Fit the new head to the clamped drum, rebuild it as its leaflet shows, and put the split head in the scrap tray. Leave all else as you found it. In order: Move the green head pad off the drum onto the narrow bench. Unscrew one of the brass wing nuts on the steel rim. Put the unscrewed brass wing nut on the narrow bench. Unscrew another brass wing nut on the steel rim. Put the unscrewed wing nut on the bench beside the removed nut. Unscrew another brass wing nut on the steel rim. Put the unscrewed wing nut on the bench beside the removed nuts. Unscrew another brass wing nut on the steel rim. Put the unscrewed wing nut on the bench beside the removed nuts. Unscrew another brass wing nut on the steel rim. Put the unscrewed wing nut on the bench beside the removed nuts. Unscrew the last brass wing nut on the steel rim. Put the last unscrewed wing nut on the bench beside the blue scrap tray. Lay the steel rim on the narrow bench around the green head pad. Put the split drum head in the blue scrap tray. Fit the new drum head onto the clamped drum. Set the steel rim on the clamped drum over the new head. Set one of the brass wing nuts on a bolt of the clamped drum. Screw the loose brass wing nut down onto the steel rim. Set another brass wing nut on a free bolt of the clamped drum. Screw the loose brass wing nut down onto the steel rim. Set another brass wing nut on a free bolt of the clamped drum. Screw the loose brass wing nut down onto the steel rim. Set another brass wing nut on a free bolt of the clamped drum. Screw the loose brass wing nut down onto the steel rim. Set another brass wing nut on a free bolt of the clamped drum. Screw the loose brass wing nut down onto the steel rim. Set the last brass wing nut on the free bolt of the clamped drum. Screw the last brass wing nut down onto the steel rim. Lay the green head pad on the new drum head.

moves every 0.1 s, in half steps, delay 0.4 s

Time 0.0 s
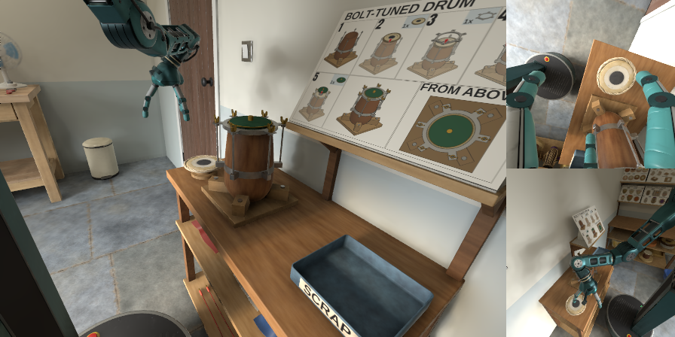C525 R432545459500600500594500535148t500416653i573542653m427542653e434485401

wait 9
R501502497
R504516488502500496500t500506500i495497500m505497500
R510534475504498495500t500512500i490494500m510494500
R515556457506496491500t500511500i490494500m510494500
R523570443509496487500t500509500i491495500m509495500
R527576431510492486500t500506500i491495500m509495500
R529574422509486487500t500505500i491495500m509495500
R532568416506480487500t500505500i491495500m509495500
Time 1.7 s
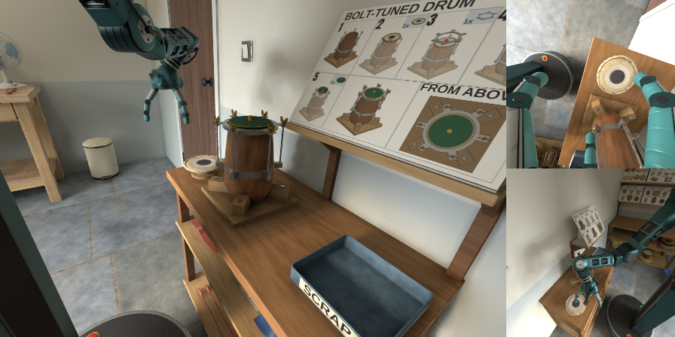C525 R433550455502600502593497536134t500425653i565538653m435538653e433490395

R534562412503478486500t500507500i491495500m509495500
R536554408502476489500t500508500i490494500m510494500
R540548406502472489500t500508500i490494500m510494500
R543540404501470490500t500508500i490494500m510494500
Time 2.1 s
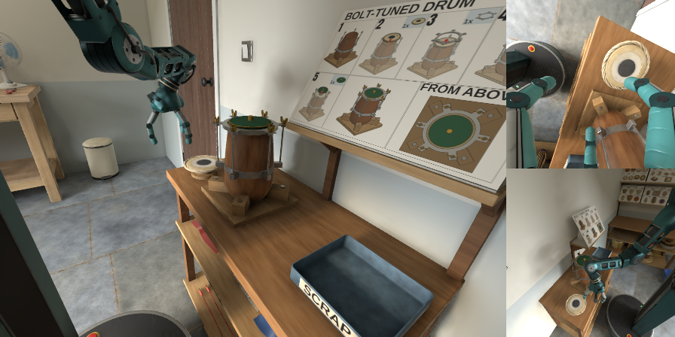C525 R439566441511599509589486543111t500433653i554531653m446531653e431500378

R545534403498468489500t500508500i490494500m510494500
R549526402498466489500t500508500i489494500m511494500
R555518404499464491500t500509500i489494500m511494500
R558508404497464492500t500512500i489494500m511493500
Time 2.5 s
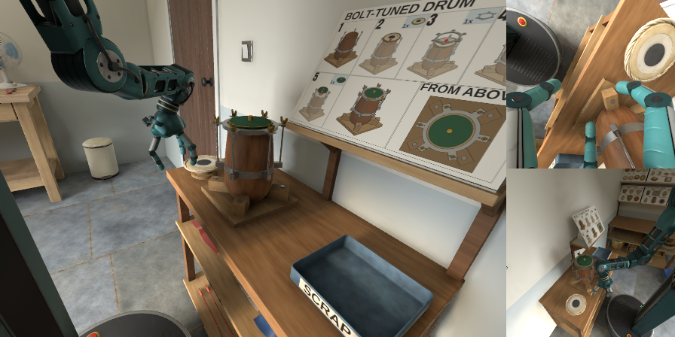C525 R447577421517598514578478558087t500443653i543525653m457525653e428506361

R559498406496464493500t500512500i490494500m510494500
R560488408494464494500t500513499i495497499m505497499
R564480410491464496500t500513499i496498499m503498499
R563470413489466498500t500504499i494496498m506496498
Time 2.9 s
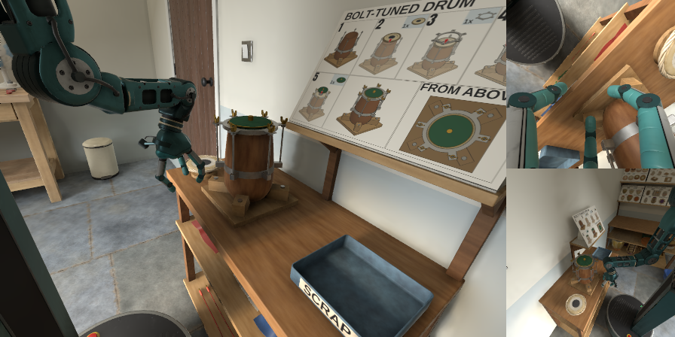C525 R458582401519597518560474576061t500454653i530517653m470517653e424508347

R562462415487468499500t500512495i481489491m519489491
R562454418488468500500t500503500i500500501m500500501
R563448420489470502500
R562442423489472505500i508505504m492505504
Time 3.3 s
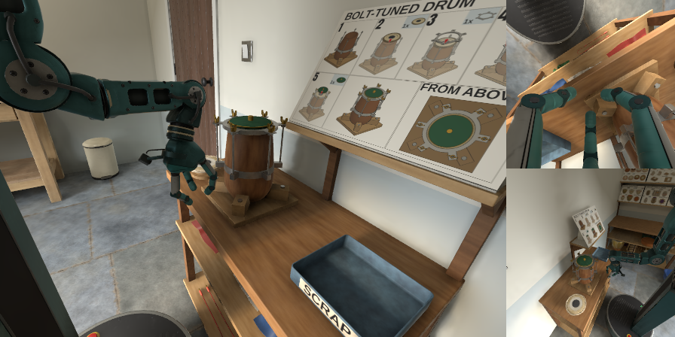C525 R470579381516597519537476590038t500470652i523513652m477513652e419508342

R561438424489474505500t500500501i504503501m496503501
R560436426490474504500
R558434427492472503500
R557430429492472503500
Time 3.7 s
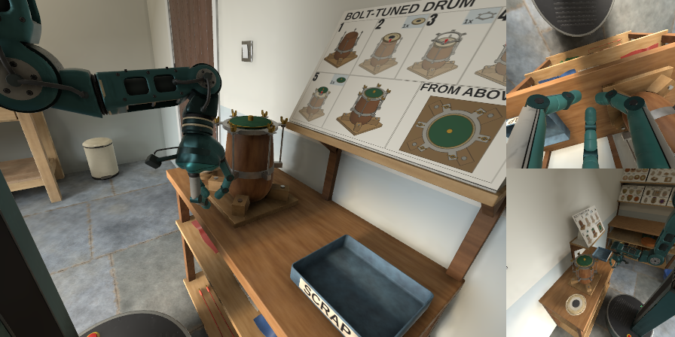C525 R482569364510598515516483597030t500474652i519511652m481511652e421508344

R557430429492474503500
R555430430494472502500
R552428429494472502500
R550426430494472502500
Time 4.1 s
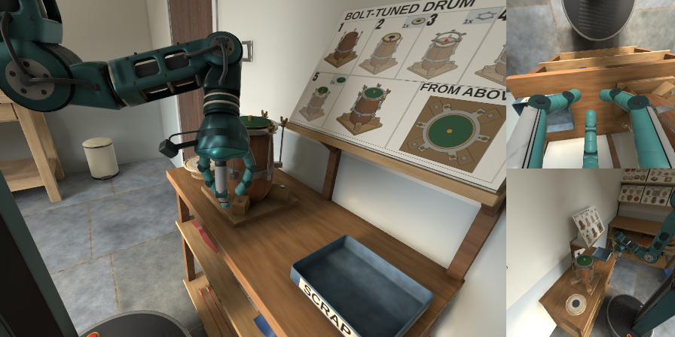C525 R494556348503599511497489599034t500474652i522512652m478512652e429507345

R550426430494472499500
R549426431494470499500
R546426431493470500500
R545428433492470498500
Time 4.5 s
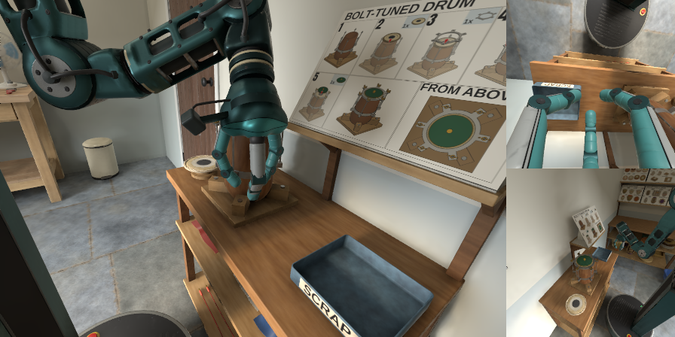C525 R505541332500600508477493597034t500474652i522513652m478513652e441506344

R541434438493472497500
R531448452496478498500
R520464468496484498500
R509482485
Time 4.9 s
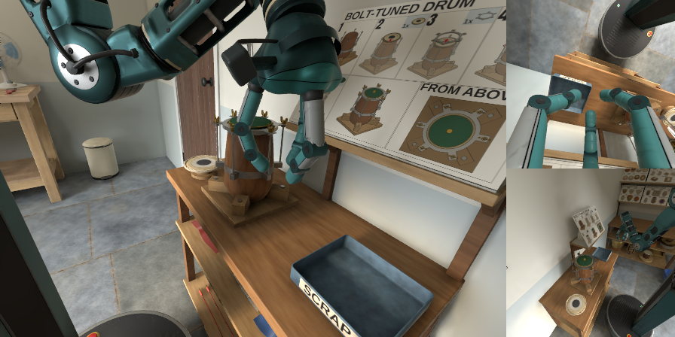C525 R515525318499600503457496590034t500474652i522513652m478513652e454501339

R504492495
hold
hold
hold
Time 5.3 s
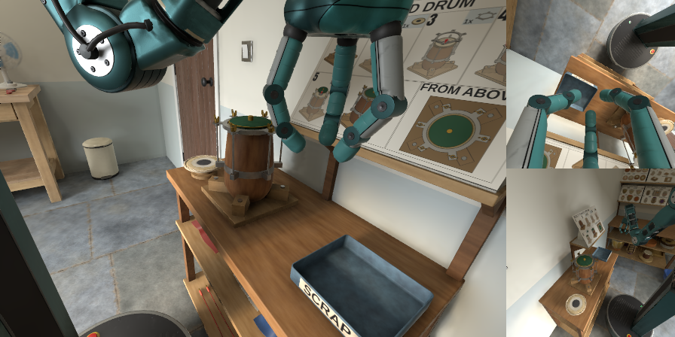C525 R521515308500600500444500583034t500474652i522513652m478513652e460498335

B499500506
B498500515
R498500501 B496500527
B495500538
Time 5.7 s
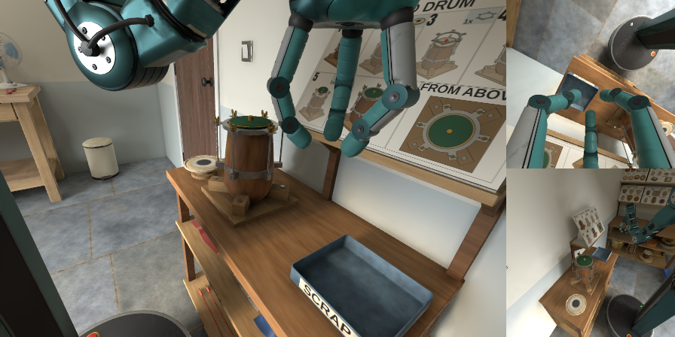C525 R521515308500600500444500583034t500474652i522513652m478513652e460498335

B493500548
R499500503 B492500557
B491499565
B490499572
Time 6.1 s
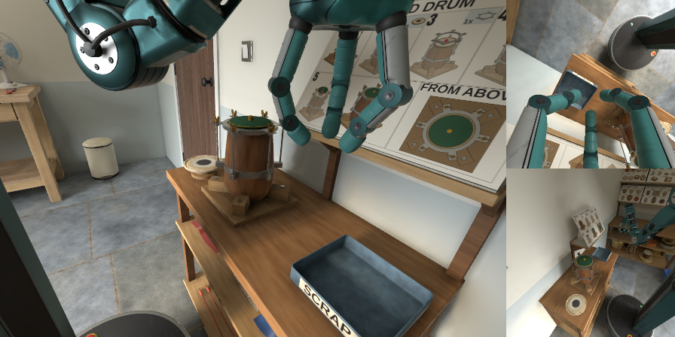C525 R521515314500600500440500580034t500474652i522513652m478513652e459498338

B489499576
R498500501500498500500 B488499579
B488499581
B488499582
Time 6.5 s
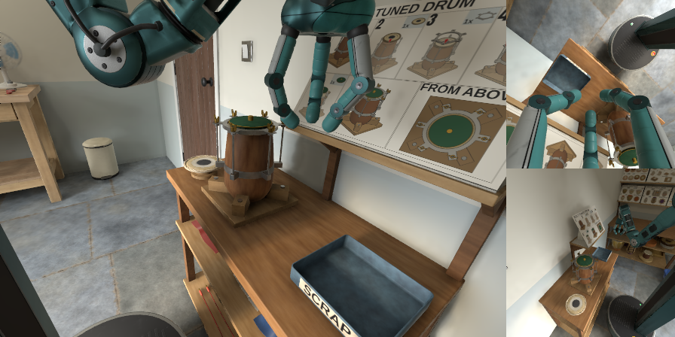C525 R520515334500600500427500568034t500474652i522513652m478513652e455498347

B489499581
B489499578
B489499573
B490499567
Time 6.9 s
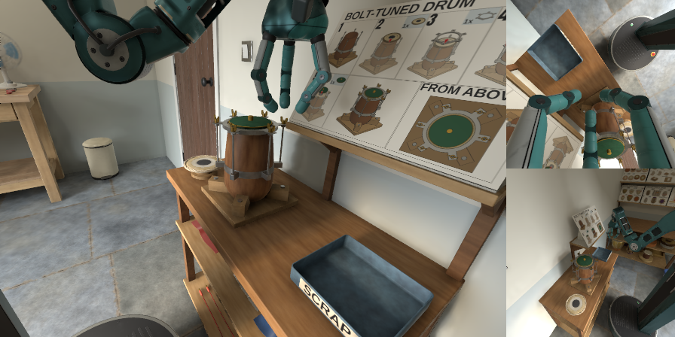C525 R513515359500600500413500549034t500474652i522513652m478513652e446498357

B491499560
B493499552
R502500499 B494500543
B496500532
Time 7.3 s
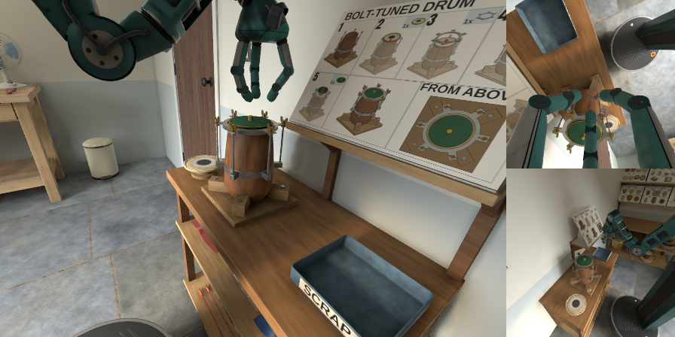C525 R502515381500600500404500528034t500474652i522513652m478513652e437498363

B497500521
R502500499 B499500510
R502500499500502500500
R502500499
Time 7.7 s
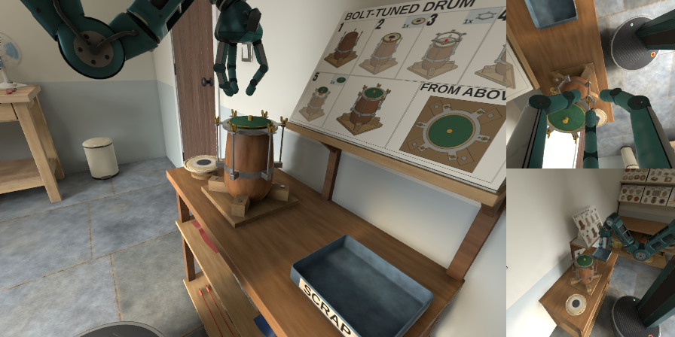C525 R492515393500600500401500514034t500474652i522513652m478513652e431498367

hold
hold
hold
B502500500
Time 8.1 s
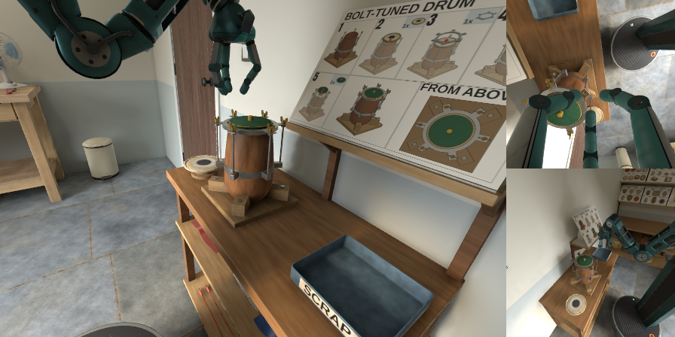C525 R490515395500600500401500512034t500474652i522513652m478513652e430498367

B512500501
B528500503
B543500504
B553500505
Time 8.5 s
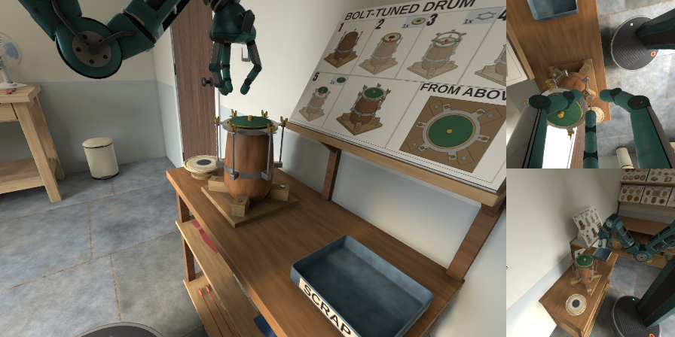C525 R490515395500600500401500512034t500474652i522513652m478513652e430498367

B557500506
B556501506
B548500505
B535500502
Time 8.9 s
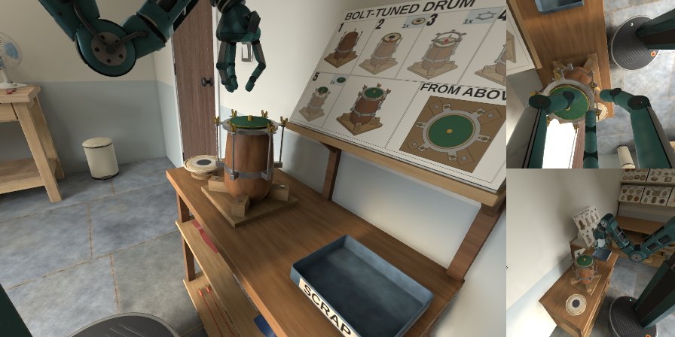C525 R495515410500600501401500512034t500474652i522513652m478513652e435498382

B519500501
hold
hold
hold
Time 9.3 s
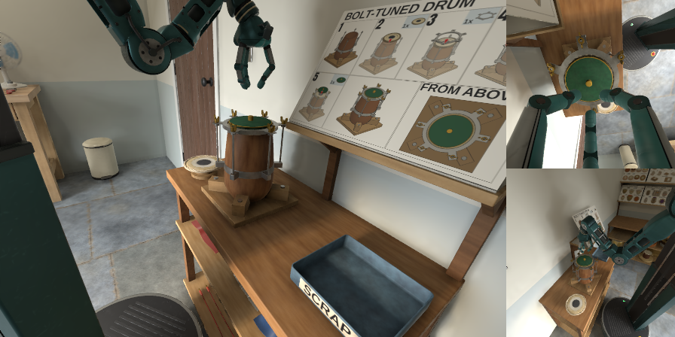C525 R501515432500600500401500510034t500474652i522513652m478513652e442498402

hold
hold
hold
R501506502
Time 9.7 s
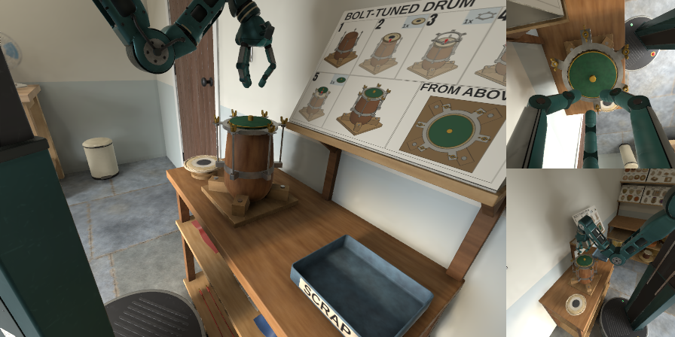C525 R501515432500600500400500510034t500474652i522513652m478513652e442498403

R499518498e500518500
R498536497e500536500
R499548498e499546498
R501548502e499544498
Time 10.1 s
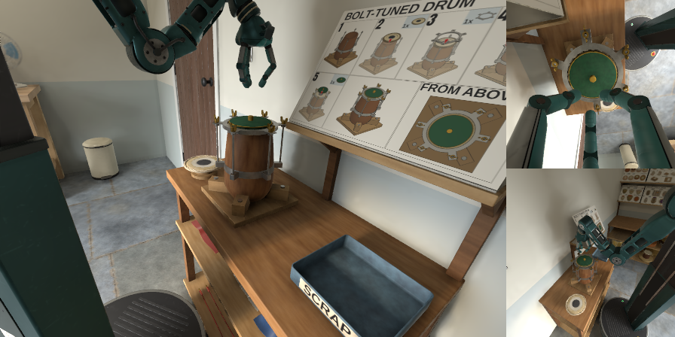C525 R501515433500600500401500510034t500474652i522513652m478513652e442498403

R501544502e500542500
R500530500e505538504
hold
hold
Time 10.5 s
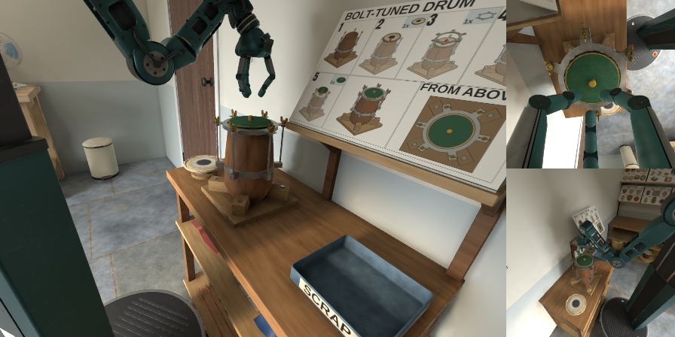C525 R501524433500600500401500510034t500474652i522513652m478513652e441506403

R498498501
hold
hold
R500516493
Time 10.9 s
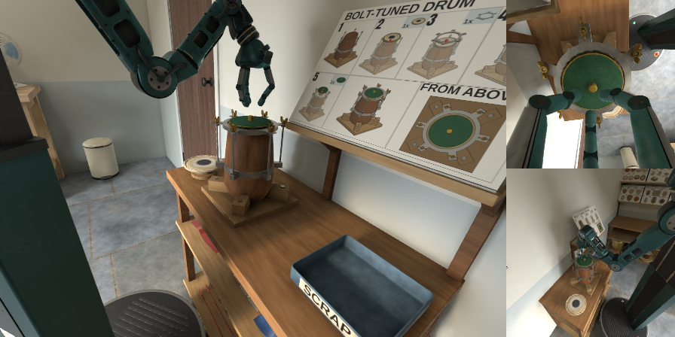C525 R501528433500600500401500510034t500474652i522513652m478513652e442511403

R498530485
R496536483
R497534488500500500500
R497532492
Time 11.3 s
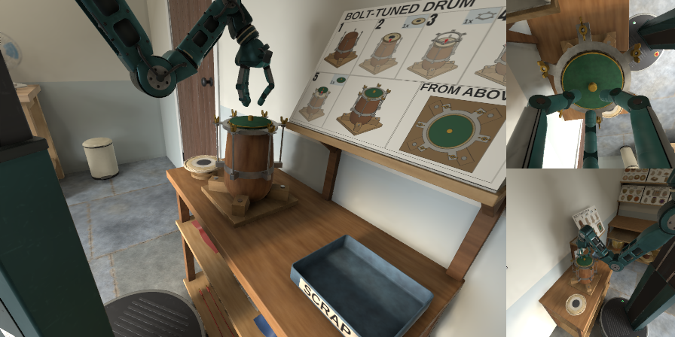C525 R501529433500600500401500510034t500474652i522513652m478513652e441512403

R499526498
R500516500
hold
hold
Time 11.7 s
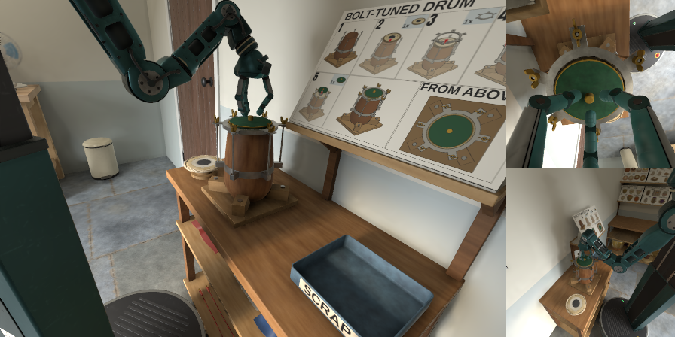C525 R500536430500600500401500510034t500474652i522513652m478513652e438514399

hold
hold
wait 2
R503502505i499500500m501500500
R503502508t500506498i492495497m508495497
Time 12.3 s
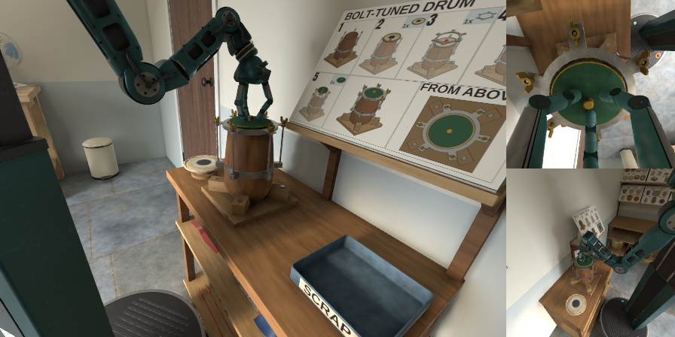C525 R500538430500600500401500510034t500474652i522513652m478513652e437515398

R503502508t500502500i498499500m502499500
Rt500504499i494497498m506497498
Rt500511496i486492493m514492493
Rt500501500i499500500m501500500
Rt500498502i505503503m495503503
Rt500498502i502501502m498501502
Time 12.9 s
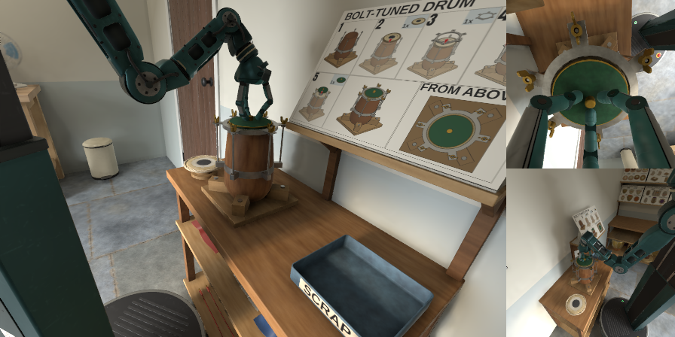C525 R501539431500600500401500510026t500477652i518510651m482510651e437514399

Rt500505498i493496497m507496497
Rt500512495i485491492m515491492
Rt500503501i499500502m501500502
Rt500500501i501500501m500500501
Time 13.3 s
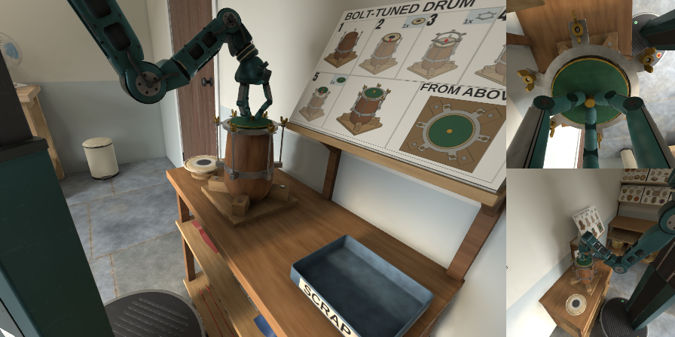C525 R501539431500600500401500510022t500480652i516509651m484509651e437514399

Rt500505498i494497497m506496497
Rt500510494i487492491m513492491
R500498500i488493492m512493492
R500480500t500511495i487493493m513493493
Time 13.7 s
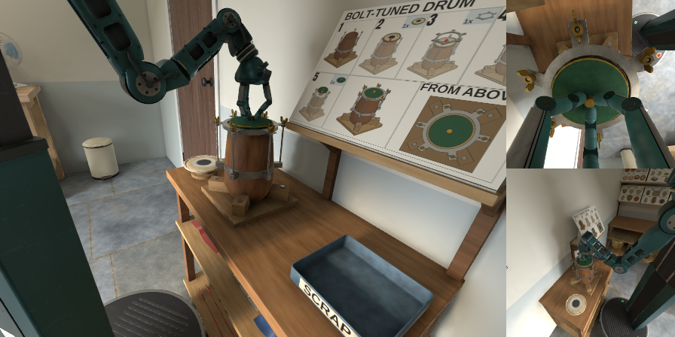C525 R501539431500600500401500510015t500483652i513507651m487507651e437514399

R499462503
R499460513500496500500
R495466529498490501500
R490480563498480501500
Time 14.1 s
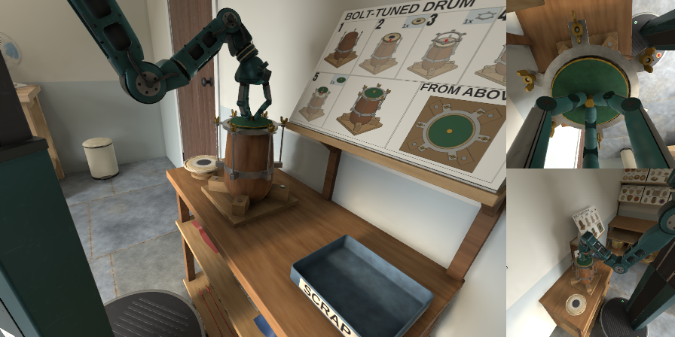C525 R501538431500600500401500510012t500484651i511507650m489507650e438514400

R485492592500472500500
R482498609500466500500
R480498614500466500500
R482498613502466499500
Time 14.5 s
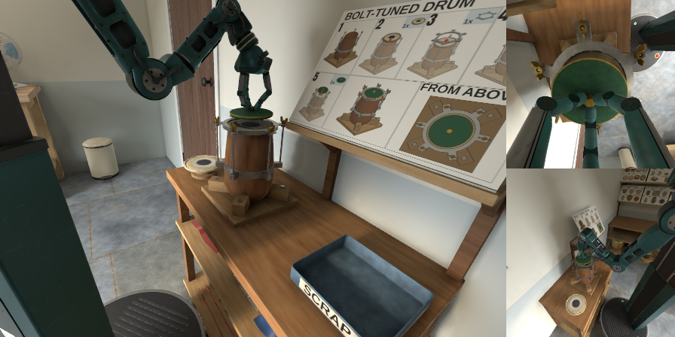C525 R500531435500600500400500505012t500484651i511507650m489507650e441511405

R481500612503464501500
R482504606503464501500
R484514602502464499500
R486530597502468499500
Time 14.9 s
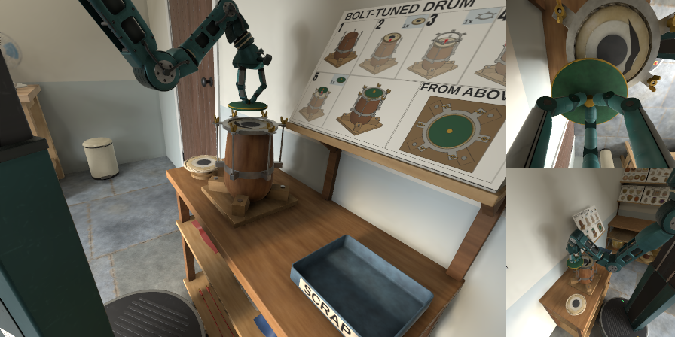C525 R497530458500600499402500482012t500484651i511507650m488507650e442507415

R486548590502474499500
R487570577503482501500
R490586566503488501500
R492594555502490499500
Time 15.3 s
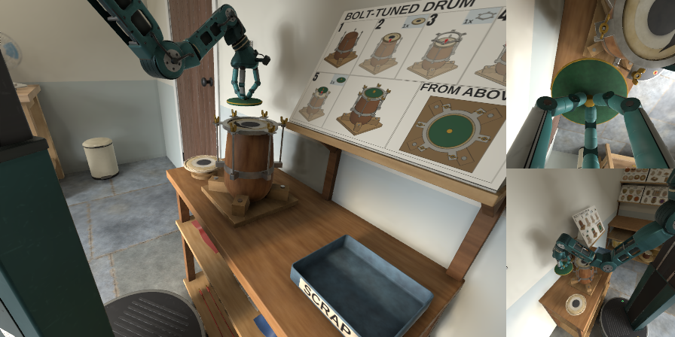C525 R493532480500600499410500457012t500484651i511507650m488507650e442500425

R495592544502492499500
R496576531502494499500
R497552521503496498500
R500526512
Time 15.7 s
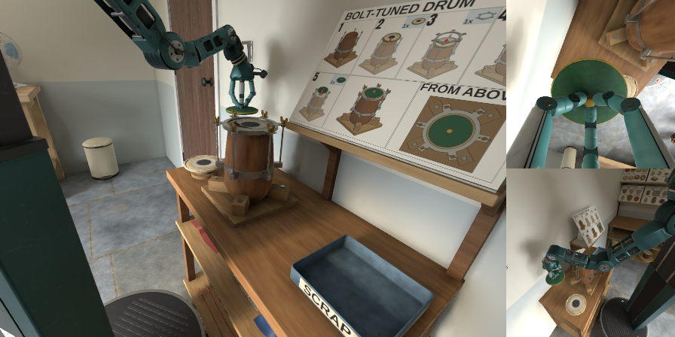C525 R491547496499600499416499446012t500484651i511507650m488507650e442495432

hold
R502500499
hold
hold
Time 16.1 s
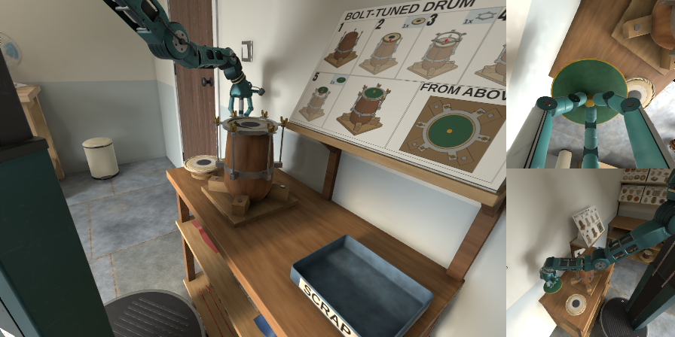C525 R490561502500600499419499442012t500484651i511507650m488507650e443490437

R501506502
R500516500e501514502
R500528500e500532500
R500542500e500544500
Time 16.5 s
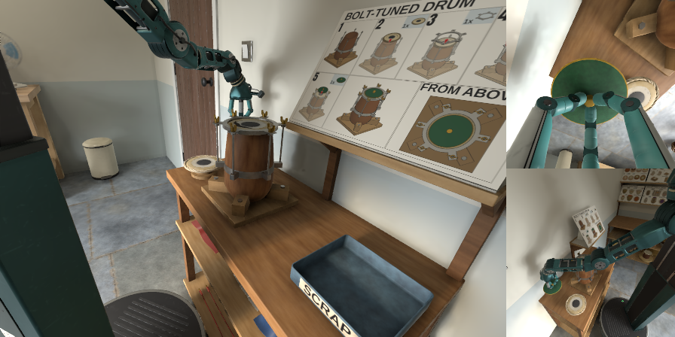C525 R490562502500600500418500442012t500484651i511507650m488507650e443491436

R500550500e502540503
R500552500e502536503
R500546500e501536502
R500538500e500540500
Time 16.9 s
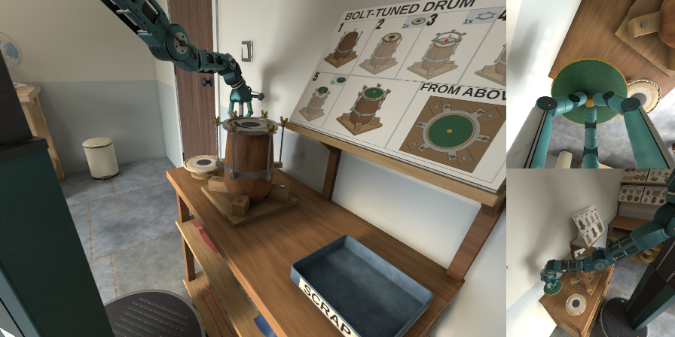C525 R490566502500600500418500442012t500484651i511507650m488507650e443496437

R500538500e500542500
R500538500e500544500
R500540500e500544500
R500542500e500542500
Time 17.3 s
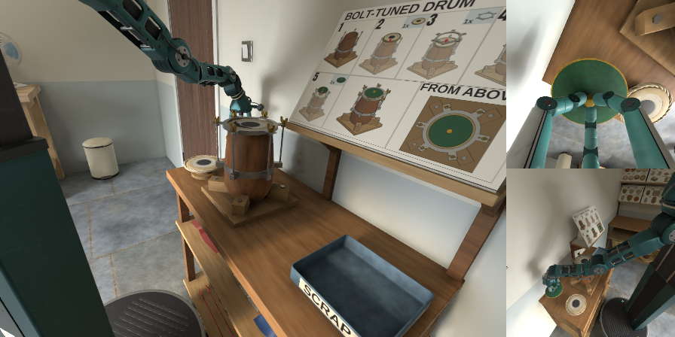C525 R490577502500600500418500442012t500484651i511507650m488507650e443503437

R499544498e500540500
R500538500e500540500
R500538500e500542500
R500540500e500542500
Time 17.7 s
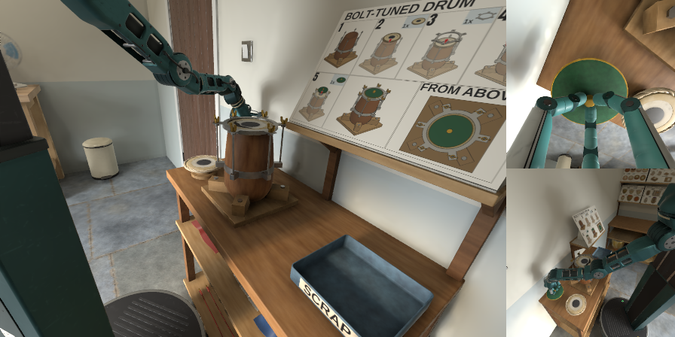C525 R490585503500600500418500442012t500484651i511507650m488507650e443512437

R500540500e500542500
R500540500e500542500
R500540500e500542500
R500538500e500542500
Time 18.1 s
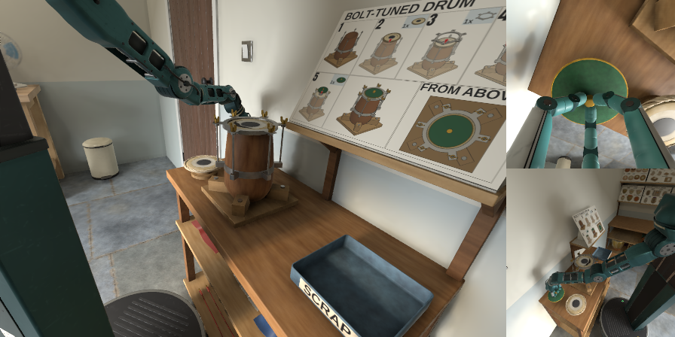C525 R490594502500600500418500442012t500484651i511507650m488507650e443521437

R500528500e498546497
R500518500e498534497
R500506500
hold
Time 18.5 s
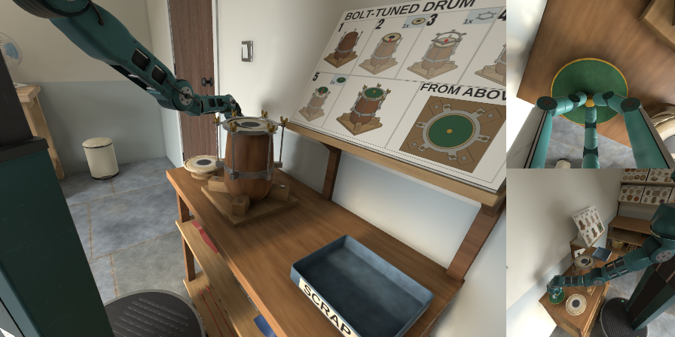C525 R490602502500600500418500442012t500484651i511507650m488507650e443530437

hold
Ri489492494m512492493
hold
Rt500507497i493495496m508495496
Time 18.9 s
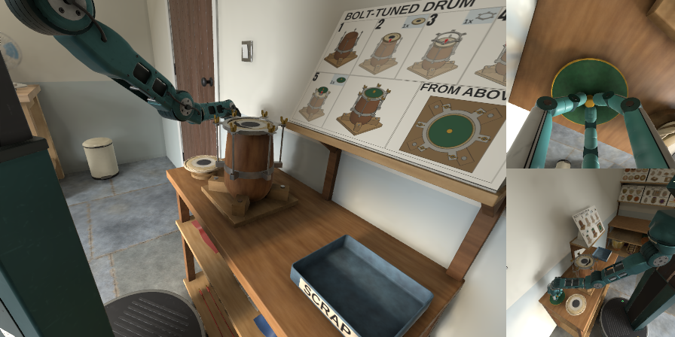C525 R490605502500600500418500442012t500484651i511507650m489507650e443534436

Rt500501499i499499499m501499499
Rt500499500i501500500m499500500
Rt500499500i501501500m499501500
Rt500498500i502501500m498501500
Rt500497500i502501500m498501500
Rt500493500i507504500m493504500
Rt500493501i507504501m493504501
Rt500493501
Rt500494501i503502501m497502501
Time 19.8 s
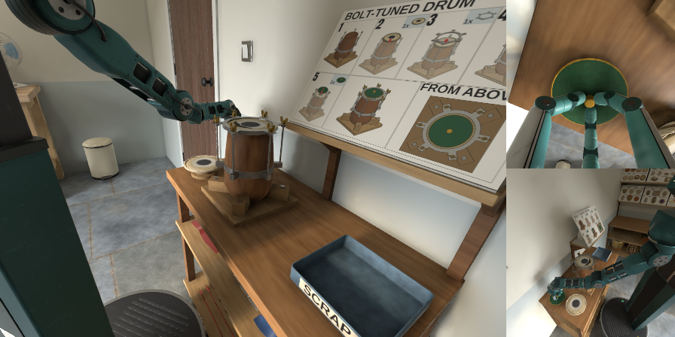C525 R490605502500600500418500442017t500481651i514508651m486508651e443534436

Ri502501501m498501501
Rt500497501
Rt500502499i498499499m502499499
Rt500508498i491495497m508495497
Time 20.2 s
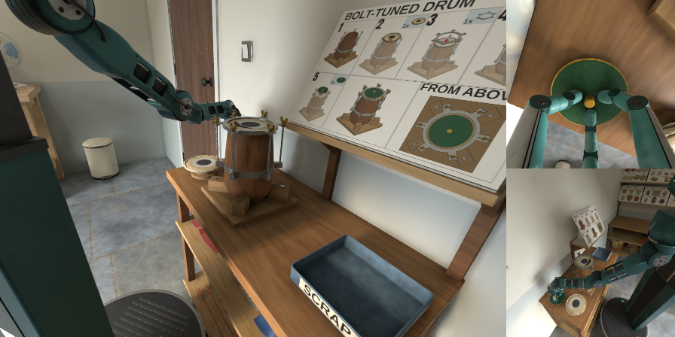C525 R490605502500600500418500442032t500474652i520512651m480512651e443534436

Rt500513495i486492493m514492493
R500498500t500511496i487492494m513493494
R500490500t500495503i508505504m492505504e501490502
R500480500t500492504i513507505m488507505e501476502
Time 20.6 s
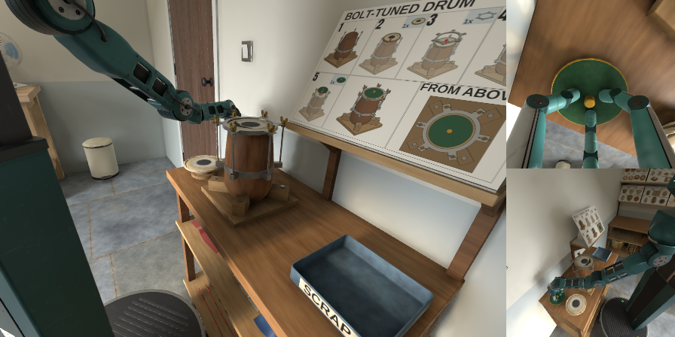C525 R490605502500600500418500442029t500474651i519511651m481511651e443534436

R500466500t500492504i513508505m487507505e501464502
R500456500t500498501i505503502m495503502e500458500
R500448500i501500500m499500500e499458498
R500446500i498499499m502499499e499460498
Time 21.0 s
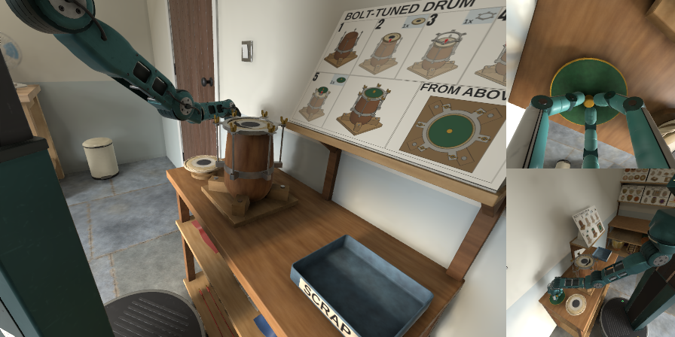C525 R490603503500600500418500442027t500476652i518510651m482510651e443532436

R499452498e499460498
R497456499e500456500
R498456501e500454500
R500458500e501454502
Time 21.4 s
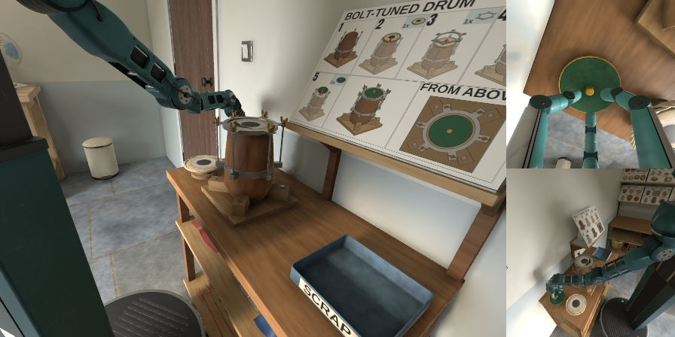C525 R490593503501600500419500442036t500474653i523513653m477513653e443524436

R500454500e503456501
R500458500e501456502
R500458500e501456502
R500458500e500456500
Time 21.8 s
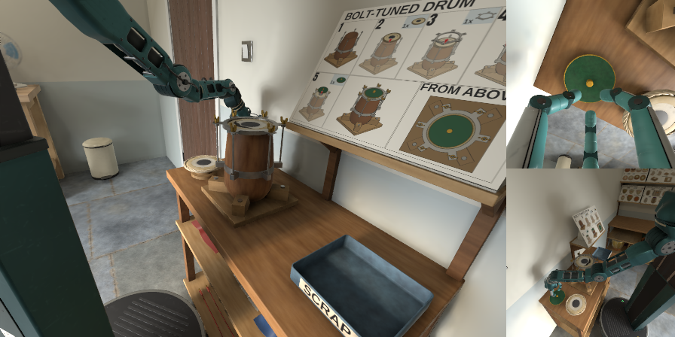C525 R490584503500600500419500442035t500474653i522513652m478513652e443514436

R500454500e500456500
R500454500e500456500
R500458500e500456500
R500460500e500456500
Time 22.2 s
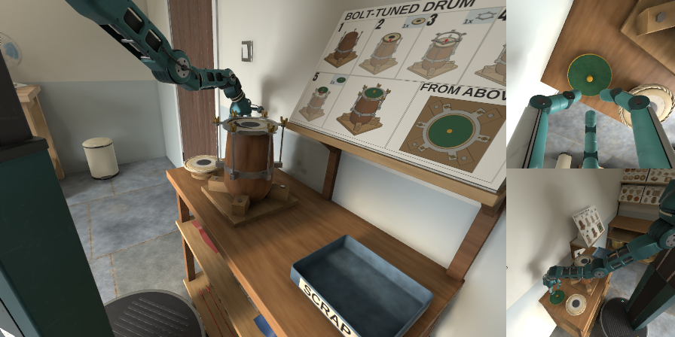C525 R490574503500600500418500442035t500474653i522513652m478513652e443505436

R500464500e501454502
R500474500e502458503
R500486500e501476502
R500496500
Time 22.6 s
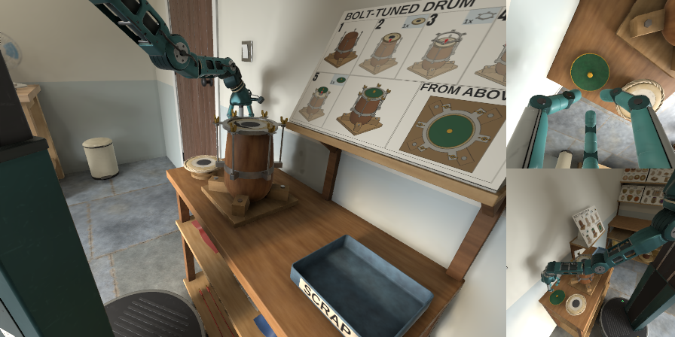C525 R490565503500600500418500442035t500474653i522513652m478513652e443496436

hold
hold
hold
R502480492
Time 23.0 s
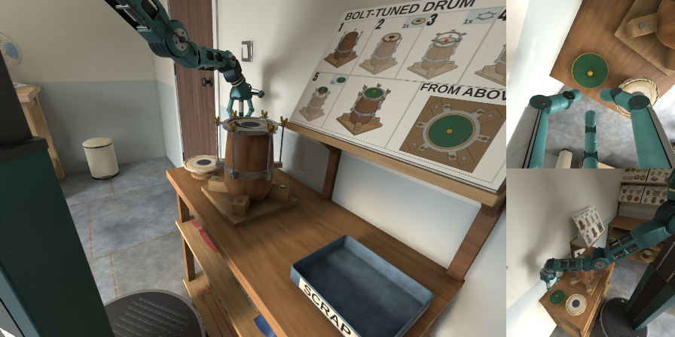C525 R490562503500600500418500442035t500474653i522513652m478513652e443490437

R504458481500502500500
R507432467500504500500
R507414455498506501500
R507406444498506501500
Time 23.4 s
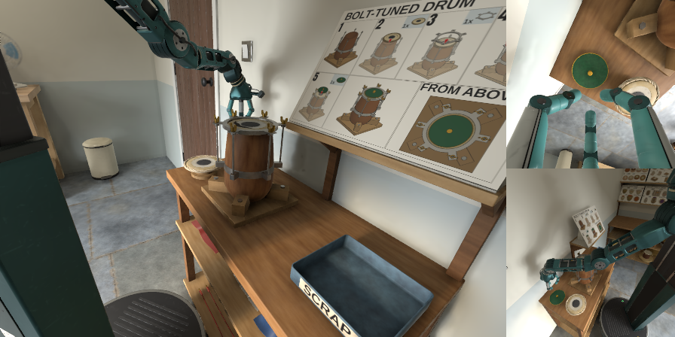C525 R490561502500600500418500442035t500474653i522513652m478513652e443491436

R505410433498508501500
R501428419498518501500
R495448406498528501500
R488472396498532501500
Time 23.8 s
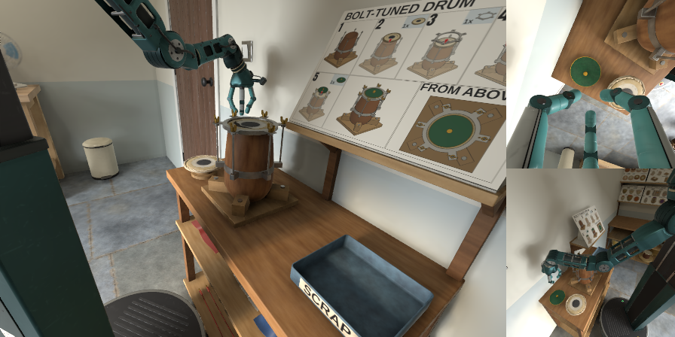C525 R491544493501600500416501445035t500474653i522513652m478513652e441498429

R485488391498536501500
R484498389498536501500
R485502398498532501500
R489510427498524501500
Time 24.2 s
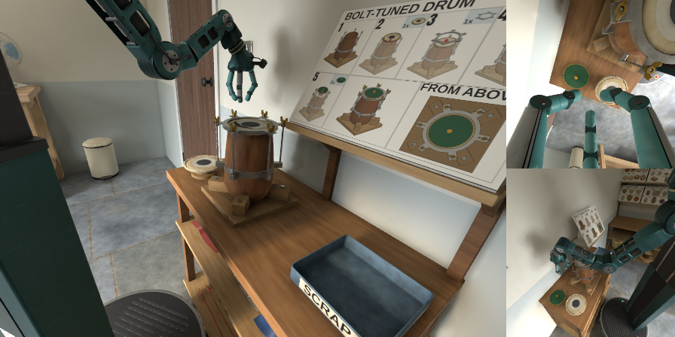C525 R490532475501600501408501460035t500474653i522513652m478513652e439505420

R495516458497514502500
R499512484497506502500
R500506496498502501500
hold
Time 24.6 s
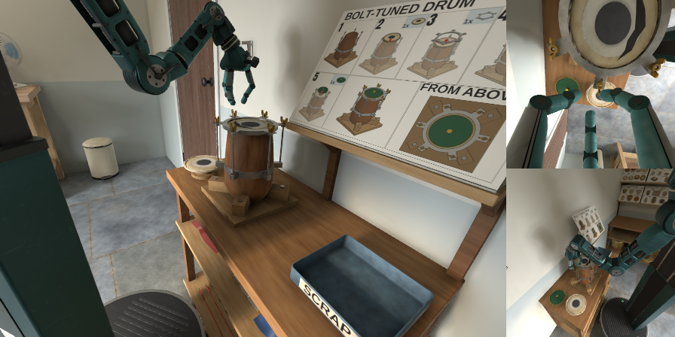C525 R487533454501600501402501481035t500474653i522513652m478513652e434512409

hold
R502498499
hold
hold
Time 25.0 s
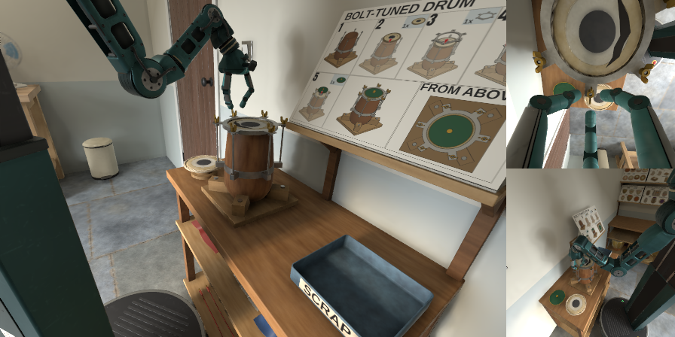C525 R487534452500600500401500484035t500474653i522513652m478513652e434513407

hold
R484502494
R469506484
R457510477
R457514477
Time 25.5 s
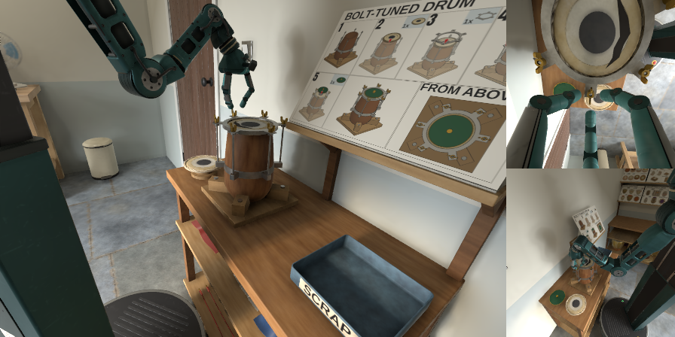C525 R487534452500600500401500484035t500474653i522513652m478513652e434513407

R471522485
R491526494
R514520496
R531508497
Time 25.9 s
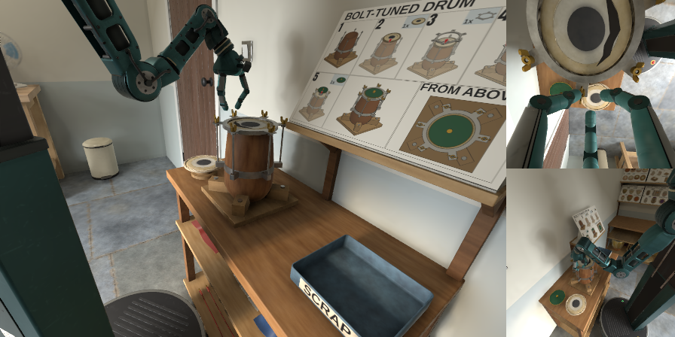C525 R480536449500600500401500484035t500474653i522513652m478513652e428516403

R535500511
R531500526
R514500536
R494500539t500497500
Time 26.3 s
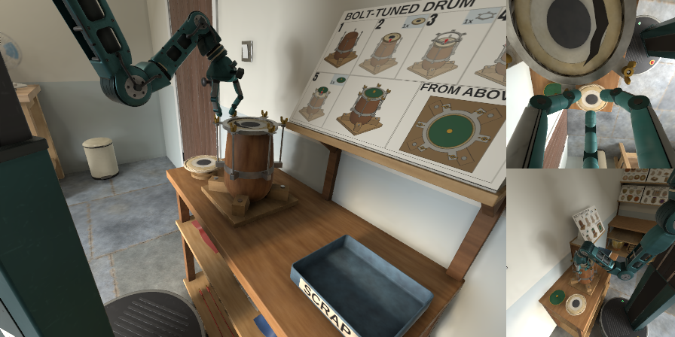C525 R480540447500600500401500484033t500476652i522513652m478513652e428516401

R474498533t500497500
R462498519
R458498498
R464500478
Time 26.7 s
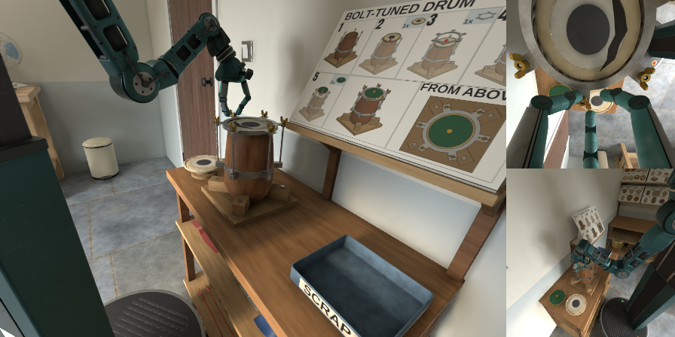C525 R484540452500600499401500484034t500476652i522513652m478513652e431514405

R479500463t500505499
R499502458t500506499
R521502458t500506499
R536500470
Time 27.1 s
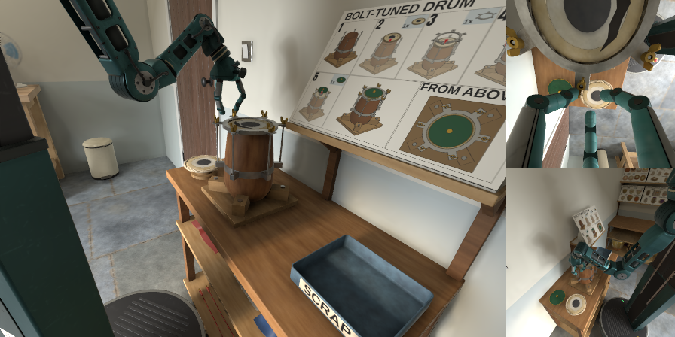C525 R478539454500600500401500484038t500469653i522513652m478513652e427516404

R542500492
R538502516t500497501
R523502533t500495501
R505500542t500494502
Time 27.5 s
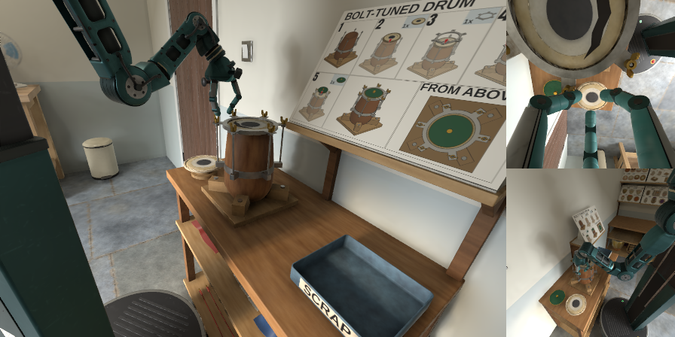C525 R478539448500600500401500483032t500479651i522513652m478513652e427517401

R486498537t500494502
R468500528
R459500507
R459500488
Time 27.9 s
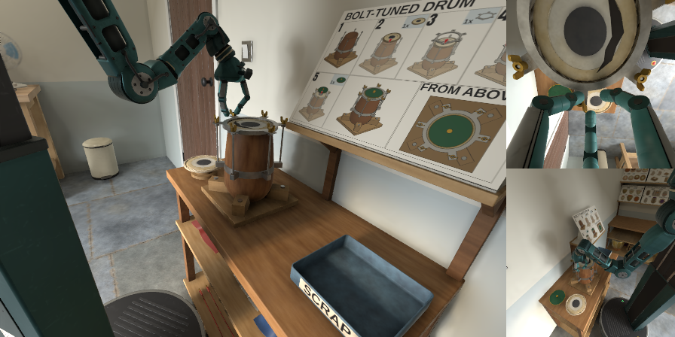C525 R484540451500600499401500484032t500478651i522513652m478513652e431514405

R472500471t500504499
R487500461t500506498
R510502456t500506498
R529500463t500504498
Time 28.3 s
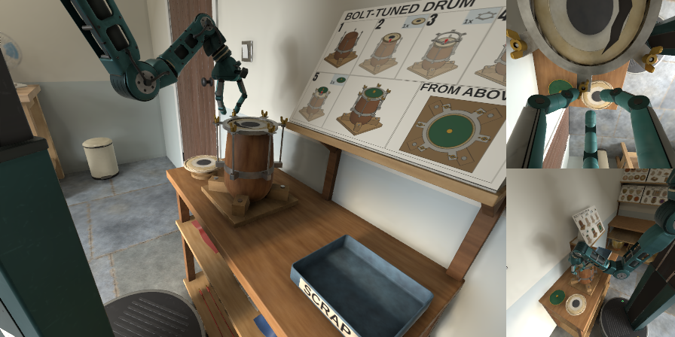C525 R479539455500600500401500484038t500469654i522513652m478513652e428515405

R539500480
R542500502t500498501
R532502525
R517502539t500495502
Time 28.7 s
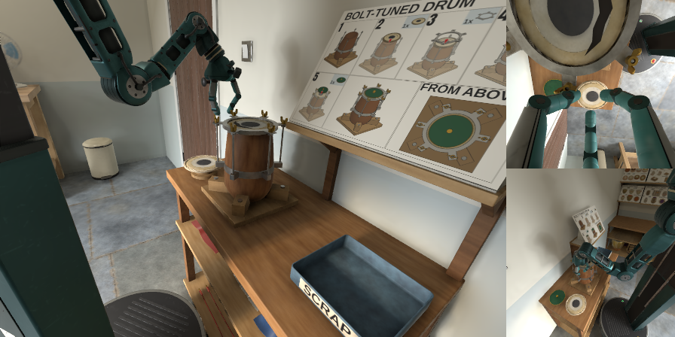C525 R477539449500600500402500483033t500477651i522513652m478513652e427517401

R495500541t500495502
R477498534t500495502
R463498516
R458500501
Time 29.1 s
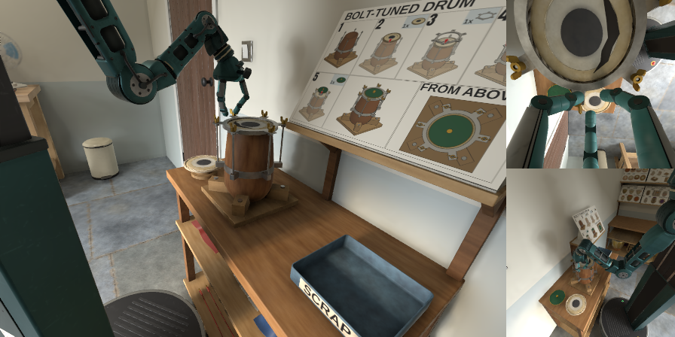C525 R484539450500600500401500484032t500479651i522513652m478513652e431515404

R465500482
R477500467t500505499
R498502459t500506498
R518502453t500507498
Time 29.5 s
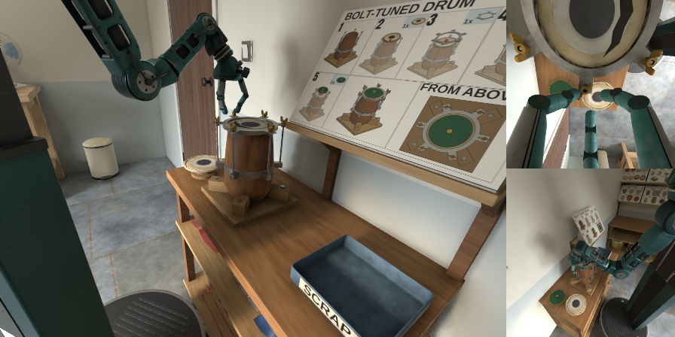C525 R480539455500600500401500484037t500470654i522513652m478513652e428515406

R533500467
R541500486
R536502508t500497501
R527502523t500495501
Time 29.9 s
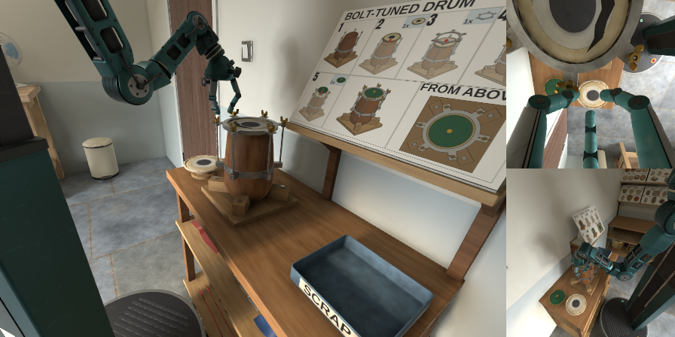C525 R477539450500600500401500483034t500474653i522513652m478513652e426517401

R513502525t500497501
R505500518
R502502511
R507504503
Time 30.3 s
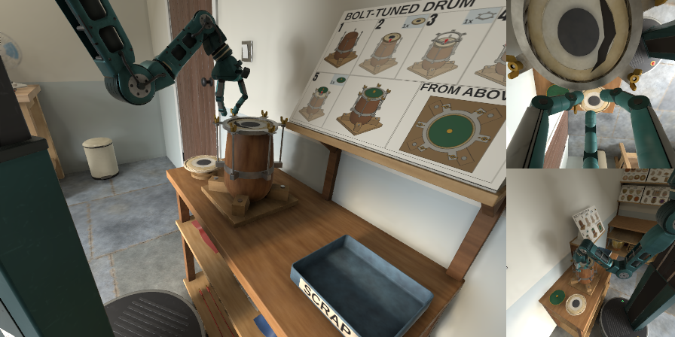C525 R483539448500600500401500483033t500477652i522513652m478513652e430515403

R512506500
R514506500
hold
hold
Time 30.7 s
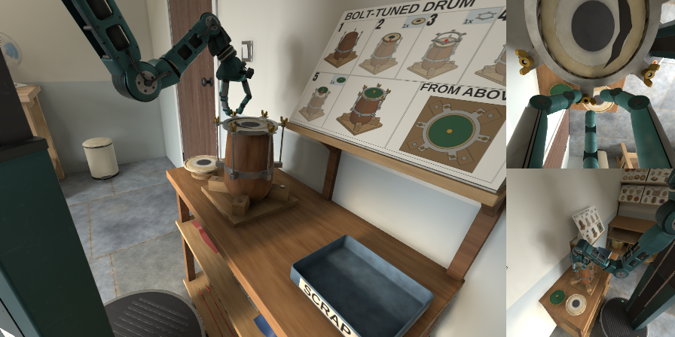C525 R485540452500600500401500484034t500475653i522513652m478513652e431514405

hold
R499500498
hold
Rt500506500i495497500m504497500
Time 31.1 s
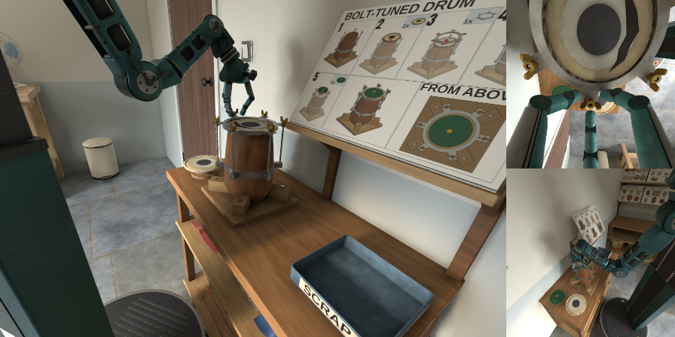C525 R487541452500600500401500484034t500475653i522513652m478513652e432514405

Rt500512500i491495500m509495500
Rt500512500i490494500m510494500
R500500500t500502499i497498499m502499499
Rt500506497i492496496m507496496
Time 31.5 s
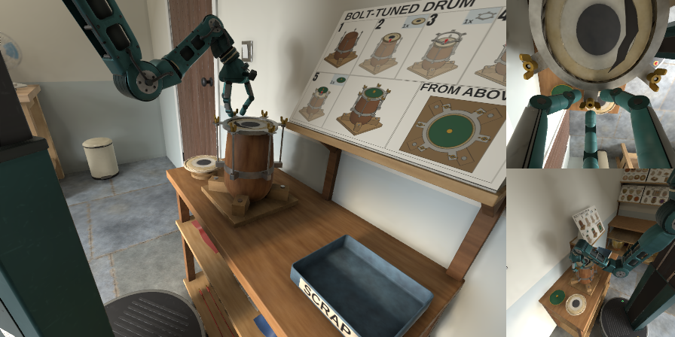C525 R487541452500600500401500484034t500475653i522513652m478513652e432514405

Rt500508496i491495495m510494495
R502494499t500505499i495497498m506496498
R502484499t500504499i495497498m507496497
R501472497t500505498i494497498m509495496
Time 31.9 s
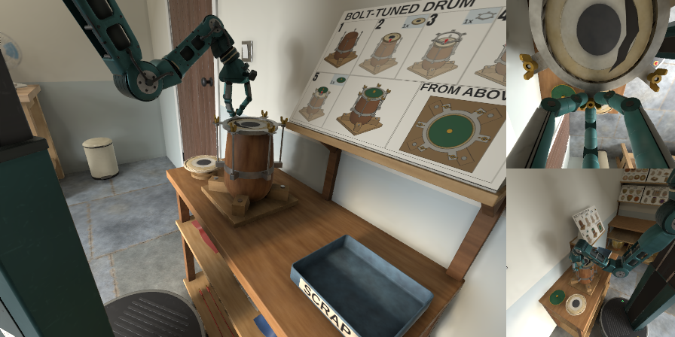C525 R487541452500600500401500484015t500485652i513508652m485508652e432514405

R502458492i493496497m510494495
R508460471500506500500
R517478442500514500500
R525494416500520500500
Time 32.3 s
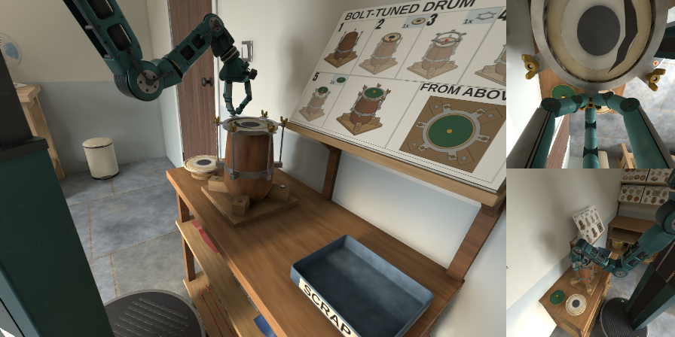C525 R487539452500600500401500484010t500488652i511506651m486508652e433514406

R529498401500522500500
R531498395498524501500
R531498395498524501500
R530498398498524501500
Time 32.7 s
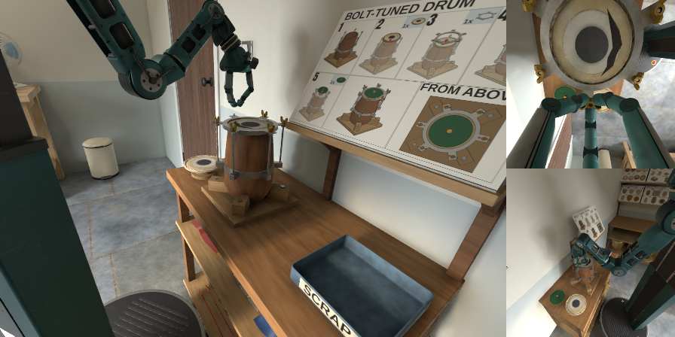C525 R490532443500600500400500490010t500488652i510506651m487508652e435514403

R532498397499524498500t500507496i492496495m511493494
R531500395499524498500t500508496i490495494m513493493
R531500395498524501500i490494494
R533510399498524501500t500508496m513492492
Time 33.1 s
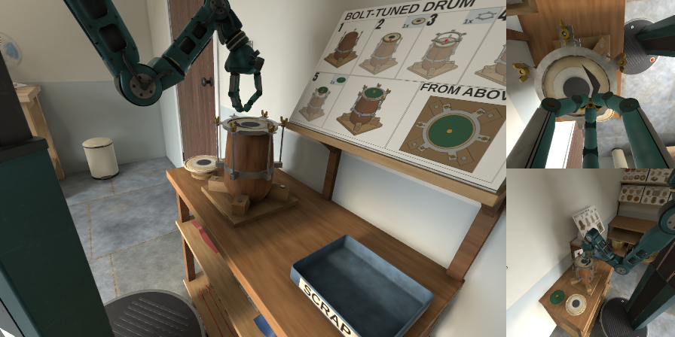C525 R496532422500600500400500507010t500488652i510506651m487508652e436516394

R537528405497526499500
R538554421499524498500
R537576446499518498500
R533592467499512498500
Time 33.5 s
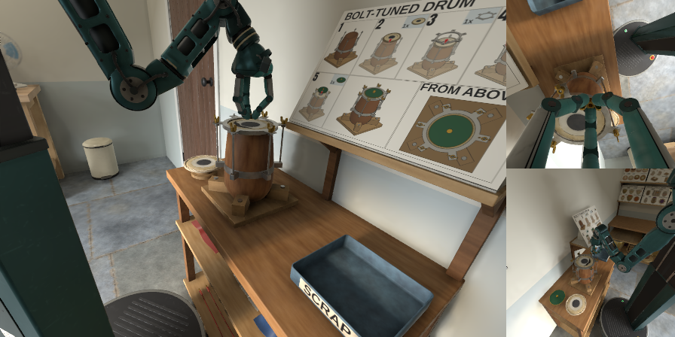C525 R502532400499600501403499525009t500488651i510506651m487508652e438516387

R531602482499510498500
R530606491499510498500
R528606492499510498500
R526606493499508498500
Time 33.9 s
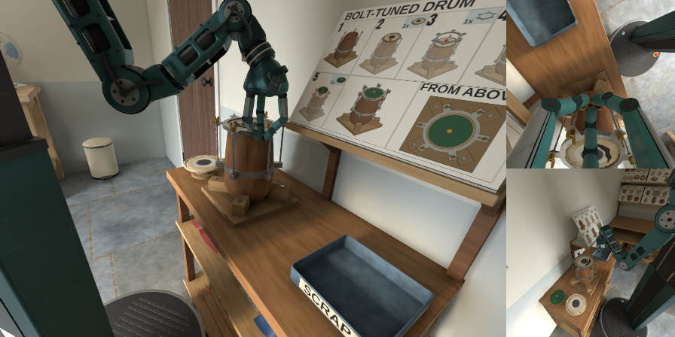C525 R510544385499600500408499539009t500488651i510506651m487507652e436517383

R521608496499506498500
R513608499
R507608500
R503604501
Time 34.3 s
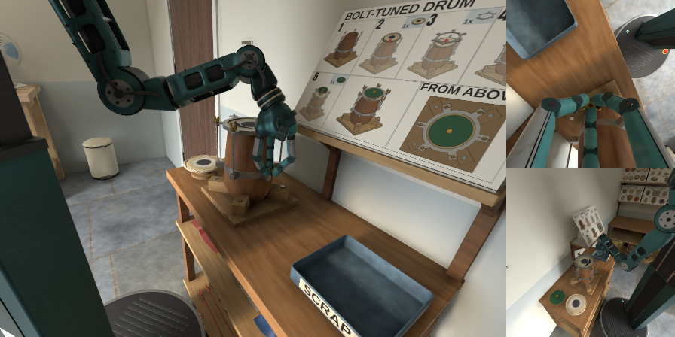C525 R516566382499600500411499546009t500488651i510506651m487507652e437517382

R501600502501500497500
R499584503
R499562503
R501542502
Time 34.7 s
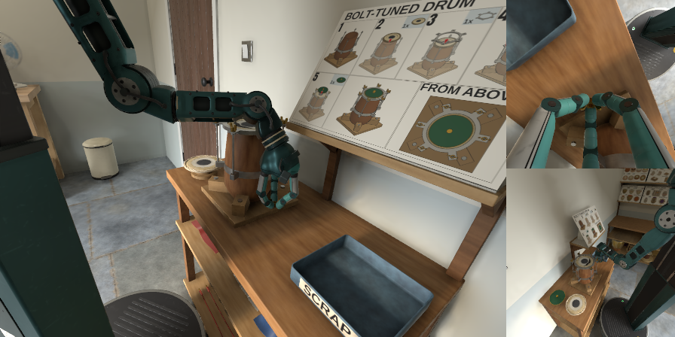C525 R519589381499600500412499548009t500488651i510506651m487507652e441515383

R501532502499500498500
R499522503
Rt500505498i494498497m509494495
R500502500i494498497
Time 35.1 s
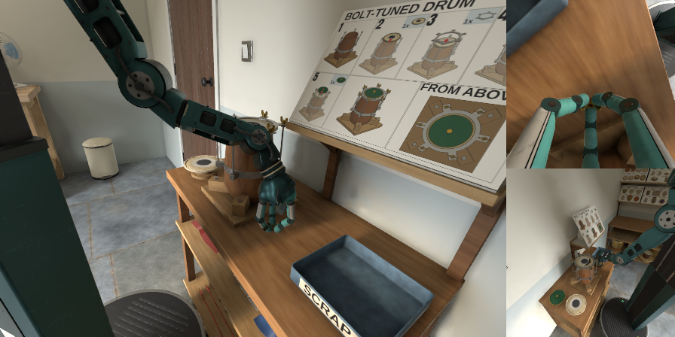C525 R519605381499600500412499548009t500488651i510506651m487507652e449512383

Ri494498497
Rt500505497i493497496m510494495
Rt500503498i496498498m505497497
Rt500500501i499500500m501500500
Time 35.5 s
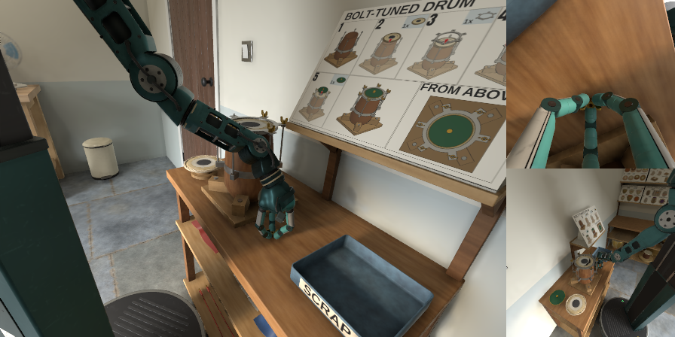C525 R519608381500600500412500548009t500488651i510506651m487507651e452510384

Rt500499500i501501500m499500500
Rt500498500i502501500m499501500
Rt500497500i502501500m498501500
Rt500497500i503501500m497501500
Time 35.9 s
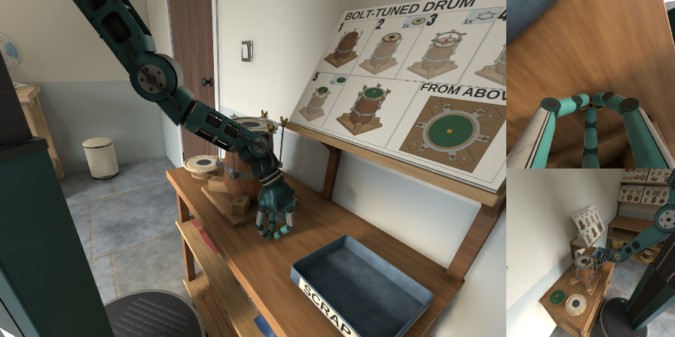C525 R519608381500600500412500548010t500488651i511506651m487508651e452510384

Rt500488501i509505501m491505501
Rt500486501i509505501m489506501
Rt500486501m489506501
Rt500490501m491505501
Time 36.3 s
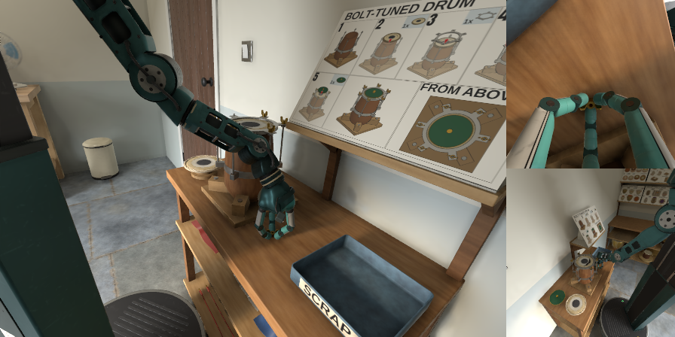C525 R519608381500600500412500548013t500486651i513507651m485508651e452510384

R500492500
R500472500t500497501m497501501
R500446500t500506499i494497498m507496499
R500418500t500511497i489494495m513492496
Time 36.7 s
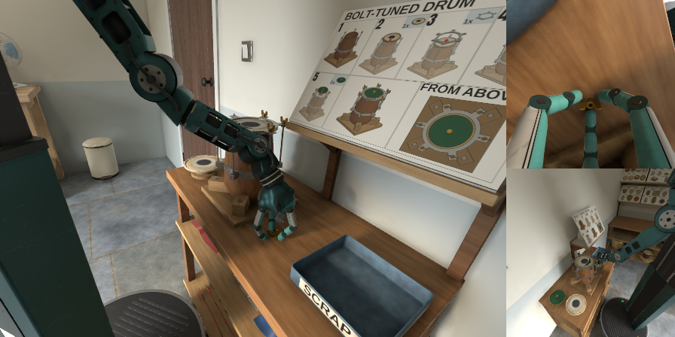C525 R519608381500600500412500548036t500473652i521512652m476514651e452510384

R497400502t500504500i501501500m502499500
R497392502i502501501m500500501
R494392502t500502499i499499500m503498499
R490392504501502502500t500500501i503502502m499500501
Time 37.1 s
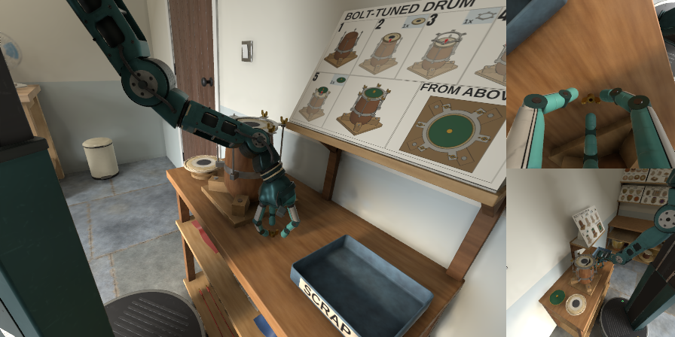C525 R519601381500600500412500548035t500472652i519511651m476514652e443514383

R485392507501504502500t500499501
R479392508499508503500
R475392509498510501500
R473394510498510501500
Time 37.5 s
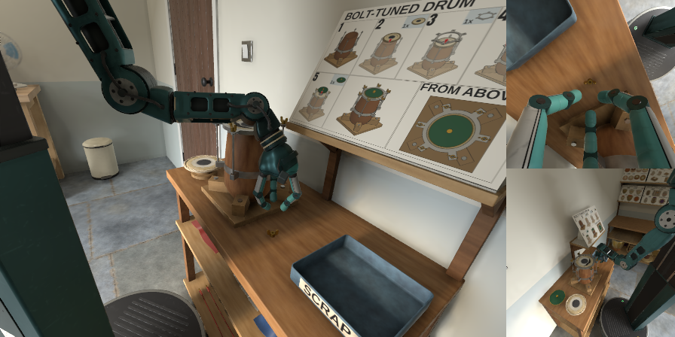C525 R518578381501600500412501548027t500477651i517510651m481511651e436517382

R472396515501510502500
R475394521501510502500
R486408537499510503500
R502432567499512503500
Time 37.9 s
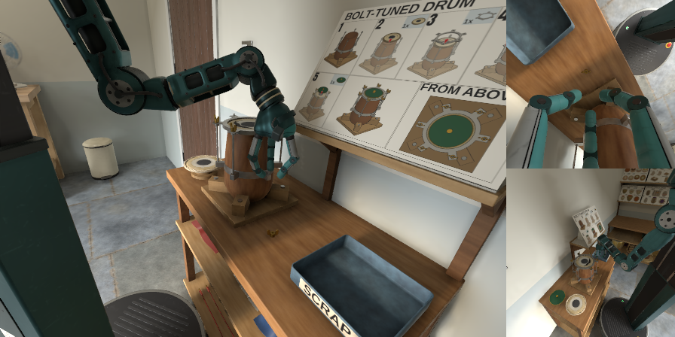C525 R513555383501600500415501553033t500475653i521512653m478512652e436517383

R519460590499510503500
R531484597501508502500
R530502581500508500500
R520512554
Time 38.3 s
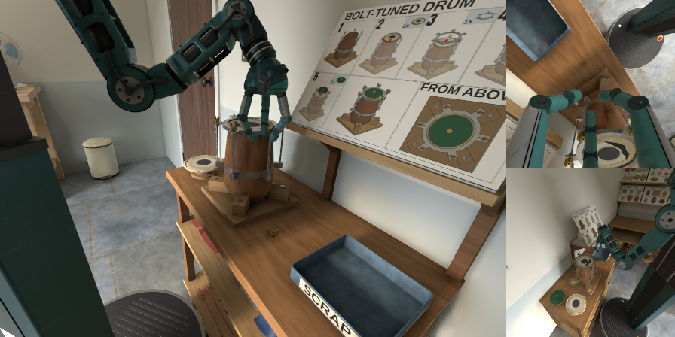C525 R509535389500600500419500559033t500475653i521512653m478512652e442514388

R511512529500502500500
R504506510
hold
hold
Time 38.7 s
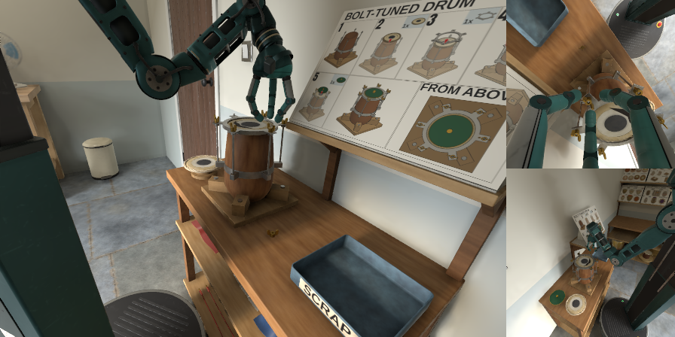C525 R514533407500600499423500563033t500475653i521512653m478513652e449510397

hold
hold
hold
hold
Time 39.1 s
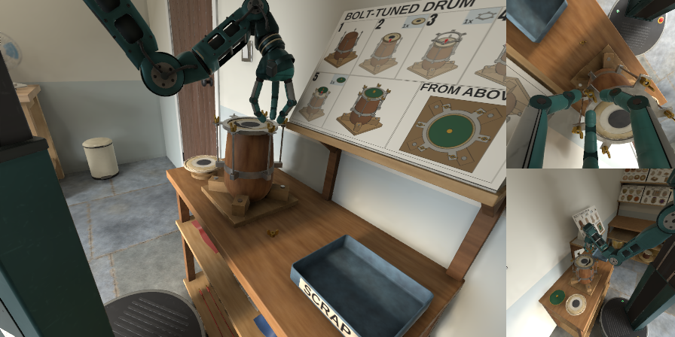C525 R515534409500600499423500564033t500475653i521512653m478513652e450509397

R492504524
R484512546
R485524543
R487534527
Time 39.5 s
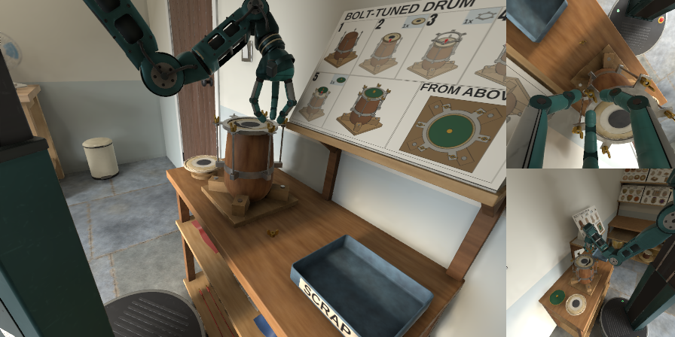C525 R515534409500600500423500564033t500475653i521512653m478513652e449509397

R480524513
R467508504
R466500488
R471500473
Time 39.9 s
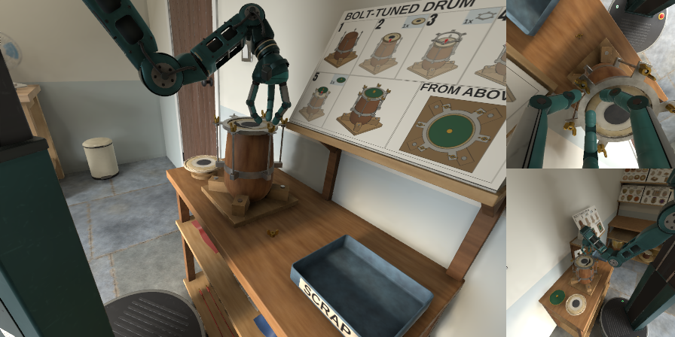C525 R512539417500600499423500564033t500475653i521512653m478513652e447510400

R485500462t500503499
R502500458
R523500466
R539502480t500496501
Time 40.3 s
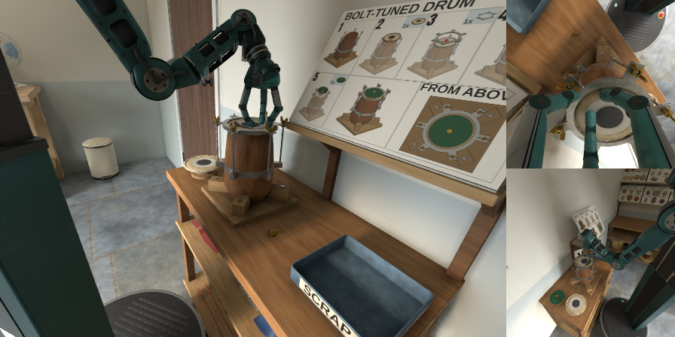C525 R507540416500600500423500563034t500474653i521512653m478513652e442513398

R542502502
R536500522t500494502
R519498538t500495502
R499498543
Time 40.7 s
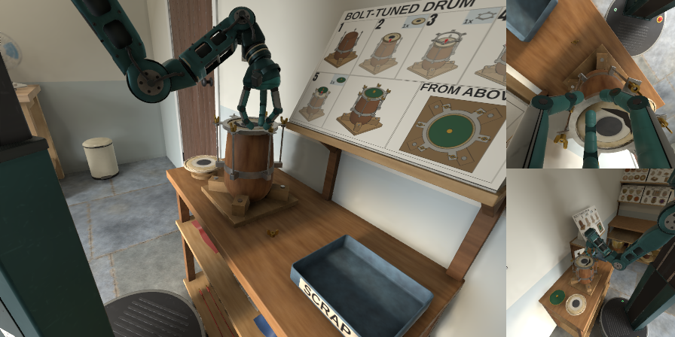C525 R509540410500600500423500564031t500479651i521512653m478513652e444512396

R477500534
R463500521
R461500499t500504499
R464500480t500506498
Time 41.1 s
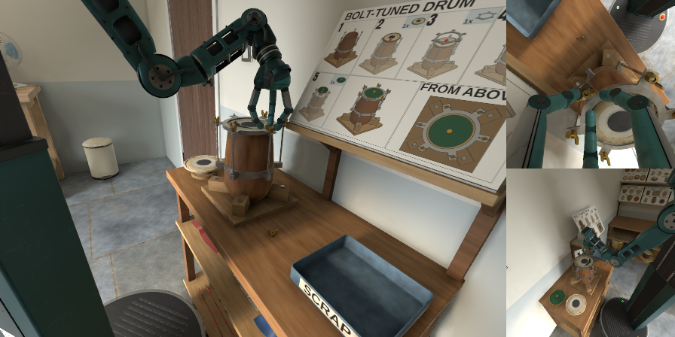C525 R514540415500600499423500564036t500471654i521512653m478513652e447510399

R475502461t500506498
R494500454t500505498
R515500457
R534500471t500498501
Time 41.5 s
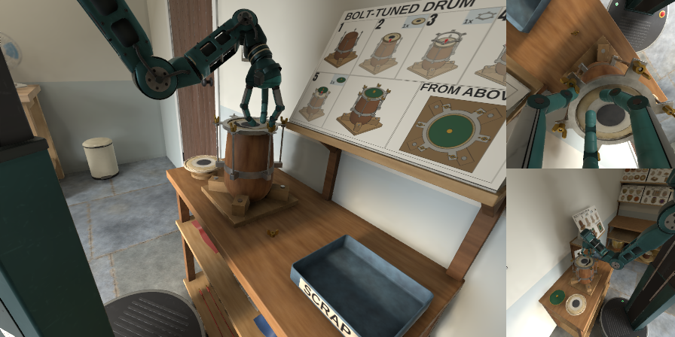C525 R507540417501600500423501563035t500472653i521512653m478513652e443512398

R543500497t500496502
R540500518t500494502
R523500533t500494502
R507500541
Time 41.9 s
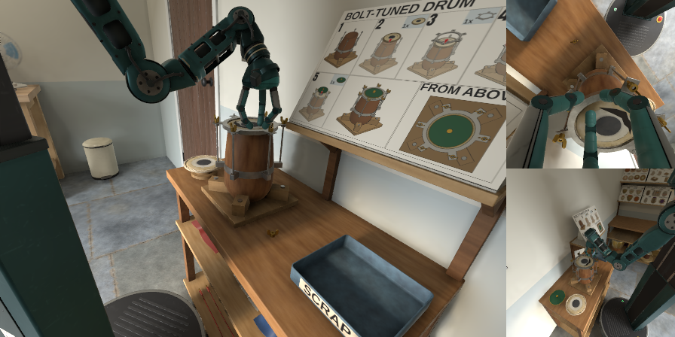C525 R509539410500600500423500564030t500480650i521512653m478513652e443513396

R484500538
R468500528
R459500507
R462500489t500505499
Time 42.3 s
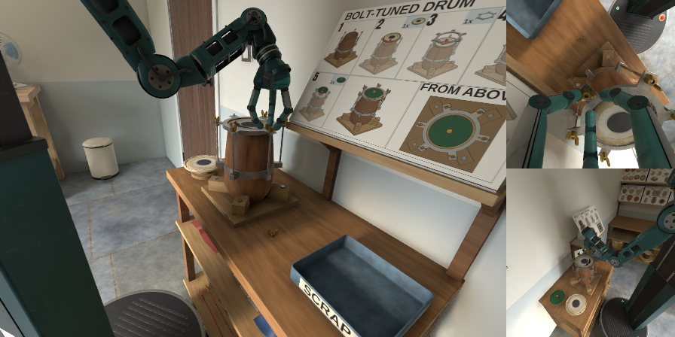C525 R514539414500600499423500564035t500472653i521512653m478513652e447510399

R471500469t500506499
R485500455t500505499
R506500454t500503499
R525502465t500499500
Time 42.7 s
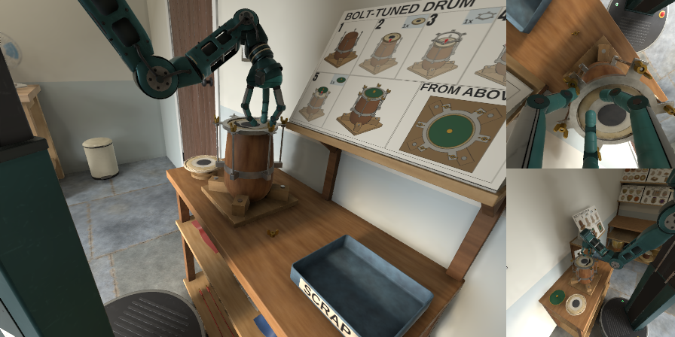C525 R508539418501600500423501563036t500471653i521512653m478513652e443512399

R539502487t500496501
R543502508t500495501
R532500527t500494502
R513500539t500495502
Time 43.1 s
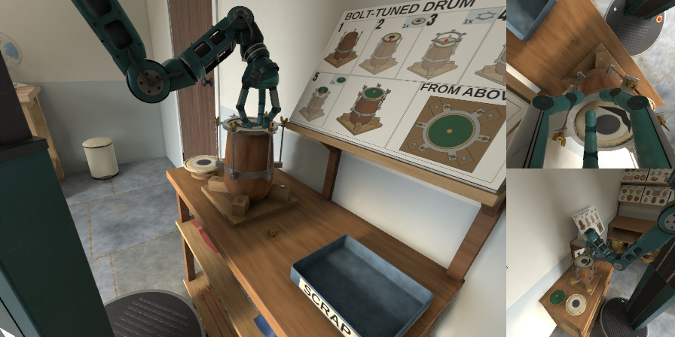C525 R508539410500600500423500563030t500480651i521512653m478513652e443513396

R491498541t500497501
R472500534
R462500515t500502499
R459500495t500505499
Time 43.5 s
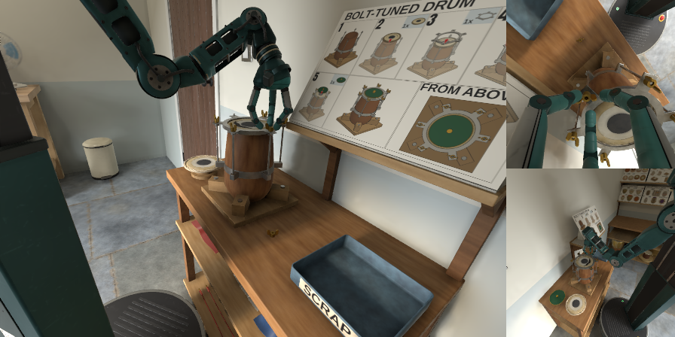C525 R514539414500600499423500564035t500473653i521512653m478513652e448510398

R468500475t500506498
R480500461t500504499
R503498460
R523500466t500500501
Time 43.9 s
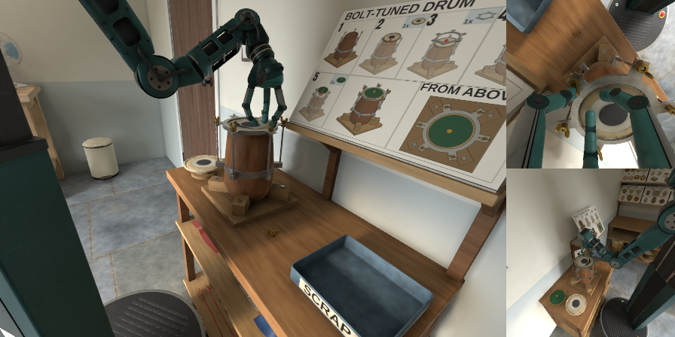C525 R508539418500600500423500564035t500472653i521512653m478513652e444512399

R534500483t500499500
R532502498
R523500507
R515498509
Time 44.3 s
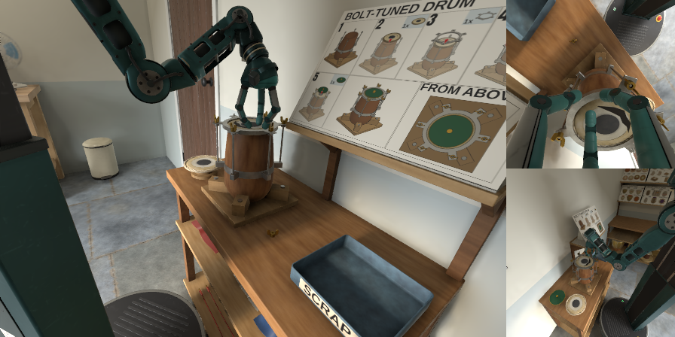C525 R508539410500600500423500564033t500475652i521512653m478513652e443513396

R509502504
R508506495
R508508490
R509506492
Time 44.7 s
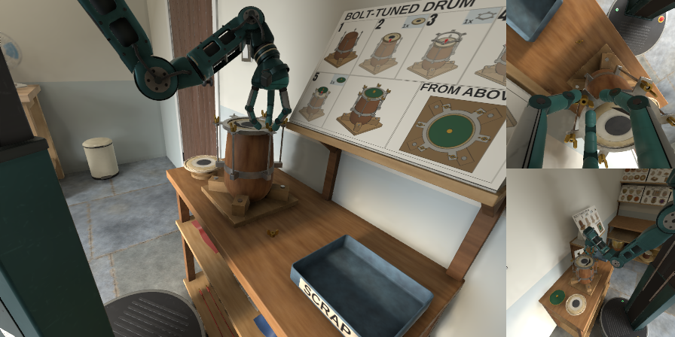C525 R513539410500600500423500564034t500474652i521512653m478513652e446511397

R506504494
R502500499
hold
hold
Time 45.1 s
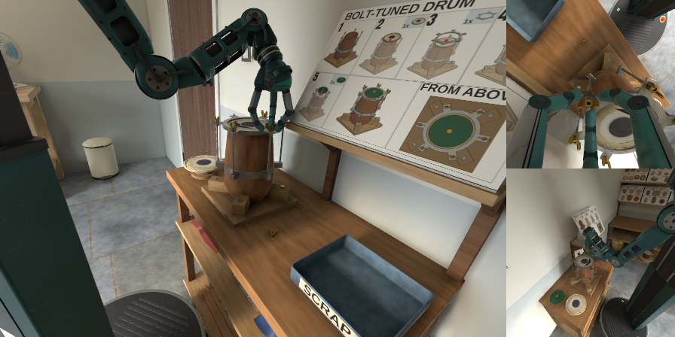C525 R515540409500600500423500564034t500474652i521512653m478513652e447511396

Rt500502500i497498500m502499500
Rt500508500i492496500m507496500
Rt500511500i489494500m510494500
Rt500511500i495497500m509495500
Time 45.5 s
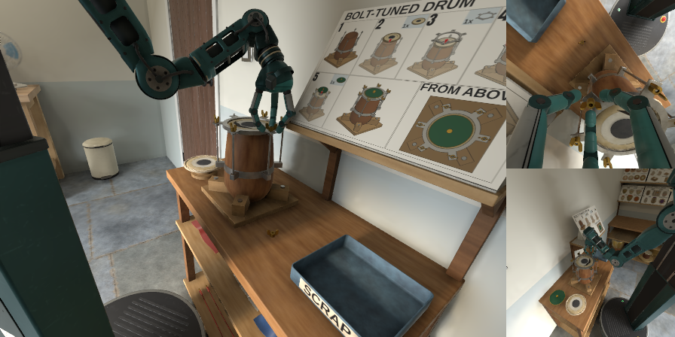C525 R515541409500600500423500564034t500474652i521512653m478513652e447511396

Rt500505500i495497499m505497500
Rt500501499i497498498m502499498
Rt500503497i491495495m507496495
Rt500508495i487493493m513493492
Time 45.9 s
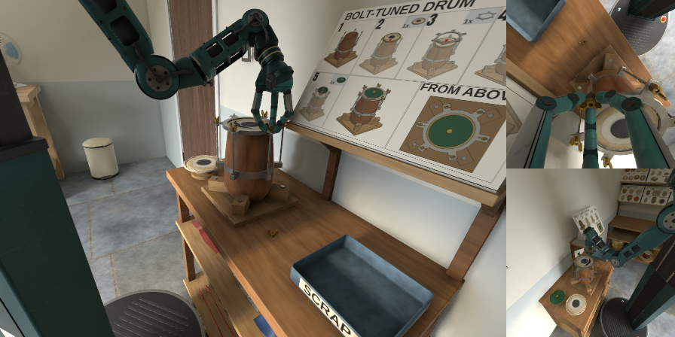C525 R515541409500600500423500564014t500485652i513508653m486508653e447511396

R500498500m512493494
R500490500t500504498i492495495m510495495
R501478497i492496496
R496464493
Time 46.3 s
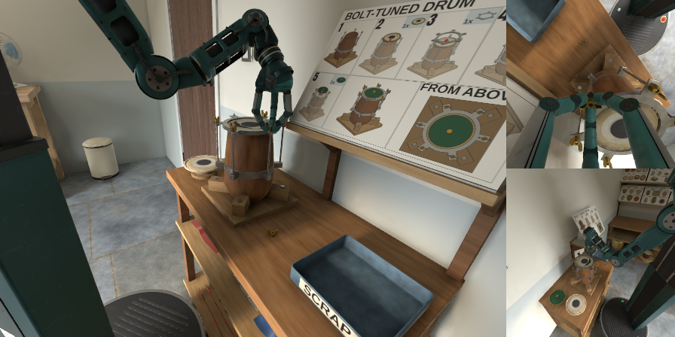C525 R515541409500600500423500564010t500487651i511506651m487508652e447511396

R487456483
R466466458
R444486431
R436504415t500505498i491495495m511494494
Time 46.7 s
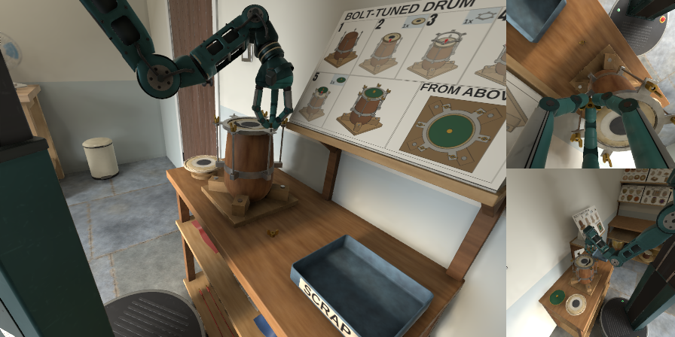C525 R515536408500600500423500564010t500487651i510506651m487508652e448510396

R439520411t500506497i489494494m512493493
R460550421t500507497i488493493m514492492
R482578438500498500500t500504499i492496496m510494495
R504598455
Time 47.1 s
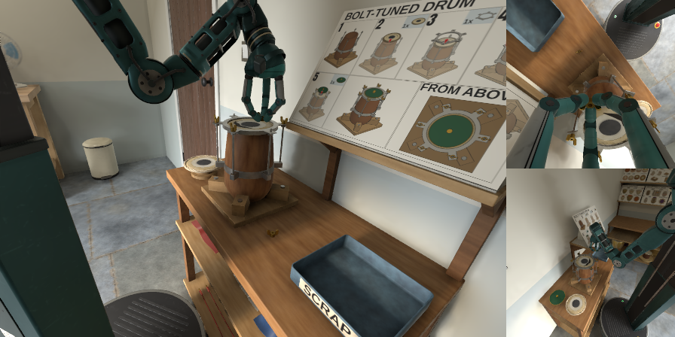C525 R505532396500600500423500564010t500487651i510506651m487507652e441514390

R518606469498498501500t500505497i491495495m511493494
R523608476t500507496i490494494m512493493
R524608478i488494493m514492492
R520610480
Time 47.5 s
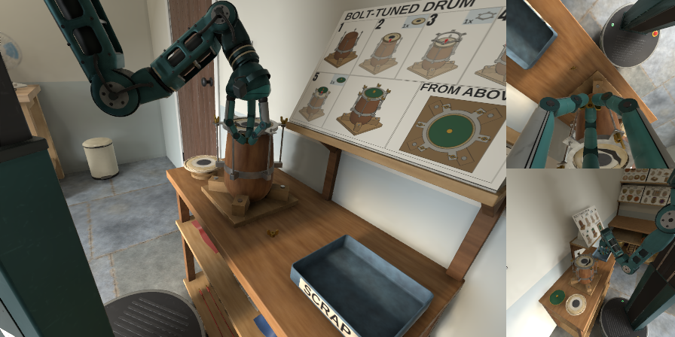C525 R500547382500600500422500563010t500487651i510506651m487508652e429519383

R516610485
R512612490
R508612495
R503608498
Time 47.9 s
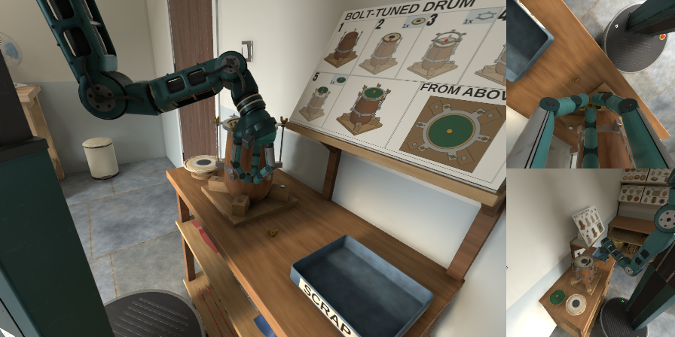C525 R505570377499600500422499563009t500488651i510506651m487507652e426519381

R502598499
R501576502
R501554502
R501538502
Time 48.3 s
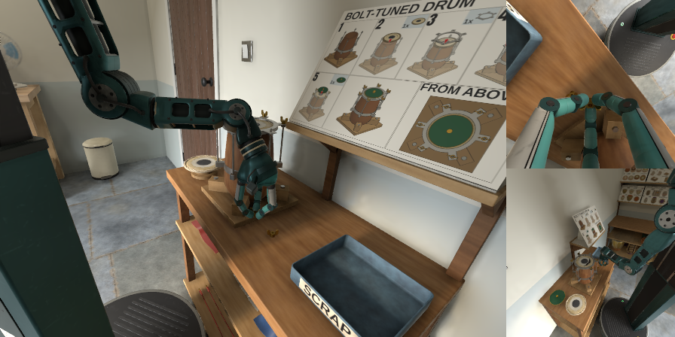C525 R506593375499600500422499563009t500488651i510506651m487507652e429519381

R500530500
R500518500t500505498i490495495m512493494
Rt500503499i492496496m510494495
Rt500504498i491496495
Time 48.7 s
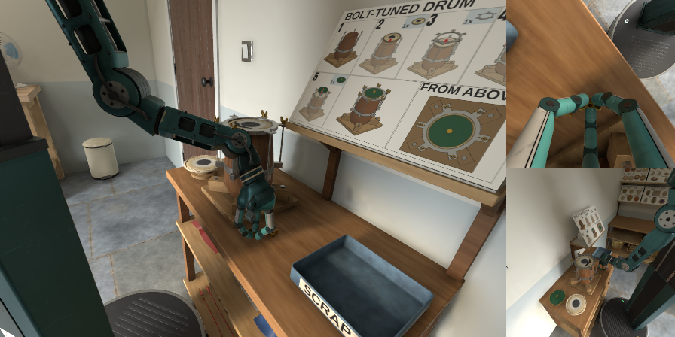C525 R506606376499600500422500563009t500488651i510506651m487507652e435517382

Rt500506497i490495494m511493494
Rt500505498i492496496m509494496
Rt500502500i497499499m503498499
Rt500499500i501500500m499500500
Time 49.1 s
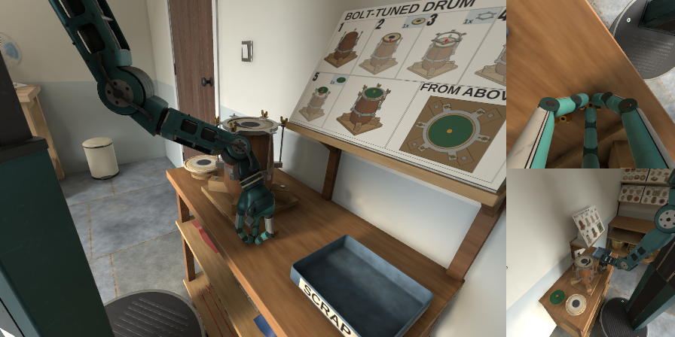C525 R506608375500600500422500563009t500487651i510506651m487507652e436517382

Rt500498500i501501500m499501500
Rt500498500i502501500m498501500
Rt500497500i502501500m498501500
Rt500493500i507504500m494503500
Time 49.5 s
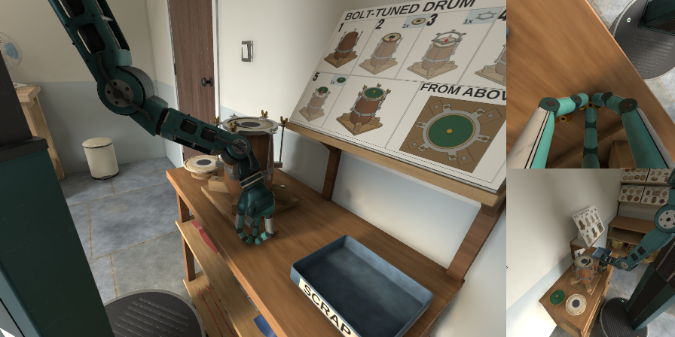C525 R506608375500600500422500563011t500487652i511506652m487508652e436517382

Rt500488501i512507501m490506501
Rt500487501i513508501m489506501
Rt500489501i511507501m491505501
R500498500t500493501i508505501m493504501
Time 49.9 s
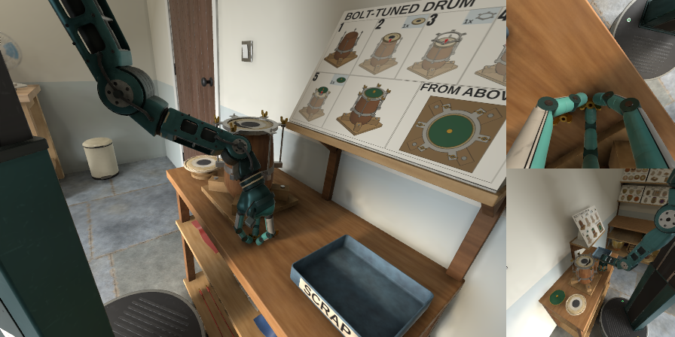C525 R506608375500600500422500563016t500483651i513507651m485509651e436517382

R500482500t500499500i501500500m499501500
R500460500t500507499i491495498m507496498
R500430500t500512497i485491495m514492495
R497408499t500500501i500500501m499500501
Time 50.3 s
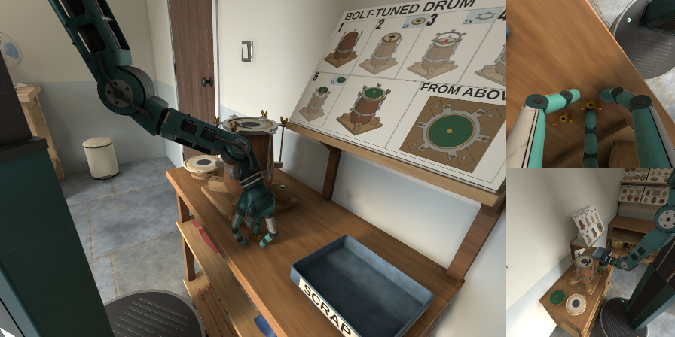C525 R506608376500600500422500563043t500470652i526515652m475515652e436517382

R496394500t500498501i503502502m497502502
R497390502t500497502
R495388508501496502500i502501501
R489390512501490502500m500500501
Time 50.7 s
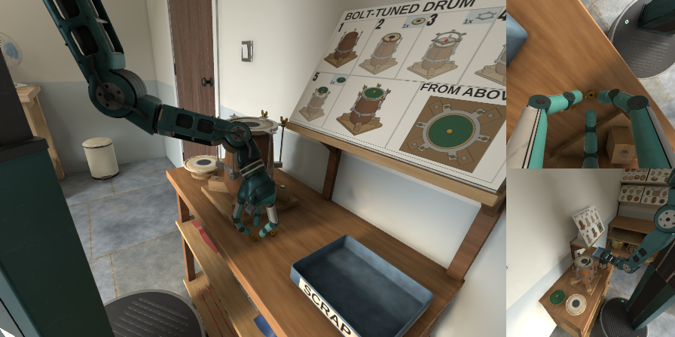C525 R506595375500600499422500563024t500478651i516509650m483510649e429519381

R485390517501484502500
R482392521501478502500
R479392523498476501500
R476394525498476501500
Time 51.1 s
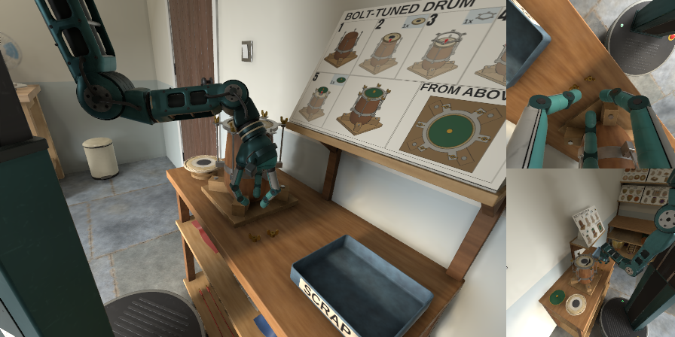C525 R505572377500600500420500560034t500475653i522512652m478513652e425520381

R472398534501476502500
R468406546501474502500
R463426564501470502500
R456446580499468503500
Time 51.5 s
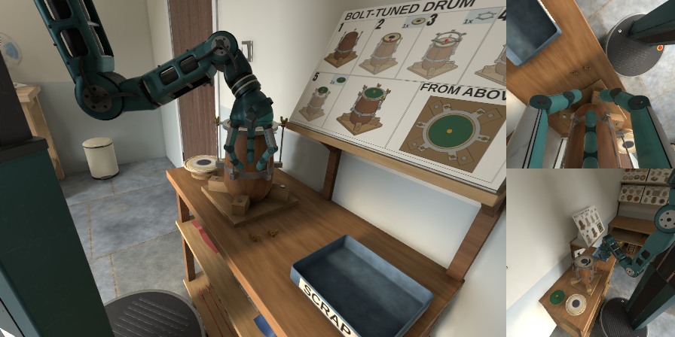C525 R500549381501600499412501547034t500475653i522513652m478513653e425520382

R450470593499470503500
R450490600501472502500
R451500602501472502500
R451502602501472502500
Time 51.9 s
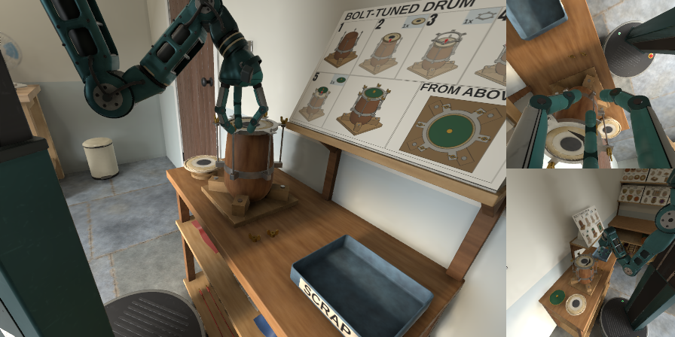C525 R493533394501600499404501528034t500475653i522513652m478513653e428519385

R453502598501474502500
R458504591501476502500
R470510564503484501500
R481514538503490501500
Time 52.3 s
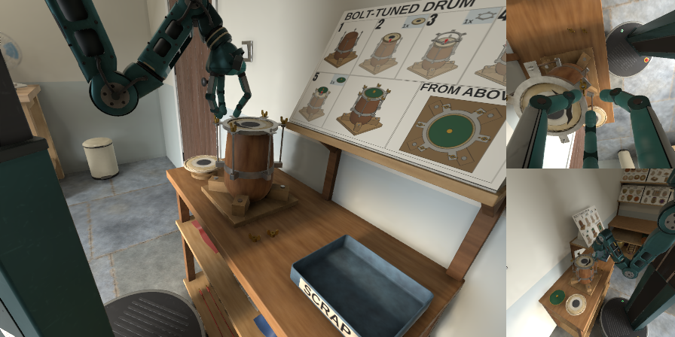C525 R482532415501600499400501508034t500475653i522513652m478513653e424519389

R492510517
hold
hold
hold
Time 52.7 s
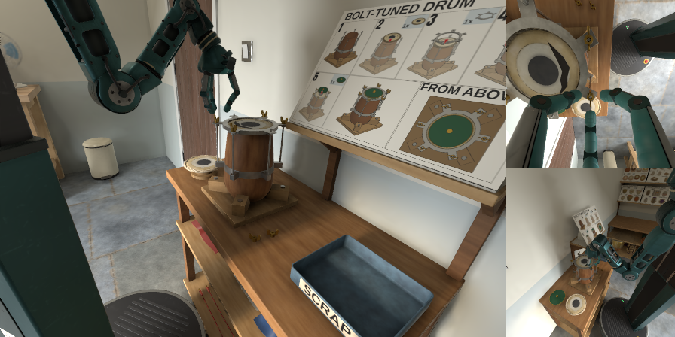C525 R476534429500600499400500495034t500475653i522513652m478513653e423519392

R500500500
hold
hold
R486502492
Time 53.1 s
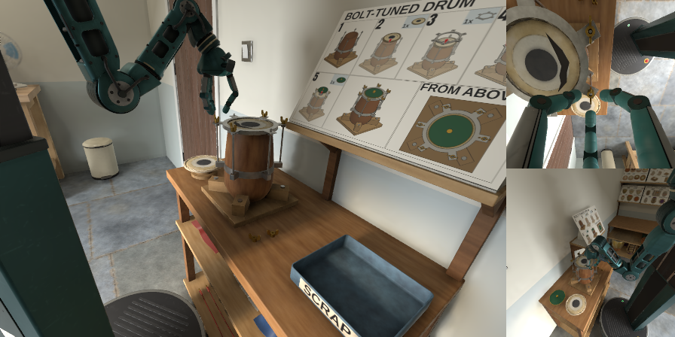C525 R475534429500600500400500494034t500475653i522513652m478513653e423519392

R470506486
R458510482
R457514480
R470522486
R490528495
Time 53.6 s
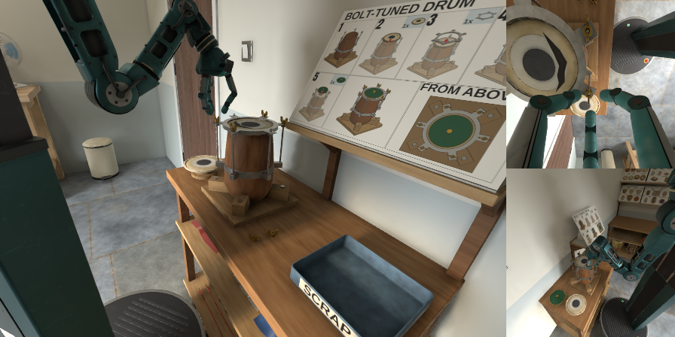C525 R472535428500600500400500494034t500475653i522513652m478513653e420520390

R514520496
R532508498
R535500511
R529498527
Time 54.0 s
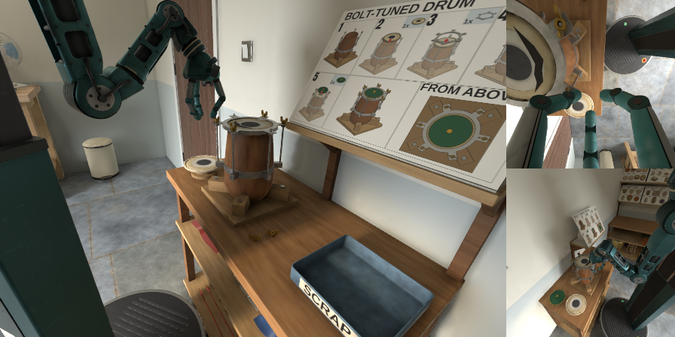C525 R466539425500600500400500494034t500475653i522513652m478513653e414521384

R514498536t500497501
R497500540t500496501
R475500532
R462500519
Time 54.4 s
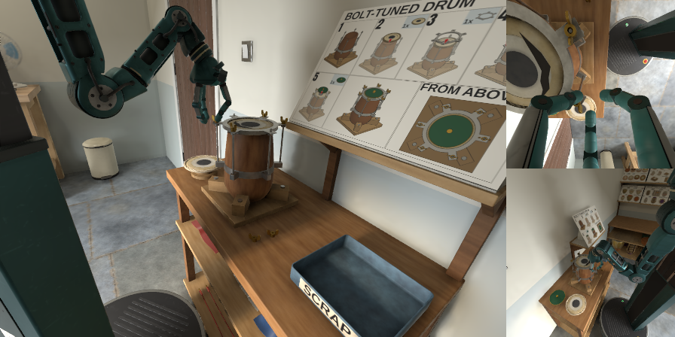C525 R472540427500600500400500495033t500477652i522513652m478513653e418520387

R460500497
R466500479t500504499
R480500465
R499500458t500506498
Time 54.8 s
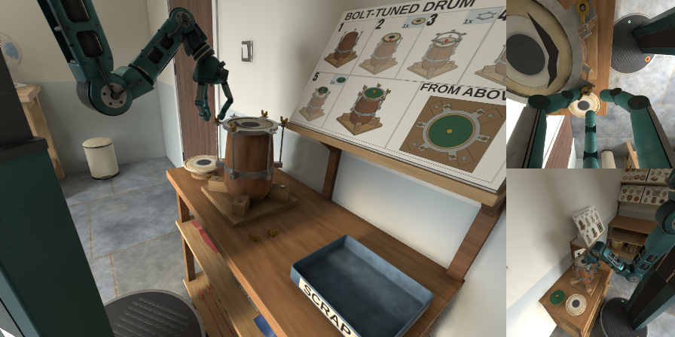C525 R469540433500600500400500495037t500470654i522513652m478513653e418520389

R519500459t500505498
R533500470t500503499
R541500493
R540502515t500497502
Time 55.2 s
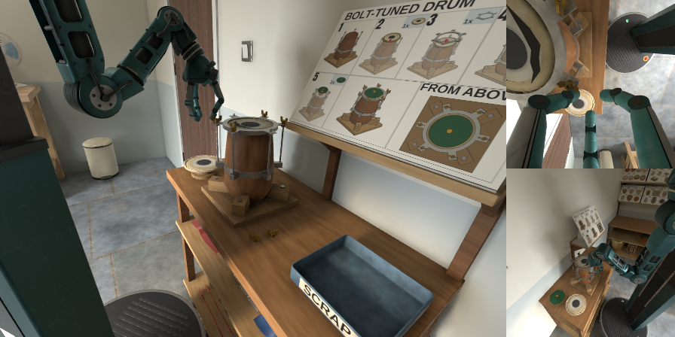C525 R465540428500600500400500494034t500474653i522513652m478513653e414521385

R526502533t500495502
R509500540t500493502
R486498537t500494502
R469500529t500496501
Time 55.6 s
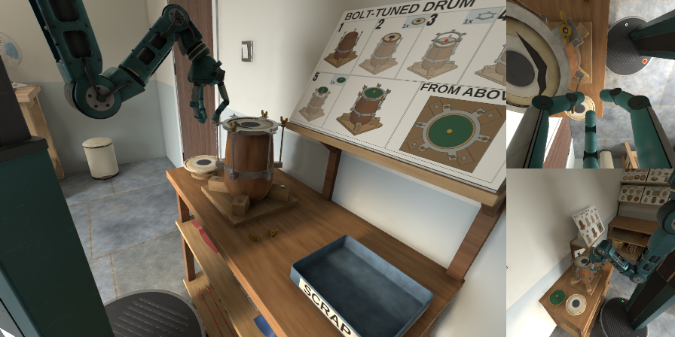C525 R471539426500600500400500494030t500480650i522513652m478513653e417520386

R460500511
R461500491t500502500
R471500473t500504499
R485500462t500506498
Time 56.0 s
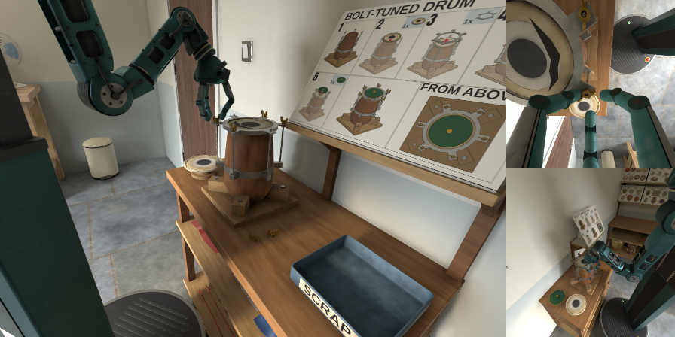C525 R470539433500600500400500495037t500471654i522513652m478513653e418520390

R505500456t500506498
R525500461t500505499
R538500478
R542502499t500498501
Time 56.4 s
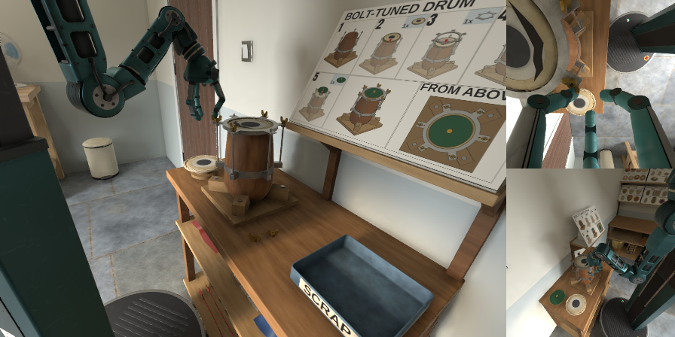C525 R464539430501600500400501494036t500472653i522513652m478513653e415521385

R536502522
R521500537t500494502
R500500540t500494502
R479500537t500495502
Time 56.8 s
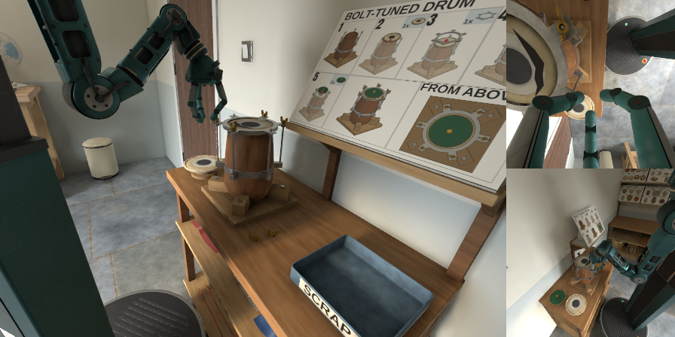C525 R470539425500600500400500494030t500480651i522513652m478513653e416521386

R465500523t500497501
R460498504
R465500482t500503499
R475500468t500505498
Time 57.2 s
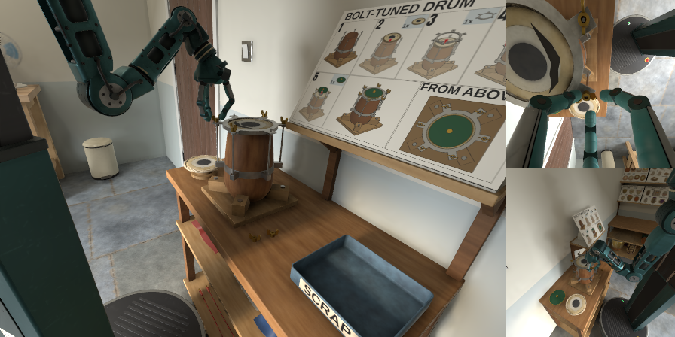C525 R471539432500600500400500495036t500472653i522513652m478513653e419520390

R493500459t500507498
R513500454t500506498
R531500466t500505498
R540502484
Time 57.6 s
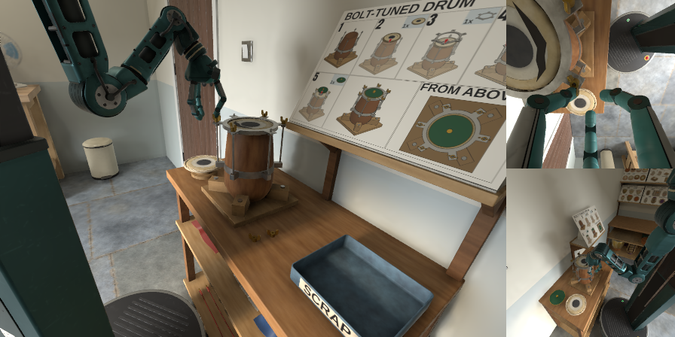C525 R465539431501600501400501494037t500470654i522513652m478513653e415521386

R538502507t500497501
R530500521t500495502
R515500524
R505500518t500498501
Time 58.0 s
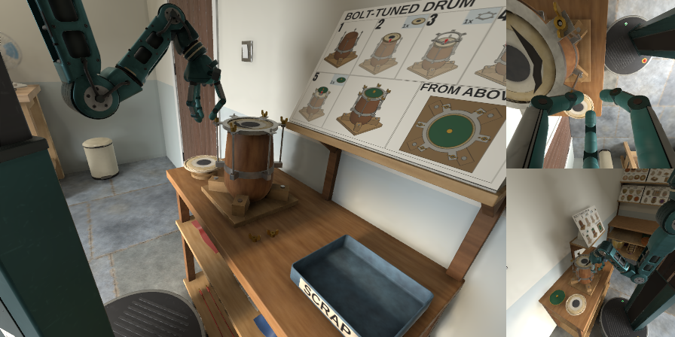C525 R469539424500600500400500494030t500480650i522513652m478513653e415521385

R504502510
R508504502
R513506499
R513508499
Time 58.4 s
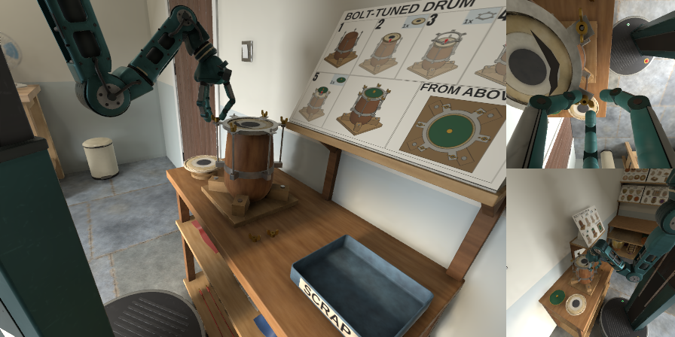C525 R473539429500600500400500494034t500475652i522513652m478513653e419520389

hold
hold
hold
hold
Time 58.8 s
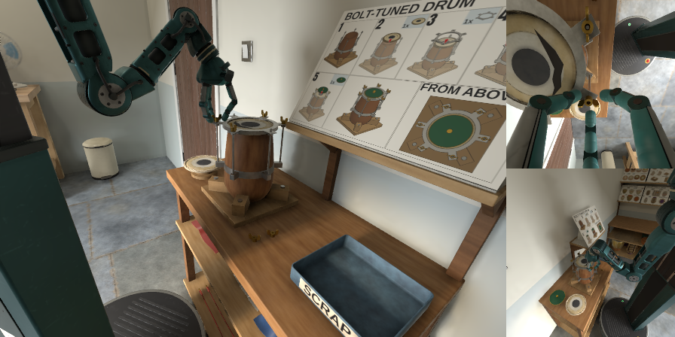C525 R475540429500600500400500494034t500475652i522513652m478513653e420520389

hold
Rt500506500i495497500m505497500
Rt500511500i490494500m510494500
R502500499t500512500i490494500m511494500
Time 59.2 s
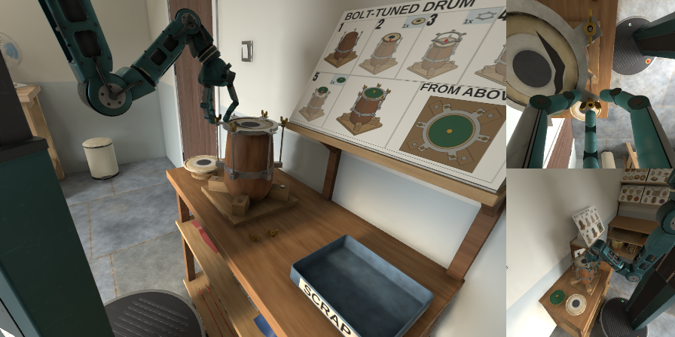C525 R475541429500600500400500494034t500475652i522513652m478513653e419520389

Rt500503499i496498498m505497498
Rt500506497i492495496m509495495
Rt500508495i489494493m513493492
R500494500t500505498i494496497m508495496
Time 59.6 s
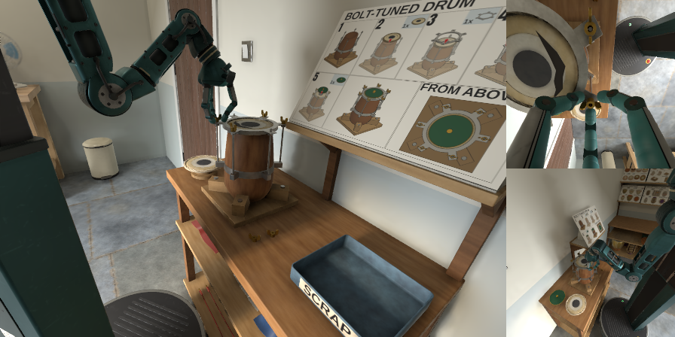C525 R476541429500600500400500494016t500484653i514508653m485508653e420520389

R500484500i494497497m509495495
R502472496t500504499i494496497m510494495
R505460492
R514460474500506500500
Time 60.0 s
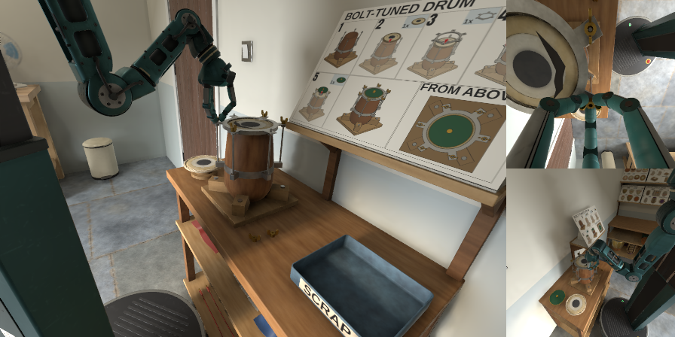C525 R476540429500600500400500494010t500488651i511506650m487508652e420520389

R531476447500516500500
R544492424498522501500
R550496411498524501500
R551498406500526500500
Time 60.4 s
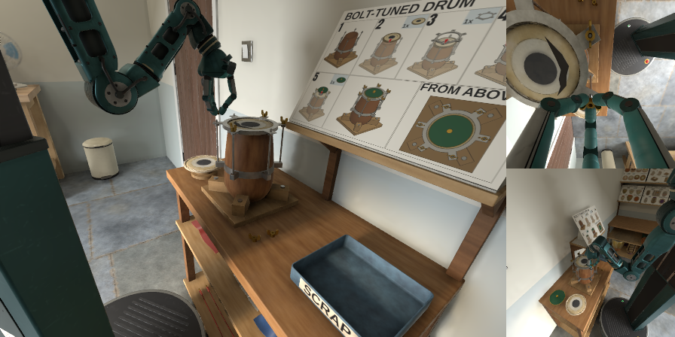C525 R477533426500600500400500496010t500488651i511506651m487508652e423519392

R553498405500526500500t500506497i491496496m512493494
R553502405499526498500t500507497i490495495m514492493
R553510407497528499500t500508496i489495494m514492492
R550526411497528499500i489495494
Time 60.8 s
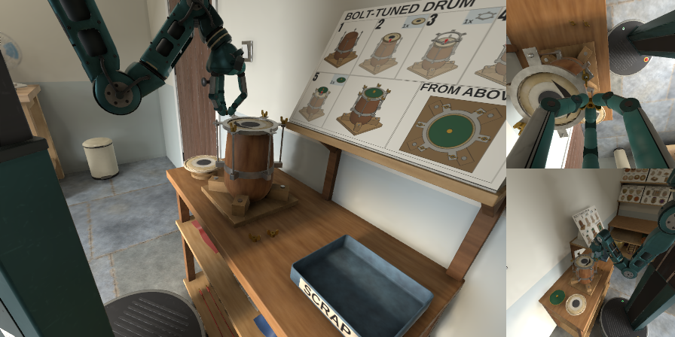C525 R487532409500600500401500513010t500488651i511506651m487508652e427519388

R549544417499524498500i489495494
R543564425499522498500i489495494m514492492
R536580437499520498500
R531588445499518498500
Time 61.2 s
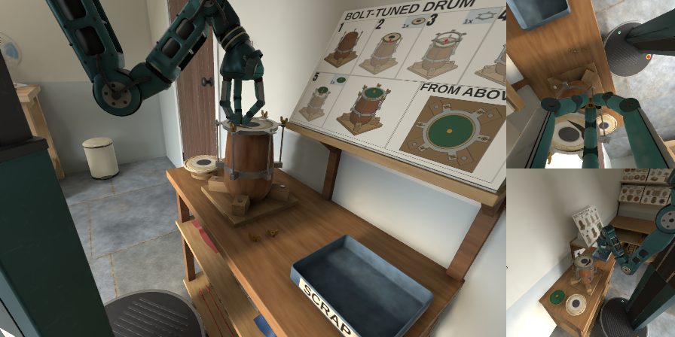C525 R498534389499600500405499533009t500488651i510506651m487507652e432518384

R529592448499516498500i489495494
R528594451499518498500i489495494
R528596454499518498500i489495494
R526598460499516498500i489495494
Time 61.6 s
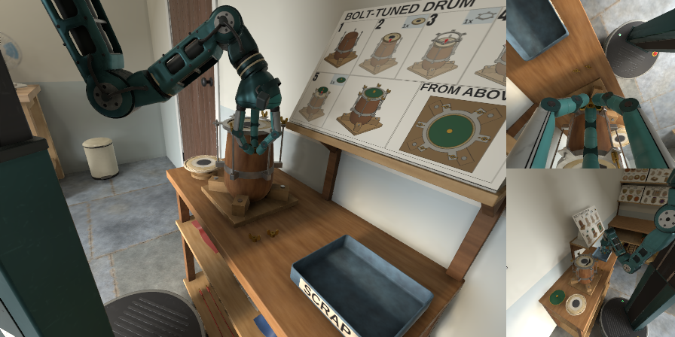C525 R506550375499600501411499546009t500488651i510506651m487507652e430519380

R522602467498512497500i489496494
R514606477498508497500t500507496i489496494
R506608487i489496494
R504606495i489496494
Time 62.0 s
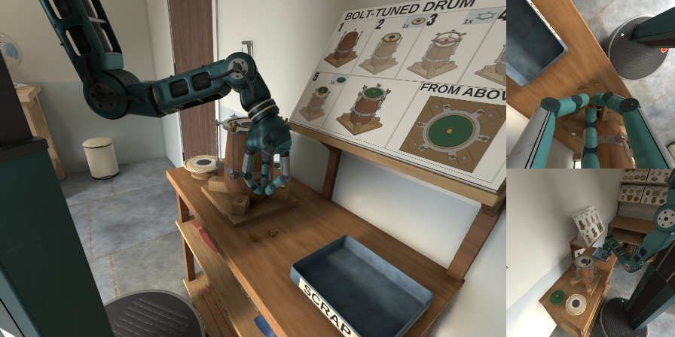C525 R511569365499600501418498557009t500488651i510506651m487507652e432518378

R500600500i489496495
R501584502i489496495
R499562503i489496495m515492492
R501542502i489496494m515492492
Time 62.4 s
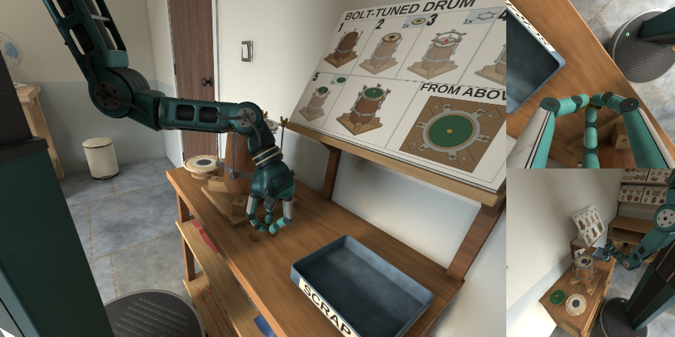C525 R513592361499600500420499560009t500488651i510506651m487507652e436517377

R499532503i488496494m515492492
R499524503t500505498i490497495m513494493
R499510503500500500500t500503498i492499496m511495494
Ri492499497m510495495
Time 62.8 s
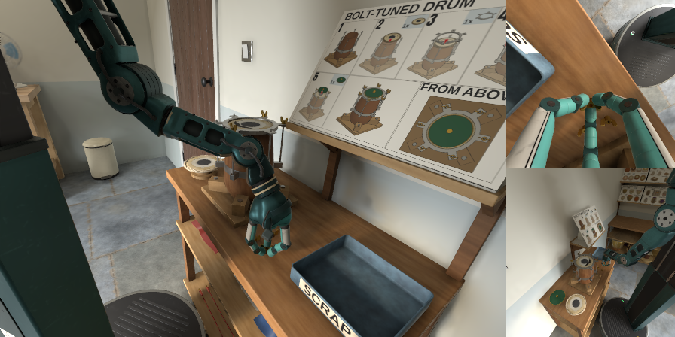C525 R514606361500600500420500560009t500488651i510506651m487507652e443514376

Ri493499497m510495495
Rt500505498i492498496m511495494
Rt500502499i496499498m506497497
Rt500500501i499500500m501500500
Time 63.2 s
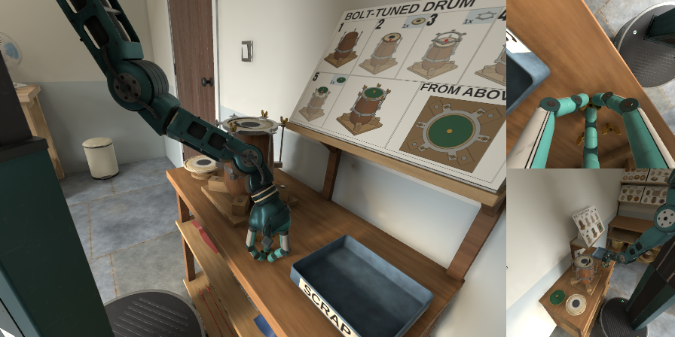C525 R514608361500600500420500560010t500487651i510506651m487507652e445513376

Rt500499500i501500500m499500500
Rt500498500i501501500m499501500
Rt500497500i502501500m498501500
Rt500497500i503501500m497502500
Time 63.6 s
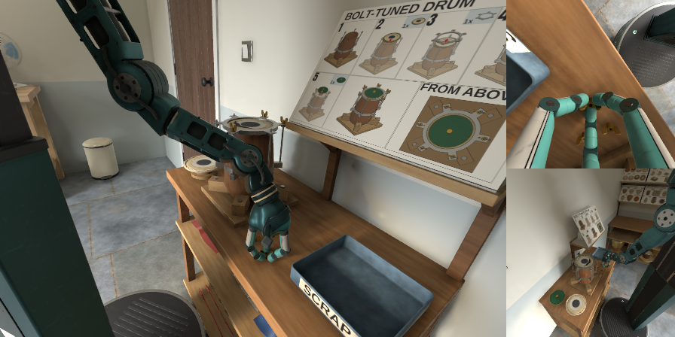C525 R514608361500600500420500560011t500487651i511506651m487508652e445513376

R500502500t500490500i509505500m491505500
Rt500488501i510506501m490506501
Rt500488501m490506501
Rt500491501i506504501m492504501
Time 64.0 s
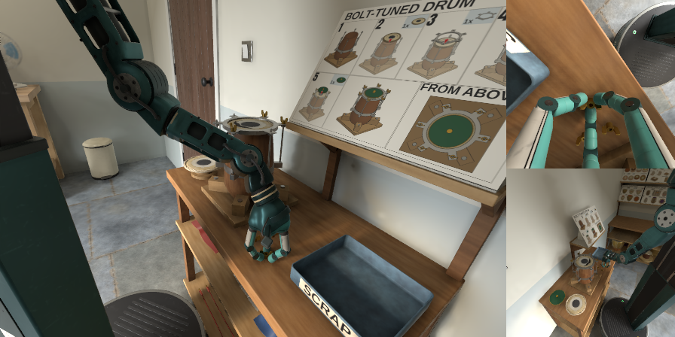C525 R514608361500600500420500560015t500484651i513507651m486508652e445514376

R500492500t500497501i503502501m497502501
R499472498t500503499i497498499m504498499
R502442499t500510498i490494497m511494497
R500414500t500512496i485492494m515491494
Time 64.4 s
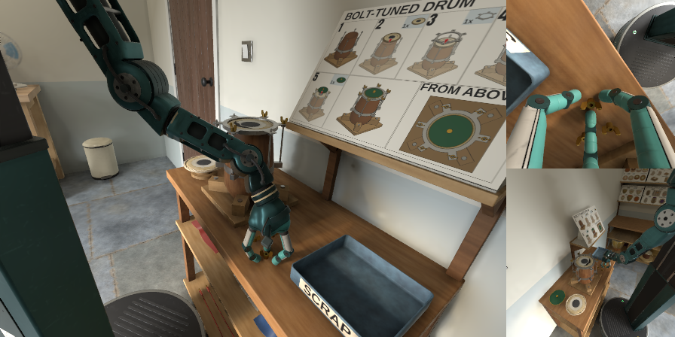C525 R514608361500600500420500560037t500472652i521512652m476514652e445513376

R498396504t500498501i502501501m498501501
R494390506t500495502i508504503
R493388511t500495503
R490390521501496502500m497502502
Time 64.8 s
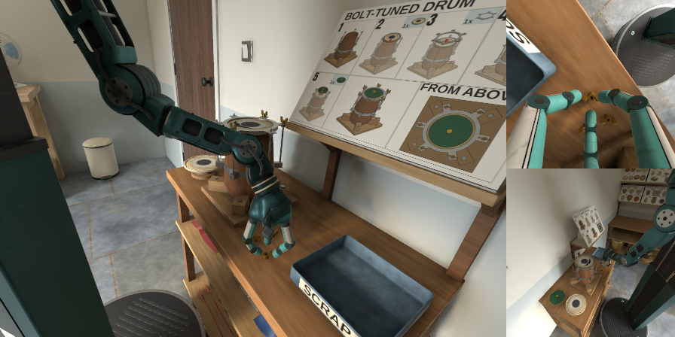C525 R514597361500600500420500560020t500479650i514508649m484509649e438516377

R484392531499494503500
R477398543499490503500
R473400550501490502500
R469402553501490502500
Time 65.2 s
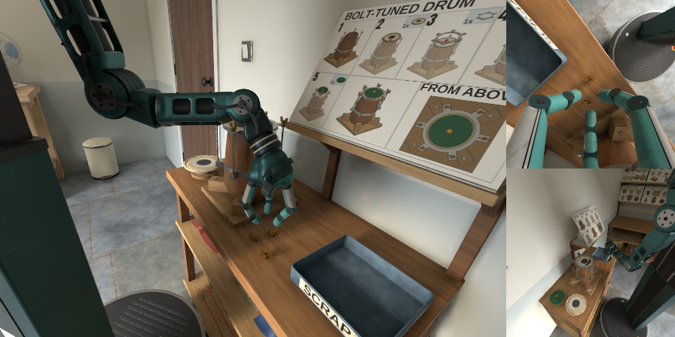C525 R512574363501600500419501559033t500475653i521512652m478513652e432518378

R472406556501490502500
R474408559501488502500
R477416569501488502500
R487428584499490503500
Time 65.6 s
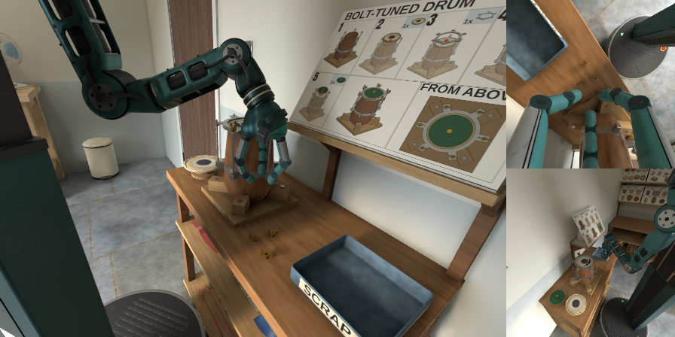C525 R506553373500600500415501553034t500475653i522513652m478513653e430519380

R498448598499490503500
R509470608501492502500
R519488611501492502500
R528496610500492500500
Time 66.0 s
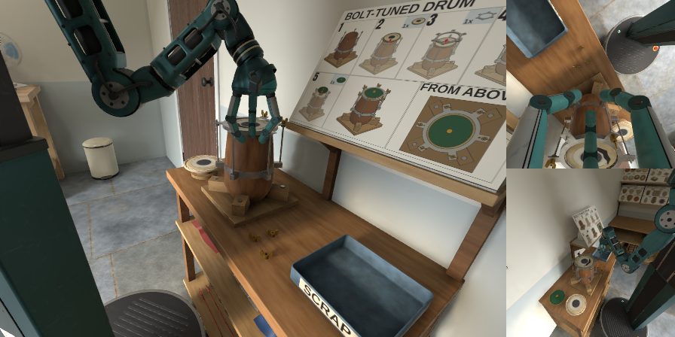C525 R502536387500600500411500546034t500475653i522513652m478513653e434517385

R540500605502492499500
R556502595
R571502583
R582502569
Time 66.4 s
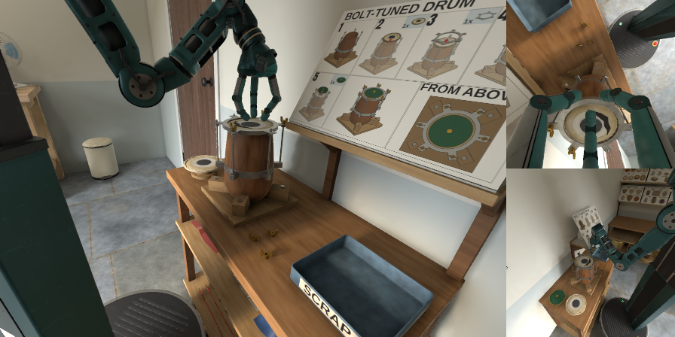C525 R505532410500600499409500541034t500475653i522513652m478513653e442514395

R574504550
R554510532
R530512517
hold
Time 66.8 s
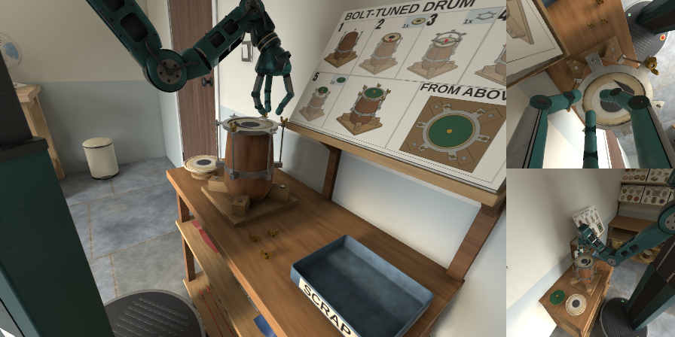C525 R519532428499600499408500539034t500475653i522513652m478513653e453505405

hold
hold
R502500499500500500500
hold
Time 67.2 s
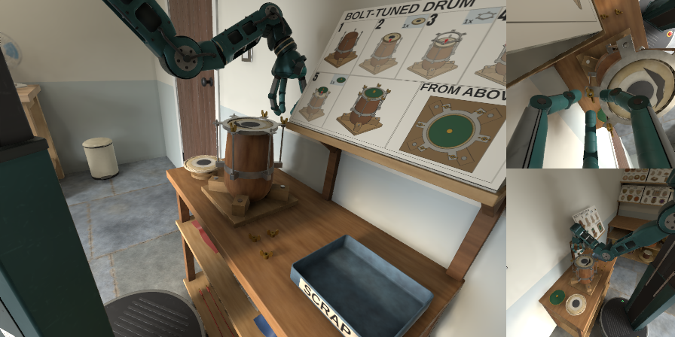C525 R527534433499600500408500539034t500475653i522513652m478513653e458501408

R502500499
hold
hold
hold
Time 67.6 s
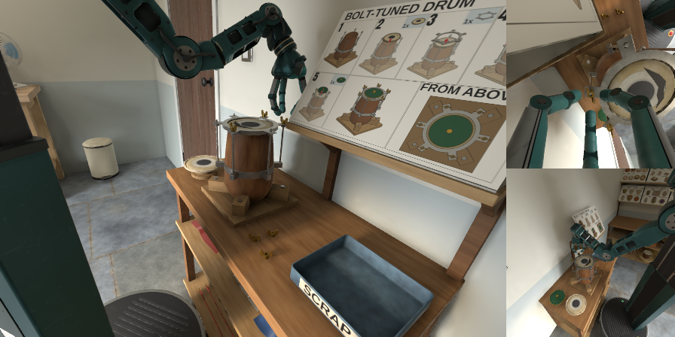C525 R527534432500600500408500539034t500475653i522513652m478513653e458501408

R472504497
R449512494
R452526495
R475532497
R505524497
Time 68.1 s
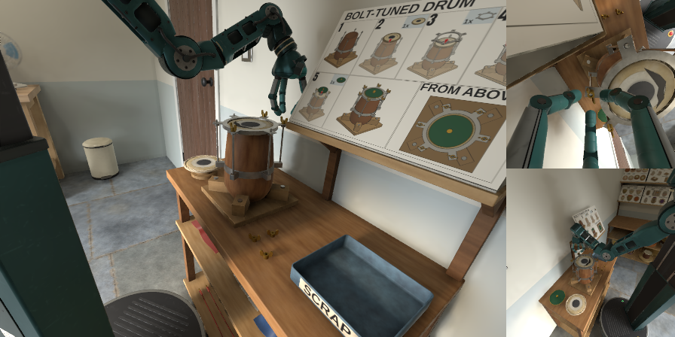C525 R525534432500600500408500539034t500475653i522513652m478513653e457502407

R529510498
R535500511
R531500526
R512500537t500497500
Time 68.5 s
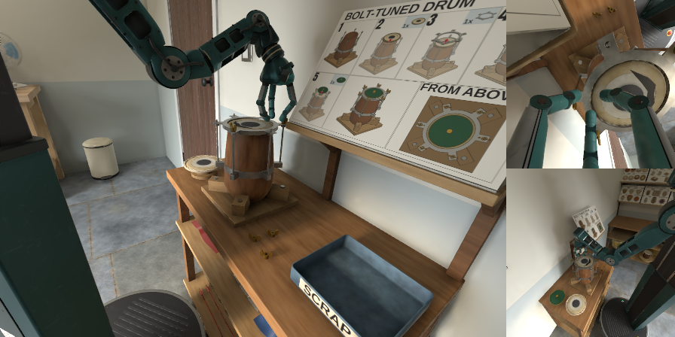C525 R519540431500600500408500539034t500475653i522513652m478513653e451506405

R492498540
R473498532t500499500
R461498517t500502500
R459500495
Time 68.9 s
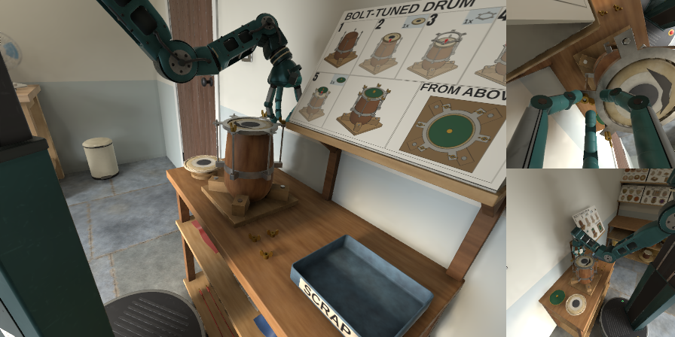C525 R525540435499600500408500539034t500474653i522513652m478513653e456502408

R464502478t500506499
R481502460t500506498
R501502452t500505498
R522500460
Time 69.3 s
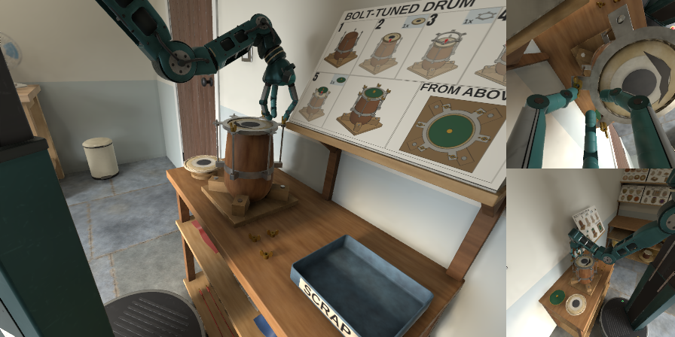C525 R519539439501600500408500538037t500470654i522513652m478513653e452504409

R535500477t500498501
R542500502t500496502
R536502522t500494502
R516502537t500494502
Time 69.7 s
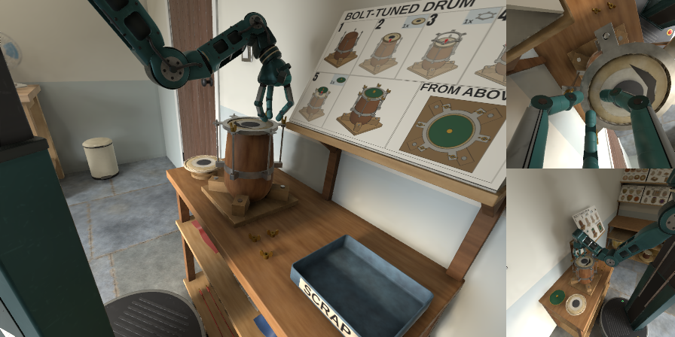C525 R518539432500600500408500538030t500480650i522513652m478513653e451506405

R496500543t500494502
R475498535
R462498522
R460500500t500503499
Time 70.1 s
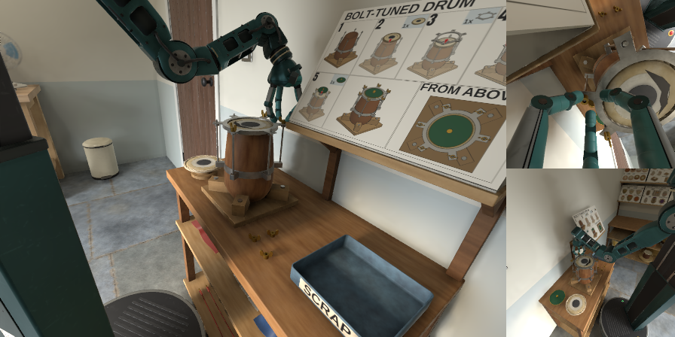C525 R525540434499600500408500539034t500475652i522513652m478513653e455502408

R463502483t500506499
R477502465t500507498
R491504449t500507498
R513500454t500504498
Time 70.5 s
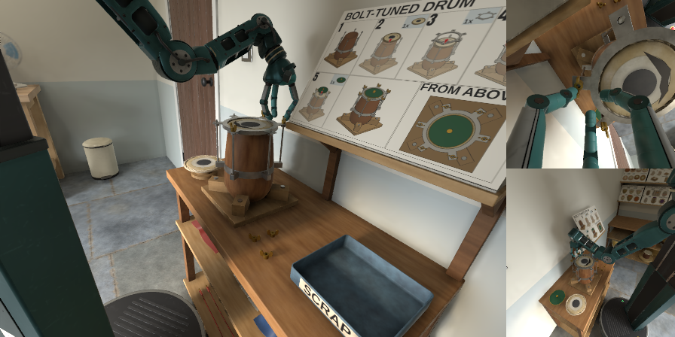C525 R519539439501600500408500539038t500469654i522513652m478513653e452504409

R530502469
R542500495t500497501
R538502516t500495502
R523502535t500494503
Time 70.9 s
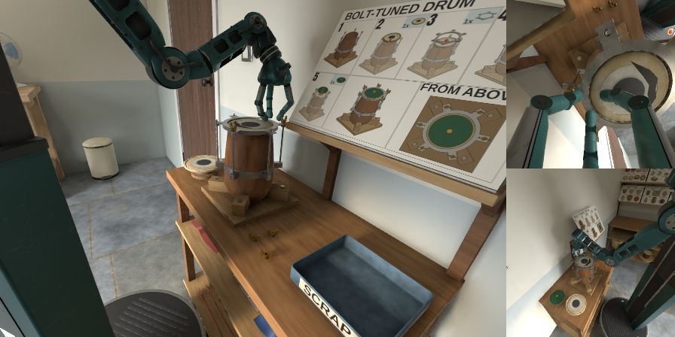C525 R518539432500600500408500538031t500479651i522513652m478513653e450506406

R503500543t500494502
R480498539
R464498525
R457500503
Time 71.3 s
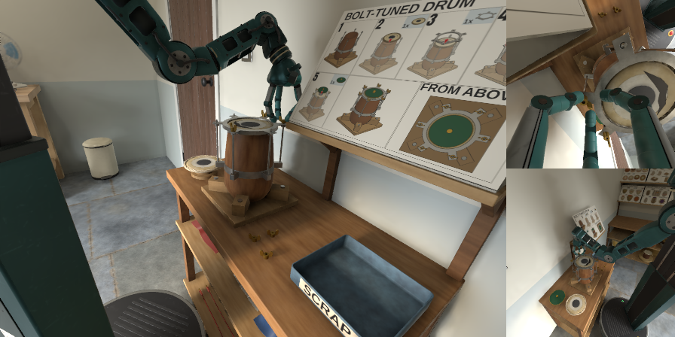C525 R525539434499600500408500539033t500476652i522513652m478513653e455502408

R462500484t500504499
R474502467t500506499
R489504453t500507498
R512500455t500505499
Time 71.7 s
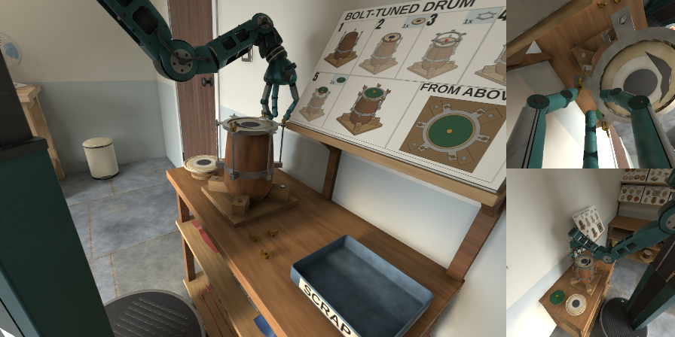C525 R520539439500600500408500539038t500469654i522513652m478513653e452503410

R530502465
R538500485t500498501
R534502502t500495502
R525502513t500494502
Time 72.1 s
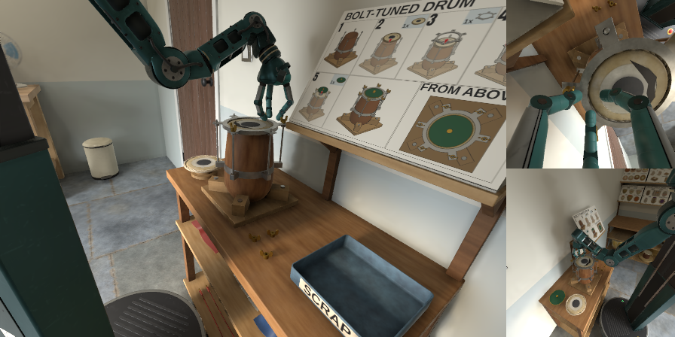C525 R517539433500600500408500538031t500479651i522513652m478513653e450506406

R514502515
R509502506
R509502499
R508506495
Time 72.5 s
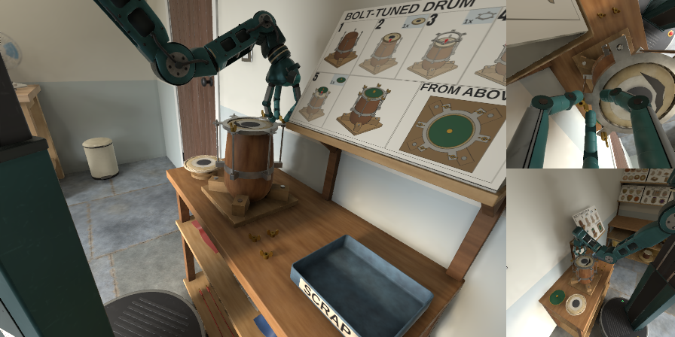C525 R524539432499600500408500539033t500476653i522513652m478513653e455503406

R510506494
R507506496
hold
hold
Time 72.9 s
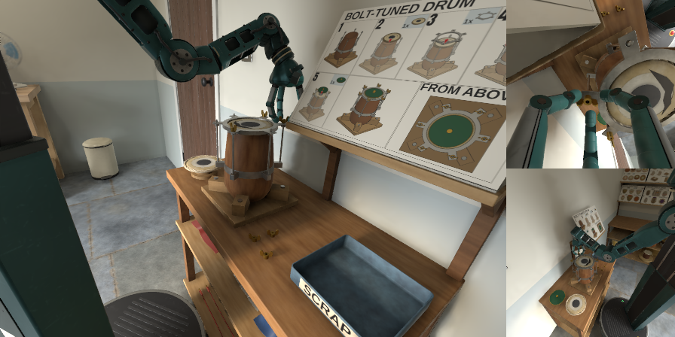C525 R526540432500600500408500539034t500475653i522513652m478513653e456502407

hold
hold
Rt500504500i498499501m503498500
Rt500509500i493496501m508495500
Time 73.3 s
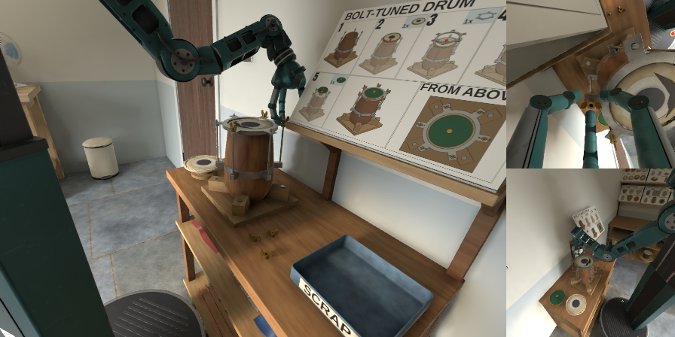C525 R527541432500600500408500539034t500475653i522513652m478513653e456502407

Rt500513500i490494500m511494500
Rt500503499i496498499m503498499
Rt500506497i492495496m508495496
Rt500509496i488493494m512493494
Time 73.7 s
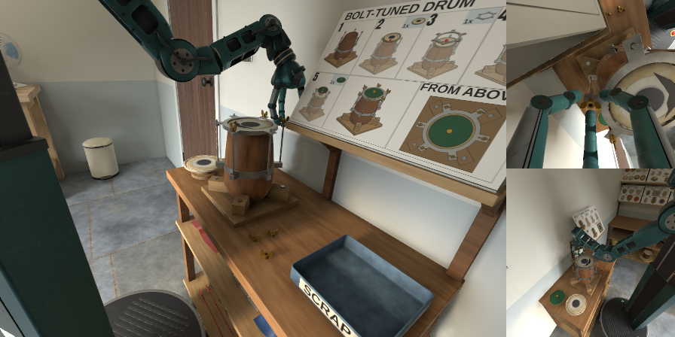C525 R527541432500600500408500539028t500479653i520511653m481511653e456502407

R502498499t500509497i490494495
R502490499t500506498i493496497m510494495
R499478498
R494462494
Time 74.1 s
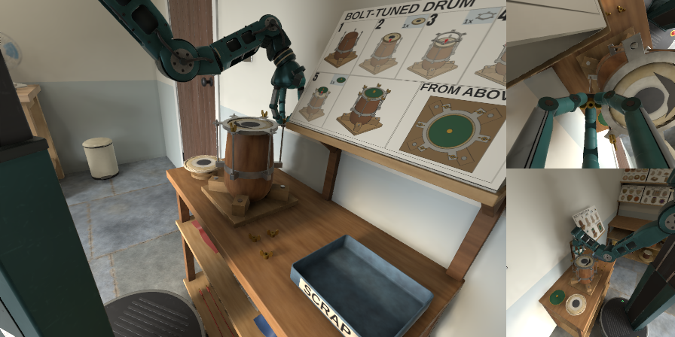C525 R527541432500600500408500539011t500487651i511506651m487508652e456502407

R484456489
R454468472
R426486455i493496496m511494494
R412496440t500506497i491496495m513493493
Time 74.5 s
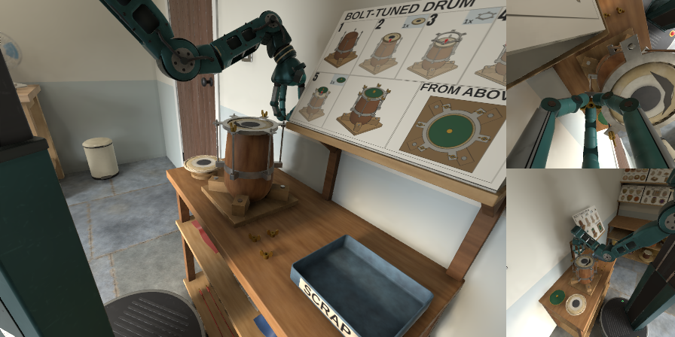C525 R526536431500600500408500539010t500488651i511506651m487507652e457502407

R414498429t500507496i490495494m514492492
R424500418498504501500t500508496i489495494m515492491
R433500410498508501500i490495494
R441502403499508503500i490495494
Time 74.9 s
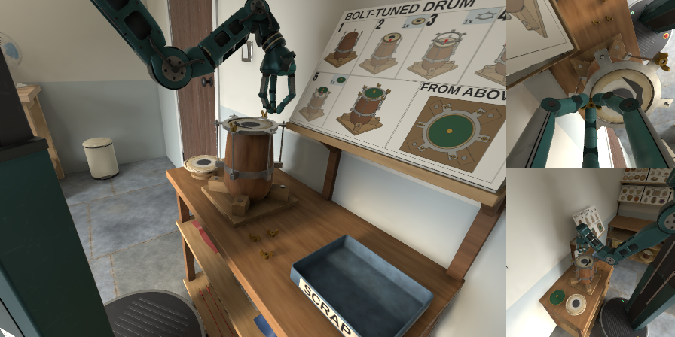C525 R514532423501600500408500539010t500488651i511506651m487507652e448509402

R446506399499508503500i490495495m514492492
R454520401499508503500i490495495
R463536405498510501500i490496495
R478560417498512501500t500506497i491497496m512493493
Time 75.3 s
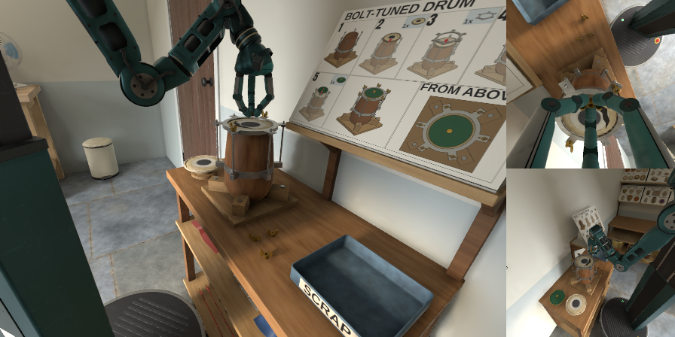C525 R499532405501600500409501542009t500488651i510506651m487507652e436516391

R492582432498514501500t500504498i493498497m510494494
R505596445498514501500t500505498i492498497m511494494
R510600453499514498500t500506497i491497495m513493493
R513602456499514498500t500507496i489496494m514492492
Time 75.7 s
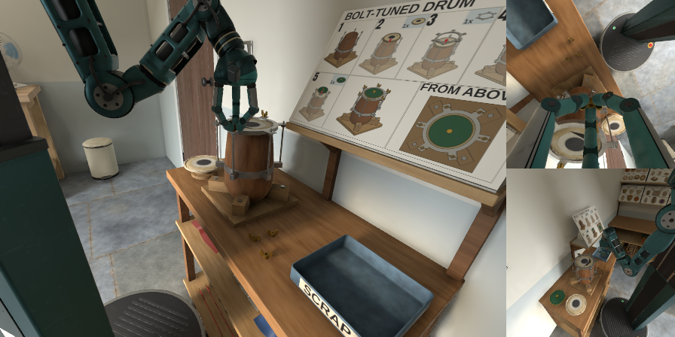C525 R491539385500600500413500549009t500488651i511506651m487507652e424520382

R514604458499514498500t500508496i489496494m515492491
R511606465499512498500i489496494
R509608473499508498500i489496495
R507610481499504498500i489496495
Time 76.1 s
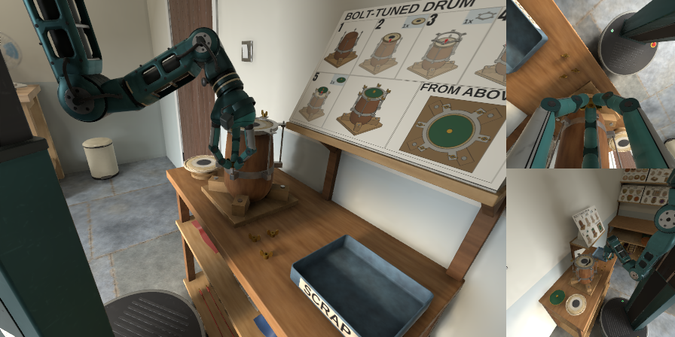C525 R493559375499600500418499557009t500488651i510506651m487507652e416521380

R505610490i489497495m514492492
R502606496i489497494
R502598499i489497494
R501576502i489497494m515492491
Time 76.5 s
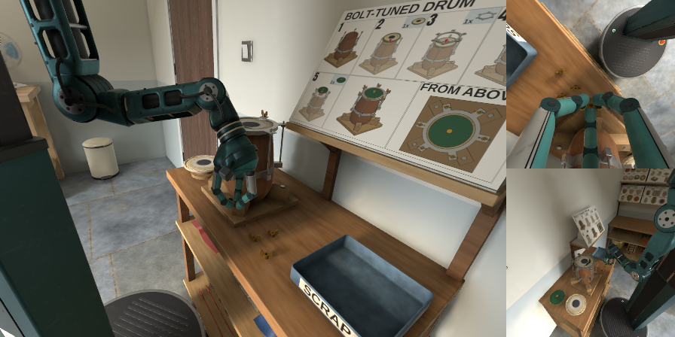C525 R494582368499600500422499562009t500488651i511506651m487507652e415521379

R501552502i489497495
R501538502i489497495m515492492
R502530499t499506497i491498496m512493493
R500516500t500504498i493499497m511494494
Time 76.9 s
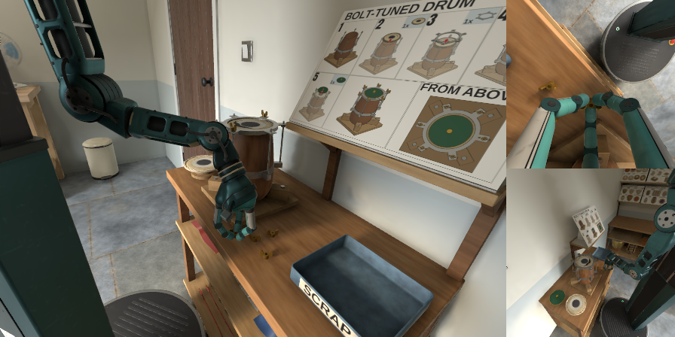C525 R494602368499600500422499563009t500488651i510506651m487507652e420520379

R500504500i493499497
Ri492499497
Ri493499497m510495495
Rt500504499i494499498m508496496
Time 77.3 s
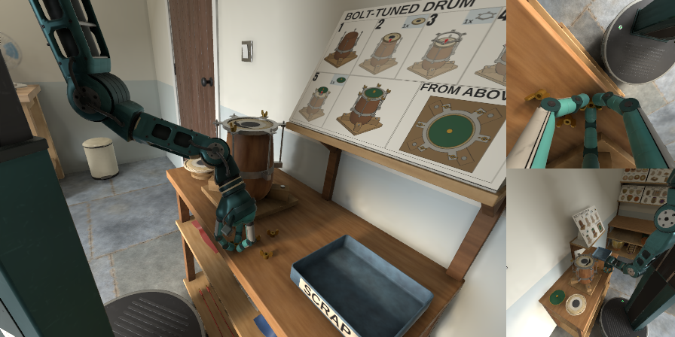C525 R495608368500600500422500562009t500488651i511506651m487507652e422520379

Rt500501500i498500499m503498499
Rt500499500i501500500m499500500
Ri501501500
Rt500498500i502501500m498501500
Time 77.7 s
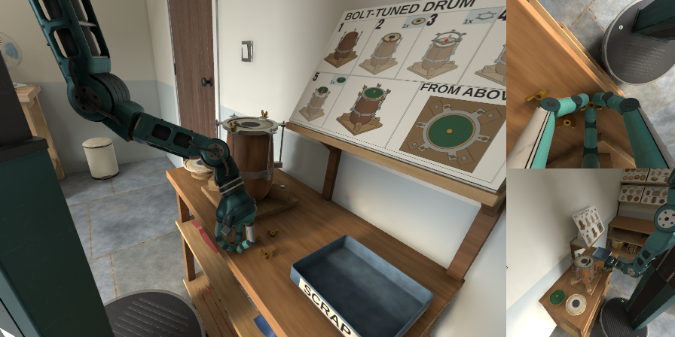C525 R495608368500600500422500562010t500488651i511506651m487507652e422520379

Rt500497500i502501500m498501500
R500502500t500493500i506503500m494503500
Rt500488501i510506501m491505501
Rt500487501m489506501
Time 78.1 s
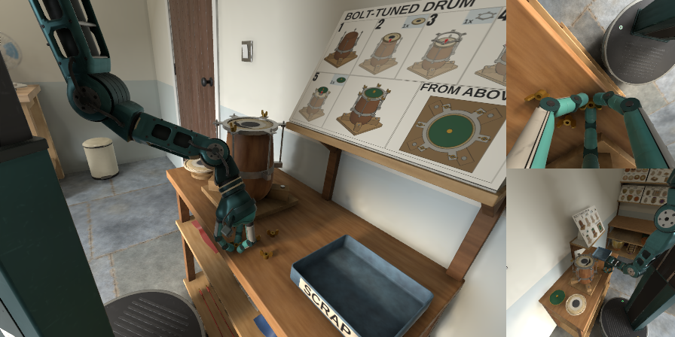C525 R495608368500600500422500562013t500486651i512507651m486508652e422520379

Rt500488501i507504501m491505501
R500498500t500492501i505503501m493504501
R500482500t500498501i503502501m498501501
R500460500t500504499i496498499m504498499
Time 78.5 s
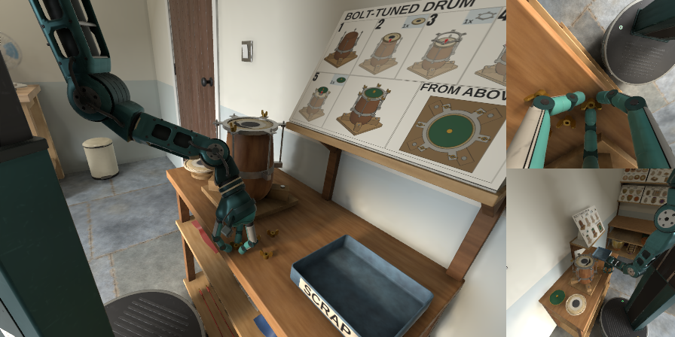C525 R495608368500600500422500562030t500476652i520511652m480512652e422520379

R500430500t500509497i489494496m511494496
R500406500t500502500i499499500m501499500
R499394503t500499501i500500501m500500501
R499390506t500503500i497498499m503498499
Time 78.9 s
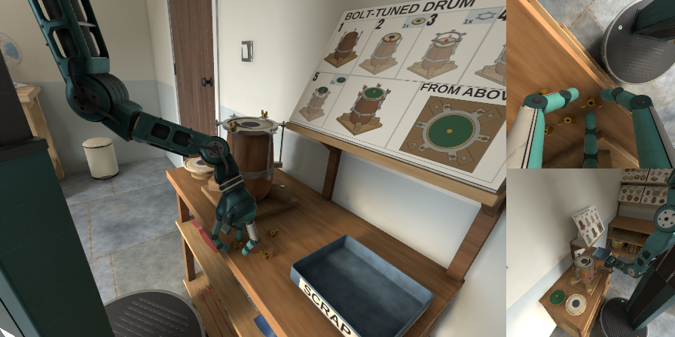C525 R495604368500600500422500562040t500471652i523513652m475514652e420520379

R496390512500496500500t500499500i501501500m500500501
R495390522500492500500t500500501i503502501m499501501
R492394531499484503500
R490394537499476503500
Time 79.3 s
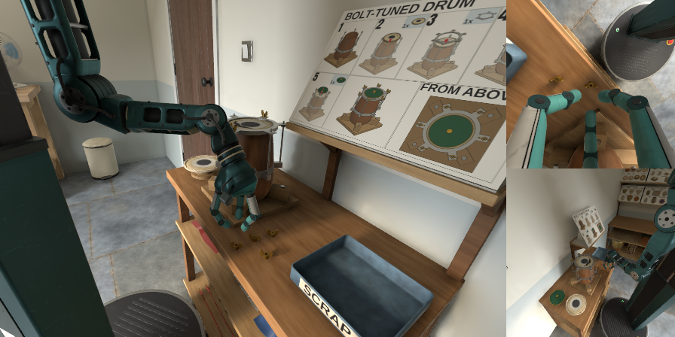C525 R494583368500600500422500562030t500475652i519511651m480512651e415521379

R488396541501474502500
R488398545501476502500
R490402551501476502500
R495406560501476502500
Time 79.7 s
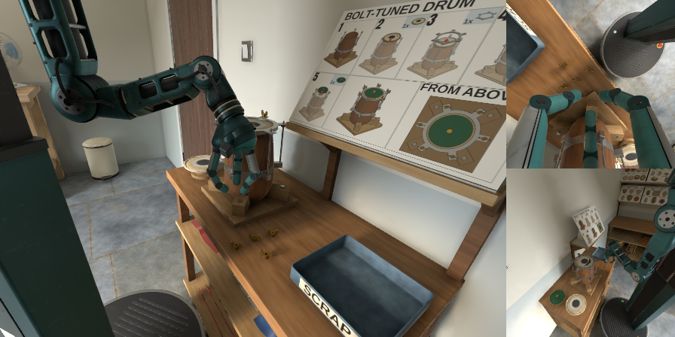C525 R493561374500600499416501554033t500475653i521512652m479512652e414521380

R505422575501478502500
R516442589501480502500
R527466602501486502500
R533484607501490502500
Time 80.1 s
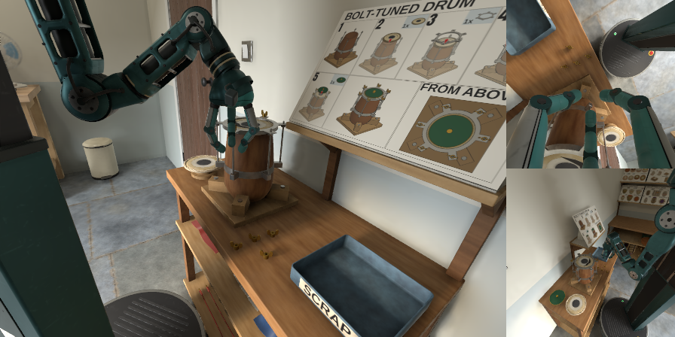C525 R490540385501600500408501538033t500475653i522512652m479512652e421520381

R535496608500492500500
R537500607500492500500
R536502605500492500500
R536500605502492499500
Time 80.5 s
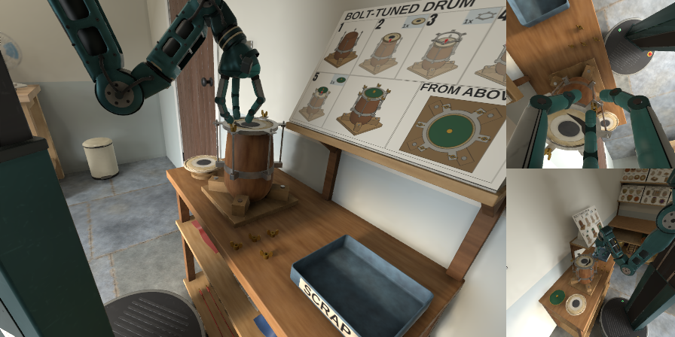C525 R495532405500600500404500528033t500475653i522512652m479512652e433517389

R538500604502492499500
R538500604502492499500
R536502601502492499500
R531502594502492499500
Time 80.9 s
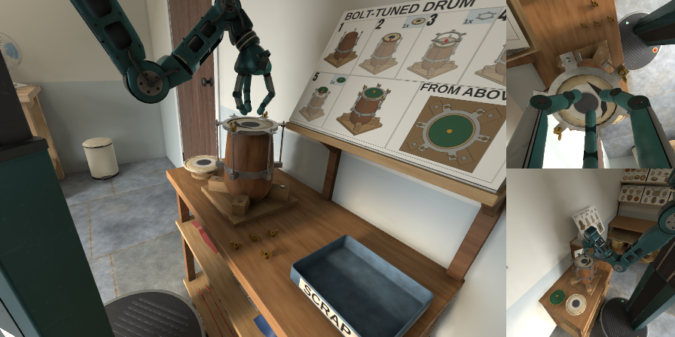C525 R503532427500600499402500522033t500475653i522512652m479512652e441512401

R523508570
R515512543502498499500
R506510517
R503502505
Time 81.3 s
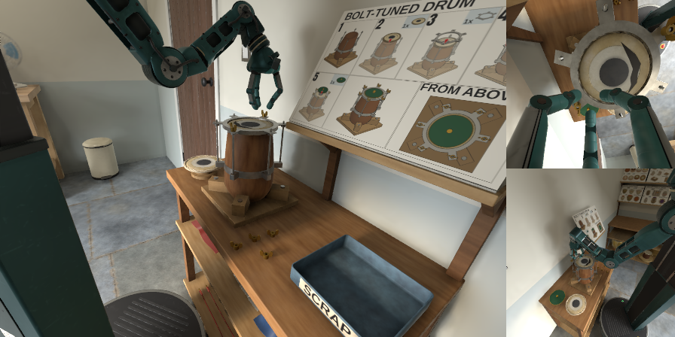C525 R510532448499600499401500516033t500475653i522512652m479512652e449504413

R502500499
hold
hold
hold
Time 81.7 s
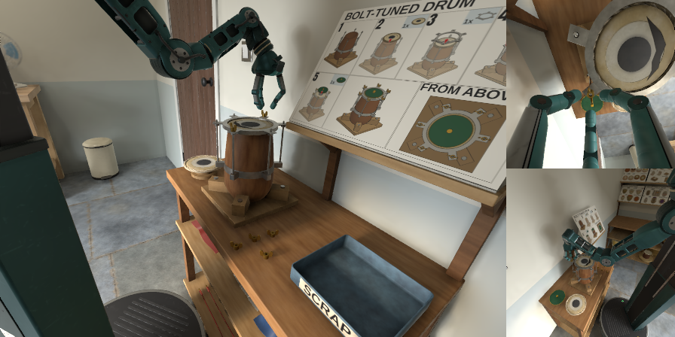C525 R512534454500600499401500515033t500475653i522512652m479512652e450502416

hold
R485502495
R470504490
R456510487
R455514488
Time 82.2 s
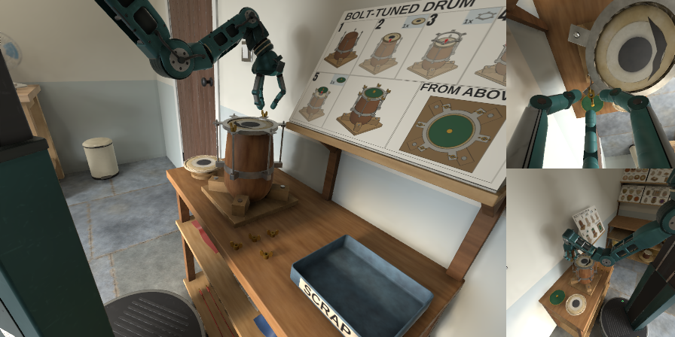C525 R513534454500600499401500516033t500475653i522512652m479512652e450502416

R469524492
R491526496
R517520496
R534508497
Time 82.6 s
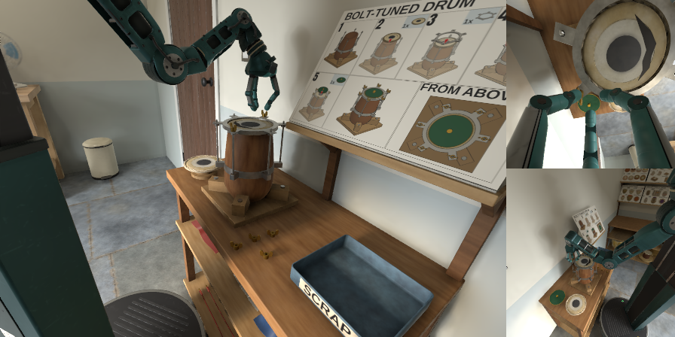C525 R505536452500600500401500515033t500475653i522512652m479512652e445506413

R535500511
R527498528
R510498539t500497501
R491498541t500497501
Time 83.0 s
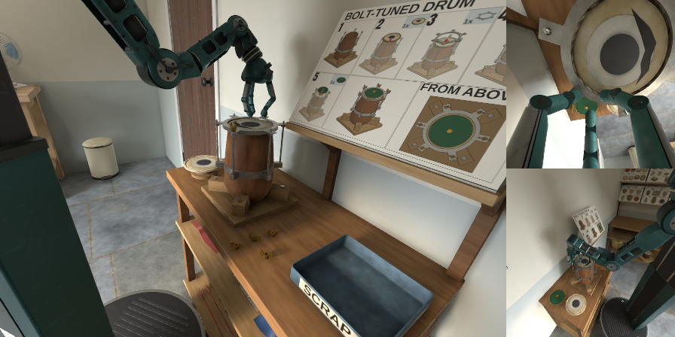C525 R507540451500600499401500516032t500477652i522512652m479512652e445507412

R471500533502498499500t500498500
R459500514
R459500491
R467500474t500505498
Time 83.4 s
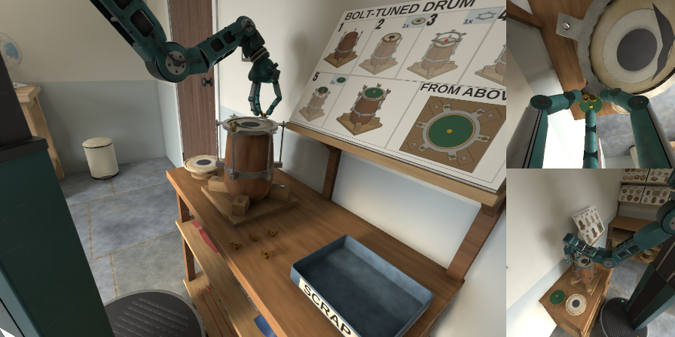C525 R509540457500600499401500516034t500473653i522512652m479512652e447503416

R486502459t500506498
R504502450t500507498
R525500461
R538502478
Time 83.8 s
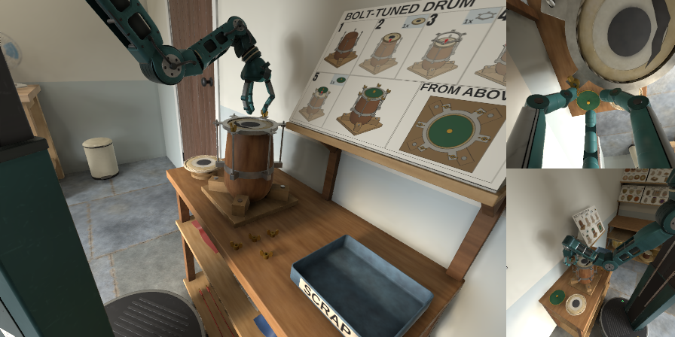C525 R503539458501600501401501514036t500470653i522512652m479512652e443506415

R541502505t500497502
R533502526t500495502
R513500539t500494502
R494500542t500494502
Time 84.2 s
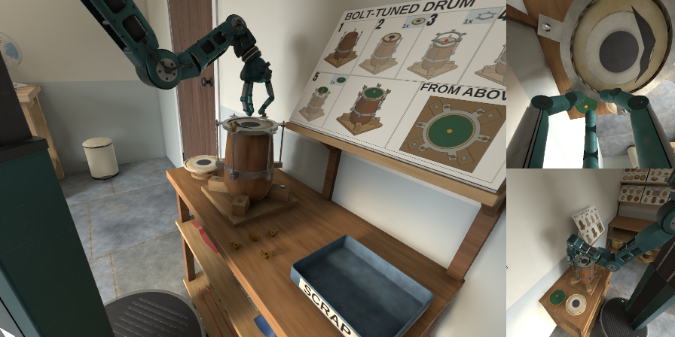C525 R506539451500600500401500515030t500480650i522512652m479512652e444507412

R471500533t500496501
R459498517
R458498494
R466500477t500504499
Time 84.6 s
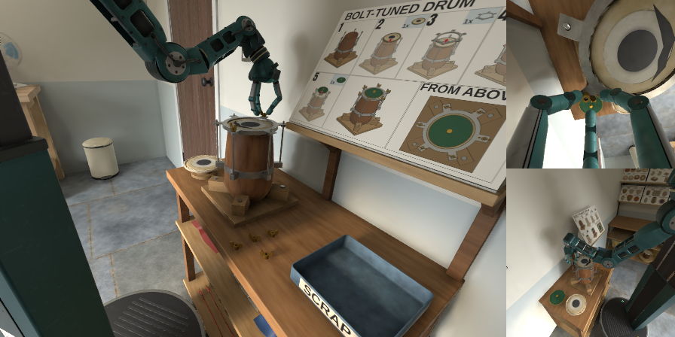C525 R510540457500600500401500515034t500474653i522512652m479512652e447503416

R483502461t500506499
R501504450t500507499
R523500457
R537502472t500501500
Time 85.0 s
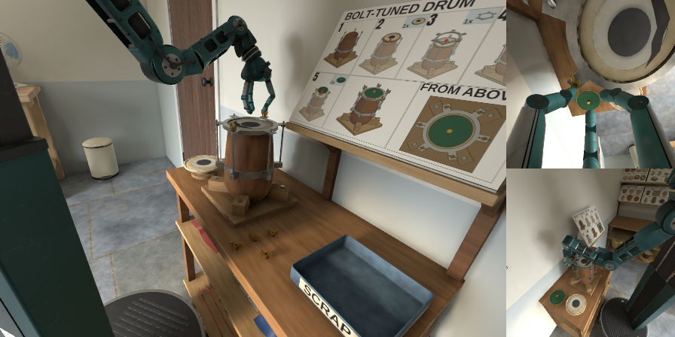C525 R503539458501600501401501514037t500469654i522512652m479512652e443506415

R540502500
R534502523t500496501
R516500540t500495501
R496500543t500494501
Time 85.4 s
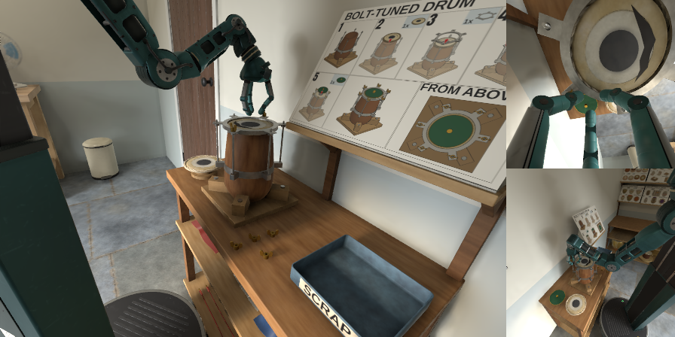C525 R506539451500600500401500515030t500480651i522512652m479512652e444507412

R474500533
R460498519
R457500496
R464500478t500504499
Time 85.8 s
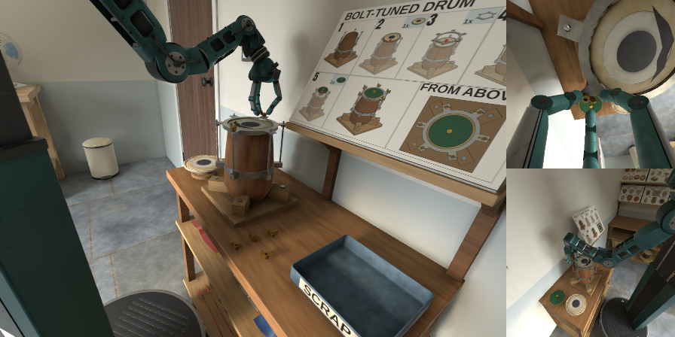C525 R510539456500600500401500515034t500474653i522512652m479512652e448503416

R481502462t500506499
R498504452t500506498
R520500457t500504499
R536500470t500501500
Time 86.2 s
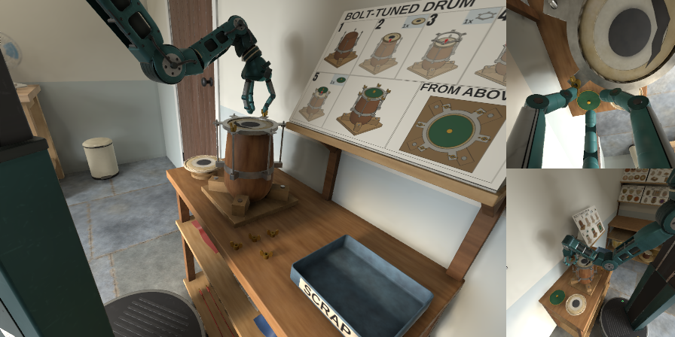C525 R503539458501600501401501514037t500469654i522512652m479512652e443506415

R539502494
R531504511t500496502
R520502520t500496501
R511500517
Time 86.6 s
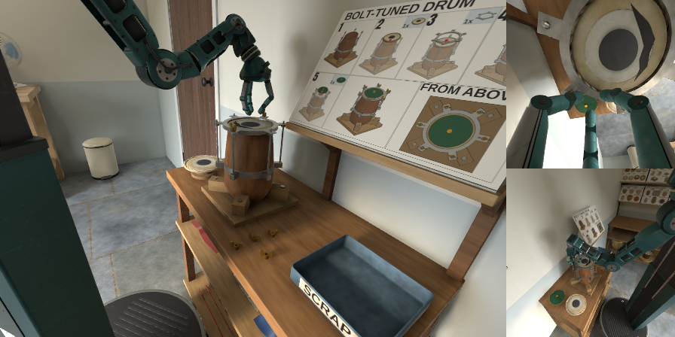C525 R505539451500600500401500515030t500480651i522512652m479512652e444507412

R505500508t500499500
R506504498
R511506495
R512508497
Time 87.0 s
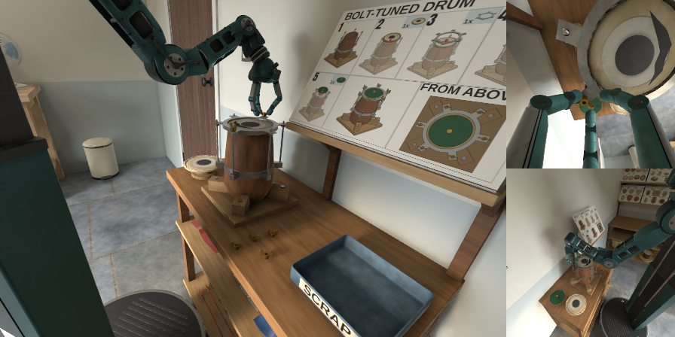C525 R511539454500600500401500515033t500475652i522512652m479512652e448504414

R509504499
R503500501
hold
hold
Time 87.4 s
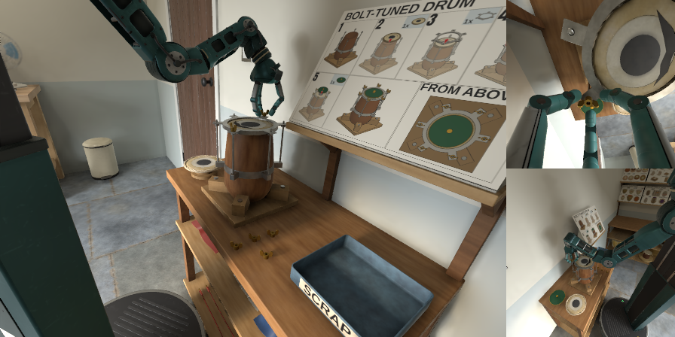C525 R512540453500600500401500515033t500475652i522512652m479512652e449504414

hold
hold
Rt500505500i495497500m504497500
R502500499t500511500i490495500m509495500
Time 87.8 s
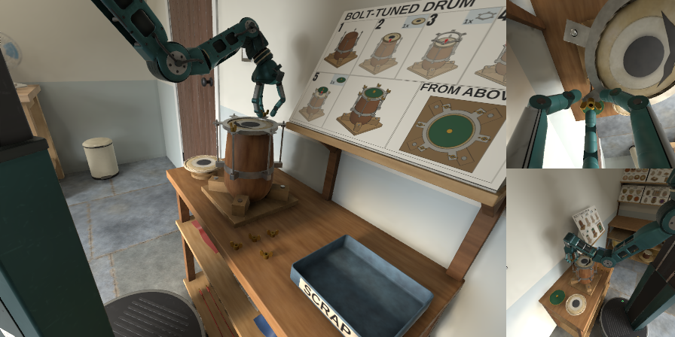C525 R513540453500600500401500515033t500475652i522512652m479512652e449504414

Rt500512500i490494500m510494500
Rt500502499i497498499m503498499
Rt500505497i493496496m508496496
Rt500507496i490494494m512493493
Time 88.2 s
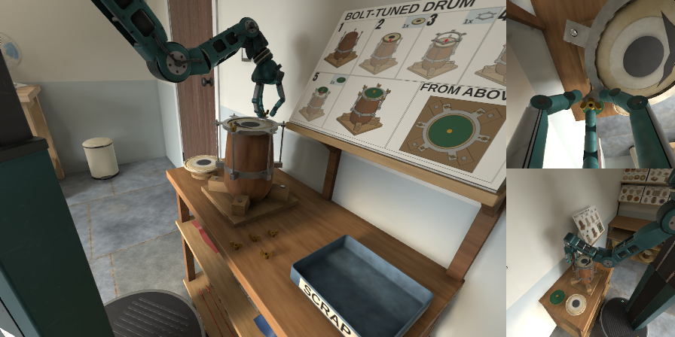C525 R513541453500600500401500515025t500480652i518510653m482510653e449504414

R500494500t500509496i489494494m513493493
R500484500t500503499i494496497m509495496
R498470494m509495495
R496458486500502500500
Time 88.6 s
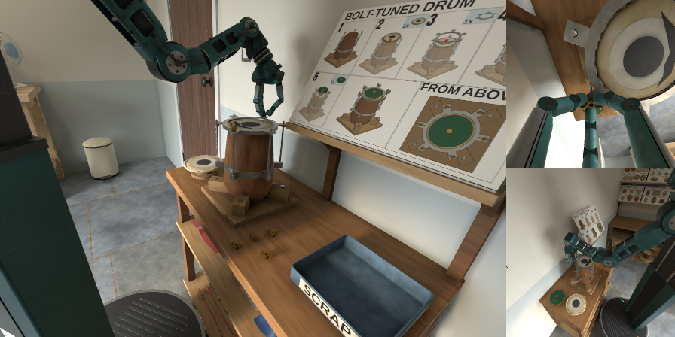C525 R513541453500600500401500515010t500487650i511506651m487508652e449504414

R491462463500504500500
R481478429498506501500
R471494402498508501500i493496496
R469498392500510500500t500505498i492496496m511494495
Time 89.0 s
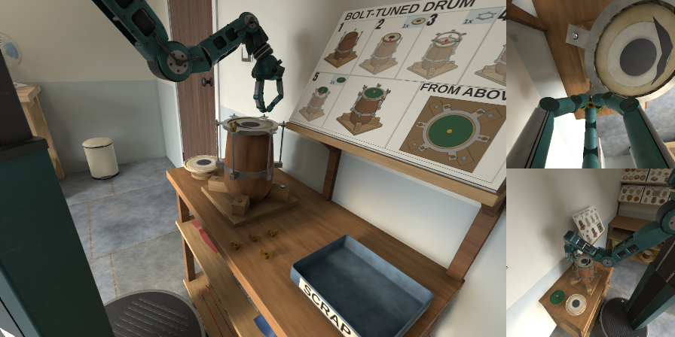C525 R512535452500600500401500516010t500488651i510506651m487508652e449503414

R470498389500512500500t500506497i491495495m512493493
R469500387498512501500i490495494m513493493
R468500390499510503500
R468500390499510503500
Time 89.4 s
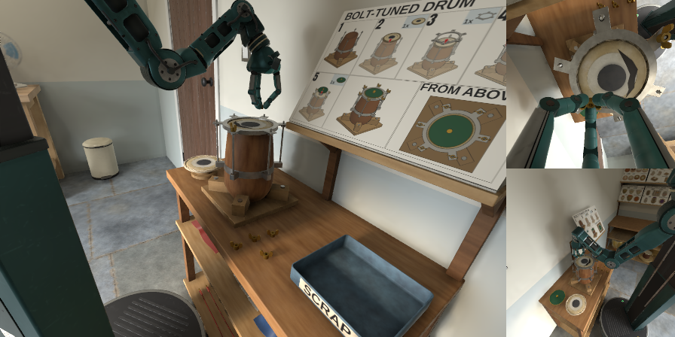C525 R507532434501600500402501521010t500488650i510506651m487508652e445509405

R470502389498510501500
R471504388498510501500
R478516391498514501500t500504498i492496496m511494494
R486534395498518501500t500503499i494497497m509495495
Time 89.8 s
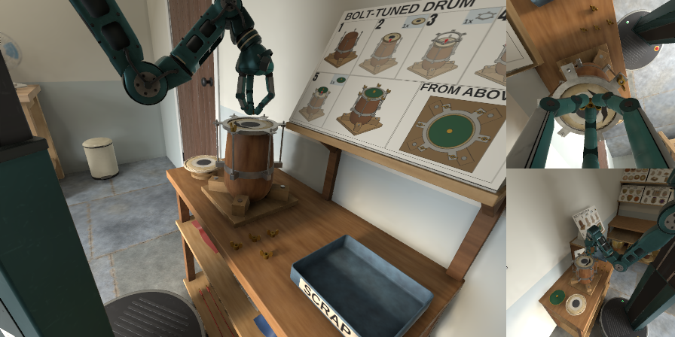C525 R501532411500600501404500529009t500488650i510506650m487508652e438515393

R497554405497522499500t500504498i492496496m511494494
R506572416497526499500t500505497i491496495m512493493
R513584428499528498500t500506497i490495495m513493493
R518592432500528500500i490495495
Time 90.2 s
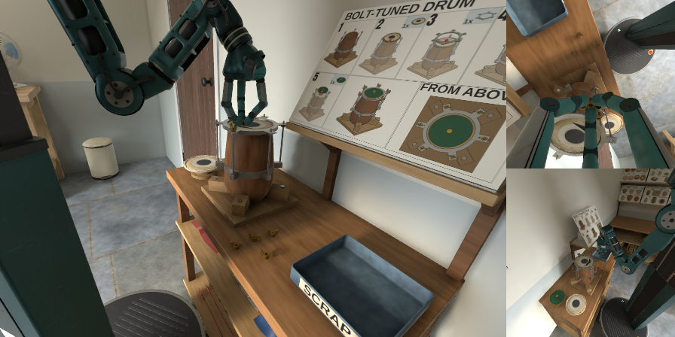C525 R496535388500600501408499538009t500488650i510506650m487508652e429519384

R520594435497528499500i490495495
R521594437497528499500i490495495
R518598443499526498500i490495495
R517602452499524498500
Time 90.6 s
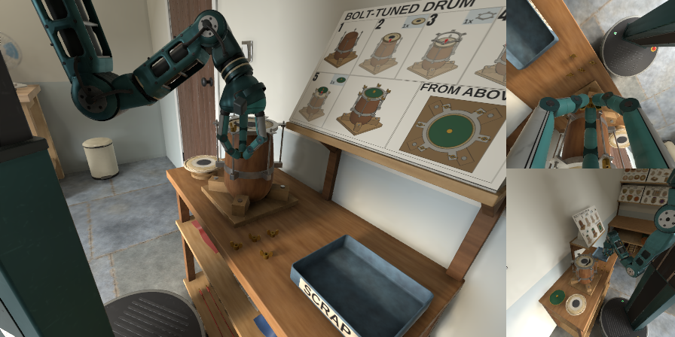C525 R498552371499600501417499555009t500488650i510506651m487508652e423520380

R512606464499518498500
R509610477
R507610489
R504606495i490496494
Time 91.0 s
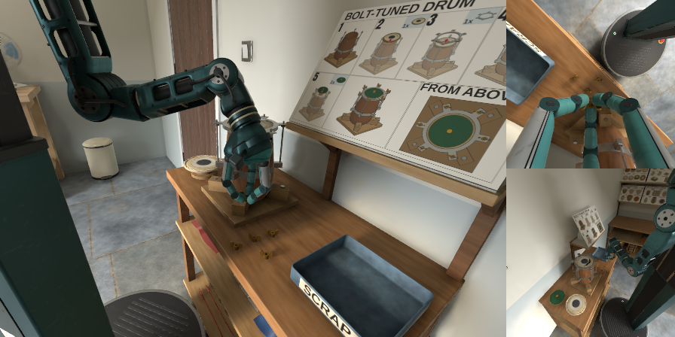C525 R501573359499600501429499570009t500488650i510506651m487508652e424520378

R502590499
R501568502
R501548502i490496495
R501536502i490496495
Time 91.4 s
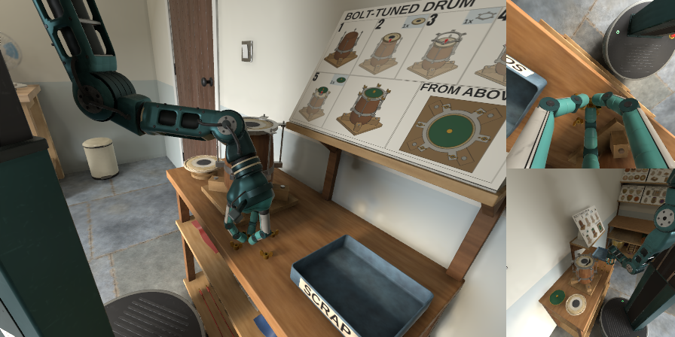C525 R502595355499600501432499573009t500488650i510506651m487508652e428519377

R501524502499500498500i490496495
R501510502t500502499i494498497m509495495
Ri494498497m509496496
Ri494498497
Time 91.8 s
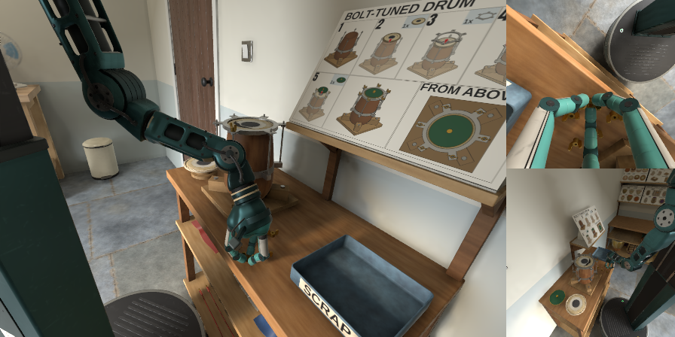C525 R502607356499600500431499573009t500488650i510506651m487508652e433518376

Ri494498497
Rt500502499i497499498m504498498
Rt500501500i499500500m501500500
Rt500499500i501500500m499500500
Rt500498500i501501500m499501500
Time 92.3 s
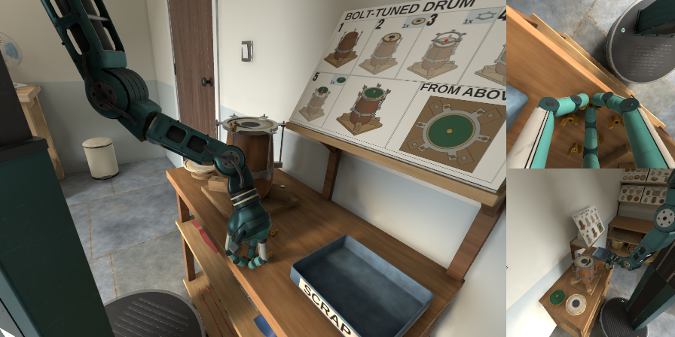C525 R503608356500600500431500573010t500487650i510506651m487507652e434518376

Rt500497500i502501500m498501500
Rt500497500i502501500m497502500
Rt500490501i509505501m492505501
Rt500490501i509505501m490506501
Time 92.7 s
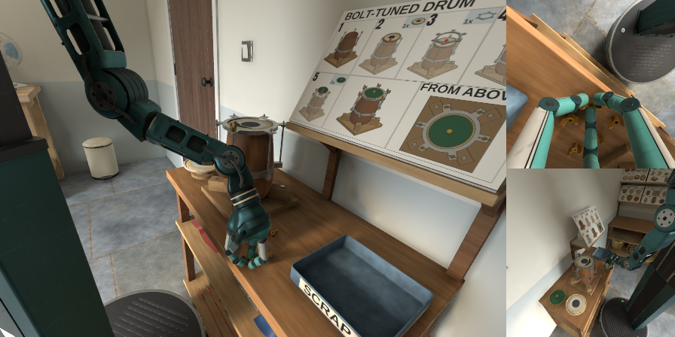C525 R502608356500600500431500573012t500486651i512507651m486508652e434518376

Rt500493501i508505501m490506501
Rt500496501i506503501m492505501
R500492500t500497501
R499474498t500499501i501501501m498501501
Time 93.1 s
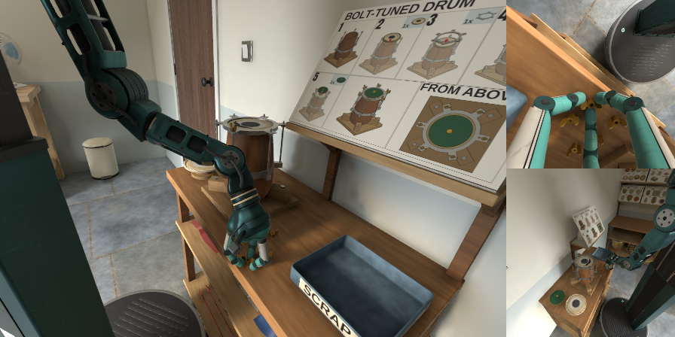C525 R502608356500600500431500573027t500478651i518510651m481511651e434518376

R502446499t500504499i494497498m506496498
R500422500t500509497i488493496m512493496
R499406503t500499500i500500501m503498500
R498398504t500497501i504503502
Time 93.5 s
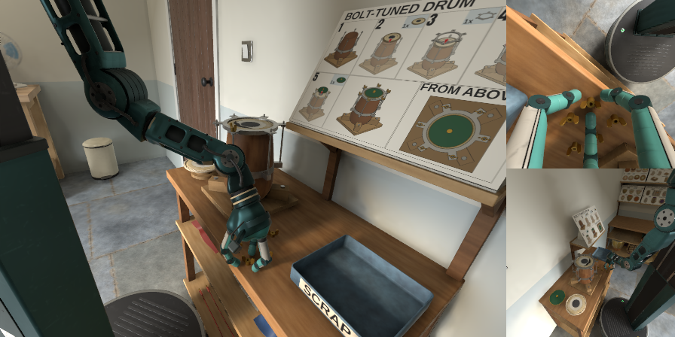C525 R502606356500600500431500573039t500474652i523513652m474515652e432518376

R498394511
R495396522501496502500m498501501
R492398531501488502500
R486402542501480502500
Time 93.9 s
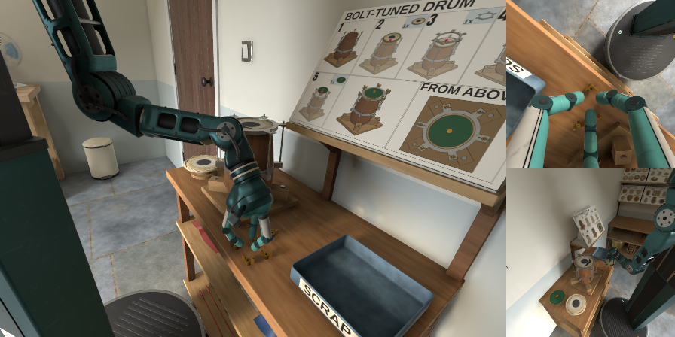C525 R502587356500600500431500573029t500476652i519511652m480512651e425520377

R486406552498476501500
R483410558498474501500
R482414561501474502500
R483414563501474502500
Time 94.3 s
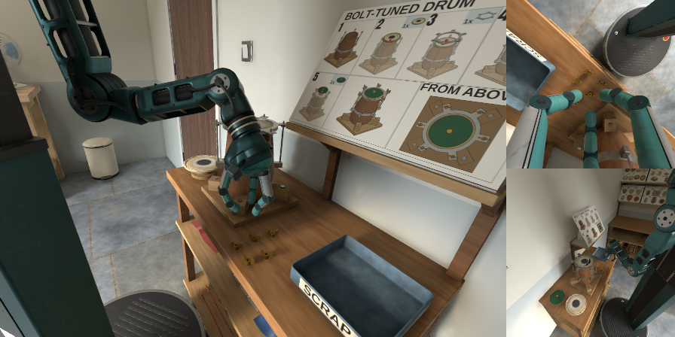C525 R500566362500600500426500567033t500475652i522512653m478513652e422520379

R484416565501474502500
R484418567501472502500
R482432576501472502500
R480452588501472502500
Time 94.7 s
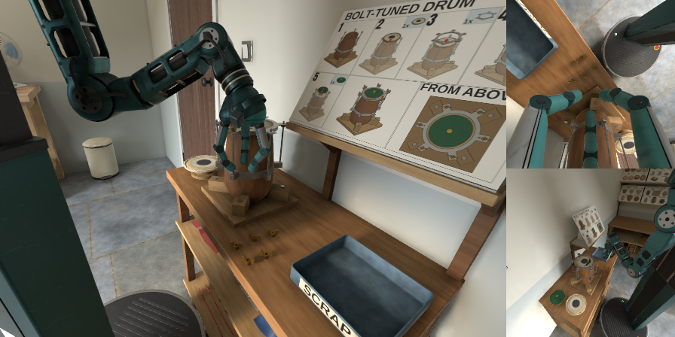C525 R497547375501600499415501552033t500475652i522513653m478513652e423520380

R480474596501474502500
R481490597501474502500
R486504582501478502500
R491512553501486502500
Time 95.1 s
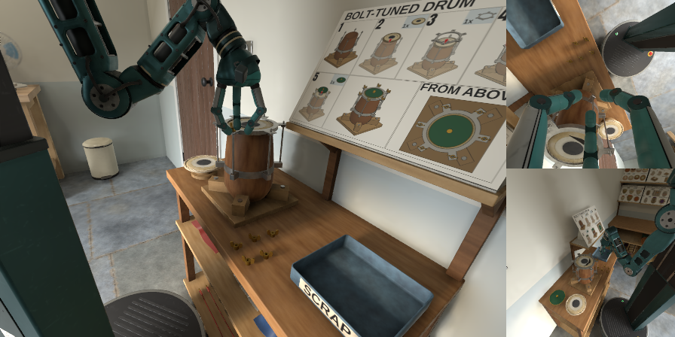C525 R493533390501600499406501534033t500475652i522513653m478513652e428519384

R497512525
R498508508503498501500
hold
hold
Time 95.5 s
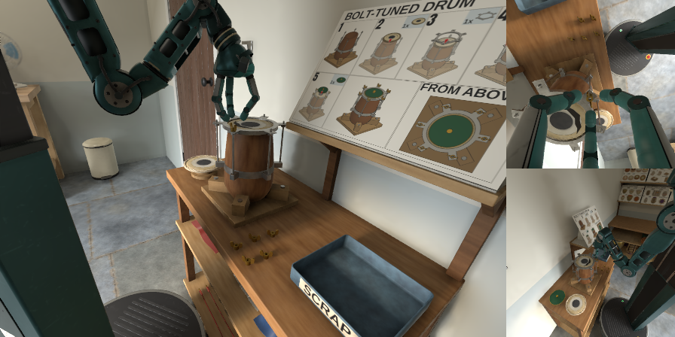C525 R490533407500600499402500520033t500475652i522513653m478513652e428519388

hold
hold
hold
hold
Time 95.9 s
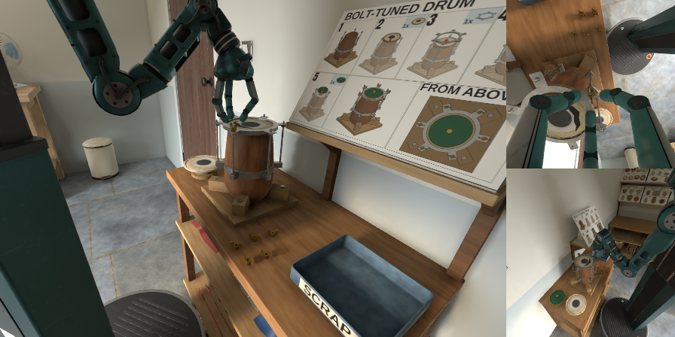C525 R489534408500600500402500519033t500475652i522513653m478513652e427519388

R485502495
R469504492
R458510489
R456514490
R470522493
R491526496
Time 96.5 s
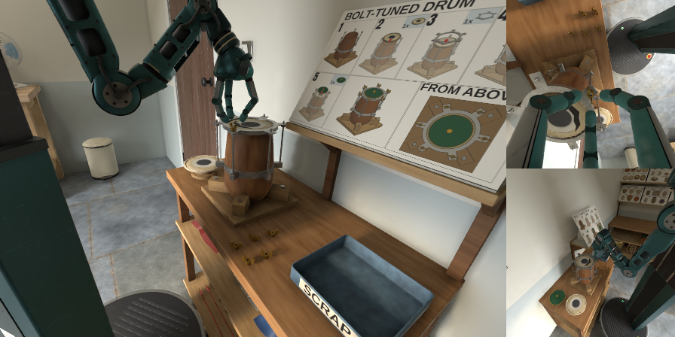C525 R488535407500600500402500519033t500475652i522513653m478513652e424519387

R517520496
R534508497
R535500511
R529498527t500497501
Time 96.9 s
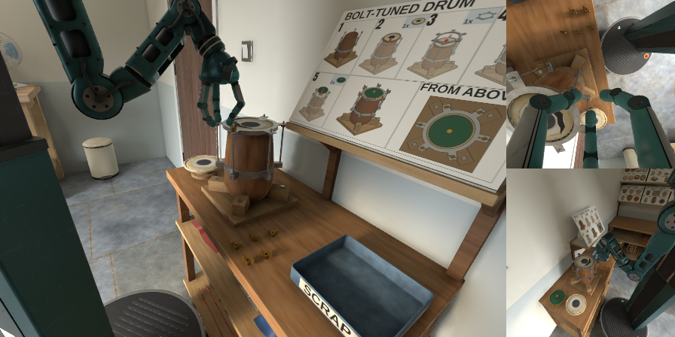C525 R480538406500600500402500519033t500475652i522513653m478513652e417521383

R511498540t500496501
R494500542t500496501
R473500532t500498501
R460500516
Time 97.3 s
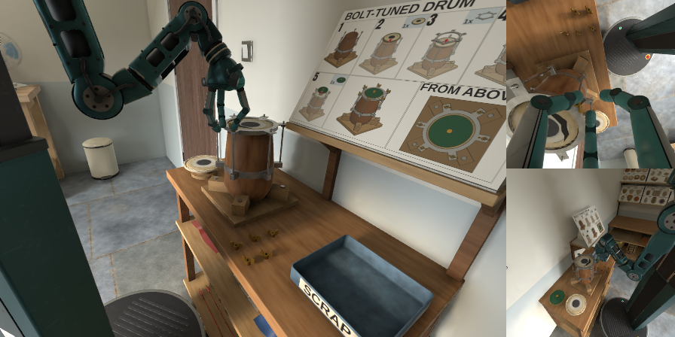C525 R486540406500600500402500519032t500477651i522513653m478513652e422520385

R460500492t500503500
R468500473t500505499
R487500461t500506498
R505500452t500506498
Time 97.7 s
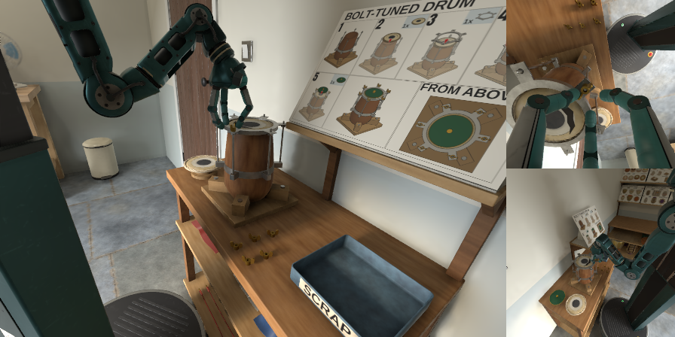C525 R484540413500600500402500519037t500470654i522513653m478513652e420520386

R526498462
R539500480
R542500506t500496501
R534502528t500495502
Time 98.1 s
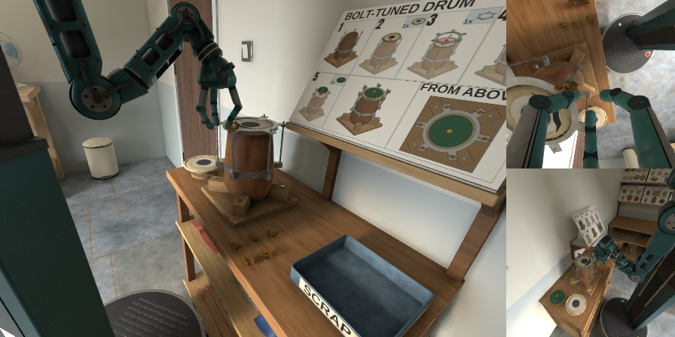C525 R479540409500600500402500518033t500476652i522513653m478513652e416521383

R516500540t500494502
R495500544t500494502
R474500533
R461500517
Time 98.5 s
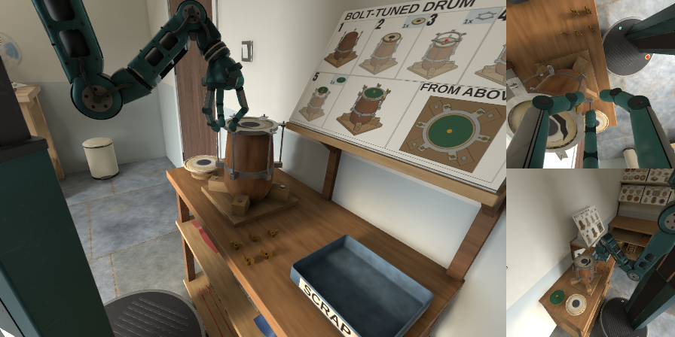C525 R486539406500600500402500519031t500479651i522513653m478513652e422520385

R459500495t500502499
R466500477t500505499
R483500461t500506498
R502500451t500507498
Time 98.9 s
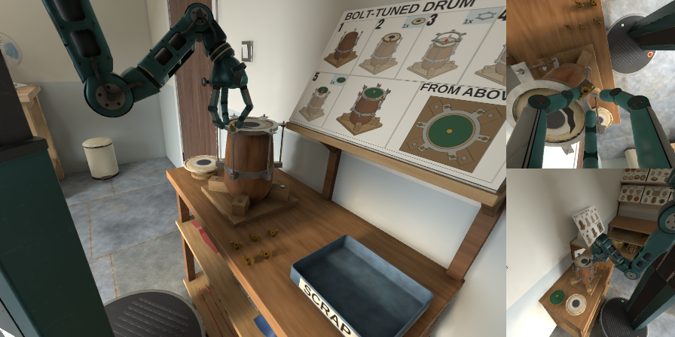C525 R484539413500600500402500519037t500470654i522513653m478513652e421520387

R524498459
R537500476
R543500504
R537502524t500496502
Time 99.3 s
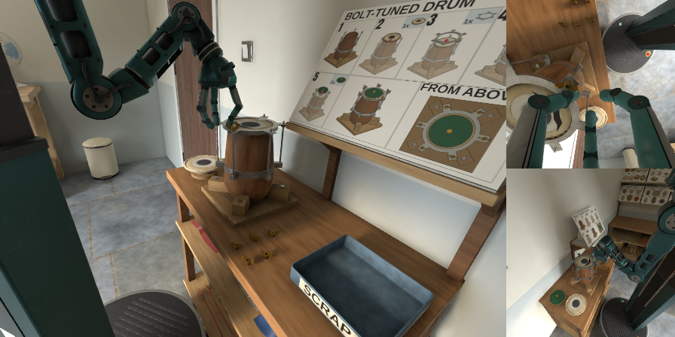C525 R479539409500600500402500518034t500475652i522513653m478513652e416521383

R520500539t500495502
R497500544t500494502
R475500535
R461500520
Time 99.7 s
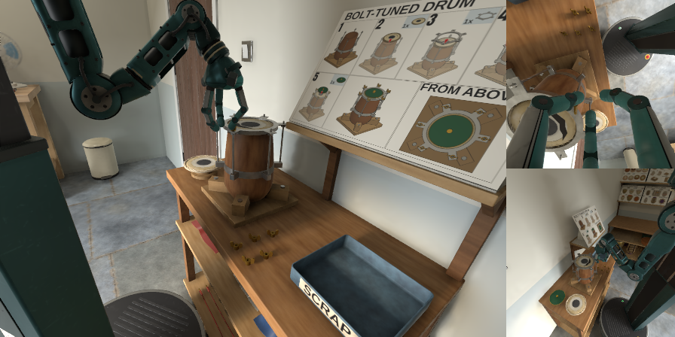C525 R485539406500600500402500519031t500479651i522513653m478513652e422520385

R458498498
R466500479t500504499
R482500464t500506498
R501500452t500506498
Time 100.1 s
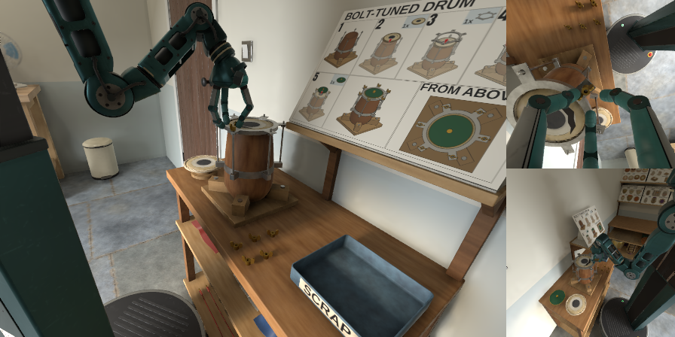C525 R484539413500600500402500519037t500470654i522513653m478513652e421520387

R521500458t500505499
R535500473
R540500496t500498501
R534502512t500495502
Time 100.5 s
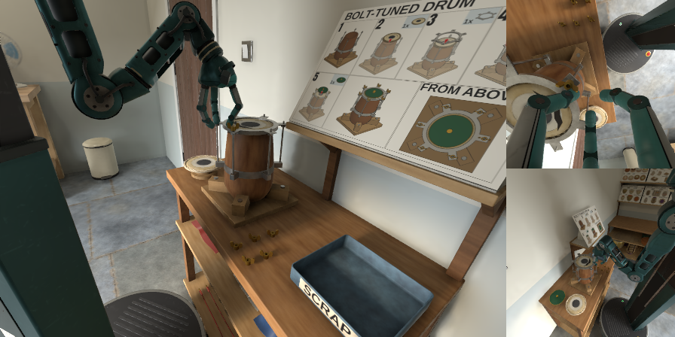C525 R479539409500600500402500518034t500474652i522513653m478513652e417521383

R523500521t500494502
R512500519
R505502508t500499500
R506504498
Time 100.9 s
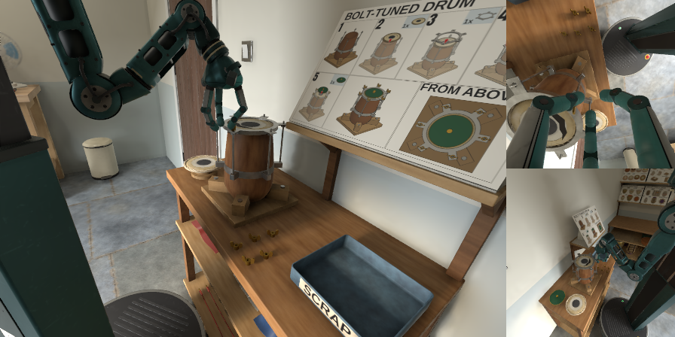C525 R485539405500600500402500519031t500478652i522513653m478513652e421520385

R511506495
R512508497
R509506499
hold
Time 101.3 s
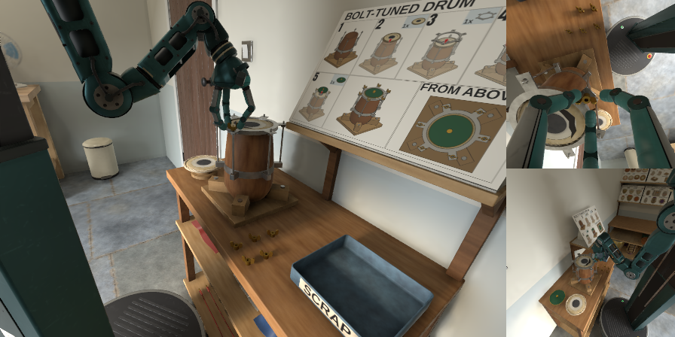C525 R488539408500600500402500519034t500474653i522513653m478513652e423520386

hold
hold
hold
Rt500503500i497498500m502499500
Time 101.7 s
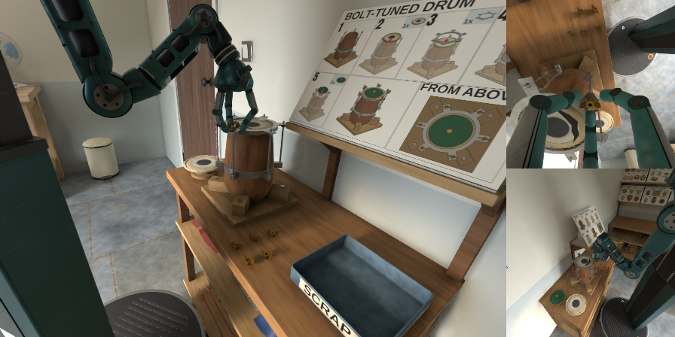C525 R490541408500600500402500519034t500475653i522513653m478513652e424520386

Rt500509500i493496500m507496500
Rt500512500i489494500m510494500
Rt500506500i493496500m507496500
Rt500504498i494497497m505497498
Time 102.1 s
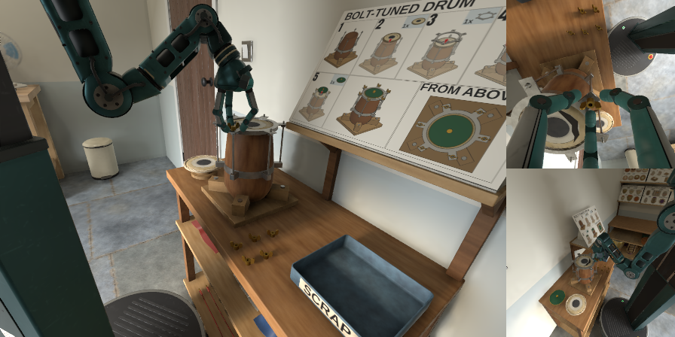C525 R490541407500600500402500519034t500475653i522512653m478513652e423520386

Rt500508496i490494494m509495495
Rt500512495i486492492m514492492
Rt500510496
R500498500
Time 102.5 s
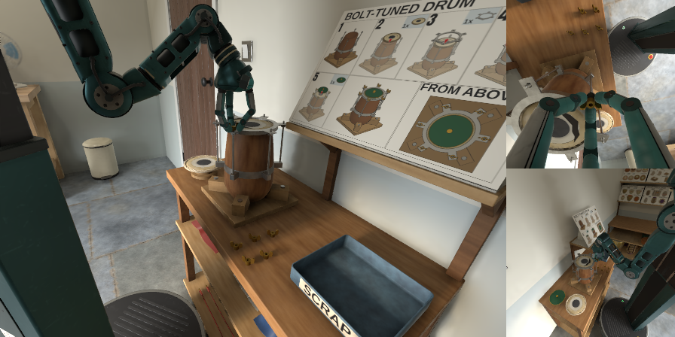C525 R490541407500600500402500519014t500485653i513508653m486508653e423520386

R500488500
R499476498
R502462492i489494494
R507456481500504500500
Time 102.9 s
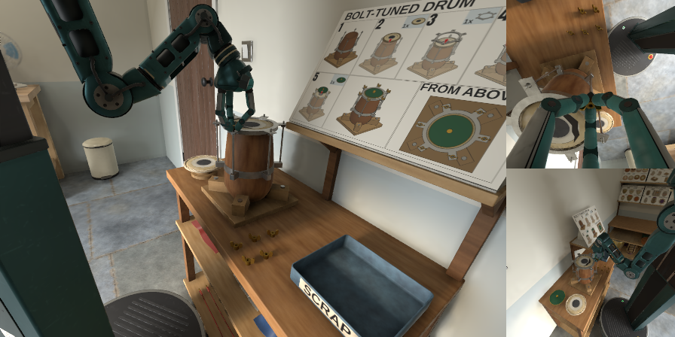C525 R490541407500600500402500519009t500488651i510506651m487508652e423520386

R517468449498514501500
R529488415498524501500
R533508396500528500500
R534522393500528500500
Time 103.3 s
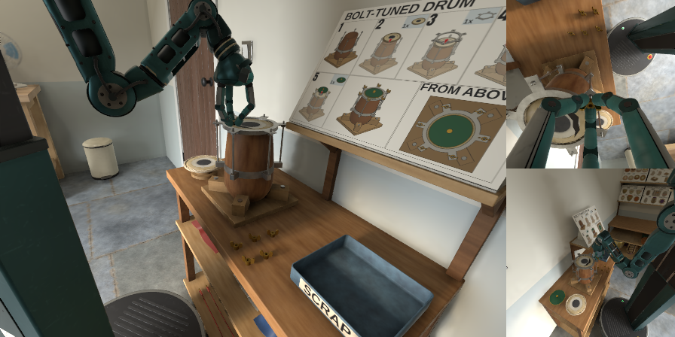C525 R490535406500600500402500519009t500488651i510506651m487507652e427519388

R529544401500526500500
R529562411497526499500
R526574417497524499500
R524578418499524498500
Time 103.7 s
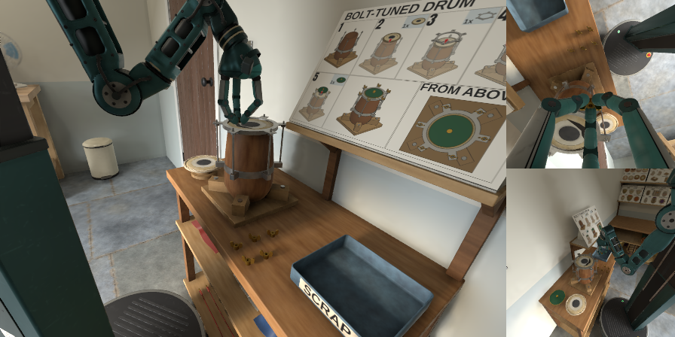C525 R496533389500600500406499535009t500488651i510506651m487507652e430518383

R524580418499522498500
R525582420499522498500
R525582420499522498500i488495494
R523582421497524499500i488495494
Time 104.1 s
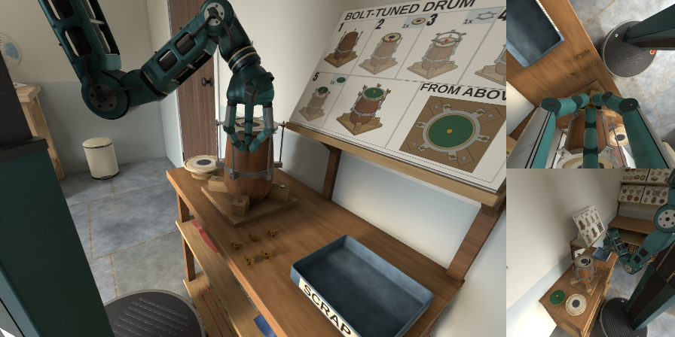C525 R501546370499600500414499552009t500488651i510506651m487507652e428519379

R522588429496522498500i488495494
R518596443498518497500i488495494
R511606462499510498500i488495493
R508610476i488495493
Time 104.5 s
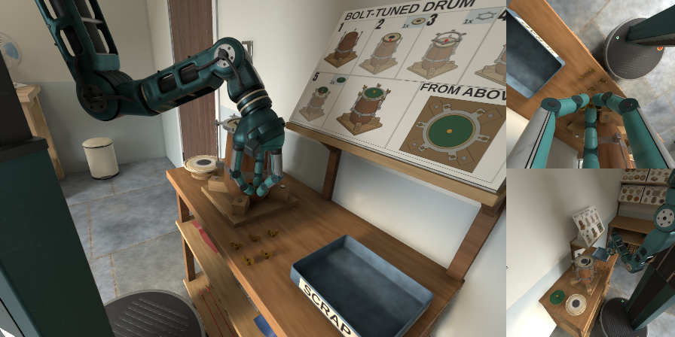C525 R506563353499600501424498565009t500488651i510506651m487507652e431518375

R502610489i488495493
R501604497i488495494
R499584503i488496494
R499560503i488496494
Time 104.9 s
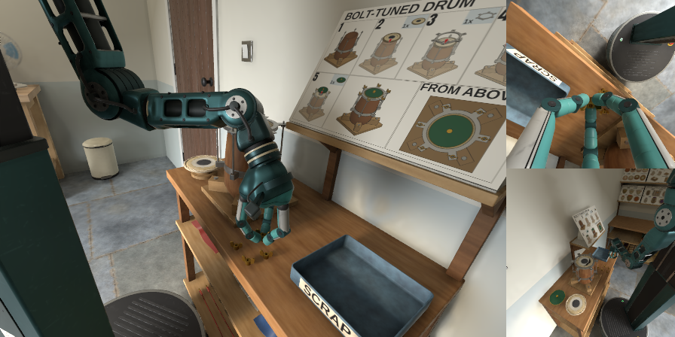C525 R510584342499600501431499573009t500488651i510506651m487507652e436517372

R499540503i488496493
R499530503i488496493
R499518503i488496493m513493493
Ri488496494m513493493
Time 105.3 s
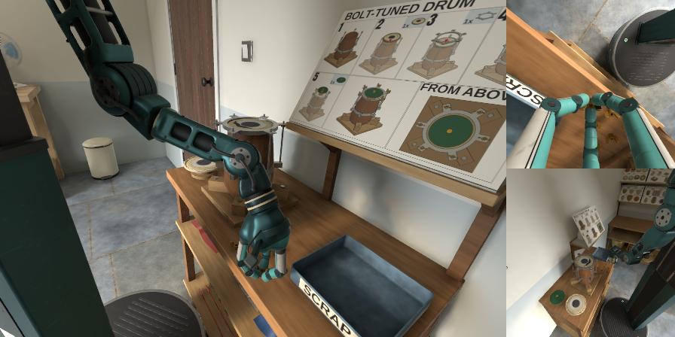C525 R510603341499600500431499573009t500488651i510506651m487507652e443514370

Ri488496494
Ri488496494
Rt500506497i491497495m510495495
Rt500502499i497499499m503498499
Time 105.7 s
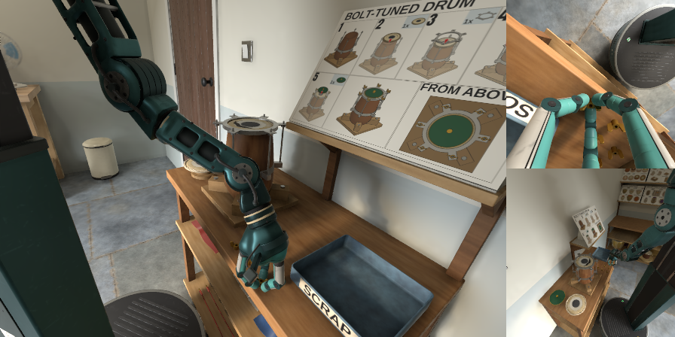C525 R510608341499600500431500573009t500488651i510506651m487507652e446512369

Rt500499500i501500500m499500500
Rt500499500m499501500
Rt500498500i501501500m498501500
Rt500497500i502501500m498501500
Rt500493500i506503500m495503500
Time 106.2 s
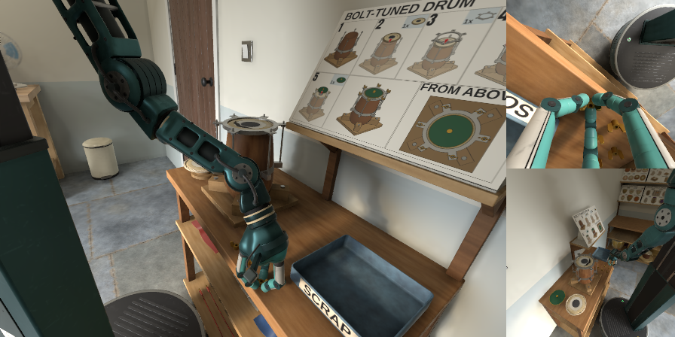C525 R510608341500600500431500573010t500488652i511506651m487508652e446512369

Rt500487501i511506501m490506501
Rt500487501m489506501
Rt500489501m490506501
R500498500t500493501i504502501m493504501
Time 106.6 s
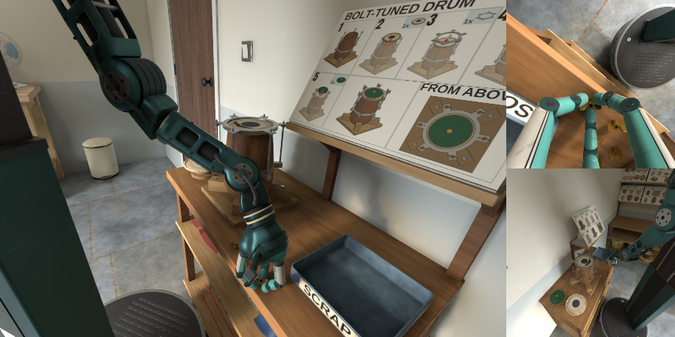C525 R510608341500600500431500573014t500485651i512507651m485509651e446512369

R501482497t500498501m498501501
R501460497t500502499i497498499m503498499
R499428498t500508497i490495496m510494496
R498404501t500502500i499500500m502499500
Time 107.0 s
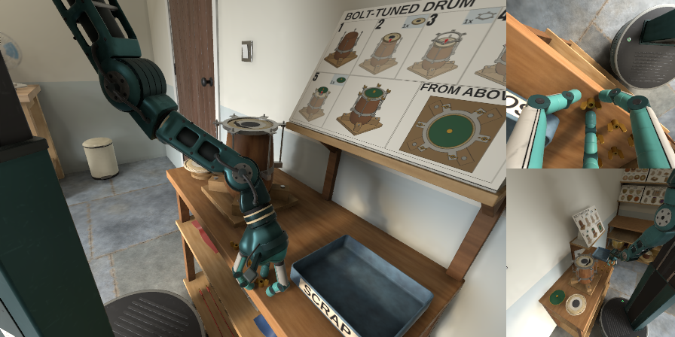C525 R510608341500600500431500573038t500471652i521512652m475515652e446512369

R497392507t500499501i501500501m499500501
R495392515t500502500i498499499m503498500
R494394528t500499500i502501500m499500500
R491398541501496502500t500504499i497498499m505497499
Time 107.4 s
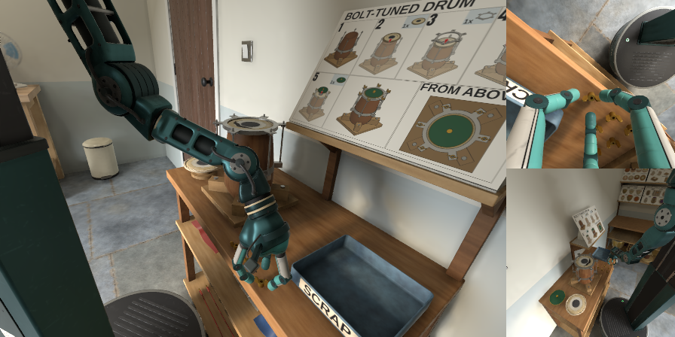C525 R510597341500600500431500573030t500475651i517510650m479512650e438516371

R484404557501492502500t500500501i504502502m499501501
R480412569501488502500t500502500i499499500m502499500
R477418576501488502500t500499501i504502501m498501501
R477422579501488502500
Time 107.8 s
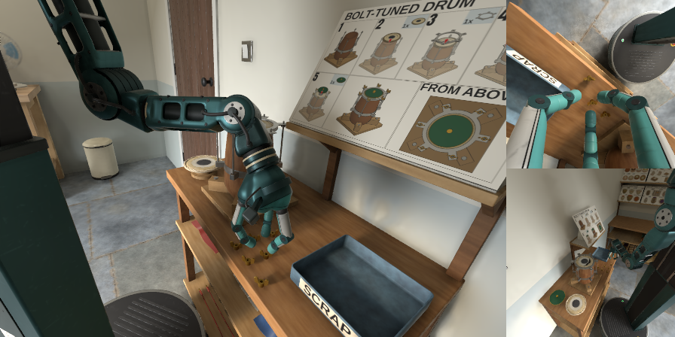C525 R509575345500600500431500572031t500474652i518511651m479512651e432518374

R475424580501490502500
R478424581501490502500
R480426584501490502500
R482430587501488502500
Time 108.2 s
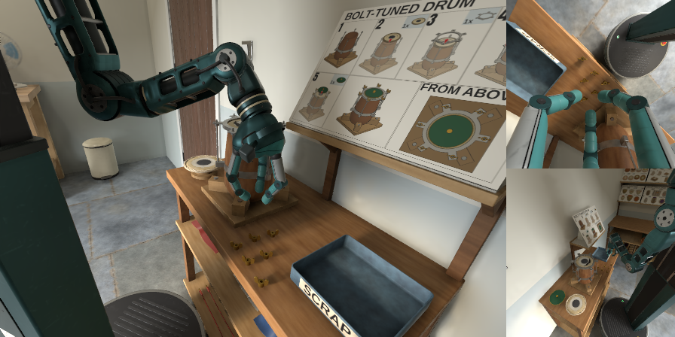C525 R504556359500600500425500567031t500475652i520512652m479512652e428519378

R485442595501488502500
R492456602501490502500
R499476610501492502500
R505490613500492500500
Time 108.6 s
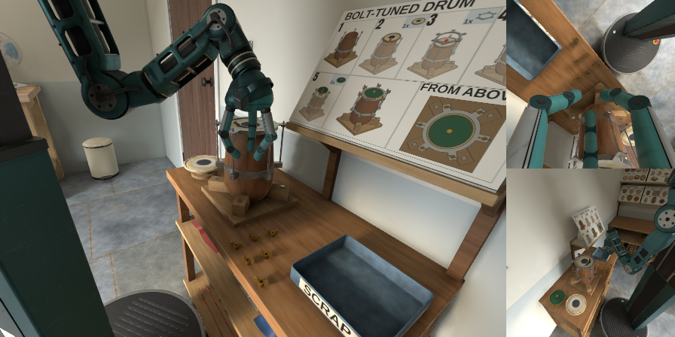C525 R499541376500600500420500561034t500475652i522513652m478512652e430519382

R509502615500492500500
R510508612501492502500
R510508610501494502500
R509508601502494499500
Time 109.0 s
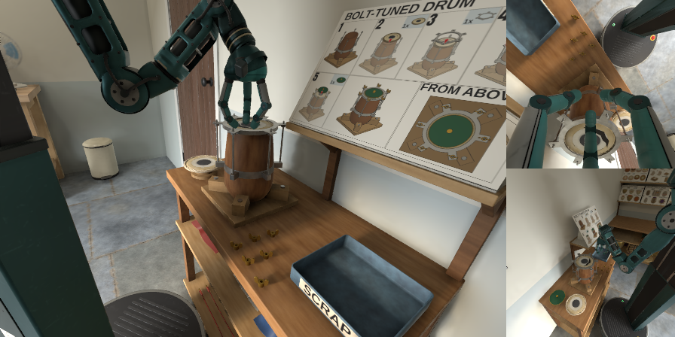C525 R498533398500600500416500554034t500475652i522513652m478512652e436516390

R507506578502494499500
R504504554
R503502527
hold
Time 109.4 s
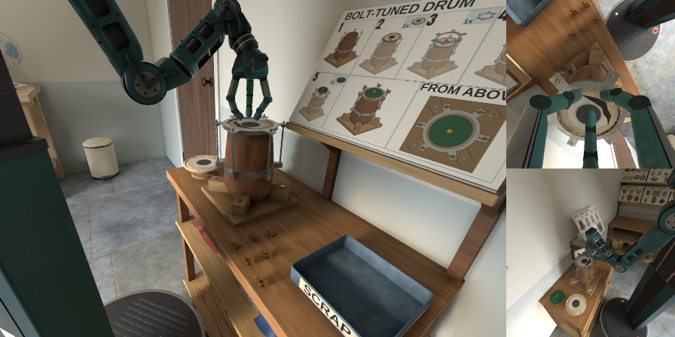C525 R500534421500600499414500550034t500475652i522513652m478512652e440513401

hold
hold
R500500500t500499500
Rt500487503i511506503m489507503
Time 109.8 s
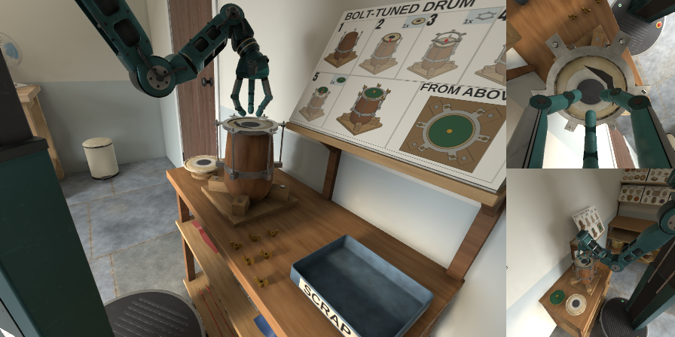C525 R501535431500600499412500548034t500475652i522513652m478512652e441511404

Rt500461503i533519503m467519503
Rt500434492i549528498m451528498
Rt500437482i559534483m441534483
Rt500459482m458524483
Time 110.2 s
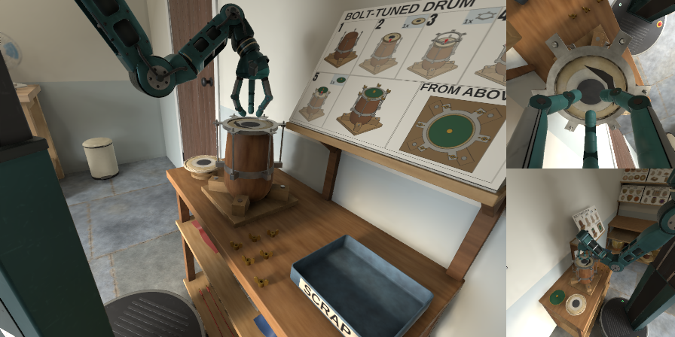C525 R501535431500600500412500548035t500474653i522513652m478513652e441511404

Rt500480488i525515485m475515485
Rt500490493
hold
hold
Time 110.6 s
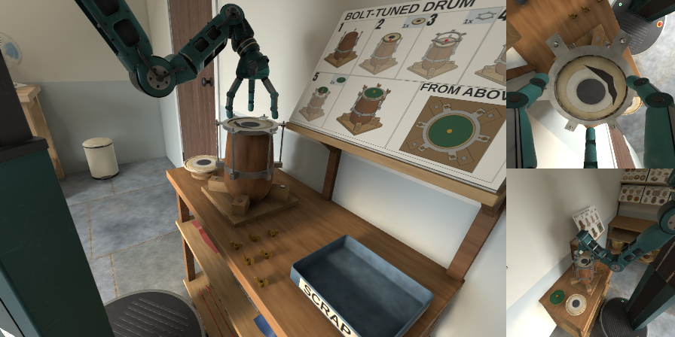C525 R501535431500600500412500548148t500404644i578545648m422545648e441511404

hold
R500514500t500508507i495497503m505497503
R500530500t500507506
R500540500t500506505
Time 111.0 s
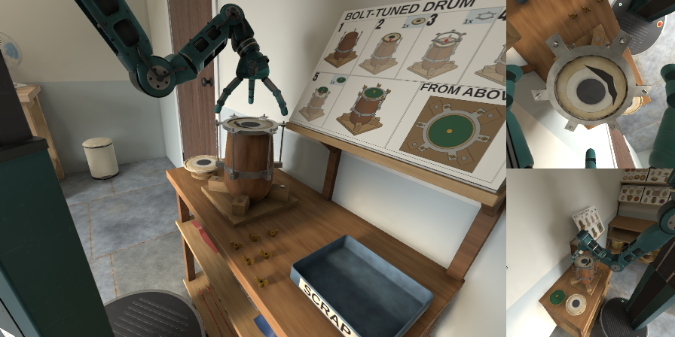C525 R501535431500600500412500548148t500392636i594554638m406554638e441511404

R500538500t500505503i496498502m504498503
R500534500i496498503m504498503
R498528501
R500516500t500499499i498499501m503498502
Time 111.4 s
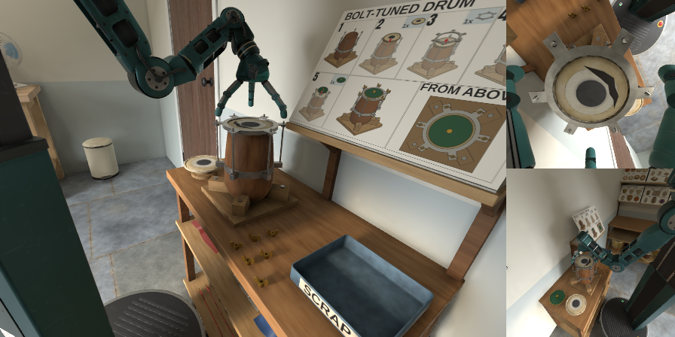C525 R501539431500600500412500548148t500398641i590552640m410552640e440512403

Rt500502501i494497503m507496504
Rt500500501i499499501m501499501
Rt500501500i497498502m503498502
Rt500500501i501500500m500500501
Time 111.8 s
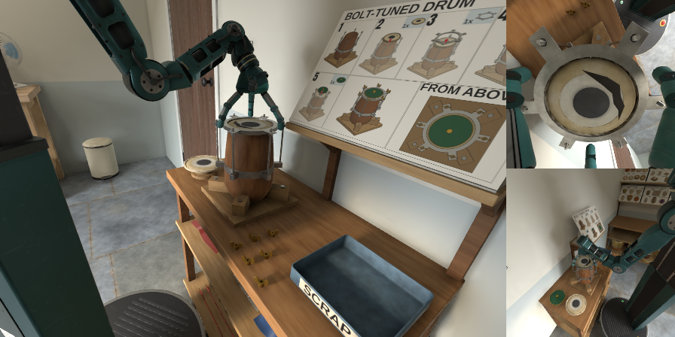C525 R501546431500600500412500548148t500402643i587550643m414550643e438513401

Rt500504503i497498503m503498503
Rm503498503
Rt500505503i496498503m505497503
Rt500504502i496497503m501499500
Rt500503502i498499501
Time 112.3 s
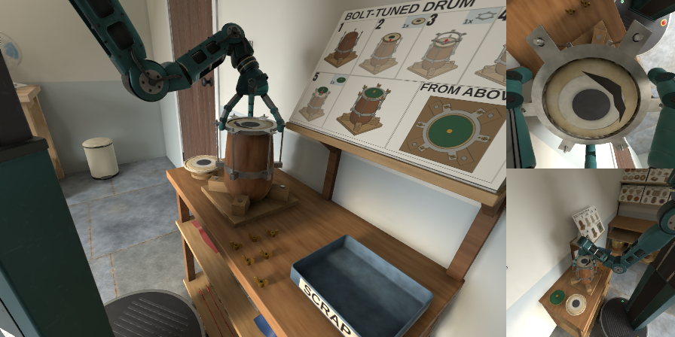C525 R501546431500600500412500548148t500403645i583548645m418547646e438513401

Rt500503502i500500499
Rt500499499i499499501
Rt500513504i479488508m520489508
Rt500528507i458476510m540477510
R500498500t500540507i444468506m554469506
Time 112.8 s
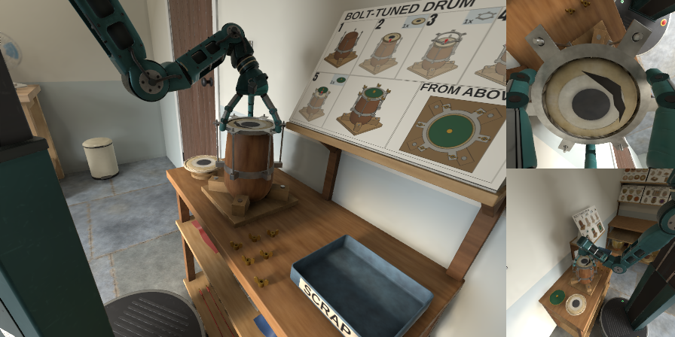C525 R501546431500600500412500548148t500409648i581547647m419547647e438513401

R502490499
R502478499
R500462500
R498454504500498500500
R496454517500492500500
R494464532500484500500
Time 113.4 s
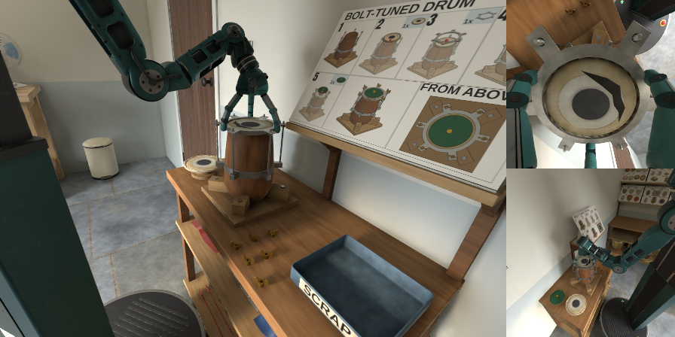C525 R501545431500600500412500548148t500412649i578545649m422545648e438513402

R490480556500474500500
R488492574500466500500
R489498583500462500500
R489498583500460500500
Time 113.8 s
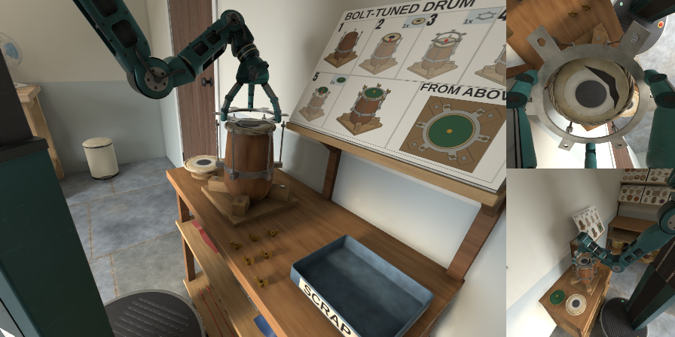C525 R501537433500600500411500545148t500411649i578545649m422545648e441511405

R488498581502460499500
R485496581503460501500
R485496581503462501500
R488498581502462499500
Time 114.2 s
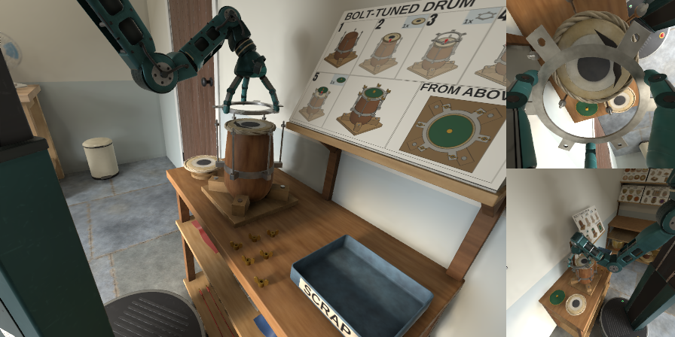C525 R499536448500600499402500521148t500411649i578545649m422545648e441509412

R489500576502462499500
R488502571500462500500
R489506561500460500500
R492510558502462499500
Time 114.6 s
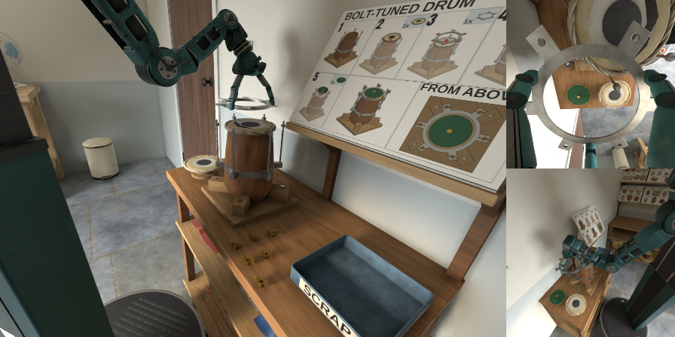C525 R496535465500600499400500493148t500411649i578545649m422545648e441505419

R491526567503468501500
R488542581503474501500
R486560582502478499500
R488566574502480499500
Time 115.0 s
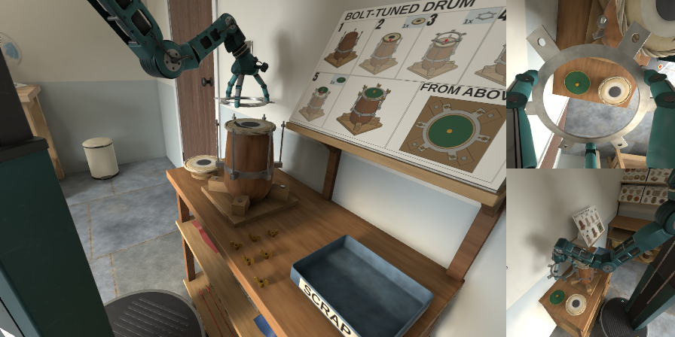C525 R494537480500600498407499464148t500412649i578545649m422545648e442501424

R491558553502486499500
R495540534502490499500
R498520515
hold
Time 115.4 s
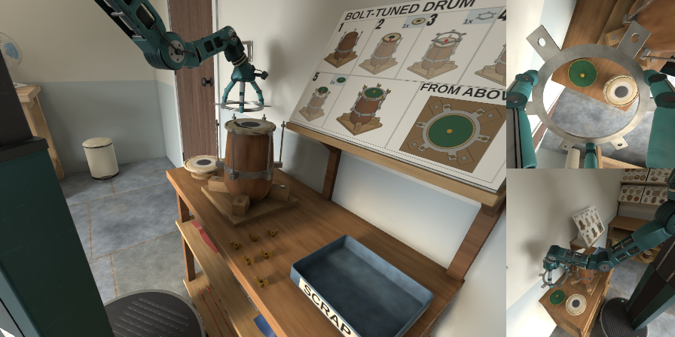C525 R492547496500600499415499447148t500411649i578545649m422545648e442494433

R502498499
hold
R500498500
Rt500539506i447469505m552469505
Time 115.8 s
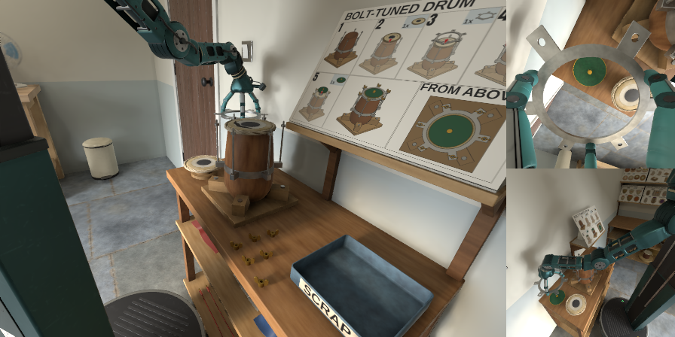C525 R491555503500600499419499442148t500411649i578545649m422545648e443490436

R499502498i447469505m552468505e499508498
R499514498e499520498
R499528498e499532498
R500538500i447468505m552468505e500540500
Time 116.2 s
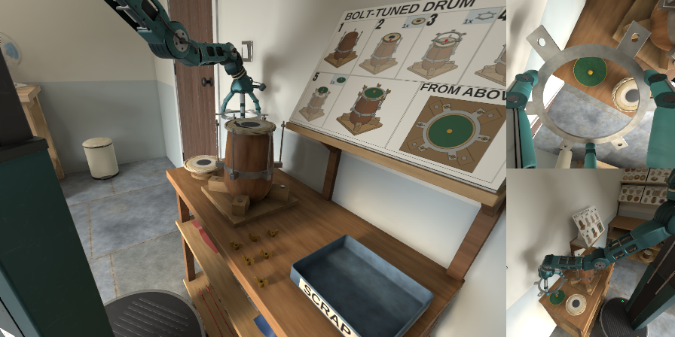C525 R491555503500600499419500442148t500412649i578545649m422545648e443491436

R500546500i447468505m552468505e500544500
R500552500i447468505m552468505e500544500
R500550500i447468505m552468505e500544500
R500544500i447468505m552468505e500544500
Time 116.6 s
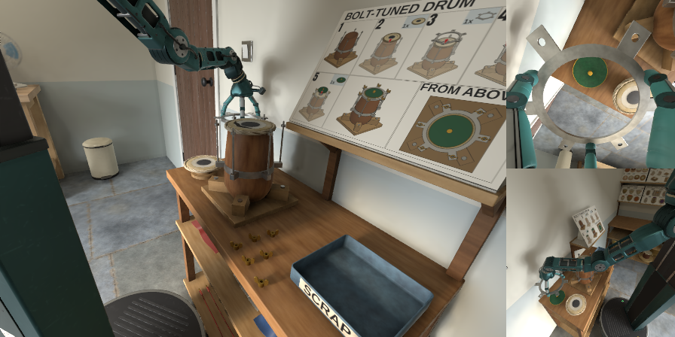C525 R491561503500600499419500442148t500412649i578545649m422545648e443496436

R500538500i447468505m552468505e500544500
R500540500i447468505m552468505e499544498
R500540500i447468505m552468505e499546498
R500544500i447468505m552468505e499546498
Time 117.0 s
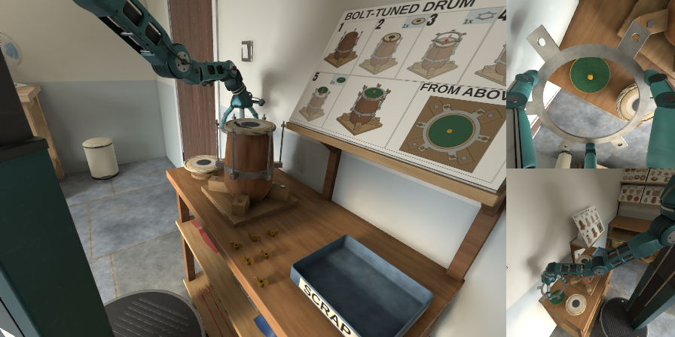C525 R491572503500600499419500442148t500412649i578545649m422545648e443506436

R500546500i447468505m552468505e500546500
R499546498i447468505m552468505e500546500
R500540500i447468505m552468505e499546498
R498540501i447468505m552468505e499546498
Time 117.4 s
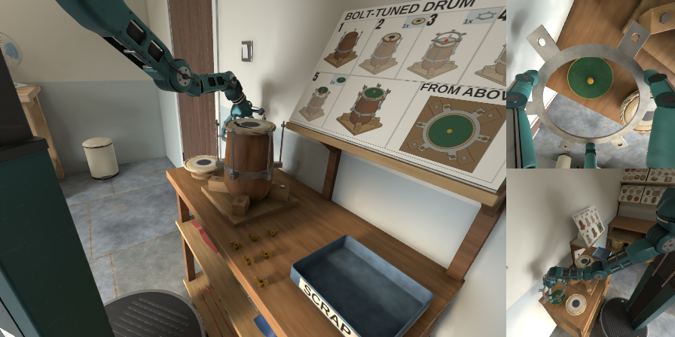C525 R491582503500600499419500442148t500412649i578545649m422545648e443515436

R498542501i447468505m552468505e500546500
R499540498i447468505m552468505e499546498
R500530500i447468505m552468505e501546497
R500520500i447468505m552468505e501536497
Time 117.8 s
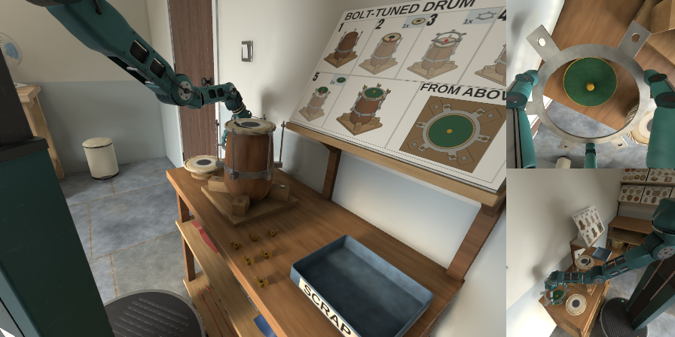C525 R491591503500600499419500442148t500412649i578545649m422545648e443525436

Ri447468505m552468505
Ri448468505m552468505
Ri448468505m552468505
Ri448468505m552468505
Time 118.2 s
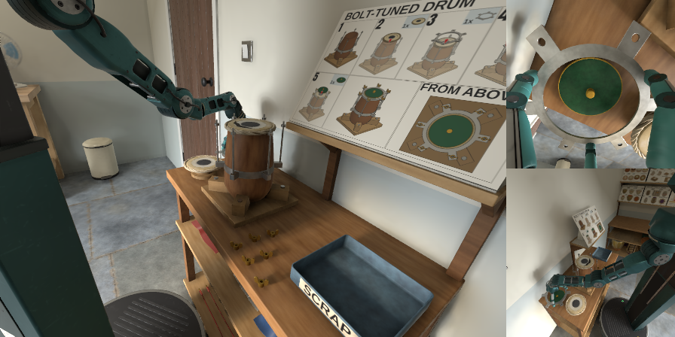C525 R491599503500600499419500442148t500412649i578545649m422545648e443534436

Ri448468505m552468505
R500500500i448468505m552468505
R502514499i448468505m552468505
R503528501i448468505m552468505
R503538501i448468505m552468505
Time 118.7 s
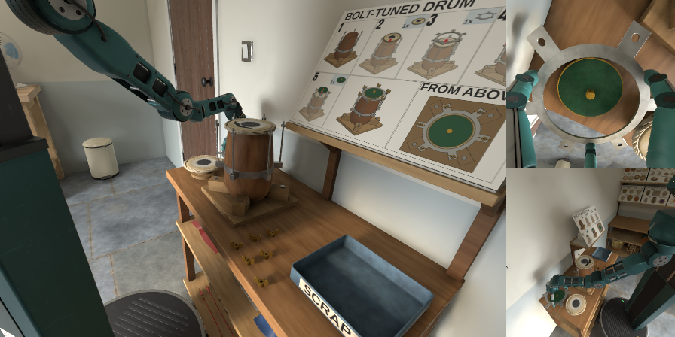C525 R491599503500600499419500442148t500412649i578545649m422545648e443534436

R501540502i448468505m552468505
R500534500i448468505m552468505
R500524500i448468505m552468505
R500512500i448468505m552468505
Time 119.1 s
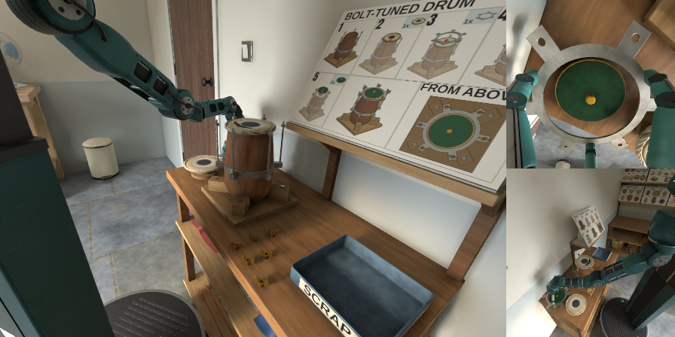C525 R491604503500600499419500442148t500412649i578545649m422545648e444532437

Ri448468505m552468505
Ri448468505m552467505
R499502498i448468505m552467505
R499504498t500531507i458474508m542474508
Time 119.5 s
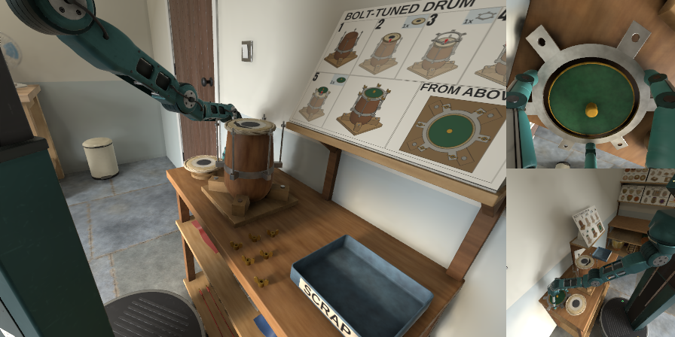C525 R491610503501600500419500442148t500411649i578545649m422545648e445529440

Rt500512504i484490506m515490506
Rt500499500i501500500m499500500
Rt500499500i501501499m499501499
Rt500499500i501501499m499501499
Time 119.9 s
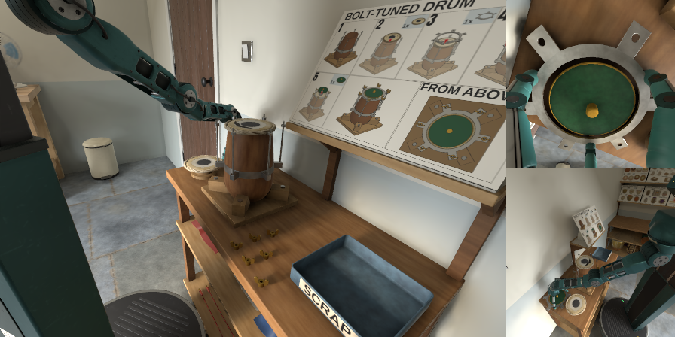C525 R491610503501600500419501442148t500411649i578545649m422545648e445529440

Rt500499500i501501499m499501499
Rt500496497i504502496m496502496
Rt500490493i508505493m491505493
Rt500491493i507504495
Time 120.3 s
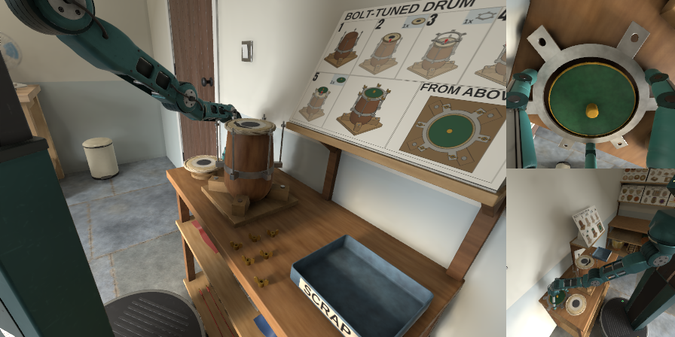C525 R491610503501600500419500442148t500408648i580546647m419547646e445529440

Rt500496496i503502498m496503497
Rt500502501i499499501m500500501
Rt500503503i497498503m502499502
Rm503498503
Rm504498503
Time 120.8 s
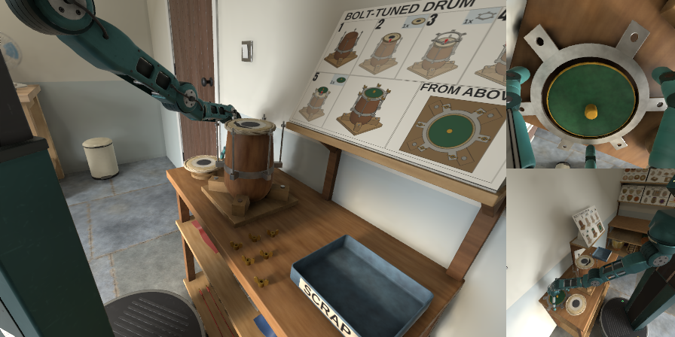C525 R491610503500600499419500442148t500399641i587550642m412551641e445528440

hold
Rt500501500
R500494500e499498498
R500484500e499488498
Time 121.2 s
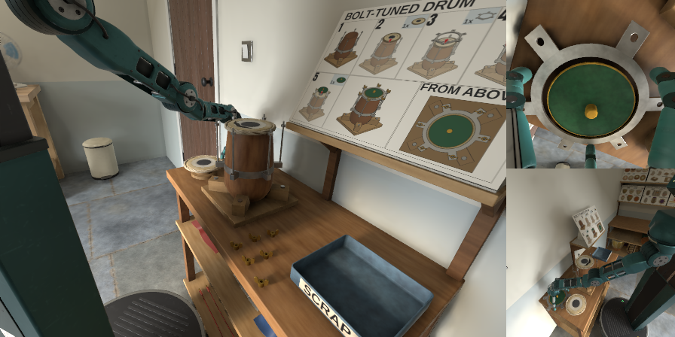C525 R491610503500600499419500442148t500402644i585549644m415549644e446528440

R500472500e499474498
R499462498e498468497
R499452498e496470493
R499450498e496470493
R500454500e498464497
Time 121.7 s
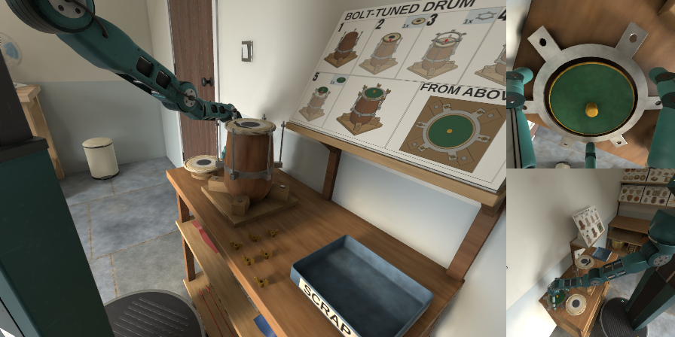C525 R491608503500600499419500442148t500403644i584549644m416549644e445526440

R500460500e499460498
R500462500e500460500
R500460500e500460500
R500460500e500458500
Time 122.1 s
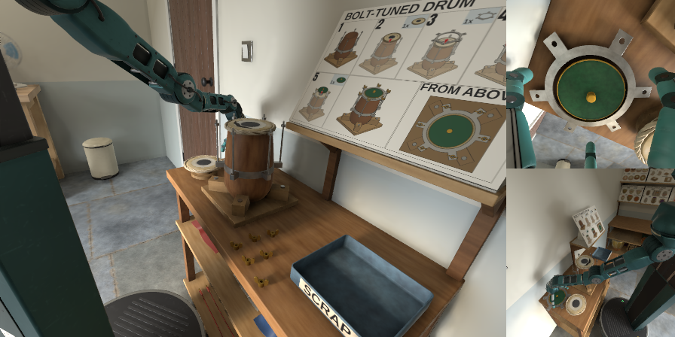C525 R491598503500600499419500442148t500403644i584549644m416549644e445519439

R500458500e500460500
R500460500e500460500
R500464500e500458500
R500462500e500460500
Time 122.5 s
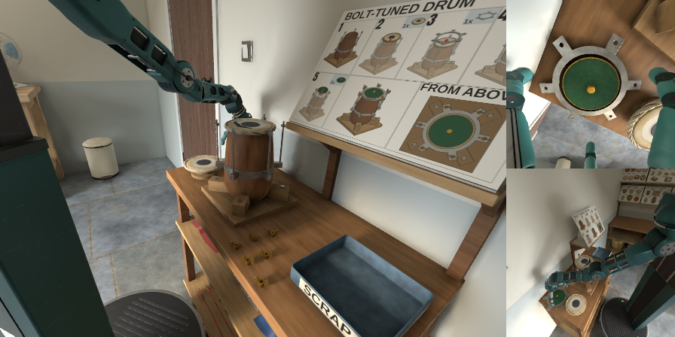C525 R491590503500600499419500442148t500403644i584549644m416549644e445511439

R500460500e499462498
R500462500e500460500
R500462500e500460500
R500462500e500460500
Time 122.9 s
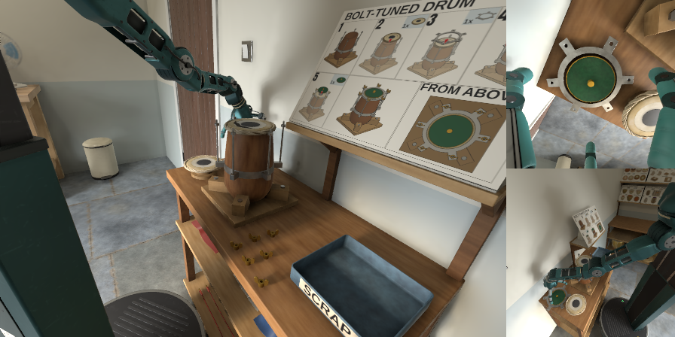C525 R491582503500600499419500442148t500403644i584549644m416549644e445502439

R499462498e500460500
R500466500e501454502
R500472500e504448507
R500484500e503466505
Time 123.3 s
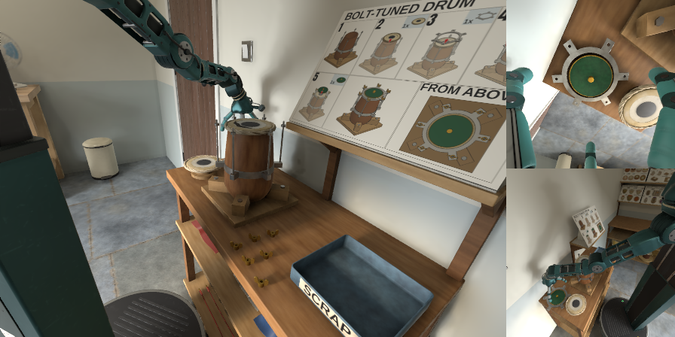C525 R491573503500600499419500442148t500403644i584549644m416549644e445494439

Re501488502
hold
hold
hold
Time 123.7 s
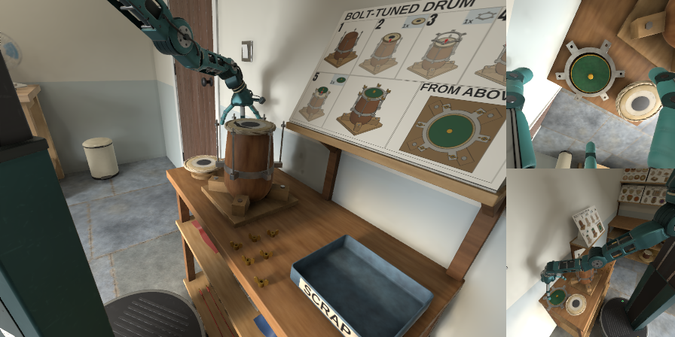C525 R491567503500600499419500442148t500403644i584549644m416549644e445485440

hold
R500480493500502500500
R503460482500506500500
R504436469500510500500
R505418459501512502500
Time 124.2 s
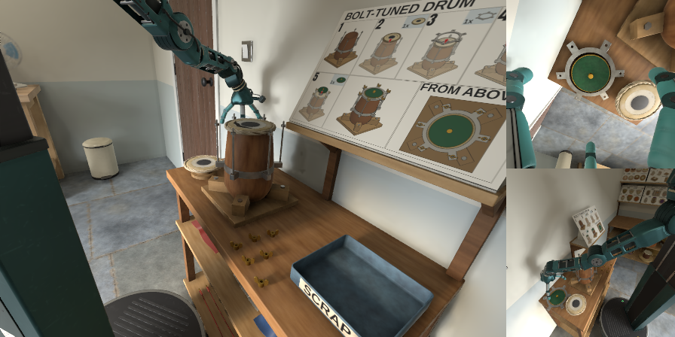C525 R491567503500600499419500442148t500403644i584549644m416549644e445485440

R506408446500512500500
R507410436498514501500
R510426430498520501500
R512444426498526501500
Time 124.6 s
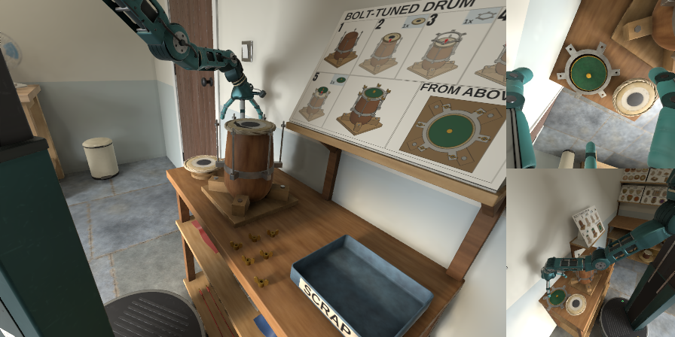C525 R492557499501600500416500446148t500403644i584549645m416549644e442496432

R512464429498530501500
R512478433498536501500
R512488429497538502500
R513494423498540501500
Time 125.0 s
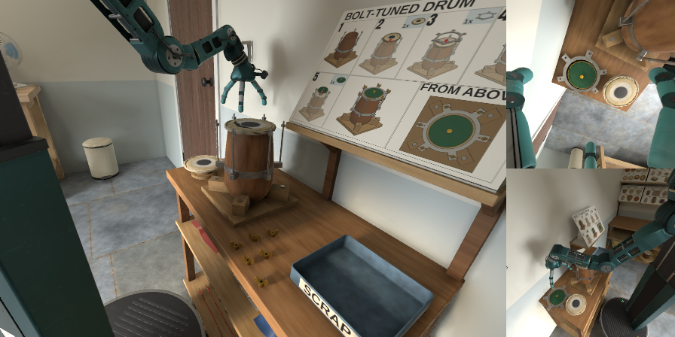C525 R493540485501600501410501457148t500403644i584549645m416549644e441502424

R513498416498540501500
R513500416498538501500
R512500414498538501500
R514500413497538499500
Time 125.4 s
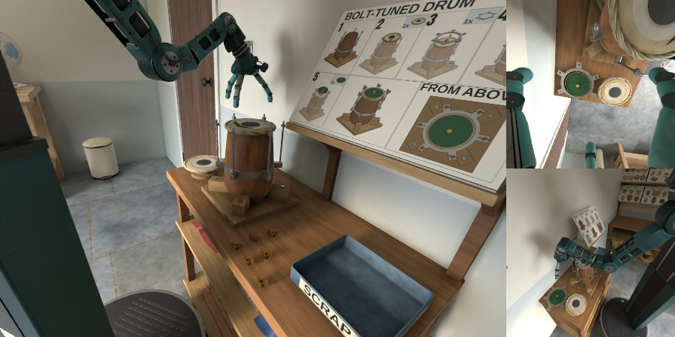C525 R495535470500600500402500481148t500403644i584549645m416549644e441505418

R515500415497538499500
R513500416498538501500
R512504421498536501500
R509510433498532501500
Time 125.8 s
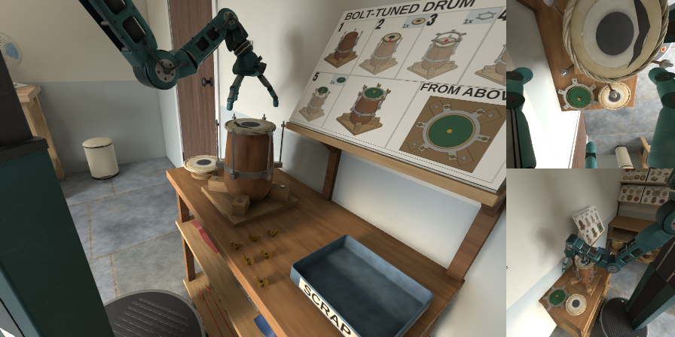C525 R498535452500600501400500510148t500403644i584549645m416549644e440509411

R507528455500520500500
R503546479499508498500
R501548494
R498538501
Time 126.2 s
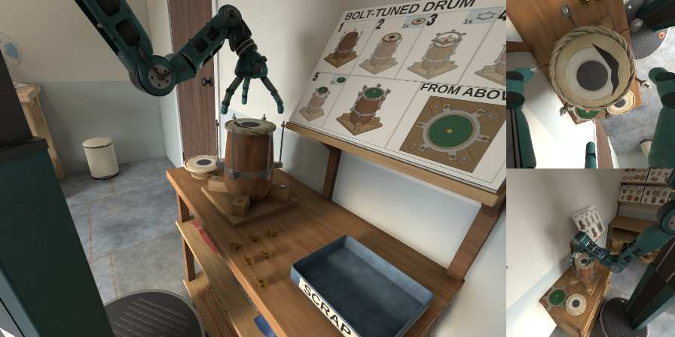C525 R500536435500600500407500536148t500403644i584549645m416549644e440512404

R499520503
R500508500
R502500499500500500500
hold
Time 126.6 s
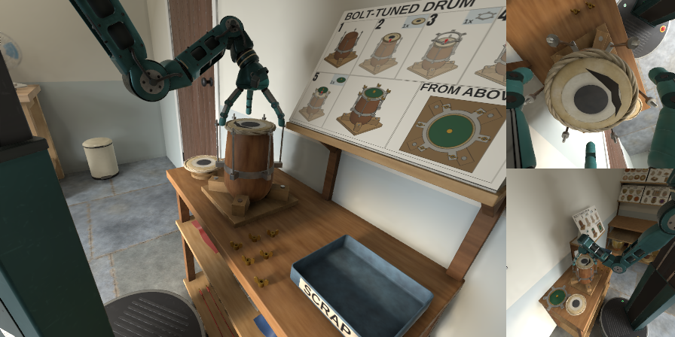C525 R501544431500600500409500542148t500403644i584549645m416549644e437514401

Rt500501501i498499502m502499502
R498500501t500504503i495497504m504498504
Ri495497504m505497504
Rt500504503i494497504m506497504
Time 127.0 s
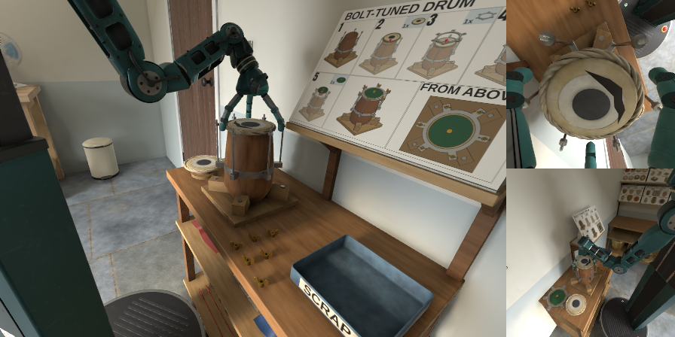C525 R501546431500600500409500542148t500403644i584549645m416549644e437514401

Rt500503502i495497503m507496504
Rt500503502i495497503
Rt500504502i495497503m505497503
Rt500504502i499500500m501500500
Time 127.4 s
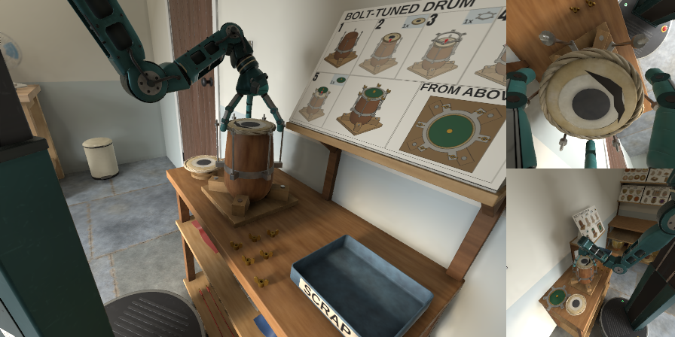C525 R501546431500600500409500542148t500407647i580546648m420546648e437514401

Rt500504502
Rt500504502
R502500499t500504502
Rt500502501i496498502m504498502
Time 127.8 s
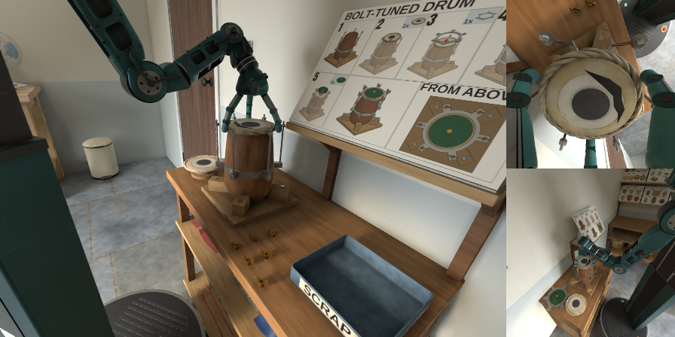C525 R501546431500600500409500542148t500411650i577544650m424544651e437514401

Rt500508502i487492505m513492505
R498500501t500515504i477487507m523487507
R498498501t500517504i475486507m525486507
R500488500
R500474500
R498458494t500515504
R496448483i476487507
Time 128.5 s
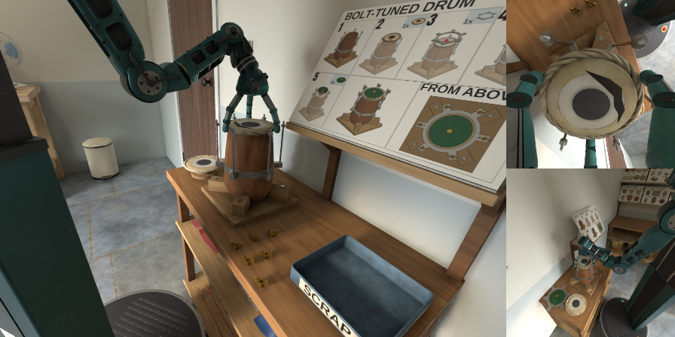C525 R501546431500600500409500542148t500416652i575543650m425543651e437514401

R493460452500502500500
R488480418500504500500
R484496392499506503500
R484498385498506501500
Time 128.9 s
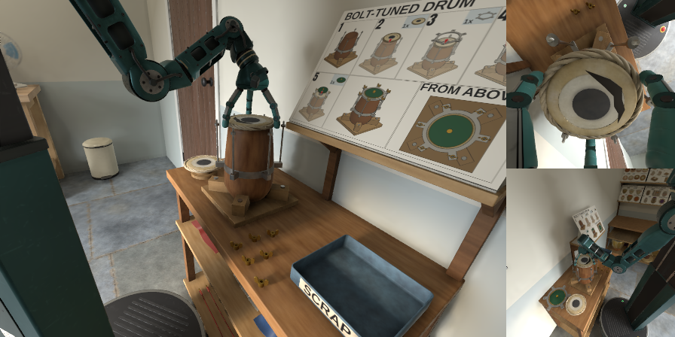C525 R501540430500600500409500542148t500416652i575543650m425543651e439513402

R494496386500506500500
R506494387500506500500
R523492391498506501500
R540490394498506501500
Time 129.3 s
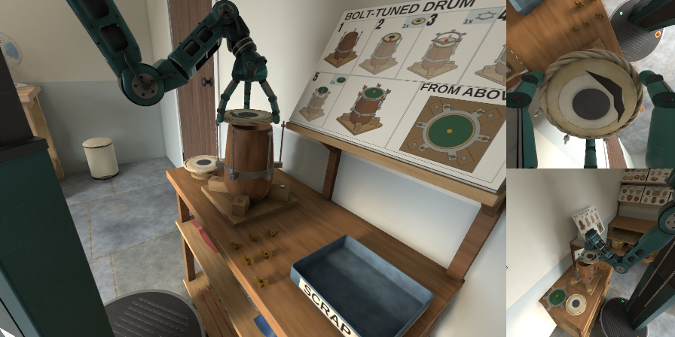C525 R498536412500600500410500545148t500416652i575543650m425543651e435517392

R557486402497508499500
R567484408499508498500
R572484412499506498500i476487507m525487507
R575484412499506498500i476488507m525487507
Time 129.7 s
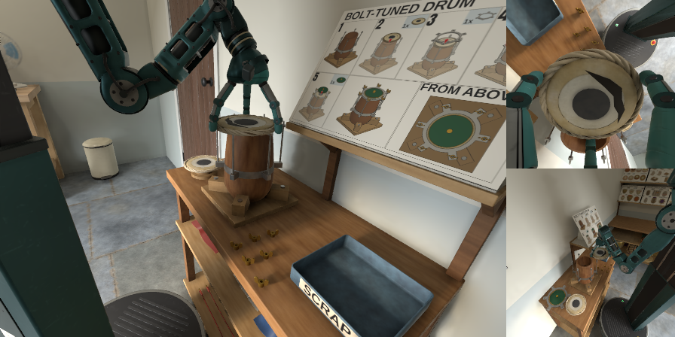C525 R500534389499600500412499548148t500416652i575543650m425543651e436517384

R576482414499506498500i476488507m525487507
R576482414499506498500i475488507m525487507
R574484415499506498500i475488507m525487507
R574484415499506498500i475488507m525487507
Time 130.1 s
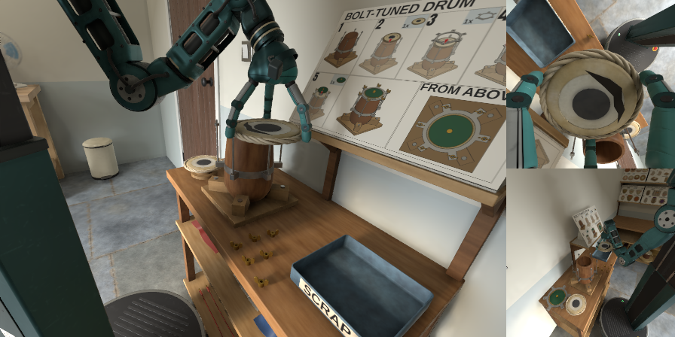C525 R514531369500600500415499553148t500416652i575543650m425543651e448512378

R573482418499506498500i475488507m525487507
R569484423i475488507m525487507
R554488440499504498500i475488507m525487507
R538490459i475488507m525487507
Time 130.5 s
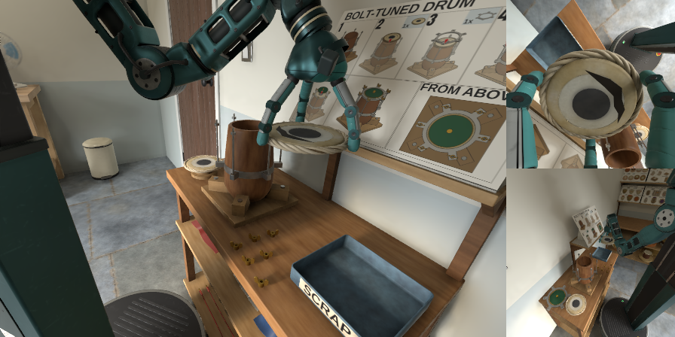C525 R530528351499600500417499556148t500416652i575543650m425543651e462503369

R520494480i475488507m525487507
Ri475488507m525487507
Ri475488507m525487507
Ri475488507m525487507
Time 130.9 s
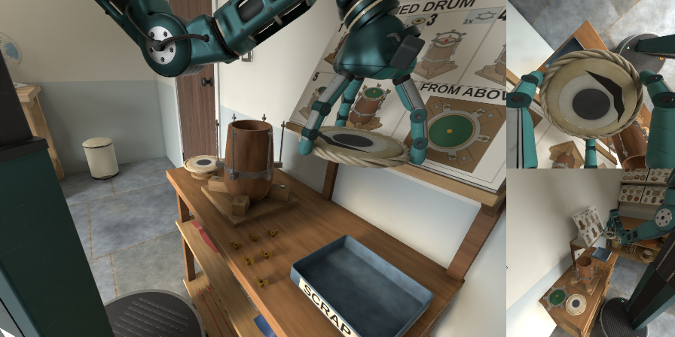C525 R543526336499600500419499559148t500416652i575543650m425543651e471493362

Ri475488507m525487507
Ri475488507m525488507
Ri475488507m525488507
R500506500i475488507m525488507e500506500
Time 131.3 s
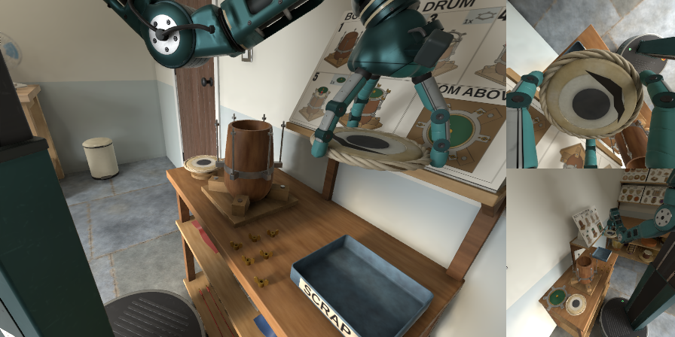C525 R544525334500600500419500559148t500416652i575543650m425543651e472492361

R498516501i475488507m525488507e500516500
R498524501i475488507m525488507e500526500
R500532500i475488507m525488507e503534501
R500540500t500515504i475488507m525488507e503540501
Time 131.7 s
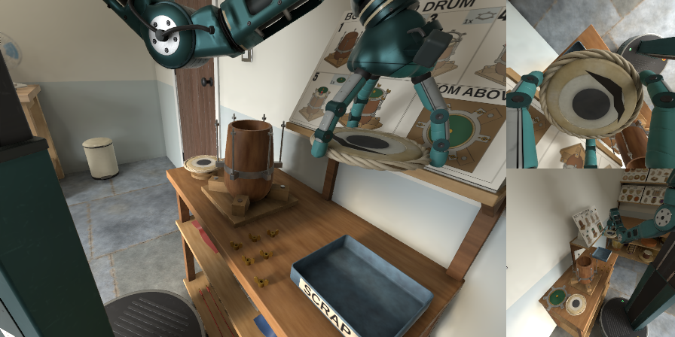C525 R544525334500600500419500559148t500416652i575543650m425543651e472493362

R500548500i475488507m525488507e500544500
R500552500i475488507m525488507e498544501
R500548500i475488507m526488507e498542501
R500542500i475488507m526488507e500540500
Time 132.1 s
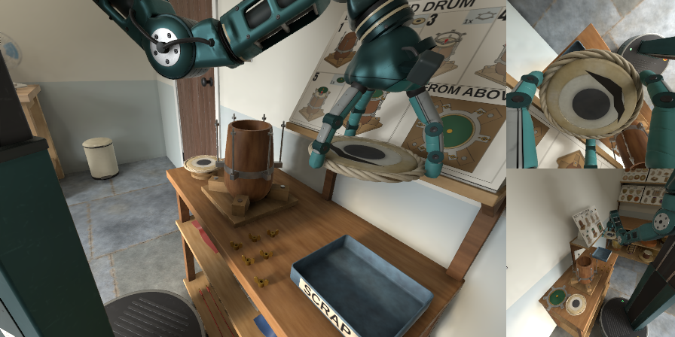C525 R544531334500600500419500559148t500416652i575543650m425543651e471500362

R498540501i475489507m526488507e500540500
R498538501i474489507m526488507e500540500
R500538500i474489507m526488507e500540500
R500538500i474489507m526488507e502540499
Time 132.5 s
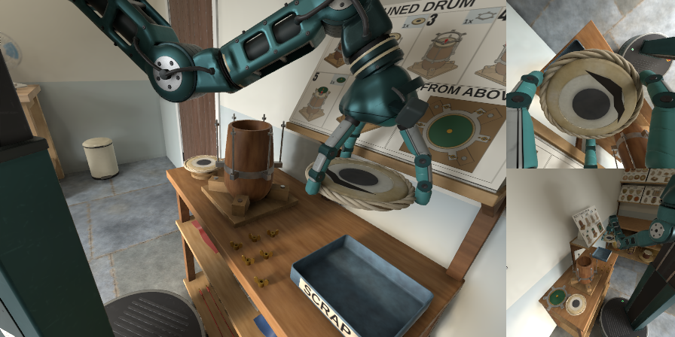C525 R545542334500600500419500559148t500416652i575543650m425543651e471509362

R500538500i474489507m526488507e502540499
R500542500i474489507m526488507e500542500
R500542500i474489507m526488507e500542500
R498540501i474489507m526488507e500542500
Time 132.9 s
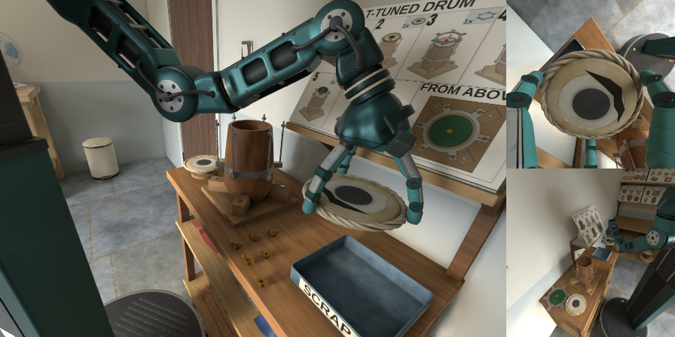C525 R544550334500600500419500559148t500416652i575543650m425543651e471517362

R498540501i474489507m526488507e500542500
R500540500i474489507m526488507e500542500
R500542500i474489507m526488507e500542500
R500540500i474489507m526488507e500540500
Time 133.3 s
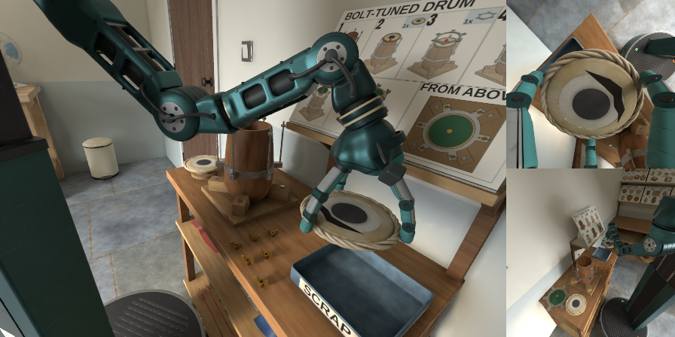C525 R544559334500600500419500559148t500416652i575543650m425543651e471526362

R500540500i474489507m526488507e500540500
R500540500i474489507m526488507e500540500
R500538500i474489507m526488507e502540499
R500540500i474489507m526488507e500542500
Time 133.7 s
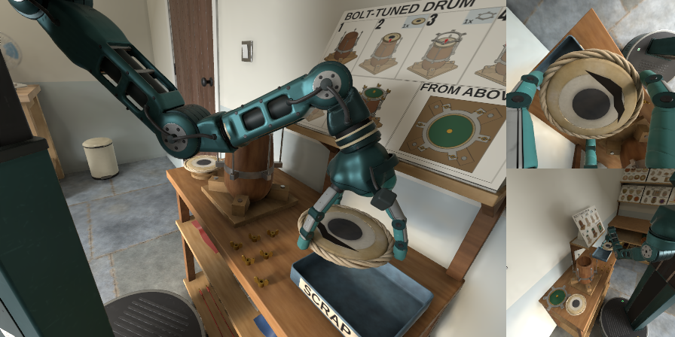C525 R544568334500600500419500559148t500416652i575543650m425543651e471535362

R500540500i474489507m526488507e500542500
R498540501i474489507m526488507e500542500
R498542501i474489507m526489507e500542500
R500542500i474489507m526489507e500542500
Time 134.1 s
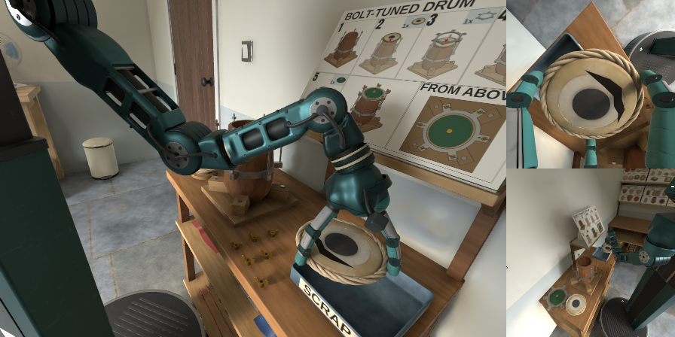C525 R545576334500600500419500559148t500416652i575543650m425543651e471544362

R500542500i474489507m526489507e500542500
R500538500i474489507m526489507e502540499
R500530500i474489507m526489507e503538501
R500522500i474489507m526489507e504532500
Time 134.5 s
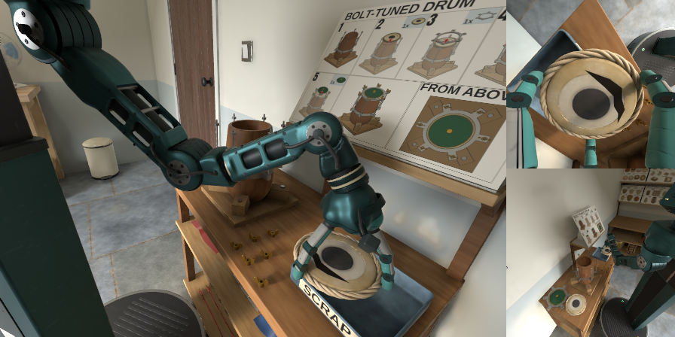C525 R544585334500600500419500559148t500416652i575543650m425543651e471552362

R500512500i473489507m526489507e502520499
Rt500514504i473490507m526489507
Ri473490507m526489507
Ri473490507m526489507
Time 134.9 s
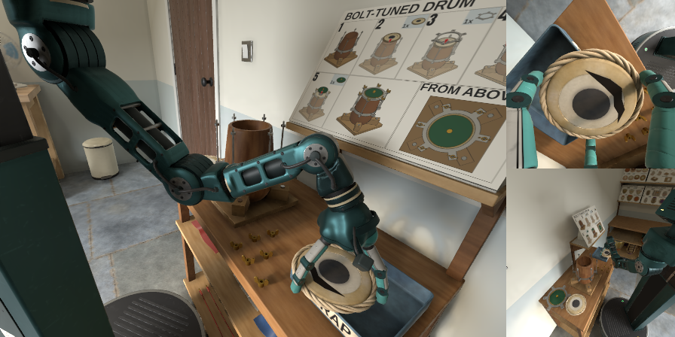C525 R544593334500600500419500559148t500416652i575543650m425543651e472560362

Ri473490507m526489507
Ri473490507m526489507
R504502502i473490507m526489507
R517502508500504500500i473490507m526489507
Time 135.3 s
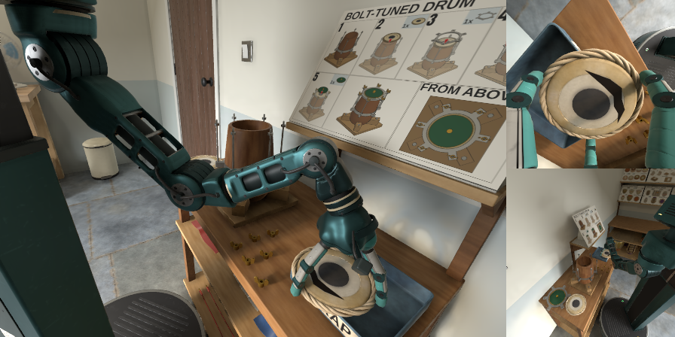C525 R545594334500600500419500559148t500416652i575543650m425543651e472561362

R537502517500508500500i473490507m526489507
R558502525500510500500i473490507m526489507
R568508528500512500500i473490507m526489507
R565524528500512500500i473490507m526489507
R549540521499510498500i473490507m526489507
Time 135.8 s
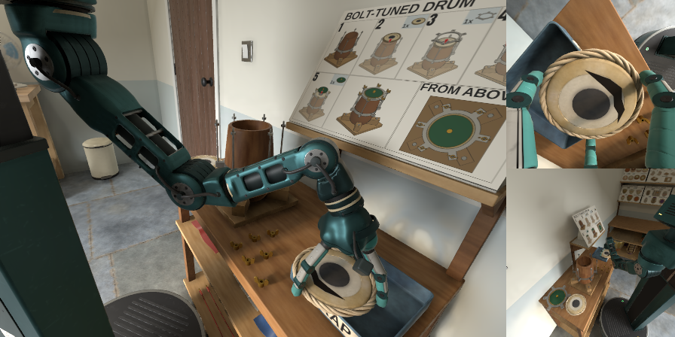C525 R547594335500600500420500560148t500416652i575543650m425543651e474558362

R525550513i473490507m526489507
R507550503i473490507m526489507
R500542500i473490507m526489507
R499528498i473490507m527489507
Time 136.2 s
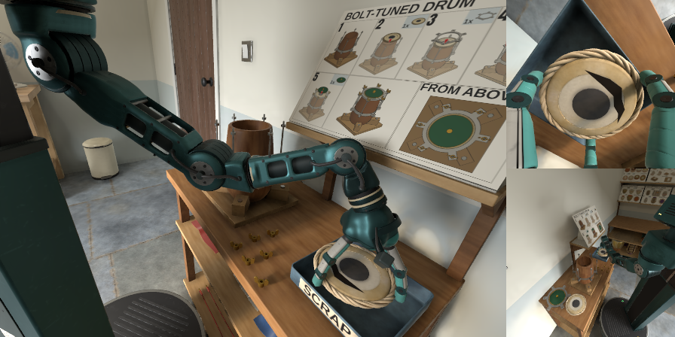C525 R560598341499600500426499567148t500416652i575543650m425543651e484546365

Ri473490507m527489507
Ri473490507m526489507
Ri473490507m526489507
Ri473490507m527489507
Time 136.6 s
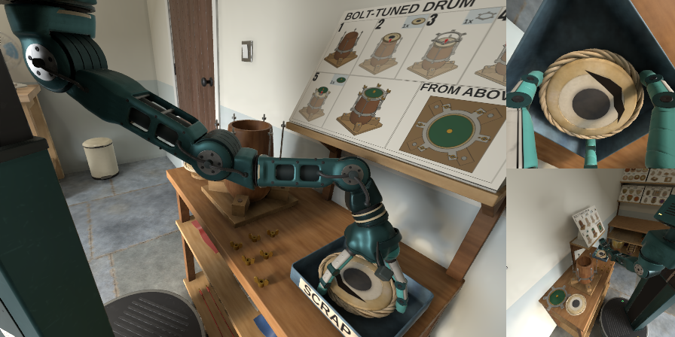C525 R562607341500600500426500568148t500416652i575543650m425543651e484545366

R500502500t500509502i482494505m517493505
Rt500502501i496499502m504498502
Rt500499500i501500500m499500500
Rt500499500i501501499m499501499
Rt500498500i501501499m499501499
Rt500498499i502501499m498501499
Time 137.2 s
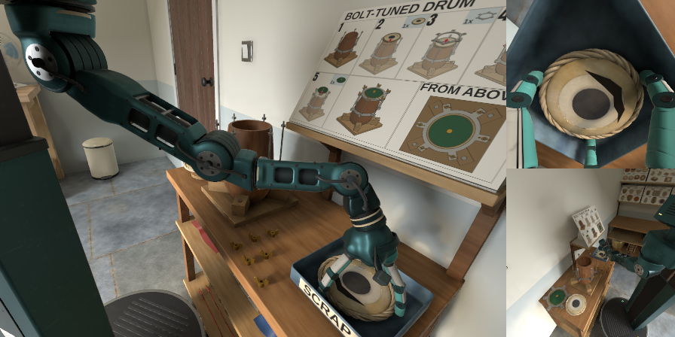C525 R562608341500600500426500568148t500415651i575544650m425543651e484545366

Rt500491494i506504495m494503495
Rt500491494m495503496
Rt500494496i503502497m497502497
Rt500499500i500500501m499500500
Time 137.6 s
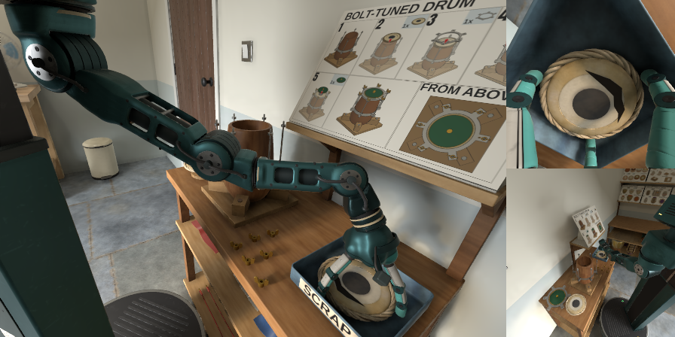C525 R562608341500600500426500568148t500412651i578545649m423545650e484545366

R500492500t500501501
R500474500
R497454499
R484438494
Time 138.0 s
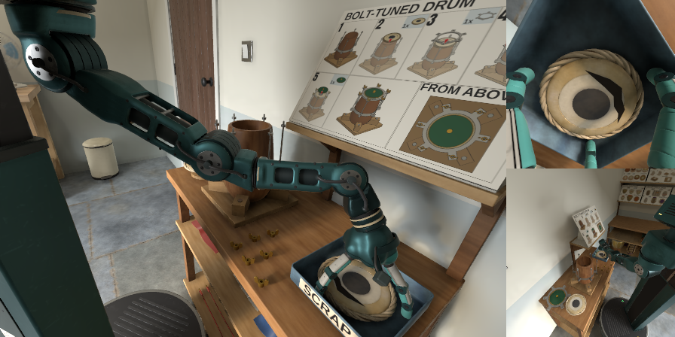C525 R562608341500600500426500568148t500404646i583548645m418547646e484545365

R463436486
R435454475
R419476469
R428490472
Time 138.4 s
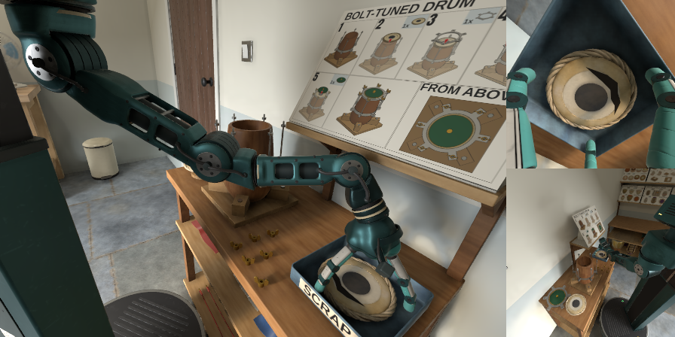C525 R561600341500600500426500568148t500405647i582547647m418547647e483547365

R450494482
R476498492
hold
hold
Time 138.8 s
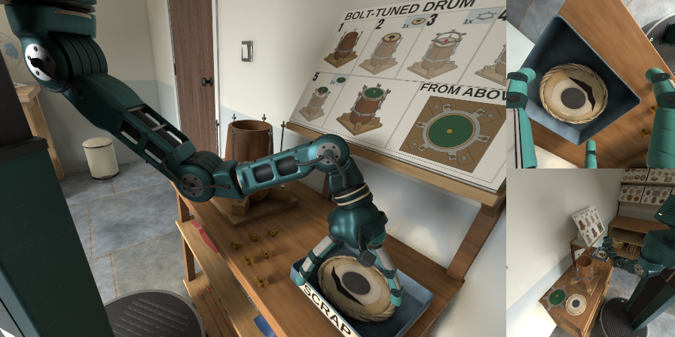C525 R547593336501600500426501568148t500405647i582547647m418547647e474559363

hold
R500498500
R500494500e502492499
R500486500e500484500
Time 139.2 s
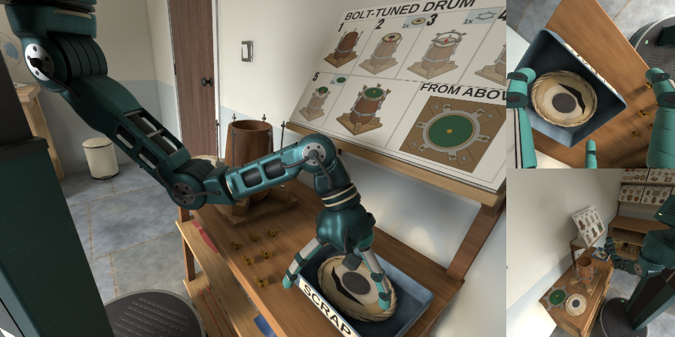C525 R544592335500600500426500568148t500405647i582547647m418547647e472561362

R499476498e500474500
R499468498e500468500
R500460500e502460499
R500452500e503456501
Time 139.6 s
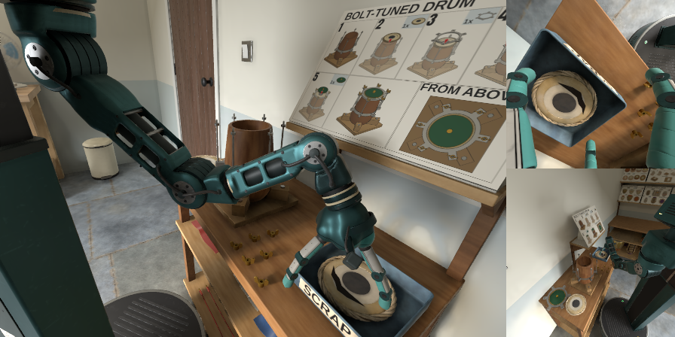C525 R544591335500600500426500568148t500405647i582547647m418547647e472559362

R501446502e504452500
R498448501e503454501
R498454501e501454502
R498456501e500454500
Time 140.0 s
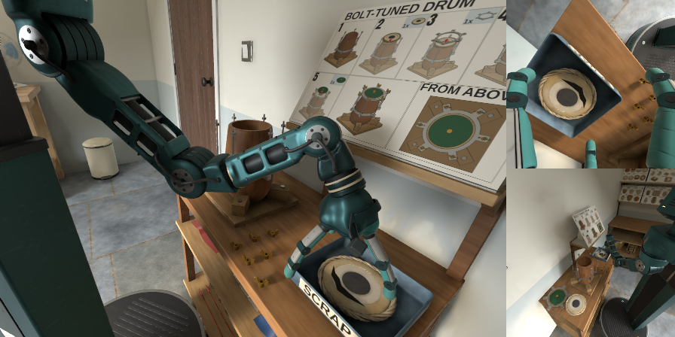C525 R544582334500600500426500568148t500405647i582547647m418547647e472551362

R500456500e500454500
R500456500e502454499
R500454500e502454499
R500454500e502454499
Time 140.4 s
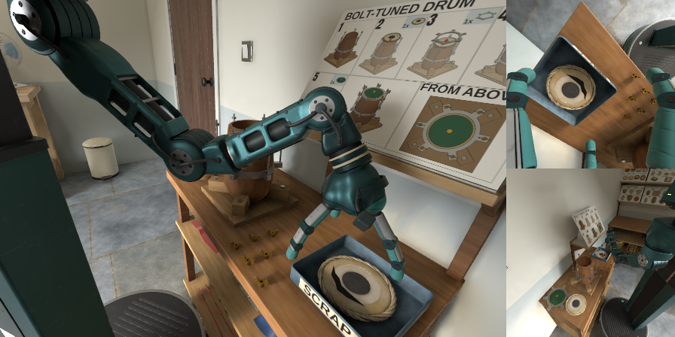C525 R544572335500600500426500568148t500405647i582547647m418547647e473542362

R500456500e500456500
R500456500e500456500
R500458500e500456500
R500456500e500456500
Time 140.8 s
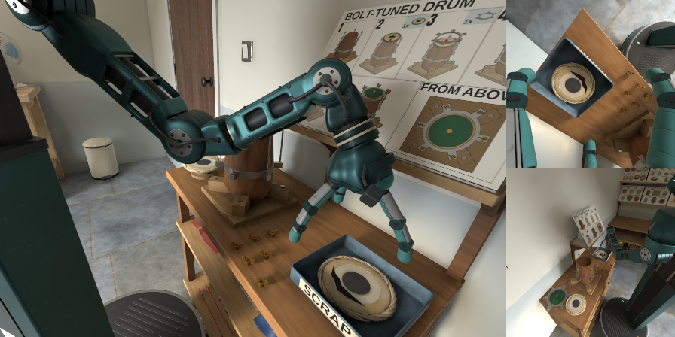C525 R544562335500600500426500568148t500405647i582547647m418547647e473532362

R498456501e500456500
R498454501e500456500
R500454500e500454500
R500456500e500454500
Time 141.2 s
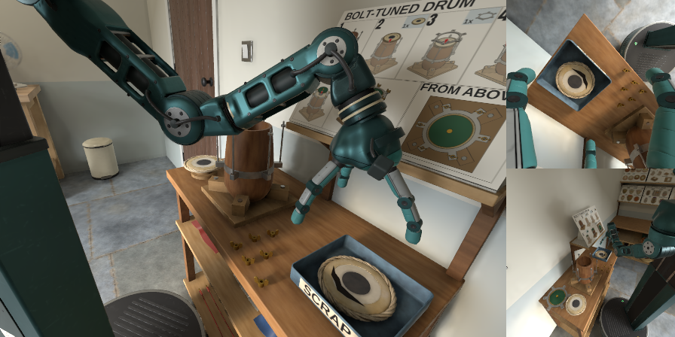C525 R544553334500600500426500568148t500405647i582547647m418547647e473523362

R500454500e500454500
R500458500e500456500
R500456500e500456500
R500456500e500456500
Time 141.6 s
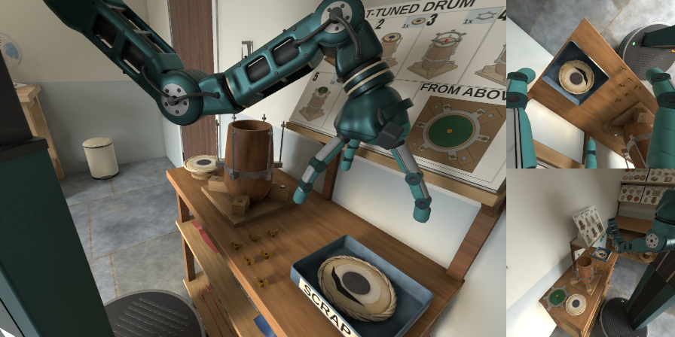C525 R544544335500600500426500568148t500405647i582547647m418547647e473513362

R500456500e500456500
R500456500e500456500
R498458501e500456500
R498464501e498458501
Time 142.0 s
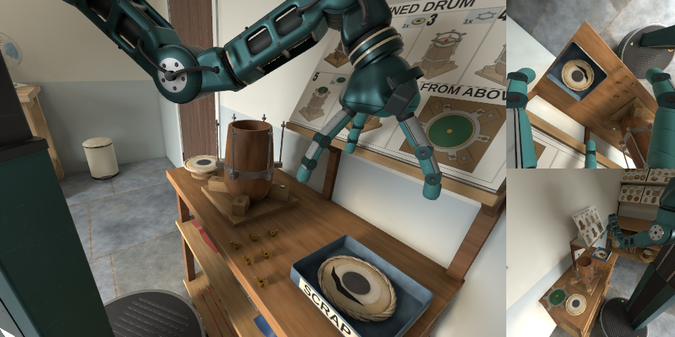C525 R544534335500600500426500568148t500405647i582547647m418547647e473504362

R500474500e498466501
R500484500e500480500
hold
hold
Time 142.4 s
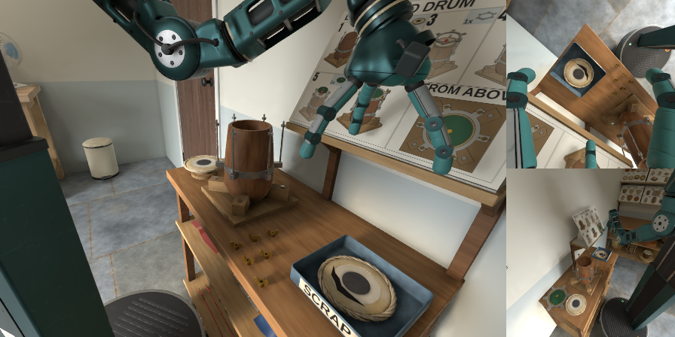C525 R544526335500600500426500568148t500405647i582547647m418547647e472495362

hold
hold
R490498518500498500500
R479502537498494501500
R467506564498490501500
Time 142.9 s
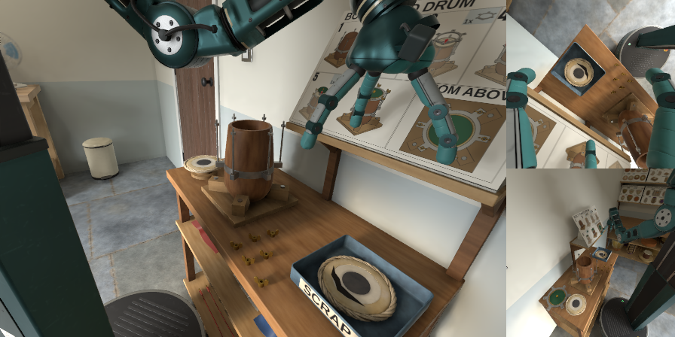C525 R544524335500600500426500568148t500405647i582547647m418547647e472492362

R458506583498488501500
R449506594498486501500
R445506596498486501500
R444506595500484500500
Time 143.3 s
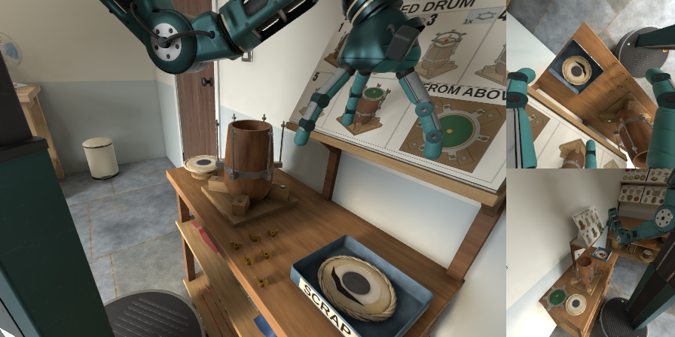C525 R540524342500600499424500565148t500405647i582547647m418547647e469497366

R444506595500484500500
R442506596500482500500
R442504596500482500500
R442504596500482500500
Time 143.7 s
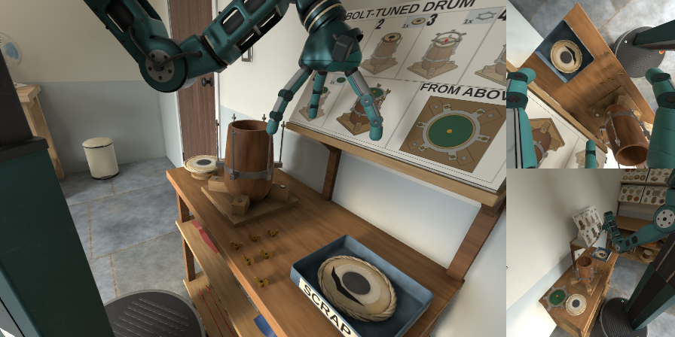C525 R529526362501600498417502556148t500405647i582547647m418547647e460506376

R441504597502482499500
R440504595502480499500
R441504594502480499500
R441506594500480500500
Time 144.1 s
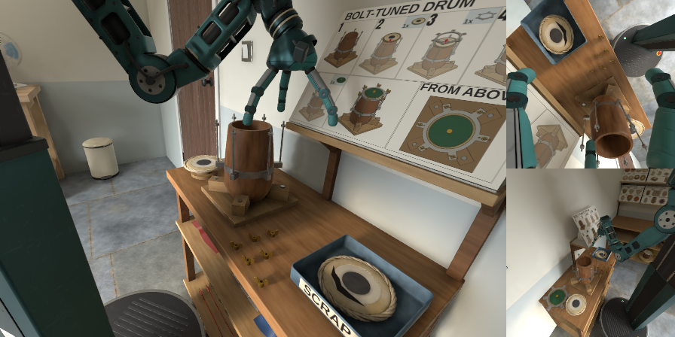C525 R517527382502600497411503545148t500405647i582547647m418547647e450512385

R440506592500478500500
R439506594502478499500
R439508594502478499500
R439512594502476499500
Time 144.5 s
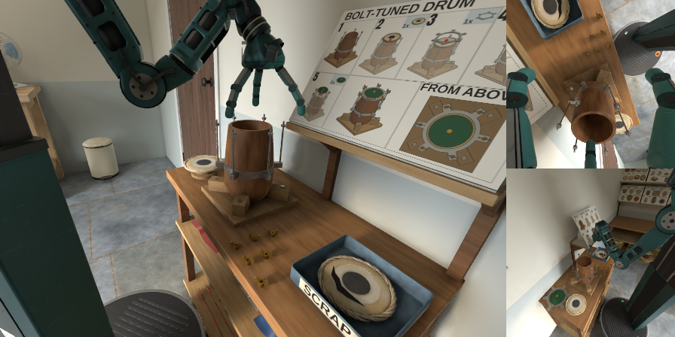C525 R505528402504600497405505532148t500405647i582547647m418547647e440515391

R440512592503476498500
R441516590502476496500
R441520590501474497500
R442528591501474497500
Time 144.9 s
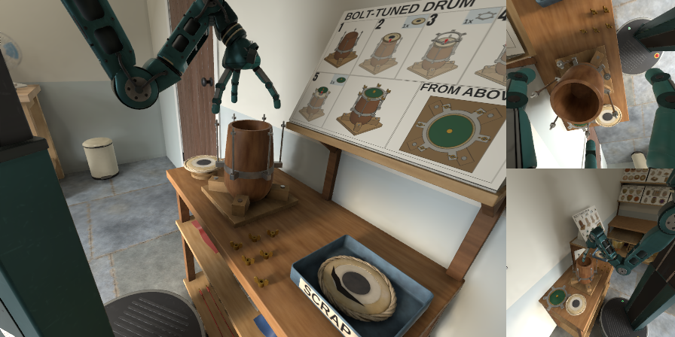C525 R492529422506600498401506516148t500405647i582547647m418547647e432517396

R444536588501474497500
R447548584502474499500
R449560577500476500500
R454572569499478503500
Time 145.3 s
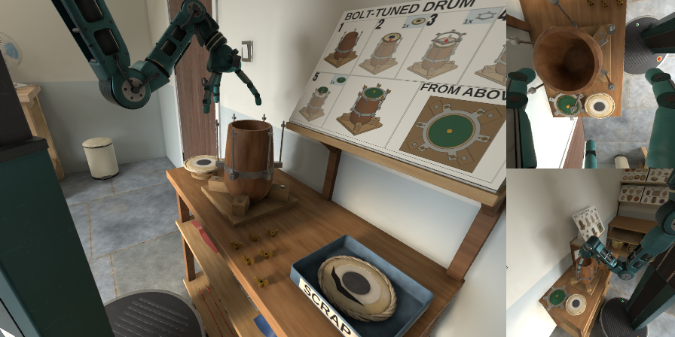C525 R480534441509600500400509498148t500405647i582547647m418547647e425518399

R458580560500480504500
R462588552500484507500
R462594545500484507500
R466596540500484507500
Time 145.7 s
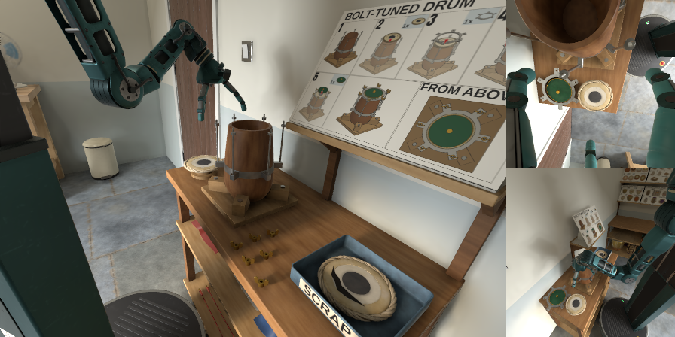C525 R469546457509600500402509480148t500405647i582547647m418547647e420518400

R469598536499486506500
R471596533500486504500
R472590527502486506500
R480572520502488506500
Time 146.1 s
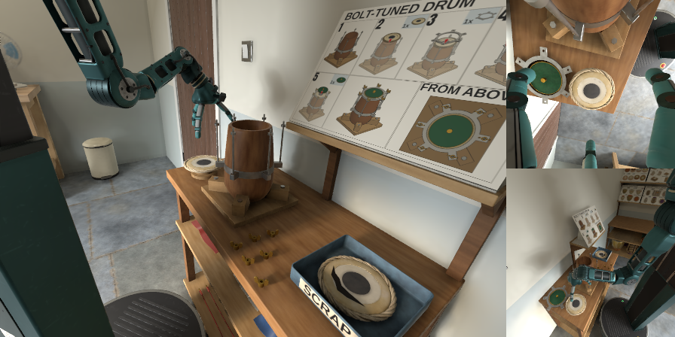C525 R461565467505600499405504468148t500405647i582547647m418547647e418518401

R485548514502492503500
R493524507
hold
hold
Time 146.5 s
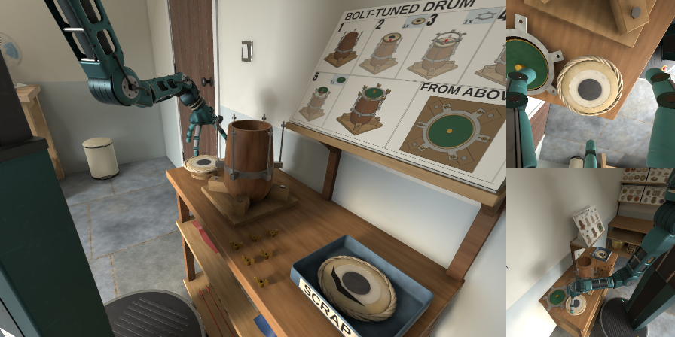C525 R455584473501600499409500459148t500405647i582547647m418547647e418517404

hold
hold
hold
hold
R502518499
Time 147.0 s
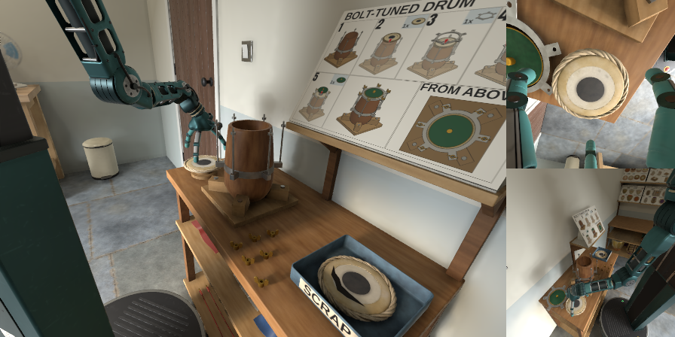C525 R454587474500600500409500458148t500405647i582547647m418547647e418517405

R502536499
R502544499
R503542501
R501538502
R500532500
R499520498
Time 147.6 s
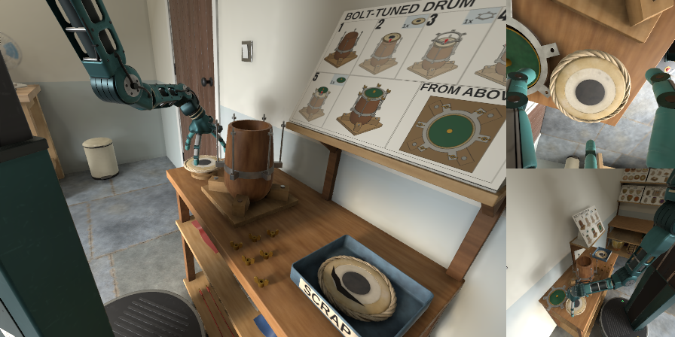C525 R454592474500600499409500457148t500405647i582547647m418547647e419517406

R500506500
hold
hold
Rt500505503i494497504m504498503
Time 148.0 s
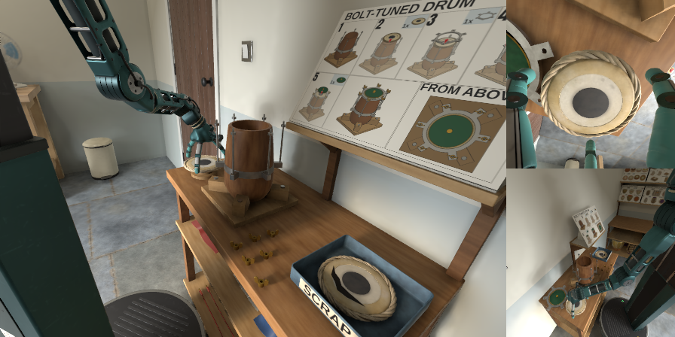C525 R454599474500600499409500458148t500405647i582547647m418547647e420516409

hold
Rt500505503i494497504m505497503
Rt500503502i494497503m505497503
Rt500503502i494497502m502499501
Rt500503502i498499501m499500500
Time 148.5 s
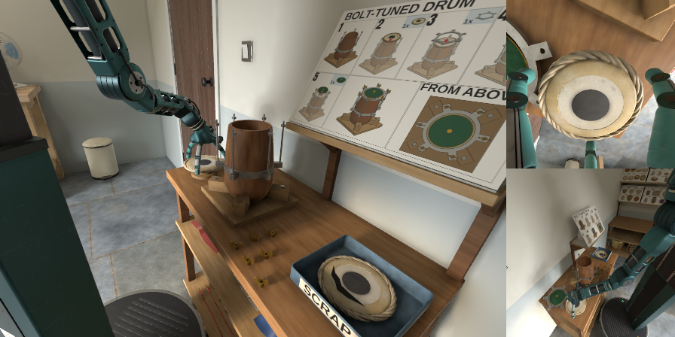C525 R454599474500600500409500458148t500408648i579546649m420546648e420516409

Rt500504502
Rt500503500i495497502m506496503
Rt500509502i485491505m516491506
Rt500515504i475486507m525486508
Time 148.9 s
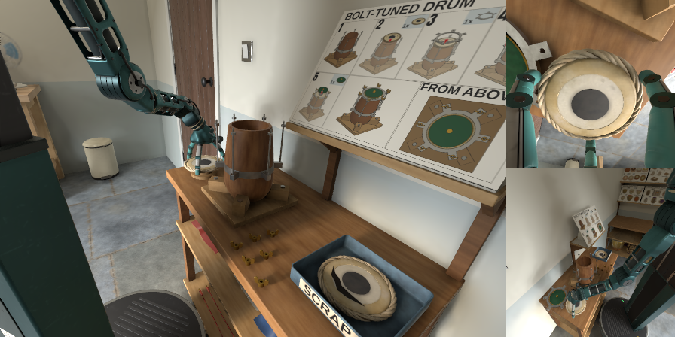C525 R454599474500600500409500458148t500412651i575543651m422545649e420516409

R500494500t500517505i474486507m526485508
R500482500
R500462500t500516504i475486506m525486507
R500442500i475486506m525486507
R500422500i475487506m525486507
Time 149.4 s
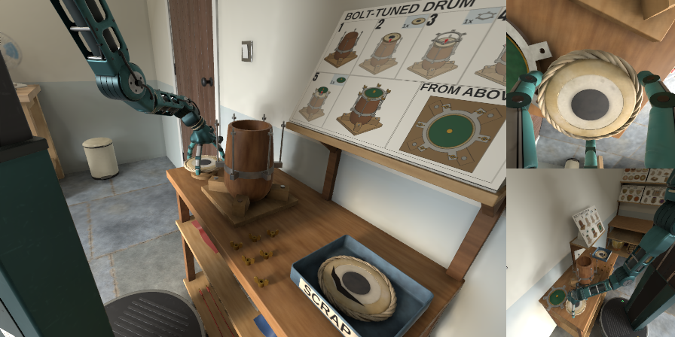C525 R454599474500600500409500458148t500415651i573542652m424544650e420516409

R500402500
R500394500
R500390500
R501390502
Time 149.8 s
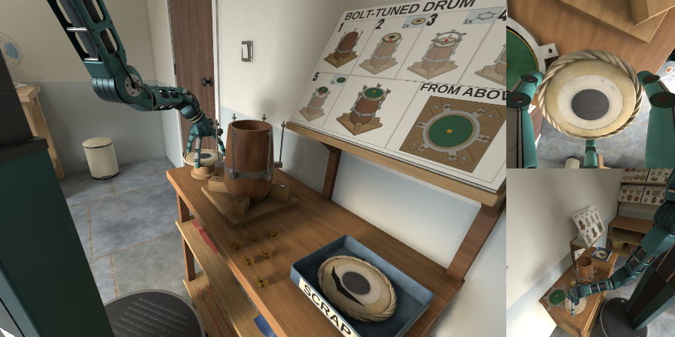C525 R454588474500600500409500458148t500415651i573542652m424544650e418517405

R501388502
R501388502i475487506m525487507
R500388500i475487506m525487507
R511402491498506501500i475487506m525487507
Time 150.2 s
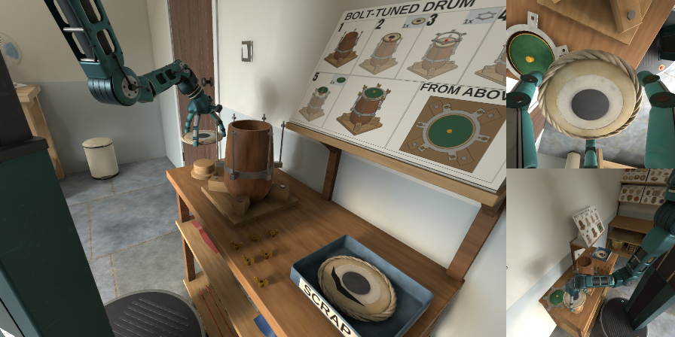C525 R454565474501600500409501457148t500415651i573542652m424544650e418517404

R528424477498514501500i475487506m525487507
R546452461498524501500i475487506m525487507
R561476447498532501500i475487506m525487507
R569494437500536500500i475487506m525487507
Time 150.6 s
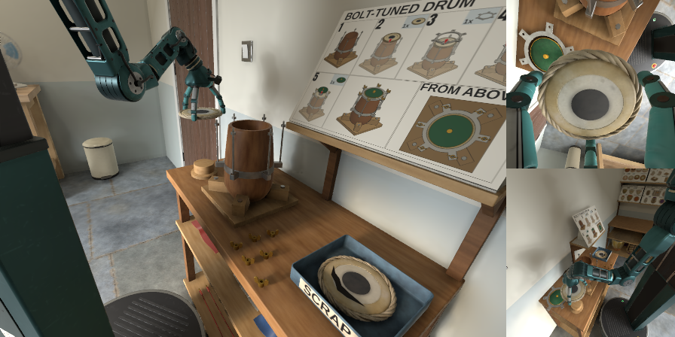C525 R455542473500600500409500459148t500415651i573542652m424544650e420515410

R571500433500538500500i475488506m525488507
R570500434499538498500i475488506m525488507
R569500437499538498500i475488506m525488507
R569500437499538498500i474488506m526488507
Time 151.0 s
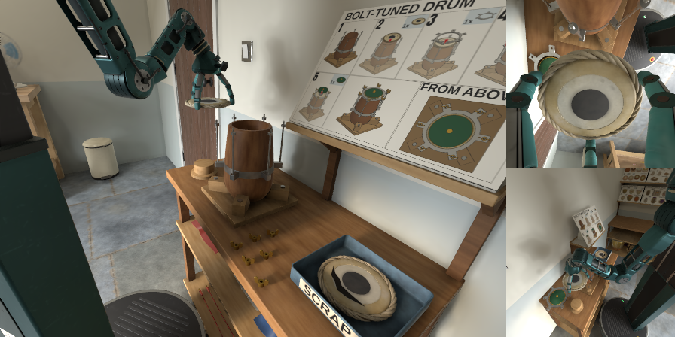C525 R467536463500600500402500479148t500415651i573542652m424544650e425515410

R571500436498538501500i474488506m526488507
R571498436498536501500i474488506m525488507
R571498436499536498500i474488506m525488507
R564500440499534498500i474488506m526488507
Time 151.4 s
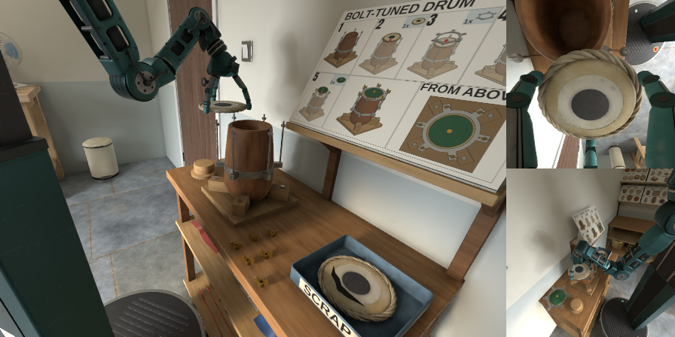C525 R481536449500600500400500507148t500415651i573542652m424544650e430515406

R553504450499532498500i474488506m526488507
R535514466499522498500i474488506m526488507
R520528483i474488506m526488507
R507528493500502500500i474488506m526489507
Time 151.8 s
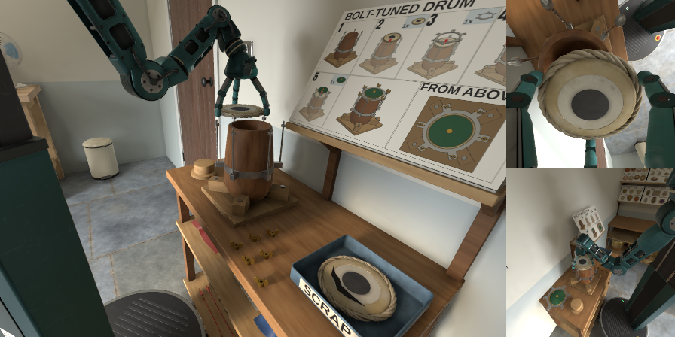C525 R496536436499600500405499532148t500415651i573542652m424544650e438513404

Ri474488506m526489507
Ri474489506m526489507
Ri474489506m526489507
R500500500i474489506m526489507
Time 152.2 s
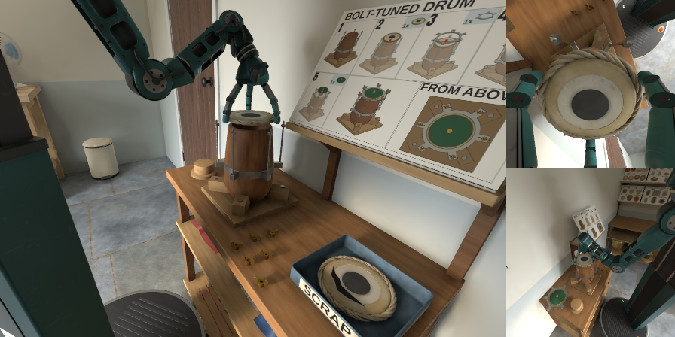C525 R501541431499600500409499542148t500415651i573542652m424544650e439513402

Ri474489506m526489507
Ri474489506m526489507
Ri474489506m526489507
Ri474489506m526489507
Ri474489506m526489507
Ri474489506m526489507
R500504500i474489506m526489507
R500514500i473489506m526490507
R500522500i473489506m526490507
R500522500i473489506m526490507
R499516498i473490506m526490507
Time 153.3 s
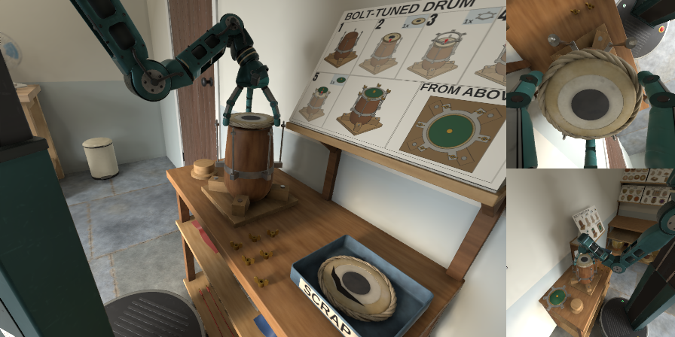C525 R501541431500600500409500542148t500415651i573542652m424544650e439513402

Ri473490506m526490507
Ri473490506m526490507
Ri473490506m526490507
Ri473490506m526490507
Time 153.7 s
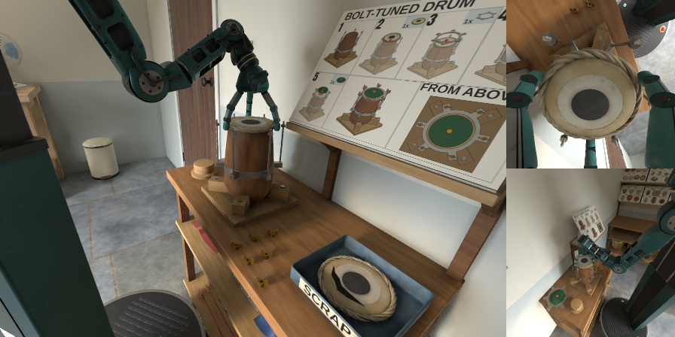C525 R501545431499600500409500542148t500415651i573542652m424544650e437514401

Ri473490506m526490507
Ri473490506m526490507
Ri473490506m526490507
Ri473490506m526490507
Ri473490506m526491507
Ri473490506m527491507
Rt500508502i487495504m513495504
R500500500t500499500i500500501m500500501
Ri501500500m499500499
Rt500499500i501500500m499501499
Rt500499499i501500499
Rt500498499i501501499m498501499
Rt500491494i508504494m493504494
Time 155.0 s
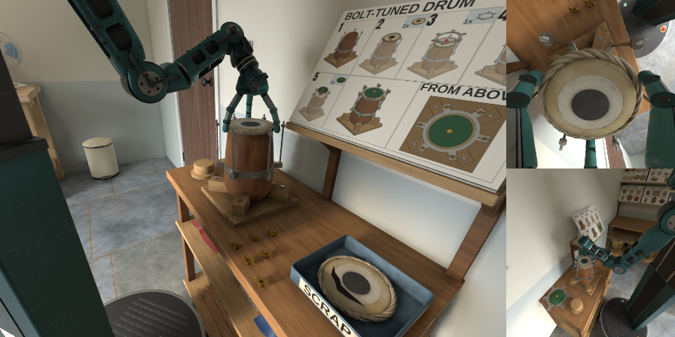C525 R501546431500600500409500542148t500413651i575543651m422545650e437514401

Rt500488492i511506491m489506491
Rt500491494i509505493m492505493
Rm497502497
Rm501499501
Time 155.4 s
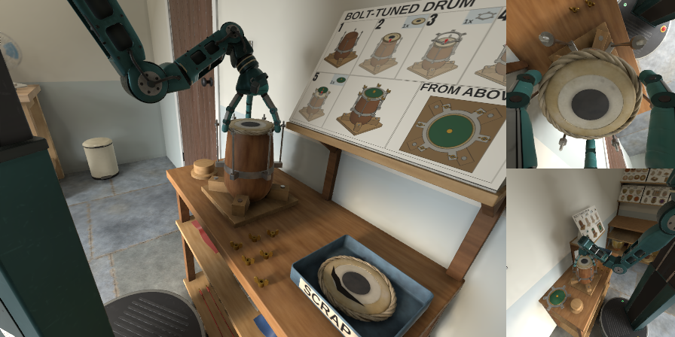C525 R501546431500600500409500542148t500409649i578545650m419547647e437514401

Rm502499502
R500490500
R501470502
R499454510500496500500
R496450527500490500500
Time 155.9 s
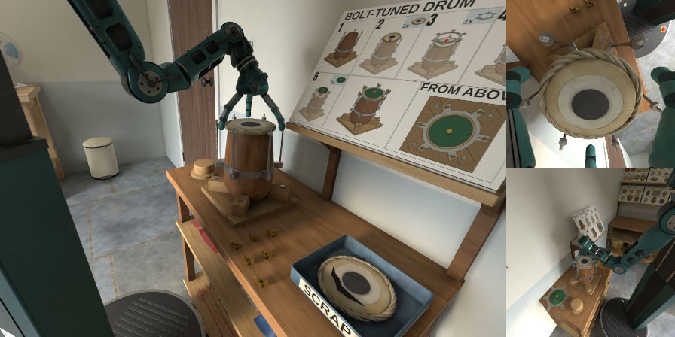C525 R501546431500600500409500542148t500400643i586550643m413550642e437514401

R492462548500482500500
R491480565500472500500
R489494576500464500500
R488498581500462500500
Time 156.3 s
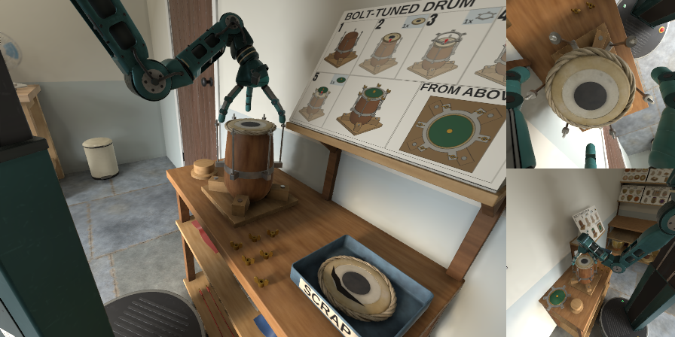C525 R501538433500600500408500539148t500400643i586550643m414550643e440512404

R486500582500462500500
R487500584500462500500
R489500583502462499500
R489500583502462499500
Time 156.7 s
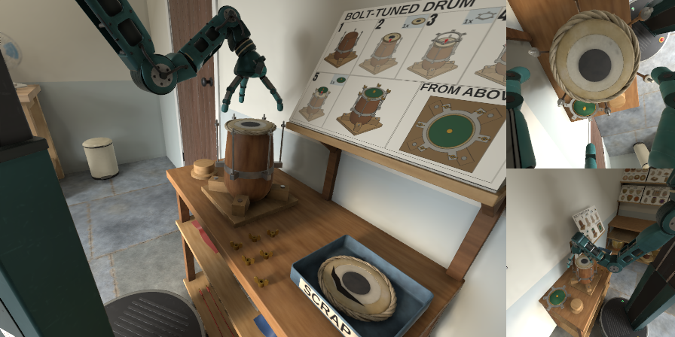C525 R498535448500600499401500516148t500400643i586550643m414550643e441510410

R487502580503462501500
R488504574503464501500
R490506566502464499500
R492510558502462499500
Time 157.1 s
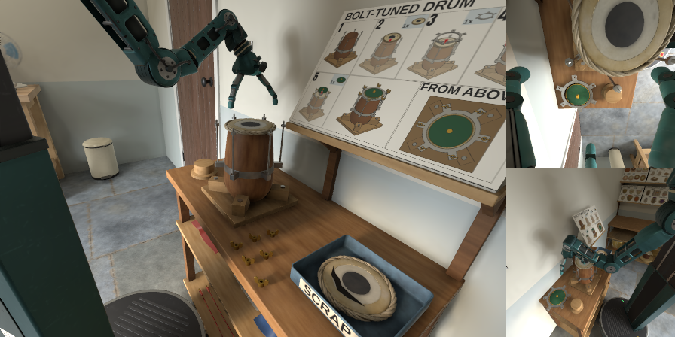C525 R496535466500600499401500488148t500400643i586550643m414550643e441506418

R492520562500466500500
R488536579500474500500
R488552586502478499500
R488564581503480501500
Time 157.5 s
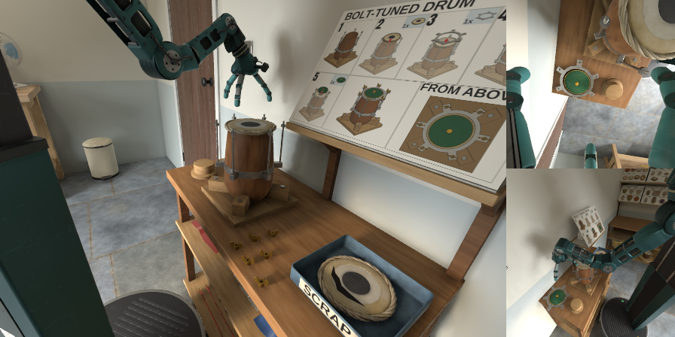C525 R494537480500600499408500462148t500400643i586550643m414550643e442502423

R490562563503484501500
R492548543502488499500
R497530521
R498512508
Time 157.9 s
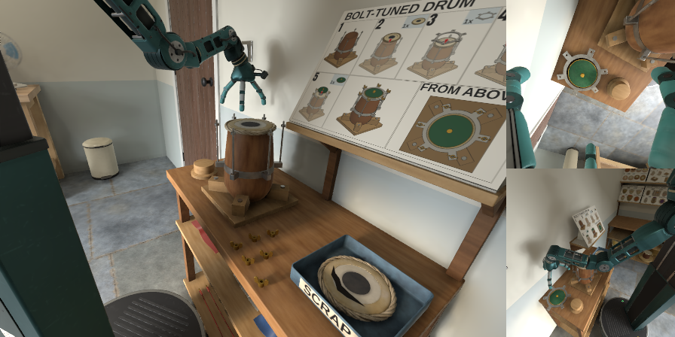C525 R492547496500600499416499446148t500400643i586550643m414550643e442495432

R499504503503500501500
hold
R502500499
hold
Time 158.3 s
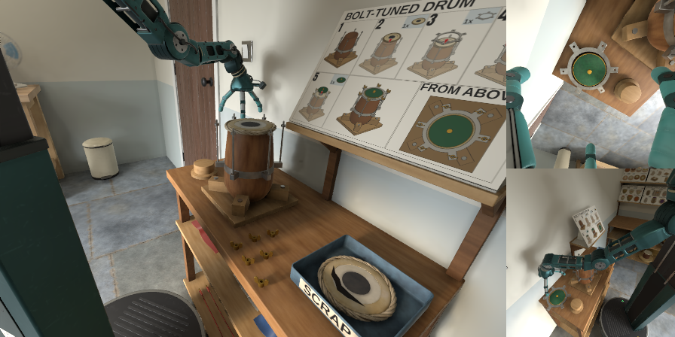C525 R490554503500600499419499441148t500400643i586550643m414550643e443491436

R499502498
R499512498e499512498
R500524500e500524500
R500536500e500536500
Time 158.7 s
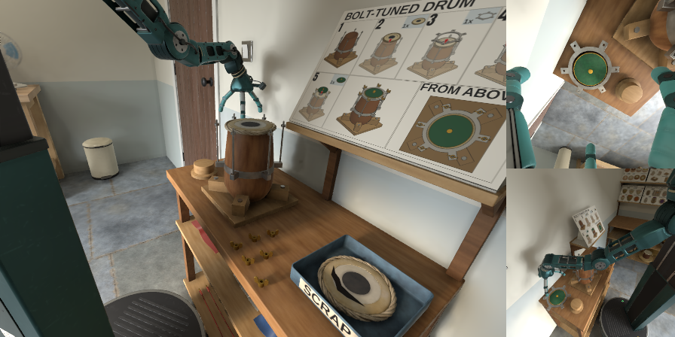C525 R491554503500600500419500441148t500400643i586550643m414550643e443491436

R501544502e500542500
R500554500e500546500
R500556500e500546500
R500552500e500544500
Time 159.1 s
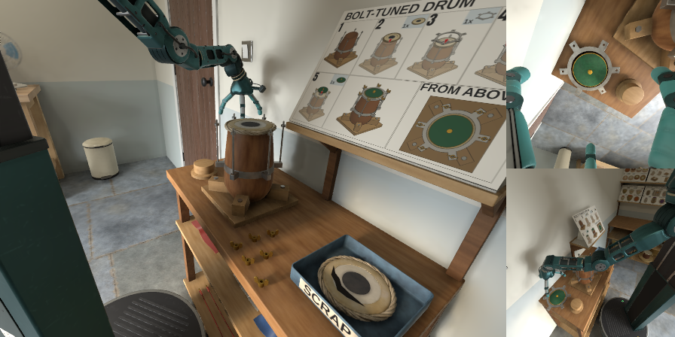C525 R490559503500600500419500441148t500400643i586550643m414550643e443496436

R500542500e500544500
R500540500e499544498
R500542500e500544500
R500544500e500544500
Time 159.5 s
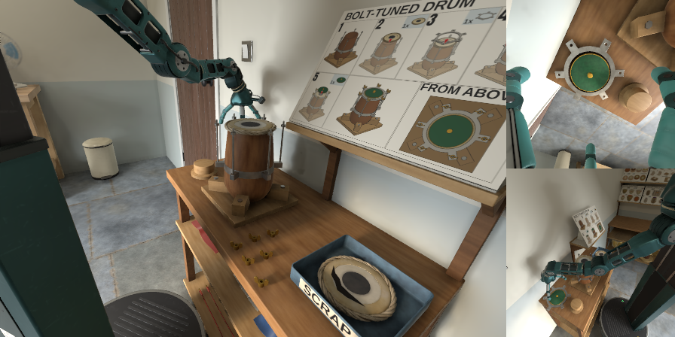C525 R490570503500600500419500441148t500400643i586550643m414550643e443505436

R500542500e500544500
R500544500e500544500
R500544500e500544500
R500542500e500544500
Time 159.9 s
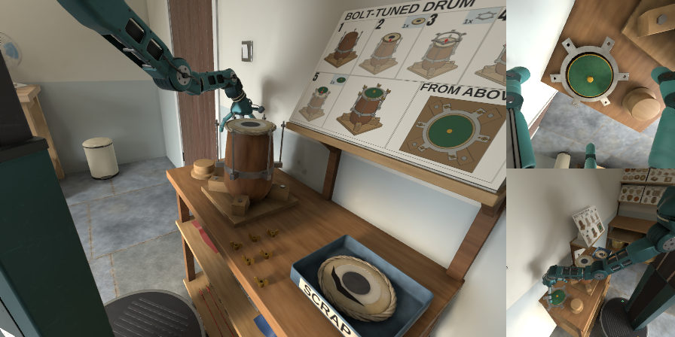C525 R491579503500600500419500441148t500400643i586550643m414550643e443514436

R500542500e500544500
R500544500e500544500
R500542500e499546498
R500532500e499546498
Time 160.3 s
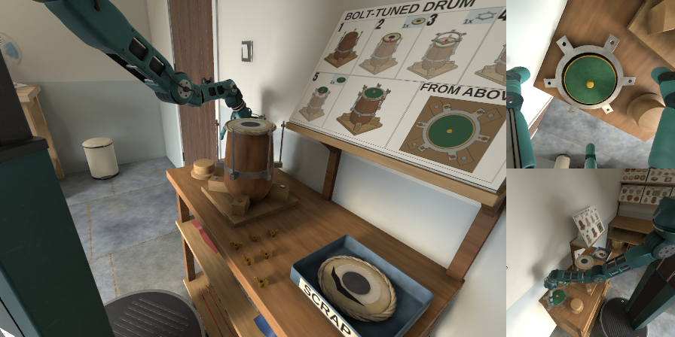C525 R491588503500600500419500441148t500400643i586550643m414550643e443524436

R500520500e499534498
R500508500
hold
hold
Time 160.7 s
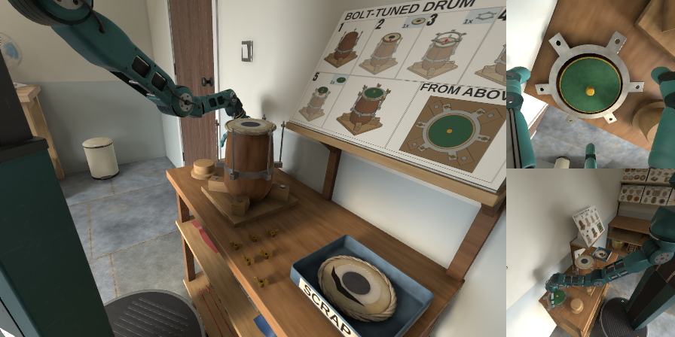C525 R491597503500600500419500441148t500400643i586550643m414550643e443533436

R501516502
R501530502
R503536501
R504536502
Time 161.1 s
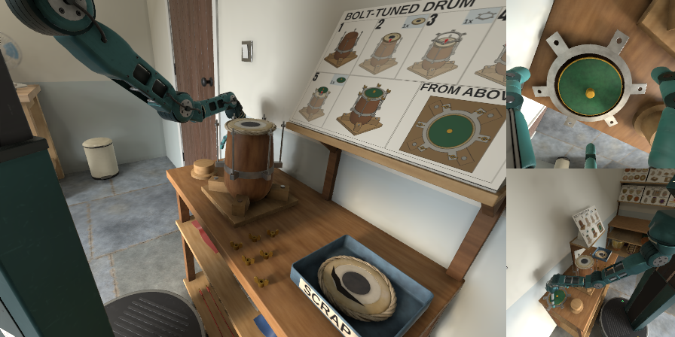C525 R491598503500600500419500441148t500400643i586550643m414550643e443535436

R503534501
R500532500500502500500
R500528500
R500524500500500500500
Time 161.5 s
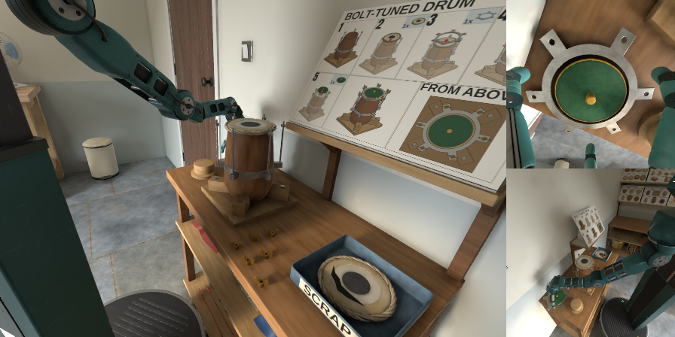C525 R491604503500600500419499441148t500400643i586550643m414550643e444533437

R500514500
hold
hold
Rt500503502i497498502m503498502
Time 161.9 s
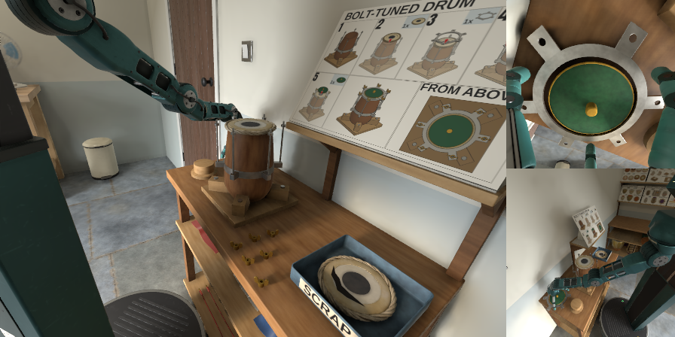C525 R491610503499600499419499442148t500400643i586550643m414550643e446528440

Rt500505504i495497504m505497504
hold
Rt500505503i496498503m504498503
Rt500506503i495497503m505497503
Rt500506503i495497503m505497503
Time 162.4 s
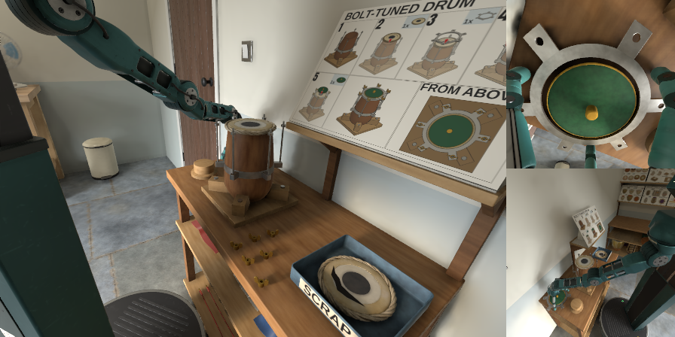C525 R491611503500600500419500442148t500402644i584549644m416549644e446527440

Ri496497503m504497503
Rt500504503i496498503m504498503
Rt500504503i496498503m504498503
Rt500505503i495497504m503499502
Rt500506503i494496504m501499500
Rt500507503i497498501
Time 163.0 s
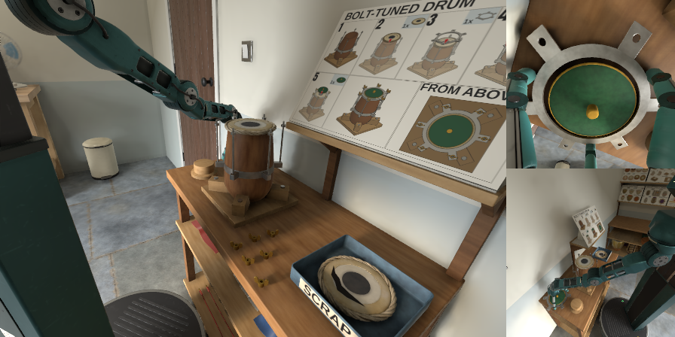C525 R491610503500600500419500442148t500406647i581547647m419547647e446527440

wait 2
Ri498499501m501500500
Ri499500500
R496508498m499500500
Rt500514504i481489507m517490507
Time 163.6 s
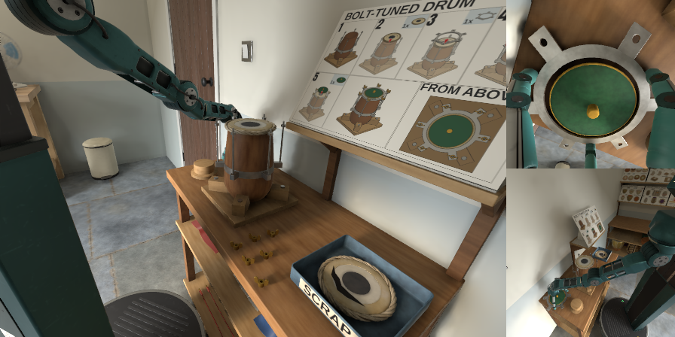C525 R492610503501600500419501442148t500408649i581547647m419547647e446528440

Rt500530507i461477510m538478510
Rt500543507i444468506m555468506
hold
Rt500541506
hold
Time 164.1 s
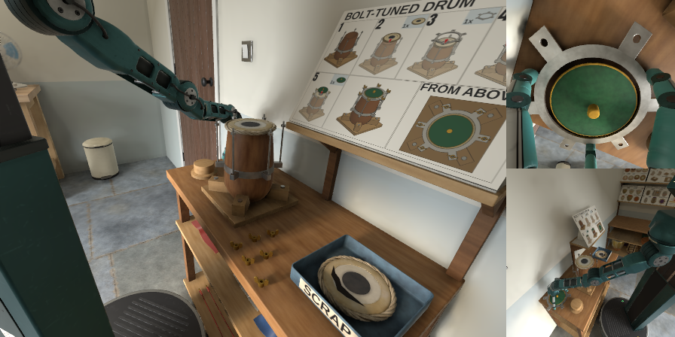C525 R492610504501600501419501442148t500411649i579546648m421546648e446527441

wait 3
R494504494e502488503
R494494494e502476503
R497478495e502464503
R498460497e503458501
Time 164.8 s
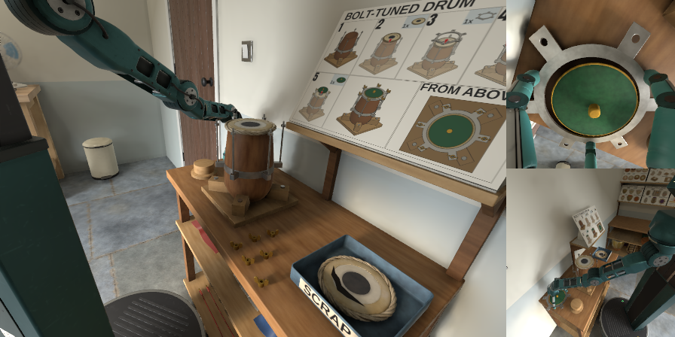C525 R492610504501600501419501442148t500412650i578545648m422545648e446527441

R500442500e500460496
R502432499e495470489
R502440499e497466492
R502452499e500456500
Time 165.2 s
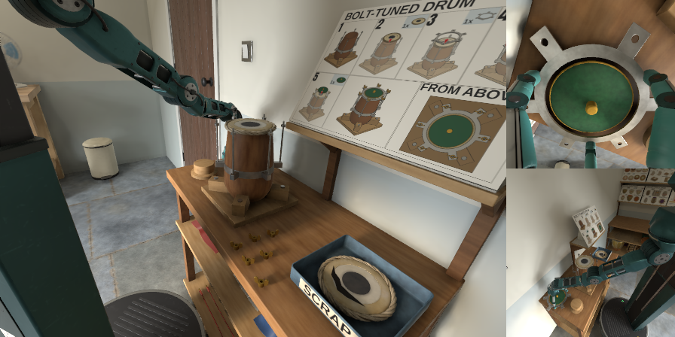C525 R491606503500600499419499442148t500412650i578545648m422545648e446522441

R500454500e500454500
R500450500e500456500
R500452500e500454500
R499454498e501454502
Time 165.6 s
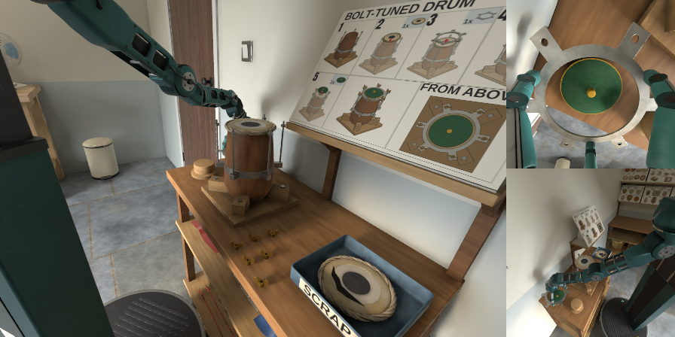C525 R491594503499600499419499442148t500412650i578545648m422545648e446514439

R500454500e501452502
R500454500e501454502
R500454500e500456500
R500454500e500456500
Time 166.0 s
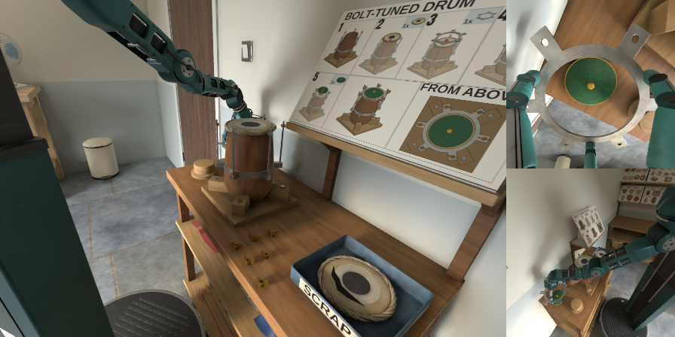C525 R491585503499600499419499442148t500412650i578545648m422545648e446505439

R497454499e498456501
R497454499e499452503
R498460501e503442508
R500472500e506446510
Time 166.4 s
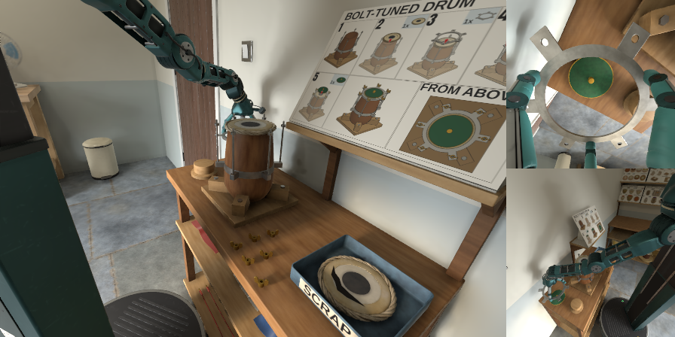C525 R491575503499600499419499442148t500412650i578545648m422545648e446495439

R500486500
R500494500
hold
hold
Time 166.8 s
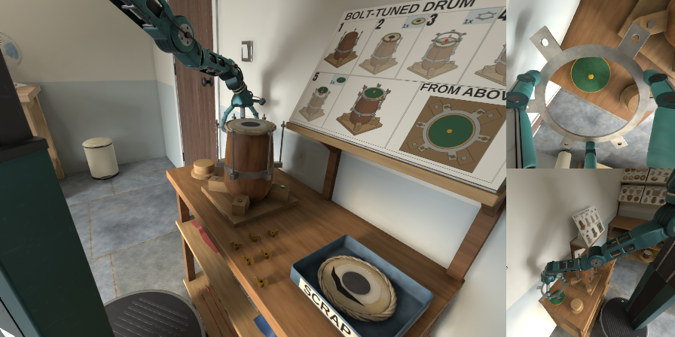C525 R491568503499600499419499442148t500412650i578545648m422545648e446484441

hold
R503480493500502500500
R505460485500506500500
R503440472500508500500
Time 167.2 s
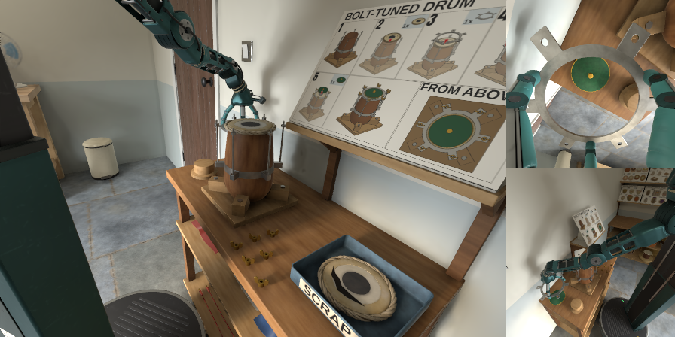C525 R491568503499600499419499442148t500412650i578545648m422545648e446484440

R502424463500510500500
R504412455500514500500
R508406445500516500500
R510416437499518498500
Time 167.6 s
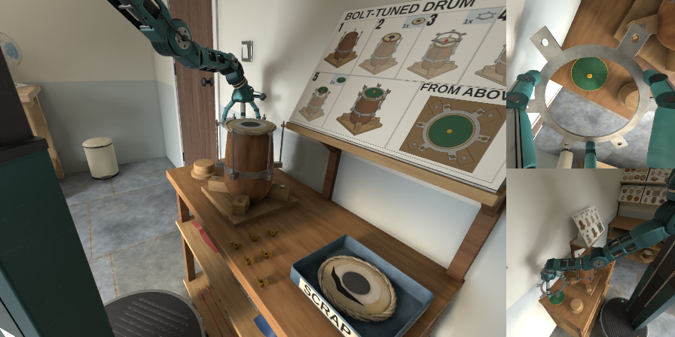C525 R492561500499600500417499444148t500412650i578545648m422545648e444492435

R512432429497520499500
R510454430498526501500
R510470437498532501500
R508484438498536501500
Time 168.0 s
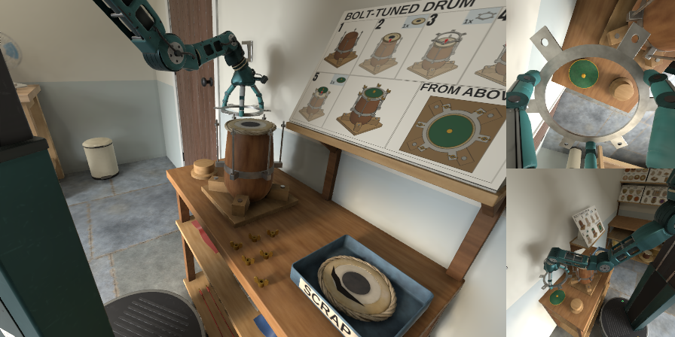C525 R493543489500600501411501454148t500412650i578545648m422545648e442500427

R510488437498538501500
R512494429498538501500
R511496424500538500500
R511498420499538498500
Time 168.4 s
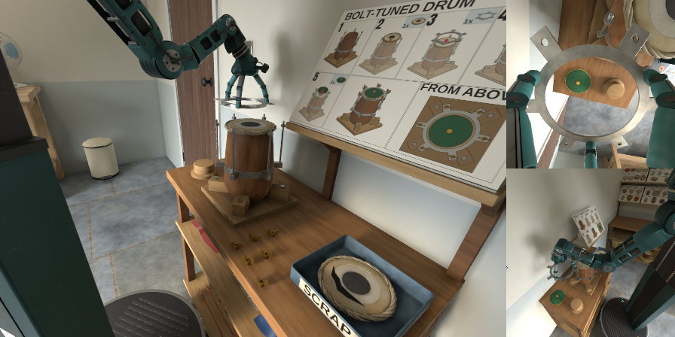C525 R495536475500600500403500474148t500412650i578545648m422545648e441503422

R511498420497538499500
R512498421498536501500
R511498424498536501500
R510498423498536501500
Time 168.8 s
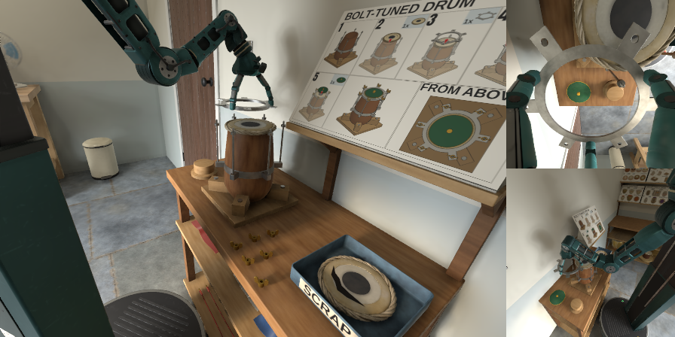C525 R497536460500600501400500502148t500412650i578545648m422545648e441507415

R510498423498536501500t500541506m554470505
R509500433500534500500m554471505
R507502451499530498500m554471505
R504510469497518499500m554471505
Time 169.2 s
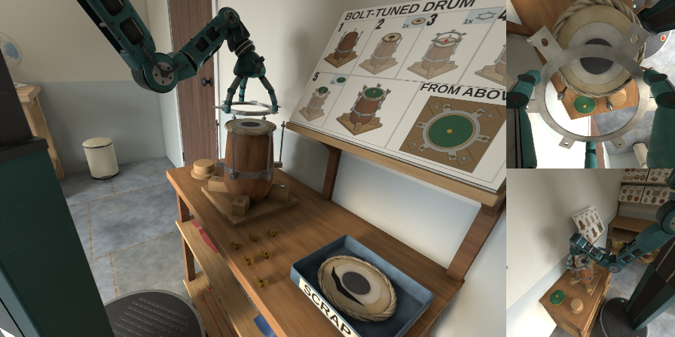C525 R499536443500600500404500528148t500412650i578545648m422545648e441510409

R502522480498506501500m554471505
R501520487m554471505
R501508494m554471505
Rm554471505
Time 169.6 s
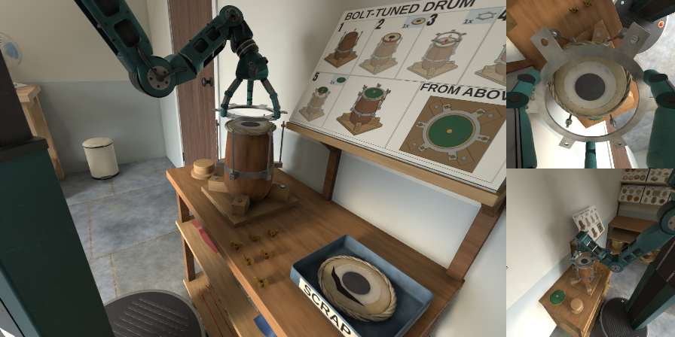C525 R501537432500600500412500548148t500412650i578545648m422545648e441512404

Rm554471505
Ri446470505m554471505
Ri446470505m554471505
Ri446470505m554471505
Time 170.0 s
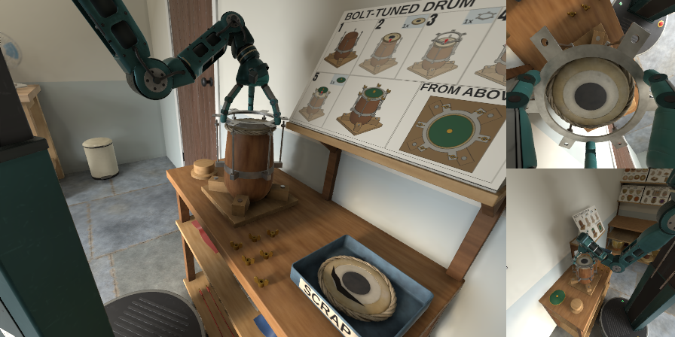C525 R501540431500600500412500548148t500412650i578545648m422545648e440512403

Ri446470505m554471505
Ri446470505m554471505
Ri446470505m554471505
Ri446470505m554471505
R500500500i446470505m554471505
R502504499i446470505m554471505
R502508499i446470505m554471505
R499508498i446470505m554471505
R499508498i446470505m554471505
R500510500i446470505m554471505
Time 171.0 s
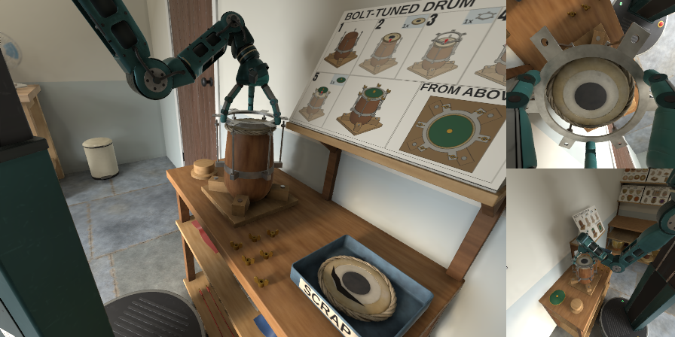C525 R501540431500600500412500548148t500412650i578545648m422545648e440512403

R500510500i446470505m554471505
R500508500i446470505m554471505
R500506500i446470505m554471505
R499504498i446470505m554471505
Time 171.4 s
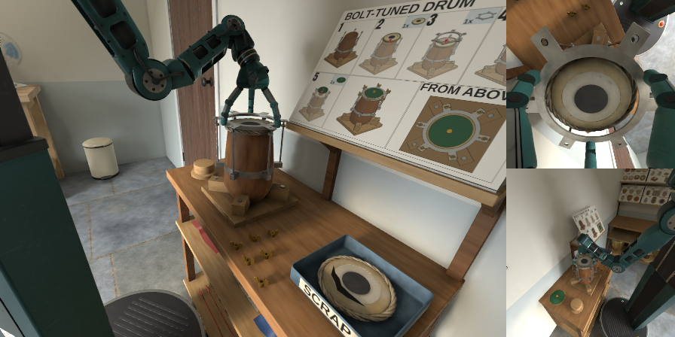C525 R501542431500600500412500548148t500412650i578545648m422545648e439513402

R499502498i446470505m554471505
Ri446470505m554471505
Ri446470505m554471505
Ri446470505m554471505
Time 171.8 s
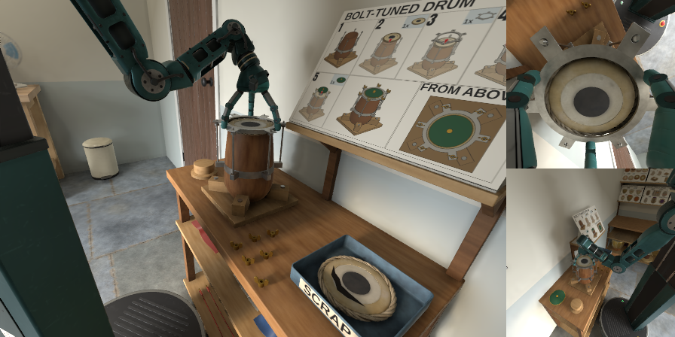C525 R501545431500600500412500548148t500412650i578545648m422545648e438513402

Ri446470505m554471505
Ri446470505m554471505
R500500500t500536507i451473507m549474507
Rt500516505i478488507m522488507
Rt500499500i501500500m499500500
Ri501501499m499501499
Rt500499500i501501499m499501499
Rt500499500i501501499m499501499
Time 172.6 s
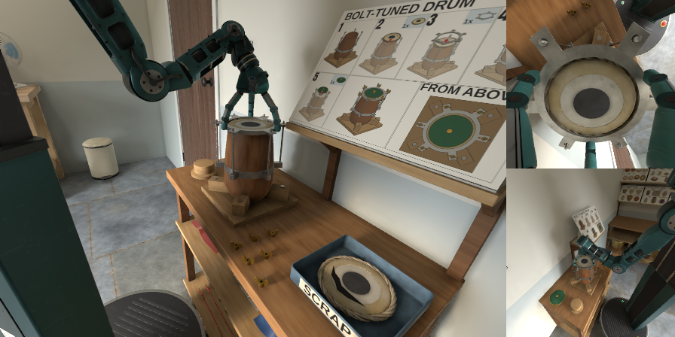C525 R501545431500600500412500548148t500411650i579545648m421546648e438513402

R498500501t500497498i503502497m497502497
Rt500490492i509505493m491505493
Rt500492493i508504494m492505494
Rt500496497i504502497m496503497
Ri500500501m500500501
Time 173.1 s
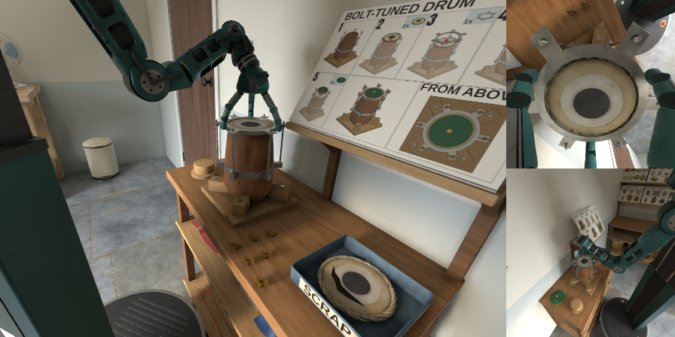C525 R501545431500600500412500548148t500408649i581547646m419547646e438513402

R500486500i498499502m502499502
R500468500i497499502m503498502
R500458500m503499502
R499460498
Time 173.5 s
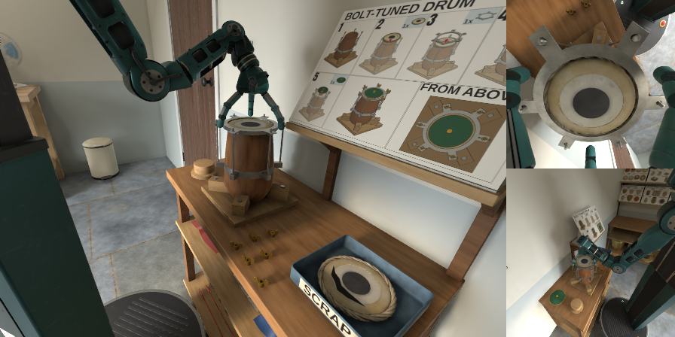C525 R501545431500600500412500548148t500401643i588551641m412551641e438513402

R500472500
hold
R500498500
hold
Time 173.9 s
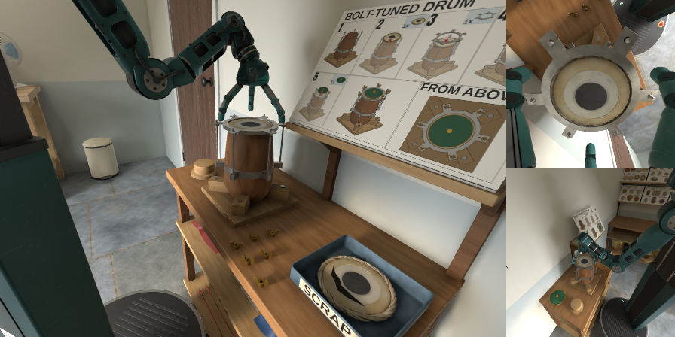C525 R501538431500600500412500548148t500401643i585549643m415549643e440512403

hold
Rt500502501i499499501m501499501
Rt500505504i496497504m504498504
Rt500510507i491495507m508495507
Rt500512507i490494508m510494507
Rt500509505i491495506m509495505
hold
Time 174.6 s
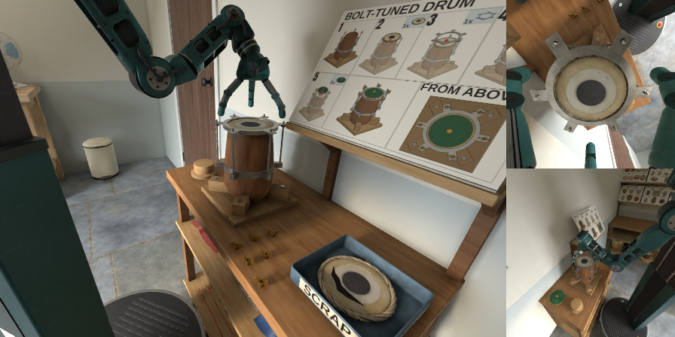C525 R501536431500600500412500548148t500402644i585549644m415549644e441512404

hold
hold
R500492481t500501500i499499500m502499501
R499486461t500507500i494497500m507496501
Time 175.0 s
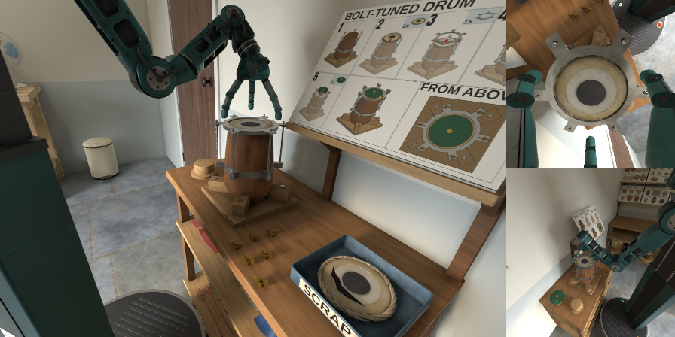C525 R501536431500600500412500548148t500415652i575543652m425543651e441512404

R497482436t500512500i490494500m511494500
R496480415500502500500t500511500i490494500m510494500
R493484400500506500500t500508500i490494500m509495500
R490492395500508500500t500505500i490494500m510494500
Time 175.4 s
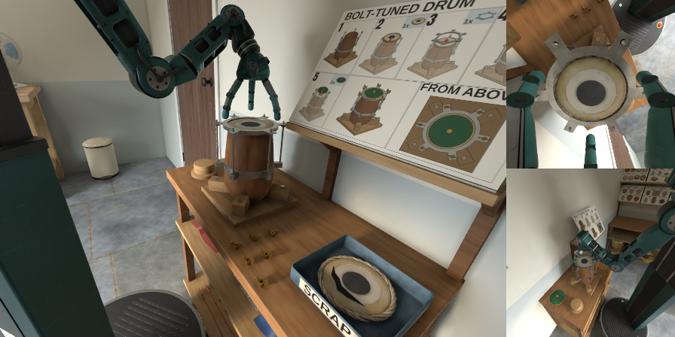C525 R501535428500600500412500548148t500417653i572542653m428542652e441512402

R486500393498510501500t500505500i490494500m510494500
R487506394498510501500t500506500i490494500m510494500
R496518396499510498500t500507500i490494500m510494500
R502530399499510498500t500508500i490494500m510494500
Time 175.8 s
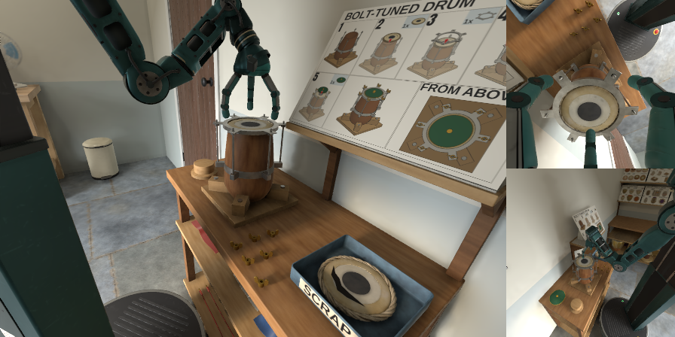C525 R500532410500600500413500550121t500430653i559534653m441534653e438515393

R508546405498510501500t500508500i490494500m510494500
R514558413498512501500t500509500i490494500m510494500
R520568419497512499500t500509500i490494500m510494500
R523572424499512498500t500509500i489494500m511494500
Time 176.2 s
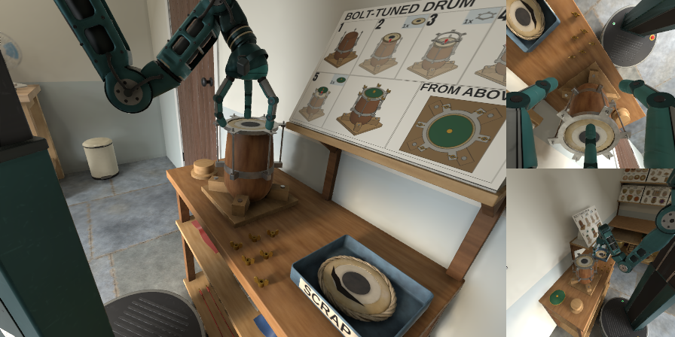C525 R498534388500600501417500556097t500438653i547527653m453527653e433518384

R523574424499510498500t500511500i489494500m511494500
R523574424499510498500t500512500i489494500m511494500
R524574426499512498500t500513500i495497500m505497500
R523574428499512498500t500513500i495497500m505497500
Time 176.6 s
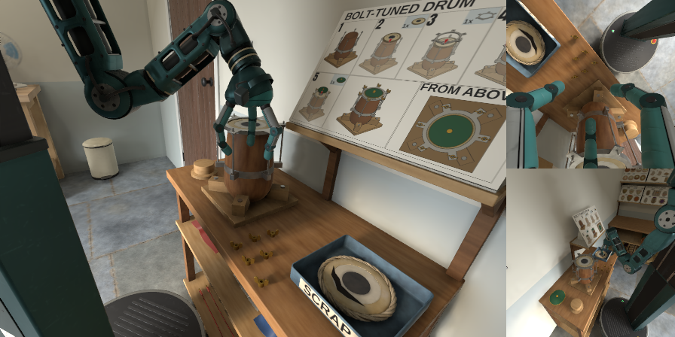C525 R501547369499600500422499563071t500449653i535520653m465520653e429519379

R522580434499510498500t500513500
R520588445499510498500t500508497i487493495m513492495
R515596457t500502500i499500500m501500500
R511600469t500501500
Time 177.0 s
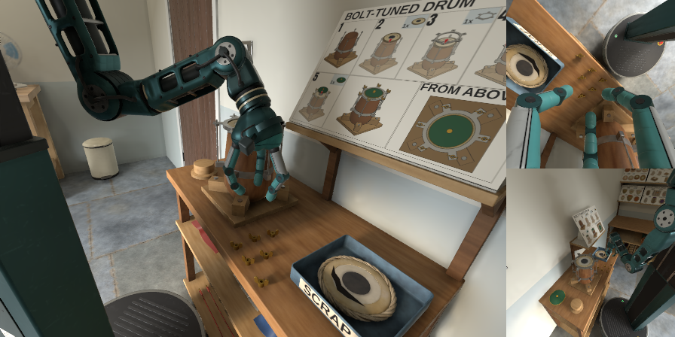C525 R506562354499600501427499569045t500464653i524514653m476514653e430519376

R505598482
R503592493
R502574499
R501550502
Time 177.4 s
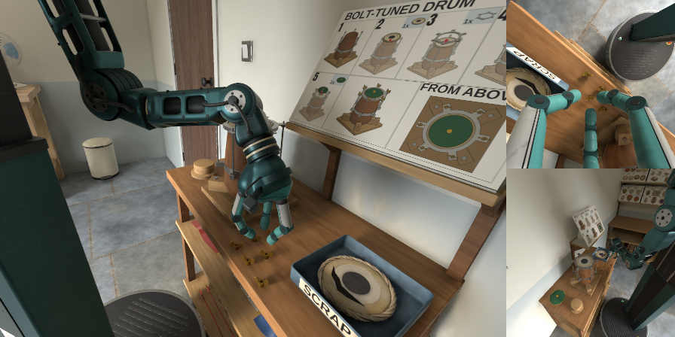C525 R509581342499600501431498573029t500473652i518510651m482510651e435517372

R501526502
hold
hold
hold
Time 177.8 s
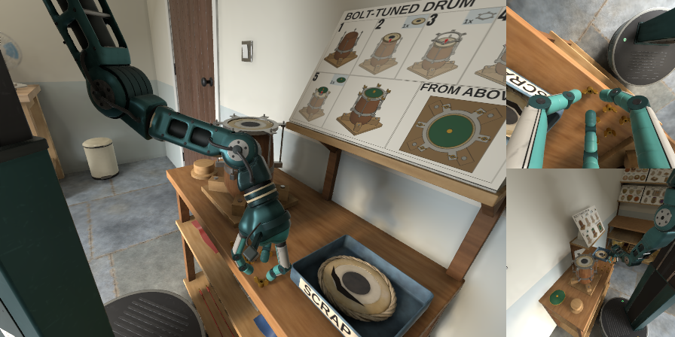C525 R510599341499600501431499573034t500474652i522512653m478512653e440515371

hold
hold
hold
R498514501500498500500
R498528504500496500500
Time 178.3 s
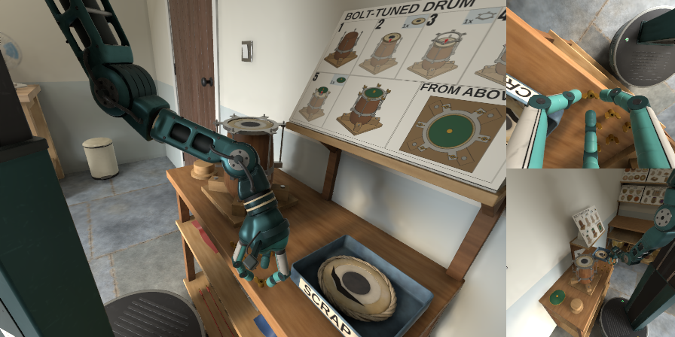C525 R510601341500600500431500573034t500474652i522512653m478513653e440515370

R499536503
R501534502
R500520500
hold
hold
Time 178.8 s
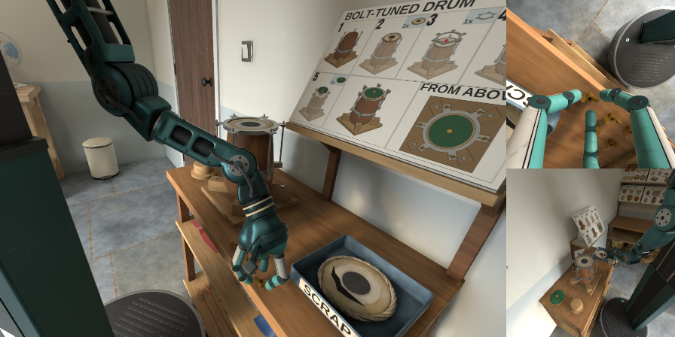C525 R509606341499600500430499571034t500474652i522512653m478513653e443514370

R500502500t500502500i497498500m502499500
R500502500t500508500i492495500m507496500
Rt500512500i494496500m511494500
Rt500509500i497498498m508496500
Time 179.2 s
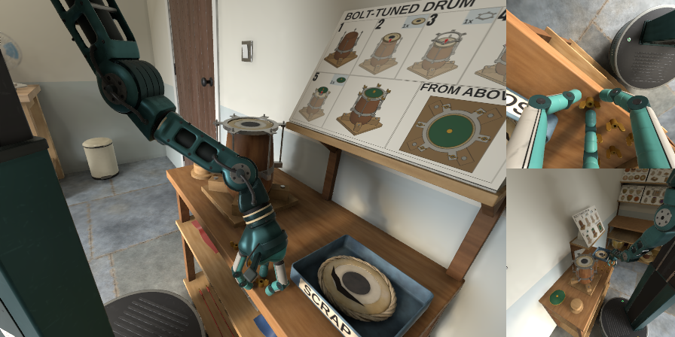C525 R509608341500600500430500571034t500474652i522512653m479512653e445513369

Rt500500498i492495495m502499497
Rt500501497i487492493m505497495
R501498502t500504496i483490492m508495494
R504484502499500498500
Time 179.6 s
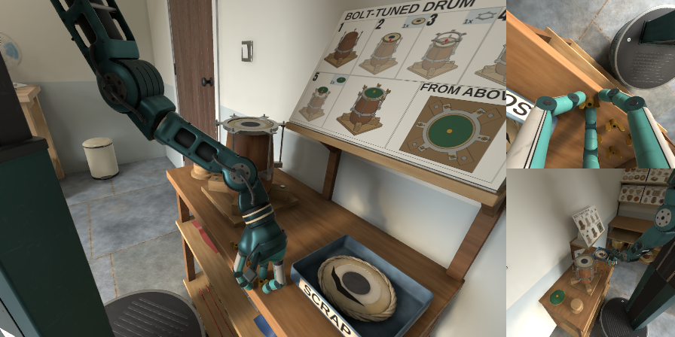C525 R509608341500600500430499571020t500485652i520512654m486508653e445513369

R508466502t500504498i486492493
R506442501t500506498i490494495m508495496
R500424500t500503499i501501501m506496497
R497404502i501501501m507495496
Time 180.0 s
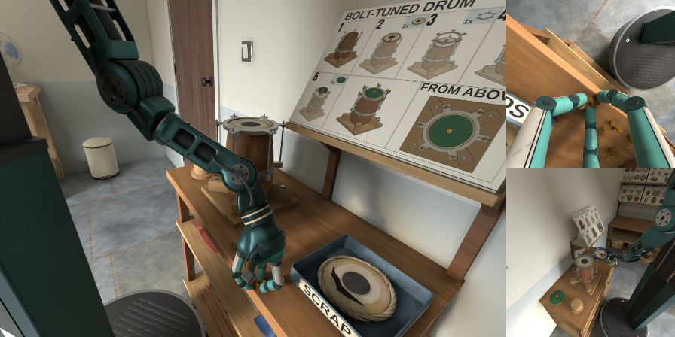C525 R509608341500600500430500571013t500485650i514508651m489507649e444514369

R496392505t500504498i498499500m508494495
R495390518t500505498i495498498m509493494
R492394531501496502500m510492494
R486402549501488502500i496498498m510492494
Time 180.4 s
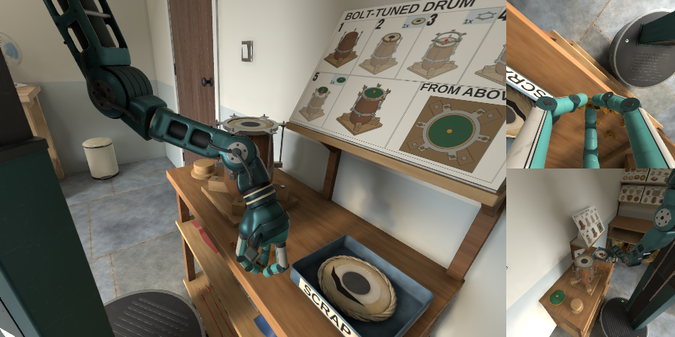C525 R509592341500600499430501571011t500486650i511506650m488507650e436517372

R482408561501480502500t499505497i496499498m509491494
R477416572501476502500t499505497i496499498m509491494
R477422579501476502500t499505497i496499498m509491494
R476424582501478502500t499505498i496499499m509490494
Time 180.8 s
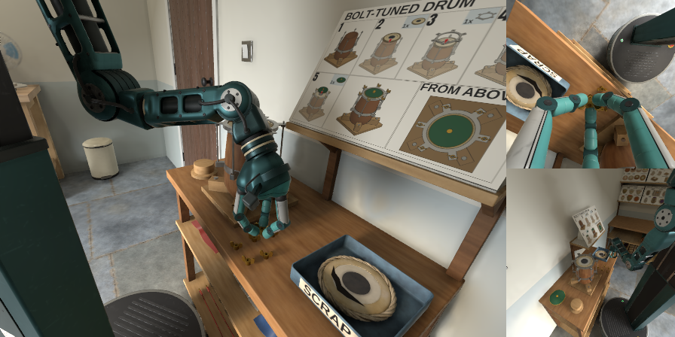C525 R508570347501600500427501569010t500486650i510506650m488507650e430519375

R478424581501480502500t499505498i497500499m509490494
R477424579501480502500t499505498i497500499m509490493
R476424582501478502500t499506497i497500499m510489493
R475430587501476502500t499506497i497500499m510489493
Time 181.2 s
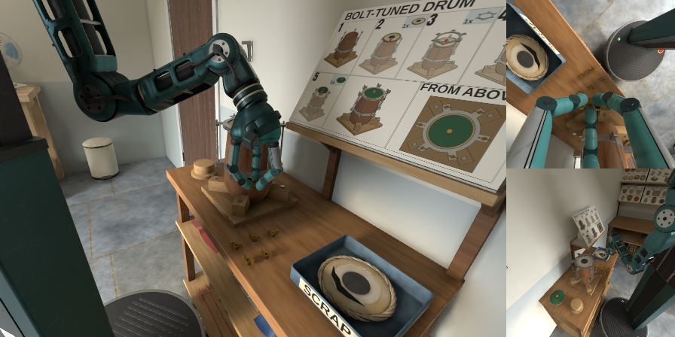C525 R503553363501600500417501556010t500486650i510506650m488507650e427520378

R474442593501474502500t499506497i498501499m510489493
R471462599501474502500t499506497i498501499m509489493
R468482603501474502500t499506497i498501499m509489493
R470498595501476502500t499506497i498501500m509489493
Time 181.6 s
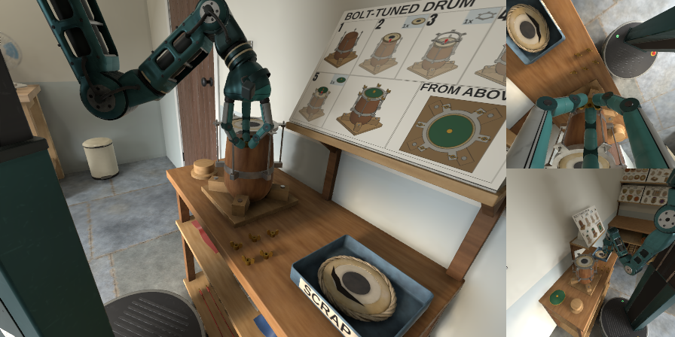C525 R498537380501600499409501542010t500486650i511506651m488507649e429519382

R476508577501478502500t499506497i498501500m509488493
R485522547501486502500t499506497i498501500m509488493
R493530523t499506497i497501499m509489493
R498524508t499502499i500502500m505492496
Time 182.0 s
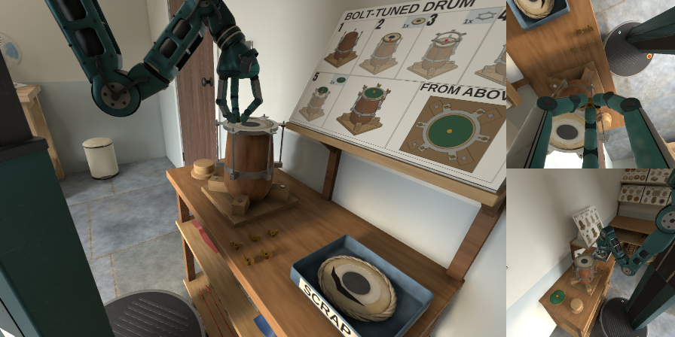C525 R492532401501600499403501524010t500486650i511506651m488507649e429519387

Rt499502499i500502500m505492496
Rt499502499i499502500m506492495
Rt499502499i499502500m506492495
Rt499503499i499501500m506492496
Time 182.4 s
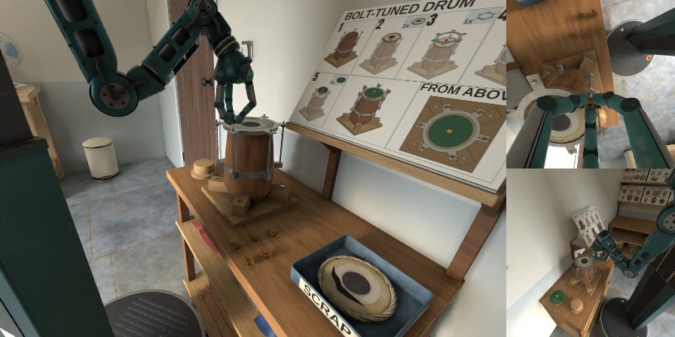C525 R489537407500600499402500518011t500486650i511507651m488507650e425519387

Rt499503499i499501500m506492496
Rt499503499i499501500m506492496
Rt499503499i499501500m506492496
Rt499503499i499501500m506492496
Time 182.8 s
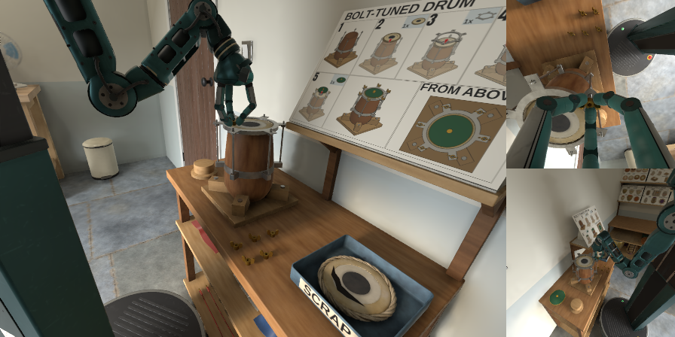C525 R489537407500600500402500518012t500485650i512507651m488507649e425520387

Rt499503499i499501500m506492496
Rt499503499i499501500m506492496
R497502499t499503499i499501500m506492496
R497506499t499503498i499501500m506492495
R498510501t499503498i499501500m506492495
R500510500t499503498i499501499m506492495
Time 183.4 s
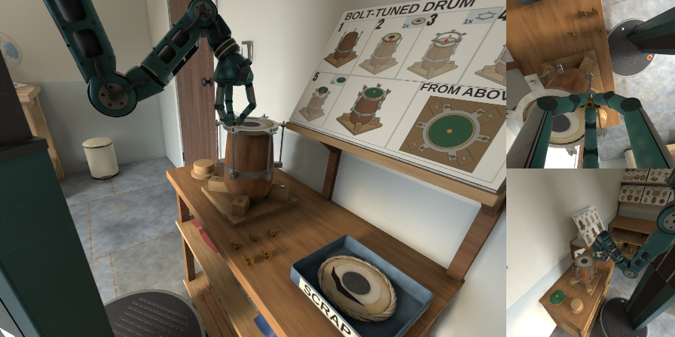C525 R489537407500600500402500518012t500485650i512507651m488507650e425520387

R500510500t499503499i499501500m506492496
R500510500t499503499i499502500m506492496
Rt499503499i499501500m506492496
Rt499503499i499501500m506492496
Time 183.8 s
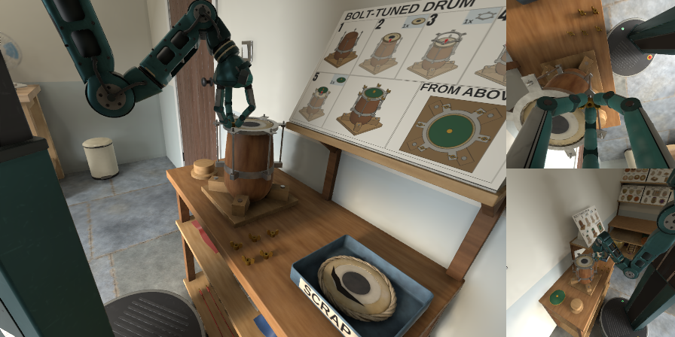C525 R489539407500600500402500518011t500486650i512507651m488507649e424520387

Rt499503499i499501500m506492496
Rt499503498i499501500m506492495
Rt499503498i499501500m506492495
Ri499501500m506492496
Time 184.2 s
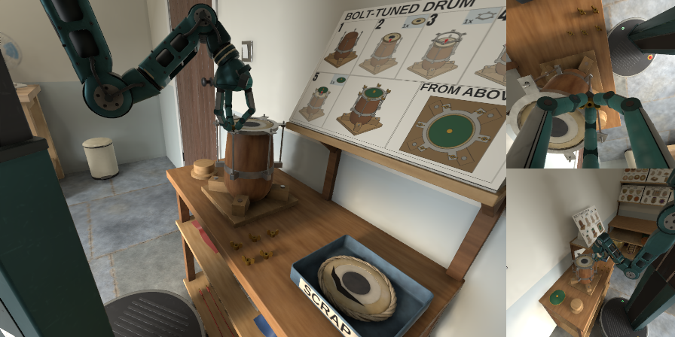C525 R489540407500600500402500518012t500486650i512507651m488507650e423520386

R500500500t499502499i499501500m504494497
Rt500501500m502498499
Rt500499500i501500500m499500500
Rt500499500i502501500
Rt500498500m499501500
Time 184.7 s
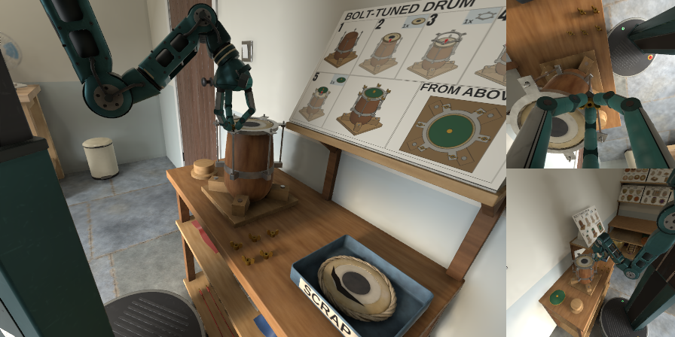C525 R489540407500600500402500518012t500486650i512507651m488507650e423520386

Rt500497500i503502500m498501500
Rt500494500i506504500m495503500
Rt500494501i507504501m494503501
Rt500495502m495503502
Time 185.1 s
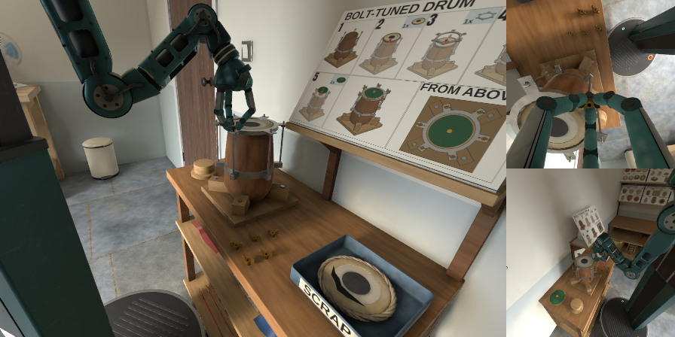C525 R489540407500600500402500518014t500484650i513508651m486508650e423520386

Rt500497502i503502501m496502502
Rt500498501i502501501
R490494495
R479490490t500499500
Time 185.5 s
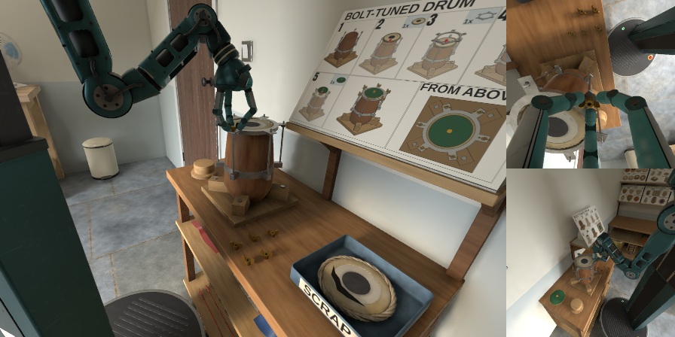C525 R489540407500600500402500518027t500478651i519511651m481511651e423520386

R470494486
R464498488
R461500499
R465500515
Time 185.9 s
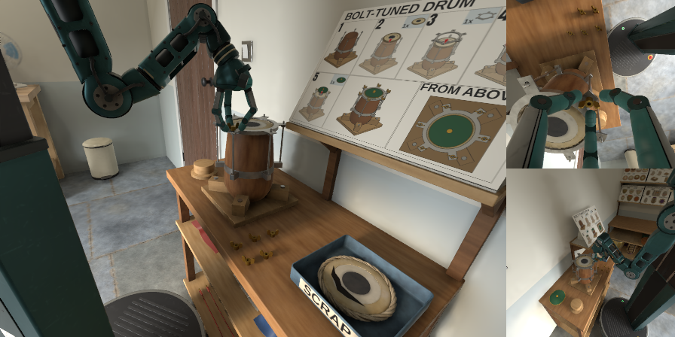C525 R488540407500600500402500518032t500476652i521512653m479512652e422520385

R479502530
R494500539
R514500536
R530500528
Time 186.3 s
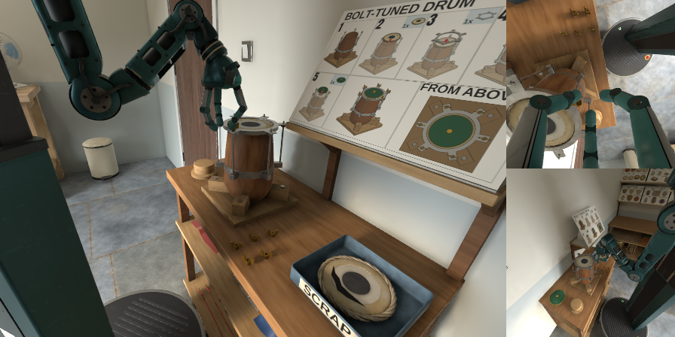C525 R480539405500600500402500518033t500475652i521512653m479512652e416521383

R538502511
R540502491
R531502473t500496502
R516502462t500494502
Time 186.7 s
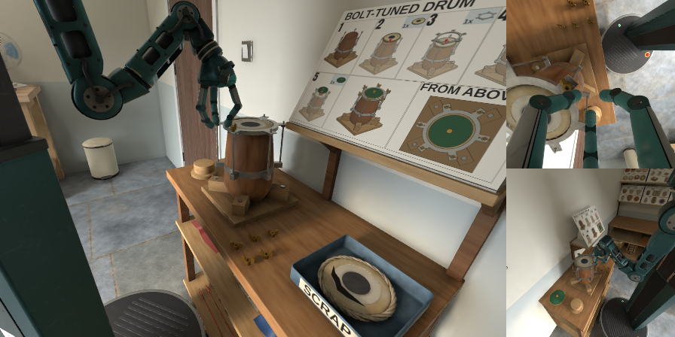C525 R480539412500600499402500519032t500477652i521512653m479512652e420520386

R495500458
R475500464t500496501
R462500481
R459502502
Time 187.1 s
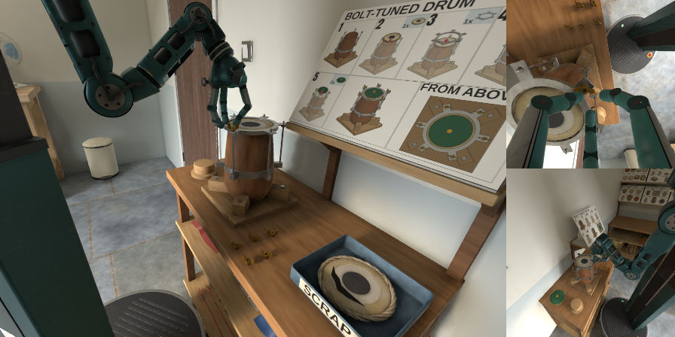C525 R487539410500600500402500518031t500477652i521512653m479512652e422520386

R469502522t500503499
R482502535t500505499
R504500540t500507498
R523500540
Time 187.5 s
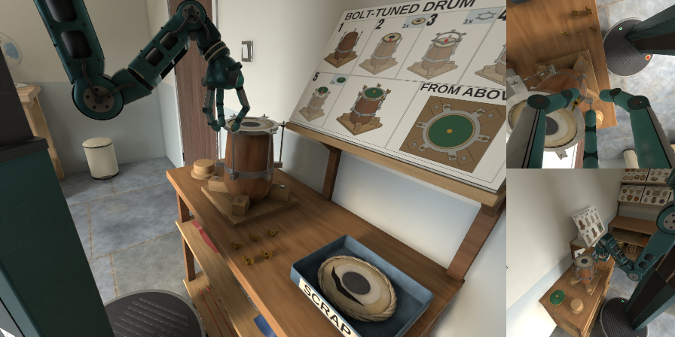C525 R482539405500600500402500518037t500469654i521512653m479512652e417521383

R536500522t500504499
R541500505
R536500482t500497501
R526500467t500495502
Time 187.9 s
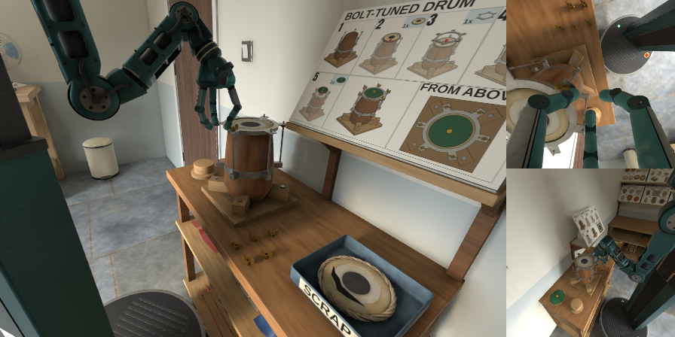C525 R479539411500600499402500519032t500476652i521512653m479512652e419521385

R506500458t500493502
R485502457t500492503
R469504470t500492503
R462504489t500496501
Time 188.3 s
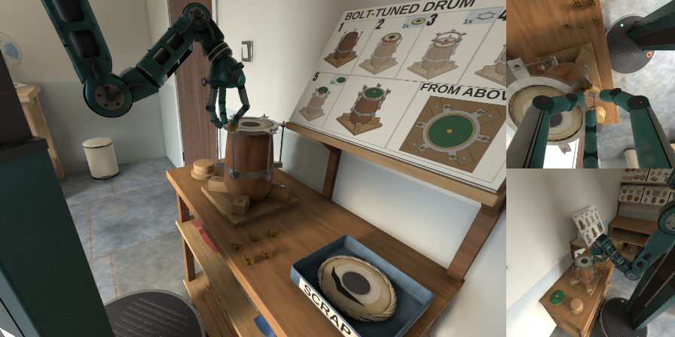C525 R486539411500600500402500518029t500481650i521512653m479512652e423520387

R465502513t500501500
R475502528t500504499
R492500540t500506498
R512500542t500507498
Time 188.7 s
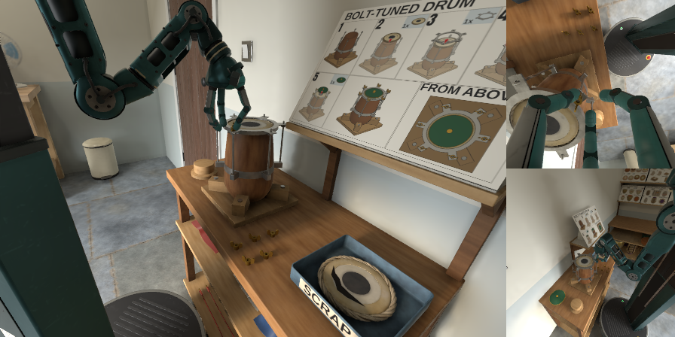C525 R483539405500600500402500518037t500469654i521512653m479512652e417521383

R532500532t500506498
R540500515
R541500493
R533500474t500496502
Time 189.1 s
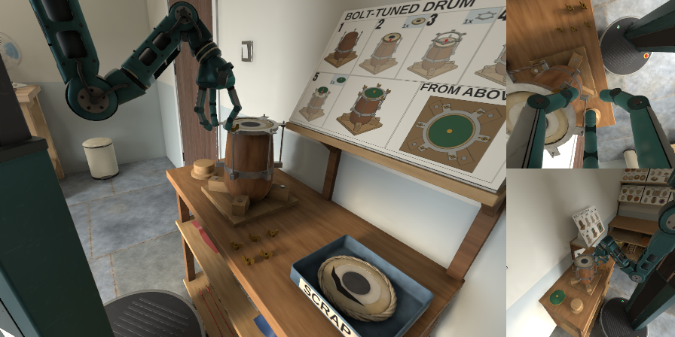C525 R479540410500600499402500519035t500472653i521512653m479512652e418521385

R516502462t500494502
R497502457t500493503
R475502464t500493502
R464502480t500498501
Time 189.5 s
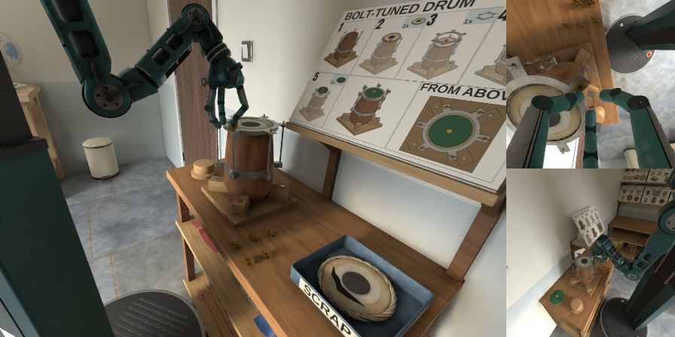C525 R485540412500600499402500518030t500480650i521512653m479512652e422520387

R462500500
R470500517t500503499
R483500525t500505499
R494502528t500506498
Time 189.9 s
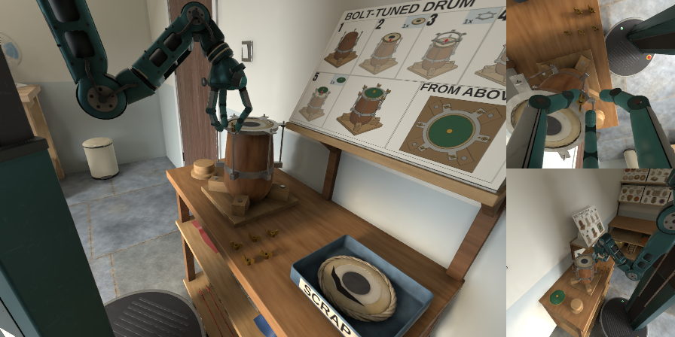C525 R484540405500600500402500518036t500470654i521512653m479512652e418521383

R503500527t500507498
R508500523t500506498
Rt500506498
hold
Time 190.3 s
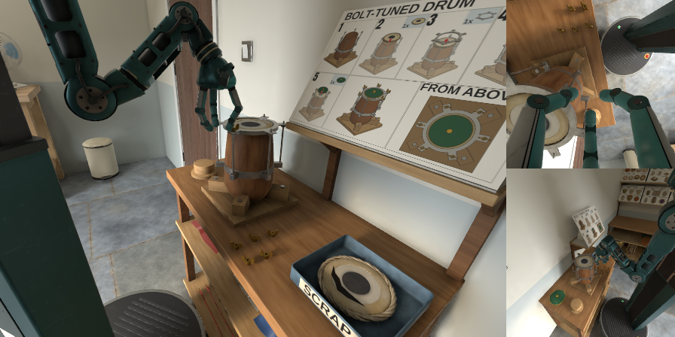C525 R478540408500600499402500519036t500470654i521512653m479512652e416521383

hold
R504500514
Rt500498501
Rt500496502
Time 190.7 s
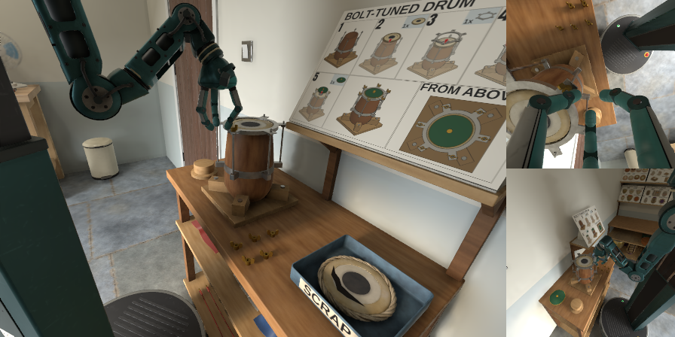C525 R479540410500600499402500520032t500477652i521512653m479512652e417521384

R507500503t500494502
R501498497t500493503
R496492490t500491503
R498478489t500491503
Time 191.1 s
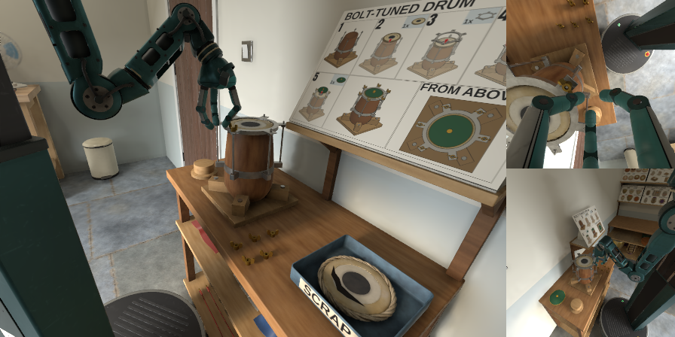C525 R479540411500600499402500519029t500481650i521512653m479512652e418521385

R506464487500502500500
R523464466500508500500t500501500
R541472441500516500500t500503499
R551486420500520500500
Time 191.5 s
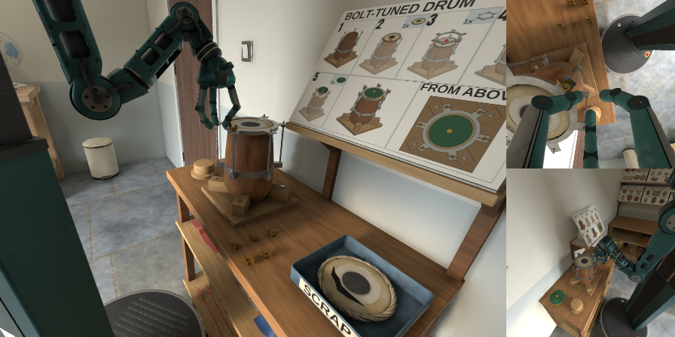C525 R478539410500600500402500518033t500474653i521512653m479512652e417521384

R556500412500522500500
R553520412500524500500
R547540413498524501500
R536560423497526499500
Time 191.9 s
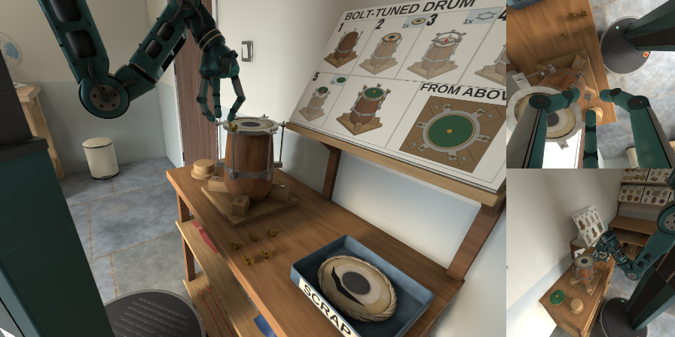C525 R484532401500600500403500526034t500474653i521512653m479512652e424520385

R527576431499528498500
R520586435499526498500
R520588438499526498500
R519590440499526498500
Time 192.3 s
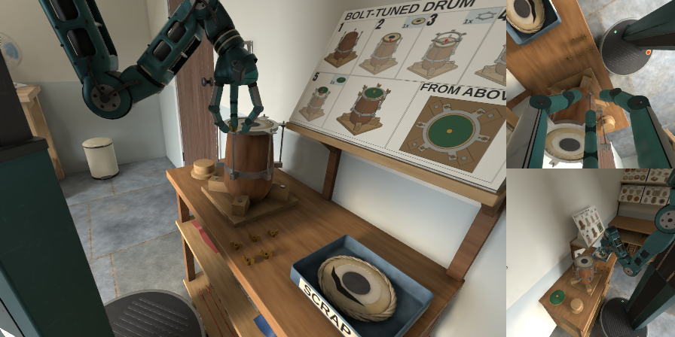C525 R494538383499600500409499542034t500474653i521512653m479512652e426520382

R518592443499526498500
R516596447499526498500
R513598454496524498500
R509602466
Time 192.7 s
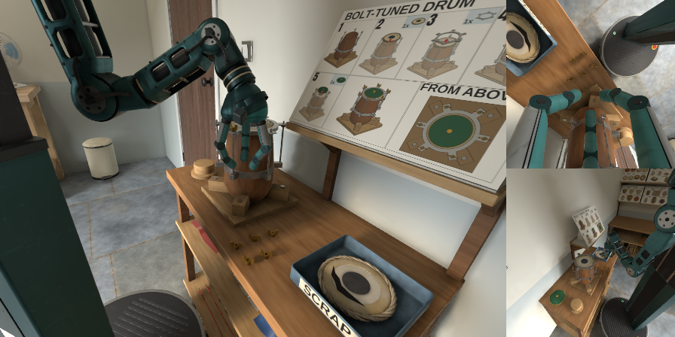C525 R499555369499600501419499559033t500474653i521512653m479512652e423520379

R507606477499504498500
R503604486
R501596494
R500576500
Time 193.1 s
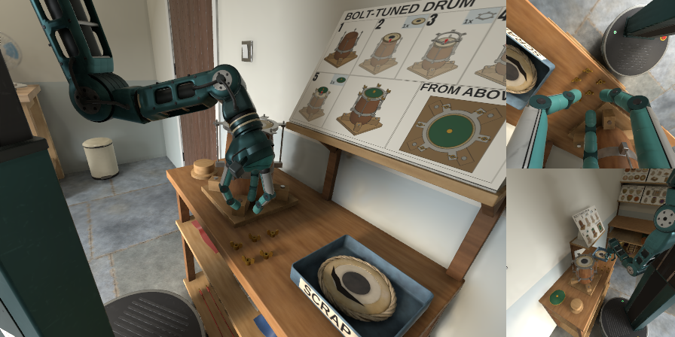C525 R502575358499600500431499572033t500474653i521512653m479512652e425520378

R499554503499500498500
R499528503
hold
hold
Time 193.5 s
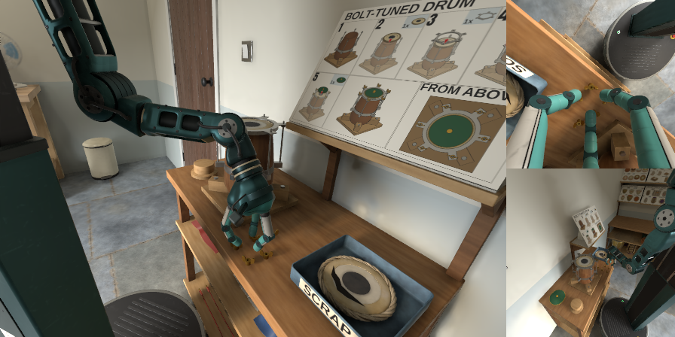C525 R503596355499600501431499573033t500474653i521512653m479512652e429519377

hold
hold
hold
hold
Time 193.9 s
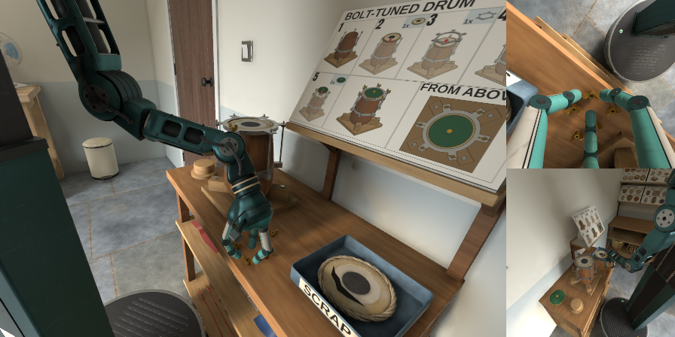C525 R503601355500600500431500573033t500474653i521512653m479512652e430519377

R497514502500498500500
R495530503500496500500
R497536502
R501532502
R501520502
hold
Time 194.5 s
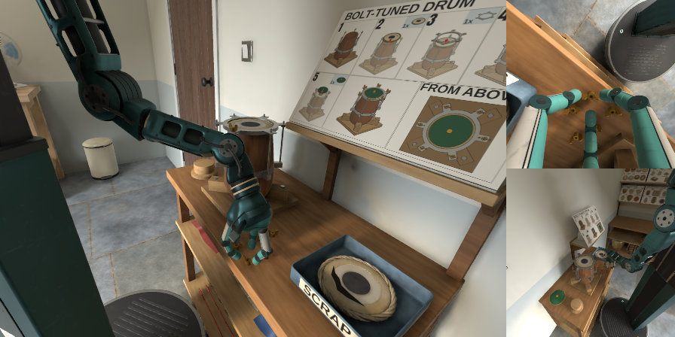C525 R502604356499600500430500572033t500474653i521512653m479512652e430519377

hold
Rt500503500i497499500m502499500
Rt500509500i493496500m507496500
Rt500512500i489494500m510494500
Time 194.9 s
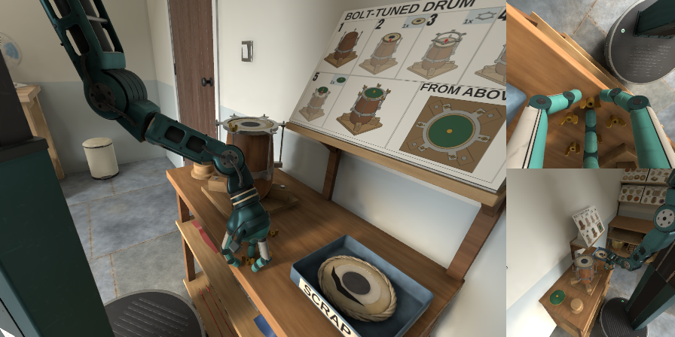C525 R502608356500600500430500571033t500475653i522512653m479512652e433518376

Rt500504500i497498500m503498500
Rt500505498i493496497m507496497
Rt500509496i488493494m512493494
R500498500t500512495i485492493m514492493
R500486500
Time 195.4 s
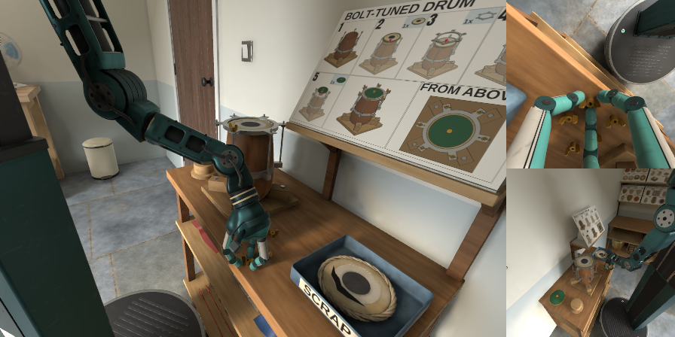C525 R502608356500600500430500571016t500484653i514508653m485508653e433518376

R499470498i491495495m514492493
R499444498t500506497i495497497m509494495
R499422498
R501404502m510494494
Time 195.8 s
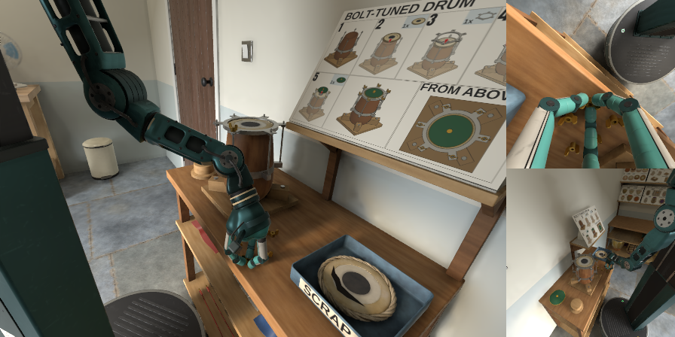C525 R502608356500600500430500571009t500487651i509505651m487507652e432518376

R499394506t500507496i492496495m512493493
R497390514t500508496i491495495m513492493
R493390523500496500500t500509495m513492492
R489394538501484502500t500509496m513492492
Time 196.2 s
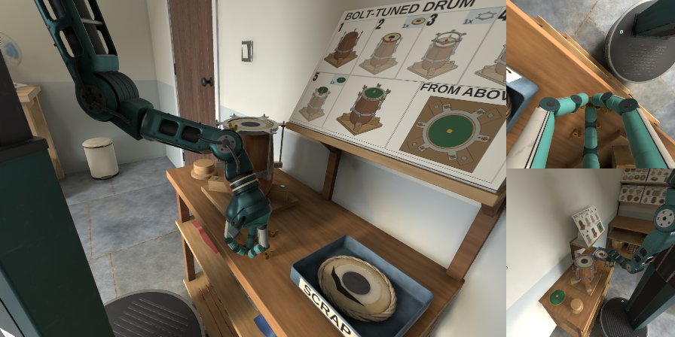C525 R502595356500600500430500572009t500487652i509505651m487507652e426520377

R486400549501474502500m513492492
R484404557501472502500m513492492
R480408562499472503500
R481408564499472503500
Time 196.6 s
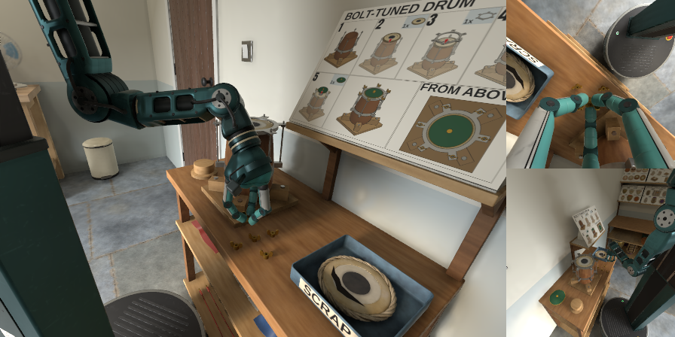C525 R501572359501600500428501570009t500487651i509505651m488507652e422520378

R484410567501472502500
R489416576501474502500
R494426584501474502500
R503444595501478502500
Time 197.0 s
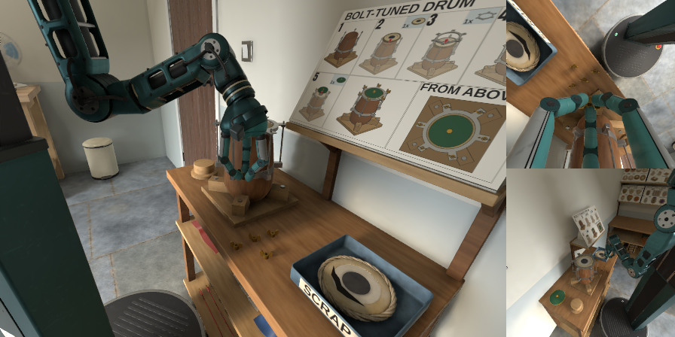C525 R497552371500600499416501554009t500487652i509505651m488507652e422520380

R514462605501482502500
R523480611501486502500i491496495m513491492
R528494610501490502500i491496495m513491492
R529500609503490501500i491496495m513491492
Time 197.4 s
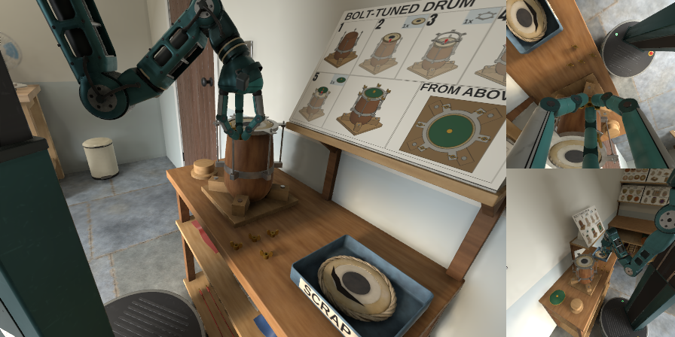C525 R495535387500600499407501537009t500487652i509505651m488507652e430519384

R531500608502490499500i491496495m513491492
R529502609502490499500i491496495m513491492
R529502609502490499500i491496495m513491492
R529502609502490499500i491496495m513491492
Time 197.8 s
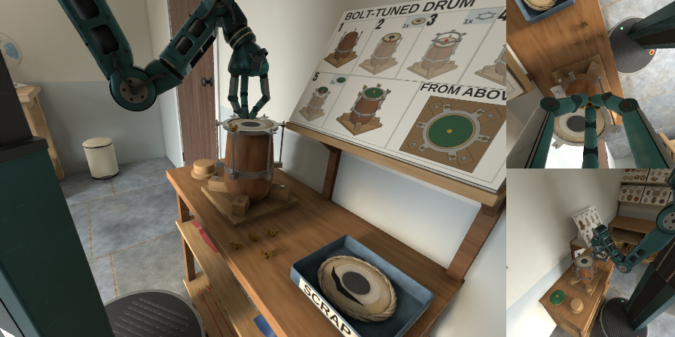C525 R500532410500600499404500529009t500487652i509505651m488507652e438515394

R530500607502490499500i491496495m513491492
R527502594502492499500i491496495m513491492
R523508578502492499500i491496495m513490492
R515522550i491496495m513490492
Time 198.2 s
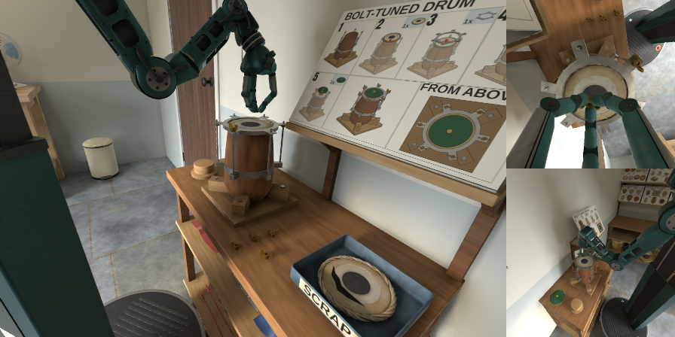C525 R506532433500600499402500521009t500487652i509505651m488507652e445509406

R508530523i491496495m513490492
R502522506i491496495m513490492
Ri491496495m513490492
Ri491496495m513490492
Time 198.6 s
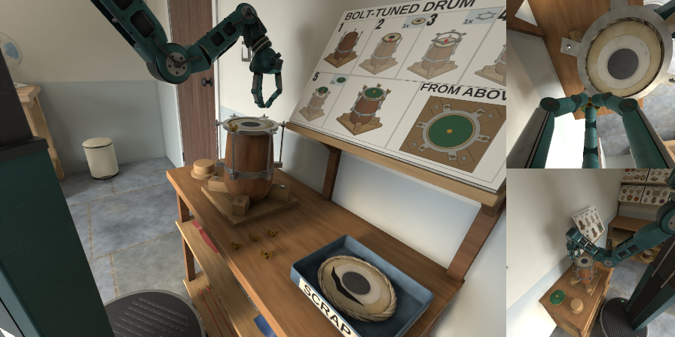C525 R512534452500600499401500515009t500487652i509505651m488507652e450503415

R501500497t499509496i491496496m513490492
Rt499509496i491496496m513490492
R502500499i491496496m513490492
Rt499509495i491496495m513490492
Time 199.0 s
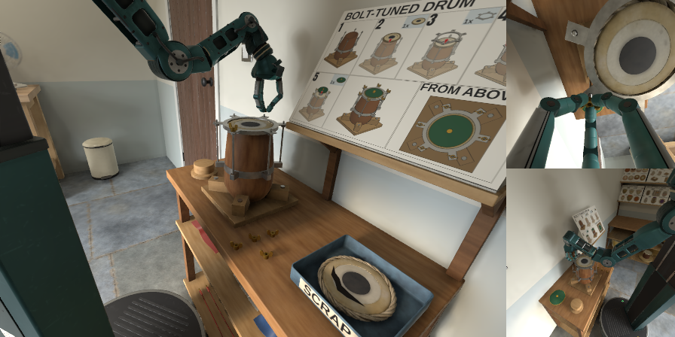C525 R512537453500600500401500515009t500487652i509505651m488507652e449503415

Rt499509495i491496495m513490492
Rt499509495i491496495m513490492
Rt499509496i491497495m513490492
R498500501t499509496i491497495m513490492
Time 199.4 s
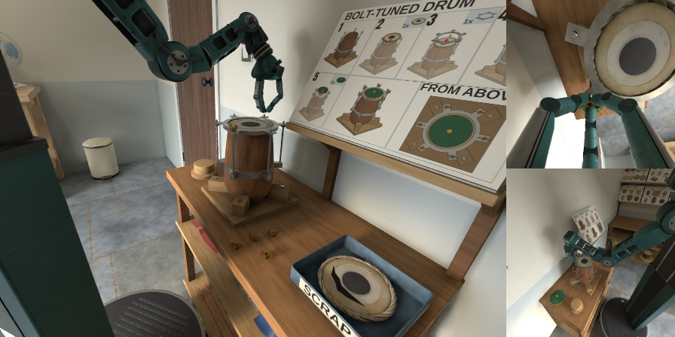C525 R513537453500600500401500515009t500487652i509505651m488507652e449503415

R497504502t499509496i492497496m513490492
R496506500t499509495i492497495m513489491
R497508499t499509495i492497495m513489491
R500510500t499509495i492497495m513490491
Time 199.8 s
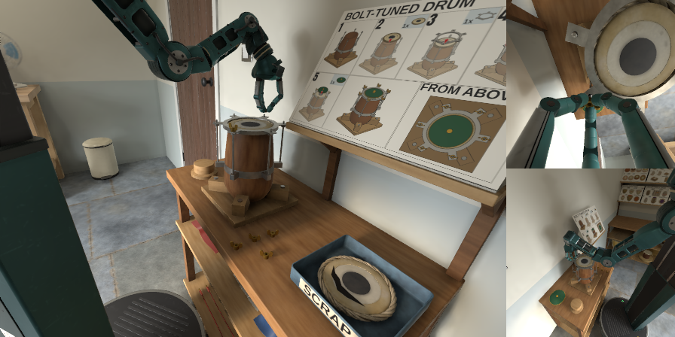C525 R513537453500600500401500515009t500487652i509505651m488507652e449503415

R500510500t499509496i492497496m512490492
R500510500t499509496i492497496m512490492
Rt499509495i492497496m512490492
Rt499509495i492497496m512490492
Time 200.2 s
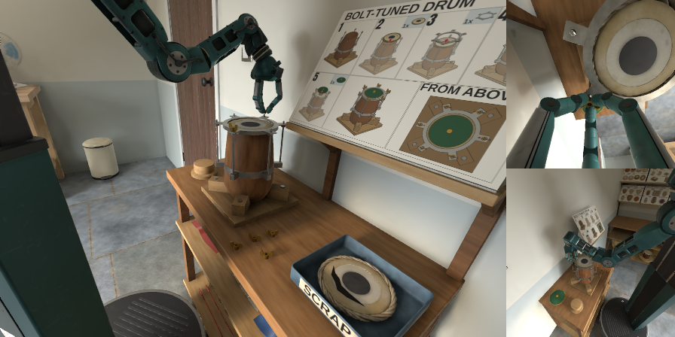C525 R512539453500600500401500515009t500487651i509505650m488507652e449504414

Rt499509495i492497496m513489491
Rt499509496i492497496m512490492
Rt499509496i492497496m512490492
Rt499509496i492497496m512490492
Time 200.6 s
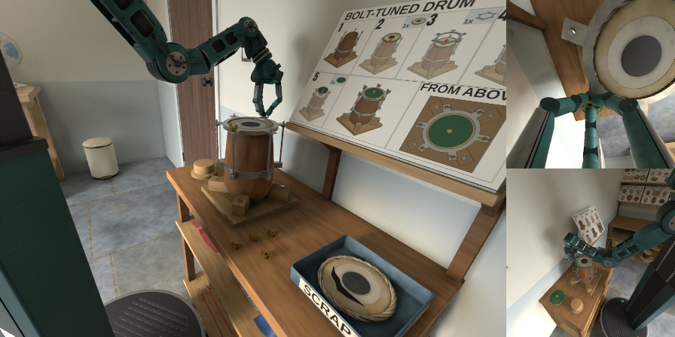C525 R512540453500600500401500515009t500487651i509505651m488507651e448504414

Rt499509495i492497496m512489492
Rt499509495i492497496m512489492
Rt500505498i496499498m506495496
Rt500500501i499500500m501500500
Rt500499500i501500500m499500500
Rt500498500i502501500m499501500
Rt500498499m499501499
Rt500497500i503502500m498501500
Rt500490500i509505501m493504500
Rt500489500i509505501
Rt500493500i507504501
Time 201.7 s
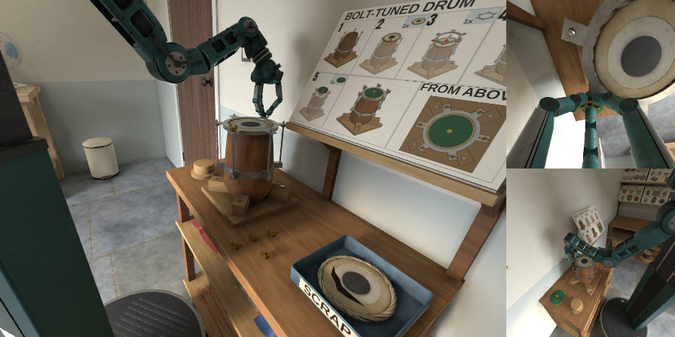C525 R512540453500600500401500515014t500485652i511506651m485508652e448504414

Ri504502501
R495498496t500501501
R486494490
R475492487
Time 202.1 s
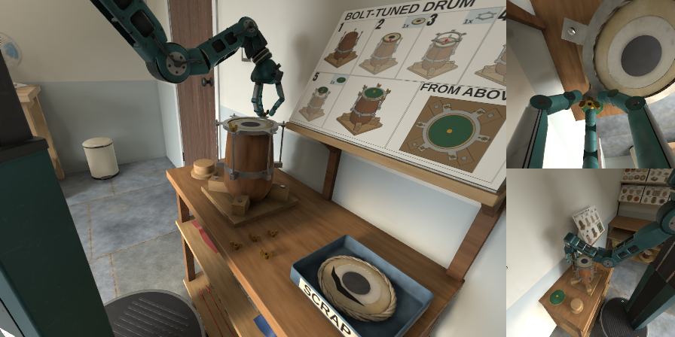C525 R512540453500600500401500515032t500474652i520511652m479512652e448504414

R466494484
R463498490
R463502505
R470502524
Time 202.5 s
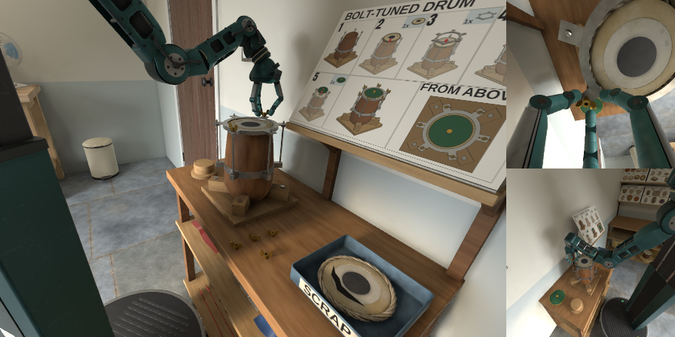C525 R509539452500600500401500515033t500475653i521512653m479512652e447506413

R485502536
R501500539
R520500535t500501499
R532500525
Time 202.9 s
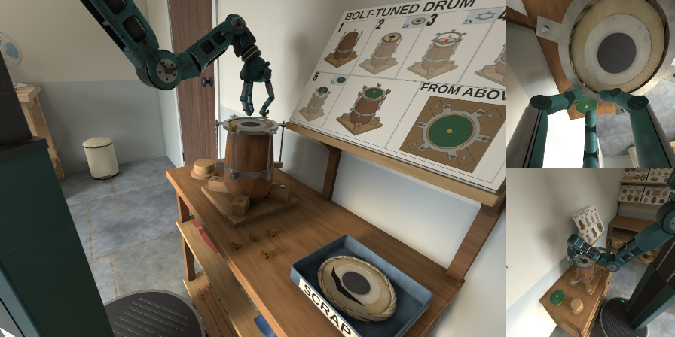C525 R502539452500600500401500515033t500474653i521512653m479512652e442508412

R539502506
R538502485t500496501
R528502466t500495502
R508500457t500494502
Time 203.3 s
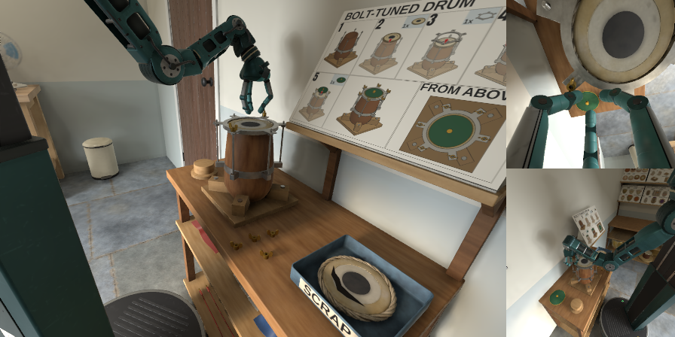C525 R505539458500600500401500515031t500478651i521512653m479512652e445504416

R488502458t500494502
R470502472
R461500491
R464500514t500503500
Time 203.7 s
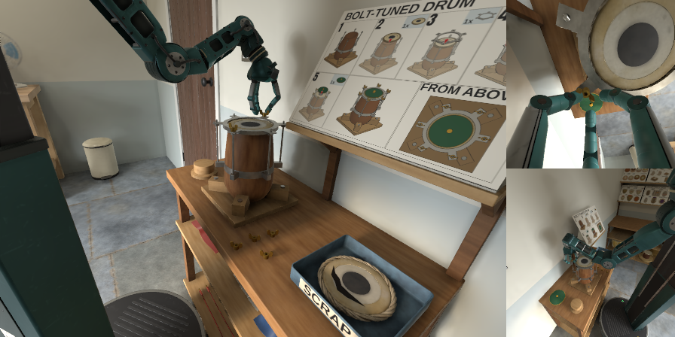C525 R509539454500600500401500515033t500475652i521512653m479512652e447505414

R473500532t500505499
R491500539t500507499
R511500543t500507498
R529500534
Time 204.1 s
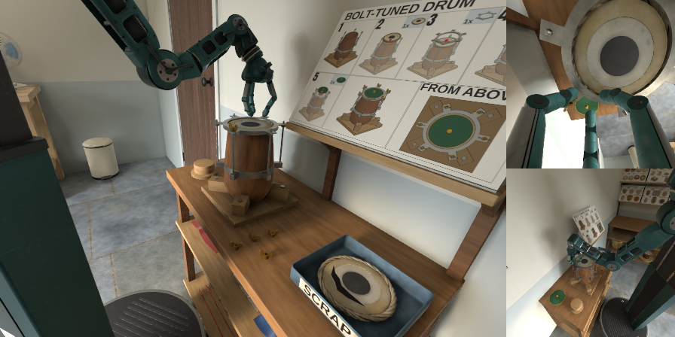C525 R503539451500600500401500515037t500468654i521512653m479512652e442508412

R540500518t500502499
R539502494t500498501
R533502474t500496501
R519500459t500494502
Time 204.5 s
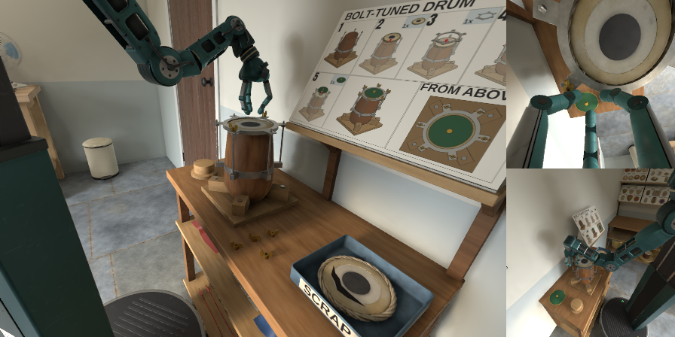C525 R504539458500600500401500516031t500478651i521512653m479512652e444505416

R499502453t500492503
R478504462t500492503
R465506475t500493502
R462502500
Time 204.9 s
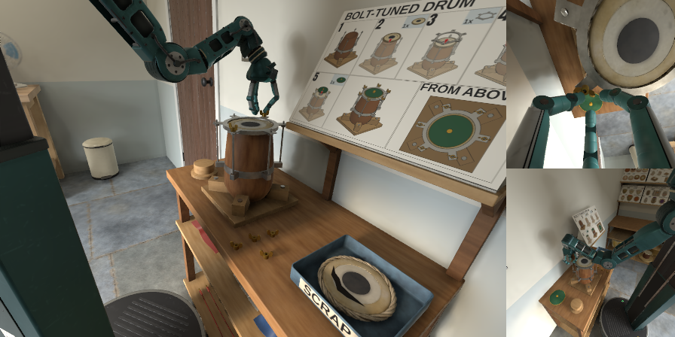C525 R509539456500600500401500515030t500480651i521512653m479512652e447504415

R467500523t500502499
R481500538t500505499
R501500542t500507498
R520500542
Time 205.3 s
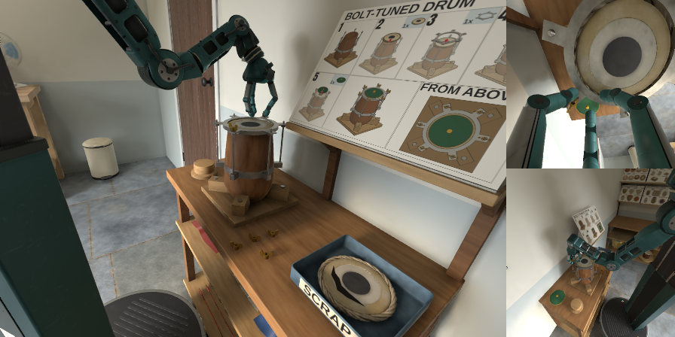C525 R504540451500600500401500515037t500468654i521512653m479512652e443508411

R537500529t500504499
R542500506
R539500483t500497501
R525502465t500495502
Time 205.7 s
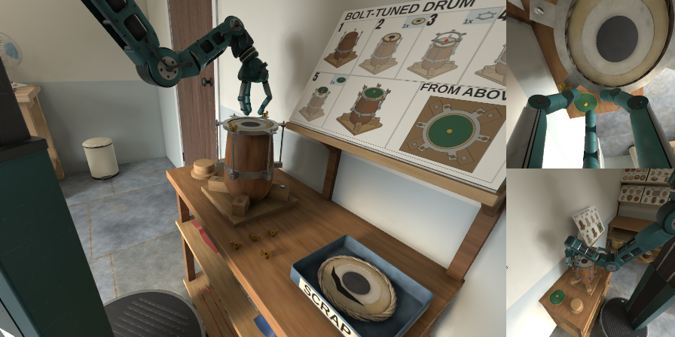C525 R503540457500600500401500516032t500476652i521512653m479512652e444506415

R508500457t500494502
R488502458t500493502
R471504469
R465502489
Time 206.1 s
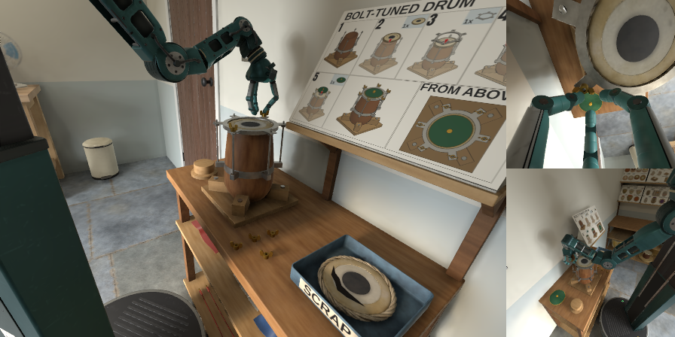C525 R509540457500600500401500515030t500479651i521512653m479512652e447504415

R466500510t500502500
R475500523t500504500
R487500527t500506499
R498500527t500507498
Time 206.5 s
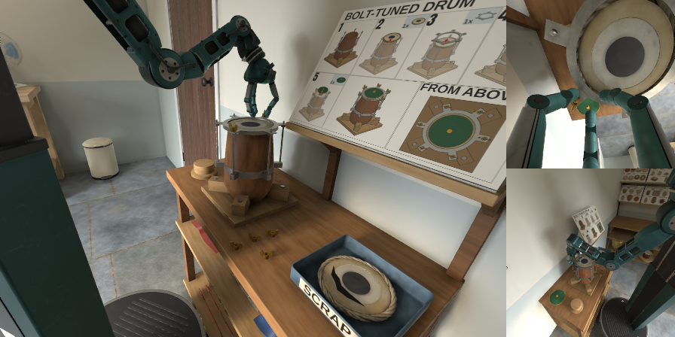C525 R505540451500600500401500515037t500470654i521512653m479512652e443508411

R505500527t500506498
R507500522t500505498
Rt500504499
R502498518t500503499
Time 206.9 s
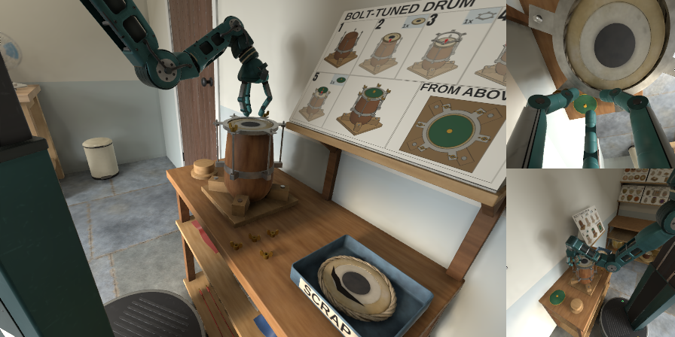C525 R502540454500600499401500516035t500472654i521512653m479512652e442507413

hold
hold
hold
R501498516
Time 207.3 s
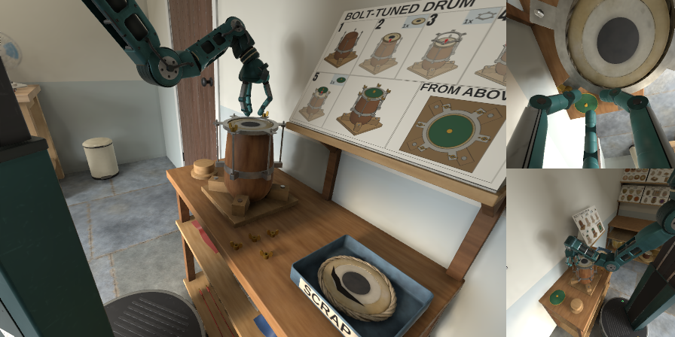C525 R502540455500600499401500517033t500475653i521512653m479512652e443507414

R496496512
R492490505
R494476502
R498464489t500499500
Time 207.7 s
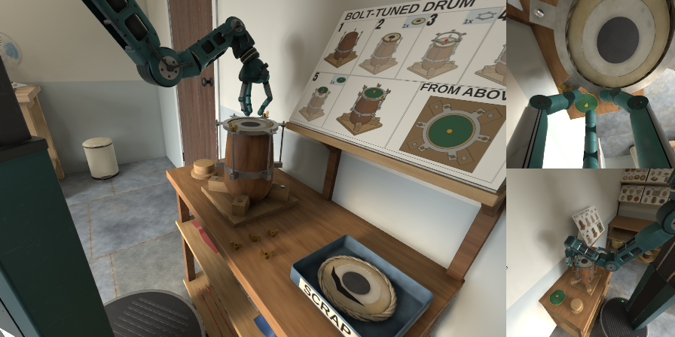C525 R502540455500600499401500517033t500475652i521512653m479512652e443507414

R495462458500502500500t500498501
R491472425500506500500
R486486403500506500500t500498501
R481494396498506501500t500499500
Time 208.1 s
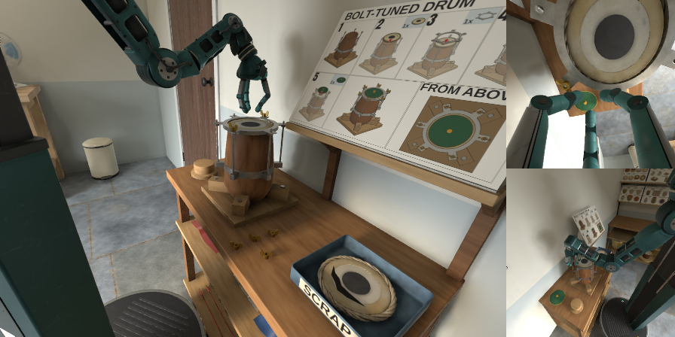C525 R501536455500600500401500515032t500477652i521512653m479512652e443507414

R480498394498508501500
R482500393498508501500
R482500393498508501500
R482500393498508501500
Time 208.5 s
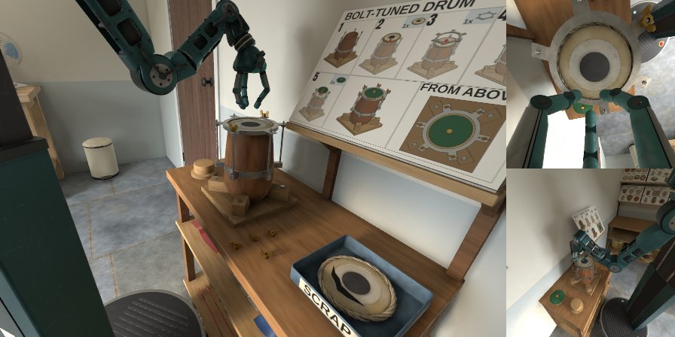C525 R498532437500600500402500519033t500475653i521512653m479512652e439512405

R482500393500508500500
R482502393500508500500
R484512396498510501500
R489526400498512501500
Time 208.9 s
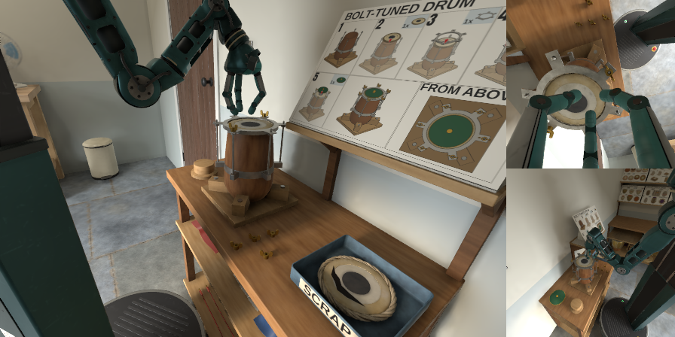C525 R494532414500600500403500525033t500475652i521512653m479512652e433517393

R495548411498516501500
R501568423498520501500
R508586438497524499500
R511596450499524498500
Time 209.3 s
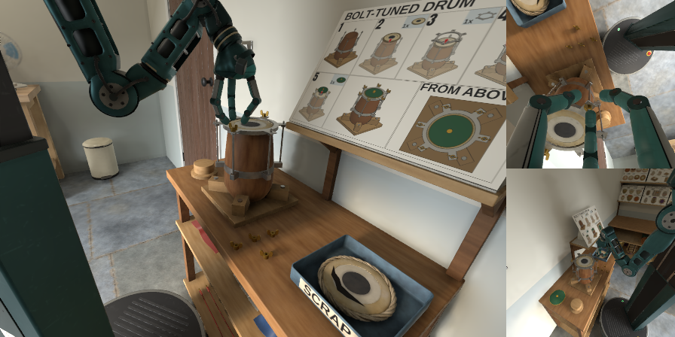C525 R490534392500600501405500532033t500475652i521512653m479512652e426520384

R513600456499524498500
R514600458499524498500
R512602464499524498500
R510604470499522498500
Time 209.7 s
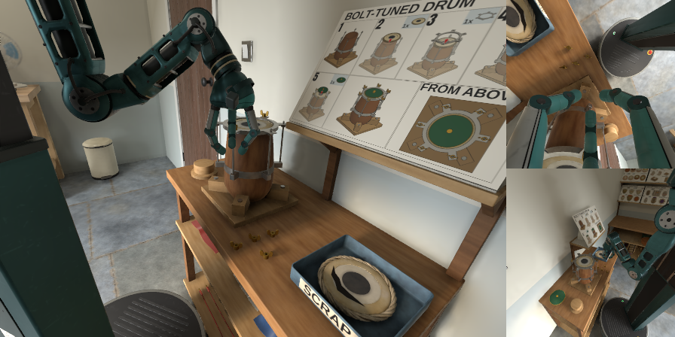C525 R491551378499600500412499547033t500475652i521512653m479512652e417521380

R507606477
R506606484
R505604492
R502596496
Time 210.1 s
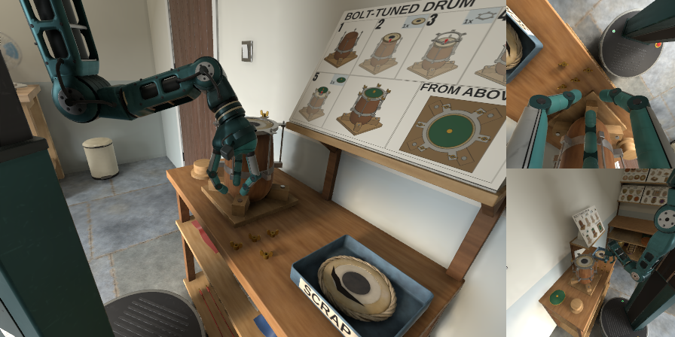C525 R494572370499600501421499561033t500475652i521512653m479512652e414521379

R502574499499500498500
R501552502
R501526502
hold
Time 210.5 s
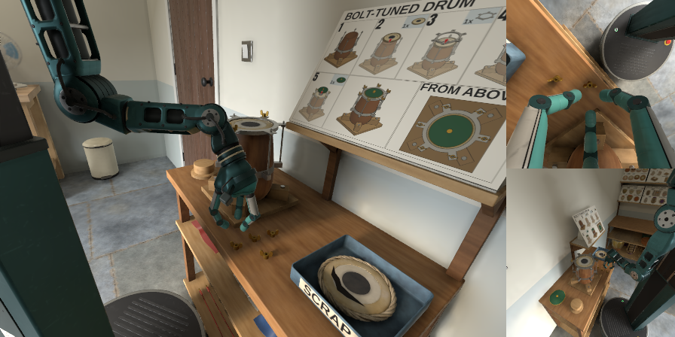C525 R494594368499600501422499562033t500475652i521512653m479512652e417521379

hold
hold
hold
hold
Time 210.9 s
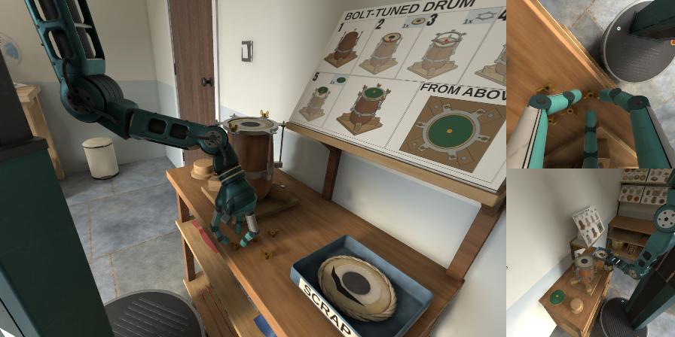C525 R494601368500600500422500562033t500475652i521512653m479512652e419521379

hold
R501516502
R499530503500498500500
R499536503
R500532500
R500520500
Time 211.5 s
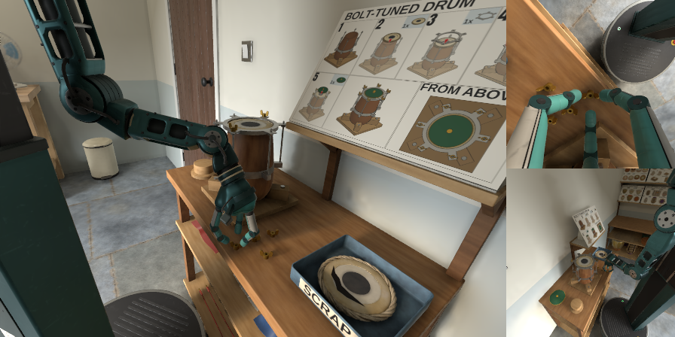C525 R494602368500600500422500562033t500475652i521512653m479512652e419521379

R500506500
hold
hold
Rt500505500i495497500m504498500
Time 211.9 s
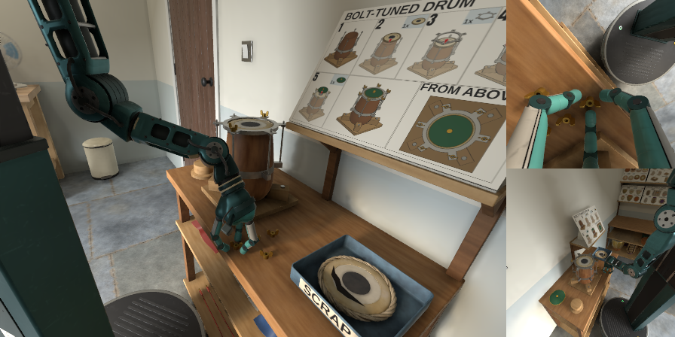C525 R494608368500600500421500561033t500475652i521512652m479512652e422520379

Rt500511500i490494500m509495500
Rt500512500i489494500m509495500
Rt500502499i497499499m502499499
Rt500506497i492496496m507496496
Rt500509496i488493493m512493494
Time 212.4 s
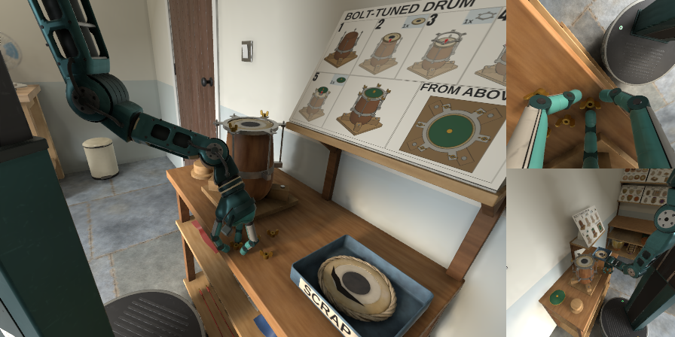C525 R494608368500600500421500561029t500478652i519511653m480511652e422520379

R500492500t500511496i487492493m514492494
R500480500i490494494
R500460500i491495495m513493493
R500438500
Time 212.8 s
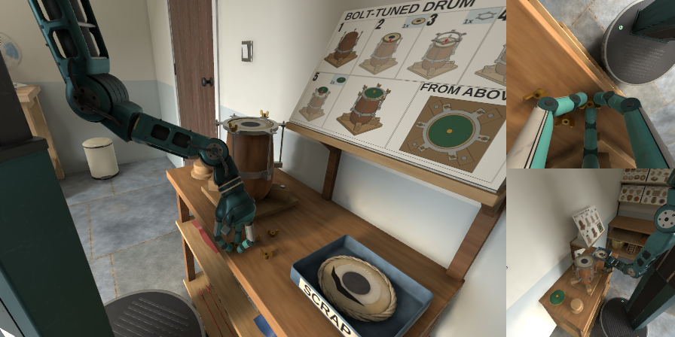C525 R494608368500600500421500561011t500486651i511506651m487508651e422520379

R500416500
R500402500
R500394504
R496392509
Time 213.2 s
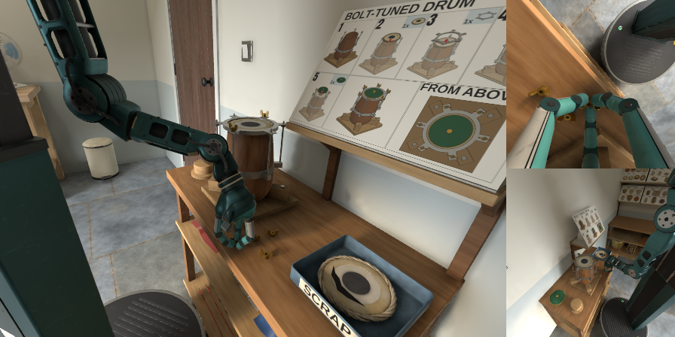C525 R494602368500600500421500562009t500487651i509505650m487507652e418521379

R494392520500496500500
R492394529500492500500
R491398534499488503500
R490400540499488503500
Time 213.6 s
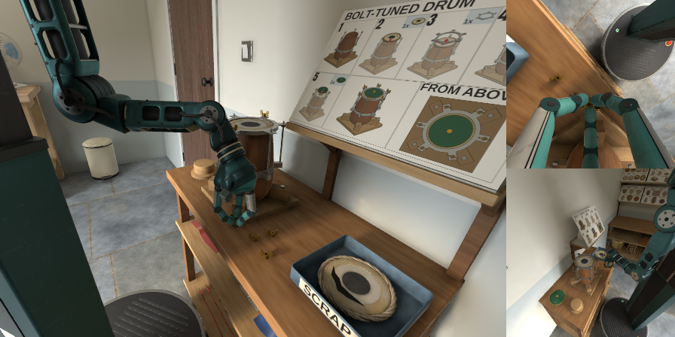C525 R494582369500600500421500562009t500487651i509505650m487507652e414521379

R489400542501488502500
R491400546501488502500i492496496m513492492
R497406554501486502500
R507416567501486502500
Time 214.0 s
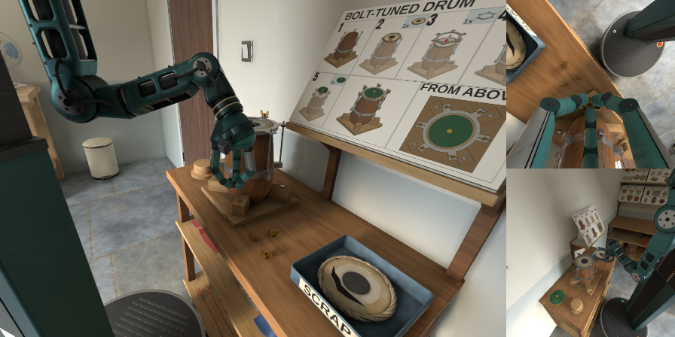C525 R492559374500600499417501556009t500487652i509505650m487507652e415521380

R520436580501488502500
R535458592499490503500
R545478597499492503500
R551492598501492502500
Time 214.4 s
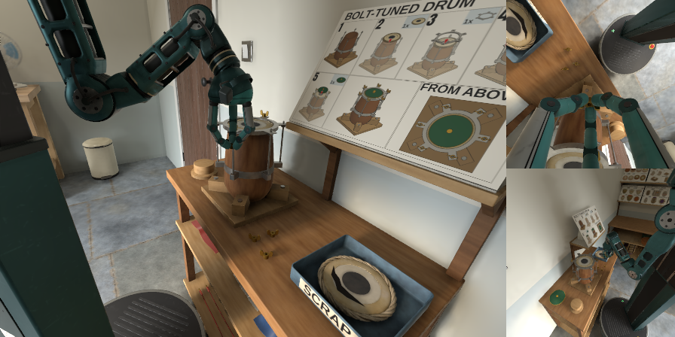C525 R491539385501600500413501549009t500487652i509505651m488507651e424520383

R556498595502492499500
R560500590502494499500t500509495m512491492
R569502582502496499500m512491492
R580502574m512491492
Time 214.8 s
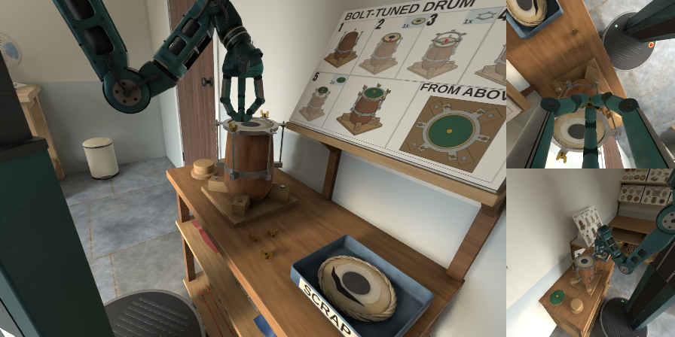C525 R498532404499600499409500542009t500487652i509505651m488507651e438516392

R583504563m512491492
R577506551m512491492
R557516535m512491492
R532526517m512491492
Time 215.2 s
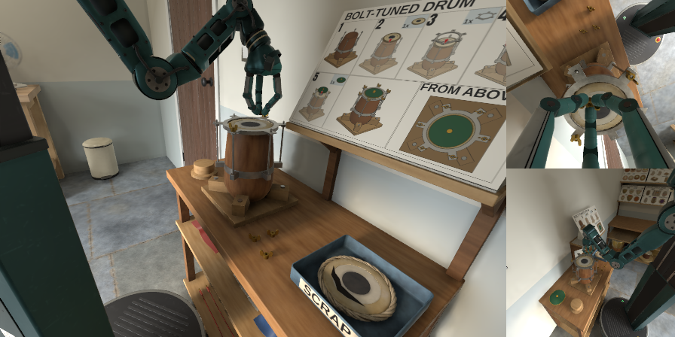C525 R511532422499600499408500538009t500487651i509505651m488507651e449508402

R512526504m512491492
R503514498m512491492
Rm512491492
R502502499m512491492
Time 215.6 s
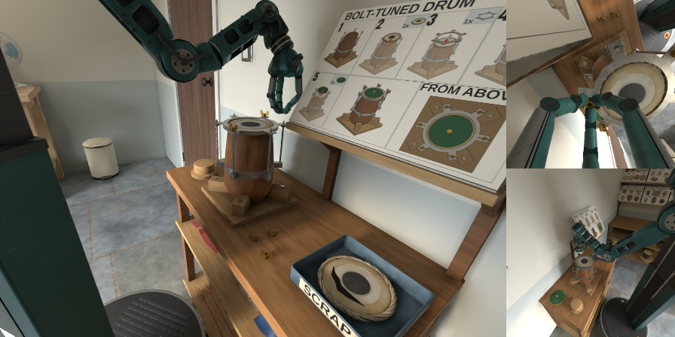C525 R526535432499600499408499538009t500487651i509505651m488507651e457501408

Rm512491492
Rm512491492
Rm512491492
Rm512491492
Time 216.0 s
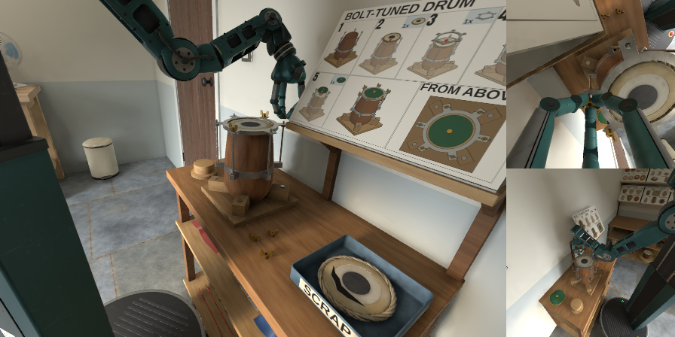C525 R526537432500600500408500539009t500487651i509505651m488507651e457502407

Rm512491492
Rm512491492
Ri493496496m512490492
R498500501m512490492
R497504502m512490492
R497508499m512490492
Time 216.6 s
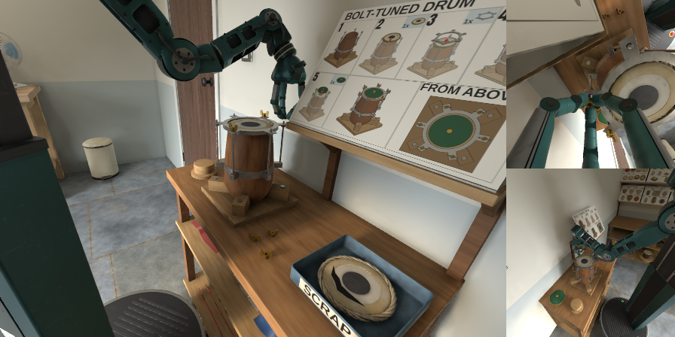C525 R527537432500600500408500539009t500487651i509505651m488507651e457502407

R497510499m512490492
R500510500m512490492
R501510502m512490492
R500508500m512490492
Rm512490492
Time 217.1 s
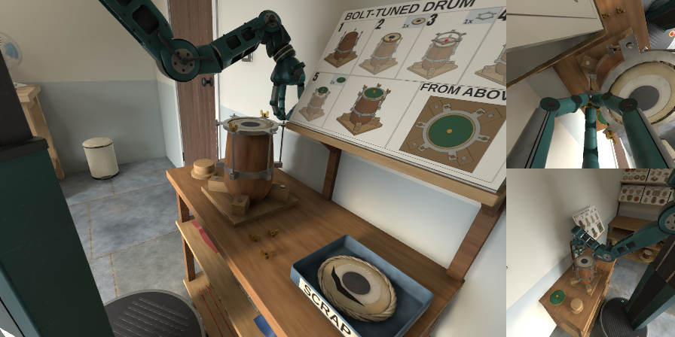C525 R526539432500600500408500539009t500487651i509505651m488507651e456502407

Rm512490492
Rm512490492
Rt499509495m512490492
Rt499509495m512490492
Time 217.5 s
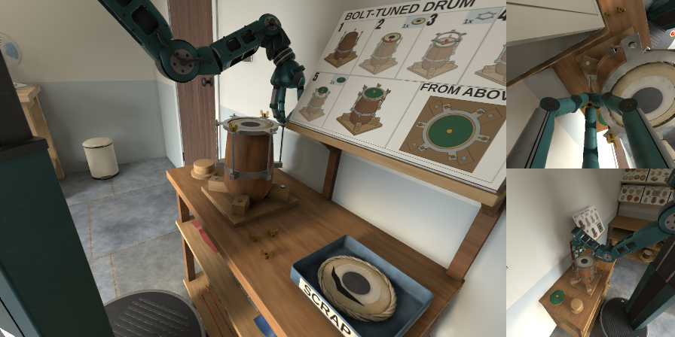C525 R526541432500600500408500538009t500487651i509505651m488507651e456503407

Rt499509495m512490492
Rt500505498i496498499m506495497
Rt500500501i499500500m501500500
Rt500499500i501500500m499500500
Rt500498499i501501499m499501499
Rt500498499i502501499m499501499
Rt500497500i503502500m498501500
Rt500491501i509505501m493504501
Rt500491501i509505501
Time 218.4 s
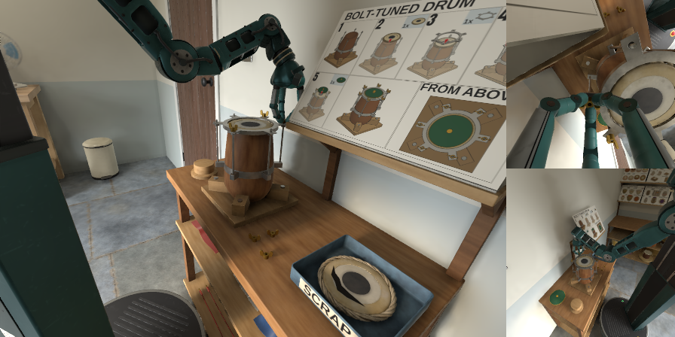C525 R526540432500600500408500539012t500486652i510506651m486508652e456503407

Ri508504501
hold
R494498499
R483492496
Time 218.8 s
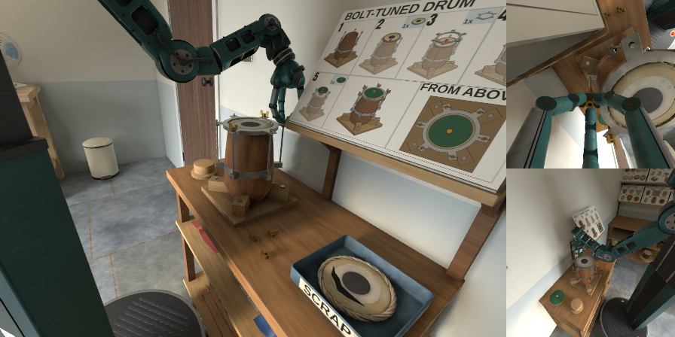C525 R526540432500600500408500539024t500479652i516509651m481511652e456503407

R472492494
R462496493
R460500500
R465500515
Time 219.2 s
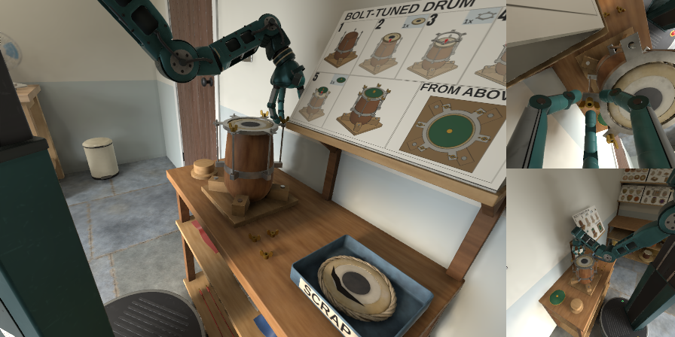C525 R526540432500600500408500539033t500475652i521512652m478513652e455503406

R478500528
R496500538
R512500537
R528500529t500501500
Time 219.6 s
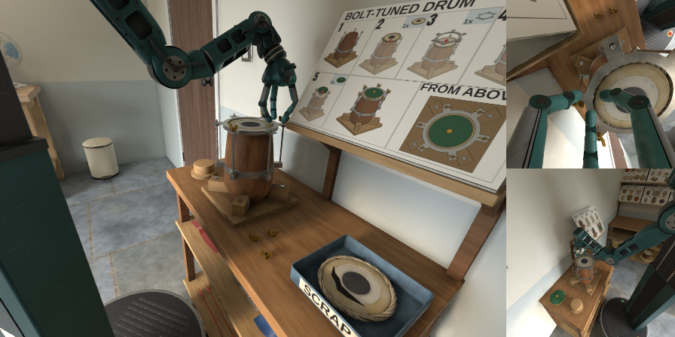C525 R518539431500600500408500539033t500475652i521512652m478513652e450507405

R537500514
R541502493
R532502472
R516502459t500495502
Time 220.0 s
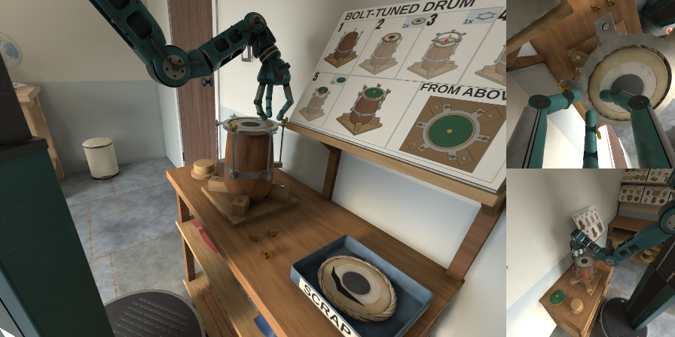C525 R518539438500600500408500539033t500476652i521512652m478513652e452504409

R495502456t500494502
R475502464
R462502481t500497501
R459502502
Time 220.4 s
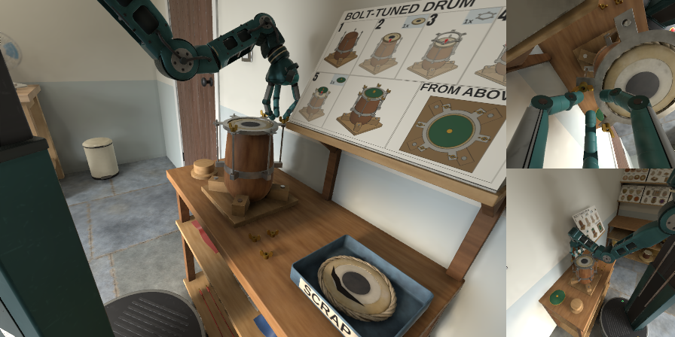C525 R524539436500600500408500538031t500478651i521512652m478513652e455503408

R469500522t500503499
R484500538
R503500543t500506498
R522500538t500506498
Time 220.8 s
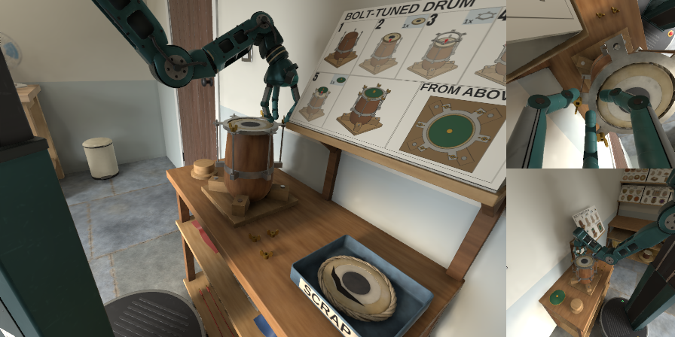C525 R519539431500600500408500538037t500469654i521512652m478513652e450507405

R537500524t500504499
R544500505
R538502481
R524502463t500496501
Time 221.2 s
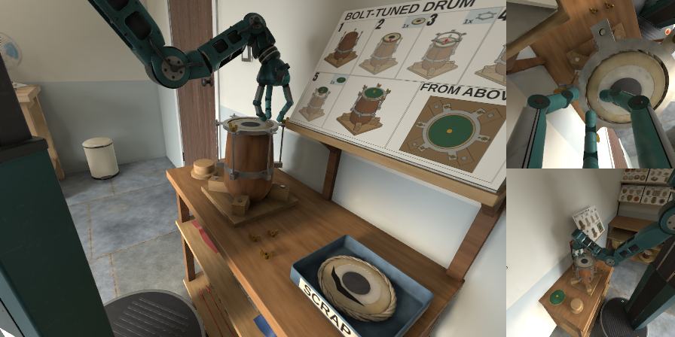C525 R517539437500600499408500539034t500474653i521512652m478513652e451505409

R504500455t500494502
R484502456t500493502
R467504471t500493502
R460502492t500498501
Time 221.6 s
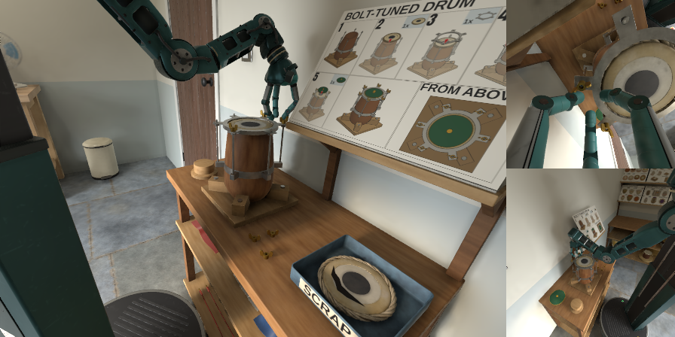C525 R523540437500600500408500538030t500480651i521512652m478513652e455502409

R465500515
R478500533t500503499
R496500543t500505499
R516500540t500506498
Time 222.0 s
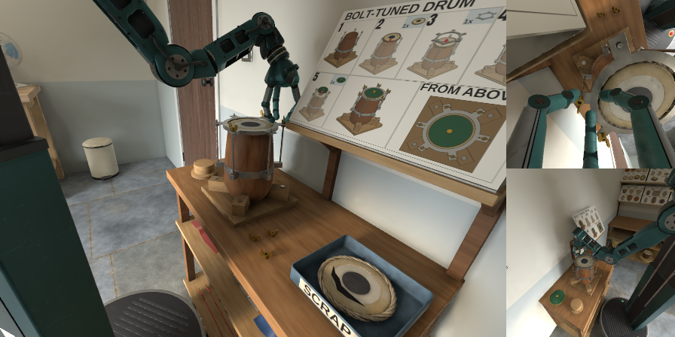C525 R520540431500600500408500538036t500470653i521512652m478513652e451507405

R533500533t500505499
R544500513t500503499
R541502490
R530500469t500497501
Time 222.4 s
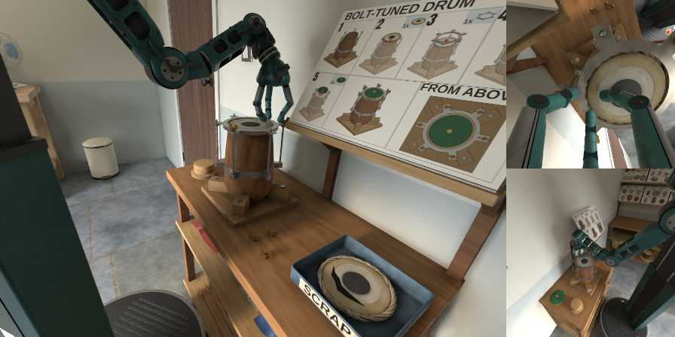C525 R516540436500600499408500539035t500472653i521512652m478513652e451505409

R511500458t500495502
R493500455t500494502
R473504465t500493503
R461506480
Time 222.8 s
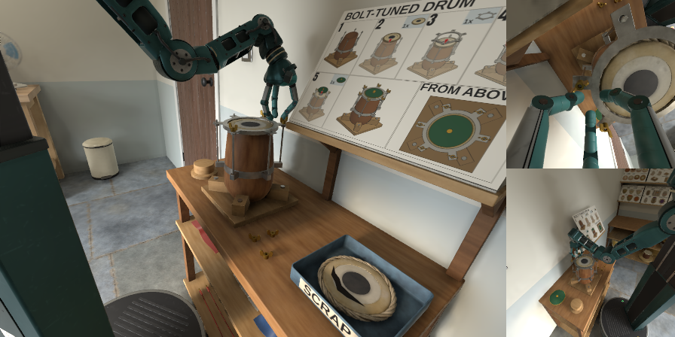C525 R523540438500600500408500539030t500480651i521512652m478513652e455502409

R463502505t500499500
R473500522t500502499
R487500532t500504499
R499500532
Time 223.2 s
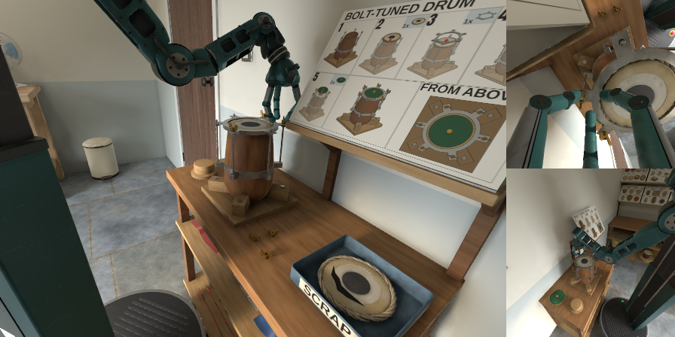C525 R521540431500600500408500538036t500471654i521512652m478513652e451506405

R508500528t500506498
R514498526
R513500517t500504498
R511498517t500503499
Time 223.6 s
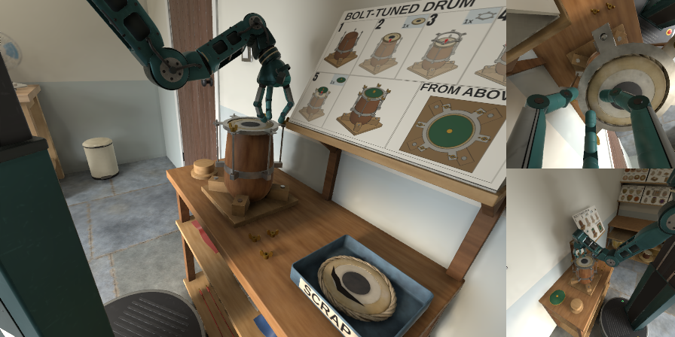C525 R516540434500600499408500539036t500470654i521512652m478513652e450506407

hold
R508498516t500502500
hold
hold
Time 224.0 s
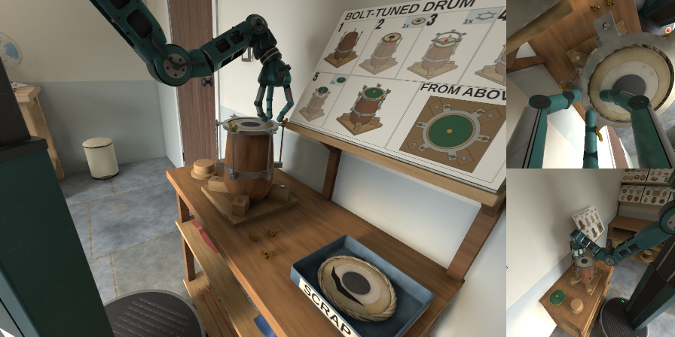C525 R517540436499600499408500540033t500475652i521512652m478513652e451505409

R499496513t500501500
R492490510
R493476504
R495464492t500499500
R484462460t500498500
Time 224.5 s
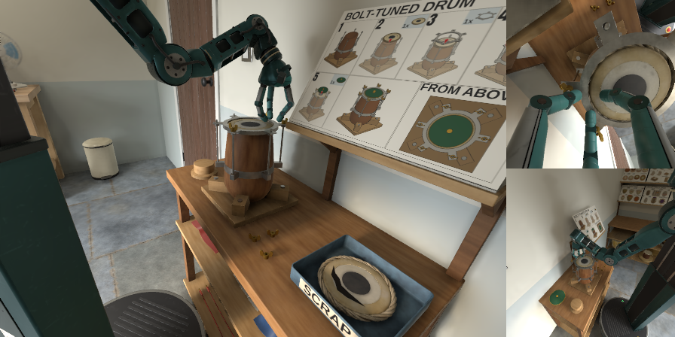C525 R517540436499600499408500540033t500476652i521512652m478513652e451505408

R467472429
R457486409
R457494402
R463498398498504501500
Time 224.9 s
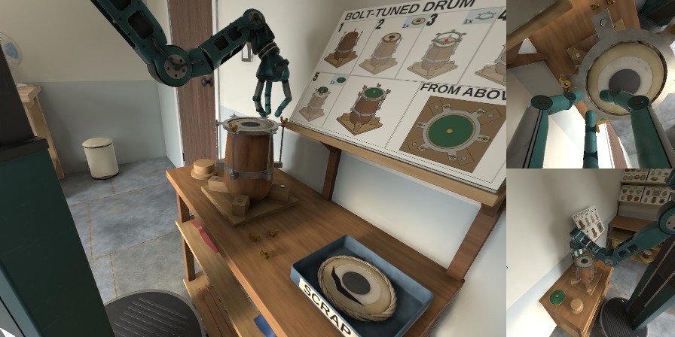C525 R515535437500600500408500538033t500476652i521512652m478513652e450506407

R471500395498506501500
R478502395498508501500
R482506393498508501500
R488518396498508501500
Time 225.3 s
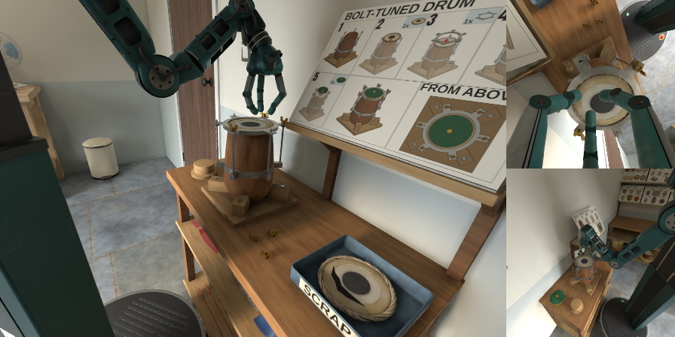C525 R507532417500600500408500539034t500475652i521512652m478513652e443513396

R497536402500508500500
R507556415500510500500
R518574427498512501500
R525584439497512499500
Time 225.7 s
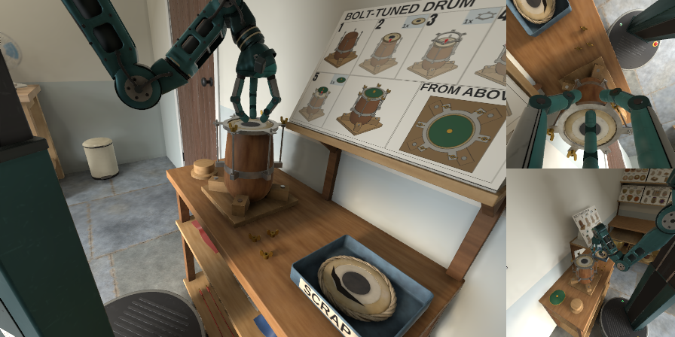C525 R502532395500600500410500544034t500475652i521512652m478513652e437517387

R529590446499510498500
R530592450499510498500
R529594453499510498500
R527596457499510498500
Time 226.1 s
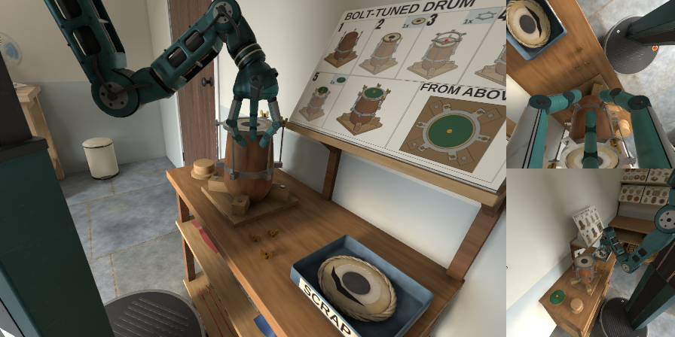C525 R504545377499600500414499551034t500475652i521512652m478513652e431519381

R523598462499510498500
R520602471
R514606481
R508602490
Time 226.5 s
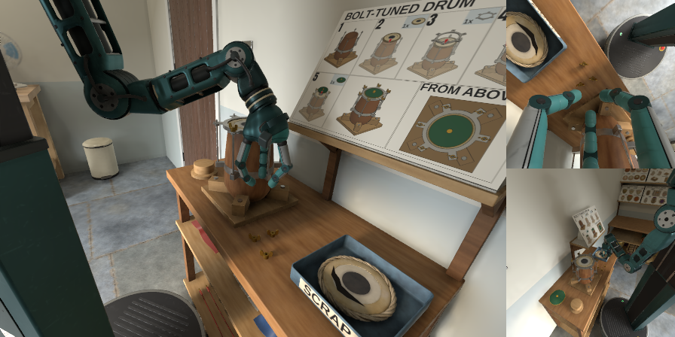C525 R510565367499600500418499557034t500475652i521512652m478513652e432518379

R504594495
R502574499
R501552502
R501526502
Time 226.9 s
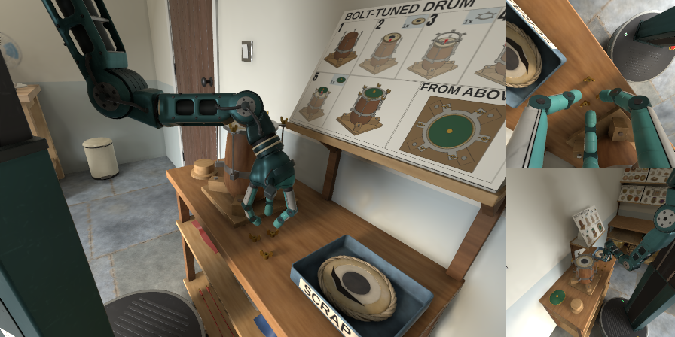C525 R513586361499600500420499560034t500475652i521512652m478513652e436517377

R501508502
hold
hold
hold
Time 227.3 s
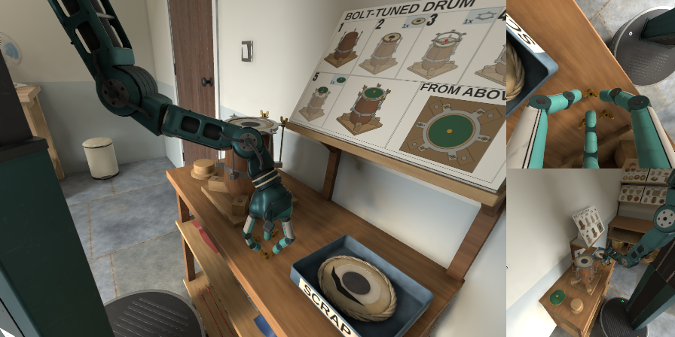C525 R514601361499600500420499560034t500475652i521512652m478513652e440516377

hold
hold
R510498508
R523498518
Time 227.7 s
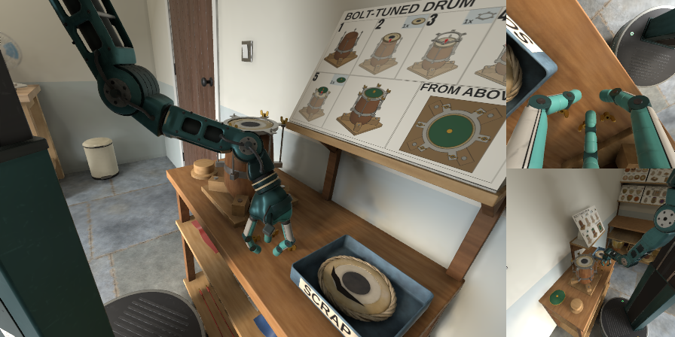C525 R514601361500600500420500559034t500475652i521512652m478513652e440516377

R537496529
R544496531
R540496529
R529496520
R514498510
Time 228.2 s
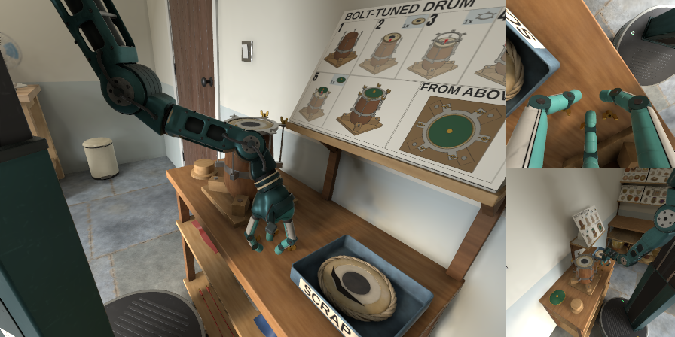C525 R517601363500600500420500559034t500475652i521512652m478513652e445514378

hold
hold
hold
R500500500
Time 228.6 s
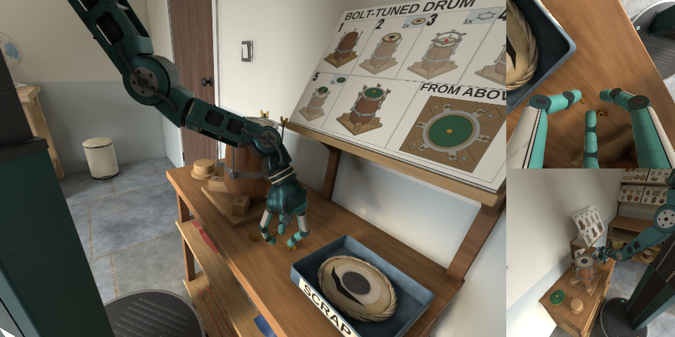C525 R524600368499600500420500559034t500475652i521512652m478513652e453510379

hold
hold
R500498500
Re491514501
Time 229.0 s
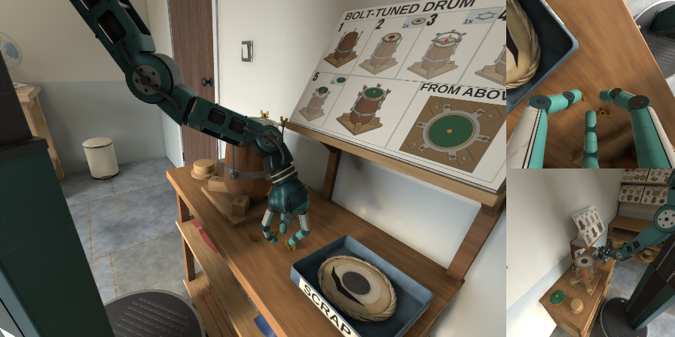C525 R524600368500600500420500559034t500475652i521512652m478513652e453510379

Re484528501
Re481538500
R500498500e481542500
Re481546500
Re484546501
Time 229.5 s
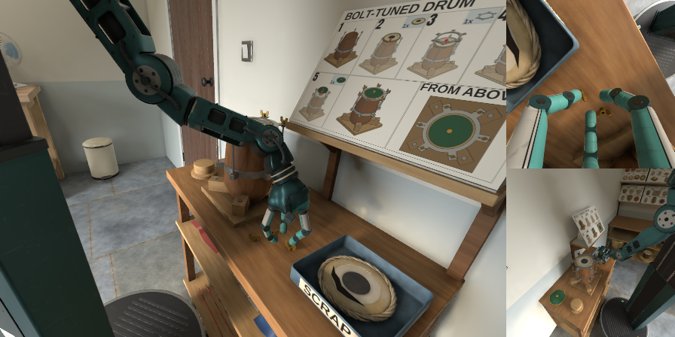C525 R524600368500600500420500559034t500475652i521512652m478513652e451513379

Re488542500
Re490536499
R500502500e493528500
Re497518499
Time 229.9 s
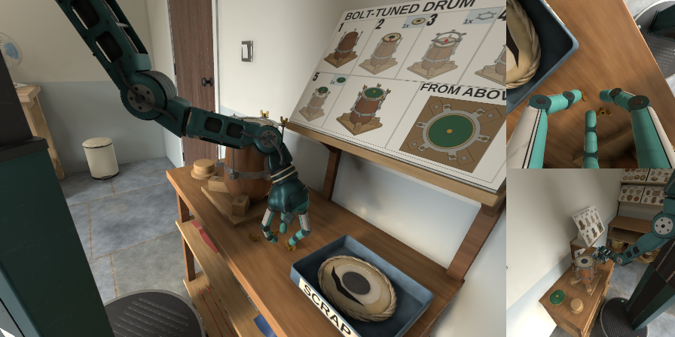C525 R524600368500600500420500559034t500475652i521512652m478513652e447522379

hold
hold
hold
R503500501500508500500
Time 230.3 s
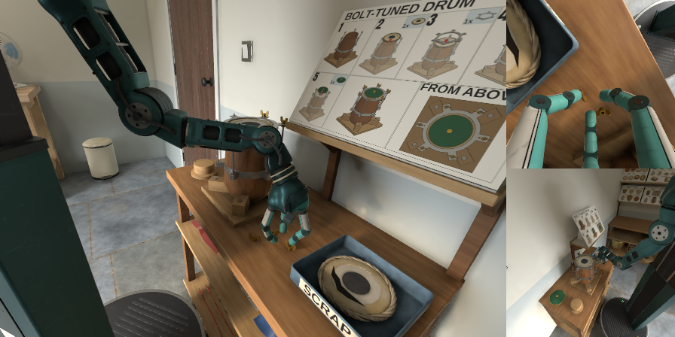C525 R524600368500600500420500559034t500475652i521512652m478513652e446528379

R506500501500516500500
R510502501500524500500
R510504501500532500500
R513504501500538500500
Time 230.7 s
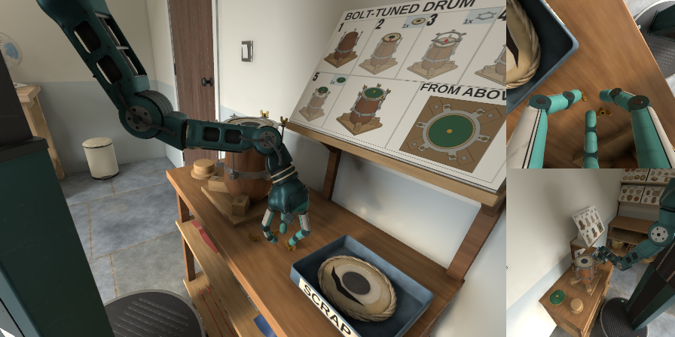C525 R524600368500600500420500560034t500475652i521512652m478513652e446528379

R513502501500538500500
R513500501499538498500
R511502502499534498500
R510502501500526500500
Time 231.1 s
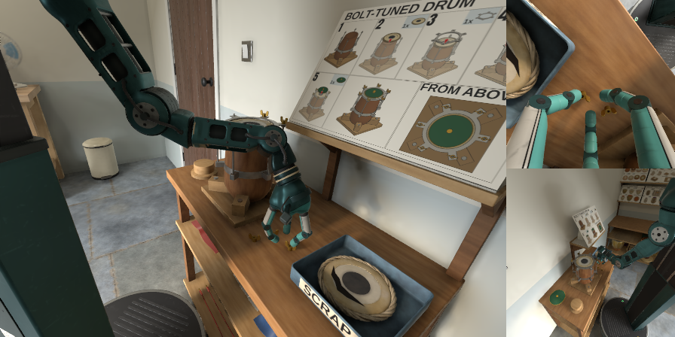C525 R526600369500600500433500574034t500475652i521512652m478513652e452525380

R507502500500518500500
R502500499500510500500
R500500500
hold
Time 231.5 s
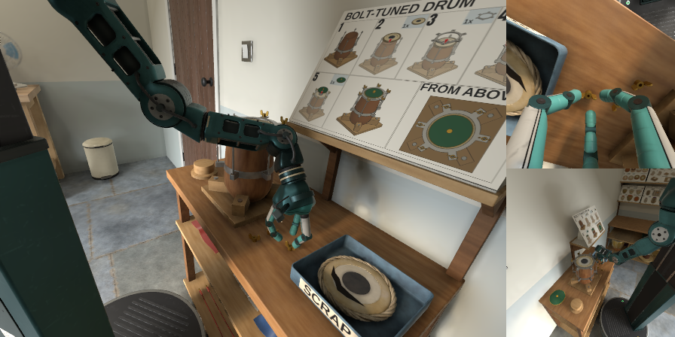C525 R529601369501600500455500589034t500475652i521512652m478513652e459521382

hold
hold
hold
hold
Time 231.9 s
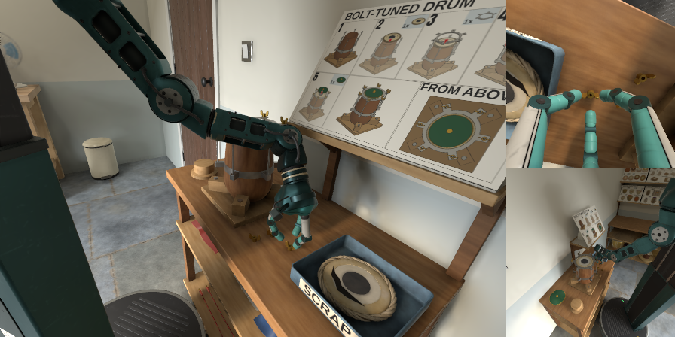C525 R529601369501600500460500592034t500475652i521512652m478513652e461520382

R498514501500502500500
R498530501
R500536500500502500500
R503532501
R500520500
hold
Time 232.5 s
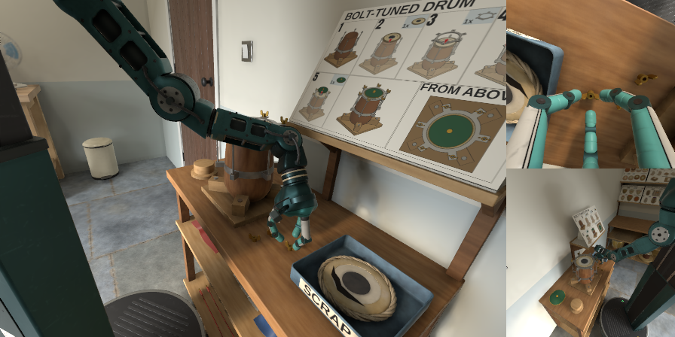C525 R529604369500600500461500592034t500475652i521512652m478513652e462518382

hold
Rt500502500i499499500m502499500
R500502500t500508500i494496500m507496500
Rt500511500i491495500m510494500
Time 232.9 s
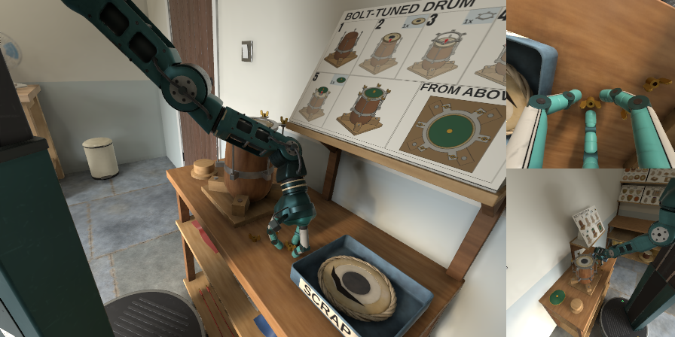C525 R530608369501600500462500592033t500475652i521512652m478512652e467514382

Rt500511500i491495500m510495500
Rt500502499i497498499m504498499
Rt500506497i492495496m508495496
Rt500509495i488493493m513493492
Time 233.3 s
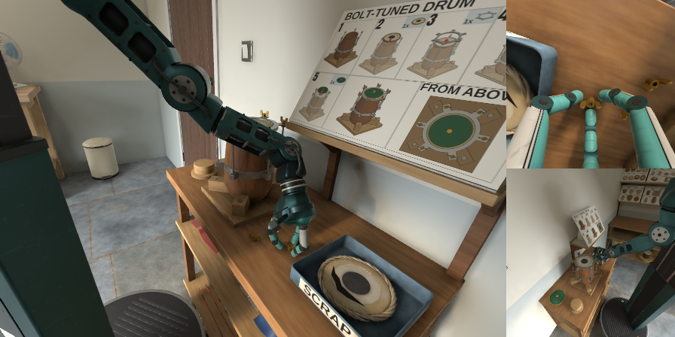C525 R530608369501600500462500592021t500482652i517510652m484509652e468514382

hold
Rm513492493
Ri491495495m512493493
hold
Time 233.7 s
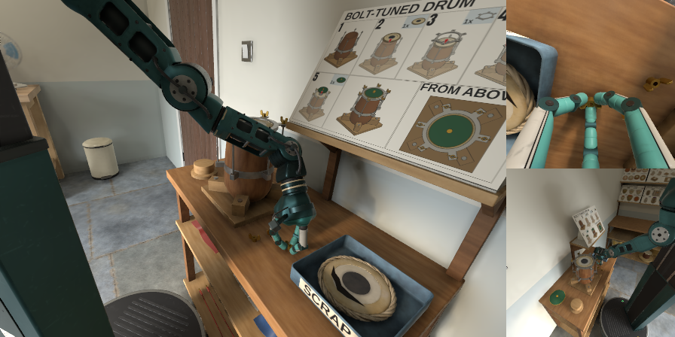C525 R530608369501600500462500592010t500488651i511506651m487507652e468514382

Rm513492493
hold
hold
R500490500e500490500
R500474500e500474500
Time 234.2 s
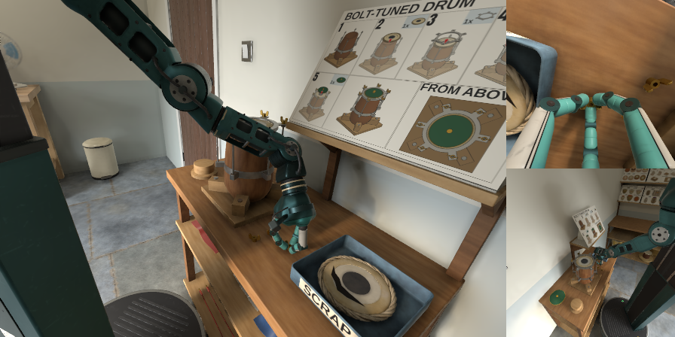C525 R529608369501600500462500592009t500488651i511506651m488507651e468514382

R500456500e497464499
R498448501e491462501
R498448501e491462501
R498454501e500456500
R500466500e514448500
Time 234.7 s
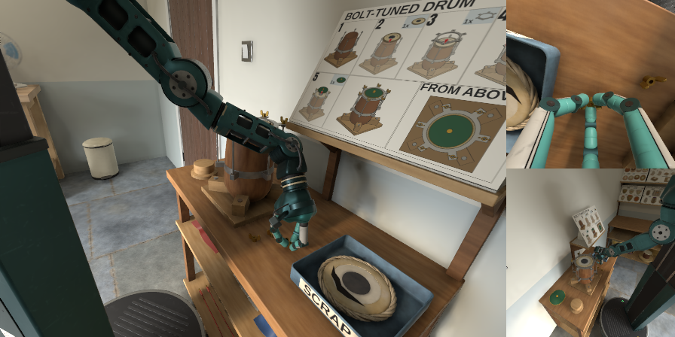C525 R530603369500600500462500592009t500488651i511506651m488507652e467510382

hold
hold
Ri491496495m513492492
Ri491496495m513492492
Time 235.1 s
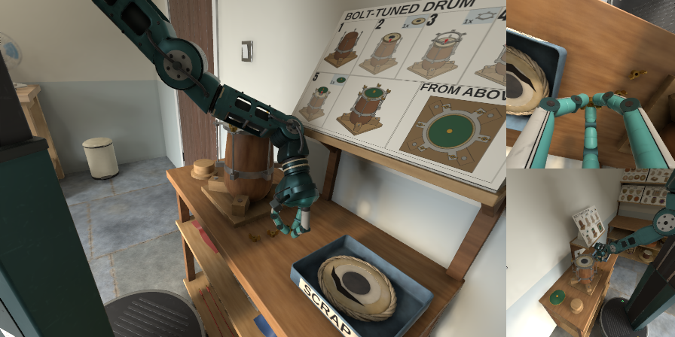C525 R529594369500600500461500592009t500488651i511506651m488507652e467500382

Ri491496495m513492492
R500496500i491496495m513492492
R500478500i491496495m512492492
R498458501i491496495m512491492
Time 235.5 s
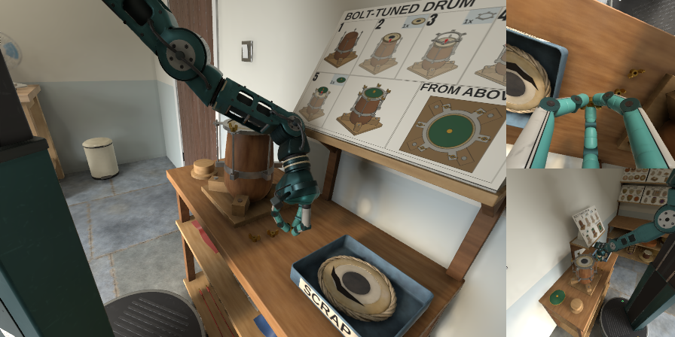C525 R529594369500600500462500592009t500488651i511506651m488507651e468499382

R495432503i491496495m513491492
R491414508t499506497i491497495m513491492
R484410512501494502500t499506497i491497495m512491492
R482416516501486502500t499506497i491497495m512491492
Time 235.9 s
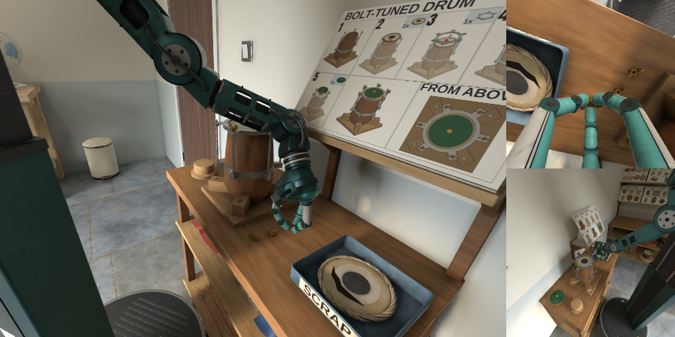C525 R530589369501600500462500592009t500488651i511506650m488507651e463503382

R482428516498476501500t499506497i491497496m513491492
R480438517498466501500t499506497i491497496m513491492
R477440519501462502500t499506497i491497496m513491492
R475436523501460502500t499506497i490497496m513491492
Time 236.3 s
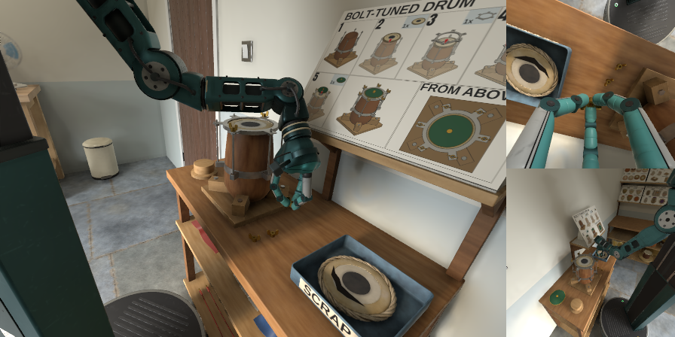C525 R527571371501600500457500590009t500488651i511506650m488507651e453510382

R472432527500460500500t499506497i490497496m513491492
R469432529500462500500t499506497i490497495m513491492
R467432530501462502500t499506497i490497495m513491492
R468434528501462502500t499506497i491497495m513491492
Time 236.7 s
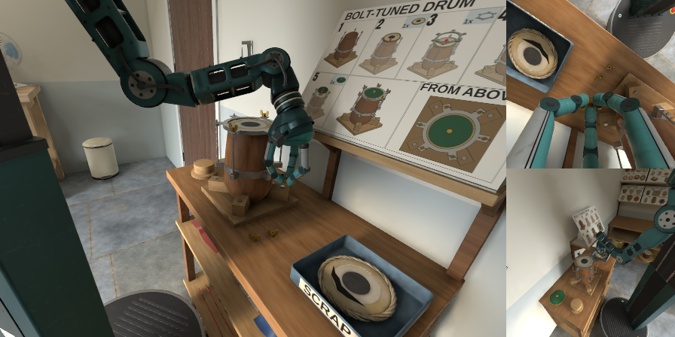C525 R522558375500600500436500576009t500488651i511506651m488507651e446513383

R465440531501462502500t499506497i491498495m513491492
R463446538501462502500t499506497i491498495m513491492
R454452551501464502500t499506497i491498496m513491492
R444460561500466500500t499506497i491498496m513490492
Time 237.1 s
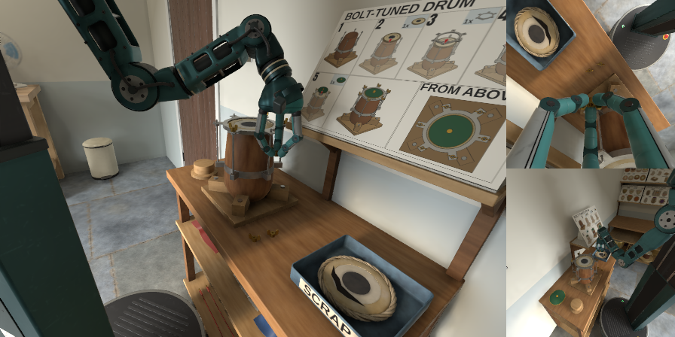C525 R515544381501600500417501555009t500488651i511506651m488507651e442515384

R436474574500470500500t499506497i491498496m513490492
R430488584501472502500t499506498i491498496m513490492
R428498588501476502500t499506498i491498496m513490492
R429502590501476502500t499506497i491498496m513490492
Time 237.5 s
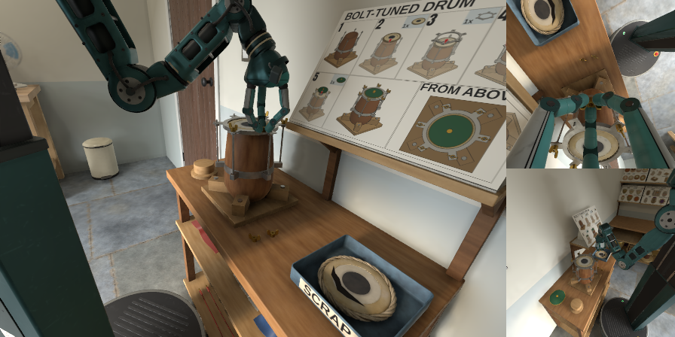C525 R506533392501600500405501532009t500488651i511506651m488507651e438516386

R429504590501476502500t499506497i491498496m513490492
R430504587501476502500t499506497i491498496m513490491
R438504577501478502500t499506497i491498496m513490491
R448508564501482502500t499506497i491498496m514490491
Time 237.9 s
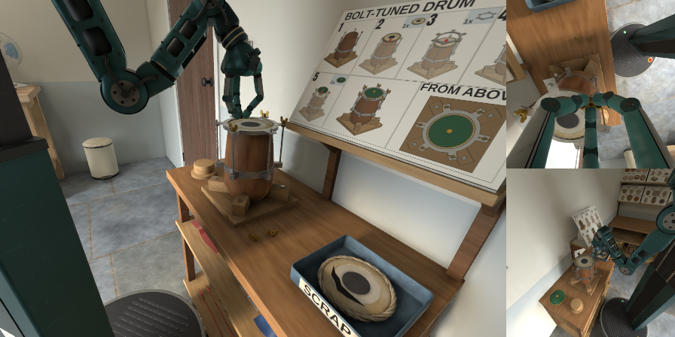C525 R491532410501600500401501513009t500488651i511506651m488507651e430518390

R466520543501488502500t499506497i491498496m513491492
R482532521t499506497i491498496m513491492
R495526508t499506497i491498496m513491492
Rt499506497i491498496m513491492
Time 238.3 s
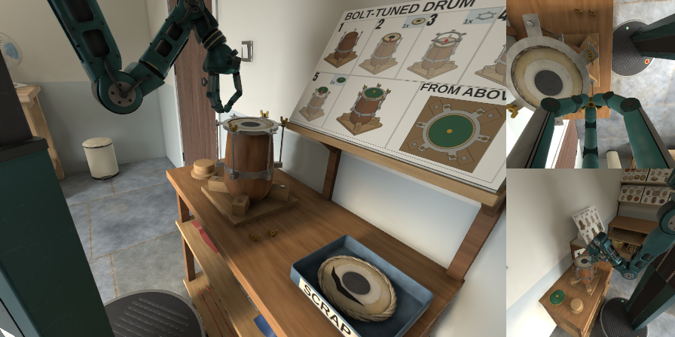C525 R478533426501600500400501497009t500488651i511506651m488507651e424519392

Rt499505497i491499496m513490492
R500500500t499505497i491499496m513490492
Rt499505497i491499496m513490492
Rt499506497i491499496m513490491
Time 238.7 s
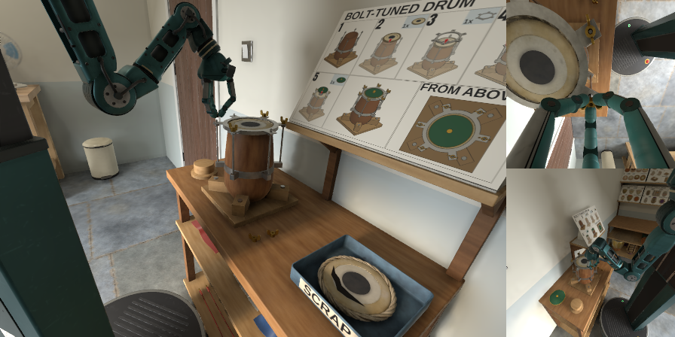C525 R476537429500600500400500494009t500488651i511506651m488507651e421520391

Rt499506497i491499496m513490491
Rt499505498i491499497m513490492
Rt499505498i491499497m513490492
Rt499505498i491499497m513490492
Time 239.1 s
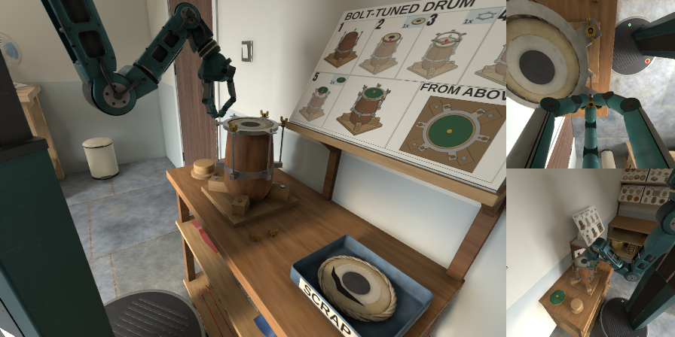C525 R476537429500600500400500494009t500488651i511506651m488507651e421520391

Rt499506497i491499496m514490491
R498502501t499506497i491499496m514490491
R498506501t499506498i491499496m513490492
R498508501t499505498i491499496m513490492
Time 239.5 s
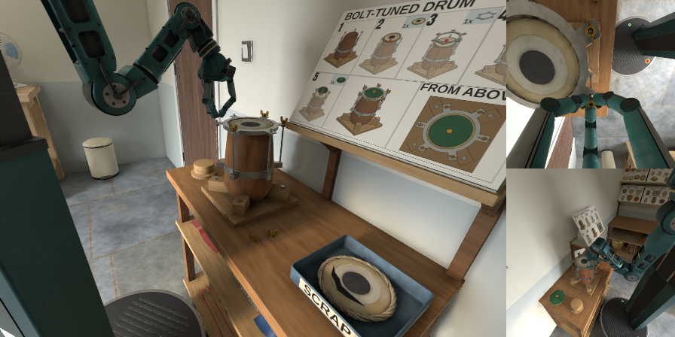C525 R476537429500600500400500494009t500488651i511506651m488507651e421520391

R500510500t499505497i491499496m513490491
R500510500t499505497i491499496m514490491
R500510500t499505497i491500496m514490491
R500508500t499505498i491500496m513490492
Rt499505498i491500496m513490492
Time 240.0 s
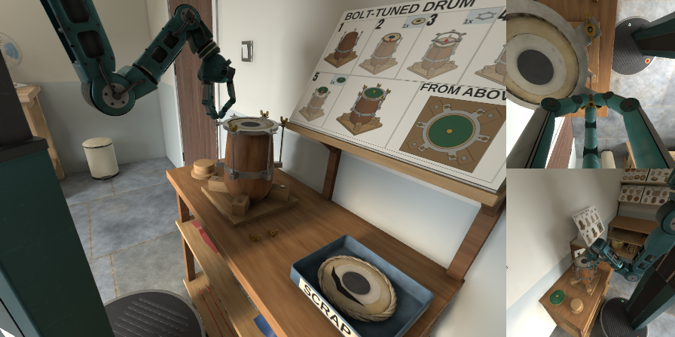C525 R475539429500600500400500494009t500488651i511506651m488507651e420520390

Rt499506497i491500496m514490491
Rt499506497i491500496m513490491
Rt499506497i491500496m513490491
Rt499505497i491500496m513490491
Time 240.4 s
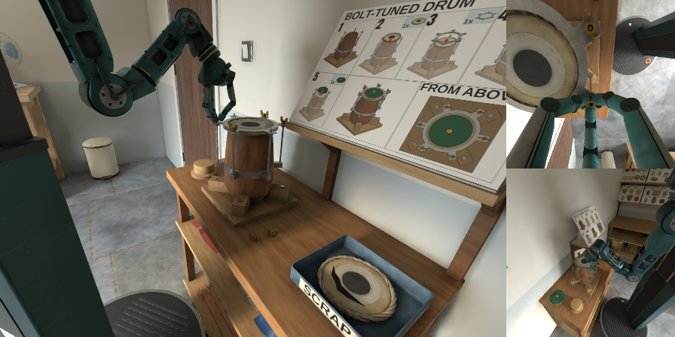C525 R475541429500600500400500494009t500488651i511506651m488507651e420520389

Rt499505498i492499497m511492493
Rt500502499i497500499m505496498
Rt500499500i501500500m499500500
Rt500499500
Rt500498500i502501500m499501500
Rt500498500i502501500m499501500
Rt500494500i505503500m496502500
Rt500489501i509505501m493504500
Ri511506501
Ri506503501
Ri502501501m498501501
R493494493
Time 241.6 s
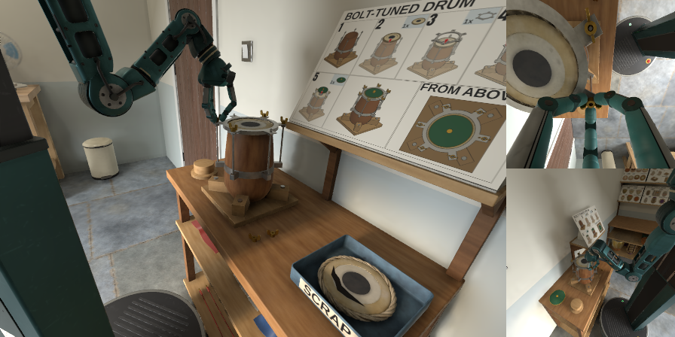C525 R475541429500600500400500494019t500482651i515509651m484509652e420520389

R483490485
R474492478
R469496477
R465500486
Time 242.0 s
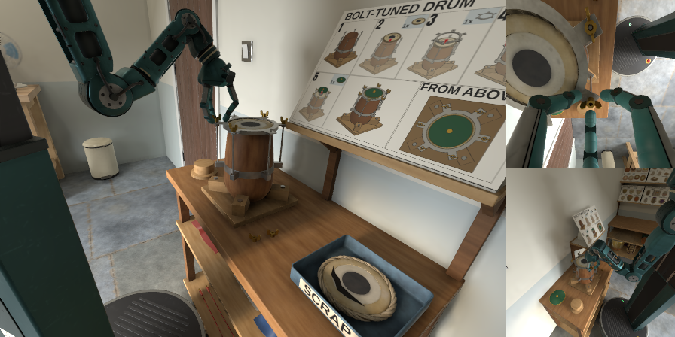C525 R475541429500600500400500494034t500475652i523513652m478512652e419520389

R463500502
R470500519
R481502533
R500502540
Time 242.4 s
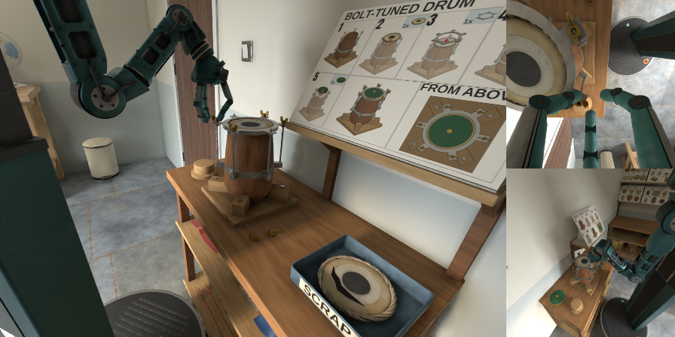C525 R470539425500600500400500494034t500475652i522513653m478513653e415521385

R516500540t500503500
R531500526
R540502508t500498501
R539502487t500495502
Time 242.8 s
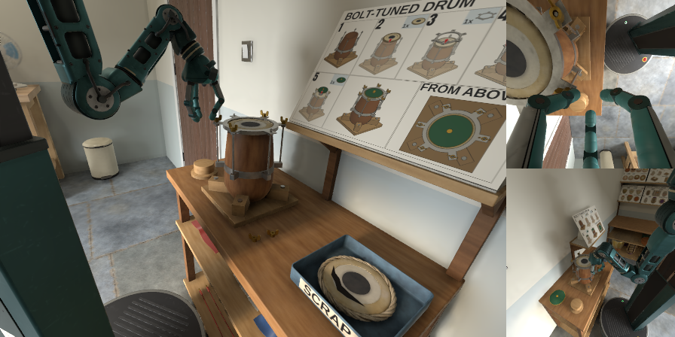C525 R465539429500600500400500495035t500474652i522513653m478513653e415521386

R528502470t500494502
R509500459t500494502
R489500457t500495501
R472500471
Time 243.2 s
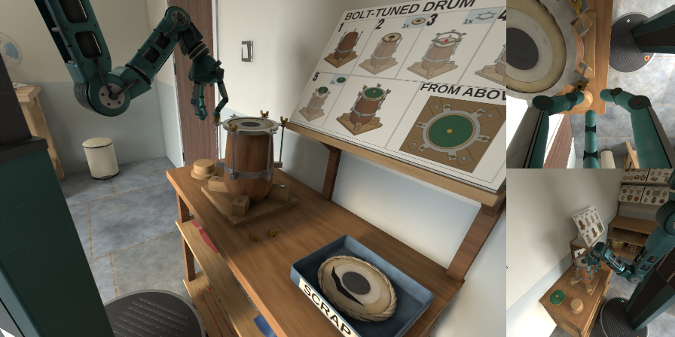C525 R470539433500600500400500494031t500480651i522513653m478513653e419520390

R462502489
R464502511t500503499
R472500527t500505499
R489500538t500507499
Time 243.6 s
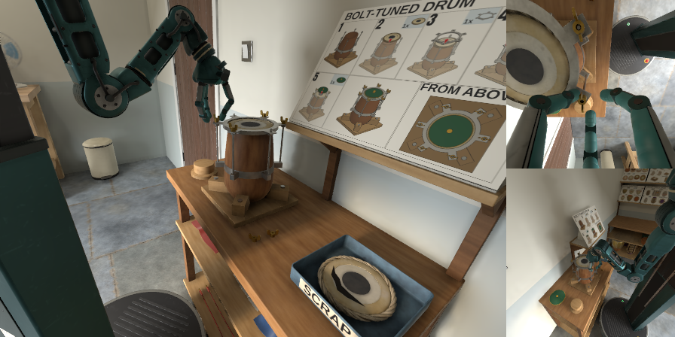C525 R471539426500600500400500494037t500471654i522513653m478513653e416521385

R506500546t500507499
R524500537t500504499
R537502521
R541502498
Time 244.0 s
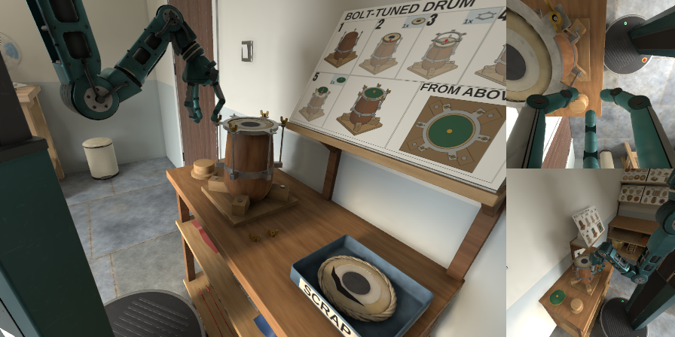C525 R464540427500600500400500495037t500471653i522513653m478513653e415521385

R537500476t500495501
R521500463t500494501
R501500457
R479500463t500496501
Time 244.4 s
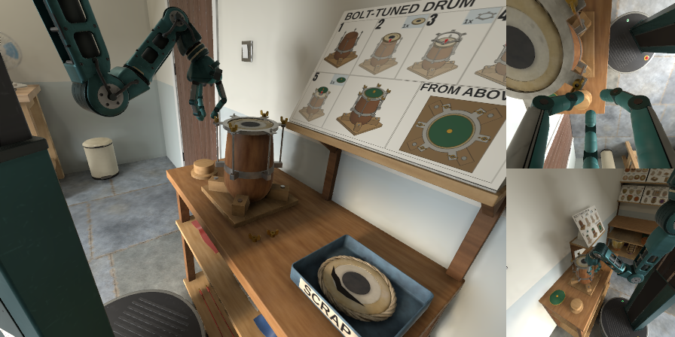C525 R469540433500600500400500494031t500480651i522513653m478513653e419520390

R464500478
R462502500t500501500
R465502520t500504500
R479500534t500505499
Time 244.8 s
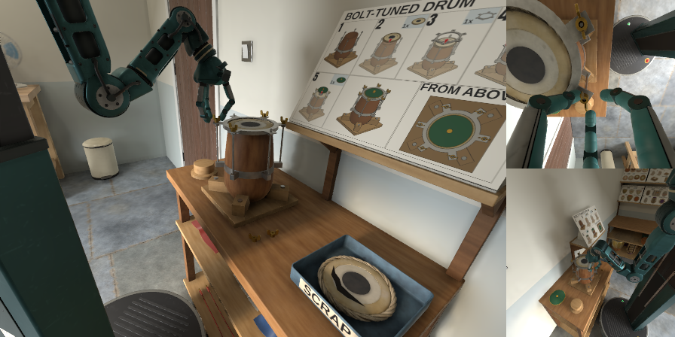C525 R472540426500600500400500494036t500473653i522513653m478513653e416521386

R496500543t500506499
R516500540
R531500530t500502499
R541502509
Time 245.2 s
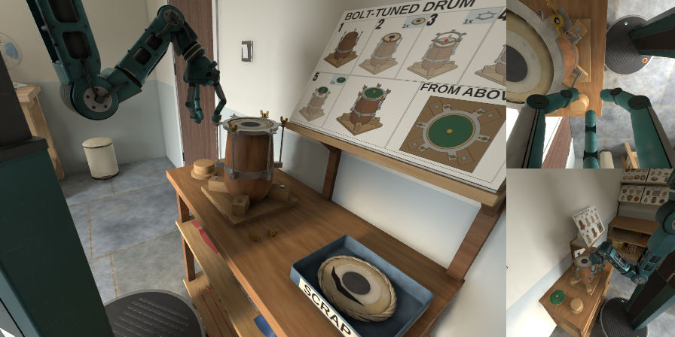C525 R465540426500600500400500495037t500471654i522513653m478513653e414521385

R542502488t500496501
R527500468
R512500459t500494502
R489502460t500495502
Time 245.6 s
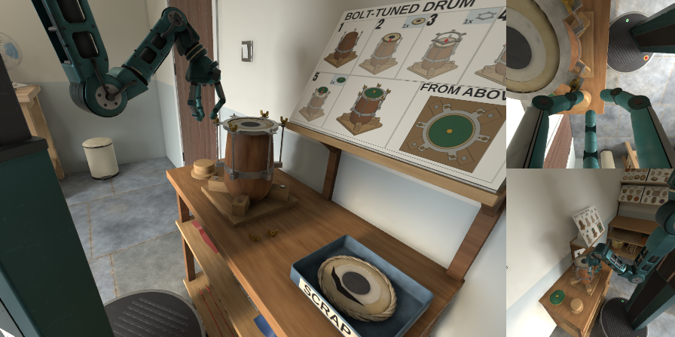C525 R468540433500600500400500495031t500480651i522513653m478513653e418520390

R471500469t500497501
R464500488
R467500504t500502499
R476500518t500504499
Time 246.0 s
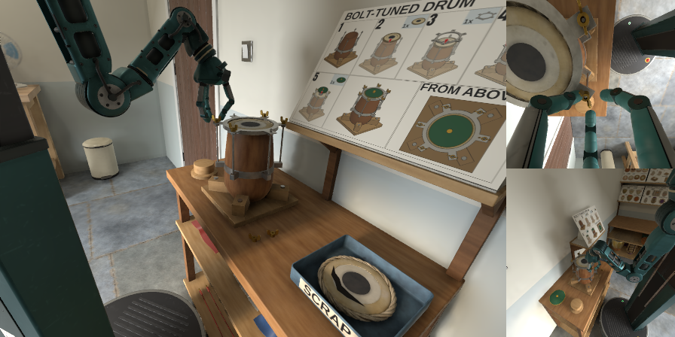C525 R473540428500600500400500494035t500474653i522513653m478513653e417521386

R484502524t500506498
R493502526t500507498
R498500530t500506498
Rt500504499
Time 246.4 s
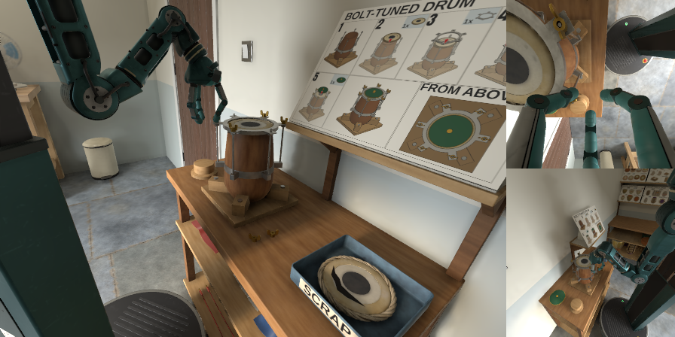C525 R466540426501600500400501495038t500469654i522513653m478513653e414521384

R501500516t500504499
hold
hold
R501500513t500499501
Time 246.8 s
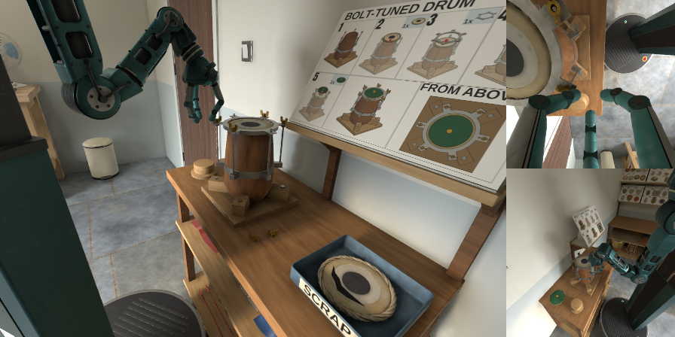C525 R465540428500600499400500496035t500474652i522513653m478513653e415521386

hold
Rt500497501
R499498506
R494494499t500496501
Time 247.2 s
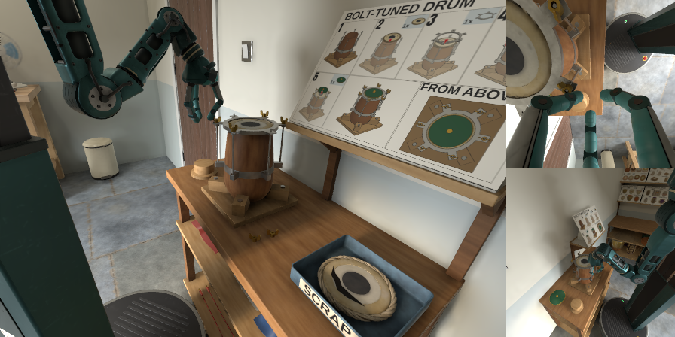C525 R465540429500600500400500496032t500478651i522513653m478513653e415521386

R500480496t500496501
R505464492
R522462472500506500500t500499500
R540472444500514500500t500501500
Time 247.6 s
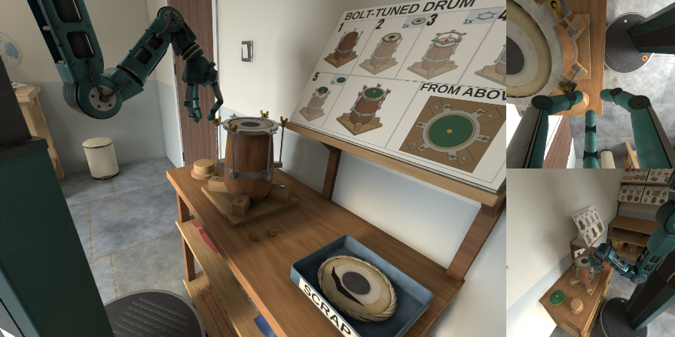C525 R464540429500600500400500495033t500477652i522513653m478513653e414521385

R558484423500522500500
R567494415500524500500
R569498411498524501500
R569498411497524499500
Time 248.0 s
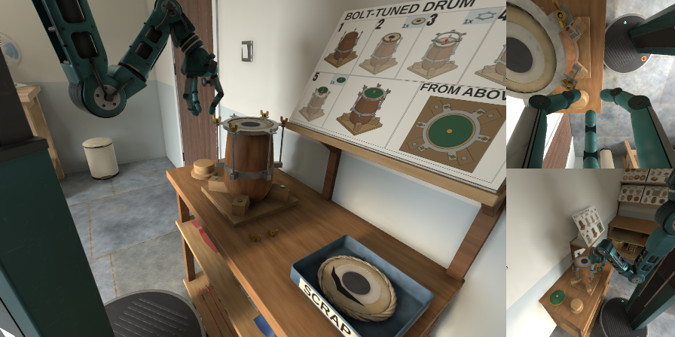C525 R467533425500600500400500498035t500474653i522513653m478513653e418521387

R569502411499524498500
R569508411499526498500
R566528418499528498500
R560550426499528498500
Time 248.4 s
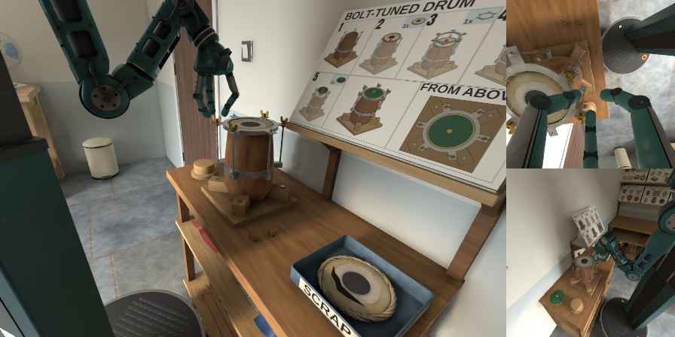C525 R480532407499600501401499515034t500475653i522513653m478513653e423520386

R549576443499528498500
R538594459497526499500
R528606470497526499500
R524610475499526498500
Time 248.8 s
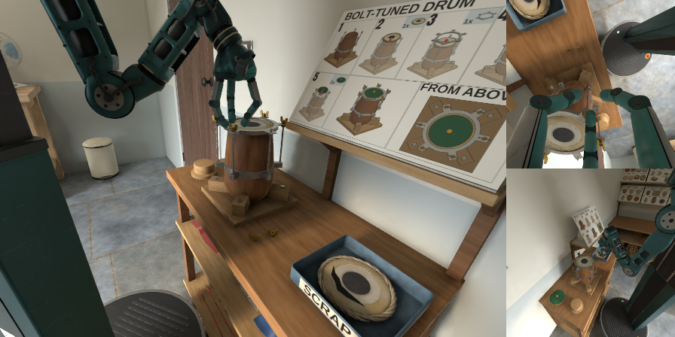C525 R494536389499600501406499533034t500475653i522513653m478513653e428519383

R522610479498526497500
R520612483498524497500
R516612488499516498500
R511614491
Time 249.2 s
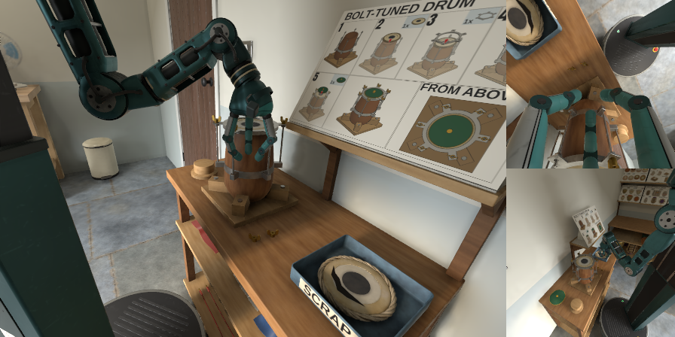C525 R502555380499600501414499551034t500475653i522513653m478513653e426520381

R506610494
R501606497
R500586500
R499562503501500497500
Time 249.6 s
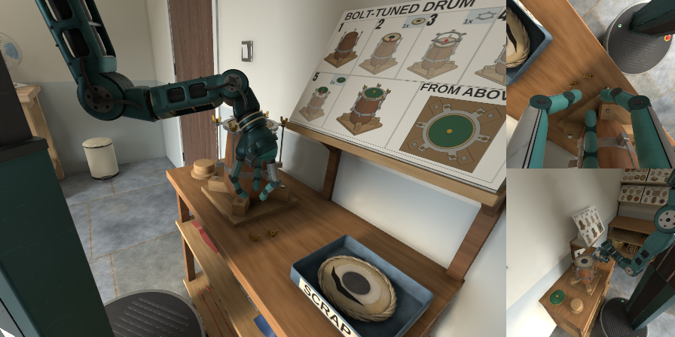C525 R506578376499600500422499562034t500475653i522513653m478513653e427520381

R499534503
hold
hold
hold
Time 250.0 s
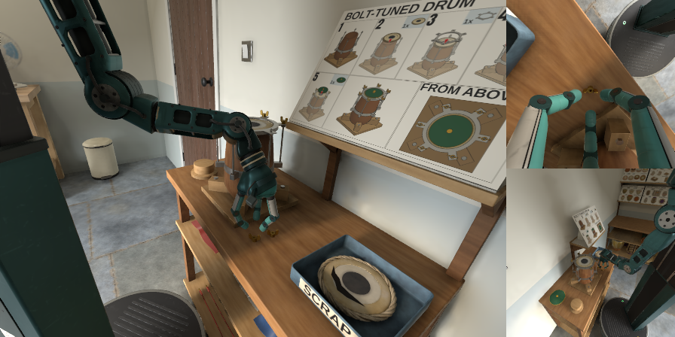C525 R506598375499600500422499562034t500475653i522513653m478513653e431519381

hold
hold
hold
R498506501500504500500
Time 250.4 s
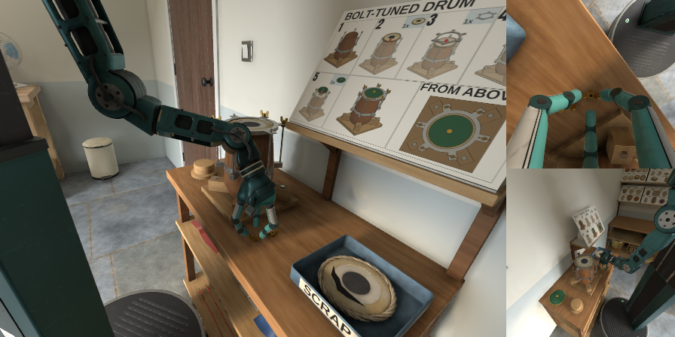C525 R506601375500600500422500562034t500475653i522513653m478513653e431519381

R499512503500508500500
R501520502
R501528502
R500530500
R500524500
R500514500
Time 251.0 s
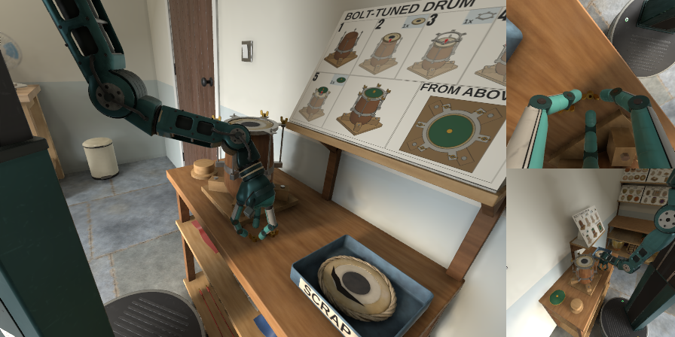C525 R506603376500600500424500565034t500475653i522513653m478513653e433518382

hold
R498502501
hold
Rt500503500i498499500m503499500
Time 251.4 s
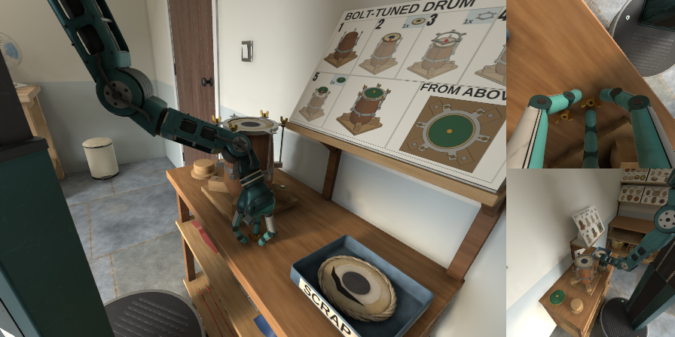C525 R506608376500600500424500565034t500475653i522513652m478512653e436517382

Rt500509500i493496500m507496500
Rt500512500i490494500m511494500
Rt500505500i490494500
Rt500505500i495497500m505497500
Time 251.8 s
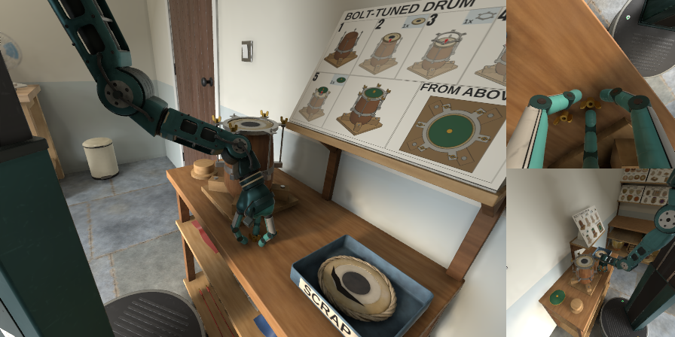C525 R506608376500600500424500565033t500475653i522513652m479512653e436517382

Rt500502499i499499499m502499499
R499504498t500506497i495497496m507496496
Rt500509495i490494494m512493493
R499500498t500510495i488493493m515491491
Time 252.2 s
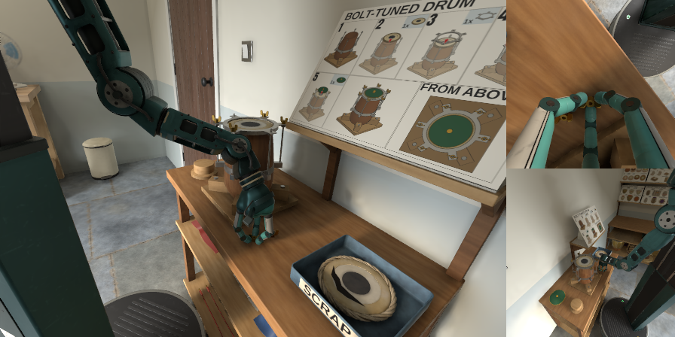C525 R506608376500600500424500565014t500485653i513508653m487508653e436517382

R499488498
R499472498i491495495
R502446499500502500500
R500426500
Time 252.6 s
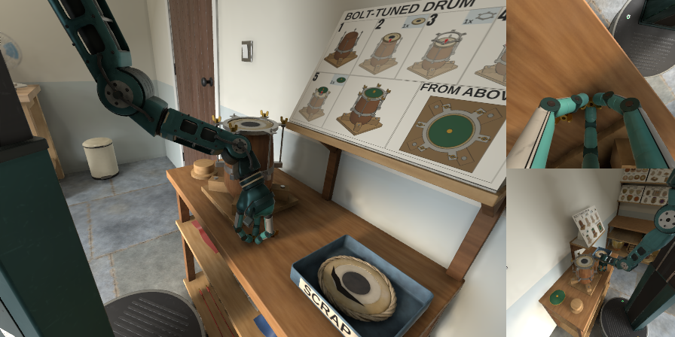C525 R506608376500600501424500565009t500488651i511506651m487507652e436517382

R499406503
R497396502
R496390505
R491390508
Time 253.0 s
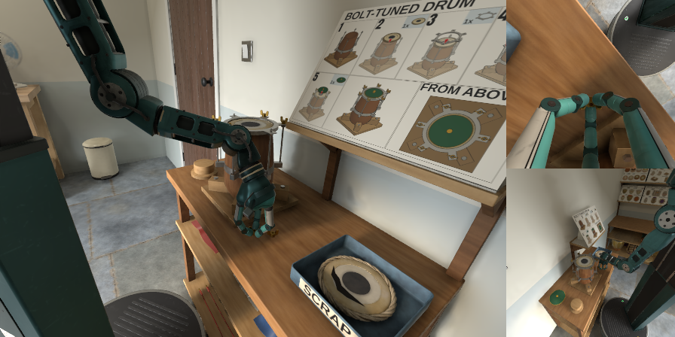C525 R506598376501600500425500566009t500488651i511506651m488507652e431519381

R487392513499498503500
R485392517
R481392522
R477394524i490496495m515491491
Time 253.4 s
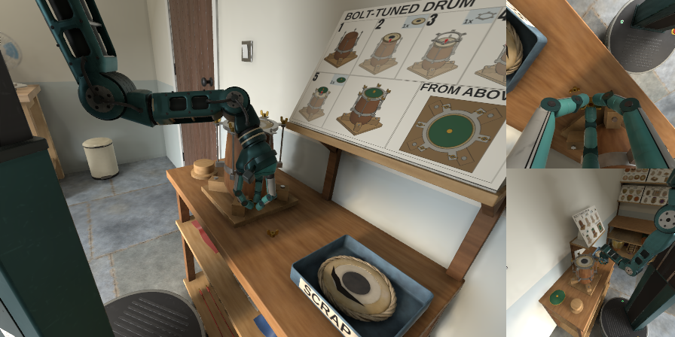C525 R505575377501600500425500566009t500488651i511506651m488507652e426520381

R479396527500498500500i490496495m515491491
R485398533i490496495
R503410550i490496495m514491491
R524428568i490497495m514491491
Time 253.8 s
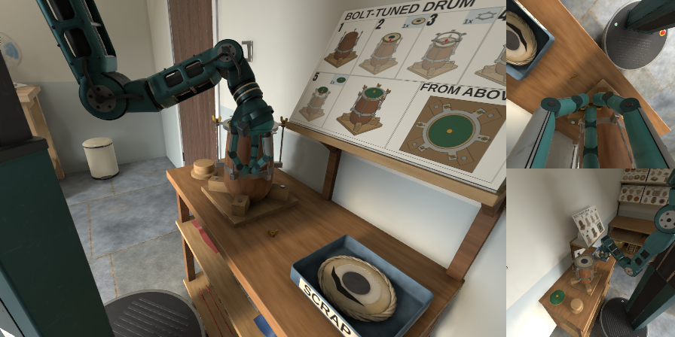C525 R501553381501600500424500565009t500488651i511506651m488507652e427520382

R547456581t499508496i490497495m514491491
R559484586499498503500t499508496i490497495m514491491
R558502577t499508496i490497495m514491491
R548510564t499508496i490497495m514491491
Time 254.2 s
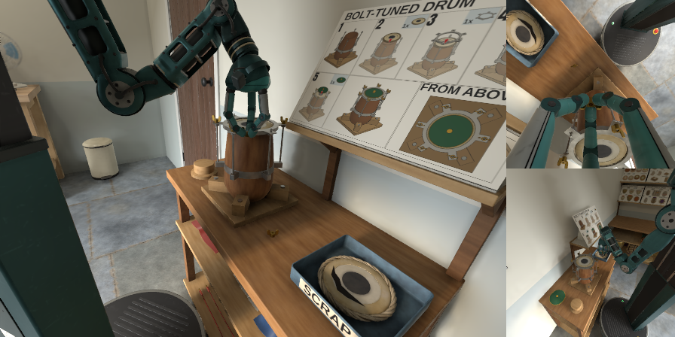C525 R501534390501600500424501565009t500488651i511506651m488507652e437517387

R532520539i490497496m514491492
R516528518i490497496m514491492
R506522506t499508496i490497495m514490491
R501508502502500499500t499508496i490497495m514490491
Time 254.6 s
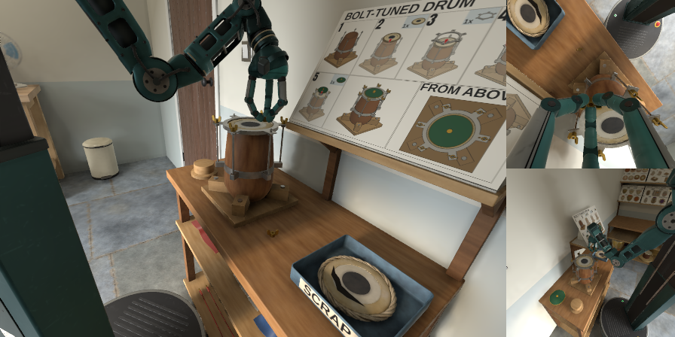C525 R513533407500600499423500564009t500488651i511506651m488507652e448511396

Rt499508496i490497495m514490491
Rt499508496i490498495m514490491
Rt499508496i490498495m514490491
Rt499508496i490498495m514490491
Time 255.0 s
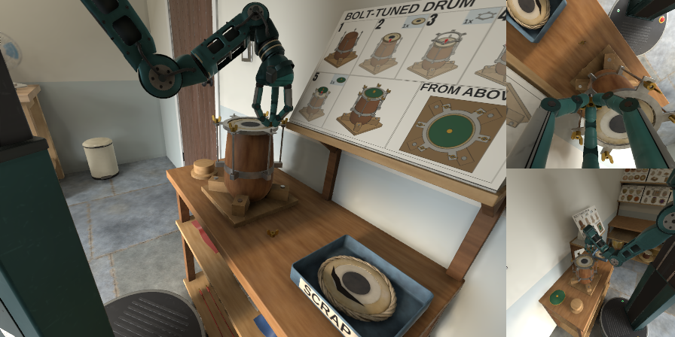C525 R515537409500600500423500564009t500488651i511506651m488507652e448510397

R499500498t499508496i490498495m514490491
Rt499508496i491498496m514490491
Rt499508496i491498496m514490491
Rt499508497i491498496m514490491
Rt499508497i491498496m515490491
R499502503t499507496i491498496m515490491
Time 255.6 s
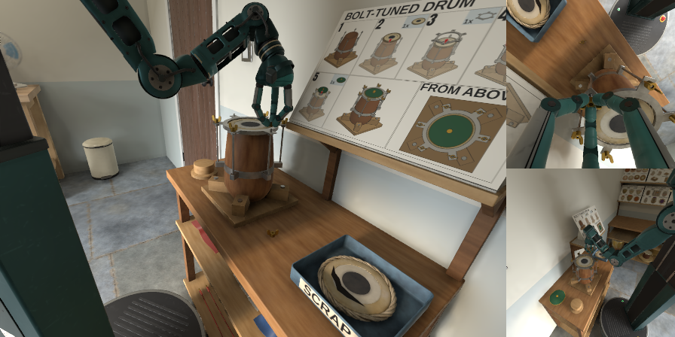C525 R515537409500600500423500564009t500488651i511506651m488507652e448510396

R499506503t499508496i491498496m515490491
R500510500t499507496i490499496m515490491
R500510500t499507496i491499496m515490491
R500510500t499507496i490499496m515490491
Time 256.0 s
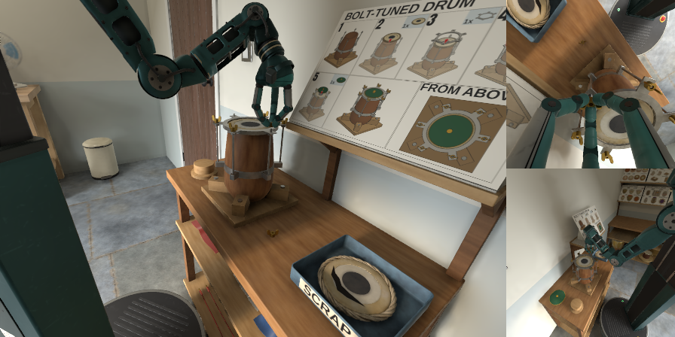C525 R515537409500600500423500564009t500488652i511506651m488507652e448511396

R500510500t499507497i491499496m515490491
Rt499507497i491499496m515490491
Rt499507497i491499496m515490491
Rt499507496i491499496m515490491
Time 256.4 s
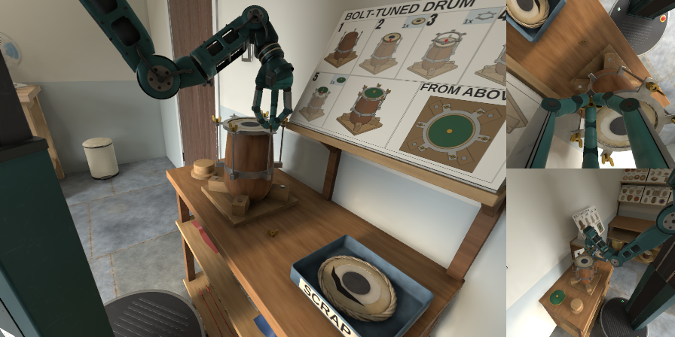C525 R515539409500600500423500564009t500488651i511506651m488507652e447511396

Rt499507496i491499496m515490491
Rt499507496i491499496m515490490
Rt499507496i491499496m515490490
Rt499506497i493500497m511492493
Rt500502499i498500499m504497498
Rt500499500i501500500m499500500
Rt500499500i501501500m499501500
Rt500498500i502501500m499501500
Rt500497500i502501500m499501500
Rt500493500i506503500m496503500
Rt500490501i509505501m493504500
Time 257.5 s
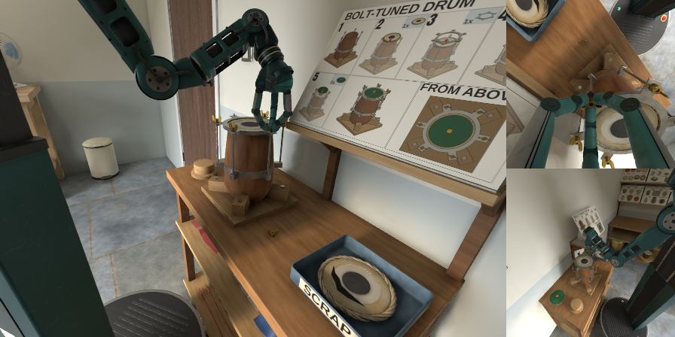C525 R515540409500600500423500564013t500487651i512507651m486508652e447511396

hold
hold
Rt500498500
hold
R498500501
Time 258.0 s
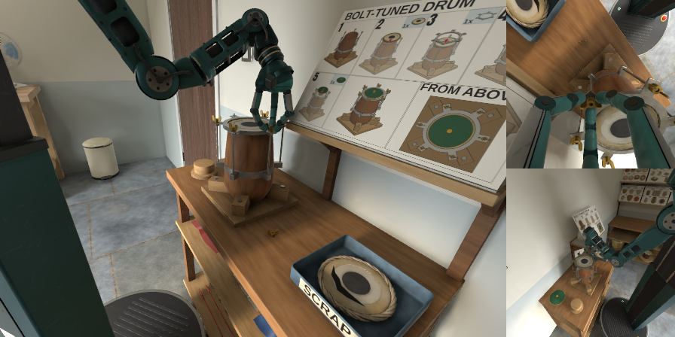C525 R515540409500600500423500564027t500478652i519511652m481511652e447511396

R487496501
R475490502
R466492503
R461498506
R466500517
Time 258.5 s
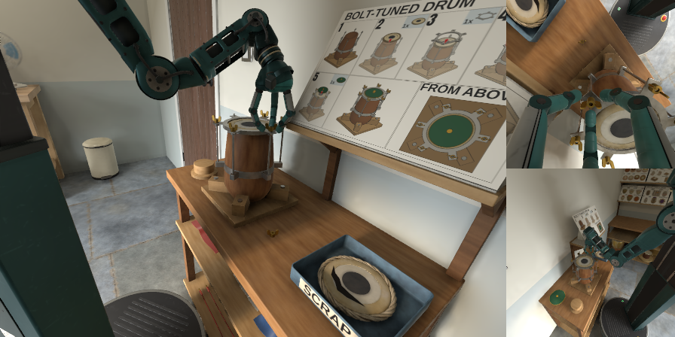C525 R515540409500600500423500564034t500475652i522513652m478513652e447511396

R476502529
R495500537
R514500536
R529500527
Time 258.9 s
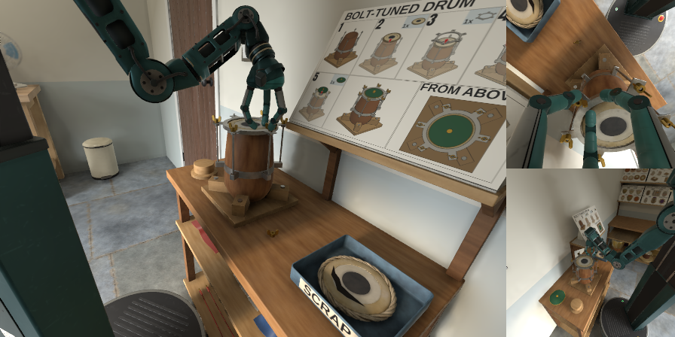C525 R508539410500600500423500564034t500475652i522513652m478513652e442514396

R539500513t500502500
R541502493
R533502474t500497501
R515502460t500495502
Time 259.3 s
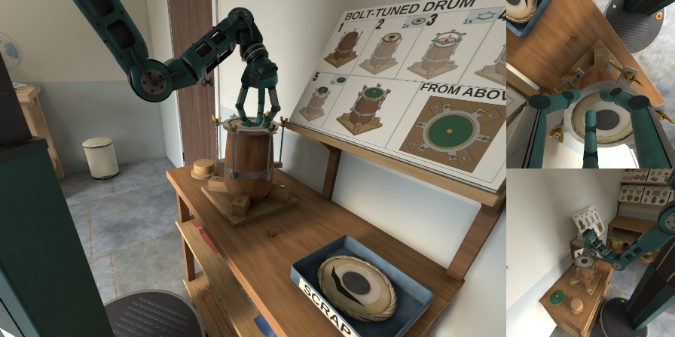C525 R507539417500600500423500564034t500475652i522513652m478513652e444512399

R497502457t500494502
R474502467t500495502
R462500481t500496501
R459500502
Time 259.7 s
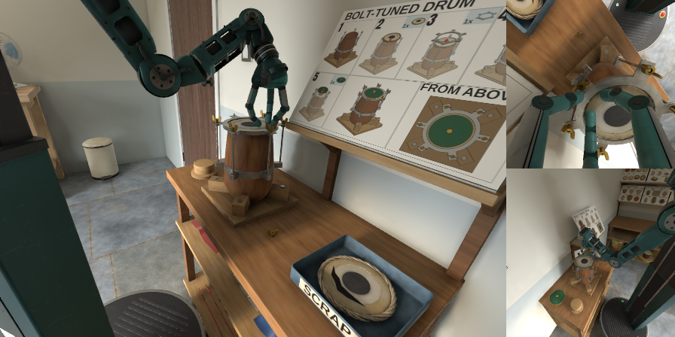C525 R514539415500600500423500564031t500479651i522513652m478513652e447510398

R468502520t500501499
R484502534t500504499
R501500539t500505498
R523500535t500507498
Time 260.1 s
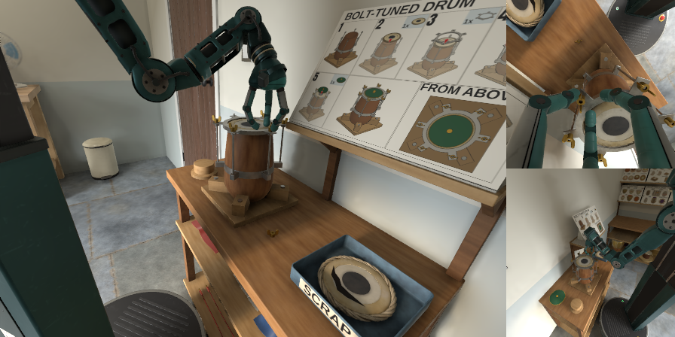C525 R509539410500600500423500564037t500470654i522513652m478513652e442513396

R539500527
R542500506t500504499
R541502486
R526500467t500497501
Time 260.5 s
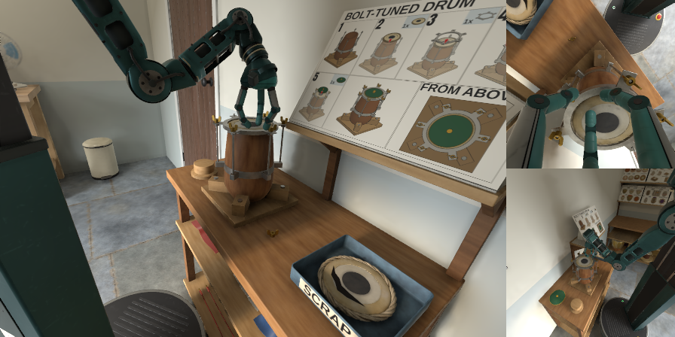C525 R506539415500600500424500565036t500472653i522513652m478513652e443512399

R507500455t500495502
R486500459t500493502
R467502471t500493503
R460502492t500496502
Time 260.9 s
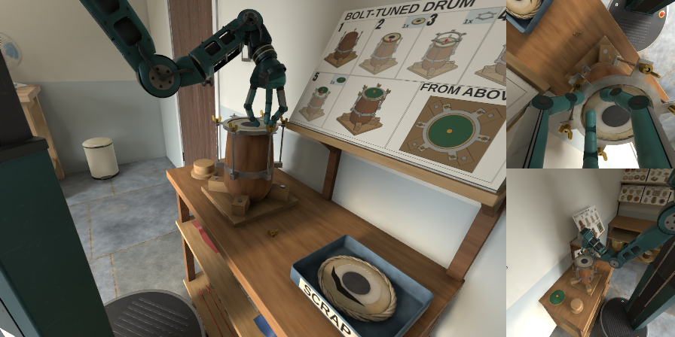C525 R513540416500600500423500564030t500480650i522513652m478513652e447510399

R463500512
R476500529
R491502539t500504499
R512502537t500505498
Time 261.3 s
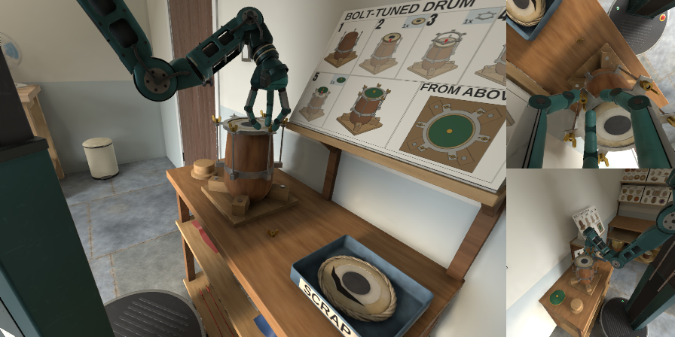C525 R510540410500600500423500564036t500472653i522513652m478513652e443513396

R529500531t500506498
R542500514
R546500497t500502499
R534502476t500498500
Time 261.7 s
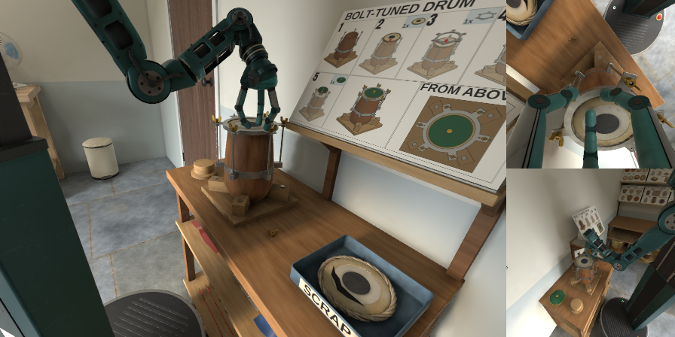C525 R506540415500600499424500565037t500471654i522513652m478513652e442513398

R518500460t500496501
R495500456t500494502
R476500463t500493502
R462502481t500495502
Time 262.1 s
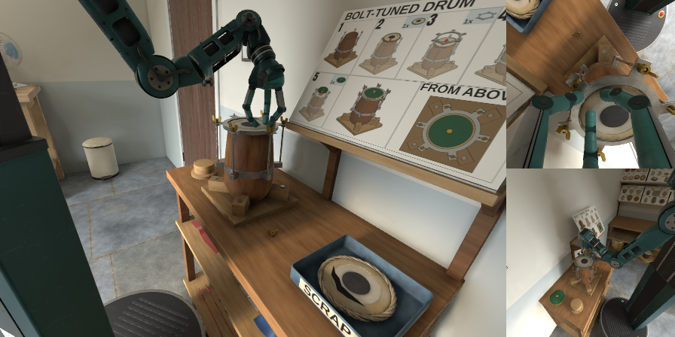C525 R513540417500600500423500564031t500480651i522513652m478513652e447510399

R461502501t500498501
R470500519t500501500
R482500528t500503499
R496500531t500505499
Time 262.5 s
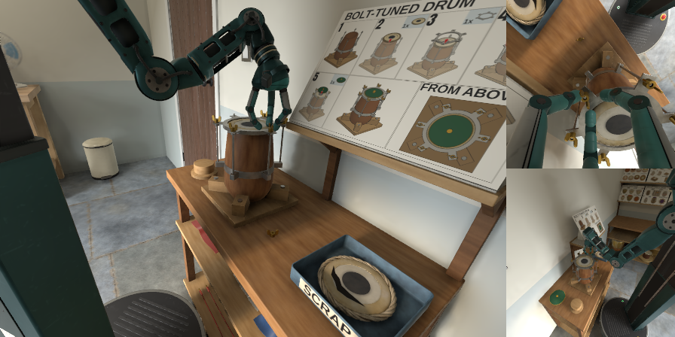C525 R511540410500600500423500564035t500473653i522513652m478513652e444513396

R507500529t500506498
R515500524t500506499
R518500517t500505499
R515500512t500504499
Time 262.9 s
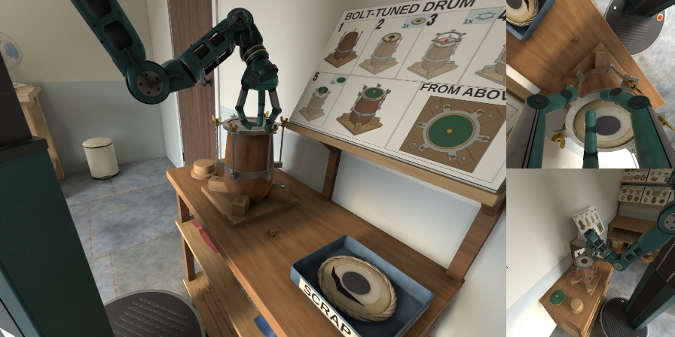C525 R506540413500600500423500564037t500469654i522513652m478513652e441513397

hold
hold
R502496511
R495490508
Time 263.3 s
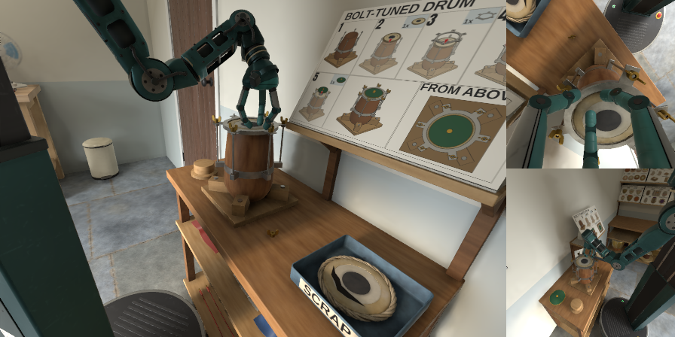C525 R507540416499600499424500565034t500475653i522513652m478513652e443512399

R496476500
R497464488t500499500
R502462454500496500500t500498500
R502472418500494500500
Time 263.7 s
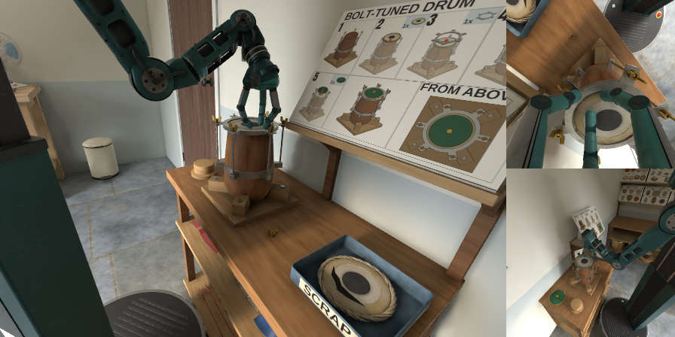C525 R507540416500600500424500565033t500477652i522513652m478513652e443513399

R503488396500494500500
R505504392500494500500
R512532403500492500500
R518560420500490500500
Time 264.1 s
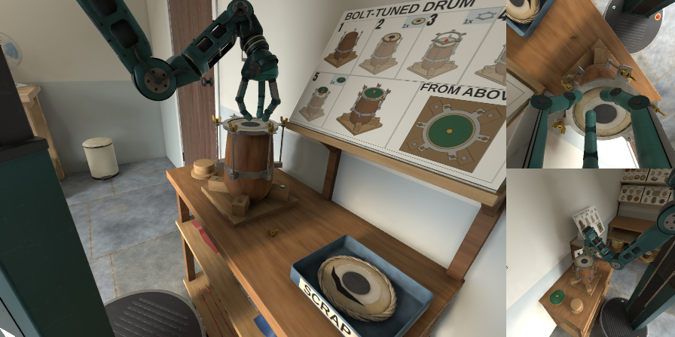C525 R506533411500600500422500563033t500476652i522513652m478513652e444513396

R524584444498490501500
R528598470499490498500
R531606485499490498500
R530608491499490498500
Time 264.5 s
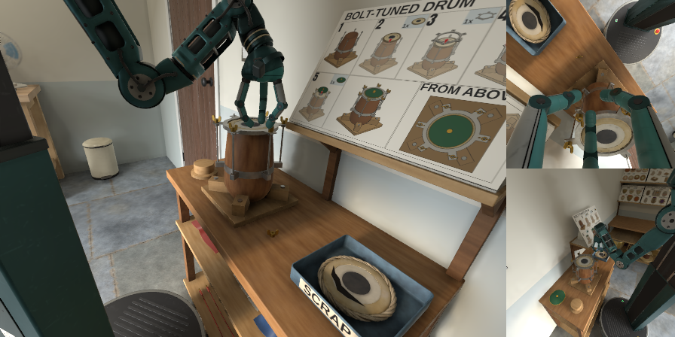C525 R508536389500600501419500559034t500475652i522513652m478513652e440516386

R526610493499490498500
R523610495501492497500
R518610495501494497500
R512610497
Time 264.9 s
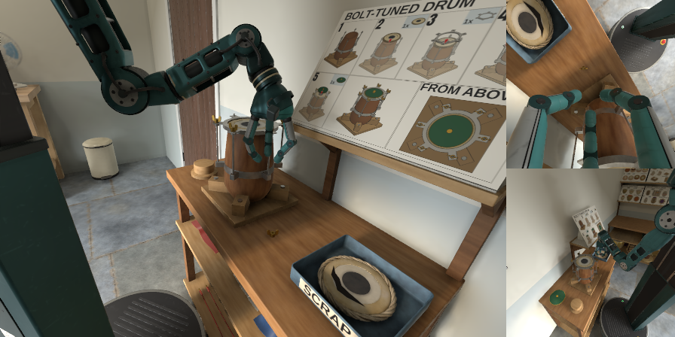C525 R514557383499600500415499553034t500475652i522513652m478513652e436517383

R506608498
R503600501
R501578502
R501554502
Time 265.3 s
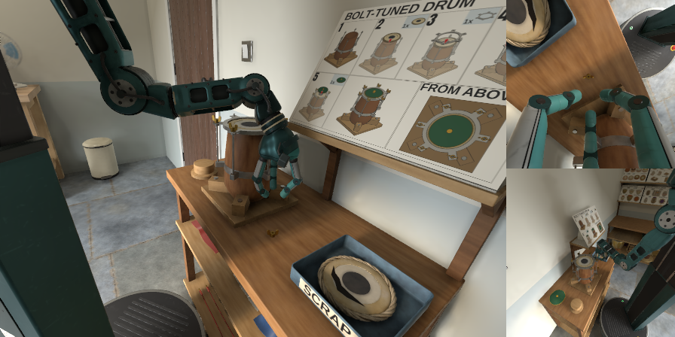C525 R518580381499600500412499548034t500475652i522513652m478513652e438516382

R499528503
hold
hold
hold
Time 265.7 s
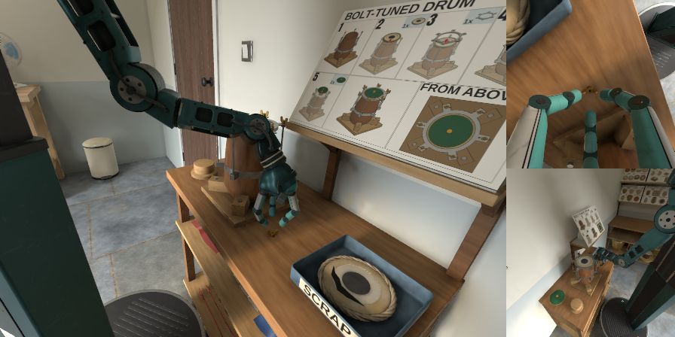C525 R519599381500600500412499548034t500475652i522513652m478513652e444514383

hold
hold
hold
R500516500
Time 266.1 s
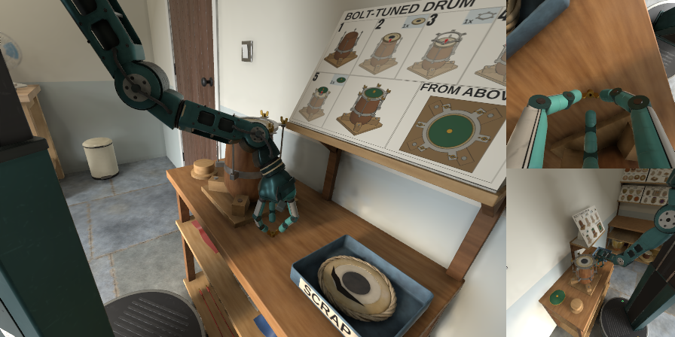C525 R519601381500600500412500548034t500475652i522513652m478513652e444514383

R500530500500498500500
R500536500
R503532501
R500520500
hold
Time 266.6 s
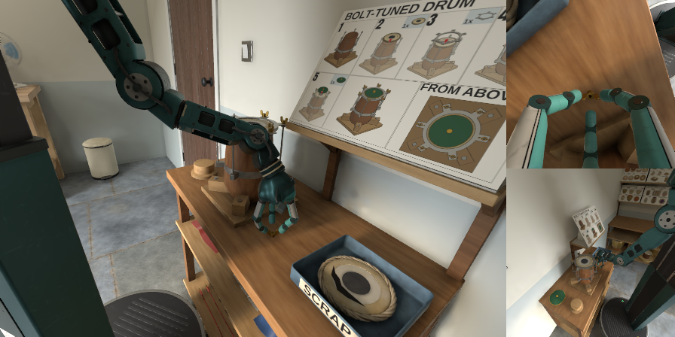C525 R519604381500600500412500547034t500475652i522513652m478513652e446513383

hold
Rt500502500i498499500m502499500
R500502500t500507500i494496500m507496500
Rt500511500i490494500m510494500
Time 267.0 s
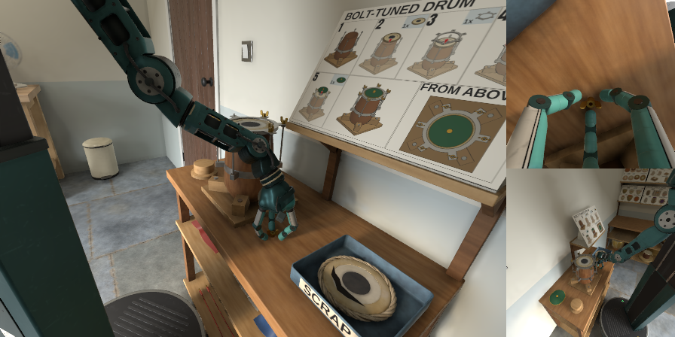C525 R519608381500600500412500547034t500475652i522513652m478512652e451511384

Rt500511500i490494500m510494500
Rt500502500i497498499m503498499
Rt500505497i493496496m507496496
Rt500508495i489494493m512493492
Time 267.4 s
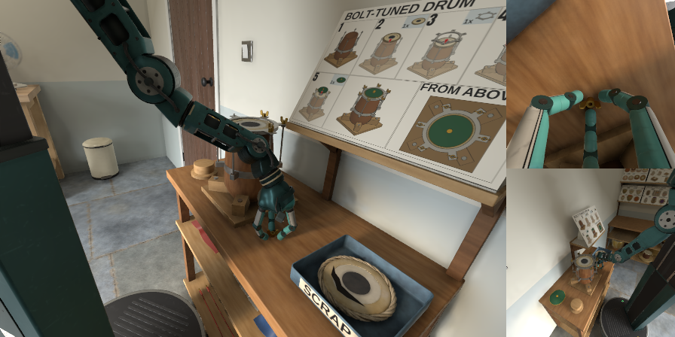C525 R519608381500600500412500547022t500481652i517510652m483510652e451511384

Rt500509496i488493494m513492493
R499498498i490494495
R499486498i491495495
R502468499
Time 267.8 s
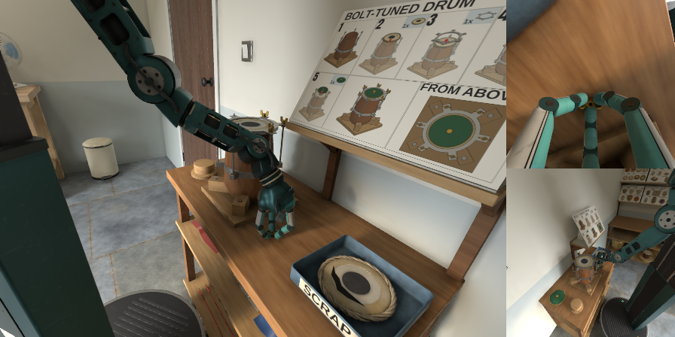C525 R519608381500600500412500547010t500487651i511506650m487507651e451511384

R501442502
R499420503
R497402502
R496390500
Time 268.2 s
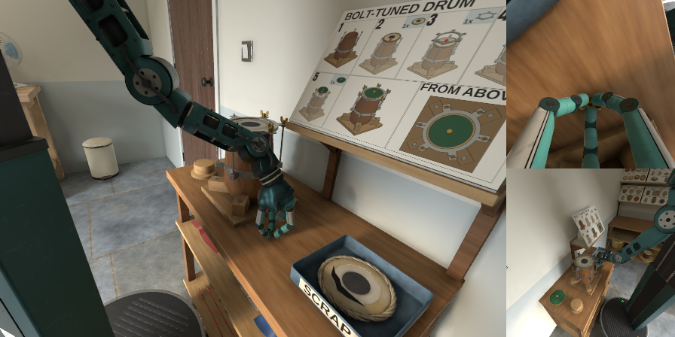C525 R519605381500600500412500547009t500487651i510506650m487507652e448513383

R492384503
R489386505501498502500
R483388506499494503500
R478388509499490503500
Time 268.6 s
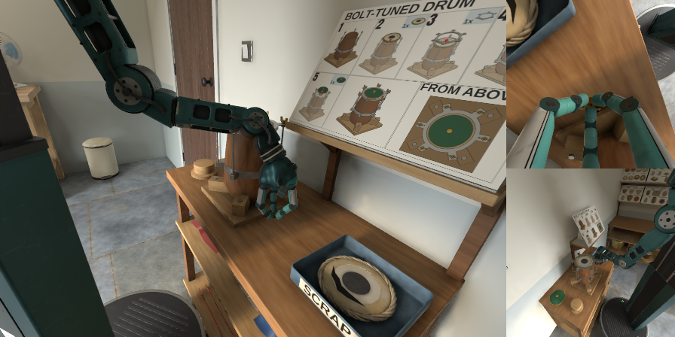C525 R519586381501600500412501547009t500487651i510506650m487507652e438517382

R473388510499490503500
R470390512501490502500
R466392521500490500500
R465400534500488500500
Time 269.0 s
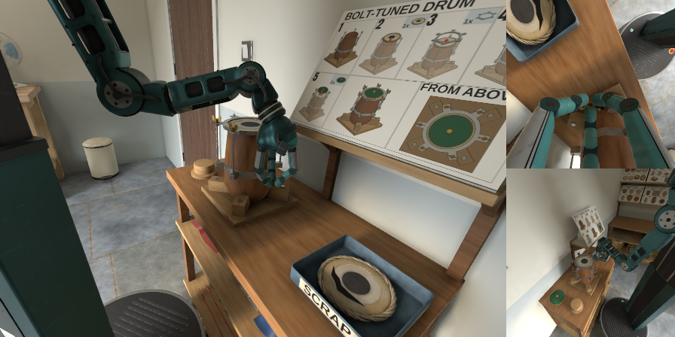C525 R515562382501600500410501544009t500487651i510506650m487507652e435518382

R463418557499484503500
R462440581499478503500
R463468599499474503500
R464488608501474502500
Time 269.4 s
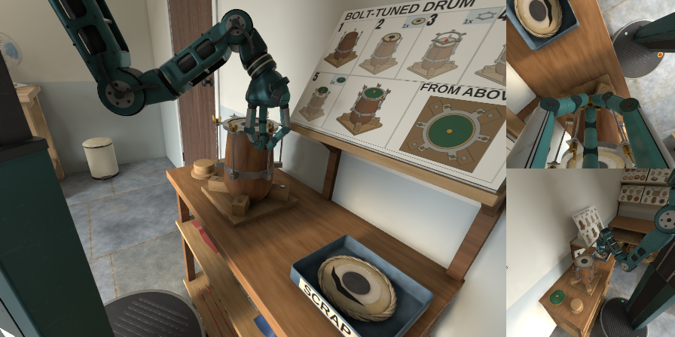C525 R508540387502600500407501537009t500487651i510506650m487507652e436517384

R468498610501474502500
R468500610501476502500
R468502610501476502500
R466502611501474502500i491496495m513492492
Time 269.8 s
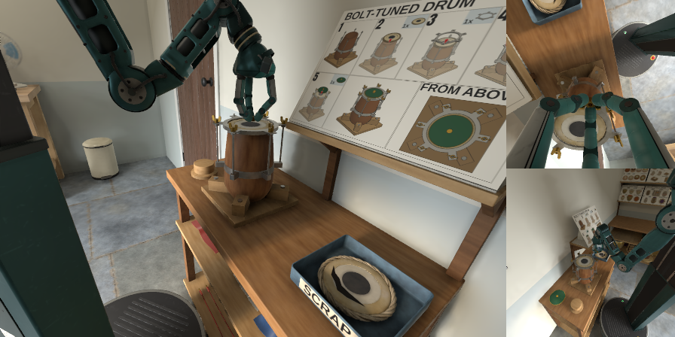C525 R500532406501600500402501520009t500487651i510506650m487507652e436517390

R466502611503474501500
R467502609502476499500
R472504594502478499500
R480508572501482502500
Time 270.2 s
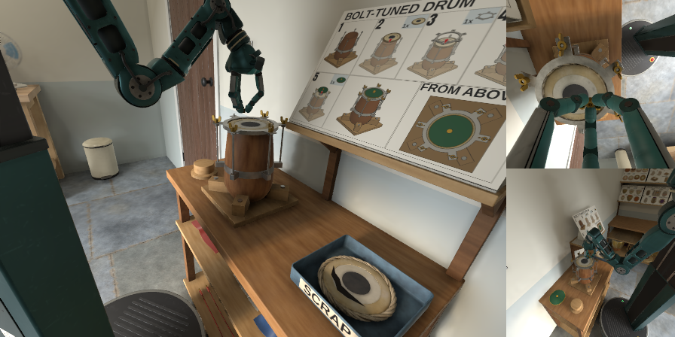C525 R494532429500600499400500502009t500487651i510506650m487507652e435515398

R487522544501490502500i491496495m513492492
R495530522i491496495m513492492
R497522507i491496495m513492492
R500508500i491496495m513492492
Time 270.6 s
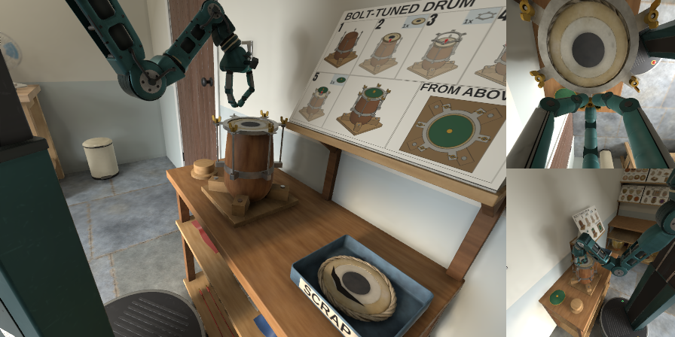C525 R488533449500600499401500486009t500487651i510506650m487507651e434513406

Ri491496495m513492492
R500500500i491497495m513491492
Ri491497495m513491492
Ri491497495m512491492
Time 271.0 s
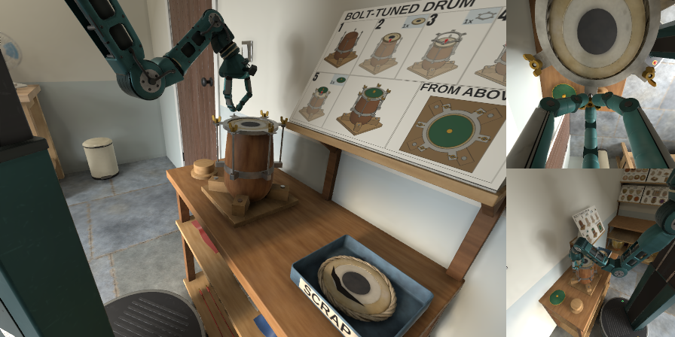C525 R487537452500600500401500484009t500487651i510506650m487507651e433514406

Ri491497495m512491492
Ri491497495m512491492
R502500499i491497496m512491493
Ri491497496m512491493
Ri491497496m512491493
R498502501i491497495m513491492
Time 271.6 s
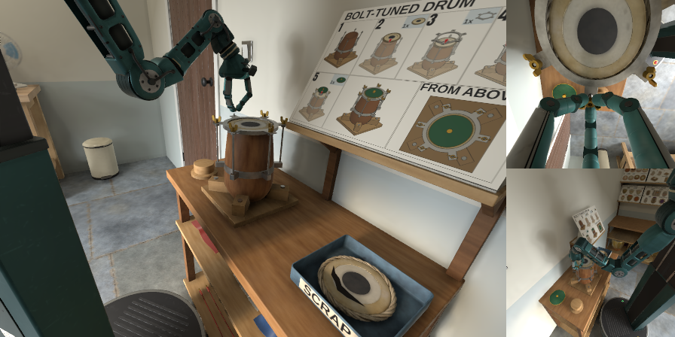C525 R487537452500600500401500484009t500487651i510506650m488507651e433514406

R497506499i491497495m513491492
R497510499t499507496i491497495m513491492
R497510499t499507496i491497495m513491492
R500510500t499507496i491497495m513491492
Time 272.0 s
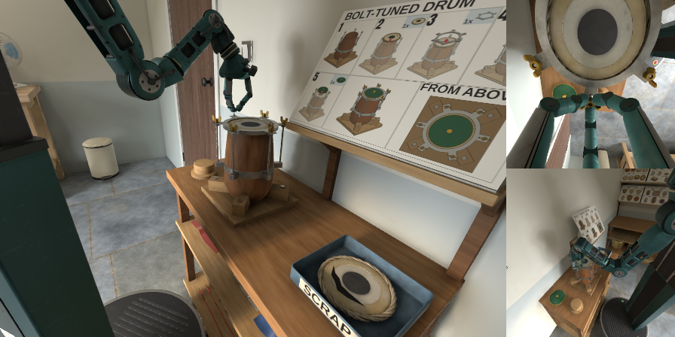C525 R487537452500600500401500484009t500488651i510506651m487507651e433514406

R500510500t499507497i491497496m513491493
Rt499507497i491497496m513491493
Rt499507497i491497496m513491493
Rt499507496i491497495m513491492
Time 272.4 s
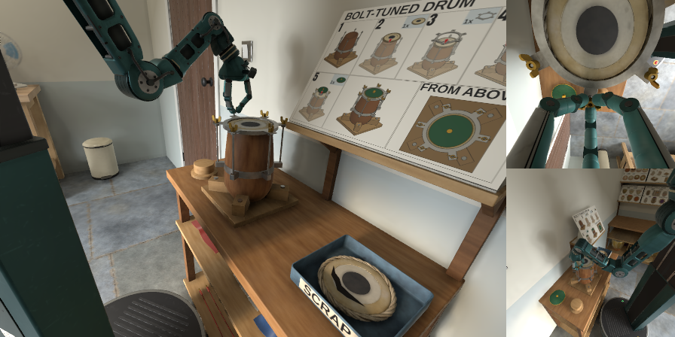C525 R487539452500600500401500484009t500488651i510506650m487507651e432514405

Rt499507496i491497495m513491492
R502500499t499507496i491497495m513491492
Ri491497496m513491492
Rt499505498i493498497m510493495
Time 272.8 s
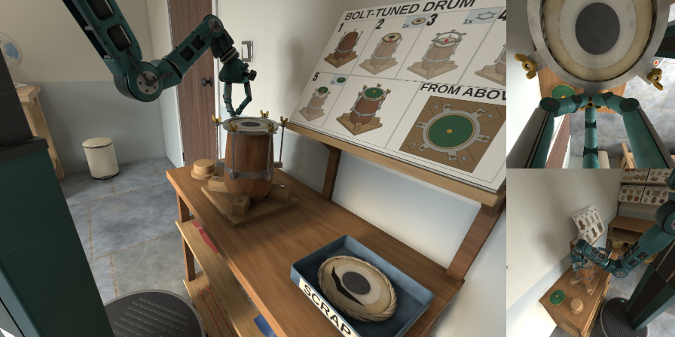C525 R487541452500600500401500484009t500488651i510506651m487507652e432514405

Rt500502499i498499499m503498498
Rt500499500i501500500m499500500
Rt500499500i501501500
Rt500498500i502501500m499501500
Rt500497500i502501500m499501500
Rt500494500i506503500m495503499
Rt500491501i508505501m493504500
R498500501
Rt500495501i505503501
R497498499
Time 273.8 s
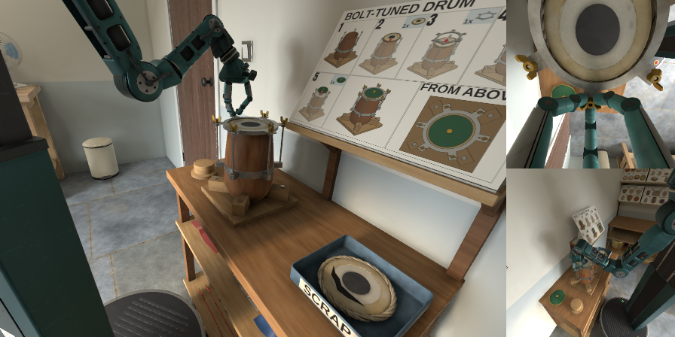C525 R487541452500600500401500484016t500484651i513507651m484509652e432514405

R492494491
R485490484
R476492477
R469498474
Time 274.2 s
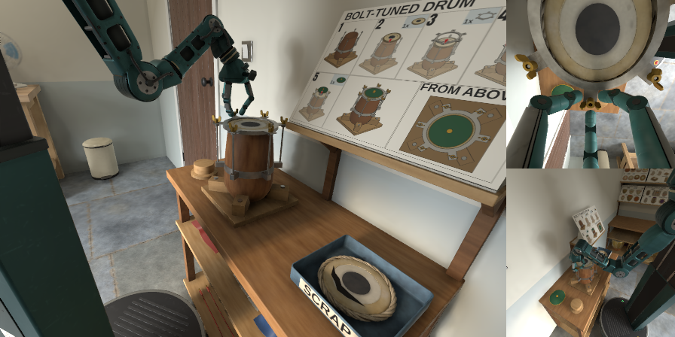C525 R487541452500600500401500484032t500476652i521512652m478513652e432514405

R464500485
R461502501
R469502522
R482502535
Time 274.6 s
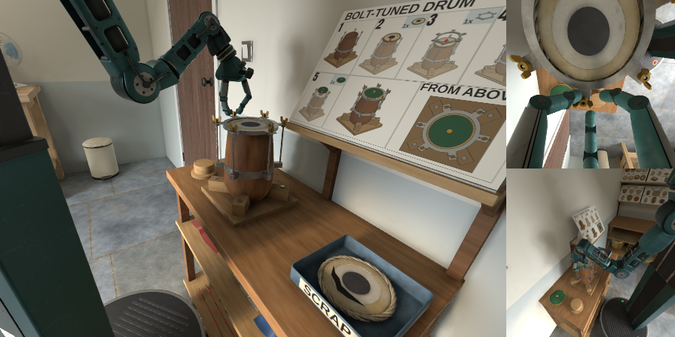C525 R483539448500600500401500484033t500475652i521512652m478513652e429516402

R501500539
R516500537
R532500525
R540502508
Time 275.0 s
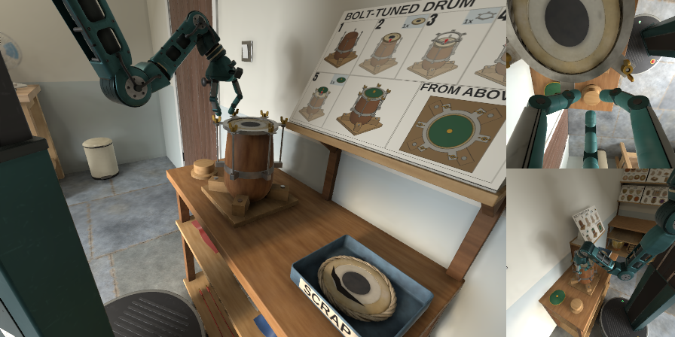C525 R477539449500600500401500484034t500474653i521512652m478513652e426517402

R538502485t500495502
R529502467t500494502
R511500458t500494502
R489500457
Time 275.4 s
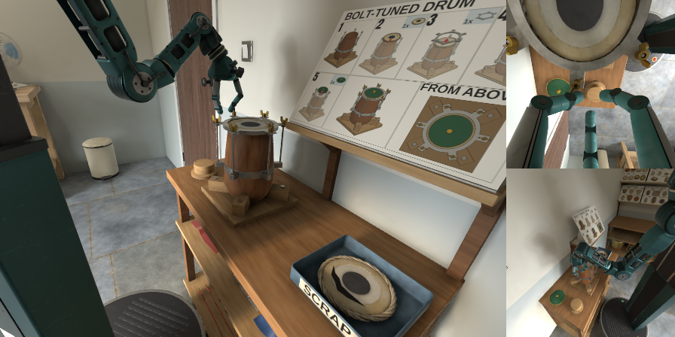C525 R480539455500600500401500484031t500479651i521512652m478513652e430515406

R470500472
R461500491t500501500
R464502514t500503499
R473502529t500505499
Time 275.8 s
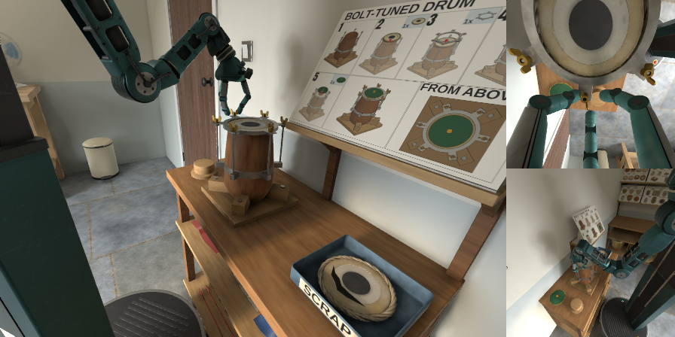C525 R484539450500600500401500484036t500472653i521512652m478513652e429516402

R490502540t500506498
R507500548t500506498
R525500536i501500500
R538500519
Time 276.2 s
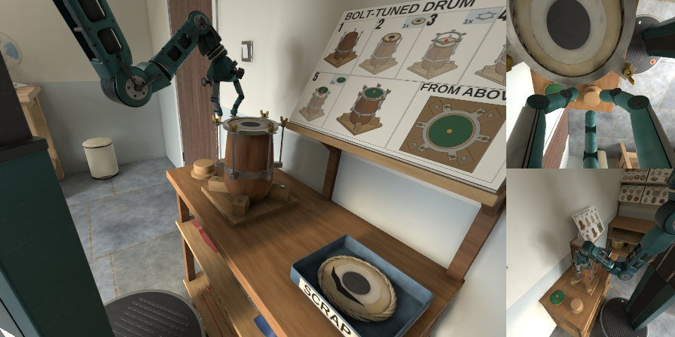C525 R477540448500600500401500485037t500470654i521512652m478513652e426517401

R542502495t500496502
R536502475
R520500461t500493503
R500502455
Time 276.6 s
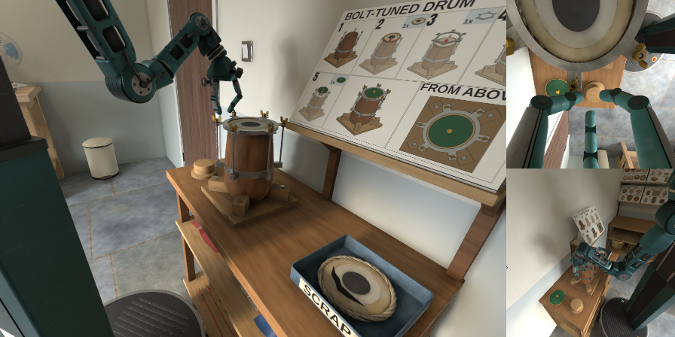C525 R479539455500600500401500485030t500480650i522512652m478513652e429515406

R477502465t500496501
R465500482
R462500503t500502499
R468500520t500505499
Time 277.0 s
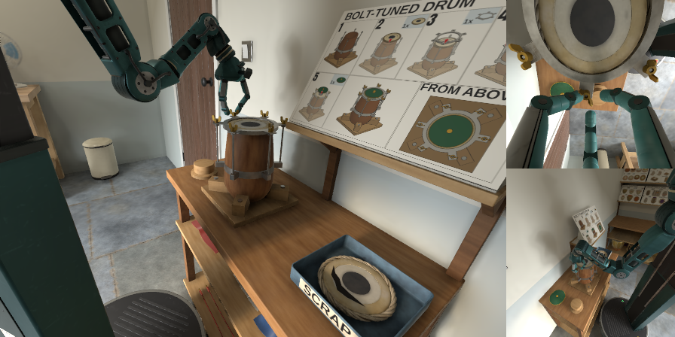C525 R484540451500600500401500484035t500474653i522513652m478513652e430516403

R482500535t500506498
R500500545t500506498
R519500540t500505498
R533500529t500502500
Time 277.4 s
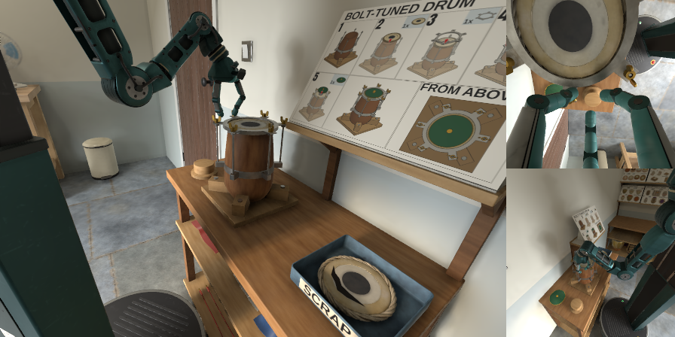C525 R478540448500600500401500484038t500469654i522513652m478513652e426517401

R542502506
R540502484t500495502
R526500467t500493502
R510500456t500492503
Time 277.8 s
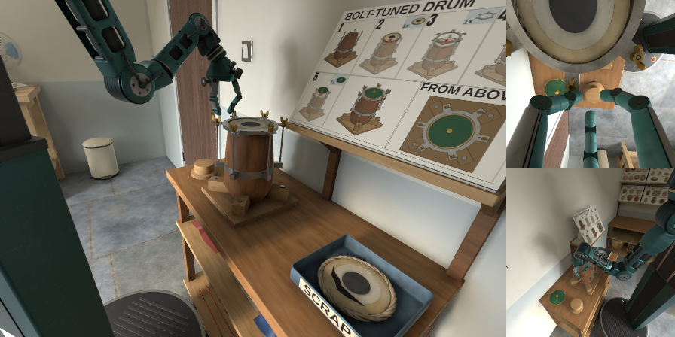C525 R478540454500600500401500485031t500480650i522513652m478513652e429515406

R489504457t500493503
R472502471t500497501
R466500491
R466500510t500503499
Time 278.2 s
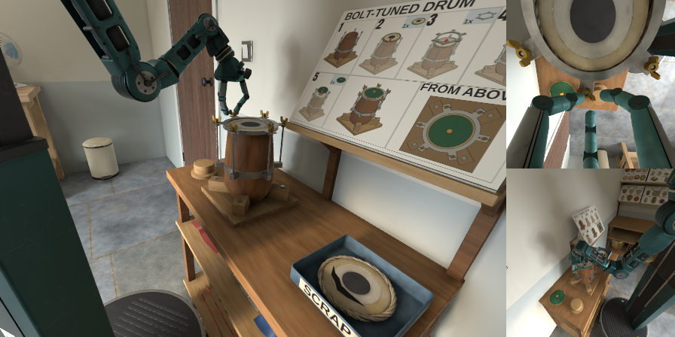C525 R484540452500600500401500484033t500477651i522513652m478513652e430515404

R475500521t500505499
R486500526t500506498
R496500527t500506498
R501500528t500505498
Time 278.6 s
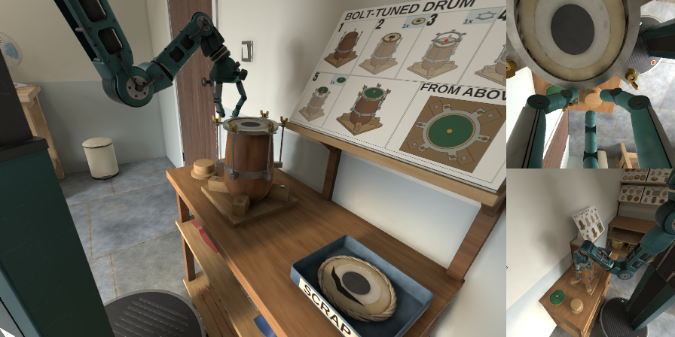C525 R479540447500600500401500484038t500469654i522513652m478513652e426517400

R501500521t500504499
hold
hold
R494496509
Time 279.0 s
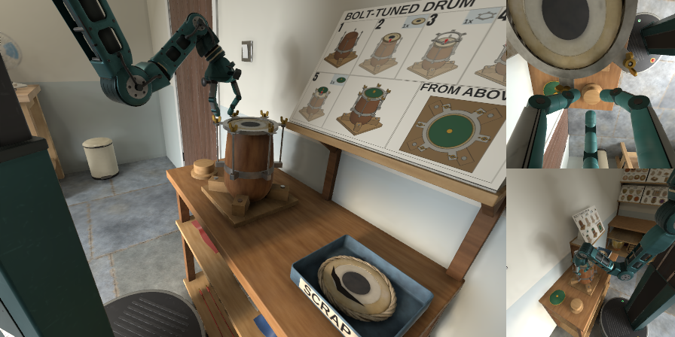C525 R476540450500600499401500485035t500474653i522513652m478513652e426516403

R490490504t500501500
R494478502
R503466505500496500500t500499500
R518464524500490500500t500498500
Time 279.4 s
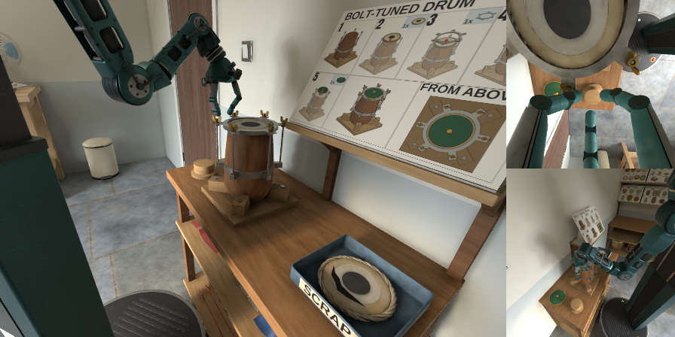C525 R477540450500600499401500486033t500476652i522513652m478513652e426516403

R528472548500484500500
R536484575500478500500
R541492590500474500500
R542498596500470500500
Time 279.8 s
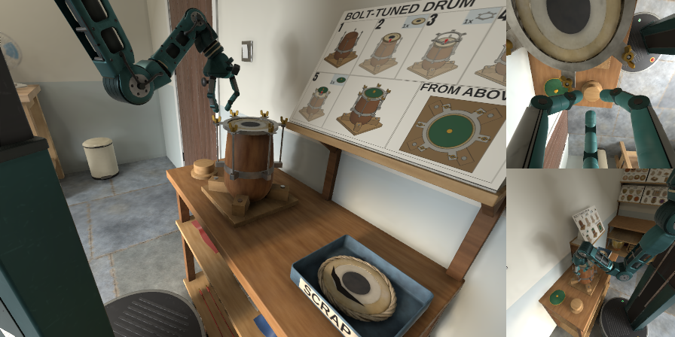C525 R476535452500600500401500483033t500477652i522513652m478513652e429515406

R542504596502470499500
R537514592502470499500
R531526589503472501500
R520544584504478500500
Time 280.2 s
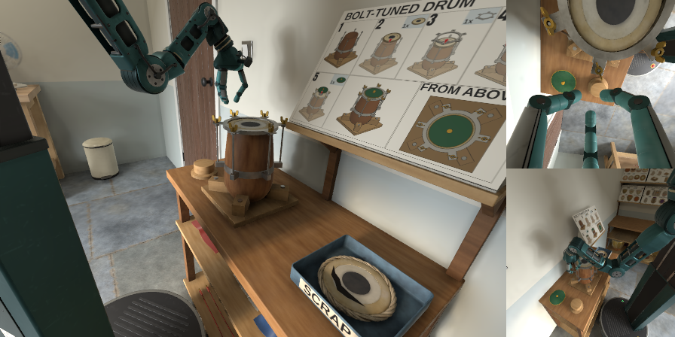C525 R484532468500600499406499467034t500475652i522513652m478513652e436508418

R511560581503488498500
R502570570502492499500
R497570559502494499500
R494558542503494498500
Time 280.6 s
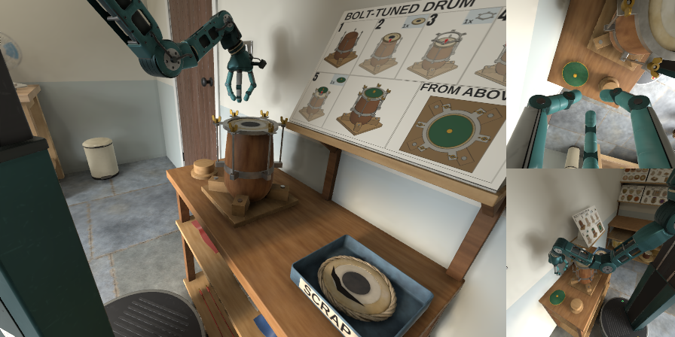C525 R491536487499600499414499448034t500475652i522513652m478513652e442499428

R496540527503496498500
R498522511
hold
hold
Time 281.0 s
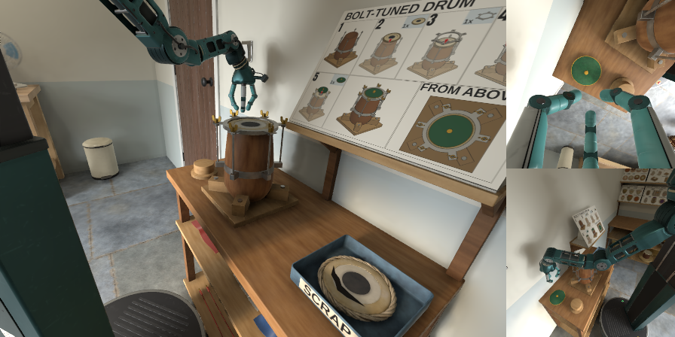C525 R492550501499600499418499443034t500475652i522513652m478513652e443492435

hold
hold
R500506500e500506500
R500516500e500516500
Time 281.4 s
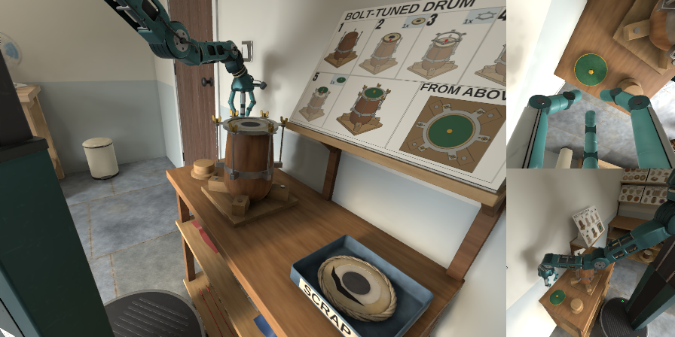C525 R491554503500600500419500442034t500475652i522513652m478513652e443491436

R500530500e500530500
R502540499e501538502
R502550499e501540502
R501548502e501538502
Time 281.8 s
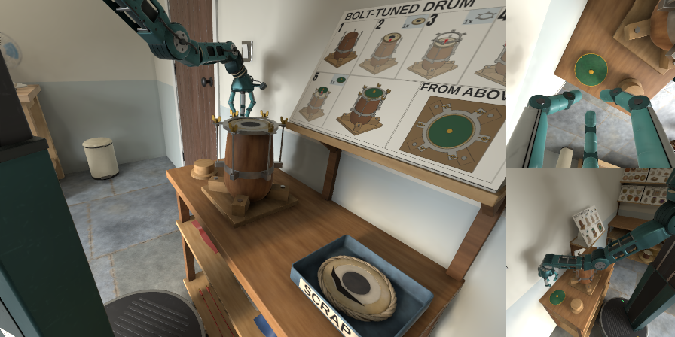C525 R491555503500600500419500442034t500475652i522513652m478513652e443492436

R501544502e501540502
R500544500e500542500
R499542498e500542500
R497538499e500542500
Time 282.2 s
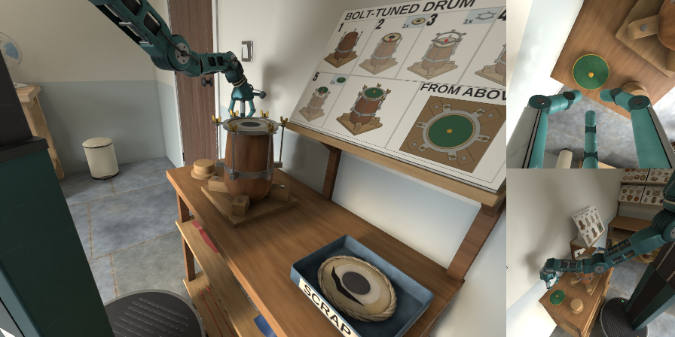C525 R491565503500600500419500442034t500475652i522513652m478513652e444500436

R498538501e500542500
R500542500e500542500
R500540500e500542500
R500540500e500542500
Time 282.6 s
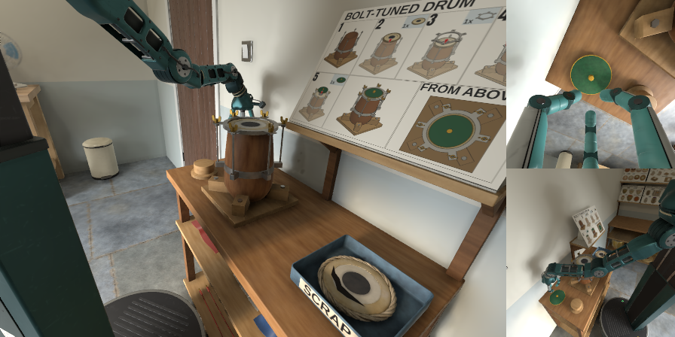C525 R491574503500600500419500442034t500475652i522513652m478513652e444509436

R500540500e500542500
R500542500e500542500
R500542500e500542500
R500542500e500542500
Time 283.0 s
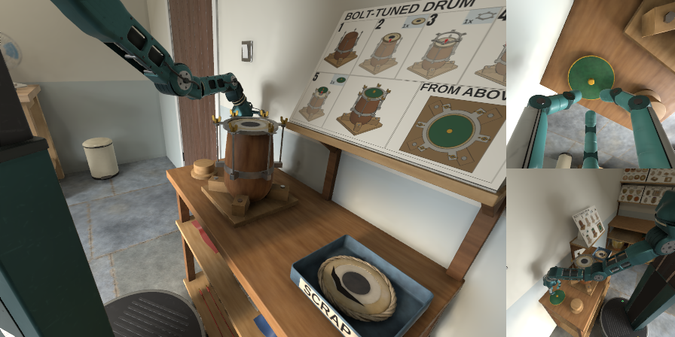C525 R491582503500600500419500442034t500475652i522513652m478513652e444518436

R500542500e500542500
R500538500e500542500
R500528500e500542500
R500514500e500528500
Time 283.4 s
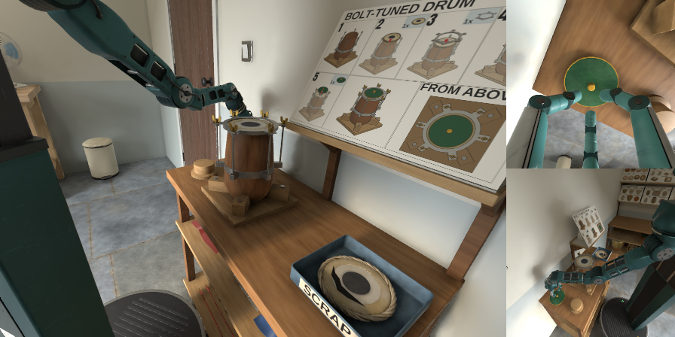C525 R491591503500600500419500442034t500475652i522513652m478513652e444527436

hold
hold
hold
hold
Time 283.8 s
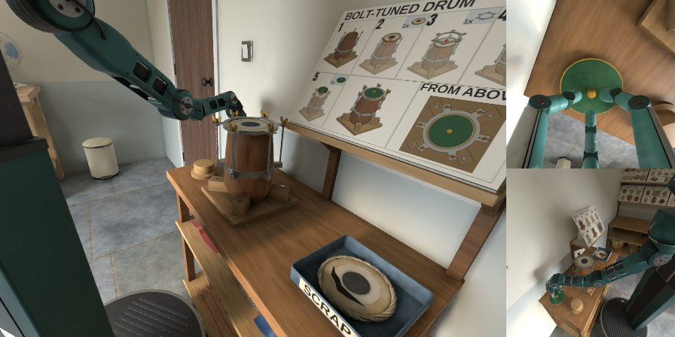C525 R491597503500600500419500442034t500475652i522513652m478513652e443535436

R497518499
R496534498
R496538498
R497532499
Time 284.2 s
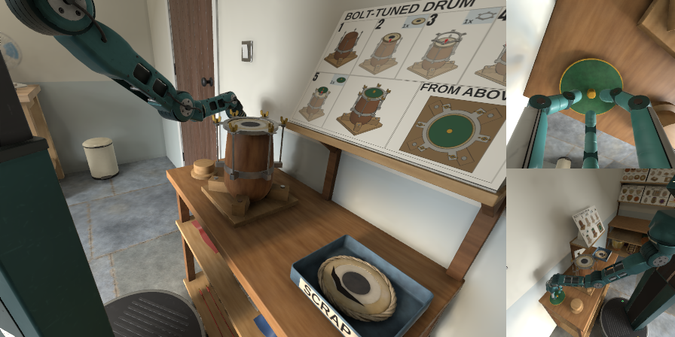C525 R491597503500600500419500442034t500475652i522513652m478513652e443535436

R500520500
hold
hold
hold
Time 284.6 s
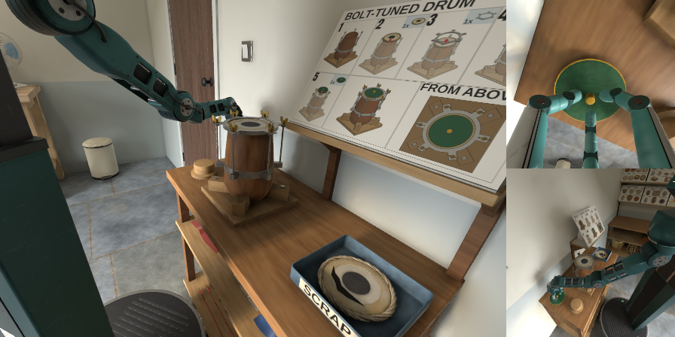C525 R491604503500600500419500442034t500475652i522513652m478513652e443534436

Rt500502500i498499500m502499500
Rt500504500i496498500m504498500
hold
Rt500504500i496498500m504498500
Rt500504500i496498500m504498500
Rt500504500i496498500m504498500
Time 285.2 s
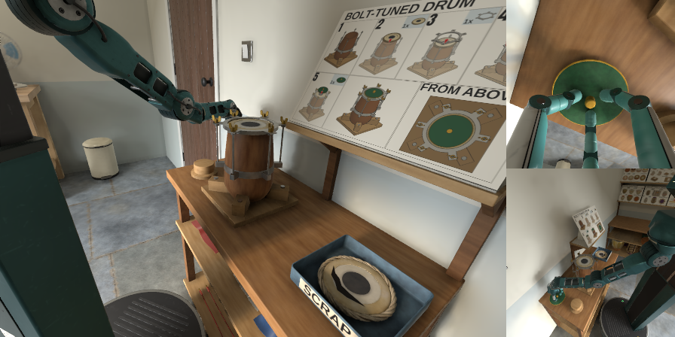C525 R491605503500600500419500442032t500476652i521512652m479512652e444534436

Rt500504500i496498500m504498500
Rt500504500i496498500m504498500
Rt500504500i496498500m504498500
Rt500499500i496498500m500500499
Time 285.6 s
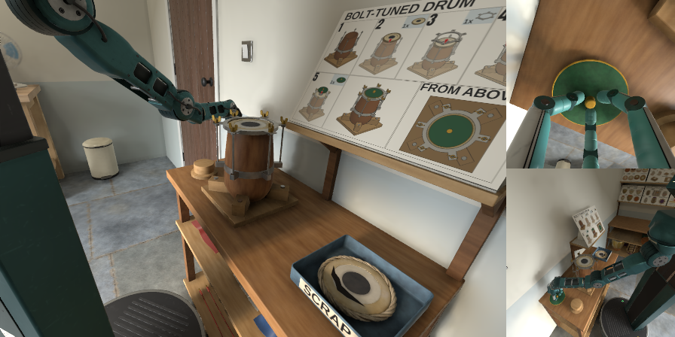C525 R491605503500600500419500442021t500481652i517510652m483510652e444534436

Rt500502499i497499499m503498498
Rt500507497i492495495m510494495
Rt500510495i489494493m513492493
Rt500509496m512493494
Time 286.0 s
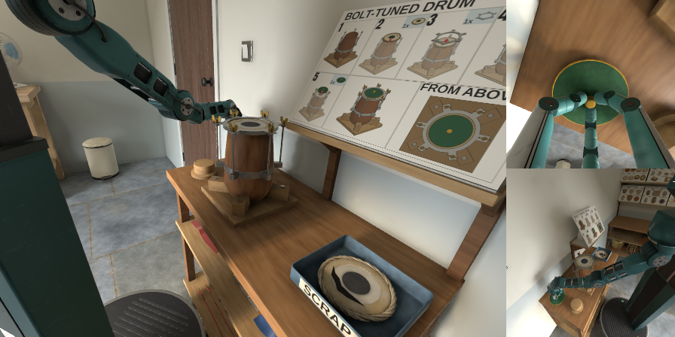C525 R491605503500600500419500442015t500484653i513507653m485508653e444534436

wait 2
R500496500
R500488500e500490500
R500476500e500476500
R500464500e501462502
R500454500e500458500
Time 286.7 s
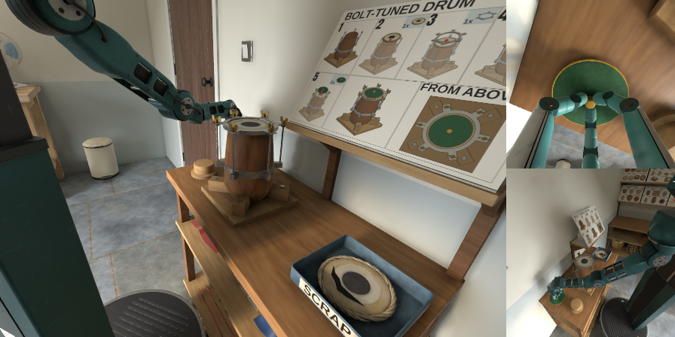C525 R491605503500600500419500442012t500485652i512507652m487508652e444534436

R500444500e499458498
R500446500e499460498
R499454498e500460500
R500458500e500458500
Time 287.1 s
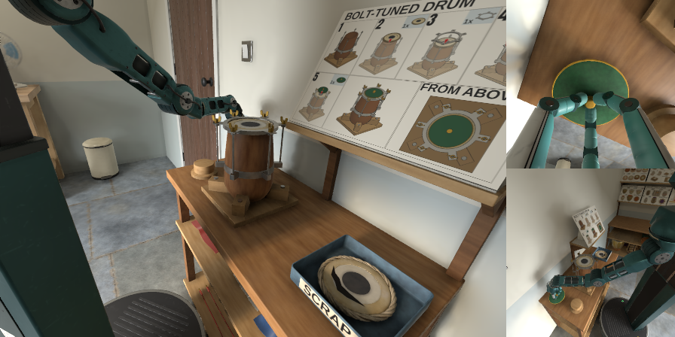C525 R491598503500600500419500442012t500485652i512507652m487508652e444527436

R500460500e501456502
R500460500e501456502
R500458500e500456500
R500456500e500458500
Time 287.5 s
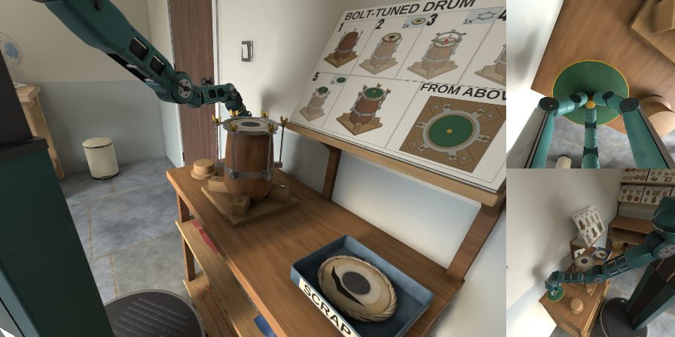C525 R491587503500600500419500442012t500485652i512507652m487508652e443519436

R500456500e500458500
R500458500m511492494e500458500
R500460500m511492494e500458500
R500460500m511492494e500458500
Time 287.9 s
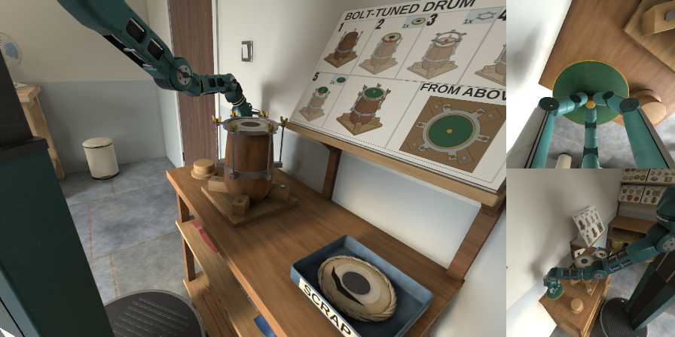C525 R491579503500600500419500442012t500485652i512507652m487508652e443510436

R500458500m511492494e500458500
R500458500m511492494e500458500
R500462500m511492494e500458500
R500470500m511492494e501456502
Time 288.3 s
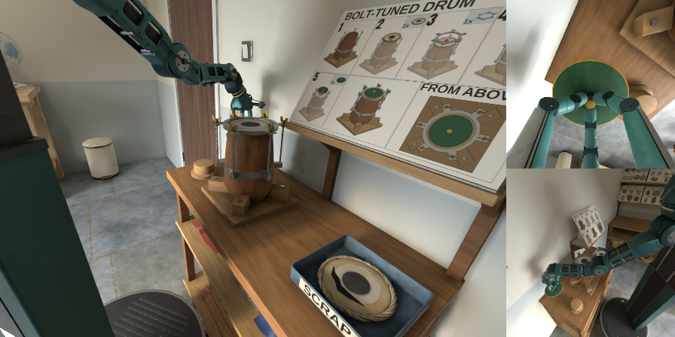C525 R491570503500600500419500442012t500485652i512507652m487508652e443501436

R500482500m510492494e501468502
Rm510492494e501486502
Rm510492494
R498498501i491494495m510492494
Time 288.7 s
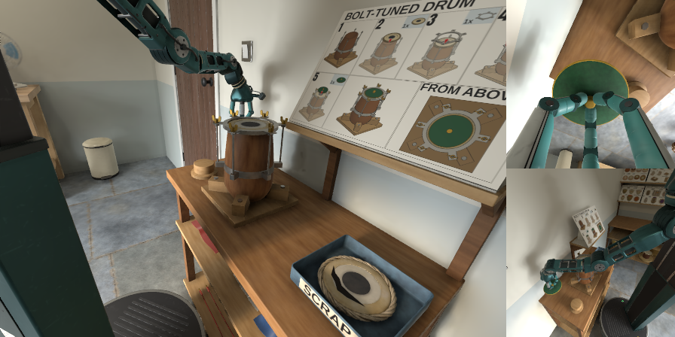C525 R491562503500600500419500442012t500485652i512507652m487508652e444492436

Rm510492494
Rm510492494
R501492497m510492494
R502476489500502500500m510492494
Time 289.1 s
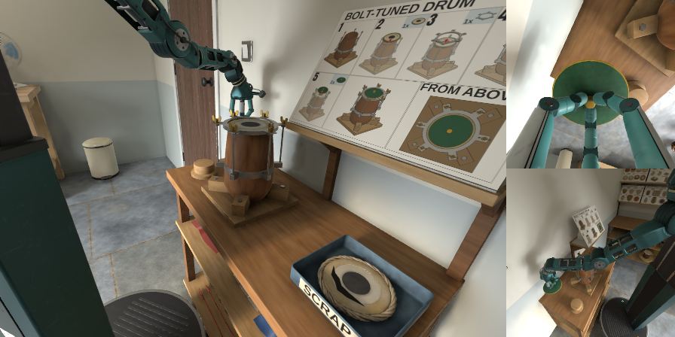C525 R491561503500600500419500442012t500485652i512507652m487508652e444490437

R505454478500506500500m510491494
R505430466500508500500t500509496i490494494m511491494
R505412456500510500500t500511495i488493493m513490493
R508406445498510501500t500512494i487492492m514489491
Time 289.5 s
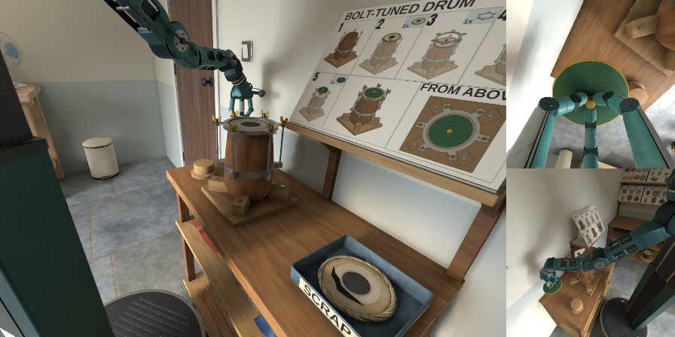C525 R491559502500600500418500442012t500485652i512507652m487508652e443492435

R510414437498512501500i486491491m515489491
R512430429498516501500t500512494i486491491m515489491
R513446420498524501500m515489491
R513464416498530501500m515489491
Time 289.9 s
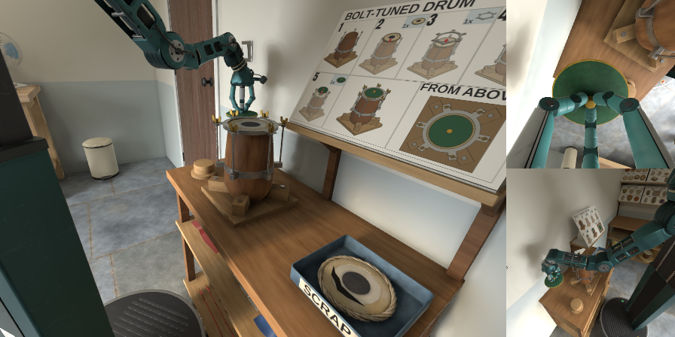C525 R492543493500600501415501448012t500486652i512507652m487508652e442498429

R514480410498536501500m515489491
R515492400498538501500m515488491
R516498395498538501500m515488491
R517500389498538501500m514488491
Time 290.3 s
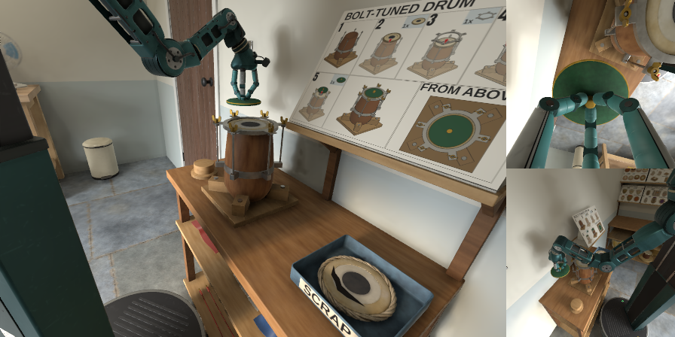C525 R494531477500600501407501462012t500486652i511507652m487507652e442503422

R517502389498540501500m514488491
R517502389498540501500m514488491
R516504398498536501500m514488491
R513508416497530499500m514488491
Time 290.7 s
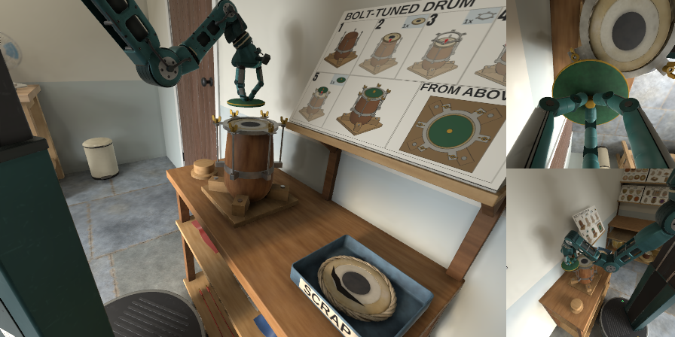C525 R497530456500600501401501488012t500486652i511507652m487507652e442508413

R510516441497520499500t500511495i488492493m513489492
R504530469498510501500t500510495i489493494m511490493
R501532490t500509496i491494495m510491494
R500520500i491494495m510491494
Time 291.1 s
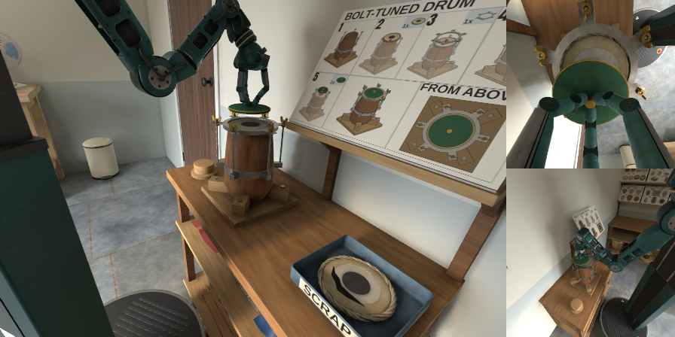C525 R500530435500600501401500514012t500486652i511507652m487507652e441512404

R502506499497500499500i491494495m510491494
R502500499i491494495m510491494
Ri491494495m510491494
Ri491494495m510491494
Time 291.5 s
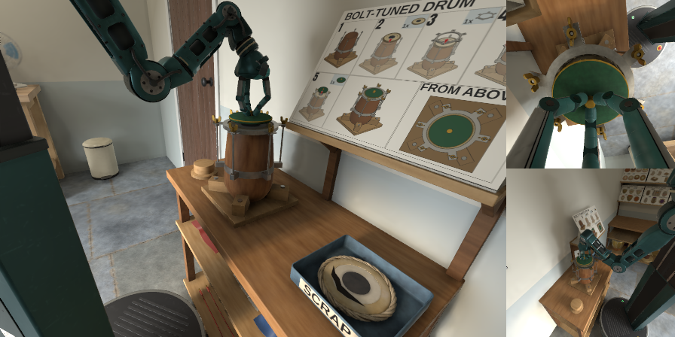C525 R501536431500600501402500519012t500485652i512507652m487508652e439514401

Ri491494495m510491494
R500504500i491494495m510491494
R499512503i491494495m510491494
R498514501i491494495m510491494
R500512500i491494495m510491494
Ri491494495m510491494
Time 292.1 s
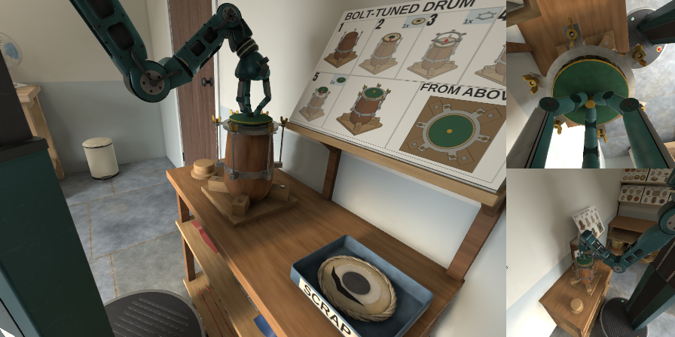C525 R501536431500600500402500519012t500485652i512507652m487508652e439514401

R500502500i491494495m510490494
Ri491494495m510490494
Ri491494495m510490494
Ri491494495m510490494
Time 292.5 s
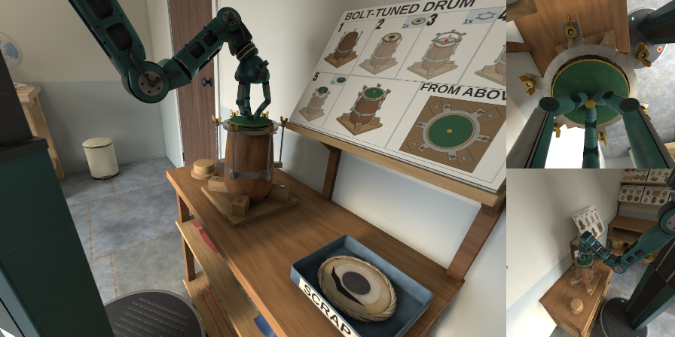C525 R501539431500600500402500519012t500485652i512507652m487508652e438514400

Ri491494495m510490494
Ri491494495m510490494
Ri491494495m510490494
Rt500508496i493495496m508492495
Rt500503498i497498498m504496498
Rt500499500i501500500m499500500
Rt500499500
Rt500499500i501501500m498501500
Rt500498500i502501500m498501500
Rt500496500i504502500m496502500
Rt500490500i509505500m492505500
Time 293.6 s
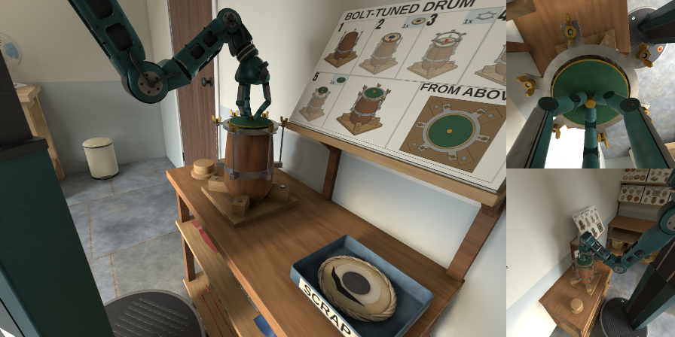C525 R501539431500600500402500519016t500483652i513508652m485508653e438514400

Rt500486500i513508500m488507500
Rt500485500i514508500m487508500
Ri510506500
hold
hold
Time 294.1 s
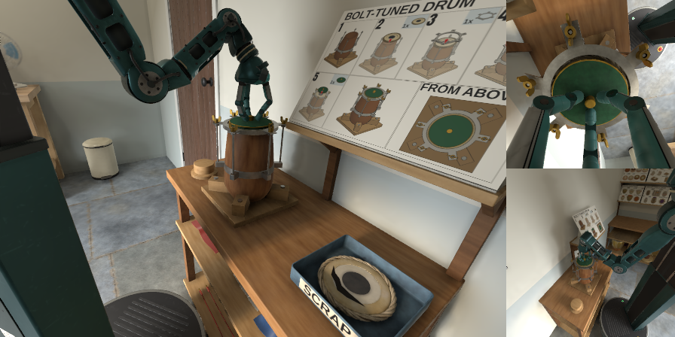C525 R501539431500600500402500519034t500473652i521512652m478513653e438514400

hold
hold
R500486500
R498470501
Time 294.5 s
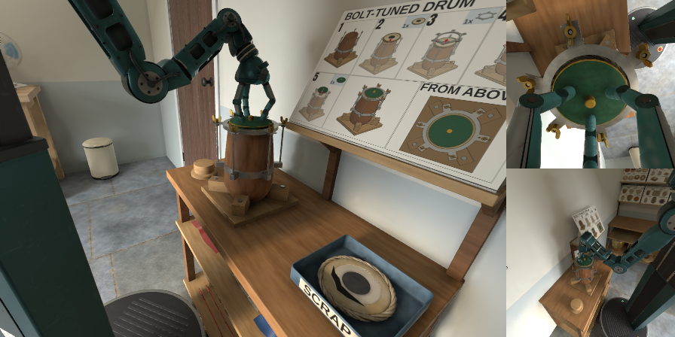C525 R501539431500600500402500519056t500464652i531518652m469518653e438514400

R488454510500498500500
R473448524500494500500
R454460543500490500500
R437478561500488500500
R428490569501486502500
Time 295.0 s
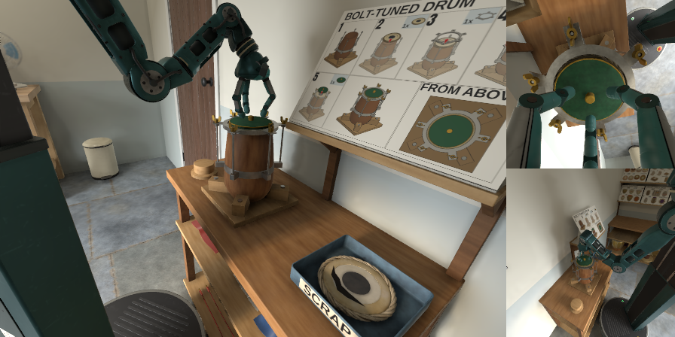C525 R500533432500600500402500518056t500464652i531518652m469518653e439513402

R426492570501486502500
R425490569500486500500
R427490568500486500500
R430492566501486502500
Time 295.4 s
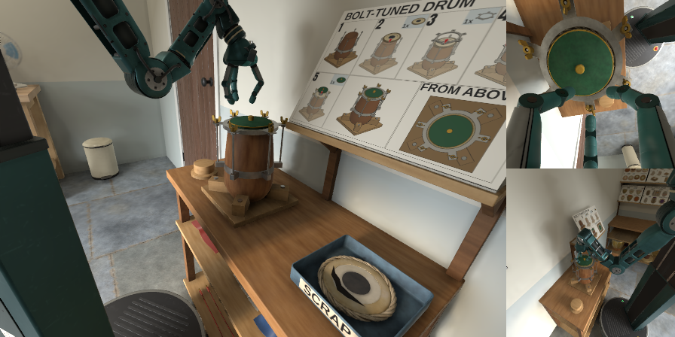C525 R488527443501600500400501510056t500464652i531518652m469518653e436512408

R435494562499488503500
R448494549501490502500
R465494534
R482498516500496500500
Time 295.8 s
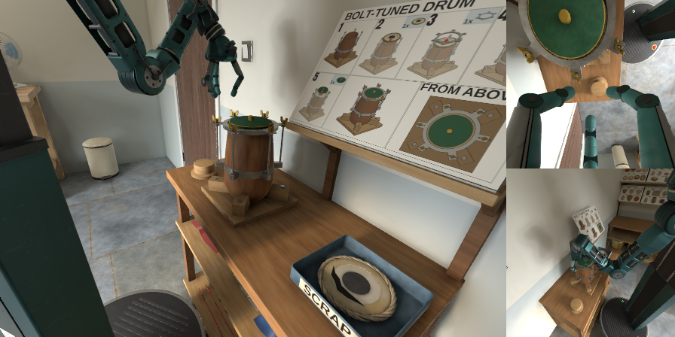C525 R473525457501600500400501500056t500464652i531518652m469518653e430511414

hold
R500500500
hold
hold
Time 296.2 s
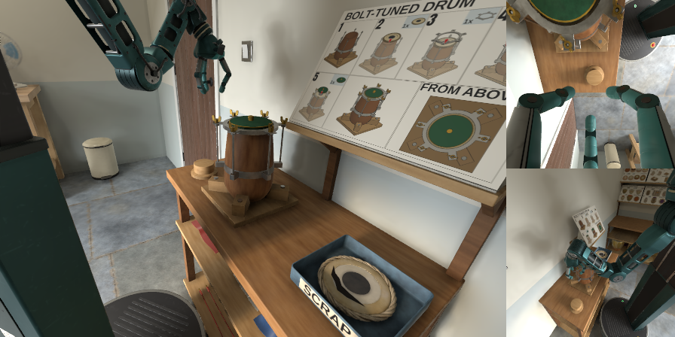C525 R465524465500600500400500495056t500464652i531518652m469518653e427510419

hold
hold
hold
hold
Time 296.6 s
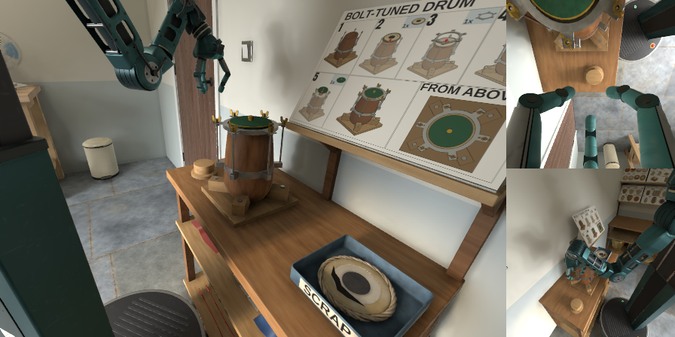C525 R465524465500600500400500494056t500464652i531518652m469518653e427510419

hold
hold
hold
hold
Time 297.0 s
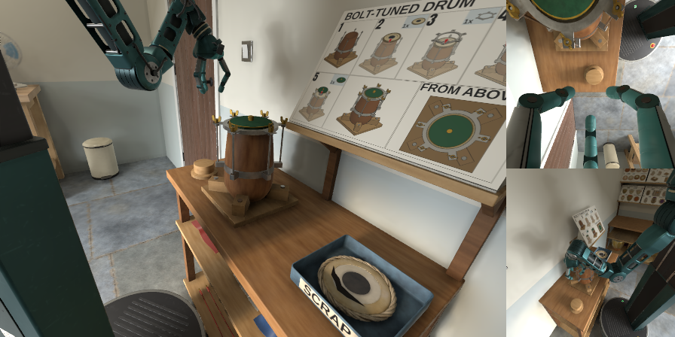C525 R465524465500600500400500494056t500464652i531518652m469518653e427510419

hold
hold
hold
hold
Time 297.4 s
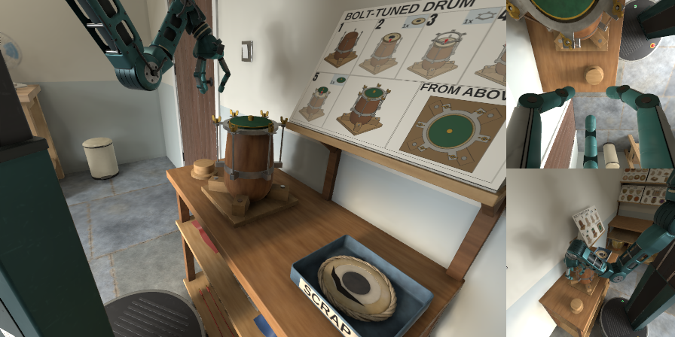C525 R465524465500600500400500494056t500464652i531518652m469518653e427510419

done
